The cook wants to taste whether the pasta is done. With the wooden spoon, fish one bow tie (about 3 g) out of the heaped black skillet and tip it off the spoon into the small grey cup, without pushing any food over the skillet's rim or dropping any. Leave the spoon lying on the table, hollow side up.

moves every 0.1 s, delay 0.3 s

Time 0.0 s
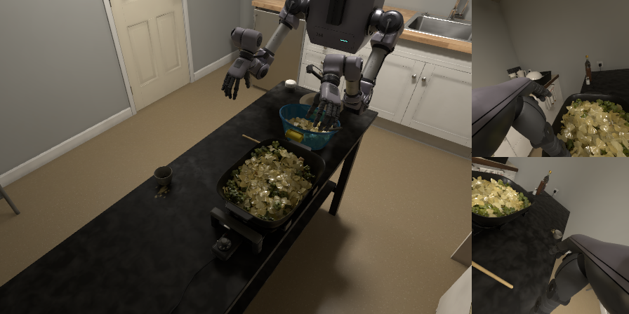C542 R503679560500600500440500420096t515488623i526605624m505606625r484606622l460602603e526688635 L566661477460586468491531595096t515512623i526395624m505394625r484394622l460398603e630687549

hold
Rm500498500
Rm500481499r501490501l500498501
Rm500456485r504458494l505476507
Rm500446462r505438467l511447495
Ri500499500m500461457r503452447l512441467
Rm500484471r501481459l507465454
Rr500497479l501492468
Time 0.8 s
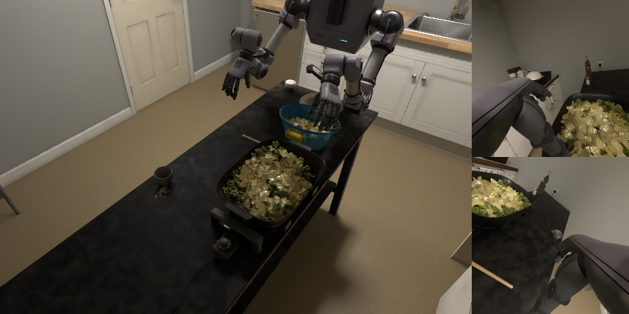C542 R503679560500600500440500420090t515488623i526605624m505582622r486588622l462594607e526688635 L566661477460586468491531595096t515512623i526395624m505394625r484394622l460398603e630687549

Ri500501500m500499494r500500492l499502486
Rm500500495r500500496l500501494
R500498500 L500498500
R500494500e500494500 L500494500e500494500
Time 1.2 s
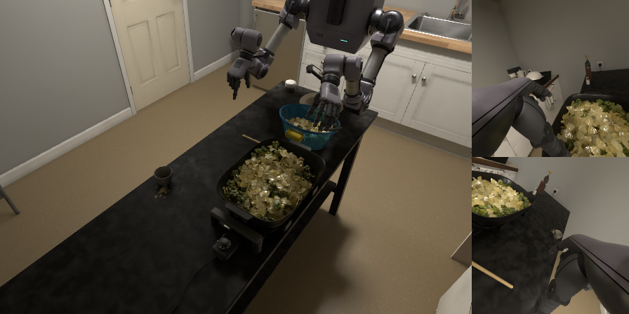C542 R503679560500600500440500420071t515488623i526604625m505543579r489540570l473537566e526688636 L566661477460586468491531595096t515512623i526395624m505394625r484394622l460398603e630687549

R500488500e500487501 L500487500e500487500
R500481500e501481501 L500481500e500481501
R500477500e499478499 L500477500e499478499
R500473500e498476497 L500473500e498476498
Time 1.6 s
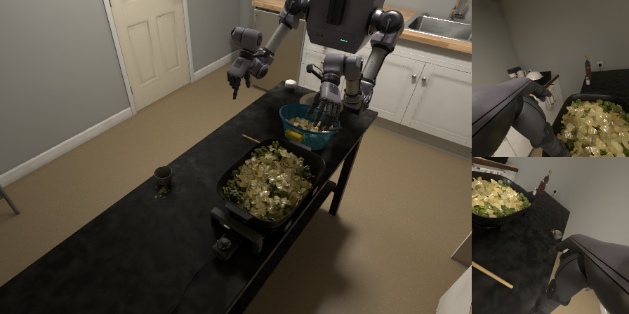C542 R503678560500600500440500420071t515488623i526605625m505543574r489540566l473538560e526687635 L566660477460586468491531595096t515512623i526395624m505394625r484394622l460398603e630686549

R500473500e498476497 L500473500e498476498
R500477500e499478499 L500477500e499478499
R500480500e500479500 L500480500e500479500
R500479500e500479500 L500479500e500479500
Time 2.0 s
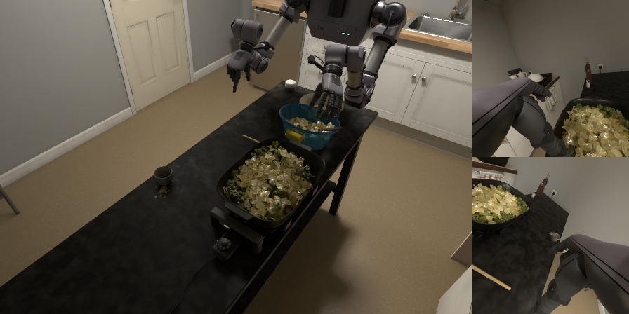C542 R503669560500600500440500420071t515488623i526605625m505543574r489540566l473538560e526678635 L566650477460586468491531595096t515512623i526395624m505394625r484394622l460398603e629677548

R500480500e501480501 L500481500e501480501
R500479500e500478500 L500479500e500478500
R500479500e500479500 L500479500e500478500
R500480500e500479500 L500479500e500479500
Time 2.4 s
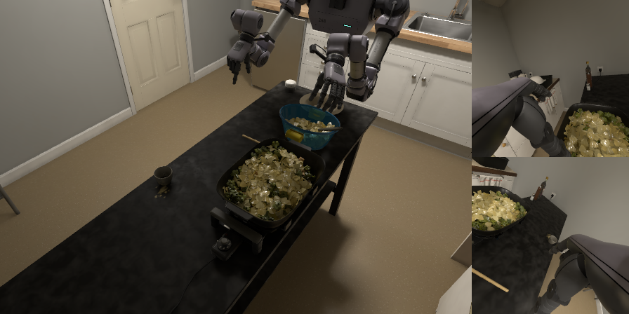C542 R503658560500600500440500420071t515488623i526605625m505543574r489540566l473538560e526667635 L566640477460586468491531595096t515512623i526395624m505394625r484394622l460398603e629666548

R500479500e500479500 L500479500e500479500
R500479500e500479500 L500479500e500479500
R500478500e500478500 L500478500e500478500
R500478500e500478500 L500478500e500478500
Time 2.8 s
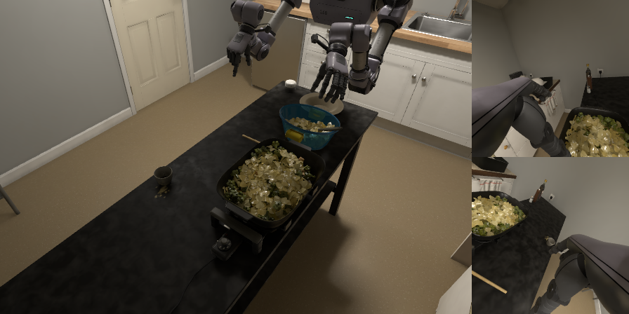C542 R503651560500600500440500420071t515488623i526605625m505543574r489540566l473538560e526661635 L566632477460586468491531595096t515512623i526395624m505394625r484394622l460398603e629660548

R500480500e500479500 L500480500e500479501
R500481500e501480501 L500481500e501480501
R500485500e503482503 L500485500e502482503
R500491500e503488503 L500491500e502488503
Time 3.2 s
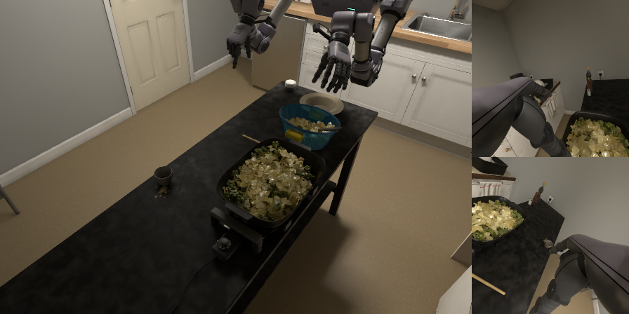C542 R503641560500600500440500420071t515488623i526605625m505543574r489540566l473538560e526650635 L566623477460586468491531595096t515512623i526395624m505394625r484394622l460398603e629649548

hold
hold
hold
L500499500
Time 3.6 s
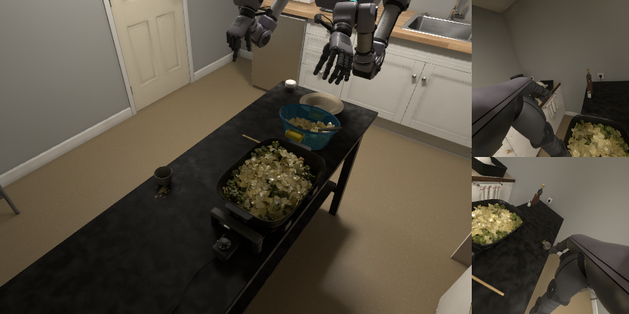C542 R503636560500600500440500420071t515488623i526605625m505543574r489540566l473538560e526645635 L566617477460586468491531595096t515512623i526395624m505394625r484394622l460398603e630644549

hold
hold
R501500499499500499500
R502500497497501498500
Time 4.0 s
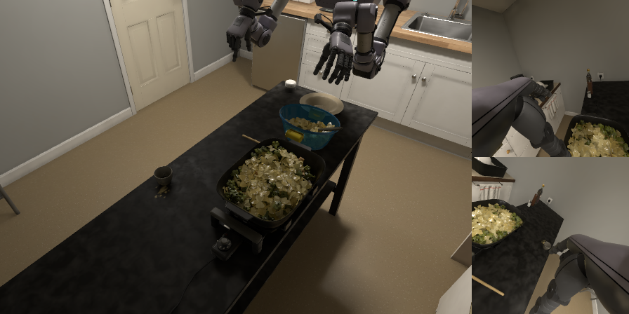C542 R503636560500600500440500420071t515488623i526605625m505543574r489540566l473538560e526645636 L566617477460586468491531595096t515512623i526395624m505394625r484394622l460398603e630644549

R503500495495502497500
R505499492492503495500
R507499490490504493500
R509498488488505491500
R512497486486506488500
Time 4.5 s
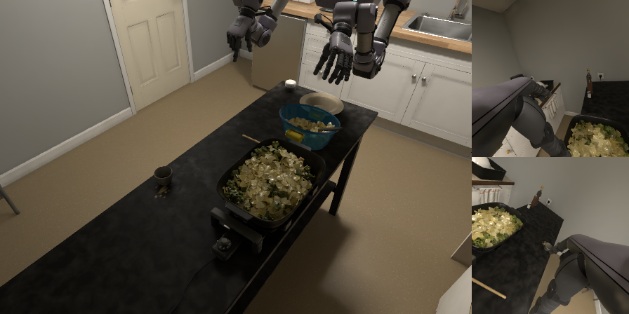C542 R504636559503600496439498421071t515488623i526605625m505543574r489540566l473538560e526645636 L566617477460586468491531595096t515512623i526395624m505394625r484394622l460398603e630644549

R513495485484506485500
R515493485481507482500
R516490485480508478500
R517487486479509475500
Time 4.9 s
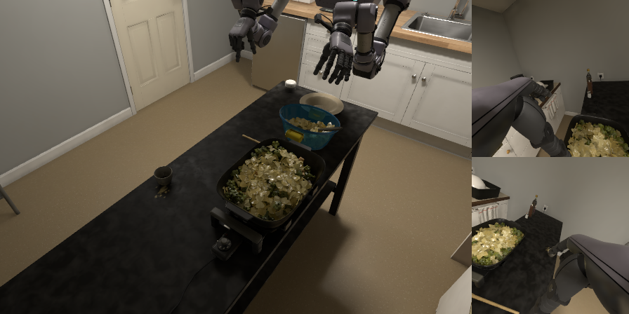C542 R509635552517596477432494427071t515488623i526605625m505543574r489540566l473538560e528647639 L566617477460586468491531595096t515512623i526395624m505394625r484394622l460398603e630644549

R517483486478510471500
R517479489477510466500
R514475492477510462500
R510470496477510457500
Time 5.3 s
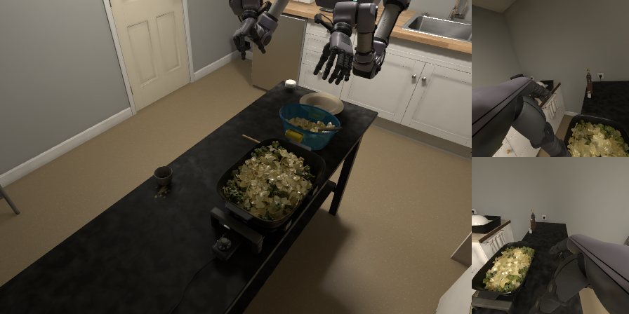C542 R515630546537580453424497435071t515488623i526605625m505543574r489540566l473538560e529648643 L566617477460586468491531595096t515512623i526395624m505394625r484394622l460398603e630644549

R506468499477509453500
R500466504477509449500
R493466509478508446500
R487464514477507441500
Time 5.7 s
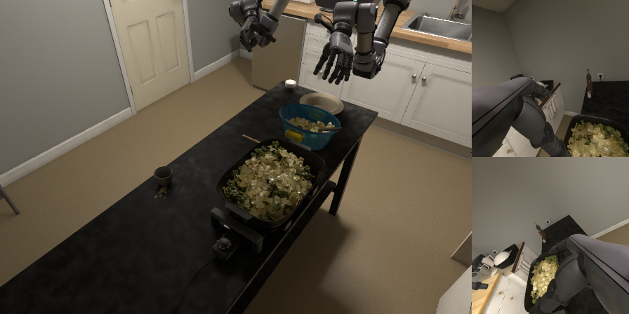C542 R522618541559535427419520445071t515488623i526605625m505543574r489540566l473538560e531650650 L566617477460586468491531595096t515512623i526395624m505394625r484394622l460398603e630644549

R481465518475506439500
R475466524472505434500
R470472531470503433500
R464481538467503431500
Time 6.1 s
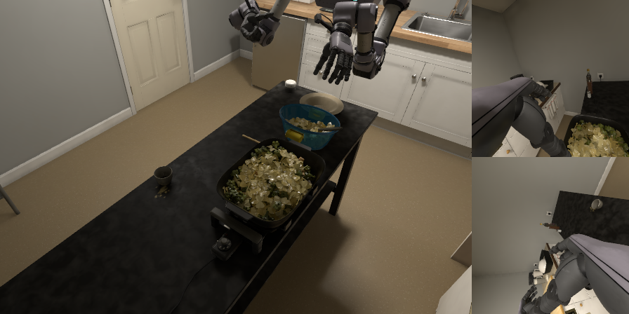C542 R518599545544457421450561439071t515488623i526605625m505543574r489540566l473538560e535653659 L566617477460586468491531595096t515512623i526395624m505394625r484394622l460398603e630644549

R459492545464503429500
R456506549462503430500
R458520551462505435500e541510507
R461534553462507438500e543509506
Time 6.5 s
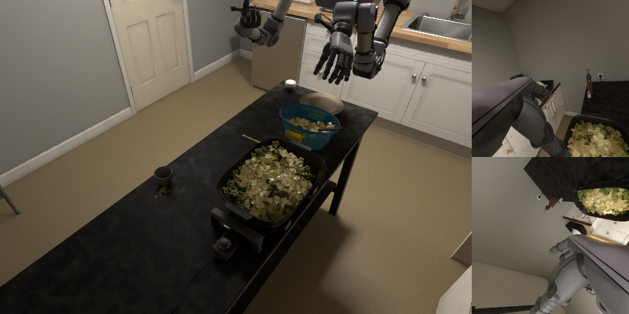C542 R502587560474418449505551414071t515488623i526605625m505543574r489540566l473538560e545657665 L566617477460586468492531595096t515512623i526395624m505394625r484394622l460398603e630644549

R468546554462510441500e542507506
R475557553462512443500
R485563550464514447500
R495568547465516449500
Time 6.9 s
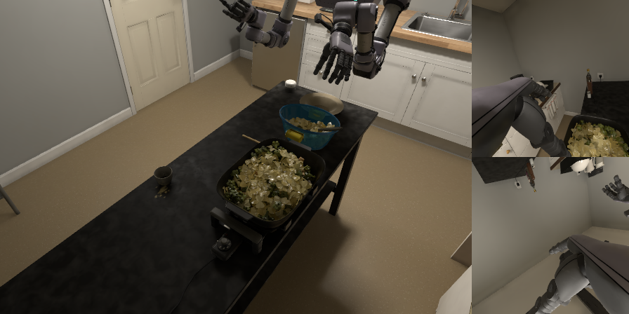C542 R482599582410458489519487403071t515488623i526605625m505543574r489540566l473538560e560660670 L566617477460586468492531595096t515512623i526395624m505394625r484394622l460398603e630644549

R505570543468518453500
R514568539471520457500
R521565536474522459500
R527559532477522463500
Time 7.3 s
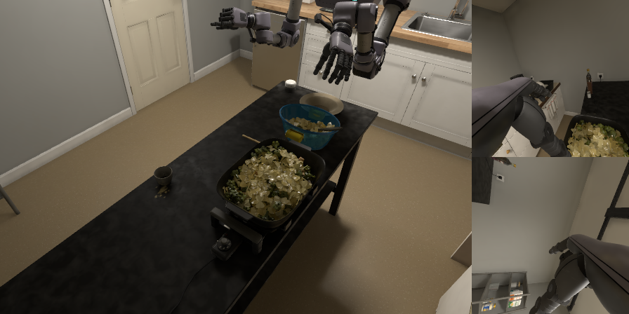C542 R476624601403524508479445419071t515488623i526605625m505543574r489540566l473538560e571660674 L566617477460586468492531595096t515512623i526395624m505394625r484394622l460398603e630644549

R531554529480522466500
R534549527483521469500
R535541523486520472500
R534534519490519476500
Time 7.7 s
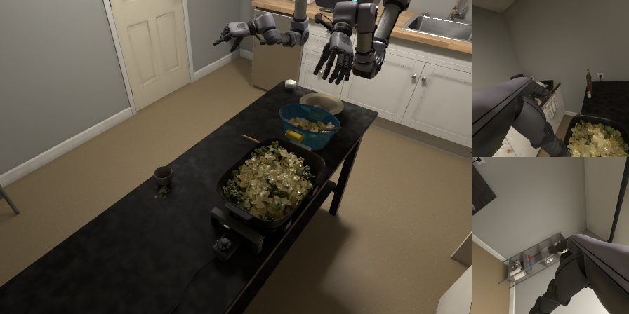C542 R485653616436576512428447454071t515488623i526605625m505543574r489540566l473538560e583659676 L566617477460586468491531595096t515512623i526395624m505394625r484394622l460398603e630644549

R531527516492517479500
R527522513494514483500
R523517511495512486500
R520513508497510489500
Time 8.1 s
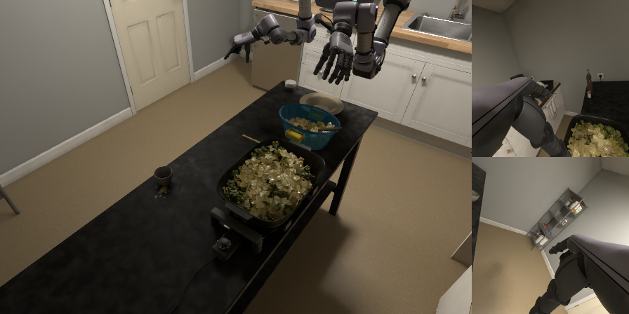C542 R500672626475597506404475487071t515488623i526605625m505543574r489540566l473538560e593657678 L566617477460586468491531595096t515512623i526395624m505394625r484394622l460398603e630644549

R514508506498507492500
R508505503499504495500
hold
hold
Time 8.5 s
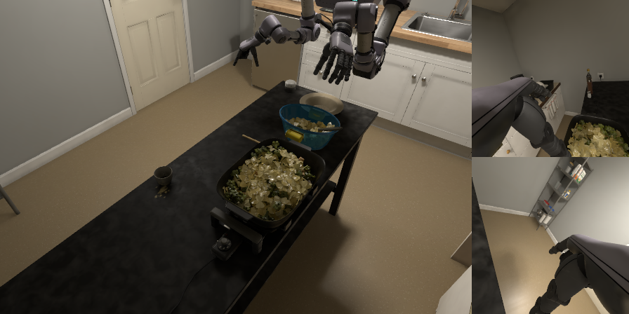C542 R511679630495600501400495506071t515488623i526605625m505543574r489540566l473538560e597656679 L566617477460586468491531595096t515512623i526395624m505394625r484394622l460398603e630644549

R500500500
hold
hold
B504501507
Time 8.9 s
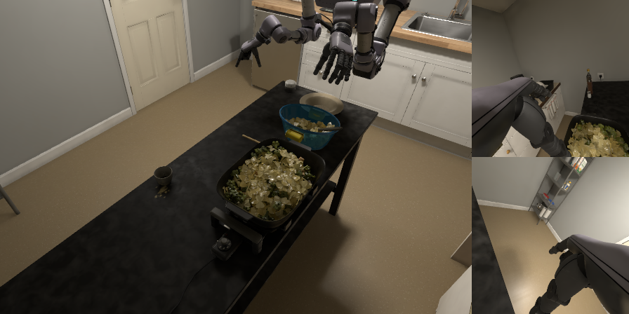C542 R513681631500600500400500509071t515488623i526605625m505543574r489540566l473538560e598655679 L566617477460586468491531595096t515512623i526395624m505394625r484394622l460398603e630644549

B510504520
B518508536
B526512550
B532514563
B535516570
B538517575
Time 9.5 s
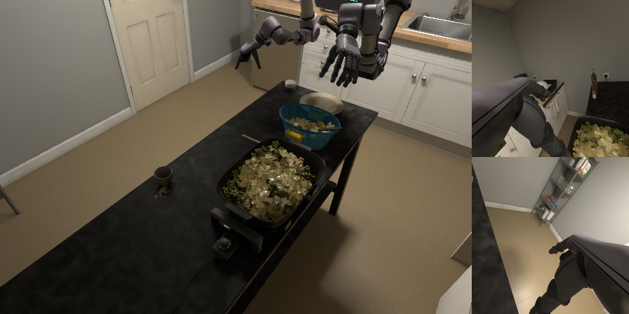C542 R513681618500600500400500502071t515488623i526605625m505543574r489540566l473538560e592655669 L576618468462586466485531594096t515512623i526395624m505394625r484394622l460398603e636644543

B538518575
B537517573
B534515567
B529512557
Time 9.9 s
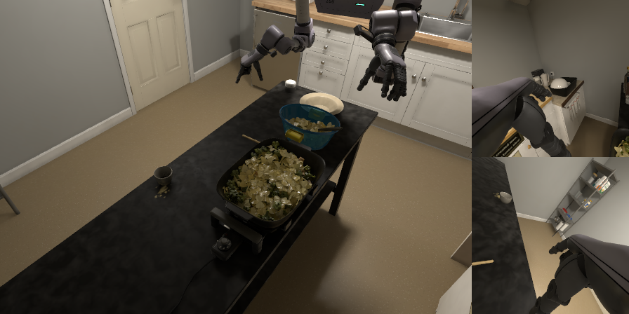C542 R514681586500600500401500485071t515488623i526605625m505543574r489540566l473538560e585655652 L602617449469586460469531590096t515512623i526395624m505394625r484394622l460398603e647644534

B522510545
B515507530
B506503513
hold
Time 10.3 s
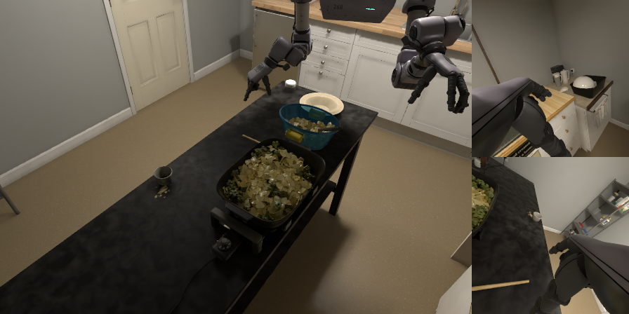C542 R522681550500600500406500466071t515488623i526605625m505543574r489540566l473538560e579655629 L635617433477586454452531582096t515512623i526395624m505394625r484394622l460398603e663644525

hold
hold
hold
hold
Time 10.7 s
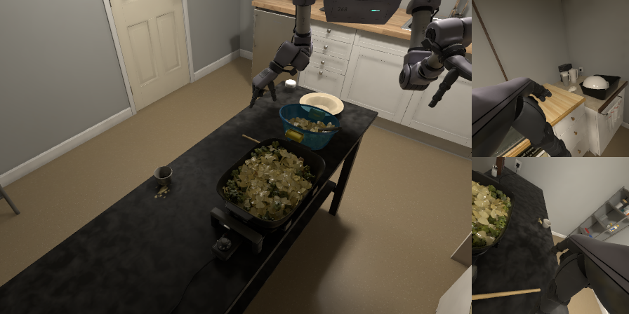C542 R526681541500600500408500461071t515488623i526605625m505543574r489540566l473538560e578655623 L645617430480586453448531580096t515512623i526395624m505394625r484394622l460398603e667644523

R500508500t500501500i500499500
R501517499t500504501i500495501
R502527499t500507501i499492501
R502534498t500510501i499491501
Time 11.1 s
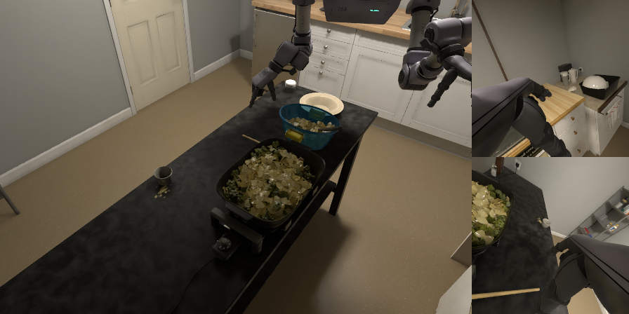C542 R526681541500600500408500461071t515488623i526605625m505543574r489540566l473538560e578655623 L645617430480586453448531580096t515512623i526395624m505394625r484394622l460398603e667644524

R502540498t500511500i499491500
R502542498t500510497i499490496
R503540498t500510491i499490491
R502536498t500510488i499491488
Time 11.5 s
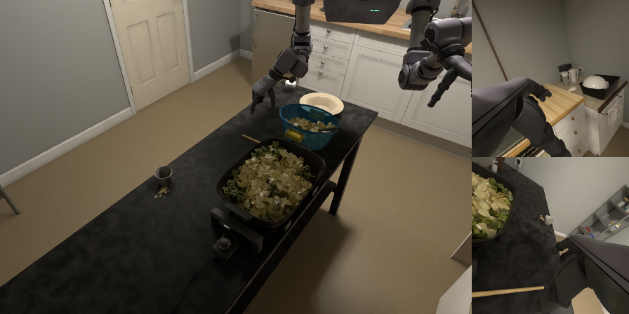C542 R526691541500600500408500461059t515496624i525596626m505543574r489540566l473538560e578655626 L645617430480586453448531580096t515512623i526395624m505394625r484394622l460398603e667644524

R501527498t500510487i500491488
R501517499t500510492i499491493
R501508500t500510497i499491497
R500503500
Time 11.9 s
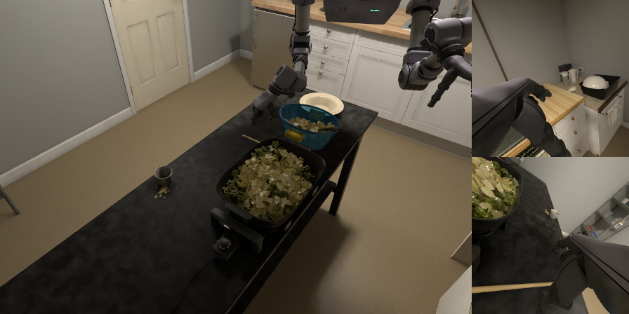C542 R527707540500600500408500461037t516510616i524582617m505543574r489540566l473538560e577654626 L645617430480586453448531580096t515512623i526395624m505394625r484394622l460398603e667644523

Rt500504500i500495500
Ri500496500
hold
Rt500502500i500498500
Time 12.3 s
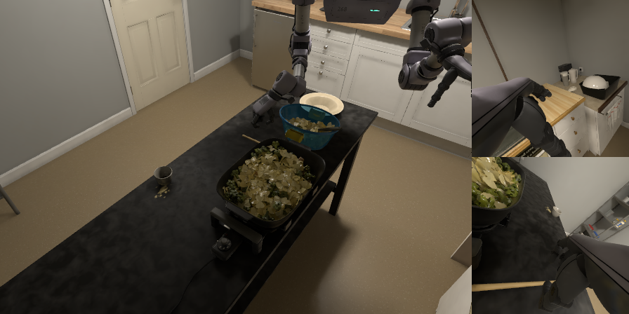C542 R528712539500600500408500461019t516522609i523570610m505543574r489540566l473538560e577655626 L645617430480586453448531580096t515512623i526395624m505394625r484394622l460398603e667644524

Rt500503500
R500504500t500502499i500496499r500500499l500500499
R500513500t500499500i500500499r500500499l500499500
R500523500t499500500i500501500r500499500l500499500
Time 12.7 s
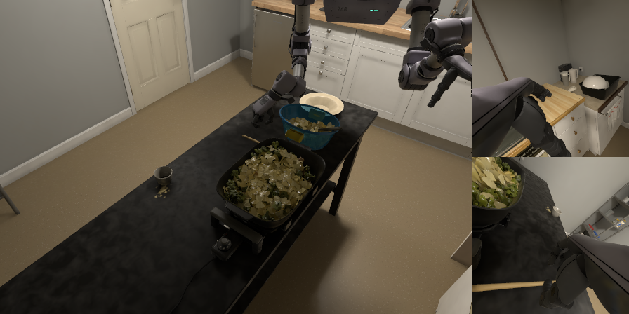C542 R528712539500600500408500461014t516526609i523566610m505543574r489540566l473538560e577655626 L645617430480586453448531580096t515512623i526395624m505394625r484394622l460398603e667644523

R500532500r500500501l500500501
R500536500500500499500t500501500l500501500
R501534500
R500530500
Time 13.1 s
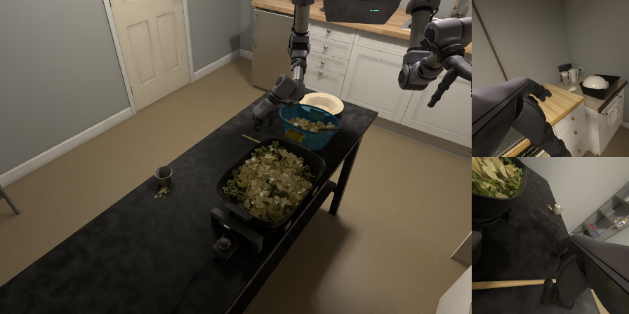C542 R528719540500600500408500461013t515526608i523566609m505543574r489540566l473537560e576655626 L645617430480586453448531580096t515512623i526395624m505394625r484394622l460398603e667644523

R500523500
R500515500
hold
hold
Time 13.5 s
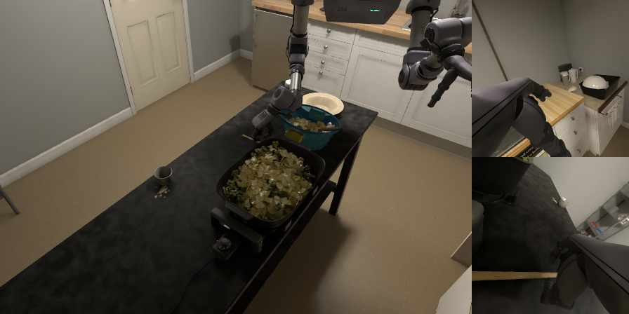C542 R528732540501600500408501461013t515527608i523566609m505543574r489540567l473538559e574656623 L645617430480586453448531580096t515512623i526395624m505394625r484394622l460398603e667644523

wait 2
R500501500
R500502500
R500504500500499501500
R500505500
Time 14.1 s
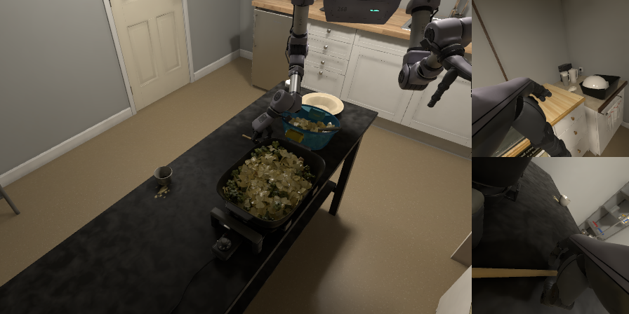C542 R528735540501600500408501461013t515527608i523566609m505543574r489540567l473538559e573657622 L645617430480586453448531580096t515512623i526395624m505394625r484394622l460398603e667644524

R500506500
R499506500
R499506500
R500506500
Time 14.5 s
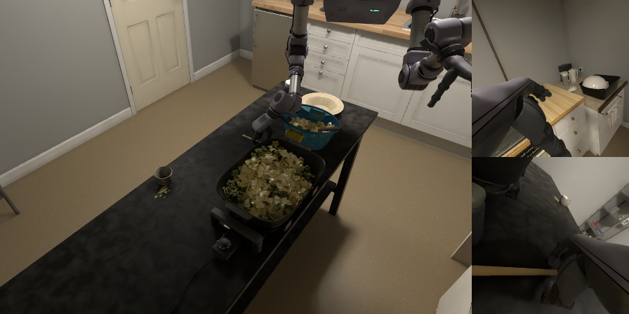C542 R528736540500600500408500461013t515527608i523566609m505543574r489540567l473538559e573657621 L645617430480586453448531580096t515512623i526395624m505394625r484394622l460398603e667644523

R501506500
R500500500
hold
hold
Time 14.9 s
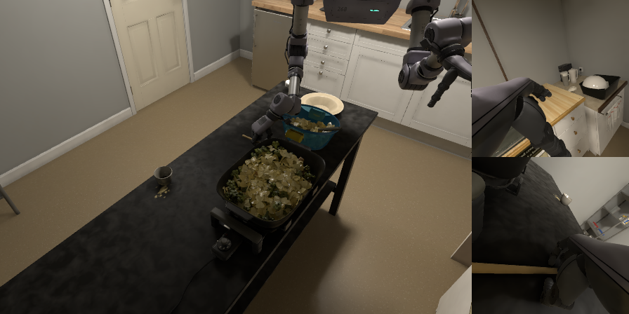C542 R527738540500600500408500460013t515527608i523566609m505543574r489540567l473538559e572657621 L645617430480586453448531580096t515512623i526395624m505394625r484394622l460398603e667644524

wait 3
R501500501t500502500i500498500
Rt500505500i499495500
R500501500
Ri500495500
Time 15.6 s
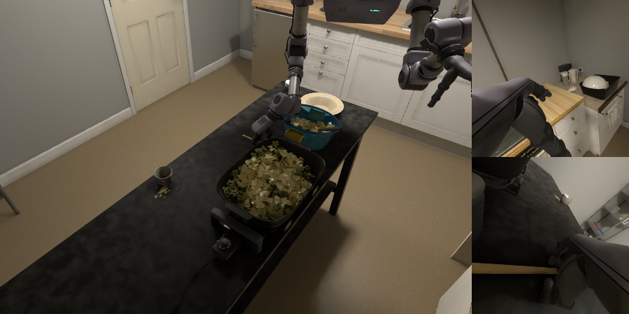C542 R527738540500600500408500461013t515527608i523566609m505543574r489540567l473538559e572657621 L645617430480586453448531580096t515512623i526395624m505394625r484394622l460398603e667644523

R500501500i499495500
Rt500502500
Rt500502500i500495500
Rt500503500i500496500
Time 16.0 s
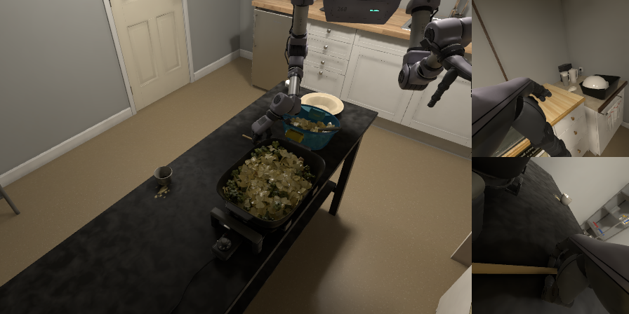C542 R527738540500600500408500461004t515532608i522559609m505543574r489540567l473538559e572657621 L645617430480586453448531580096t515512623i526395624m505394625r484394622l460398603e667644523

Rt500501500i500501500
Rt501507497i500494496m500500499r500500498l500500499
Rt502513494i499488492m500500497r500500497l500500497
R500501500t503518491i499483489m500500497r500500497
Ri499485490m500500497r500500497l500500498
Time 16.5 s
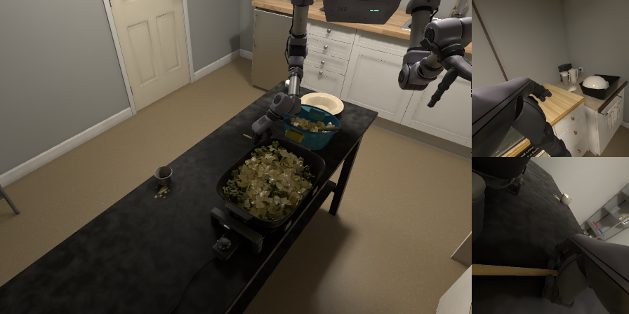C542 R528738540500600500408500461000t515534608i522556609m505543574r489540566l473538559e572657621 L645617430480586453448531580096t515512623i526395624m505394625r484394622l460398603e667644524

R500501500t504517492i499484490m500500497r500500497l500500498
Rm500500497r500500497l500500498
Rm500500497r500500497l500500498
Rt504517491i499484489m500500497r500501497l500501498
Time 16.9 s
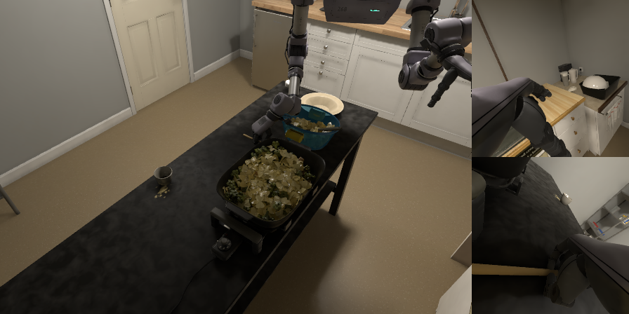C542 R528739540500600500408500461000t514536607i522554608m505543570r489540562l473538556e572657621 L645617430480586453448531580096t515512623i526395624m505394625r484394622l460398603e667644523

hold
Rm500500497r500501498l500501498
hold
hold
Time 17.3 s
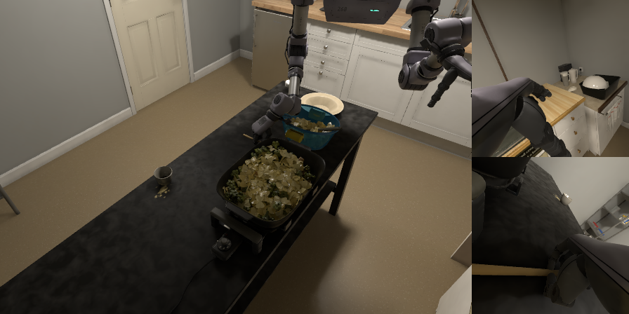C542 R528739540500600500408500461000t514536607i521554608m505543566r488541558l473539553e572657621 L645617430480586453448531580096t515512623i526395624m505394625r484394622l460398603e667644524

R500495501m500501499r500501499l500501499
R499488501
R495484503
R490484506
R479484513
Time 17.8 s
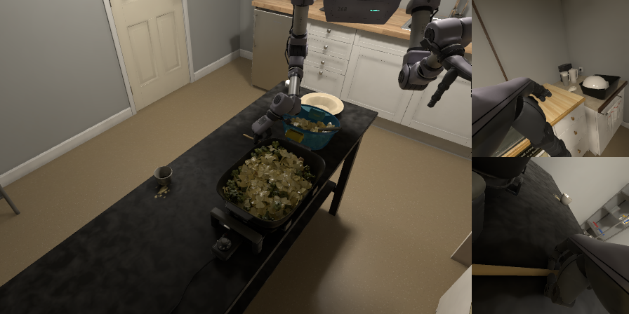C542 R528738540500600500408500461000t514537607i521553609m505544563r488542557l472539552e572657621 L645617430480586453448531580096t515512623i526395624m505394625r484394622l460398603e667644523

R469483518
R462481522
R463478521
R466471517
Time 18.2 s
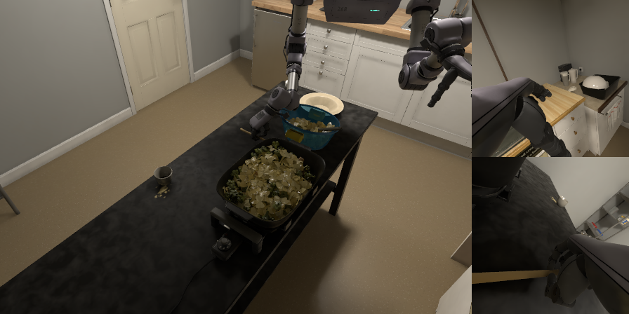C542 R524732542500600500408500461000t513537607i521553608m505544563r488542556l472540551e569656625 L645617430480586453448531580096t515512623i526395624m505394625r484394622l460398603e667644523

R470463512
R477456505
R482451499
R483450494501501501500t507517491
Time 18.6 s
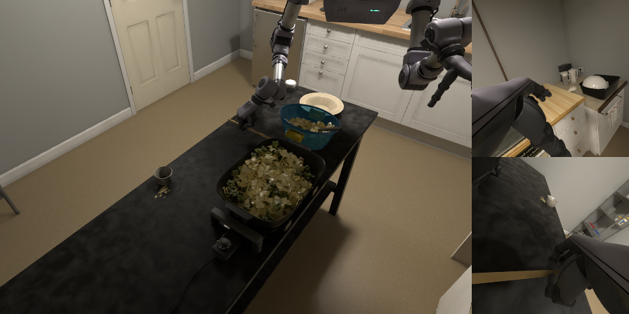C542 R509722551500600500408500461000t513537607i521553608m505544563r488542556l472540551e552650636 L645617430480586453448531580096t515512623i526395624m505394625r484394622l460398603e667644523

R481452489502501502500
R477458483502501504500
R472461477503501505500
R468467471504501506500
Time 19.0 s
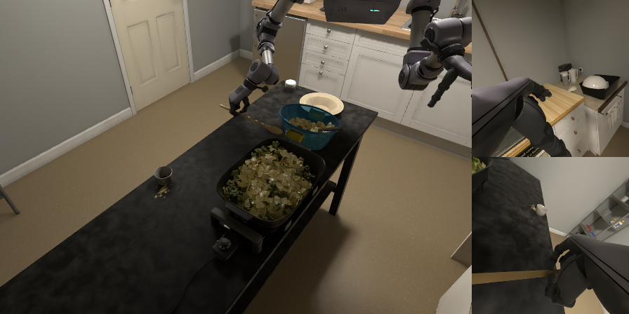C542 R500703551499600500408500461000t513537607i521553609m505544563r488542556l472540551e533640641 L645617430480586453448531580096t515512623i526395624m505394625r484394622l460398603e667644523

R467473469504501507500
R467477468504502508500
R469479470504502508500
R476483475503501506500
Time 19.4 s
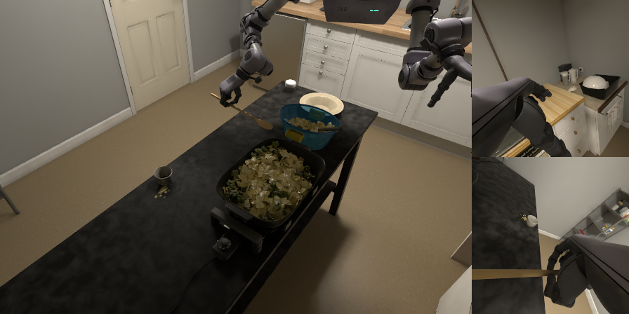C542 R489687542493600504408495462000t514537607i521553609m505544563r488542556l472540551e515634633 L645617430480586453448531580096t515512623i526395624m505394625r484394622l460398603e667644524

R484489484502500504500
R491495492
hold
R500500500500500501500
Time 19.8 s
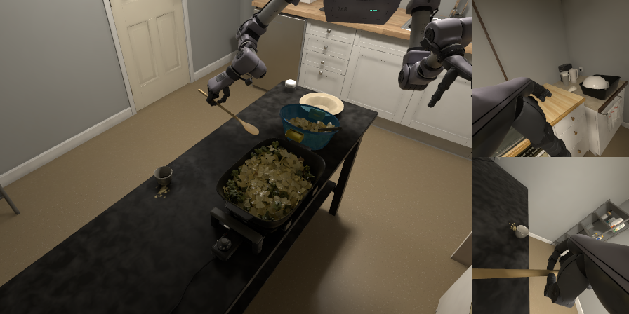C542 R477678530484598509408488464000t514537607i521553609m505544563r488542556l472540551e512639618 L645617430480586453448531579096t515512623i526395624m505394625r484394622l460398603e667644524

hold
hold
Rt506517490m500497503r500498504l500498504
Rm500500506r500499506l500499505
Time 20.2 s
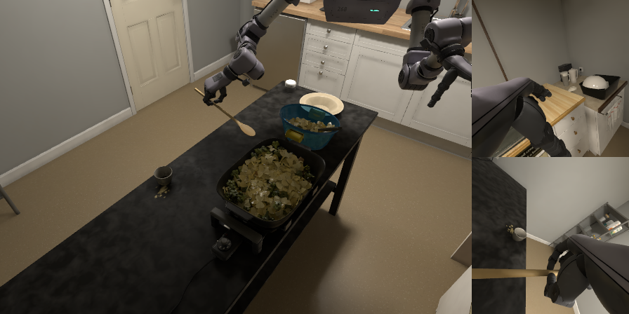C542 R474677528482598510408487463000t514537607i521553609m505544563r488542556l472540551e512640615 L645617430480586453448531580096t515512623i526395624m505394625r484394622l460398603e667644524

Rm500500506r500499506l500499505
Rm500499506r500500507l500500506
Rr500500507l500500506
Rm500498503r500500506l500501506
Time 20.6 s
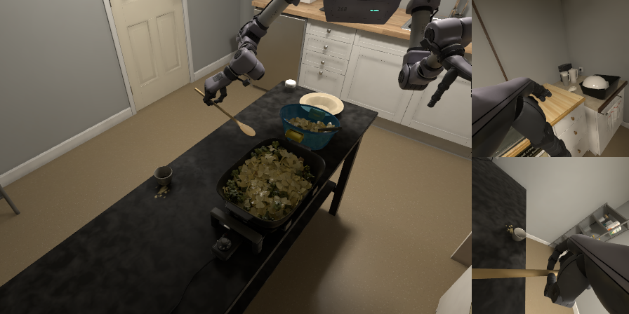C542 R474677528481598510408486463000t514537607i521553609m505543566r488541560l473539555e512641615 L645617430480586453448531580096t515512623i526395624m505394625r484394622l460398603e667644523

Rm500498503r500499505l500500505
Rm500498503r500499504l500499504
hold
hold
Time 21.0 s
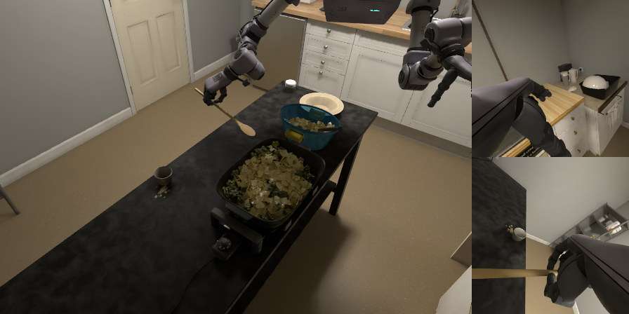C542 R474677529481598510408486463000t514537607i521553609m505541572r489541569l473539562e512641615 L645617430480586453448531580096t515512623i526395624m505394625r484394622l460398603e667644523

Rm500498504r500498503l501498502
Rl500499503
Rm500498504r500498504l500499504
Rm500498504r500499504l500500504
Rm500499504r500499504l500499503
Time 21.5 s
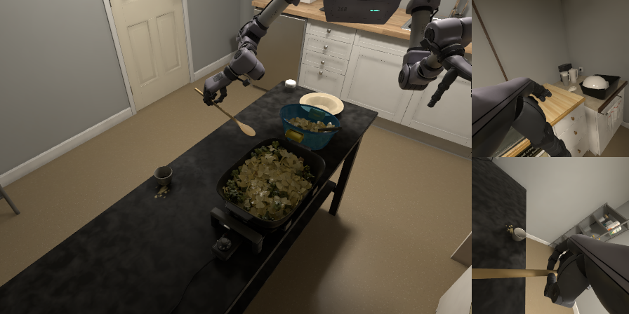C542 R474677529481598510408486463000t514537607i521553609m505538578r489538574l473537568e512641615 L645617430480586453448531580096t515512623i526395624m505394625r484394622l460398603e667644523

Rm500499504r500499504l500499503
Rm500499504r500499504l500499503
hold
hold
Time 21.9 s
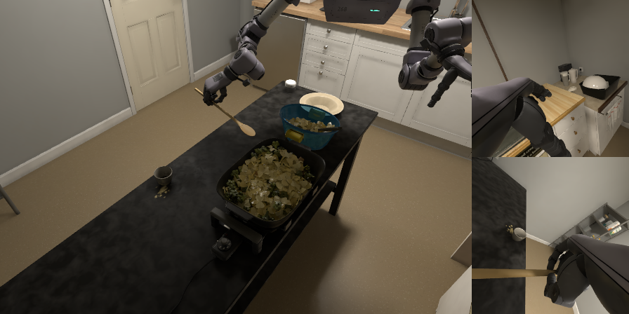C542 R474677529481598510408486463000t514537607i521553609m505536584r489536581l474536573e512641615 L645617430480586453448531580096t515512623i526395624m505394625r484394622l460398603e667644523

Rm500499504r500499504l500500503
hold
Rm500499504r500499504l500500503
Rm500500505r500500504l500500503
Rm500501506r500500504l500500503
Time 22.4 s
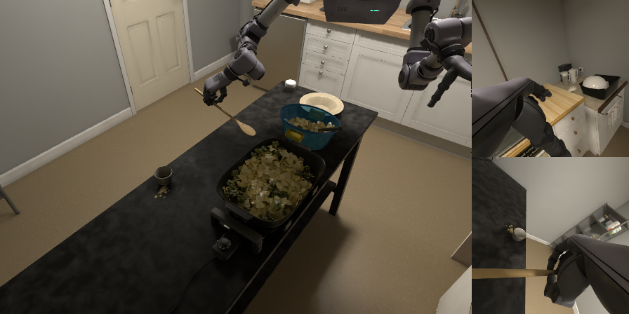C542 R474677529481598510408486463000t514537607i521553609m505535587r489536584l474535576e512641615 L645617430480586453448531580096t515512623i526395624m505394625r484394622l460398603e667644523

Rm500503507r500500504l500500503
Rm500504508r500500504l500500503
hold
hold
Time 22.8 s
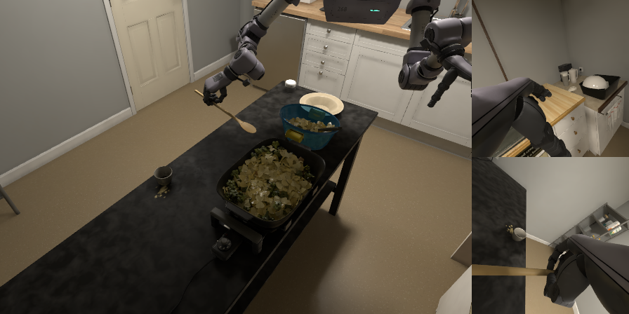C542 R474677529481598510408486463000t514537608i521554609m505533591r490535590l474535580e512641615 L645617430480586453448531580096t515512623i526395624m505394625r484394622l460398603e667644523

R506502495499500499500
R513504489498500498500
R522507482497500496500
R527509479497500496500
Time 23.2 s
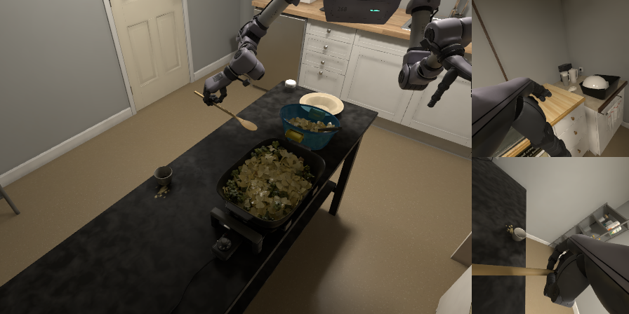C542 R474677529481598510408486463000t514537608i521554610m505532593r490535594l474535583e512641615 L645617430480586453448531580096t515512623i526395624m505394625r484394622l460398603e667644523

R530510476497499495500
R531511475497499495500
R530510475497499495500
R530510476497500495500
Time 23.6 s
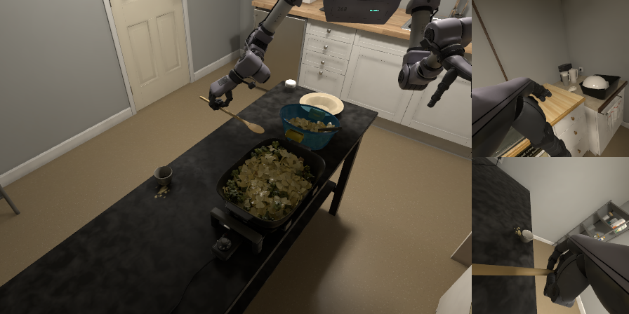C542 R482679522486599507407489464000t514537608i521554610m505533593r490535594l474535583e523650608 L645617430480586453448531579096t515512623i526395624m505394625r484394622l460398603e667644524

R529510477496500496500
R528509478496499496500
R522507483497499496500
R514505488
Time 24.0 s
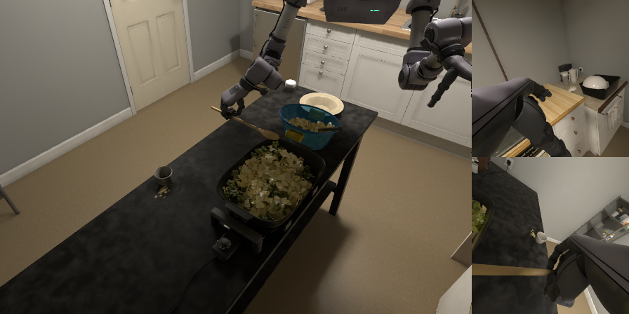C542 R495684512493600503407494463000t514537608i521554610m505533593r490535594l474535583e540658597 L645617430480586453448531579096t515512623i526395624m505394625r484394622l460398603e667644524

R506502494
R503501498
hold
hold
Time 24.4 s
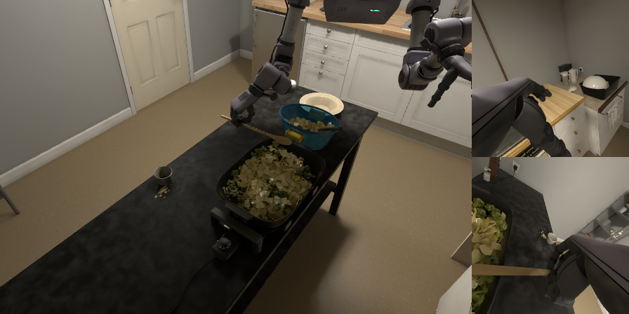C542 R504687505497600499407497463000t515537608i521554610m505533593r490535594l474535583e551661590 L645617430480586453448531579096t515512623i526395624m505394625r484394622l460398603e667644524

R504500496
R510500492
R516500486
R518500484
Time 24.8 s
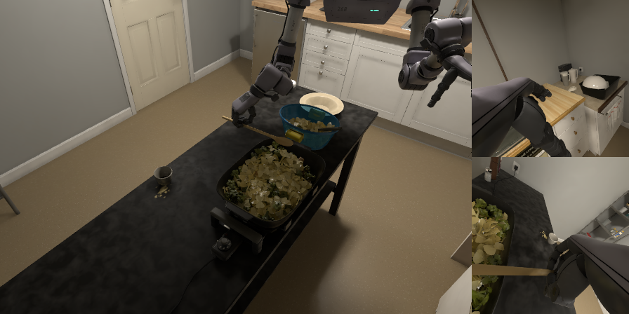C542 R505687504497600499407497463000t514537608i521554610m505533593r490535594l474535583e552661590 L645617430480586453448531580096t515512623i526395624m505394625r484394622l460398603e667644524

R515500486
R511500490
hold
R502500498
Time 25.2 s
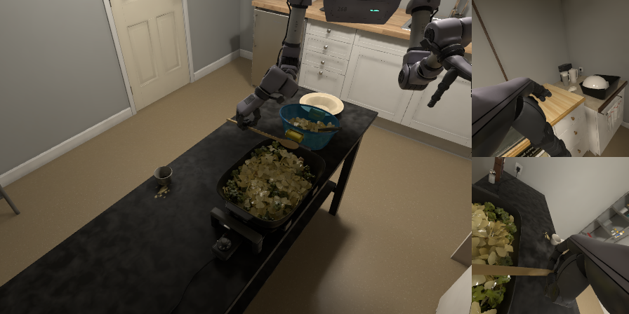C542 R510687499497600499407497463000t515537608i521554610m505532593r490535594l474535583e559661584 L645617430480586453448531579096t515512623i526395624m505394625r484394622l460398603e667644524

hold
hold
R505500496500500499500
R510499491
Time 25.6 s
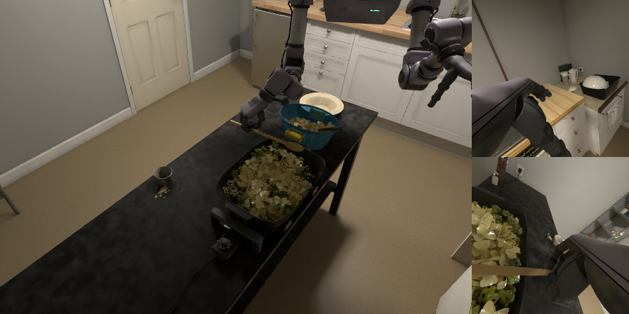C542 R513687497497600499407497463000t514537608i521554610m505533593r490535594l474535583e562661582 L645617430480586453448531580096t515512623i526395624m505394625r484394622l460398603e667644524

R515499485
R517500484
R515500486
R511500490
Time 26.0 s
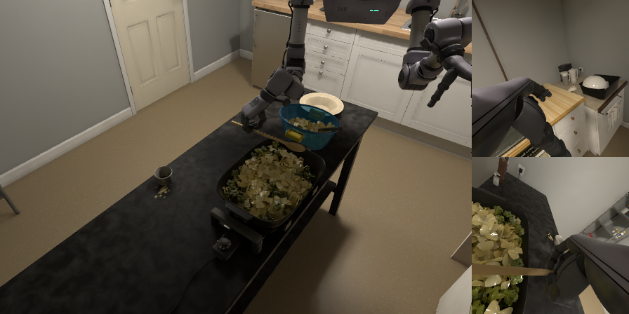C542 R515687495498600499407498463000t515537608i521554610m505533593r490535594l474535583e564661580 L645617430480586453448531580096t515512623i526395624m505394625r484394622l460398603e667644524

R505500495
R502500498
hold
hold
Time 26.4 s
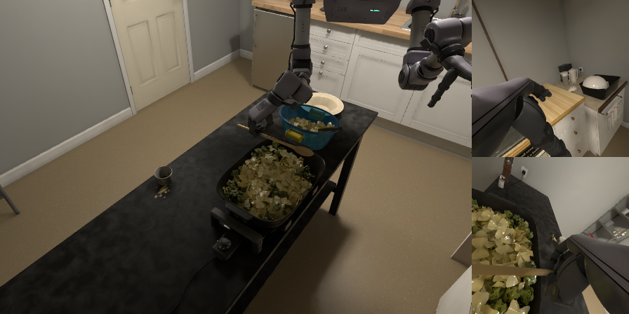C542 R521687490498600499407498463000t515537608i521554610m505533593r490535594l474535583e570660574 L645617430480586453448531579096t515512623i526395624m505394625r484394622l460398603e667644524

B501497501
B505488504
B511474509
B517460514
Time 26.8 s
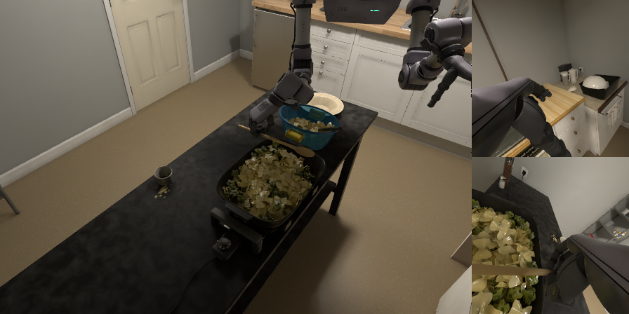C542 R522687489498600499407498463000t515537608i521554610m505533593r490535594l474535583e570659574 L645617430480586453448531580096t515512623i526395624m505394625r484394622l460398603e667644524

B521450518
B524444521
B525441522
B524442521
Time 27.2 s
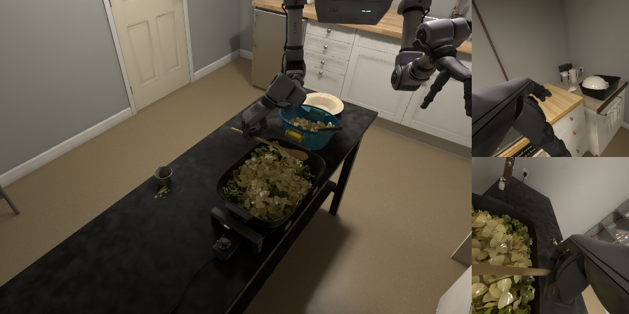C542 R511687482498600499409498460000t515537608i521554610m505533593r490535594l474535583e556659568 L636617427481586453445531578096t515512623i526395624m505394625r484394622l460398603e655644521

B522446520
B519455517
B514468512
B508481507
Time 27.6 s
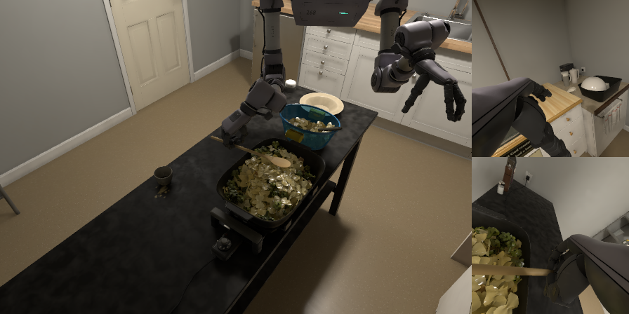C542 R495687471498600499411498455000t515537608i521554610m505533593r490535594l474535583e539659561 L622617423484586452441531575096t515512623i526395624m505394625r484394622l460398603e639644518

hold
hold
hold
hold
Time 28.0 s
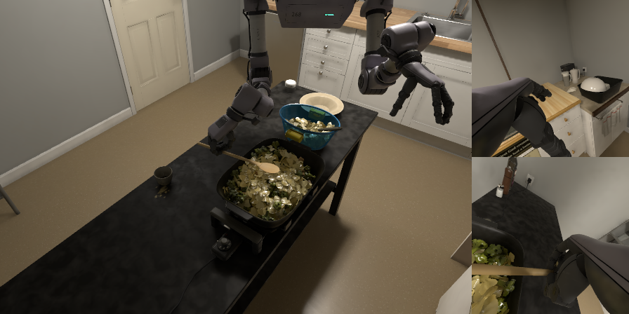C542 R485687463498600499412498452000t515537608i521554610m505533593r490535594l474535583e524659554 L615617419485586451439531573096t515512623i526395624m505394625r484394622l460398603e626644515

hold
hold
R499498495500497501500
R497497488500493502500
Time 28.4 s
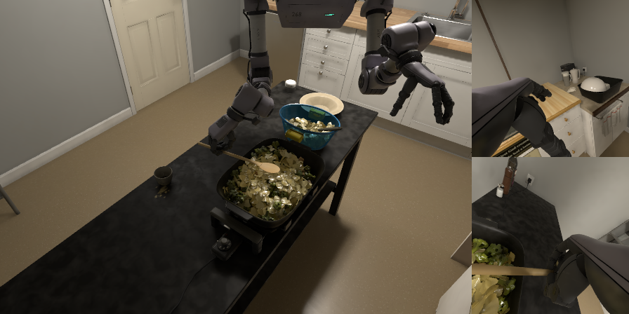C542 R486687464498600499412498452000t515537608i521554610m505533593r490535594l474535583e524659554 L615617420486586451439531573096t515512623i526395624m505394625r484394622l460398603e626644515

R495495480500488504500
R493494474500485505500
R492492471500483506500
R492492470500482506500
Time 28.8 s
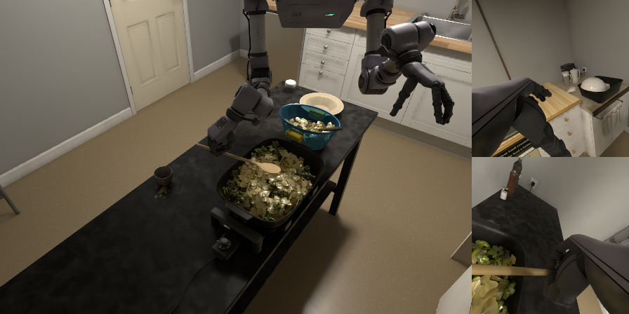C542 R485686459495600499417496444000t515537608i521554610m505533593r490535594l474535583e523659551 L615617420486586451439531573096t515512623i526395624m505394625r484394622l460398603e626644515

R494492470500482506500
R495492469499481506500
R497492470499481505500
R499492471498482505500
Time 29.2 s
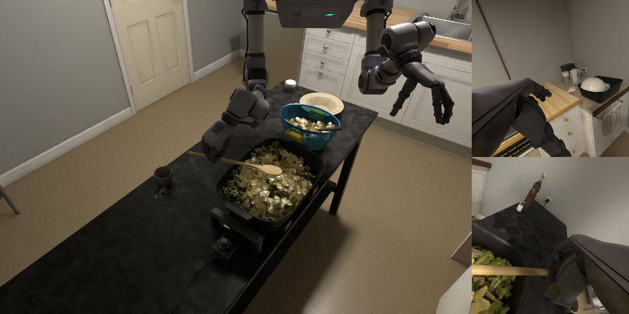C542 R482684449488599498432490428000t515537608i521554610m505533593r490535594l474535583e519658546 L615617420486586451439531573096t515512623i526395624m505394625r484394622l460398603e626644515

R501492471498482505500
R503493471498482505500
R505493472497482505500
R507492471497481505500
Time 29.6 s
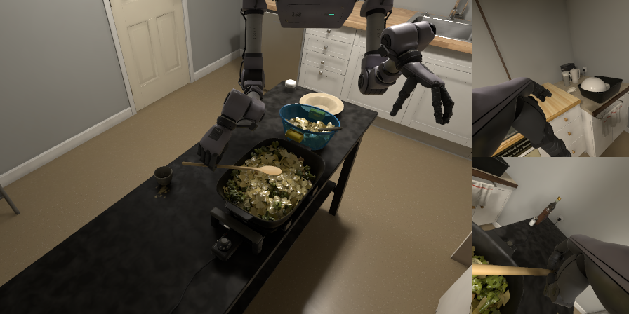C542 R481680436482598492454485412000t515537608i521554610m505533593r490535594l474535583e515655539 L615617420486586451439531573096t515512623i526395624m505394625r484394622l460398603e626644515

R509493473497482505500
R511493473496482505500
R513493476496482504500
R514493477496481504500
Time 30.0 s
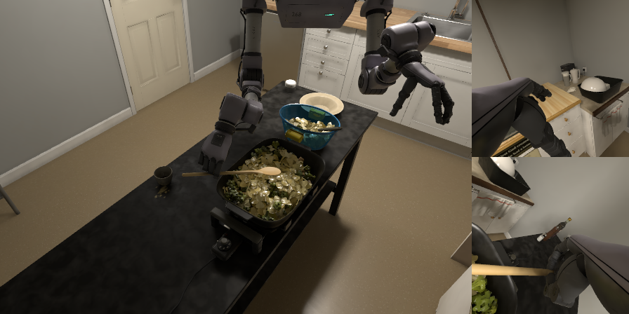C542 R483677424477596484480480404000t515537608i521554610m505533593r490535594l474535583e514652533 L615617420486586451439531573096t515512623i526395624m505394625r484394622l460398603e626644515

R515493478496481504500
R516494480496482504500
R518494481495482503500
R519493481495481503500
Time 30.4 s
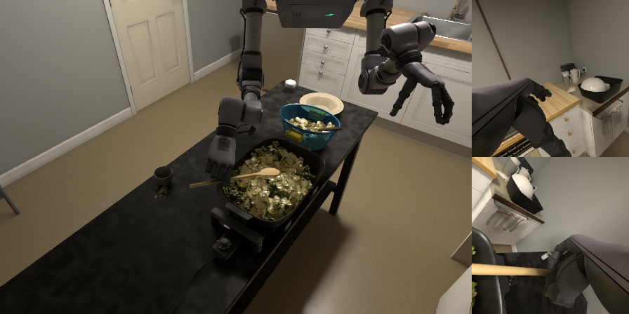C542 R488674413476593473507474404000t515537608i521554610m505533593r490535594l474535583e513649527 L615617420486586451439531573096t515512623i526395624m505394625r484394622l460398603e626644515

R519493482495481502500
R520494483495482502500
R519495487495484503500
R519497491495485503500
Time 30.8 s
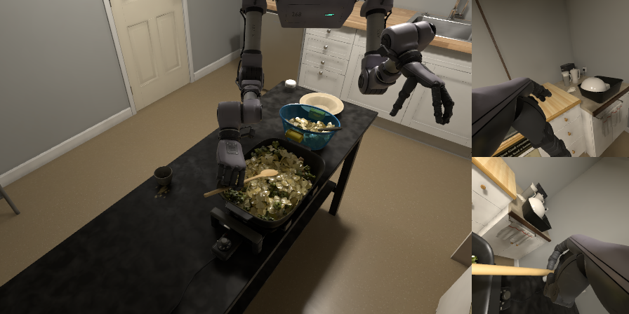C542 R496672405480590461533469411000t515537608i521554610m505533593r490535594l474535583e513646523 L615617420486586451439531573096t515512623i526395624m505394625r484394622l460398603e626644515

R516501501495490503500
R513504510495495503500
R511507516496498502500
R508506514496500502500
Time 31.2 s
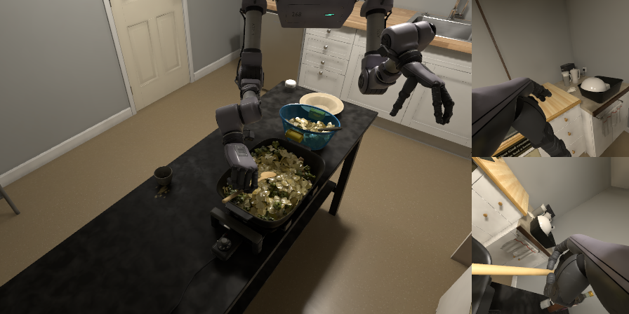C542 R504670400486585450554465424000t515537608i521554610m505533593r490535594l474535583e512644520 L615617419486586451439531573096t515512623i526395624m505394625r484394622l460398603e626644515

R505503508497500501500
hold
hold
hold
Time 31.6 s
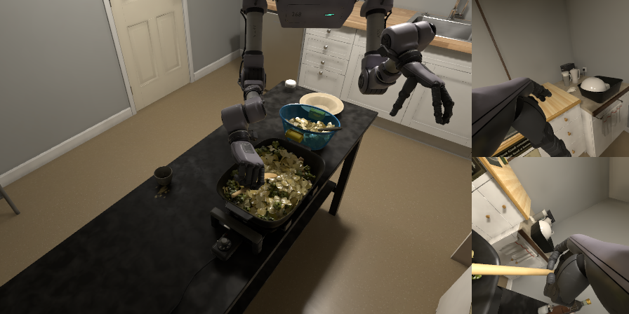C542 R508672405484582446556462426000t515537608i521554610m505533593r490535594l474535583e515648526 L615617420486586451439531573096t515512623i526395624m505394625r484394622l460398603e626644515

R499503503500500501500
R499504506499501503500
R500505508498501503500
R503503507498501502500
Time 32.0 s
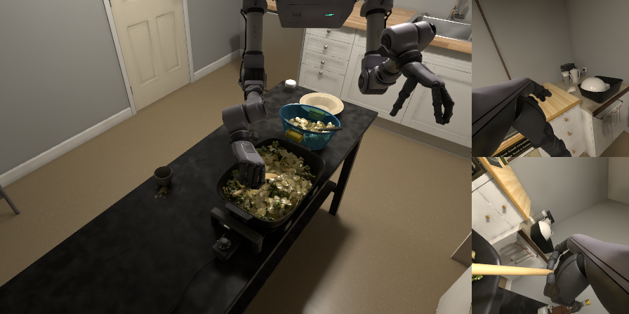C542 R508672405484582445556462427000t515537608i521554610m505533593r490535594l474535583e515649527 L615617420486586451439531573096t515512623i526395624m505394625r484394622l460398603e626644515

R503502507499500501500
R504501507
R504501507
R504502507500500500500
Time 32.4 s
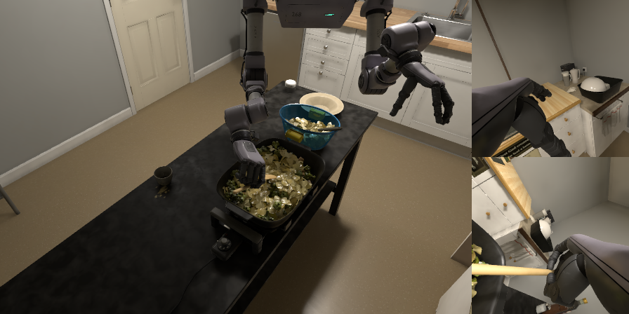C542 R508674408481580444557462427000t515537608i521554610m505533593r490535594l474535583e517651530 L615617420486586451439531573096t515512623i526395624m505394625r484394622l460398603e626644515

R503500504
hold
hold
hold
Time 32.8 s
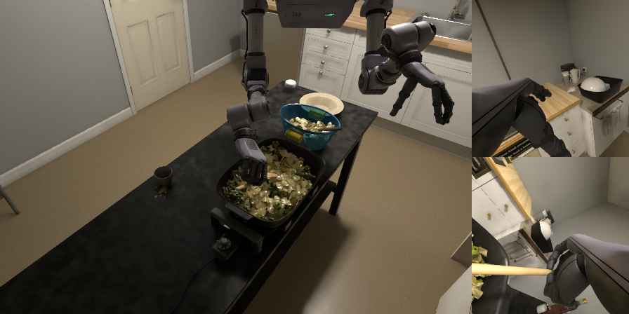C542 R510674411480580443557462427000t515537608i521554610m505533593r490535594l474535583e518652533 L615617420486586451439531573096t515512623i526395624m505394625r484394622l460398603e626644515

hold
hold
hold
hold
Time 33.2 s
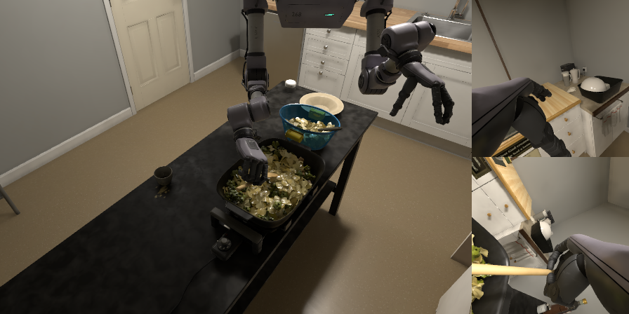C542 R510674411481580443557462427000t515537608i521554610m505533593r490535594l474535583e518652533 L615617420486586451439531573096t515512623i526395624m505394625r484394622l460398603e626644515

hold
hold
hold
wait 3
R500501500
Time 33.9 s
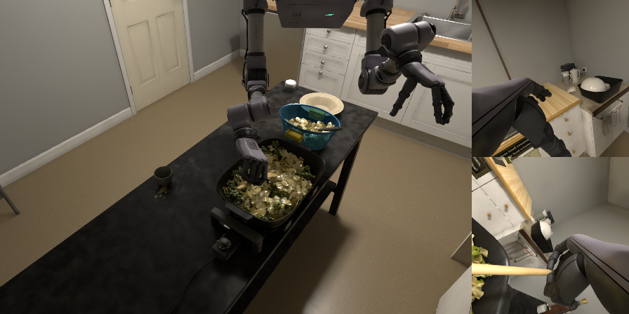C542 R510674411481580443557462427000t515537608i521554610m505533593r490535594l474535583e518652533 L615617420486586451439531573096t515512623i526395624m505394625r484394622l460398603e626644515

R501502502
R502503504
R503504505
R502504504501500499500
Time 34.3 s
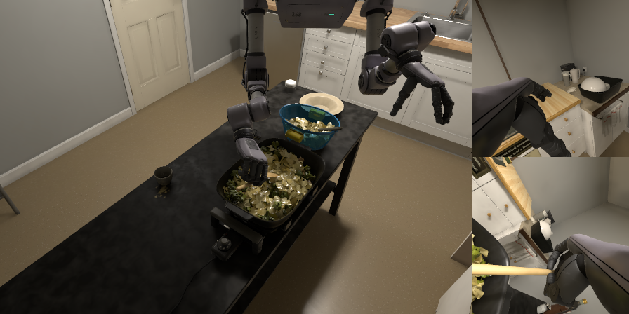C542 R510674411481580443557462427000t515537608i521554610m505533593r490535594l474535583e519653534 L615617420486586451439531573096t515512623i526395624m505394625r484394622l460398603e626644515

R502504504
R502504504
R503504505501500500500
R503504505501500499500
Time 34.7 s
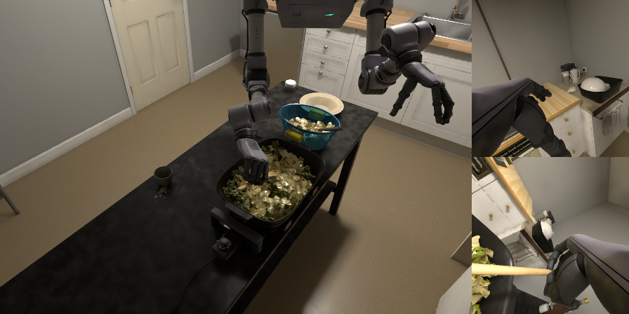C542 R511676413481581444557462427000t515537608i521554610m505533594r490535594l474535583e519653535 L615617420486586451439531573096t515512623i526395624m505394625r484394622l460398603e626644515

R502505504501500499500
R502506503502500499500
R502506502502500499500
R501505500502500499500
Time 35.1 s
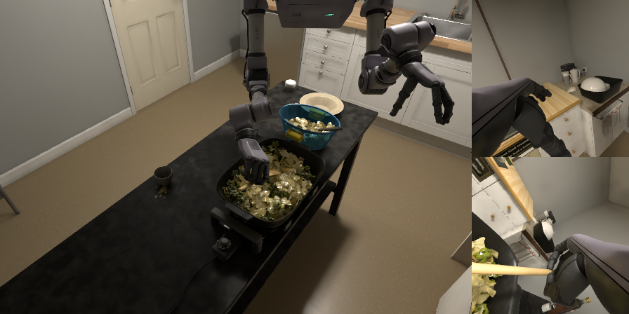C542 R512677415482581444557462427000t515537608i521554610m505533594r490535594l474535583e520654536 L615617420486586451439531573096t515512623i526395624m505394625r484394622l460398603e626644515

R500506500503500498500
R500505500
R500503500502500499500
hold
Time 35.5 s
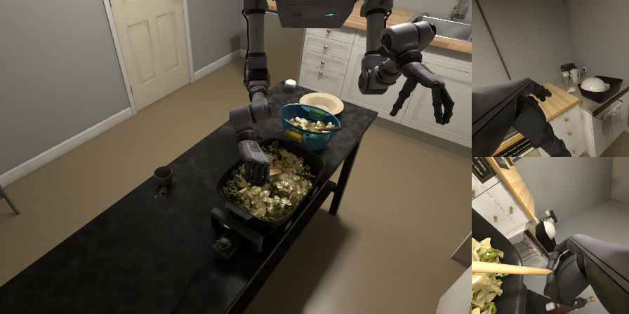C542 R512680415483583447556464425000t515537608i521554610m505533594r490535594l474535583e520654537 L615617420486586451439531573096t515512623i526395624m505394625r484394622l460398603e626644515

R499500499500500500500
hold
hold
hold
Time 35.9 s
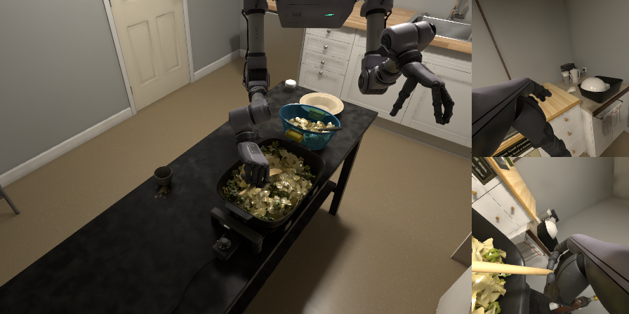C542 R512681415484585449556465425000t515537608i521554610m505533594r490535594l474535583e519654536 L615617420486586451439531573096t515512623i526395624m505394625r484394622l460398603e626644515

hold
hold
hold
hold
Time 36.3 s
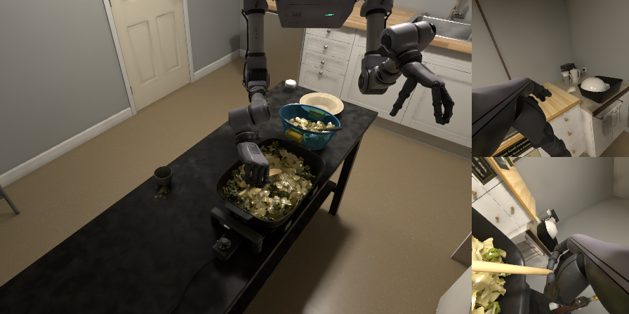C542 R512681415484584449556465425000t515537608i521554610m505533594r490535594l474535583e519654536 L615617420486586451439531573096t515512623i526395624m505394625r484394622l460398603e626644515

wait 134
R499494498
R498488496499500501500
R497484494498500502500
R497485495498500501500
R497484495497500501500
R497483495497500501500
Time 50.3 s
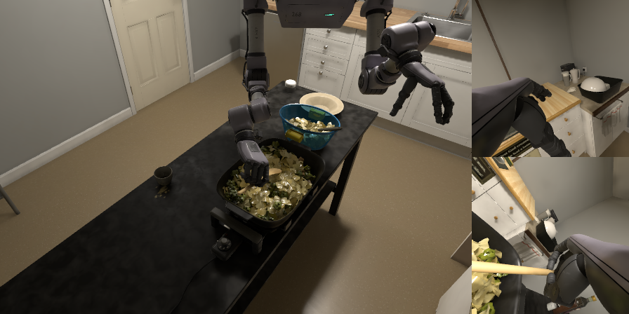C542 R511677414483584448556465425000t515537608i521554610m505533594r490535594l474535583e519653535 L615617420486586451439531573096t515512623i526395624m505394625r484394622l460398603e626644515

R498484496498500502500
R498484496498500502500
R498485497498500501500
R498487497498500501500
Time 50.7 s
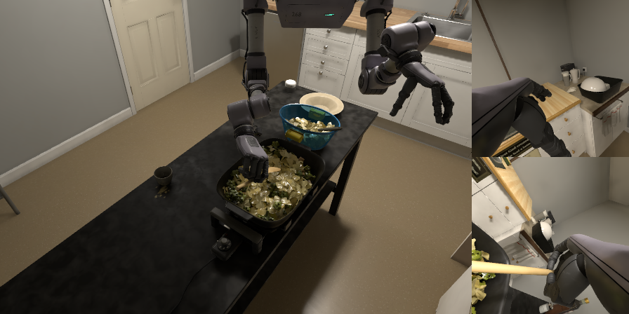C542 R510671412482581445557463426000t515537608i521554610m505533594r490535594l474535583e519652533 L615617420486586451439531573096t515512623i526395624m505394625r484394622l460398603e626644515

R499492498
hold
hold
hold
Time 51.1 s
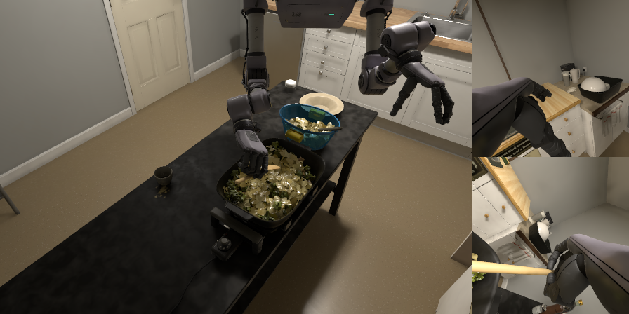C542 R510666411480580443557462427000t515537608i521554610m505533594r490535594l474535583e519652532 L615617420486586451439531573096t515512623i526395624m505394625r484394622l460398603e626644515

B504500501
B517500504
B533499508
B544498511
B544497511
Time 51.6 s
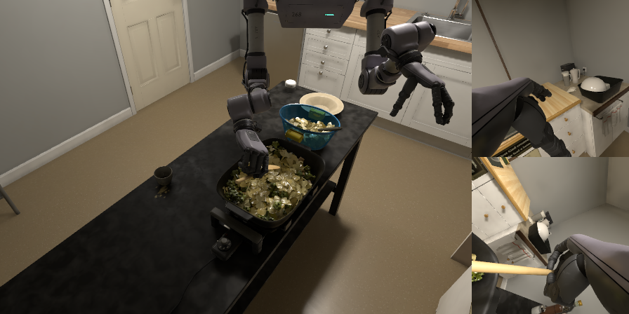C542 R510666410480580443558462428000t515537608i521554610m505533594r490535594l474535583e519652531 L615618419486586451439531573096t515512623i526395624m505394625r484394622l460398603e626644515

B533498509
B516499504
R500501502
hold
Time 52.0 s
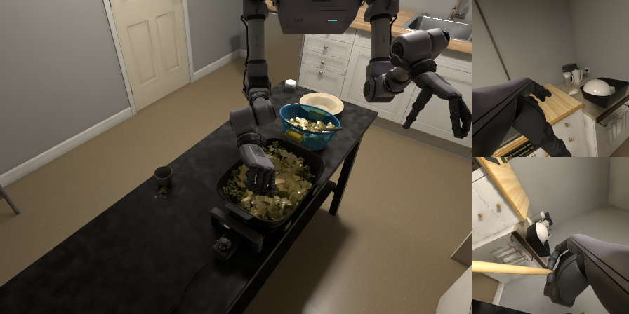C542 R514665391482579442560462429000t515537608i521554610m505533594r490535594l474535583e519652515 L619617403487586451436531571096t515512623i526395624m505394625r484394622l460398603e627644501

hold
hold
hold
R501498502497499502500
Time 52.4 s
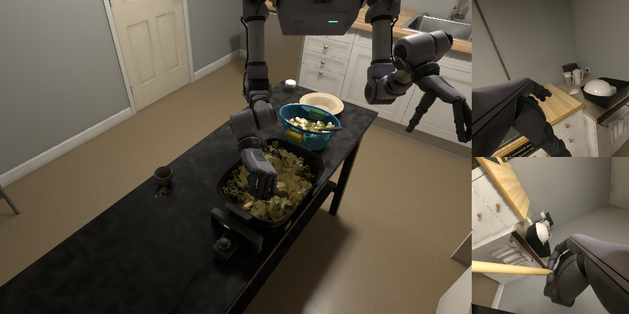C542 R514665389482580442560462429000t515537608i521554610m505533594r490535594l474535583e519652510 L619617402487586451436531571096t515512623i526395624m505394625r484394622l460398603e627644498

R503497503494498503500
R505497506491497505500
R506498507490497505500
R507502509491498504500
R506507509494499503500
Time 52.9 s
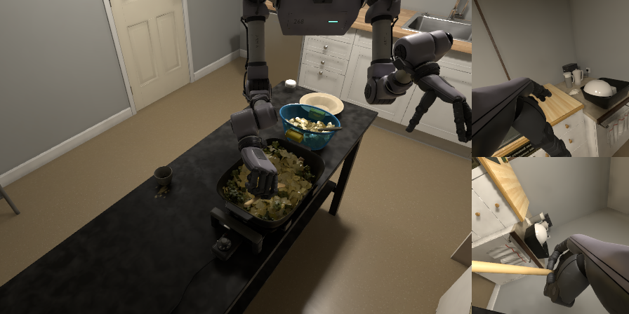C542 R514665389481577438562460432000t515537608i521554610m505533594r490535594l474535583e519652512 L619617402487586451436531571096t515512623i526395624m505394625r484394622l460398603e627644498

R504508508
R503507507
R503507506499500500500
R503507506
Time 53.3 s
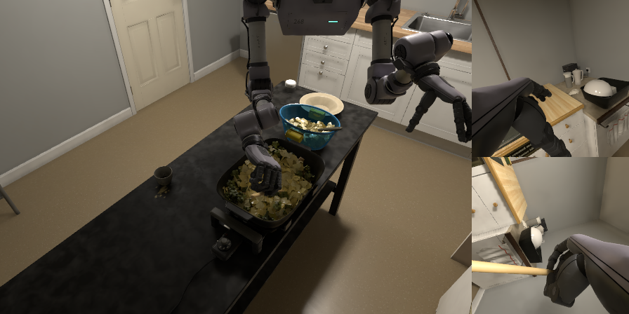C542 R517665393479567429566457439000t515537608i521554610m505533594r490535594l474535583e522656519 L619617402487586451436531571096t515512623i526395624m505394625r484394622l460398603e627644498

R503507506
R503507506501500499500
R503507505
R502506505502500499500
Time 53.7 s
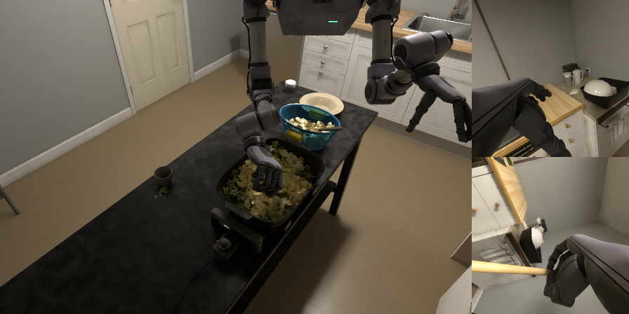C542 R518668395478566428566456439000t515537608i521554610m505533594r490535594l474535583e523656522 L619617402487586451436531571096t515512623i526395624m505394625r484394622l460398603e627644498

R502507505
R502508504503500499500
R502509503504500498500
R501508503505500498500
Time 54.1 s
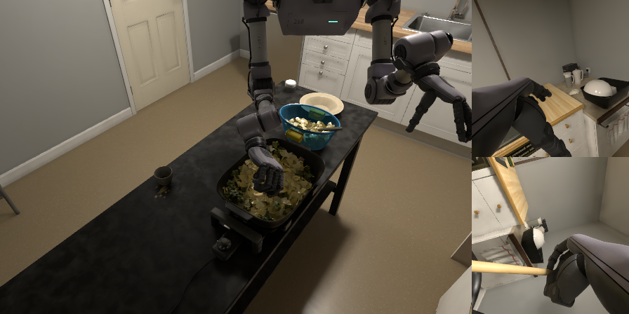C542 R519671397479567429566456439000t515537608i521554610m505533594r490535594l474535583e524657524 L619617402487586451436531571096t515512623i526395624m505394625r484394622l460398603e627644498

R501508503504500498500
R501508503504500498500
hold
hold
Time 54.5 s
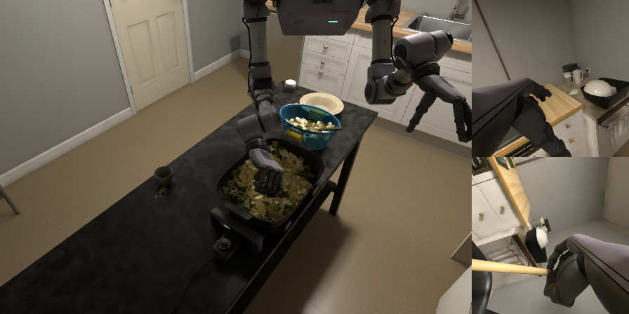C542 R520674399480571433565458437000t515537608i521554610m505533594r490535594l474535583e524657525 L619617402487586451436531571096t515512623i526395624m505394625r484394622l460398603e627644498

hold
hold
hold
hold
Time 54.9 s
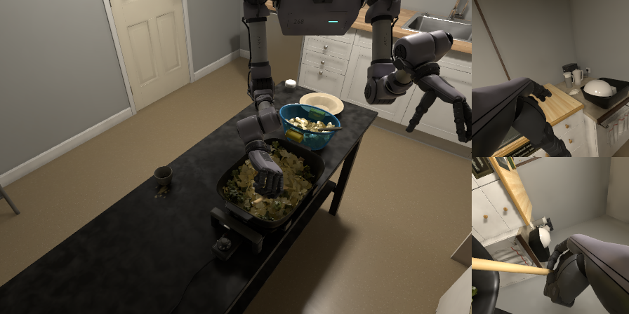C542 R520676400482574435564459435000t515537608i521554610m505533594r490535594l474535583e524657524 L619617402487586451436531571096t515512623i526395624m505394625r484394622l460398603e627644498

hold
hold
hold
hold
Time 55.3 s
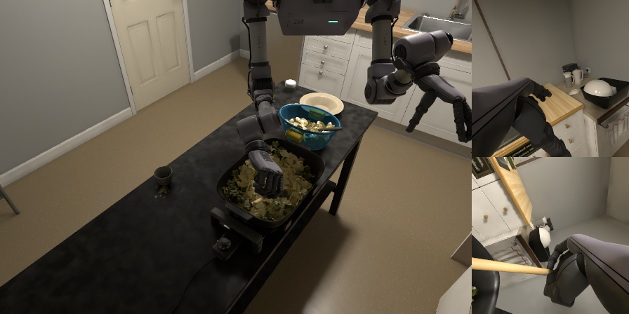C542 R520676400482574435564459435000t515537608i521554610m505533594r490535594l474535583e524657524 L619617402487586451436531571096t515512623i526395624m505394625r484394622l460398603e627644498

hold
hold
hold
hold
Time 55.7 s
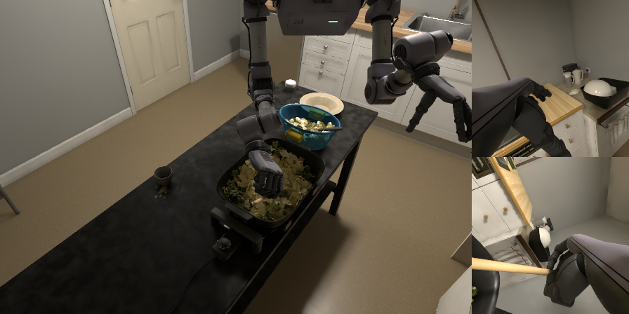C542 R520676400482574435564459435000t515537608i521554610m505533594r490535594l474535583e524657524 L619617402487586451436531571096t515512623i526395624m505394625r484394622l460398603e627644498

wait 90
R500504500502500500500
R500507499503500499500
R499508498504499498500
R499507498504499498500
R499507498504500498500
R500508498504500498500
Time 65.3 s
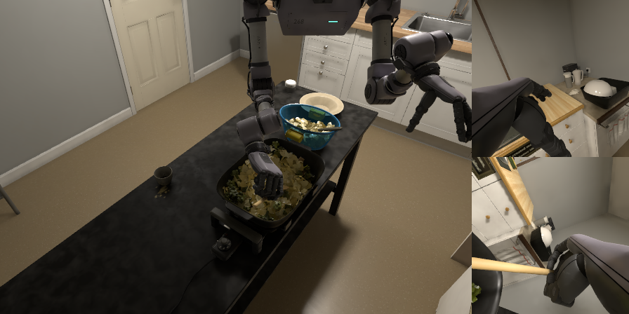C542 R520678399483576438564460434000t515537608i521554610m505533594r490535594l474535583e523657523 L619617402487586451436531571096t515512623i526395624m505394625r484394622l460398603e627644498

R499508498504500498500
R499508498504500499500
R499507499503500499500
R499507499503500498500
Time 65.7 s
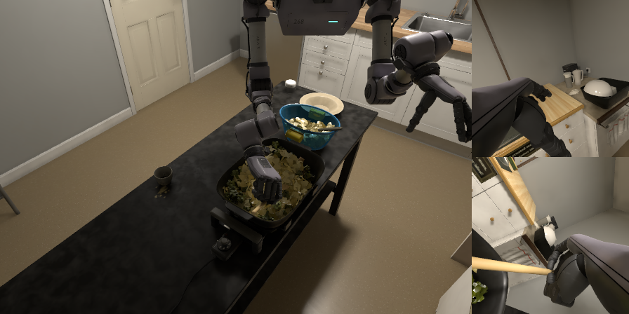C542 R520681398485580442563462432000t515537608i521554610m505533594r490535594l474535583e522656521 L619617402487586451436531571096t515512623i526395624m505394625r484394622l460398603e627644498

R499508499504500498500
R500508499504500498500
R500508499504500498500
R500508500504500498500
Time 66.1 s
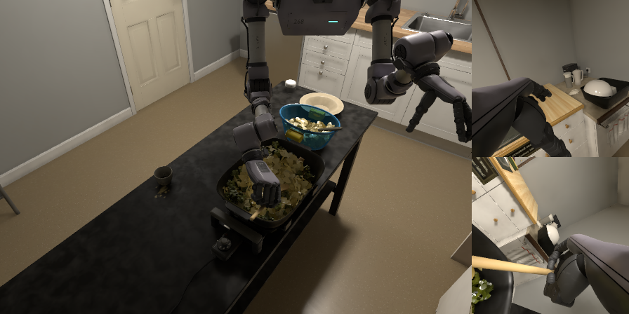C542 R519684397487584447562465430000t515537608i521554610m505533594r490535594l474535583e520655518 L619617402487586451436531571096t515512623i526395624m505394625r484394622l460398603e627644498

R500508500504500498500
R500509500504500498500
R500509500504500498500
R500508500504500498500
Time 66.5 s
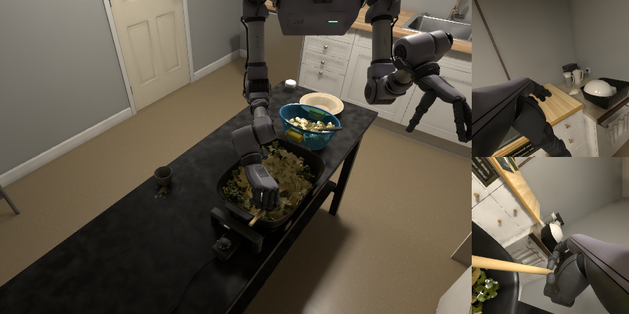C542 R519687397489586451561467428000t515537608i521554610m505533594r490535594l474535583e519655517 L619617402487586451436531571096t515512623i526395624m505394625r484394622l460398603e627644498

R500507501504500498500m500501499r500500504l500500503
R501507502505500498500m500501498
R501506502504500498500m500501498r500501504l500501503
R501506502503500499500m500501500r500501504l500501504
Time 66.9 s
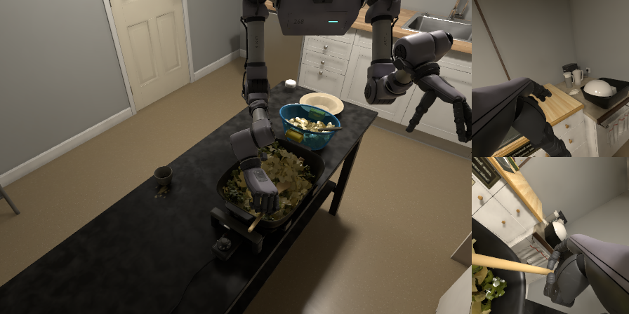C542 R519691397492590457560470426000t515537608i521554610m505533594r490535595l474535584e518654514 L619617402487586451436531571096t515512623i526395624m505394625r484394622l460398603e627644498

R501504501502500499500m500500501r500501504
Rr500501504l500501503
R500500500
hold
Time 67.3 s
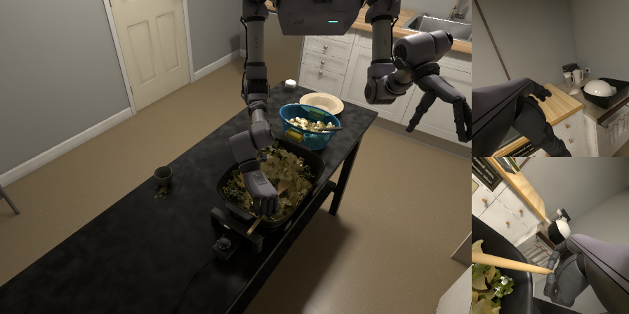C542 R519694398494592461560472425000t515537607i521554610m505535592r490536600l474536589e518653513 L619617402487586451436531571096t515512623i526395624m505394625r484394622l460398603e627644498

hold
hold
hold
hold
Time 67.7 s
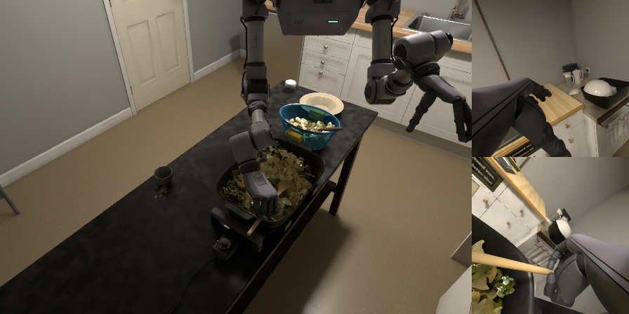C542 R519694398494592462559472424000t515537607i521554610m505534593r490537603l474537590e518653513 L619617402487586451436531571096t515512623i526395624m505394625r484394622l460398603e627644498

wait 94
R502500502500500501500
R504500505
R505500506501500502500
R505500506
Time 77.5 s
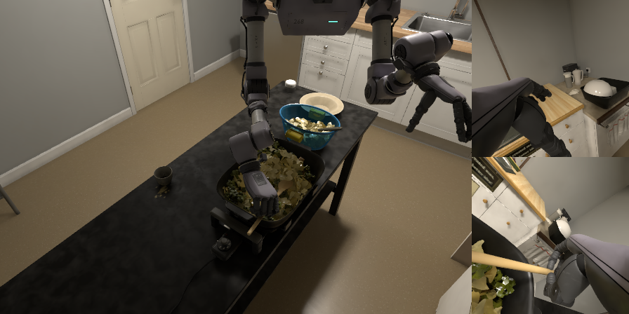C542 R519694398494592462559472424000t515537607i521554610m505534593r490537603l474537591e518653513 L619617402487586451436531571096t515512623i526395624m505394625r484394622l460398603e627644498

R505500505501500501500
R505500506
R505500506501500501500
R504500505501501501500
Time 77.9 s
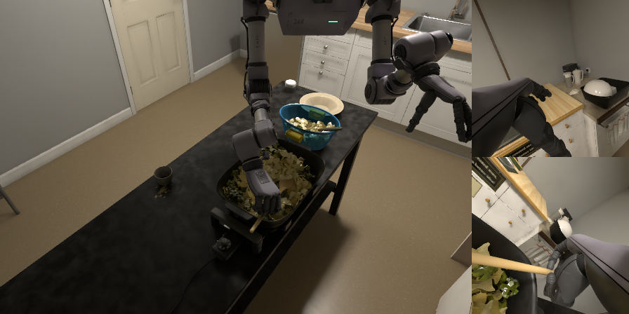C542 R521694400492592463560474424000t515537607i521554610m505534593r490537603l474537591e520654515 L619617402487586451436531571096t515512623i526395624m505394625r484394622l460398603e627644498

R503500503m500500502l500501503
hold
Rm500499503l500501503
Rl500502503
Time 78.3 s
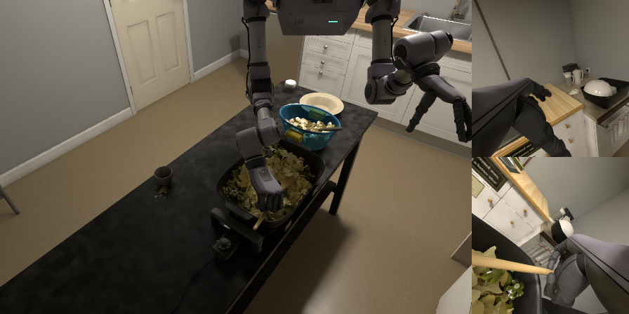C542 R523694403491593464560476423000t515537607i521554610m505534593r490537603l474537591e522654517 L619617402487586451436531571096t515512623i526395624m505394625r484394622l460398603e627644498

Rm500500503l500502503
Rm500501502l500502503
hold
hold
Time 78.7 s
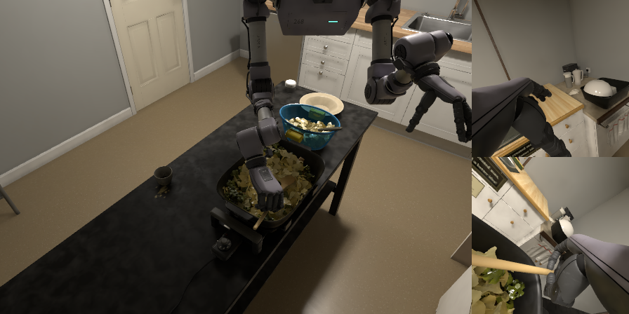C542 R523694403491593464560476423000t515537608i521554610m505533594r490537603l473539595e522654517 L619617402487586451436531571096t515512623i526395624m505394625r484394622l460398603e627644498

Rm500501499l500502503
hold
hold
Rt505514490l500501501
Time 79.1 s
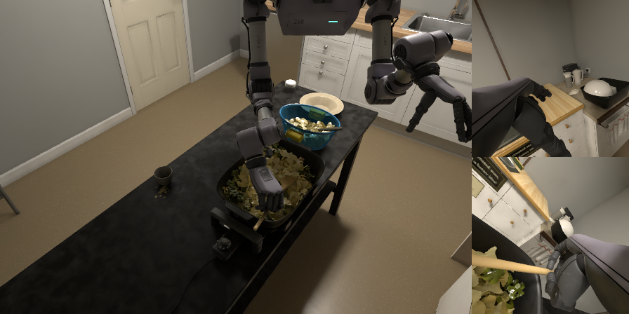C542 R523694403491593464560476423000t515539608i522555611m505534594r490537603l473541598e522654517 L619617402487586451436531571096t515512623i526395624m505394625r484394622l460398603e627644498

hold
Rt505513490
hold
hold
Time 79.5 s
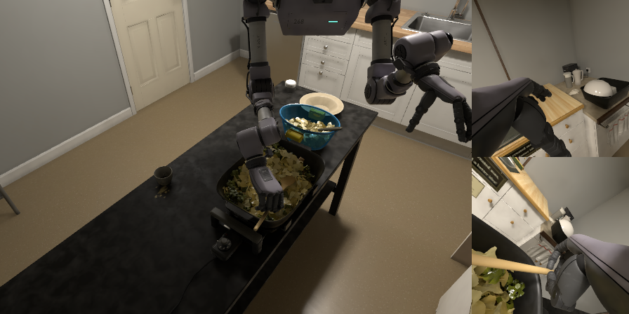C542 R523694403491593464560476423000t515539608i522555611m505535593r490537603l473543601e522654517 L619617402487586451436531571096t515512623i526395624m505394625r484394622l460398603e627644498

hold
hold
hold
hold
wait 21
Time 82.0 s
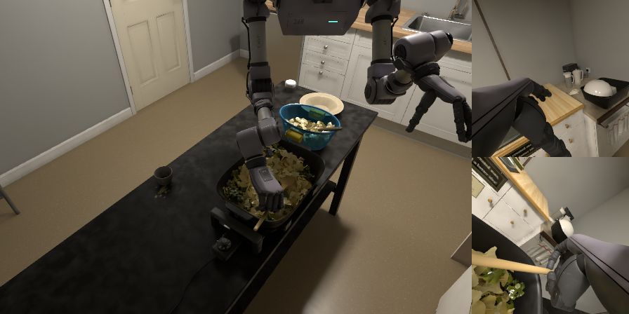C542 R523694403491593464560476423000t515540608i522555611m505535593r490537603l473543601e522654517 L619617402487586451436531571096t515512623i526395624m505394625r484394622l460398603e627644498

hold
hold
hold
hold
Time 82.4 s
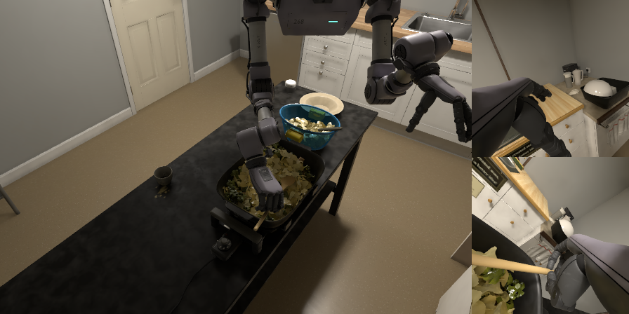C542 R523694403491593464560476423000t515540608i522555611m505535593r490537603l473543601e522654517 L619617402487586451436531571096t515512623i526395624m505394625r484394622l460398603e627644498

hold
hold
hold
hold
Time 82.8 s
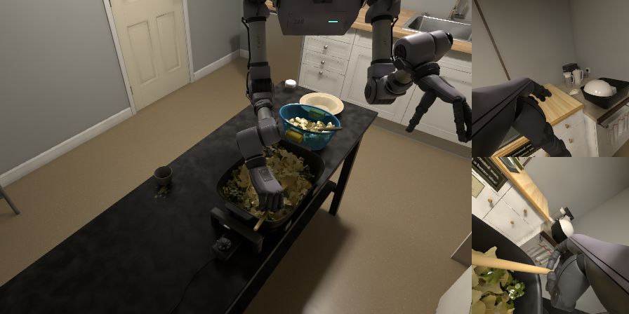C542 R523694403491593464560476423000t515540608i522555611m505535593r490537603l473543601e522654517 L619617402487586451436531571096t515512623i526395624m505394625r484394622l460398603e627644498

hold
hold
hold
hold
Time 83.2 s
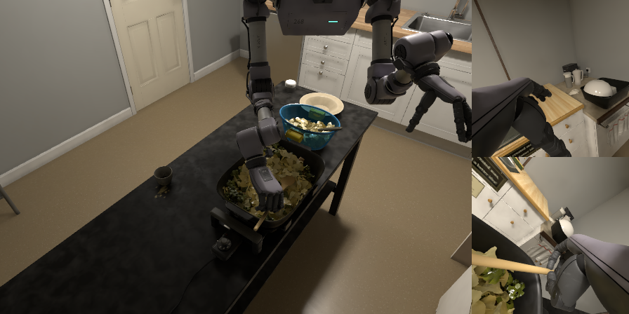C542 R523694403491593464560476423000t515540608i522555611m505535593r490537603l473543601e522654517 L619617402487586451436531571096t515512623i526395624m505394625r484394622l460398603e627644498

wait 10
R498501503499500499500
R495501506499499498500
R493502507499499498500
R494501506499500498500
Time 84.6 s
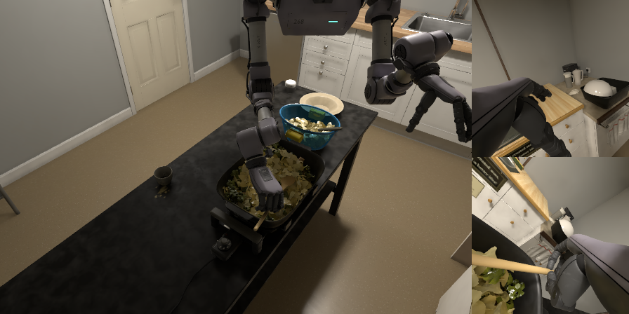C542 R523694403491593464560476423000t515540608i522555611m505535593r490537603l473543601e522654517 L619617402487586451436531571096t515512623i526395624m505394625r484394622l460398603e627644498

R495502505
R494502506501500500500
R493502505502500500500
R494501505
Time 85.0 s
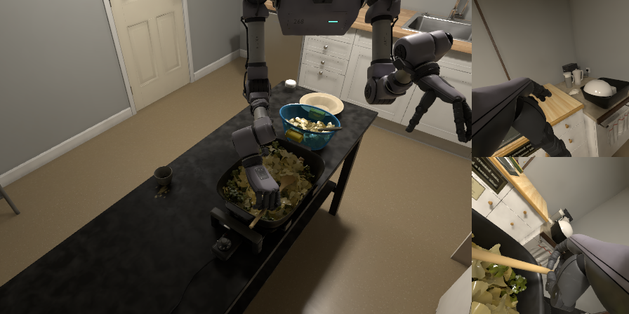C542 R521694405494593463560473424000t516540608i522555611m505535593r490537603l473543601e519656519 L619617402487586451436531571096t515512623i526395624m505394625r484394622l460398603e627644498

hold
hold
hold
hold
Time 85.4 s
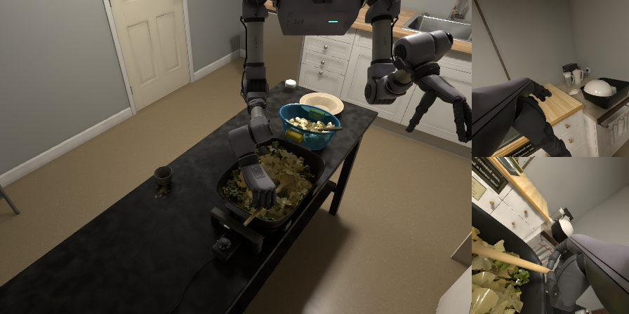C542 R518695408494593465559475424000t516540608i522555611m505535593r490537603l473543601e517657521 L619617402487586451436531571096t515512623i526395624m505394625r484394622l460398603e627644498

hold
hold
hold
hold
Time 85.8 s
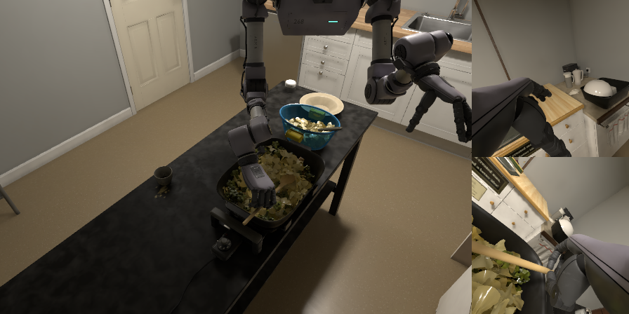C542 R518695408494593465559475424000t516540608i522555611m505535593r490537603l473543601e517657521 L619617402487586451436531571096t515512623i526395624m505394625r484394622l460398603e627644498

hold
hold
hold
hold
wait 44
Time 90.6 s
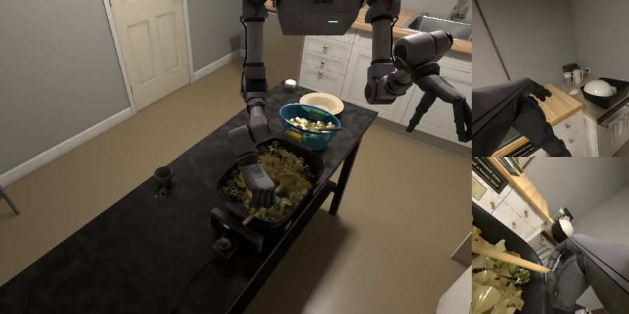C542 R518695408494593465559475424000t516540608i522555611m505535593r490537603l473543601e517657521 L619617402487586451436531571096t515512623i526395624m505394625r484394622l460398603e627644498

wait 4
R498496497499500501500
R497492494498501502500
R496487492497501503500
R497484492496500503500
R498480493496500503500
R498477495495500503500
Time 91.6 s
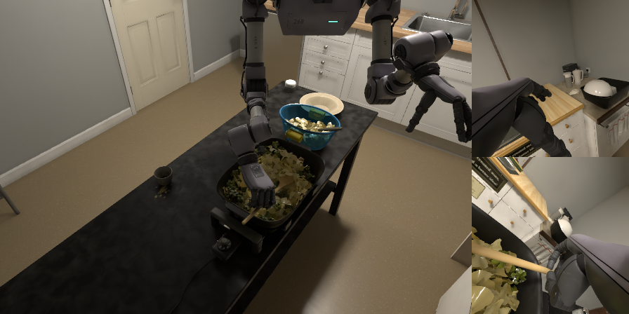C542 R518693406493593463559474424000t516540608i522555611m505535593r490537603l473543601e517656521 L619617402487586451436531571096t515512623i526395624m505394625r484394622l460398603e627644498

R498475496494500503500
R498475496494500503500
R499478496495500503500
R499481496496500502500
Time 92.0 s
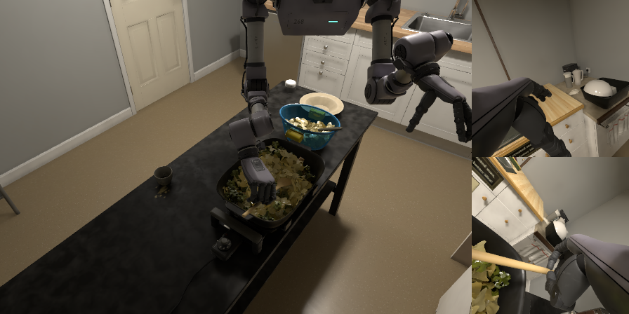C542 R516684403489590457560472425000t516540608i522555611m505535593r490537603l473543601e518656519 L619617402487586451436531571096t515512623i526395624m505394625r484394622l460398603e627644498

R499489498
R499496499
hold
hold
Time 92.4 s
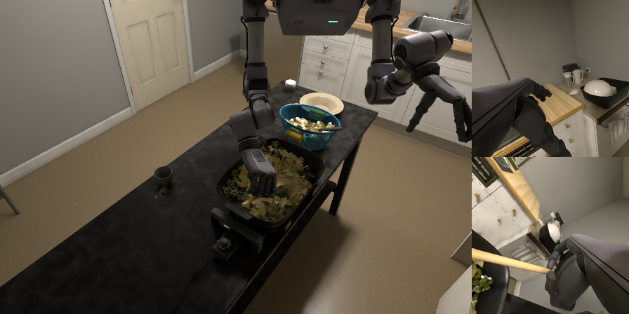C542 R516676402486586451561469427000t516540608i522555611m505535593r490537603l473543601e519656519 L619617402487586451436531571096t515512623i526395624m505394625r484394622l460398603e627644498

hold
R500501500501498503500
R500502500502496505500
R500503500502496505500
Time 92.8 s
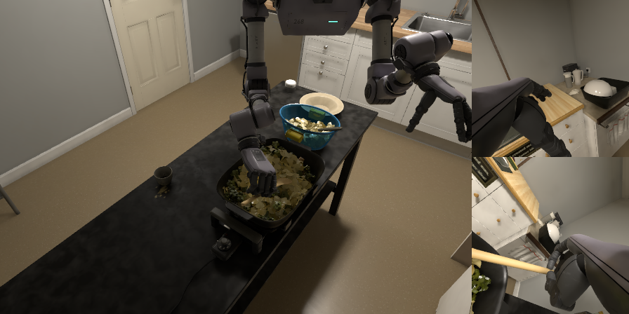C542 R516675401486586451561469427000t516540608i522555611m505535593r490537603l473543601e519656519 L619617402487586451436531571096t515512623i526395624m505394625r484394622l460398603e627644498

R499504502502497504500
R498506504
R498508505501499501500
R499508505501500500500
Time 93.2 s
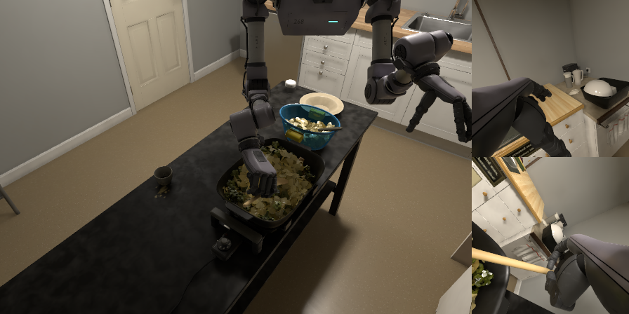C542 R515676402483586452566474430000t516540608i522555611m505535593r490537603l473543601e519655518 L619617402487586451436531571096t515512623i526395624m505394625r484394622l460398603e627644498

R500507505502500499500
R501506504
R501506503502500499500
R502506503503500498500
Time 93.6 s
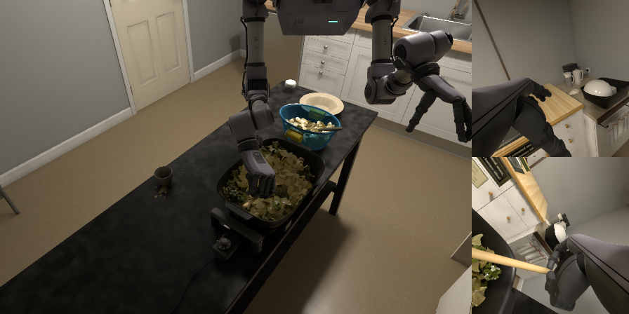C542 R515680404482587454567476430000t516540608i522555611m505535593r490537603l473543601e518656519 L619617402487586451436531571096t515512623i526395624m505394625r484394622l460398603e627644498

R502506503
hold
R501502501501500500500
hold
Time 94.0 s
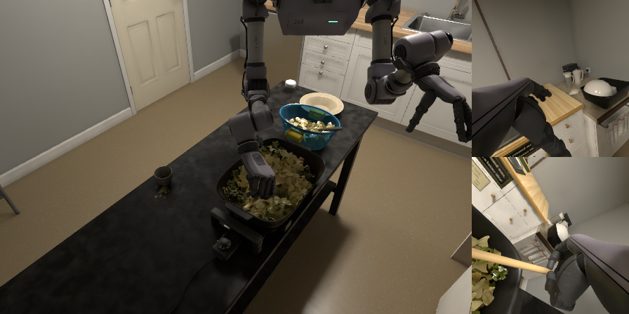C542 R515682405484589456567477429000t516540608i522555611m505535593r490537603l473543601e518656520 L619617402487586451436531571096t515512623i526395624m505394625r484394622l460398603e627644498

hold
hold
hold
hold
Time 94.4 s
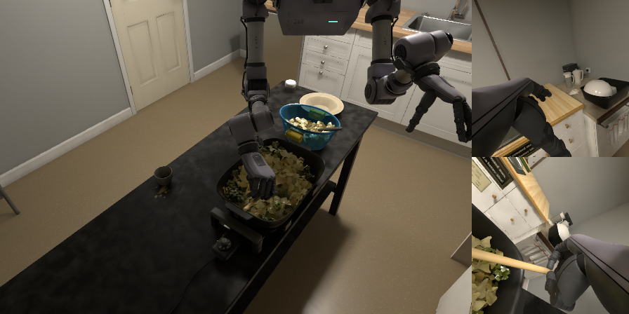C542 R516683405484589457567478429000t516540608i522555611m505535593r490537603l473543601e518656520 L619617402487586451436531571096t515512623i526395624m505394625r484394622l460398603e627644498

R501501502
R502504504501500499500
R503506506
R503506505502501498500
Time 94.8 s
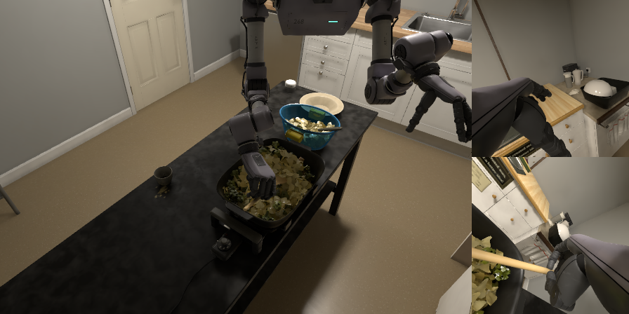C542 R516683405484589457567478429000t516540608i522555611m505535593r490537603l473543601e518656520 L619617402487586451436531571096t515512623i526395624m505394625r484394622l460398603e627644498

R503506505502500498500
R503506504503500498500
R502506504503500499500
R502506503503500499500
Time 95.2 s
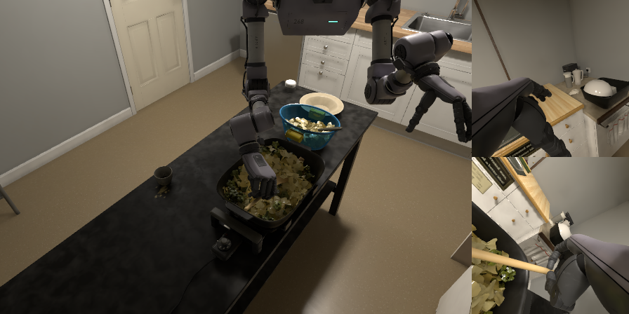C542 R517685408486590459566478428000t516540608i522555611m505535593r490536603l473543601e519657521 L619617402487586451436531571096t515512623i526395624m505394625r484394622l460398603e627644498

hold
hold
R501500501
hold
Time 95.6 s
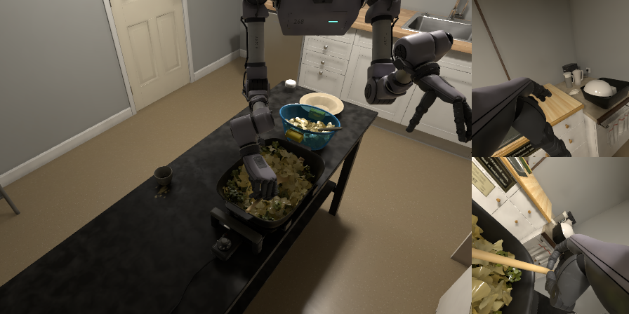C542 R518687409487592462566479428000t516540608i522555611m505535593r490536603l473543601e519657522 L619617402487586451436531571096t515512623i526395624m505394625r484394622l460398603e627644498

hold
hold
hold
hold
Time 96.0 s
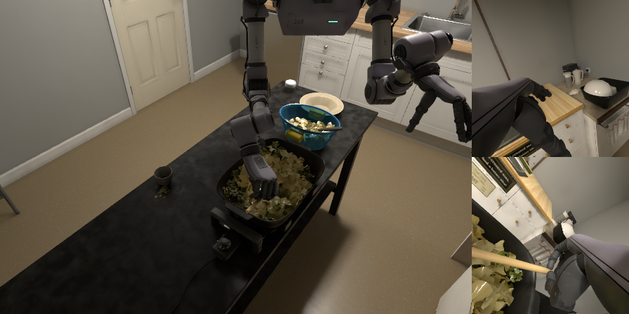C542 R518687409487592462566480428000t516540608i522555611m505535593r490536603l473543601e519657522 L619617402487586451436531571096t515512623i526395624m505394625r484394622l460398603e627644498

hold
hold
hold
hold
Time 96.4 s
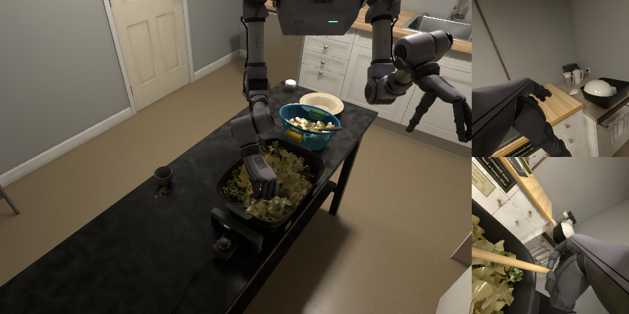C542 R518687409487592462566480428000t516540608i522555611m505535593r490536603l473543601e519657522 L619617402487586451436531571096t515512623i526395624m505394625r484394622l460398603e627644498

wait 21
R501503502501500499500
R502505504502500499500
R503507505503501499500
R503507505503501499500
R503507505504500499500
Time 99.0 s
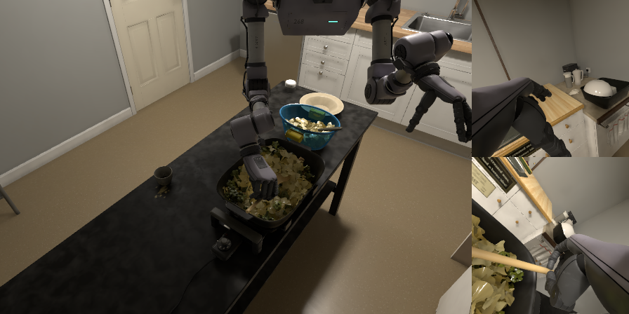C542 R518688410488592463566480427000t516540608i522555611m505535593r490536603l473543601e519657522 L619617402487586451436531571096t515512623i526395624m505394625r484394622l460398603e627644498

R503506504503500499500
R502504502502500499500
hold
hold
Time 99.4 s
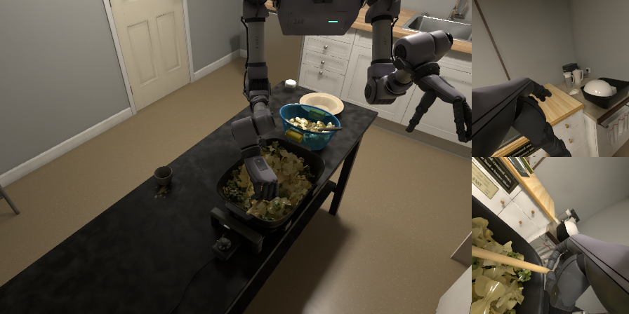C542 R519691412489594468565482426000t516540608i522555611m505535593r490537603l473543601e520657523 L619617402487586451436531571096t515512623i526395624m505394625r484394622l460398603e627644498

hold
hold
hold
hold
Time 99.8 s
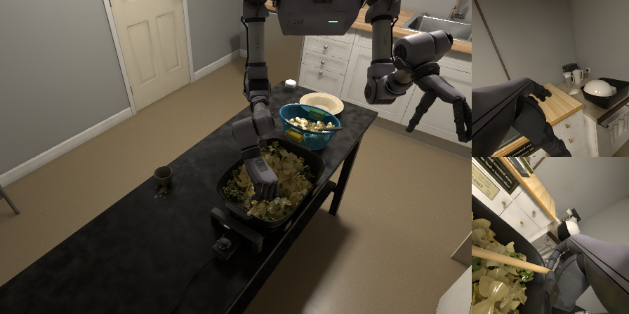C542 R520692412489594469565483426000t516540608i522555611m505535593r490537603l473543601e520657523 L619617402487586451436531571096t515512623i526395624m505394625r484394622l460398603e627644498

hold
hold
hold
hold
hold
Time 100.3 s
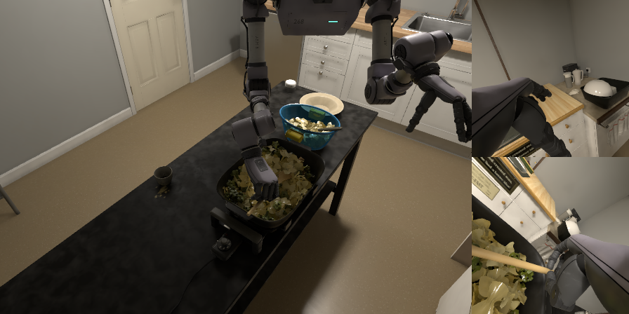C542 R520692412489594469565483426000t516540608i522555611m505535593r490537603l473543601e520657523 L619617402487586451436531571096t515512623i526395624m505394625r484394622l460398603e627644498

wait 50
R500502499502500499500
R499504498504501499500
R499505499505501498500
R501505501504500498500
R502505502504500498500
R502505502504500498500
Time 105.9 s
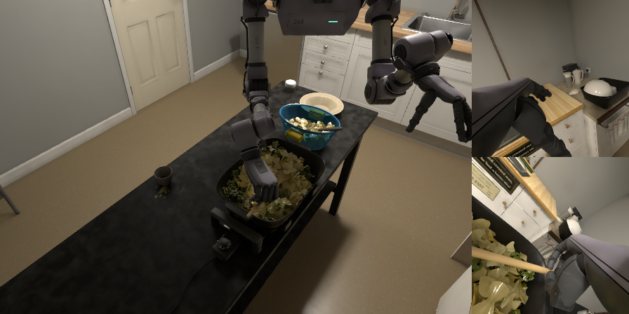C542 R520693412490596472564485425000t516540608i522555611m505535593r490537603l473543601e519656521 L619617402487586451436531571096t515512623i526395624m505394625r484394622l460398603e627644498

R502505503503500498500
R502505503503500499500r500501501
R503505504503500499500r500501502
R503504503503500499500
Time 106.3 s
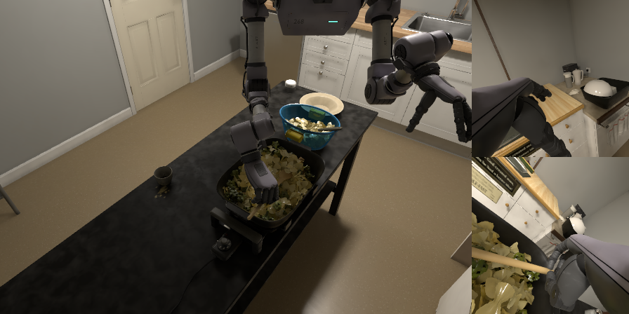C542 R520695413493597478564487424000t516540608i522555611m505535593r490536603l473543601e519656520 L619617402487586451436531571096t515512623i526395624m505394625r484394622l460398603e627644498

Rr500502502
R501501501501500500500r500502502
hold
hold
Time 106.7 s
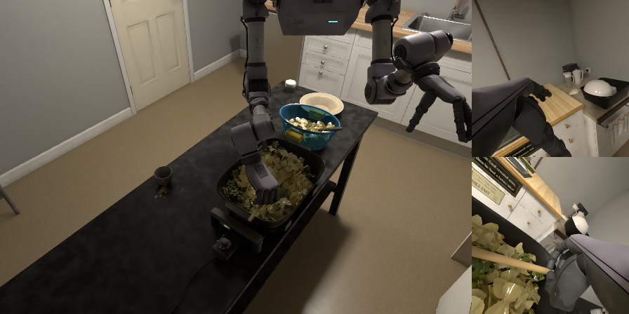C542 R521697415494598481564489424000t516540608i522555611m505535593r490537604l473543601e519656519 L619617402487586451436531571096t515512623i526395624m505394625r484394622l460398603e627644498

hold
hold
hold
hold
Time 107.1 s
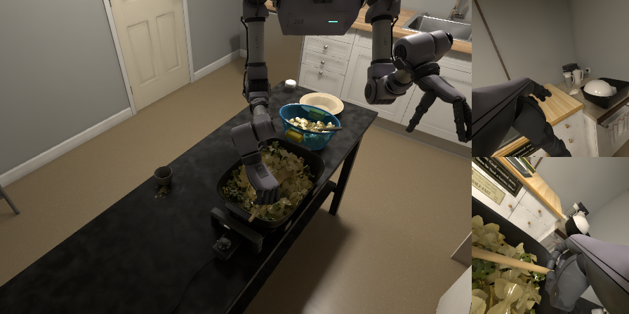C542 R522697415494598482563490423000t516540608i522555611m505535593r490537605l473543601e519656519 L619617402487586451436531571096t515512623i526395624m505394625r484394622l460398603e627644498

hold
hold
hold
hold
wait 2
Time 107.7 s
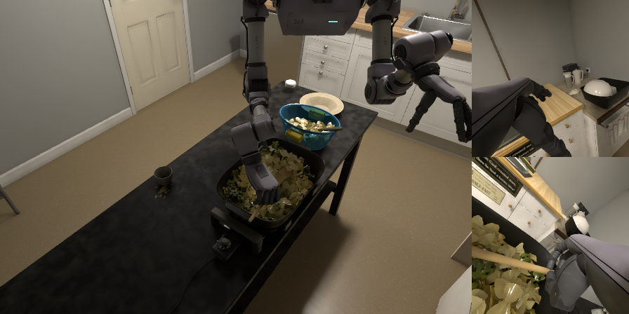C542 R522697415494598482563490423000t516540608i522555611m505535593r490537605l473543601e519656519 L619617402487586451436531571096t515512623i526395624m505394625r484394622l460398603e627644498

hold
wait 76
R500500500502500498500
R500501500503500497500
R499501500503500496500
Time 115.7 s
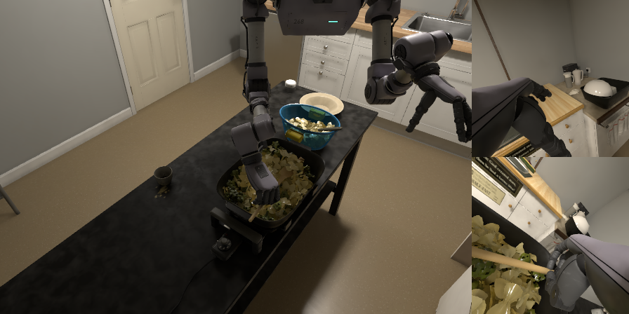C542 R522697415494598482564490423000t516540608i522555611m505535593r490537605l473543601e519656519 L619617402487586451436531571096t515512623i526395624m505394625r484394622l460398603e627644498

R500502501503500495500
R500501501504500495500
R500501500504500496500
R500500500505499496500
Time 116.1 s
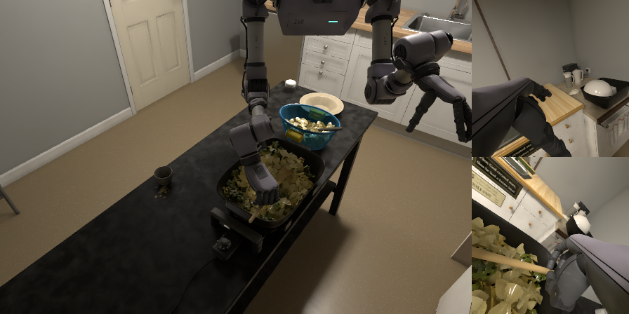C542 R522698415497599485563490423000t516540608i522555611m505535593r490537605l473543601e518655518 L619617402487586451436531571096t515512623i526395624m505394625r484394622l460398603e627644498

R501501501505500496500
R501499501506500496500
R500497500506500496500
R499496499506500496500
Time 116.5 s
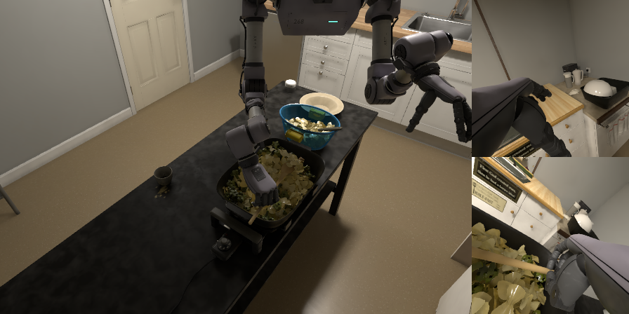C542 R522698415503599490563490423000t516540608i522555611m505535593r490537605l473543601e515655516 L619617402487586451436531571096t515512623i526395624m505394625r484394622l460398603e627644498

R499496500506500496500
R500496500506500496500
R500495499506500496500
R500496499505500497500
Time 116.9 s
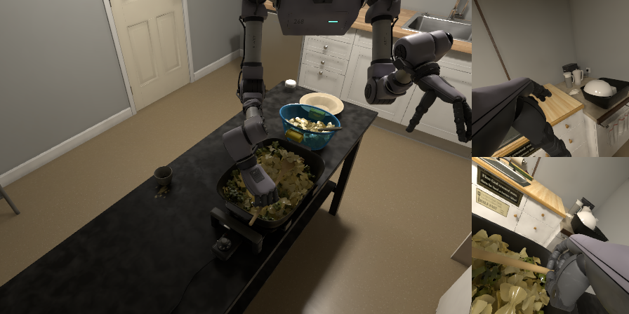C542 R522698416509600498562493422000t516540608i522555611m505535593r490537605l473543601e513653513 L619617402487586451436531571096t515512623i526395624m505394625r484394622l460398603e627644498

R500496499505500497500
R500497500
hold
hold
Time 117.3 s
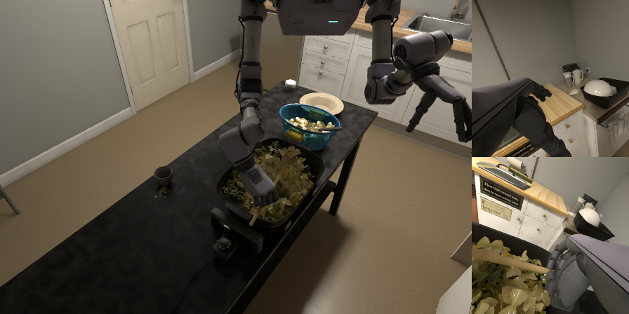C542 R522696416514599506562496422000t516540608i522555611m505535593r490537605l473543601e511651510 L619617402487586451436531571096t515512623i526395624m505394625r484394622l460398603e627644498

hold
hold
R494500504500503500500
R487499509500508500500
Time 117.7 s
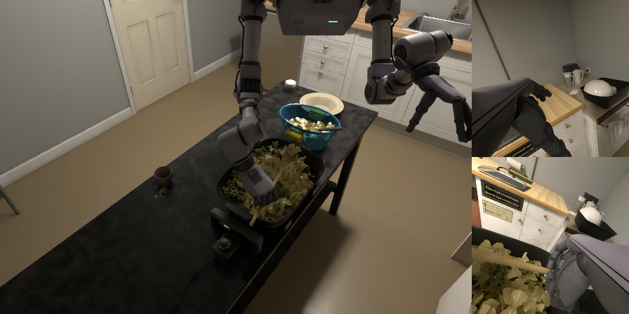C542 R522695416515598509562497421000t516540608i522555611m505535593r490537605l473543601e511651508 L619617402487586451436531571096t515512623i526395624m505394625r484394622l460398603e627644498

R480498514500512501500
R477497516500513500500
R476498517500514500500
R476498517500514500500
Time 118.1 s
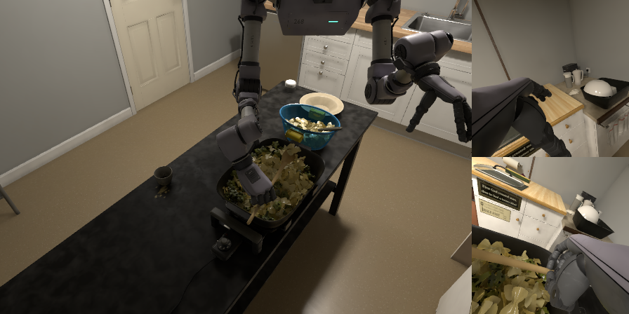C542 R520695417516598508558497419000t516540608i522555611m505535593r490537605l473543601e509652511 L619617402487586451436531571096t515512623i526395624m505394625r484394622l460398603e627644498

R478498518500514501500
R478497518500515500500
R479498519500515500500
R480499520500514500500
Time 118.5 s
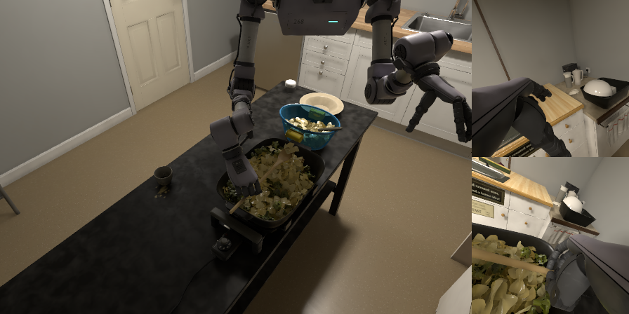C542 R510694424516599504541497409000t516540608i522555611m505535593r490537605l473543601e504656522 L619617402487586451436531571096t515512623i526395624m505394625r484394622l460398603e627644497

R481499521500514501500
R483499521500514501500
R484499522500514500500
R484500523500514500500
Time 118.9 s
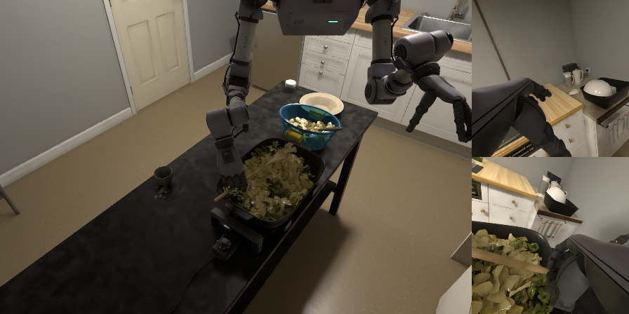C542 R501693432516599501521497402000t516540608i522555611m505535593r490537605l473543601e498658534 L619617402487586451436531571096t515512623i526395624m505394625r484394622l460398603e627644497

R485500523500515500500
R486500523500515500500
R488500524500515500500
R489501524500514500500
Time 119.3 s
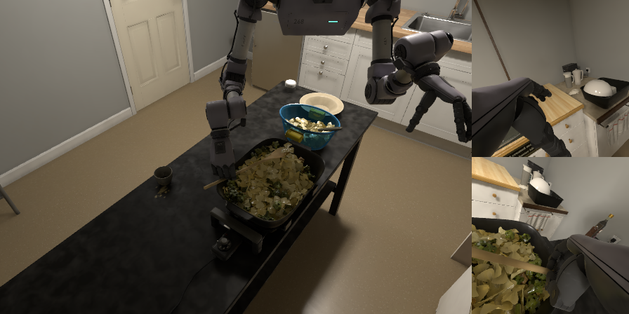C542 R494692441516599497501497400000t516540608i522555611m505535593r490537605l473543601e495659546 L619617402487586451436531571096t515512623i526395624m505394625r484394622l460398603e627644497

R491501524500514500500
R492501524500514500500
R493501524500514500500
R494502525501514500500
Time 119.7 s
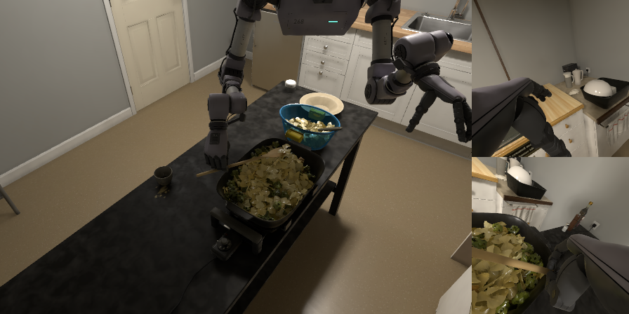C542 R489693451515599493477497403000t516540608i522555611m505535593r490537605l473543601e493659560 L619617402487586451436531571096t515512623i526395624m505394625r484394622l460398603e627644498

R495502524501515500500
R497502524500515501500
R498503524500515501500
R499503524500514500500
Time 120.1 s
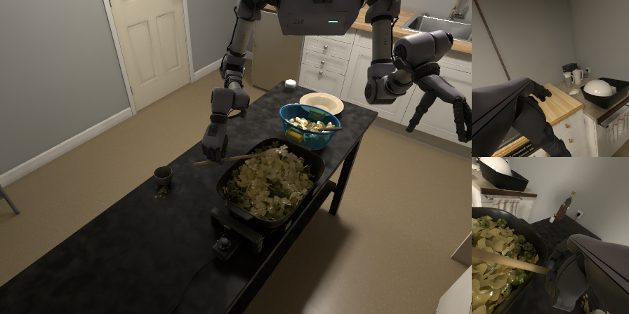C542 R486693460513599491460497408000t516540608i522555611m505535593r490537605l473543601e495658568 L619617402487586451436531571096t515512623i526395624m505394625r484394622l460398603e627644497

R500503523500514500500
R500503523501514500500
R500503519501511500500
R499501514500508500500
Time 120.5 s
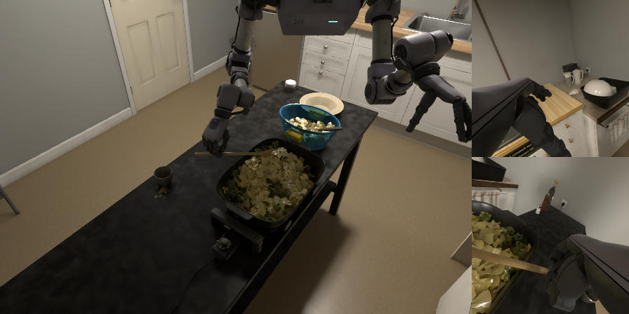C542 R484694471510599488440496420000t516540608i522555611m505535593r490537605l473543601e503656579 L619617402487586451436531571096t515512623i526395624m505394625r484394622l460398603e627644498

R500500507500504500500
hold
hold
hold
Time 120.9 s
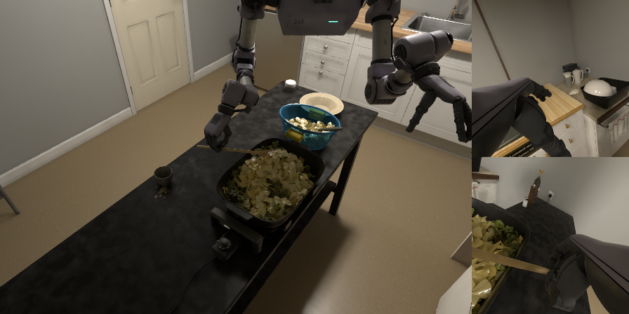C542 R484695478508599487429497429000t516540608i522555611m505535593r490537605l473543601e507656582 L619617402487586451436531571096t515512623i526395624m505394625r484394622l460398603e627644498

R500505500499500497500
R500509500497500494500
R500514501496500491500
R501516501495500489500
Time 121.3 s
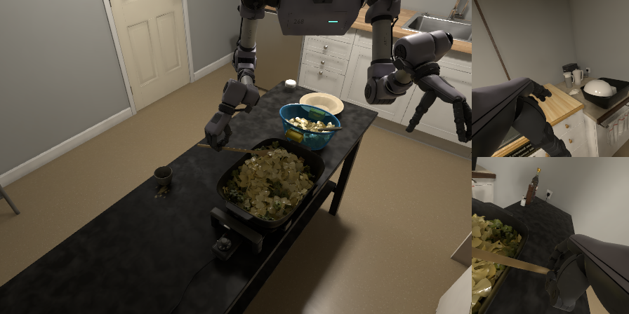C542 R484695478508599487429497430000t516540608i522555611m505535593r490537605l473543601e508655583 L619617402487586451436531571096t515512623i526395624m505394625r484394622l460398603e627644498

R502518500495500487500
R501517500495500487500
R501518500495500488500
R501517501496500489500
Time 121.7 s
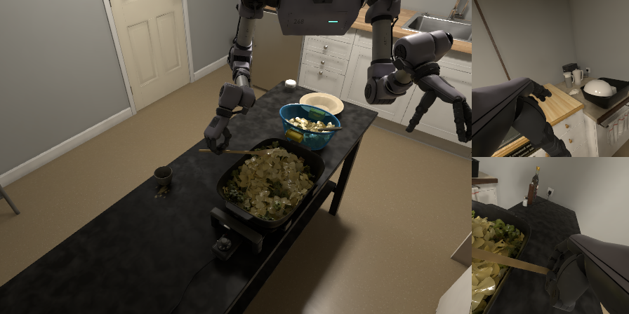C542 R485700478519597483428502430000t516540608i522555611m505535593r490537605l473543601e501653586 L619617402487586451436531571096t515512623i526395624m505394625r484394622l460398603e627644498

R501514501496500491500
R500509500497500493500
R500505500
hold
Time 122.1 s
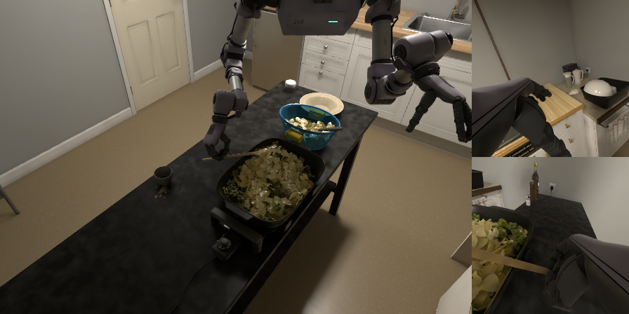C542 R487708478537590476430510430000t516540608i522555611m505535593r490537605l473543601e493650588 L619617402487586451436531571096t515512623i526395624m505394625r484394622l460398603e627644498

hold
hold
hold
R498497503501501502500
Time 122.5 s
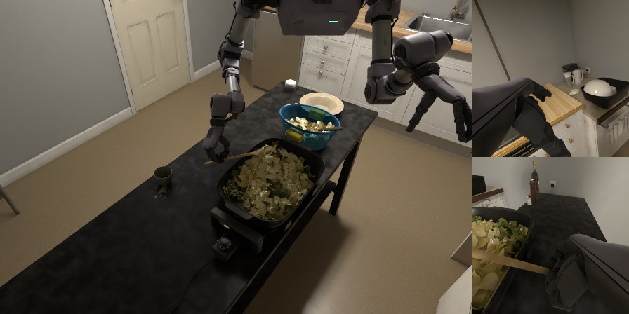C542 R487710478541588474430512429000t516540608i522555611m505535593r490537605l473543601e492650588 L619617402487586451436531571096t515512623i526395624m505394625r484394622l460398603e627644498

R495493506503502505500
R491489510506503508500
R488486512508503510500
R487484512508503511500
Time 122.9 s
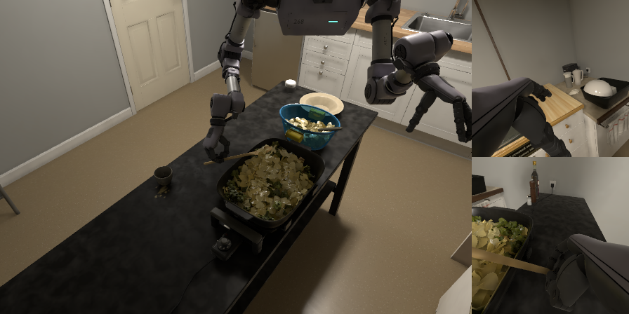C542 R486709479539589475429511430000t516540608i522555611m505535593r490537605l473543601e492649589 L619617402487586451436531571096t515512623i526395624m505394625r484394622l460398603e627644498

R487484512508504511500
R487485511509503511500
R487486511510502511500
R488487508510501511500
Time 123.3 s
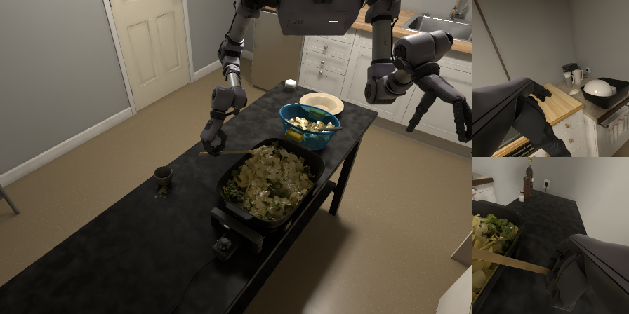C542 R481704483527595482425509434000t516540608i522555611m505535593r490537605l473543601e492649590 L619617402487586451436531571096t515512623i526395624m505394625r484394622l460398603e627644498

R489488507510500510500
R491491505508499507500
R493493503506499505500
R496496501
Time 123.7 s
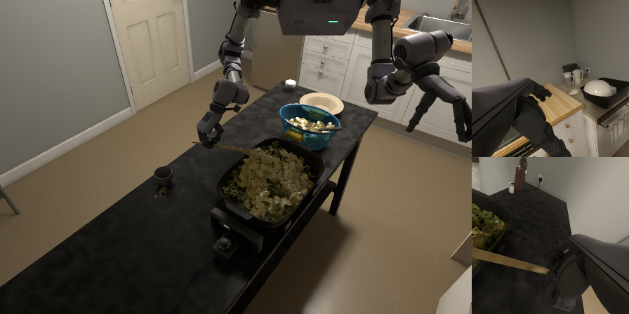C542 R476698488511599494422505437000t516540608i522555611m505535593r490537605l473543601e492650589 L619617402487586451436531571096t515512623i526395624m505394625r484394622l460398603e627644498

hold
hold
hold
hold
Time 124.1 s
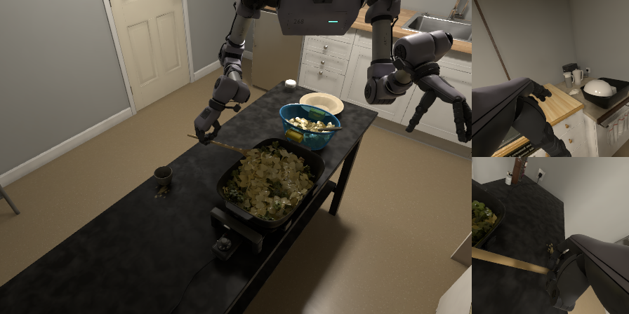C542 R472695490504600502422504437000t516540608i522555611m505535593r490537605l473543601e492651586 L619617402487586451436531571096t515512623i526395624m505394625r484394622l460398603e627644498

R499504501502500499500
R497509501505500498500
R495511501506500497500
R495511501506500497500
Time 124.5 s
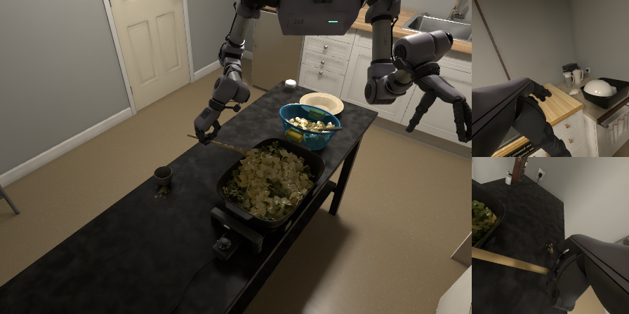C542 R472696490504600503422504437000t516540608i522555611m505535593r490537605l473543601e492651586 L619617402487586451436531571096t515512623i526395624m505394625r484394622l460398603e627644498

R495510502505500497500
R495509502504500498500
R495508503503499499500
R495506503502499500500
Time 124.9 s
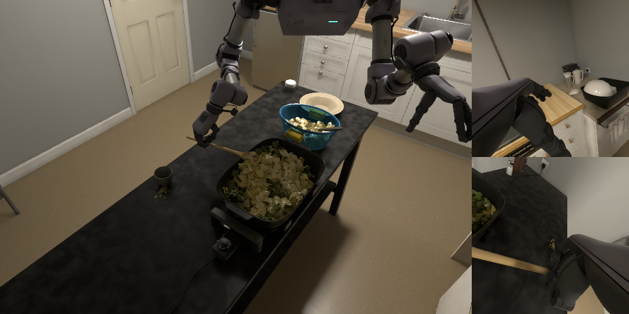C542 R471700491507599511423513438000t516540608i522555611m505535593r490537605l473543601e488651583 L619617402487586451436531571096t515512623i526395624m505394625r484394622l460398603e627644498

R496504503
R496501503501500500500
R495500503
R495500502
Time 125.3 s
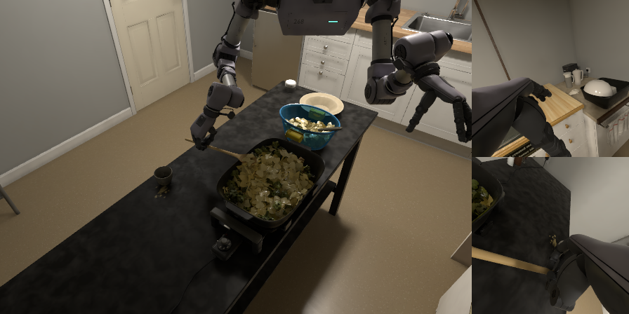C542 R469703492508599515423516438000t516540608i522555611m505535593r490537605l473543601e485650583 L619617402487586451436531571096t515512623i526395624m505394625r484394622l460398603e627644498

R495500502
R496500503
R495500503
R495500503
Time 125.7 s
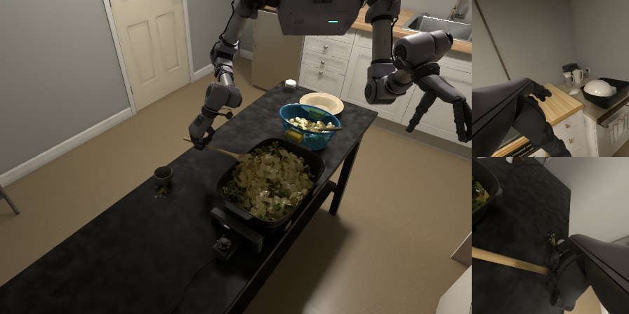C542 R467703493508598516423516438000t516540608i522555611m505535593r490537605l473543601e483649583 L619617402487586451436531571096t515512623i526395624m505394625r484394622l460398603e627644498

R495500503
R495500503
R495500503
R495500502
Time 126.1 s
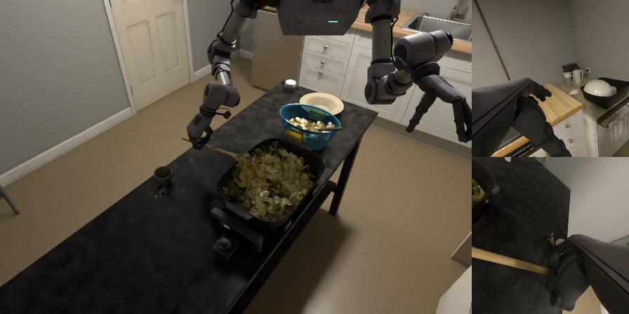C542 R465703494508598516423516438000t516540608i522555611m505535593r490537605l473543601e478646585 L619617402487586451436531571096t515512623i526395624m505394625r484394622l460398603e627644498

hold
hold
hold
R500498500
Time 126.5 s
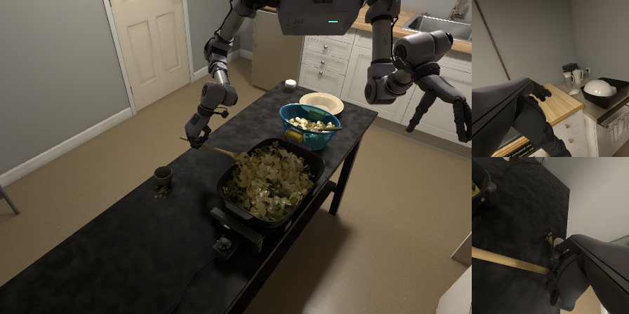C542 R463703495508598515423516438000t516540608i522555611m505535593r490537605l473543601e476644586 L619617402487586451436531571096t515512623i526395624m505394625r484394622l460398603e627644498

R500496500
R500495500
R501495500
R502494499499500500500
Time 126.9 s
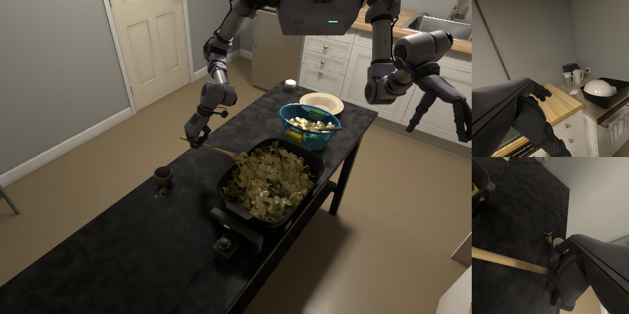C542 R463703495508598515423516438000t516540608i522555611m505535593r490537605l473543601e475644586 L619617402487586451436531571096t515512623i526395624m505394625r484394622l460398603e627644498

R503492499497500500500
R505492498496500501500
R507493497496501501500
R512494494496501501500
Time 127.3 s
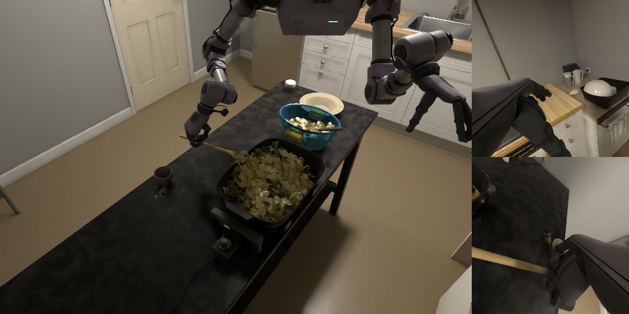C542 R463701495508599515423516438000t516540608i522555611m505535593r490537605l473543601e474643586 L619617402487586451436531571096t515512623i526395624m505394625r484394622l460398603e627644498

R514494492496500502500
R517494490496500502500
R518495490496500502500
R516496491496500502500
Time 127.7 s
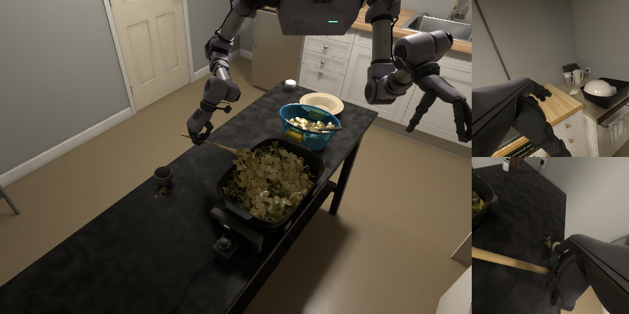C542 R466698494507599510423511438000t516540608i522555611m505535593r490537605l473543601e478645587 L619617402487586451436531571096t515512623i526395624m505394625r484394622l460398603e627644498

R514496492497500502500
R509498495
R503499498
hold
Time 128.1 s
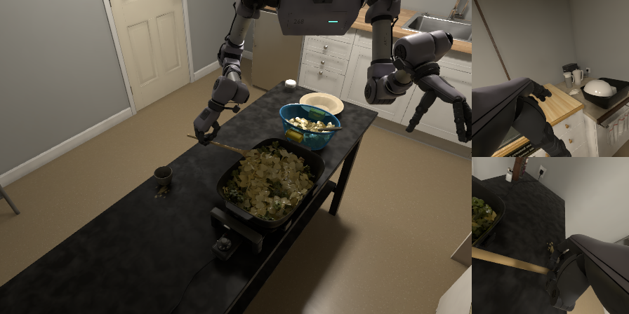C542 R473696490504600504422506437000t516540608i522555611m505535593r490537605l473543601e493652586 L619617402487586451436531571096t515512623i526395624m505394625r484394622l460398603e627644498

hold
R501500500497501501500
R502500500494501503500
R503500501490501506500
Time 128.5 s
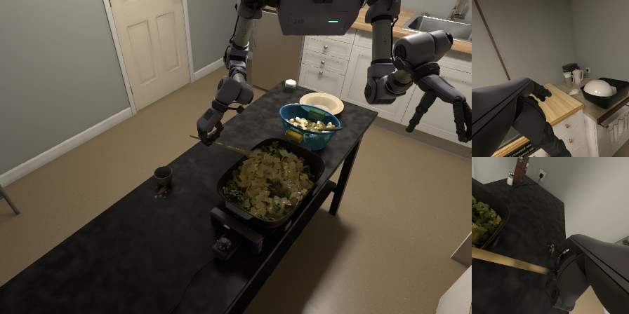C542 R475696488503600503422504437000t516540608i522555611m505535593r490537605l473543601e498653584 L619617402487586451436531571096t515512623i526395624m505394625r484394622l460398603e627644498

R503500500488501508500
R503500500487501508500
R504499500486501508500
R503500501486501509500
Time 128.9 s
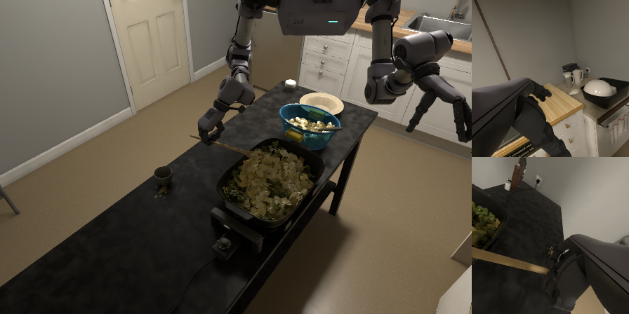C542 R475695488498600495422495438000t516540608i522555611m505535593r490537605l473543601e502653588 L619617402487586451436531571096t515512623i526395624m505394625r484394622l460398603e627644498

R504501500486501509500
R504501500487500508500
R503500500488500506500
R502500500489500506500
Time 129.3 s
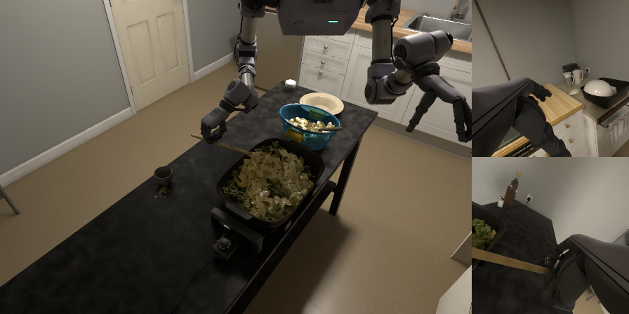C542 R476695487484595474423472443000t516540608i522555611m505535593r490537605l473543601e511649595 L619617402487586451436531571096t515512623i526395624m505394625r484394622l460398603e627644498

R502501500490500506500
R502501500491500505500
R502501500491500505500
R502500500490501505500
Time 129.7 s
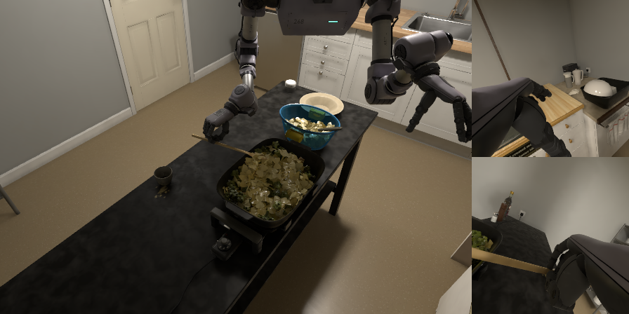C542 R477695487476589461426457448000t516540608i522555611m505535593r490537605l473543601e511648598 L619617402487586451436531571096t515512623i526395624m505394625r484394622l460398603e627644498

R502501500491500505500
R502501500492500505500
R501501500494500504500
hold
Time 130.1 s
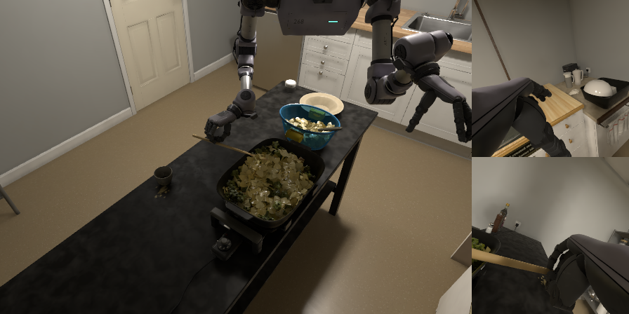C542 R478695487469581450429445455000t516540608i522555611m505535593r490538605l473543601e509647599 L619617402487586451436531571096t515512623i526395624m505394625r484394622l460398603e627644498

hold
hold
hold
hold
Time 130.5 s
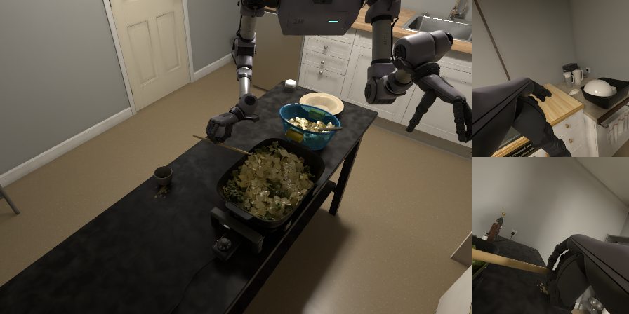C542 R478695486464574444433438460000t516540608i522555611m505535593r490538605l473543601e507647599 L619617402487586451436531571096t515512623i526395624m505394625r484394622l460398603e627644498

hold
R500501499502500497500
R501502498505499494500
R502504497508498491500
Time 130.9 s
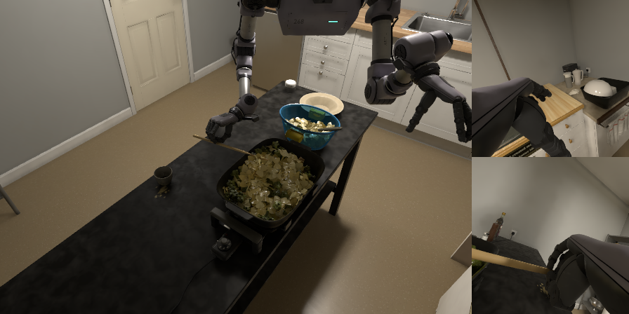C542 R478695486464575444433438460000t516540608i522555611m505535593r490538605l473543601e507647599 L619617402487586451436531571096t515512623i526395624m505394625r484394622l460398603e627644498

R503505497510497488500
R503505496511497486500
R503505496511497486500
R503506496511497487500
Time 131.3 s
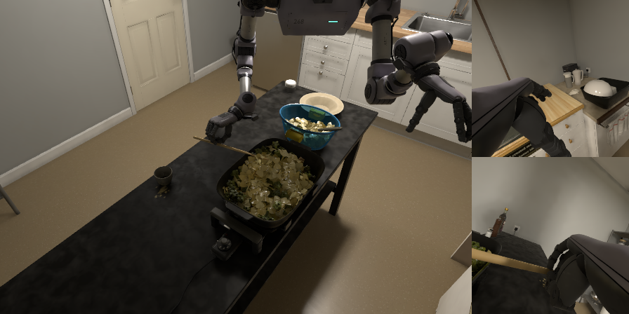C542 R479696486471580448429445455000t516540608i522555611m505535593r490538605l473543601e508647599 L619617402487586451436531571096t515512623i526395624m505394625r484394622l460398603e627644498

R503507496512497487500
R503507496512497486500
R504507495512496486500
R503507496512496486500
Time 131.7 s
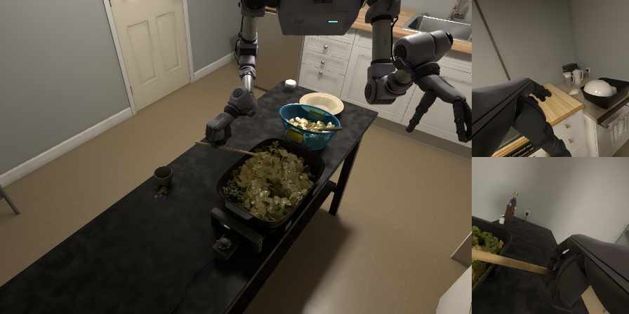C542 R481700485492592462422471444000t516540608i522555611m505535593r490538605l473543601e511649596 L619617402487586451436531571096t515512623i526395624m505394625r484394622l460398603e627644498

R503507495512497486500
R503507495512497487500
R503507496511497487500
R502505497509498490500
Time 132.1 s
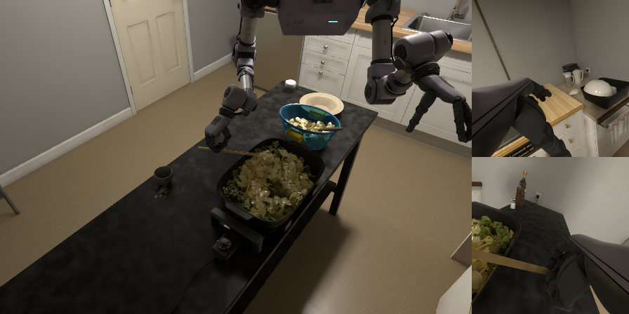C542 R483703483513597479422496437000t516540608i522555611m505535593r490538605l473543601e504652590 L619617402487586451436531571096t515512623i526395624m505394625r484394622l460398603e627644498

R501503498506498493500
hold
hold
R500500500501500500500
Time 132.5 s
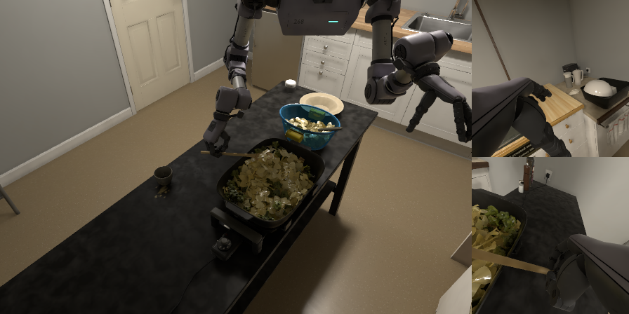C542 R485706482528596493426517435000t516540608i522555611m505535593r490537605l473543601e496653584 L619617402487586451436531571096t515512623i526395624m505394625r484394622l460398603e627644498

hold
hold
hold
hold
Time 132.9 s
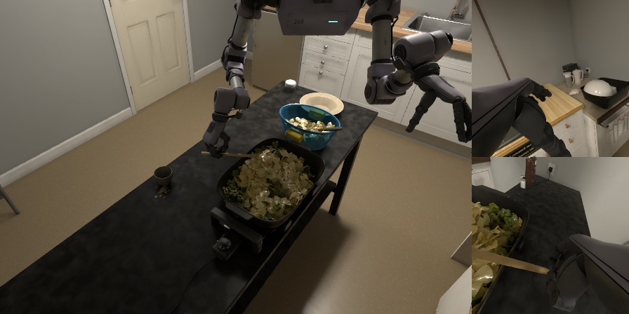C542 R485706482530595495427520435000t516540608i522555611m505535593r490537605l473543601e496653583 L619617402487586451436531571096t515512623i526395624m505394625r484394622l460398603e627644498

hold
R501503500498500498500
R501507499498500497500
R501509499498500496500
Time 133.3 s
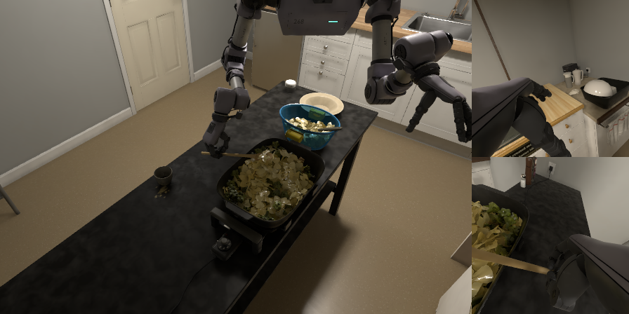C542 R485706482530595495426520435000t516540608i522555611m505535593r490537605l473543601e496653583 L619617402487586451436531571096t515512623i526395624m505394625r484394622l460398603e627644498

R502509498497500496500
R502509500497500496500
R502508500498500497500
R501504500499500498500
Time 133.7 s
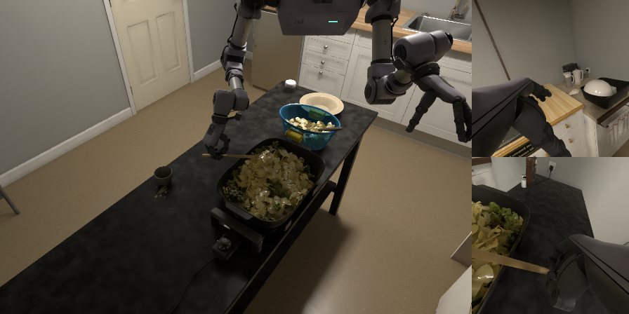C542 R486708482533594493427521435000t516540608i522555611m505535593r490537605l473543601e495653583 L619617402487586451436531571096t515512623i526395624m505394625r484394622l460398603e627644498

hold
Rr500499498
Rr500498497
R499499500r500498496
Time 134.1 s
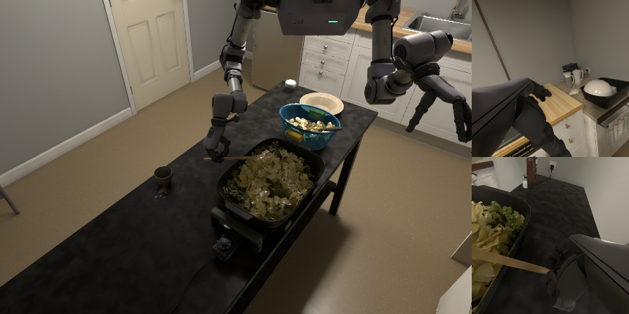C542 R486711481537592491428522434000t516540608i522555611m505535593r490538605l473543601e494652584 L619617402487586451436531571096t515512623i526395624m505394625r484394622l460398603e627644498

R499495500502500503500r500500499
R497489501505500506500r500501501
R497482501508500508500r500501502
R495478502510499510500
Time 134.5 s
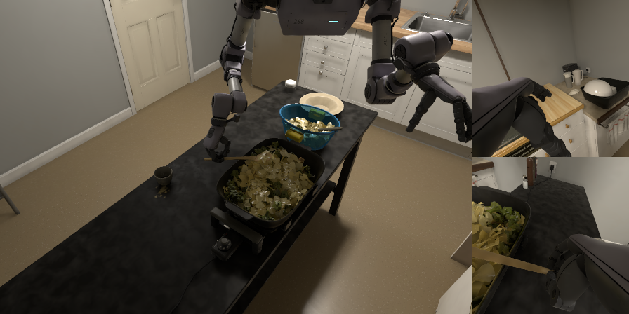C542 R486711482538592491428523434000t516540608i522555611m505535593r490536602l473543601e493652584 L619617402487586451436531571096t515512623i526395624m505394625r484394622l460398603e627644498

R495478501513498509500
R496482500516498507500
R496485499517498505500
R498487499516498503500
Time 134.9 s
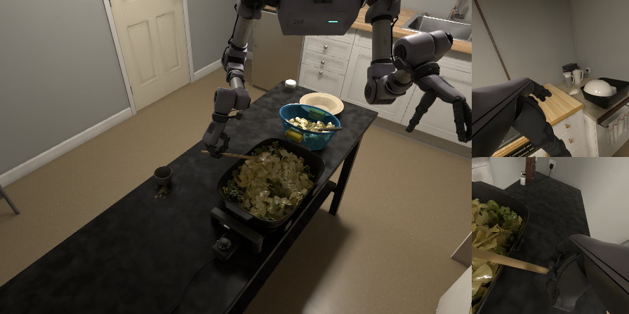C542 R485705483527596500426521436000t516540608i522555611m505535593r490536603l473543601e497654581 L619617402487586451436531571096t515512623i526395624m505394625r484394622l460398603e627644498

R499491500513498502500r500501501
R500493500509498501500r500502502
R500497500r500503503
R499499500502500500500r500503504
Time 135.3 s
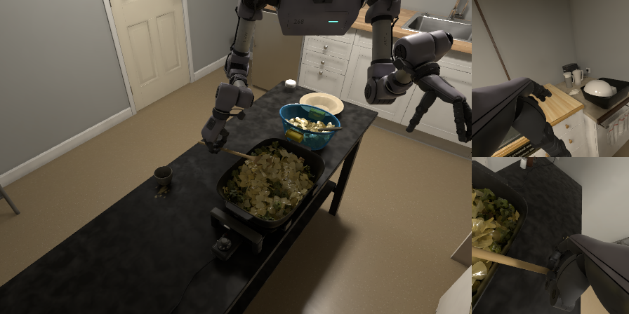C542 R483698484519595523426530440000t517540608i522555611m505535593r490536603l473543601e500659567 L619617402487586451436531571096t515512623i526395624m505394625r484394622l460398603e627644498

Rr500503504
Rr500503502
hold
hold
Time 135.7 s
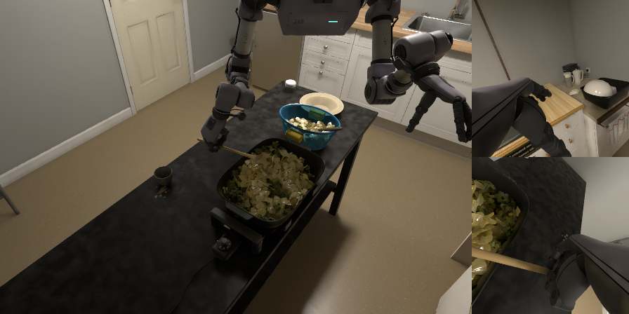C542 R483697484518594529427533441000t517540608i522555611m505535593r490537605l473543601e500660564 L619617402487586451436531571096t515512623i526395624m505394625r484394622l460398603e627644498

hold
hold
hold
R501501500497500501500
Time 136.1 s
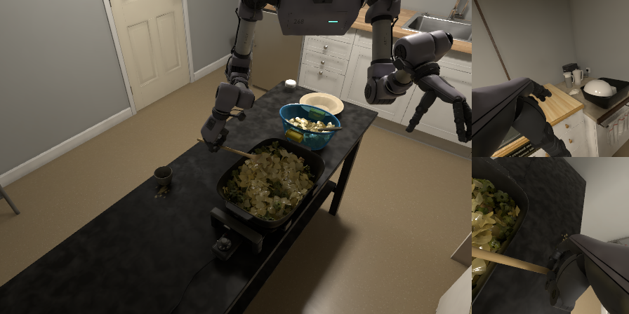C542 R483697484518594530426533441000t516540608i522556611m505535593r490538605l473543601e500660564 L619617402487586451436531571096t515512623i526395624m505394625r484394622l460398603e627644498

R501502500494500503500
R501504502490501505500
R501504501487502506500
R501505502485502506500
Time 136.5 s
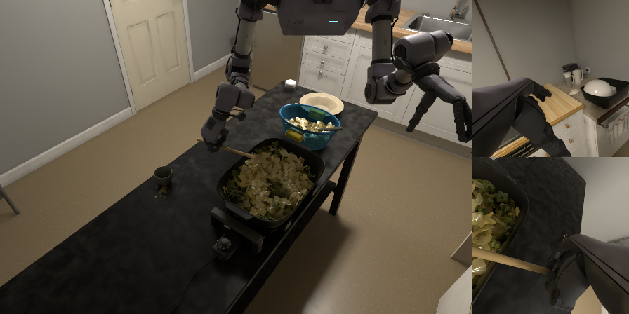C542 R483697484517595527426531440000t516540608i522556611m505535593r490538605l473543601e502659566 L619617402487586451436531571096t515512623i526395624m505394625r484394622l460398603e627644498

R501505502486501506500
R501504501494500503500
R501502500503500500500
R499499497510499497500
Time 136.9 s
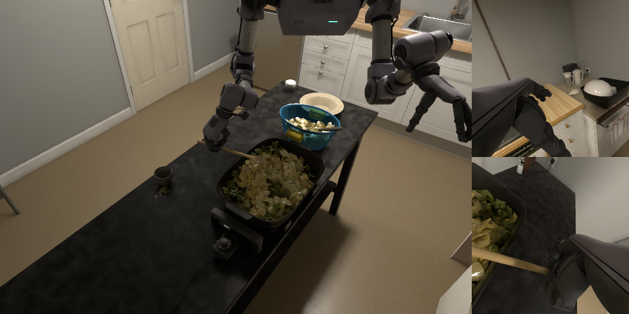C542 R483699484511599512423516438000t516540608i522556611m505535593r490538605l473543601e506658574 L619617402487586451436531571096t515512623i526395624m505394625r484394622l460398603e627644498

R498499498513499495500
R499498498514499494500
R499498498514499495500
R500498498511499496500
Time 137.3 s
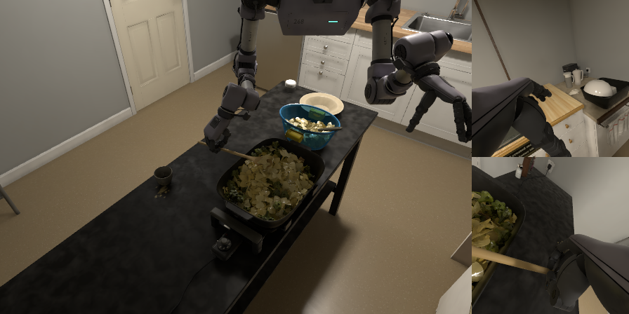C542 R483699484510598515424517438000t516540608i522556611m505535593r490538605l473543601e506659571 L619617402487586451436531571096t515512623i526395624m505394625r484394622l460398603e627644498

R500499499507499498500
R500500500503500499500
hold
hold
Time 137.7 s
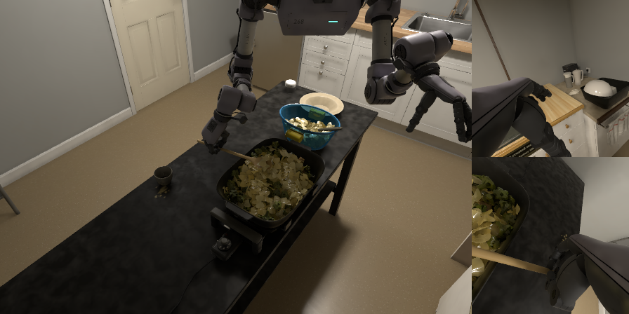C542 R483699484516594531426532441000t516540608i522556611m505535593r490538605l473543601e503660563 L619617402487586451436531570096t515512623i526395624m505394625r484394622l460398603e627644498

hold
hold
R496500503
R492500505501500499500
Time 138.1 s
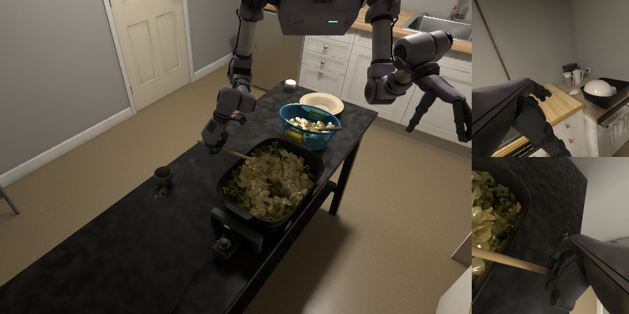C542 R483699484516593533426534442000t516540608i522556611m505535593r490538605l473543601e503660562 L619617402487586451436531571096t515512623i526395624m505394625r484394622l460398603e627644498

R490500506
R491499505
R492497506498500500500
R492494505496500501500
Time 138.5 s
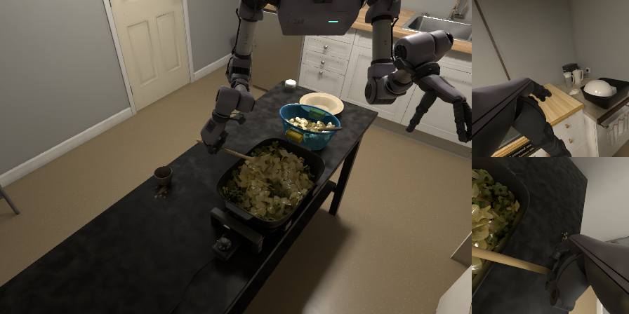C542 R481699485517593534426534442000t516540608i522556611m505535593r490538605l473543601e500660563 L619617402487586451436531571096t515512623i526395624m505394625r484394622l460398603e627644498

R494489505493500503500
R496486504490500504500
R498487503488501505500
R499490502487501506500
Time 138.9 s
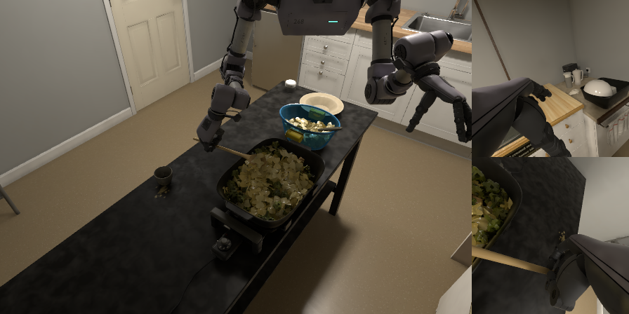C542 R477697487516594531426532441000t516540608i522556611m505535593r490538605l473543601e493657569 L619617402487586451436531571096t515512623i526395624m505394625r484394622l460398603e627644498

R500493502489501505500
R500495502492500503500
R500496500496500502500
hold
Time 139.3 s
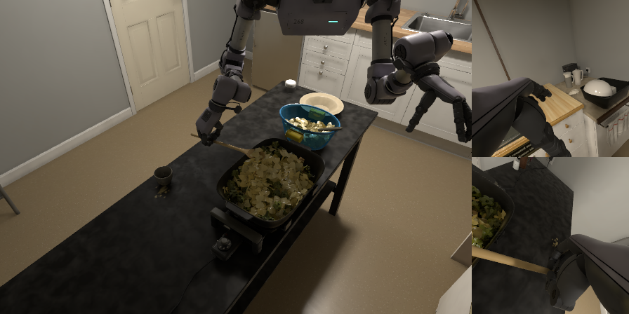C542 R476693488509599514424516438000t516540608i522556611m505535593r490538605l473543601e495655578 L619617402487586451436531571096t515512623i526395624m505394625r484394622l460398603e627644498

hold
hold
hold
hold
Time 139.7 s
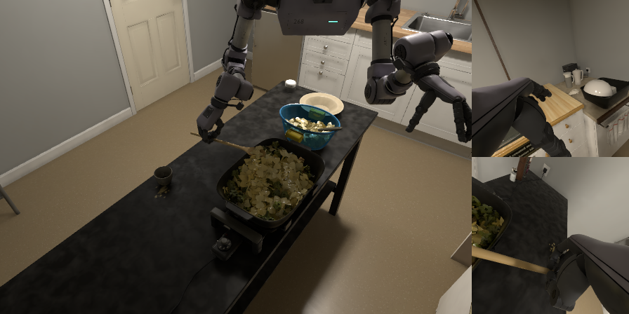C542 R476691487507599509423511437000t516540608i522556611m505535593r490538605l473543601e496655579 L619617402487586451436531571096t515512623i526395624m505394625r484394622l460398603e627644498

R498502499502499498500
R497503498506497497500
R494503496510496495500
R494503494512495493500
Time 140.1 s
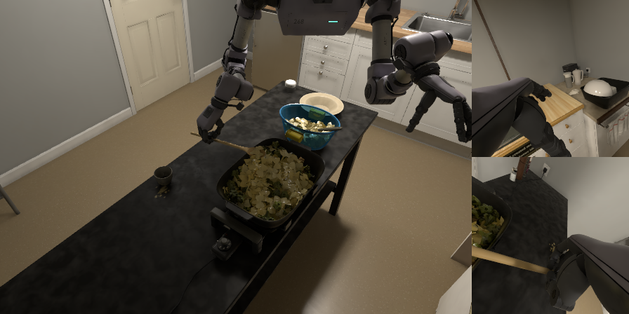C542 R476691488507599510423511437000t516540608i522556611m505535593r490538605l473543601e496655579 L619617402487586451436531571096t515512623i526395624m505394625r484394622l460398603e627644498

R493504494514494493500
R493504495515494493500
R494504494514494492500
R493504495512494493500
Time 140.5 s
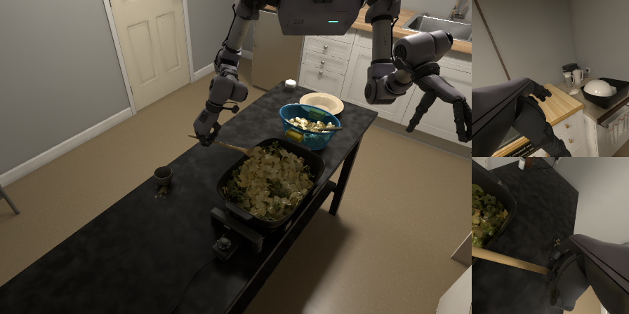C542 R474693486514595527430529435000t516540608i522556611m505535593r490538605l473543601e485654570 L619617402487586451436531571096t515512623i526395624m505394625r484394622l460398603e627644498

R493506497510496495500
R494508499507498497500
R494510501504499499500
R494511503502499500500
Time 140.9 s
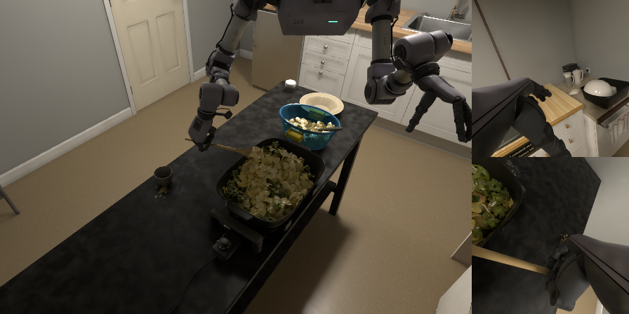C542 R472695485519588544438545436000t516540608i522556611m505535593r490538605l473543601e479653562 L619617402487586451436531571096t515512623i526395624m505394625r484394622l460398603e627644498

R494511503
R494510502501500501500
R496506501
R499503500500500500500
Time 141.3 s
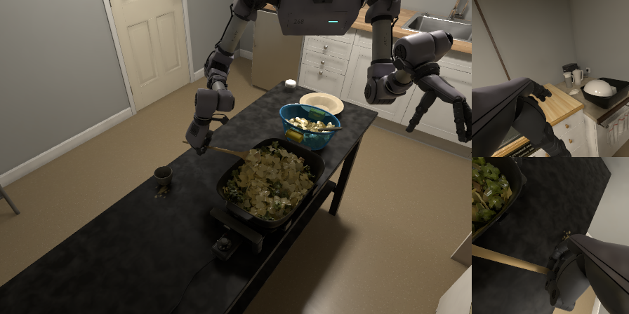C542 R469699486520585549439550438000t516540608i522556611m505535593r490538605l473543601e478653559 L619617402487586451436531571096t515512623i526395624m505394625r484394622l460398603e627644498

R500500500
hold
R500498500
R502493499
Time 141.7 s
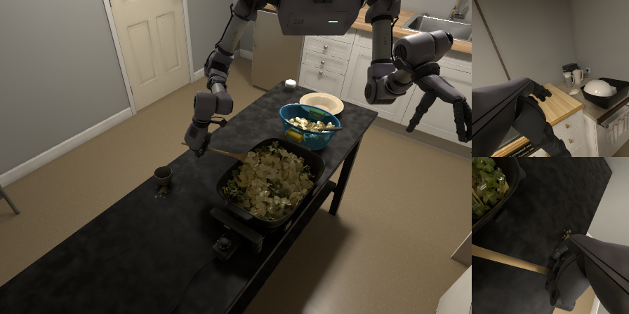C542 R468701486519585550439550439000t516540608i522556611m505535593r490538605l473543601e478653559 L619617402487586451436531571096t515512623i526395624m505394625r484394622l460398603e627644498

R504487498499500500500
R505482497
R505482498498500501500
R504488497496500501500
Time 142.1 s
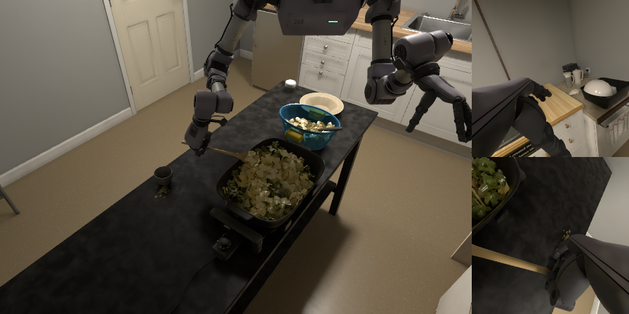C542 R468699486519585549439550438000t516540608i522556611m505535593r490538605l473543601e478653560 L619617402487586451436531571096t515512623i526395624m505394625r484394622l460398603e627644498

R503496496493501501500
R500503495489502501500
R499508495485503501500
R499510495484503501500
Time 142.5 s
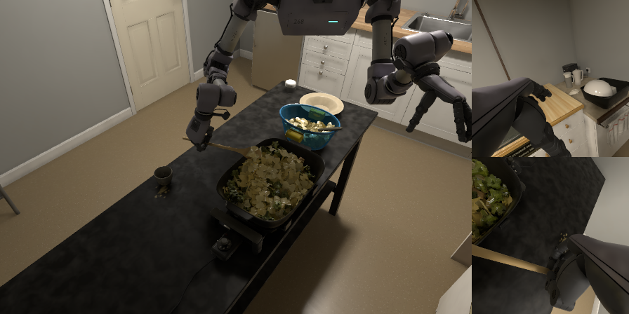C542 R470694485518587545438546436000t516540608i522556611m505535593r490538605l473543601e477653560 L619617402487586451436531571096t515512623i526395624m505394625r484394622l460398603e627644498

R500511494483503501500
R499512494483504501500
R499512496484504501500
R499514498485503501500
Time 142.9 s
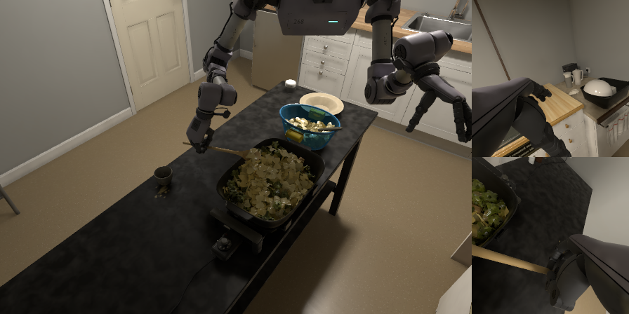C542 R470697481518596523435529430000t516540608i522556611m505535593r490539605l473543601e476651570 L619617402487586451436531571096t515512623i526395624m505394625r484394622l460398603e627644498

R499516500487502501500
R498516501490502501500
R499512501493501500500
R499507501496501500500
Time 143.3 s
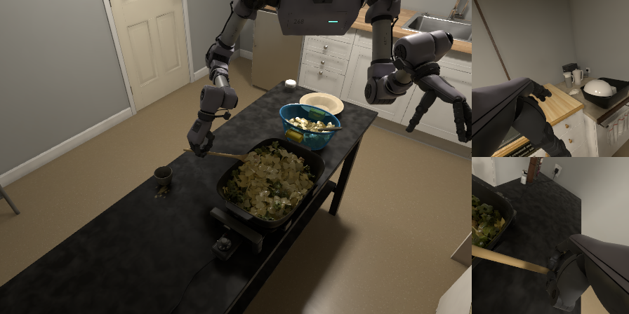C542 R470702479517598505432516429000t516540608i522556611m505535593r490539605l473543601e478649576 L619617402487586451436531571096t515512623i526395624m505394625r484394622l460398603e627644498

hold
R500500500
hold
hold
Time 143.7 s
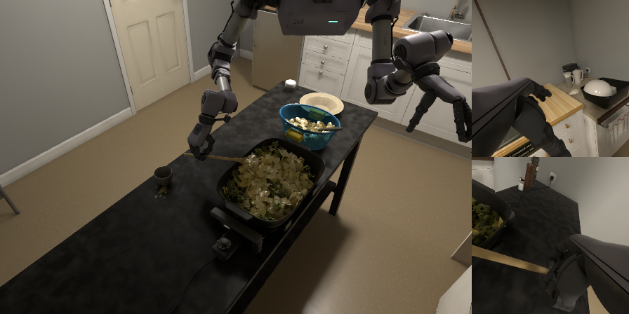C542 R469707480517598497430510429000t516540608i522556611m505535593r490539605l473543601e481649581 L619617402487586451436531571096t515512623i526395624m505394625r484394622l460398603e627644498

hold
R501505499498500496500
R503511499496500493500
R504517500495500489500
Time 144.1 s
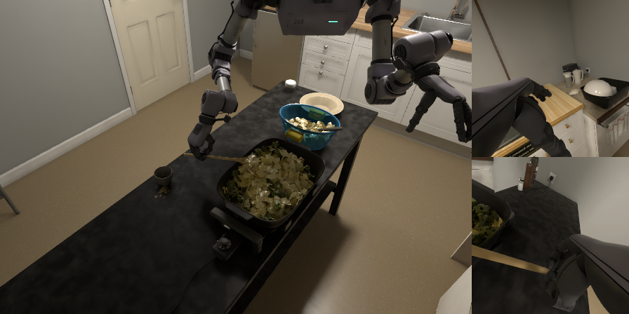C542 R469706480517598497430510429000t516540608i522556611m505535593r490539605l473543601e481649581 L619617402487586451436531571096t515512623i526395624m505394625r484394622l460398603e627644498

R504519500494500487500
R503516499495500489500
R502513500496500492500
R501509499
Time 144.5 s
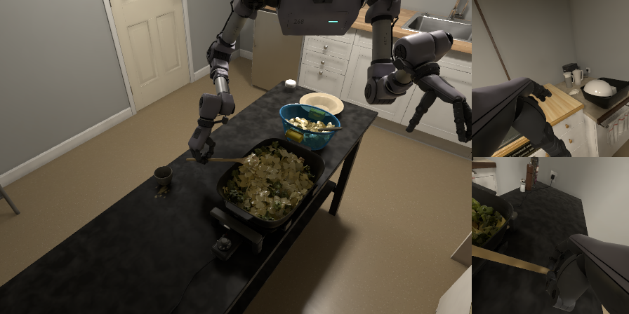C542 R471712479530595490432514428000t516540608i522556611m505535593r490539605l473543601e478647582 L619617402487586451436531571096t515512623i526395624m505394625r484394622l460398603e627644498

R499505501500500500500
R498499501502500504500
R497494501503500506500
R496492501503500507500
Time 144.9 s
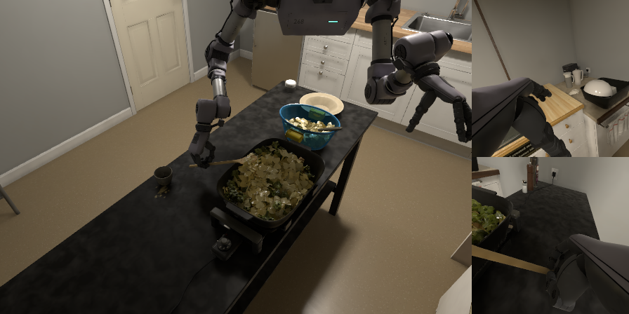C542 R472716479537592487433517428000t516540608i522556611m505535593r490539605l473543601e478647582 L619617402487586451436531571096t515512623i526395624m505394625r484394622l460398603e627644498

R496492502503500507500
R496492502503500507500
R496492502503500507500
R495492502503500507500
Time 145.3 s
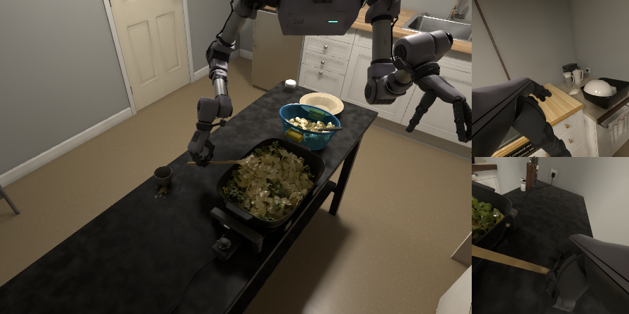C542 R470714479529595491432514428000t516540608i522556611m505535593r490539605l473543601e479648582 L619617402487586451436531571096t515512623i526395624m505394625r484394622l460398603e627644498

R496492502503500507500
R496492502503500507500
R497494502503500506500
R498496501
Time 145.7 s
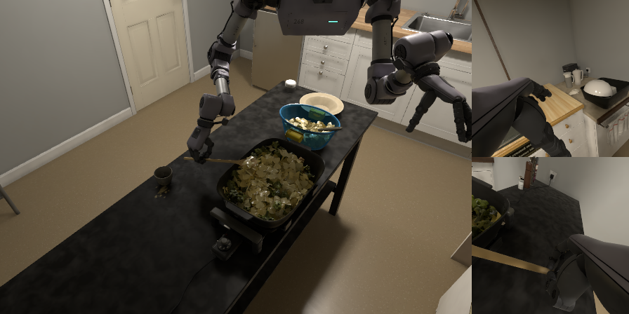C542 R468711480519598495431510429000t516540608i522556611m505535593r490539605l473543601e480648582 L619617402487586451436531571096t515512623i526395624m505394625r484394622l460398603e627644498

hold
hold
hold
R502504499499500497500
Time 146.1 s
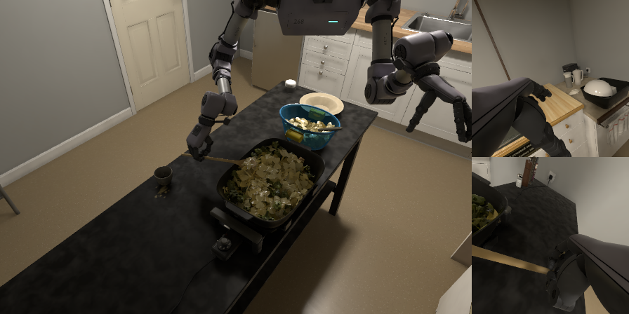C542 R467709481512599498430507429000t516540608i522556611m505535593r490539605l473543601e482649581 L619617402487586451436531571096t515512623i526395624m505394625r484394622l460398603e627644498

R503509498497500493500
R505514497495500488500
R506516497494500486500
R507516497494500486500
R506514498495501489500
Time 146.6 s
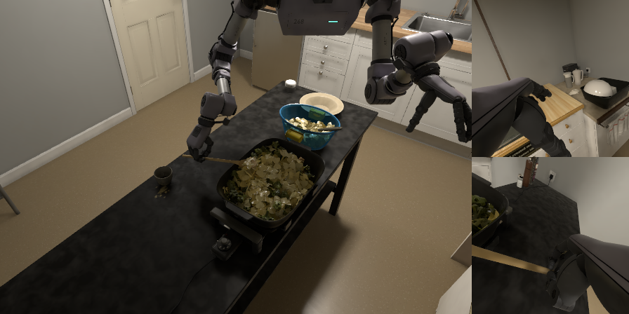C542 R468711480519598496431510429000t516540608i522556611m505535593r490539605l473543601e480648582 L619617402487586451436531571096t515512623i526395624m505394625r484394622l460398603e627644498

R503510499497501493500
R502507500r500497498
R499502500500500501500r500495496
R498497501502500504500
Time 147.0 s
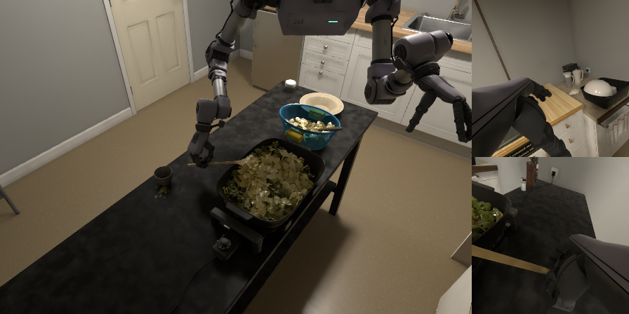C542 R471717479534593489432516428000t516540608i522556611m505535593r490539606l473543601e478647582 L619617402487586451436531571096t515512623i526395624m505394625r484394622l460398603e627644498

R496493502503500507500r500500499
R496492502504500508500r500502501
R497491502504500508500
R496490501504500508500
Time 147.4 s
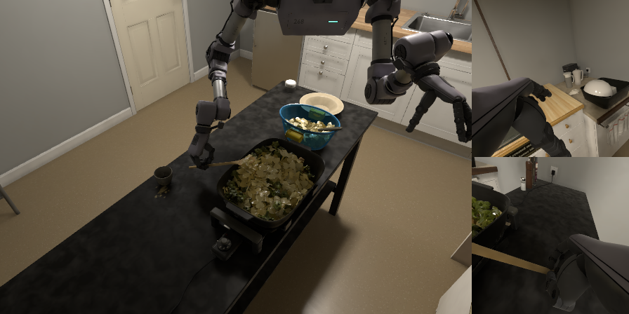C542 R471718479534593489432516428000t516540608i522556611m505535593r490535602l473543601e479648582 L619617402487586451436531571096t515512623i526395624m505394625r484394622l460398603e627644498

R496491501504500508500
R496491501504500508500
R497492502503500507500
R497493502502500506500
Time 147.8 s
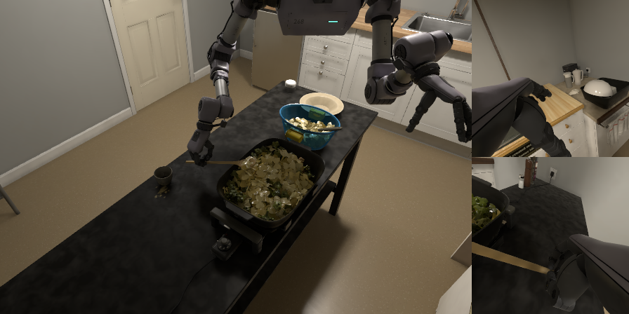C542 R469714480524597494431512429000t516540608i522556611m505535593r490537603l473543601e480649581 L619617402487586451436531571096t515512623i526395624m505394625r484394622l460398603e627644498

R498495501502500504500
hold
hold
hold
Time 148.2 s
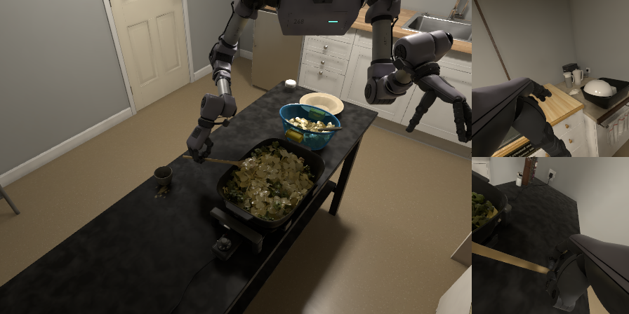C542 R467711481514599498430508429000t516540608i522556611m505535593r490537603l473543601e482650581 L619617402487586451436531571096t515512623i526395624m505394625r484394622l460398603e627644498

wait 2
R501494500499500501500
R503488499
R504483499499500502500
R505483498498500502500
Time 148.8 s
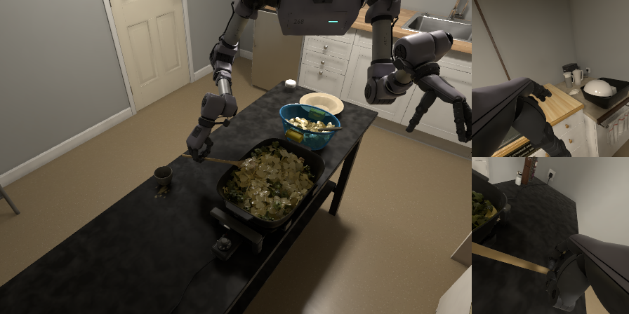C542 R467710481512599499429508430000t516540608i522556611m505535593r490537603l473543601e483650581 L619617402487586451436531571096t515512623i526395624m505394625r484394622l460398603e627644498

R506484499496500503500
R507487500494501504500
R508489502491502506500
R510491502488503508500
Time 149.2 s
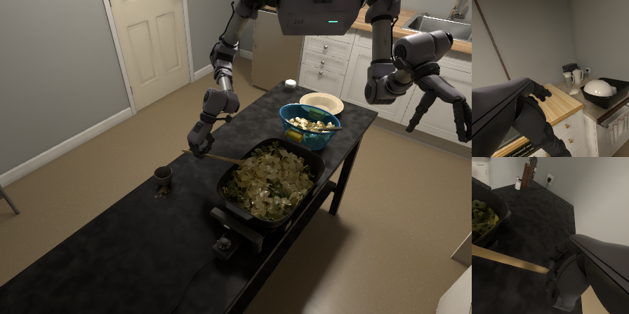C542 R468704481509599496429504429000t517540608i522555611m505535593r490537603l473543601e484650582 L619617402487586451436531571096t515512623i526395624m505394625r484394622l460398603e627644498

R511492502487503509500
R512493502487503509500
R512493503486503510500
R511494503486503509500r500500501
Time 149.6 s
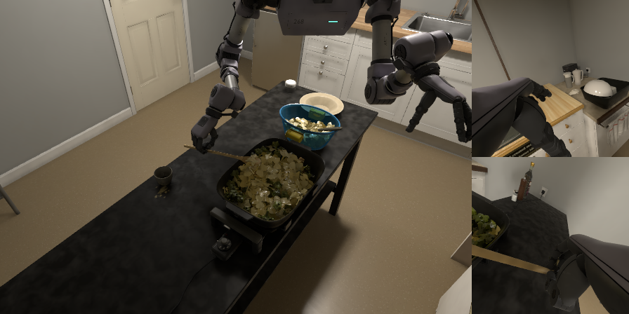C542 R471700481501599485428490432000t517540608i522555611m505535593r490537603l473543601e491650587 L619617402487586451436531571096t515512623i526395624m505394625r484394622l460398603e627644498

R509496502488502508500r500501502
R506498501489502507500
R505500502489501506500
R504500502490501506500r500501501
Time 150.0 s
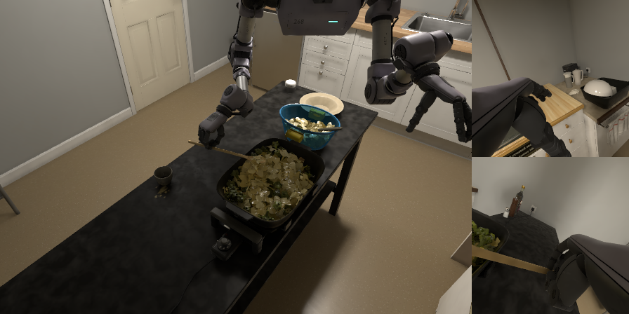C542 R475696481487593467428468439000t517540608i522555611m505535593r490537603l473543601e504650593 L619617402487586451436531571096t515512623i526395624m505394625r484394622l460398603e627644498

R503500502490501506500r500501500
R503500501490501506500
R502500501490501506500
R503500502490501506500
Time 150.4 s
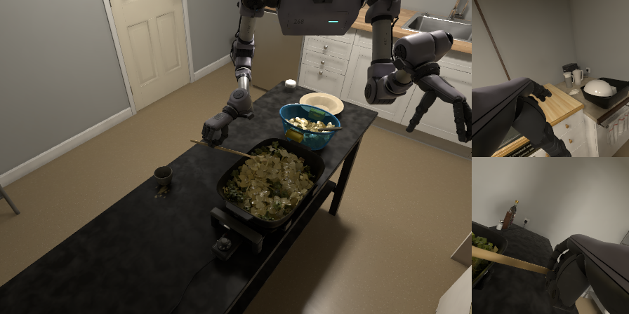C542 R477695481476585453431451447000t516540608i522555611m505535593r490537605l473543601e506649596 L619617402487586451436531571096t515512623i526395624m505394625r484394622l460398603e627644498

R503500501490501506500
R503501501491500505500
R502501501492500504500
R502501501494501504500
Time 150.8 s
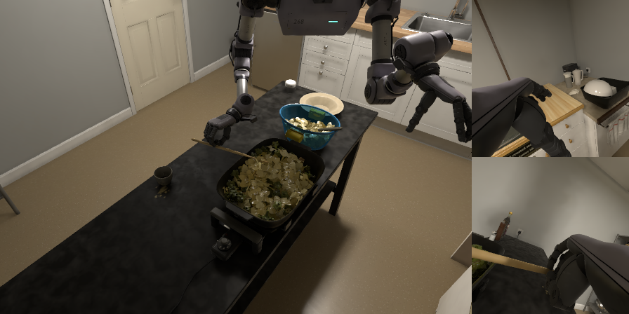C542 R478695481469576443434439455000t516540608i522555611m505535593r490537604l473543601e505648596 L619617402487586451436531571096t515512623i526395624m505394625r484394622l460398603e627644498

hold
R500500500499500500500
hold
hold
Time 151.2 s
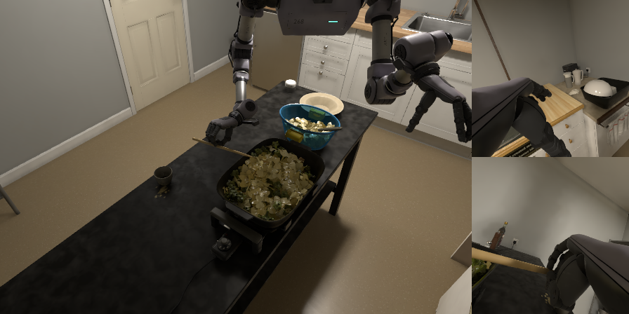C542 R479695482463567435439430463000t516540608i522555611m505535593r490537604l473543601e504649595 L619617402487586451436531571096t515512623i526395624m505394625r484394622l460398603e627644498

hold
hold
hold
R501499500497500501500
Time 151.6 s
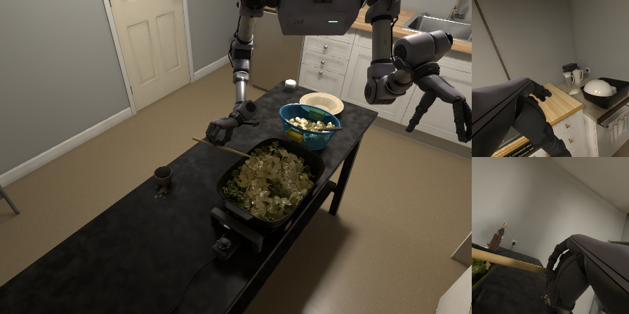C542 R479695482463566435439430464000t516540608i522555611m505535593r490537604l473543601e504649595 L619617402487586451436531571096t515512623i526395624m505394625r484394622l460398603e627644498

R501499500495500502500
R501500500495500502500
R500500500496500501500
hold
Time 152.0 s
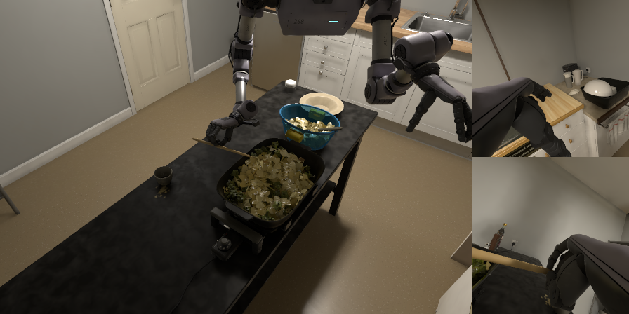C542 R479695482462564433439428465000t516540608i522555611m505535593r490537604l473543601e504649595 L619617402487586451436531571096t515512623i526395624m505394625r484394622l460398603e627644498

hold
hold
R500500501498501501500
R500500501497501502500
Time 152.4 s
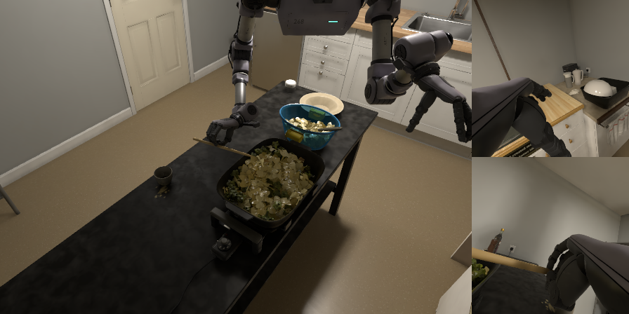C542 R479695482461561430440426469000t516540608i522555611m505535593r490537604l473543601e504649594 L619617402487586451436531571096t515512623i526395624m505394625r484394622l460398603e627644498

R500501500496500503500
R500501500496500502500
R500500500498500501500r500499500
hold
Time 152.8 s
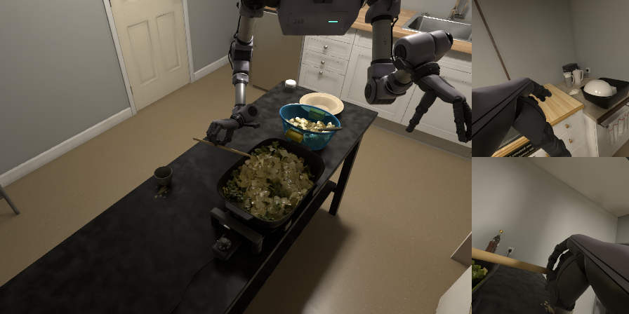C542 R479695482460558429442424471000t516540608i522555611m505535593r490537604l473543601e504650594 L619617402487586451436531571096t515512623i526395624m505394625r484394622l460398603e627644498

hold
hold
R500500500498500501500
R501499500497500502500
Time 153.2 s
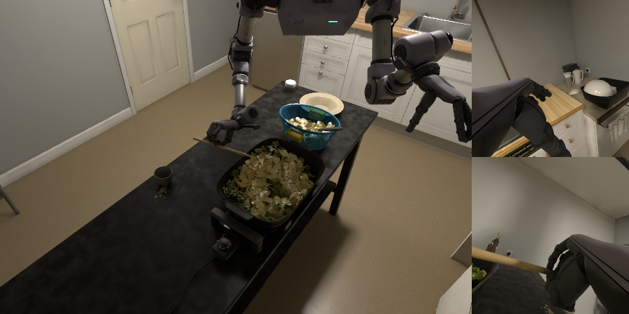C542 R479695482459555428443422473000t516540608i522555611m505535593r490536604l473543601e504650593 L619617402487586451436531571096t515512623i526395624m505394625r484394622l460398603e627644498

R501498499496500502500
R501498499497501501500
hold
R501500500499500500500
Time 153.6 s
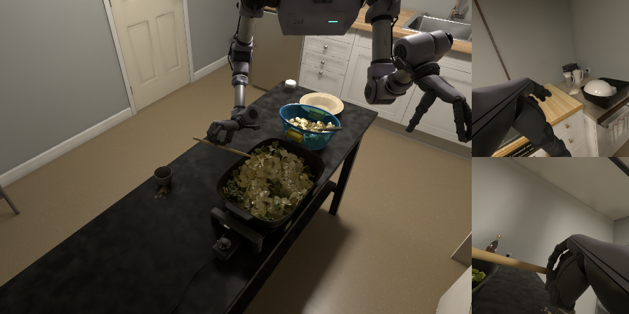C542 R479694482458553426444421475000t516540608i522555611m505535593r490536604l473543601e504650593 L619617402487586451436531571096t515512623i526395624m505394625r484394622l460398603e627644498

hold
hold
R500499499503500498500
R501498498507499496500
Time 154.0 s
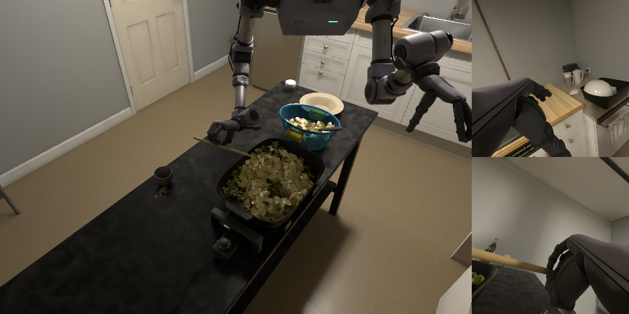C542 R479694481457550425445420478000t516540608i522555611m505535593r490536604l473543601e504651592 L619617402487586451436531571096t515512623i526395624m505394625r484394622l460398603e627644498

R502498498510499494500
R503498498512499494500
R504497497513499493500
R504496497514498493500
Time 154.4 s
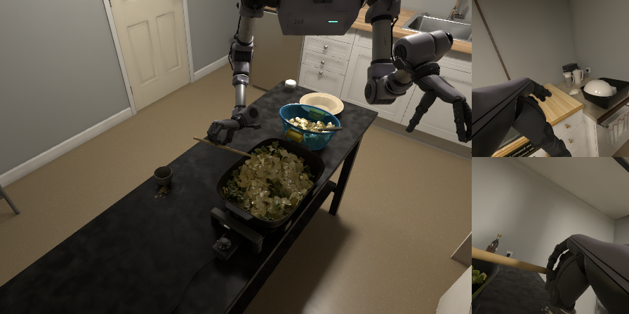C542 R480694481459556428442423472000t516540608i522555611m505535593r490536604l473543601e504650593 L619617402487586451436531571096t515512623i526395624m505394625r484394622l460398603e627644498

R504497497514498493500
R503497497513498493500
R504497497513499493500
R503497497513499493500
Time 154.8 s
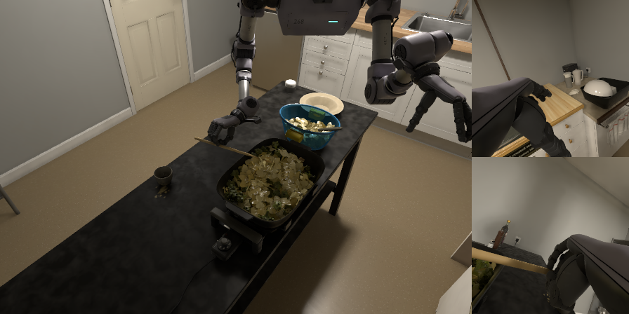C542 R481693480467573440436436457000t516540608i522555611m505535593r490536604l473543601e507649596 L619617402487586451436531571096t515512623i526395624m505394625r484394622l460398603e627644498

R504498497513499493500
R503497496513498493500
R503498497514498493500
R503498496514499493500
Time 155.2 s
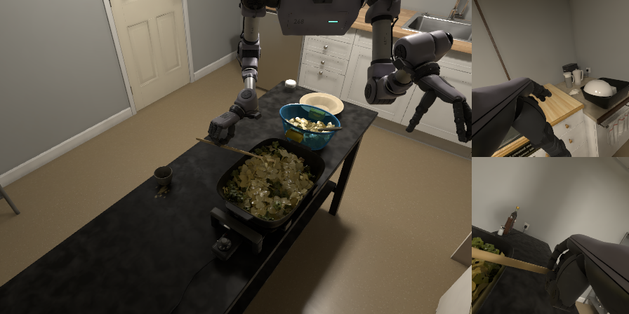C542 R483693480476585454431452446000t516540608i522555611m505535593r490536604l473543601e513650595 L619617402487586451436531571096t515512623i526395624m505394625r484394622l460398603e627644498

R504498496514499493500
R504498496514498493500
R503498496513498493500
R503499496513498494500
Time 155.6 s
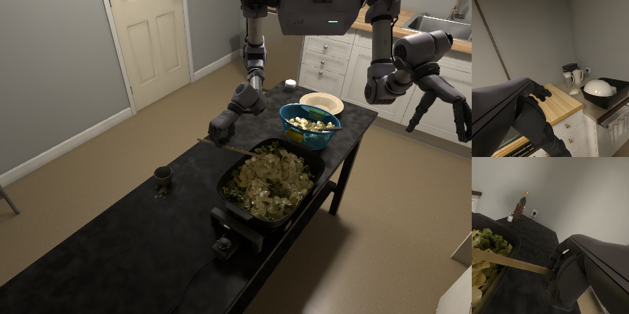C542 R485693479486595471429470437000t516540608i522555611m505535593r490536604l473543601e520652590 L619617402487586451436531571096t515512623i526395624m505394625r484394622l460398603e627644498

R502499497511499495500
R502499498508499496500
hold
hold
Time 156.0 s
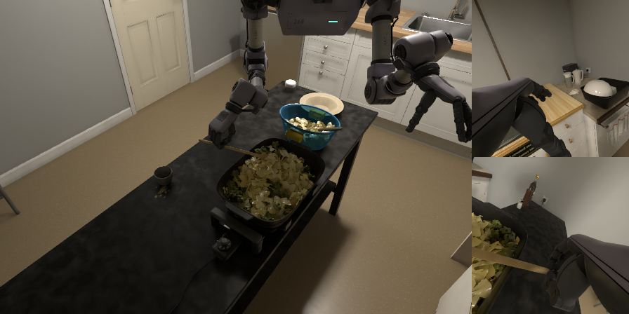C542 R486692478496599488429489431000t517540608i522555611m505535593r490536604l473543601e521656582 L619617402487586451436531571096t515512623i526395624m505394625r484394622l460398603e627644498

hold
hold
hold
hold
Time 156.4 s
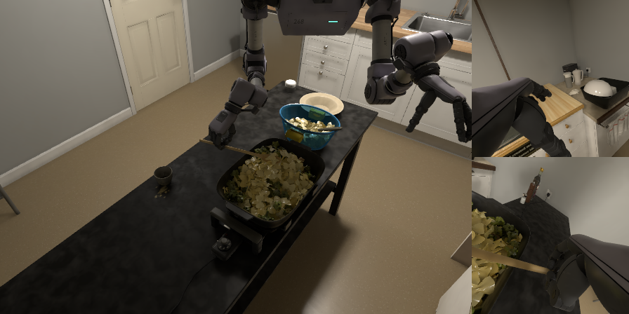C542 R487692478498600493429494430000t517540608i522555611m505535593r490536604l473543601e520657578 L619617402487586451436531571096t515512623i526395624m505394625r484394622l460398603e627644498

R500500499
R501500497 B498500498
R502500493 B495501496
R503500489500499500500 B492501493
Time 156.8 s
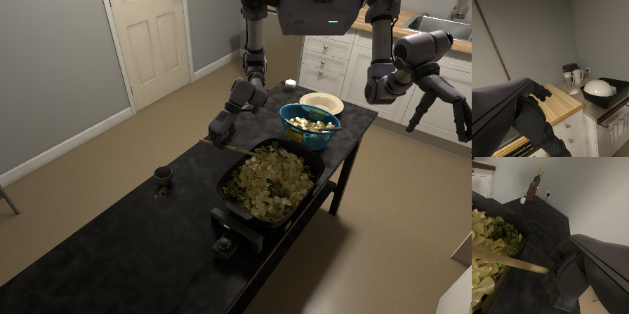C542 R487692478498600493429494430000t517540608i522555611m505535593r490536604l473543601e520657578 L619617402487586451436531571096t515512623i526395624m505394625r484394622l460398603e627644498

R504500484500498500500 B490502491
R504500480500497499500 B488502489
R506499478500497499500 B487503487
R506500477500497500500 B485503486
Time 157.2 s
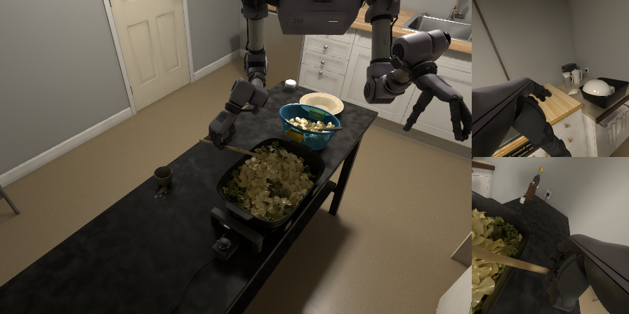C542 R487692478498600493429494430000t517540608i522555611m505535593r490536604l473543601e521658577 L617617403487586451437531571096t515512623i526395624m505394625r484394622l460398603e626644499

R506500475500497500500 B485503485
R505500477500497500500 B485503486
R505499477500497500500 B486503486
R506499481 B487503488
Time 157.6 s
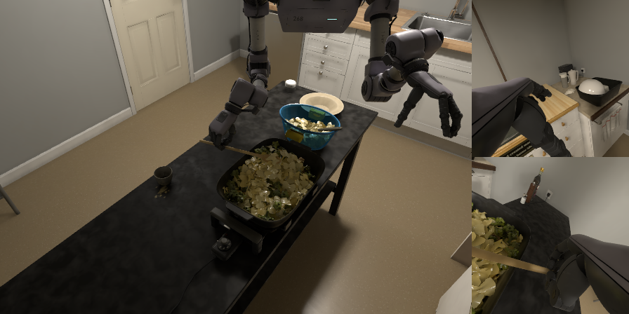C542 R487692477499600494429495430000t517540608i522555611m505535593r490536604l473543601e525661575 L612617408485586452440531574096t515512623i526395624m505394625r484394622l460398603e625644503

R504499483499498500500 B489502490
R503500487 B492501492
R501500492 B495501495
hold
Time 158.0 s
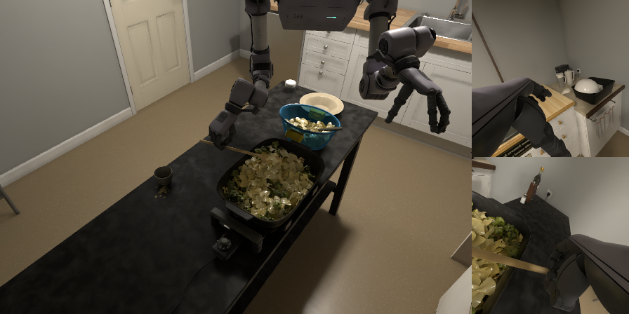C542 R487692477499600493429495430000t517540608i522555611m505535593r490536604l473543601e528661574 L608617412483586452443531576096t515512623i526395624m505394625r484394622l460398603e624644507

hold
R500500500
hold
hold
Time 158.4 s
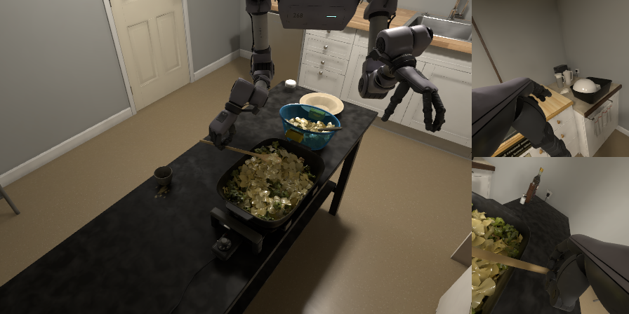C542 R487692477499600493429494430000t517540608i522555611m505535593r490536604l473543601e528661574 L607617413482586452444531577096t515512623i526395624m505394625r484394622l460398603e624644507

Lt504498501i500498499
Lt530479502i501490496m500493499r500498499
Lt555449491i503474485m500482496r499488496l499496498
Lt553423470i504467477m500469490r498480491l498490493
Lt517414455i503474478m500469485r497469480l496484486
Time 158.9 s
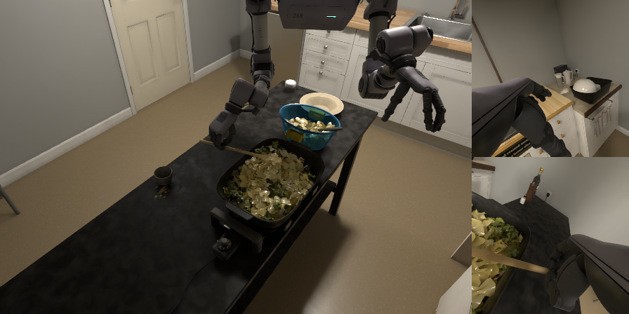C542 R487692477499600493429494430000t517540608i522555611m505535593r490536604l473543601e528661574 L607617413482586452444531577096t516512623i526395624m505394625r484394622l460398603e624644507

Lt487436462m500475482l496484485
Lm500486487l497488488
Lt488490495i500497497m500497497r500496496l499497496
Lt493500504i499505504m500523516r501506506l500499499
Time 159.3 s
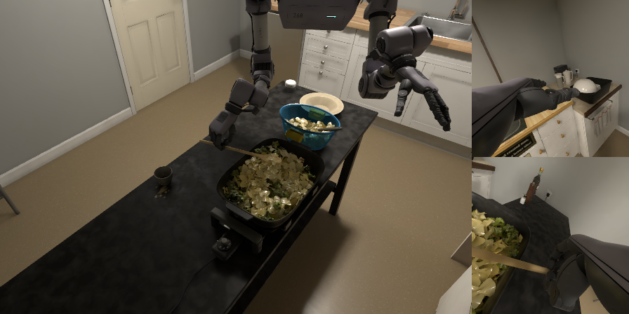C542 R487692477499600493429494430000t517540608i522555611m505535593r490536604l473543601e528661574 L607617413482586452444531577044t577419587i530362604m505358612r481365607l458386594e624644507

Lt491509512i498515512m500572520r505545521l503515512
Lt485515516i497524517m500602483r508592503l513558515
Lt477518512m500577445r507591455l517581485
Lt482513507m500534447r503551439l512561456
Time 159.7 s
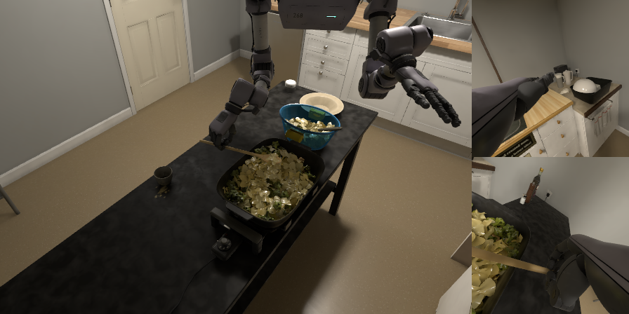C542 R487692477499600493429494430000t517540608i522555611m505535593r490536604l473543601e528661574 L607617413482586452444531577027t560400578i530361602m505356610r480359602l456379587e624644507

Lt490505500i499508504m500505475l504524458
Lt497503501m500500493
Lt499502501m500499495r500499496l500500494
Lt499501500i500501500l500499496
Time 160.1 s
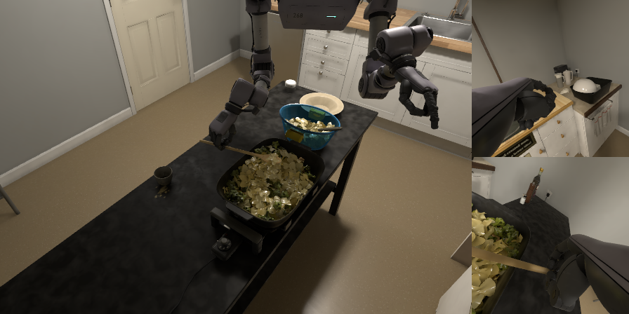C542 R487692477499600493429494430000t517540608i522555611m505535593r490536604l473543601e528661574 L607617413482586452444531577000t536419594i527384619m505460573r489464572l473462577e624644507

L501501499500499500500t499501501
L502502498500497501500t499500500l500499498
L504503497500495502500
L506503496499494503500
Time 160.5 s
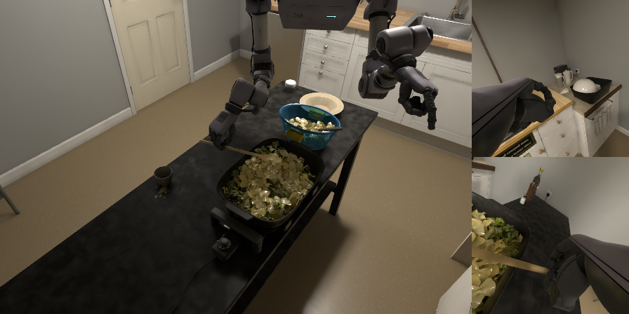C542 R487692477499600493429494430000t517540608i522555611m505535593r490536604l473543601e528661574 L607617413482586452444531577000t533421594i526390621m505460564r489462559l473464556e624644507

L509505495499492504500
L511506495499489505500
L512508494499487505500
L514508493498485505500
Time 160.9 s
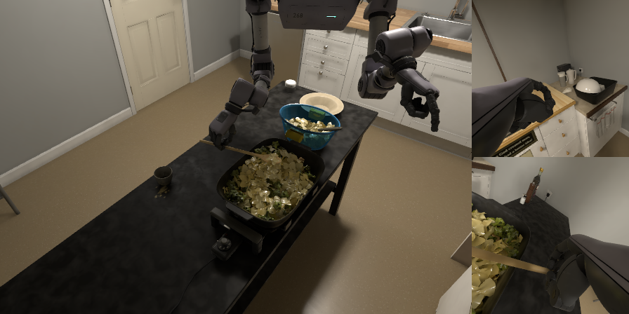C542 R487692477499600493429494430000t517540608i522555611m505535593r490536604l473543601e528661574 L609618411483585450437529572000t532422594i526390621m505460564r489462559l473464554e624644508

L517509492497483506500
L519509493496482506500
L521511493495480506500
L523510494493478506500
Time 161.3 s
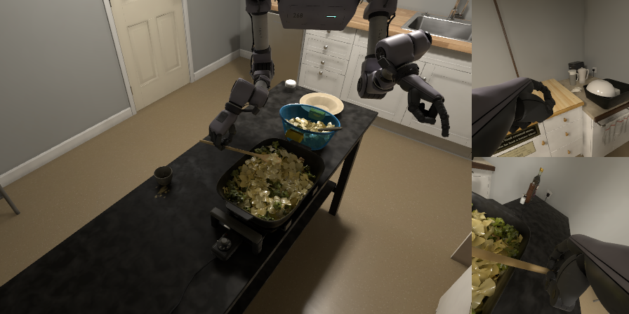C542 R487692477499600493429494430000t517540608i522555611m505535593r490536604l473543601e528661574 L613621409486583446425526560000t532422594i526390621m505460564r489462559l473464554e623644508

L525511494492477506500
L526509496490476505500
L528509498488475504500
L528507500486475503500
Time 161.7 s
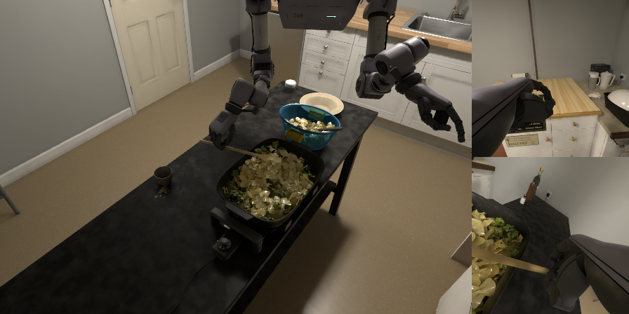C542 R487692477499600493429494430000t517540608i522555611m505535593r490536604l473543601e528661574 L622625406495578438409522535000t532422594i526390621m505460564r489462559l473464554e621644508

L528505501484475502500
L529503503482475500500
L528500506480475498500
L526498509478476496500
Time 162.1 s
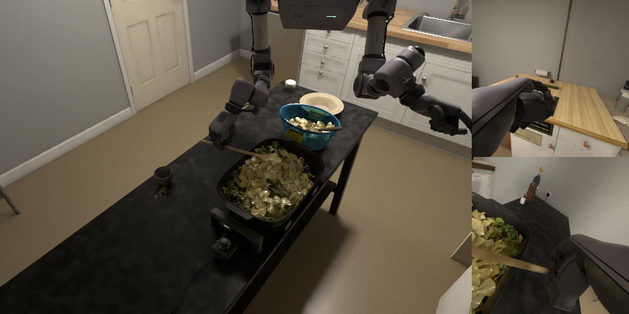C542 R487692477499600493429494430000t517540608i522555611m505535593r490536604l473543601e528661574 L634628404513567427402518499000t532422594i526390621m505460564r489462559l473464554e620644509

L524495511475478494500
L521491513473480492500
L517488514472483490500
L511485515470486488500
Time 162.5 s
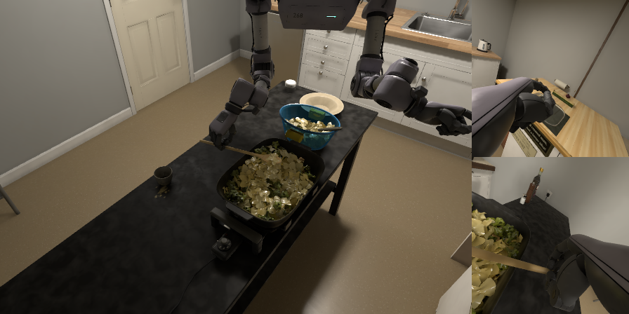C542 R487692477499600493429494430000t517540608i522555611m505535593r490536604l473543601e528661574 L647628406540545420409514462000t532422594i526390621m505460564r489462559l473464554e617645510

L506483516469489486500
L501480516468493483500
L495478515468497481500
L489474516468501478500
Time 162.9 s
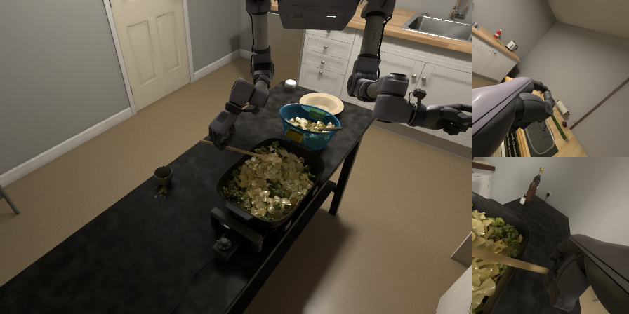C542 R487692477498600493429494430000t517540608i522555611m505535593r490536604l473543601e528661574 L655620413565500424424503435000t532422594i526390621m505460564r489462559l473464554e613645511

L483467516469504474500
L478460514472505470500
L474453512476504466500
L470449511481502463500
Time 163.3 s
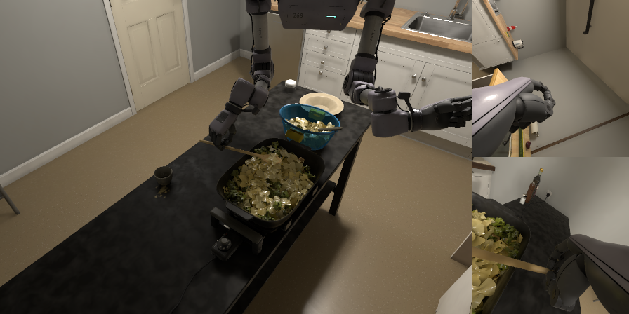C542 R487692477498600493429494430000t517540608i522555611m505535593r490536604l473543601e528661574 L653610419561456435425495433000t532422594i526390621m505460564r489462559l473464554e611645512

L465449510484501462500
L458454509486501461500
L453461507488502461500
L448469505490504460500
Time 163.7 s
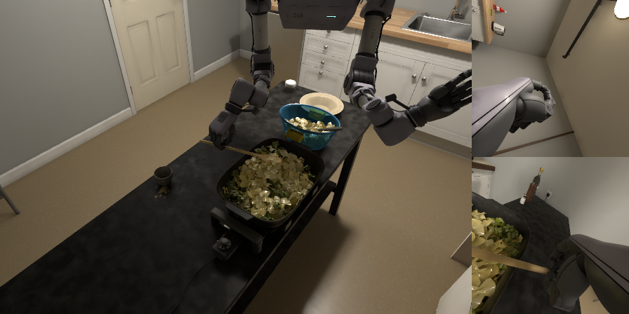C542 R487692477498600493429494430000t517540608i522555611m505535593r490536604l473543601e528661574 L641591425527416453422510438000t532422594i526390621m505460564r489462559l473464554e611643509

L445478502492505460500
L443487500494505459500
L444496499497505460500
L445504498499506460500
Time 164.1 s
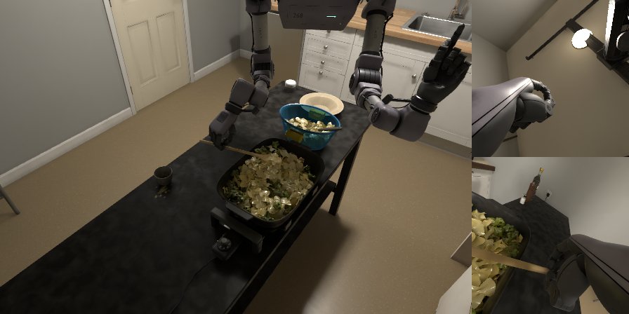C542 R487692477498600493429494430000t517540608i522555611m505535593r490536604l473543601e528661574 L617573429469410470436544437000t532422594i526390621m505460564r489462559l473464554e615638502

L447512496500506461500
L451520494502506461500
L457526493504505463500
L462531492505505463500
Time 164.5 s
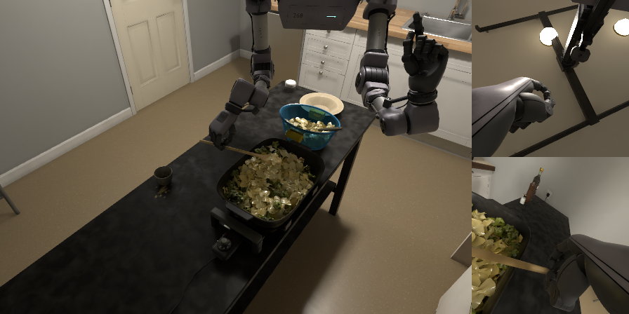C542 R487692477498600493429494430000t517540608i522555611m505535593r490536604l473543601e528661574 L595573428429434476459567439000t532422594i526390621m505460564r489462559l473464554e617635498

L467534491506504464500
L474537491508503466500
L481540491509502467500
L486542491509501468500
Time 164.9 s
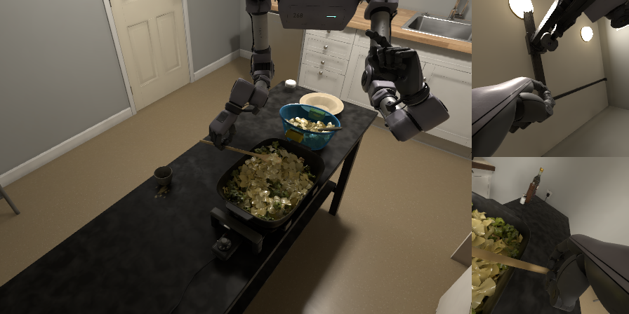C542 R487692477498600493429494430000t517540608i522555611m505535593r490536604l473543601e528661574 L575585426404481481495583445000t532422594i526390621m505460564r489462559l473464554e620630494

L491541490509500469500
L496540491509499471500
L501538492509498473500
L504536493509498475500
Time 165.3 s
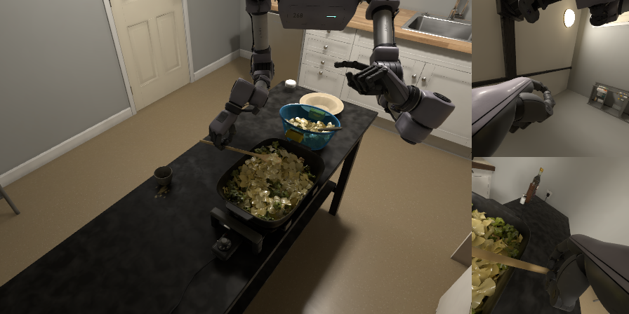C542 R487692477499600493429494430000t517540608i522555611m505535593r490536604l473543601e528661574 L565603422405529485532584456000t532422594i526390621m505460564r489462559l473464554e623626490

L506534494509498476500
L508531494508497479500
L510528495508497481500
L512526496507497482500
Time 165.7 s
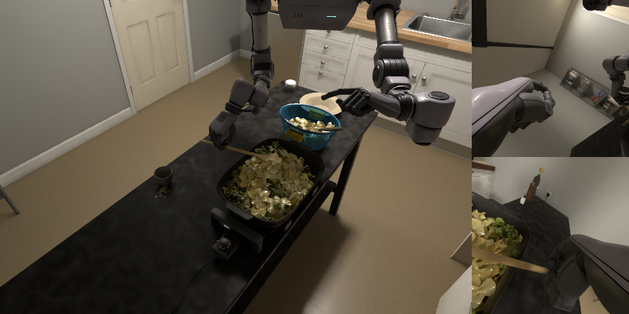C542 R487692477499600493429494430000t517540608i522555611m505535593r490536604l473543601e528661574 L566623419427567491566568469000t532422594i526390621m505460564r489462559l473464554e625621487

L512523496506497483500
L511520497506497485500
L510516498505497487500
L510514498504497489500
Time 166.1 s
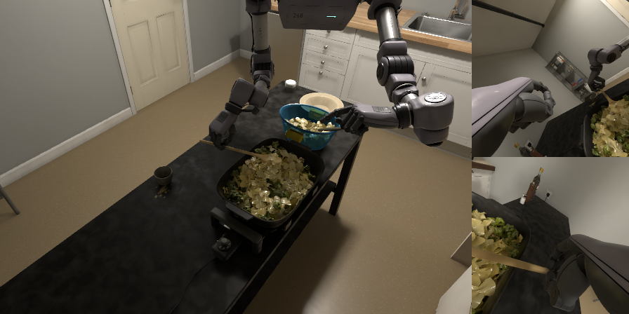C542 R487692477499600493429494430000t517540608i522555611m505535593r490536604l473543601e528661574 L570634417445584497582553478000t532422594i526390621m505460564r489462559l473464554e627619485

L509513499503497491500
L507509499503498493500
L505506499502499495500
L503503499501499497500
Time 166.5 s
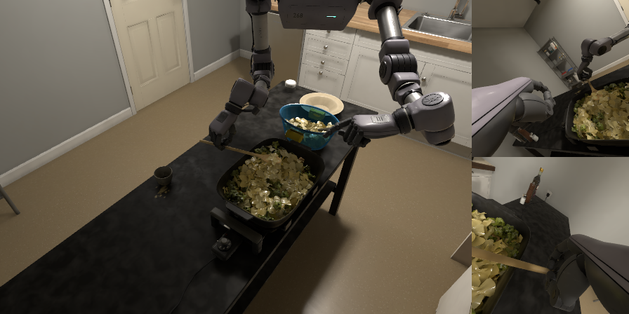C542 R487692477499600493429494430000t517540608i522555611m505535593r490536604l473543601e528661574 L575642416462592501591538485000t532422594i526390621m505460564r489462559l473464554e628617484

L502502500
hold
hold
hold
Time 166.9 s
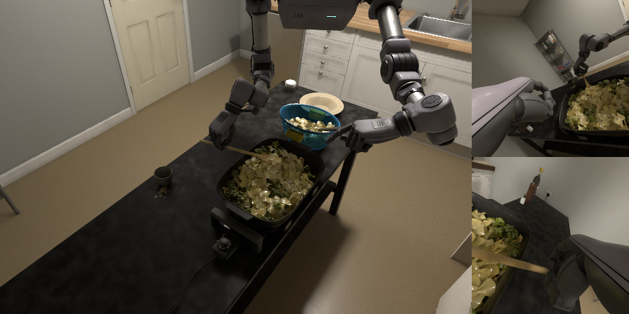C542 R487692477499600493429494430000t517540608i522555611m505535593r490536604l473543601e528661574 L578645416469595504594531488000t532422594i526390621m505460564r489462559l473464554e628616484

L493505505
L485512511
L475521519
L470525523500501500500
L466528525
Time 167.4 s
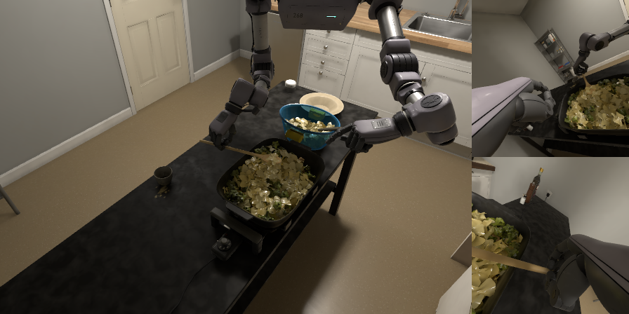C542 R487692477499600493429494430000t517540608i522555611m505535593r490536604l473543601e528661574 L577645416469595503594531489000t532422594i526390621m505460564r489462559l473464554e628617485

L466527525
L466528526
L467529525
L472528521
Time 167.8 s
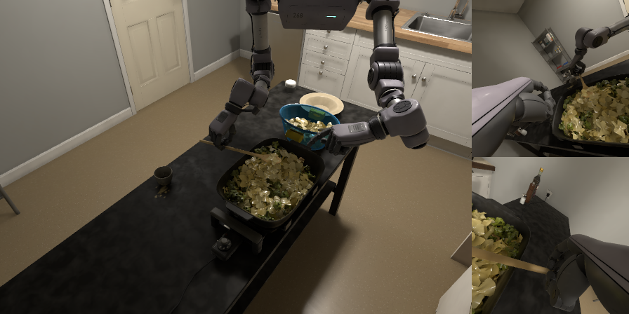C542 R487692477498600493429494430000t517540608i522555611m505535593r490536604l473543601e528661574 L564656426470595504594531488000t532422594i526390621m505460564r489462559l473464554e620630494

L478527516
L484526512
L488525509
L490525506
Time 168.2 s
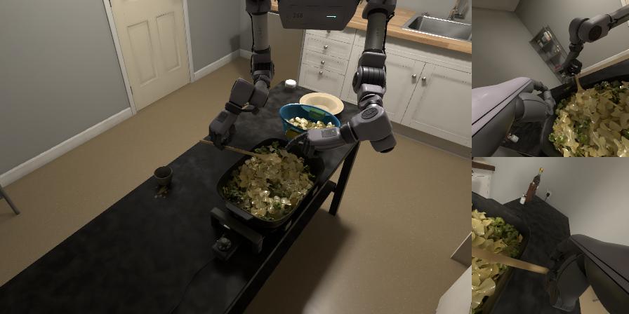C542 R487692477498600493429494430000t517540608i522555611m505535593r490536604l473543601e528661574 L552667435470595504594531488000t532422594i526390621m505460564r489462559l473464554e614636500

L492526505
L494523504
L495518503
L497510501
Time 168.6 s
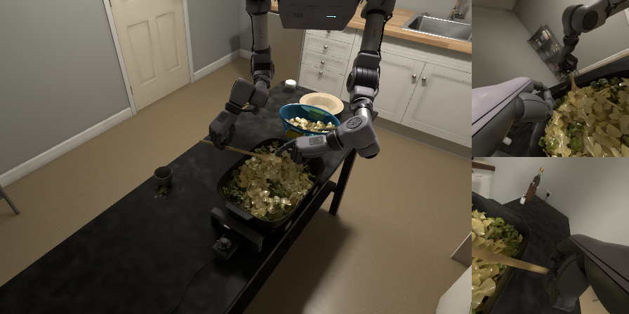C542 R487692477498600493429494430000t517540608i522555611m505535593r490536604l473543601e528661574 L547677439469595504594531488000t532422594i526390621m505460564r489462559l473464554e611638504

hold
L500500500
hold
L499501500
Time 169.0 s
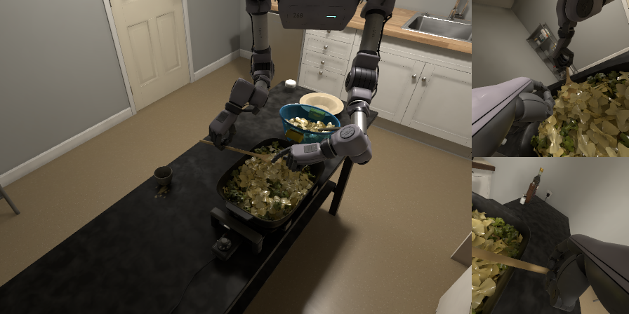C542 R487692477498600493429494430000t517540608i522555611m505535593r490536604l473543601e528661574 L545685440469595504594531488000t532422594i526390621m505460564r489462559l473464554e610639504

L498504501
L497508502
L497510503
L497511503
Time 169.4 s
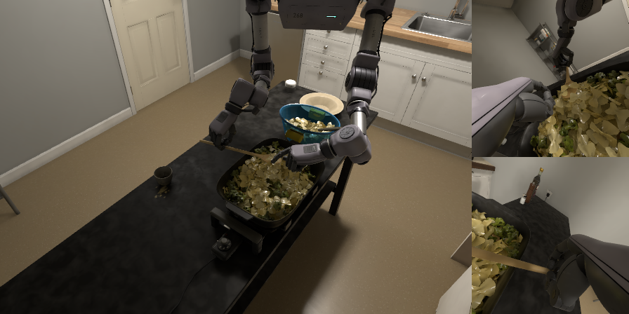C542 R487692477499600493429494430000t517540608i522555611m505535593r490536604l473543601e528661574 L544686440469595504594531488000t532422594i526390621m505460564r489462559l473464554e610639504

L497510503
L497510503
hold
hold
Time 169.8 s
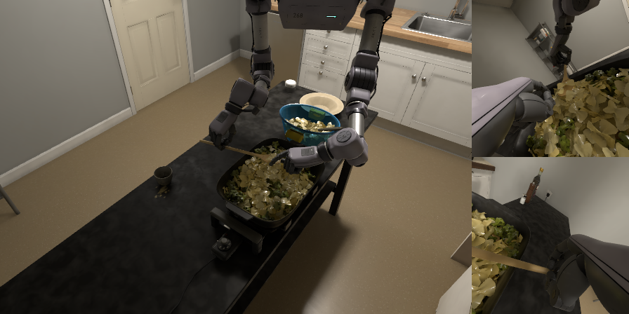C542 R487692477498600493429494430000t517540608i522555611m505535593r490536604l473543601e528661574 L543690441469595504594531488000t532422594i526390621m505460564r489462559l473464554e609639505

L500500500
hold
hold
hold
L501501500
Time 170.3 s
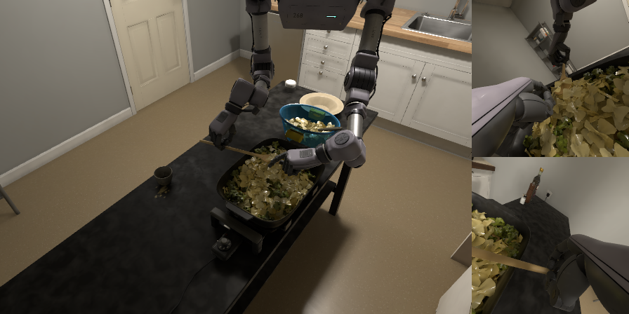C542 R487692477499600493429494430000t517540608i522555611m505535593r490536604l473543601e528661574 L542692442469595504594531488000t532422594i526390621m505460564r489462559l473464554e609639505

L501503500501499500500
L501506500
L501506500
L501505500
L501505500
L501506500
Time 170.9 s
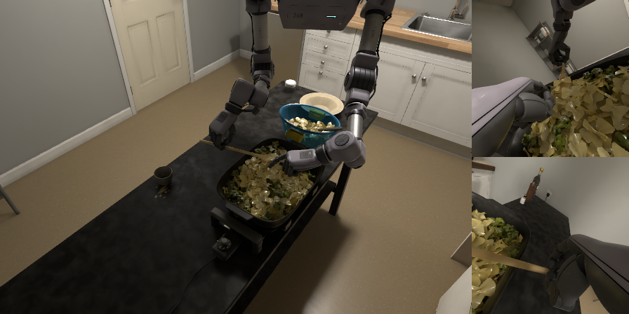C542 R487692477499600493429494430000t517540608i522555611m505535593r490536604l473543601e528661574 L543693442469595504594531489000t532422594i526390621m505460564r489462559l473464554e609639505

Rr500502501 L501506500
Rr500503501 L501505500
Rr500504502 L500502500
hold
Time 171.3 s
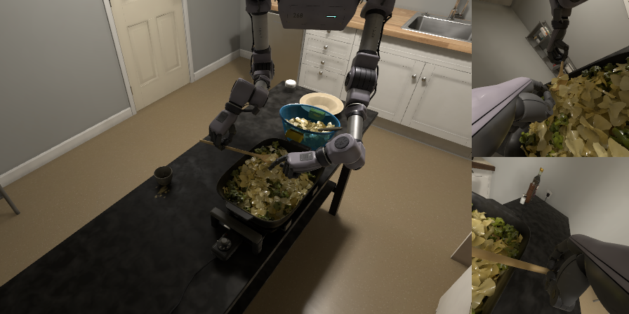C542 R487692477498600493429494430000t517540608i522555611m505535593r490536603l473543601e528661574 L543696442469595504594531489000t532422594i526390621m505460564r489462559l473464554e609638504

Rr500503503
hold
hold
hold
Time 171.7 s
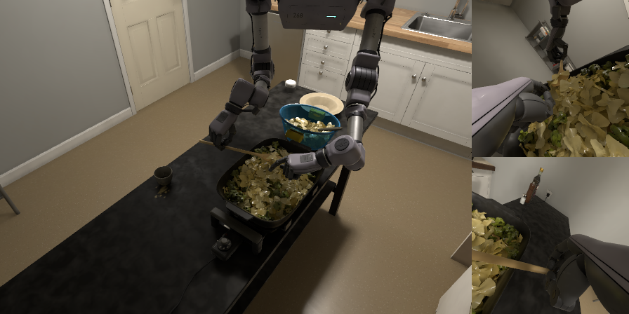C542 R487692477498600493429494430000t516540608i522556611m505535593r490538604l473543601e528661574 L543696442469595504594531489000t532422594i526390621m505460564r489462559l473464554e609638504

hold
hold
hold
hold
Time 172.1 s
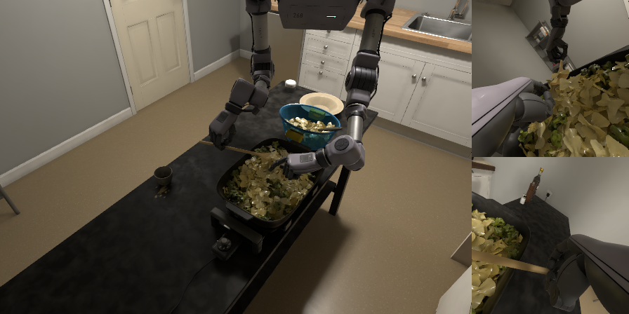C542 R487692477498600493429494430000t516540608i522556611m505535593r490538605l473543601e528661574 L543696442469595504594531489000t532422594i526390621m505460564r489462559l473464554e609638504

hold
hold
hold
hold
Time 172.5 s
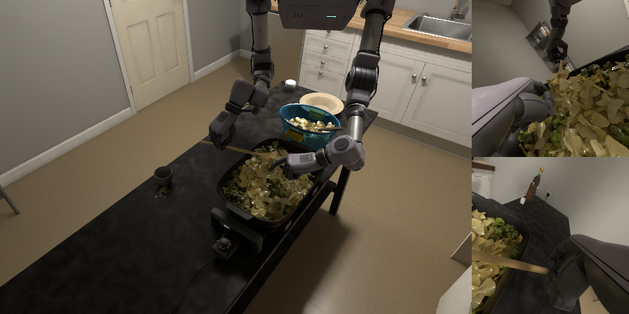C542 R487692477498600493429494430000t516540608i522556611m505535593r490538605l473543601e528661574 L543696442469595504594531489000t532422594i526390621m505460564r489462559l473464554e609638504

hold
hold
hold
hold
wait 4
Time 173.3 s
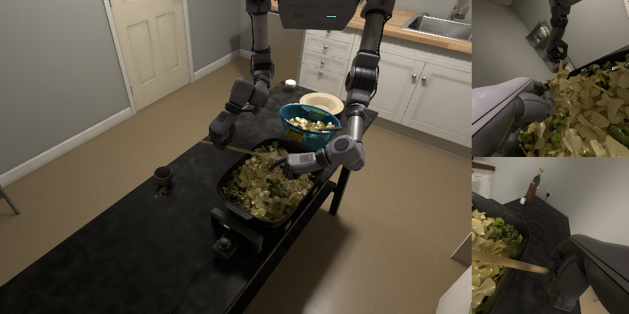C542 R487692477498600493429494430000t516540608i522556611m505535593r490538605l473543601e528661574 L543696442469595504594531489000t532422594i526390621m505460564r489462559l473464554e609638504

hold
hold
hold
hold
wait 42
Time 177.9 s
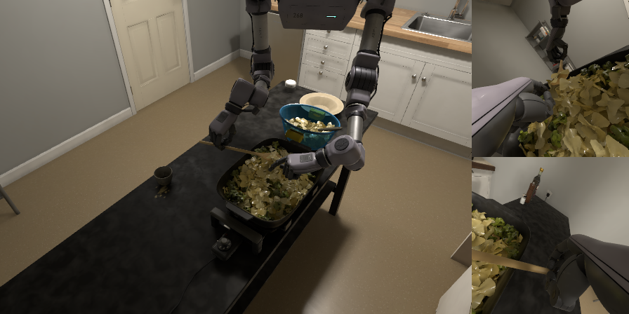C542 R487692477498600493429494430000t516540608i522556611m505535593r490538605l473543601e528661574 L543696442469595504594531489000t532422594i526390621m505460564r489462559l473464554e609638504

hold
hold
hold
hold
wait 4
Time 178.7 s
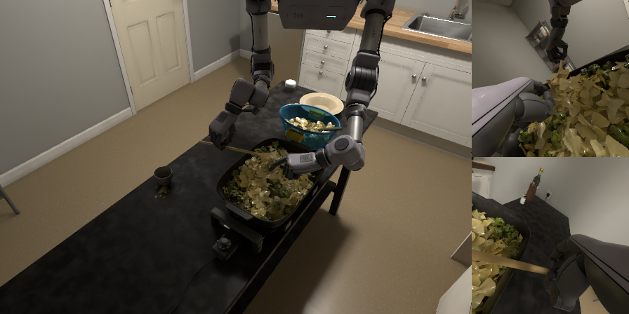C542 R487692477498600493429494430000t516540608i522556611m505535593r490538605l473543601e528661574 L543696442469595504594531489000t532422594i526390621m505460564r489462559l473464554e609638504

hold
hold
hold
hold
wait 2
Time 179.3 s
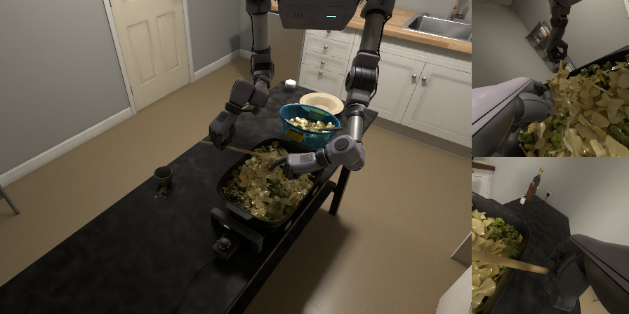C542 R487692477498600493429494430000t516540608i522556611m505535593r490538605l473543601e528661574 L543696442469595504594531489000t532422594i526390621m505460564r489462559l473464554e609638504

hold
hold
hold
hold
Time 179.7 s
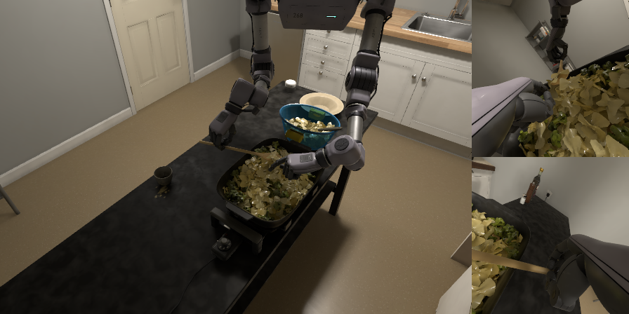C542 R487692477498600493429494430000t516540608i522556611m505535593r490538605l473543601e528661574 L543696442469595504594531489000t532422594i526390621m505460564r489462559l473464554e609638504

hold
hold
hold
hold
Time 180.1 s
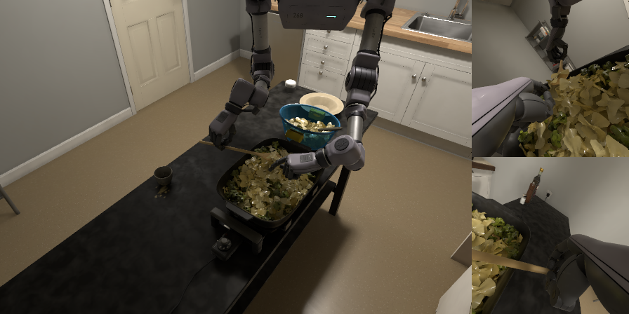C542 R487692477498600493429494430000t516540608i522556611m505535593r490538605l473543601e528661574 L543696442469595504594531489000t532422594i526390621m505460564r489462559l473464554e609638504

hold
hold
hold
hold
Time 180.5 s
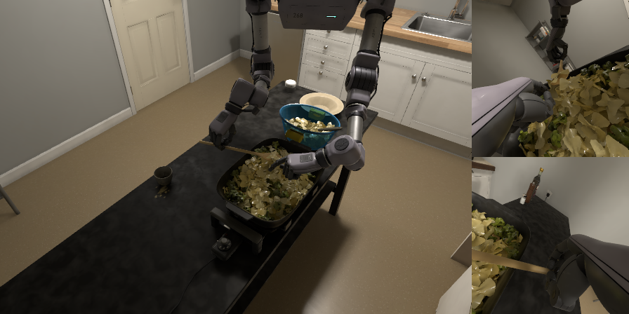C542 R487692477498600493429494430000t516540608i522556611m505535593r490538605l473543601e528661574 L543696442469595504594531489000t532422594i526390621m505460564r489462559l473464554e609638504

hold
hold
hold
hold
hold
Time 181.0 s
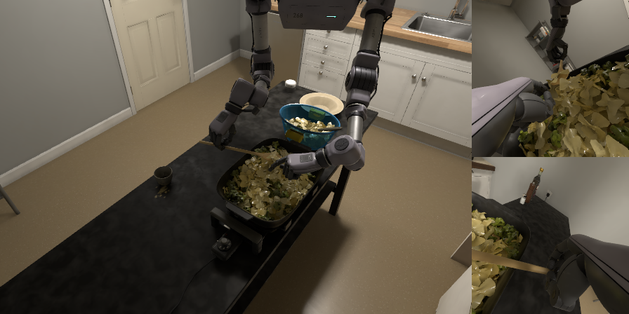C542 R487692477498600493429494430000t516540608i522556611m505535593r490538605l473543601e528661574 L543696442469595504594531489000t532422594i526390621m505460564r489462559l473464554e609638504

hold
hold
hold
hold
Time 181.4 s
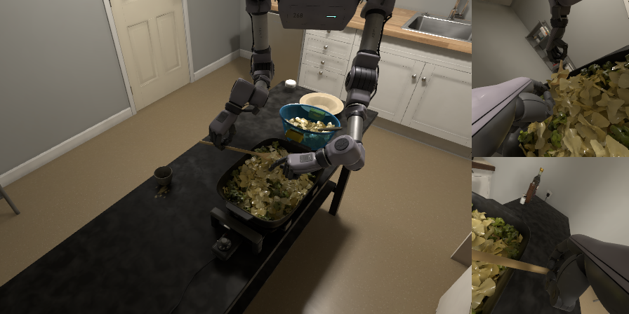C542 R487692477498600493429494430000t516540608i522556611m505535593r490538605l473543601e528661574 L543696442469595504594531489000t532422594i526390621m505460564r489462559l473464554e609638504

hold
L500497497
L501493493
L501491491499500500500
L501492492
L500495496
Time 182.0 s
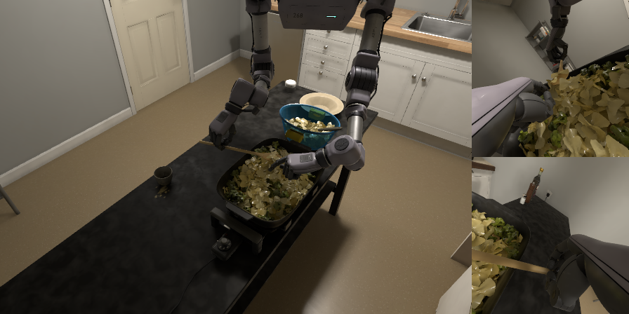C542 R487692477498600493429494430000t516540608i522556611m505535593r490538605l473543601e528661574 L543696442469595504594531489000t532422594i526390621m505460564r489462559l473464554e609638503

hold
L500500500
hold
hold
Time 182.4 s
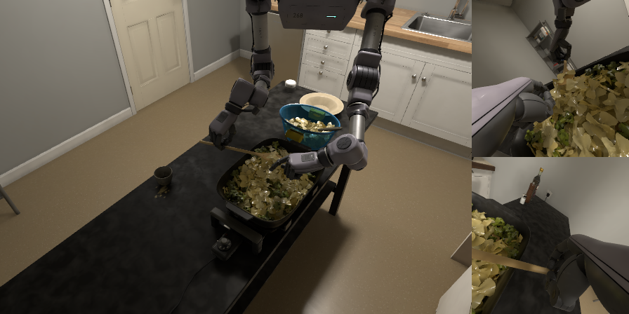C542 R487692477498600493429494430000t516540608i522556611m505535593r490538605l473543601e528661574 L544693439469595504594531489000t532422594i526390621m505460564r489462559l473464554e610635501

Lt498499500
Lt492513514
Lt490523521
Lt491521518
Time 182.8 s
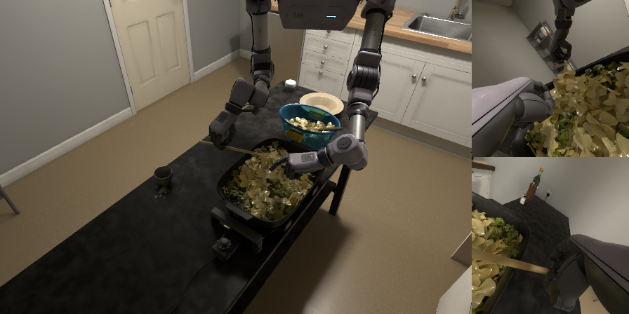C542 R487692477498600493429494430000t516540608i522556611m505535593r490538605l473543601e528661574 L544693439469595504594531489000t532422594i526390621m505460564r489462559l473464554e610635501

Lt494525514
Lt497532513
Lt498534510
Lt498535505
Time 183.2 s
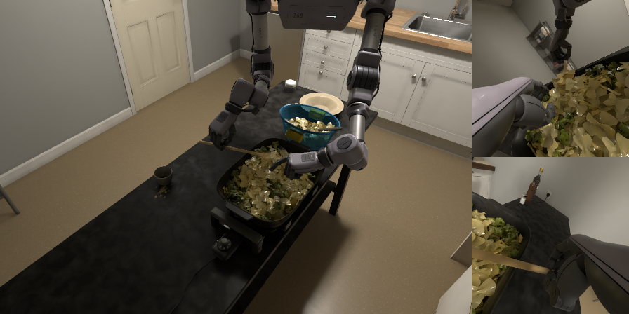C542 R487692477499600493429494430000t516540608i522556611m505535593r490538605l473543601e528661574 L544693439469595504594531489001t523441613i526390621m505460564r489462559l473464554e610635501

Lt497531500
Lt497528497
Lt498521496
Lt499513497
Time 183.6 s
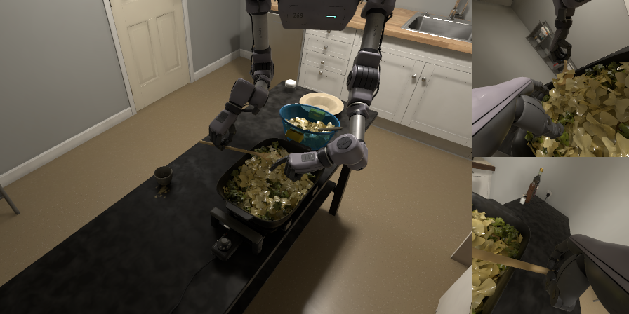C542 R487692477499600493429494430000t516540608i522556611m505535593r490538605l473543601e528661574 L544693439469595504594531489046t518486627i526390621m505460564r489462559l473464554e610635501

L500499500
L498495500500501497500
R499500500 L497491501499501495500
R494499502 L496491501499500495500
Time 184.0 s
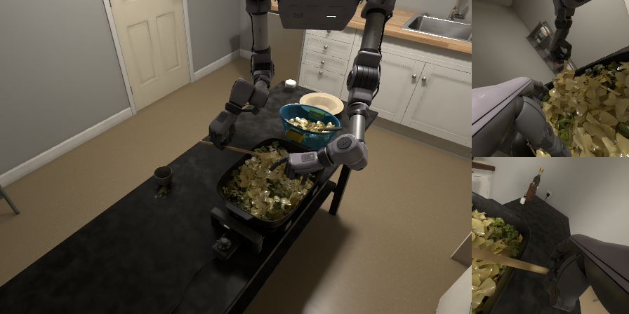C542 R487692477499600493429494430000t516540608i522556611m505535593r490538605l473543601e528661574 L544693439469595504594531489070t516510624i526390621m505460564r489462559l473464554e610635501

R488499505 L496495503500500495500
R484499508 L496497504500500496500
R482499508 L495496503499500497500
R482499508 L496499505500500497500
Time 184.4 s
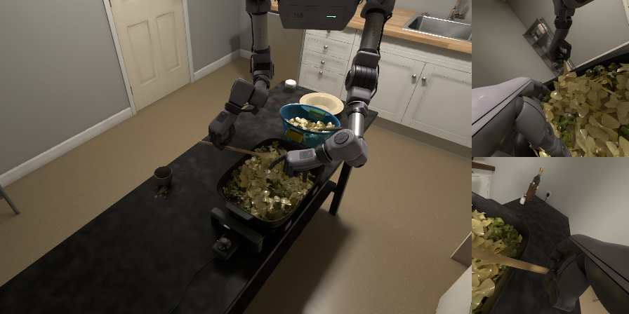C542 R486692478498600493429494430000t516540608i522556611m505535593r490538605l473543601e525661575 L543690439475597503596525488073t515512623i526390621m505460564r489462559l473464554e608636502

R482499508 L497500505500500497500
R484499507 L499502505500500497500
R488500506 L501505506
R493500503 L502505505
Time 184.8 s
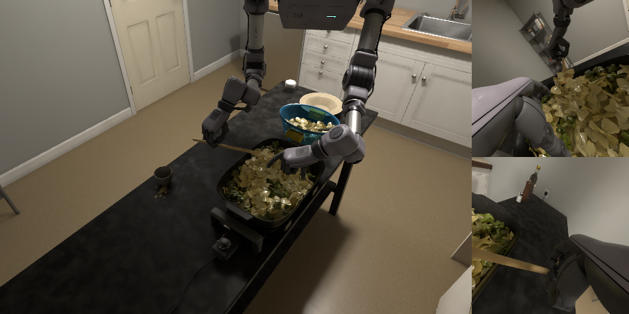C542 R479692481499600493429494430000t516540608i522556611m505535593r490538605l473543601e518662578 L541689441479598502597521488073t515512623i526390621m505460564r489462559l473464554e606637504

L503506505500500499500
L503506505
L503505505
L502503503
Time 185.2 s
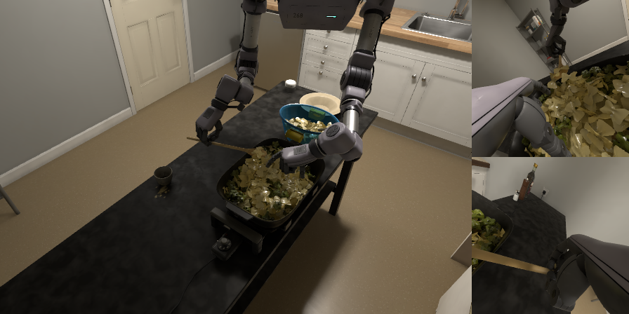C542 R474692483499600493429494430000t516540608i522556611m505535593r490538605l473543601e510661582 L541691443482598502598518488073t515512623i526390621m505460564r489462559l473464554e606639507

hold
L500500500
hold
hold
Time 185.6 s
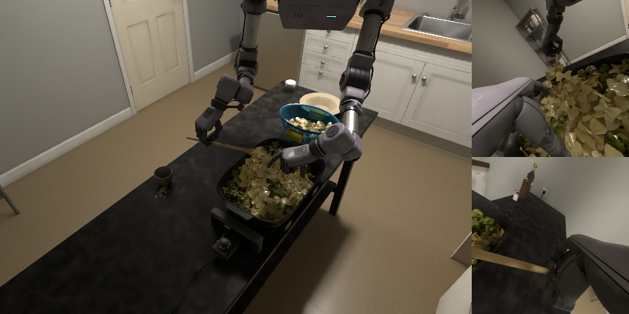C542 R474692483499600493429494430000t516540608i522556611m505535593r490538605l473543601e510661581 L542693445483598502598517488073t515512623i526390621m505460564r489462559l473464554e606641508

R502501499 L500501500
R504502498 L500502500
R505503498 L500503500
R505502498 L500503499
R505502498 L500503500
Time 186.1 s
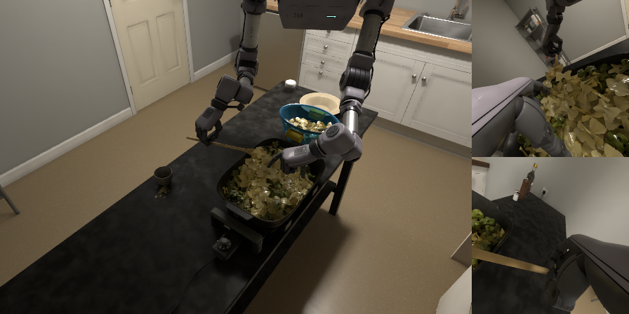C542 R474692483499600493429494430000t516540608i522556611m505535593r490538605l473543601e511661581 L542693445483598502598518488073t515512623i526390621m505460564r489462559l473464554e606641508

R506503497 L500502500
R506502498 L500502500
R505501498
R505500498
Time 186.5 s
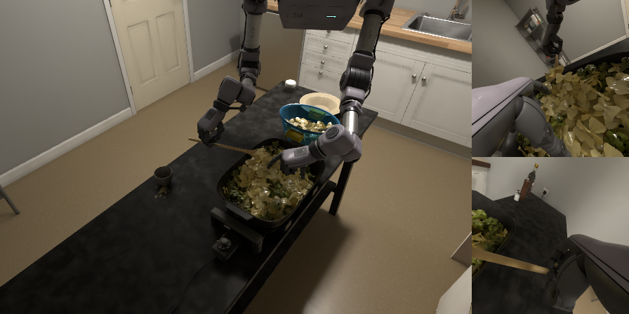C542 R476693482498600493429494430000t516540608i522556611m505535593r490538605l473543601e514661580 L542694445483598502598518488073t515512623i526390621m505460564r489462559l473464554e606640508

R505500497
R505499497
R505499497
R506500498
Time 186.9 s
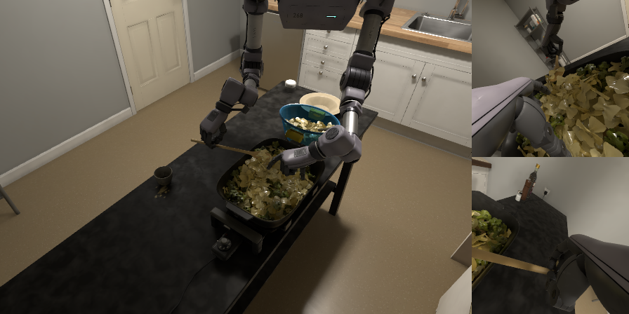C542 R479694481498600493429494430000t516540608i522556611m505535593r490538605l473543601e517662579 L542695445483598502598518488073t515512623i526390621m505460564r489462559l473464554e606640508

R506500498
R505500498
R505500498
R505500498
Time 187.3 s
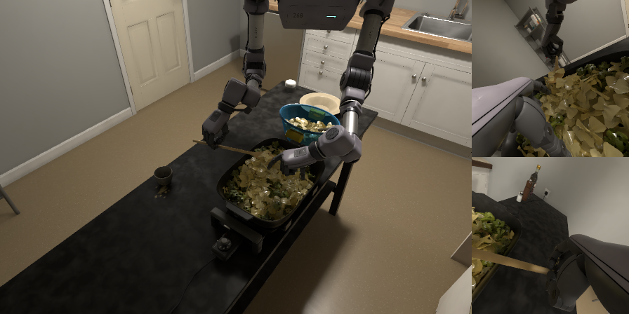C542 R481693480499600493429494430000t516540608i522556611m505535593r490538605l473543601e520662578 L542695445483598502598517488073t515512623i526390621m505460564r489462559l473464554e606640508

R505500497
R505500497
R506500498
R504500499
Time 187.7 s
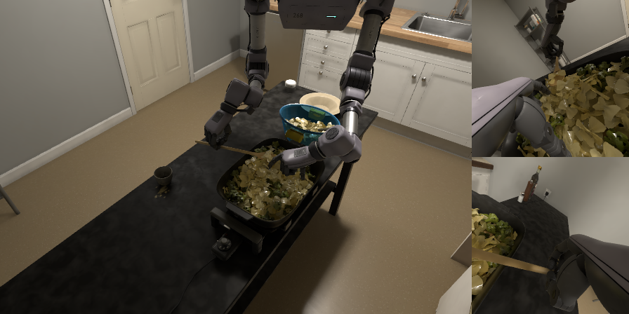C542 R483693479498600493429494430000t516540608i522556611m505535593r490538605l473543601e523662577 L542695445483598502598517488073t515512623i526390621m505460564r489462559l473464554e606640508

hold
hold
hold
hold
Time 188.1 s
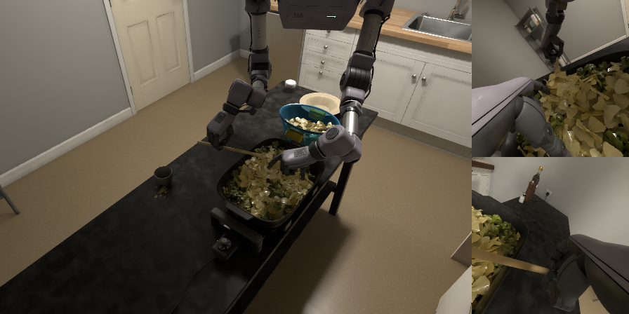C542 R485694478498600493429494430000t516540608i522556611m505535593r490539605l473543601e525661576 L542695445483598502598517488073t515512623i526390621m505460564r489462559l473464554e606640508

hold
hold
hold
hold
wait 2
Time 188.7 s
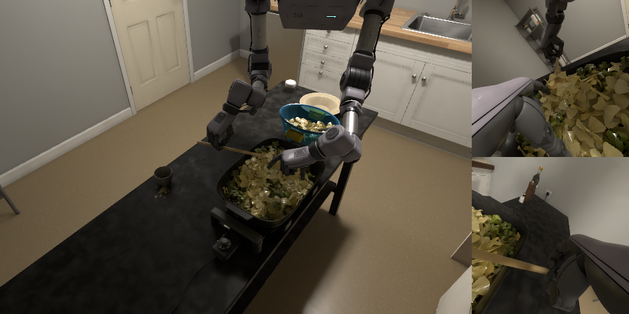C542 R485693478498600493429494430000t516540608i522556611m505535593r490539605l473543601e525661576 L542695445483598502598518488073t515512623i526390621m505460564r489462559l473464554e606640508

hold
hold
hold
hold
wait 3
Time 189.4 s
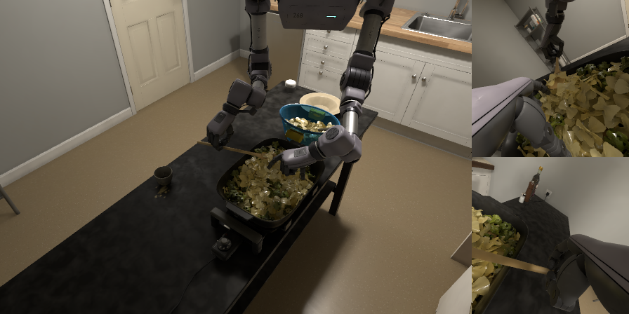C542 R485693478498600493429494430000t516540608i522556611m505535593r490539605l473543601e525661576 L542695445483598502598517488073t515512623i526390621m505460564r489462559l473464554e606640508

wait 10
R501500499 L499500501
R503500499 L497500501
R504500498 L496500502
R504499498 L496500502
R504499498 L496500502
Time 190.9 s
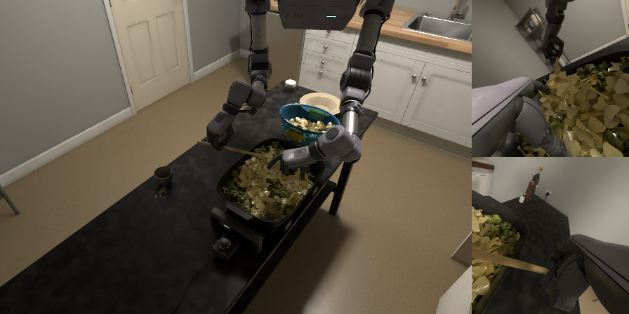C542 R485694478498600493429494430000t516540608i522556611m505535593r490539605l473543601e525661576 L542695445483598502598517488073t515512623i526390621m505460564r489462559l473464554e606640508

R504500498 L495500502
R504500498 L495500502
R504500498 L496500503
R504500499 L496500504
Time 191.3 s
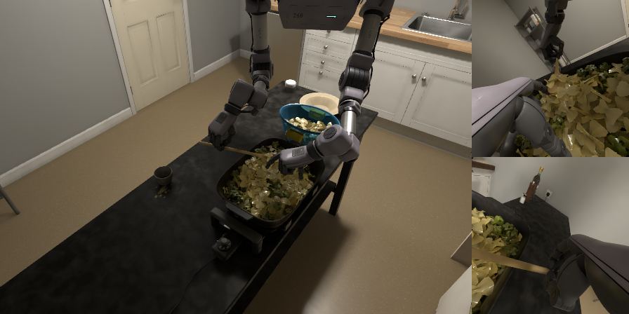C542 R487693477499600493429494430000t516540608i522556611m505535593r490539605l473543601e527661575 L541695446483598502598517488073t515512623i526390621m505460564r489462559l473464554e605640508

R504500499 L496500504
R504500498 L496500504
R504500498 L497500503
R503500499 L498500503
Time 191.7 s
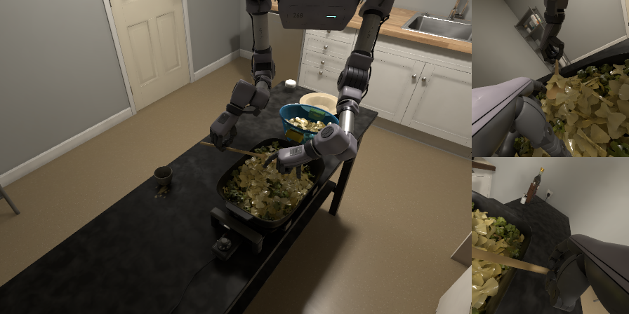C542 R488693477498600493429494430000t516540608i522556611m505535593r490539605l473543601e529661574 L539695447483598502598518488073t515512623i526390621m505460564r489462559l473464554e604641509

hold
hold
hold
hold
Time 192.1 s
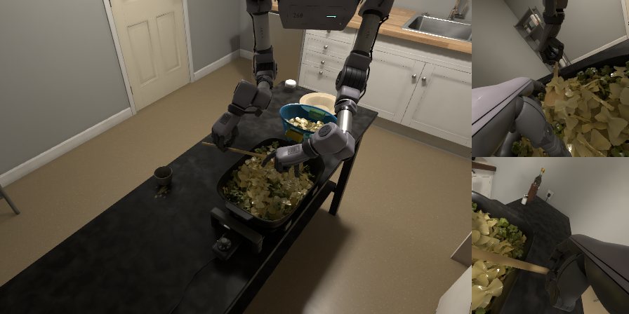C542 R490693476498600493429494430000t516540608i522556611m505535593r490539605l473543601e531661573 L538695448483598502598517488073t515512623i526390621m505460564r489462559l473464554e603641511

hold
L499499499
L497499494
L496498490
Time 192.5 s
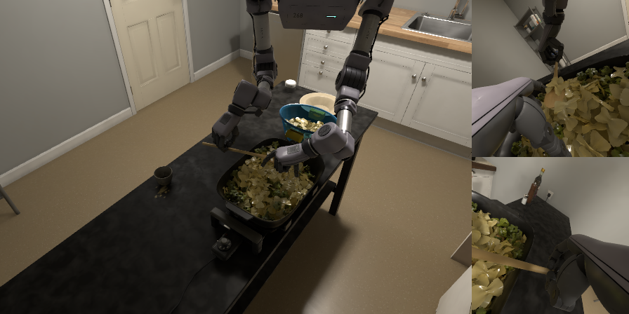C542 R490693476499600493429494430000t516540608i522556611m505535593r490539605l473543601e531661573 L538695448483598502598517488073t515512623i526390621m505460564r489462559l473464554e603642511

R497499501 L500498489
R494499502 L505499491
R490498504 L509499493
R488497505 L512497493
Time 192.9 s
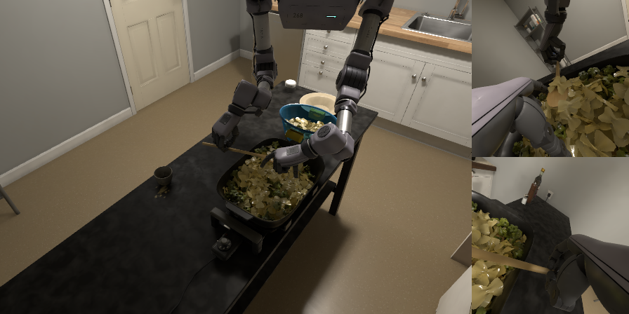C542 R490693476498600493429494430000t516540608i522556611m505535593r490539605l473543601e531661573 L537694446483598502598518488073t515512623i526390621m505460564r489462559l473464554e603639508

R487497506 L514496493
R486497506 L516496493
R487497506 L516496495
R488497505 L514496498
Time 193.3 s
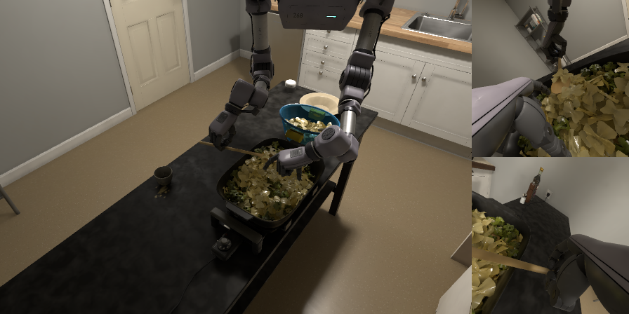C542 R486693477499600493429494430000t516540608i522556611m505535593r490539605l473543601e527661575 L540693443483598502598518488073t515512623i526390621m505460564r489462559l473464554e605638505

R491498504 L510498499
R495499502 L506499498
R498500501
L501500500
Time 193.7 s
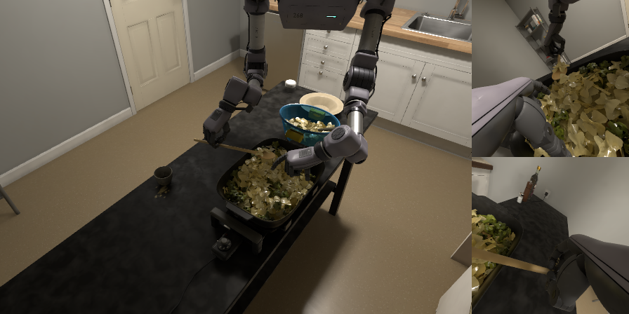C542 R481692480499600493429494430000t516540608i522556611m505535593r490539605l473543601e520662577 L546692441483598502598518488073t515512623i526390621m505460564r489462559l473464554e608639505

hold
hold
L498501506
L496501512
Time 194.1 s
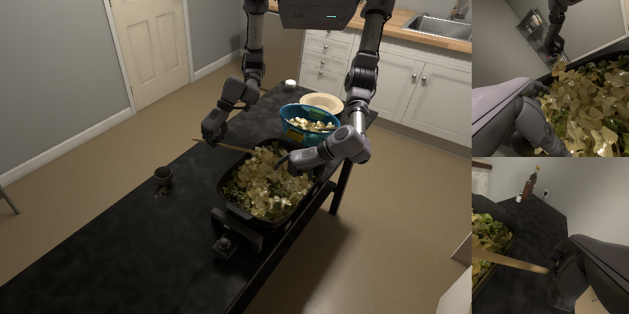C542 R480691480499600493429494430000t516540608i522556611m505535593r490539605l473543601e518662578 L548691441483598502598518488073t515512623i526390621m505460564r489462559l473464554e609639505

L495502516
L496501514
L498501513
L499500512
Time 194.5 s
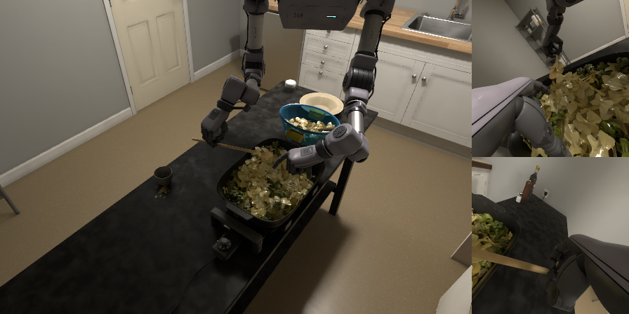C542 R480692481499600493429494430000t516540608i522556611m505535593r490539605l473543601e518662578 L547692444483598502598518488073t515512623i526390621m505460564r489462559l473464554e609641507

L500500510
L502500508
L503500507
L503500507
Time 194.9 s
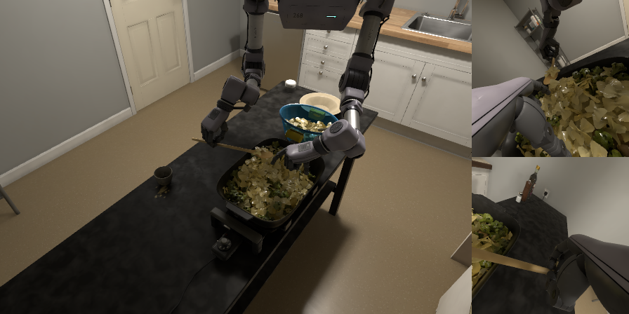C542 R480692480499600493429494430000t516540608i522556611m505535593r490539605l473543601e518662578 L546692449483598502598517488073t515512623i526390621m505460564r489462559l473464554e608645513

L503499507
L503500507
L503500507
L503500507
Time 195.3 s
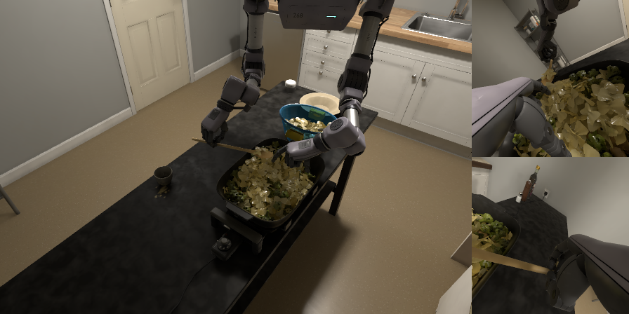C542 R480691480499600493429494430000t516540608i522556611m505535593r490539605l473543601e518662578 L547692452483598502598517488073t515512623i526390621m505460564r489462559l473464554e608647517

L502500508
L502500508
L502500508
L502500508
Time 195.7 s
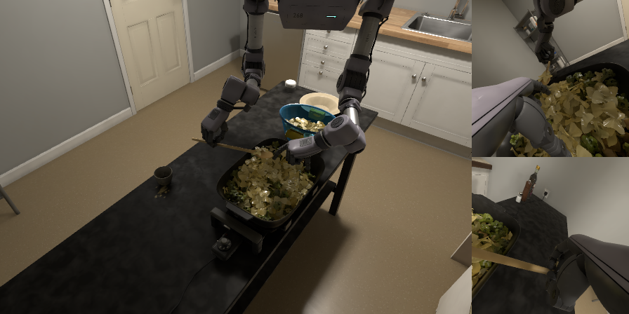C542 R480692480499600493429494430000t516540608i522556611m505535593r490539605l473543601e518662578 L548692455483598502598517488073t515512623i526390621m505460564r489462559l473464554e608649520

L501499507
L501500508
L502499507
L502500507
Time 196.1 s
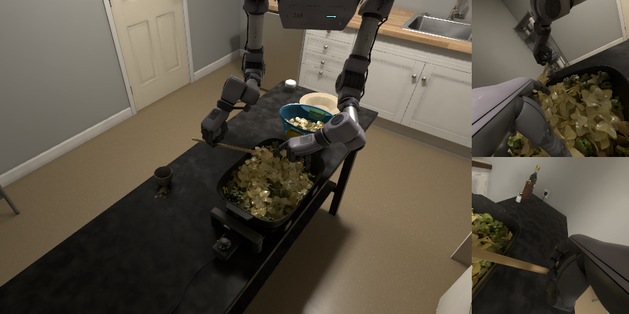C542 R480691480499600493429494430000t516540608i522556611m505535593r490539605l473543601e518662578 L549692458483598502598517488073t515512623i526390621m505460564r489462559l473464554e608651524

L501500504
hold
hold
hold
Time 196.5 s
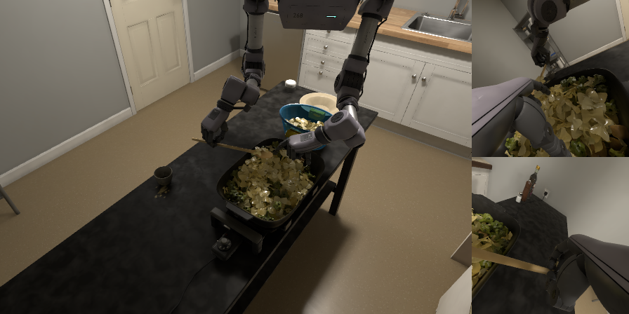C542 R480692480499600493429494430000t516540608i522556611m505535593r490539605l473543601e518662578 L550692461483598502598517488073t515512623i526390621m505460564r489462559l473464554e608652527

hold
R502499499
R504498498
R505497497 L500501499
R505497498 L499501499
R505498498
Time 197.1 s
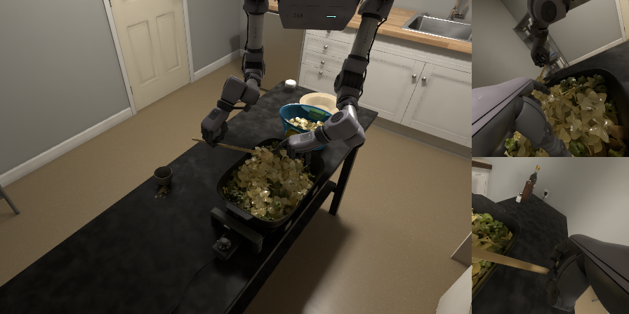C542 R480691480499600493429494430000t516540608i522556611m505535593r490539605l473543601e519662578 L549692461483598502598518488073t515512623i526390621m505460564r489462559l473464554e608653527

R505500498
R505500498
R505500498
R505500497
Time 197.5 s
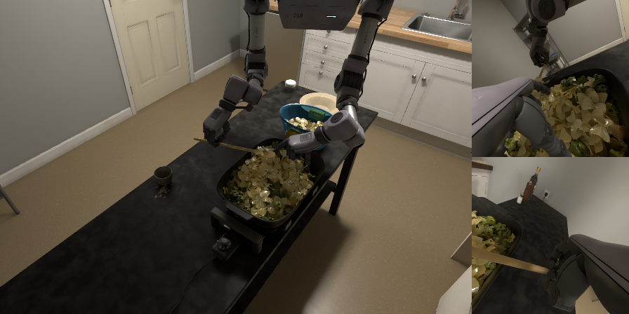C542 R482690479499600493429494430000t516540608i522556611m505535593r490539605l473543601e522662577 L549692461483598502598517488073t515512623i526390621m505460564r489462559l473464554e608652527

R505500497
hold
hold
hold
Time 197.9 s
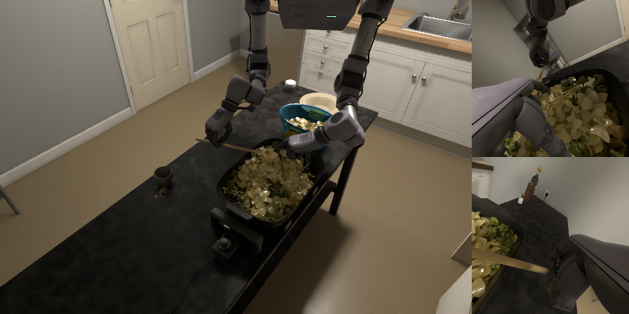C542 R484691478499600493429494430000t516540608i522556611m505535593r490539605l473543601e525662575 L549692461483598502598517488073t515512623i526390621m505460564r489462559l473464554e608652527

L502500497
L504501495
L505501494
L504501495
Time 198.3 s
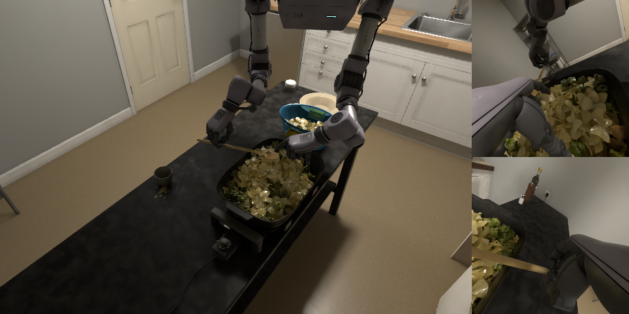C542 R485690478499600493429494430000t516540608i522556611m505535593r490539605l473543601e525661575 L549692461483598502598518488073t515512623i526390621m505460564r489462559l473464554e608652527

L504501495
L504500494
L504500494
L503499494
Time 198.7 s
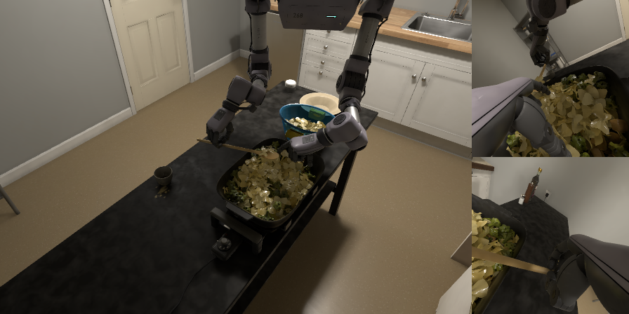C542 R485690478499600493429494430000t516540608i522556611m505535593r490539605l473543601e525661575 L551692459483598502598518488073t515512623i526390621m505460564r489462559l473464554e609652525

L503500494
L503500494
L503500493
L503499493
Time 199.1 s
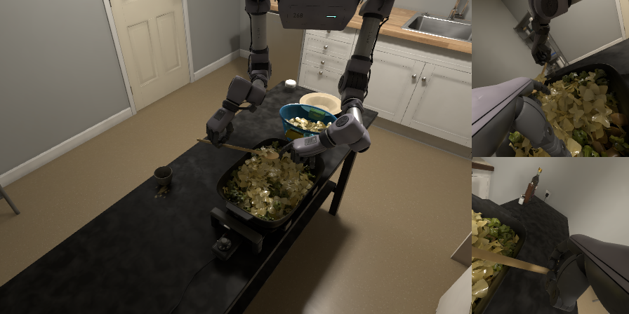C542 R485690478499600493429494430000t516540608i522556611m505535593r490539605l473543601e525661575 L553692456483598502598518488073t515512623i526390621m505460564r489462559l473464554e611651522

L502500493
L502500494
L503499492
L504498491
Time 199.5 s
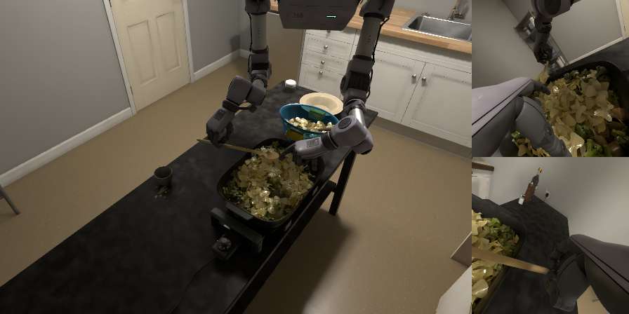C542 R485690478499600493429494430000t516540608i522556611m505535593r490539605l473543601e525661575 L554692454483598502598517488073t515512623i526390621m505460564r489462559l473464554e612650520

L503498489
L502499489
L500498487
L499498485
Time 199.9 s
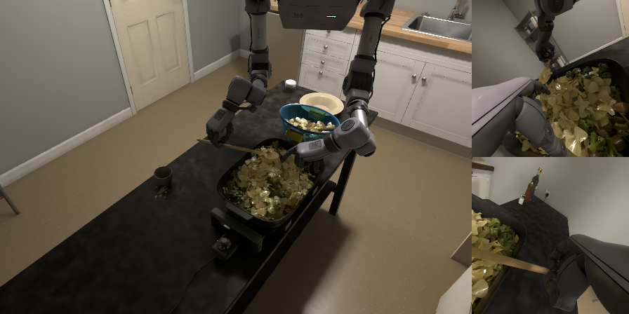C542 R485690478499600493429494430000t516540608i522556611m505535593r490539605l473543601e525661575 L555692450483598502598518488073t515512623i526390621m505460564r489462559l473464554e613648517

L496498484499500500500
L495498483
L494499484
L495499485
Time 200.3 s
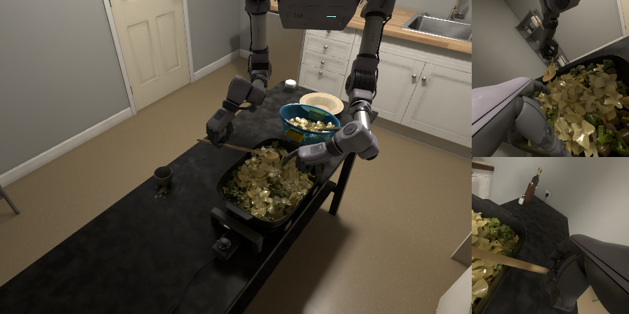C542 R485690478499600493429494430000t516540608i522556611m505535593r490539605l473543601e525661575 L555691444483598502598517487073t515512623i526390621m505460564r489462559l473464554e613644510

L497499492
L499499497
hold
hold
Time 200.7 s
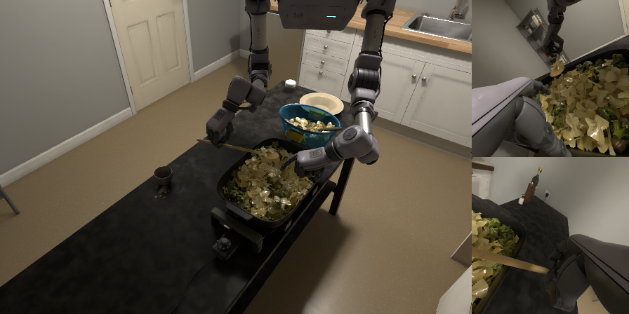C542 R485690478498600493429494430000t516540608i522556611m505535593r490539605l473543601e525661575 L553691438483598502598517487073t515512623i526390621m505460564r489462559l473464554e612639504

R501500497 L506495504
R502500493 L511490508500501500500
R502500491 L514487512501503501500
R502500491 L511488514501504502500
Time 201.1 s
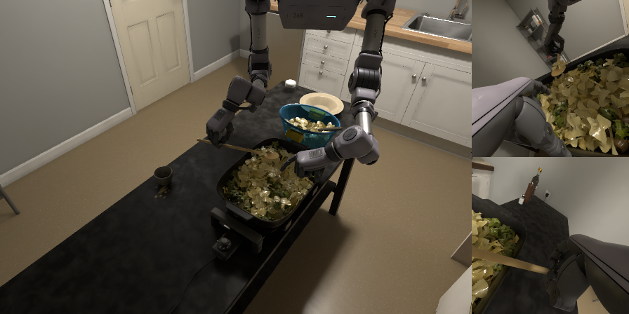C542 R485690478499600493429494430000t516540608i522556611m505535593r490539605l473543601e525661575 L553690438483598502598517487073t515512623i526390621m505460564r489462559l473464554e612638503

R502500491 L503493519501504501500
R502500492 L494497523501504501500
R501500492 L487500523501504501500
R501500491 L485501521500504501500
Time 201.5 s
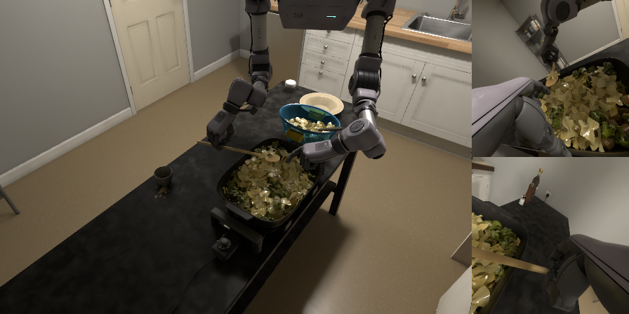C542 R486691474499600493429494430000t516540608i522556611m505535593r490539605l473543601e526661572 L558685443481598503597519484073t515512623i526390621m505460564r489462559l473464554e615643508

R502499491 L484502515
R501499492 L482502511
L481502509
L481502507
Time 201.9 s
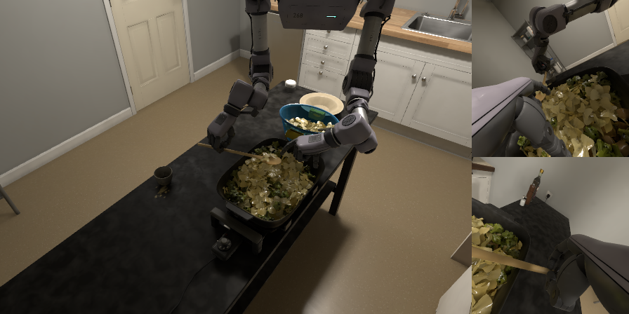C542 R486691471499600493429494430000t516540608i522556611m505535593r490539605l473543601e526661568 L553685452480598504596520479073t515512623i526390621m505460564r489462559l473464554e612647515

R500500500 L484502503
L488501499
L492500495
L495501494
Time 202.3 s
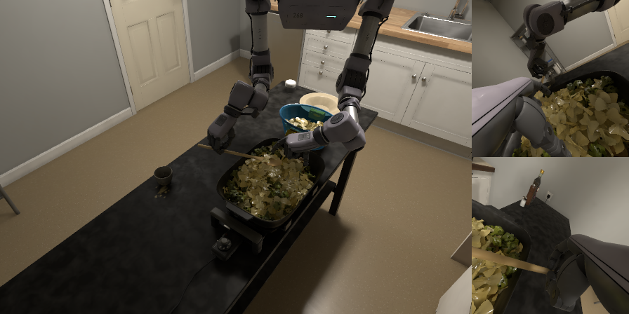C542 R486690469498600493429494430000t516540608i522556611m505535593r490539605l473543601e527661566 L544686456480598504596520479073t515512623i526390621m505460564r489462559l473464554e606647518

L497500493
L498500494
L498500494
L498500495
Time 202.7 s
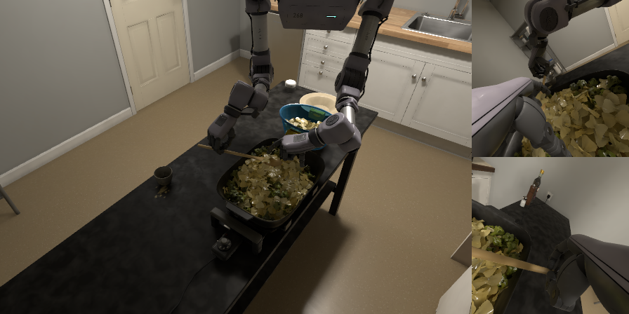C542 R487690469499600493429494430000t516540608i522556611m505535593r490539605l473543601e527661566 L542686454480598504596520478073t515512623i526390621m505460564r489462559l473464554e604645515

hold
hold
hold
L501500503501503501500
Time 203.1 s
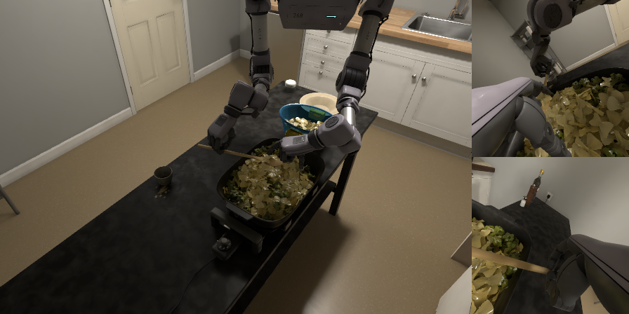C542 R487690469499600493429494430000t516540608i522556611m505535593r490539605l473543601e527661566 L541686452480598504596520478073t515512623i526390621m505460564r489462559l473464554e604644513

L501499507501504502500
L498500507501503502500
L493501507
L490501504500501500500
L491501502
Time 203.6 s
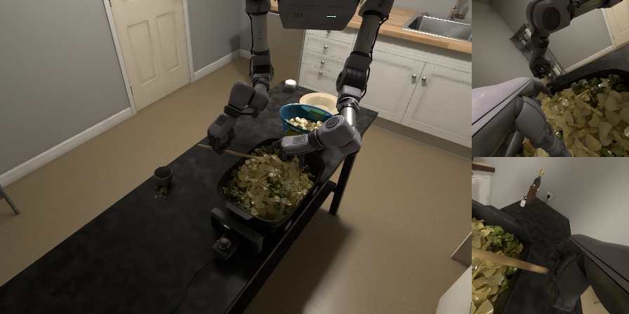C542 R487690469499600493429494430000t516540608i522556611m505535593r490539605l473543601e527661566 L541686453479598506594522475073t515512623i526390621m505460564r489462559l473464554e604644513

L494501499
L497500497
L499500495
L500500495
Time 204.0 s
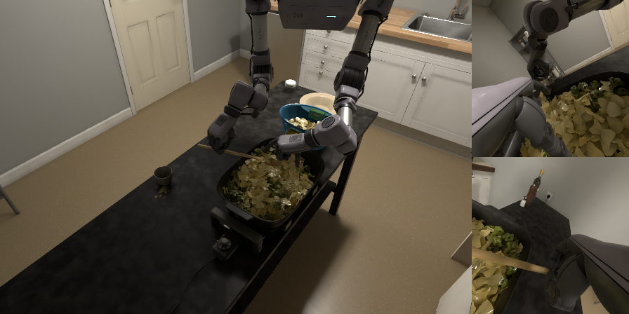C542 R486690469498600493429494430000t516540608i522556611m505535593r490539605l473543601e527661566 L538687455479597506594522474073t515512623i526390621m505460564r489462559l473464554e603643514

L501500495
L502499495
L502500496
L501500496
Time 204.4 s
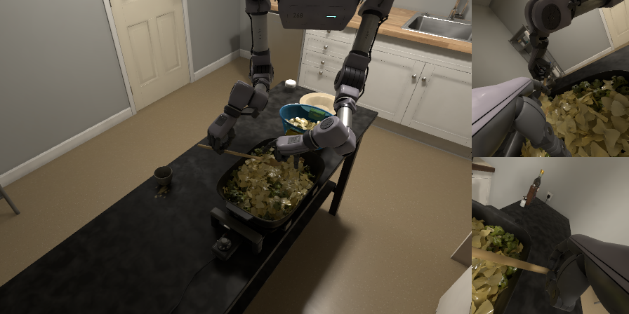C542 R487690469499600493429494430000t516540608i522556611m505535593r490539605l473543601e527661566 L537687453479597506594522474073t515512623i526390621m505460564r489462559l473464554e602642512

L501500495
L501499495
L501500497
hold
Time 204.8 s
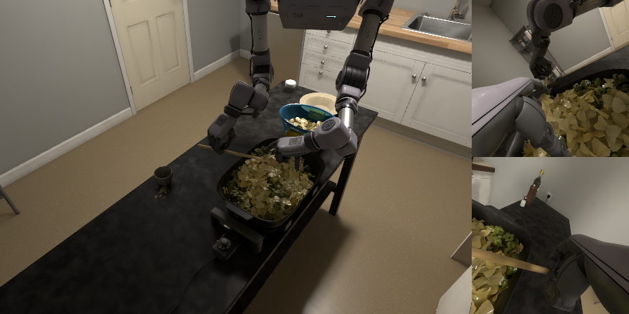C542 R487690469499600493429494430000t516540608i522556611m505535593r490539605l473543601e527661566 L538687452478597506594522474073t515512623i526390621m505460564r489462559l473464554e603641510

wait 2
L501500498
L502500497
L502500495
L501500495
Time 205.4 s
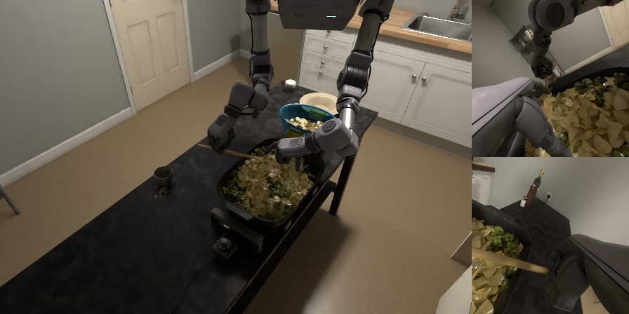C542 R487690469499600493429494430000t516540608i522556611m505535593r490539605l473543601e527661566 L538687450478597506594522474073t515512623i526390621m505460564r489462559l473464554e603640508

L501499495
L501500497
L501500498
hold
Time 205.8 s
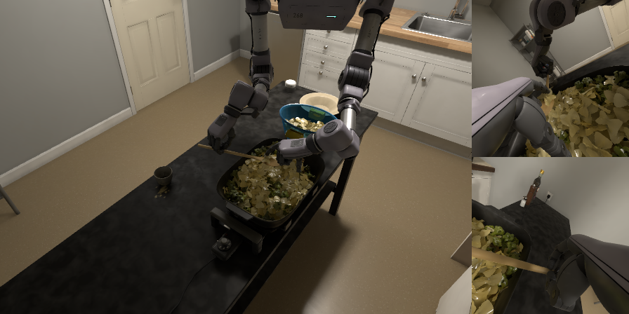C542 R487690469499600493429494430000t516540608i522556611m505535593r490539605l473543601e527661566 L539687448478597506594522474073t515512623i526390621m505460564r489462559l473464554e604638507

hold
hold
hold
hold
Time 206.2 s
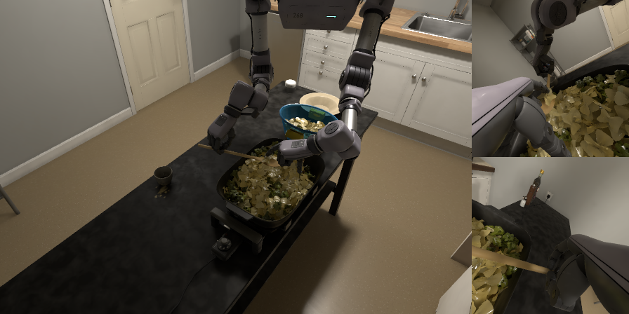C542 R486690469498600493429494430000t516540608i522556611m505535593r490538605l473543601e527661566 L539687447478597506594523474073t515512623i527389621m505460564r489462559l473464554e604638505

hold
hold
hold
hold
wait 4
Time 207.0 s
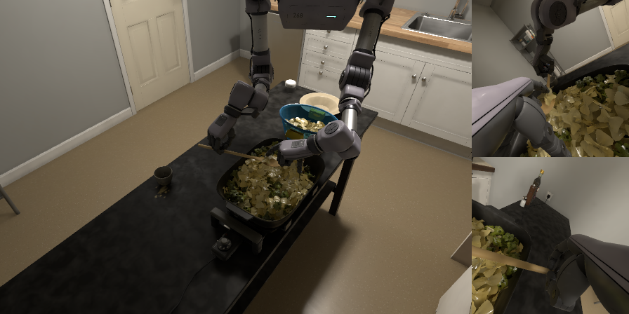C542 R487690469499600493429494430000t516540608i522556611m505535593r490539605l473543601e527661566 L539687447478597506594523474073t515512623i527389621m505460564r489462559l473464554e604638506

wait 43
L500500499500499500500
L500499499
L500499498
L500500497
L500500496
L500501496
L500501496
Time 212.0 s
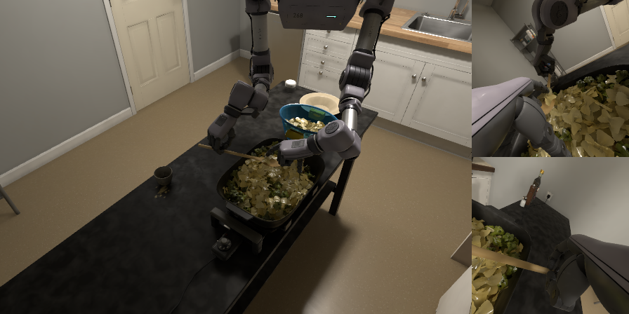C542 R487690469499600493429494430000t517540608i522556611m505535593r490539605l473543601e527661566 L539686447478597506594523475073t515512623i527389621m505460564r489462559l473464554e604638505

L500500496
hold
L500500499
hold
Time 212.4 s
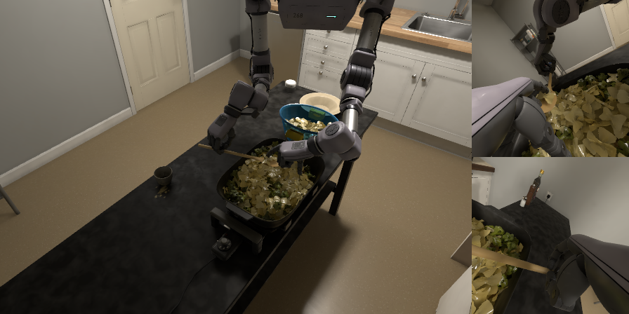C542 R487690469498600493429494430000t517540608i522556611m505535593r490539605l473543601e527661566 L539686445478597506594523475073t515512623i527389621m505460564r489462559l473464554e605636503

hold
hold
hold
hold
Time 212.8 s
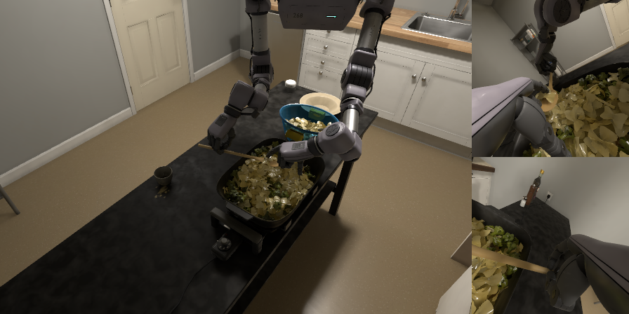C542 R487690469499600493429494430000t517540608i522556611m505535593r490539605l473543601e527661566 L539686445478597506594523475073t515512623i527389621m505460564r489462559l473464554e605635503

hold
hold
hold
hold
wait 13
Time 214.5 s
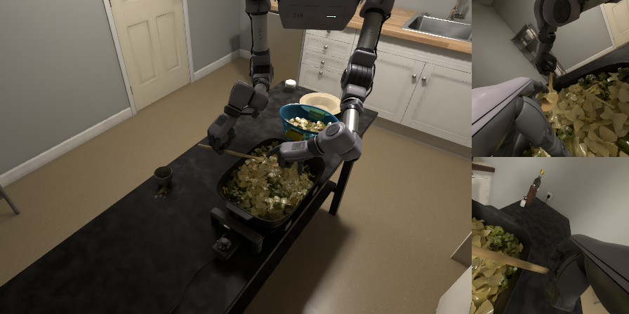C542 R487690469499600493429494430000t517540608i522556611m505535593r490539605l473543601e527661566 L539686445478597506594523475073t515512623i527389621m505460564r489462559l473464554e605635503

hold
hold
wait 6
L498500500
L496500500
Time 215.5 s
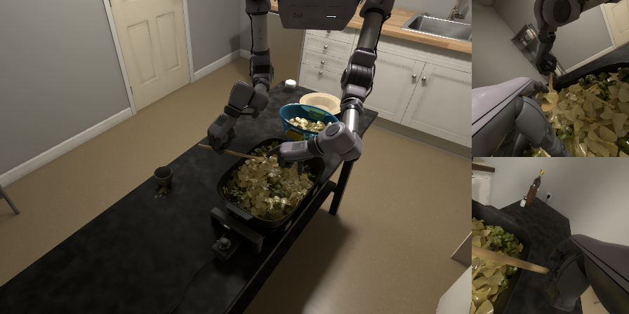C542 R487690469499600493429494430000t517540608i522556611m505535593r490539605l473543601e527661566 L539686445478597506594523475073t515512623i527389621m505460564r489462559l473464554e605635503

L495500501
L496500501499501500500
L496500501
L495500499
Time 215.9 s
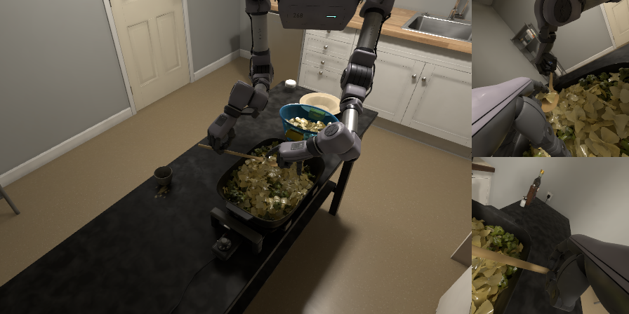C542 R486690469499600493429494430000t517540608i522556611m505535593r490539605l473543601e527661566 L538686445478597506594523475073t515512623i527389621m505460564r489462559l473464554e604635502

L494500499
L494500498
L495500498
L495500498
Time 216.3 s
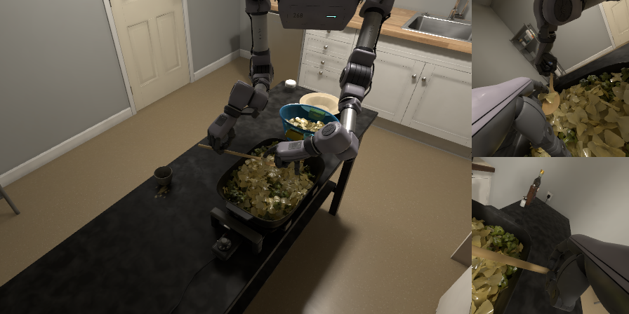C542 R487690469499600493429494430000t517540608i522556611m505535593r490539605l473543601e527661566 L536686445478597506594522474073t515512623i527389621m505460564r489462559l473464554e603634502

L495500499
L495500499
L497500499
hold
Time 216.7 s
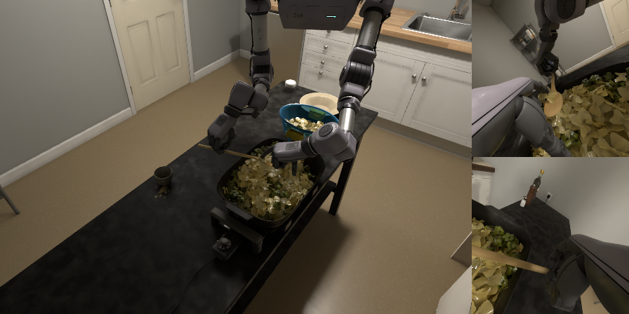C542 R487690469499600493429494430000t517540608i522556611m505535593r490539605l473543601e527661566 L534686444478597506594522474073t515512623i527389621m505460564r489462559l473464554e602632501

hold
hold
hold
hold
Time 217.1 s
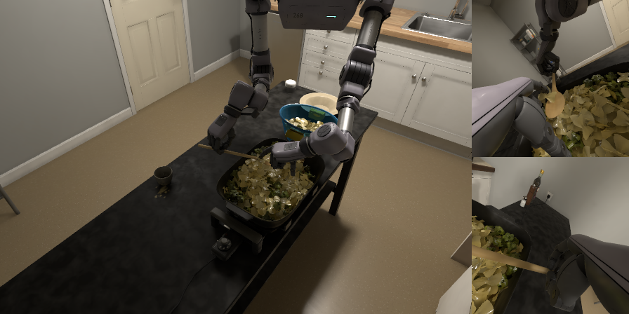C542 R487690469499600493429494430000t517540608i522556611m505535593r490539605l473543601e527661566 L533686444478597505594522474073t515512623i527389621m505460564r489462559l473464554e602631500

hold
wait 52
L501500500500496499500
R500499500 L503499501500492498500
L503500500
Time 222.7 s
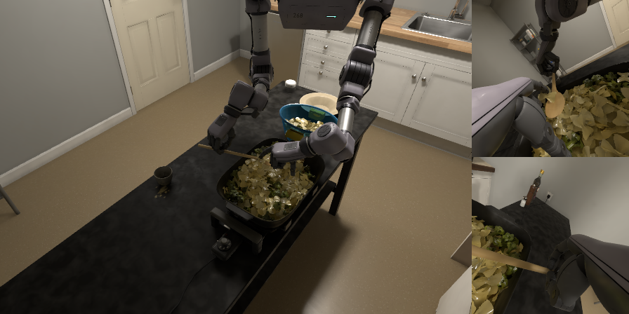C542 R487690469499600493429494430000t517540608i522556611m505535593r490539605l473543601e527661566 L533686444478597505594522474073t515512623i527389621m505460564r489462559l473464554e602631500

R500498500 L501500497
R500497499 L500500495500499500500
R500496500
R500496501 L499502500
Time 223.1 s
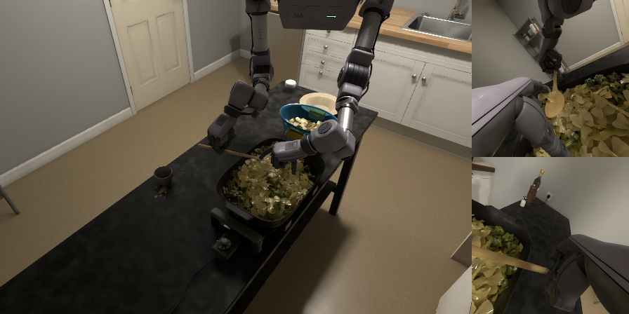C542 R487690470499600493429494430000t517540608i522556611m505535593r490539605l473543601e527661566 L534686444479598504596521481073t515512623i527389621m505460564r489462559l473464554e602635504

R500495500
R500495499 L499501499
R500495500 L499501500
R500495500 L498501501
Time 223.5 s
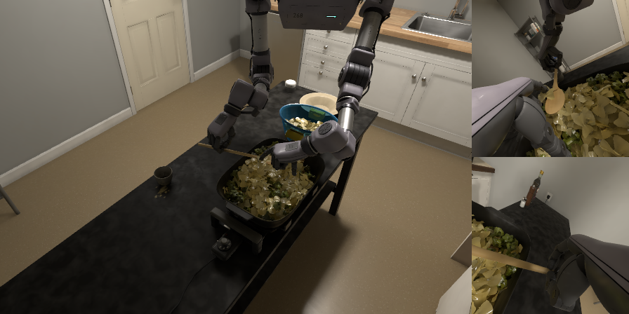C542 R486689469499600493429494430000t517540608i522556611m505535593r490539605l473543601e527661566 L534687443479598504596521482073t515512623i527389621m505460564r489462559l473464554e602634502

R500495500 L498501501
R500495500r500497497 L498502501
R500495500r500495496 L498502501
R500495500r500494496 L498502501
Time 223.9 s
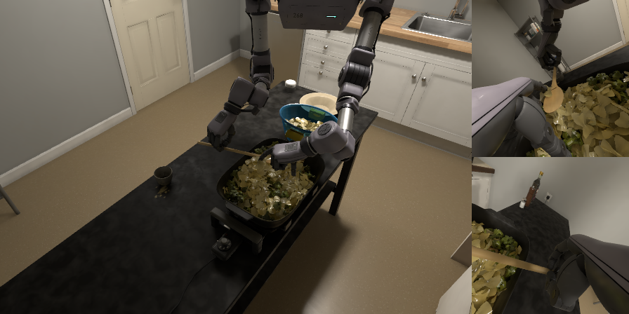C542 R486687469498600493429494430000t516540608i522556611m505535593r490539605l473543601e527661565 L533687443479598504596521482073t515512623i527389621m505460564r489462559l473464554e602633502

R500495500r500496499 L498501501
R500496500m500499501r500501501 L498501501
R500496500r500503503 L498501501
hold
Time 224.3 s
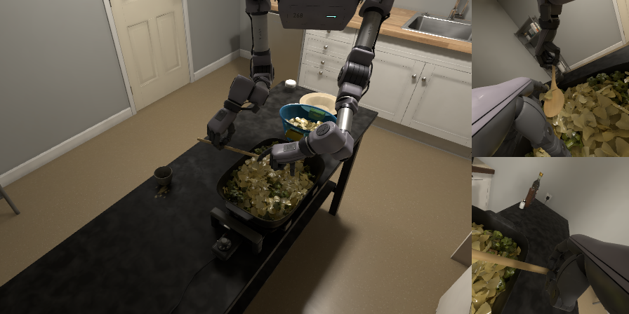C542 R486685469498600493429494430000t516539608i522555611m505534593r490534601l473543601e527661565 L532687443479598504596521482073t515512623i527389621m505460564r489462559l473464554e601633502

hold
Rr500505502 L500501500
R500499500r499507502
hold
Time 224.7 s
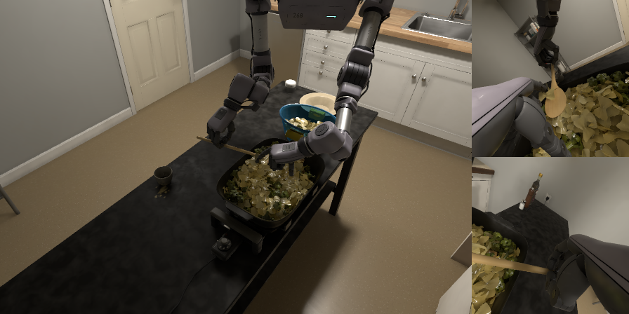C542 R486684469498600493429494430000t516539608i522555611m505534593r490534603l473543601e527661564 L532688444479598504596521482073t515512623i527389621m505460564r489462559l473464554e601633502

Rr500506503
Rr500503503
Rr500499503
hold
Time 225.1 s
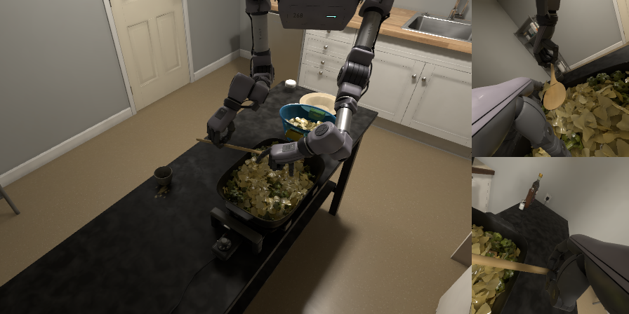C542 R486683469498600493429494430000t516540608i522556611m505534594r490539604l473543601e527661564 L532688444479598504596521482073t515512623i526390621m505460564r489462559l473464554e601633502

hold
hold
hold
L500500500
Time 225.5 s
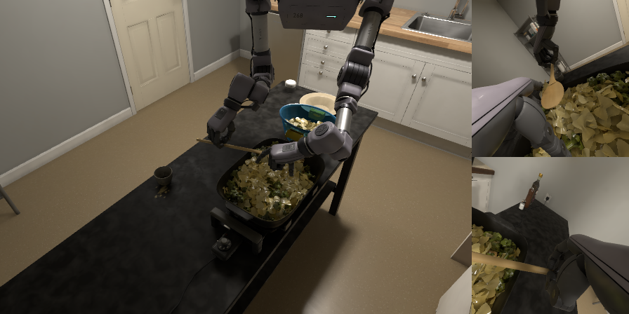C542 R486683469498600493429494430000t516539608i522556611m505534594r490539606l473543601e527661564 L532688444479598504596521482073t515512623i526390621m505460564r489462559l473464554e601633502

hold
hold
hold
hold
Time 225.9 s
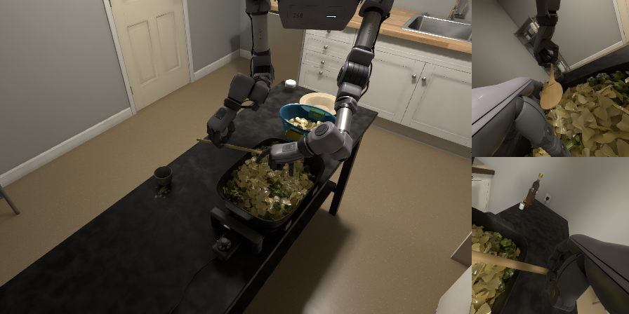C542 R486683469498600493429494430000t516539608i522556611m505534594r490538606l473543601e527661564 L532688444479598504596521482073t515512623i526390621m505460564r489462559l473464554e601633502

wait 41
L498499498500497499500
L497498495500494499500
R500500500 L499497492500493499500
L503497491500494499500
L508497489
L511496488
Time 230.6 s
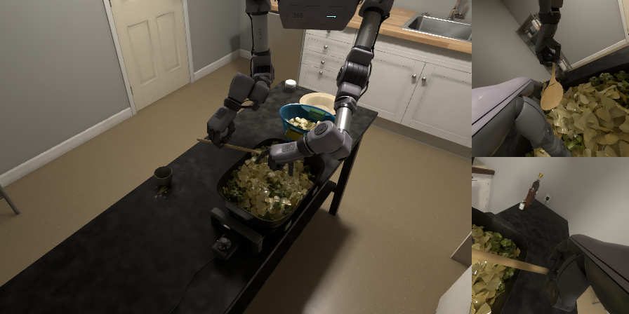C542 R486683469498600493429494430000t516540608i522556611m505534594r490538606l473543601e527661564 L531687442480598503597520487073t515512623i526390621m505460564r489462559l473464554e601634503

L514496487
L515496490
L516497493499501500500
L515497496499502500500
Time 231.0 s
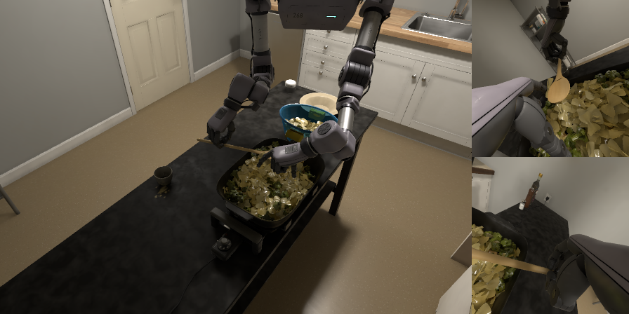C542 R486683469499600493429494430000t516540608i522556611m505534594r490538606l473543601e527661564 L534686438481598502598519491073t515512623i526390621m505460564r489462559l473464554e602632501

L515498497500502500500
L514497498501502499500
L508498499
L503499500500501500500
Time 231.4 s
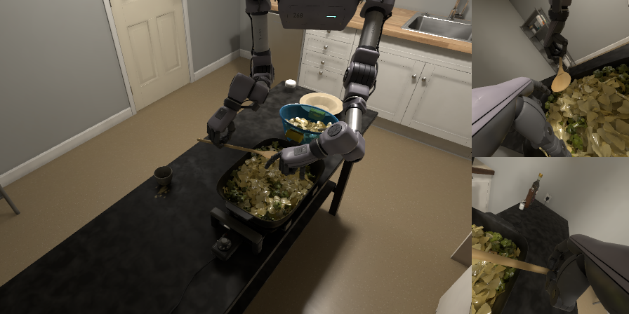C542 R486683469499600493429494430000t516540608i522556611m505534594r490538606l473543601e527661564 L540685435481598502598519489073t515512623i526390621m505460564r489462559l473464554e606632499

hold
hold
R492495504501501503500 L504502498
R483490509503501507500 L509503496
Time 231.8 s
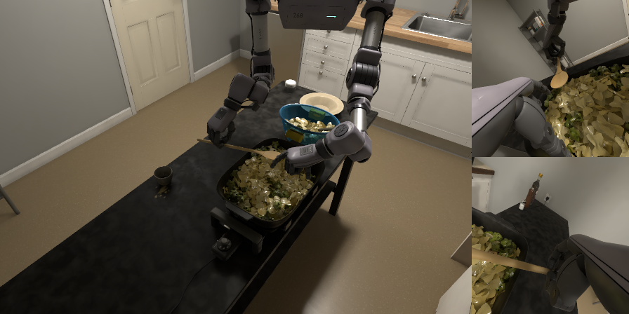C542 R486683469499600493429494430000t516540608i522556611m505534594r490538606l473543601e527661564 L544684435481598503597519488073t515512623i526390621m505460564r489462559l473464554e607632498

R475486514504502511500 L512504494500500499500
R473484514505502513500 L512505495
R477483506506502514500 L512505495
R481482495507502514500 L513505495
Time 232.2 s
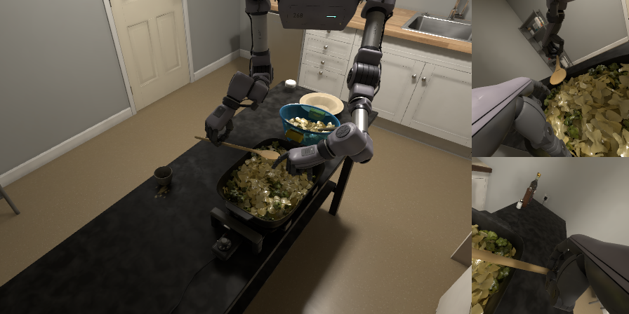C542 R482681472492600496429491431000t516540608i522556611m505534594r490538606l473543601e524661565 L546685434481598502597519487073t515512623i526390621m505460564r489462559l473464554e609631497

R488484484507502514500 L512503494500499499500
R492485478507501515500 L510503495
R495486476508501515500 L506502498
R495485475508501515500 L503501499
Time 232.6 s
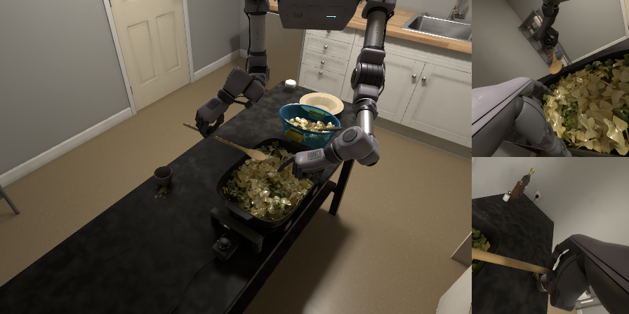C542 R473675474475597503429484432000t516540608i522556611m505534594r490538606l473543601e522661562 L551687432482598503598518487073t515512623i526390621m505460564r489462559l473464554e611631496

R494485475507501515500
R494485475507501515500
R495486475507502515500
R496487476507501514500
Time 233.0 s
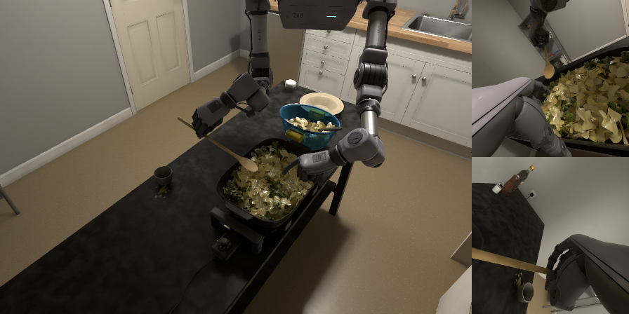C542 R469667464454587515432476431000t516540608i522556611m505534594r490538606l473543601e525658546 L554687431483598503598517488073t515512623i526390621m505460564r489462559l473464554e613630495

R501495480505500511500
R507503483504500508500
R512510488503500505500
R513512491502500503500
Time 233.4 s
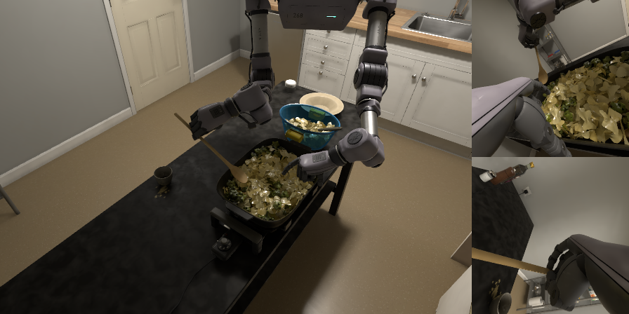C542 R466661454437574524437469429000t516540608i522556611m505534594r490538606l473543601e525654536 L554687431483598502598517488073t515512623i526390621m505460564r489462559l473464554e613630495

R511512495r500499497
R508509496r500498496
R505507497r500498495
R505507497
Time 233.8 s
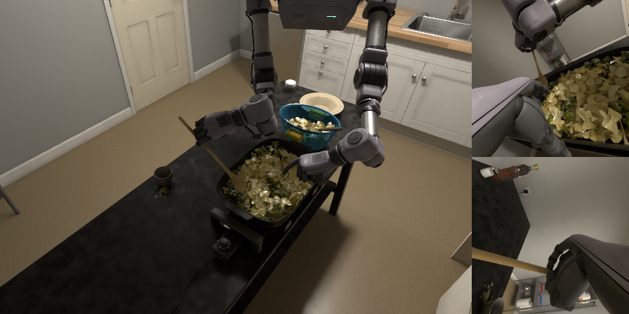C542 R470664450432569527439468428000t516540608i522556611m505534594r490538606l473543601e527652533 L554687431483598502598517488073t515512623i526390621m505460564r489462559l473464554e613630495

R505508497r500499500
R505508497r500501503
R505508497
R506507497
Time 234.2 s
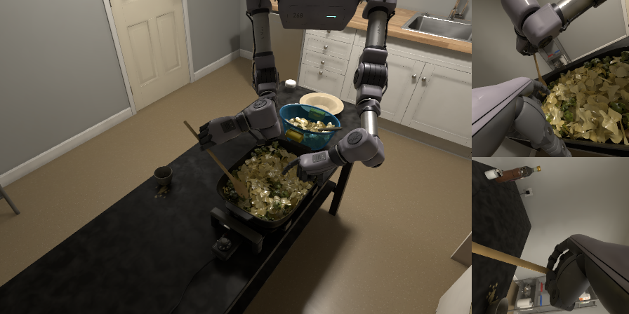C542 R473668448432569527439467428000t517540608i522556611m505534594r490536600l473543601e529652533 L553687431483598503598517488073t515512623i526390621m505460564r489462559l473464554e613630495

R506507497499500500500
R506507497
R505508498500500499500
R505508498500500498500
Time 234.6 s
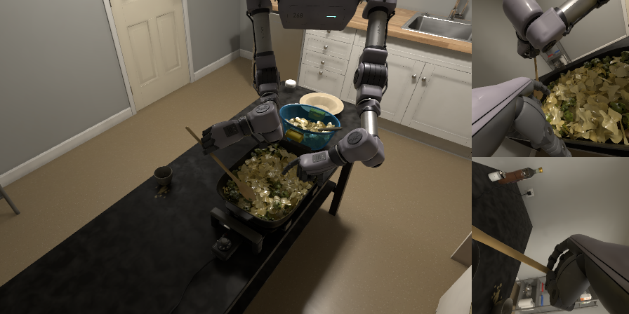C542 R475671447433569527439467428000t517540608i522556611m505534594r490536603l473543601e530651532 L554687431483598503598517488073t515512623i526390621m505460564r489462559l473464554e613630495

R504508498499500497500
R504508498498500497500
R504508498498500497500
R503507498498500497500
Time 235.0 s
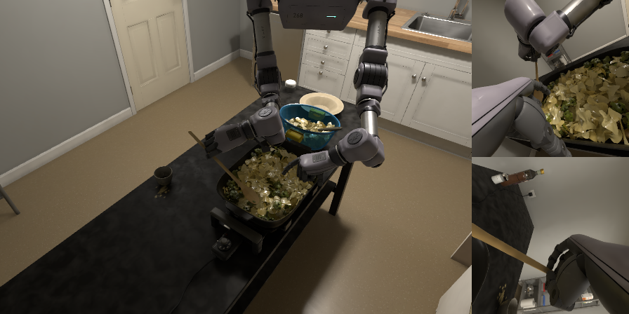C542 R477674446434570526438468429000t517540608i522556611m505534594r490537603l473543601e531651532 L554687431483598503598517488073t515512623i526390621m505460564r489462559l473464554e613630495

R502504499499500498500
R501501500500500499500
R500500500
hold
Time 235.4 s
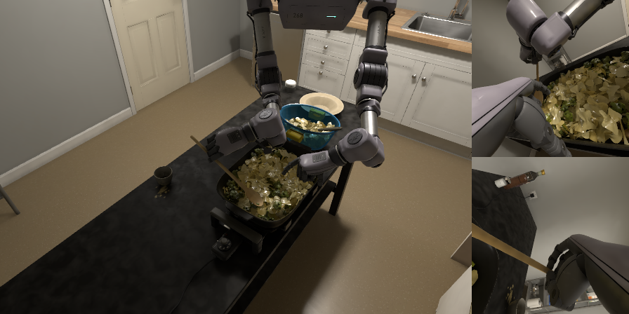C542 R479677445437574524436468430000t517540608i522556611m505534594r490537603l473543601e531651532 L554687431483598503598517488073t515512623i526390621m505460564r489462559l473464554e613630495

hold
hold
hold
hold
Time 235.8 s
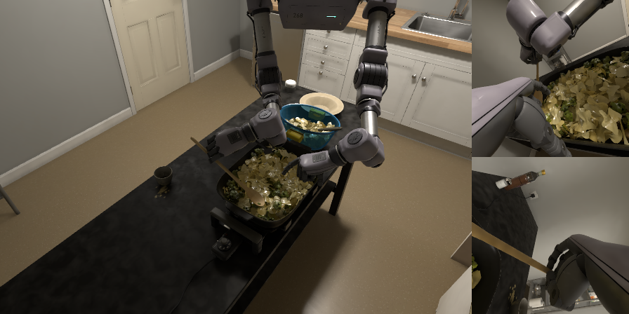C542 R479678445438575524436469430000t517540608i522556611m505534594r490537603l473543601e531651532 L554687431483598503598517488073t515512623i526390621m505460564r489462559l473464554e613630495

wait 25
R498495501
R496490503
R494486503
R495487503
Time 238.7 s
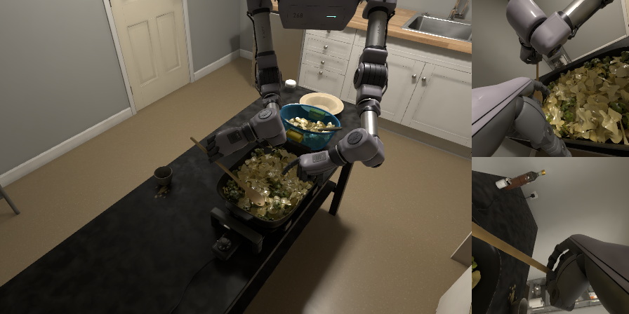C542 R479678445438575524436469430000t517540608i522556611m505534594r490537603l473543601e531651532 L554687431483598503598517488073t515512623i526390621m505460564r489462559l473464554e613630495

R495487503
R496489503
R497493502
hold
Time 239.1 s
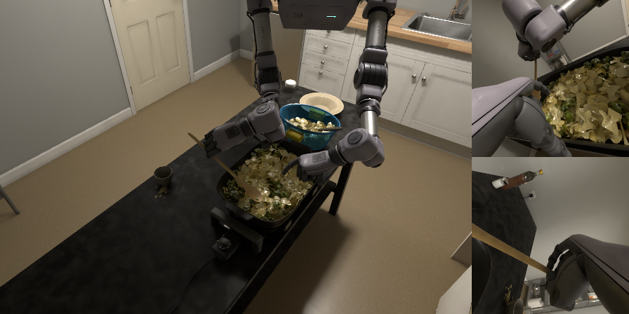C542 R477673446438575523436469430000t517540608i522556611m505534594r490537603l473543601e531651532 L554687431483598503598517488073t515512623i526390621m505460564r489462559l473464554e613630495

hold
hold
hold
hold
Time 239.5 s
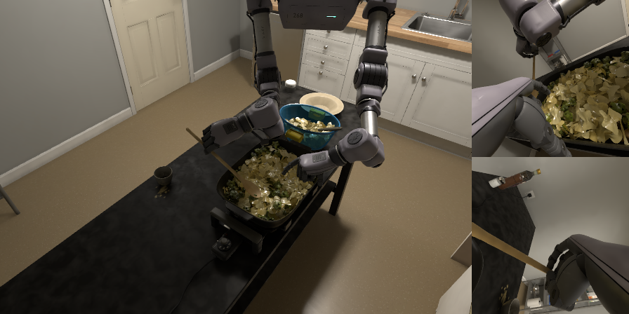C542 R476670447438575524436469430000t517540608i522556611m505534594r490537603l473543601e530651532 L554687431483598503598517488073t515512623i526390621m505460564r489462559l473464554e613630495

hold
hold
hold
hold
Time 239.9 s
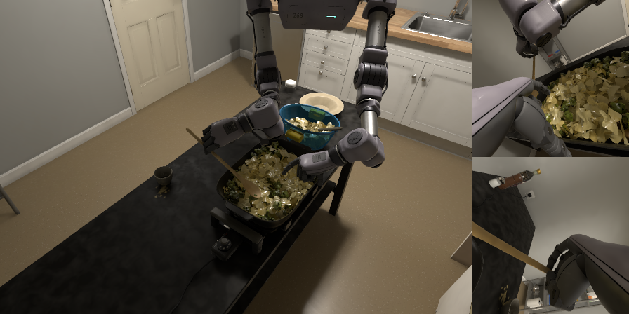C542 R476670447438575524436469430000t517540608i522556611m505534594r490537603l473543601e530651532 L554687431483598503598517488073t515512623i526390621m505460564r489462559l473464554e613630495

hold
hold
hold
hold
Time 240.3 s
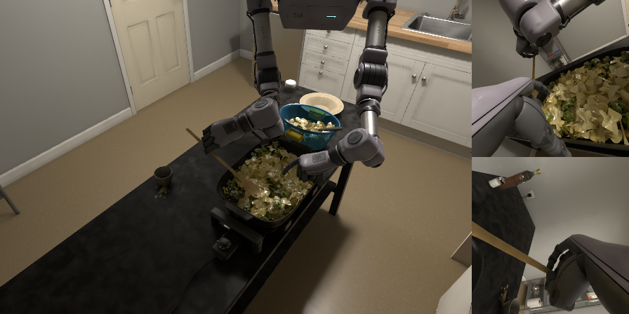C542 R476670447438575524436469430000t517540608i522556611m505534594r490537603l473543601e530651532 L554687431483598503598517488073t515512623i526390621m505460564r489462559l473464554e613630495

hold
hold
hold
hold
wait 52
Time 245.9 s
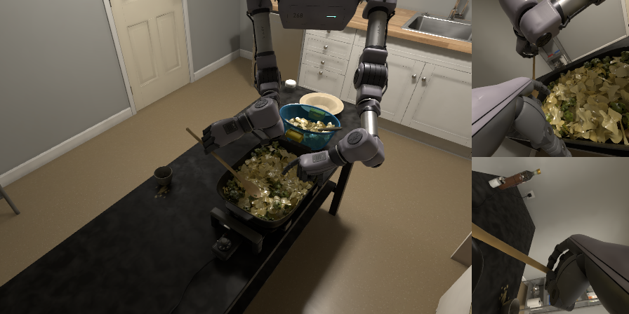C542 R476670447438575524436469430000t517540608i522556611m505534594r490537603l473543601e530651532 L554687431483598503598517488073t515512623i526390621m505460564r489462559l473464554e613630495

hold
hold
hold
hold
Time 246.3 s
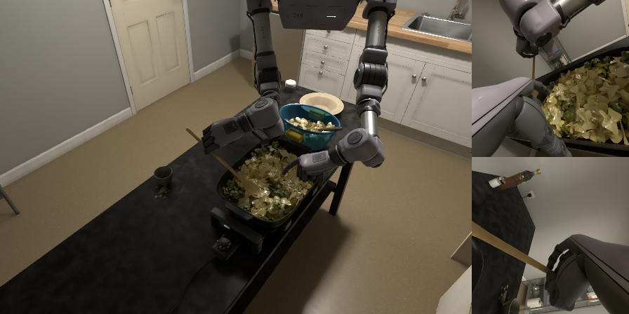C542 R476670447438575524436469430000t517540608i522556611m505534594r490537603l473543601e530651532 L554687431483598503598517488073t515512623i526390621m505460564r489462559l473464554e613630495

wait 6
R495503508500501498500
R490506516501502496500
R486508523501502495500
R485508524501502495500
R484509526501503494500
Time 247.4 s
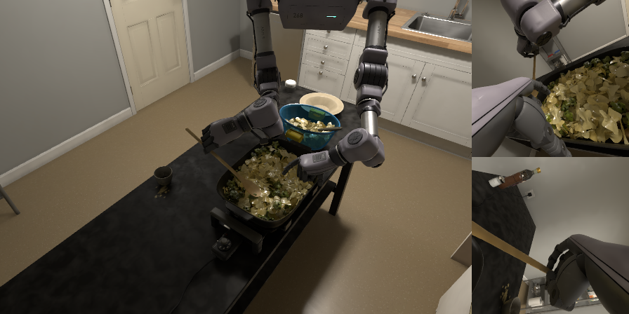C542 R475670449440576524435470430000t517540608i522556611m505534594r490537603l473543601e530652533 L554687431483598502598517488073t515512623i526390621m505460564r489462559l473464554e613630495

R484509525501503494500
R484509526501503494500
R484509526501503494500
R485510522501503495500
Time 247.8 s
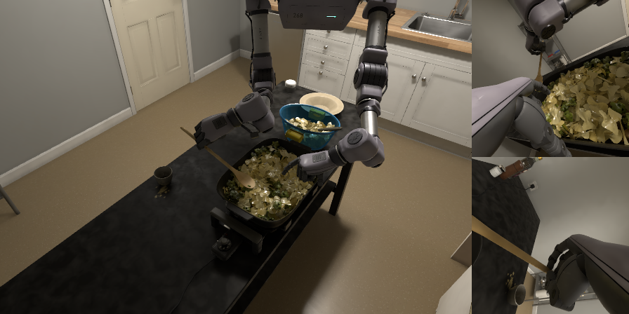C542 R469674459447581527430477432000t517540608i522556611m505534594r490537603l473543601e526655540 L554687431483598503598517488073t515512623i526390621m505460564r489462559l473464554e613630495

R486512519501502497500
R487513515500501498500
R488515513500500498500
R488515510
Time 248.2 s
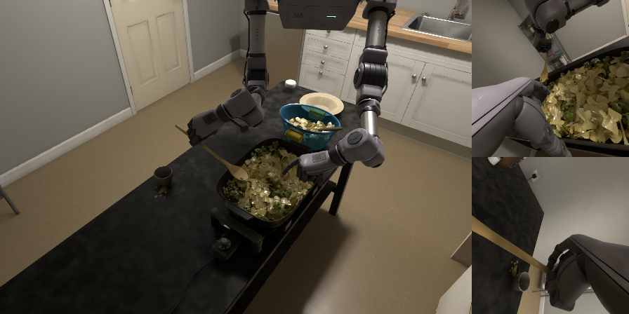C542 R462679469455585529426483435000t517540608i522556611m505534594r490537603l473543601e519659548 L553687431483598503598517488073t515512623i526390621m505460564r489462559l473464554e613630495

R488515509499500499500
R489513508
R490509508
R491506507500500499500
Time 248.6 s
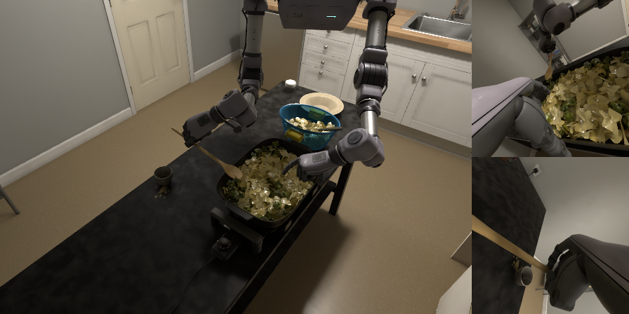C542 R458684473457586529426485435000t517540608i522556611m505534594r490537603l473543601e515660553 L554687431483598503598517488073t515512623i526390621m505460564r489462559l473464554e613630495

R491503507
R491502506
R492501506499500500500
R493501506
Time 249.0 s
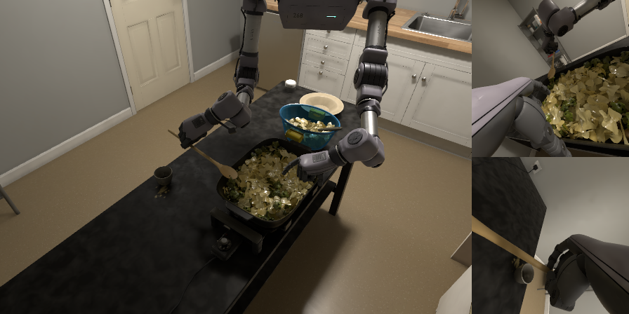C542 R454688477459587528425485435000t517540608i522556611m505534594r490537603l473543601e510660557 L554687431483598503598517488073t515512623i526390621m505460564r489462559l473464554e613630495

R494500505
R494499504500500500500
R494499504
R494500505
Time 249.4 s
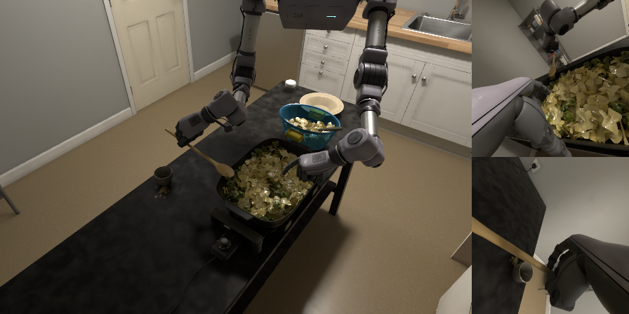C542 R451688479459587527425485435000t517540608i522556611m505534594r490537603l473543601e507660560 L554687431483598503598517488073t515512623i526390621m505460564r489462559l473464554e613630495

R495500504500500500500
R495499504
R495499504
R494500505
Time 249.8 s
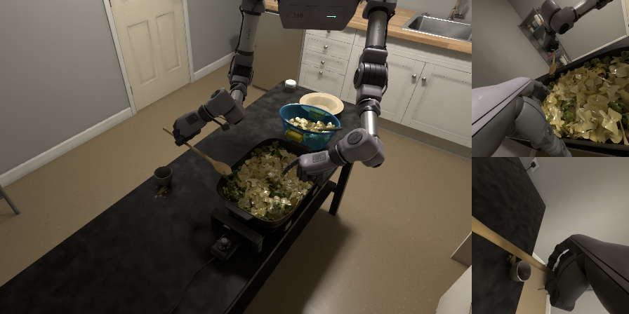C542 R448688481460588526425485435000t517540608i522556611m505534594r490537603l473543601e504660562 L554687431483598503598517488073t515512623i526390621m505460564r489462559l473464554e613630495

R495500504500500500500
R500498500499500499500
R507495495499500498500
R511493491499500498500
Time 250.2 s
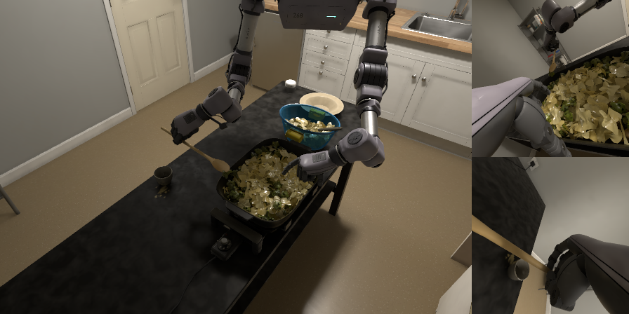C542 R446688482460588526425485435000t516540608i522556611m505534594r490537603l473543601e502660564 L554687431483598503598517488073t515512623i526390621m505460564r489462559l473464554e613630495

R512493490
R511493491
R512493491500500500500
R511492491
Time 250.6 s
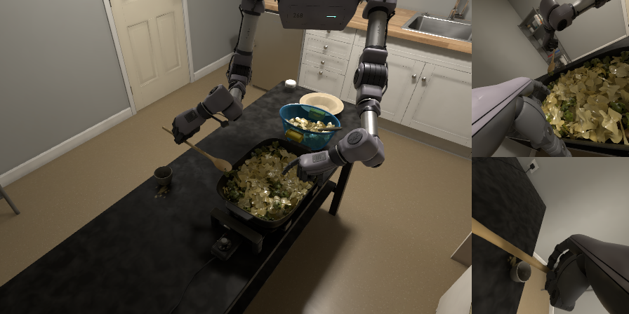C542 R449686480463589524425486436000t517540608i522556611m505534594r490537603l473543601e503660563 L554687431483598503598517488073t515512623i526390621m505460564r489462559l473464554e613630495

R510493492
R506496496
hold
hold
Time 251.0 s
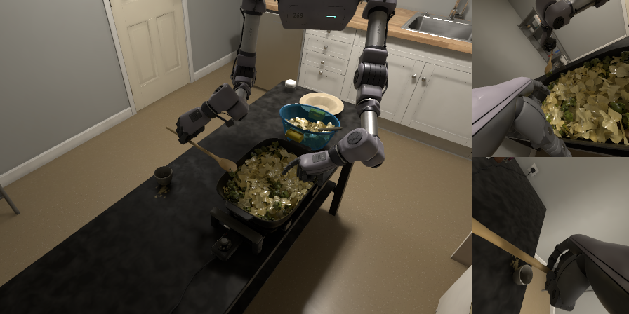C542 R454683476463590524425486436000t517540608i522556611m505534594r490537603l473543601e508660557 L554687431483598503598517488073t515512623i526390621m505460564r489462559l473464554e613630495

R500500500
hold
hold
hold
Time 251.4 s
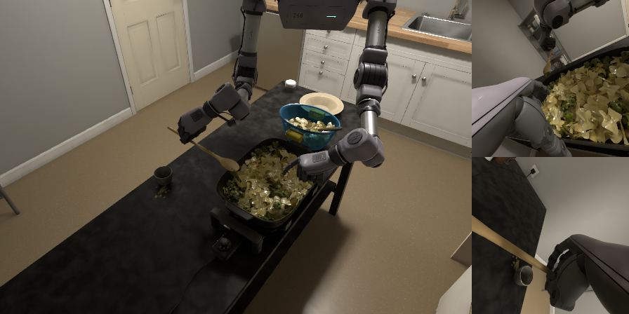C542 R455682476463590524425486436000t517540608i522556611m505534594r490537603l473543601e509660557 L554687431483598503598517488073t515512623i526390621m505460564r489462559l473464554e613630495

hold
hold
hold
hold
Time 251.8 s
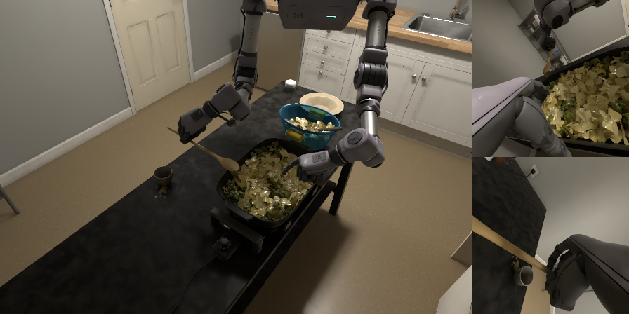C542 R455682476463590524425486436000t517540608i522556611m505534594r490537603l473543601e509660557 L554687431483598503598517488073t515512623i526390621m505460564r489462559l473464554e613630495

hold
hold
hold
hold
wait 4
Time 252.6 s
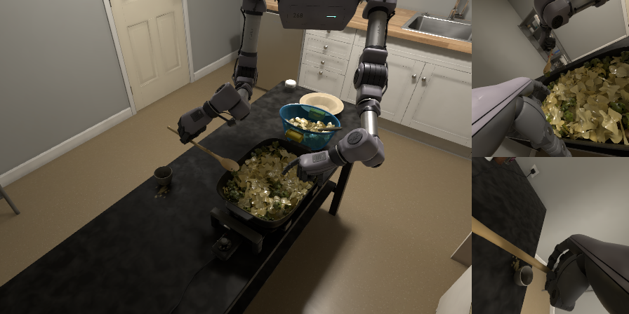C542 R455682476463590524425486436000t517540608i522556611m505534594r490537603l473543601e509660557 L554687431483598503598517488073t515512623i526390621m505460564r489462559l473464554e613630495

hold
hold
hold
hold
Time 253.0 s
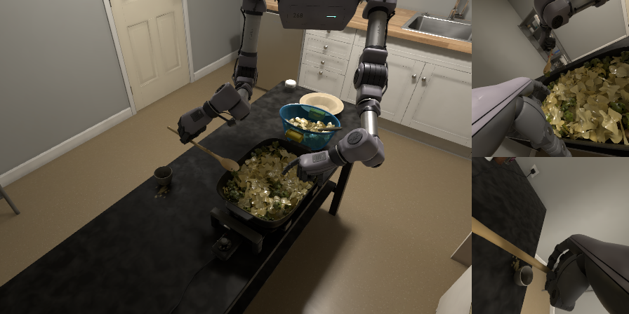C542 R455682476463590524425486436000t517540608i522556611m505534594r490537603l473543601e509660557 L554687431483598503598517488073t515512623i526390621m505460564r489462559l473464554e613630495

hold
hold
hold
hold
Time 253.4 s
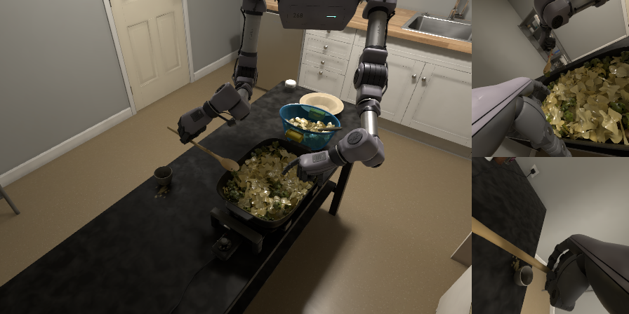C542 R455682476463590524425486436000t517540608i522556611m505534594r490537603l473543601e509660557 L554687431483598503598517488073t515512623i526390621m505460564r489462559l473464554e613630495

hold
hold
hold
hold
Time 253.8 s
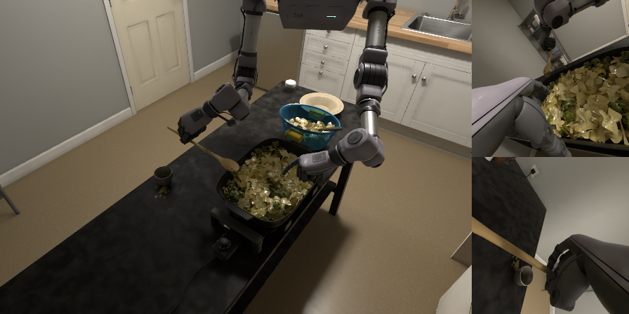C542 R455682476463590524425486436000t517540608i522556611m505534594r490537603l473543601e509660557 L554687431483598503598517488073t515512623i526390621m505460564r489462559l473464554e613630495

hold
hold
hold
hold
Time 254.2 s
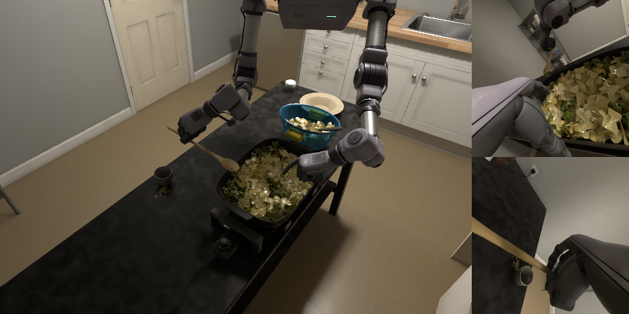C542 R455682476463590524425486436000t517540608i522556611m505534594r490537603l473543601e509660557 L554687431483598503598517488073t515512623i526390621m505460564r489462559l473464554e613630495

hold
hold
hold
hold
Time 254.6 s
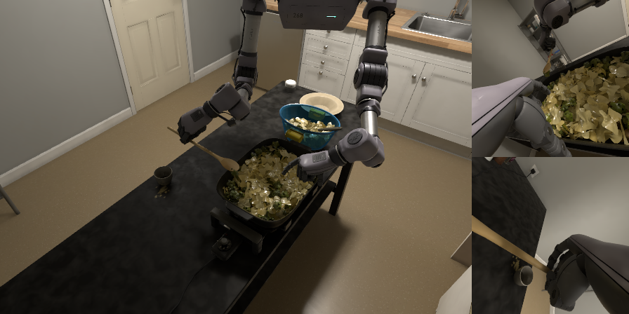C542 R455682476463590524425486436000t517540608i522556611m505534594r490537603l473543601e509660557 L554687431483598503598517488073t515512623i526390621m505460564r489462559l473464554e613630495

hold
hold
hold
hold
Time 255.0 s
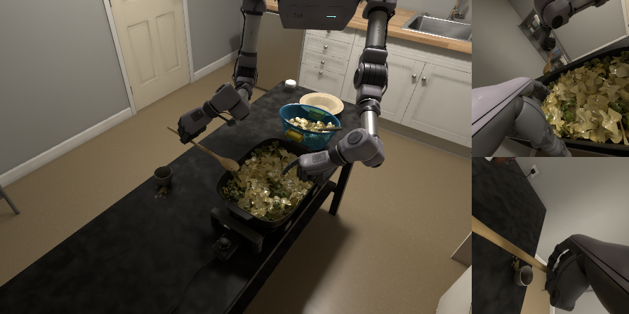C542 R455682476463590524425486436000t517540608i522556611m505534594r490537603l473543601e509660557 L554687431483598503598517488073t515512623i526390621m505460564r489462559l473464554e613630495

hold
hold
hold
hold
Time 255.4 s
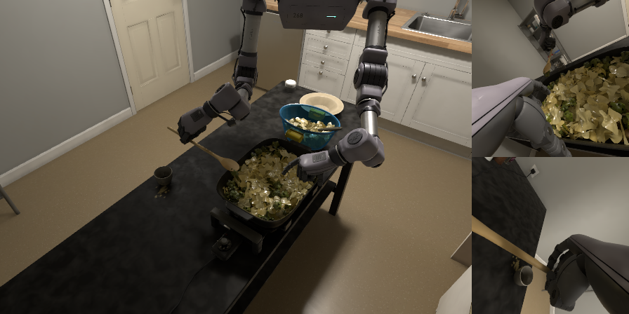C542 R455682476463590524425486436000t517540608i522556611m505534594r490537603l473543601e509660557 L554687431483598503598517488073t515512623i526390621m505460564r489462559l473464554e613630495

hold
hold
hold
hold
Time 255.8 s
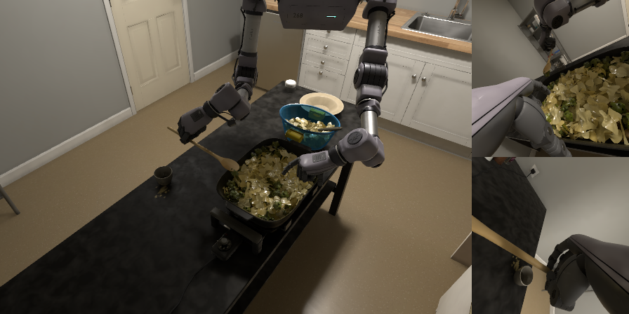C542 R455682476463590524425486436000t517540608i522556611m505534594r490537603l473543601e509660557 L554687431483598503598517488073t515512623i526390621m505460564r489462559l473464554e613630495

hold
hold
hold
hold
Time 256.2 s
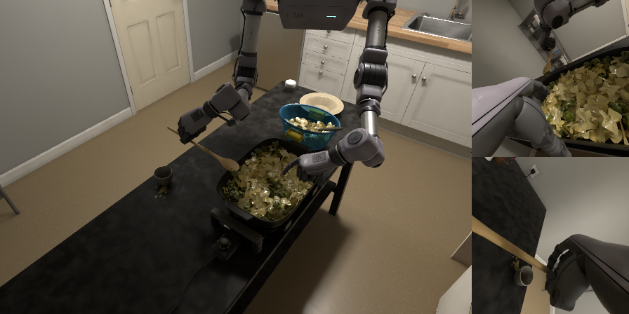C542 R455682476463590524425486436000t517540608i522556611m505534594r490537603l473543601e509660557 L554687431483598503598517488073t515512623i526390621m505460564r489462559l473464554e613630495

hold
hold
hold
hold
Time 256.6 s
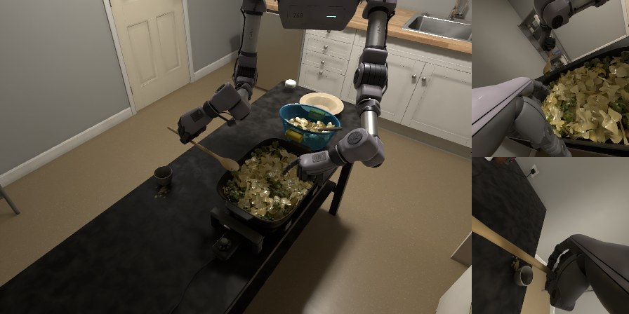C542 R455682476463590524425486436000t517540608i522556611m505534594r490537603l473543601e509660557 L554687431483598503598517488073t515512623i526390621m505460564r489462559l473464554e613630495

hold
hold
R509503498499499499500 L497498504
R518506496497497498500 L494496507499501500500
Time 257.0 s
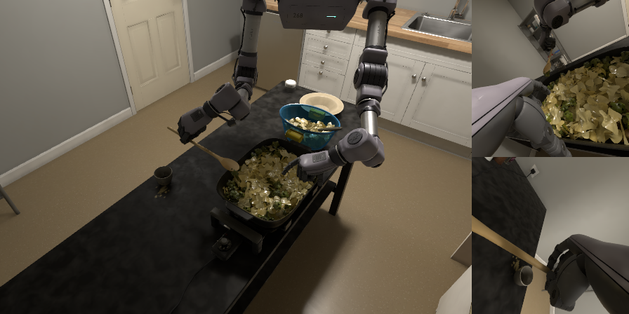C542 R455682476463590524425486436000t517540608i522556611m505534594r490537603l473543601e509660557 L554687431483598503598517488073t515512623i526390621m505460564r489462559l473464554e613630495

R525508495496495498500 L492495510499502500500
R527508494496494498500 L492494509500502500500
R527508494496494498500 L492494509
R528508494496494498500 L492494509500501500500
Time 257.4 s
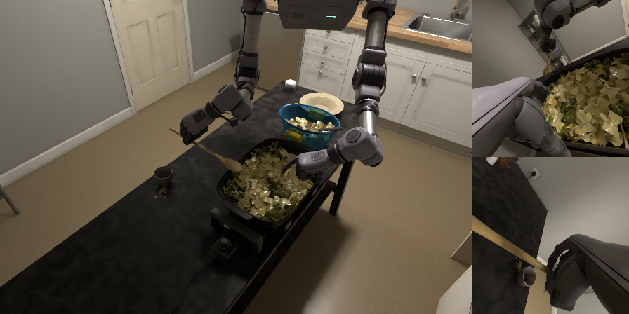C542 R460684475464591521426486434000t517540608i522556611m505534594r490537603l473543601e514661558 L552686433483599502598517487073t515512623i526390621m505460564r489462559l473464554e612633498

R528509494496494498500 L491497510500501500500
R528508494496494498500 L490499509500501500500
R524508495496494498500 L490501509500501500500
R519506496497495498500 L490503509
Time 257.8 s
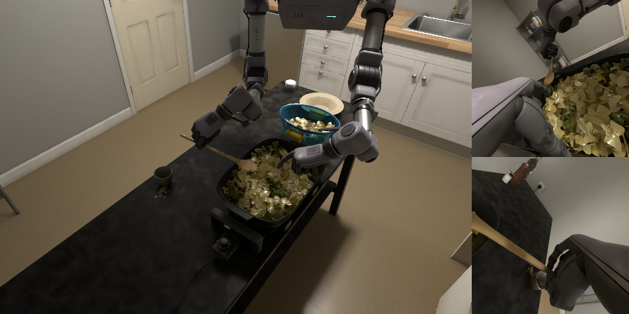C542 R469687472465593513431484430000t517540608i522556611m505534594r490537603l473543601e521661560 L549684436483599502597517486073t515512623i526390621m505460564r489462559l473464554e610635500

R510504498 L490503508
R504501499 L490503507
L491505507
L494506506
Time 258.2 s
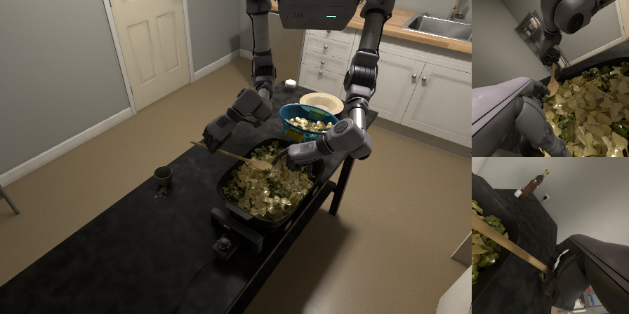C542 R480690470468594506436483425000t517540608i522556611m505534594r490537603l473543601e530661563 L545685440483599502597517484073t515512623i526390621m505460564r489462559l473464554e607637504

L496506503
L498506501
L499506500
R500500500500500500500 L500506500
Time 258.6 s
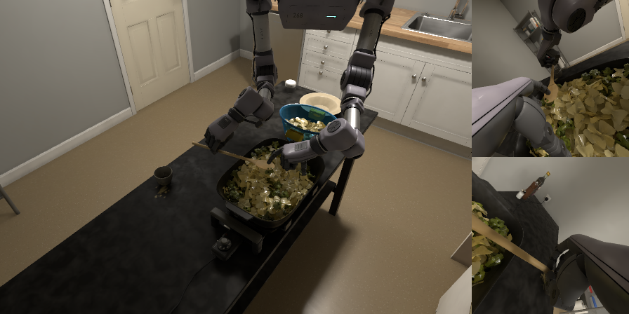C542 R480690470468595505436483425000t517540608i522556611m505534594r490537603l473543601e531660563 L542686442483599502597517484073t515512623i526390621m505460564r489462559l473464554e605638505

R499500500499501498500 L500504500
R499500500498501496500
R499499500497502495500
R499499501497502494500
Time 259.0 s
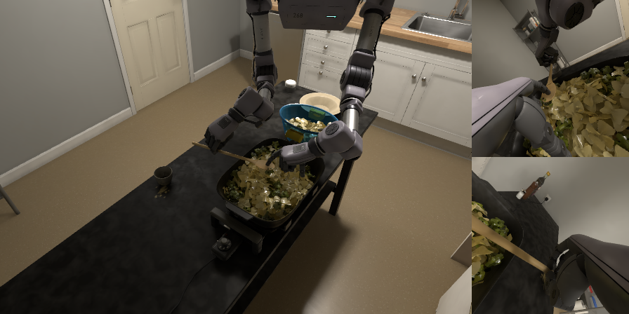C542 R480690470468595505436483425000t517540608i522556611m505534594r490537603l473543601e530661563 L541689443483599502597517484073t515512623i526390621m505460564r489462559l473464554e605638505

R499499501497503493500
R499499500496503493500
R499499500496502493500
R499499501497502493500
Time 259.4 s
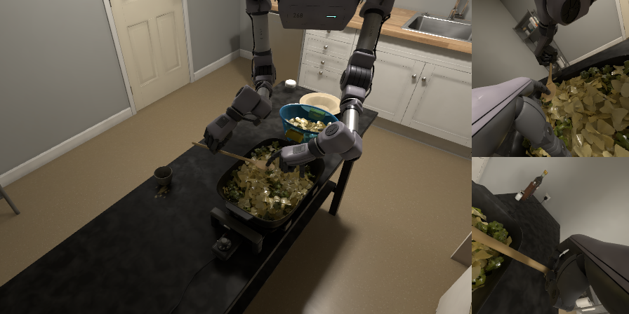C542 R480690470475597502433485427000t517540607i522556611m505534594r490537603l473543601e529661564 L541689443483599502597517484073t515512623i526390621m505460564r489462559l473464554e605638505

R499499501497502494500
R500499500497502495500
R500500500497502495500
R499500500498502496500
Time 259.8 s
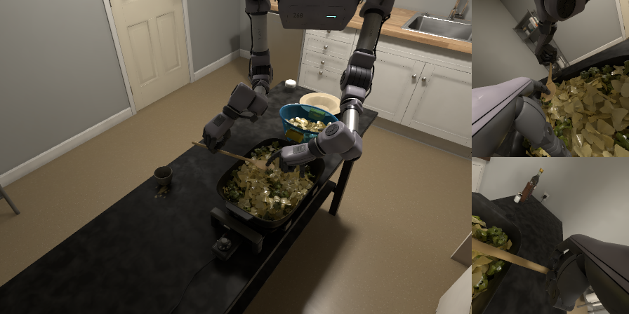C542 R480690470485599498430488430000t517540608i522556611m505534594r490537603l473543601e526661565 L541689443483598502597517484073t515512623i527389621m505460564r489462559l473464554e605638505

hold
hold
hold
hold
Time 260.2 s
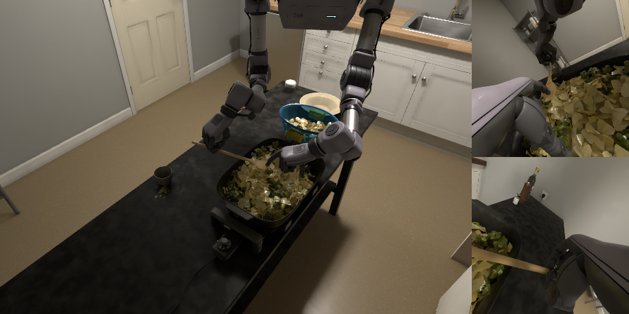C542 R480690470492600494427490433000t516540608i522556611m505534594r490537603l473543601e523661565 L541689443483598502597517484073t515512623i527389621m505460564r489462559l473464554e605638505

hold
hold
hold
hold
hold
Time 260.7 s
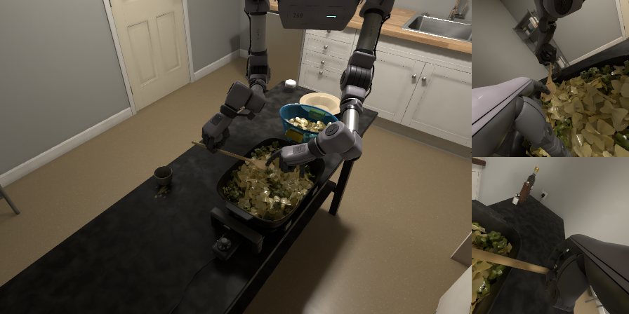C542 R480690470492600495427490433000t516540608i522556611m505534594r490537603l473543601e523661565 L541689443483598502597517484073t515512623i527389621m505460564r489462559l473464554e605638505

hold
hold
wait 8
Rr500501502 L500500498
L501499496500499500500
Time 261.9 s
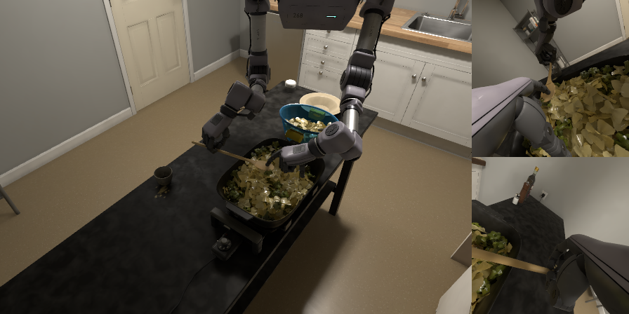C542 R480690470492600495427490433000t517540608i522556611m505534594r490536603l473543601e523661565 L541689443483599502597517484073t515512623i527389621m505460564r489462559l473464554e605638505

Rr500502503 L502499494
L503499495500499500500
Rr500503502 L503500495
Rr500503501 L504500496500499500500
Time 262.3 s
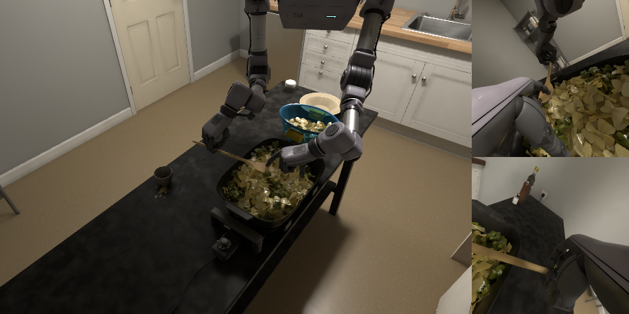C542 R480690470492600495427490433000t517540608i522556611m505534594r490536604l473543601e523661565 L541689442483599502597517485073t515512623i526390621m505460564r489462559l473464554e605637504

L504500496500499500500
L505499497500498500500
L504499497
L504499497500499499500
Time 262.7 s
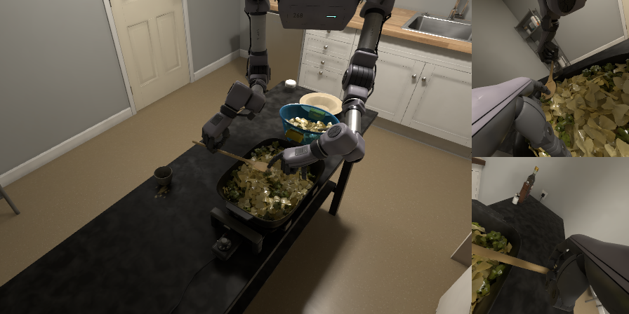C542 R480690470492600495427490433000t517540608i522556611m505534594r490537604l473543601e523661565 L542689440483598502597517486073t515512623i526390621m505460564r489462559l473464554e606636503

L504499497500499499500
L504499496500498499500
L504501496500498499500
L504502495
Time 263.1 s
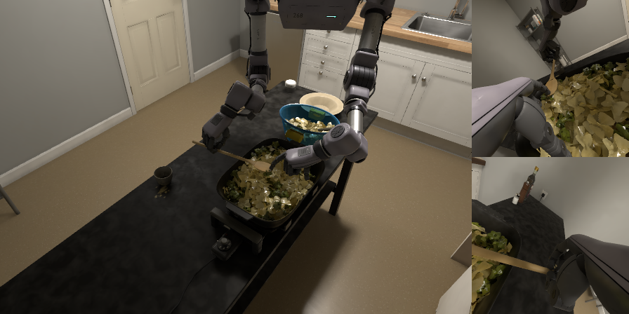C542 R480690470492600495427490433000t517540608i522556611m505534594r490538604l473543601e523661565 L544689439483599502598517488073t515512623i526390621m505460564r489462559l473464554e607636503

L504503495500499500500
L503504496500498500500
L502507498
Rr500497499 L501508498500499500500
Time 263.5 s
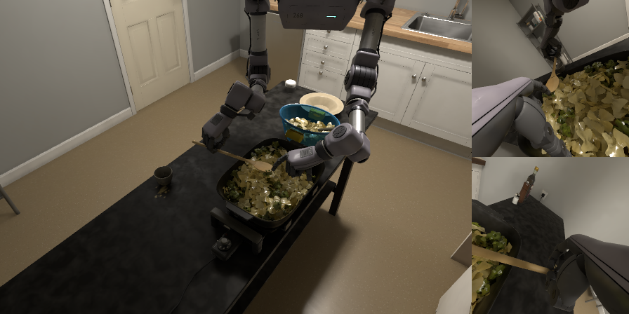C542 R480690470492600495427490433000t517540608i522556611m505534594r490538604l473543601e523661565 L546689437484599502598516490073t515512623i526390621m505460564r489462559l473464554e608636502

Rr500496498 L502506497500499500500
Rr500495497 L504503496
L506500495
Rr500501500 L507498494
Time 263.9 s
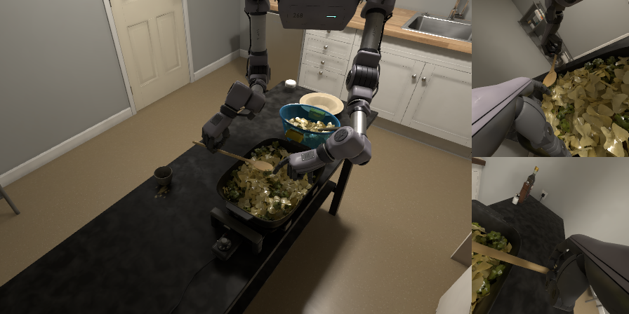C542 R480690470492600495427490433000t517540608i522556611m505534594r490538605l473543601e523661565 L547692436484599502598516492073t515512623i526390621m505460564r489462559l473464554e609635501

Rr500503502 L505497496
hold
L500500500
hold
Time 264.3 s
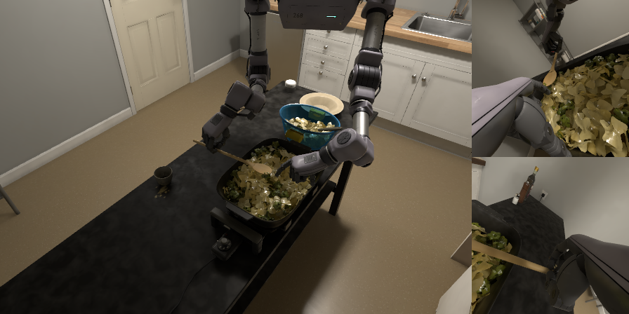C542 R480690470492600495427490433000t517540608i522556611m505534594r490534602l473543601e523661565 L549692434484599501598516492073t515512623i526390621m505460564r489462559l473464554e610633499

hold
R501500501497499501500
R501500502493499503500
R502501504490499505500
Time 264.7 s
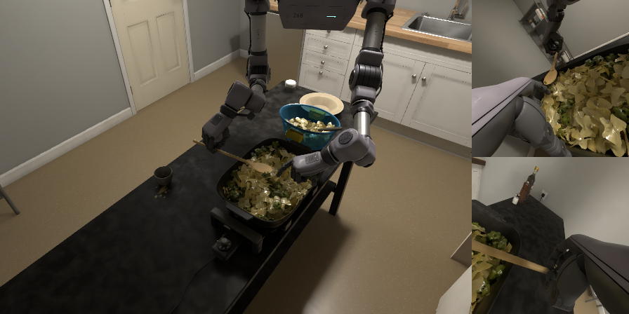C542 R480690470492600495427490433000t517540608i522556611m505534594r490536603l473543601e523661565 L550692434484599501598516492073t515512623i526390621m505460564r489462559l473464554e610633499

R502500504488498506500
R502500503487498506500
R502501504486498506500
R502501504486498506500
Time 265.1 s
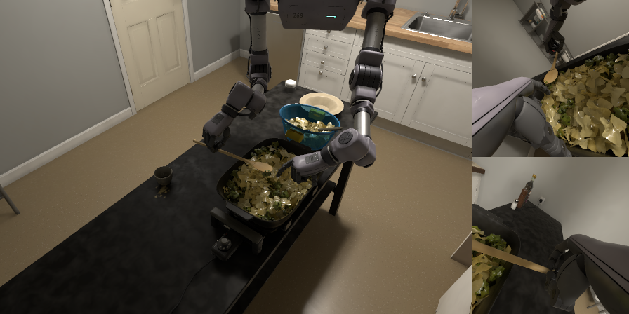C542 R481690470488598486428482433000t517540608i522556611m505534594r490536604l473543601e525662570 L550692434484599501598516492073t515512623i526390621m505460564r489462559l473464554e610633499

R502501504487498506500
R502501503487498506500
R502501504487498506500
R501501504487498506500
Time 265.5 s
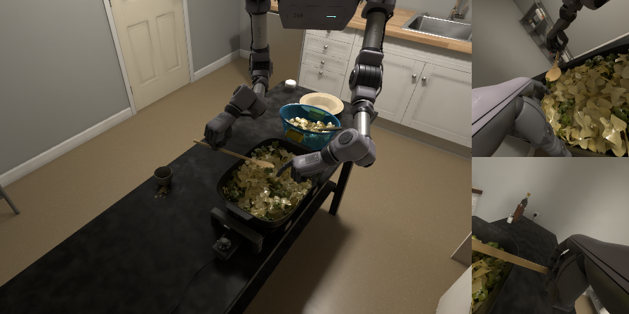C542 R481689471481593468432464436000t517540608i522556611m505534594r490536604l473543601e527661580 L550692434484599501598516492073t515512623i526390621m505460564r489462559l473464554e610633499

R501502503487498506500
R502502503487498506500
R502502503487498506500 L499500501
R502502503486497506500 L494499504
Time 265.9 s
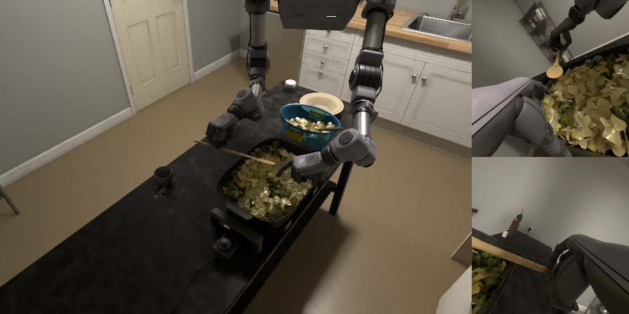C542 R482689472473583452438447443000t517540608i522556611m505534594r490536604l473543601e523660589 L550692434484599501598516492073t515512623i526390621m505460564r489462559l473464554e610633499

R501501502486497506500 L489498507
R501501503487497505500 L485497509500499500500
R501501503487498505500 L485498510
R501501503487498506500 L485498510
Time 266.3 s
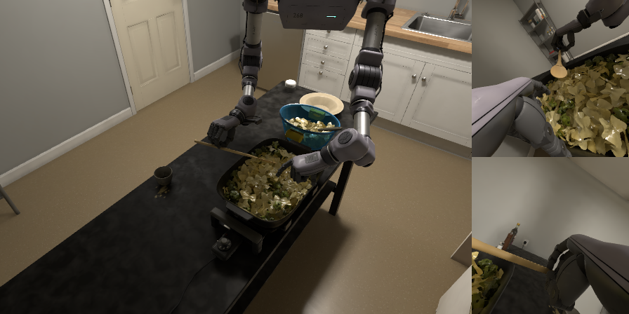C542 R483690472468570437445432452000t517540608i522556611m505534594r490536604l473543601e515659594 L549691434484599501598516492073t515512623i526390621m505460564r489462559l473464554e610634499

R501501502487498506500 L486498511
R501501502489498504500 L488498511
R501501501492498503500 L490500512
R501500500496499502500 L491501512
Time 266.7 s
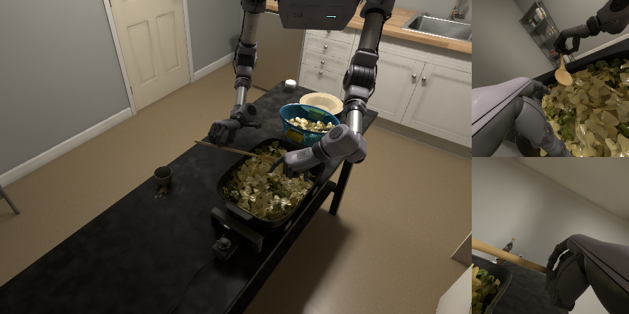C542 R483689473464553423454418466000t517540608i522556611m505534594r490536604l473543601e508658594 L542690438484599501599516493073t515512623i526390621m505460564r489462559l473464554e605637504

L491500511
R500500500
hold
L500500500
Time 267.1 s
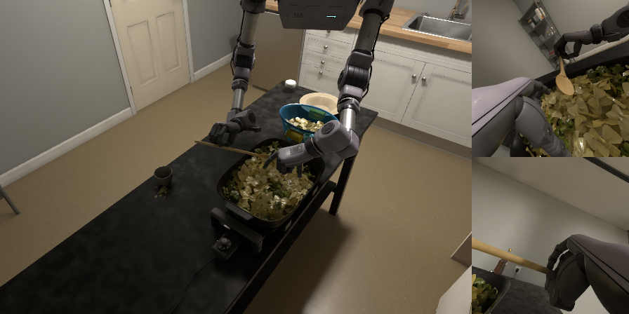C542 R483690473464544418458414473000t517540608i522556611m505534594r490536604l473543601e507659593 L538690443484599501599516493073t515512623i526390621m505460564r489462559l473464554e603639508

hold
L500499500
L503493498
L506485496
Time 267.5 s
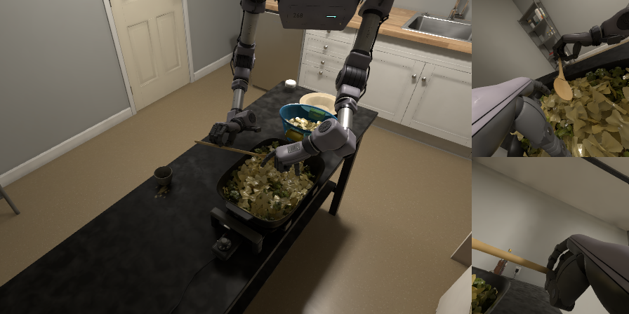C542 R483690473464544418458414473000t517540608i522556611m505534594r490536604l473543601e507659593 L537690444484599501599516493073t515512623i526390621m505460564r489462559l473464554e602640509

L510479494500500501500
L512476493
L518476493500501501500
R500499500 L523479494500501502500
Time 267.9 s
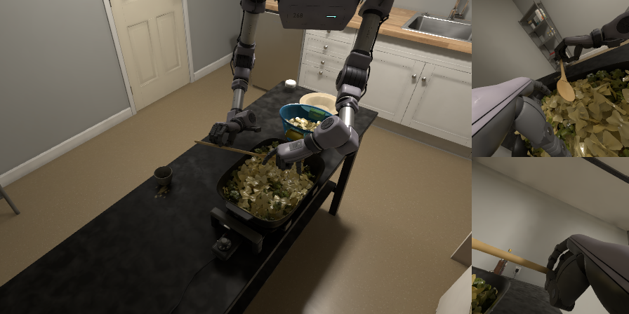C542 R483690473464544418458414473000t517540608i522556611m505534594r490536604l473543601e507659593 L538686443484599501599516493073t515512623i526390621m505460564r489462559l473464554e603640509

R498498500503500499500 L529485495500501503500
R495496499507501498500 L533490497501501503500
R492493499512502497500 L534493498501501503500
R491490498516502497500 L533494498501501503500
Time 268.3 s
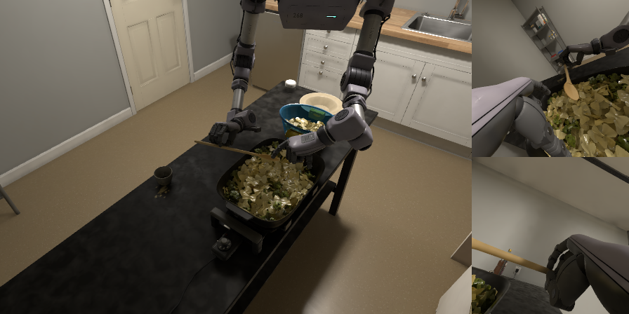C542 R483689473464544418457414473000t517540608i522556611m505534594r490536604l473543601e507658593 L546677441482598501598518492073t515512623i526390621m505460564r489462559l473464554e607641508

R490489498518502496500 L527495499
R490489497518502496500 L519496499500500502500
R488488497518502496500 L510498499
R488488497518503497500
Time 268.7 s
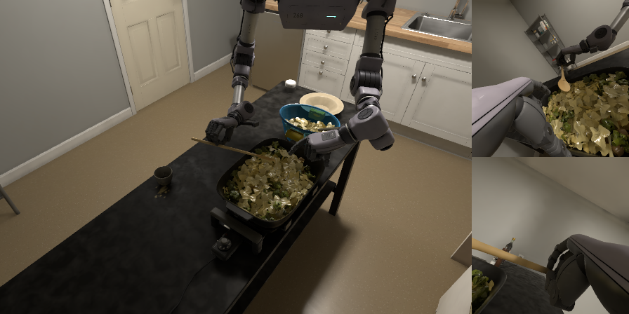C542 R480687473464560428454422458000t517540608i522556611m505534594r490536604l473543601e507658596 L560674440477597502597523491073t515512623i526390621m505460564r489462559l473464554e616643508

R487487496519504499500
R488486495519505500500
R487485494519505501500
R487486494519506501500
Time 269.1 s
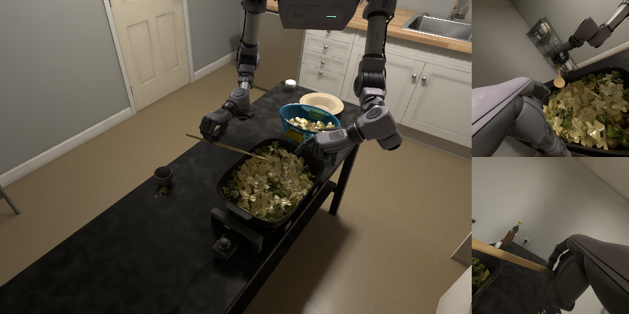C542 R475683473466577447448437442000t517540608i522556611m505534594r490536604l473543601e512659594 L563673440476597501597524492073t515512623i526390621m505460564r489462559l473464554e620644508

R486486494519506502500
R486485494519506502500
R486485494519506502500
R486485494519506502500
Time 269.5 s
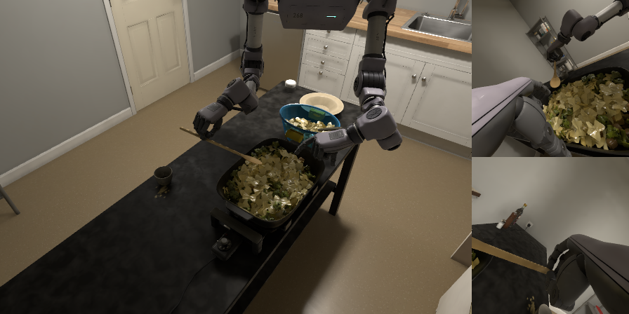C542 R469678471463588471445454431000t517540608i522556611m505534594r490536604l473543601e517661582 L563673440476597501597524492073t515512623i526390621m505460564r489462559l473464554e620644508

R486486494518506502500
R487486495517505502500
R490489496513504501500
R494493498509503500500
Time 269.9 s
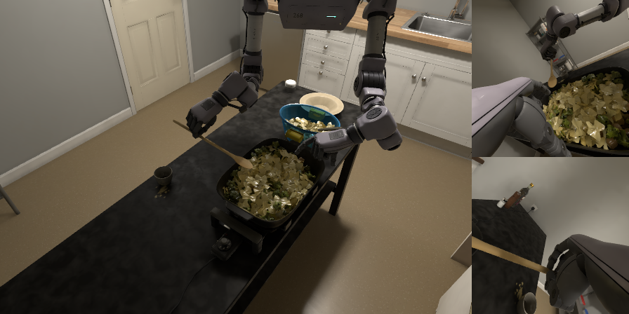C542 R463671470459591500440473425000t517540608i522556611m505534594r490536604l473543601e515661562 L563673440476597501597524492073t515512623i526390621m505460564r489462559l473464554e620644508

R497497499
hold
hold
hold
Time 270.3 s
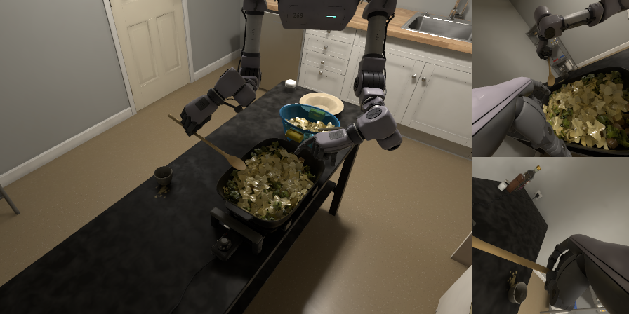C542 R460668469458590515437483424000t517540608i522556611m505534594r490536604l473543601e512660553 L563673440476597501597524492073t515512623i526390621m505460564r489462559l473464554e620644508

B497503503
B489512511
B480523521
B476528525
B479525522
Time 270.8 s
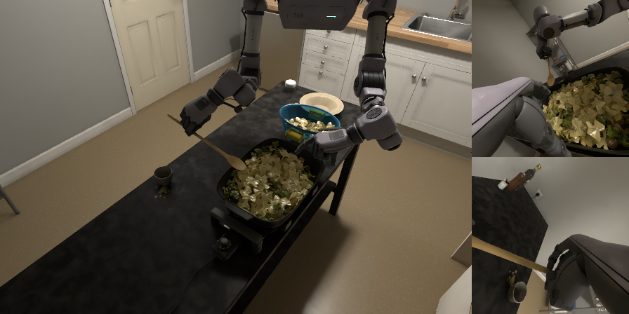C542 R460668469458590515437483424000t517540608i522556611m505534594r490536604l473543601e513660553 L564673440476597501597524492073t515512623i526390621m505460564r489462559l473464554e620643508

B488513512
hold
hold
hold
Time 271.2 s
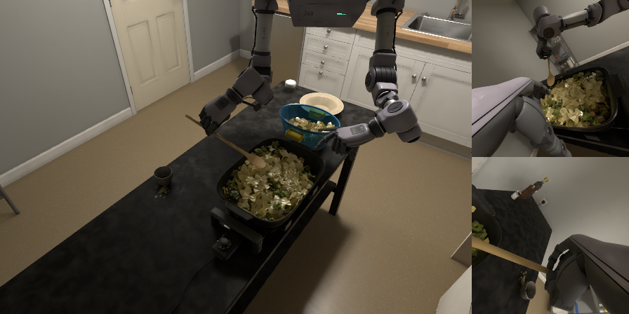C542 R478668470457590512442483420000t517540608i522556611m505534594r490536604l473543601e525660556 L583673447476597500597524498073t515512623i526390621m505460564r489462559l473464554e634644518

hold
hold
hold
R499501509498498500500
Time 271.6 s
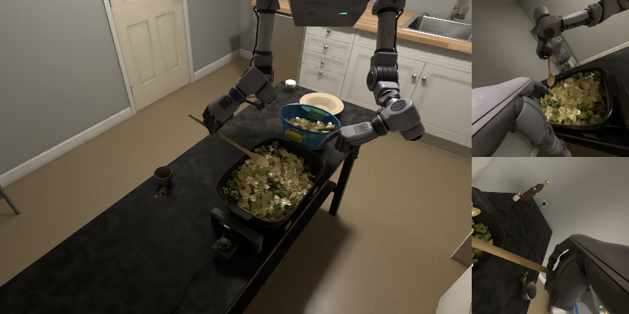C542 R479668470457590512442483420000t517540608i522556611m505534594r490536604l473543601e526660557 L584673448476597500597524498073t515512623i526390621m505460564r489462559l473464554e636643520

R498503519497496500500
R497506531495494499500
R496507537494493499500
R497507540493492499500
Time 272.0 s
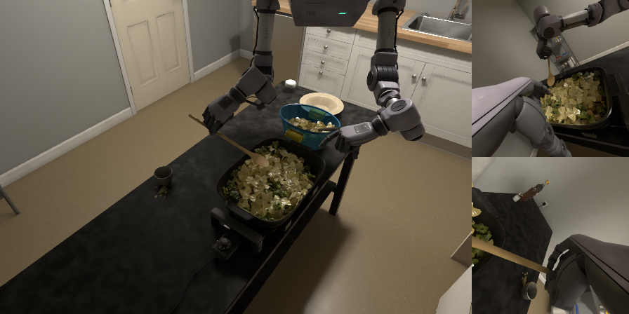C542 R479668472457590510444482419000t517540608i522556611m505534594r490536604l473543601e524661562 L584673448476597500597524498073t515512623i526390621m505460564r489462559l473464554e636643520

R498508540492492499500
R502511534492494500500
R506513526492496500500
R510515522492497500500
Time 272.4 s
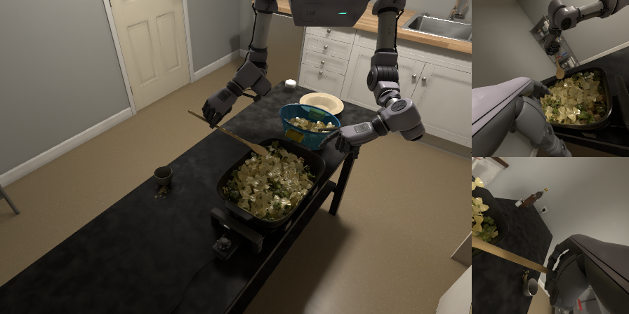C542 R477671484457590499451476416000t517540608i522556611m505534594r490536604l473543601e519661580 L584673448476597500597524498073t515512623i526390621m505460564r489462559l473464554e636643520

R510516519492497500500
R509515512494498500500
R508514505
R507512500
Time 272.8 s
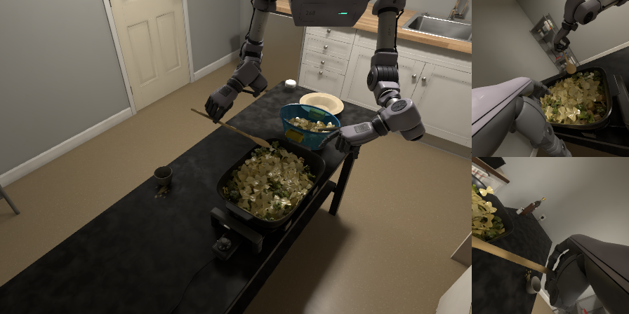C542 R479675496458590486457466416000t517540608i522556611m505534594r490536604l473543601e516657602 L584673448476597500597524498073t515512623i526390621m505460564r489462559l473464554e636643520

R506511499500499499500
R504507499
hold
hold
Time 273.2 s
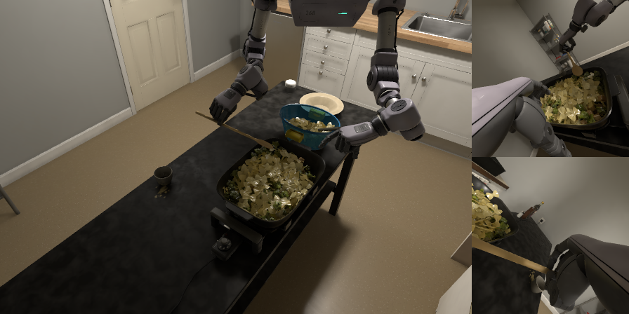C542 R483681499458589481458462418000t517540608i522556611m505534594r490536604l473543601e520655609 L584673448476597500597524498073t515512623i526390621m505460564r489462559l473464554e636643520

hold
hold
hold
R499499500
hold
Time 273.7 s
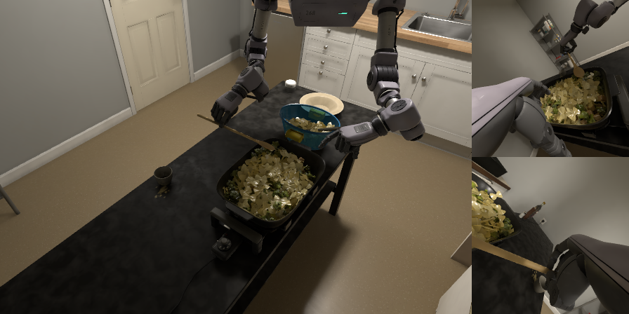C542 R484683498459589480459462417000t517540608i522556611m505534594r490536604l473543601e521655609 L584673448476597500597524498073t515512623i526390621m505460564r489462559l473464554e636643520

hold
R500500500
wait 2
R501503498501501500500
R503505496503501499500
R505507495505501499500
R505506496505501499500
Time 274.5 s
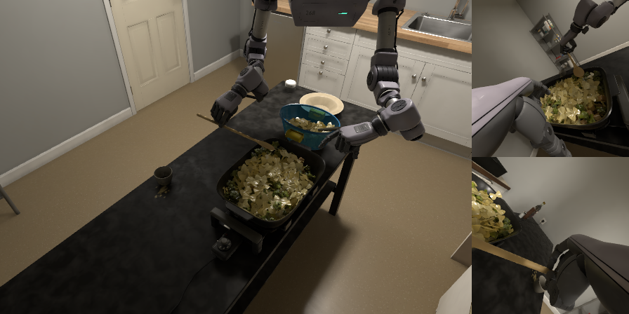C542 R484683498459589480459462417000t517540608i522556611m505534594r490536604l473543601e521655609 L584673448476597500597524498073t515512623i526390621m505460564r489462559l473464554e636643520

R506506496503500499500
R505505497502500498500
R505504498
R505504498500500499500
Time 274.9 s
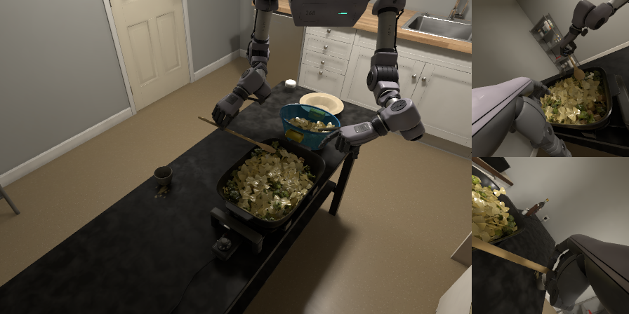C542 R485685497459590486457467416000t517540608i522556611m505534594r490536604l473543601e525657605 L584673448476597500597524498073t515512623i526390621m505460564r489462559l473464554e636643520

R506504499
R505503499500500499500
R505502499
R505501498499500499500
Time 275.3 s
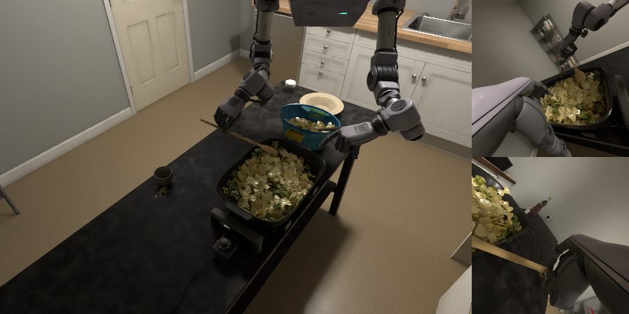C542 R487687496461591487457470415000t517540608i522556611m505534594r490536604l473543601e528658603 L584673448476597500597524498073t515512623i526390621m505460564r489462559l473464554e636643520

R505501498499500499500
R505502498
R505502498500500499500
R505501499
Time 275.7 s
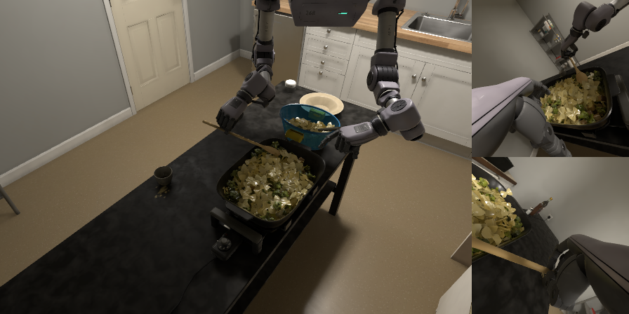C542 R490688496462591487456470415000t517540608i522556611m505534594r490536604l473543601e531658602 L584673448476597500597524498073t515512623i526390621m505460564r489462559l473464554e636643520

R503500499
hold
hold
hold
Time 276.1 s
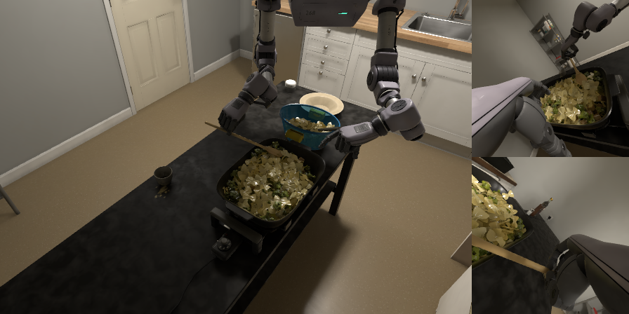C542 R492689495463592487456470415000t517540608i522556611m505534594r490536604l473543601e533658602 L584673448476597500597524498073t515512623i526390621m505460564r489462559l473464554e636643520

hold
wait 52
R503501501
R504502501500500499500
R505503501500500498500
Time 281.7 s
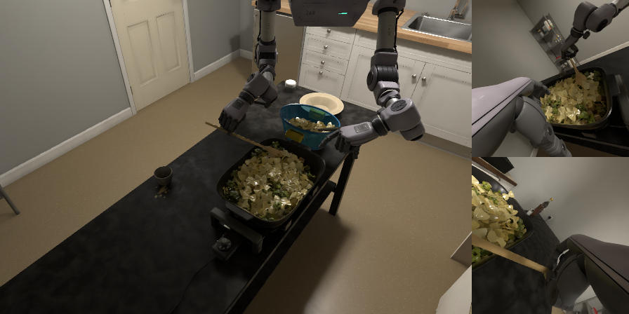C542 R492689495463592487456470415000t517540608i522556611m505534594r490536604l473543601e534658601 L584673448476597500597524498073t515512623i526390621m505460564r489462559l473464554e636643520

R505502500
R505502501499499499500
R505502501499499498500
R505502501
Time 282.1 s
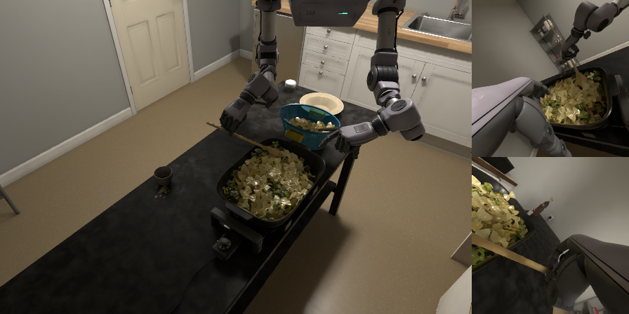C542 R493690495464592487455471416000t517540608i522556611m505534594r490536604l473543601e535658602 L584673448476597500597524498073t515512623i526390621m505460564r489462559l473464554e636643520

R505501500500500499500
R503501500
hold
R500500500
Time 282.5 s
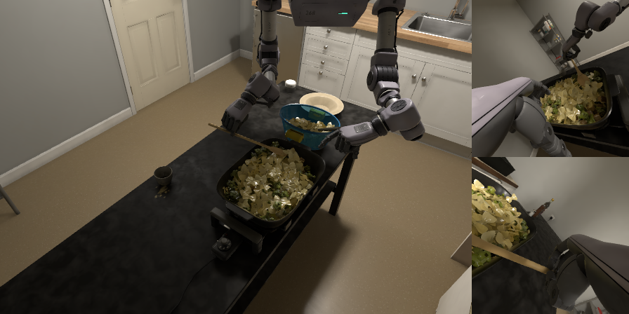C542 R495690495466593486455471415000t517540608i522556611m505534594r490536604l473543601e537658602 L584673448476597500597524498073t515512623i526390621m505460564r489462559l473464554e636643520

hold
hold
hold
hold
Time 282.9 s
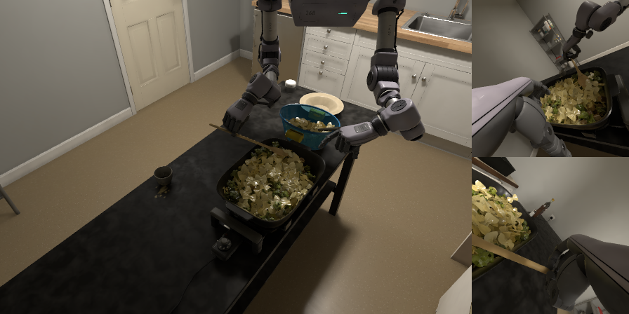C542 R496691495466593486455471415000t517540608i522556611m505534594r490536604l473543601e538658602 L584673448476597500597524498073t515512623i526390621m505460564r489462559l473464554e636643520

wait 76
R500500501497500499500
R500500502495499499500
R501501503496499500500r500501500
R502501503497499500500r500502500
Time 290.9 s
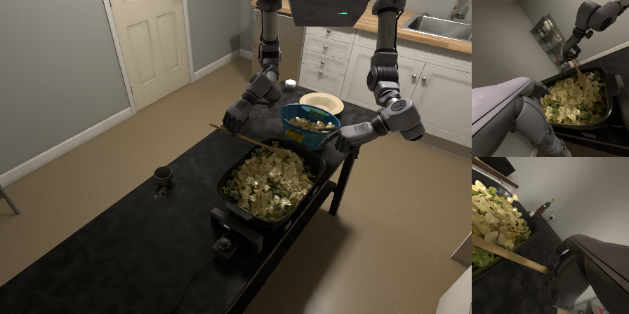C542 R496691495467593484455470416000t517540608i522556611m505534594r490536604l473543601e538657603 L584673448476597500597524498073t515512623i526390621m505460564r489462559l473464554e636643520

R503500504r500503501
R503500505499499500500
R503500505r500502502
R503500504499500500500r500501502
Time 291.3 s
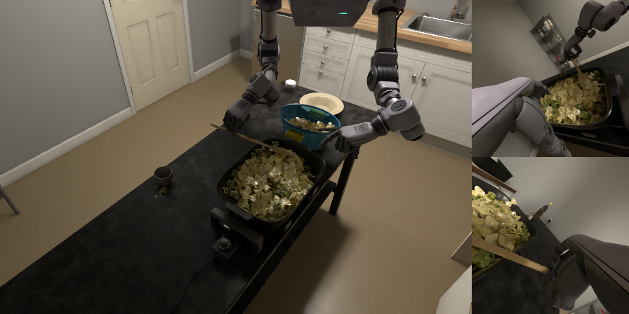C542 R497691496467592480456466417000t517540608i522556611m505534594r490537603l473543601e537656606 L584673448476597500597524498073t515512623i526390621m505460564r489462559l473464554e636643520

R503500505498500500500
R503501504
R502501503
hold
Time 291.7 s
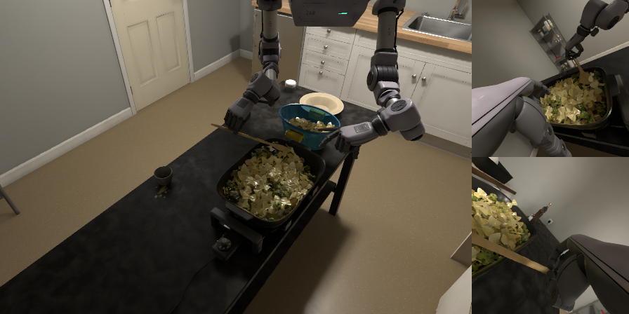C542 R498691498467592479456465417000t517540608i522556611m505534594r490538605l473543601e538655608 L584673448476597500597524498073t515512623i526390621m505460564r489462559l473464554e636643520

hold
hold
hold
hold
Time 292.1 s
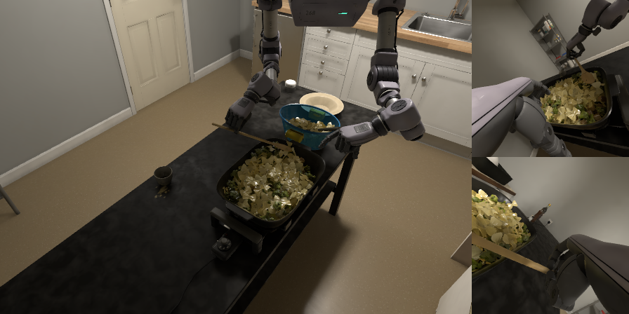C542 R499691499467592478457464417000t517540608i522556611m505534594r490538605l473543601e539655610 L584673448476597500597524498073t515512623i526390621m505460564r489462559l473464554e636643520

hold
hold
hold
hold
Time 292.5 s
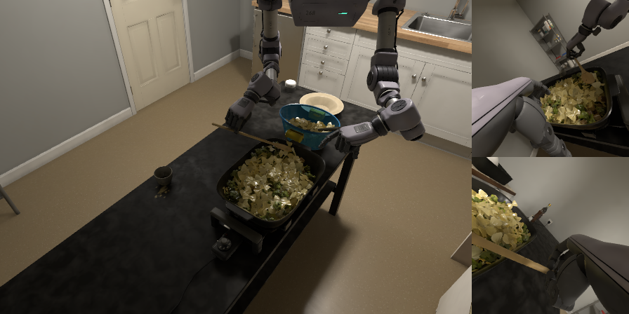C542 R499691499467592478457464417000t517540608i522556611m505534594r490538605l473543601e539655610 L584673448476597500597524498073t515512623i526390621m505460564r489462559l473464554e636643520

hold
hold
R500498499500499502500
R501496498499499503500
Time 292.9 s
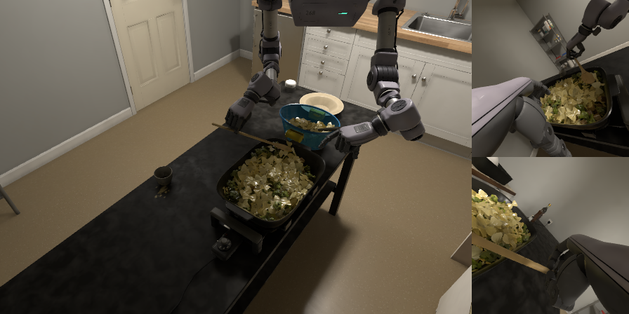C542 R499691499467592478457464417000t517540608i522556611m505534594r490538605l473543601e539655610 L584673448476597500597524498073t515512623i526390621m505460564r489462559l473464554e636643520

R502495498499499503500
R502495498499499503500
R501495498499498503500
R501495497499498503500
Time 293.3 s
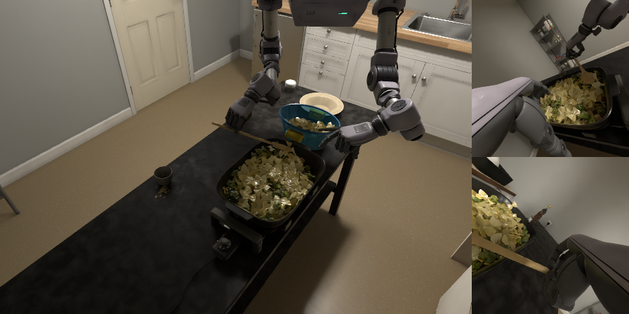C542 R499690499465591477458462417000t517540608i522556611m505534594r490538605l473543601e540655610 L584673448476597500597524498073t515512623i526390621m505460564r489462559l473464554e636643520

R501495498499498503500
R502495497499499503500
R502495498499499503500
R501495498499498502500
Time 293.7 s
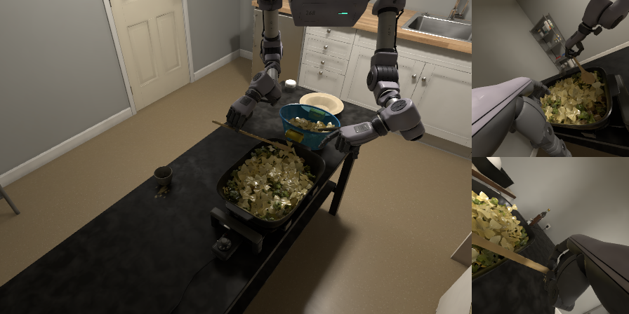C542 R499688498461589475462460417000t517540608i522556611m505534594r490538605l473543601e541654610 L584673448476597500597524498073t515512623i526390621m505460564r489462559l473464554e636643520

R501495498499498502500
R501495498499498503500
R502495497500499503500
R501496498500499503500
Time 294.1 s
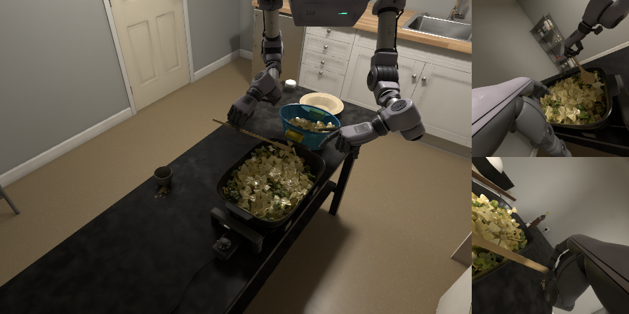C542 R500686497459587473466457416000t517540608i522556611m505534594r490538605l473543601e542654610 L584673448476597500597524498073t515512623i526390621m505460564r489462559l473464554e636643520

R501495498499498503500
R501495498499498503500
R502495498499498503500
R502495497499499503500
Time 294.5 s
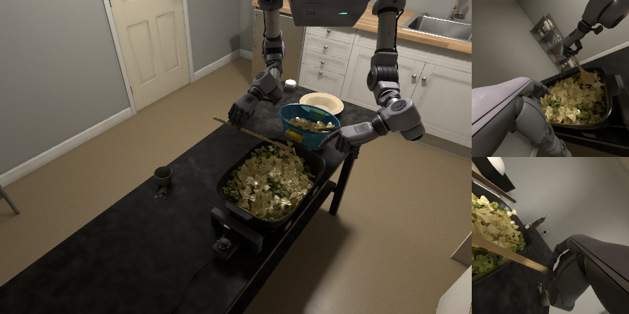C542 R500684496455585472469455416000t517540608i522556611m505534594r490538605l473543601e543654609 L584673448476597500597524498073t515512623i526390621m505460564r489462559l473464554e636643520

R501496498499499503500
R501496498499498502500
R501495498499498503500
R501495498499498503500
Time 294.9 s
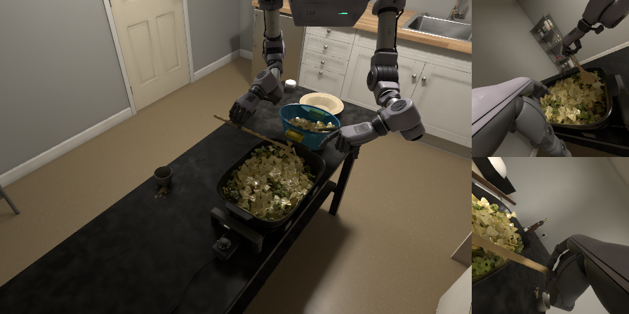C542 R501681494452582469473453416000t517540608i522556611m505534594r490538605l473543601e544654609 L584673448476597500597524498073t515512623i526390621m505460564r489462559l473464554e636643520

R502495498499499503500
R501495498499499503500
R502495497499499502500
R501496498500498502500
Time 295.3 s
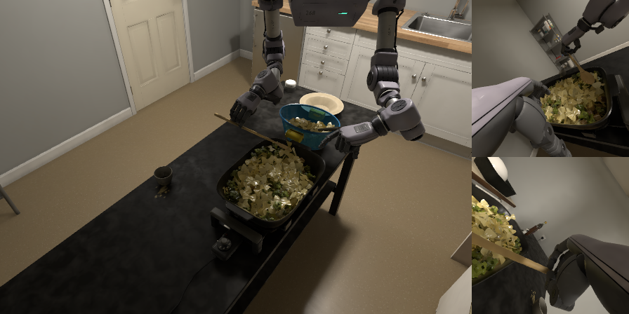C542 R501679494449579467478451416000t517540608i522556611m505534594r490538605l473543601e544654610 L584673448476597500597524498073t515512623i526390621m505460564r489462559l473464554e636643520

R501497499
hold
hold
hold
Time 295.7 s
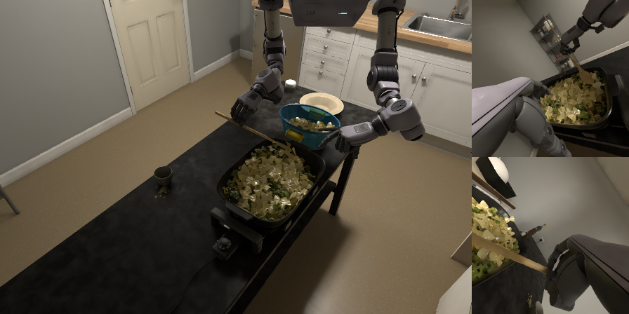C542 R502678493447578466481450416000t517540608i522556611m505534594r490538605l473543601e544654609 L584673448476597500597524498073t515512623i526390621m505460564r489462559l473464554e636643520

hold
hold
hold
R498501499
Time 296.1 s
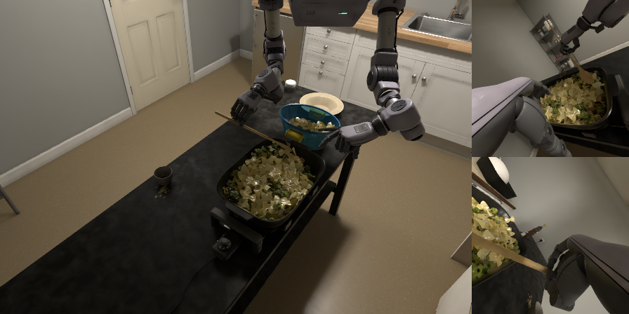C542 R502678493447578466481450416000t517540608i522556611m505534594r490538605l473543601e544654609 L584673448476597500597524498073t515512623i526390621m505460564r489462559l473464554e636643520

R496501499
R495501499
R495500499500501499500
R495501499
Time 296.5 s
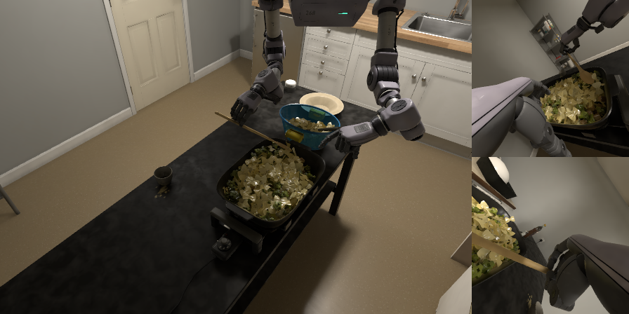C542 R501678493447578466481450416000t517540608i522556611m505534594r490538605l473543601e544654609 L584673448476597500597524498073t515512623i526390621m505460564r489462559l473464554e636643520

R495501499501501499500
R495501500501500499500
R495500499
R495501499500500499500
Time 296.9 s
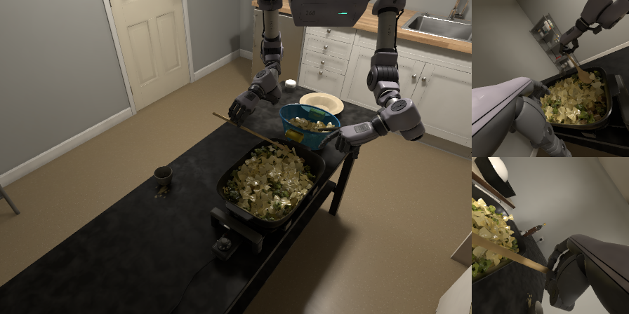C542 R499678492448579467479450416000t517540608i522556611m505534594r490538605l473543601e540655609 L584673448476597500597524498073t515512623i526390621m505460564r489462559l473464554e636643520

R495501499501501498500
R495501499
R495500499
R497501500
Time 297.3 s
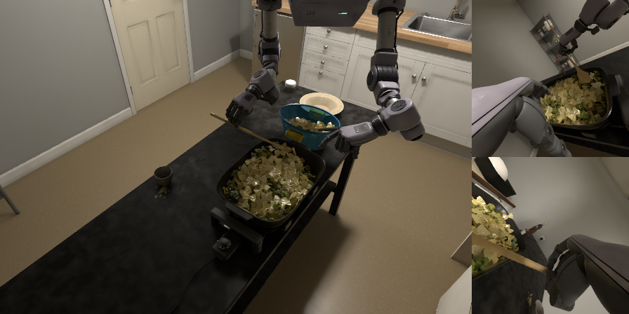C542 R497679492449579467479451416000t517540608i522556611m505534594r490538605l473543601e538655608 L584673448476597500597524498073t515512623i526390621m505460564r489462559l473464554e636643520

hold
hold
hold
R497498501501502497500
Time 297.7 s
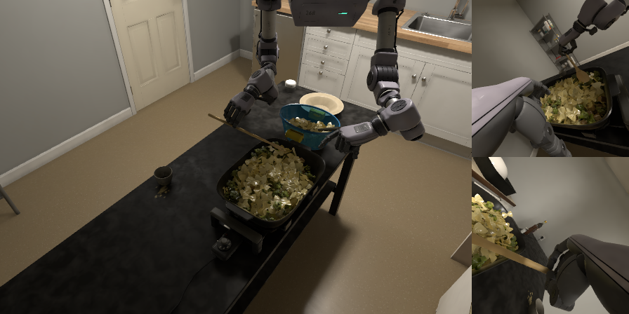C542 R495679492450580468478452415000t517540608i522556611m505534594r490538605l473543601e536656608 L584673448476597500597524498073t515512623i526390621m505460564r489462559l473464554e636643520

R495497502502503495500
R494497502503503493500
R494498501503504493500
R495499499503505493500
R496501498503505493500
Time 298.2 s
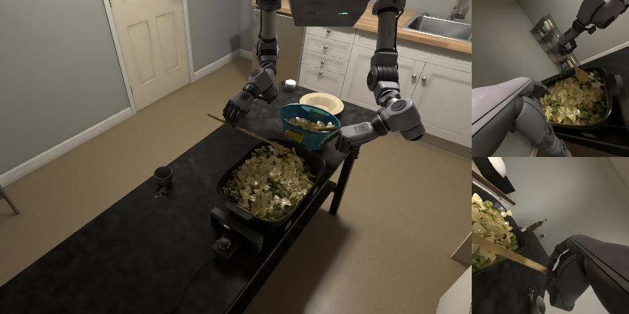C542 R494679492453583471473455415000t517540608i522556611m505534594r490538605l473543601e535656607 L584673448476597500597524498073t515512623i526390621m505460564r489462559l473464554e636643520

R497504497503505493500
R497505496503505493500
R497506495504506493500
R497505494504506494500
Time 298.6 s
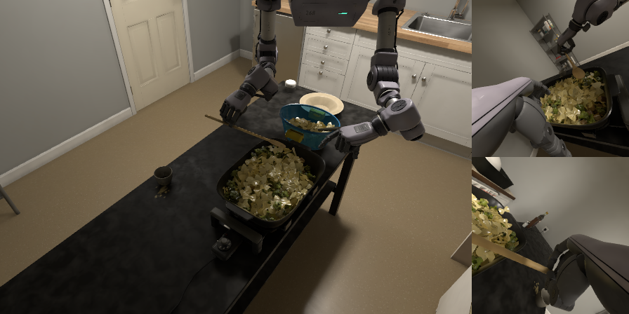C542 R493679492459588476465460415000t517540608i522556611m505534594r490538605l473543601e534657603 L584673448476597500597524498073t515512623i526390621m505460564r489462559l473464554e636643520

R498505495503505494500
R498505495503505494500
R497505495503506493500
R497505495503506493500
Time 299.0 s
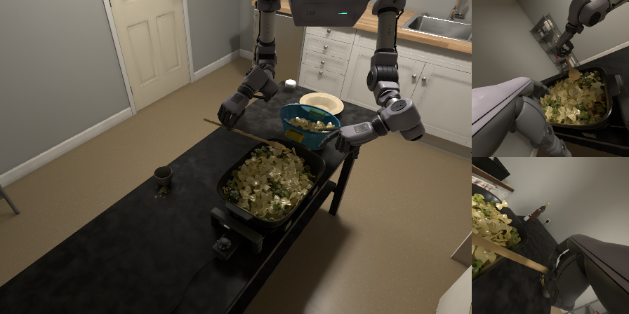C542 R492681490467593484454469417000t517540608i522556611m505534594r490538605l473543601e532660596 L584673448476597500597524498073t515512623i526390621m505460564r489462559l473464554e636644520

R498505496502505494500
R498504497502504496500
R499502497
hold
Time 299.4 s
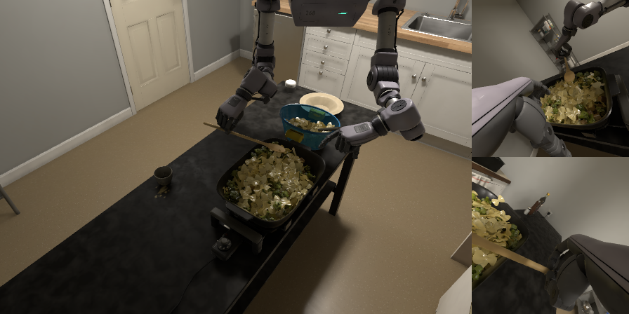C542 R491684489474596490446476419000t517540608i522556611m505534594r490538605l473543601e530660592 L584673448476597500597524498073t515512623i526390621m505460564r489462559l473464554e636644520

hold
R500500500500500499500
R500500500
hold
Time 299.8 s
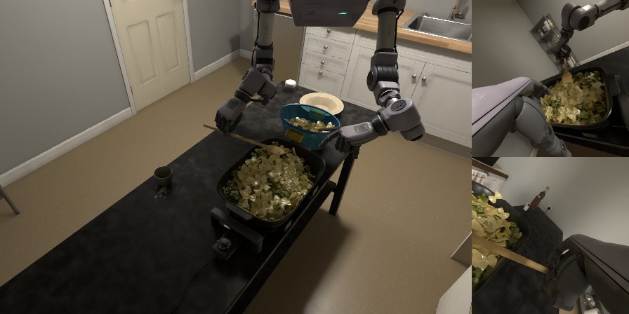C542 R491685488477597492442480421000t517540608i522556611m505534594r490538605l473543601e529661589 L584673448476597500597524498073t515512623i526390621m505460564r489462559l473464554e636643520

Lt513507497i500500501
Lt514516493i501487494
Lt514518490
Lt514513491i501489494
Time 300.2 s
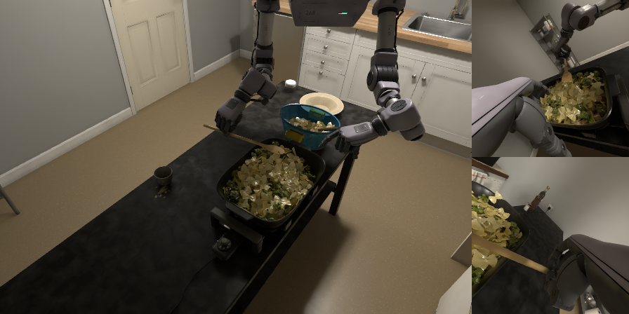C542 R491685488478597492442480421000t517540608i522556611m505534594r490538605l473543601e529661589 L584673448476597500597524498073t515512623i526390621m505460564r489462559l473464554e636643520

Lt515506494i501490493
Lt515501496i501492494
Lt515500495i501493494
Lt515501494i501492493
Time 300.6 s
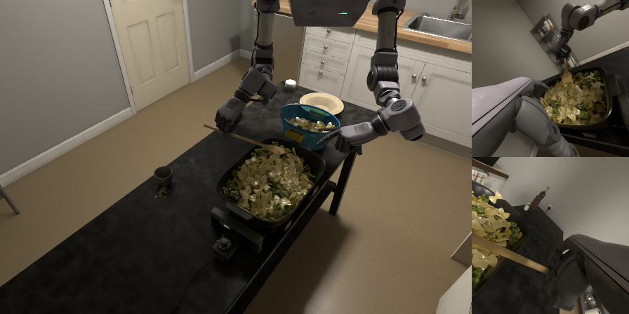C542 R491685488478597492442480421000t517540608i522556611m505534594r490538605l473543601e529661589 L584673448476597500597524498096t534531614i528377615m505460564r489462559l473464554e636643520

Lt514500494i501492492
Lt514499493i501493494
Lt514499492
Lt514498492
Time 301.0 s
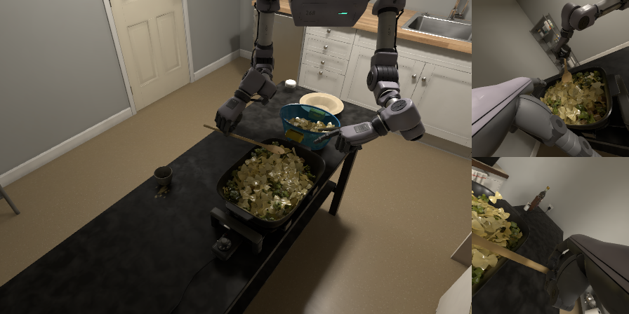C542 R491685488478597492442480421000t517540608i522556611m505534594r490538605l473543601e529661589 L584673448476597500597524498096t555531608i529366607m505460564r489462559l473464554e636643520

Lt513497492
L499501500t513497491
R499502497500500498500 L495508501500501499500t512497491
R498505494500500496500 L490517502500502498500t512496491
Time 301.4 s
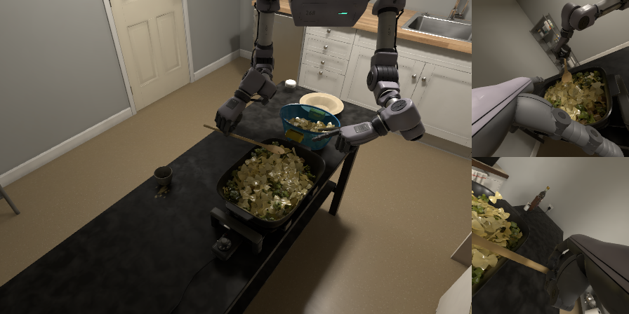C542 R491685488478597492442480421000t517540608i522556611m505534594r490538605l473543601e529661589 L584673448476597500597524498096t574529599i530360601m505460564r489462559l473464554e636643520

R496506492500500495500 L485523502500503498500t511496490
R497506492499500495500 L484526502500503497500t511496489
R497506492499500495500 L484527502500503497500t510496488
R498506493500500495500 L484526502500503497500t509495488
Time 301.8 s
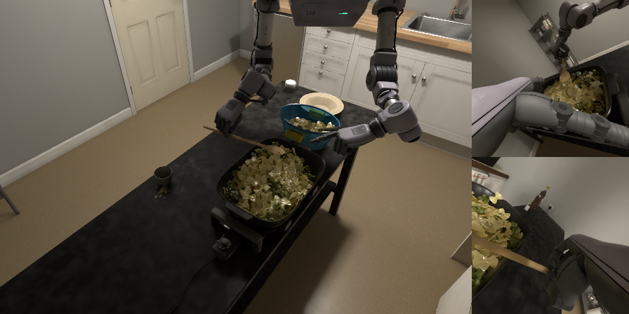C542 R490686487480598492442482421000t517540608i522556611m505534594r490538605l473543601e527661588 L583676448477597500597523497096t590525587i530360601m505460564r489462559l473464554e634643520

R497506492500500494500 L484522501500503497500t508496487
R497505492499500494500 L485518501499502498500t508495488
R497506492499500495500 L484516501499502499500t508494488
R498506492500499495500 L485514501500502499500t507494487
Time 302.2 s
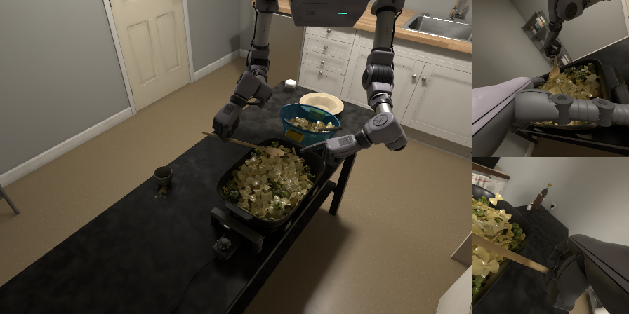C542 R489689483488599492440486421000t517540608i522556611m505534594r490538605l473543601e521661585 L575689449482598502598518492093t605518570i530360601m505460564r489462559l473464554e629641518

R498506492500499495500 L487511499500502499500t506495486
R497505492499500494500 L488509500500502499500t505496485
R497506493499500495500 L492505501t504495486
R497505494500500496500 L497502500t503496485
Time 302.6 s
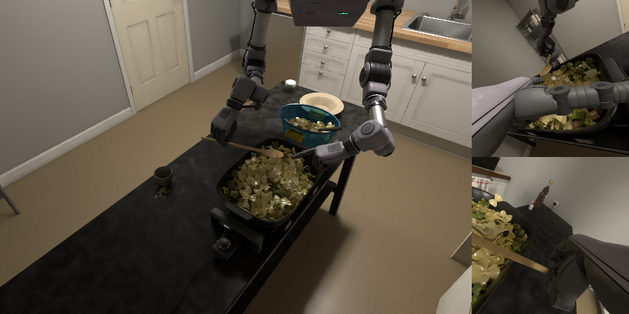C542 R489691480495599491440490421000t517540608i522556611m505534594r490538605l473543601e518661583 L570694450484599502598517489085t615509557i530360601m505460564r489462559l473464554e626639516

R499503496500500497500 Lt502497488
Lt501498493
hold
hold
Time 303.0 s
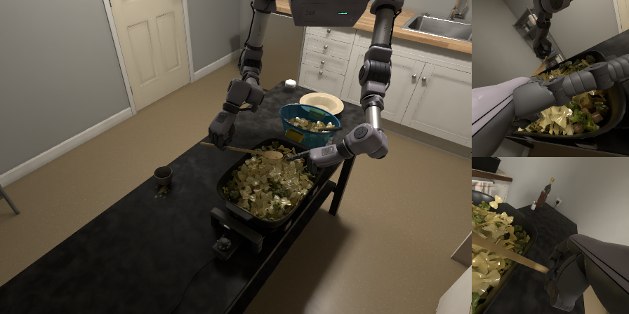C542 R488693477501600491439494421000t517540608i522556611m505534594r490538605l473543601e514660581 L566697450485599503598516488077t621501539i530360601m505460564r489462559l473464554e624636514

R504499498
R508497497
R511497496
R510497497
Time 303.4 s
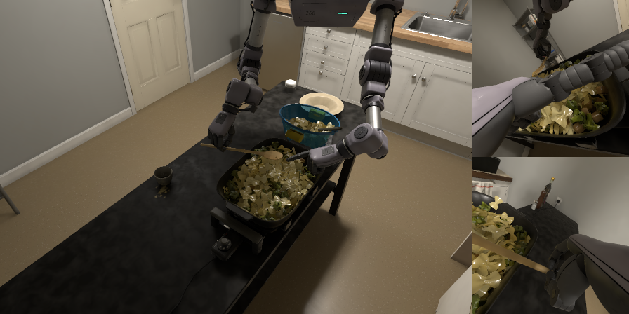C542 R488694477503600491439494421000t517540608i522556611m505534594r490538605l473543601e514660581 L566697449484599502598516488074t622499532i530360601m505460564r489462559l473464554e624636513

R510497497
R511497497
R511497497
R510497499
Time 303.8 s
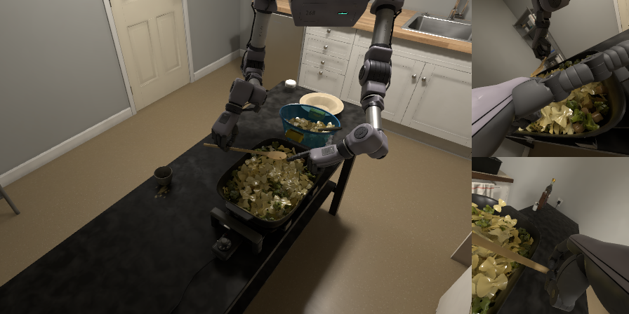C542 R492693476503600491439494421000t517540608i522556611m505534594r490538605l473543601e519661579 L566697449485599502598516488074t622499532i530360601m505460564r489462559l473464554e624636513

R508498501
R506499503
R504500505
R503500505
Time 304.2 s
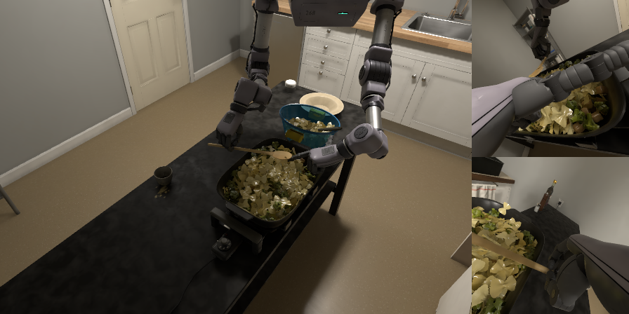C542 R496691475503600491439494421000t517540608i522556611m505534594r490538605l473543601e524662577 L566697449485599502598516488074t622499532i530360601m505460564r489462559l473464554e624636513

R503500505
R503500505
R503500506
R503500506
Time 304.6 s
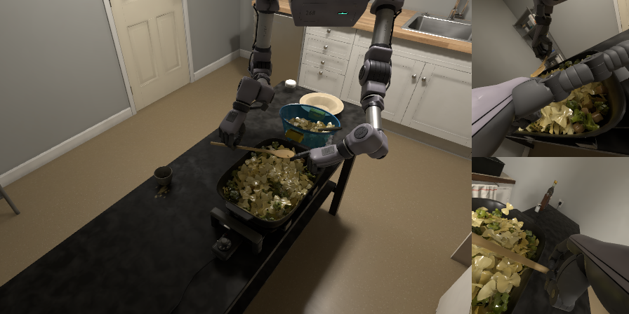C542 R498691476503600491439494421000t517540608i522556611m505534594r490538605l473543601e526662579 L566697449484599502598516488074t622499532i530360601m505460564r489462559l473464554e624636513

R503500506
R503501505
R503501505
R503501506
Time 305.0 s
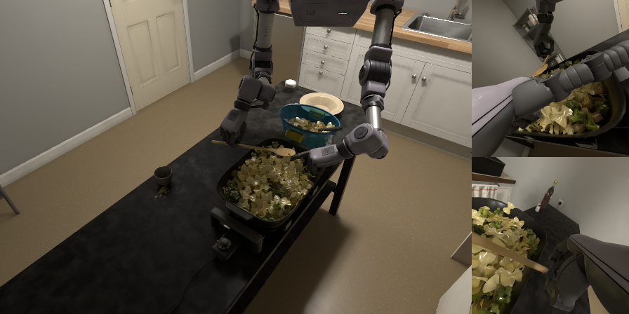C542 R499691479503600491439494421000t517540608i522556611m505534594r490538605l473543601e528662582 L566697449484599502598516488074t622499532i530360601m505460564r489462559l473464554e624636513

R503500506
R503500506
R503501506
R503501506
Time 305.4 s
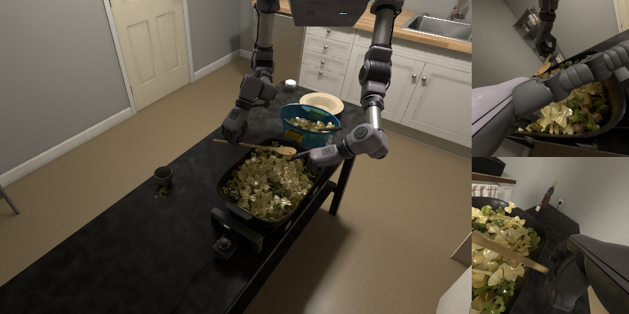C542 R500692481503600491439494421000t517540608i522556611m505534594r490538605l473543601e529662583 L566697449485599502598516488074t622499532i530360601m505460564r489462559l473464554e624636513

hold
hold
R500500500
hold
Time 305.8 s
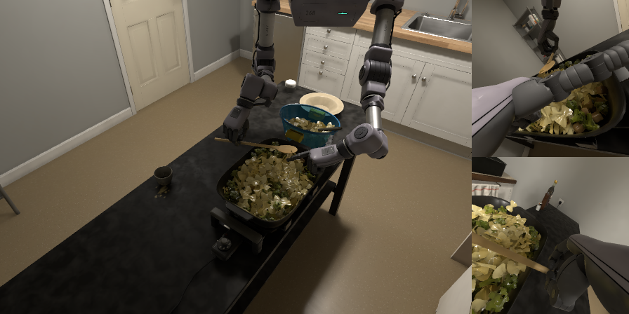C542 R501692484503600491439494421000t517540608i522556611m505534594r490538605l473543601e530661586 L566697449484599502598516488074t622499532i530360601m505460564r489462559l473464554e624636513

hold
hold
hold
hold
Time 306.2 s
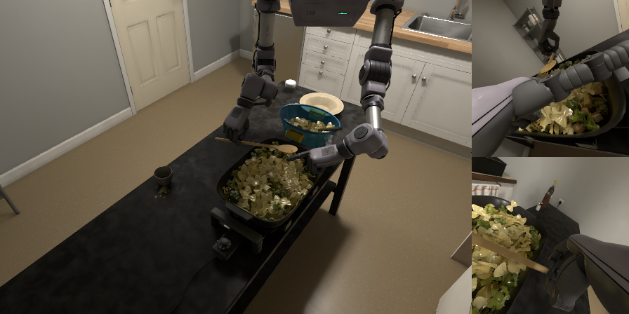C542 R502692484503600491439494421000t517540608i522556611m505534594r490538605l473543601e531661586 L566697449484599502598516488074t622499532i530360601m505460564r489462559l473464554e624636513

R499500499 L499499494499500500500
L497497488
R499501498 L495493486
R499502498 L495490489
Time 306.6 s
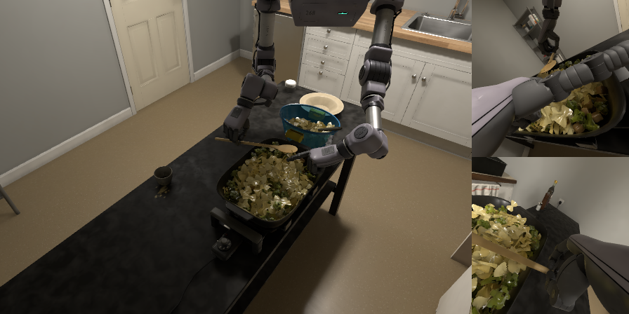C542 R502692484503600491439494421000t517540608i522556611m505534594r490538605l473543601e531661586 L566697449484599502598516488074t622499532i530360601m505460564r489462559l473464554e624635513

R498503497 L496488494
R497503497 L497486497
R497504497 L498488503
R497504497 L500491508
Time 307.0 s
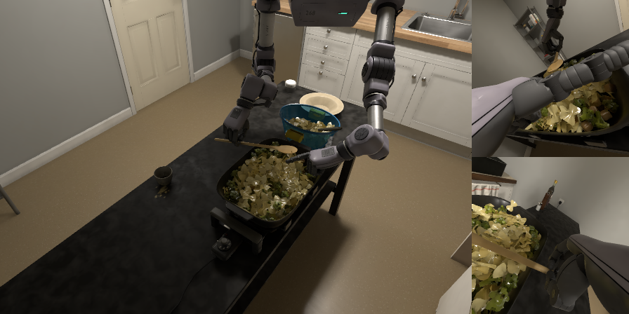C542 R501692483503600491439494421000t517540608i522556611m505534594r490538605l473543601e530661586 L565695445484599502598516488074t622499532i530360601m505460564r489462559l473464554e624630508

R497503497 L502494512
R497503496 L504496514
R498503497 L504500514
R498502497 L503502514
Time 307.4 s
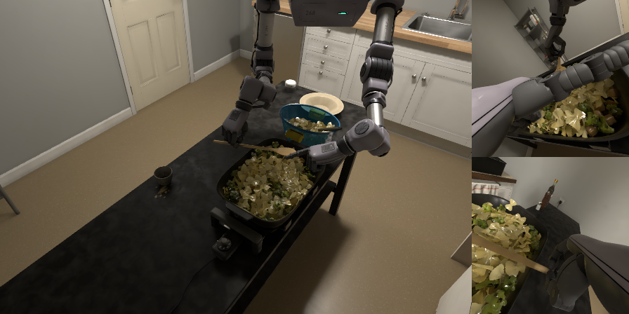C542 R500694482503600491439494421000t517540608i522556611m505534594r490538605l473543601e529661585 L564690445484599501598516488074t622499532i530360601m505460564r489462559l473464554e623632510

R499501498 L503504513
R499501498 L503505512
L503506509
R500500500 L503506506
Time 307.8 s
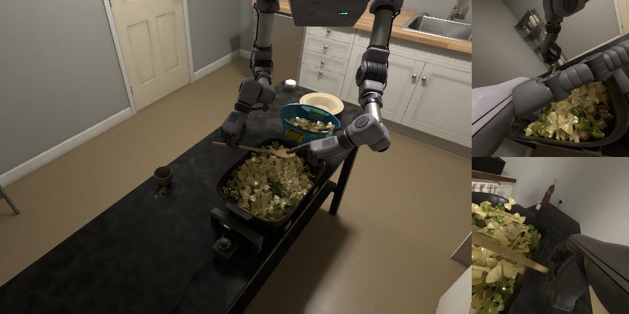C542 R499695481503600491439495421000t517540608i522556611m505534594r490538605l473543601e527662584 L566689451484599501598516488074t622499532i530360601m505460564r489462559l473464554e623639517

L502507503
L501506500
L500504499
hold
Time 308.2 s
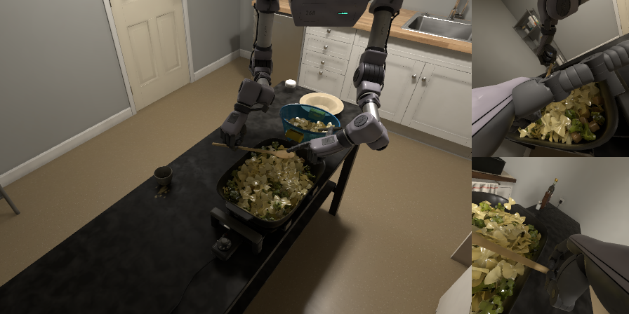C542 R499695480503600491439494421000t517540608i522556611m505534594r490538605l473543601e527662583 L567691455484599501598516488074t622499532i530360601m505460564r489462559l473464554e623643522

hold
hold
L500500498
L500500496
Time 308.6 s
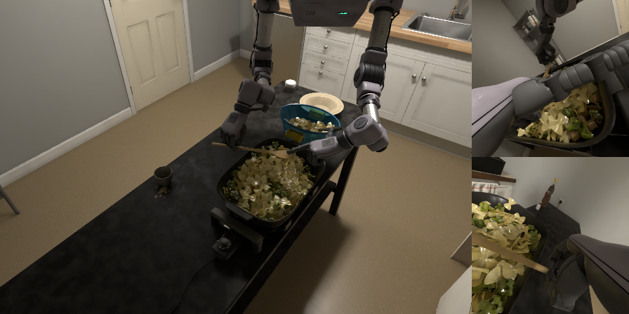C542 R499695480503600491439494421000t517540608i522556611m505534594r490538605l473543601e527662583 L567693455484599502598516488074t622499532i530360601m505460564r489462559l473464554e623643522

L500501495
L500501495
L500500495
L500499494
L500499495
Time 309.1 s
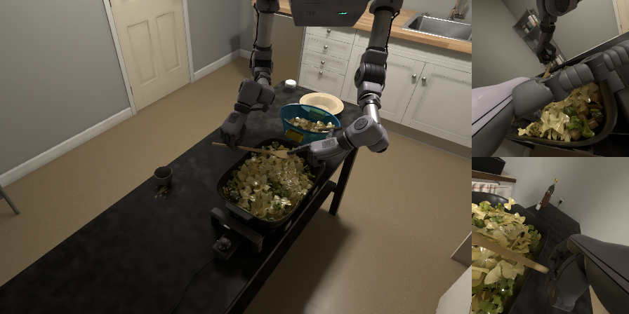C542 R499695480503600491439494421000t517540608i522556611m505534594r490538605l473543601e527662583 L567693454485599502598516488074t622499532i530360601m505460564r489462559l473464554e624641520

L500499495
L500498495
L500498495
L500499496
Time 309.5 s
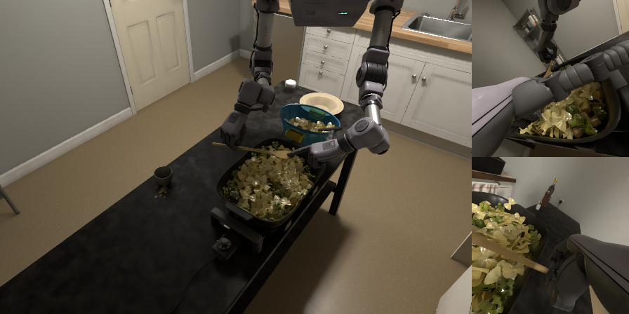C542 R499695480503600491439494421000t517540608i522556611m505534594r490538605l473543601e527662583 L567693452484599502598516488074t622499532i530360601m505460564r489462559l473464554e624640517

L500499495
L500498494
L501499495
L501501495
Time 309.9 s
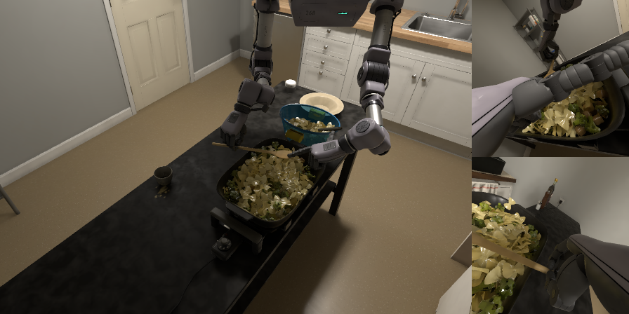C542 R499695480503600491439494421000t517540608i522556611m505534594r490538605l473543601e527662583 L567693450484599502598516488074t622499532i530360601m505460564r489462559l473464554e624638516

L501502495
L500502494
L501504496
L501505496
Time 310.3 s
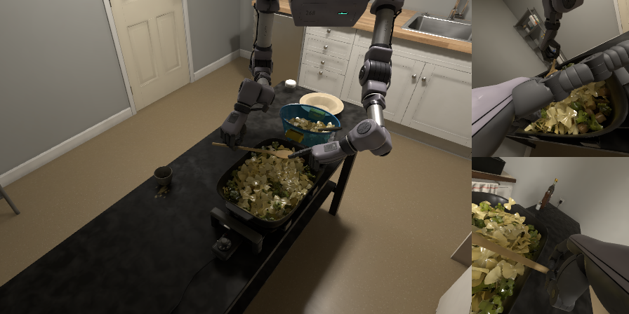C542 R499695480503600491439494421000t517540608i522556611m505534594r490538605l473543601e527662583 L567692448484599502598516488074t622499532i530360601m505460564r489462559l473464554e624636513

L501506497
L500506497
L501507497
L501508497
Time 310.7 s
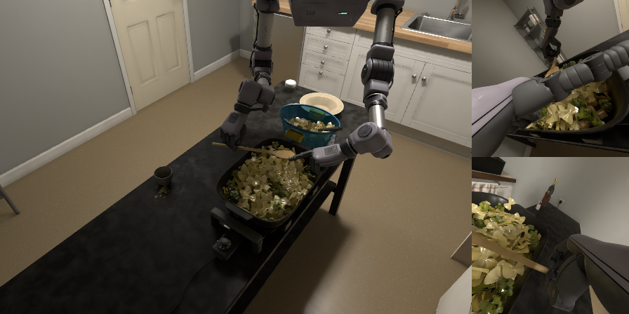C542 R499695480503600491439494421000t517540608i522556611m505534594r490538605l473543601e527662583 L568694446485599502598516488074t622499532i530360601m505460564r489462559l473464554e625633510

L501508497
hold
L500502499
hold
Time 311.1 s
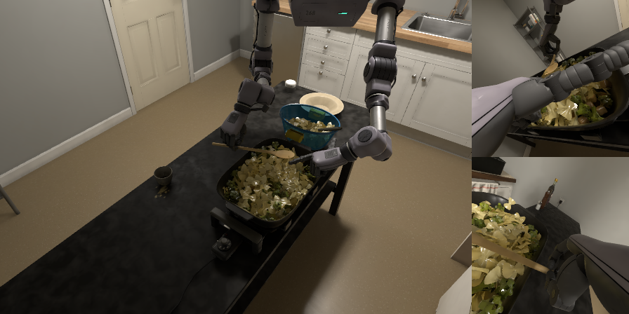C542 R499695480503600491439494421000t517540608i522556611m505534594r490538605l473543601e527662583 L568697444484599502598516488074t622499532i530360601m505460564r489462559l473464554e625629506

hold
R502501500499500499500 L505499499501499501500
R503501499498500498500 L511499499501499503500
R505502499498500497500 L515499498501498504500
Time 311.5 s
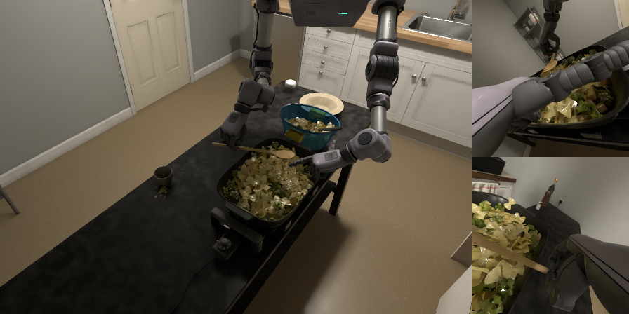C542 R499695480503600491439494421000t517540608i522556611m505534594r490538605l473543601e527662583 L568698444484599502598516488074t622499532i530360601m505460564r489462559l473464554e626628506

R505502499498500496500 L515499498500498504500
R505502499499500496500 L514498497500498504500
R504501499499500496500 L513499499501499504500
R504501499498500497500 L510499502501498505500
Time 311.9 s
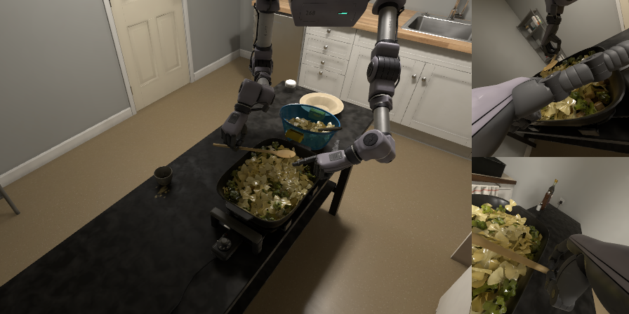C542 R500696480506599489439495421000t517540608i522556611m505534594r490538605l473543601e527661584 L572697443480598502598520490074t622499532i530360601m505460564r489462559l473464554e629630507

R504502500498500497500 L506499507501498506500
L503501512501498506500
R501500500 L502500512500499506500
L501500511500499506500
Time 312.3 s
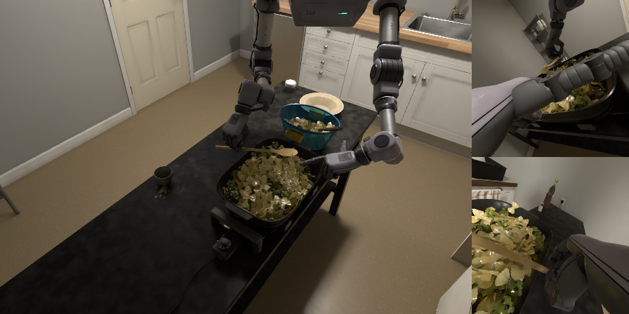C542 R502696479510599487439496421000t517540608i522556611m505534594r490538605l473543601e527661585 L576697443475597502597525492074t622499532i530360601m505460564r489462559l473464554e632632508

L501500509500499505500
L500500505500499503500
hold
hold
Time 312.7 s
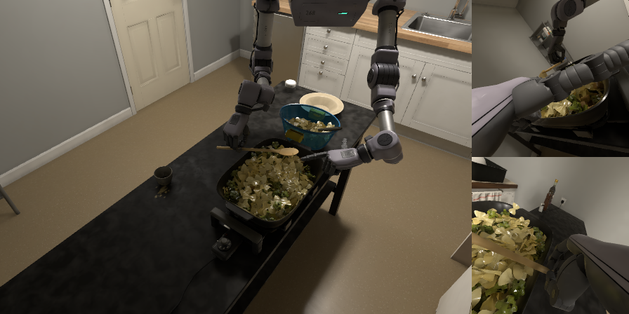C542 R503697479512598486439496421000t517540608i522556611m505534594r490538605l473543601e527661585 L577697448467594502594533494074t622499532i530360601m505460564r489462559l473464554e633640515

hold
L496501501
L493502502
L491502502
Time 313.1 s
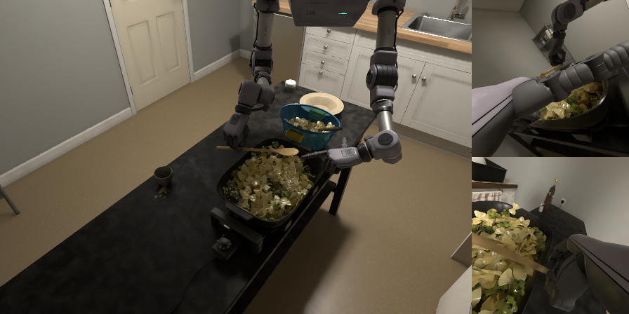C542 R503697479512598486439496421000t517540608i522556611m505534594r490538605l473543601e527661585 L577697449464593502593536495074t622499532i530360601m505460564r489462559l473464554e634641517

L491502502
L491502501
L491502501
L493502501
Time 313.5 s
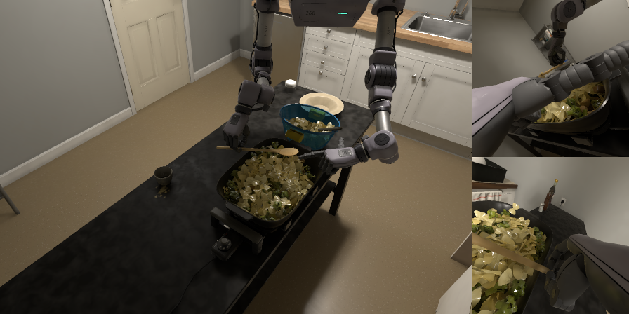C542 R503697479512598486439496421000t517540608i522556611m505534594r490538605l473543601e527661585 L574697450464593502593536495074t622499532i530360601m505460564r489462559l473464554e632641517

L494501501
L495502501
L495502500
L495502500
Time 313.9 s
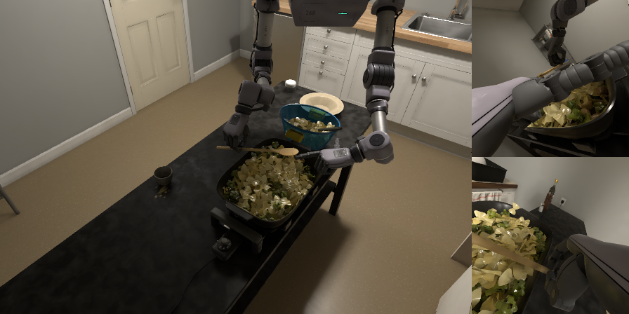C542 R503697479512598486439496421000t517540608i522556611m505534594r490538605l473543601e527661585 L571698450464593502593536495074t622499532i530360601m505460564r489462559l473464554e630641517

L495501500
L494501501
L494501501
L494501501
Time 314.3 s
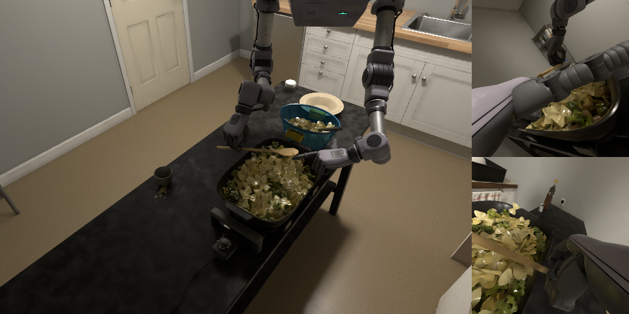C542 R503697479512598486439496421000t517540608i522556611m505534594r490538605l473543601e527661585 L569699450464593502593536495074t622499532i530360601m505460564r489462559l473464554e629640517

L495502501501500500500
L495502501
L494501500
Rr500498498 L494501500
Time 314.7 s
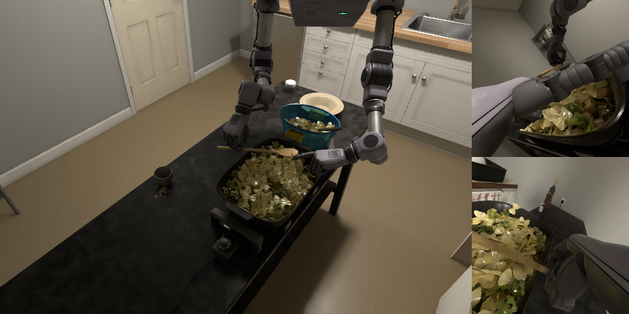C542 R503697479512598486439496421000t517540608i522556611m505534594r490538605l473543601e527661585 L566699451464593502593536495074t622499532i530360601m505460564r489462559l473464554e628639516

L495501500
hold
hold
hold
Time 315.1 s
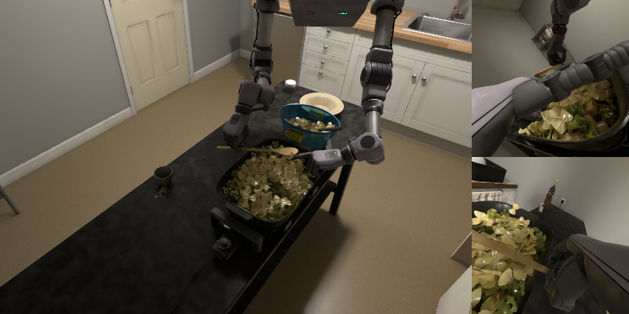C542 R503697479512598486439496421000t517540608i522556611m505534594r490537604l473543601e527661585 L564700451464593503593536495074t622499532i530360601m505460564r489462559l473464554e627638515

hold
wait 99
L498500498499500500500
L497499496
L497498495
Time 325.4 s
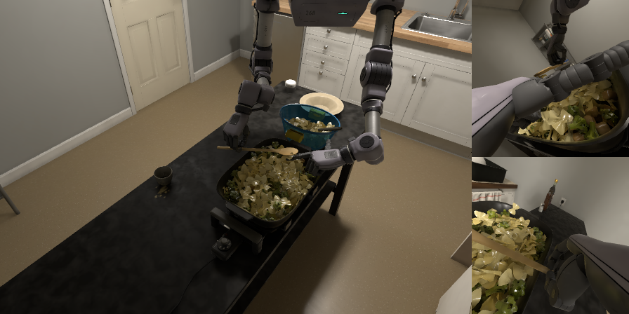C542 R503697479512598486439496421000t517540608i522556611m505534594r490537603l473543601e527661585 L564700451464593503593536495074t622499532i530360601m505460564r489462559l473464554e626638515

L499498495
L499497495
L499497495
L498497497
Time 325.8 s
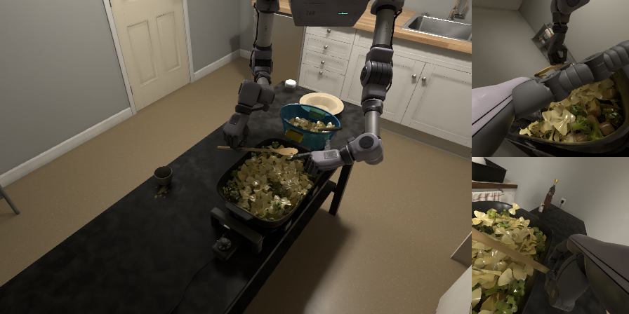C542 R503697479512598486439496421000t517540608i522556611m505534594r490537603l473543601e527661585 L563700450464593502593536495074t622499532i530360601m505460564r489462559l473464554e626637514

L498496498
L498496499
L499495498
L499496499
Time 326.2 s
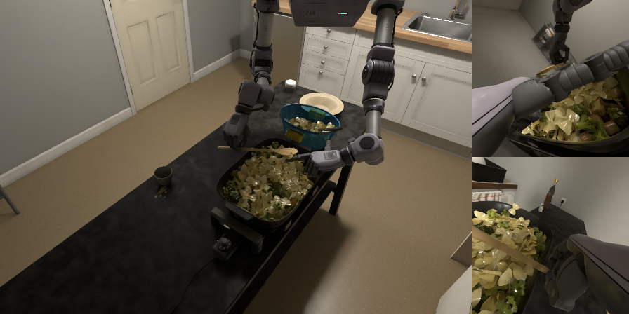C542 R503697479512598486439496421000t518540608i522556611m505534594r490537603l473543601e527661585 L563699448464593502593536495074t622499532i530360601m505460564r489462559l473464554e626634511

L499496500
L499496501
L499496500
L499496500
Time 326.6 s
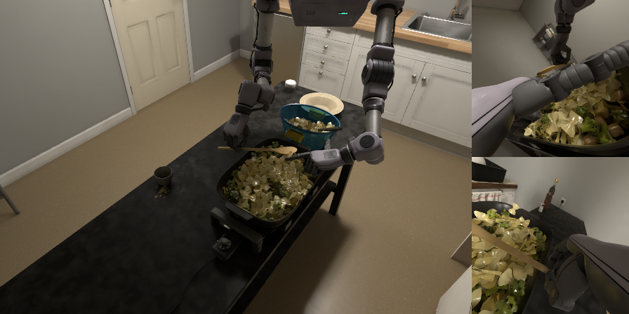C542 R503697479512598486439496421000t518540608i522556611m505534594r490537603l473543601e527661585 L562697447464593502593536495074t622499532i530360601m505460564r489462559l473464554e626635512

L499495500
L499496501
L499496500
hold
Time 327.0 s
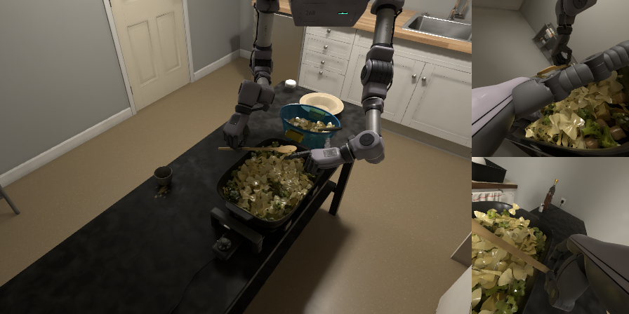C542 R503697479512598486439496421000t518540608i522556611m505534594r490537603l473543601e527661585 L562695447464593502593536495074t622499532i530360601m505460564r489462559l473464554e625635512

hold
hold
hold
hold
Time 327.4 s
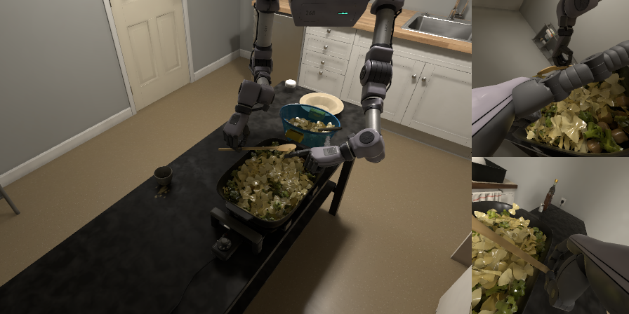C542 R503697479512598486439496421000t518540608i522556611m505534594r490537603l473543601e527661585 L561694448464593502593536495074t622499532i530360602m505460564r489462559l473464554e625636513

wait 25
L503502499500500501500
L507504497
L512502496
L514498496
R500500500501500501500 L516495496
R500499500 L516494496500500499500
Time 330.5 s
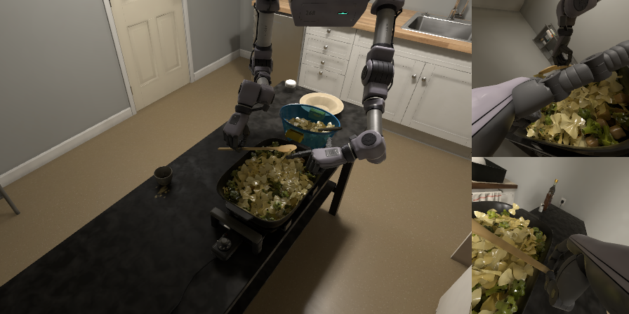C542 R503697479512598486439496421000t517540608i522556611m505534594r490537603l473543601e527661585 L563695447464593502593536495074t622499532i530360602m505460564r489462559l473464554e626635512

R499497500501500502500 L516493496500500498500
R499496501502500503500 L515493498500501497500
R499496501502500504500 L511490500500501496500
R499495500502500504500 L505486502500502495500
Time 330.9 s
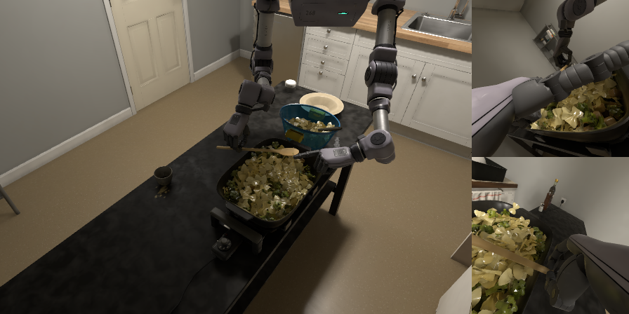C542 R503696480511599487439496421000t517540608i522556611m505534594r490536603l473543601e528661585 L570692445465594502593535495074t622499532i530360601m505460564r489462559l473464554e630636512

R498494500502499505500 L500484504500502495500
R498494500503499505500 L499484504500502495500
R499494501503500505500 L497488505499502495500
R499494501503500505500 L493491505499502494500
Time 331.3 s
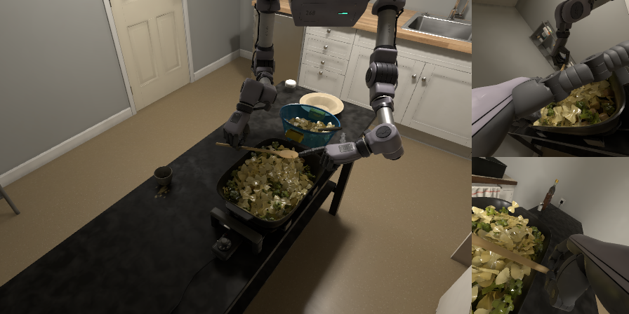C542 R502695480506599490439495421000t517540608i522556611m505534594r490536603l473543601e529662584 L574688445470595502595530493074t622499532i530360601m505460564r489462559l473464554e631638514

R499495501502499505500 L489497506500502495500
R498495501502499505500 L488500506500502495500
R499495501502500504500 L488502505500501496500
R499496500502500504500 L489503504500501497500
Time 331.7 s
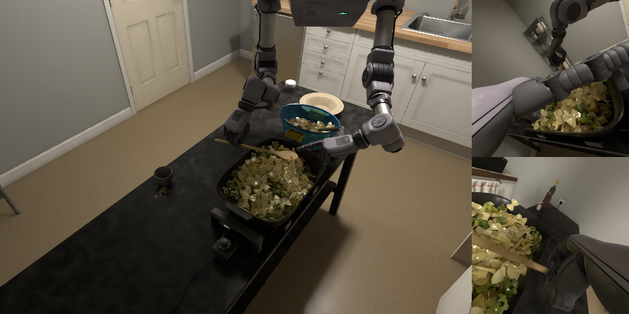C542 R501692480498600494440494420000t517540608i522556611m505534594r490536603l473543601e532662582 L572684447478597502597522490074t622499532i530360601m505460564r489462559l473464554e629639516

R499497500 L492505503500501498500
L497506501
R500499501500500501500 L499505500499500499500
hold
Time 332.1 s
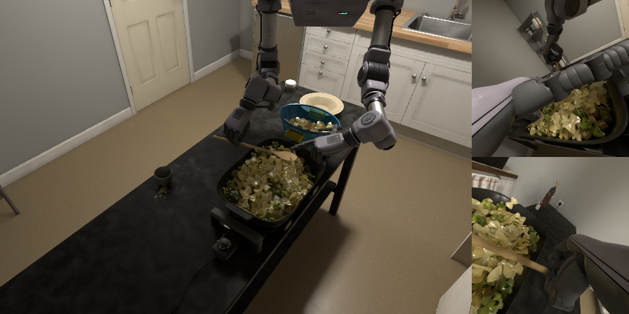C542 R500691481492600496441492419000t517540608i522556611m505534594r490536603l473543601e535662580 L567685449483598502598517488074t622499532i530360601m505460564r489462559l473464554e624639516

hold
hold
hold
hold
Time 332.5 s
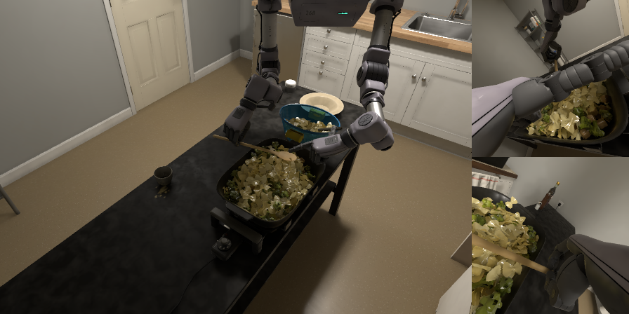C542 R500690481491600496441492419000t517540608i522556611m505534594r490536603l473543601e535662580 L567686449484599501598516488074t622499532i530360601m505460564r489462559l473464554e624639516

R500499500 L501503501
R500498499 L503507501501500500500
R500497500 L503509502
R500497500 L503508502
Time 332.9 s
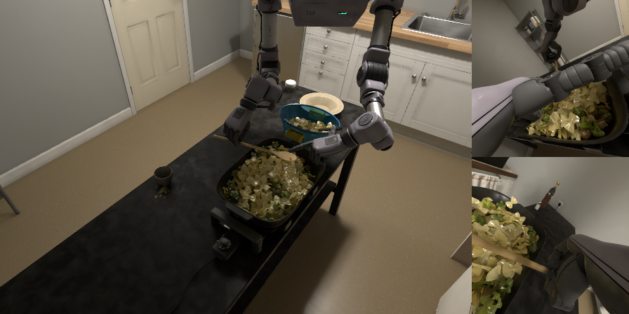C542 R500690481491600496441492419000t517540608i522556611m505534594r490536603l473543601e535662580 L567686450484599501598516488074t622499532i530360601m505460564r489462559l473464554e624639516

R500497500 L503508503
R500497500 L504509502500500499500
R500497500 L503508501
R500497500 L502507502
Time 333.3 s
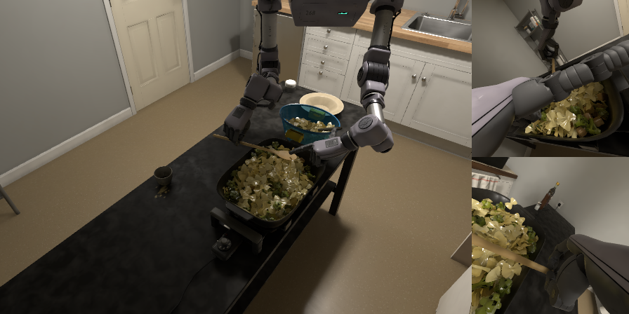C542 R500689481491600496441492419000t517540608i522556611m505534594r490536603l473543601e535662580 L568690450484599502598516488074t622499532i530360601m505460564r489462559l473464554e625639517

R500497500 L502505502
R500496500
R500495500
R500495500
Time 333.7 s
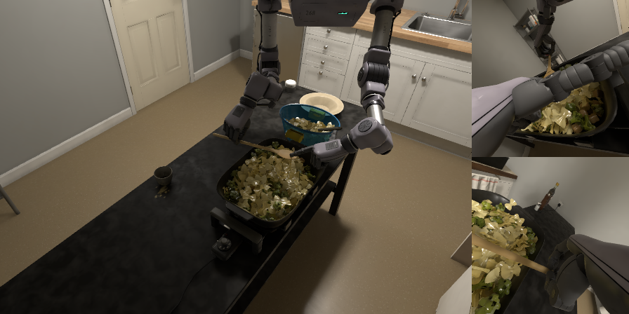C542 R500688481491600496441492419000t517540608i522556611m505534594r490536603l473543601e535662579 L569693451485599502598516488074t622499532i530360601m505460564r489462559l473464554e625640518

R500495500
R500496500r500501502
R500496500r500502502 Li500498497
R500496500500500499500r500503503 Li501496495
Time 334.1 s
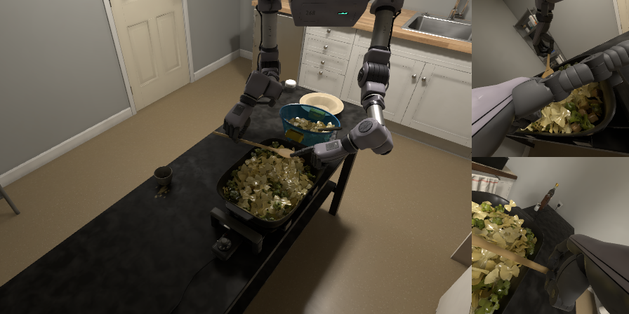C542 R500686481491600496441492419000t517540608i522556611m505534594r490536603l473543601e536662579 L570693451485599502598516488074t622499532i530359601m505460564r489462559l473464554e625640518

R500496499r500503503 Li500496495
R500497499r500504504 Li500500499
Li500503503
Li499508509
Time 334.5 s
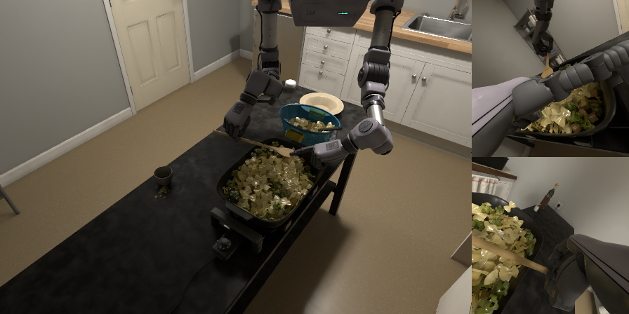C542 R500685481491600497441492419000t517540608i522556611m505534594r490536604l473543601e536662578 L569693451484599502598516488076t622499532i530356596m505460564r489462559l473464554e625640518

Li499507508
R500499500 Li499506507
Rr500501499 Li499506507
L500500499i499505505
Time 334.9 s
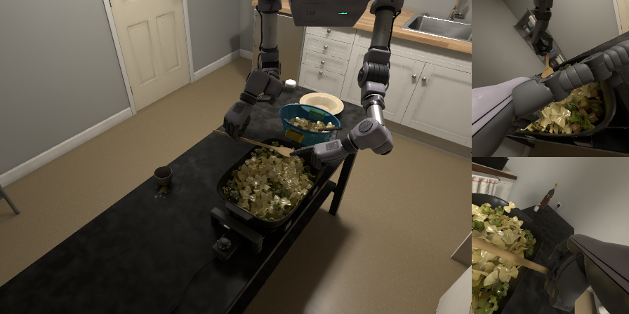C542 R500684481491600497441492419000t517540608i522556611m505534594r490536604l473543601e536662578 L569693451484599502598516488075t622499532i530359599m505460564r489462559l473464554e625640518

L501500498i500503503
Rr500502503 L501500496i500497496
Rr500503505 L501500496i501496495
L501500496i501496495
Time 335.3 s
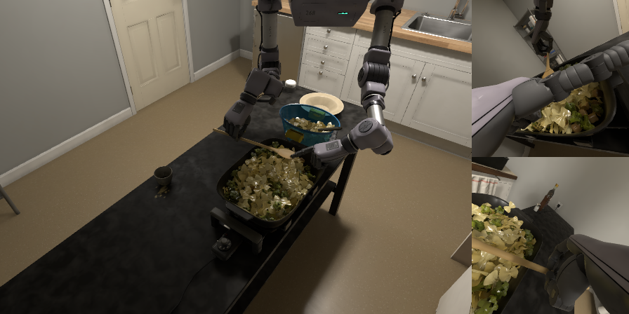C542 R500684481491600497441492419000t517539608i522556611m505534594r490536602l473543601e536662578 L569693451484599502598516488072t622499532i529364605m505460564r489462559l473464554e625640517

L501500497i501496494
L501500497i500497497
R500501500 L501500496i500501501
L501502497i499504505
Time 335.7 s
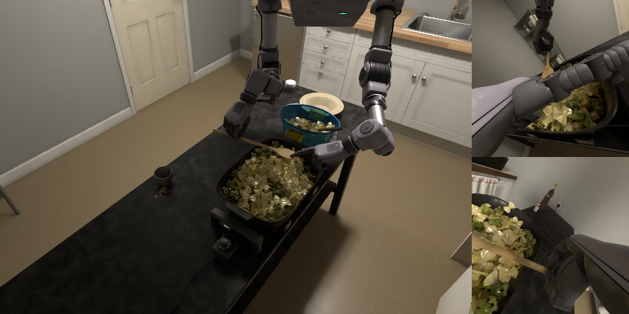C542 R500684481491600497441492420000t517540608i522556611m505534594r490536604l473543601e536662578 L570693449484599502598516488075t622499532i530358597m505460564r489462559l473464554e626638515

R500502500 L501503497
R500502500r500499497 L500504498i500503504
R500502500r500498496 L500504497i500501501
Rr500498495 L500505497
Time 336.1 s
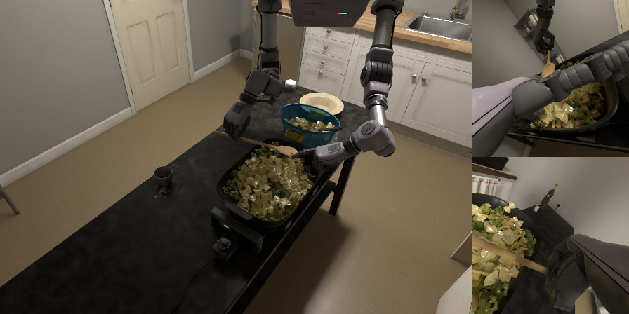C542 R500684481491600496441492419000t517540608i522556611m505534594r490538606l473543601e535662578 L570693448485599502598516488075t622499532i530359599m505460564r489462559l473464554e626637514

Rr500499499 L501505498i500499499
Rr500501502 L501506499
L501506499
hold
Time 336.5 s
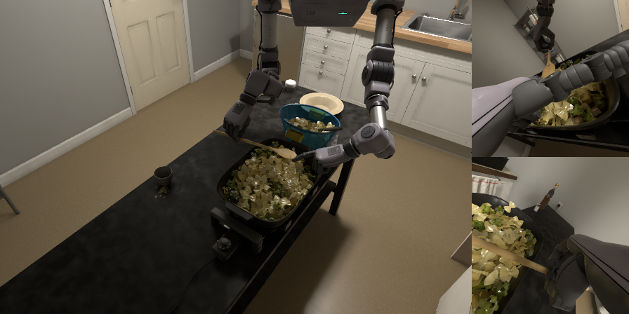C542 R500685481492600496441492419000t517540608i522556611m505534594r490536601l473543601e535662578 L571696447485599502598516488074t622499532i530360601m505460564r489462559l473464554e627635512

hold
hold
hold
R500501501499500499500 L505502501500500501500
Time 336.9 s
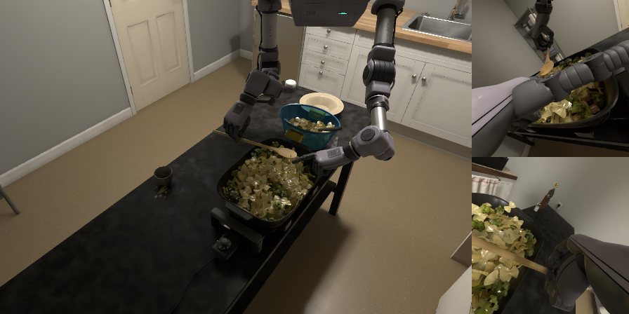C542 R500685481492600496441492419000t517540608i522556611m505534594r490536603l473543601e535662578 L571697447485599502598516488074t622499532i530360601m505460564r489462559l473464554e627635511

R501503501499500498500 L511504503
R501506502498500496500 L513504507500500502500
R501508501497500494500 L510503510500499503500
R500509502495501493500 L507502514501498504500
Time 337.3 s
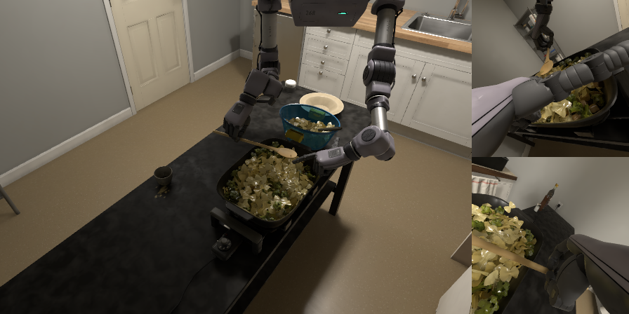C542 R500685481492600496441492419000t517540608i522556611m505534594r490536603l473543601e535662579 L572698447484599502598516488074t622499532i530360601m505460564r489462559l473464554e627635512

R501509502495501493500 L504502516501498504500
R502509502495501493500 L498501513500498504500
R501508501496500494500 L492501509500498504500
R501507501497500495500 L488501506501498503500
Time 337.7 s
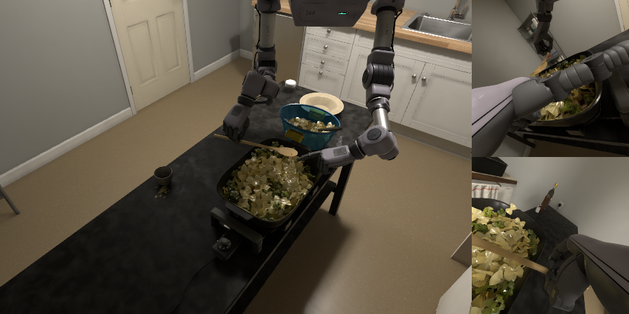C542 R501689481502600490440493420000t517540608i522556611m505534594r490536603l473543601e531662584 L576699453479598502597521490074t622499532i530360601m505460564r489462559l473464554e630643520

R501505501498500497500 L487502504501499502500
L486502503
L488502501
L492502498
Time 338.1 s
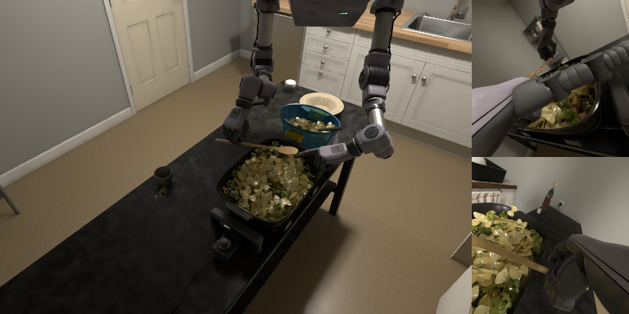C542 R502692482508599486439494421000t517540608i522556611m505534594r490536603l473543601e528661586 L572699455475597502597525493074t622499532i530360601m505460564r489462559l473464554e629645523

L497502494
L499502492
L500501491
L500501492
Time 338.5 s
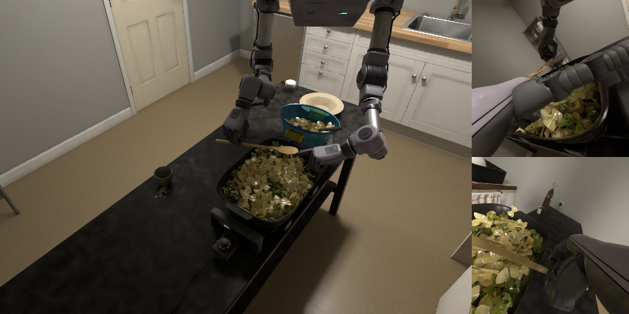C542 R502692482509599486439494421000t517540608i522556611m505534594r490536603l473543601e528661587 L568700455474597502596526493074t622499532i530360601m505460564r489462559l473464554e627644522

L500500492
L500499493
L500498493
L500498493
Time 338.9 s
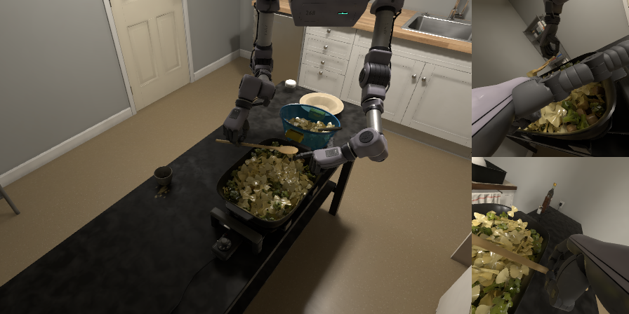C542 R502692482509599485439494421000t517540608i522556611m505534594r490536603l473543601e528661587 L568701452474597502596526493074t622499532i530360601m505460564r489462559l473464554e627640517

L500497493
L499497494
L499496494
L499495495
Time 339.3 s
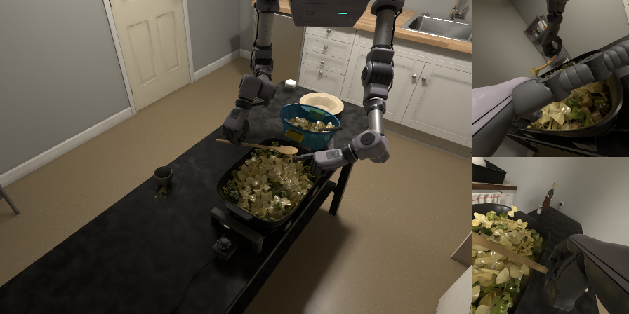C542 R502692482509599485439494421000t518540608i522556611m505534594r490536603l473543601e528661587 L568700449474597502596526493074t622499532i530360601m505460564r489462559l473464554e627637513

L500495496
L500495497
L499495497
L499495497
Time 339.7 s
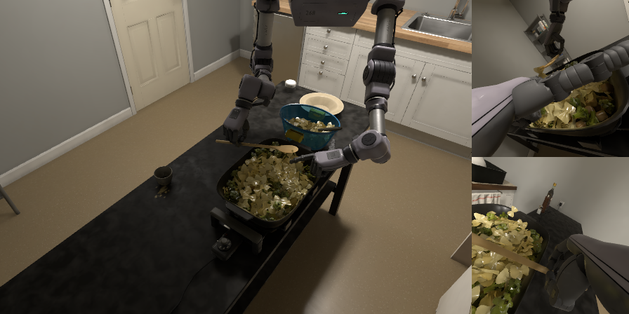C542 R502692482509599485439494421000t517540608i522556611m505534594r490537603l473543601e528661587 L568698447474597502596526493074t622499532i530360601m505460564r489462559l473464554e627635511

L499495498
L499495498
L499495499
L499494499
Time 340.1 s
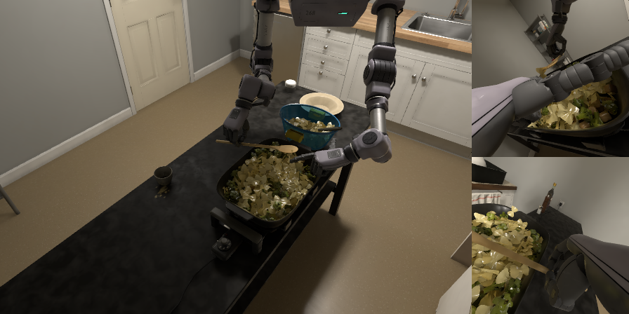C542 R502692482509599485439494421000t517540608i522556611m505534594r490537603l473543601e528661587 L567696446474597502596526493074t622499532i530360601m505460564r489462559l473464554e627634511

L500495500
L499495500
L499495500
hold
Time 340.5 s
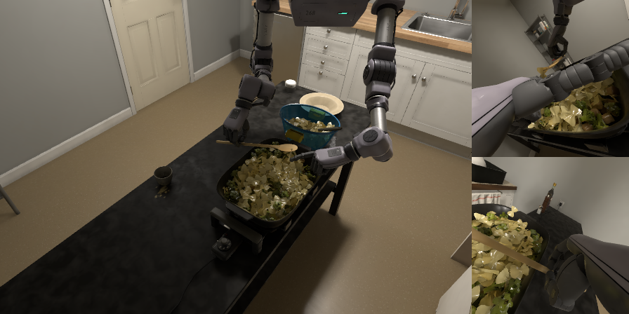C542 R502692482509599485439494421000t517540608i522556611m505534594r490537603l473543601e528661587 L567694445474597502596526493074t622499532i530360601m505460564r489462559l473464554e627634511

hold
hold
hold
hold
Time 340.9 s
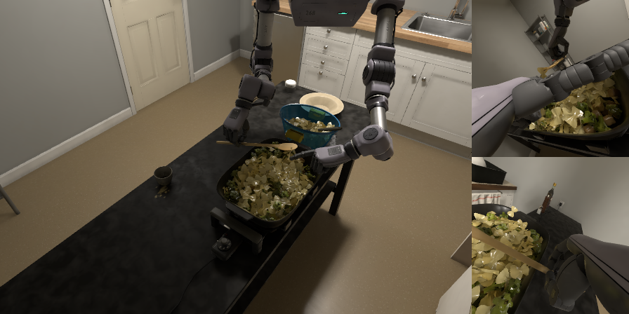C542 R502692482509599485439494421000t517540608i522556611m505534594r490537603l473543601e528661587 L567693445474597502596526493074t622499532i530360601m505460564r489462559l473464554e627634511

hold
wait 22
R500500501 L502503500
R501499502 L504505500
R503498503 L506506500500499501500
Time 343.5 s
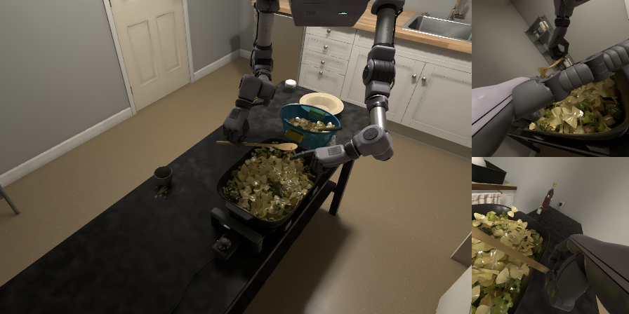C542 R502692482509599485439494421000t517540608i522556611m505534594r490537603l473543601e528661587 L567692445474597502596526493074t622499532i530360601m505460564r489462559l473464554e627634511

R504498504 L506504501
R504498505 L506504502500500500500
R503497506 L506503502
R504497505 L507504501
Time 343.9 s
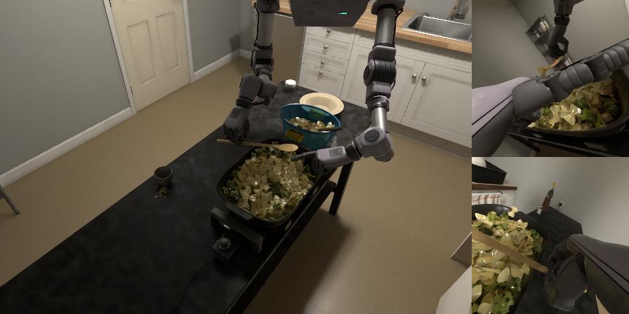C542 R503692483509599485439494421000t518540608i522556611m505534594r490537603l473543601e528661588 L569694445474596502596526493074t622499532i530360601m505460564r489462559l473464554e627634511

R504497505 L508505501
R503498504r500500501 L507505500
R501499503r500501502 L505505499
R501500501r500501503 L503504499
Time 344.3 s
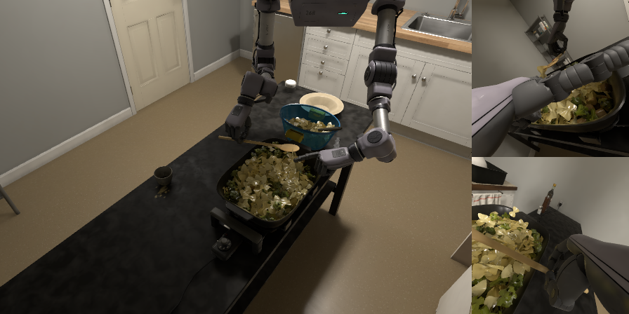C542 R505690485509599485439494421000t518539608i522556611m505534594r490536603l473543601e531661590 L572696446474597502596526493074t622499532i530360601m505460564r489462559l473464554e629636512

Rr500502503
hold
Rr500502501
hold
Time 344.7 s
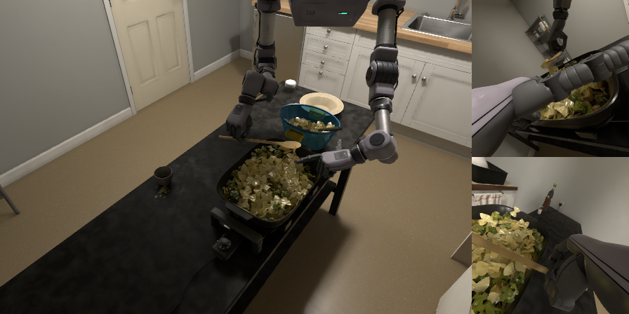C542 R505690486509599486439494421000t517540608i522556611m505534594r490537605l473543601e532661591 L573698446474596502596526493074t622499532i530360601m505460564r489462559l473464554e630636512

hold
hold
hold
hold
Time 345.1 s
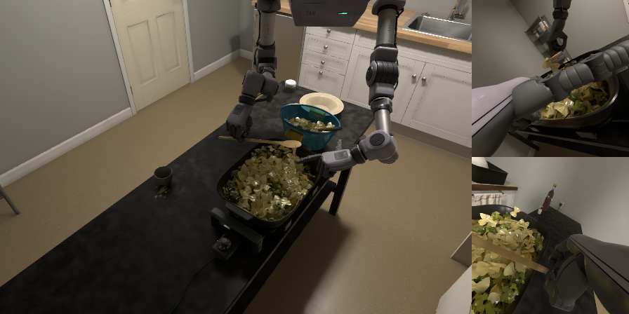C542 R505690486509599486439494421000t517540608i522556611m505534594r490537605l473543601e532661590 L573698446474597502596526493074t622499532i530360601m505460564r489462559l473464554e630636511

hold
hold
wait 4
L500498500502498501500
L500495500506496502500
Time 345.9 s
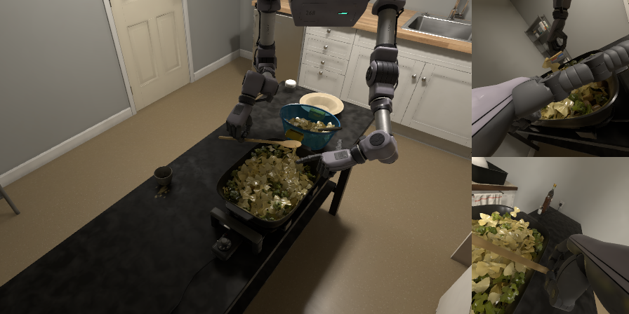C542 R505690486509599486439494421000t517540608i522556611m505534594r490537605l473543601e532661590 L573698446474597502596526493074t622499532i530360601m505460564r489462559l473464554e630636512

L499493500510493503500
L498491499513491503500
L498490500514490504500
L499489500515489504500
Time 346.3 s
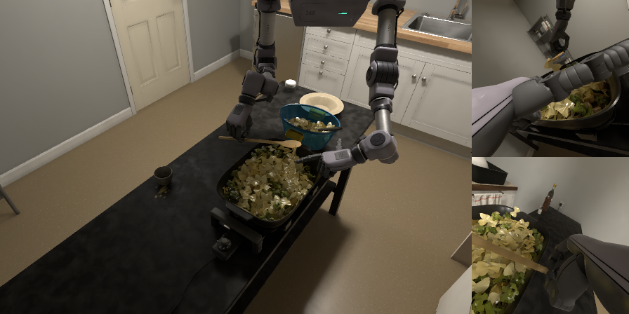C542 R505690486509599486439494421000t517540608i522556611m505534594r490537605l473543601e532661590 L573697446473596505596528497074t622499532i530360601m505460564r489462559l473464554e630635511

R501500500 L499491500515489504500
R501500499499501500500 L498491500515489504500
R502500498 L498490500515489505500
R502500498 L498490501516489505500
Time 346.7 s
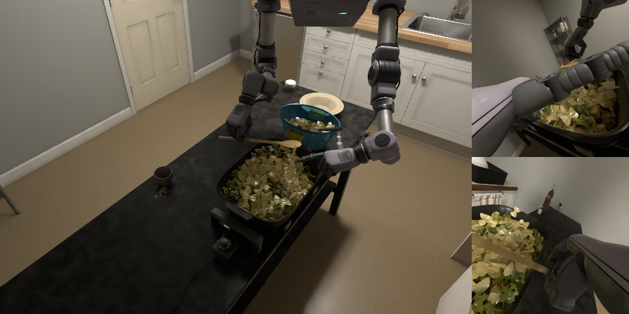C542 R505690486509599486439494421000t517540608i522556611m505534594r490537605l473543601e532661590 L572692446465591521593531518074t622499532i530360601m505460564r489462559l473464554e631634510

R502500498 L498491500516490504500
R501500498499501500500 L498490500515490504500
R502501498 L499490500515489504500
R502501499 L499491502515489504500
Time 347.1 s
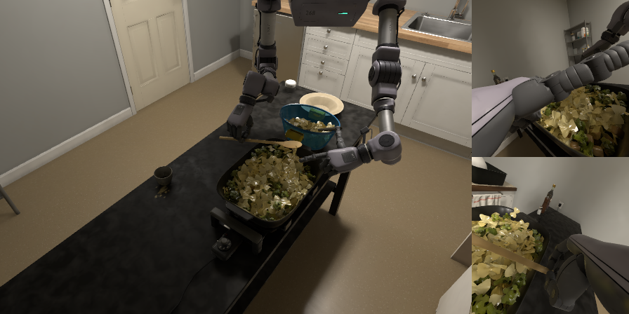C542 R506690485509598485439493421000t517540608i522556611m505534594r490537605l473543601e533661590 L571688447456584532587531537074t622499532i530360601m505460564r489462559l473464554e632635510

R502500498499500500500 L499490501515489505500
R501500498 L499490501515489505500
R502501498 L499491501515489504500
R502500498499501500500 L498491501515489504500
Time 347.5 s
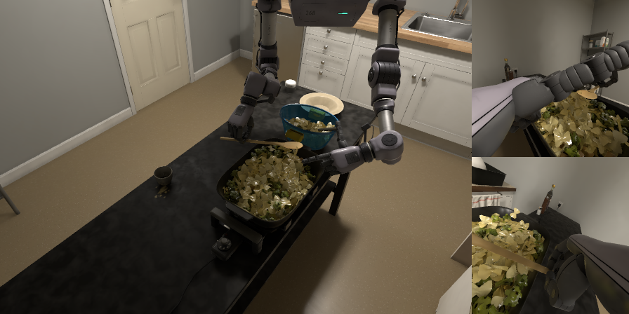C542 R507691484508598484438493422000t517540608i522556611m505534594r490537605l473543601e535661590 L570684447446573542579526556074t622499532i530360601m505460564r489462559l473464554e632637512

R502500498 L498490501516489505500
R502500498 L499491502515489505500
R502500498 L499492502514490504500
R501500498499501500500 L498492501513491503500
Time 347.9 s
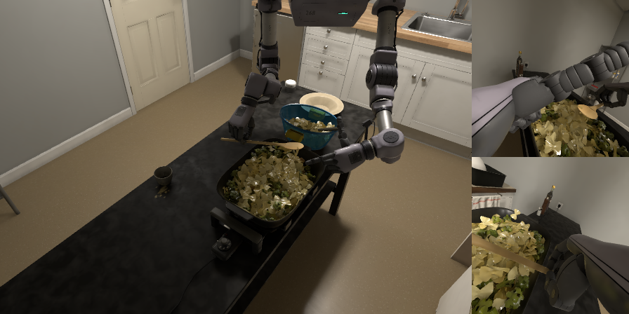C542 R507691483508598483438491422000t517540608i522556611m505534594r490537605l473543601e536661589 L569679448435560547567517572074t622499532i530360601m505460564r489462559l473464554e633641517

R501501498 L498494501510493503500
R502501498 L499496501507495502500
R502500498
R502500498499501501500
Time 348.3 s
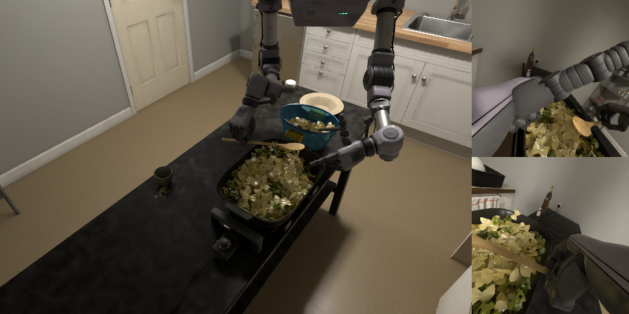C542 R508691483508598481437491423000t517540608i522556611m505534594r490537605l473543601e538661589 L568675449424544548554503584074t622499532i530360601m505460564r489462559l473464554e633645523

hold
hold
hold
hold
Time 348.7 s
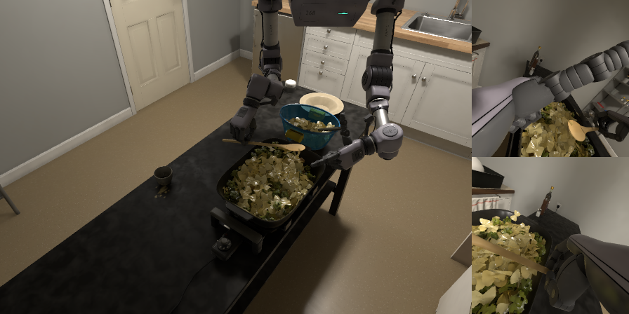C542 R509691482507598481436490424000t517540608i522556611m505534594r490537605l473543601e539661588 L568674449422541547552500586074t622499532i530360601m505460564r489462559l473464554e632646524

hold
Lt497506515i499504504m500501504
Lt481515546i498512512m500500524r500500501
Lt456519566i498521517m500474552r500499504l500500502
Lt428513564i497528518m500441553r500499505l500499504
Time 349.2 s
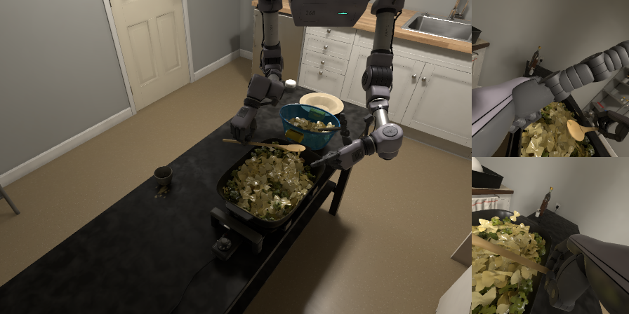C542 R509691482507598480436489424000t517540608i522556611m505534594r490537605l473543601e539661588 L568674449422541547552500586074t622499533i530360601m505460564r489462559l473464554e632646524

Lt415498543m500444531r500499505
Li499512506m500465507r500498504l500499503
Lm500483500
Lt491497501m500490500
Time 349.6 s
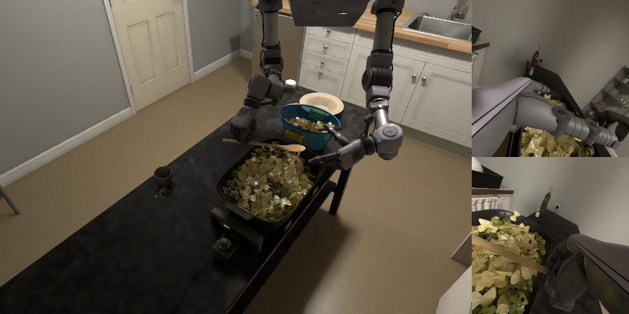C542 R509691482507598480436489424000t517540608i522556611m505534594r490537605l473543601e539661588 L568674449422541547552500586096t561520612i527387621m505420624r489462563l473463557e632646524

hold
Lt498500500
Lt499496501i500505501m500501499
L498502501t499492502i499508502m500505500
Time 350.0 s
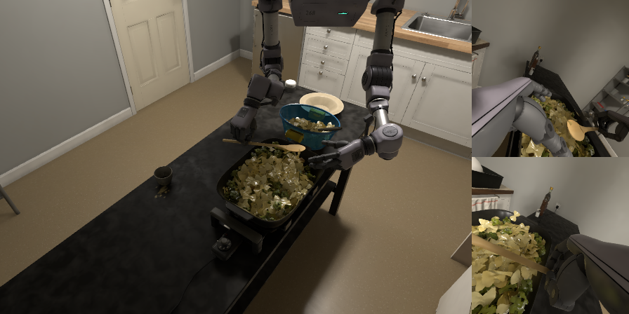C542 R509691482507598480436489424000t517540608i522556611m505534594r490537605l473543601e539661588 L568674449422541547552500586096t516512623i526394624m505394626r489460566l473463559e633646523

L496505503t500489501i499510501m500508500
L494506504t500489500i499510500m500509500
L494506505t500492500i499510499m500510500
L493507505500500501500i499509499m500510500
L494507505t500497499i499509500m500511500
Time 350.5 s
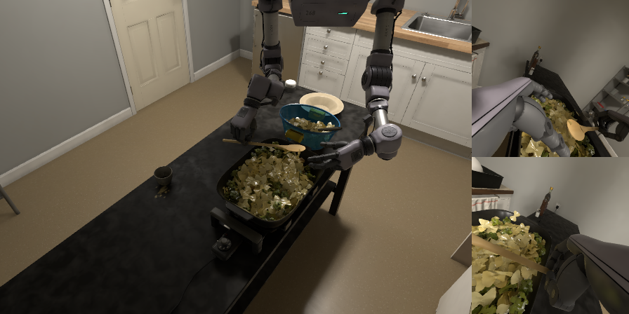C542 R509691482507598480436489424000t517540608i522556611m505534594r490537605l473543601e539661588 L567675449422541547552500586089t515505624i525403626m505399625r489460566l473463559e632646524

L494507504t500494499i499510500m500511500
L494507504t500491500i499511500m500511500
L494507504t500490500i500505500m500510500
L494506504t500489500i500504500m500505500
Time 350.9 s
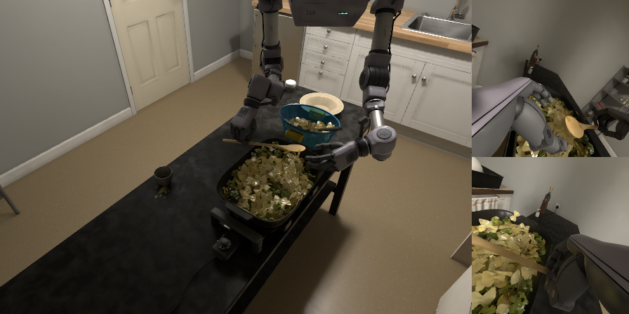C542 R509691482507598480436489424000t517540608i522556611m505534594r490537605l473543601e539661588 L564677451422541547552500586067t515496625i524416625m505412625r489460566l473463559e630647525

L494506504t500501500i500499500m500501500
L494506504t500498500i500504500m500502500r500500499l500500499
L494507504501500500500t500501500i500501500m500501500r500501500l500500501
L494507504t500495500i500501500m500502500r500500501
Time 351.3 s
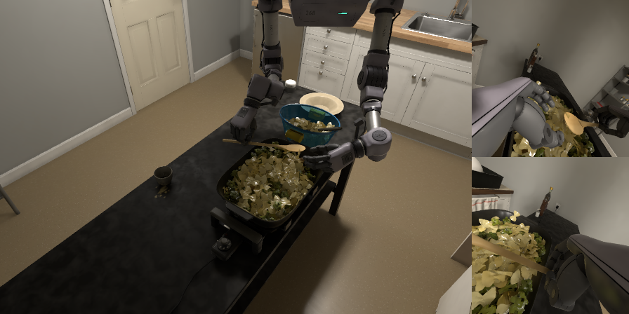C542 R509691482507598480436489424000t517540608i522556611m505534594r490537605l473543601e539661588 L562681453422541547552500586043t515483624i523426625m505425625r489460566l473463559e629647526

L494505504i500501500r500499500l500500501
L494504504t500499500i500500501r500499500
L494503504t500498500i500499500
L495502503i500499500r500501500
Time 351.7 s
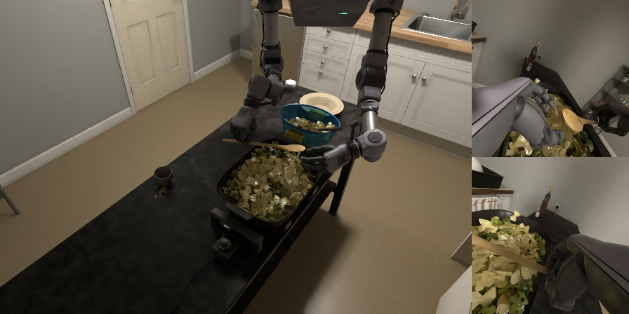C542 R509691482507598480436489424000t517540608i522556611m505534594r490537605l473543601e539661588 L559683454422540547552500586042t515483624i523427625m505426625r489460566l473463560e628647527

L495502503
L495502503
L494502503
L494501503
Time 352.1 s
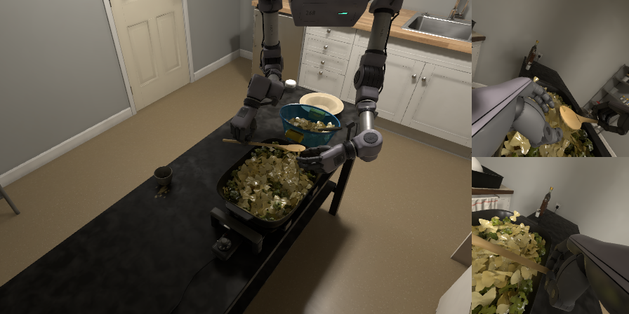C542 R509691482507598480436489424000t517540608i522556611m505534594r490537605l473543601e539661588 L557684456422540547552500586039t515480625i523427625m505427625r489460566l473463560e626648528

L496501502
hold
hold
hold
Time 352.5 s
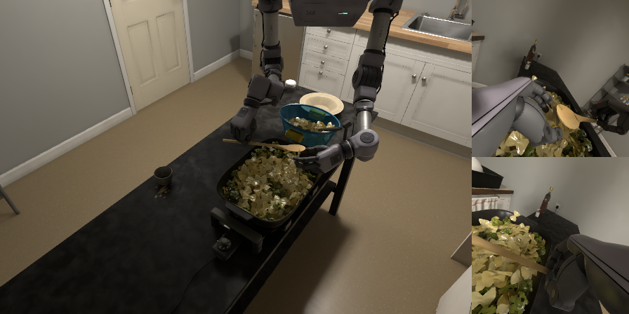C542 R509691482507598480436489424000t517540608i522556611m505534594r490537605l473543601e539661588 L555685457422540547552500586038t515480625i523426625m505427625r489460566l473463560e625648529

Lt500497500i500503500m500503500
Lt500495500i499505500m500505500
Lt500495500i499506500m500505500
Lt500495500i499506500m500505500
Lt500496500i499506500m500505500
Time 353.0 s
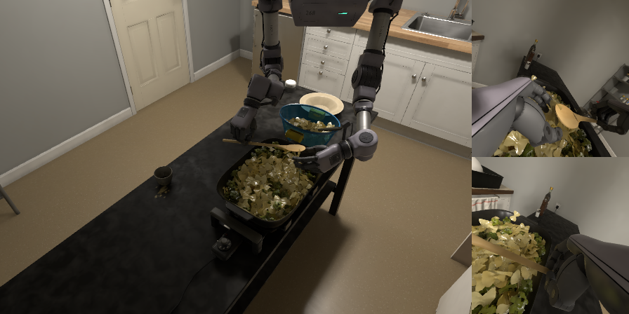C542 R509691482507598480436489424000t517540608i522556611m505534594r490537605l473543601e539661588 L554685458422540547552500586035t515478625i523428626m505428625r489460566l473463560e625648529

Lt500495500i499506500m500505500
Lt500495500i499506500m500505500
Lt500495500i499506500m500505500
Rr500499498 Lt500495500i499506500m500505500
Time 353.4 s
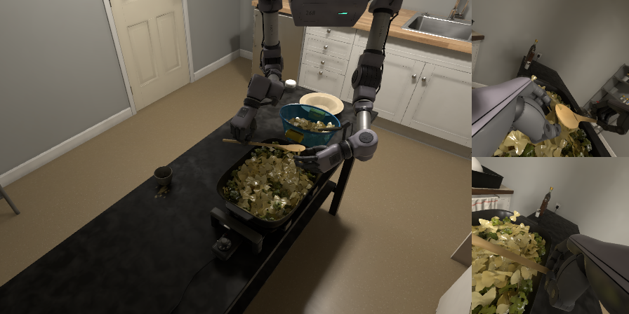C542 R509691482507598480436489424000t517540608i522556611m505534594r490537605l473543601e539661588 L554685458422540547552500586023t515473625i522435626m505434625r489460566l473463560e625648529

Rr500498497 Lt500495500i499507500m500505500
Rr500498496 Lt500495500i499507500m500505500
Rr500500499 Lt500495500i499508499m500505500
Rr500501501 Lt500494500i499508498m500505500
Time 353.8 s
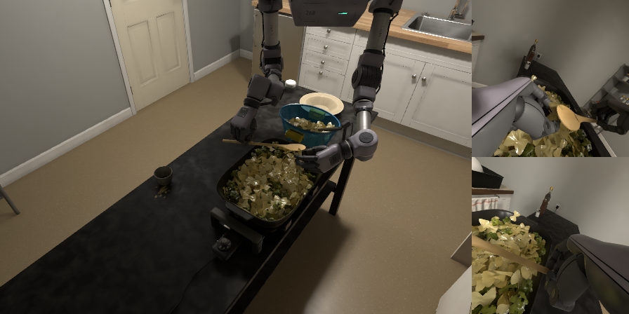C542 R509691482507598480436489424000t517540608i522556611m505534594r490537604l473543601e539661588 L554685458422540547552500586009t515466625i521443626m505441625r489460566l473463560e625648529

Rr500501502 Lt500492499m500506500
Lt500495499i500503499m500506500
Lt501492498i500503499m500502499
Lt501488497i500505498m500503497r500499498l500500498
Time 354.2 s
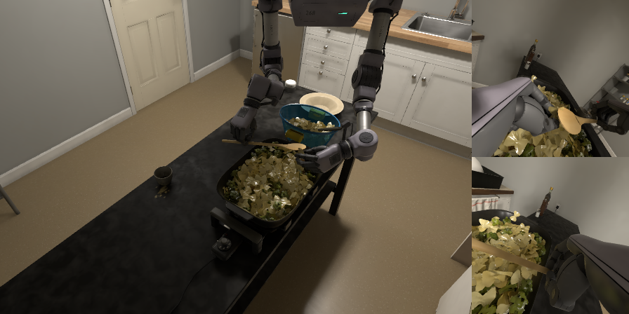C542 R509691482507598480436489424000t517540608i522556611m505534594r490536602l473543601e539661588 L554685457422540547552500586002t515464626i521448626m505446626r489460566l473463560e625648529

Lr500500497l500500497
Lr500500497
Lr500500497l500500498
Lr500499498l500499498
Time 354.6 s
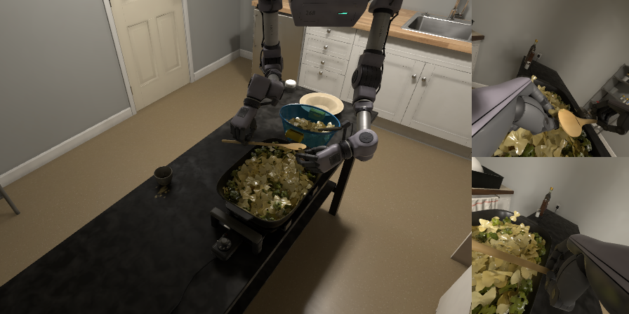C542 R509691482507598480436489424000t517540608i522556611m505534594r490537603l473543601e539661588 L554685457422540547552500586001t514465626i521450626m505448626r489460565l473463560e625648529

hold
Ll500499499
Lr500500499
Lm500504499
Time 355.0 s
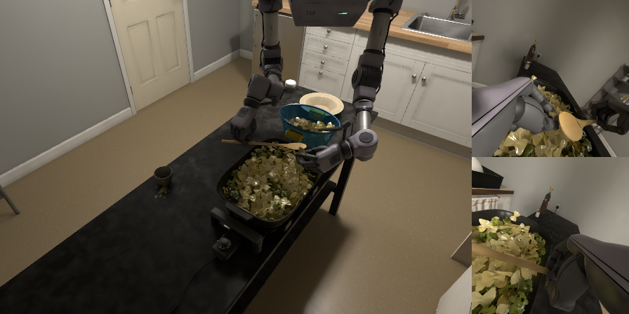C542 R509691482507598480436489424000t517540608i522556611m505534594r490537603l473543601e539661588 L554685457422540547552500586001t513466626i521451625m505448625r489460561l473462556e625648529

hold
hold
hold
hold
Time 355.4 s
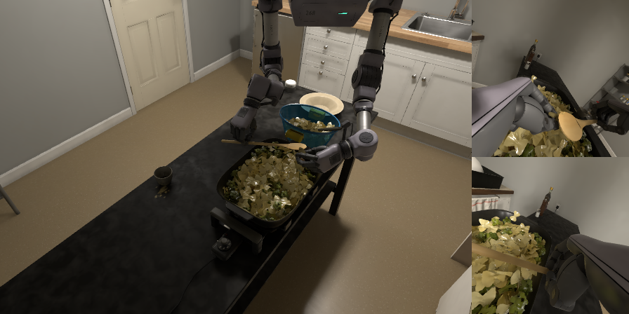C542 R509691482507598480436489424000t517540608i522556611m505534594r490537603l473543601e539661588 L554685457422540547552500586001t513465626i521451625m505448626r489459560l473461555e625648529

hold
hold
hold
Li500504499
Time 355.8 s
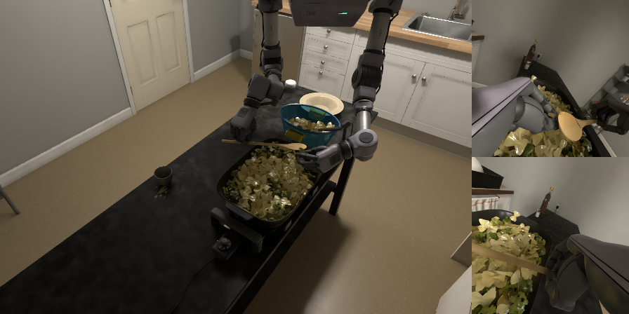C542 R509691482507598480436489424000t517540608i522556611m505534594r490537603l473543601e539661588 L554685457422540547552500586001t513465626i521451625m505448626r489459560l473461555e625648529

hold
Lt502487497
hold
hold
hold
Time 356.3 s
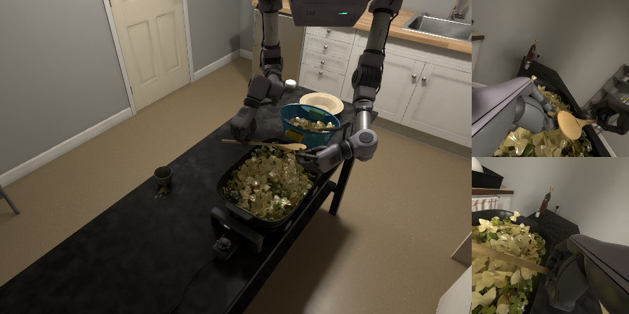C542 R509691482507598480436489424000t517540608i522556611m505534594r490537603l473543601e539661588 L554685457422540547552500586001t513465626i521450626m505448626r489459560l473461555e625648529

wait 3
R500498500 L500501500
R500497500 L500502500
R501496500 L500502500
R501496501r500500501 L501503500
R501496501 L501503500
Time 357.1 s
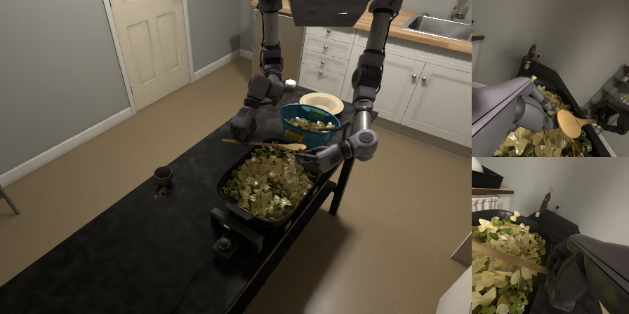C542 R509691482507598480436489424000t517540608i522556611m505534594r490537603l473543601e539661588 L554685457422540547552500586001t514464626i521449626m505447627r489459560l473461555e625648529

R500497501r500501502 L500503501
R500497500500500499500 L500502501
R500496500r500502503 L500503500
R501496500r500503503 L500503500
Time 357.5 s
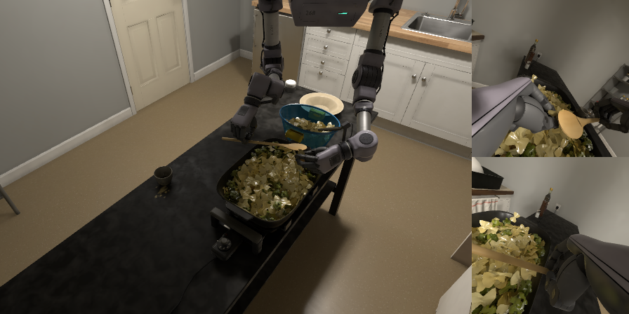C542 R509689482507598481436489424000t517539608i522556611m505534594r490536603l473543601e540660588 L555686457422540547552500586000t514464626i521449626m505448627r489459560l473461555e625648528

R501496501 L500503500
R501496501 L500503501
R500496501 L500504500
R501495500 L500504500
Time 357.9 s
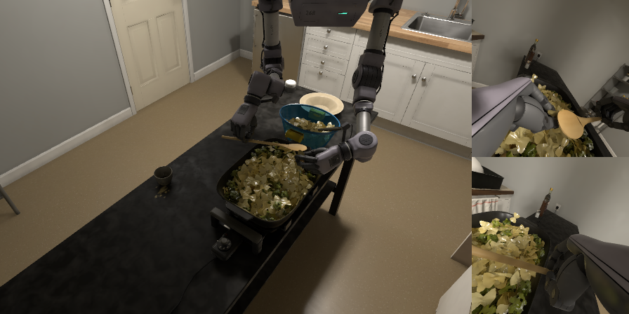C542 R509688482507598481436489424000t517539608i522555612m505534594r490536603l473543601e540660588 L554687457422540547552500586001t514464626i521449626m505448627r489459560l473461555e625648528

R501496500m500500499r500502501
R501497500r500503502 L500502501
Rr500504504
Rr500505506
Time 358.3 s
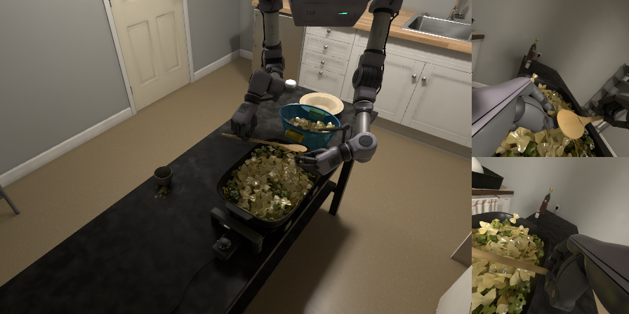C542 R509687483506598481436489424000t517539609i522555612m505534594r490535603l473543601e541660587 L554688457422540547552500586000t514464626i521449626m505448627r489459560l473461555e625647528

Rr500506507
Rr500507507
hold
Rr500498497
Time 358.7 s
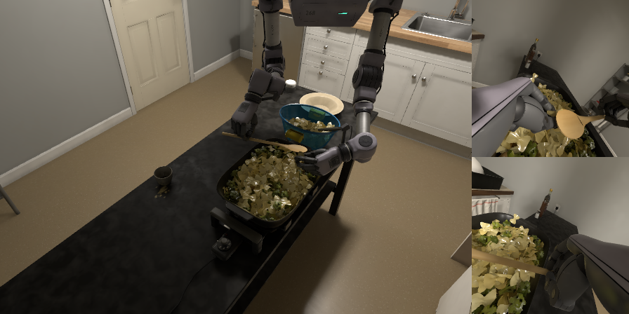C542 R509686483506598481436489424000t517539609i522555612m505534594r490535602l473543601e541660587 L555688457422540547552500586000t514464626i521449626m505448627r489459560l473461555e625647528

Rr500494493
Rr500493492
Rr500494494
Rr500499499
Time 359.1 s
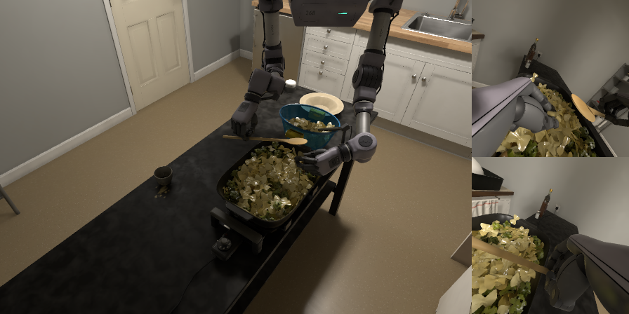C542 R509686482507598481436490424000t517539608i522555612m505534594r490539606l473543601e541660587 L554689458422540547552500586000t514463626i521449626m505448626r489459560l473461555e625647528

Rr500503504
hold
hold
hold
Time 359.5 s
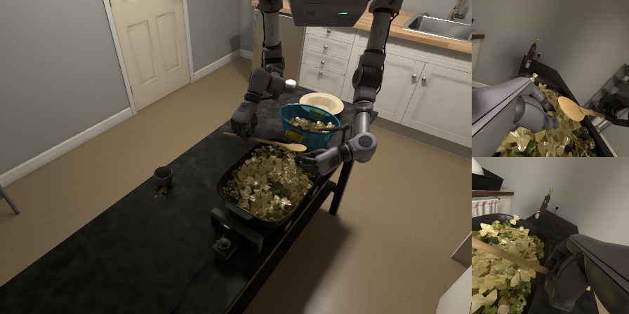C542 R509686483507598481436490424000t517539608i522555611m505534594r490532598l473543601e541660587 L554689458422540547552500586000t514463626i521449626m505448626r489459560l473461555e625647528

hold
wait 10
L500502498498501498500
L499504495496501495500
L499505493495502493500
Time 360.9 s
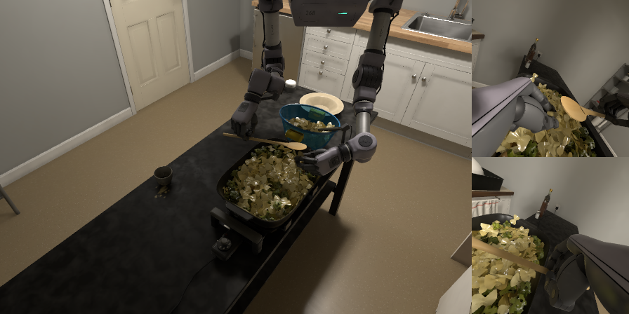C542 R509686483507598481436490424000t517539608i522555611m505534594r490535602l473543601e541660587 L554689458422540547552500586000t514463626i521449626m505448626r489459560l473461555e625647528

L498505493495502493500
L499505493496502494500
L499505495497501494500
hold
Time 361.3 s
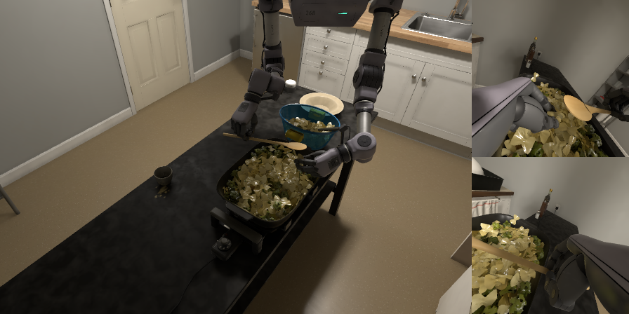C542 R509686483507598481436490424000t517539608i522555611m505534594r490535602l473543601e541660587 L554691456426548547553500585000t514463626i521449626m505448626r489459560l473461555e625646526

L499501499
hold
L500499500499500500500
hold
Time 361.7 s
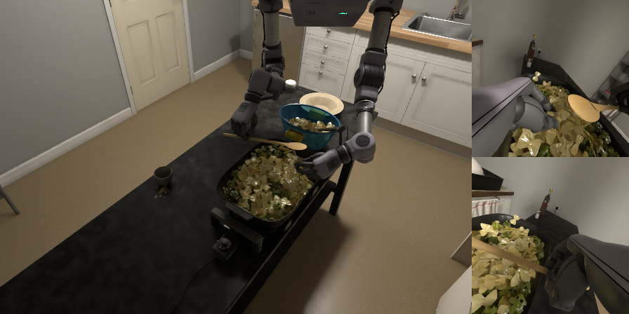C542 R509686483507598481436490424000t517539608i522555611m505534594r490535602l473543601e541660587 L554692454430554546554500584000t514463626i521449626m505448626r489459560l473461555e624644523

hold
hold
hold
Lt501494498i500501500m500500499r500500501
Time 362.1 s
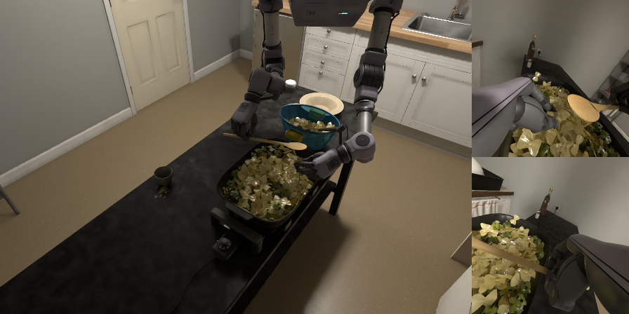C542 R509686483507598481436490424000t517539608i522555611m505534594r490535602l473543601e541660587 L554692454430555545554501584000t514463626i521449626m505448626r489459560l473461555e624645524

Lt501506499i501488502m500488500r500500503l500501502
Lt501516499i502479500m500481500r500501505l500501504
Lt501518499i502480500m500483499r500501505
Li501486498m500488499
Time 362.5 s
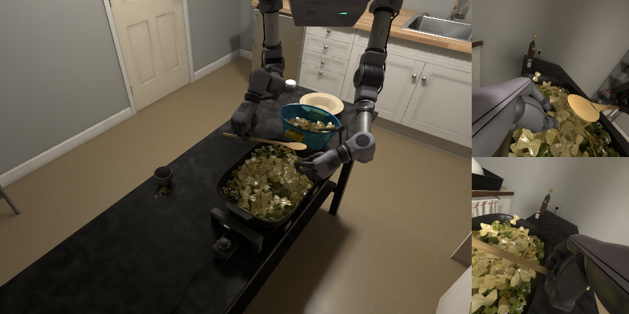C542 R509686483507598481436490424000t517539608i522555611m505534594r490535602l473543601e541660587 L554692454430555545554501584002t514464626i521448626m505446626r489459561l473461555e624645524

Lt500505499i501493498r500500501l500500501
hold
hold
hold
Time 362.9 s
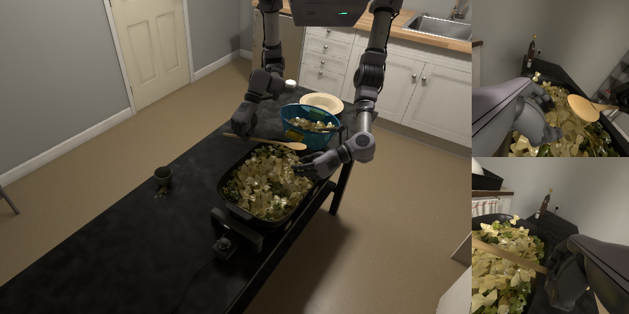C542 R509686483507598481436490424000t517539608i522555611m505534594r490535602l473543601e541660587 L554692454430555545554501584040t515481625i523426626m505426625r489460566l473462559e624645524

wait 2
R492500506 L508494498
R485500512 L516488497
R482500514 L519486497
R485500512 L516488498
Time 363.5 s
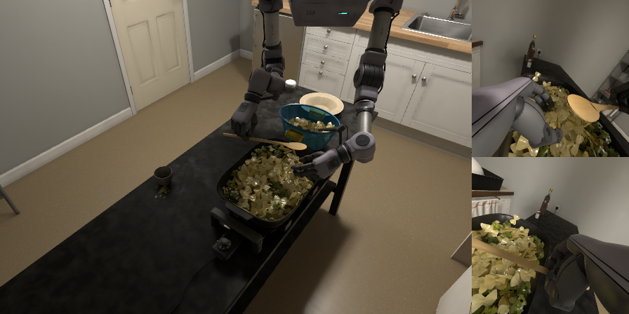C542 R509686483507598481436490424000t517539608i522555611m505534594r490535602l473543601e541660587 L554692454430555545554501584042t515481624i523424625m505425625r489460566l473462560e624645524

R491499506 L509492498
hold
R500500500
L500500500
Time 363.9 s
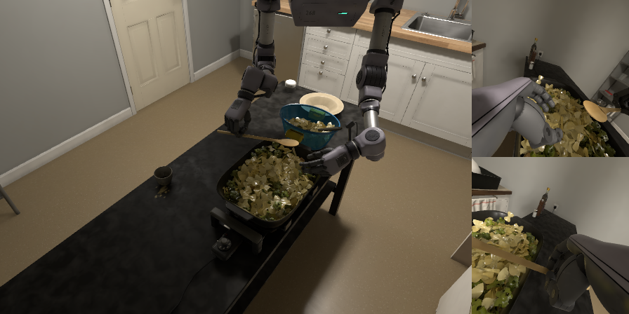C542 R503686488507598481436490424000t517539608i522555611m505534594r490535602l473543601e531660593 L561687453430555545554501584042t515481624i523424625m505425625r489460566l473462560e628647526

hold
hold
R493500505 L504495501
R485500511 L508490503
R482500514 L512485505
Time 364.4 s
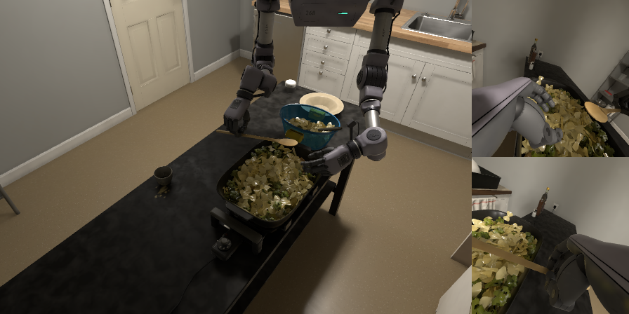C542 R502686488507598481436490424000t517539608i522555611m505534594r490535602l473543601e530660594 L561686453430555545554501584042t515481624i523424625m505425625r489460566l473462560e628647526

R485500512 L513483506
R491500507 L513484505
L509489504
L505494502
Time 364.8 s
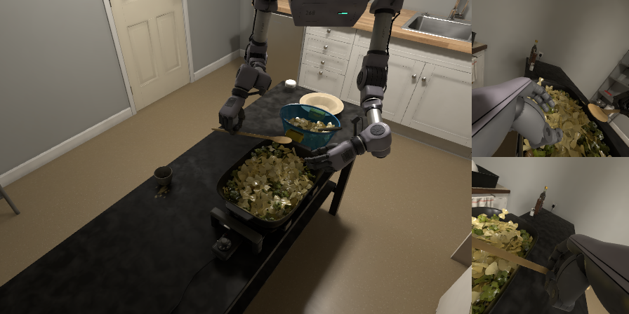C542 R497686492507598481436490424000t517539608i522555611m505534594r490535602l473543601e521659599 L565682454430555545554501584042t515481624i523424625m505425625r489460566l473462560e630649528

hold
hold
hold
hold
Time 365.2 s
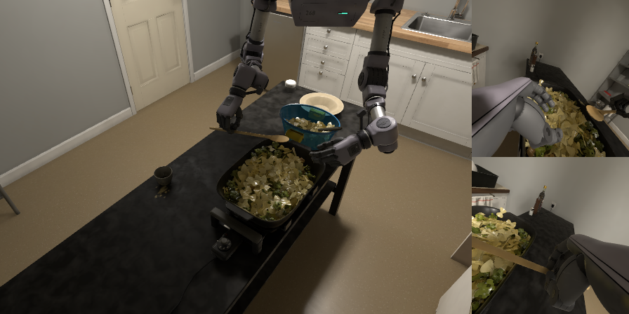C542 R495686493507598481436490424000t517539608i522555611m505534594r490535602l473543601e517657601 L568678455430555545554501584042t515481624i523424625m505425625r489460566l473462560e632650531

R499500500
R496500500 B498502502
R493500499500501500500 B497503504
R492500500 B495505506
R490500499500502500500 B494506507
R487500499 B493507509
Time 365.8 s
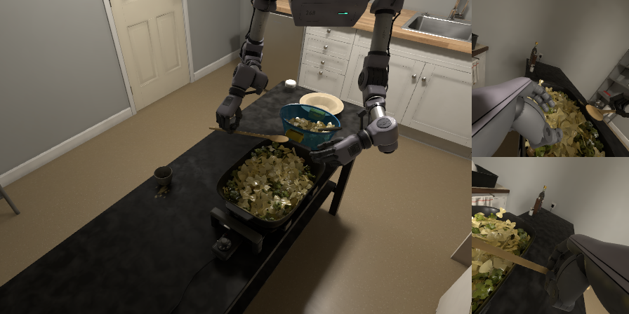C542 R495686493507598481436490424000t517539608i522555611m505534594r490535602l473543601e516657601 L569678456429555545554501584042t515481624i523424625m505425625r489460566l473462560e632650531

R485500499500502500500 B492508510
R483500499500502500500 B491509511
R483500499500503500500 B491510512
R480500499 B490511513
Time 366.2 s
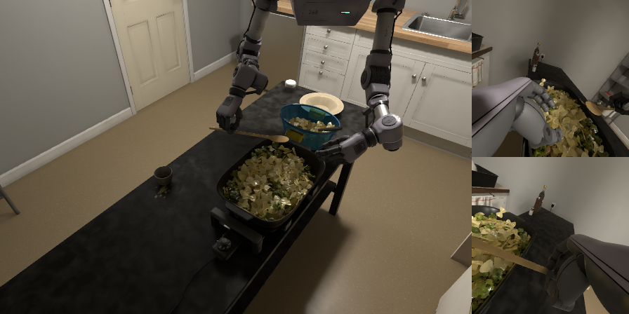C542 R495686493507598481436490424000t517539608i522555611m505534594r490535602l473543601e512656602 L575678458428555544552501585042t515481624i523424625m505425625r489460566l473462560e636650534

R479500498500503500500 B489512514
R478500499500503500500 B488512515
R478499498500503500500 B488512516
R478500499500503500500 B488512515
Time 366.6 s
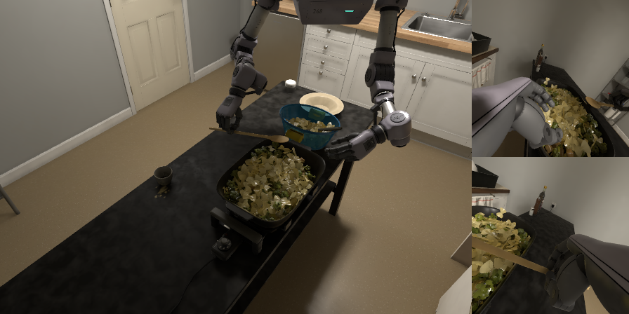C542 R495686493507598481436490424000t517539608i522555611m505534594r490535602l473543601e504652603 L583678461427555541549501587042t515481624i523424625m505425625r489460566l473462560e642650539

R477500499500503500500 B488512515
R478500499500503500500 B488512515
R478499498500503501500 B488512515
R480500498500503500500 B489512514
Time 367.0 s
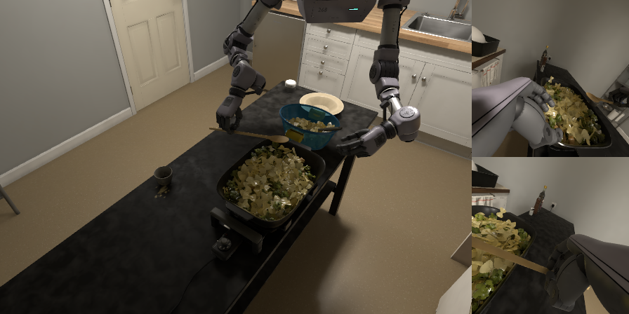C542 R495686493508598481436490424000t517539608i522555611m505534594r490535602l473543601e495644603 L595678467425555537545501589042t515481624i523424625m505425625r489460566l473462560e650650548

R481500499500503500500 B490511513
R481499499 B490510513
R483500499500502500500 B491509512
R485500499500502500500 B492508510
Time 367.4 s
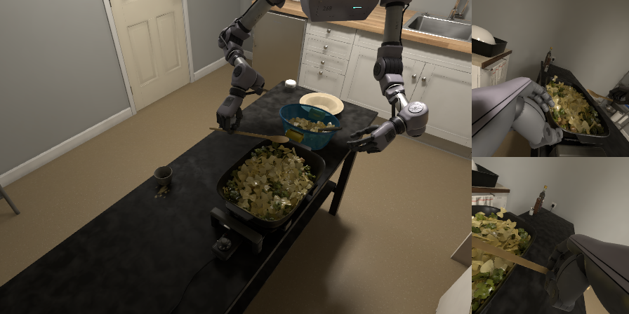C542 R495686493507598481436490424000t517539608i522555611m505534594r490535602l473543601e492639602 L604678471424555535542501591042t515481624i523424625m505425625r489460566l473462560e655650554

R488500498499502500500 B493507508
R489499499 B494507507
R491500500500501500500 B495505506
R494500499 B497504505
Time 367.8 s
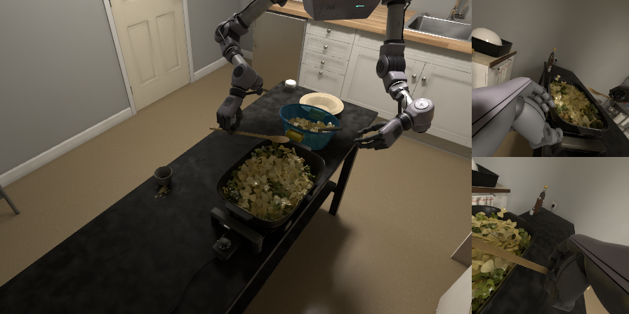C542 R496686493507598481437490423000t517539608i522555611m505534594r490535602l473543601e488633601 L611678475423555532539501592042t515481624i523424625m505425625r489460566l473462560e660650560

R495499499500501500500
B499501501
hold
hold
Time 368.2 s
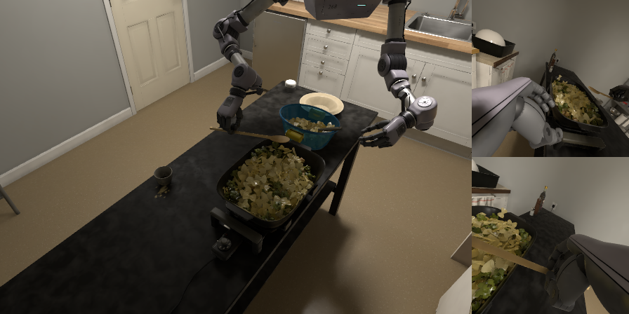C542 R496686493507598481437490423000t517539608i522555611m505534594r490535602l473543601e487629600 L615678477422555531537501593042t515481624i523424625m505425625r489460566l473462560e663650563

hold
R500499500
R500495500502499503500
R500489501503498507500
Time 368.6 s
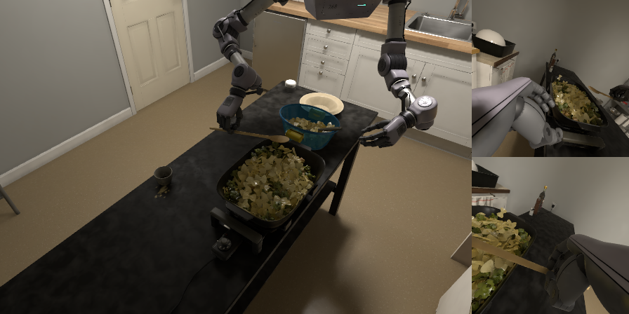C542 R496686493507598481436490424000t517539608i522555611m505534594r490535602l473543601e487628600 L615678478422555531537501593042t515481624i523424625m505425625r489460566l473462560e663650564

R501480501505497512500
R501475502507496515500
R502472502509495517500r500503503
R502472502509495517500r500505504
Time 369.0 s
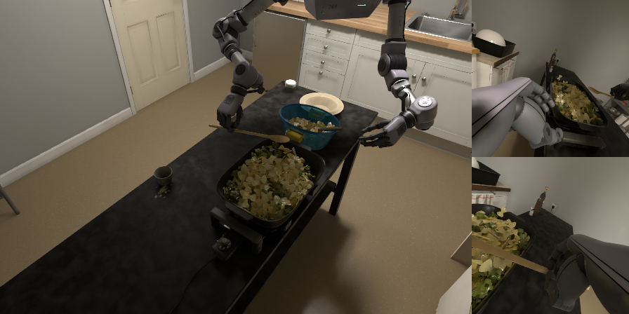C542 R495683493501599483438488422000t517539608i522555611m505534594r490535602l473543601e486628599 L615678477422555531537501593042t515481624i523424625m505425625r489460566l473462560e663650564

R503472502509495518500r500507505
R504473501508495518500r500506505
R510476499507495519500
R515479497507495519500r500500501
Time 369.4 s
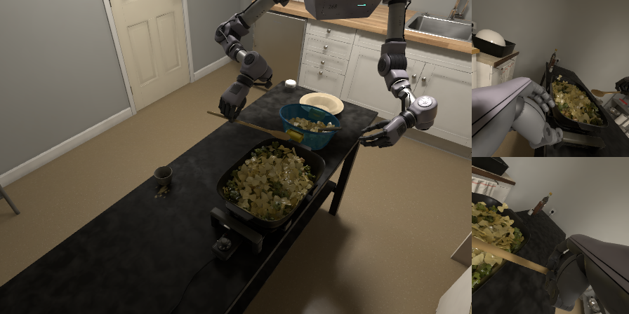C542 R495672494478597494448483417000t517539608i522555611m505534594r490537604l473543601e489632596 L615678478422555531537501593042t515481624i523424625m505425625r489460566l473462560e663650564

R522483495506496519500
R524485494505496519500
R526486493505496519500
R526486493505495519500
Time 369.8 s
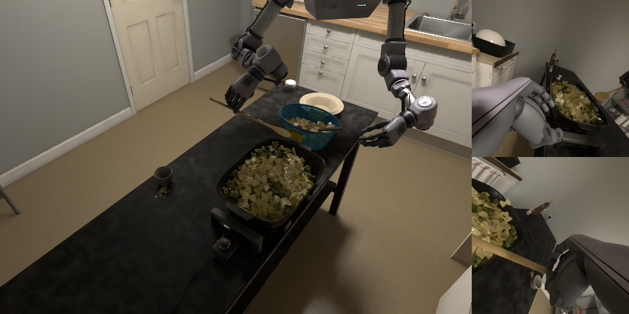C542 R499662494454589501459479411000t517540608i522555611m505534594r490540607l473543601e506648591 L615678478422555531537501593042t515481624i523424625m505425625r489460566l473462560e663650564

R524486493504495518500
R523487494504496517500
R517491496503497513500
R512493497502498509500
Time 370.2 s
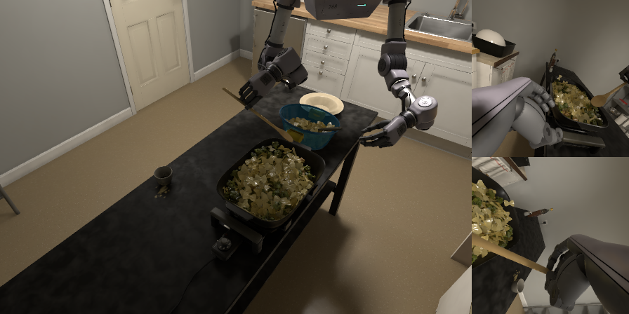C542 R508655492432573503471476408000t517539608i522555611m505534594r490540607l473543601e536660584 L615678477422555531537501593042t515481624i523424625m505425625r489460566l473462560e663650564

R505497498
R502499499500499501500
hold
hold
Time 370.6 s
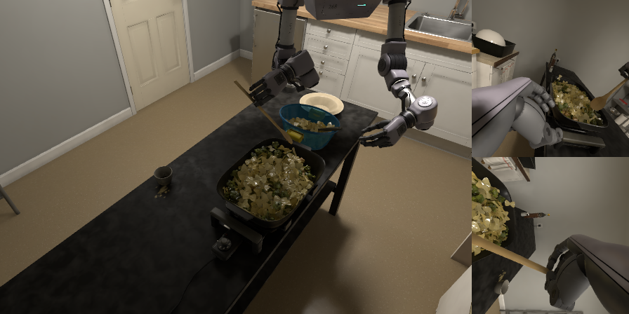C542 R514651490420560503478475406000t517539608i522555611m505534594r490540607l473543601e552662583 L615678478422555531537501593042t515481624i523424625m505425625r489460566l473462560e663650564

R500500500500500500500
hold
R499502500500501501500
R497506501501502502500
R496509501502502503500
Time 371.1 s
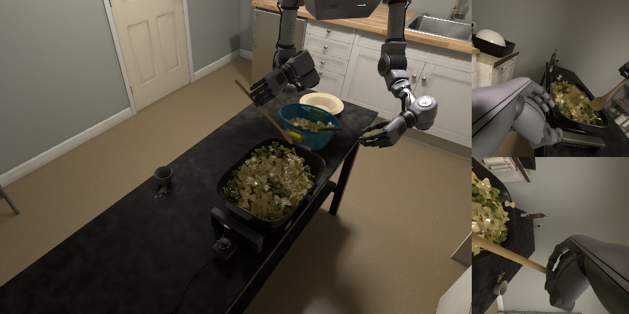C542 R514651490420560502479475406000t517539608i522555611m505534594r490540607l473543601e553662583 L615678478422555531537501593042t515481624i523424625m505425625r489460566l473462560e663650564

R498510501502501503500
R501509499501501503500
R503508499
R503506499
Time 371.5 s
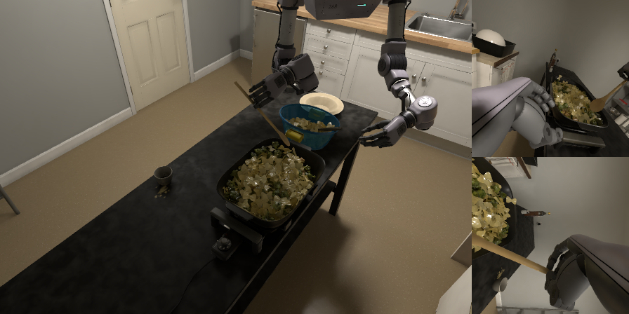C542 R513653490418558505478476406000t517539608i522555611m505534594r490540607l473543601e552662584 L615678478422555531537501593042t515481624i523424625m505425625r489460566l473462560e663650564

hold
hold
hold
R503501499500500501500
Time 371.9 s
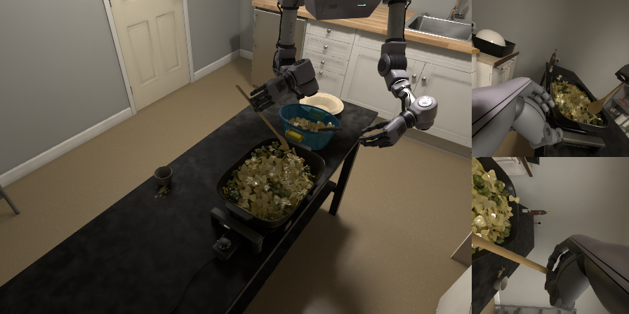C542 R514656490417556506477476406000t517539608i522555611m505534594r490540607l473543601e553662585 L615678478422555531537501593042t515481624i523424625m505425625r489460566l473462560e663650564

R506503498
R509504497501500501500
R508504498501499501500
R507505498
R506506499500500501500
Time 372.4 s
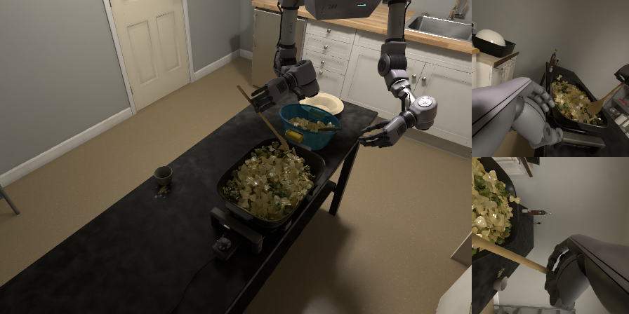C542 R515657490417555506478476406000t517539608i522555611m505534594r490540607l473543601e555662585 L615678478422555531537501593042t515481624i523424625m505425625r489460566l473462560e663650564

R505505499
R504505499
hold
R501502500
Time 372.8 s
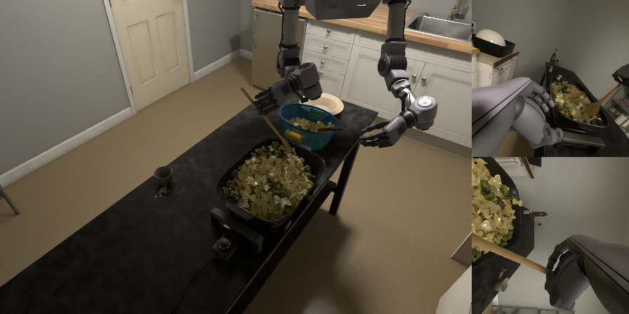C542 R519659489416554506478476405000t517539608i522555611m505534594r490540607l473543601e559662585 L615678478422555531537501593042t515481624i523424625m505425625r489460566l473462560e663650564

hold
R500500500
hold
hold
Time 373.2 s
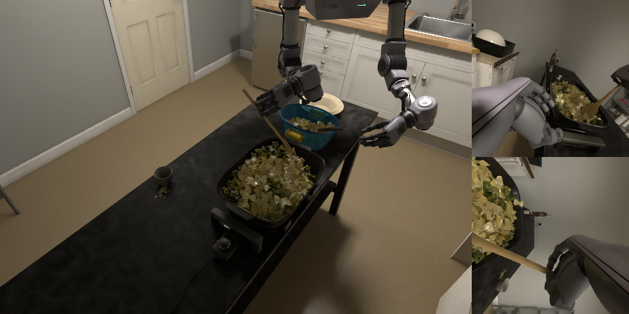C542 R519660489416554506478476405000t517539608i522555611m505534594r490540607l473543601e559662585 L615678478422555531537501593042t515481624i523424625m505425625r489460566l473462560e663650564

hold
hold
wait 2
R501502500
R503503500
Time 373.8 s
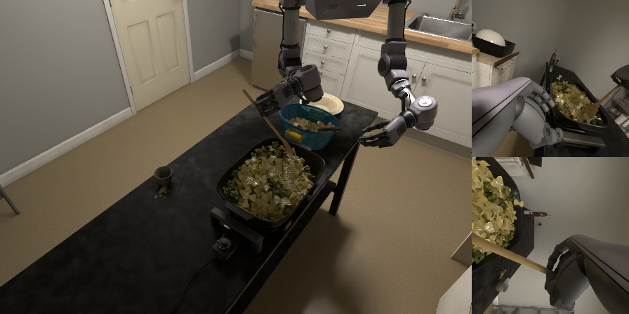C542 R519660489416554506478476405000t517539608i522555611m505534594r490540607l473543601e559662585 L615678478422555531537501593042t515481624i523424625m505425625r489460566l473462560e663650564

R504504499
R504503499
R503503499
R503503500
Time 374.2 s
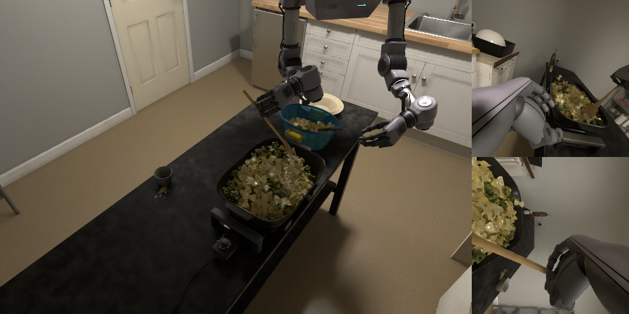C542 R520660489416554506478476405000t517539608i522555611m505534594r490540607l473543601e560662585 L615678478422555531537501593042t515481624i523424625m505425625r489460566l473462560e663650564

R502502500
R501501500
hold
hold
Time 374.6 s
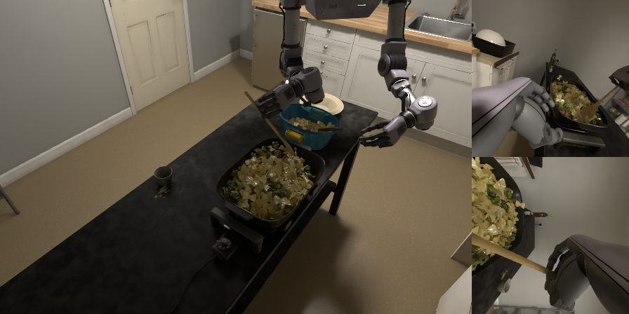C542 R521662488416554506478476405000t517539608i522555611m505534594r490540607l473543601e561662586 L615678478422555531537501593042t515481624i523424625m505425625r489460566l473462560e663650564

hold
hold
R501500500
hold
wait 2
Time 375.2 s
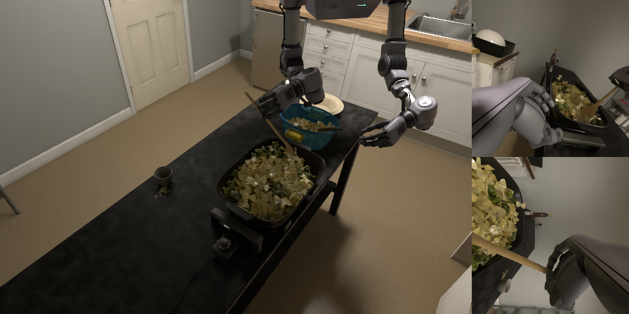C542 R522662488416554506478476405000t517539608i522555611m505534594r490540607l473543601e561661586 L615678478422555531537501593042t515481624i523424625m505425625r489460566l473462560e663650564

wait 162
L496500494499500497500
L492501487497500494500
L486500478495499491500
L482502473494499488500
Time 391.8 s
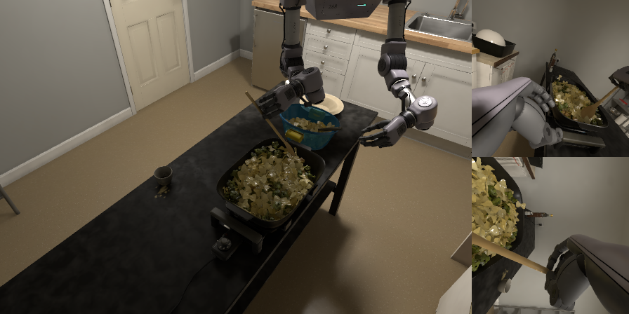C542 R522662488416554506478476405000t517539608i522555611m505534594r490540607l473543601e561661586 L615678478422555531537501593042t515481624i523424625m505425625r489460566l473462560e663650564

L479502469493499486500
L478502466492499485500
L478501466492499484500
L478502466492499484500
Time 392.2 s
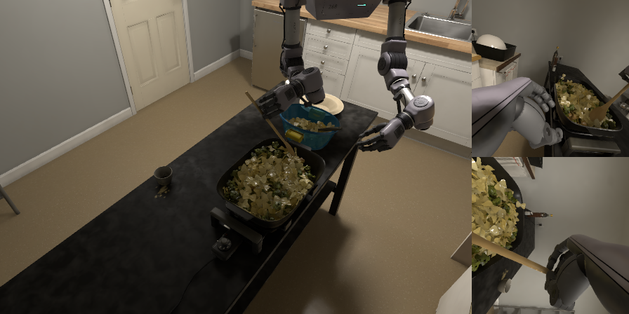C542 R522662488416554506478476405000t517539608i522555611m505534594r490540607l473543601e561661586 L610679470429565527537501593042t515481624i523424625m505425625r489460566l473462560e660646558

L479502468492498485500
L481502472493498487500
L486501479494499490500
L491501486496499494500
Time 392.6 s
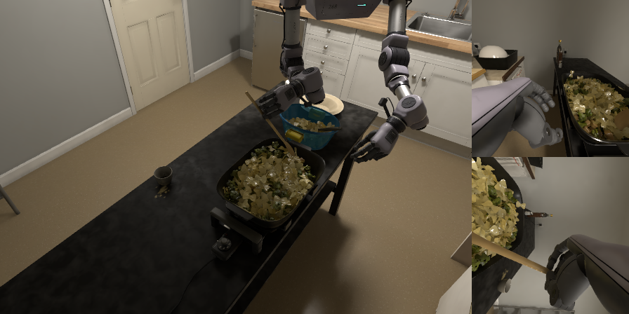C542 R522662488416554506478476405000t517539608i522555611m505534594r490540607l473543601e561661586 L602680455445581519537503593042t515481624i523424625m505425625r489460566l473462560e654636546

L496501493498499497500
hold
hold
hold
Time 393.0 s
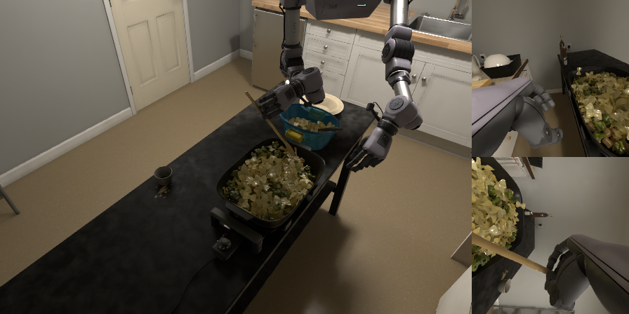C542 R522662488416554506478476405000t517539608i522555611m505534594r490540607l473543601e561661586 L596682446457590511536505593042t515481624i523424625m505425625r489460566l473462560e650624536

hold
hold
hold
hold
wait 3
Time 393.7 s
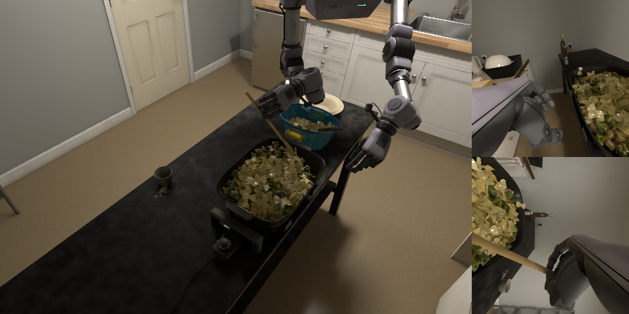C542 R522662488416554506478476405000t517539608i522555611m505534594r490540607l473543601e561661586 L596681445457590511535505593042t515481624i523424625m505425625r489460566l473462560e650624536

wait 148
R499501501501503499500
R499501503503506498500
R499501503503508498500
R499502503504509498500
R499502503504509498500
R499502503504509498500
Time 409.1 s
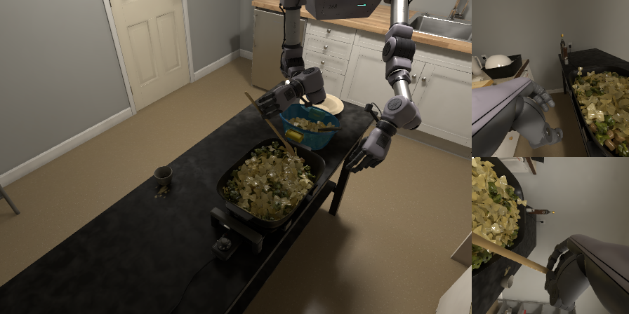C542 R521663490417555513471479406000t517539608i522555611m505534594r490540607l473543601e562661583 L596681445457590511535505593042t515481624i523424625m505425625r489460566l473462560e650624536

R499502504504509498500
R499502503504509498500
R499501503504509498500
R499502503504509498500
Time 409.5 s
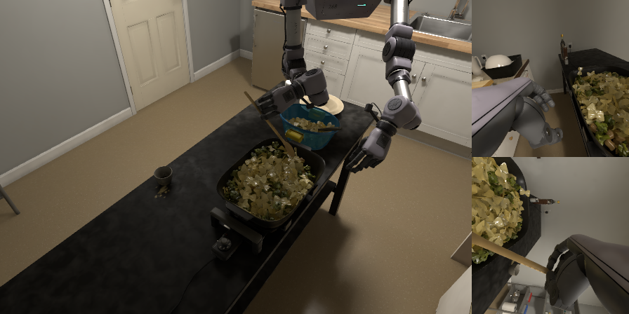C542 R521664491421556525461484409000t517539608i522555611m505534594r490540607l473543601e563661579 L596681445457590511535505593042t515481624i523424625m505425625r489460566l473462560e650624536

R499502504504509497500
R499502504504509497500
R499501503503508498500r500496496
R500501502503507498500r500494493
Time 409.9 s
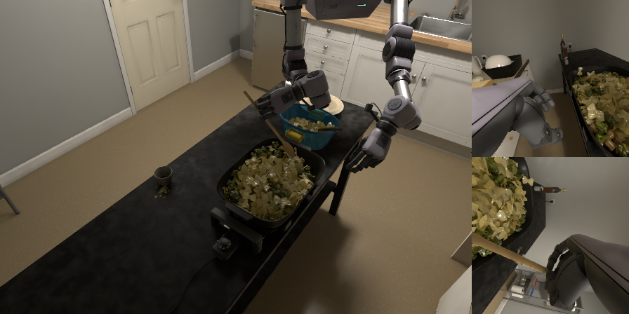C542 R521664493426556538449491415000t517539608i522555611m505534594r490540607l473543601e563660573 L596681445457590511535505593042t515481624i523424625m505425625r489460566l473462560e650624536

Rr500494493
Rr500499499
Rr500502503
Rr500503504
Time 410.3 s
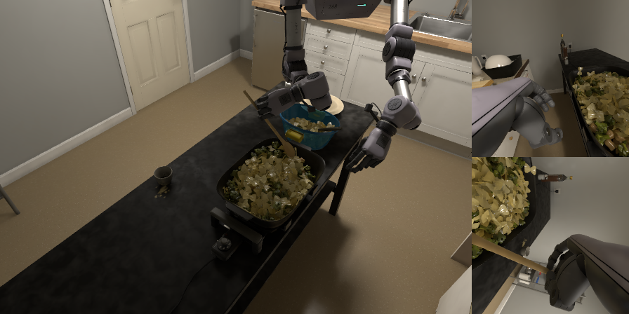C542 R521665495433557548440496420000t517540608i522555611m505534594r490535601l473543601e562659568 L596681445457590511535505593042t515481624i523424625m505425625r489460566l473462560e650624536

hold
hold
hold
hold
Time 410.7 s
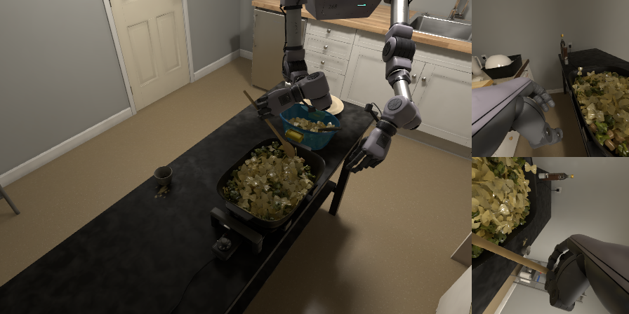C542 R521665495433557548440496420000t517540608i522555611m505534594r490536603l473543601e562659567 L596681445457590511535505593042t515481624i523424625m505425625r489460566l473462560e650624536

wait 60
R500500501
R499502504499503499500
R498504507498505498500
R498506508498507497500
R498506509498508497500
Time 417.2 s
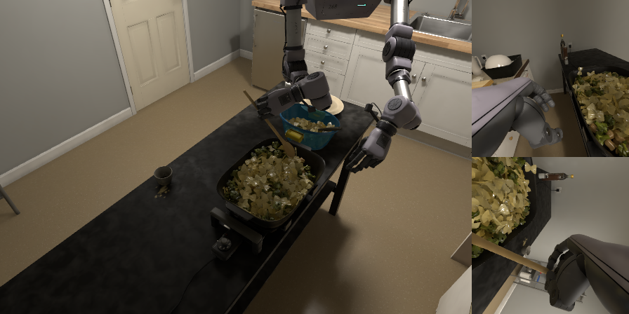C542 R521665495433557548439496421000t517540608i522555611m505534594r490536604l473543601e562659567 L596681445457590511535505593042t515481624i523424625m505425625r489460566l473462560e650624536

R499506510497509497500
R500506511497508497500
R501506511497508496500
R501506510497508496500
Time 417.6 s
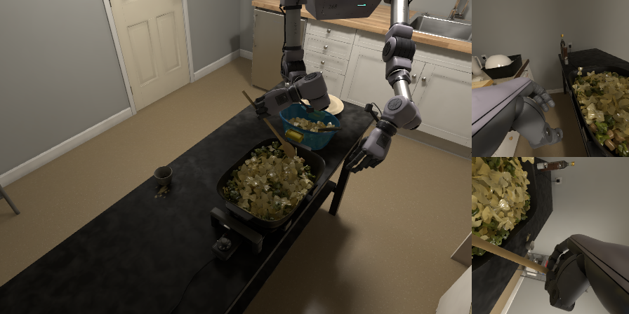C542 R520667499441561553431496427000t517540608i522555611m505534593r490537604l473543601e560659568 L596681445457590511535505593042t515481624i523424625m505425625r489460566l473462560e650624536

R501505509497508497500
R502505508498506498500
hold
R501501501499501500500
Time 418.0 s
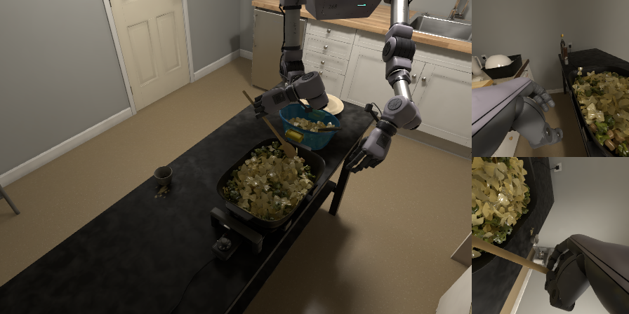C542 R521670503451567556423497436000t517540608i522555611m505534593r490537604l473543601e559659569 L596681445457590511535505593042t515481624i523424625m505425625r489460566l473462560e650624536

hold
R500500500
hold
hold
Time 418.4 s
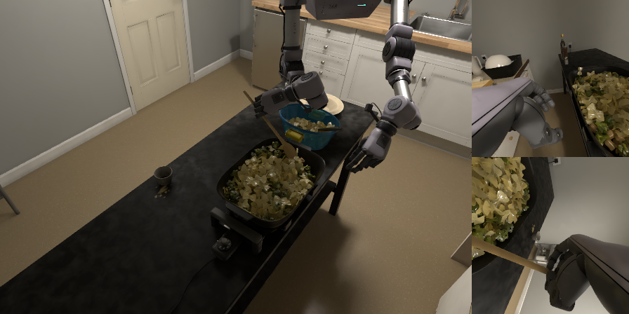C542 R521671505454569556421497439000t517540608i522555611m505534593r490537604l473543601e559659569 L596681445457590511535505593042t515481624i523424625m505425625r489460566l473462560e650624536

hold
hold
hold
hold
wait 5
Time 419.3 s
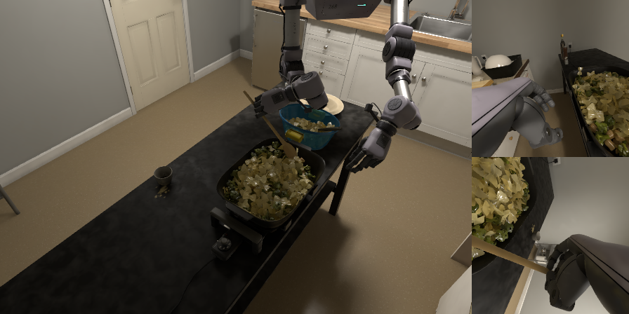C542 R521671505454569556421497439000t517540608i522555611m505534593r490537604l473543601e559659569 L596681445457590511535505593042t515481624i523424625m505425625r489460566l473462560e650624536

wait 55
R498503502498501498500
R497507505496502496500
R496511507495503495500
R497512508494503494500
R498512508493503494500
R499512507494503495500
R499511506494503495500
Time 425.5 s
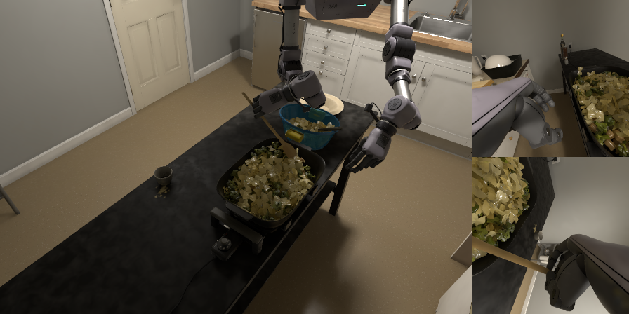C542 R521674506458573554419498441000t517540608i522555611m505534593r490537604l473543601e557660572 L596681445457590511535505593042t515481624i523424625m505425625r489460566l473462560e650624536

R499509505495503496500
hold
hold
L500500500
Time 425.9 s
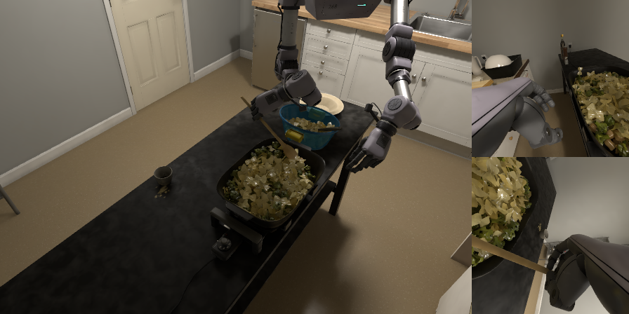C542 R520679509467581549417499445000t517540608i522555611m505534593r490537604l473543601e554661577 L596681445457590511535505593042t515481624i523424625m505425625r489460566l473462560e650624536

hold
hold
hold
hold
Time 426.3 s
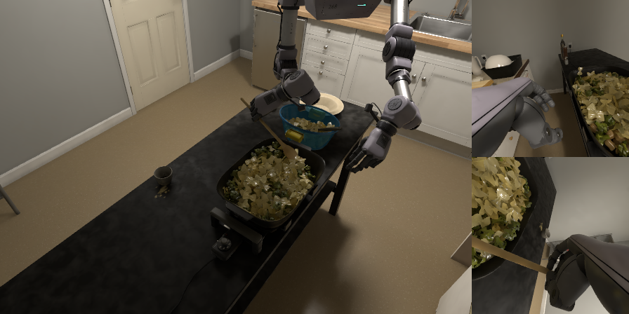C542 R520680510469582547416499446000t517540608i522555611m505534593r490537604l473543601e553661578 L596681445457590511535505593042t515481624i523424625m505425625r489460566l473462560e650624536

hold
hold
hold
hold
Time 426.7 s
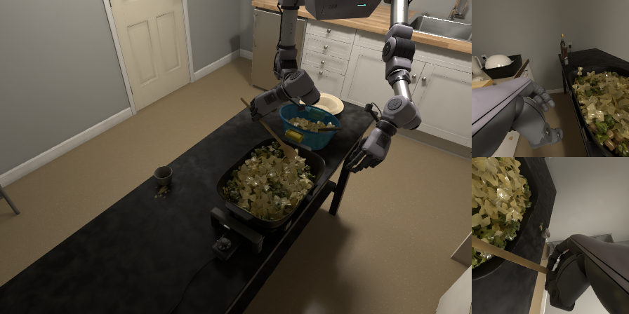C542 R520680510469582548416500446000t517540608i522555611m505534593r490537604l473543601e553661578 L596681445457590511535505593042t515481624i523424625m505425625r489460566l473462560e650624537

hold
hold
hold
hold
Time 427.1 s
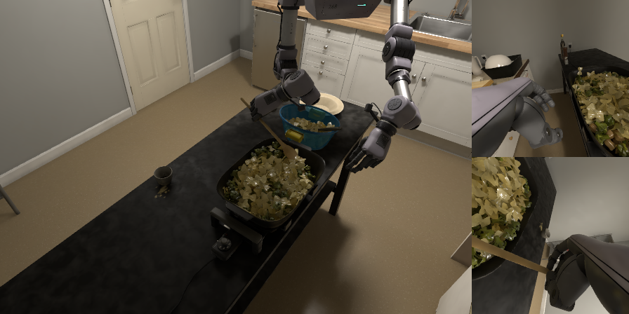C542 R520680510469582548416500446000t517540608i522555611m505534593r490537604l473543601e553661578 L596681445457590511535505593042t515481624i523424625m505425625r489460566l473462560e650624537

hold
hold
hold
hold
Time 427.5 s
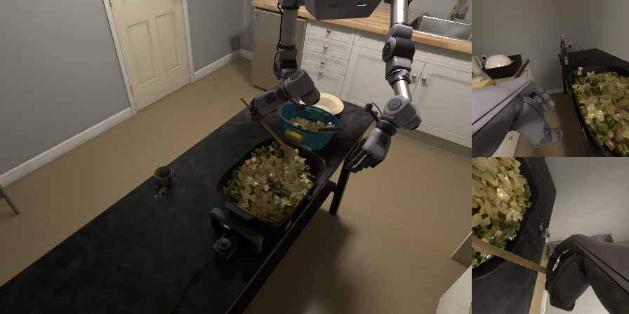C542 R520680510469582548416500446000t517540608i522555611m505534593r490537604l473543601e553661578 L596681445457590511535505593042t515481624i523424625m505425625r489460566l473462560e650624537

hold
hold
hold
hold
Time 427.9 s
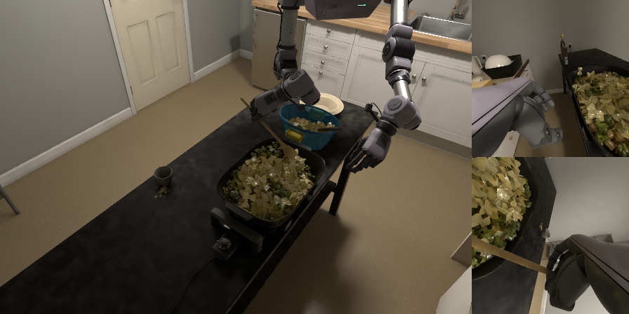C542 R520680510469582548416500446000t517540608i522555611m505534593r490537604l473543601e553661578 L596681445457590511535505593042t515481624i523424625m505425625r489460566l473462560e650624537

hold
hold
hold
hold
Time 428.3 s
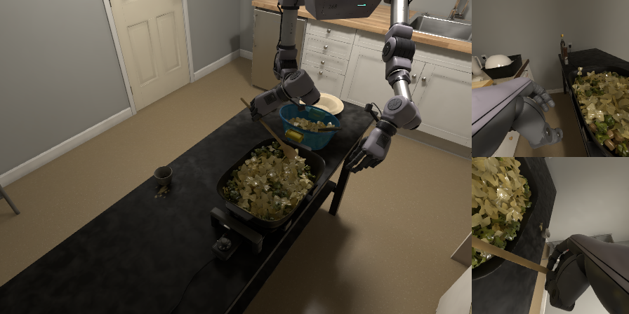C542 R520680510469582548416500446000t517540608i522555611m505534593r490537604l473543601e553661578 L596681445457590511535505593042t515481624i523424625m505425625r489460566l473462560e650624537

hold
hold
hold
hold
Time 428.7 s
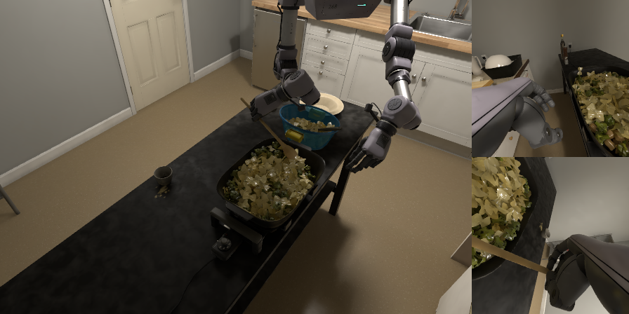C542 R520680510469582548416500446000t517540608i522555611m505534593r490537604l473543601e553661578 L596681445457590511535505593042t515481624i523424625m505425625r489460566l473462560e650624537

hold
hold
hold
hold
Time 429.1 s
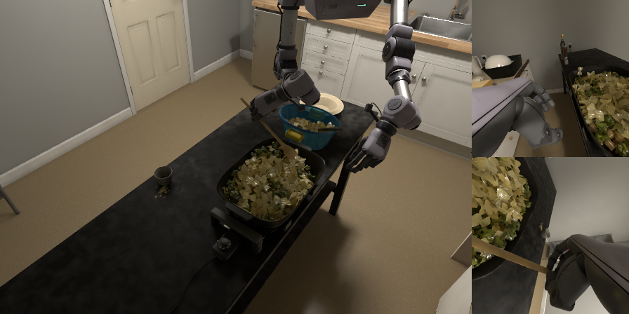C542 R520680510469582548416500446000t517540608i522555611m505534593r490537604l473543601e553661578 L596681445457590511535505593042t515481624i523424625m505425625r489460566l473462560e650624537

hold
hold
hold
hold
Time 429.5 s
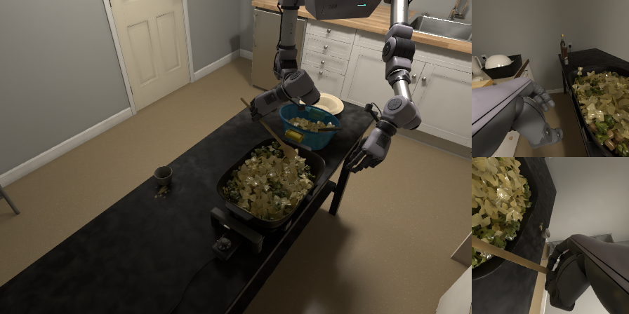C542 R520680510469582548416500446000t517540608i522555611m505534593r490537604l473543601e553661578 L596681445457590511535505593042t515481624i523424625m505425625r489460566l473462560e650624537

hold
hold
hold
hold
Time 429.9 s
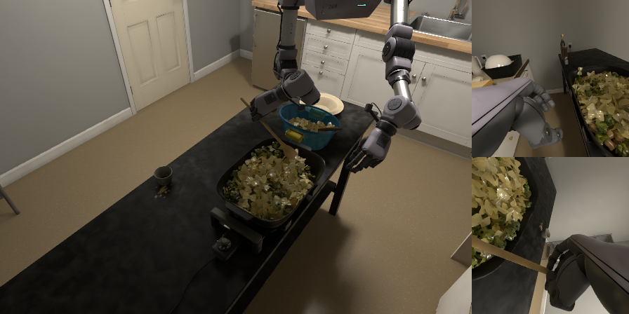C542 R520680510469582548416500446000t517540608i522555611m505534593r490537604l473543601e553661578 L596681445457590511535505593042t515481624i523424625m505425625r489460566l473462560e650624537

hold
hold
hold
hold
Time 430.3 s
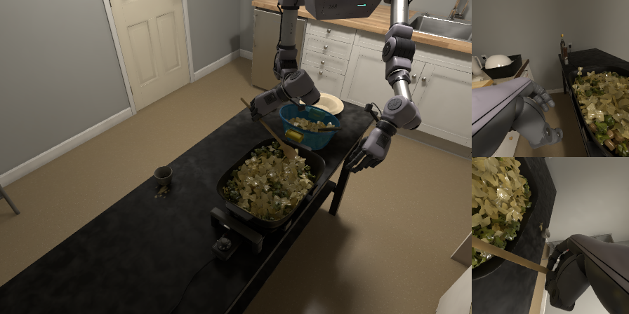C542 R520680510469582548416500446000t517540608i522555611m505534593r490537604l473543601e553661578 L596681445457590511535505593042t515481624i523424625m505425625r489460566l473462560e650624537

hold
hold
hold
hold
hold
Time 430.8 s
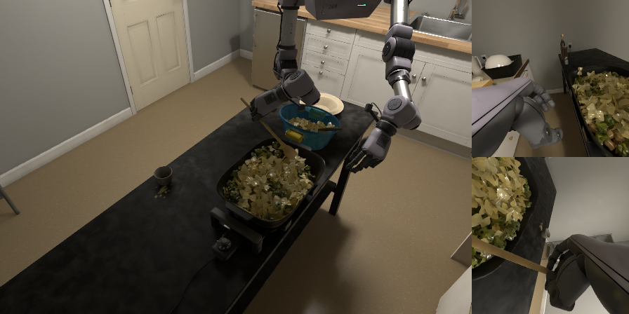C542 R520680510469582548416500446000t517540608i522555611m505534593r490537604l473543601e553661578 L596681445457590511535505593042t515481624i523424625m505425625r489460566l473462560e650624537

hold
hold
hold
hold
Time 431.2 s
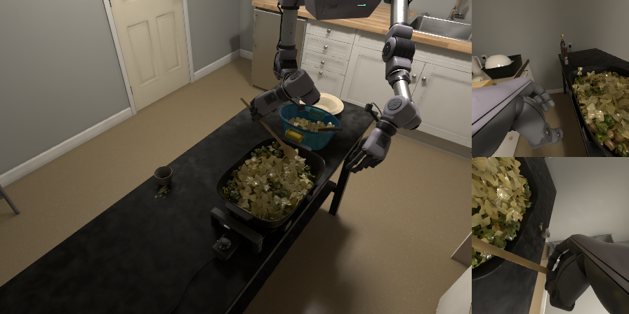C542 R520680510469582548416500446000t517540608i522555611m505534593r490537604l473543601e553661578 L596681445457590511535505593042t515481624i523424625m505425625r489460566l473462560e650624537

hold
hold
hold
hold
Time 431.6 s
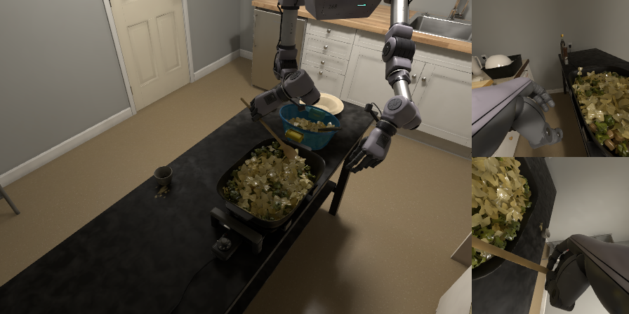C542 R520680510469582548416500446000t517540608i522555611m505534593r490537604l473543601e553661578 L596681445457590511535505593042t515481624i523424625m505425625r489460566l473462560e650624537

hold
hold
hold
hold
hold
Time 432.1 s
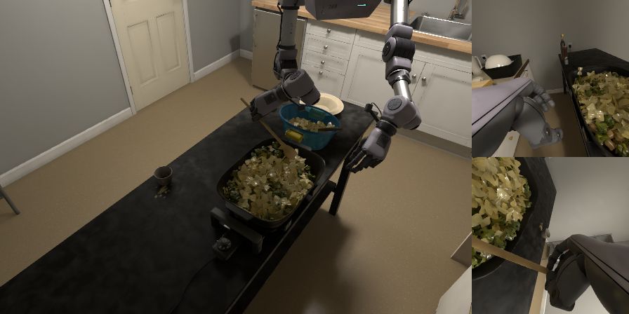C542 R520680510469582548416500446000t517540608i522555611m505534593r490537604l473543601e553661578 L596681445457590511535505593042t515481624i523424625m505425625r489460566l473462560e650624537

hold
hold
hold
hold
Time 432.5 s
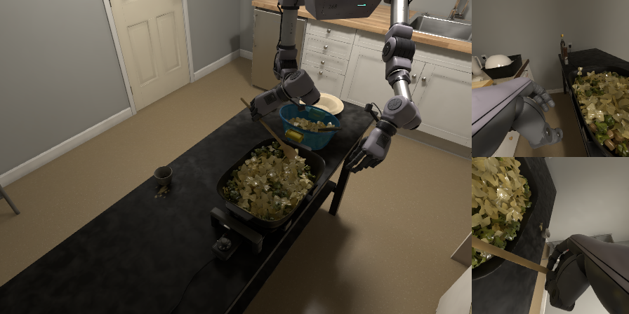C542 R520680510469582548416500446000t517540608i522555611m505534593r490537604l473543601e553661578 L596681445457590511535505593042t515481624i523424625m505425625r489460566l473462560e650624537

hold
R501502503499502499500
R503503505498504499500
R504505507497506499500
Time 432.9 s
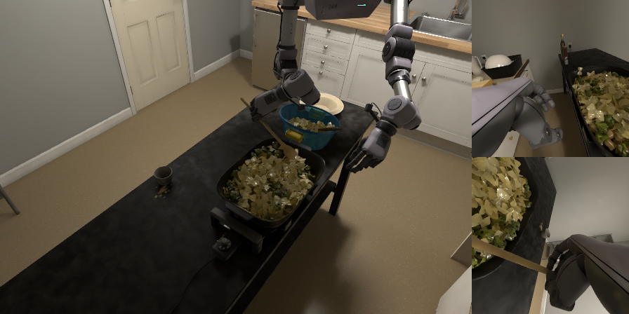C542 R520680510469582548416500446000t517540608i522555611m505534593r490537604l473543601e553661578 L596681445457590511535505593042t515481624i523424625m505425625r489460566l473462560e650624537

R505505506497506499500
R505505506496506499500
R505505506496506499500
R505505506497506499500
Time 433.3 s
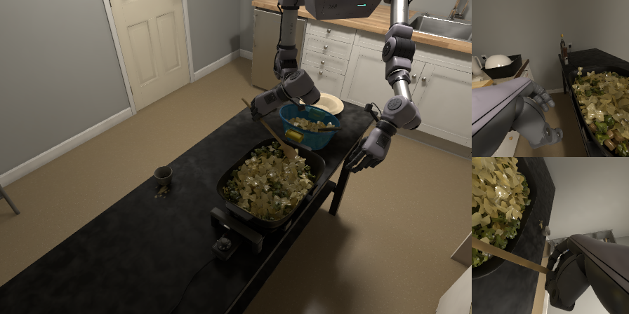C542 R521682512472584547413499450000t517540608i522555611m505534593r490537604l473543601e554661579 L596681445457590511535505593042t515481624i523424625m505425625r489460566l473462560e650624537

R504503504498505499500
R503502502499503499500
hold
hold
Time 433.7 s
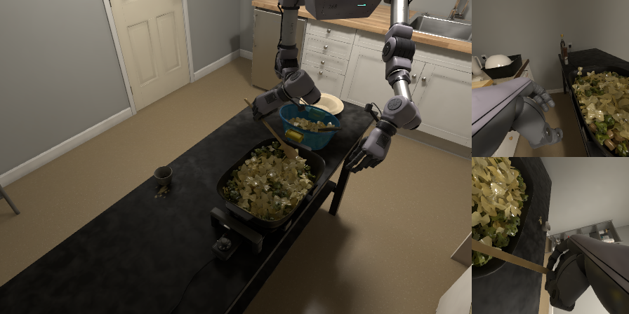C542 R523684514477587545410498457000t517540608i522555611m505534593r490537604l473543601e555662581 L596682445457590511535505593042t515481624i523424625m505425625r489460566l473462560e650624537

hold
hold
hold
hold
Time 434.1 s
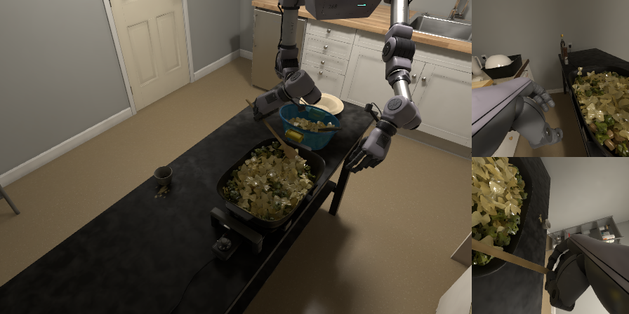C542 R524684515479587544409499460000t517539608i522555611m505534593r490537604l473543601e555662582 L596681445457590511535505593042t515481624i523424625m505425625r489460566l473462560e650624537

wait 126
R499503502497500499500
R499505504495501499500
R500506505494501499500
R502505502495501499500
R502503500497502500500
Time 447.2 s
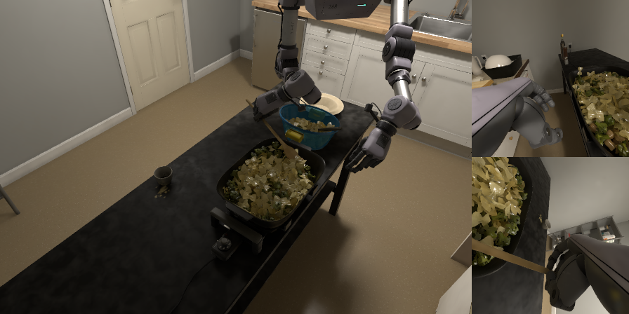C542 R524685515480588543409499460000t517540608i522556611m505534593r490536604l473543601e555662582 L596681445457590511535505593042t515481624i523424625m505425625r489460566l473462560e650624537

R503501498
R503500497499502501500
R503500497
hold
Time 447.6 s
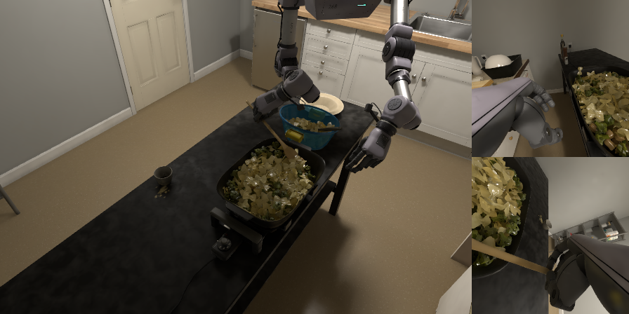C542 R524687516481591538408497461000t517540608i522556611m505534593r490536604l473543601e555662586 L596682445457590511535505593042t515481624i523424625m505425625r489460566l473462560e650624537

R501500499r500501500
hold
Rr500502501
hold
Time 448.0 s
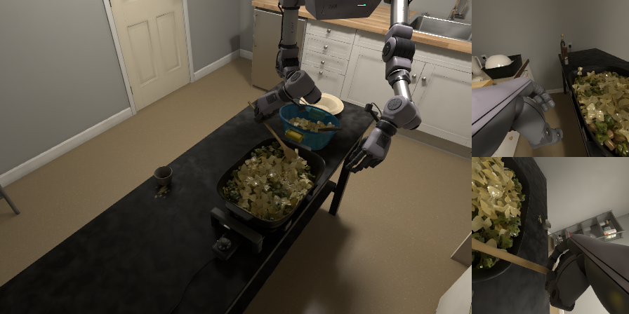C542 R526687515481591537407496463000t517540608i522555611m505534593r490536604l473543601e557662585 L596681445457590511535505593042t515481624i523424625m505425625r489460566l473462560e650624537

Rr500502502
hold
hold
hold
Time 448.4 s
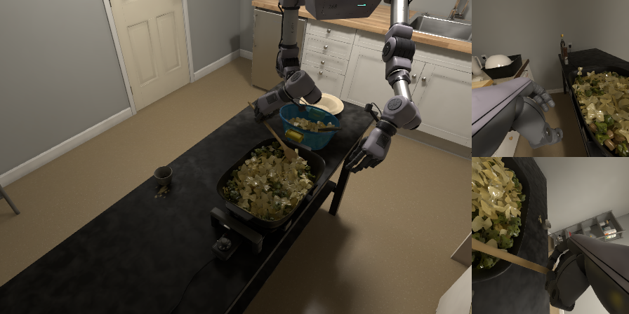C542 R526687515481591537407496463000t517540608i522556611m505534593r490537604l473543601e557662585 L596681445457590511535505593042t515481624i523424625m505425625r489460566l473462560e650624537

hold
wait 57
R500500500498499502500
R501500500496498504500
R501501501495497505500
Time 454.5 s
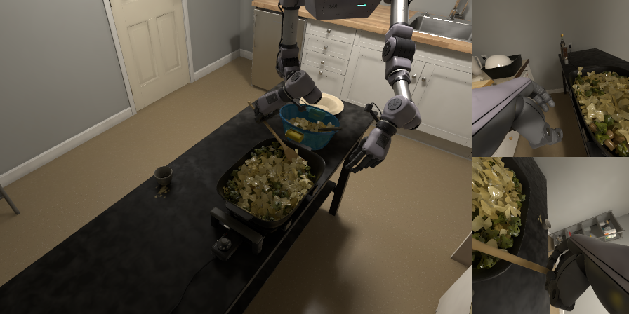C542 R526687515481591537407496463000t517540608i522556611m505534593r490537604l473543601e557662585 L596681445457590511535505593042t515481624i523424625m505425625r489460566l473462560e650624537

R501501501495497506500
R500500501494497506500
R501500500494497506500
R501501500496497505500
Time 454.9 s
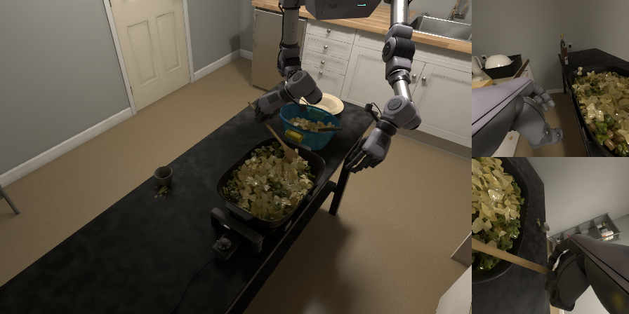C542 R526687515476591533409490461000t517540608i522556611m505534593r490537604l473543601e559662588 L596682445457590511535505593042t515481624i523424625m505425625r489460566l473462560e650624537

R502501499497498503500
R502501499497499502500
R502502500
R502502500498499501500
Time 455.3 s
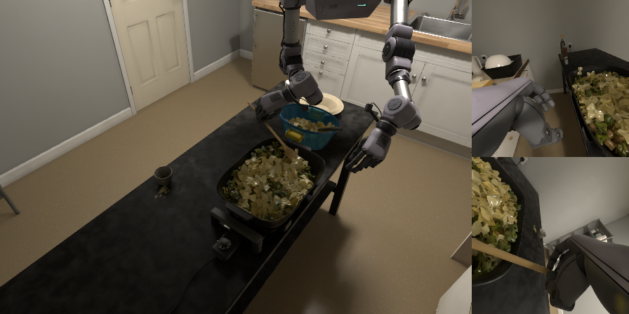C542 R526687514467591525412479458000t517540608i522556611m505534593r490537604l473543601e562661593 L596682445457590511535505593042t515481624i523424625m505425625r489460566l473462560e650624536

R502501499497499502500
hold
hold
hold
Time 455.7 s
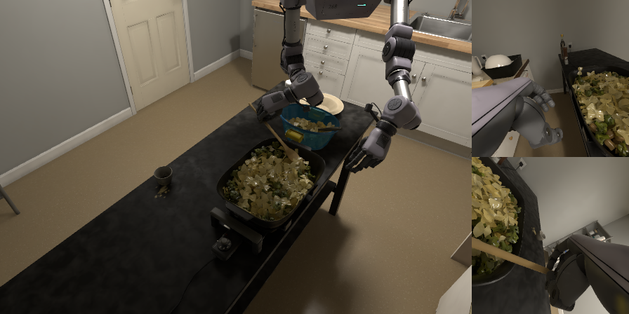C542 R526688514465591522413477458000t517540608i522556611m505534593r490538604l473543601e563661595 L596681445457590511535505593042t515481624i523424625m505425625r489460566l473462560e650624537

R500500500
hold
hold
hold
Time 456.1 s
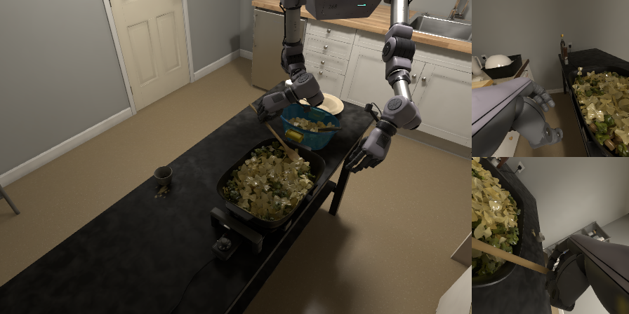C542 R527688514464591520413475458000t517540608i522556611m505534593r490538604l473543601e564661595 L596681445457590511535505593042t515481624i523424625m505425625r489460566l473462560e650624537

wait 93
R500501499499500500500
R500503499497500500500
R501503499497499500500
R501503500497499500500
hold
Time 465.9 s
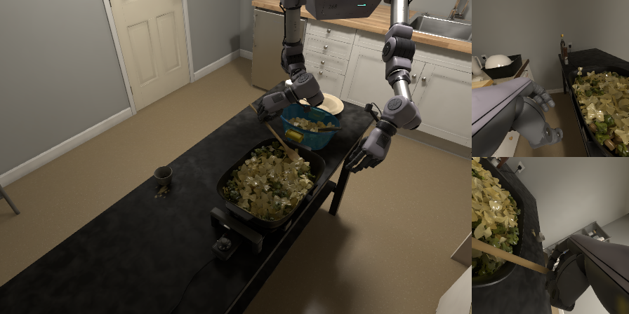C542 R527688514464591519413474458000t517540608i522556611m505534593r490538604l473543601e564661595 L596681445457590511535505593042t515481624i523424625m505425625r489460566l473462560e650624537

hold
hold
hold
hold
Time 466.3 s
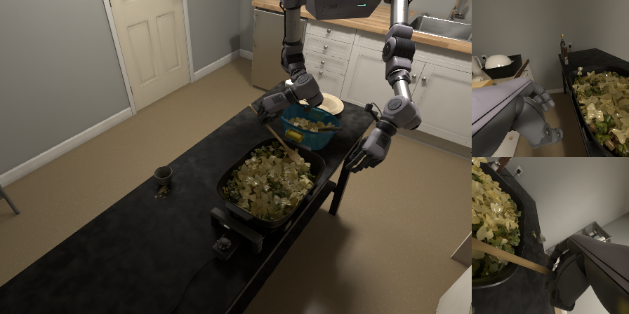C542 R527689513463592516413473458000t517540608i522556611m505534593r490538604l473543601e564661597 L596682445457590511535505593042t515481624i523424625m505425625r489460566l473462560e650624537

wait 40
R499502501498500499500
R498504502496500498500
R498505503495500497500
R498506502495500497500
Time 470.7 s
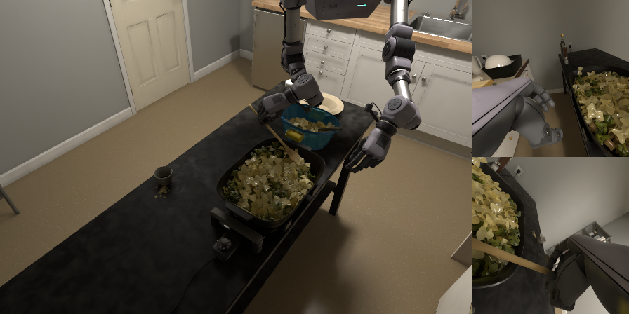C542 R527689513464592516413473458000t517540608i522556611m505534593r490538604l473543601e564661597 L596681445457590511535505593042t515481624i523424625m505425625r489460566l473462560e650624537

R499506502495500497500
R499505502495500498500
R499505502496500498500
R498505502496499498500
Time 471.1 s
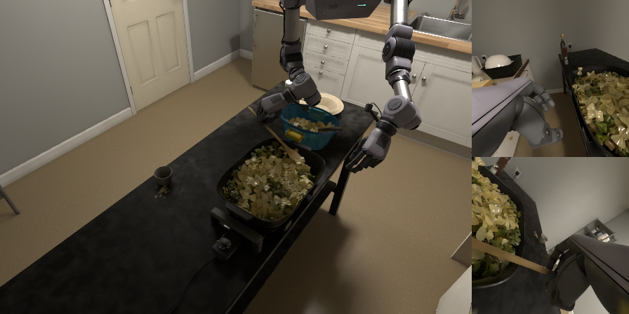C542 R526692514467594510412473460000t517540608i522556611m505534593r490538604l473543601e562661600 L596681445457590511535505593042t515481624i523424625m505425625r489460566l473462560e650624537

hold
hold
hold
hold
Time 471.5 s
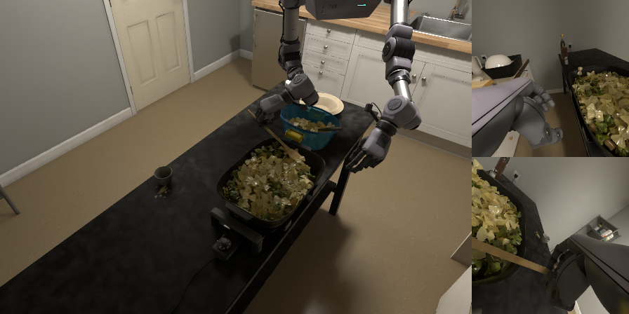C542 R526694514470595504412474461000t517540608i522556611m505534593r490538604l473543601e561660604 L596681445457590511535505593042t515481624i523424625m505425625r489460566l473462560e650624537

hold
R500502500498501499500
R499503501496501497500
R498504502496500497500
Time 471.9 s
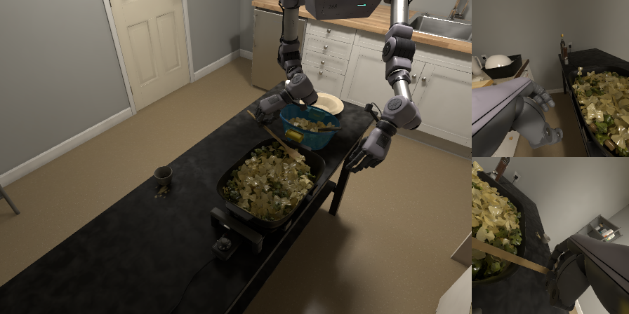C542 R526694515470595503412474461000t517540608i522556611m505534593r490538604l473543601e561660604 L596681445457590511535505593042t515481624i523424625m505425625r489460566l473462560e650624537

R498503502496500497500
R499503501495500496500
R498503501495500496500
R497503501496500497500
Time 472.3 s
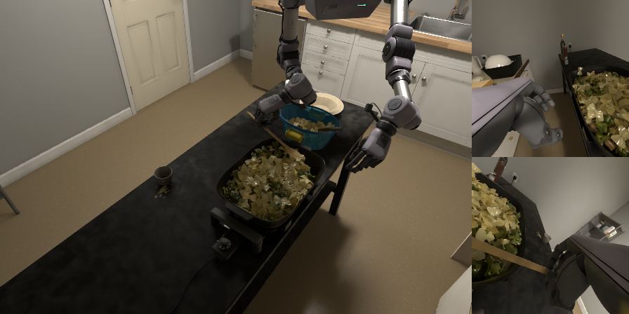C542 R525695515473596500411475462000t517540608i522556611m505534593r490538604l473543601e559660606 L596681445457590511535505593042t515481624i523424625m505425625r489460566l473462560e650624537

R497502500496500497500
R497501499497500497500
R497500499497500497500
R497500499498500497500
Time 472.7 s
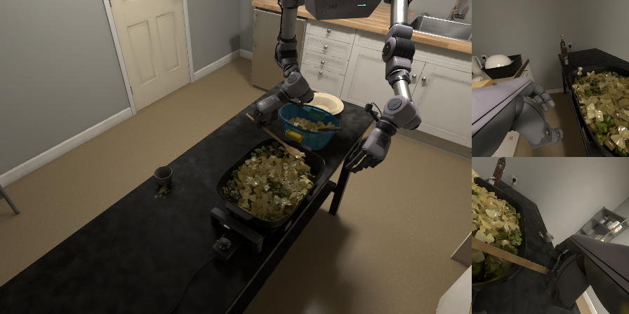C542 R525696515477597494410477464000t517540608i522556611m505534593r490538604l473543601e557660609 L596682445457590511535505593042t515481624i523424625m505425625r489460566l473462560e650624537

R496500499498500496500
R496500499498500496500
R497500499497500497500
R497500499497500497500
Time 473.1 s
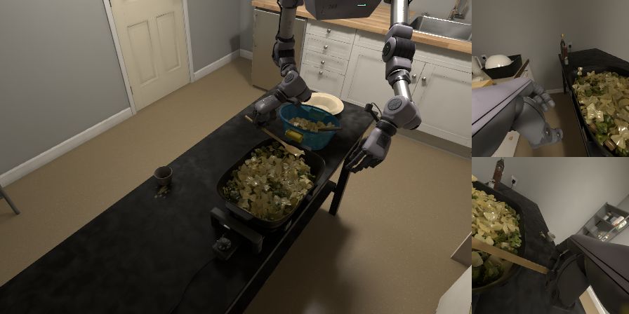C542 R524697515482598490409479465000t517540608i522556611m505534593r490538604l473543601e554659610 L596681445457590511535505593042t515481624i523424625m505425625r489460566l473462560e650624537

R497500499498500497500
hold
hold
hold
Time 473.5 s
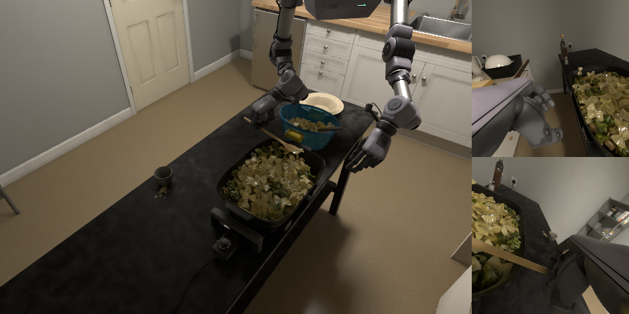C542 R523697514487598486408483465000t517540608i522556611m505534593r490538604l473543601e550659611 L596682445457590511535505593042t515481624i523424625m505425625r489460566l473462560e650624537

R495500500498500498500 L506496499498500499500
R489500500497501496500 L512492497496500499500
R484500502497501496500 L516491497496500499500
R481499502497501496500 L517490496496501500500
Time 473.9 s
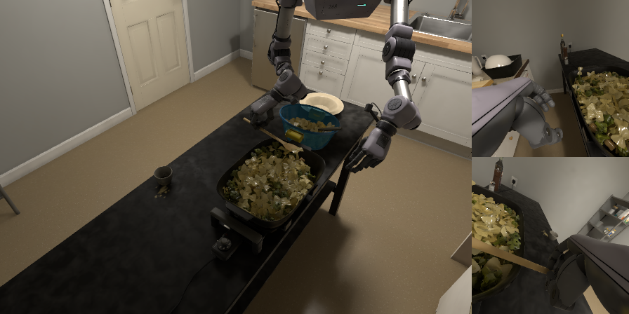C542 R522697514488598486408484465000t517540608i522556611m505534593r490538604l473543601e549659611 L596681445457590511535505593042t515481624i523424625m505425625r489460566l473462560e650624537

R476500503498502497500 L517489496495501499500
R470499503498503498500 L517489497495500499500
R466500504499504499500 L516489498496500499500
R465500505500504499500 L517490498496500499500
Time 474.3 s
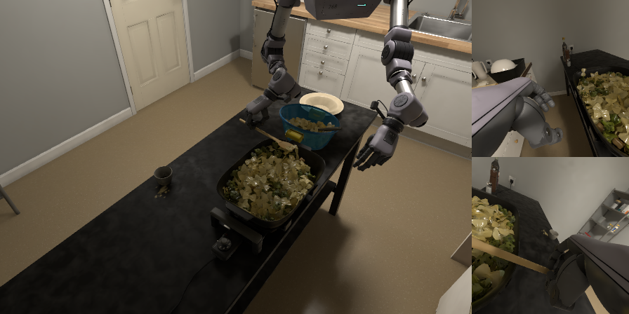C542 R517697514493598482406488467000t517540608i522556611m505534593r490538604l473543601e539657613 L602678444459591506536510593042t515481624i523424625m505425625r489460566l473462560e652628539

R464500505500504500500 L517489498495500499500
R462499506500505500500 L518489499495500499500
R462500506500505500500 L517489501495501499500
R463500505500504500500 L516488501495501499500
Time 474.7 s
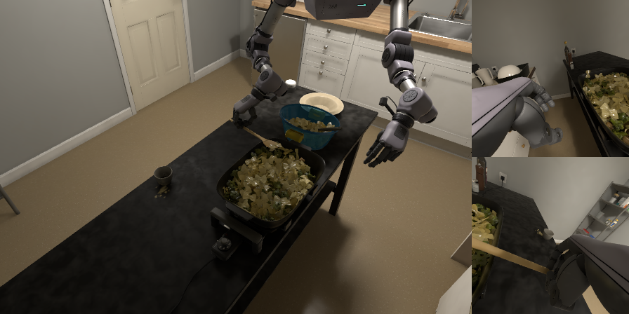C542 R504697515495598481405489472000t517540608i522556611m505534593r490538604l473543601e520651614 L609674443460592500536516592042t515481624i523424625m505425625r489460566l473462560e654632542

R464501506500504501500 L516488502495501498500
R463502507500504501500 L516488503496501498500
R463502507500505500500 L516488504495501498500
R463502506500505500500 L516488505495501498500
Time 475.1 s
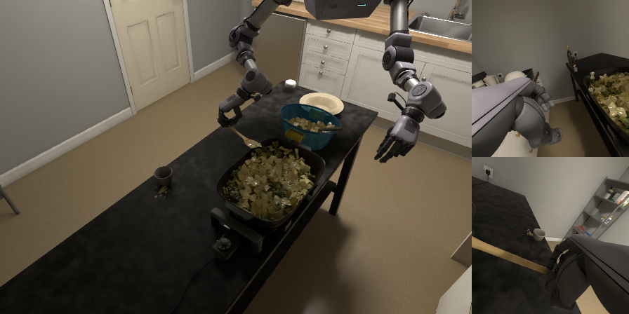C542 R488697518494598481403490478000t517540608i522556611m505534593r490538604l473543601e501640612 L616669442462592493537522590042t515481624i523424625m505425625r489460566l473462560e657636545

R464503507500504500500 L516489506495501498500
R465505508501504500500 L515488506496501498500
R463505508501505500500 L514488508496501497500
R463505507500505500500 L514487508495501497500
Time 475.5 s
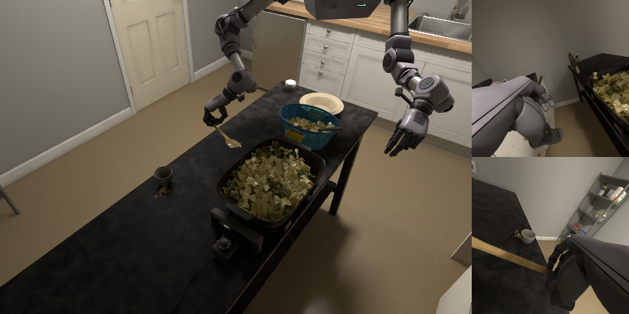C542 R473698520492598481402489484000t517540608i522556611m505534593r490538604l473543601e487626609 L623664444464593487539527588042t515481624i523424625m505425625r489460566l473462560e660639548

R464506508500504500500 L514488509495502497500
R465508508500504500500 L513488510495502497500
R468509507500504500500 L512488511495502496500
R470510507500503500500 L512488512495502496500
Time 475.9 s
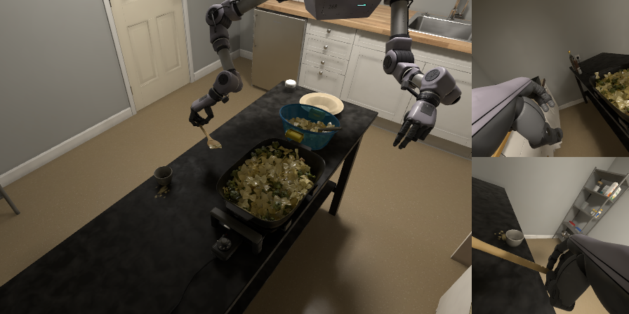C542 R458700523491598482401489490000t517540608i522556611m505534593r490538604l473543601e479615605 L629659447468593481541532586042t515481624i523424625m505425625r489460566l473462560e662642552

R473511507500502500500 L511488512496502497500
R473513507500502500500 L511488512496501497500
R475514506500502500500 L511488512496502496500
R475516506500503501500 L511488512496502496500
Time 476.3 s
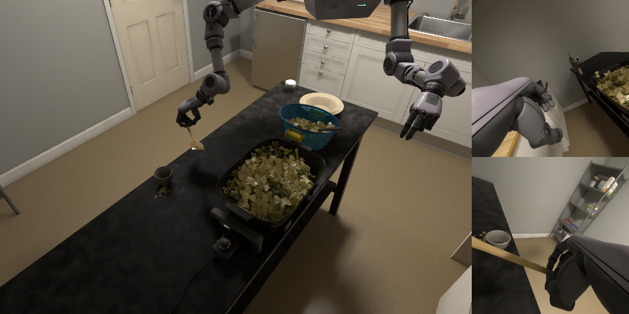C542 R444704526491598483401490495000t517540608i522556611m505534593r490538604l473543601e477612603 L634654451472593475545536582042t515481624i523424625m505425625r489460566l473462560e665645556

R475517506 L510489512496502497500
R476517507500502500500 L509491510496501497500
R476516507 L505495506
R476516506500502500500
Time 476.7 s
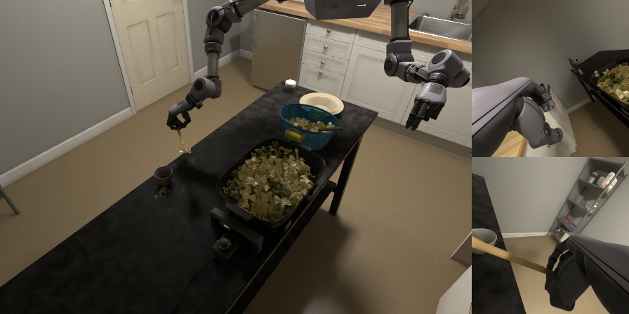C542 R433710529490598483401490499000t517540608i522556611m505534593r490538604l473543601e480619603 L639649456476592470549538578042t515481624i523424625m505425625r489460566l473462560e668648559

R476516506
R476516505499502500500
R477515505500502500500
R480514505500502500500
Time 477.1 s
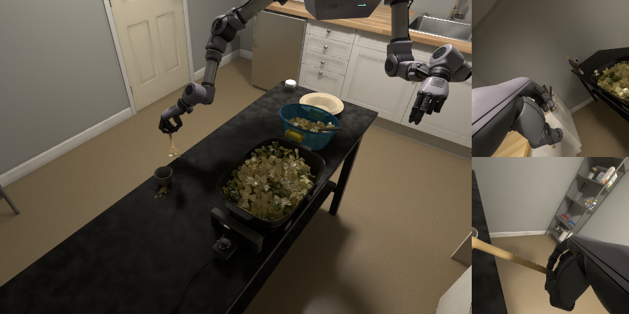C542 R423717531491598484400491501000t517540608i522556611m505534593r490538604l473543601e485627599 L641646459479592467551539577042t515481624i523424625m505425625r489460566l473462560e669649562

R483511504
R488508503500501501500
R494504501
hold
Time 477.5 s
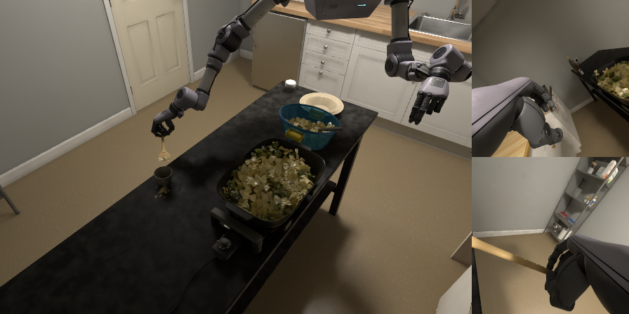C542 R414723533491598484400492503000t517540608i522556611m505534593r490538604l473543601e491634591 L641646459479592467551539577042t515481624i523424625m505425625r489460566l473462560e669649561

R500500501
hold
hold
R500498500502500500500
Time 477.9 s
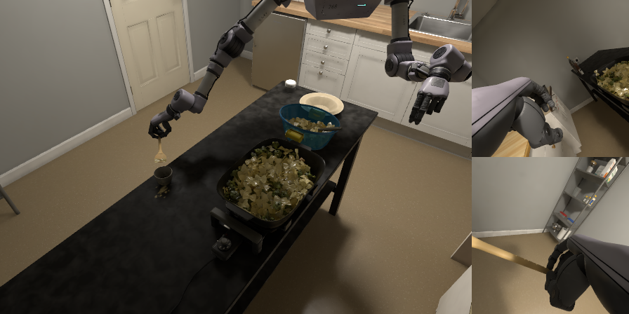C542 R411725534490598484401491504000t517540608i522556611m505534593r490538604l473543601e493637585 L641646458479592467551539577042t515481624i523424625m505425625r489460566l473462560e669649561

R500496500505500501500
R500494500508500502500
R500493500511500502500
R500489499511500502500
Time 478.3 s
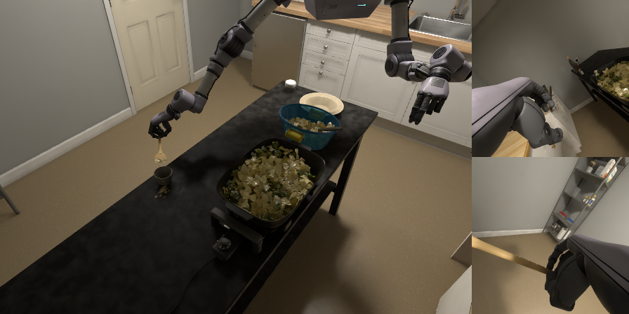C542 R411725534490599486401491504000t517540608i522556611m505534593r490538604l473543601e493636586 L641646459479592467551539577042t515481624i523424625m505425625r489460566l473462560e670649561

R500486498511500502500
R500484498511500503500
R501483497511500503500
R501482497511500502500
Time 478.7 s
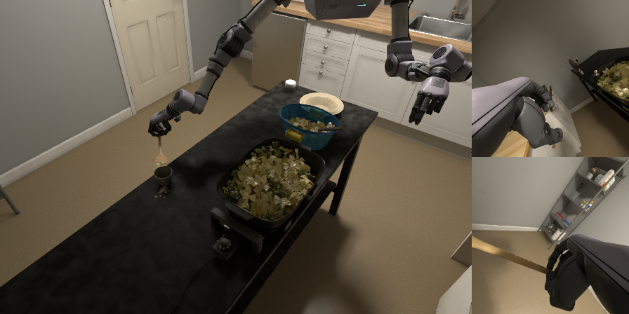C542 R411721535487599500401487502000t517540608i522556611m505534593r490538604l473543601e492635585 L641646458479592467551539577042t515481624i523424625m505425625r489460566l473462560e670649561

R501482497512500502500
R501482495511500502500
R502482494511500503500
R501482493511500503500
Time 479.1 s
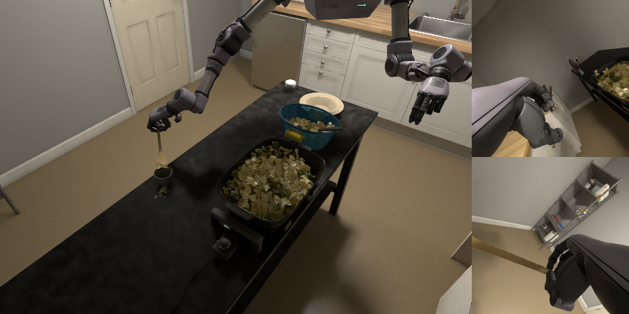C542 R411715535483598514401483500000t517540608i522556611m505534593r490538604l473543601e490634584 L641646459479592467551539577042t515481624i523424625m505425625r489460566l473462560e670649561

R502482492511500502500
R502482491511500502500
R502482492511500503500
R502483492511500503500
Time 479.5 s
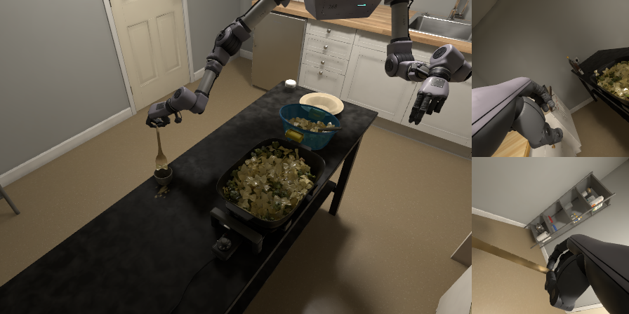C542 R411708533479593529402479497000t517540608i522556611m505534593r490538604l473543601e490633580 L641646459479592467551539577042t515481624i523424625m505425625r489460566l473462560e669649561

R502484492510500502500
R501487493508500502500
R501490496506500502500
R501495498
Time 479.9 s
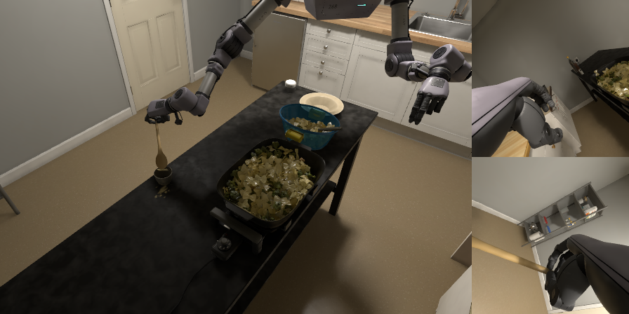C542 R412700530476587543403477494000t517540608i522556611m505534593r490538604l473543601e492634574 L641646459479592467551539577042t515481624i523424625m505425625r489460566l473462560e669649561

R500499499501500500500
hold
R500500500
R500499501
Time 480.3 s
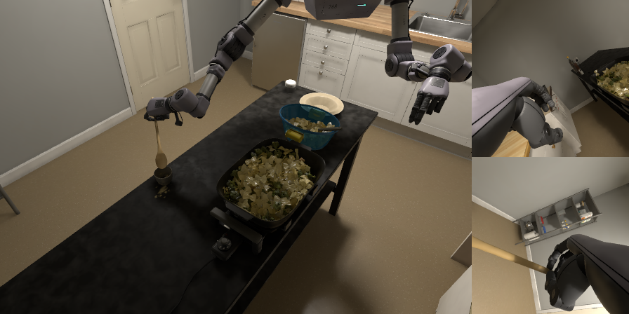C542 R412696528474582550404475492000t517540608i522556611m505534593r490538604l473543601e493634570 L641646459479592467551539577042t515481624i523424625m505425625r489460566l473462560e669649561

R500498504497501499500
R503497507493501497500
R512499508489502495500
R524504506487503494500
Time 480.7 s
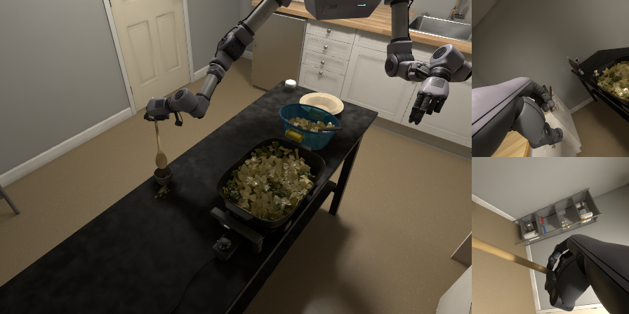C542 R412696528474582551403475492000t517540608i522556611m505534593r490538604l473543601e493634570 L641646459479592467551539577042t515481624i523424625m505425625r489460566l473462560e670649561

R537511499487505495500
R544516493489506496500
R547519490490506496500
R547520490490506497500
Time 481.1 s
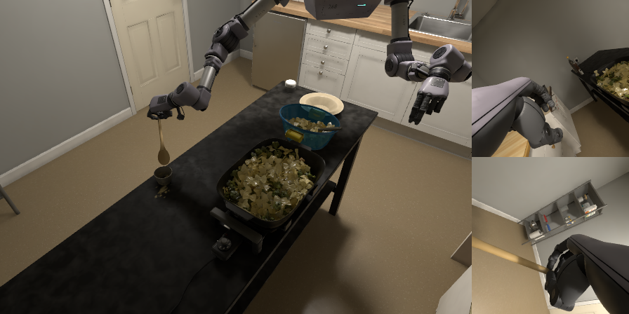C542 R419696531481591538402480498000t517540608i522556611m505534593r490538604l473543601e485628584 L641646459478592467551539577042t515481624i523424625m505425625r489460566l473462560e670649561

R545519490490506497500
R547519489490505497500
R546519490490505497500
R545520491490505497500
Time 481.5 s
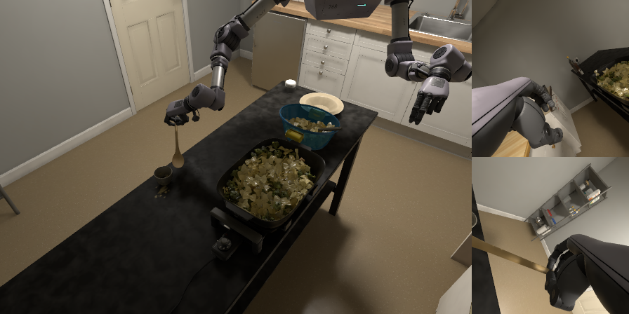C542 R436703527487595527402484508000t517540608i522556611m505534593r490538604l473543601e489633587 L641646458479592467551539577042t515481624i523424625m505425625r489460566l473462560e670649561

R545521490491506497500
R543523490491505497500
R533527492493504498500
R523531495495503499500
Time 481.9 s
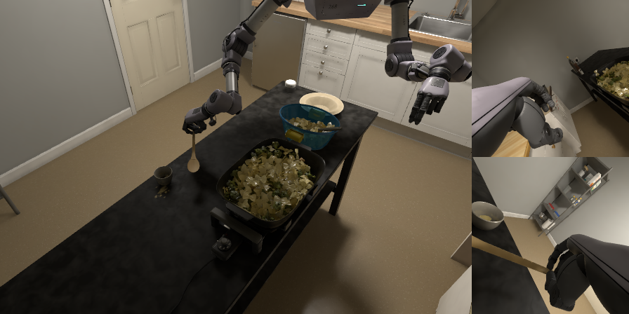C542 R457712522493599512402491518000t517540608i522556611m505534593r490538604l473543601e501644590 L641646459479592467551539577042t515481624i523424625m505425625r489460566l473462560e669649561

R512532497497501499500
R506533499
R502528500499500500500
R501522500
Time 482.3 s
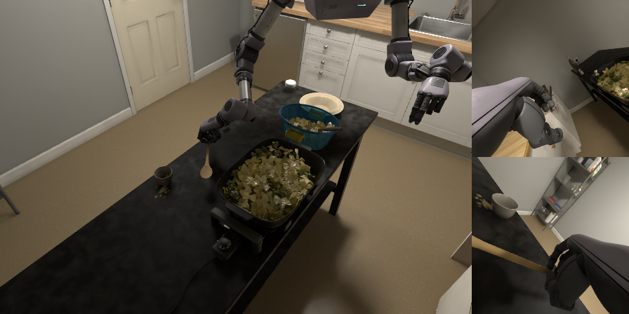C542 R469722519495600505403494524000t517540608i522556611m505534593r490538604l473543601e510650588 L641646459479592467551539577042t515481624i523424625m505425625r489460566l473462560e669649561

R500511500
R500504501
hold
R500500500
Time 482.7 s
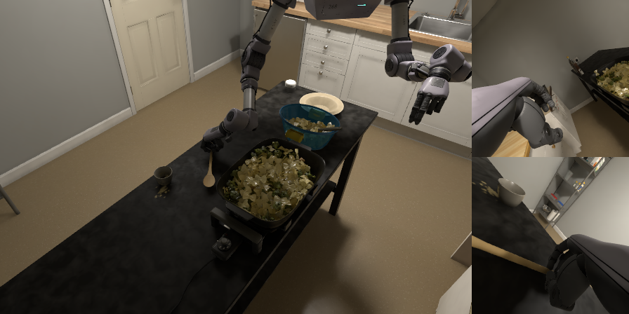C542 R471734519496600503403495524000t517540608i522556611m505534593r490538604l473543601e517654584 L641646458479592467551539577042t515481624i523424625m505425625r489460566l473462560e670649561

hold
R500502500
R500504500
R500505500
R500505499
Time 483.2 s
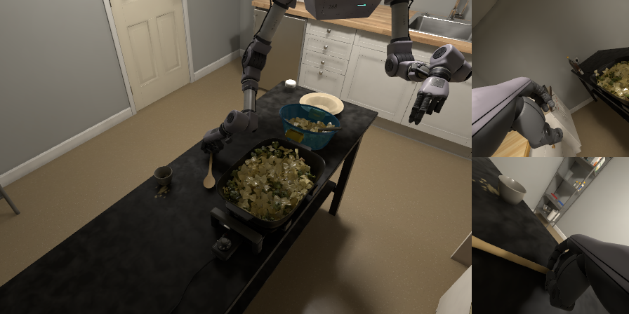C542 R471735519496600503403495524000t517540608i522556611m505534593r490538604l473543601e518654584 L641646459479592467551539577042t515481624i523424625m505425625r489460566l473462560e670649561

R499505500
R499505500
R500505500r500499500
R501500500
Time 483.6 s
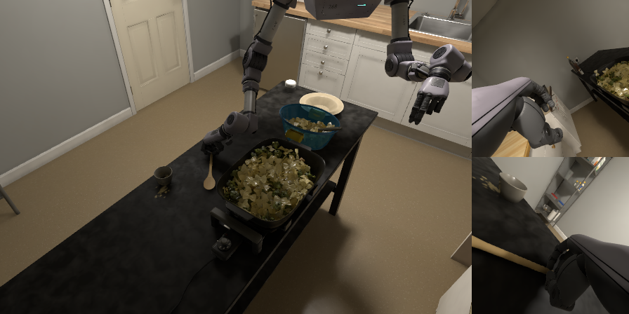C542 R471737519496600503403495524000t517540608i522555611m505534593r490538604l473543601e519654582 L641646459479592467551539577042t515481624i523424625m505425625r489460566l473462560e670649561

Rr500499500
Rr500500501
hold
Rr500501502
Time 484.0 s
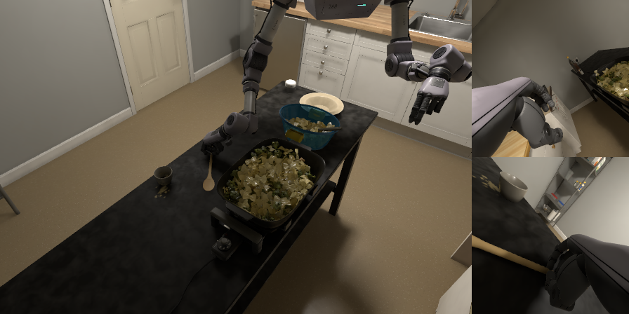C542 R471737519496600503403495524000t517540608i522555611m505534593r490536603l473543601e519654582 L641646459479592467551539577042t515481624i523424625m505425625r489460566l473462560e670649561

hold
Rt502508494i499488492r500501500
R500502500t500501499i500498499r500500499
Rt500499500i500501500
hold
Rt500498500
Ri500500499r500500501
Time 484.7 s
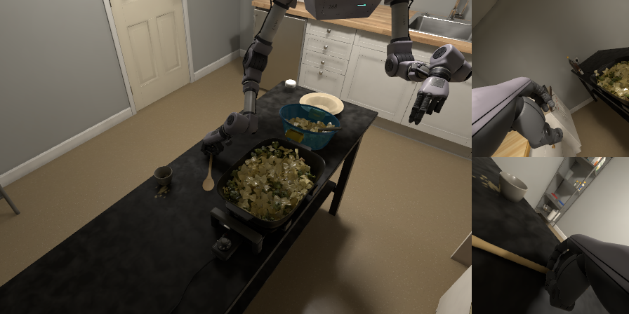C542 R471737519496600503403495524000t517540608i522556611m505534593r490536604l473543601e519654582 L641646458479592467551539577042t515481624i523424625m505425625r489460566l473462560e670649561

Rt499495501i500503499m500503493r500497482l502490482
Rt499492502i501506498m500506486r499500472l502490470
Rt499491500i501509498m500507487r499504472l501495472
Rt500492500i501509499m500504494r499505484l499503480
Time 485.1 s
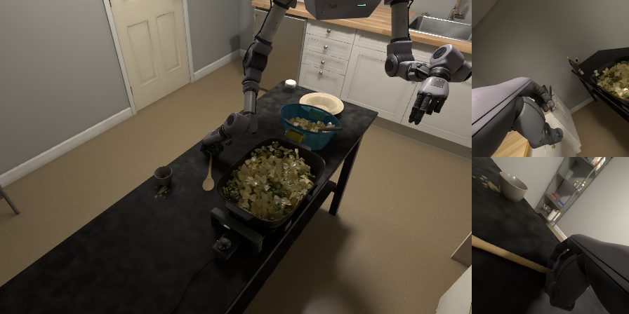C542 R471738519496600503403495524000t517538607i522557611m505534593r490535603l473543601e519654582 L641646458479592467551539577042t515481624i523424625m505425625r489460566l473462560e670649561

Rt500492500i501508500m500503495r500502495l499502491
Rt500495501i500504501m500502497r500502497l499503494
Rt500498500i500501500m500502497r500502497
Ri500499500l500502497
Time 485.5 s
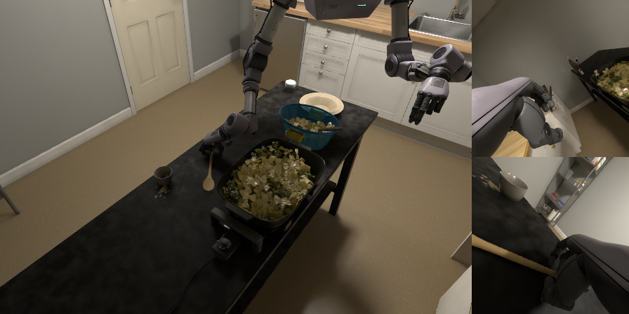C542 R471738519496600503403495524011t516528608i523567609m505541578r489537570l474534567e519654582 L641646459479592467551539577042t515481624i523424625m505425625r489460566l473462560e670649561

hold
Ri500499500
hold
R500497500
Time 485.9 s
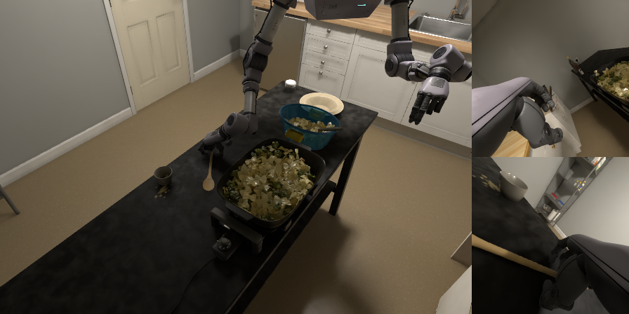C542 R471738519496600503403495524018t516523608i523570609m505543574r489540566l473538560e519654582 L641646458479592467551539577042t515481624i523424625m505425625r489460566l473462560e670649561

R500490500
R500482500
R499476501
R500472500
R500467500
R500462502
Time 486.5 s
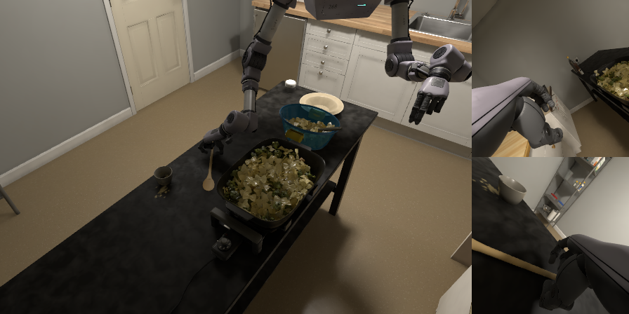C542 R471734519496600503403495524018t516523608i523569609m505543574r489540566l473538560e518654584 L641646458479592467551539577042t515481624i523424625m505425625r489460566l473462560e670649561

R498457507
R498456512
R498455516
R498457518
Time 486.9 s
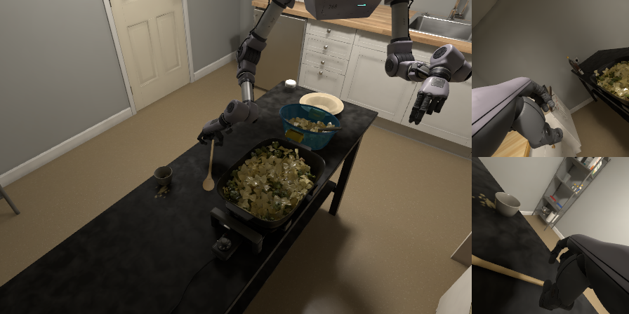C542 R471721519496600502403495524018t516523608i523569609m505543574r489540566l473538560e510650590 L641646458478592467551539577042t515481624i523424625m505425625r489460566l473462560e670649561

R498458518
R499462515
R499471511
R500482507
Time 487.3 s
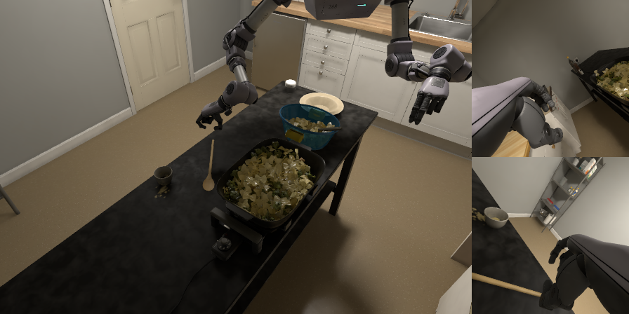C542 R470701526495600502403495524018t516523608i523569609m505543574r489540566l473538560e489632600 L641646459478592467551539577042t515481624i523424625m505425625r489460566l473462560e670649561

R500493504
hold
R500500500
hold
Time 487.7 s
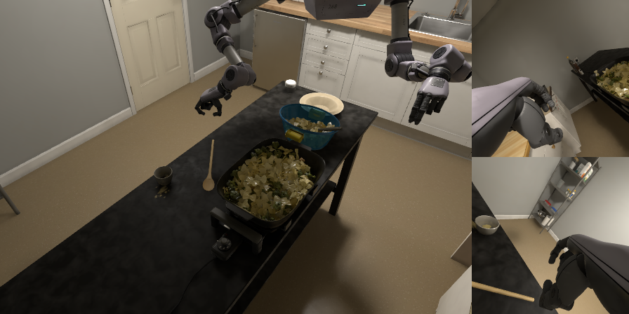C542 R470690530495600502403495524018t516523608i523569609m505543574r489540566l473538560e476613597 L641646458478592467551539577042t515481624i523424625m505425625r489460566l473462560e670649561

hold
hold
hold
hold
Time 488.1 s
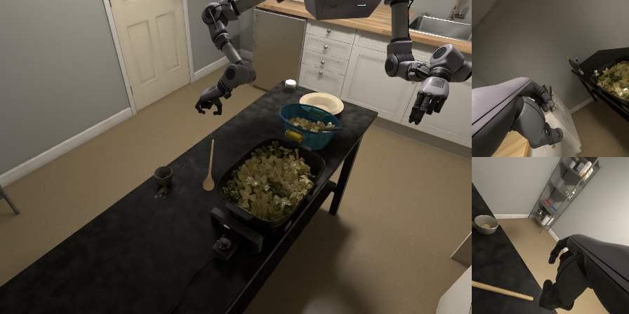C542 R470690530496600503403495524018t516523608i523569609m505543574r489540566l473538560e476612597 L641646459479592467551539577042t515481624i523424625m505425625r489460566l473462560e670649561

hold
hold
hold
hold
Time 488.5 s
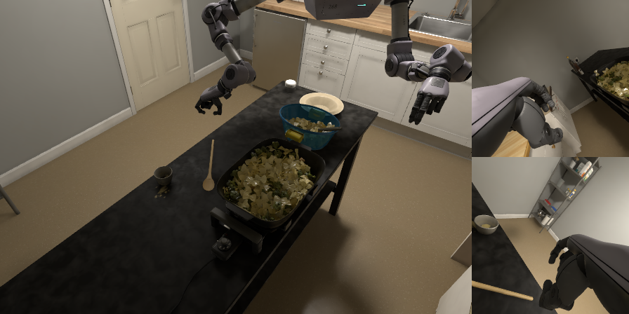C542 R470690530496600503403495524018t516523608i523569609m505543574r489540566l473538560e476612597 L641646459479592467551539577042t515481624i523424625m505425625r489460566l473462560e670649561

hold
hold
hold
hold
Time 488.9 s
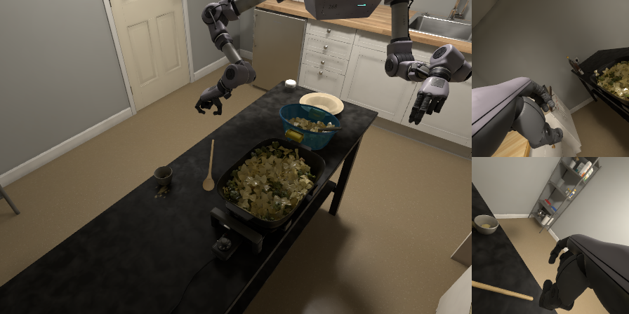C542 R470690530496600503403495524018t516523608i523569609m505543574r489540566l473538560e476612597 L641646459479592467551539577042t515481624i523424625m505425625r489460566l473462560e670649561

done
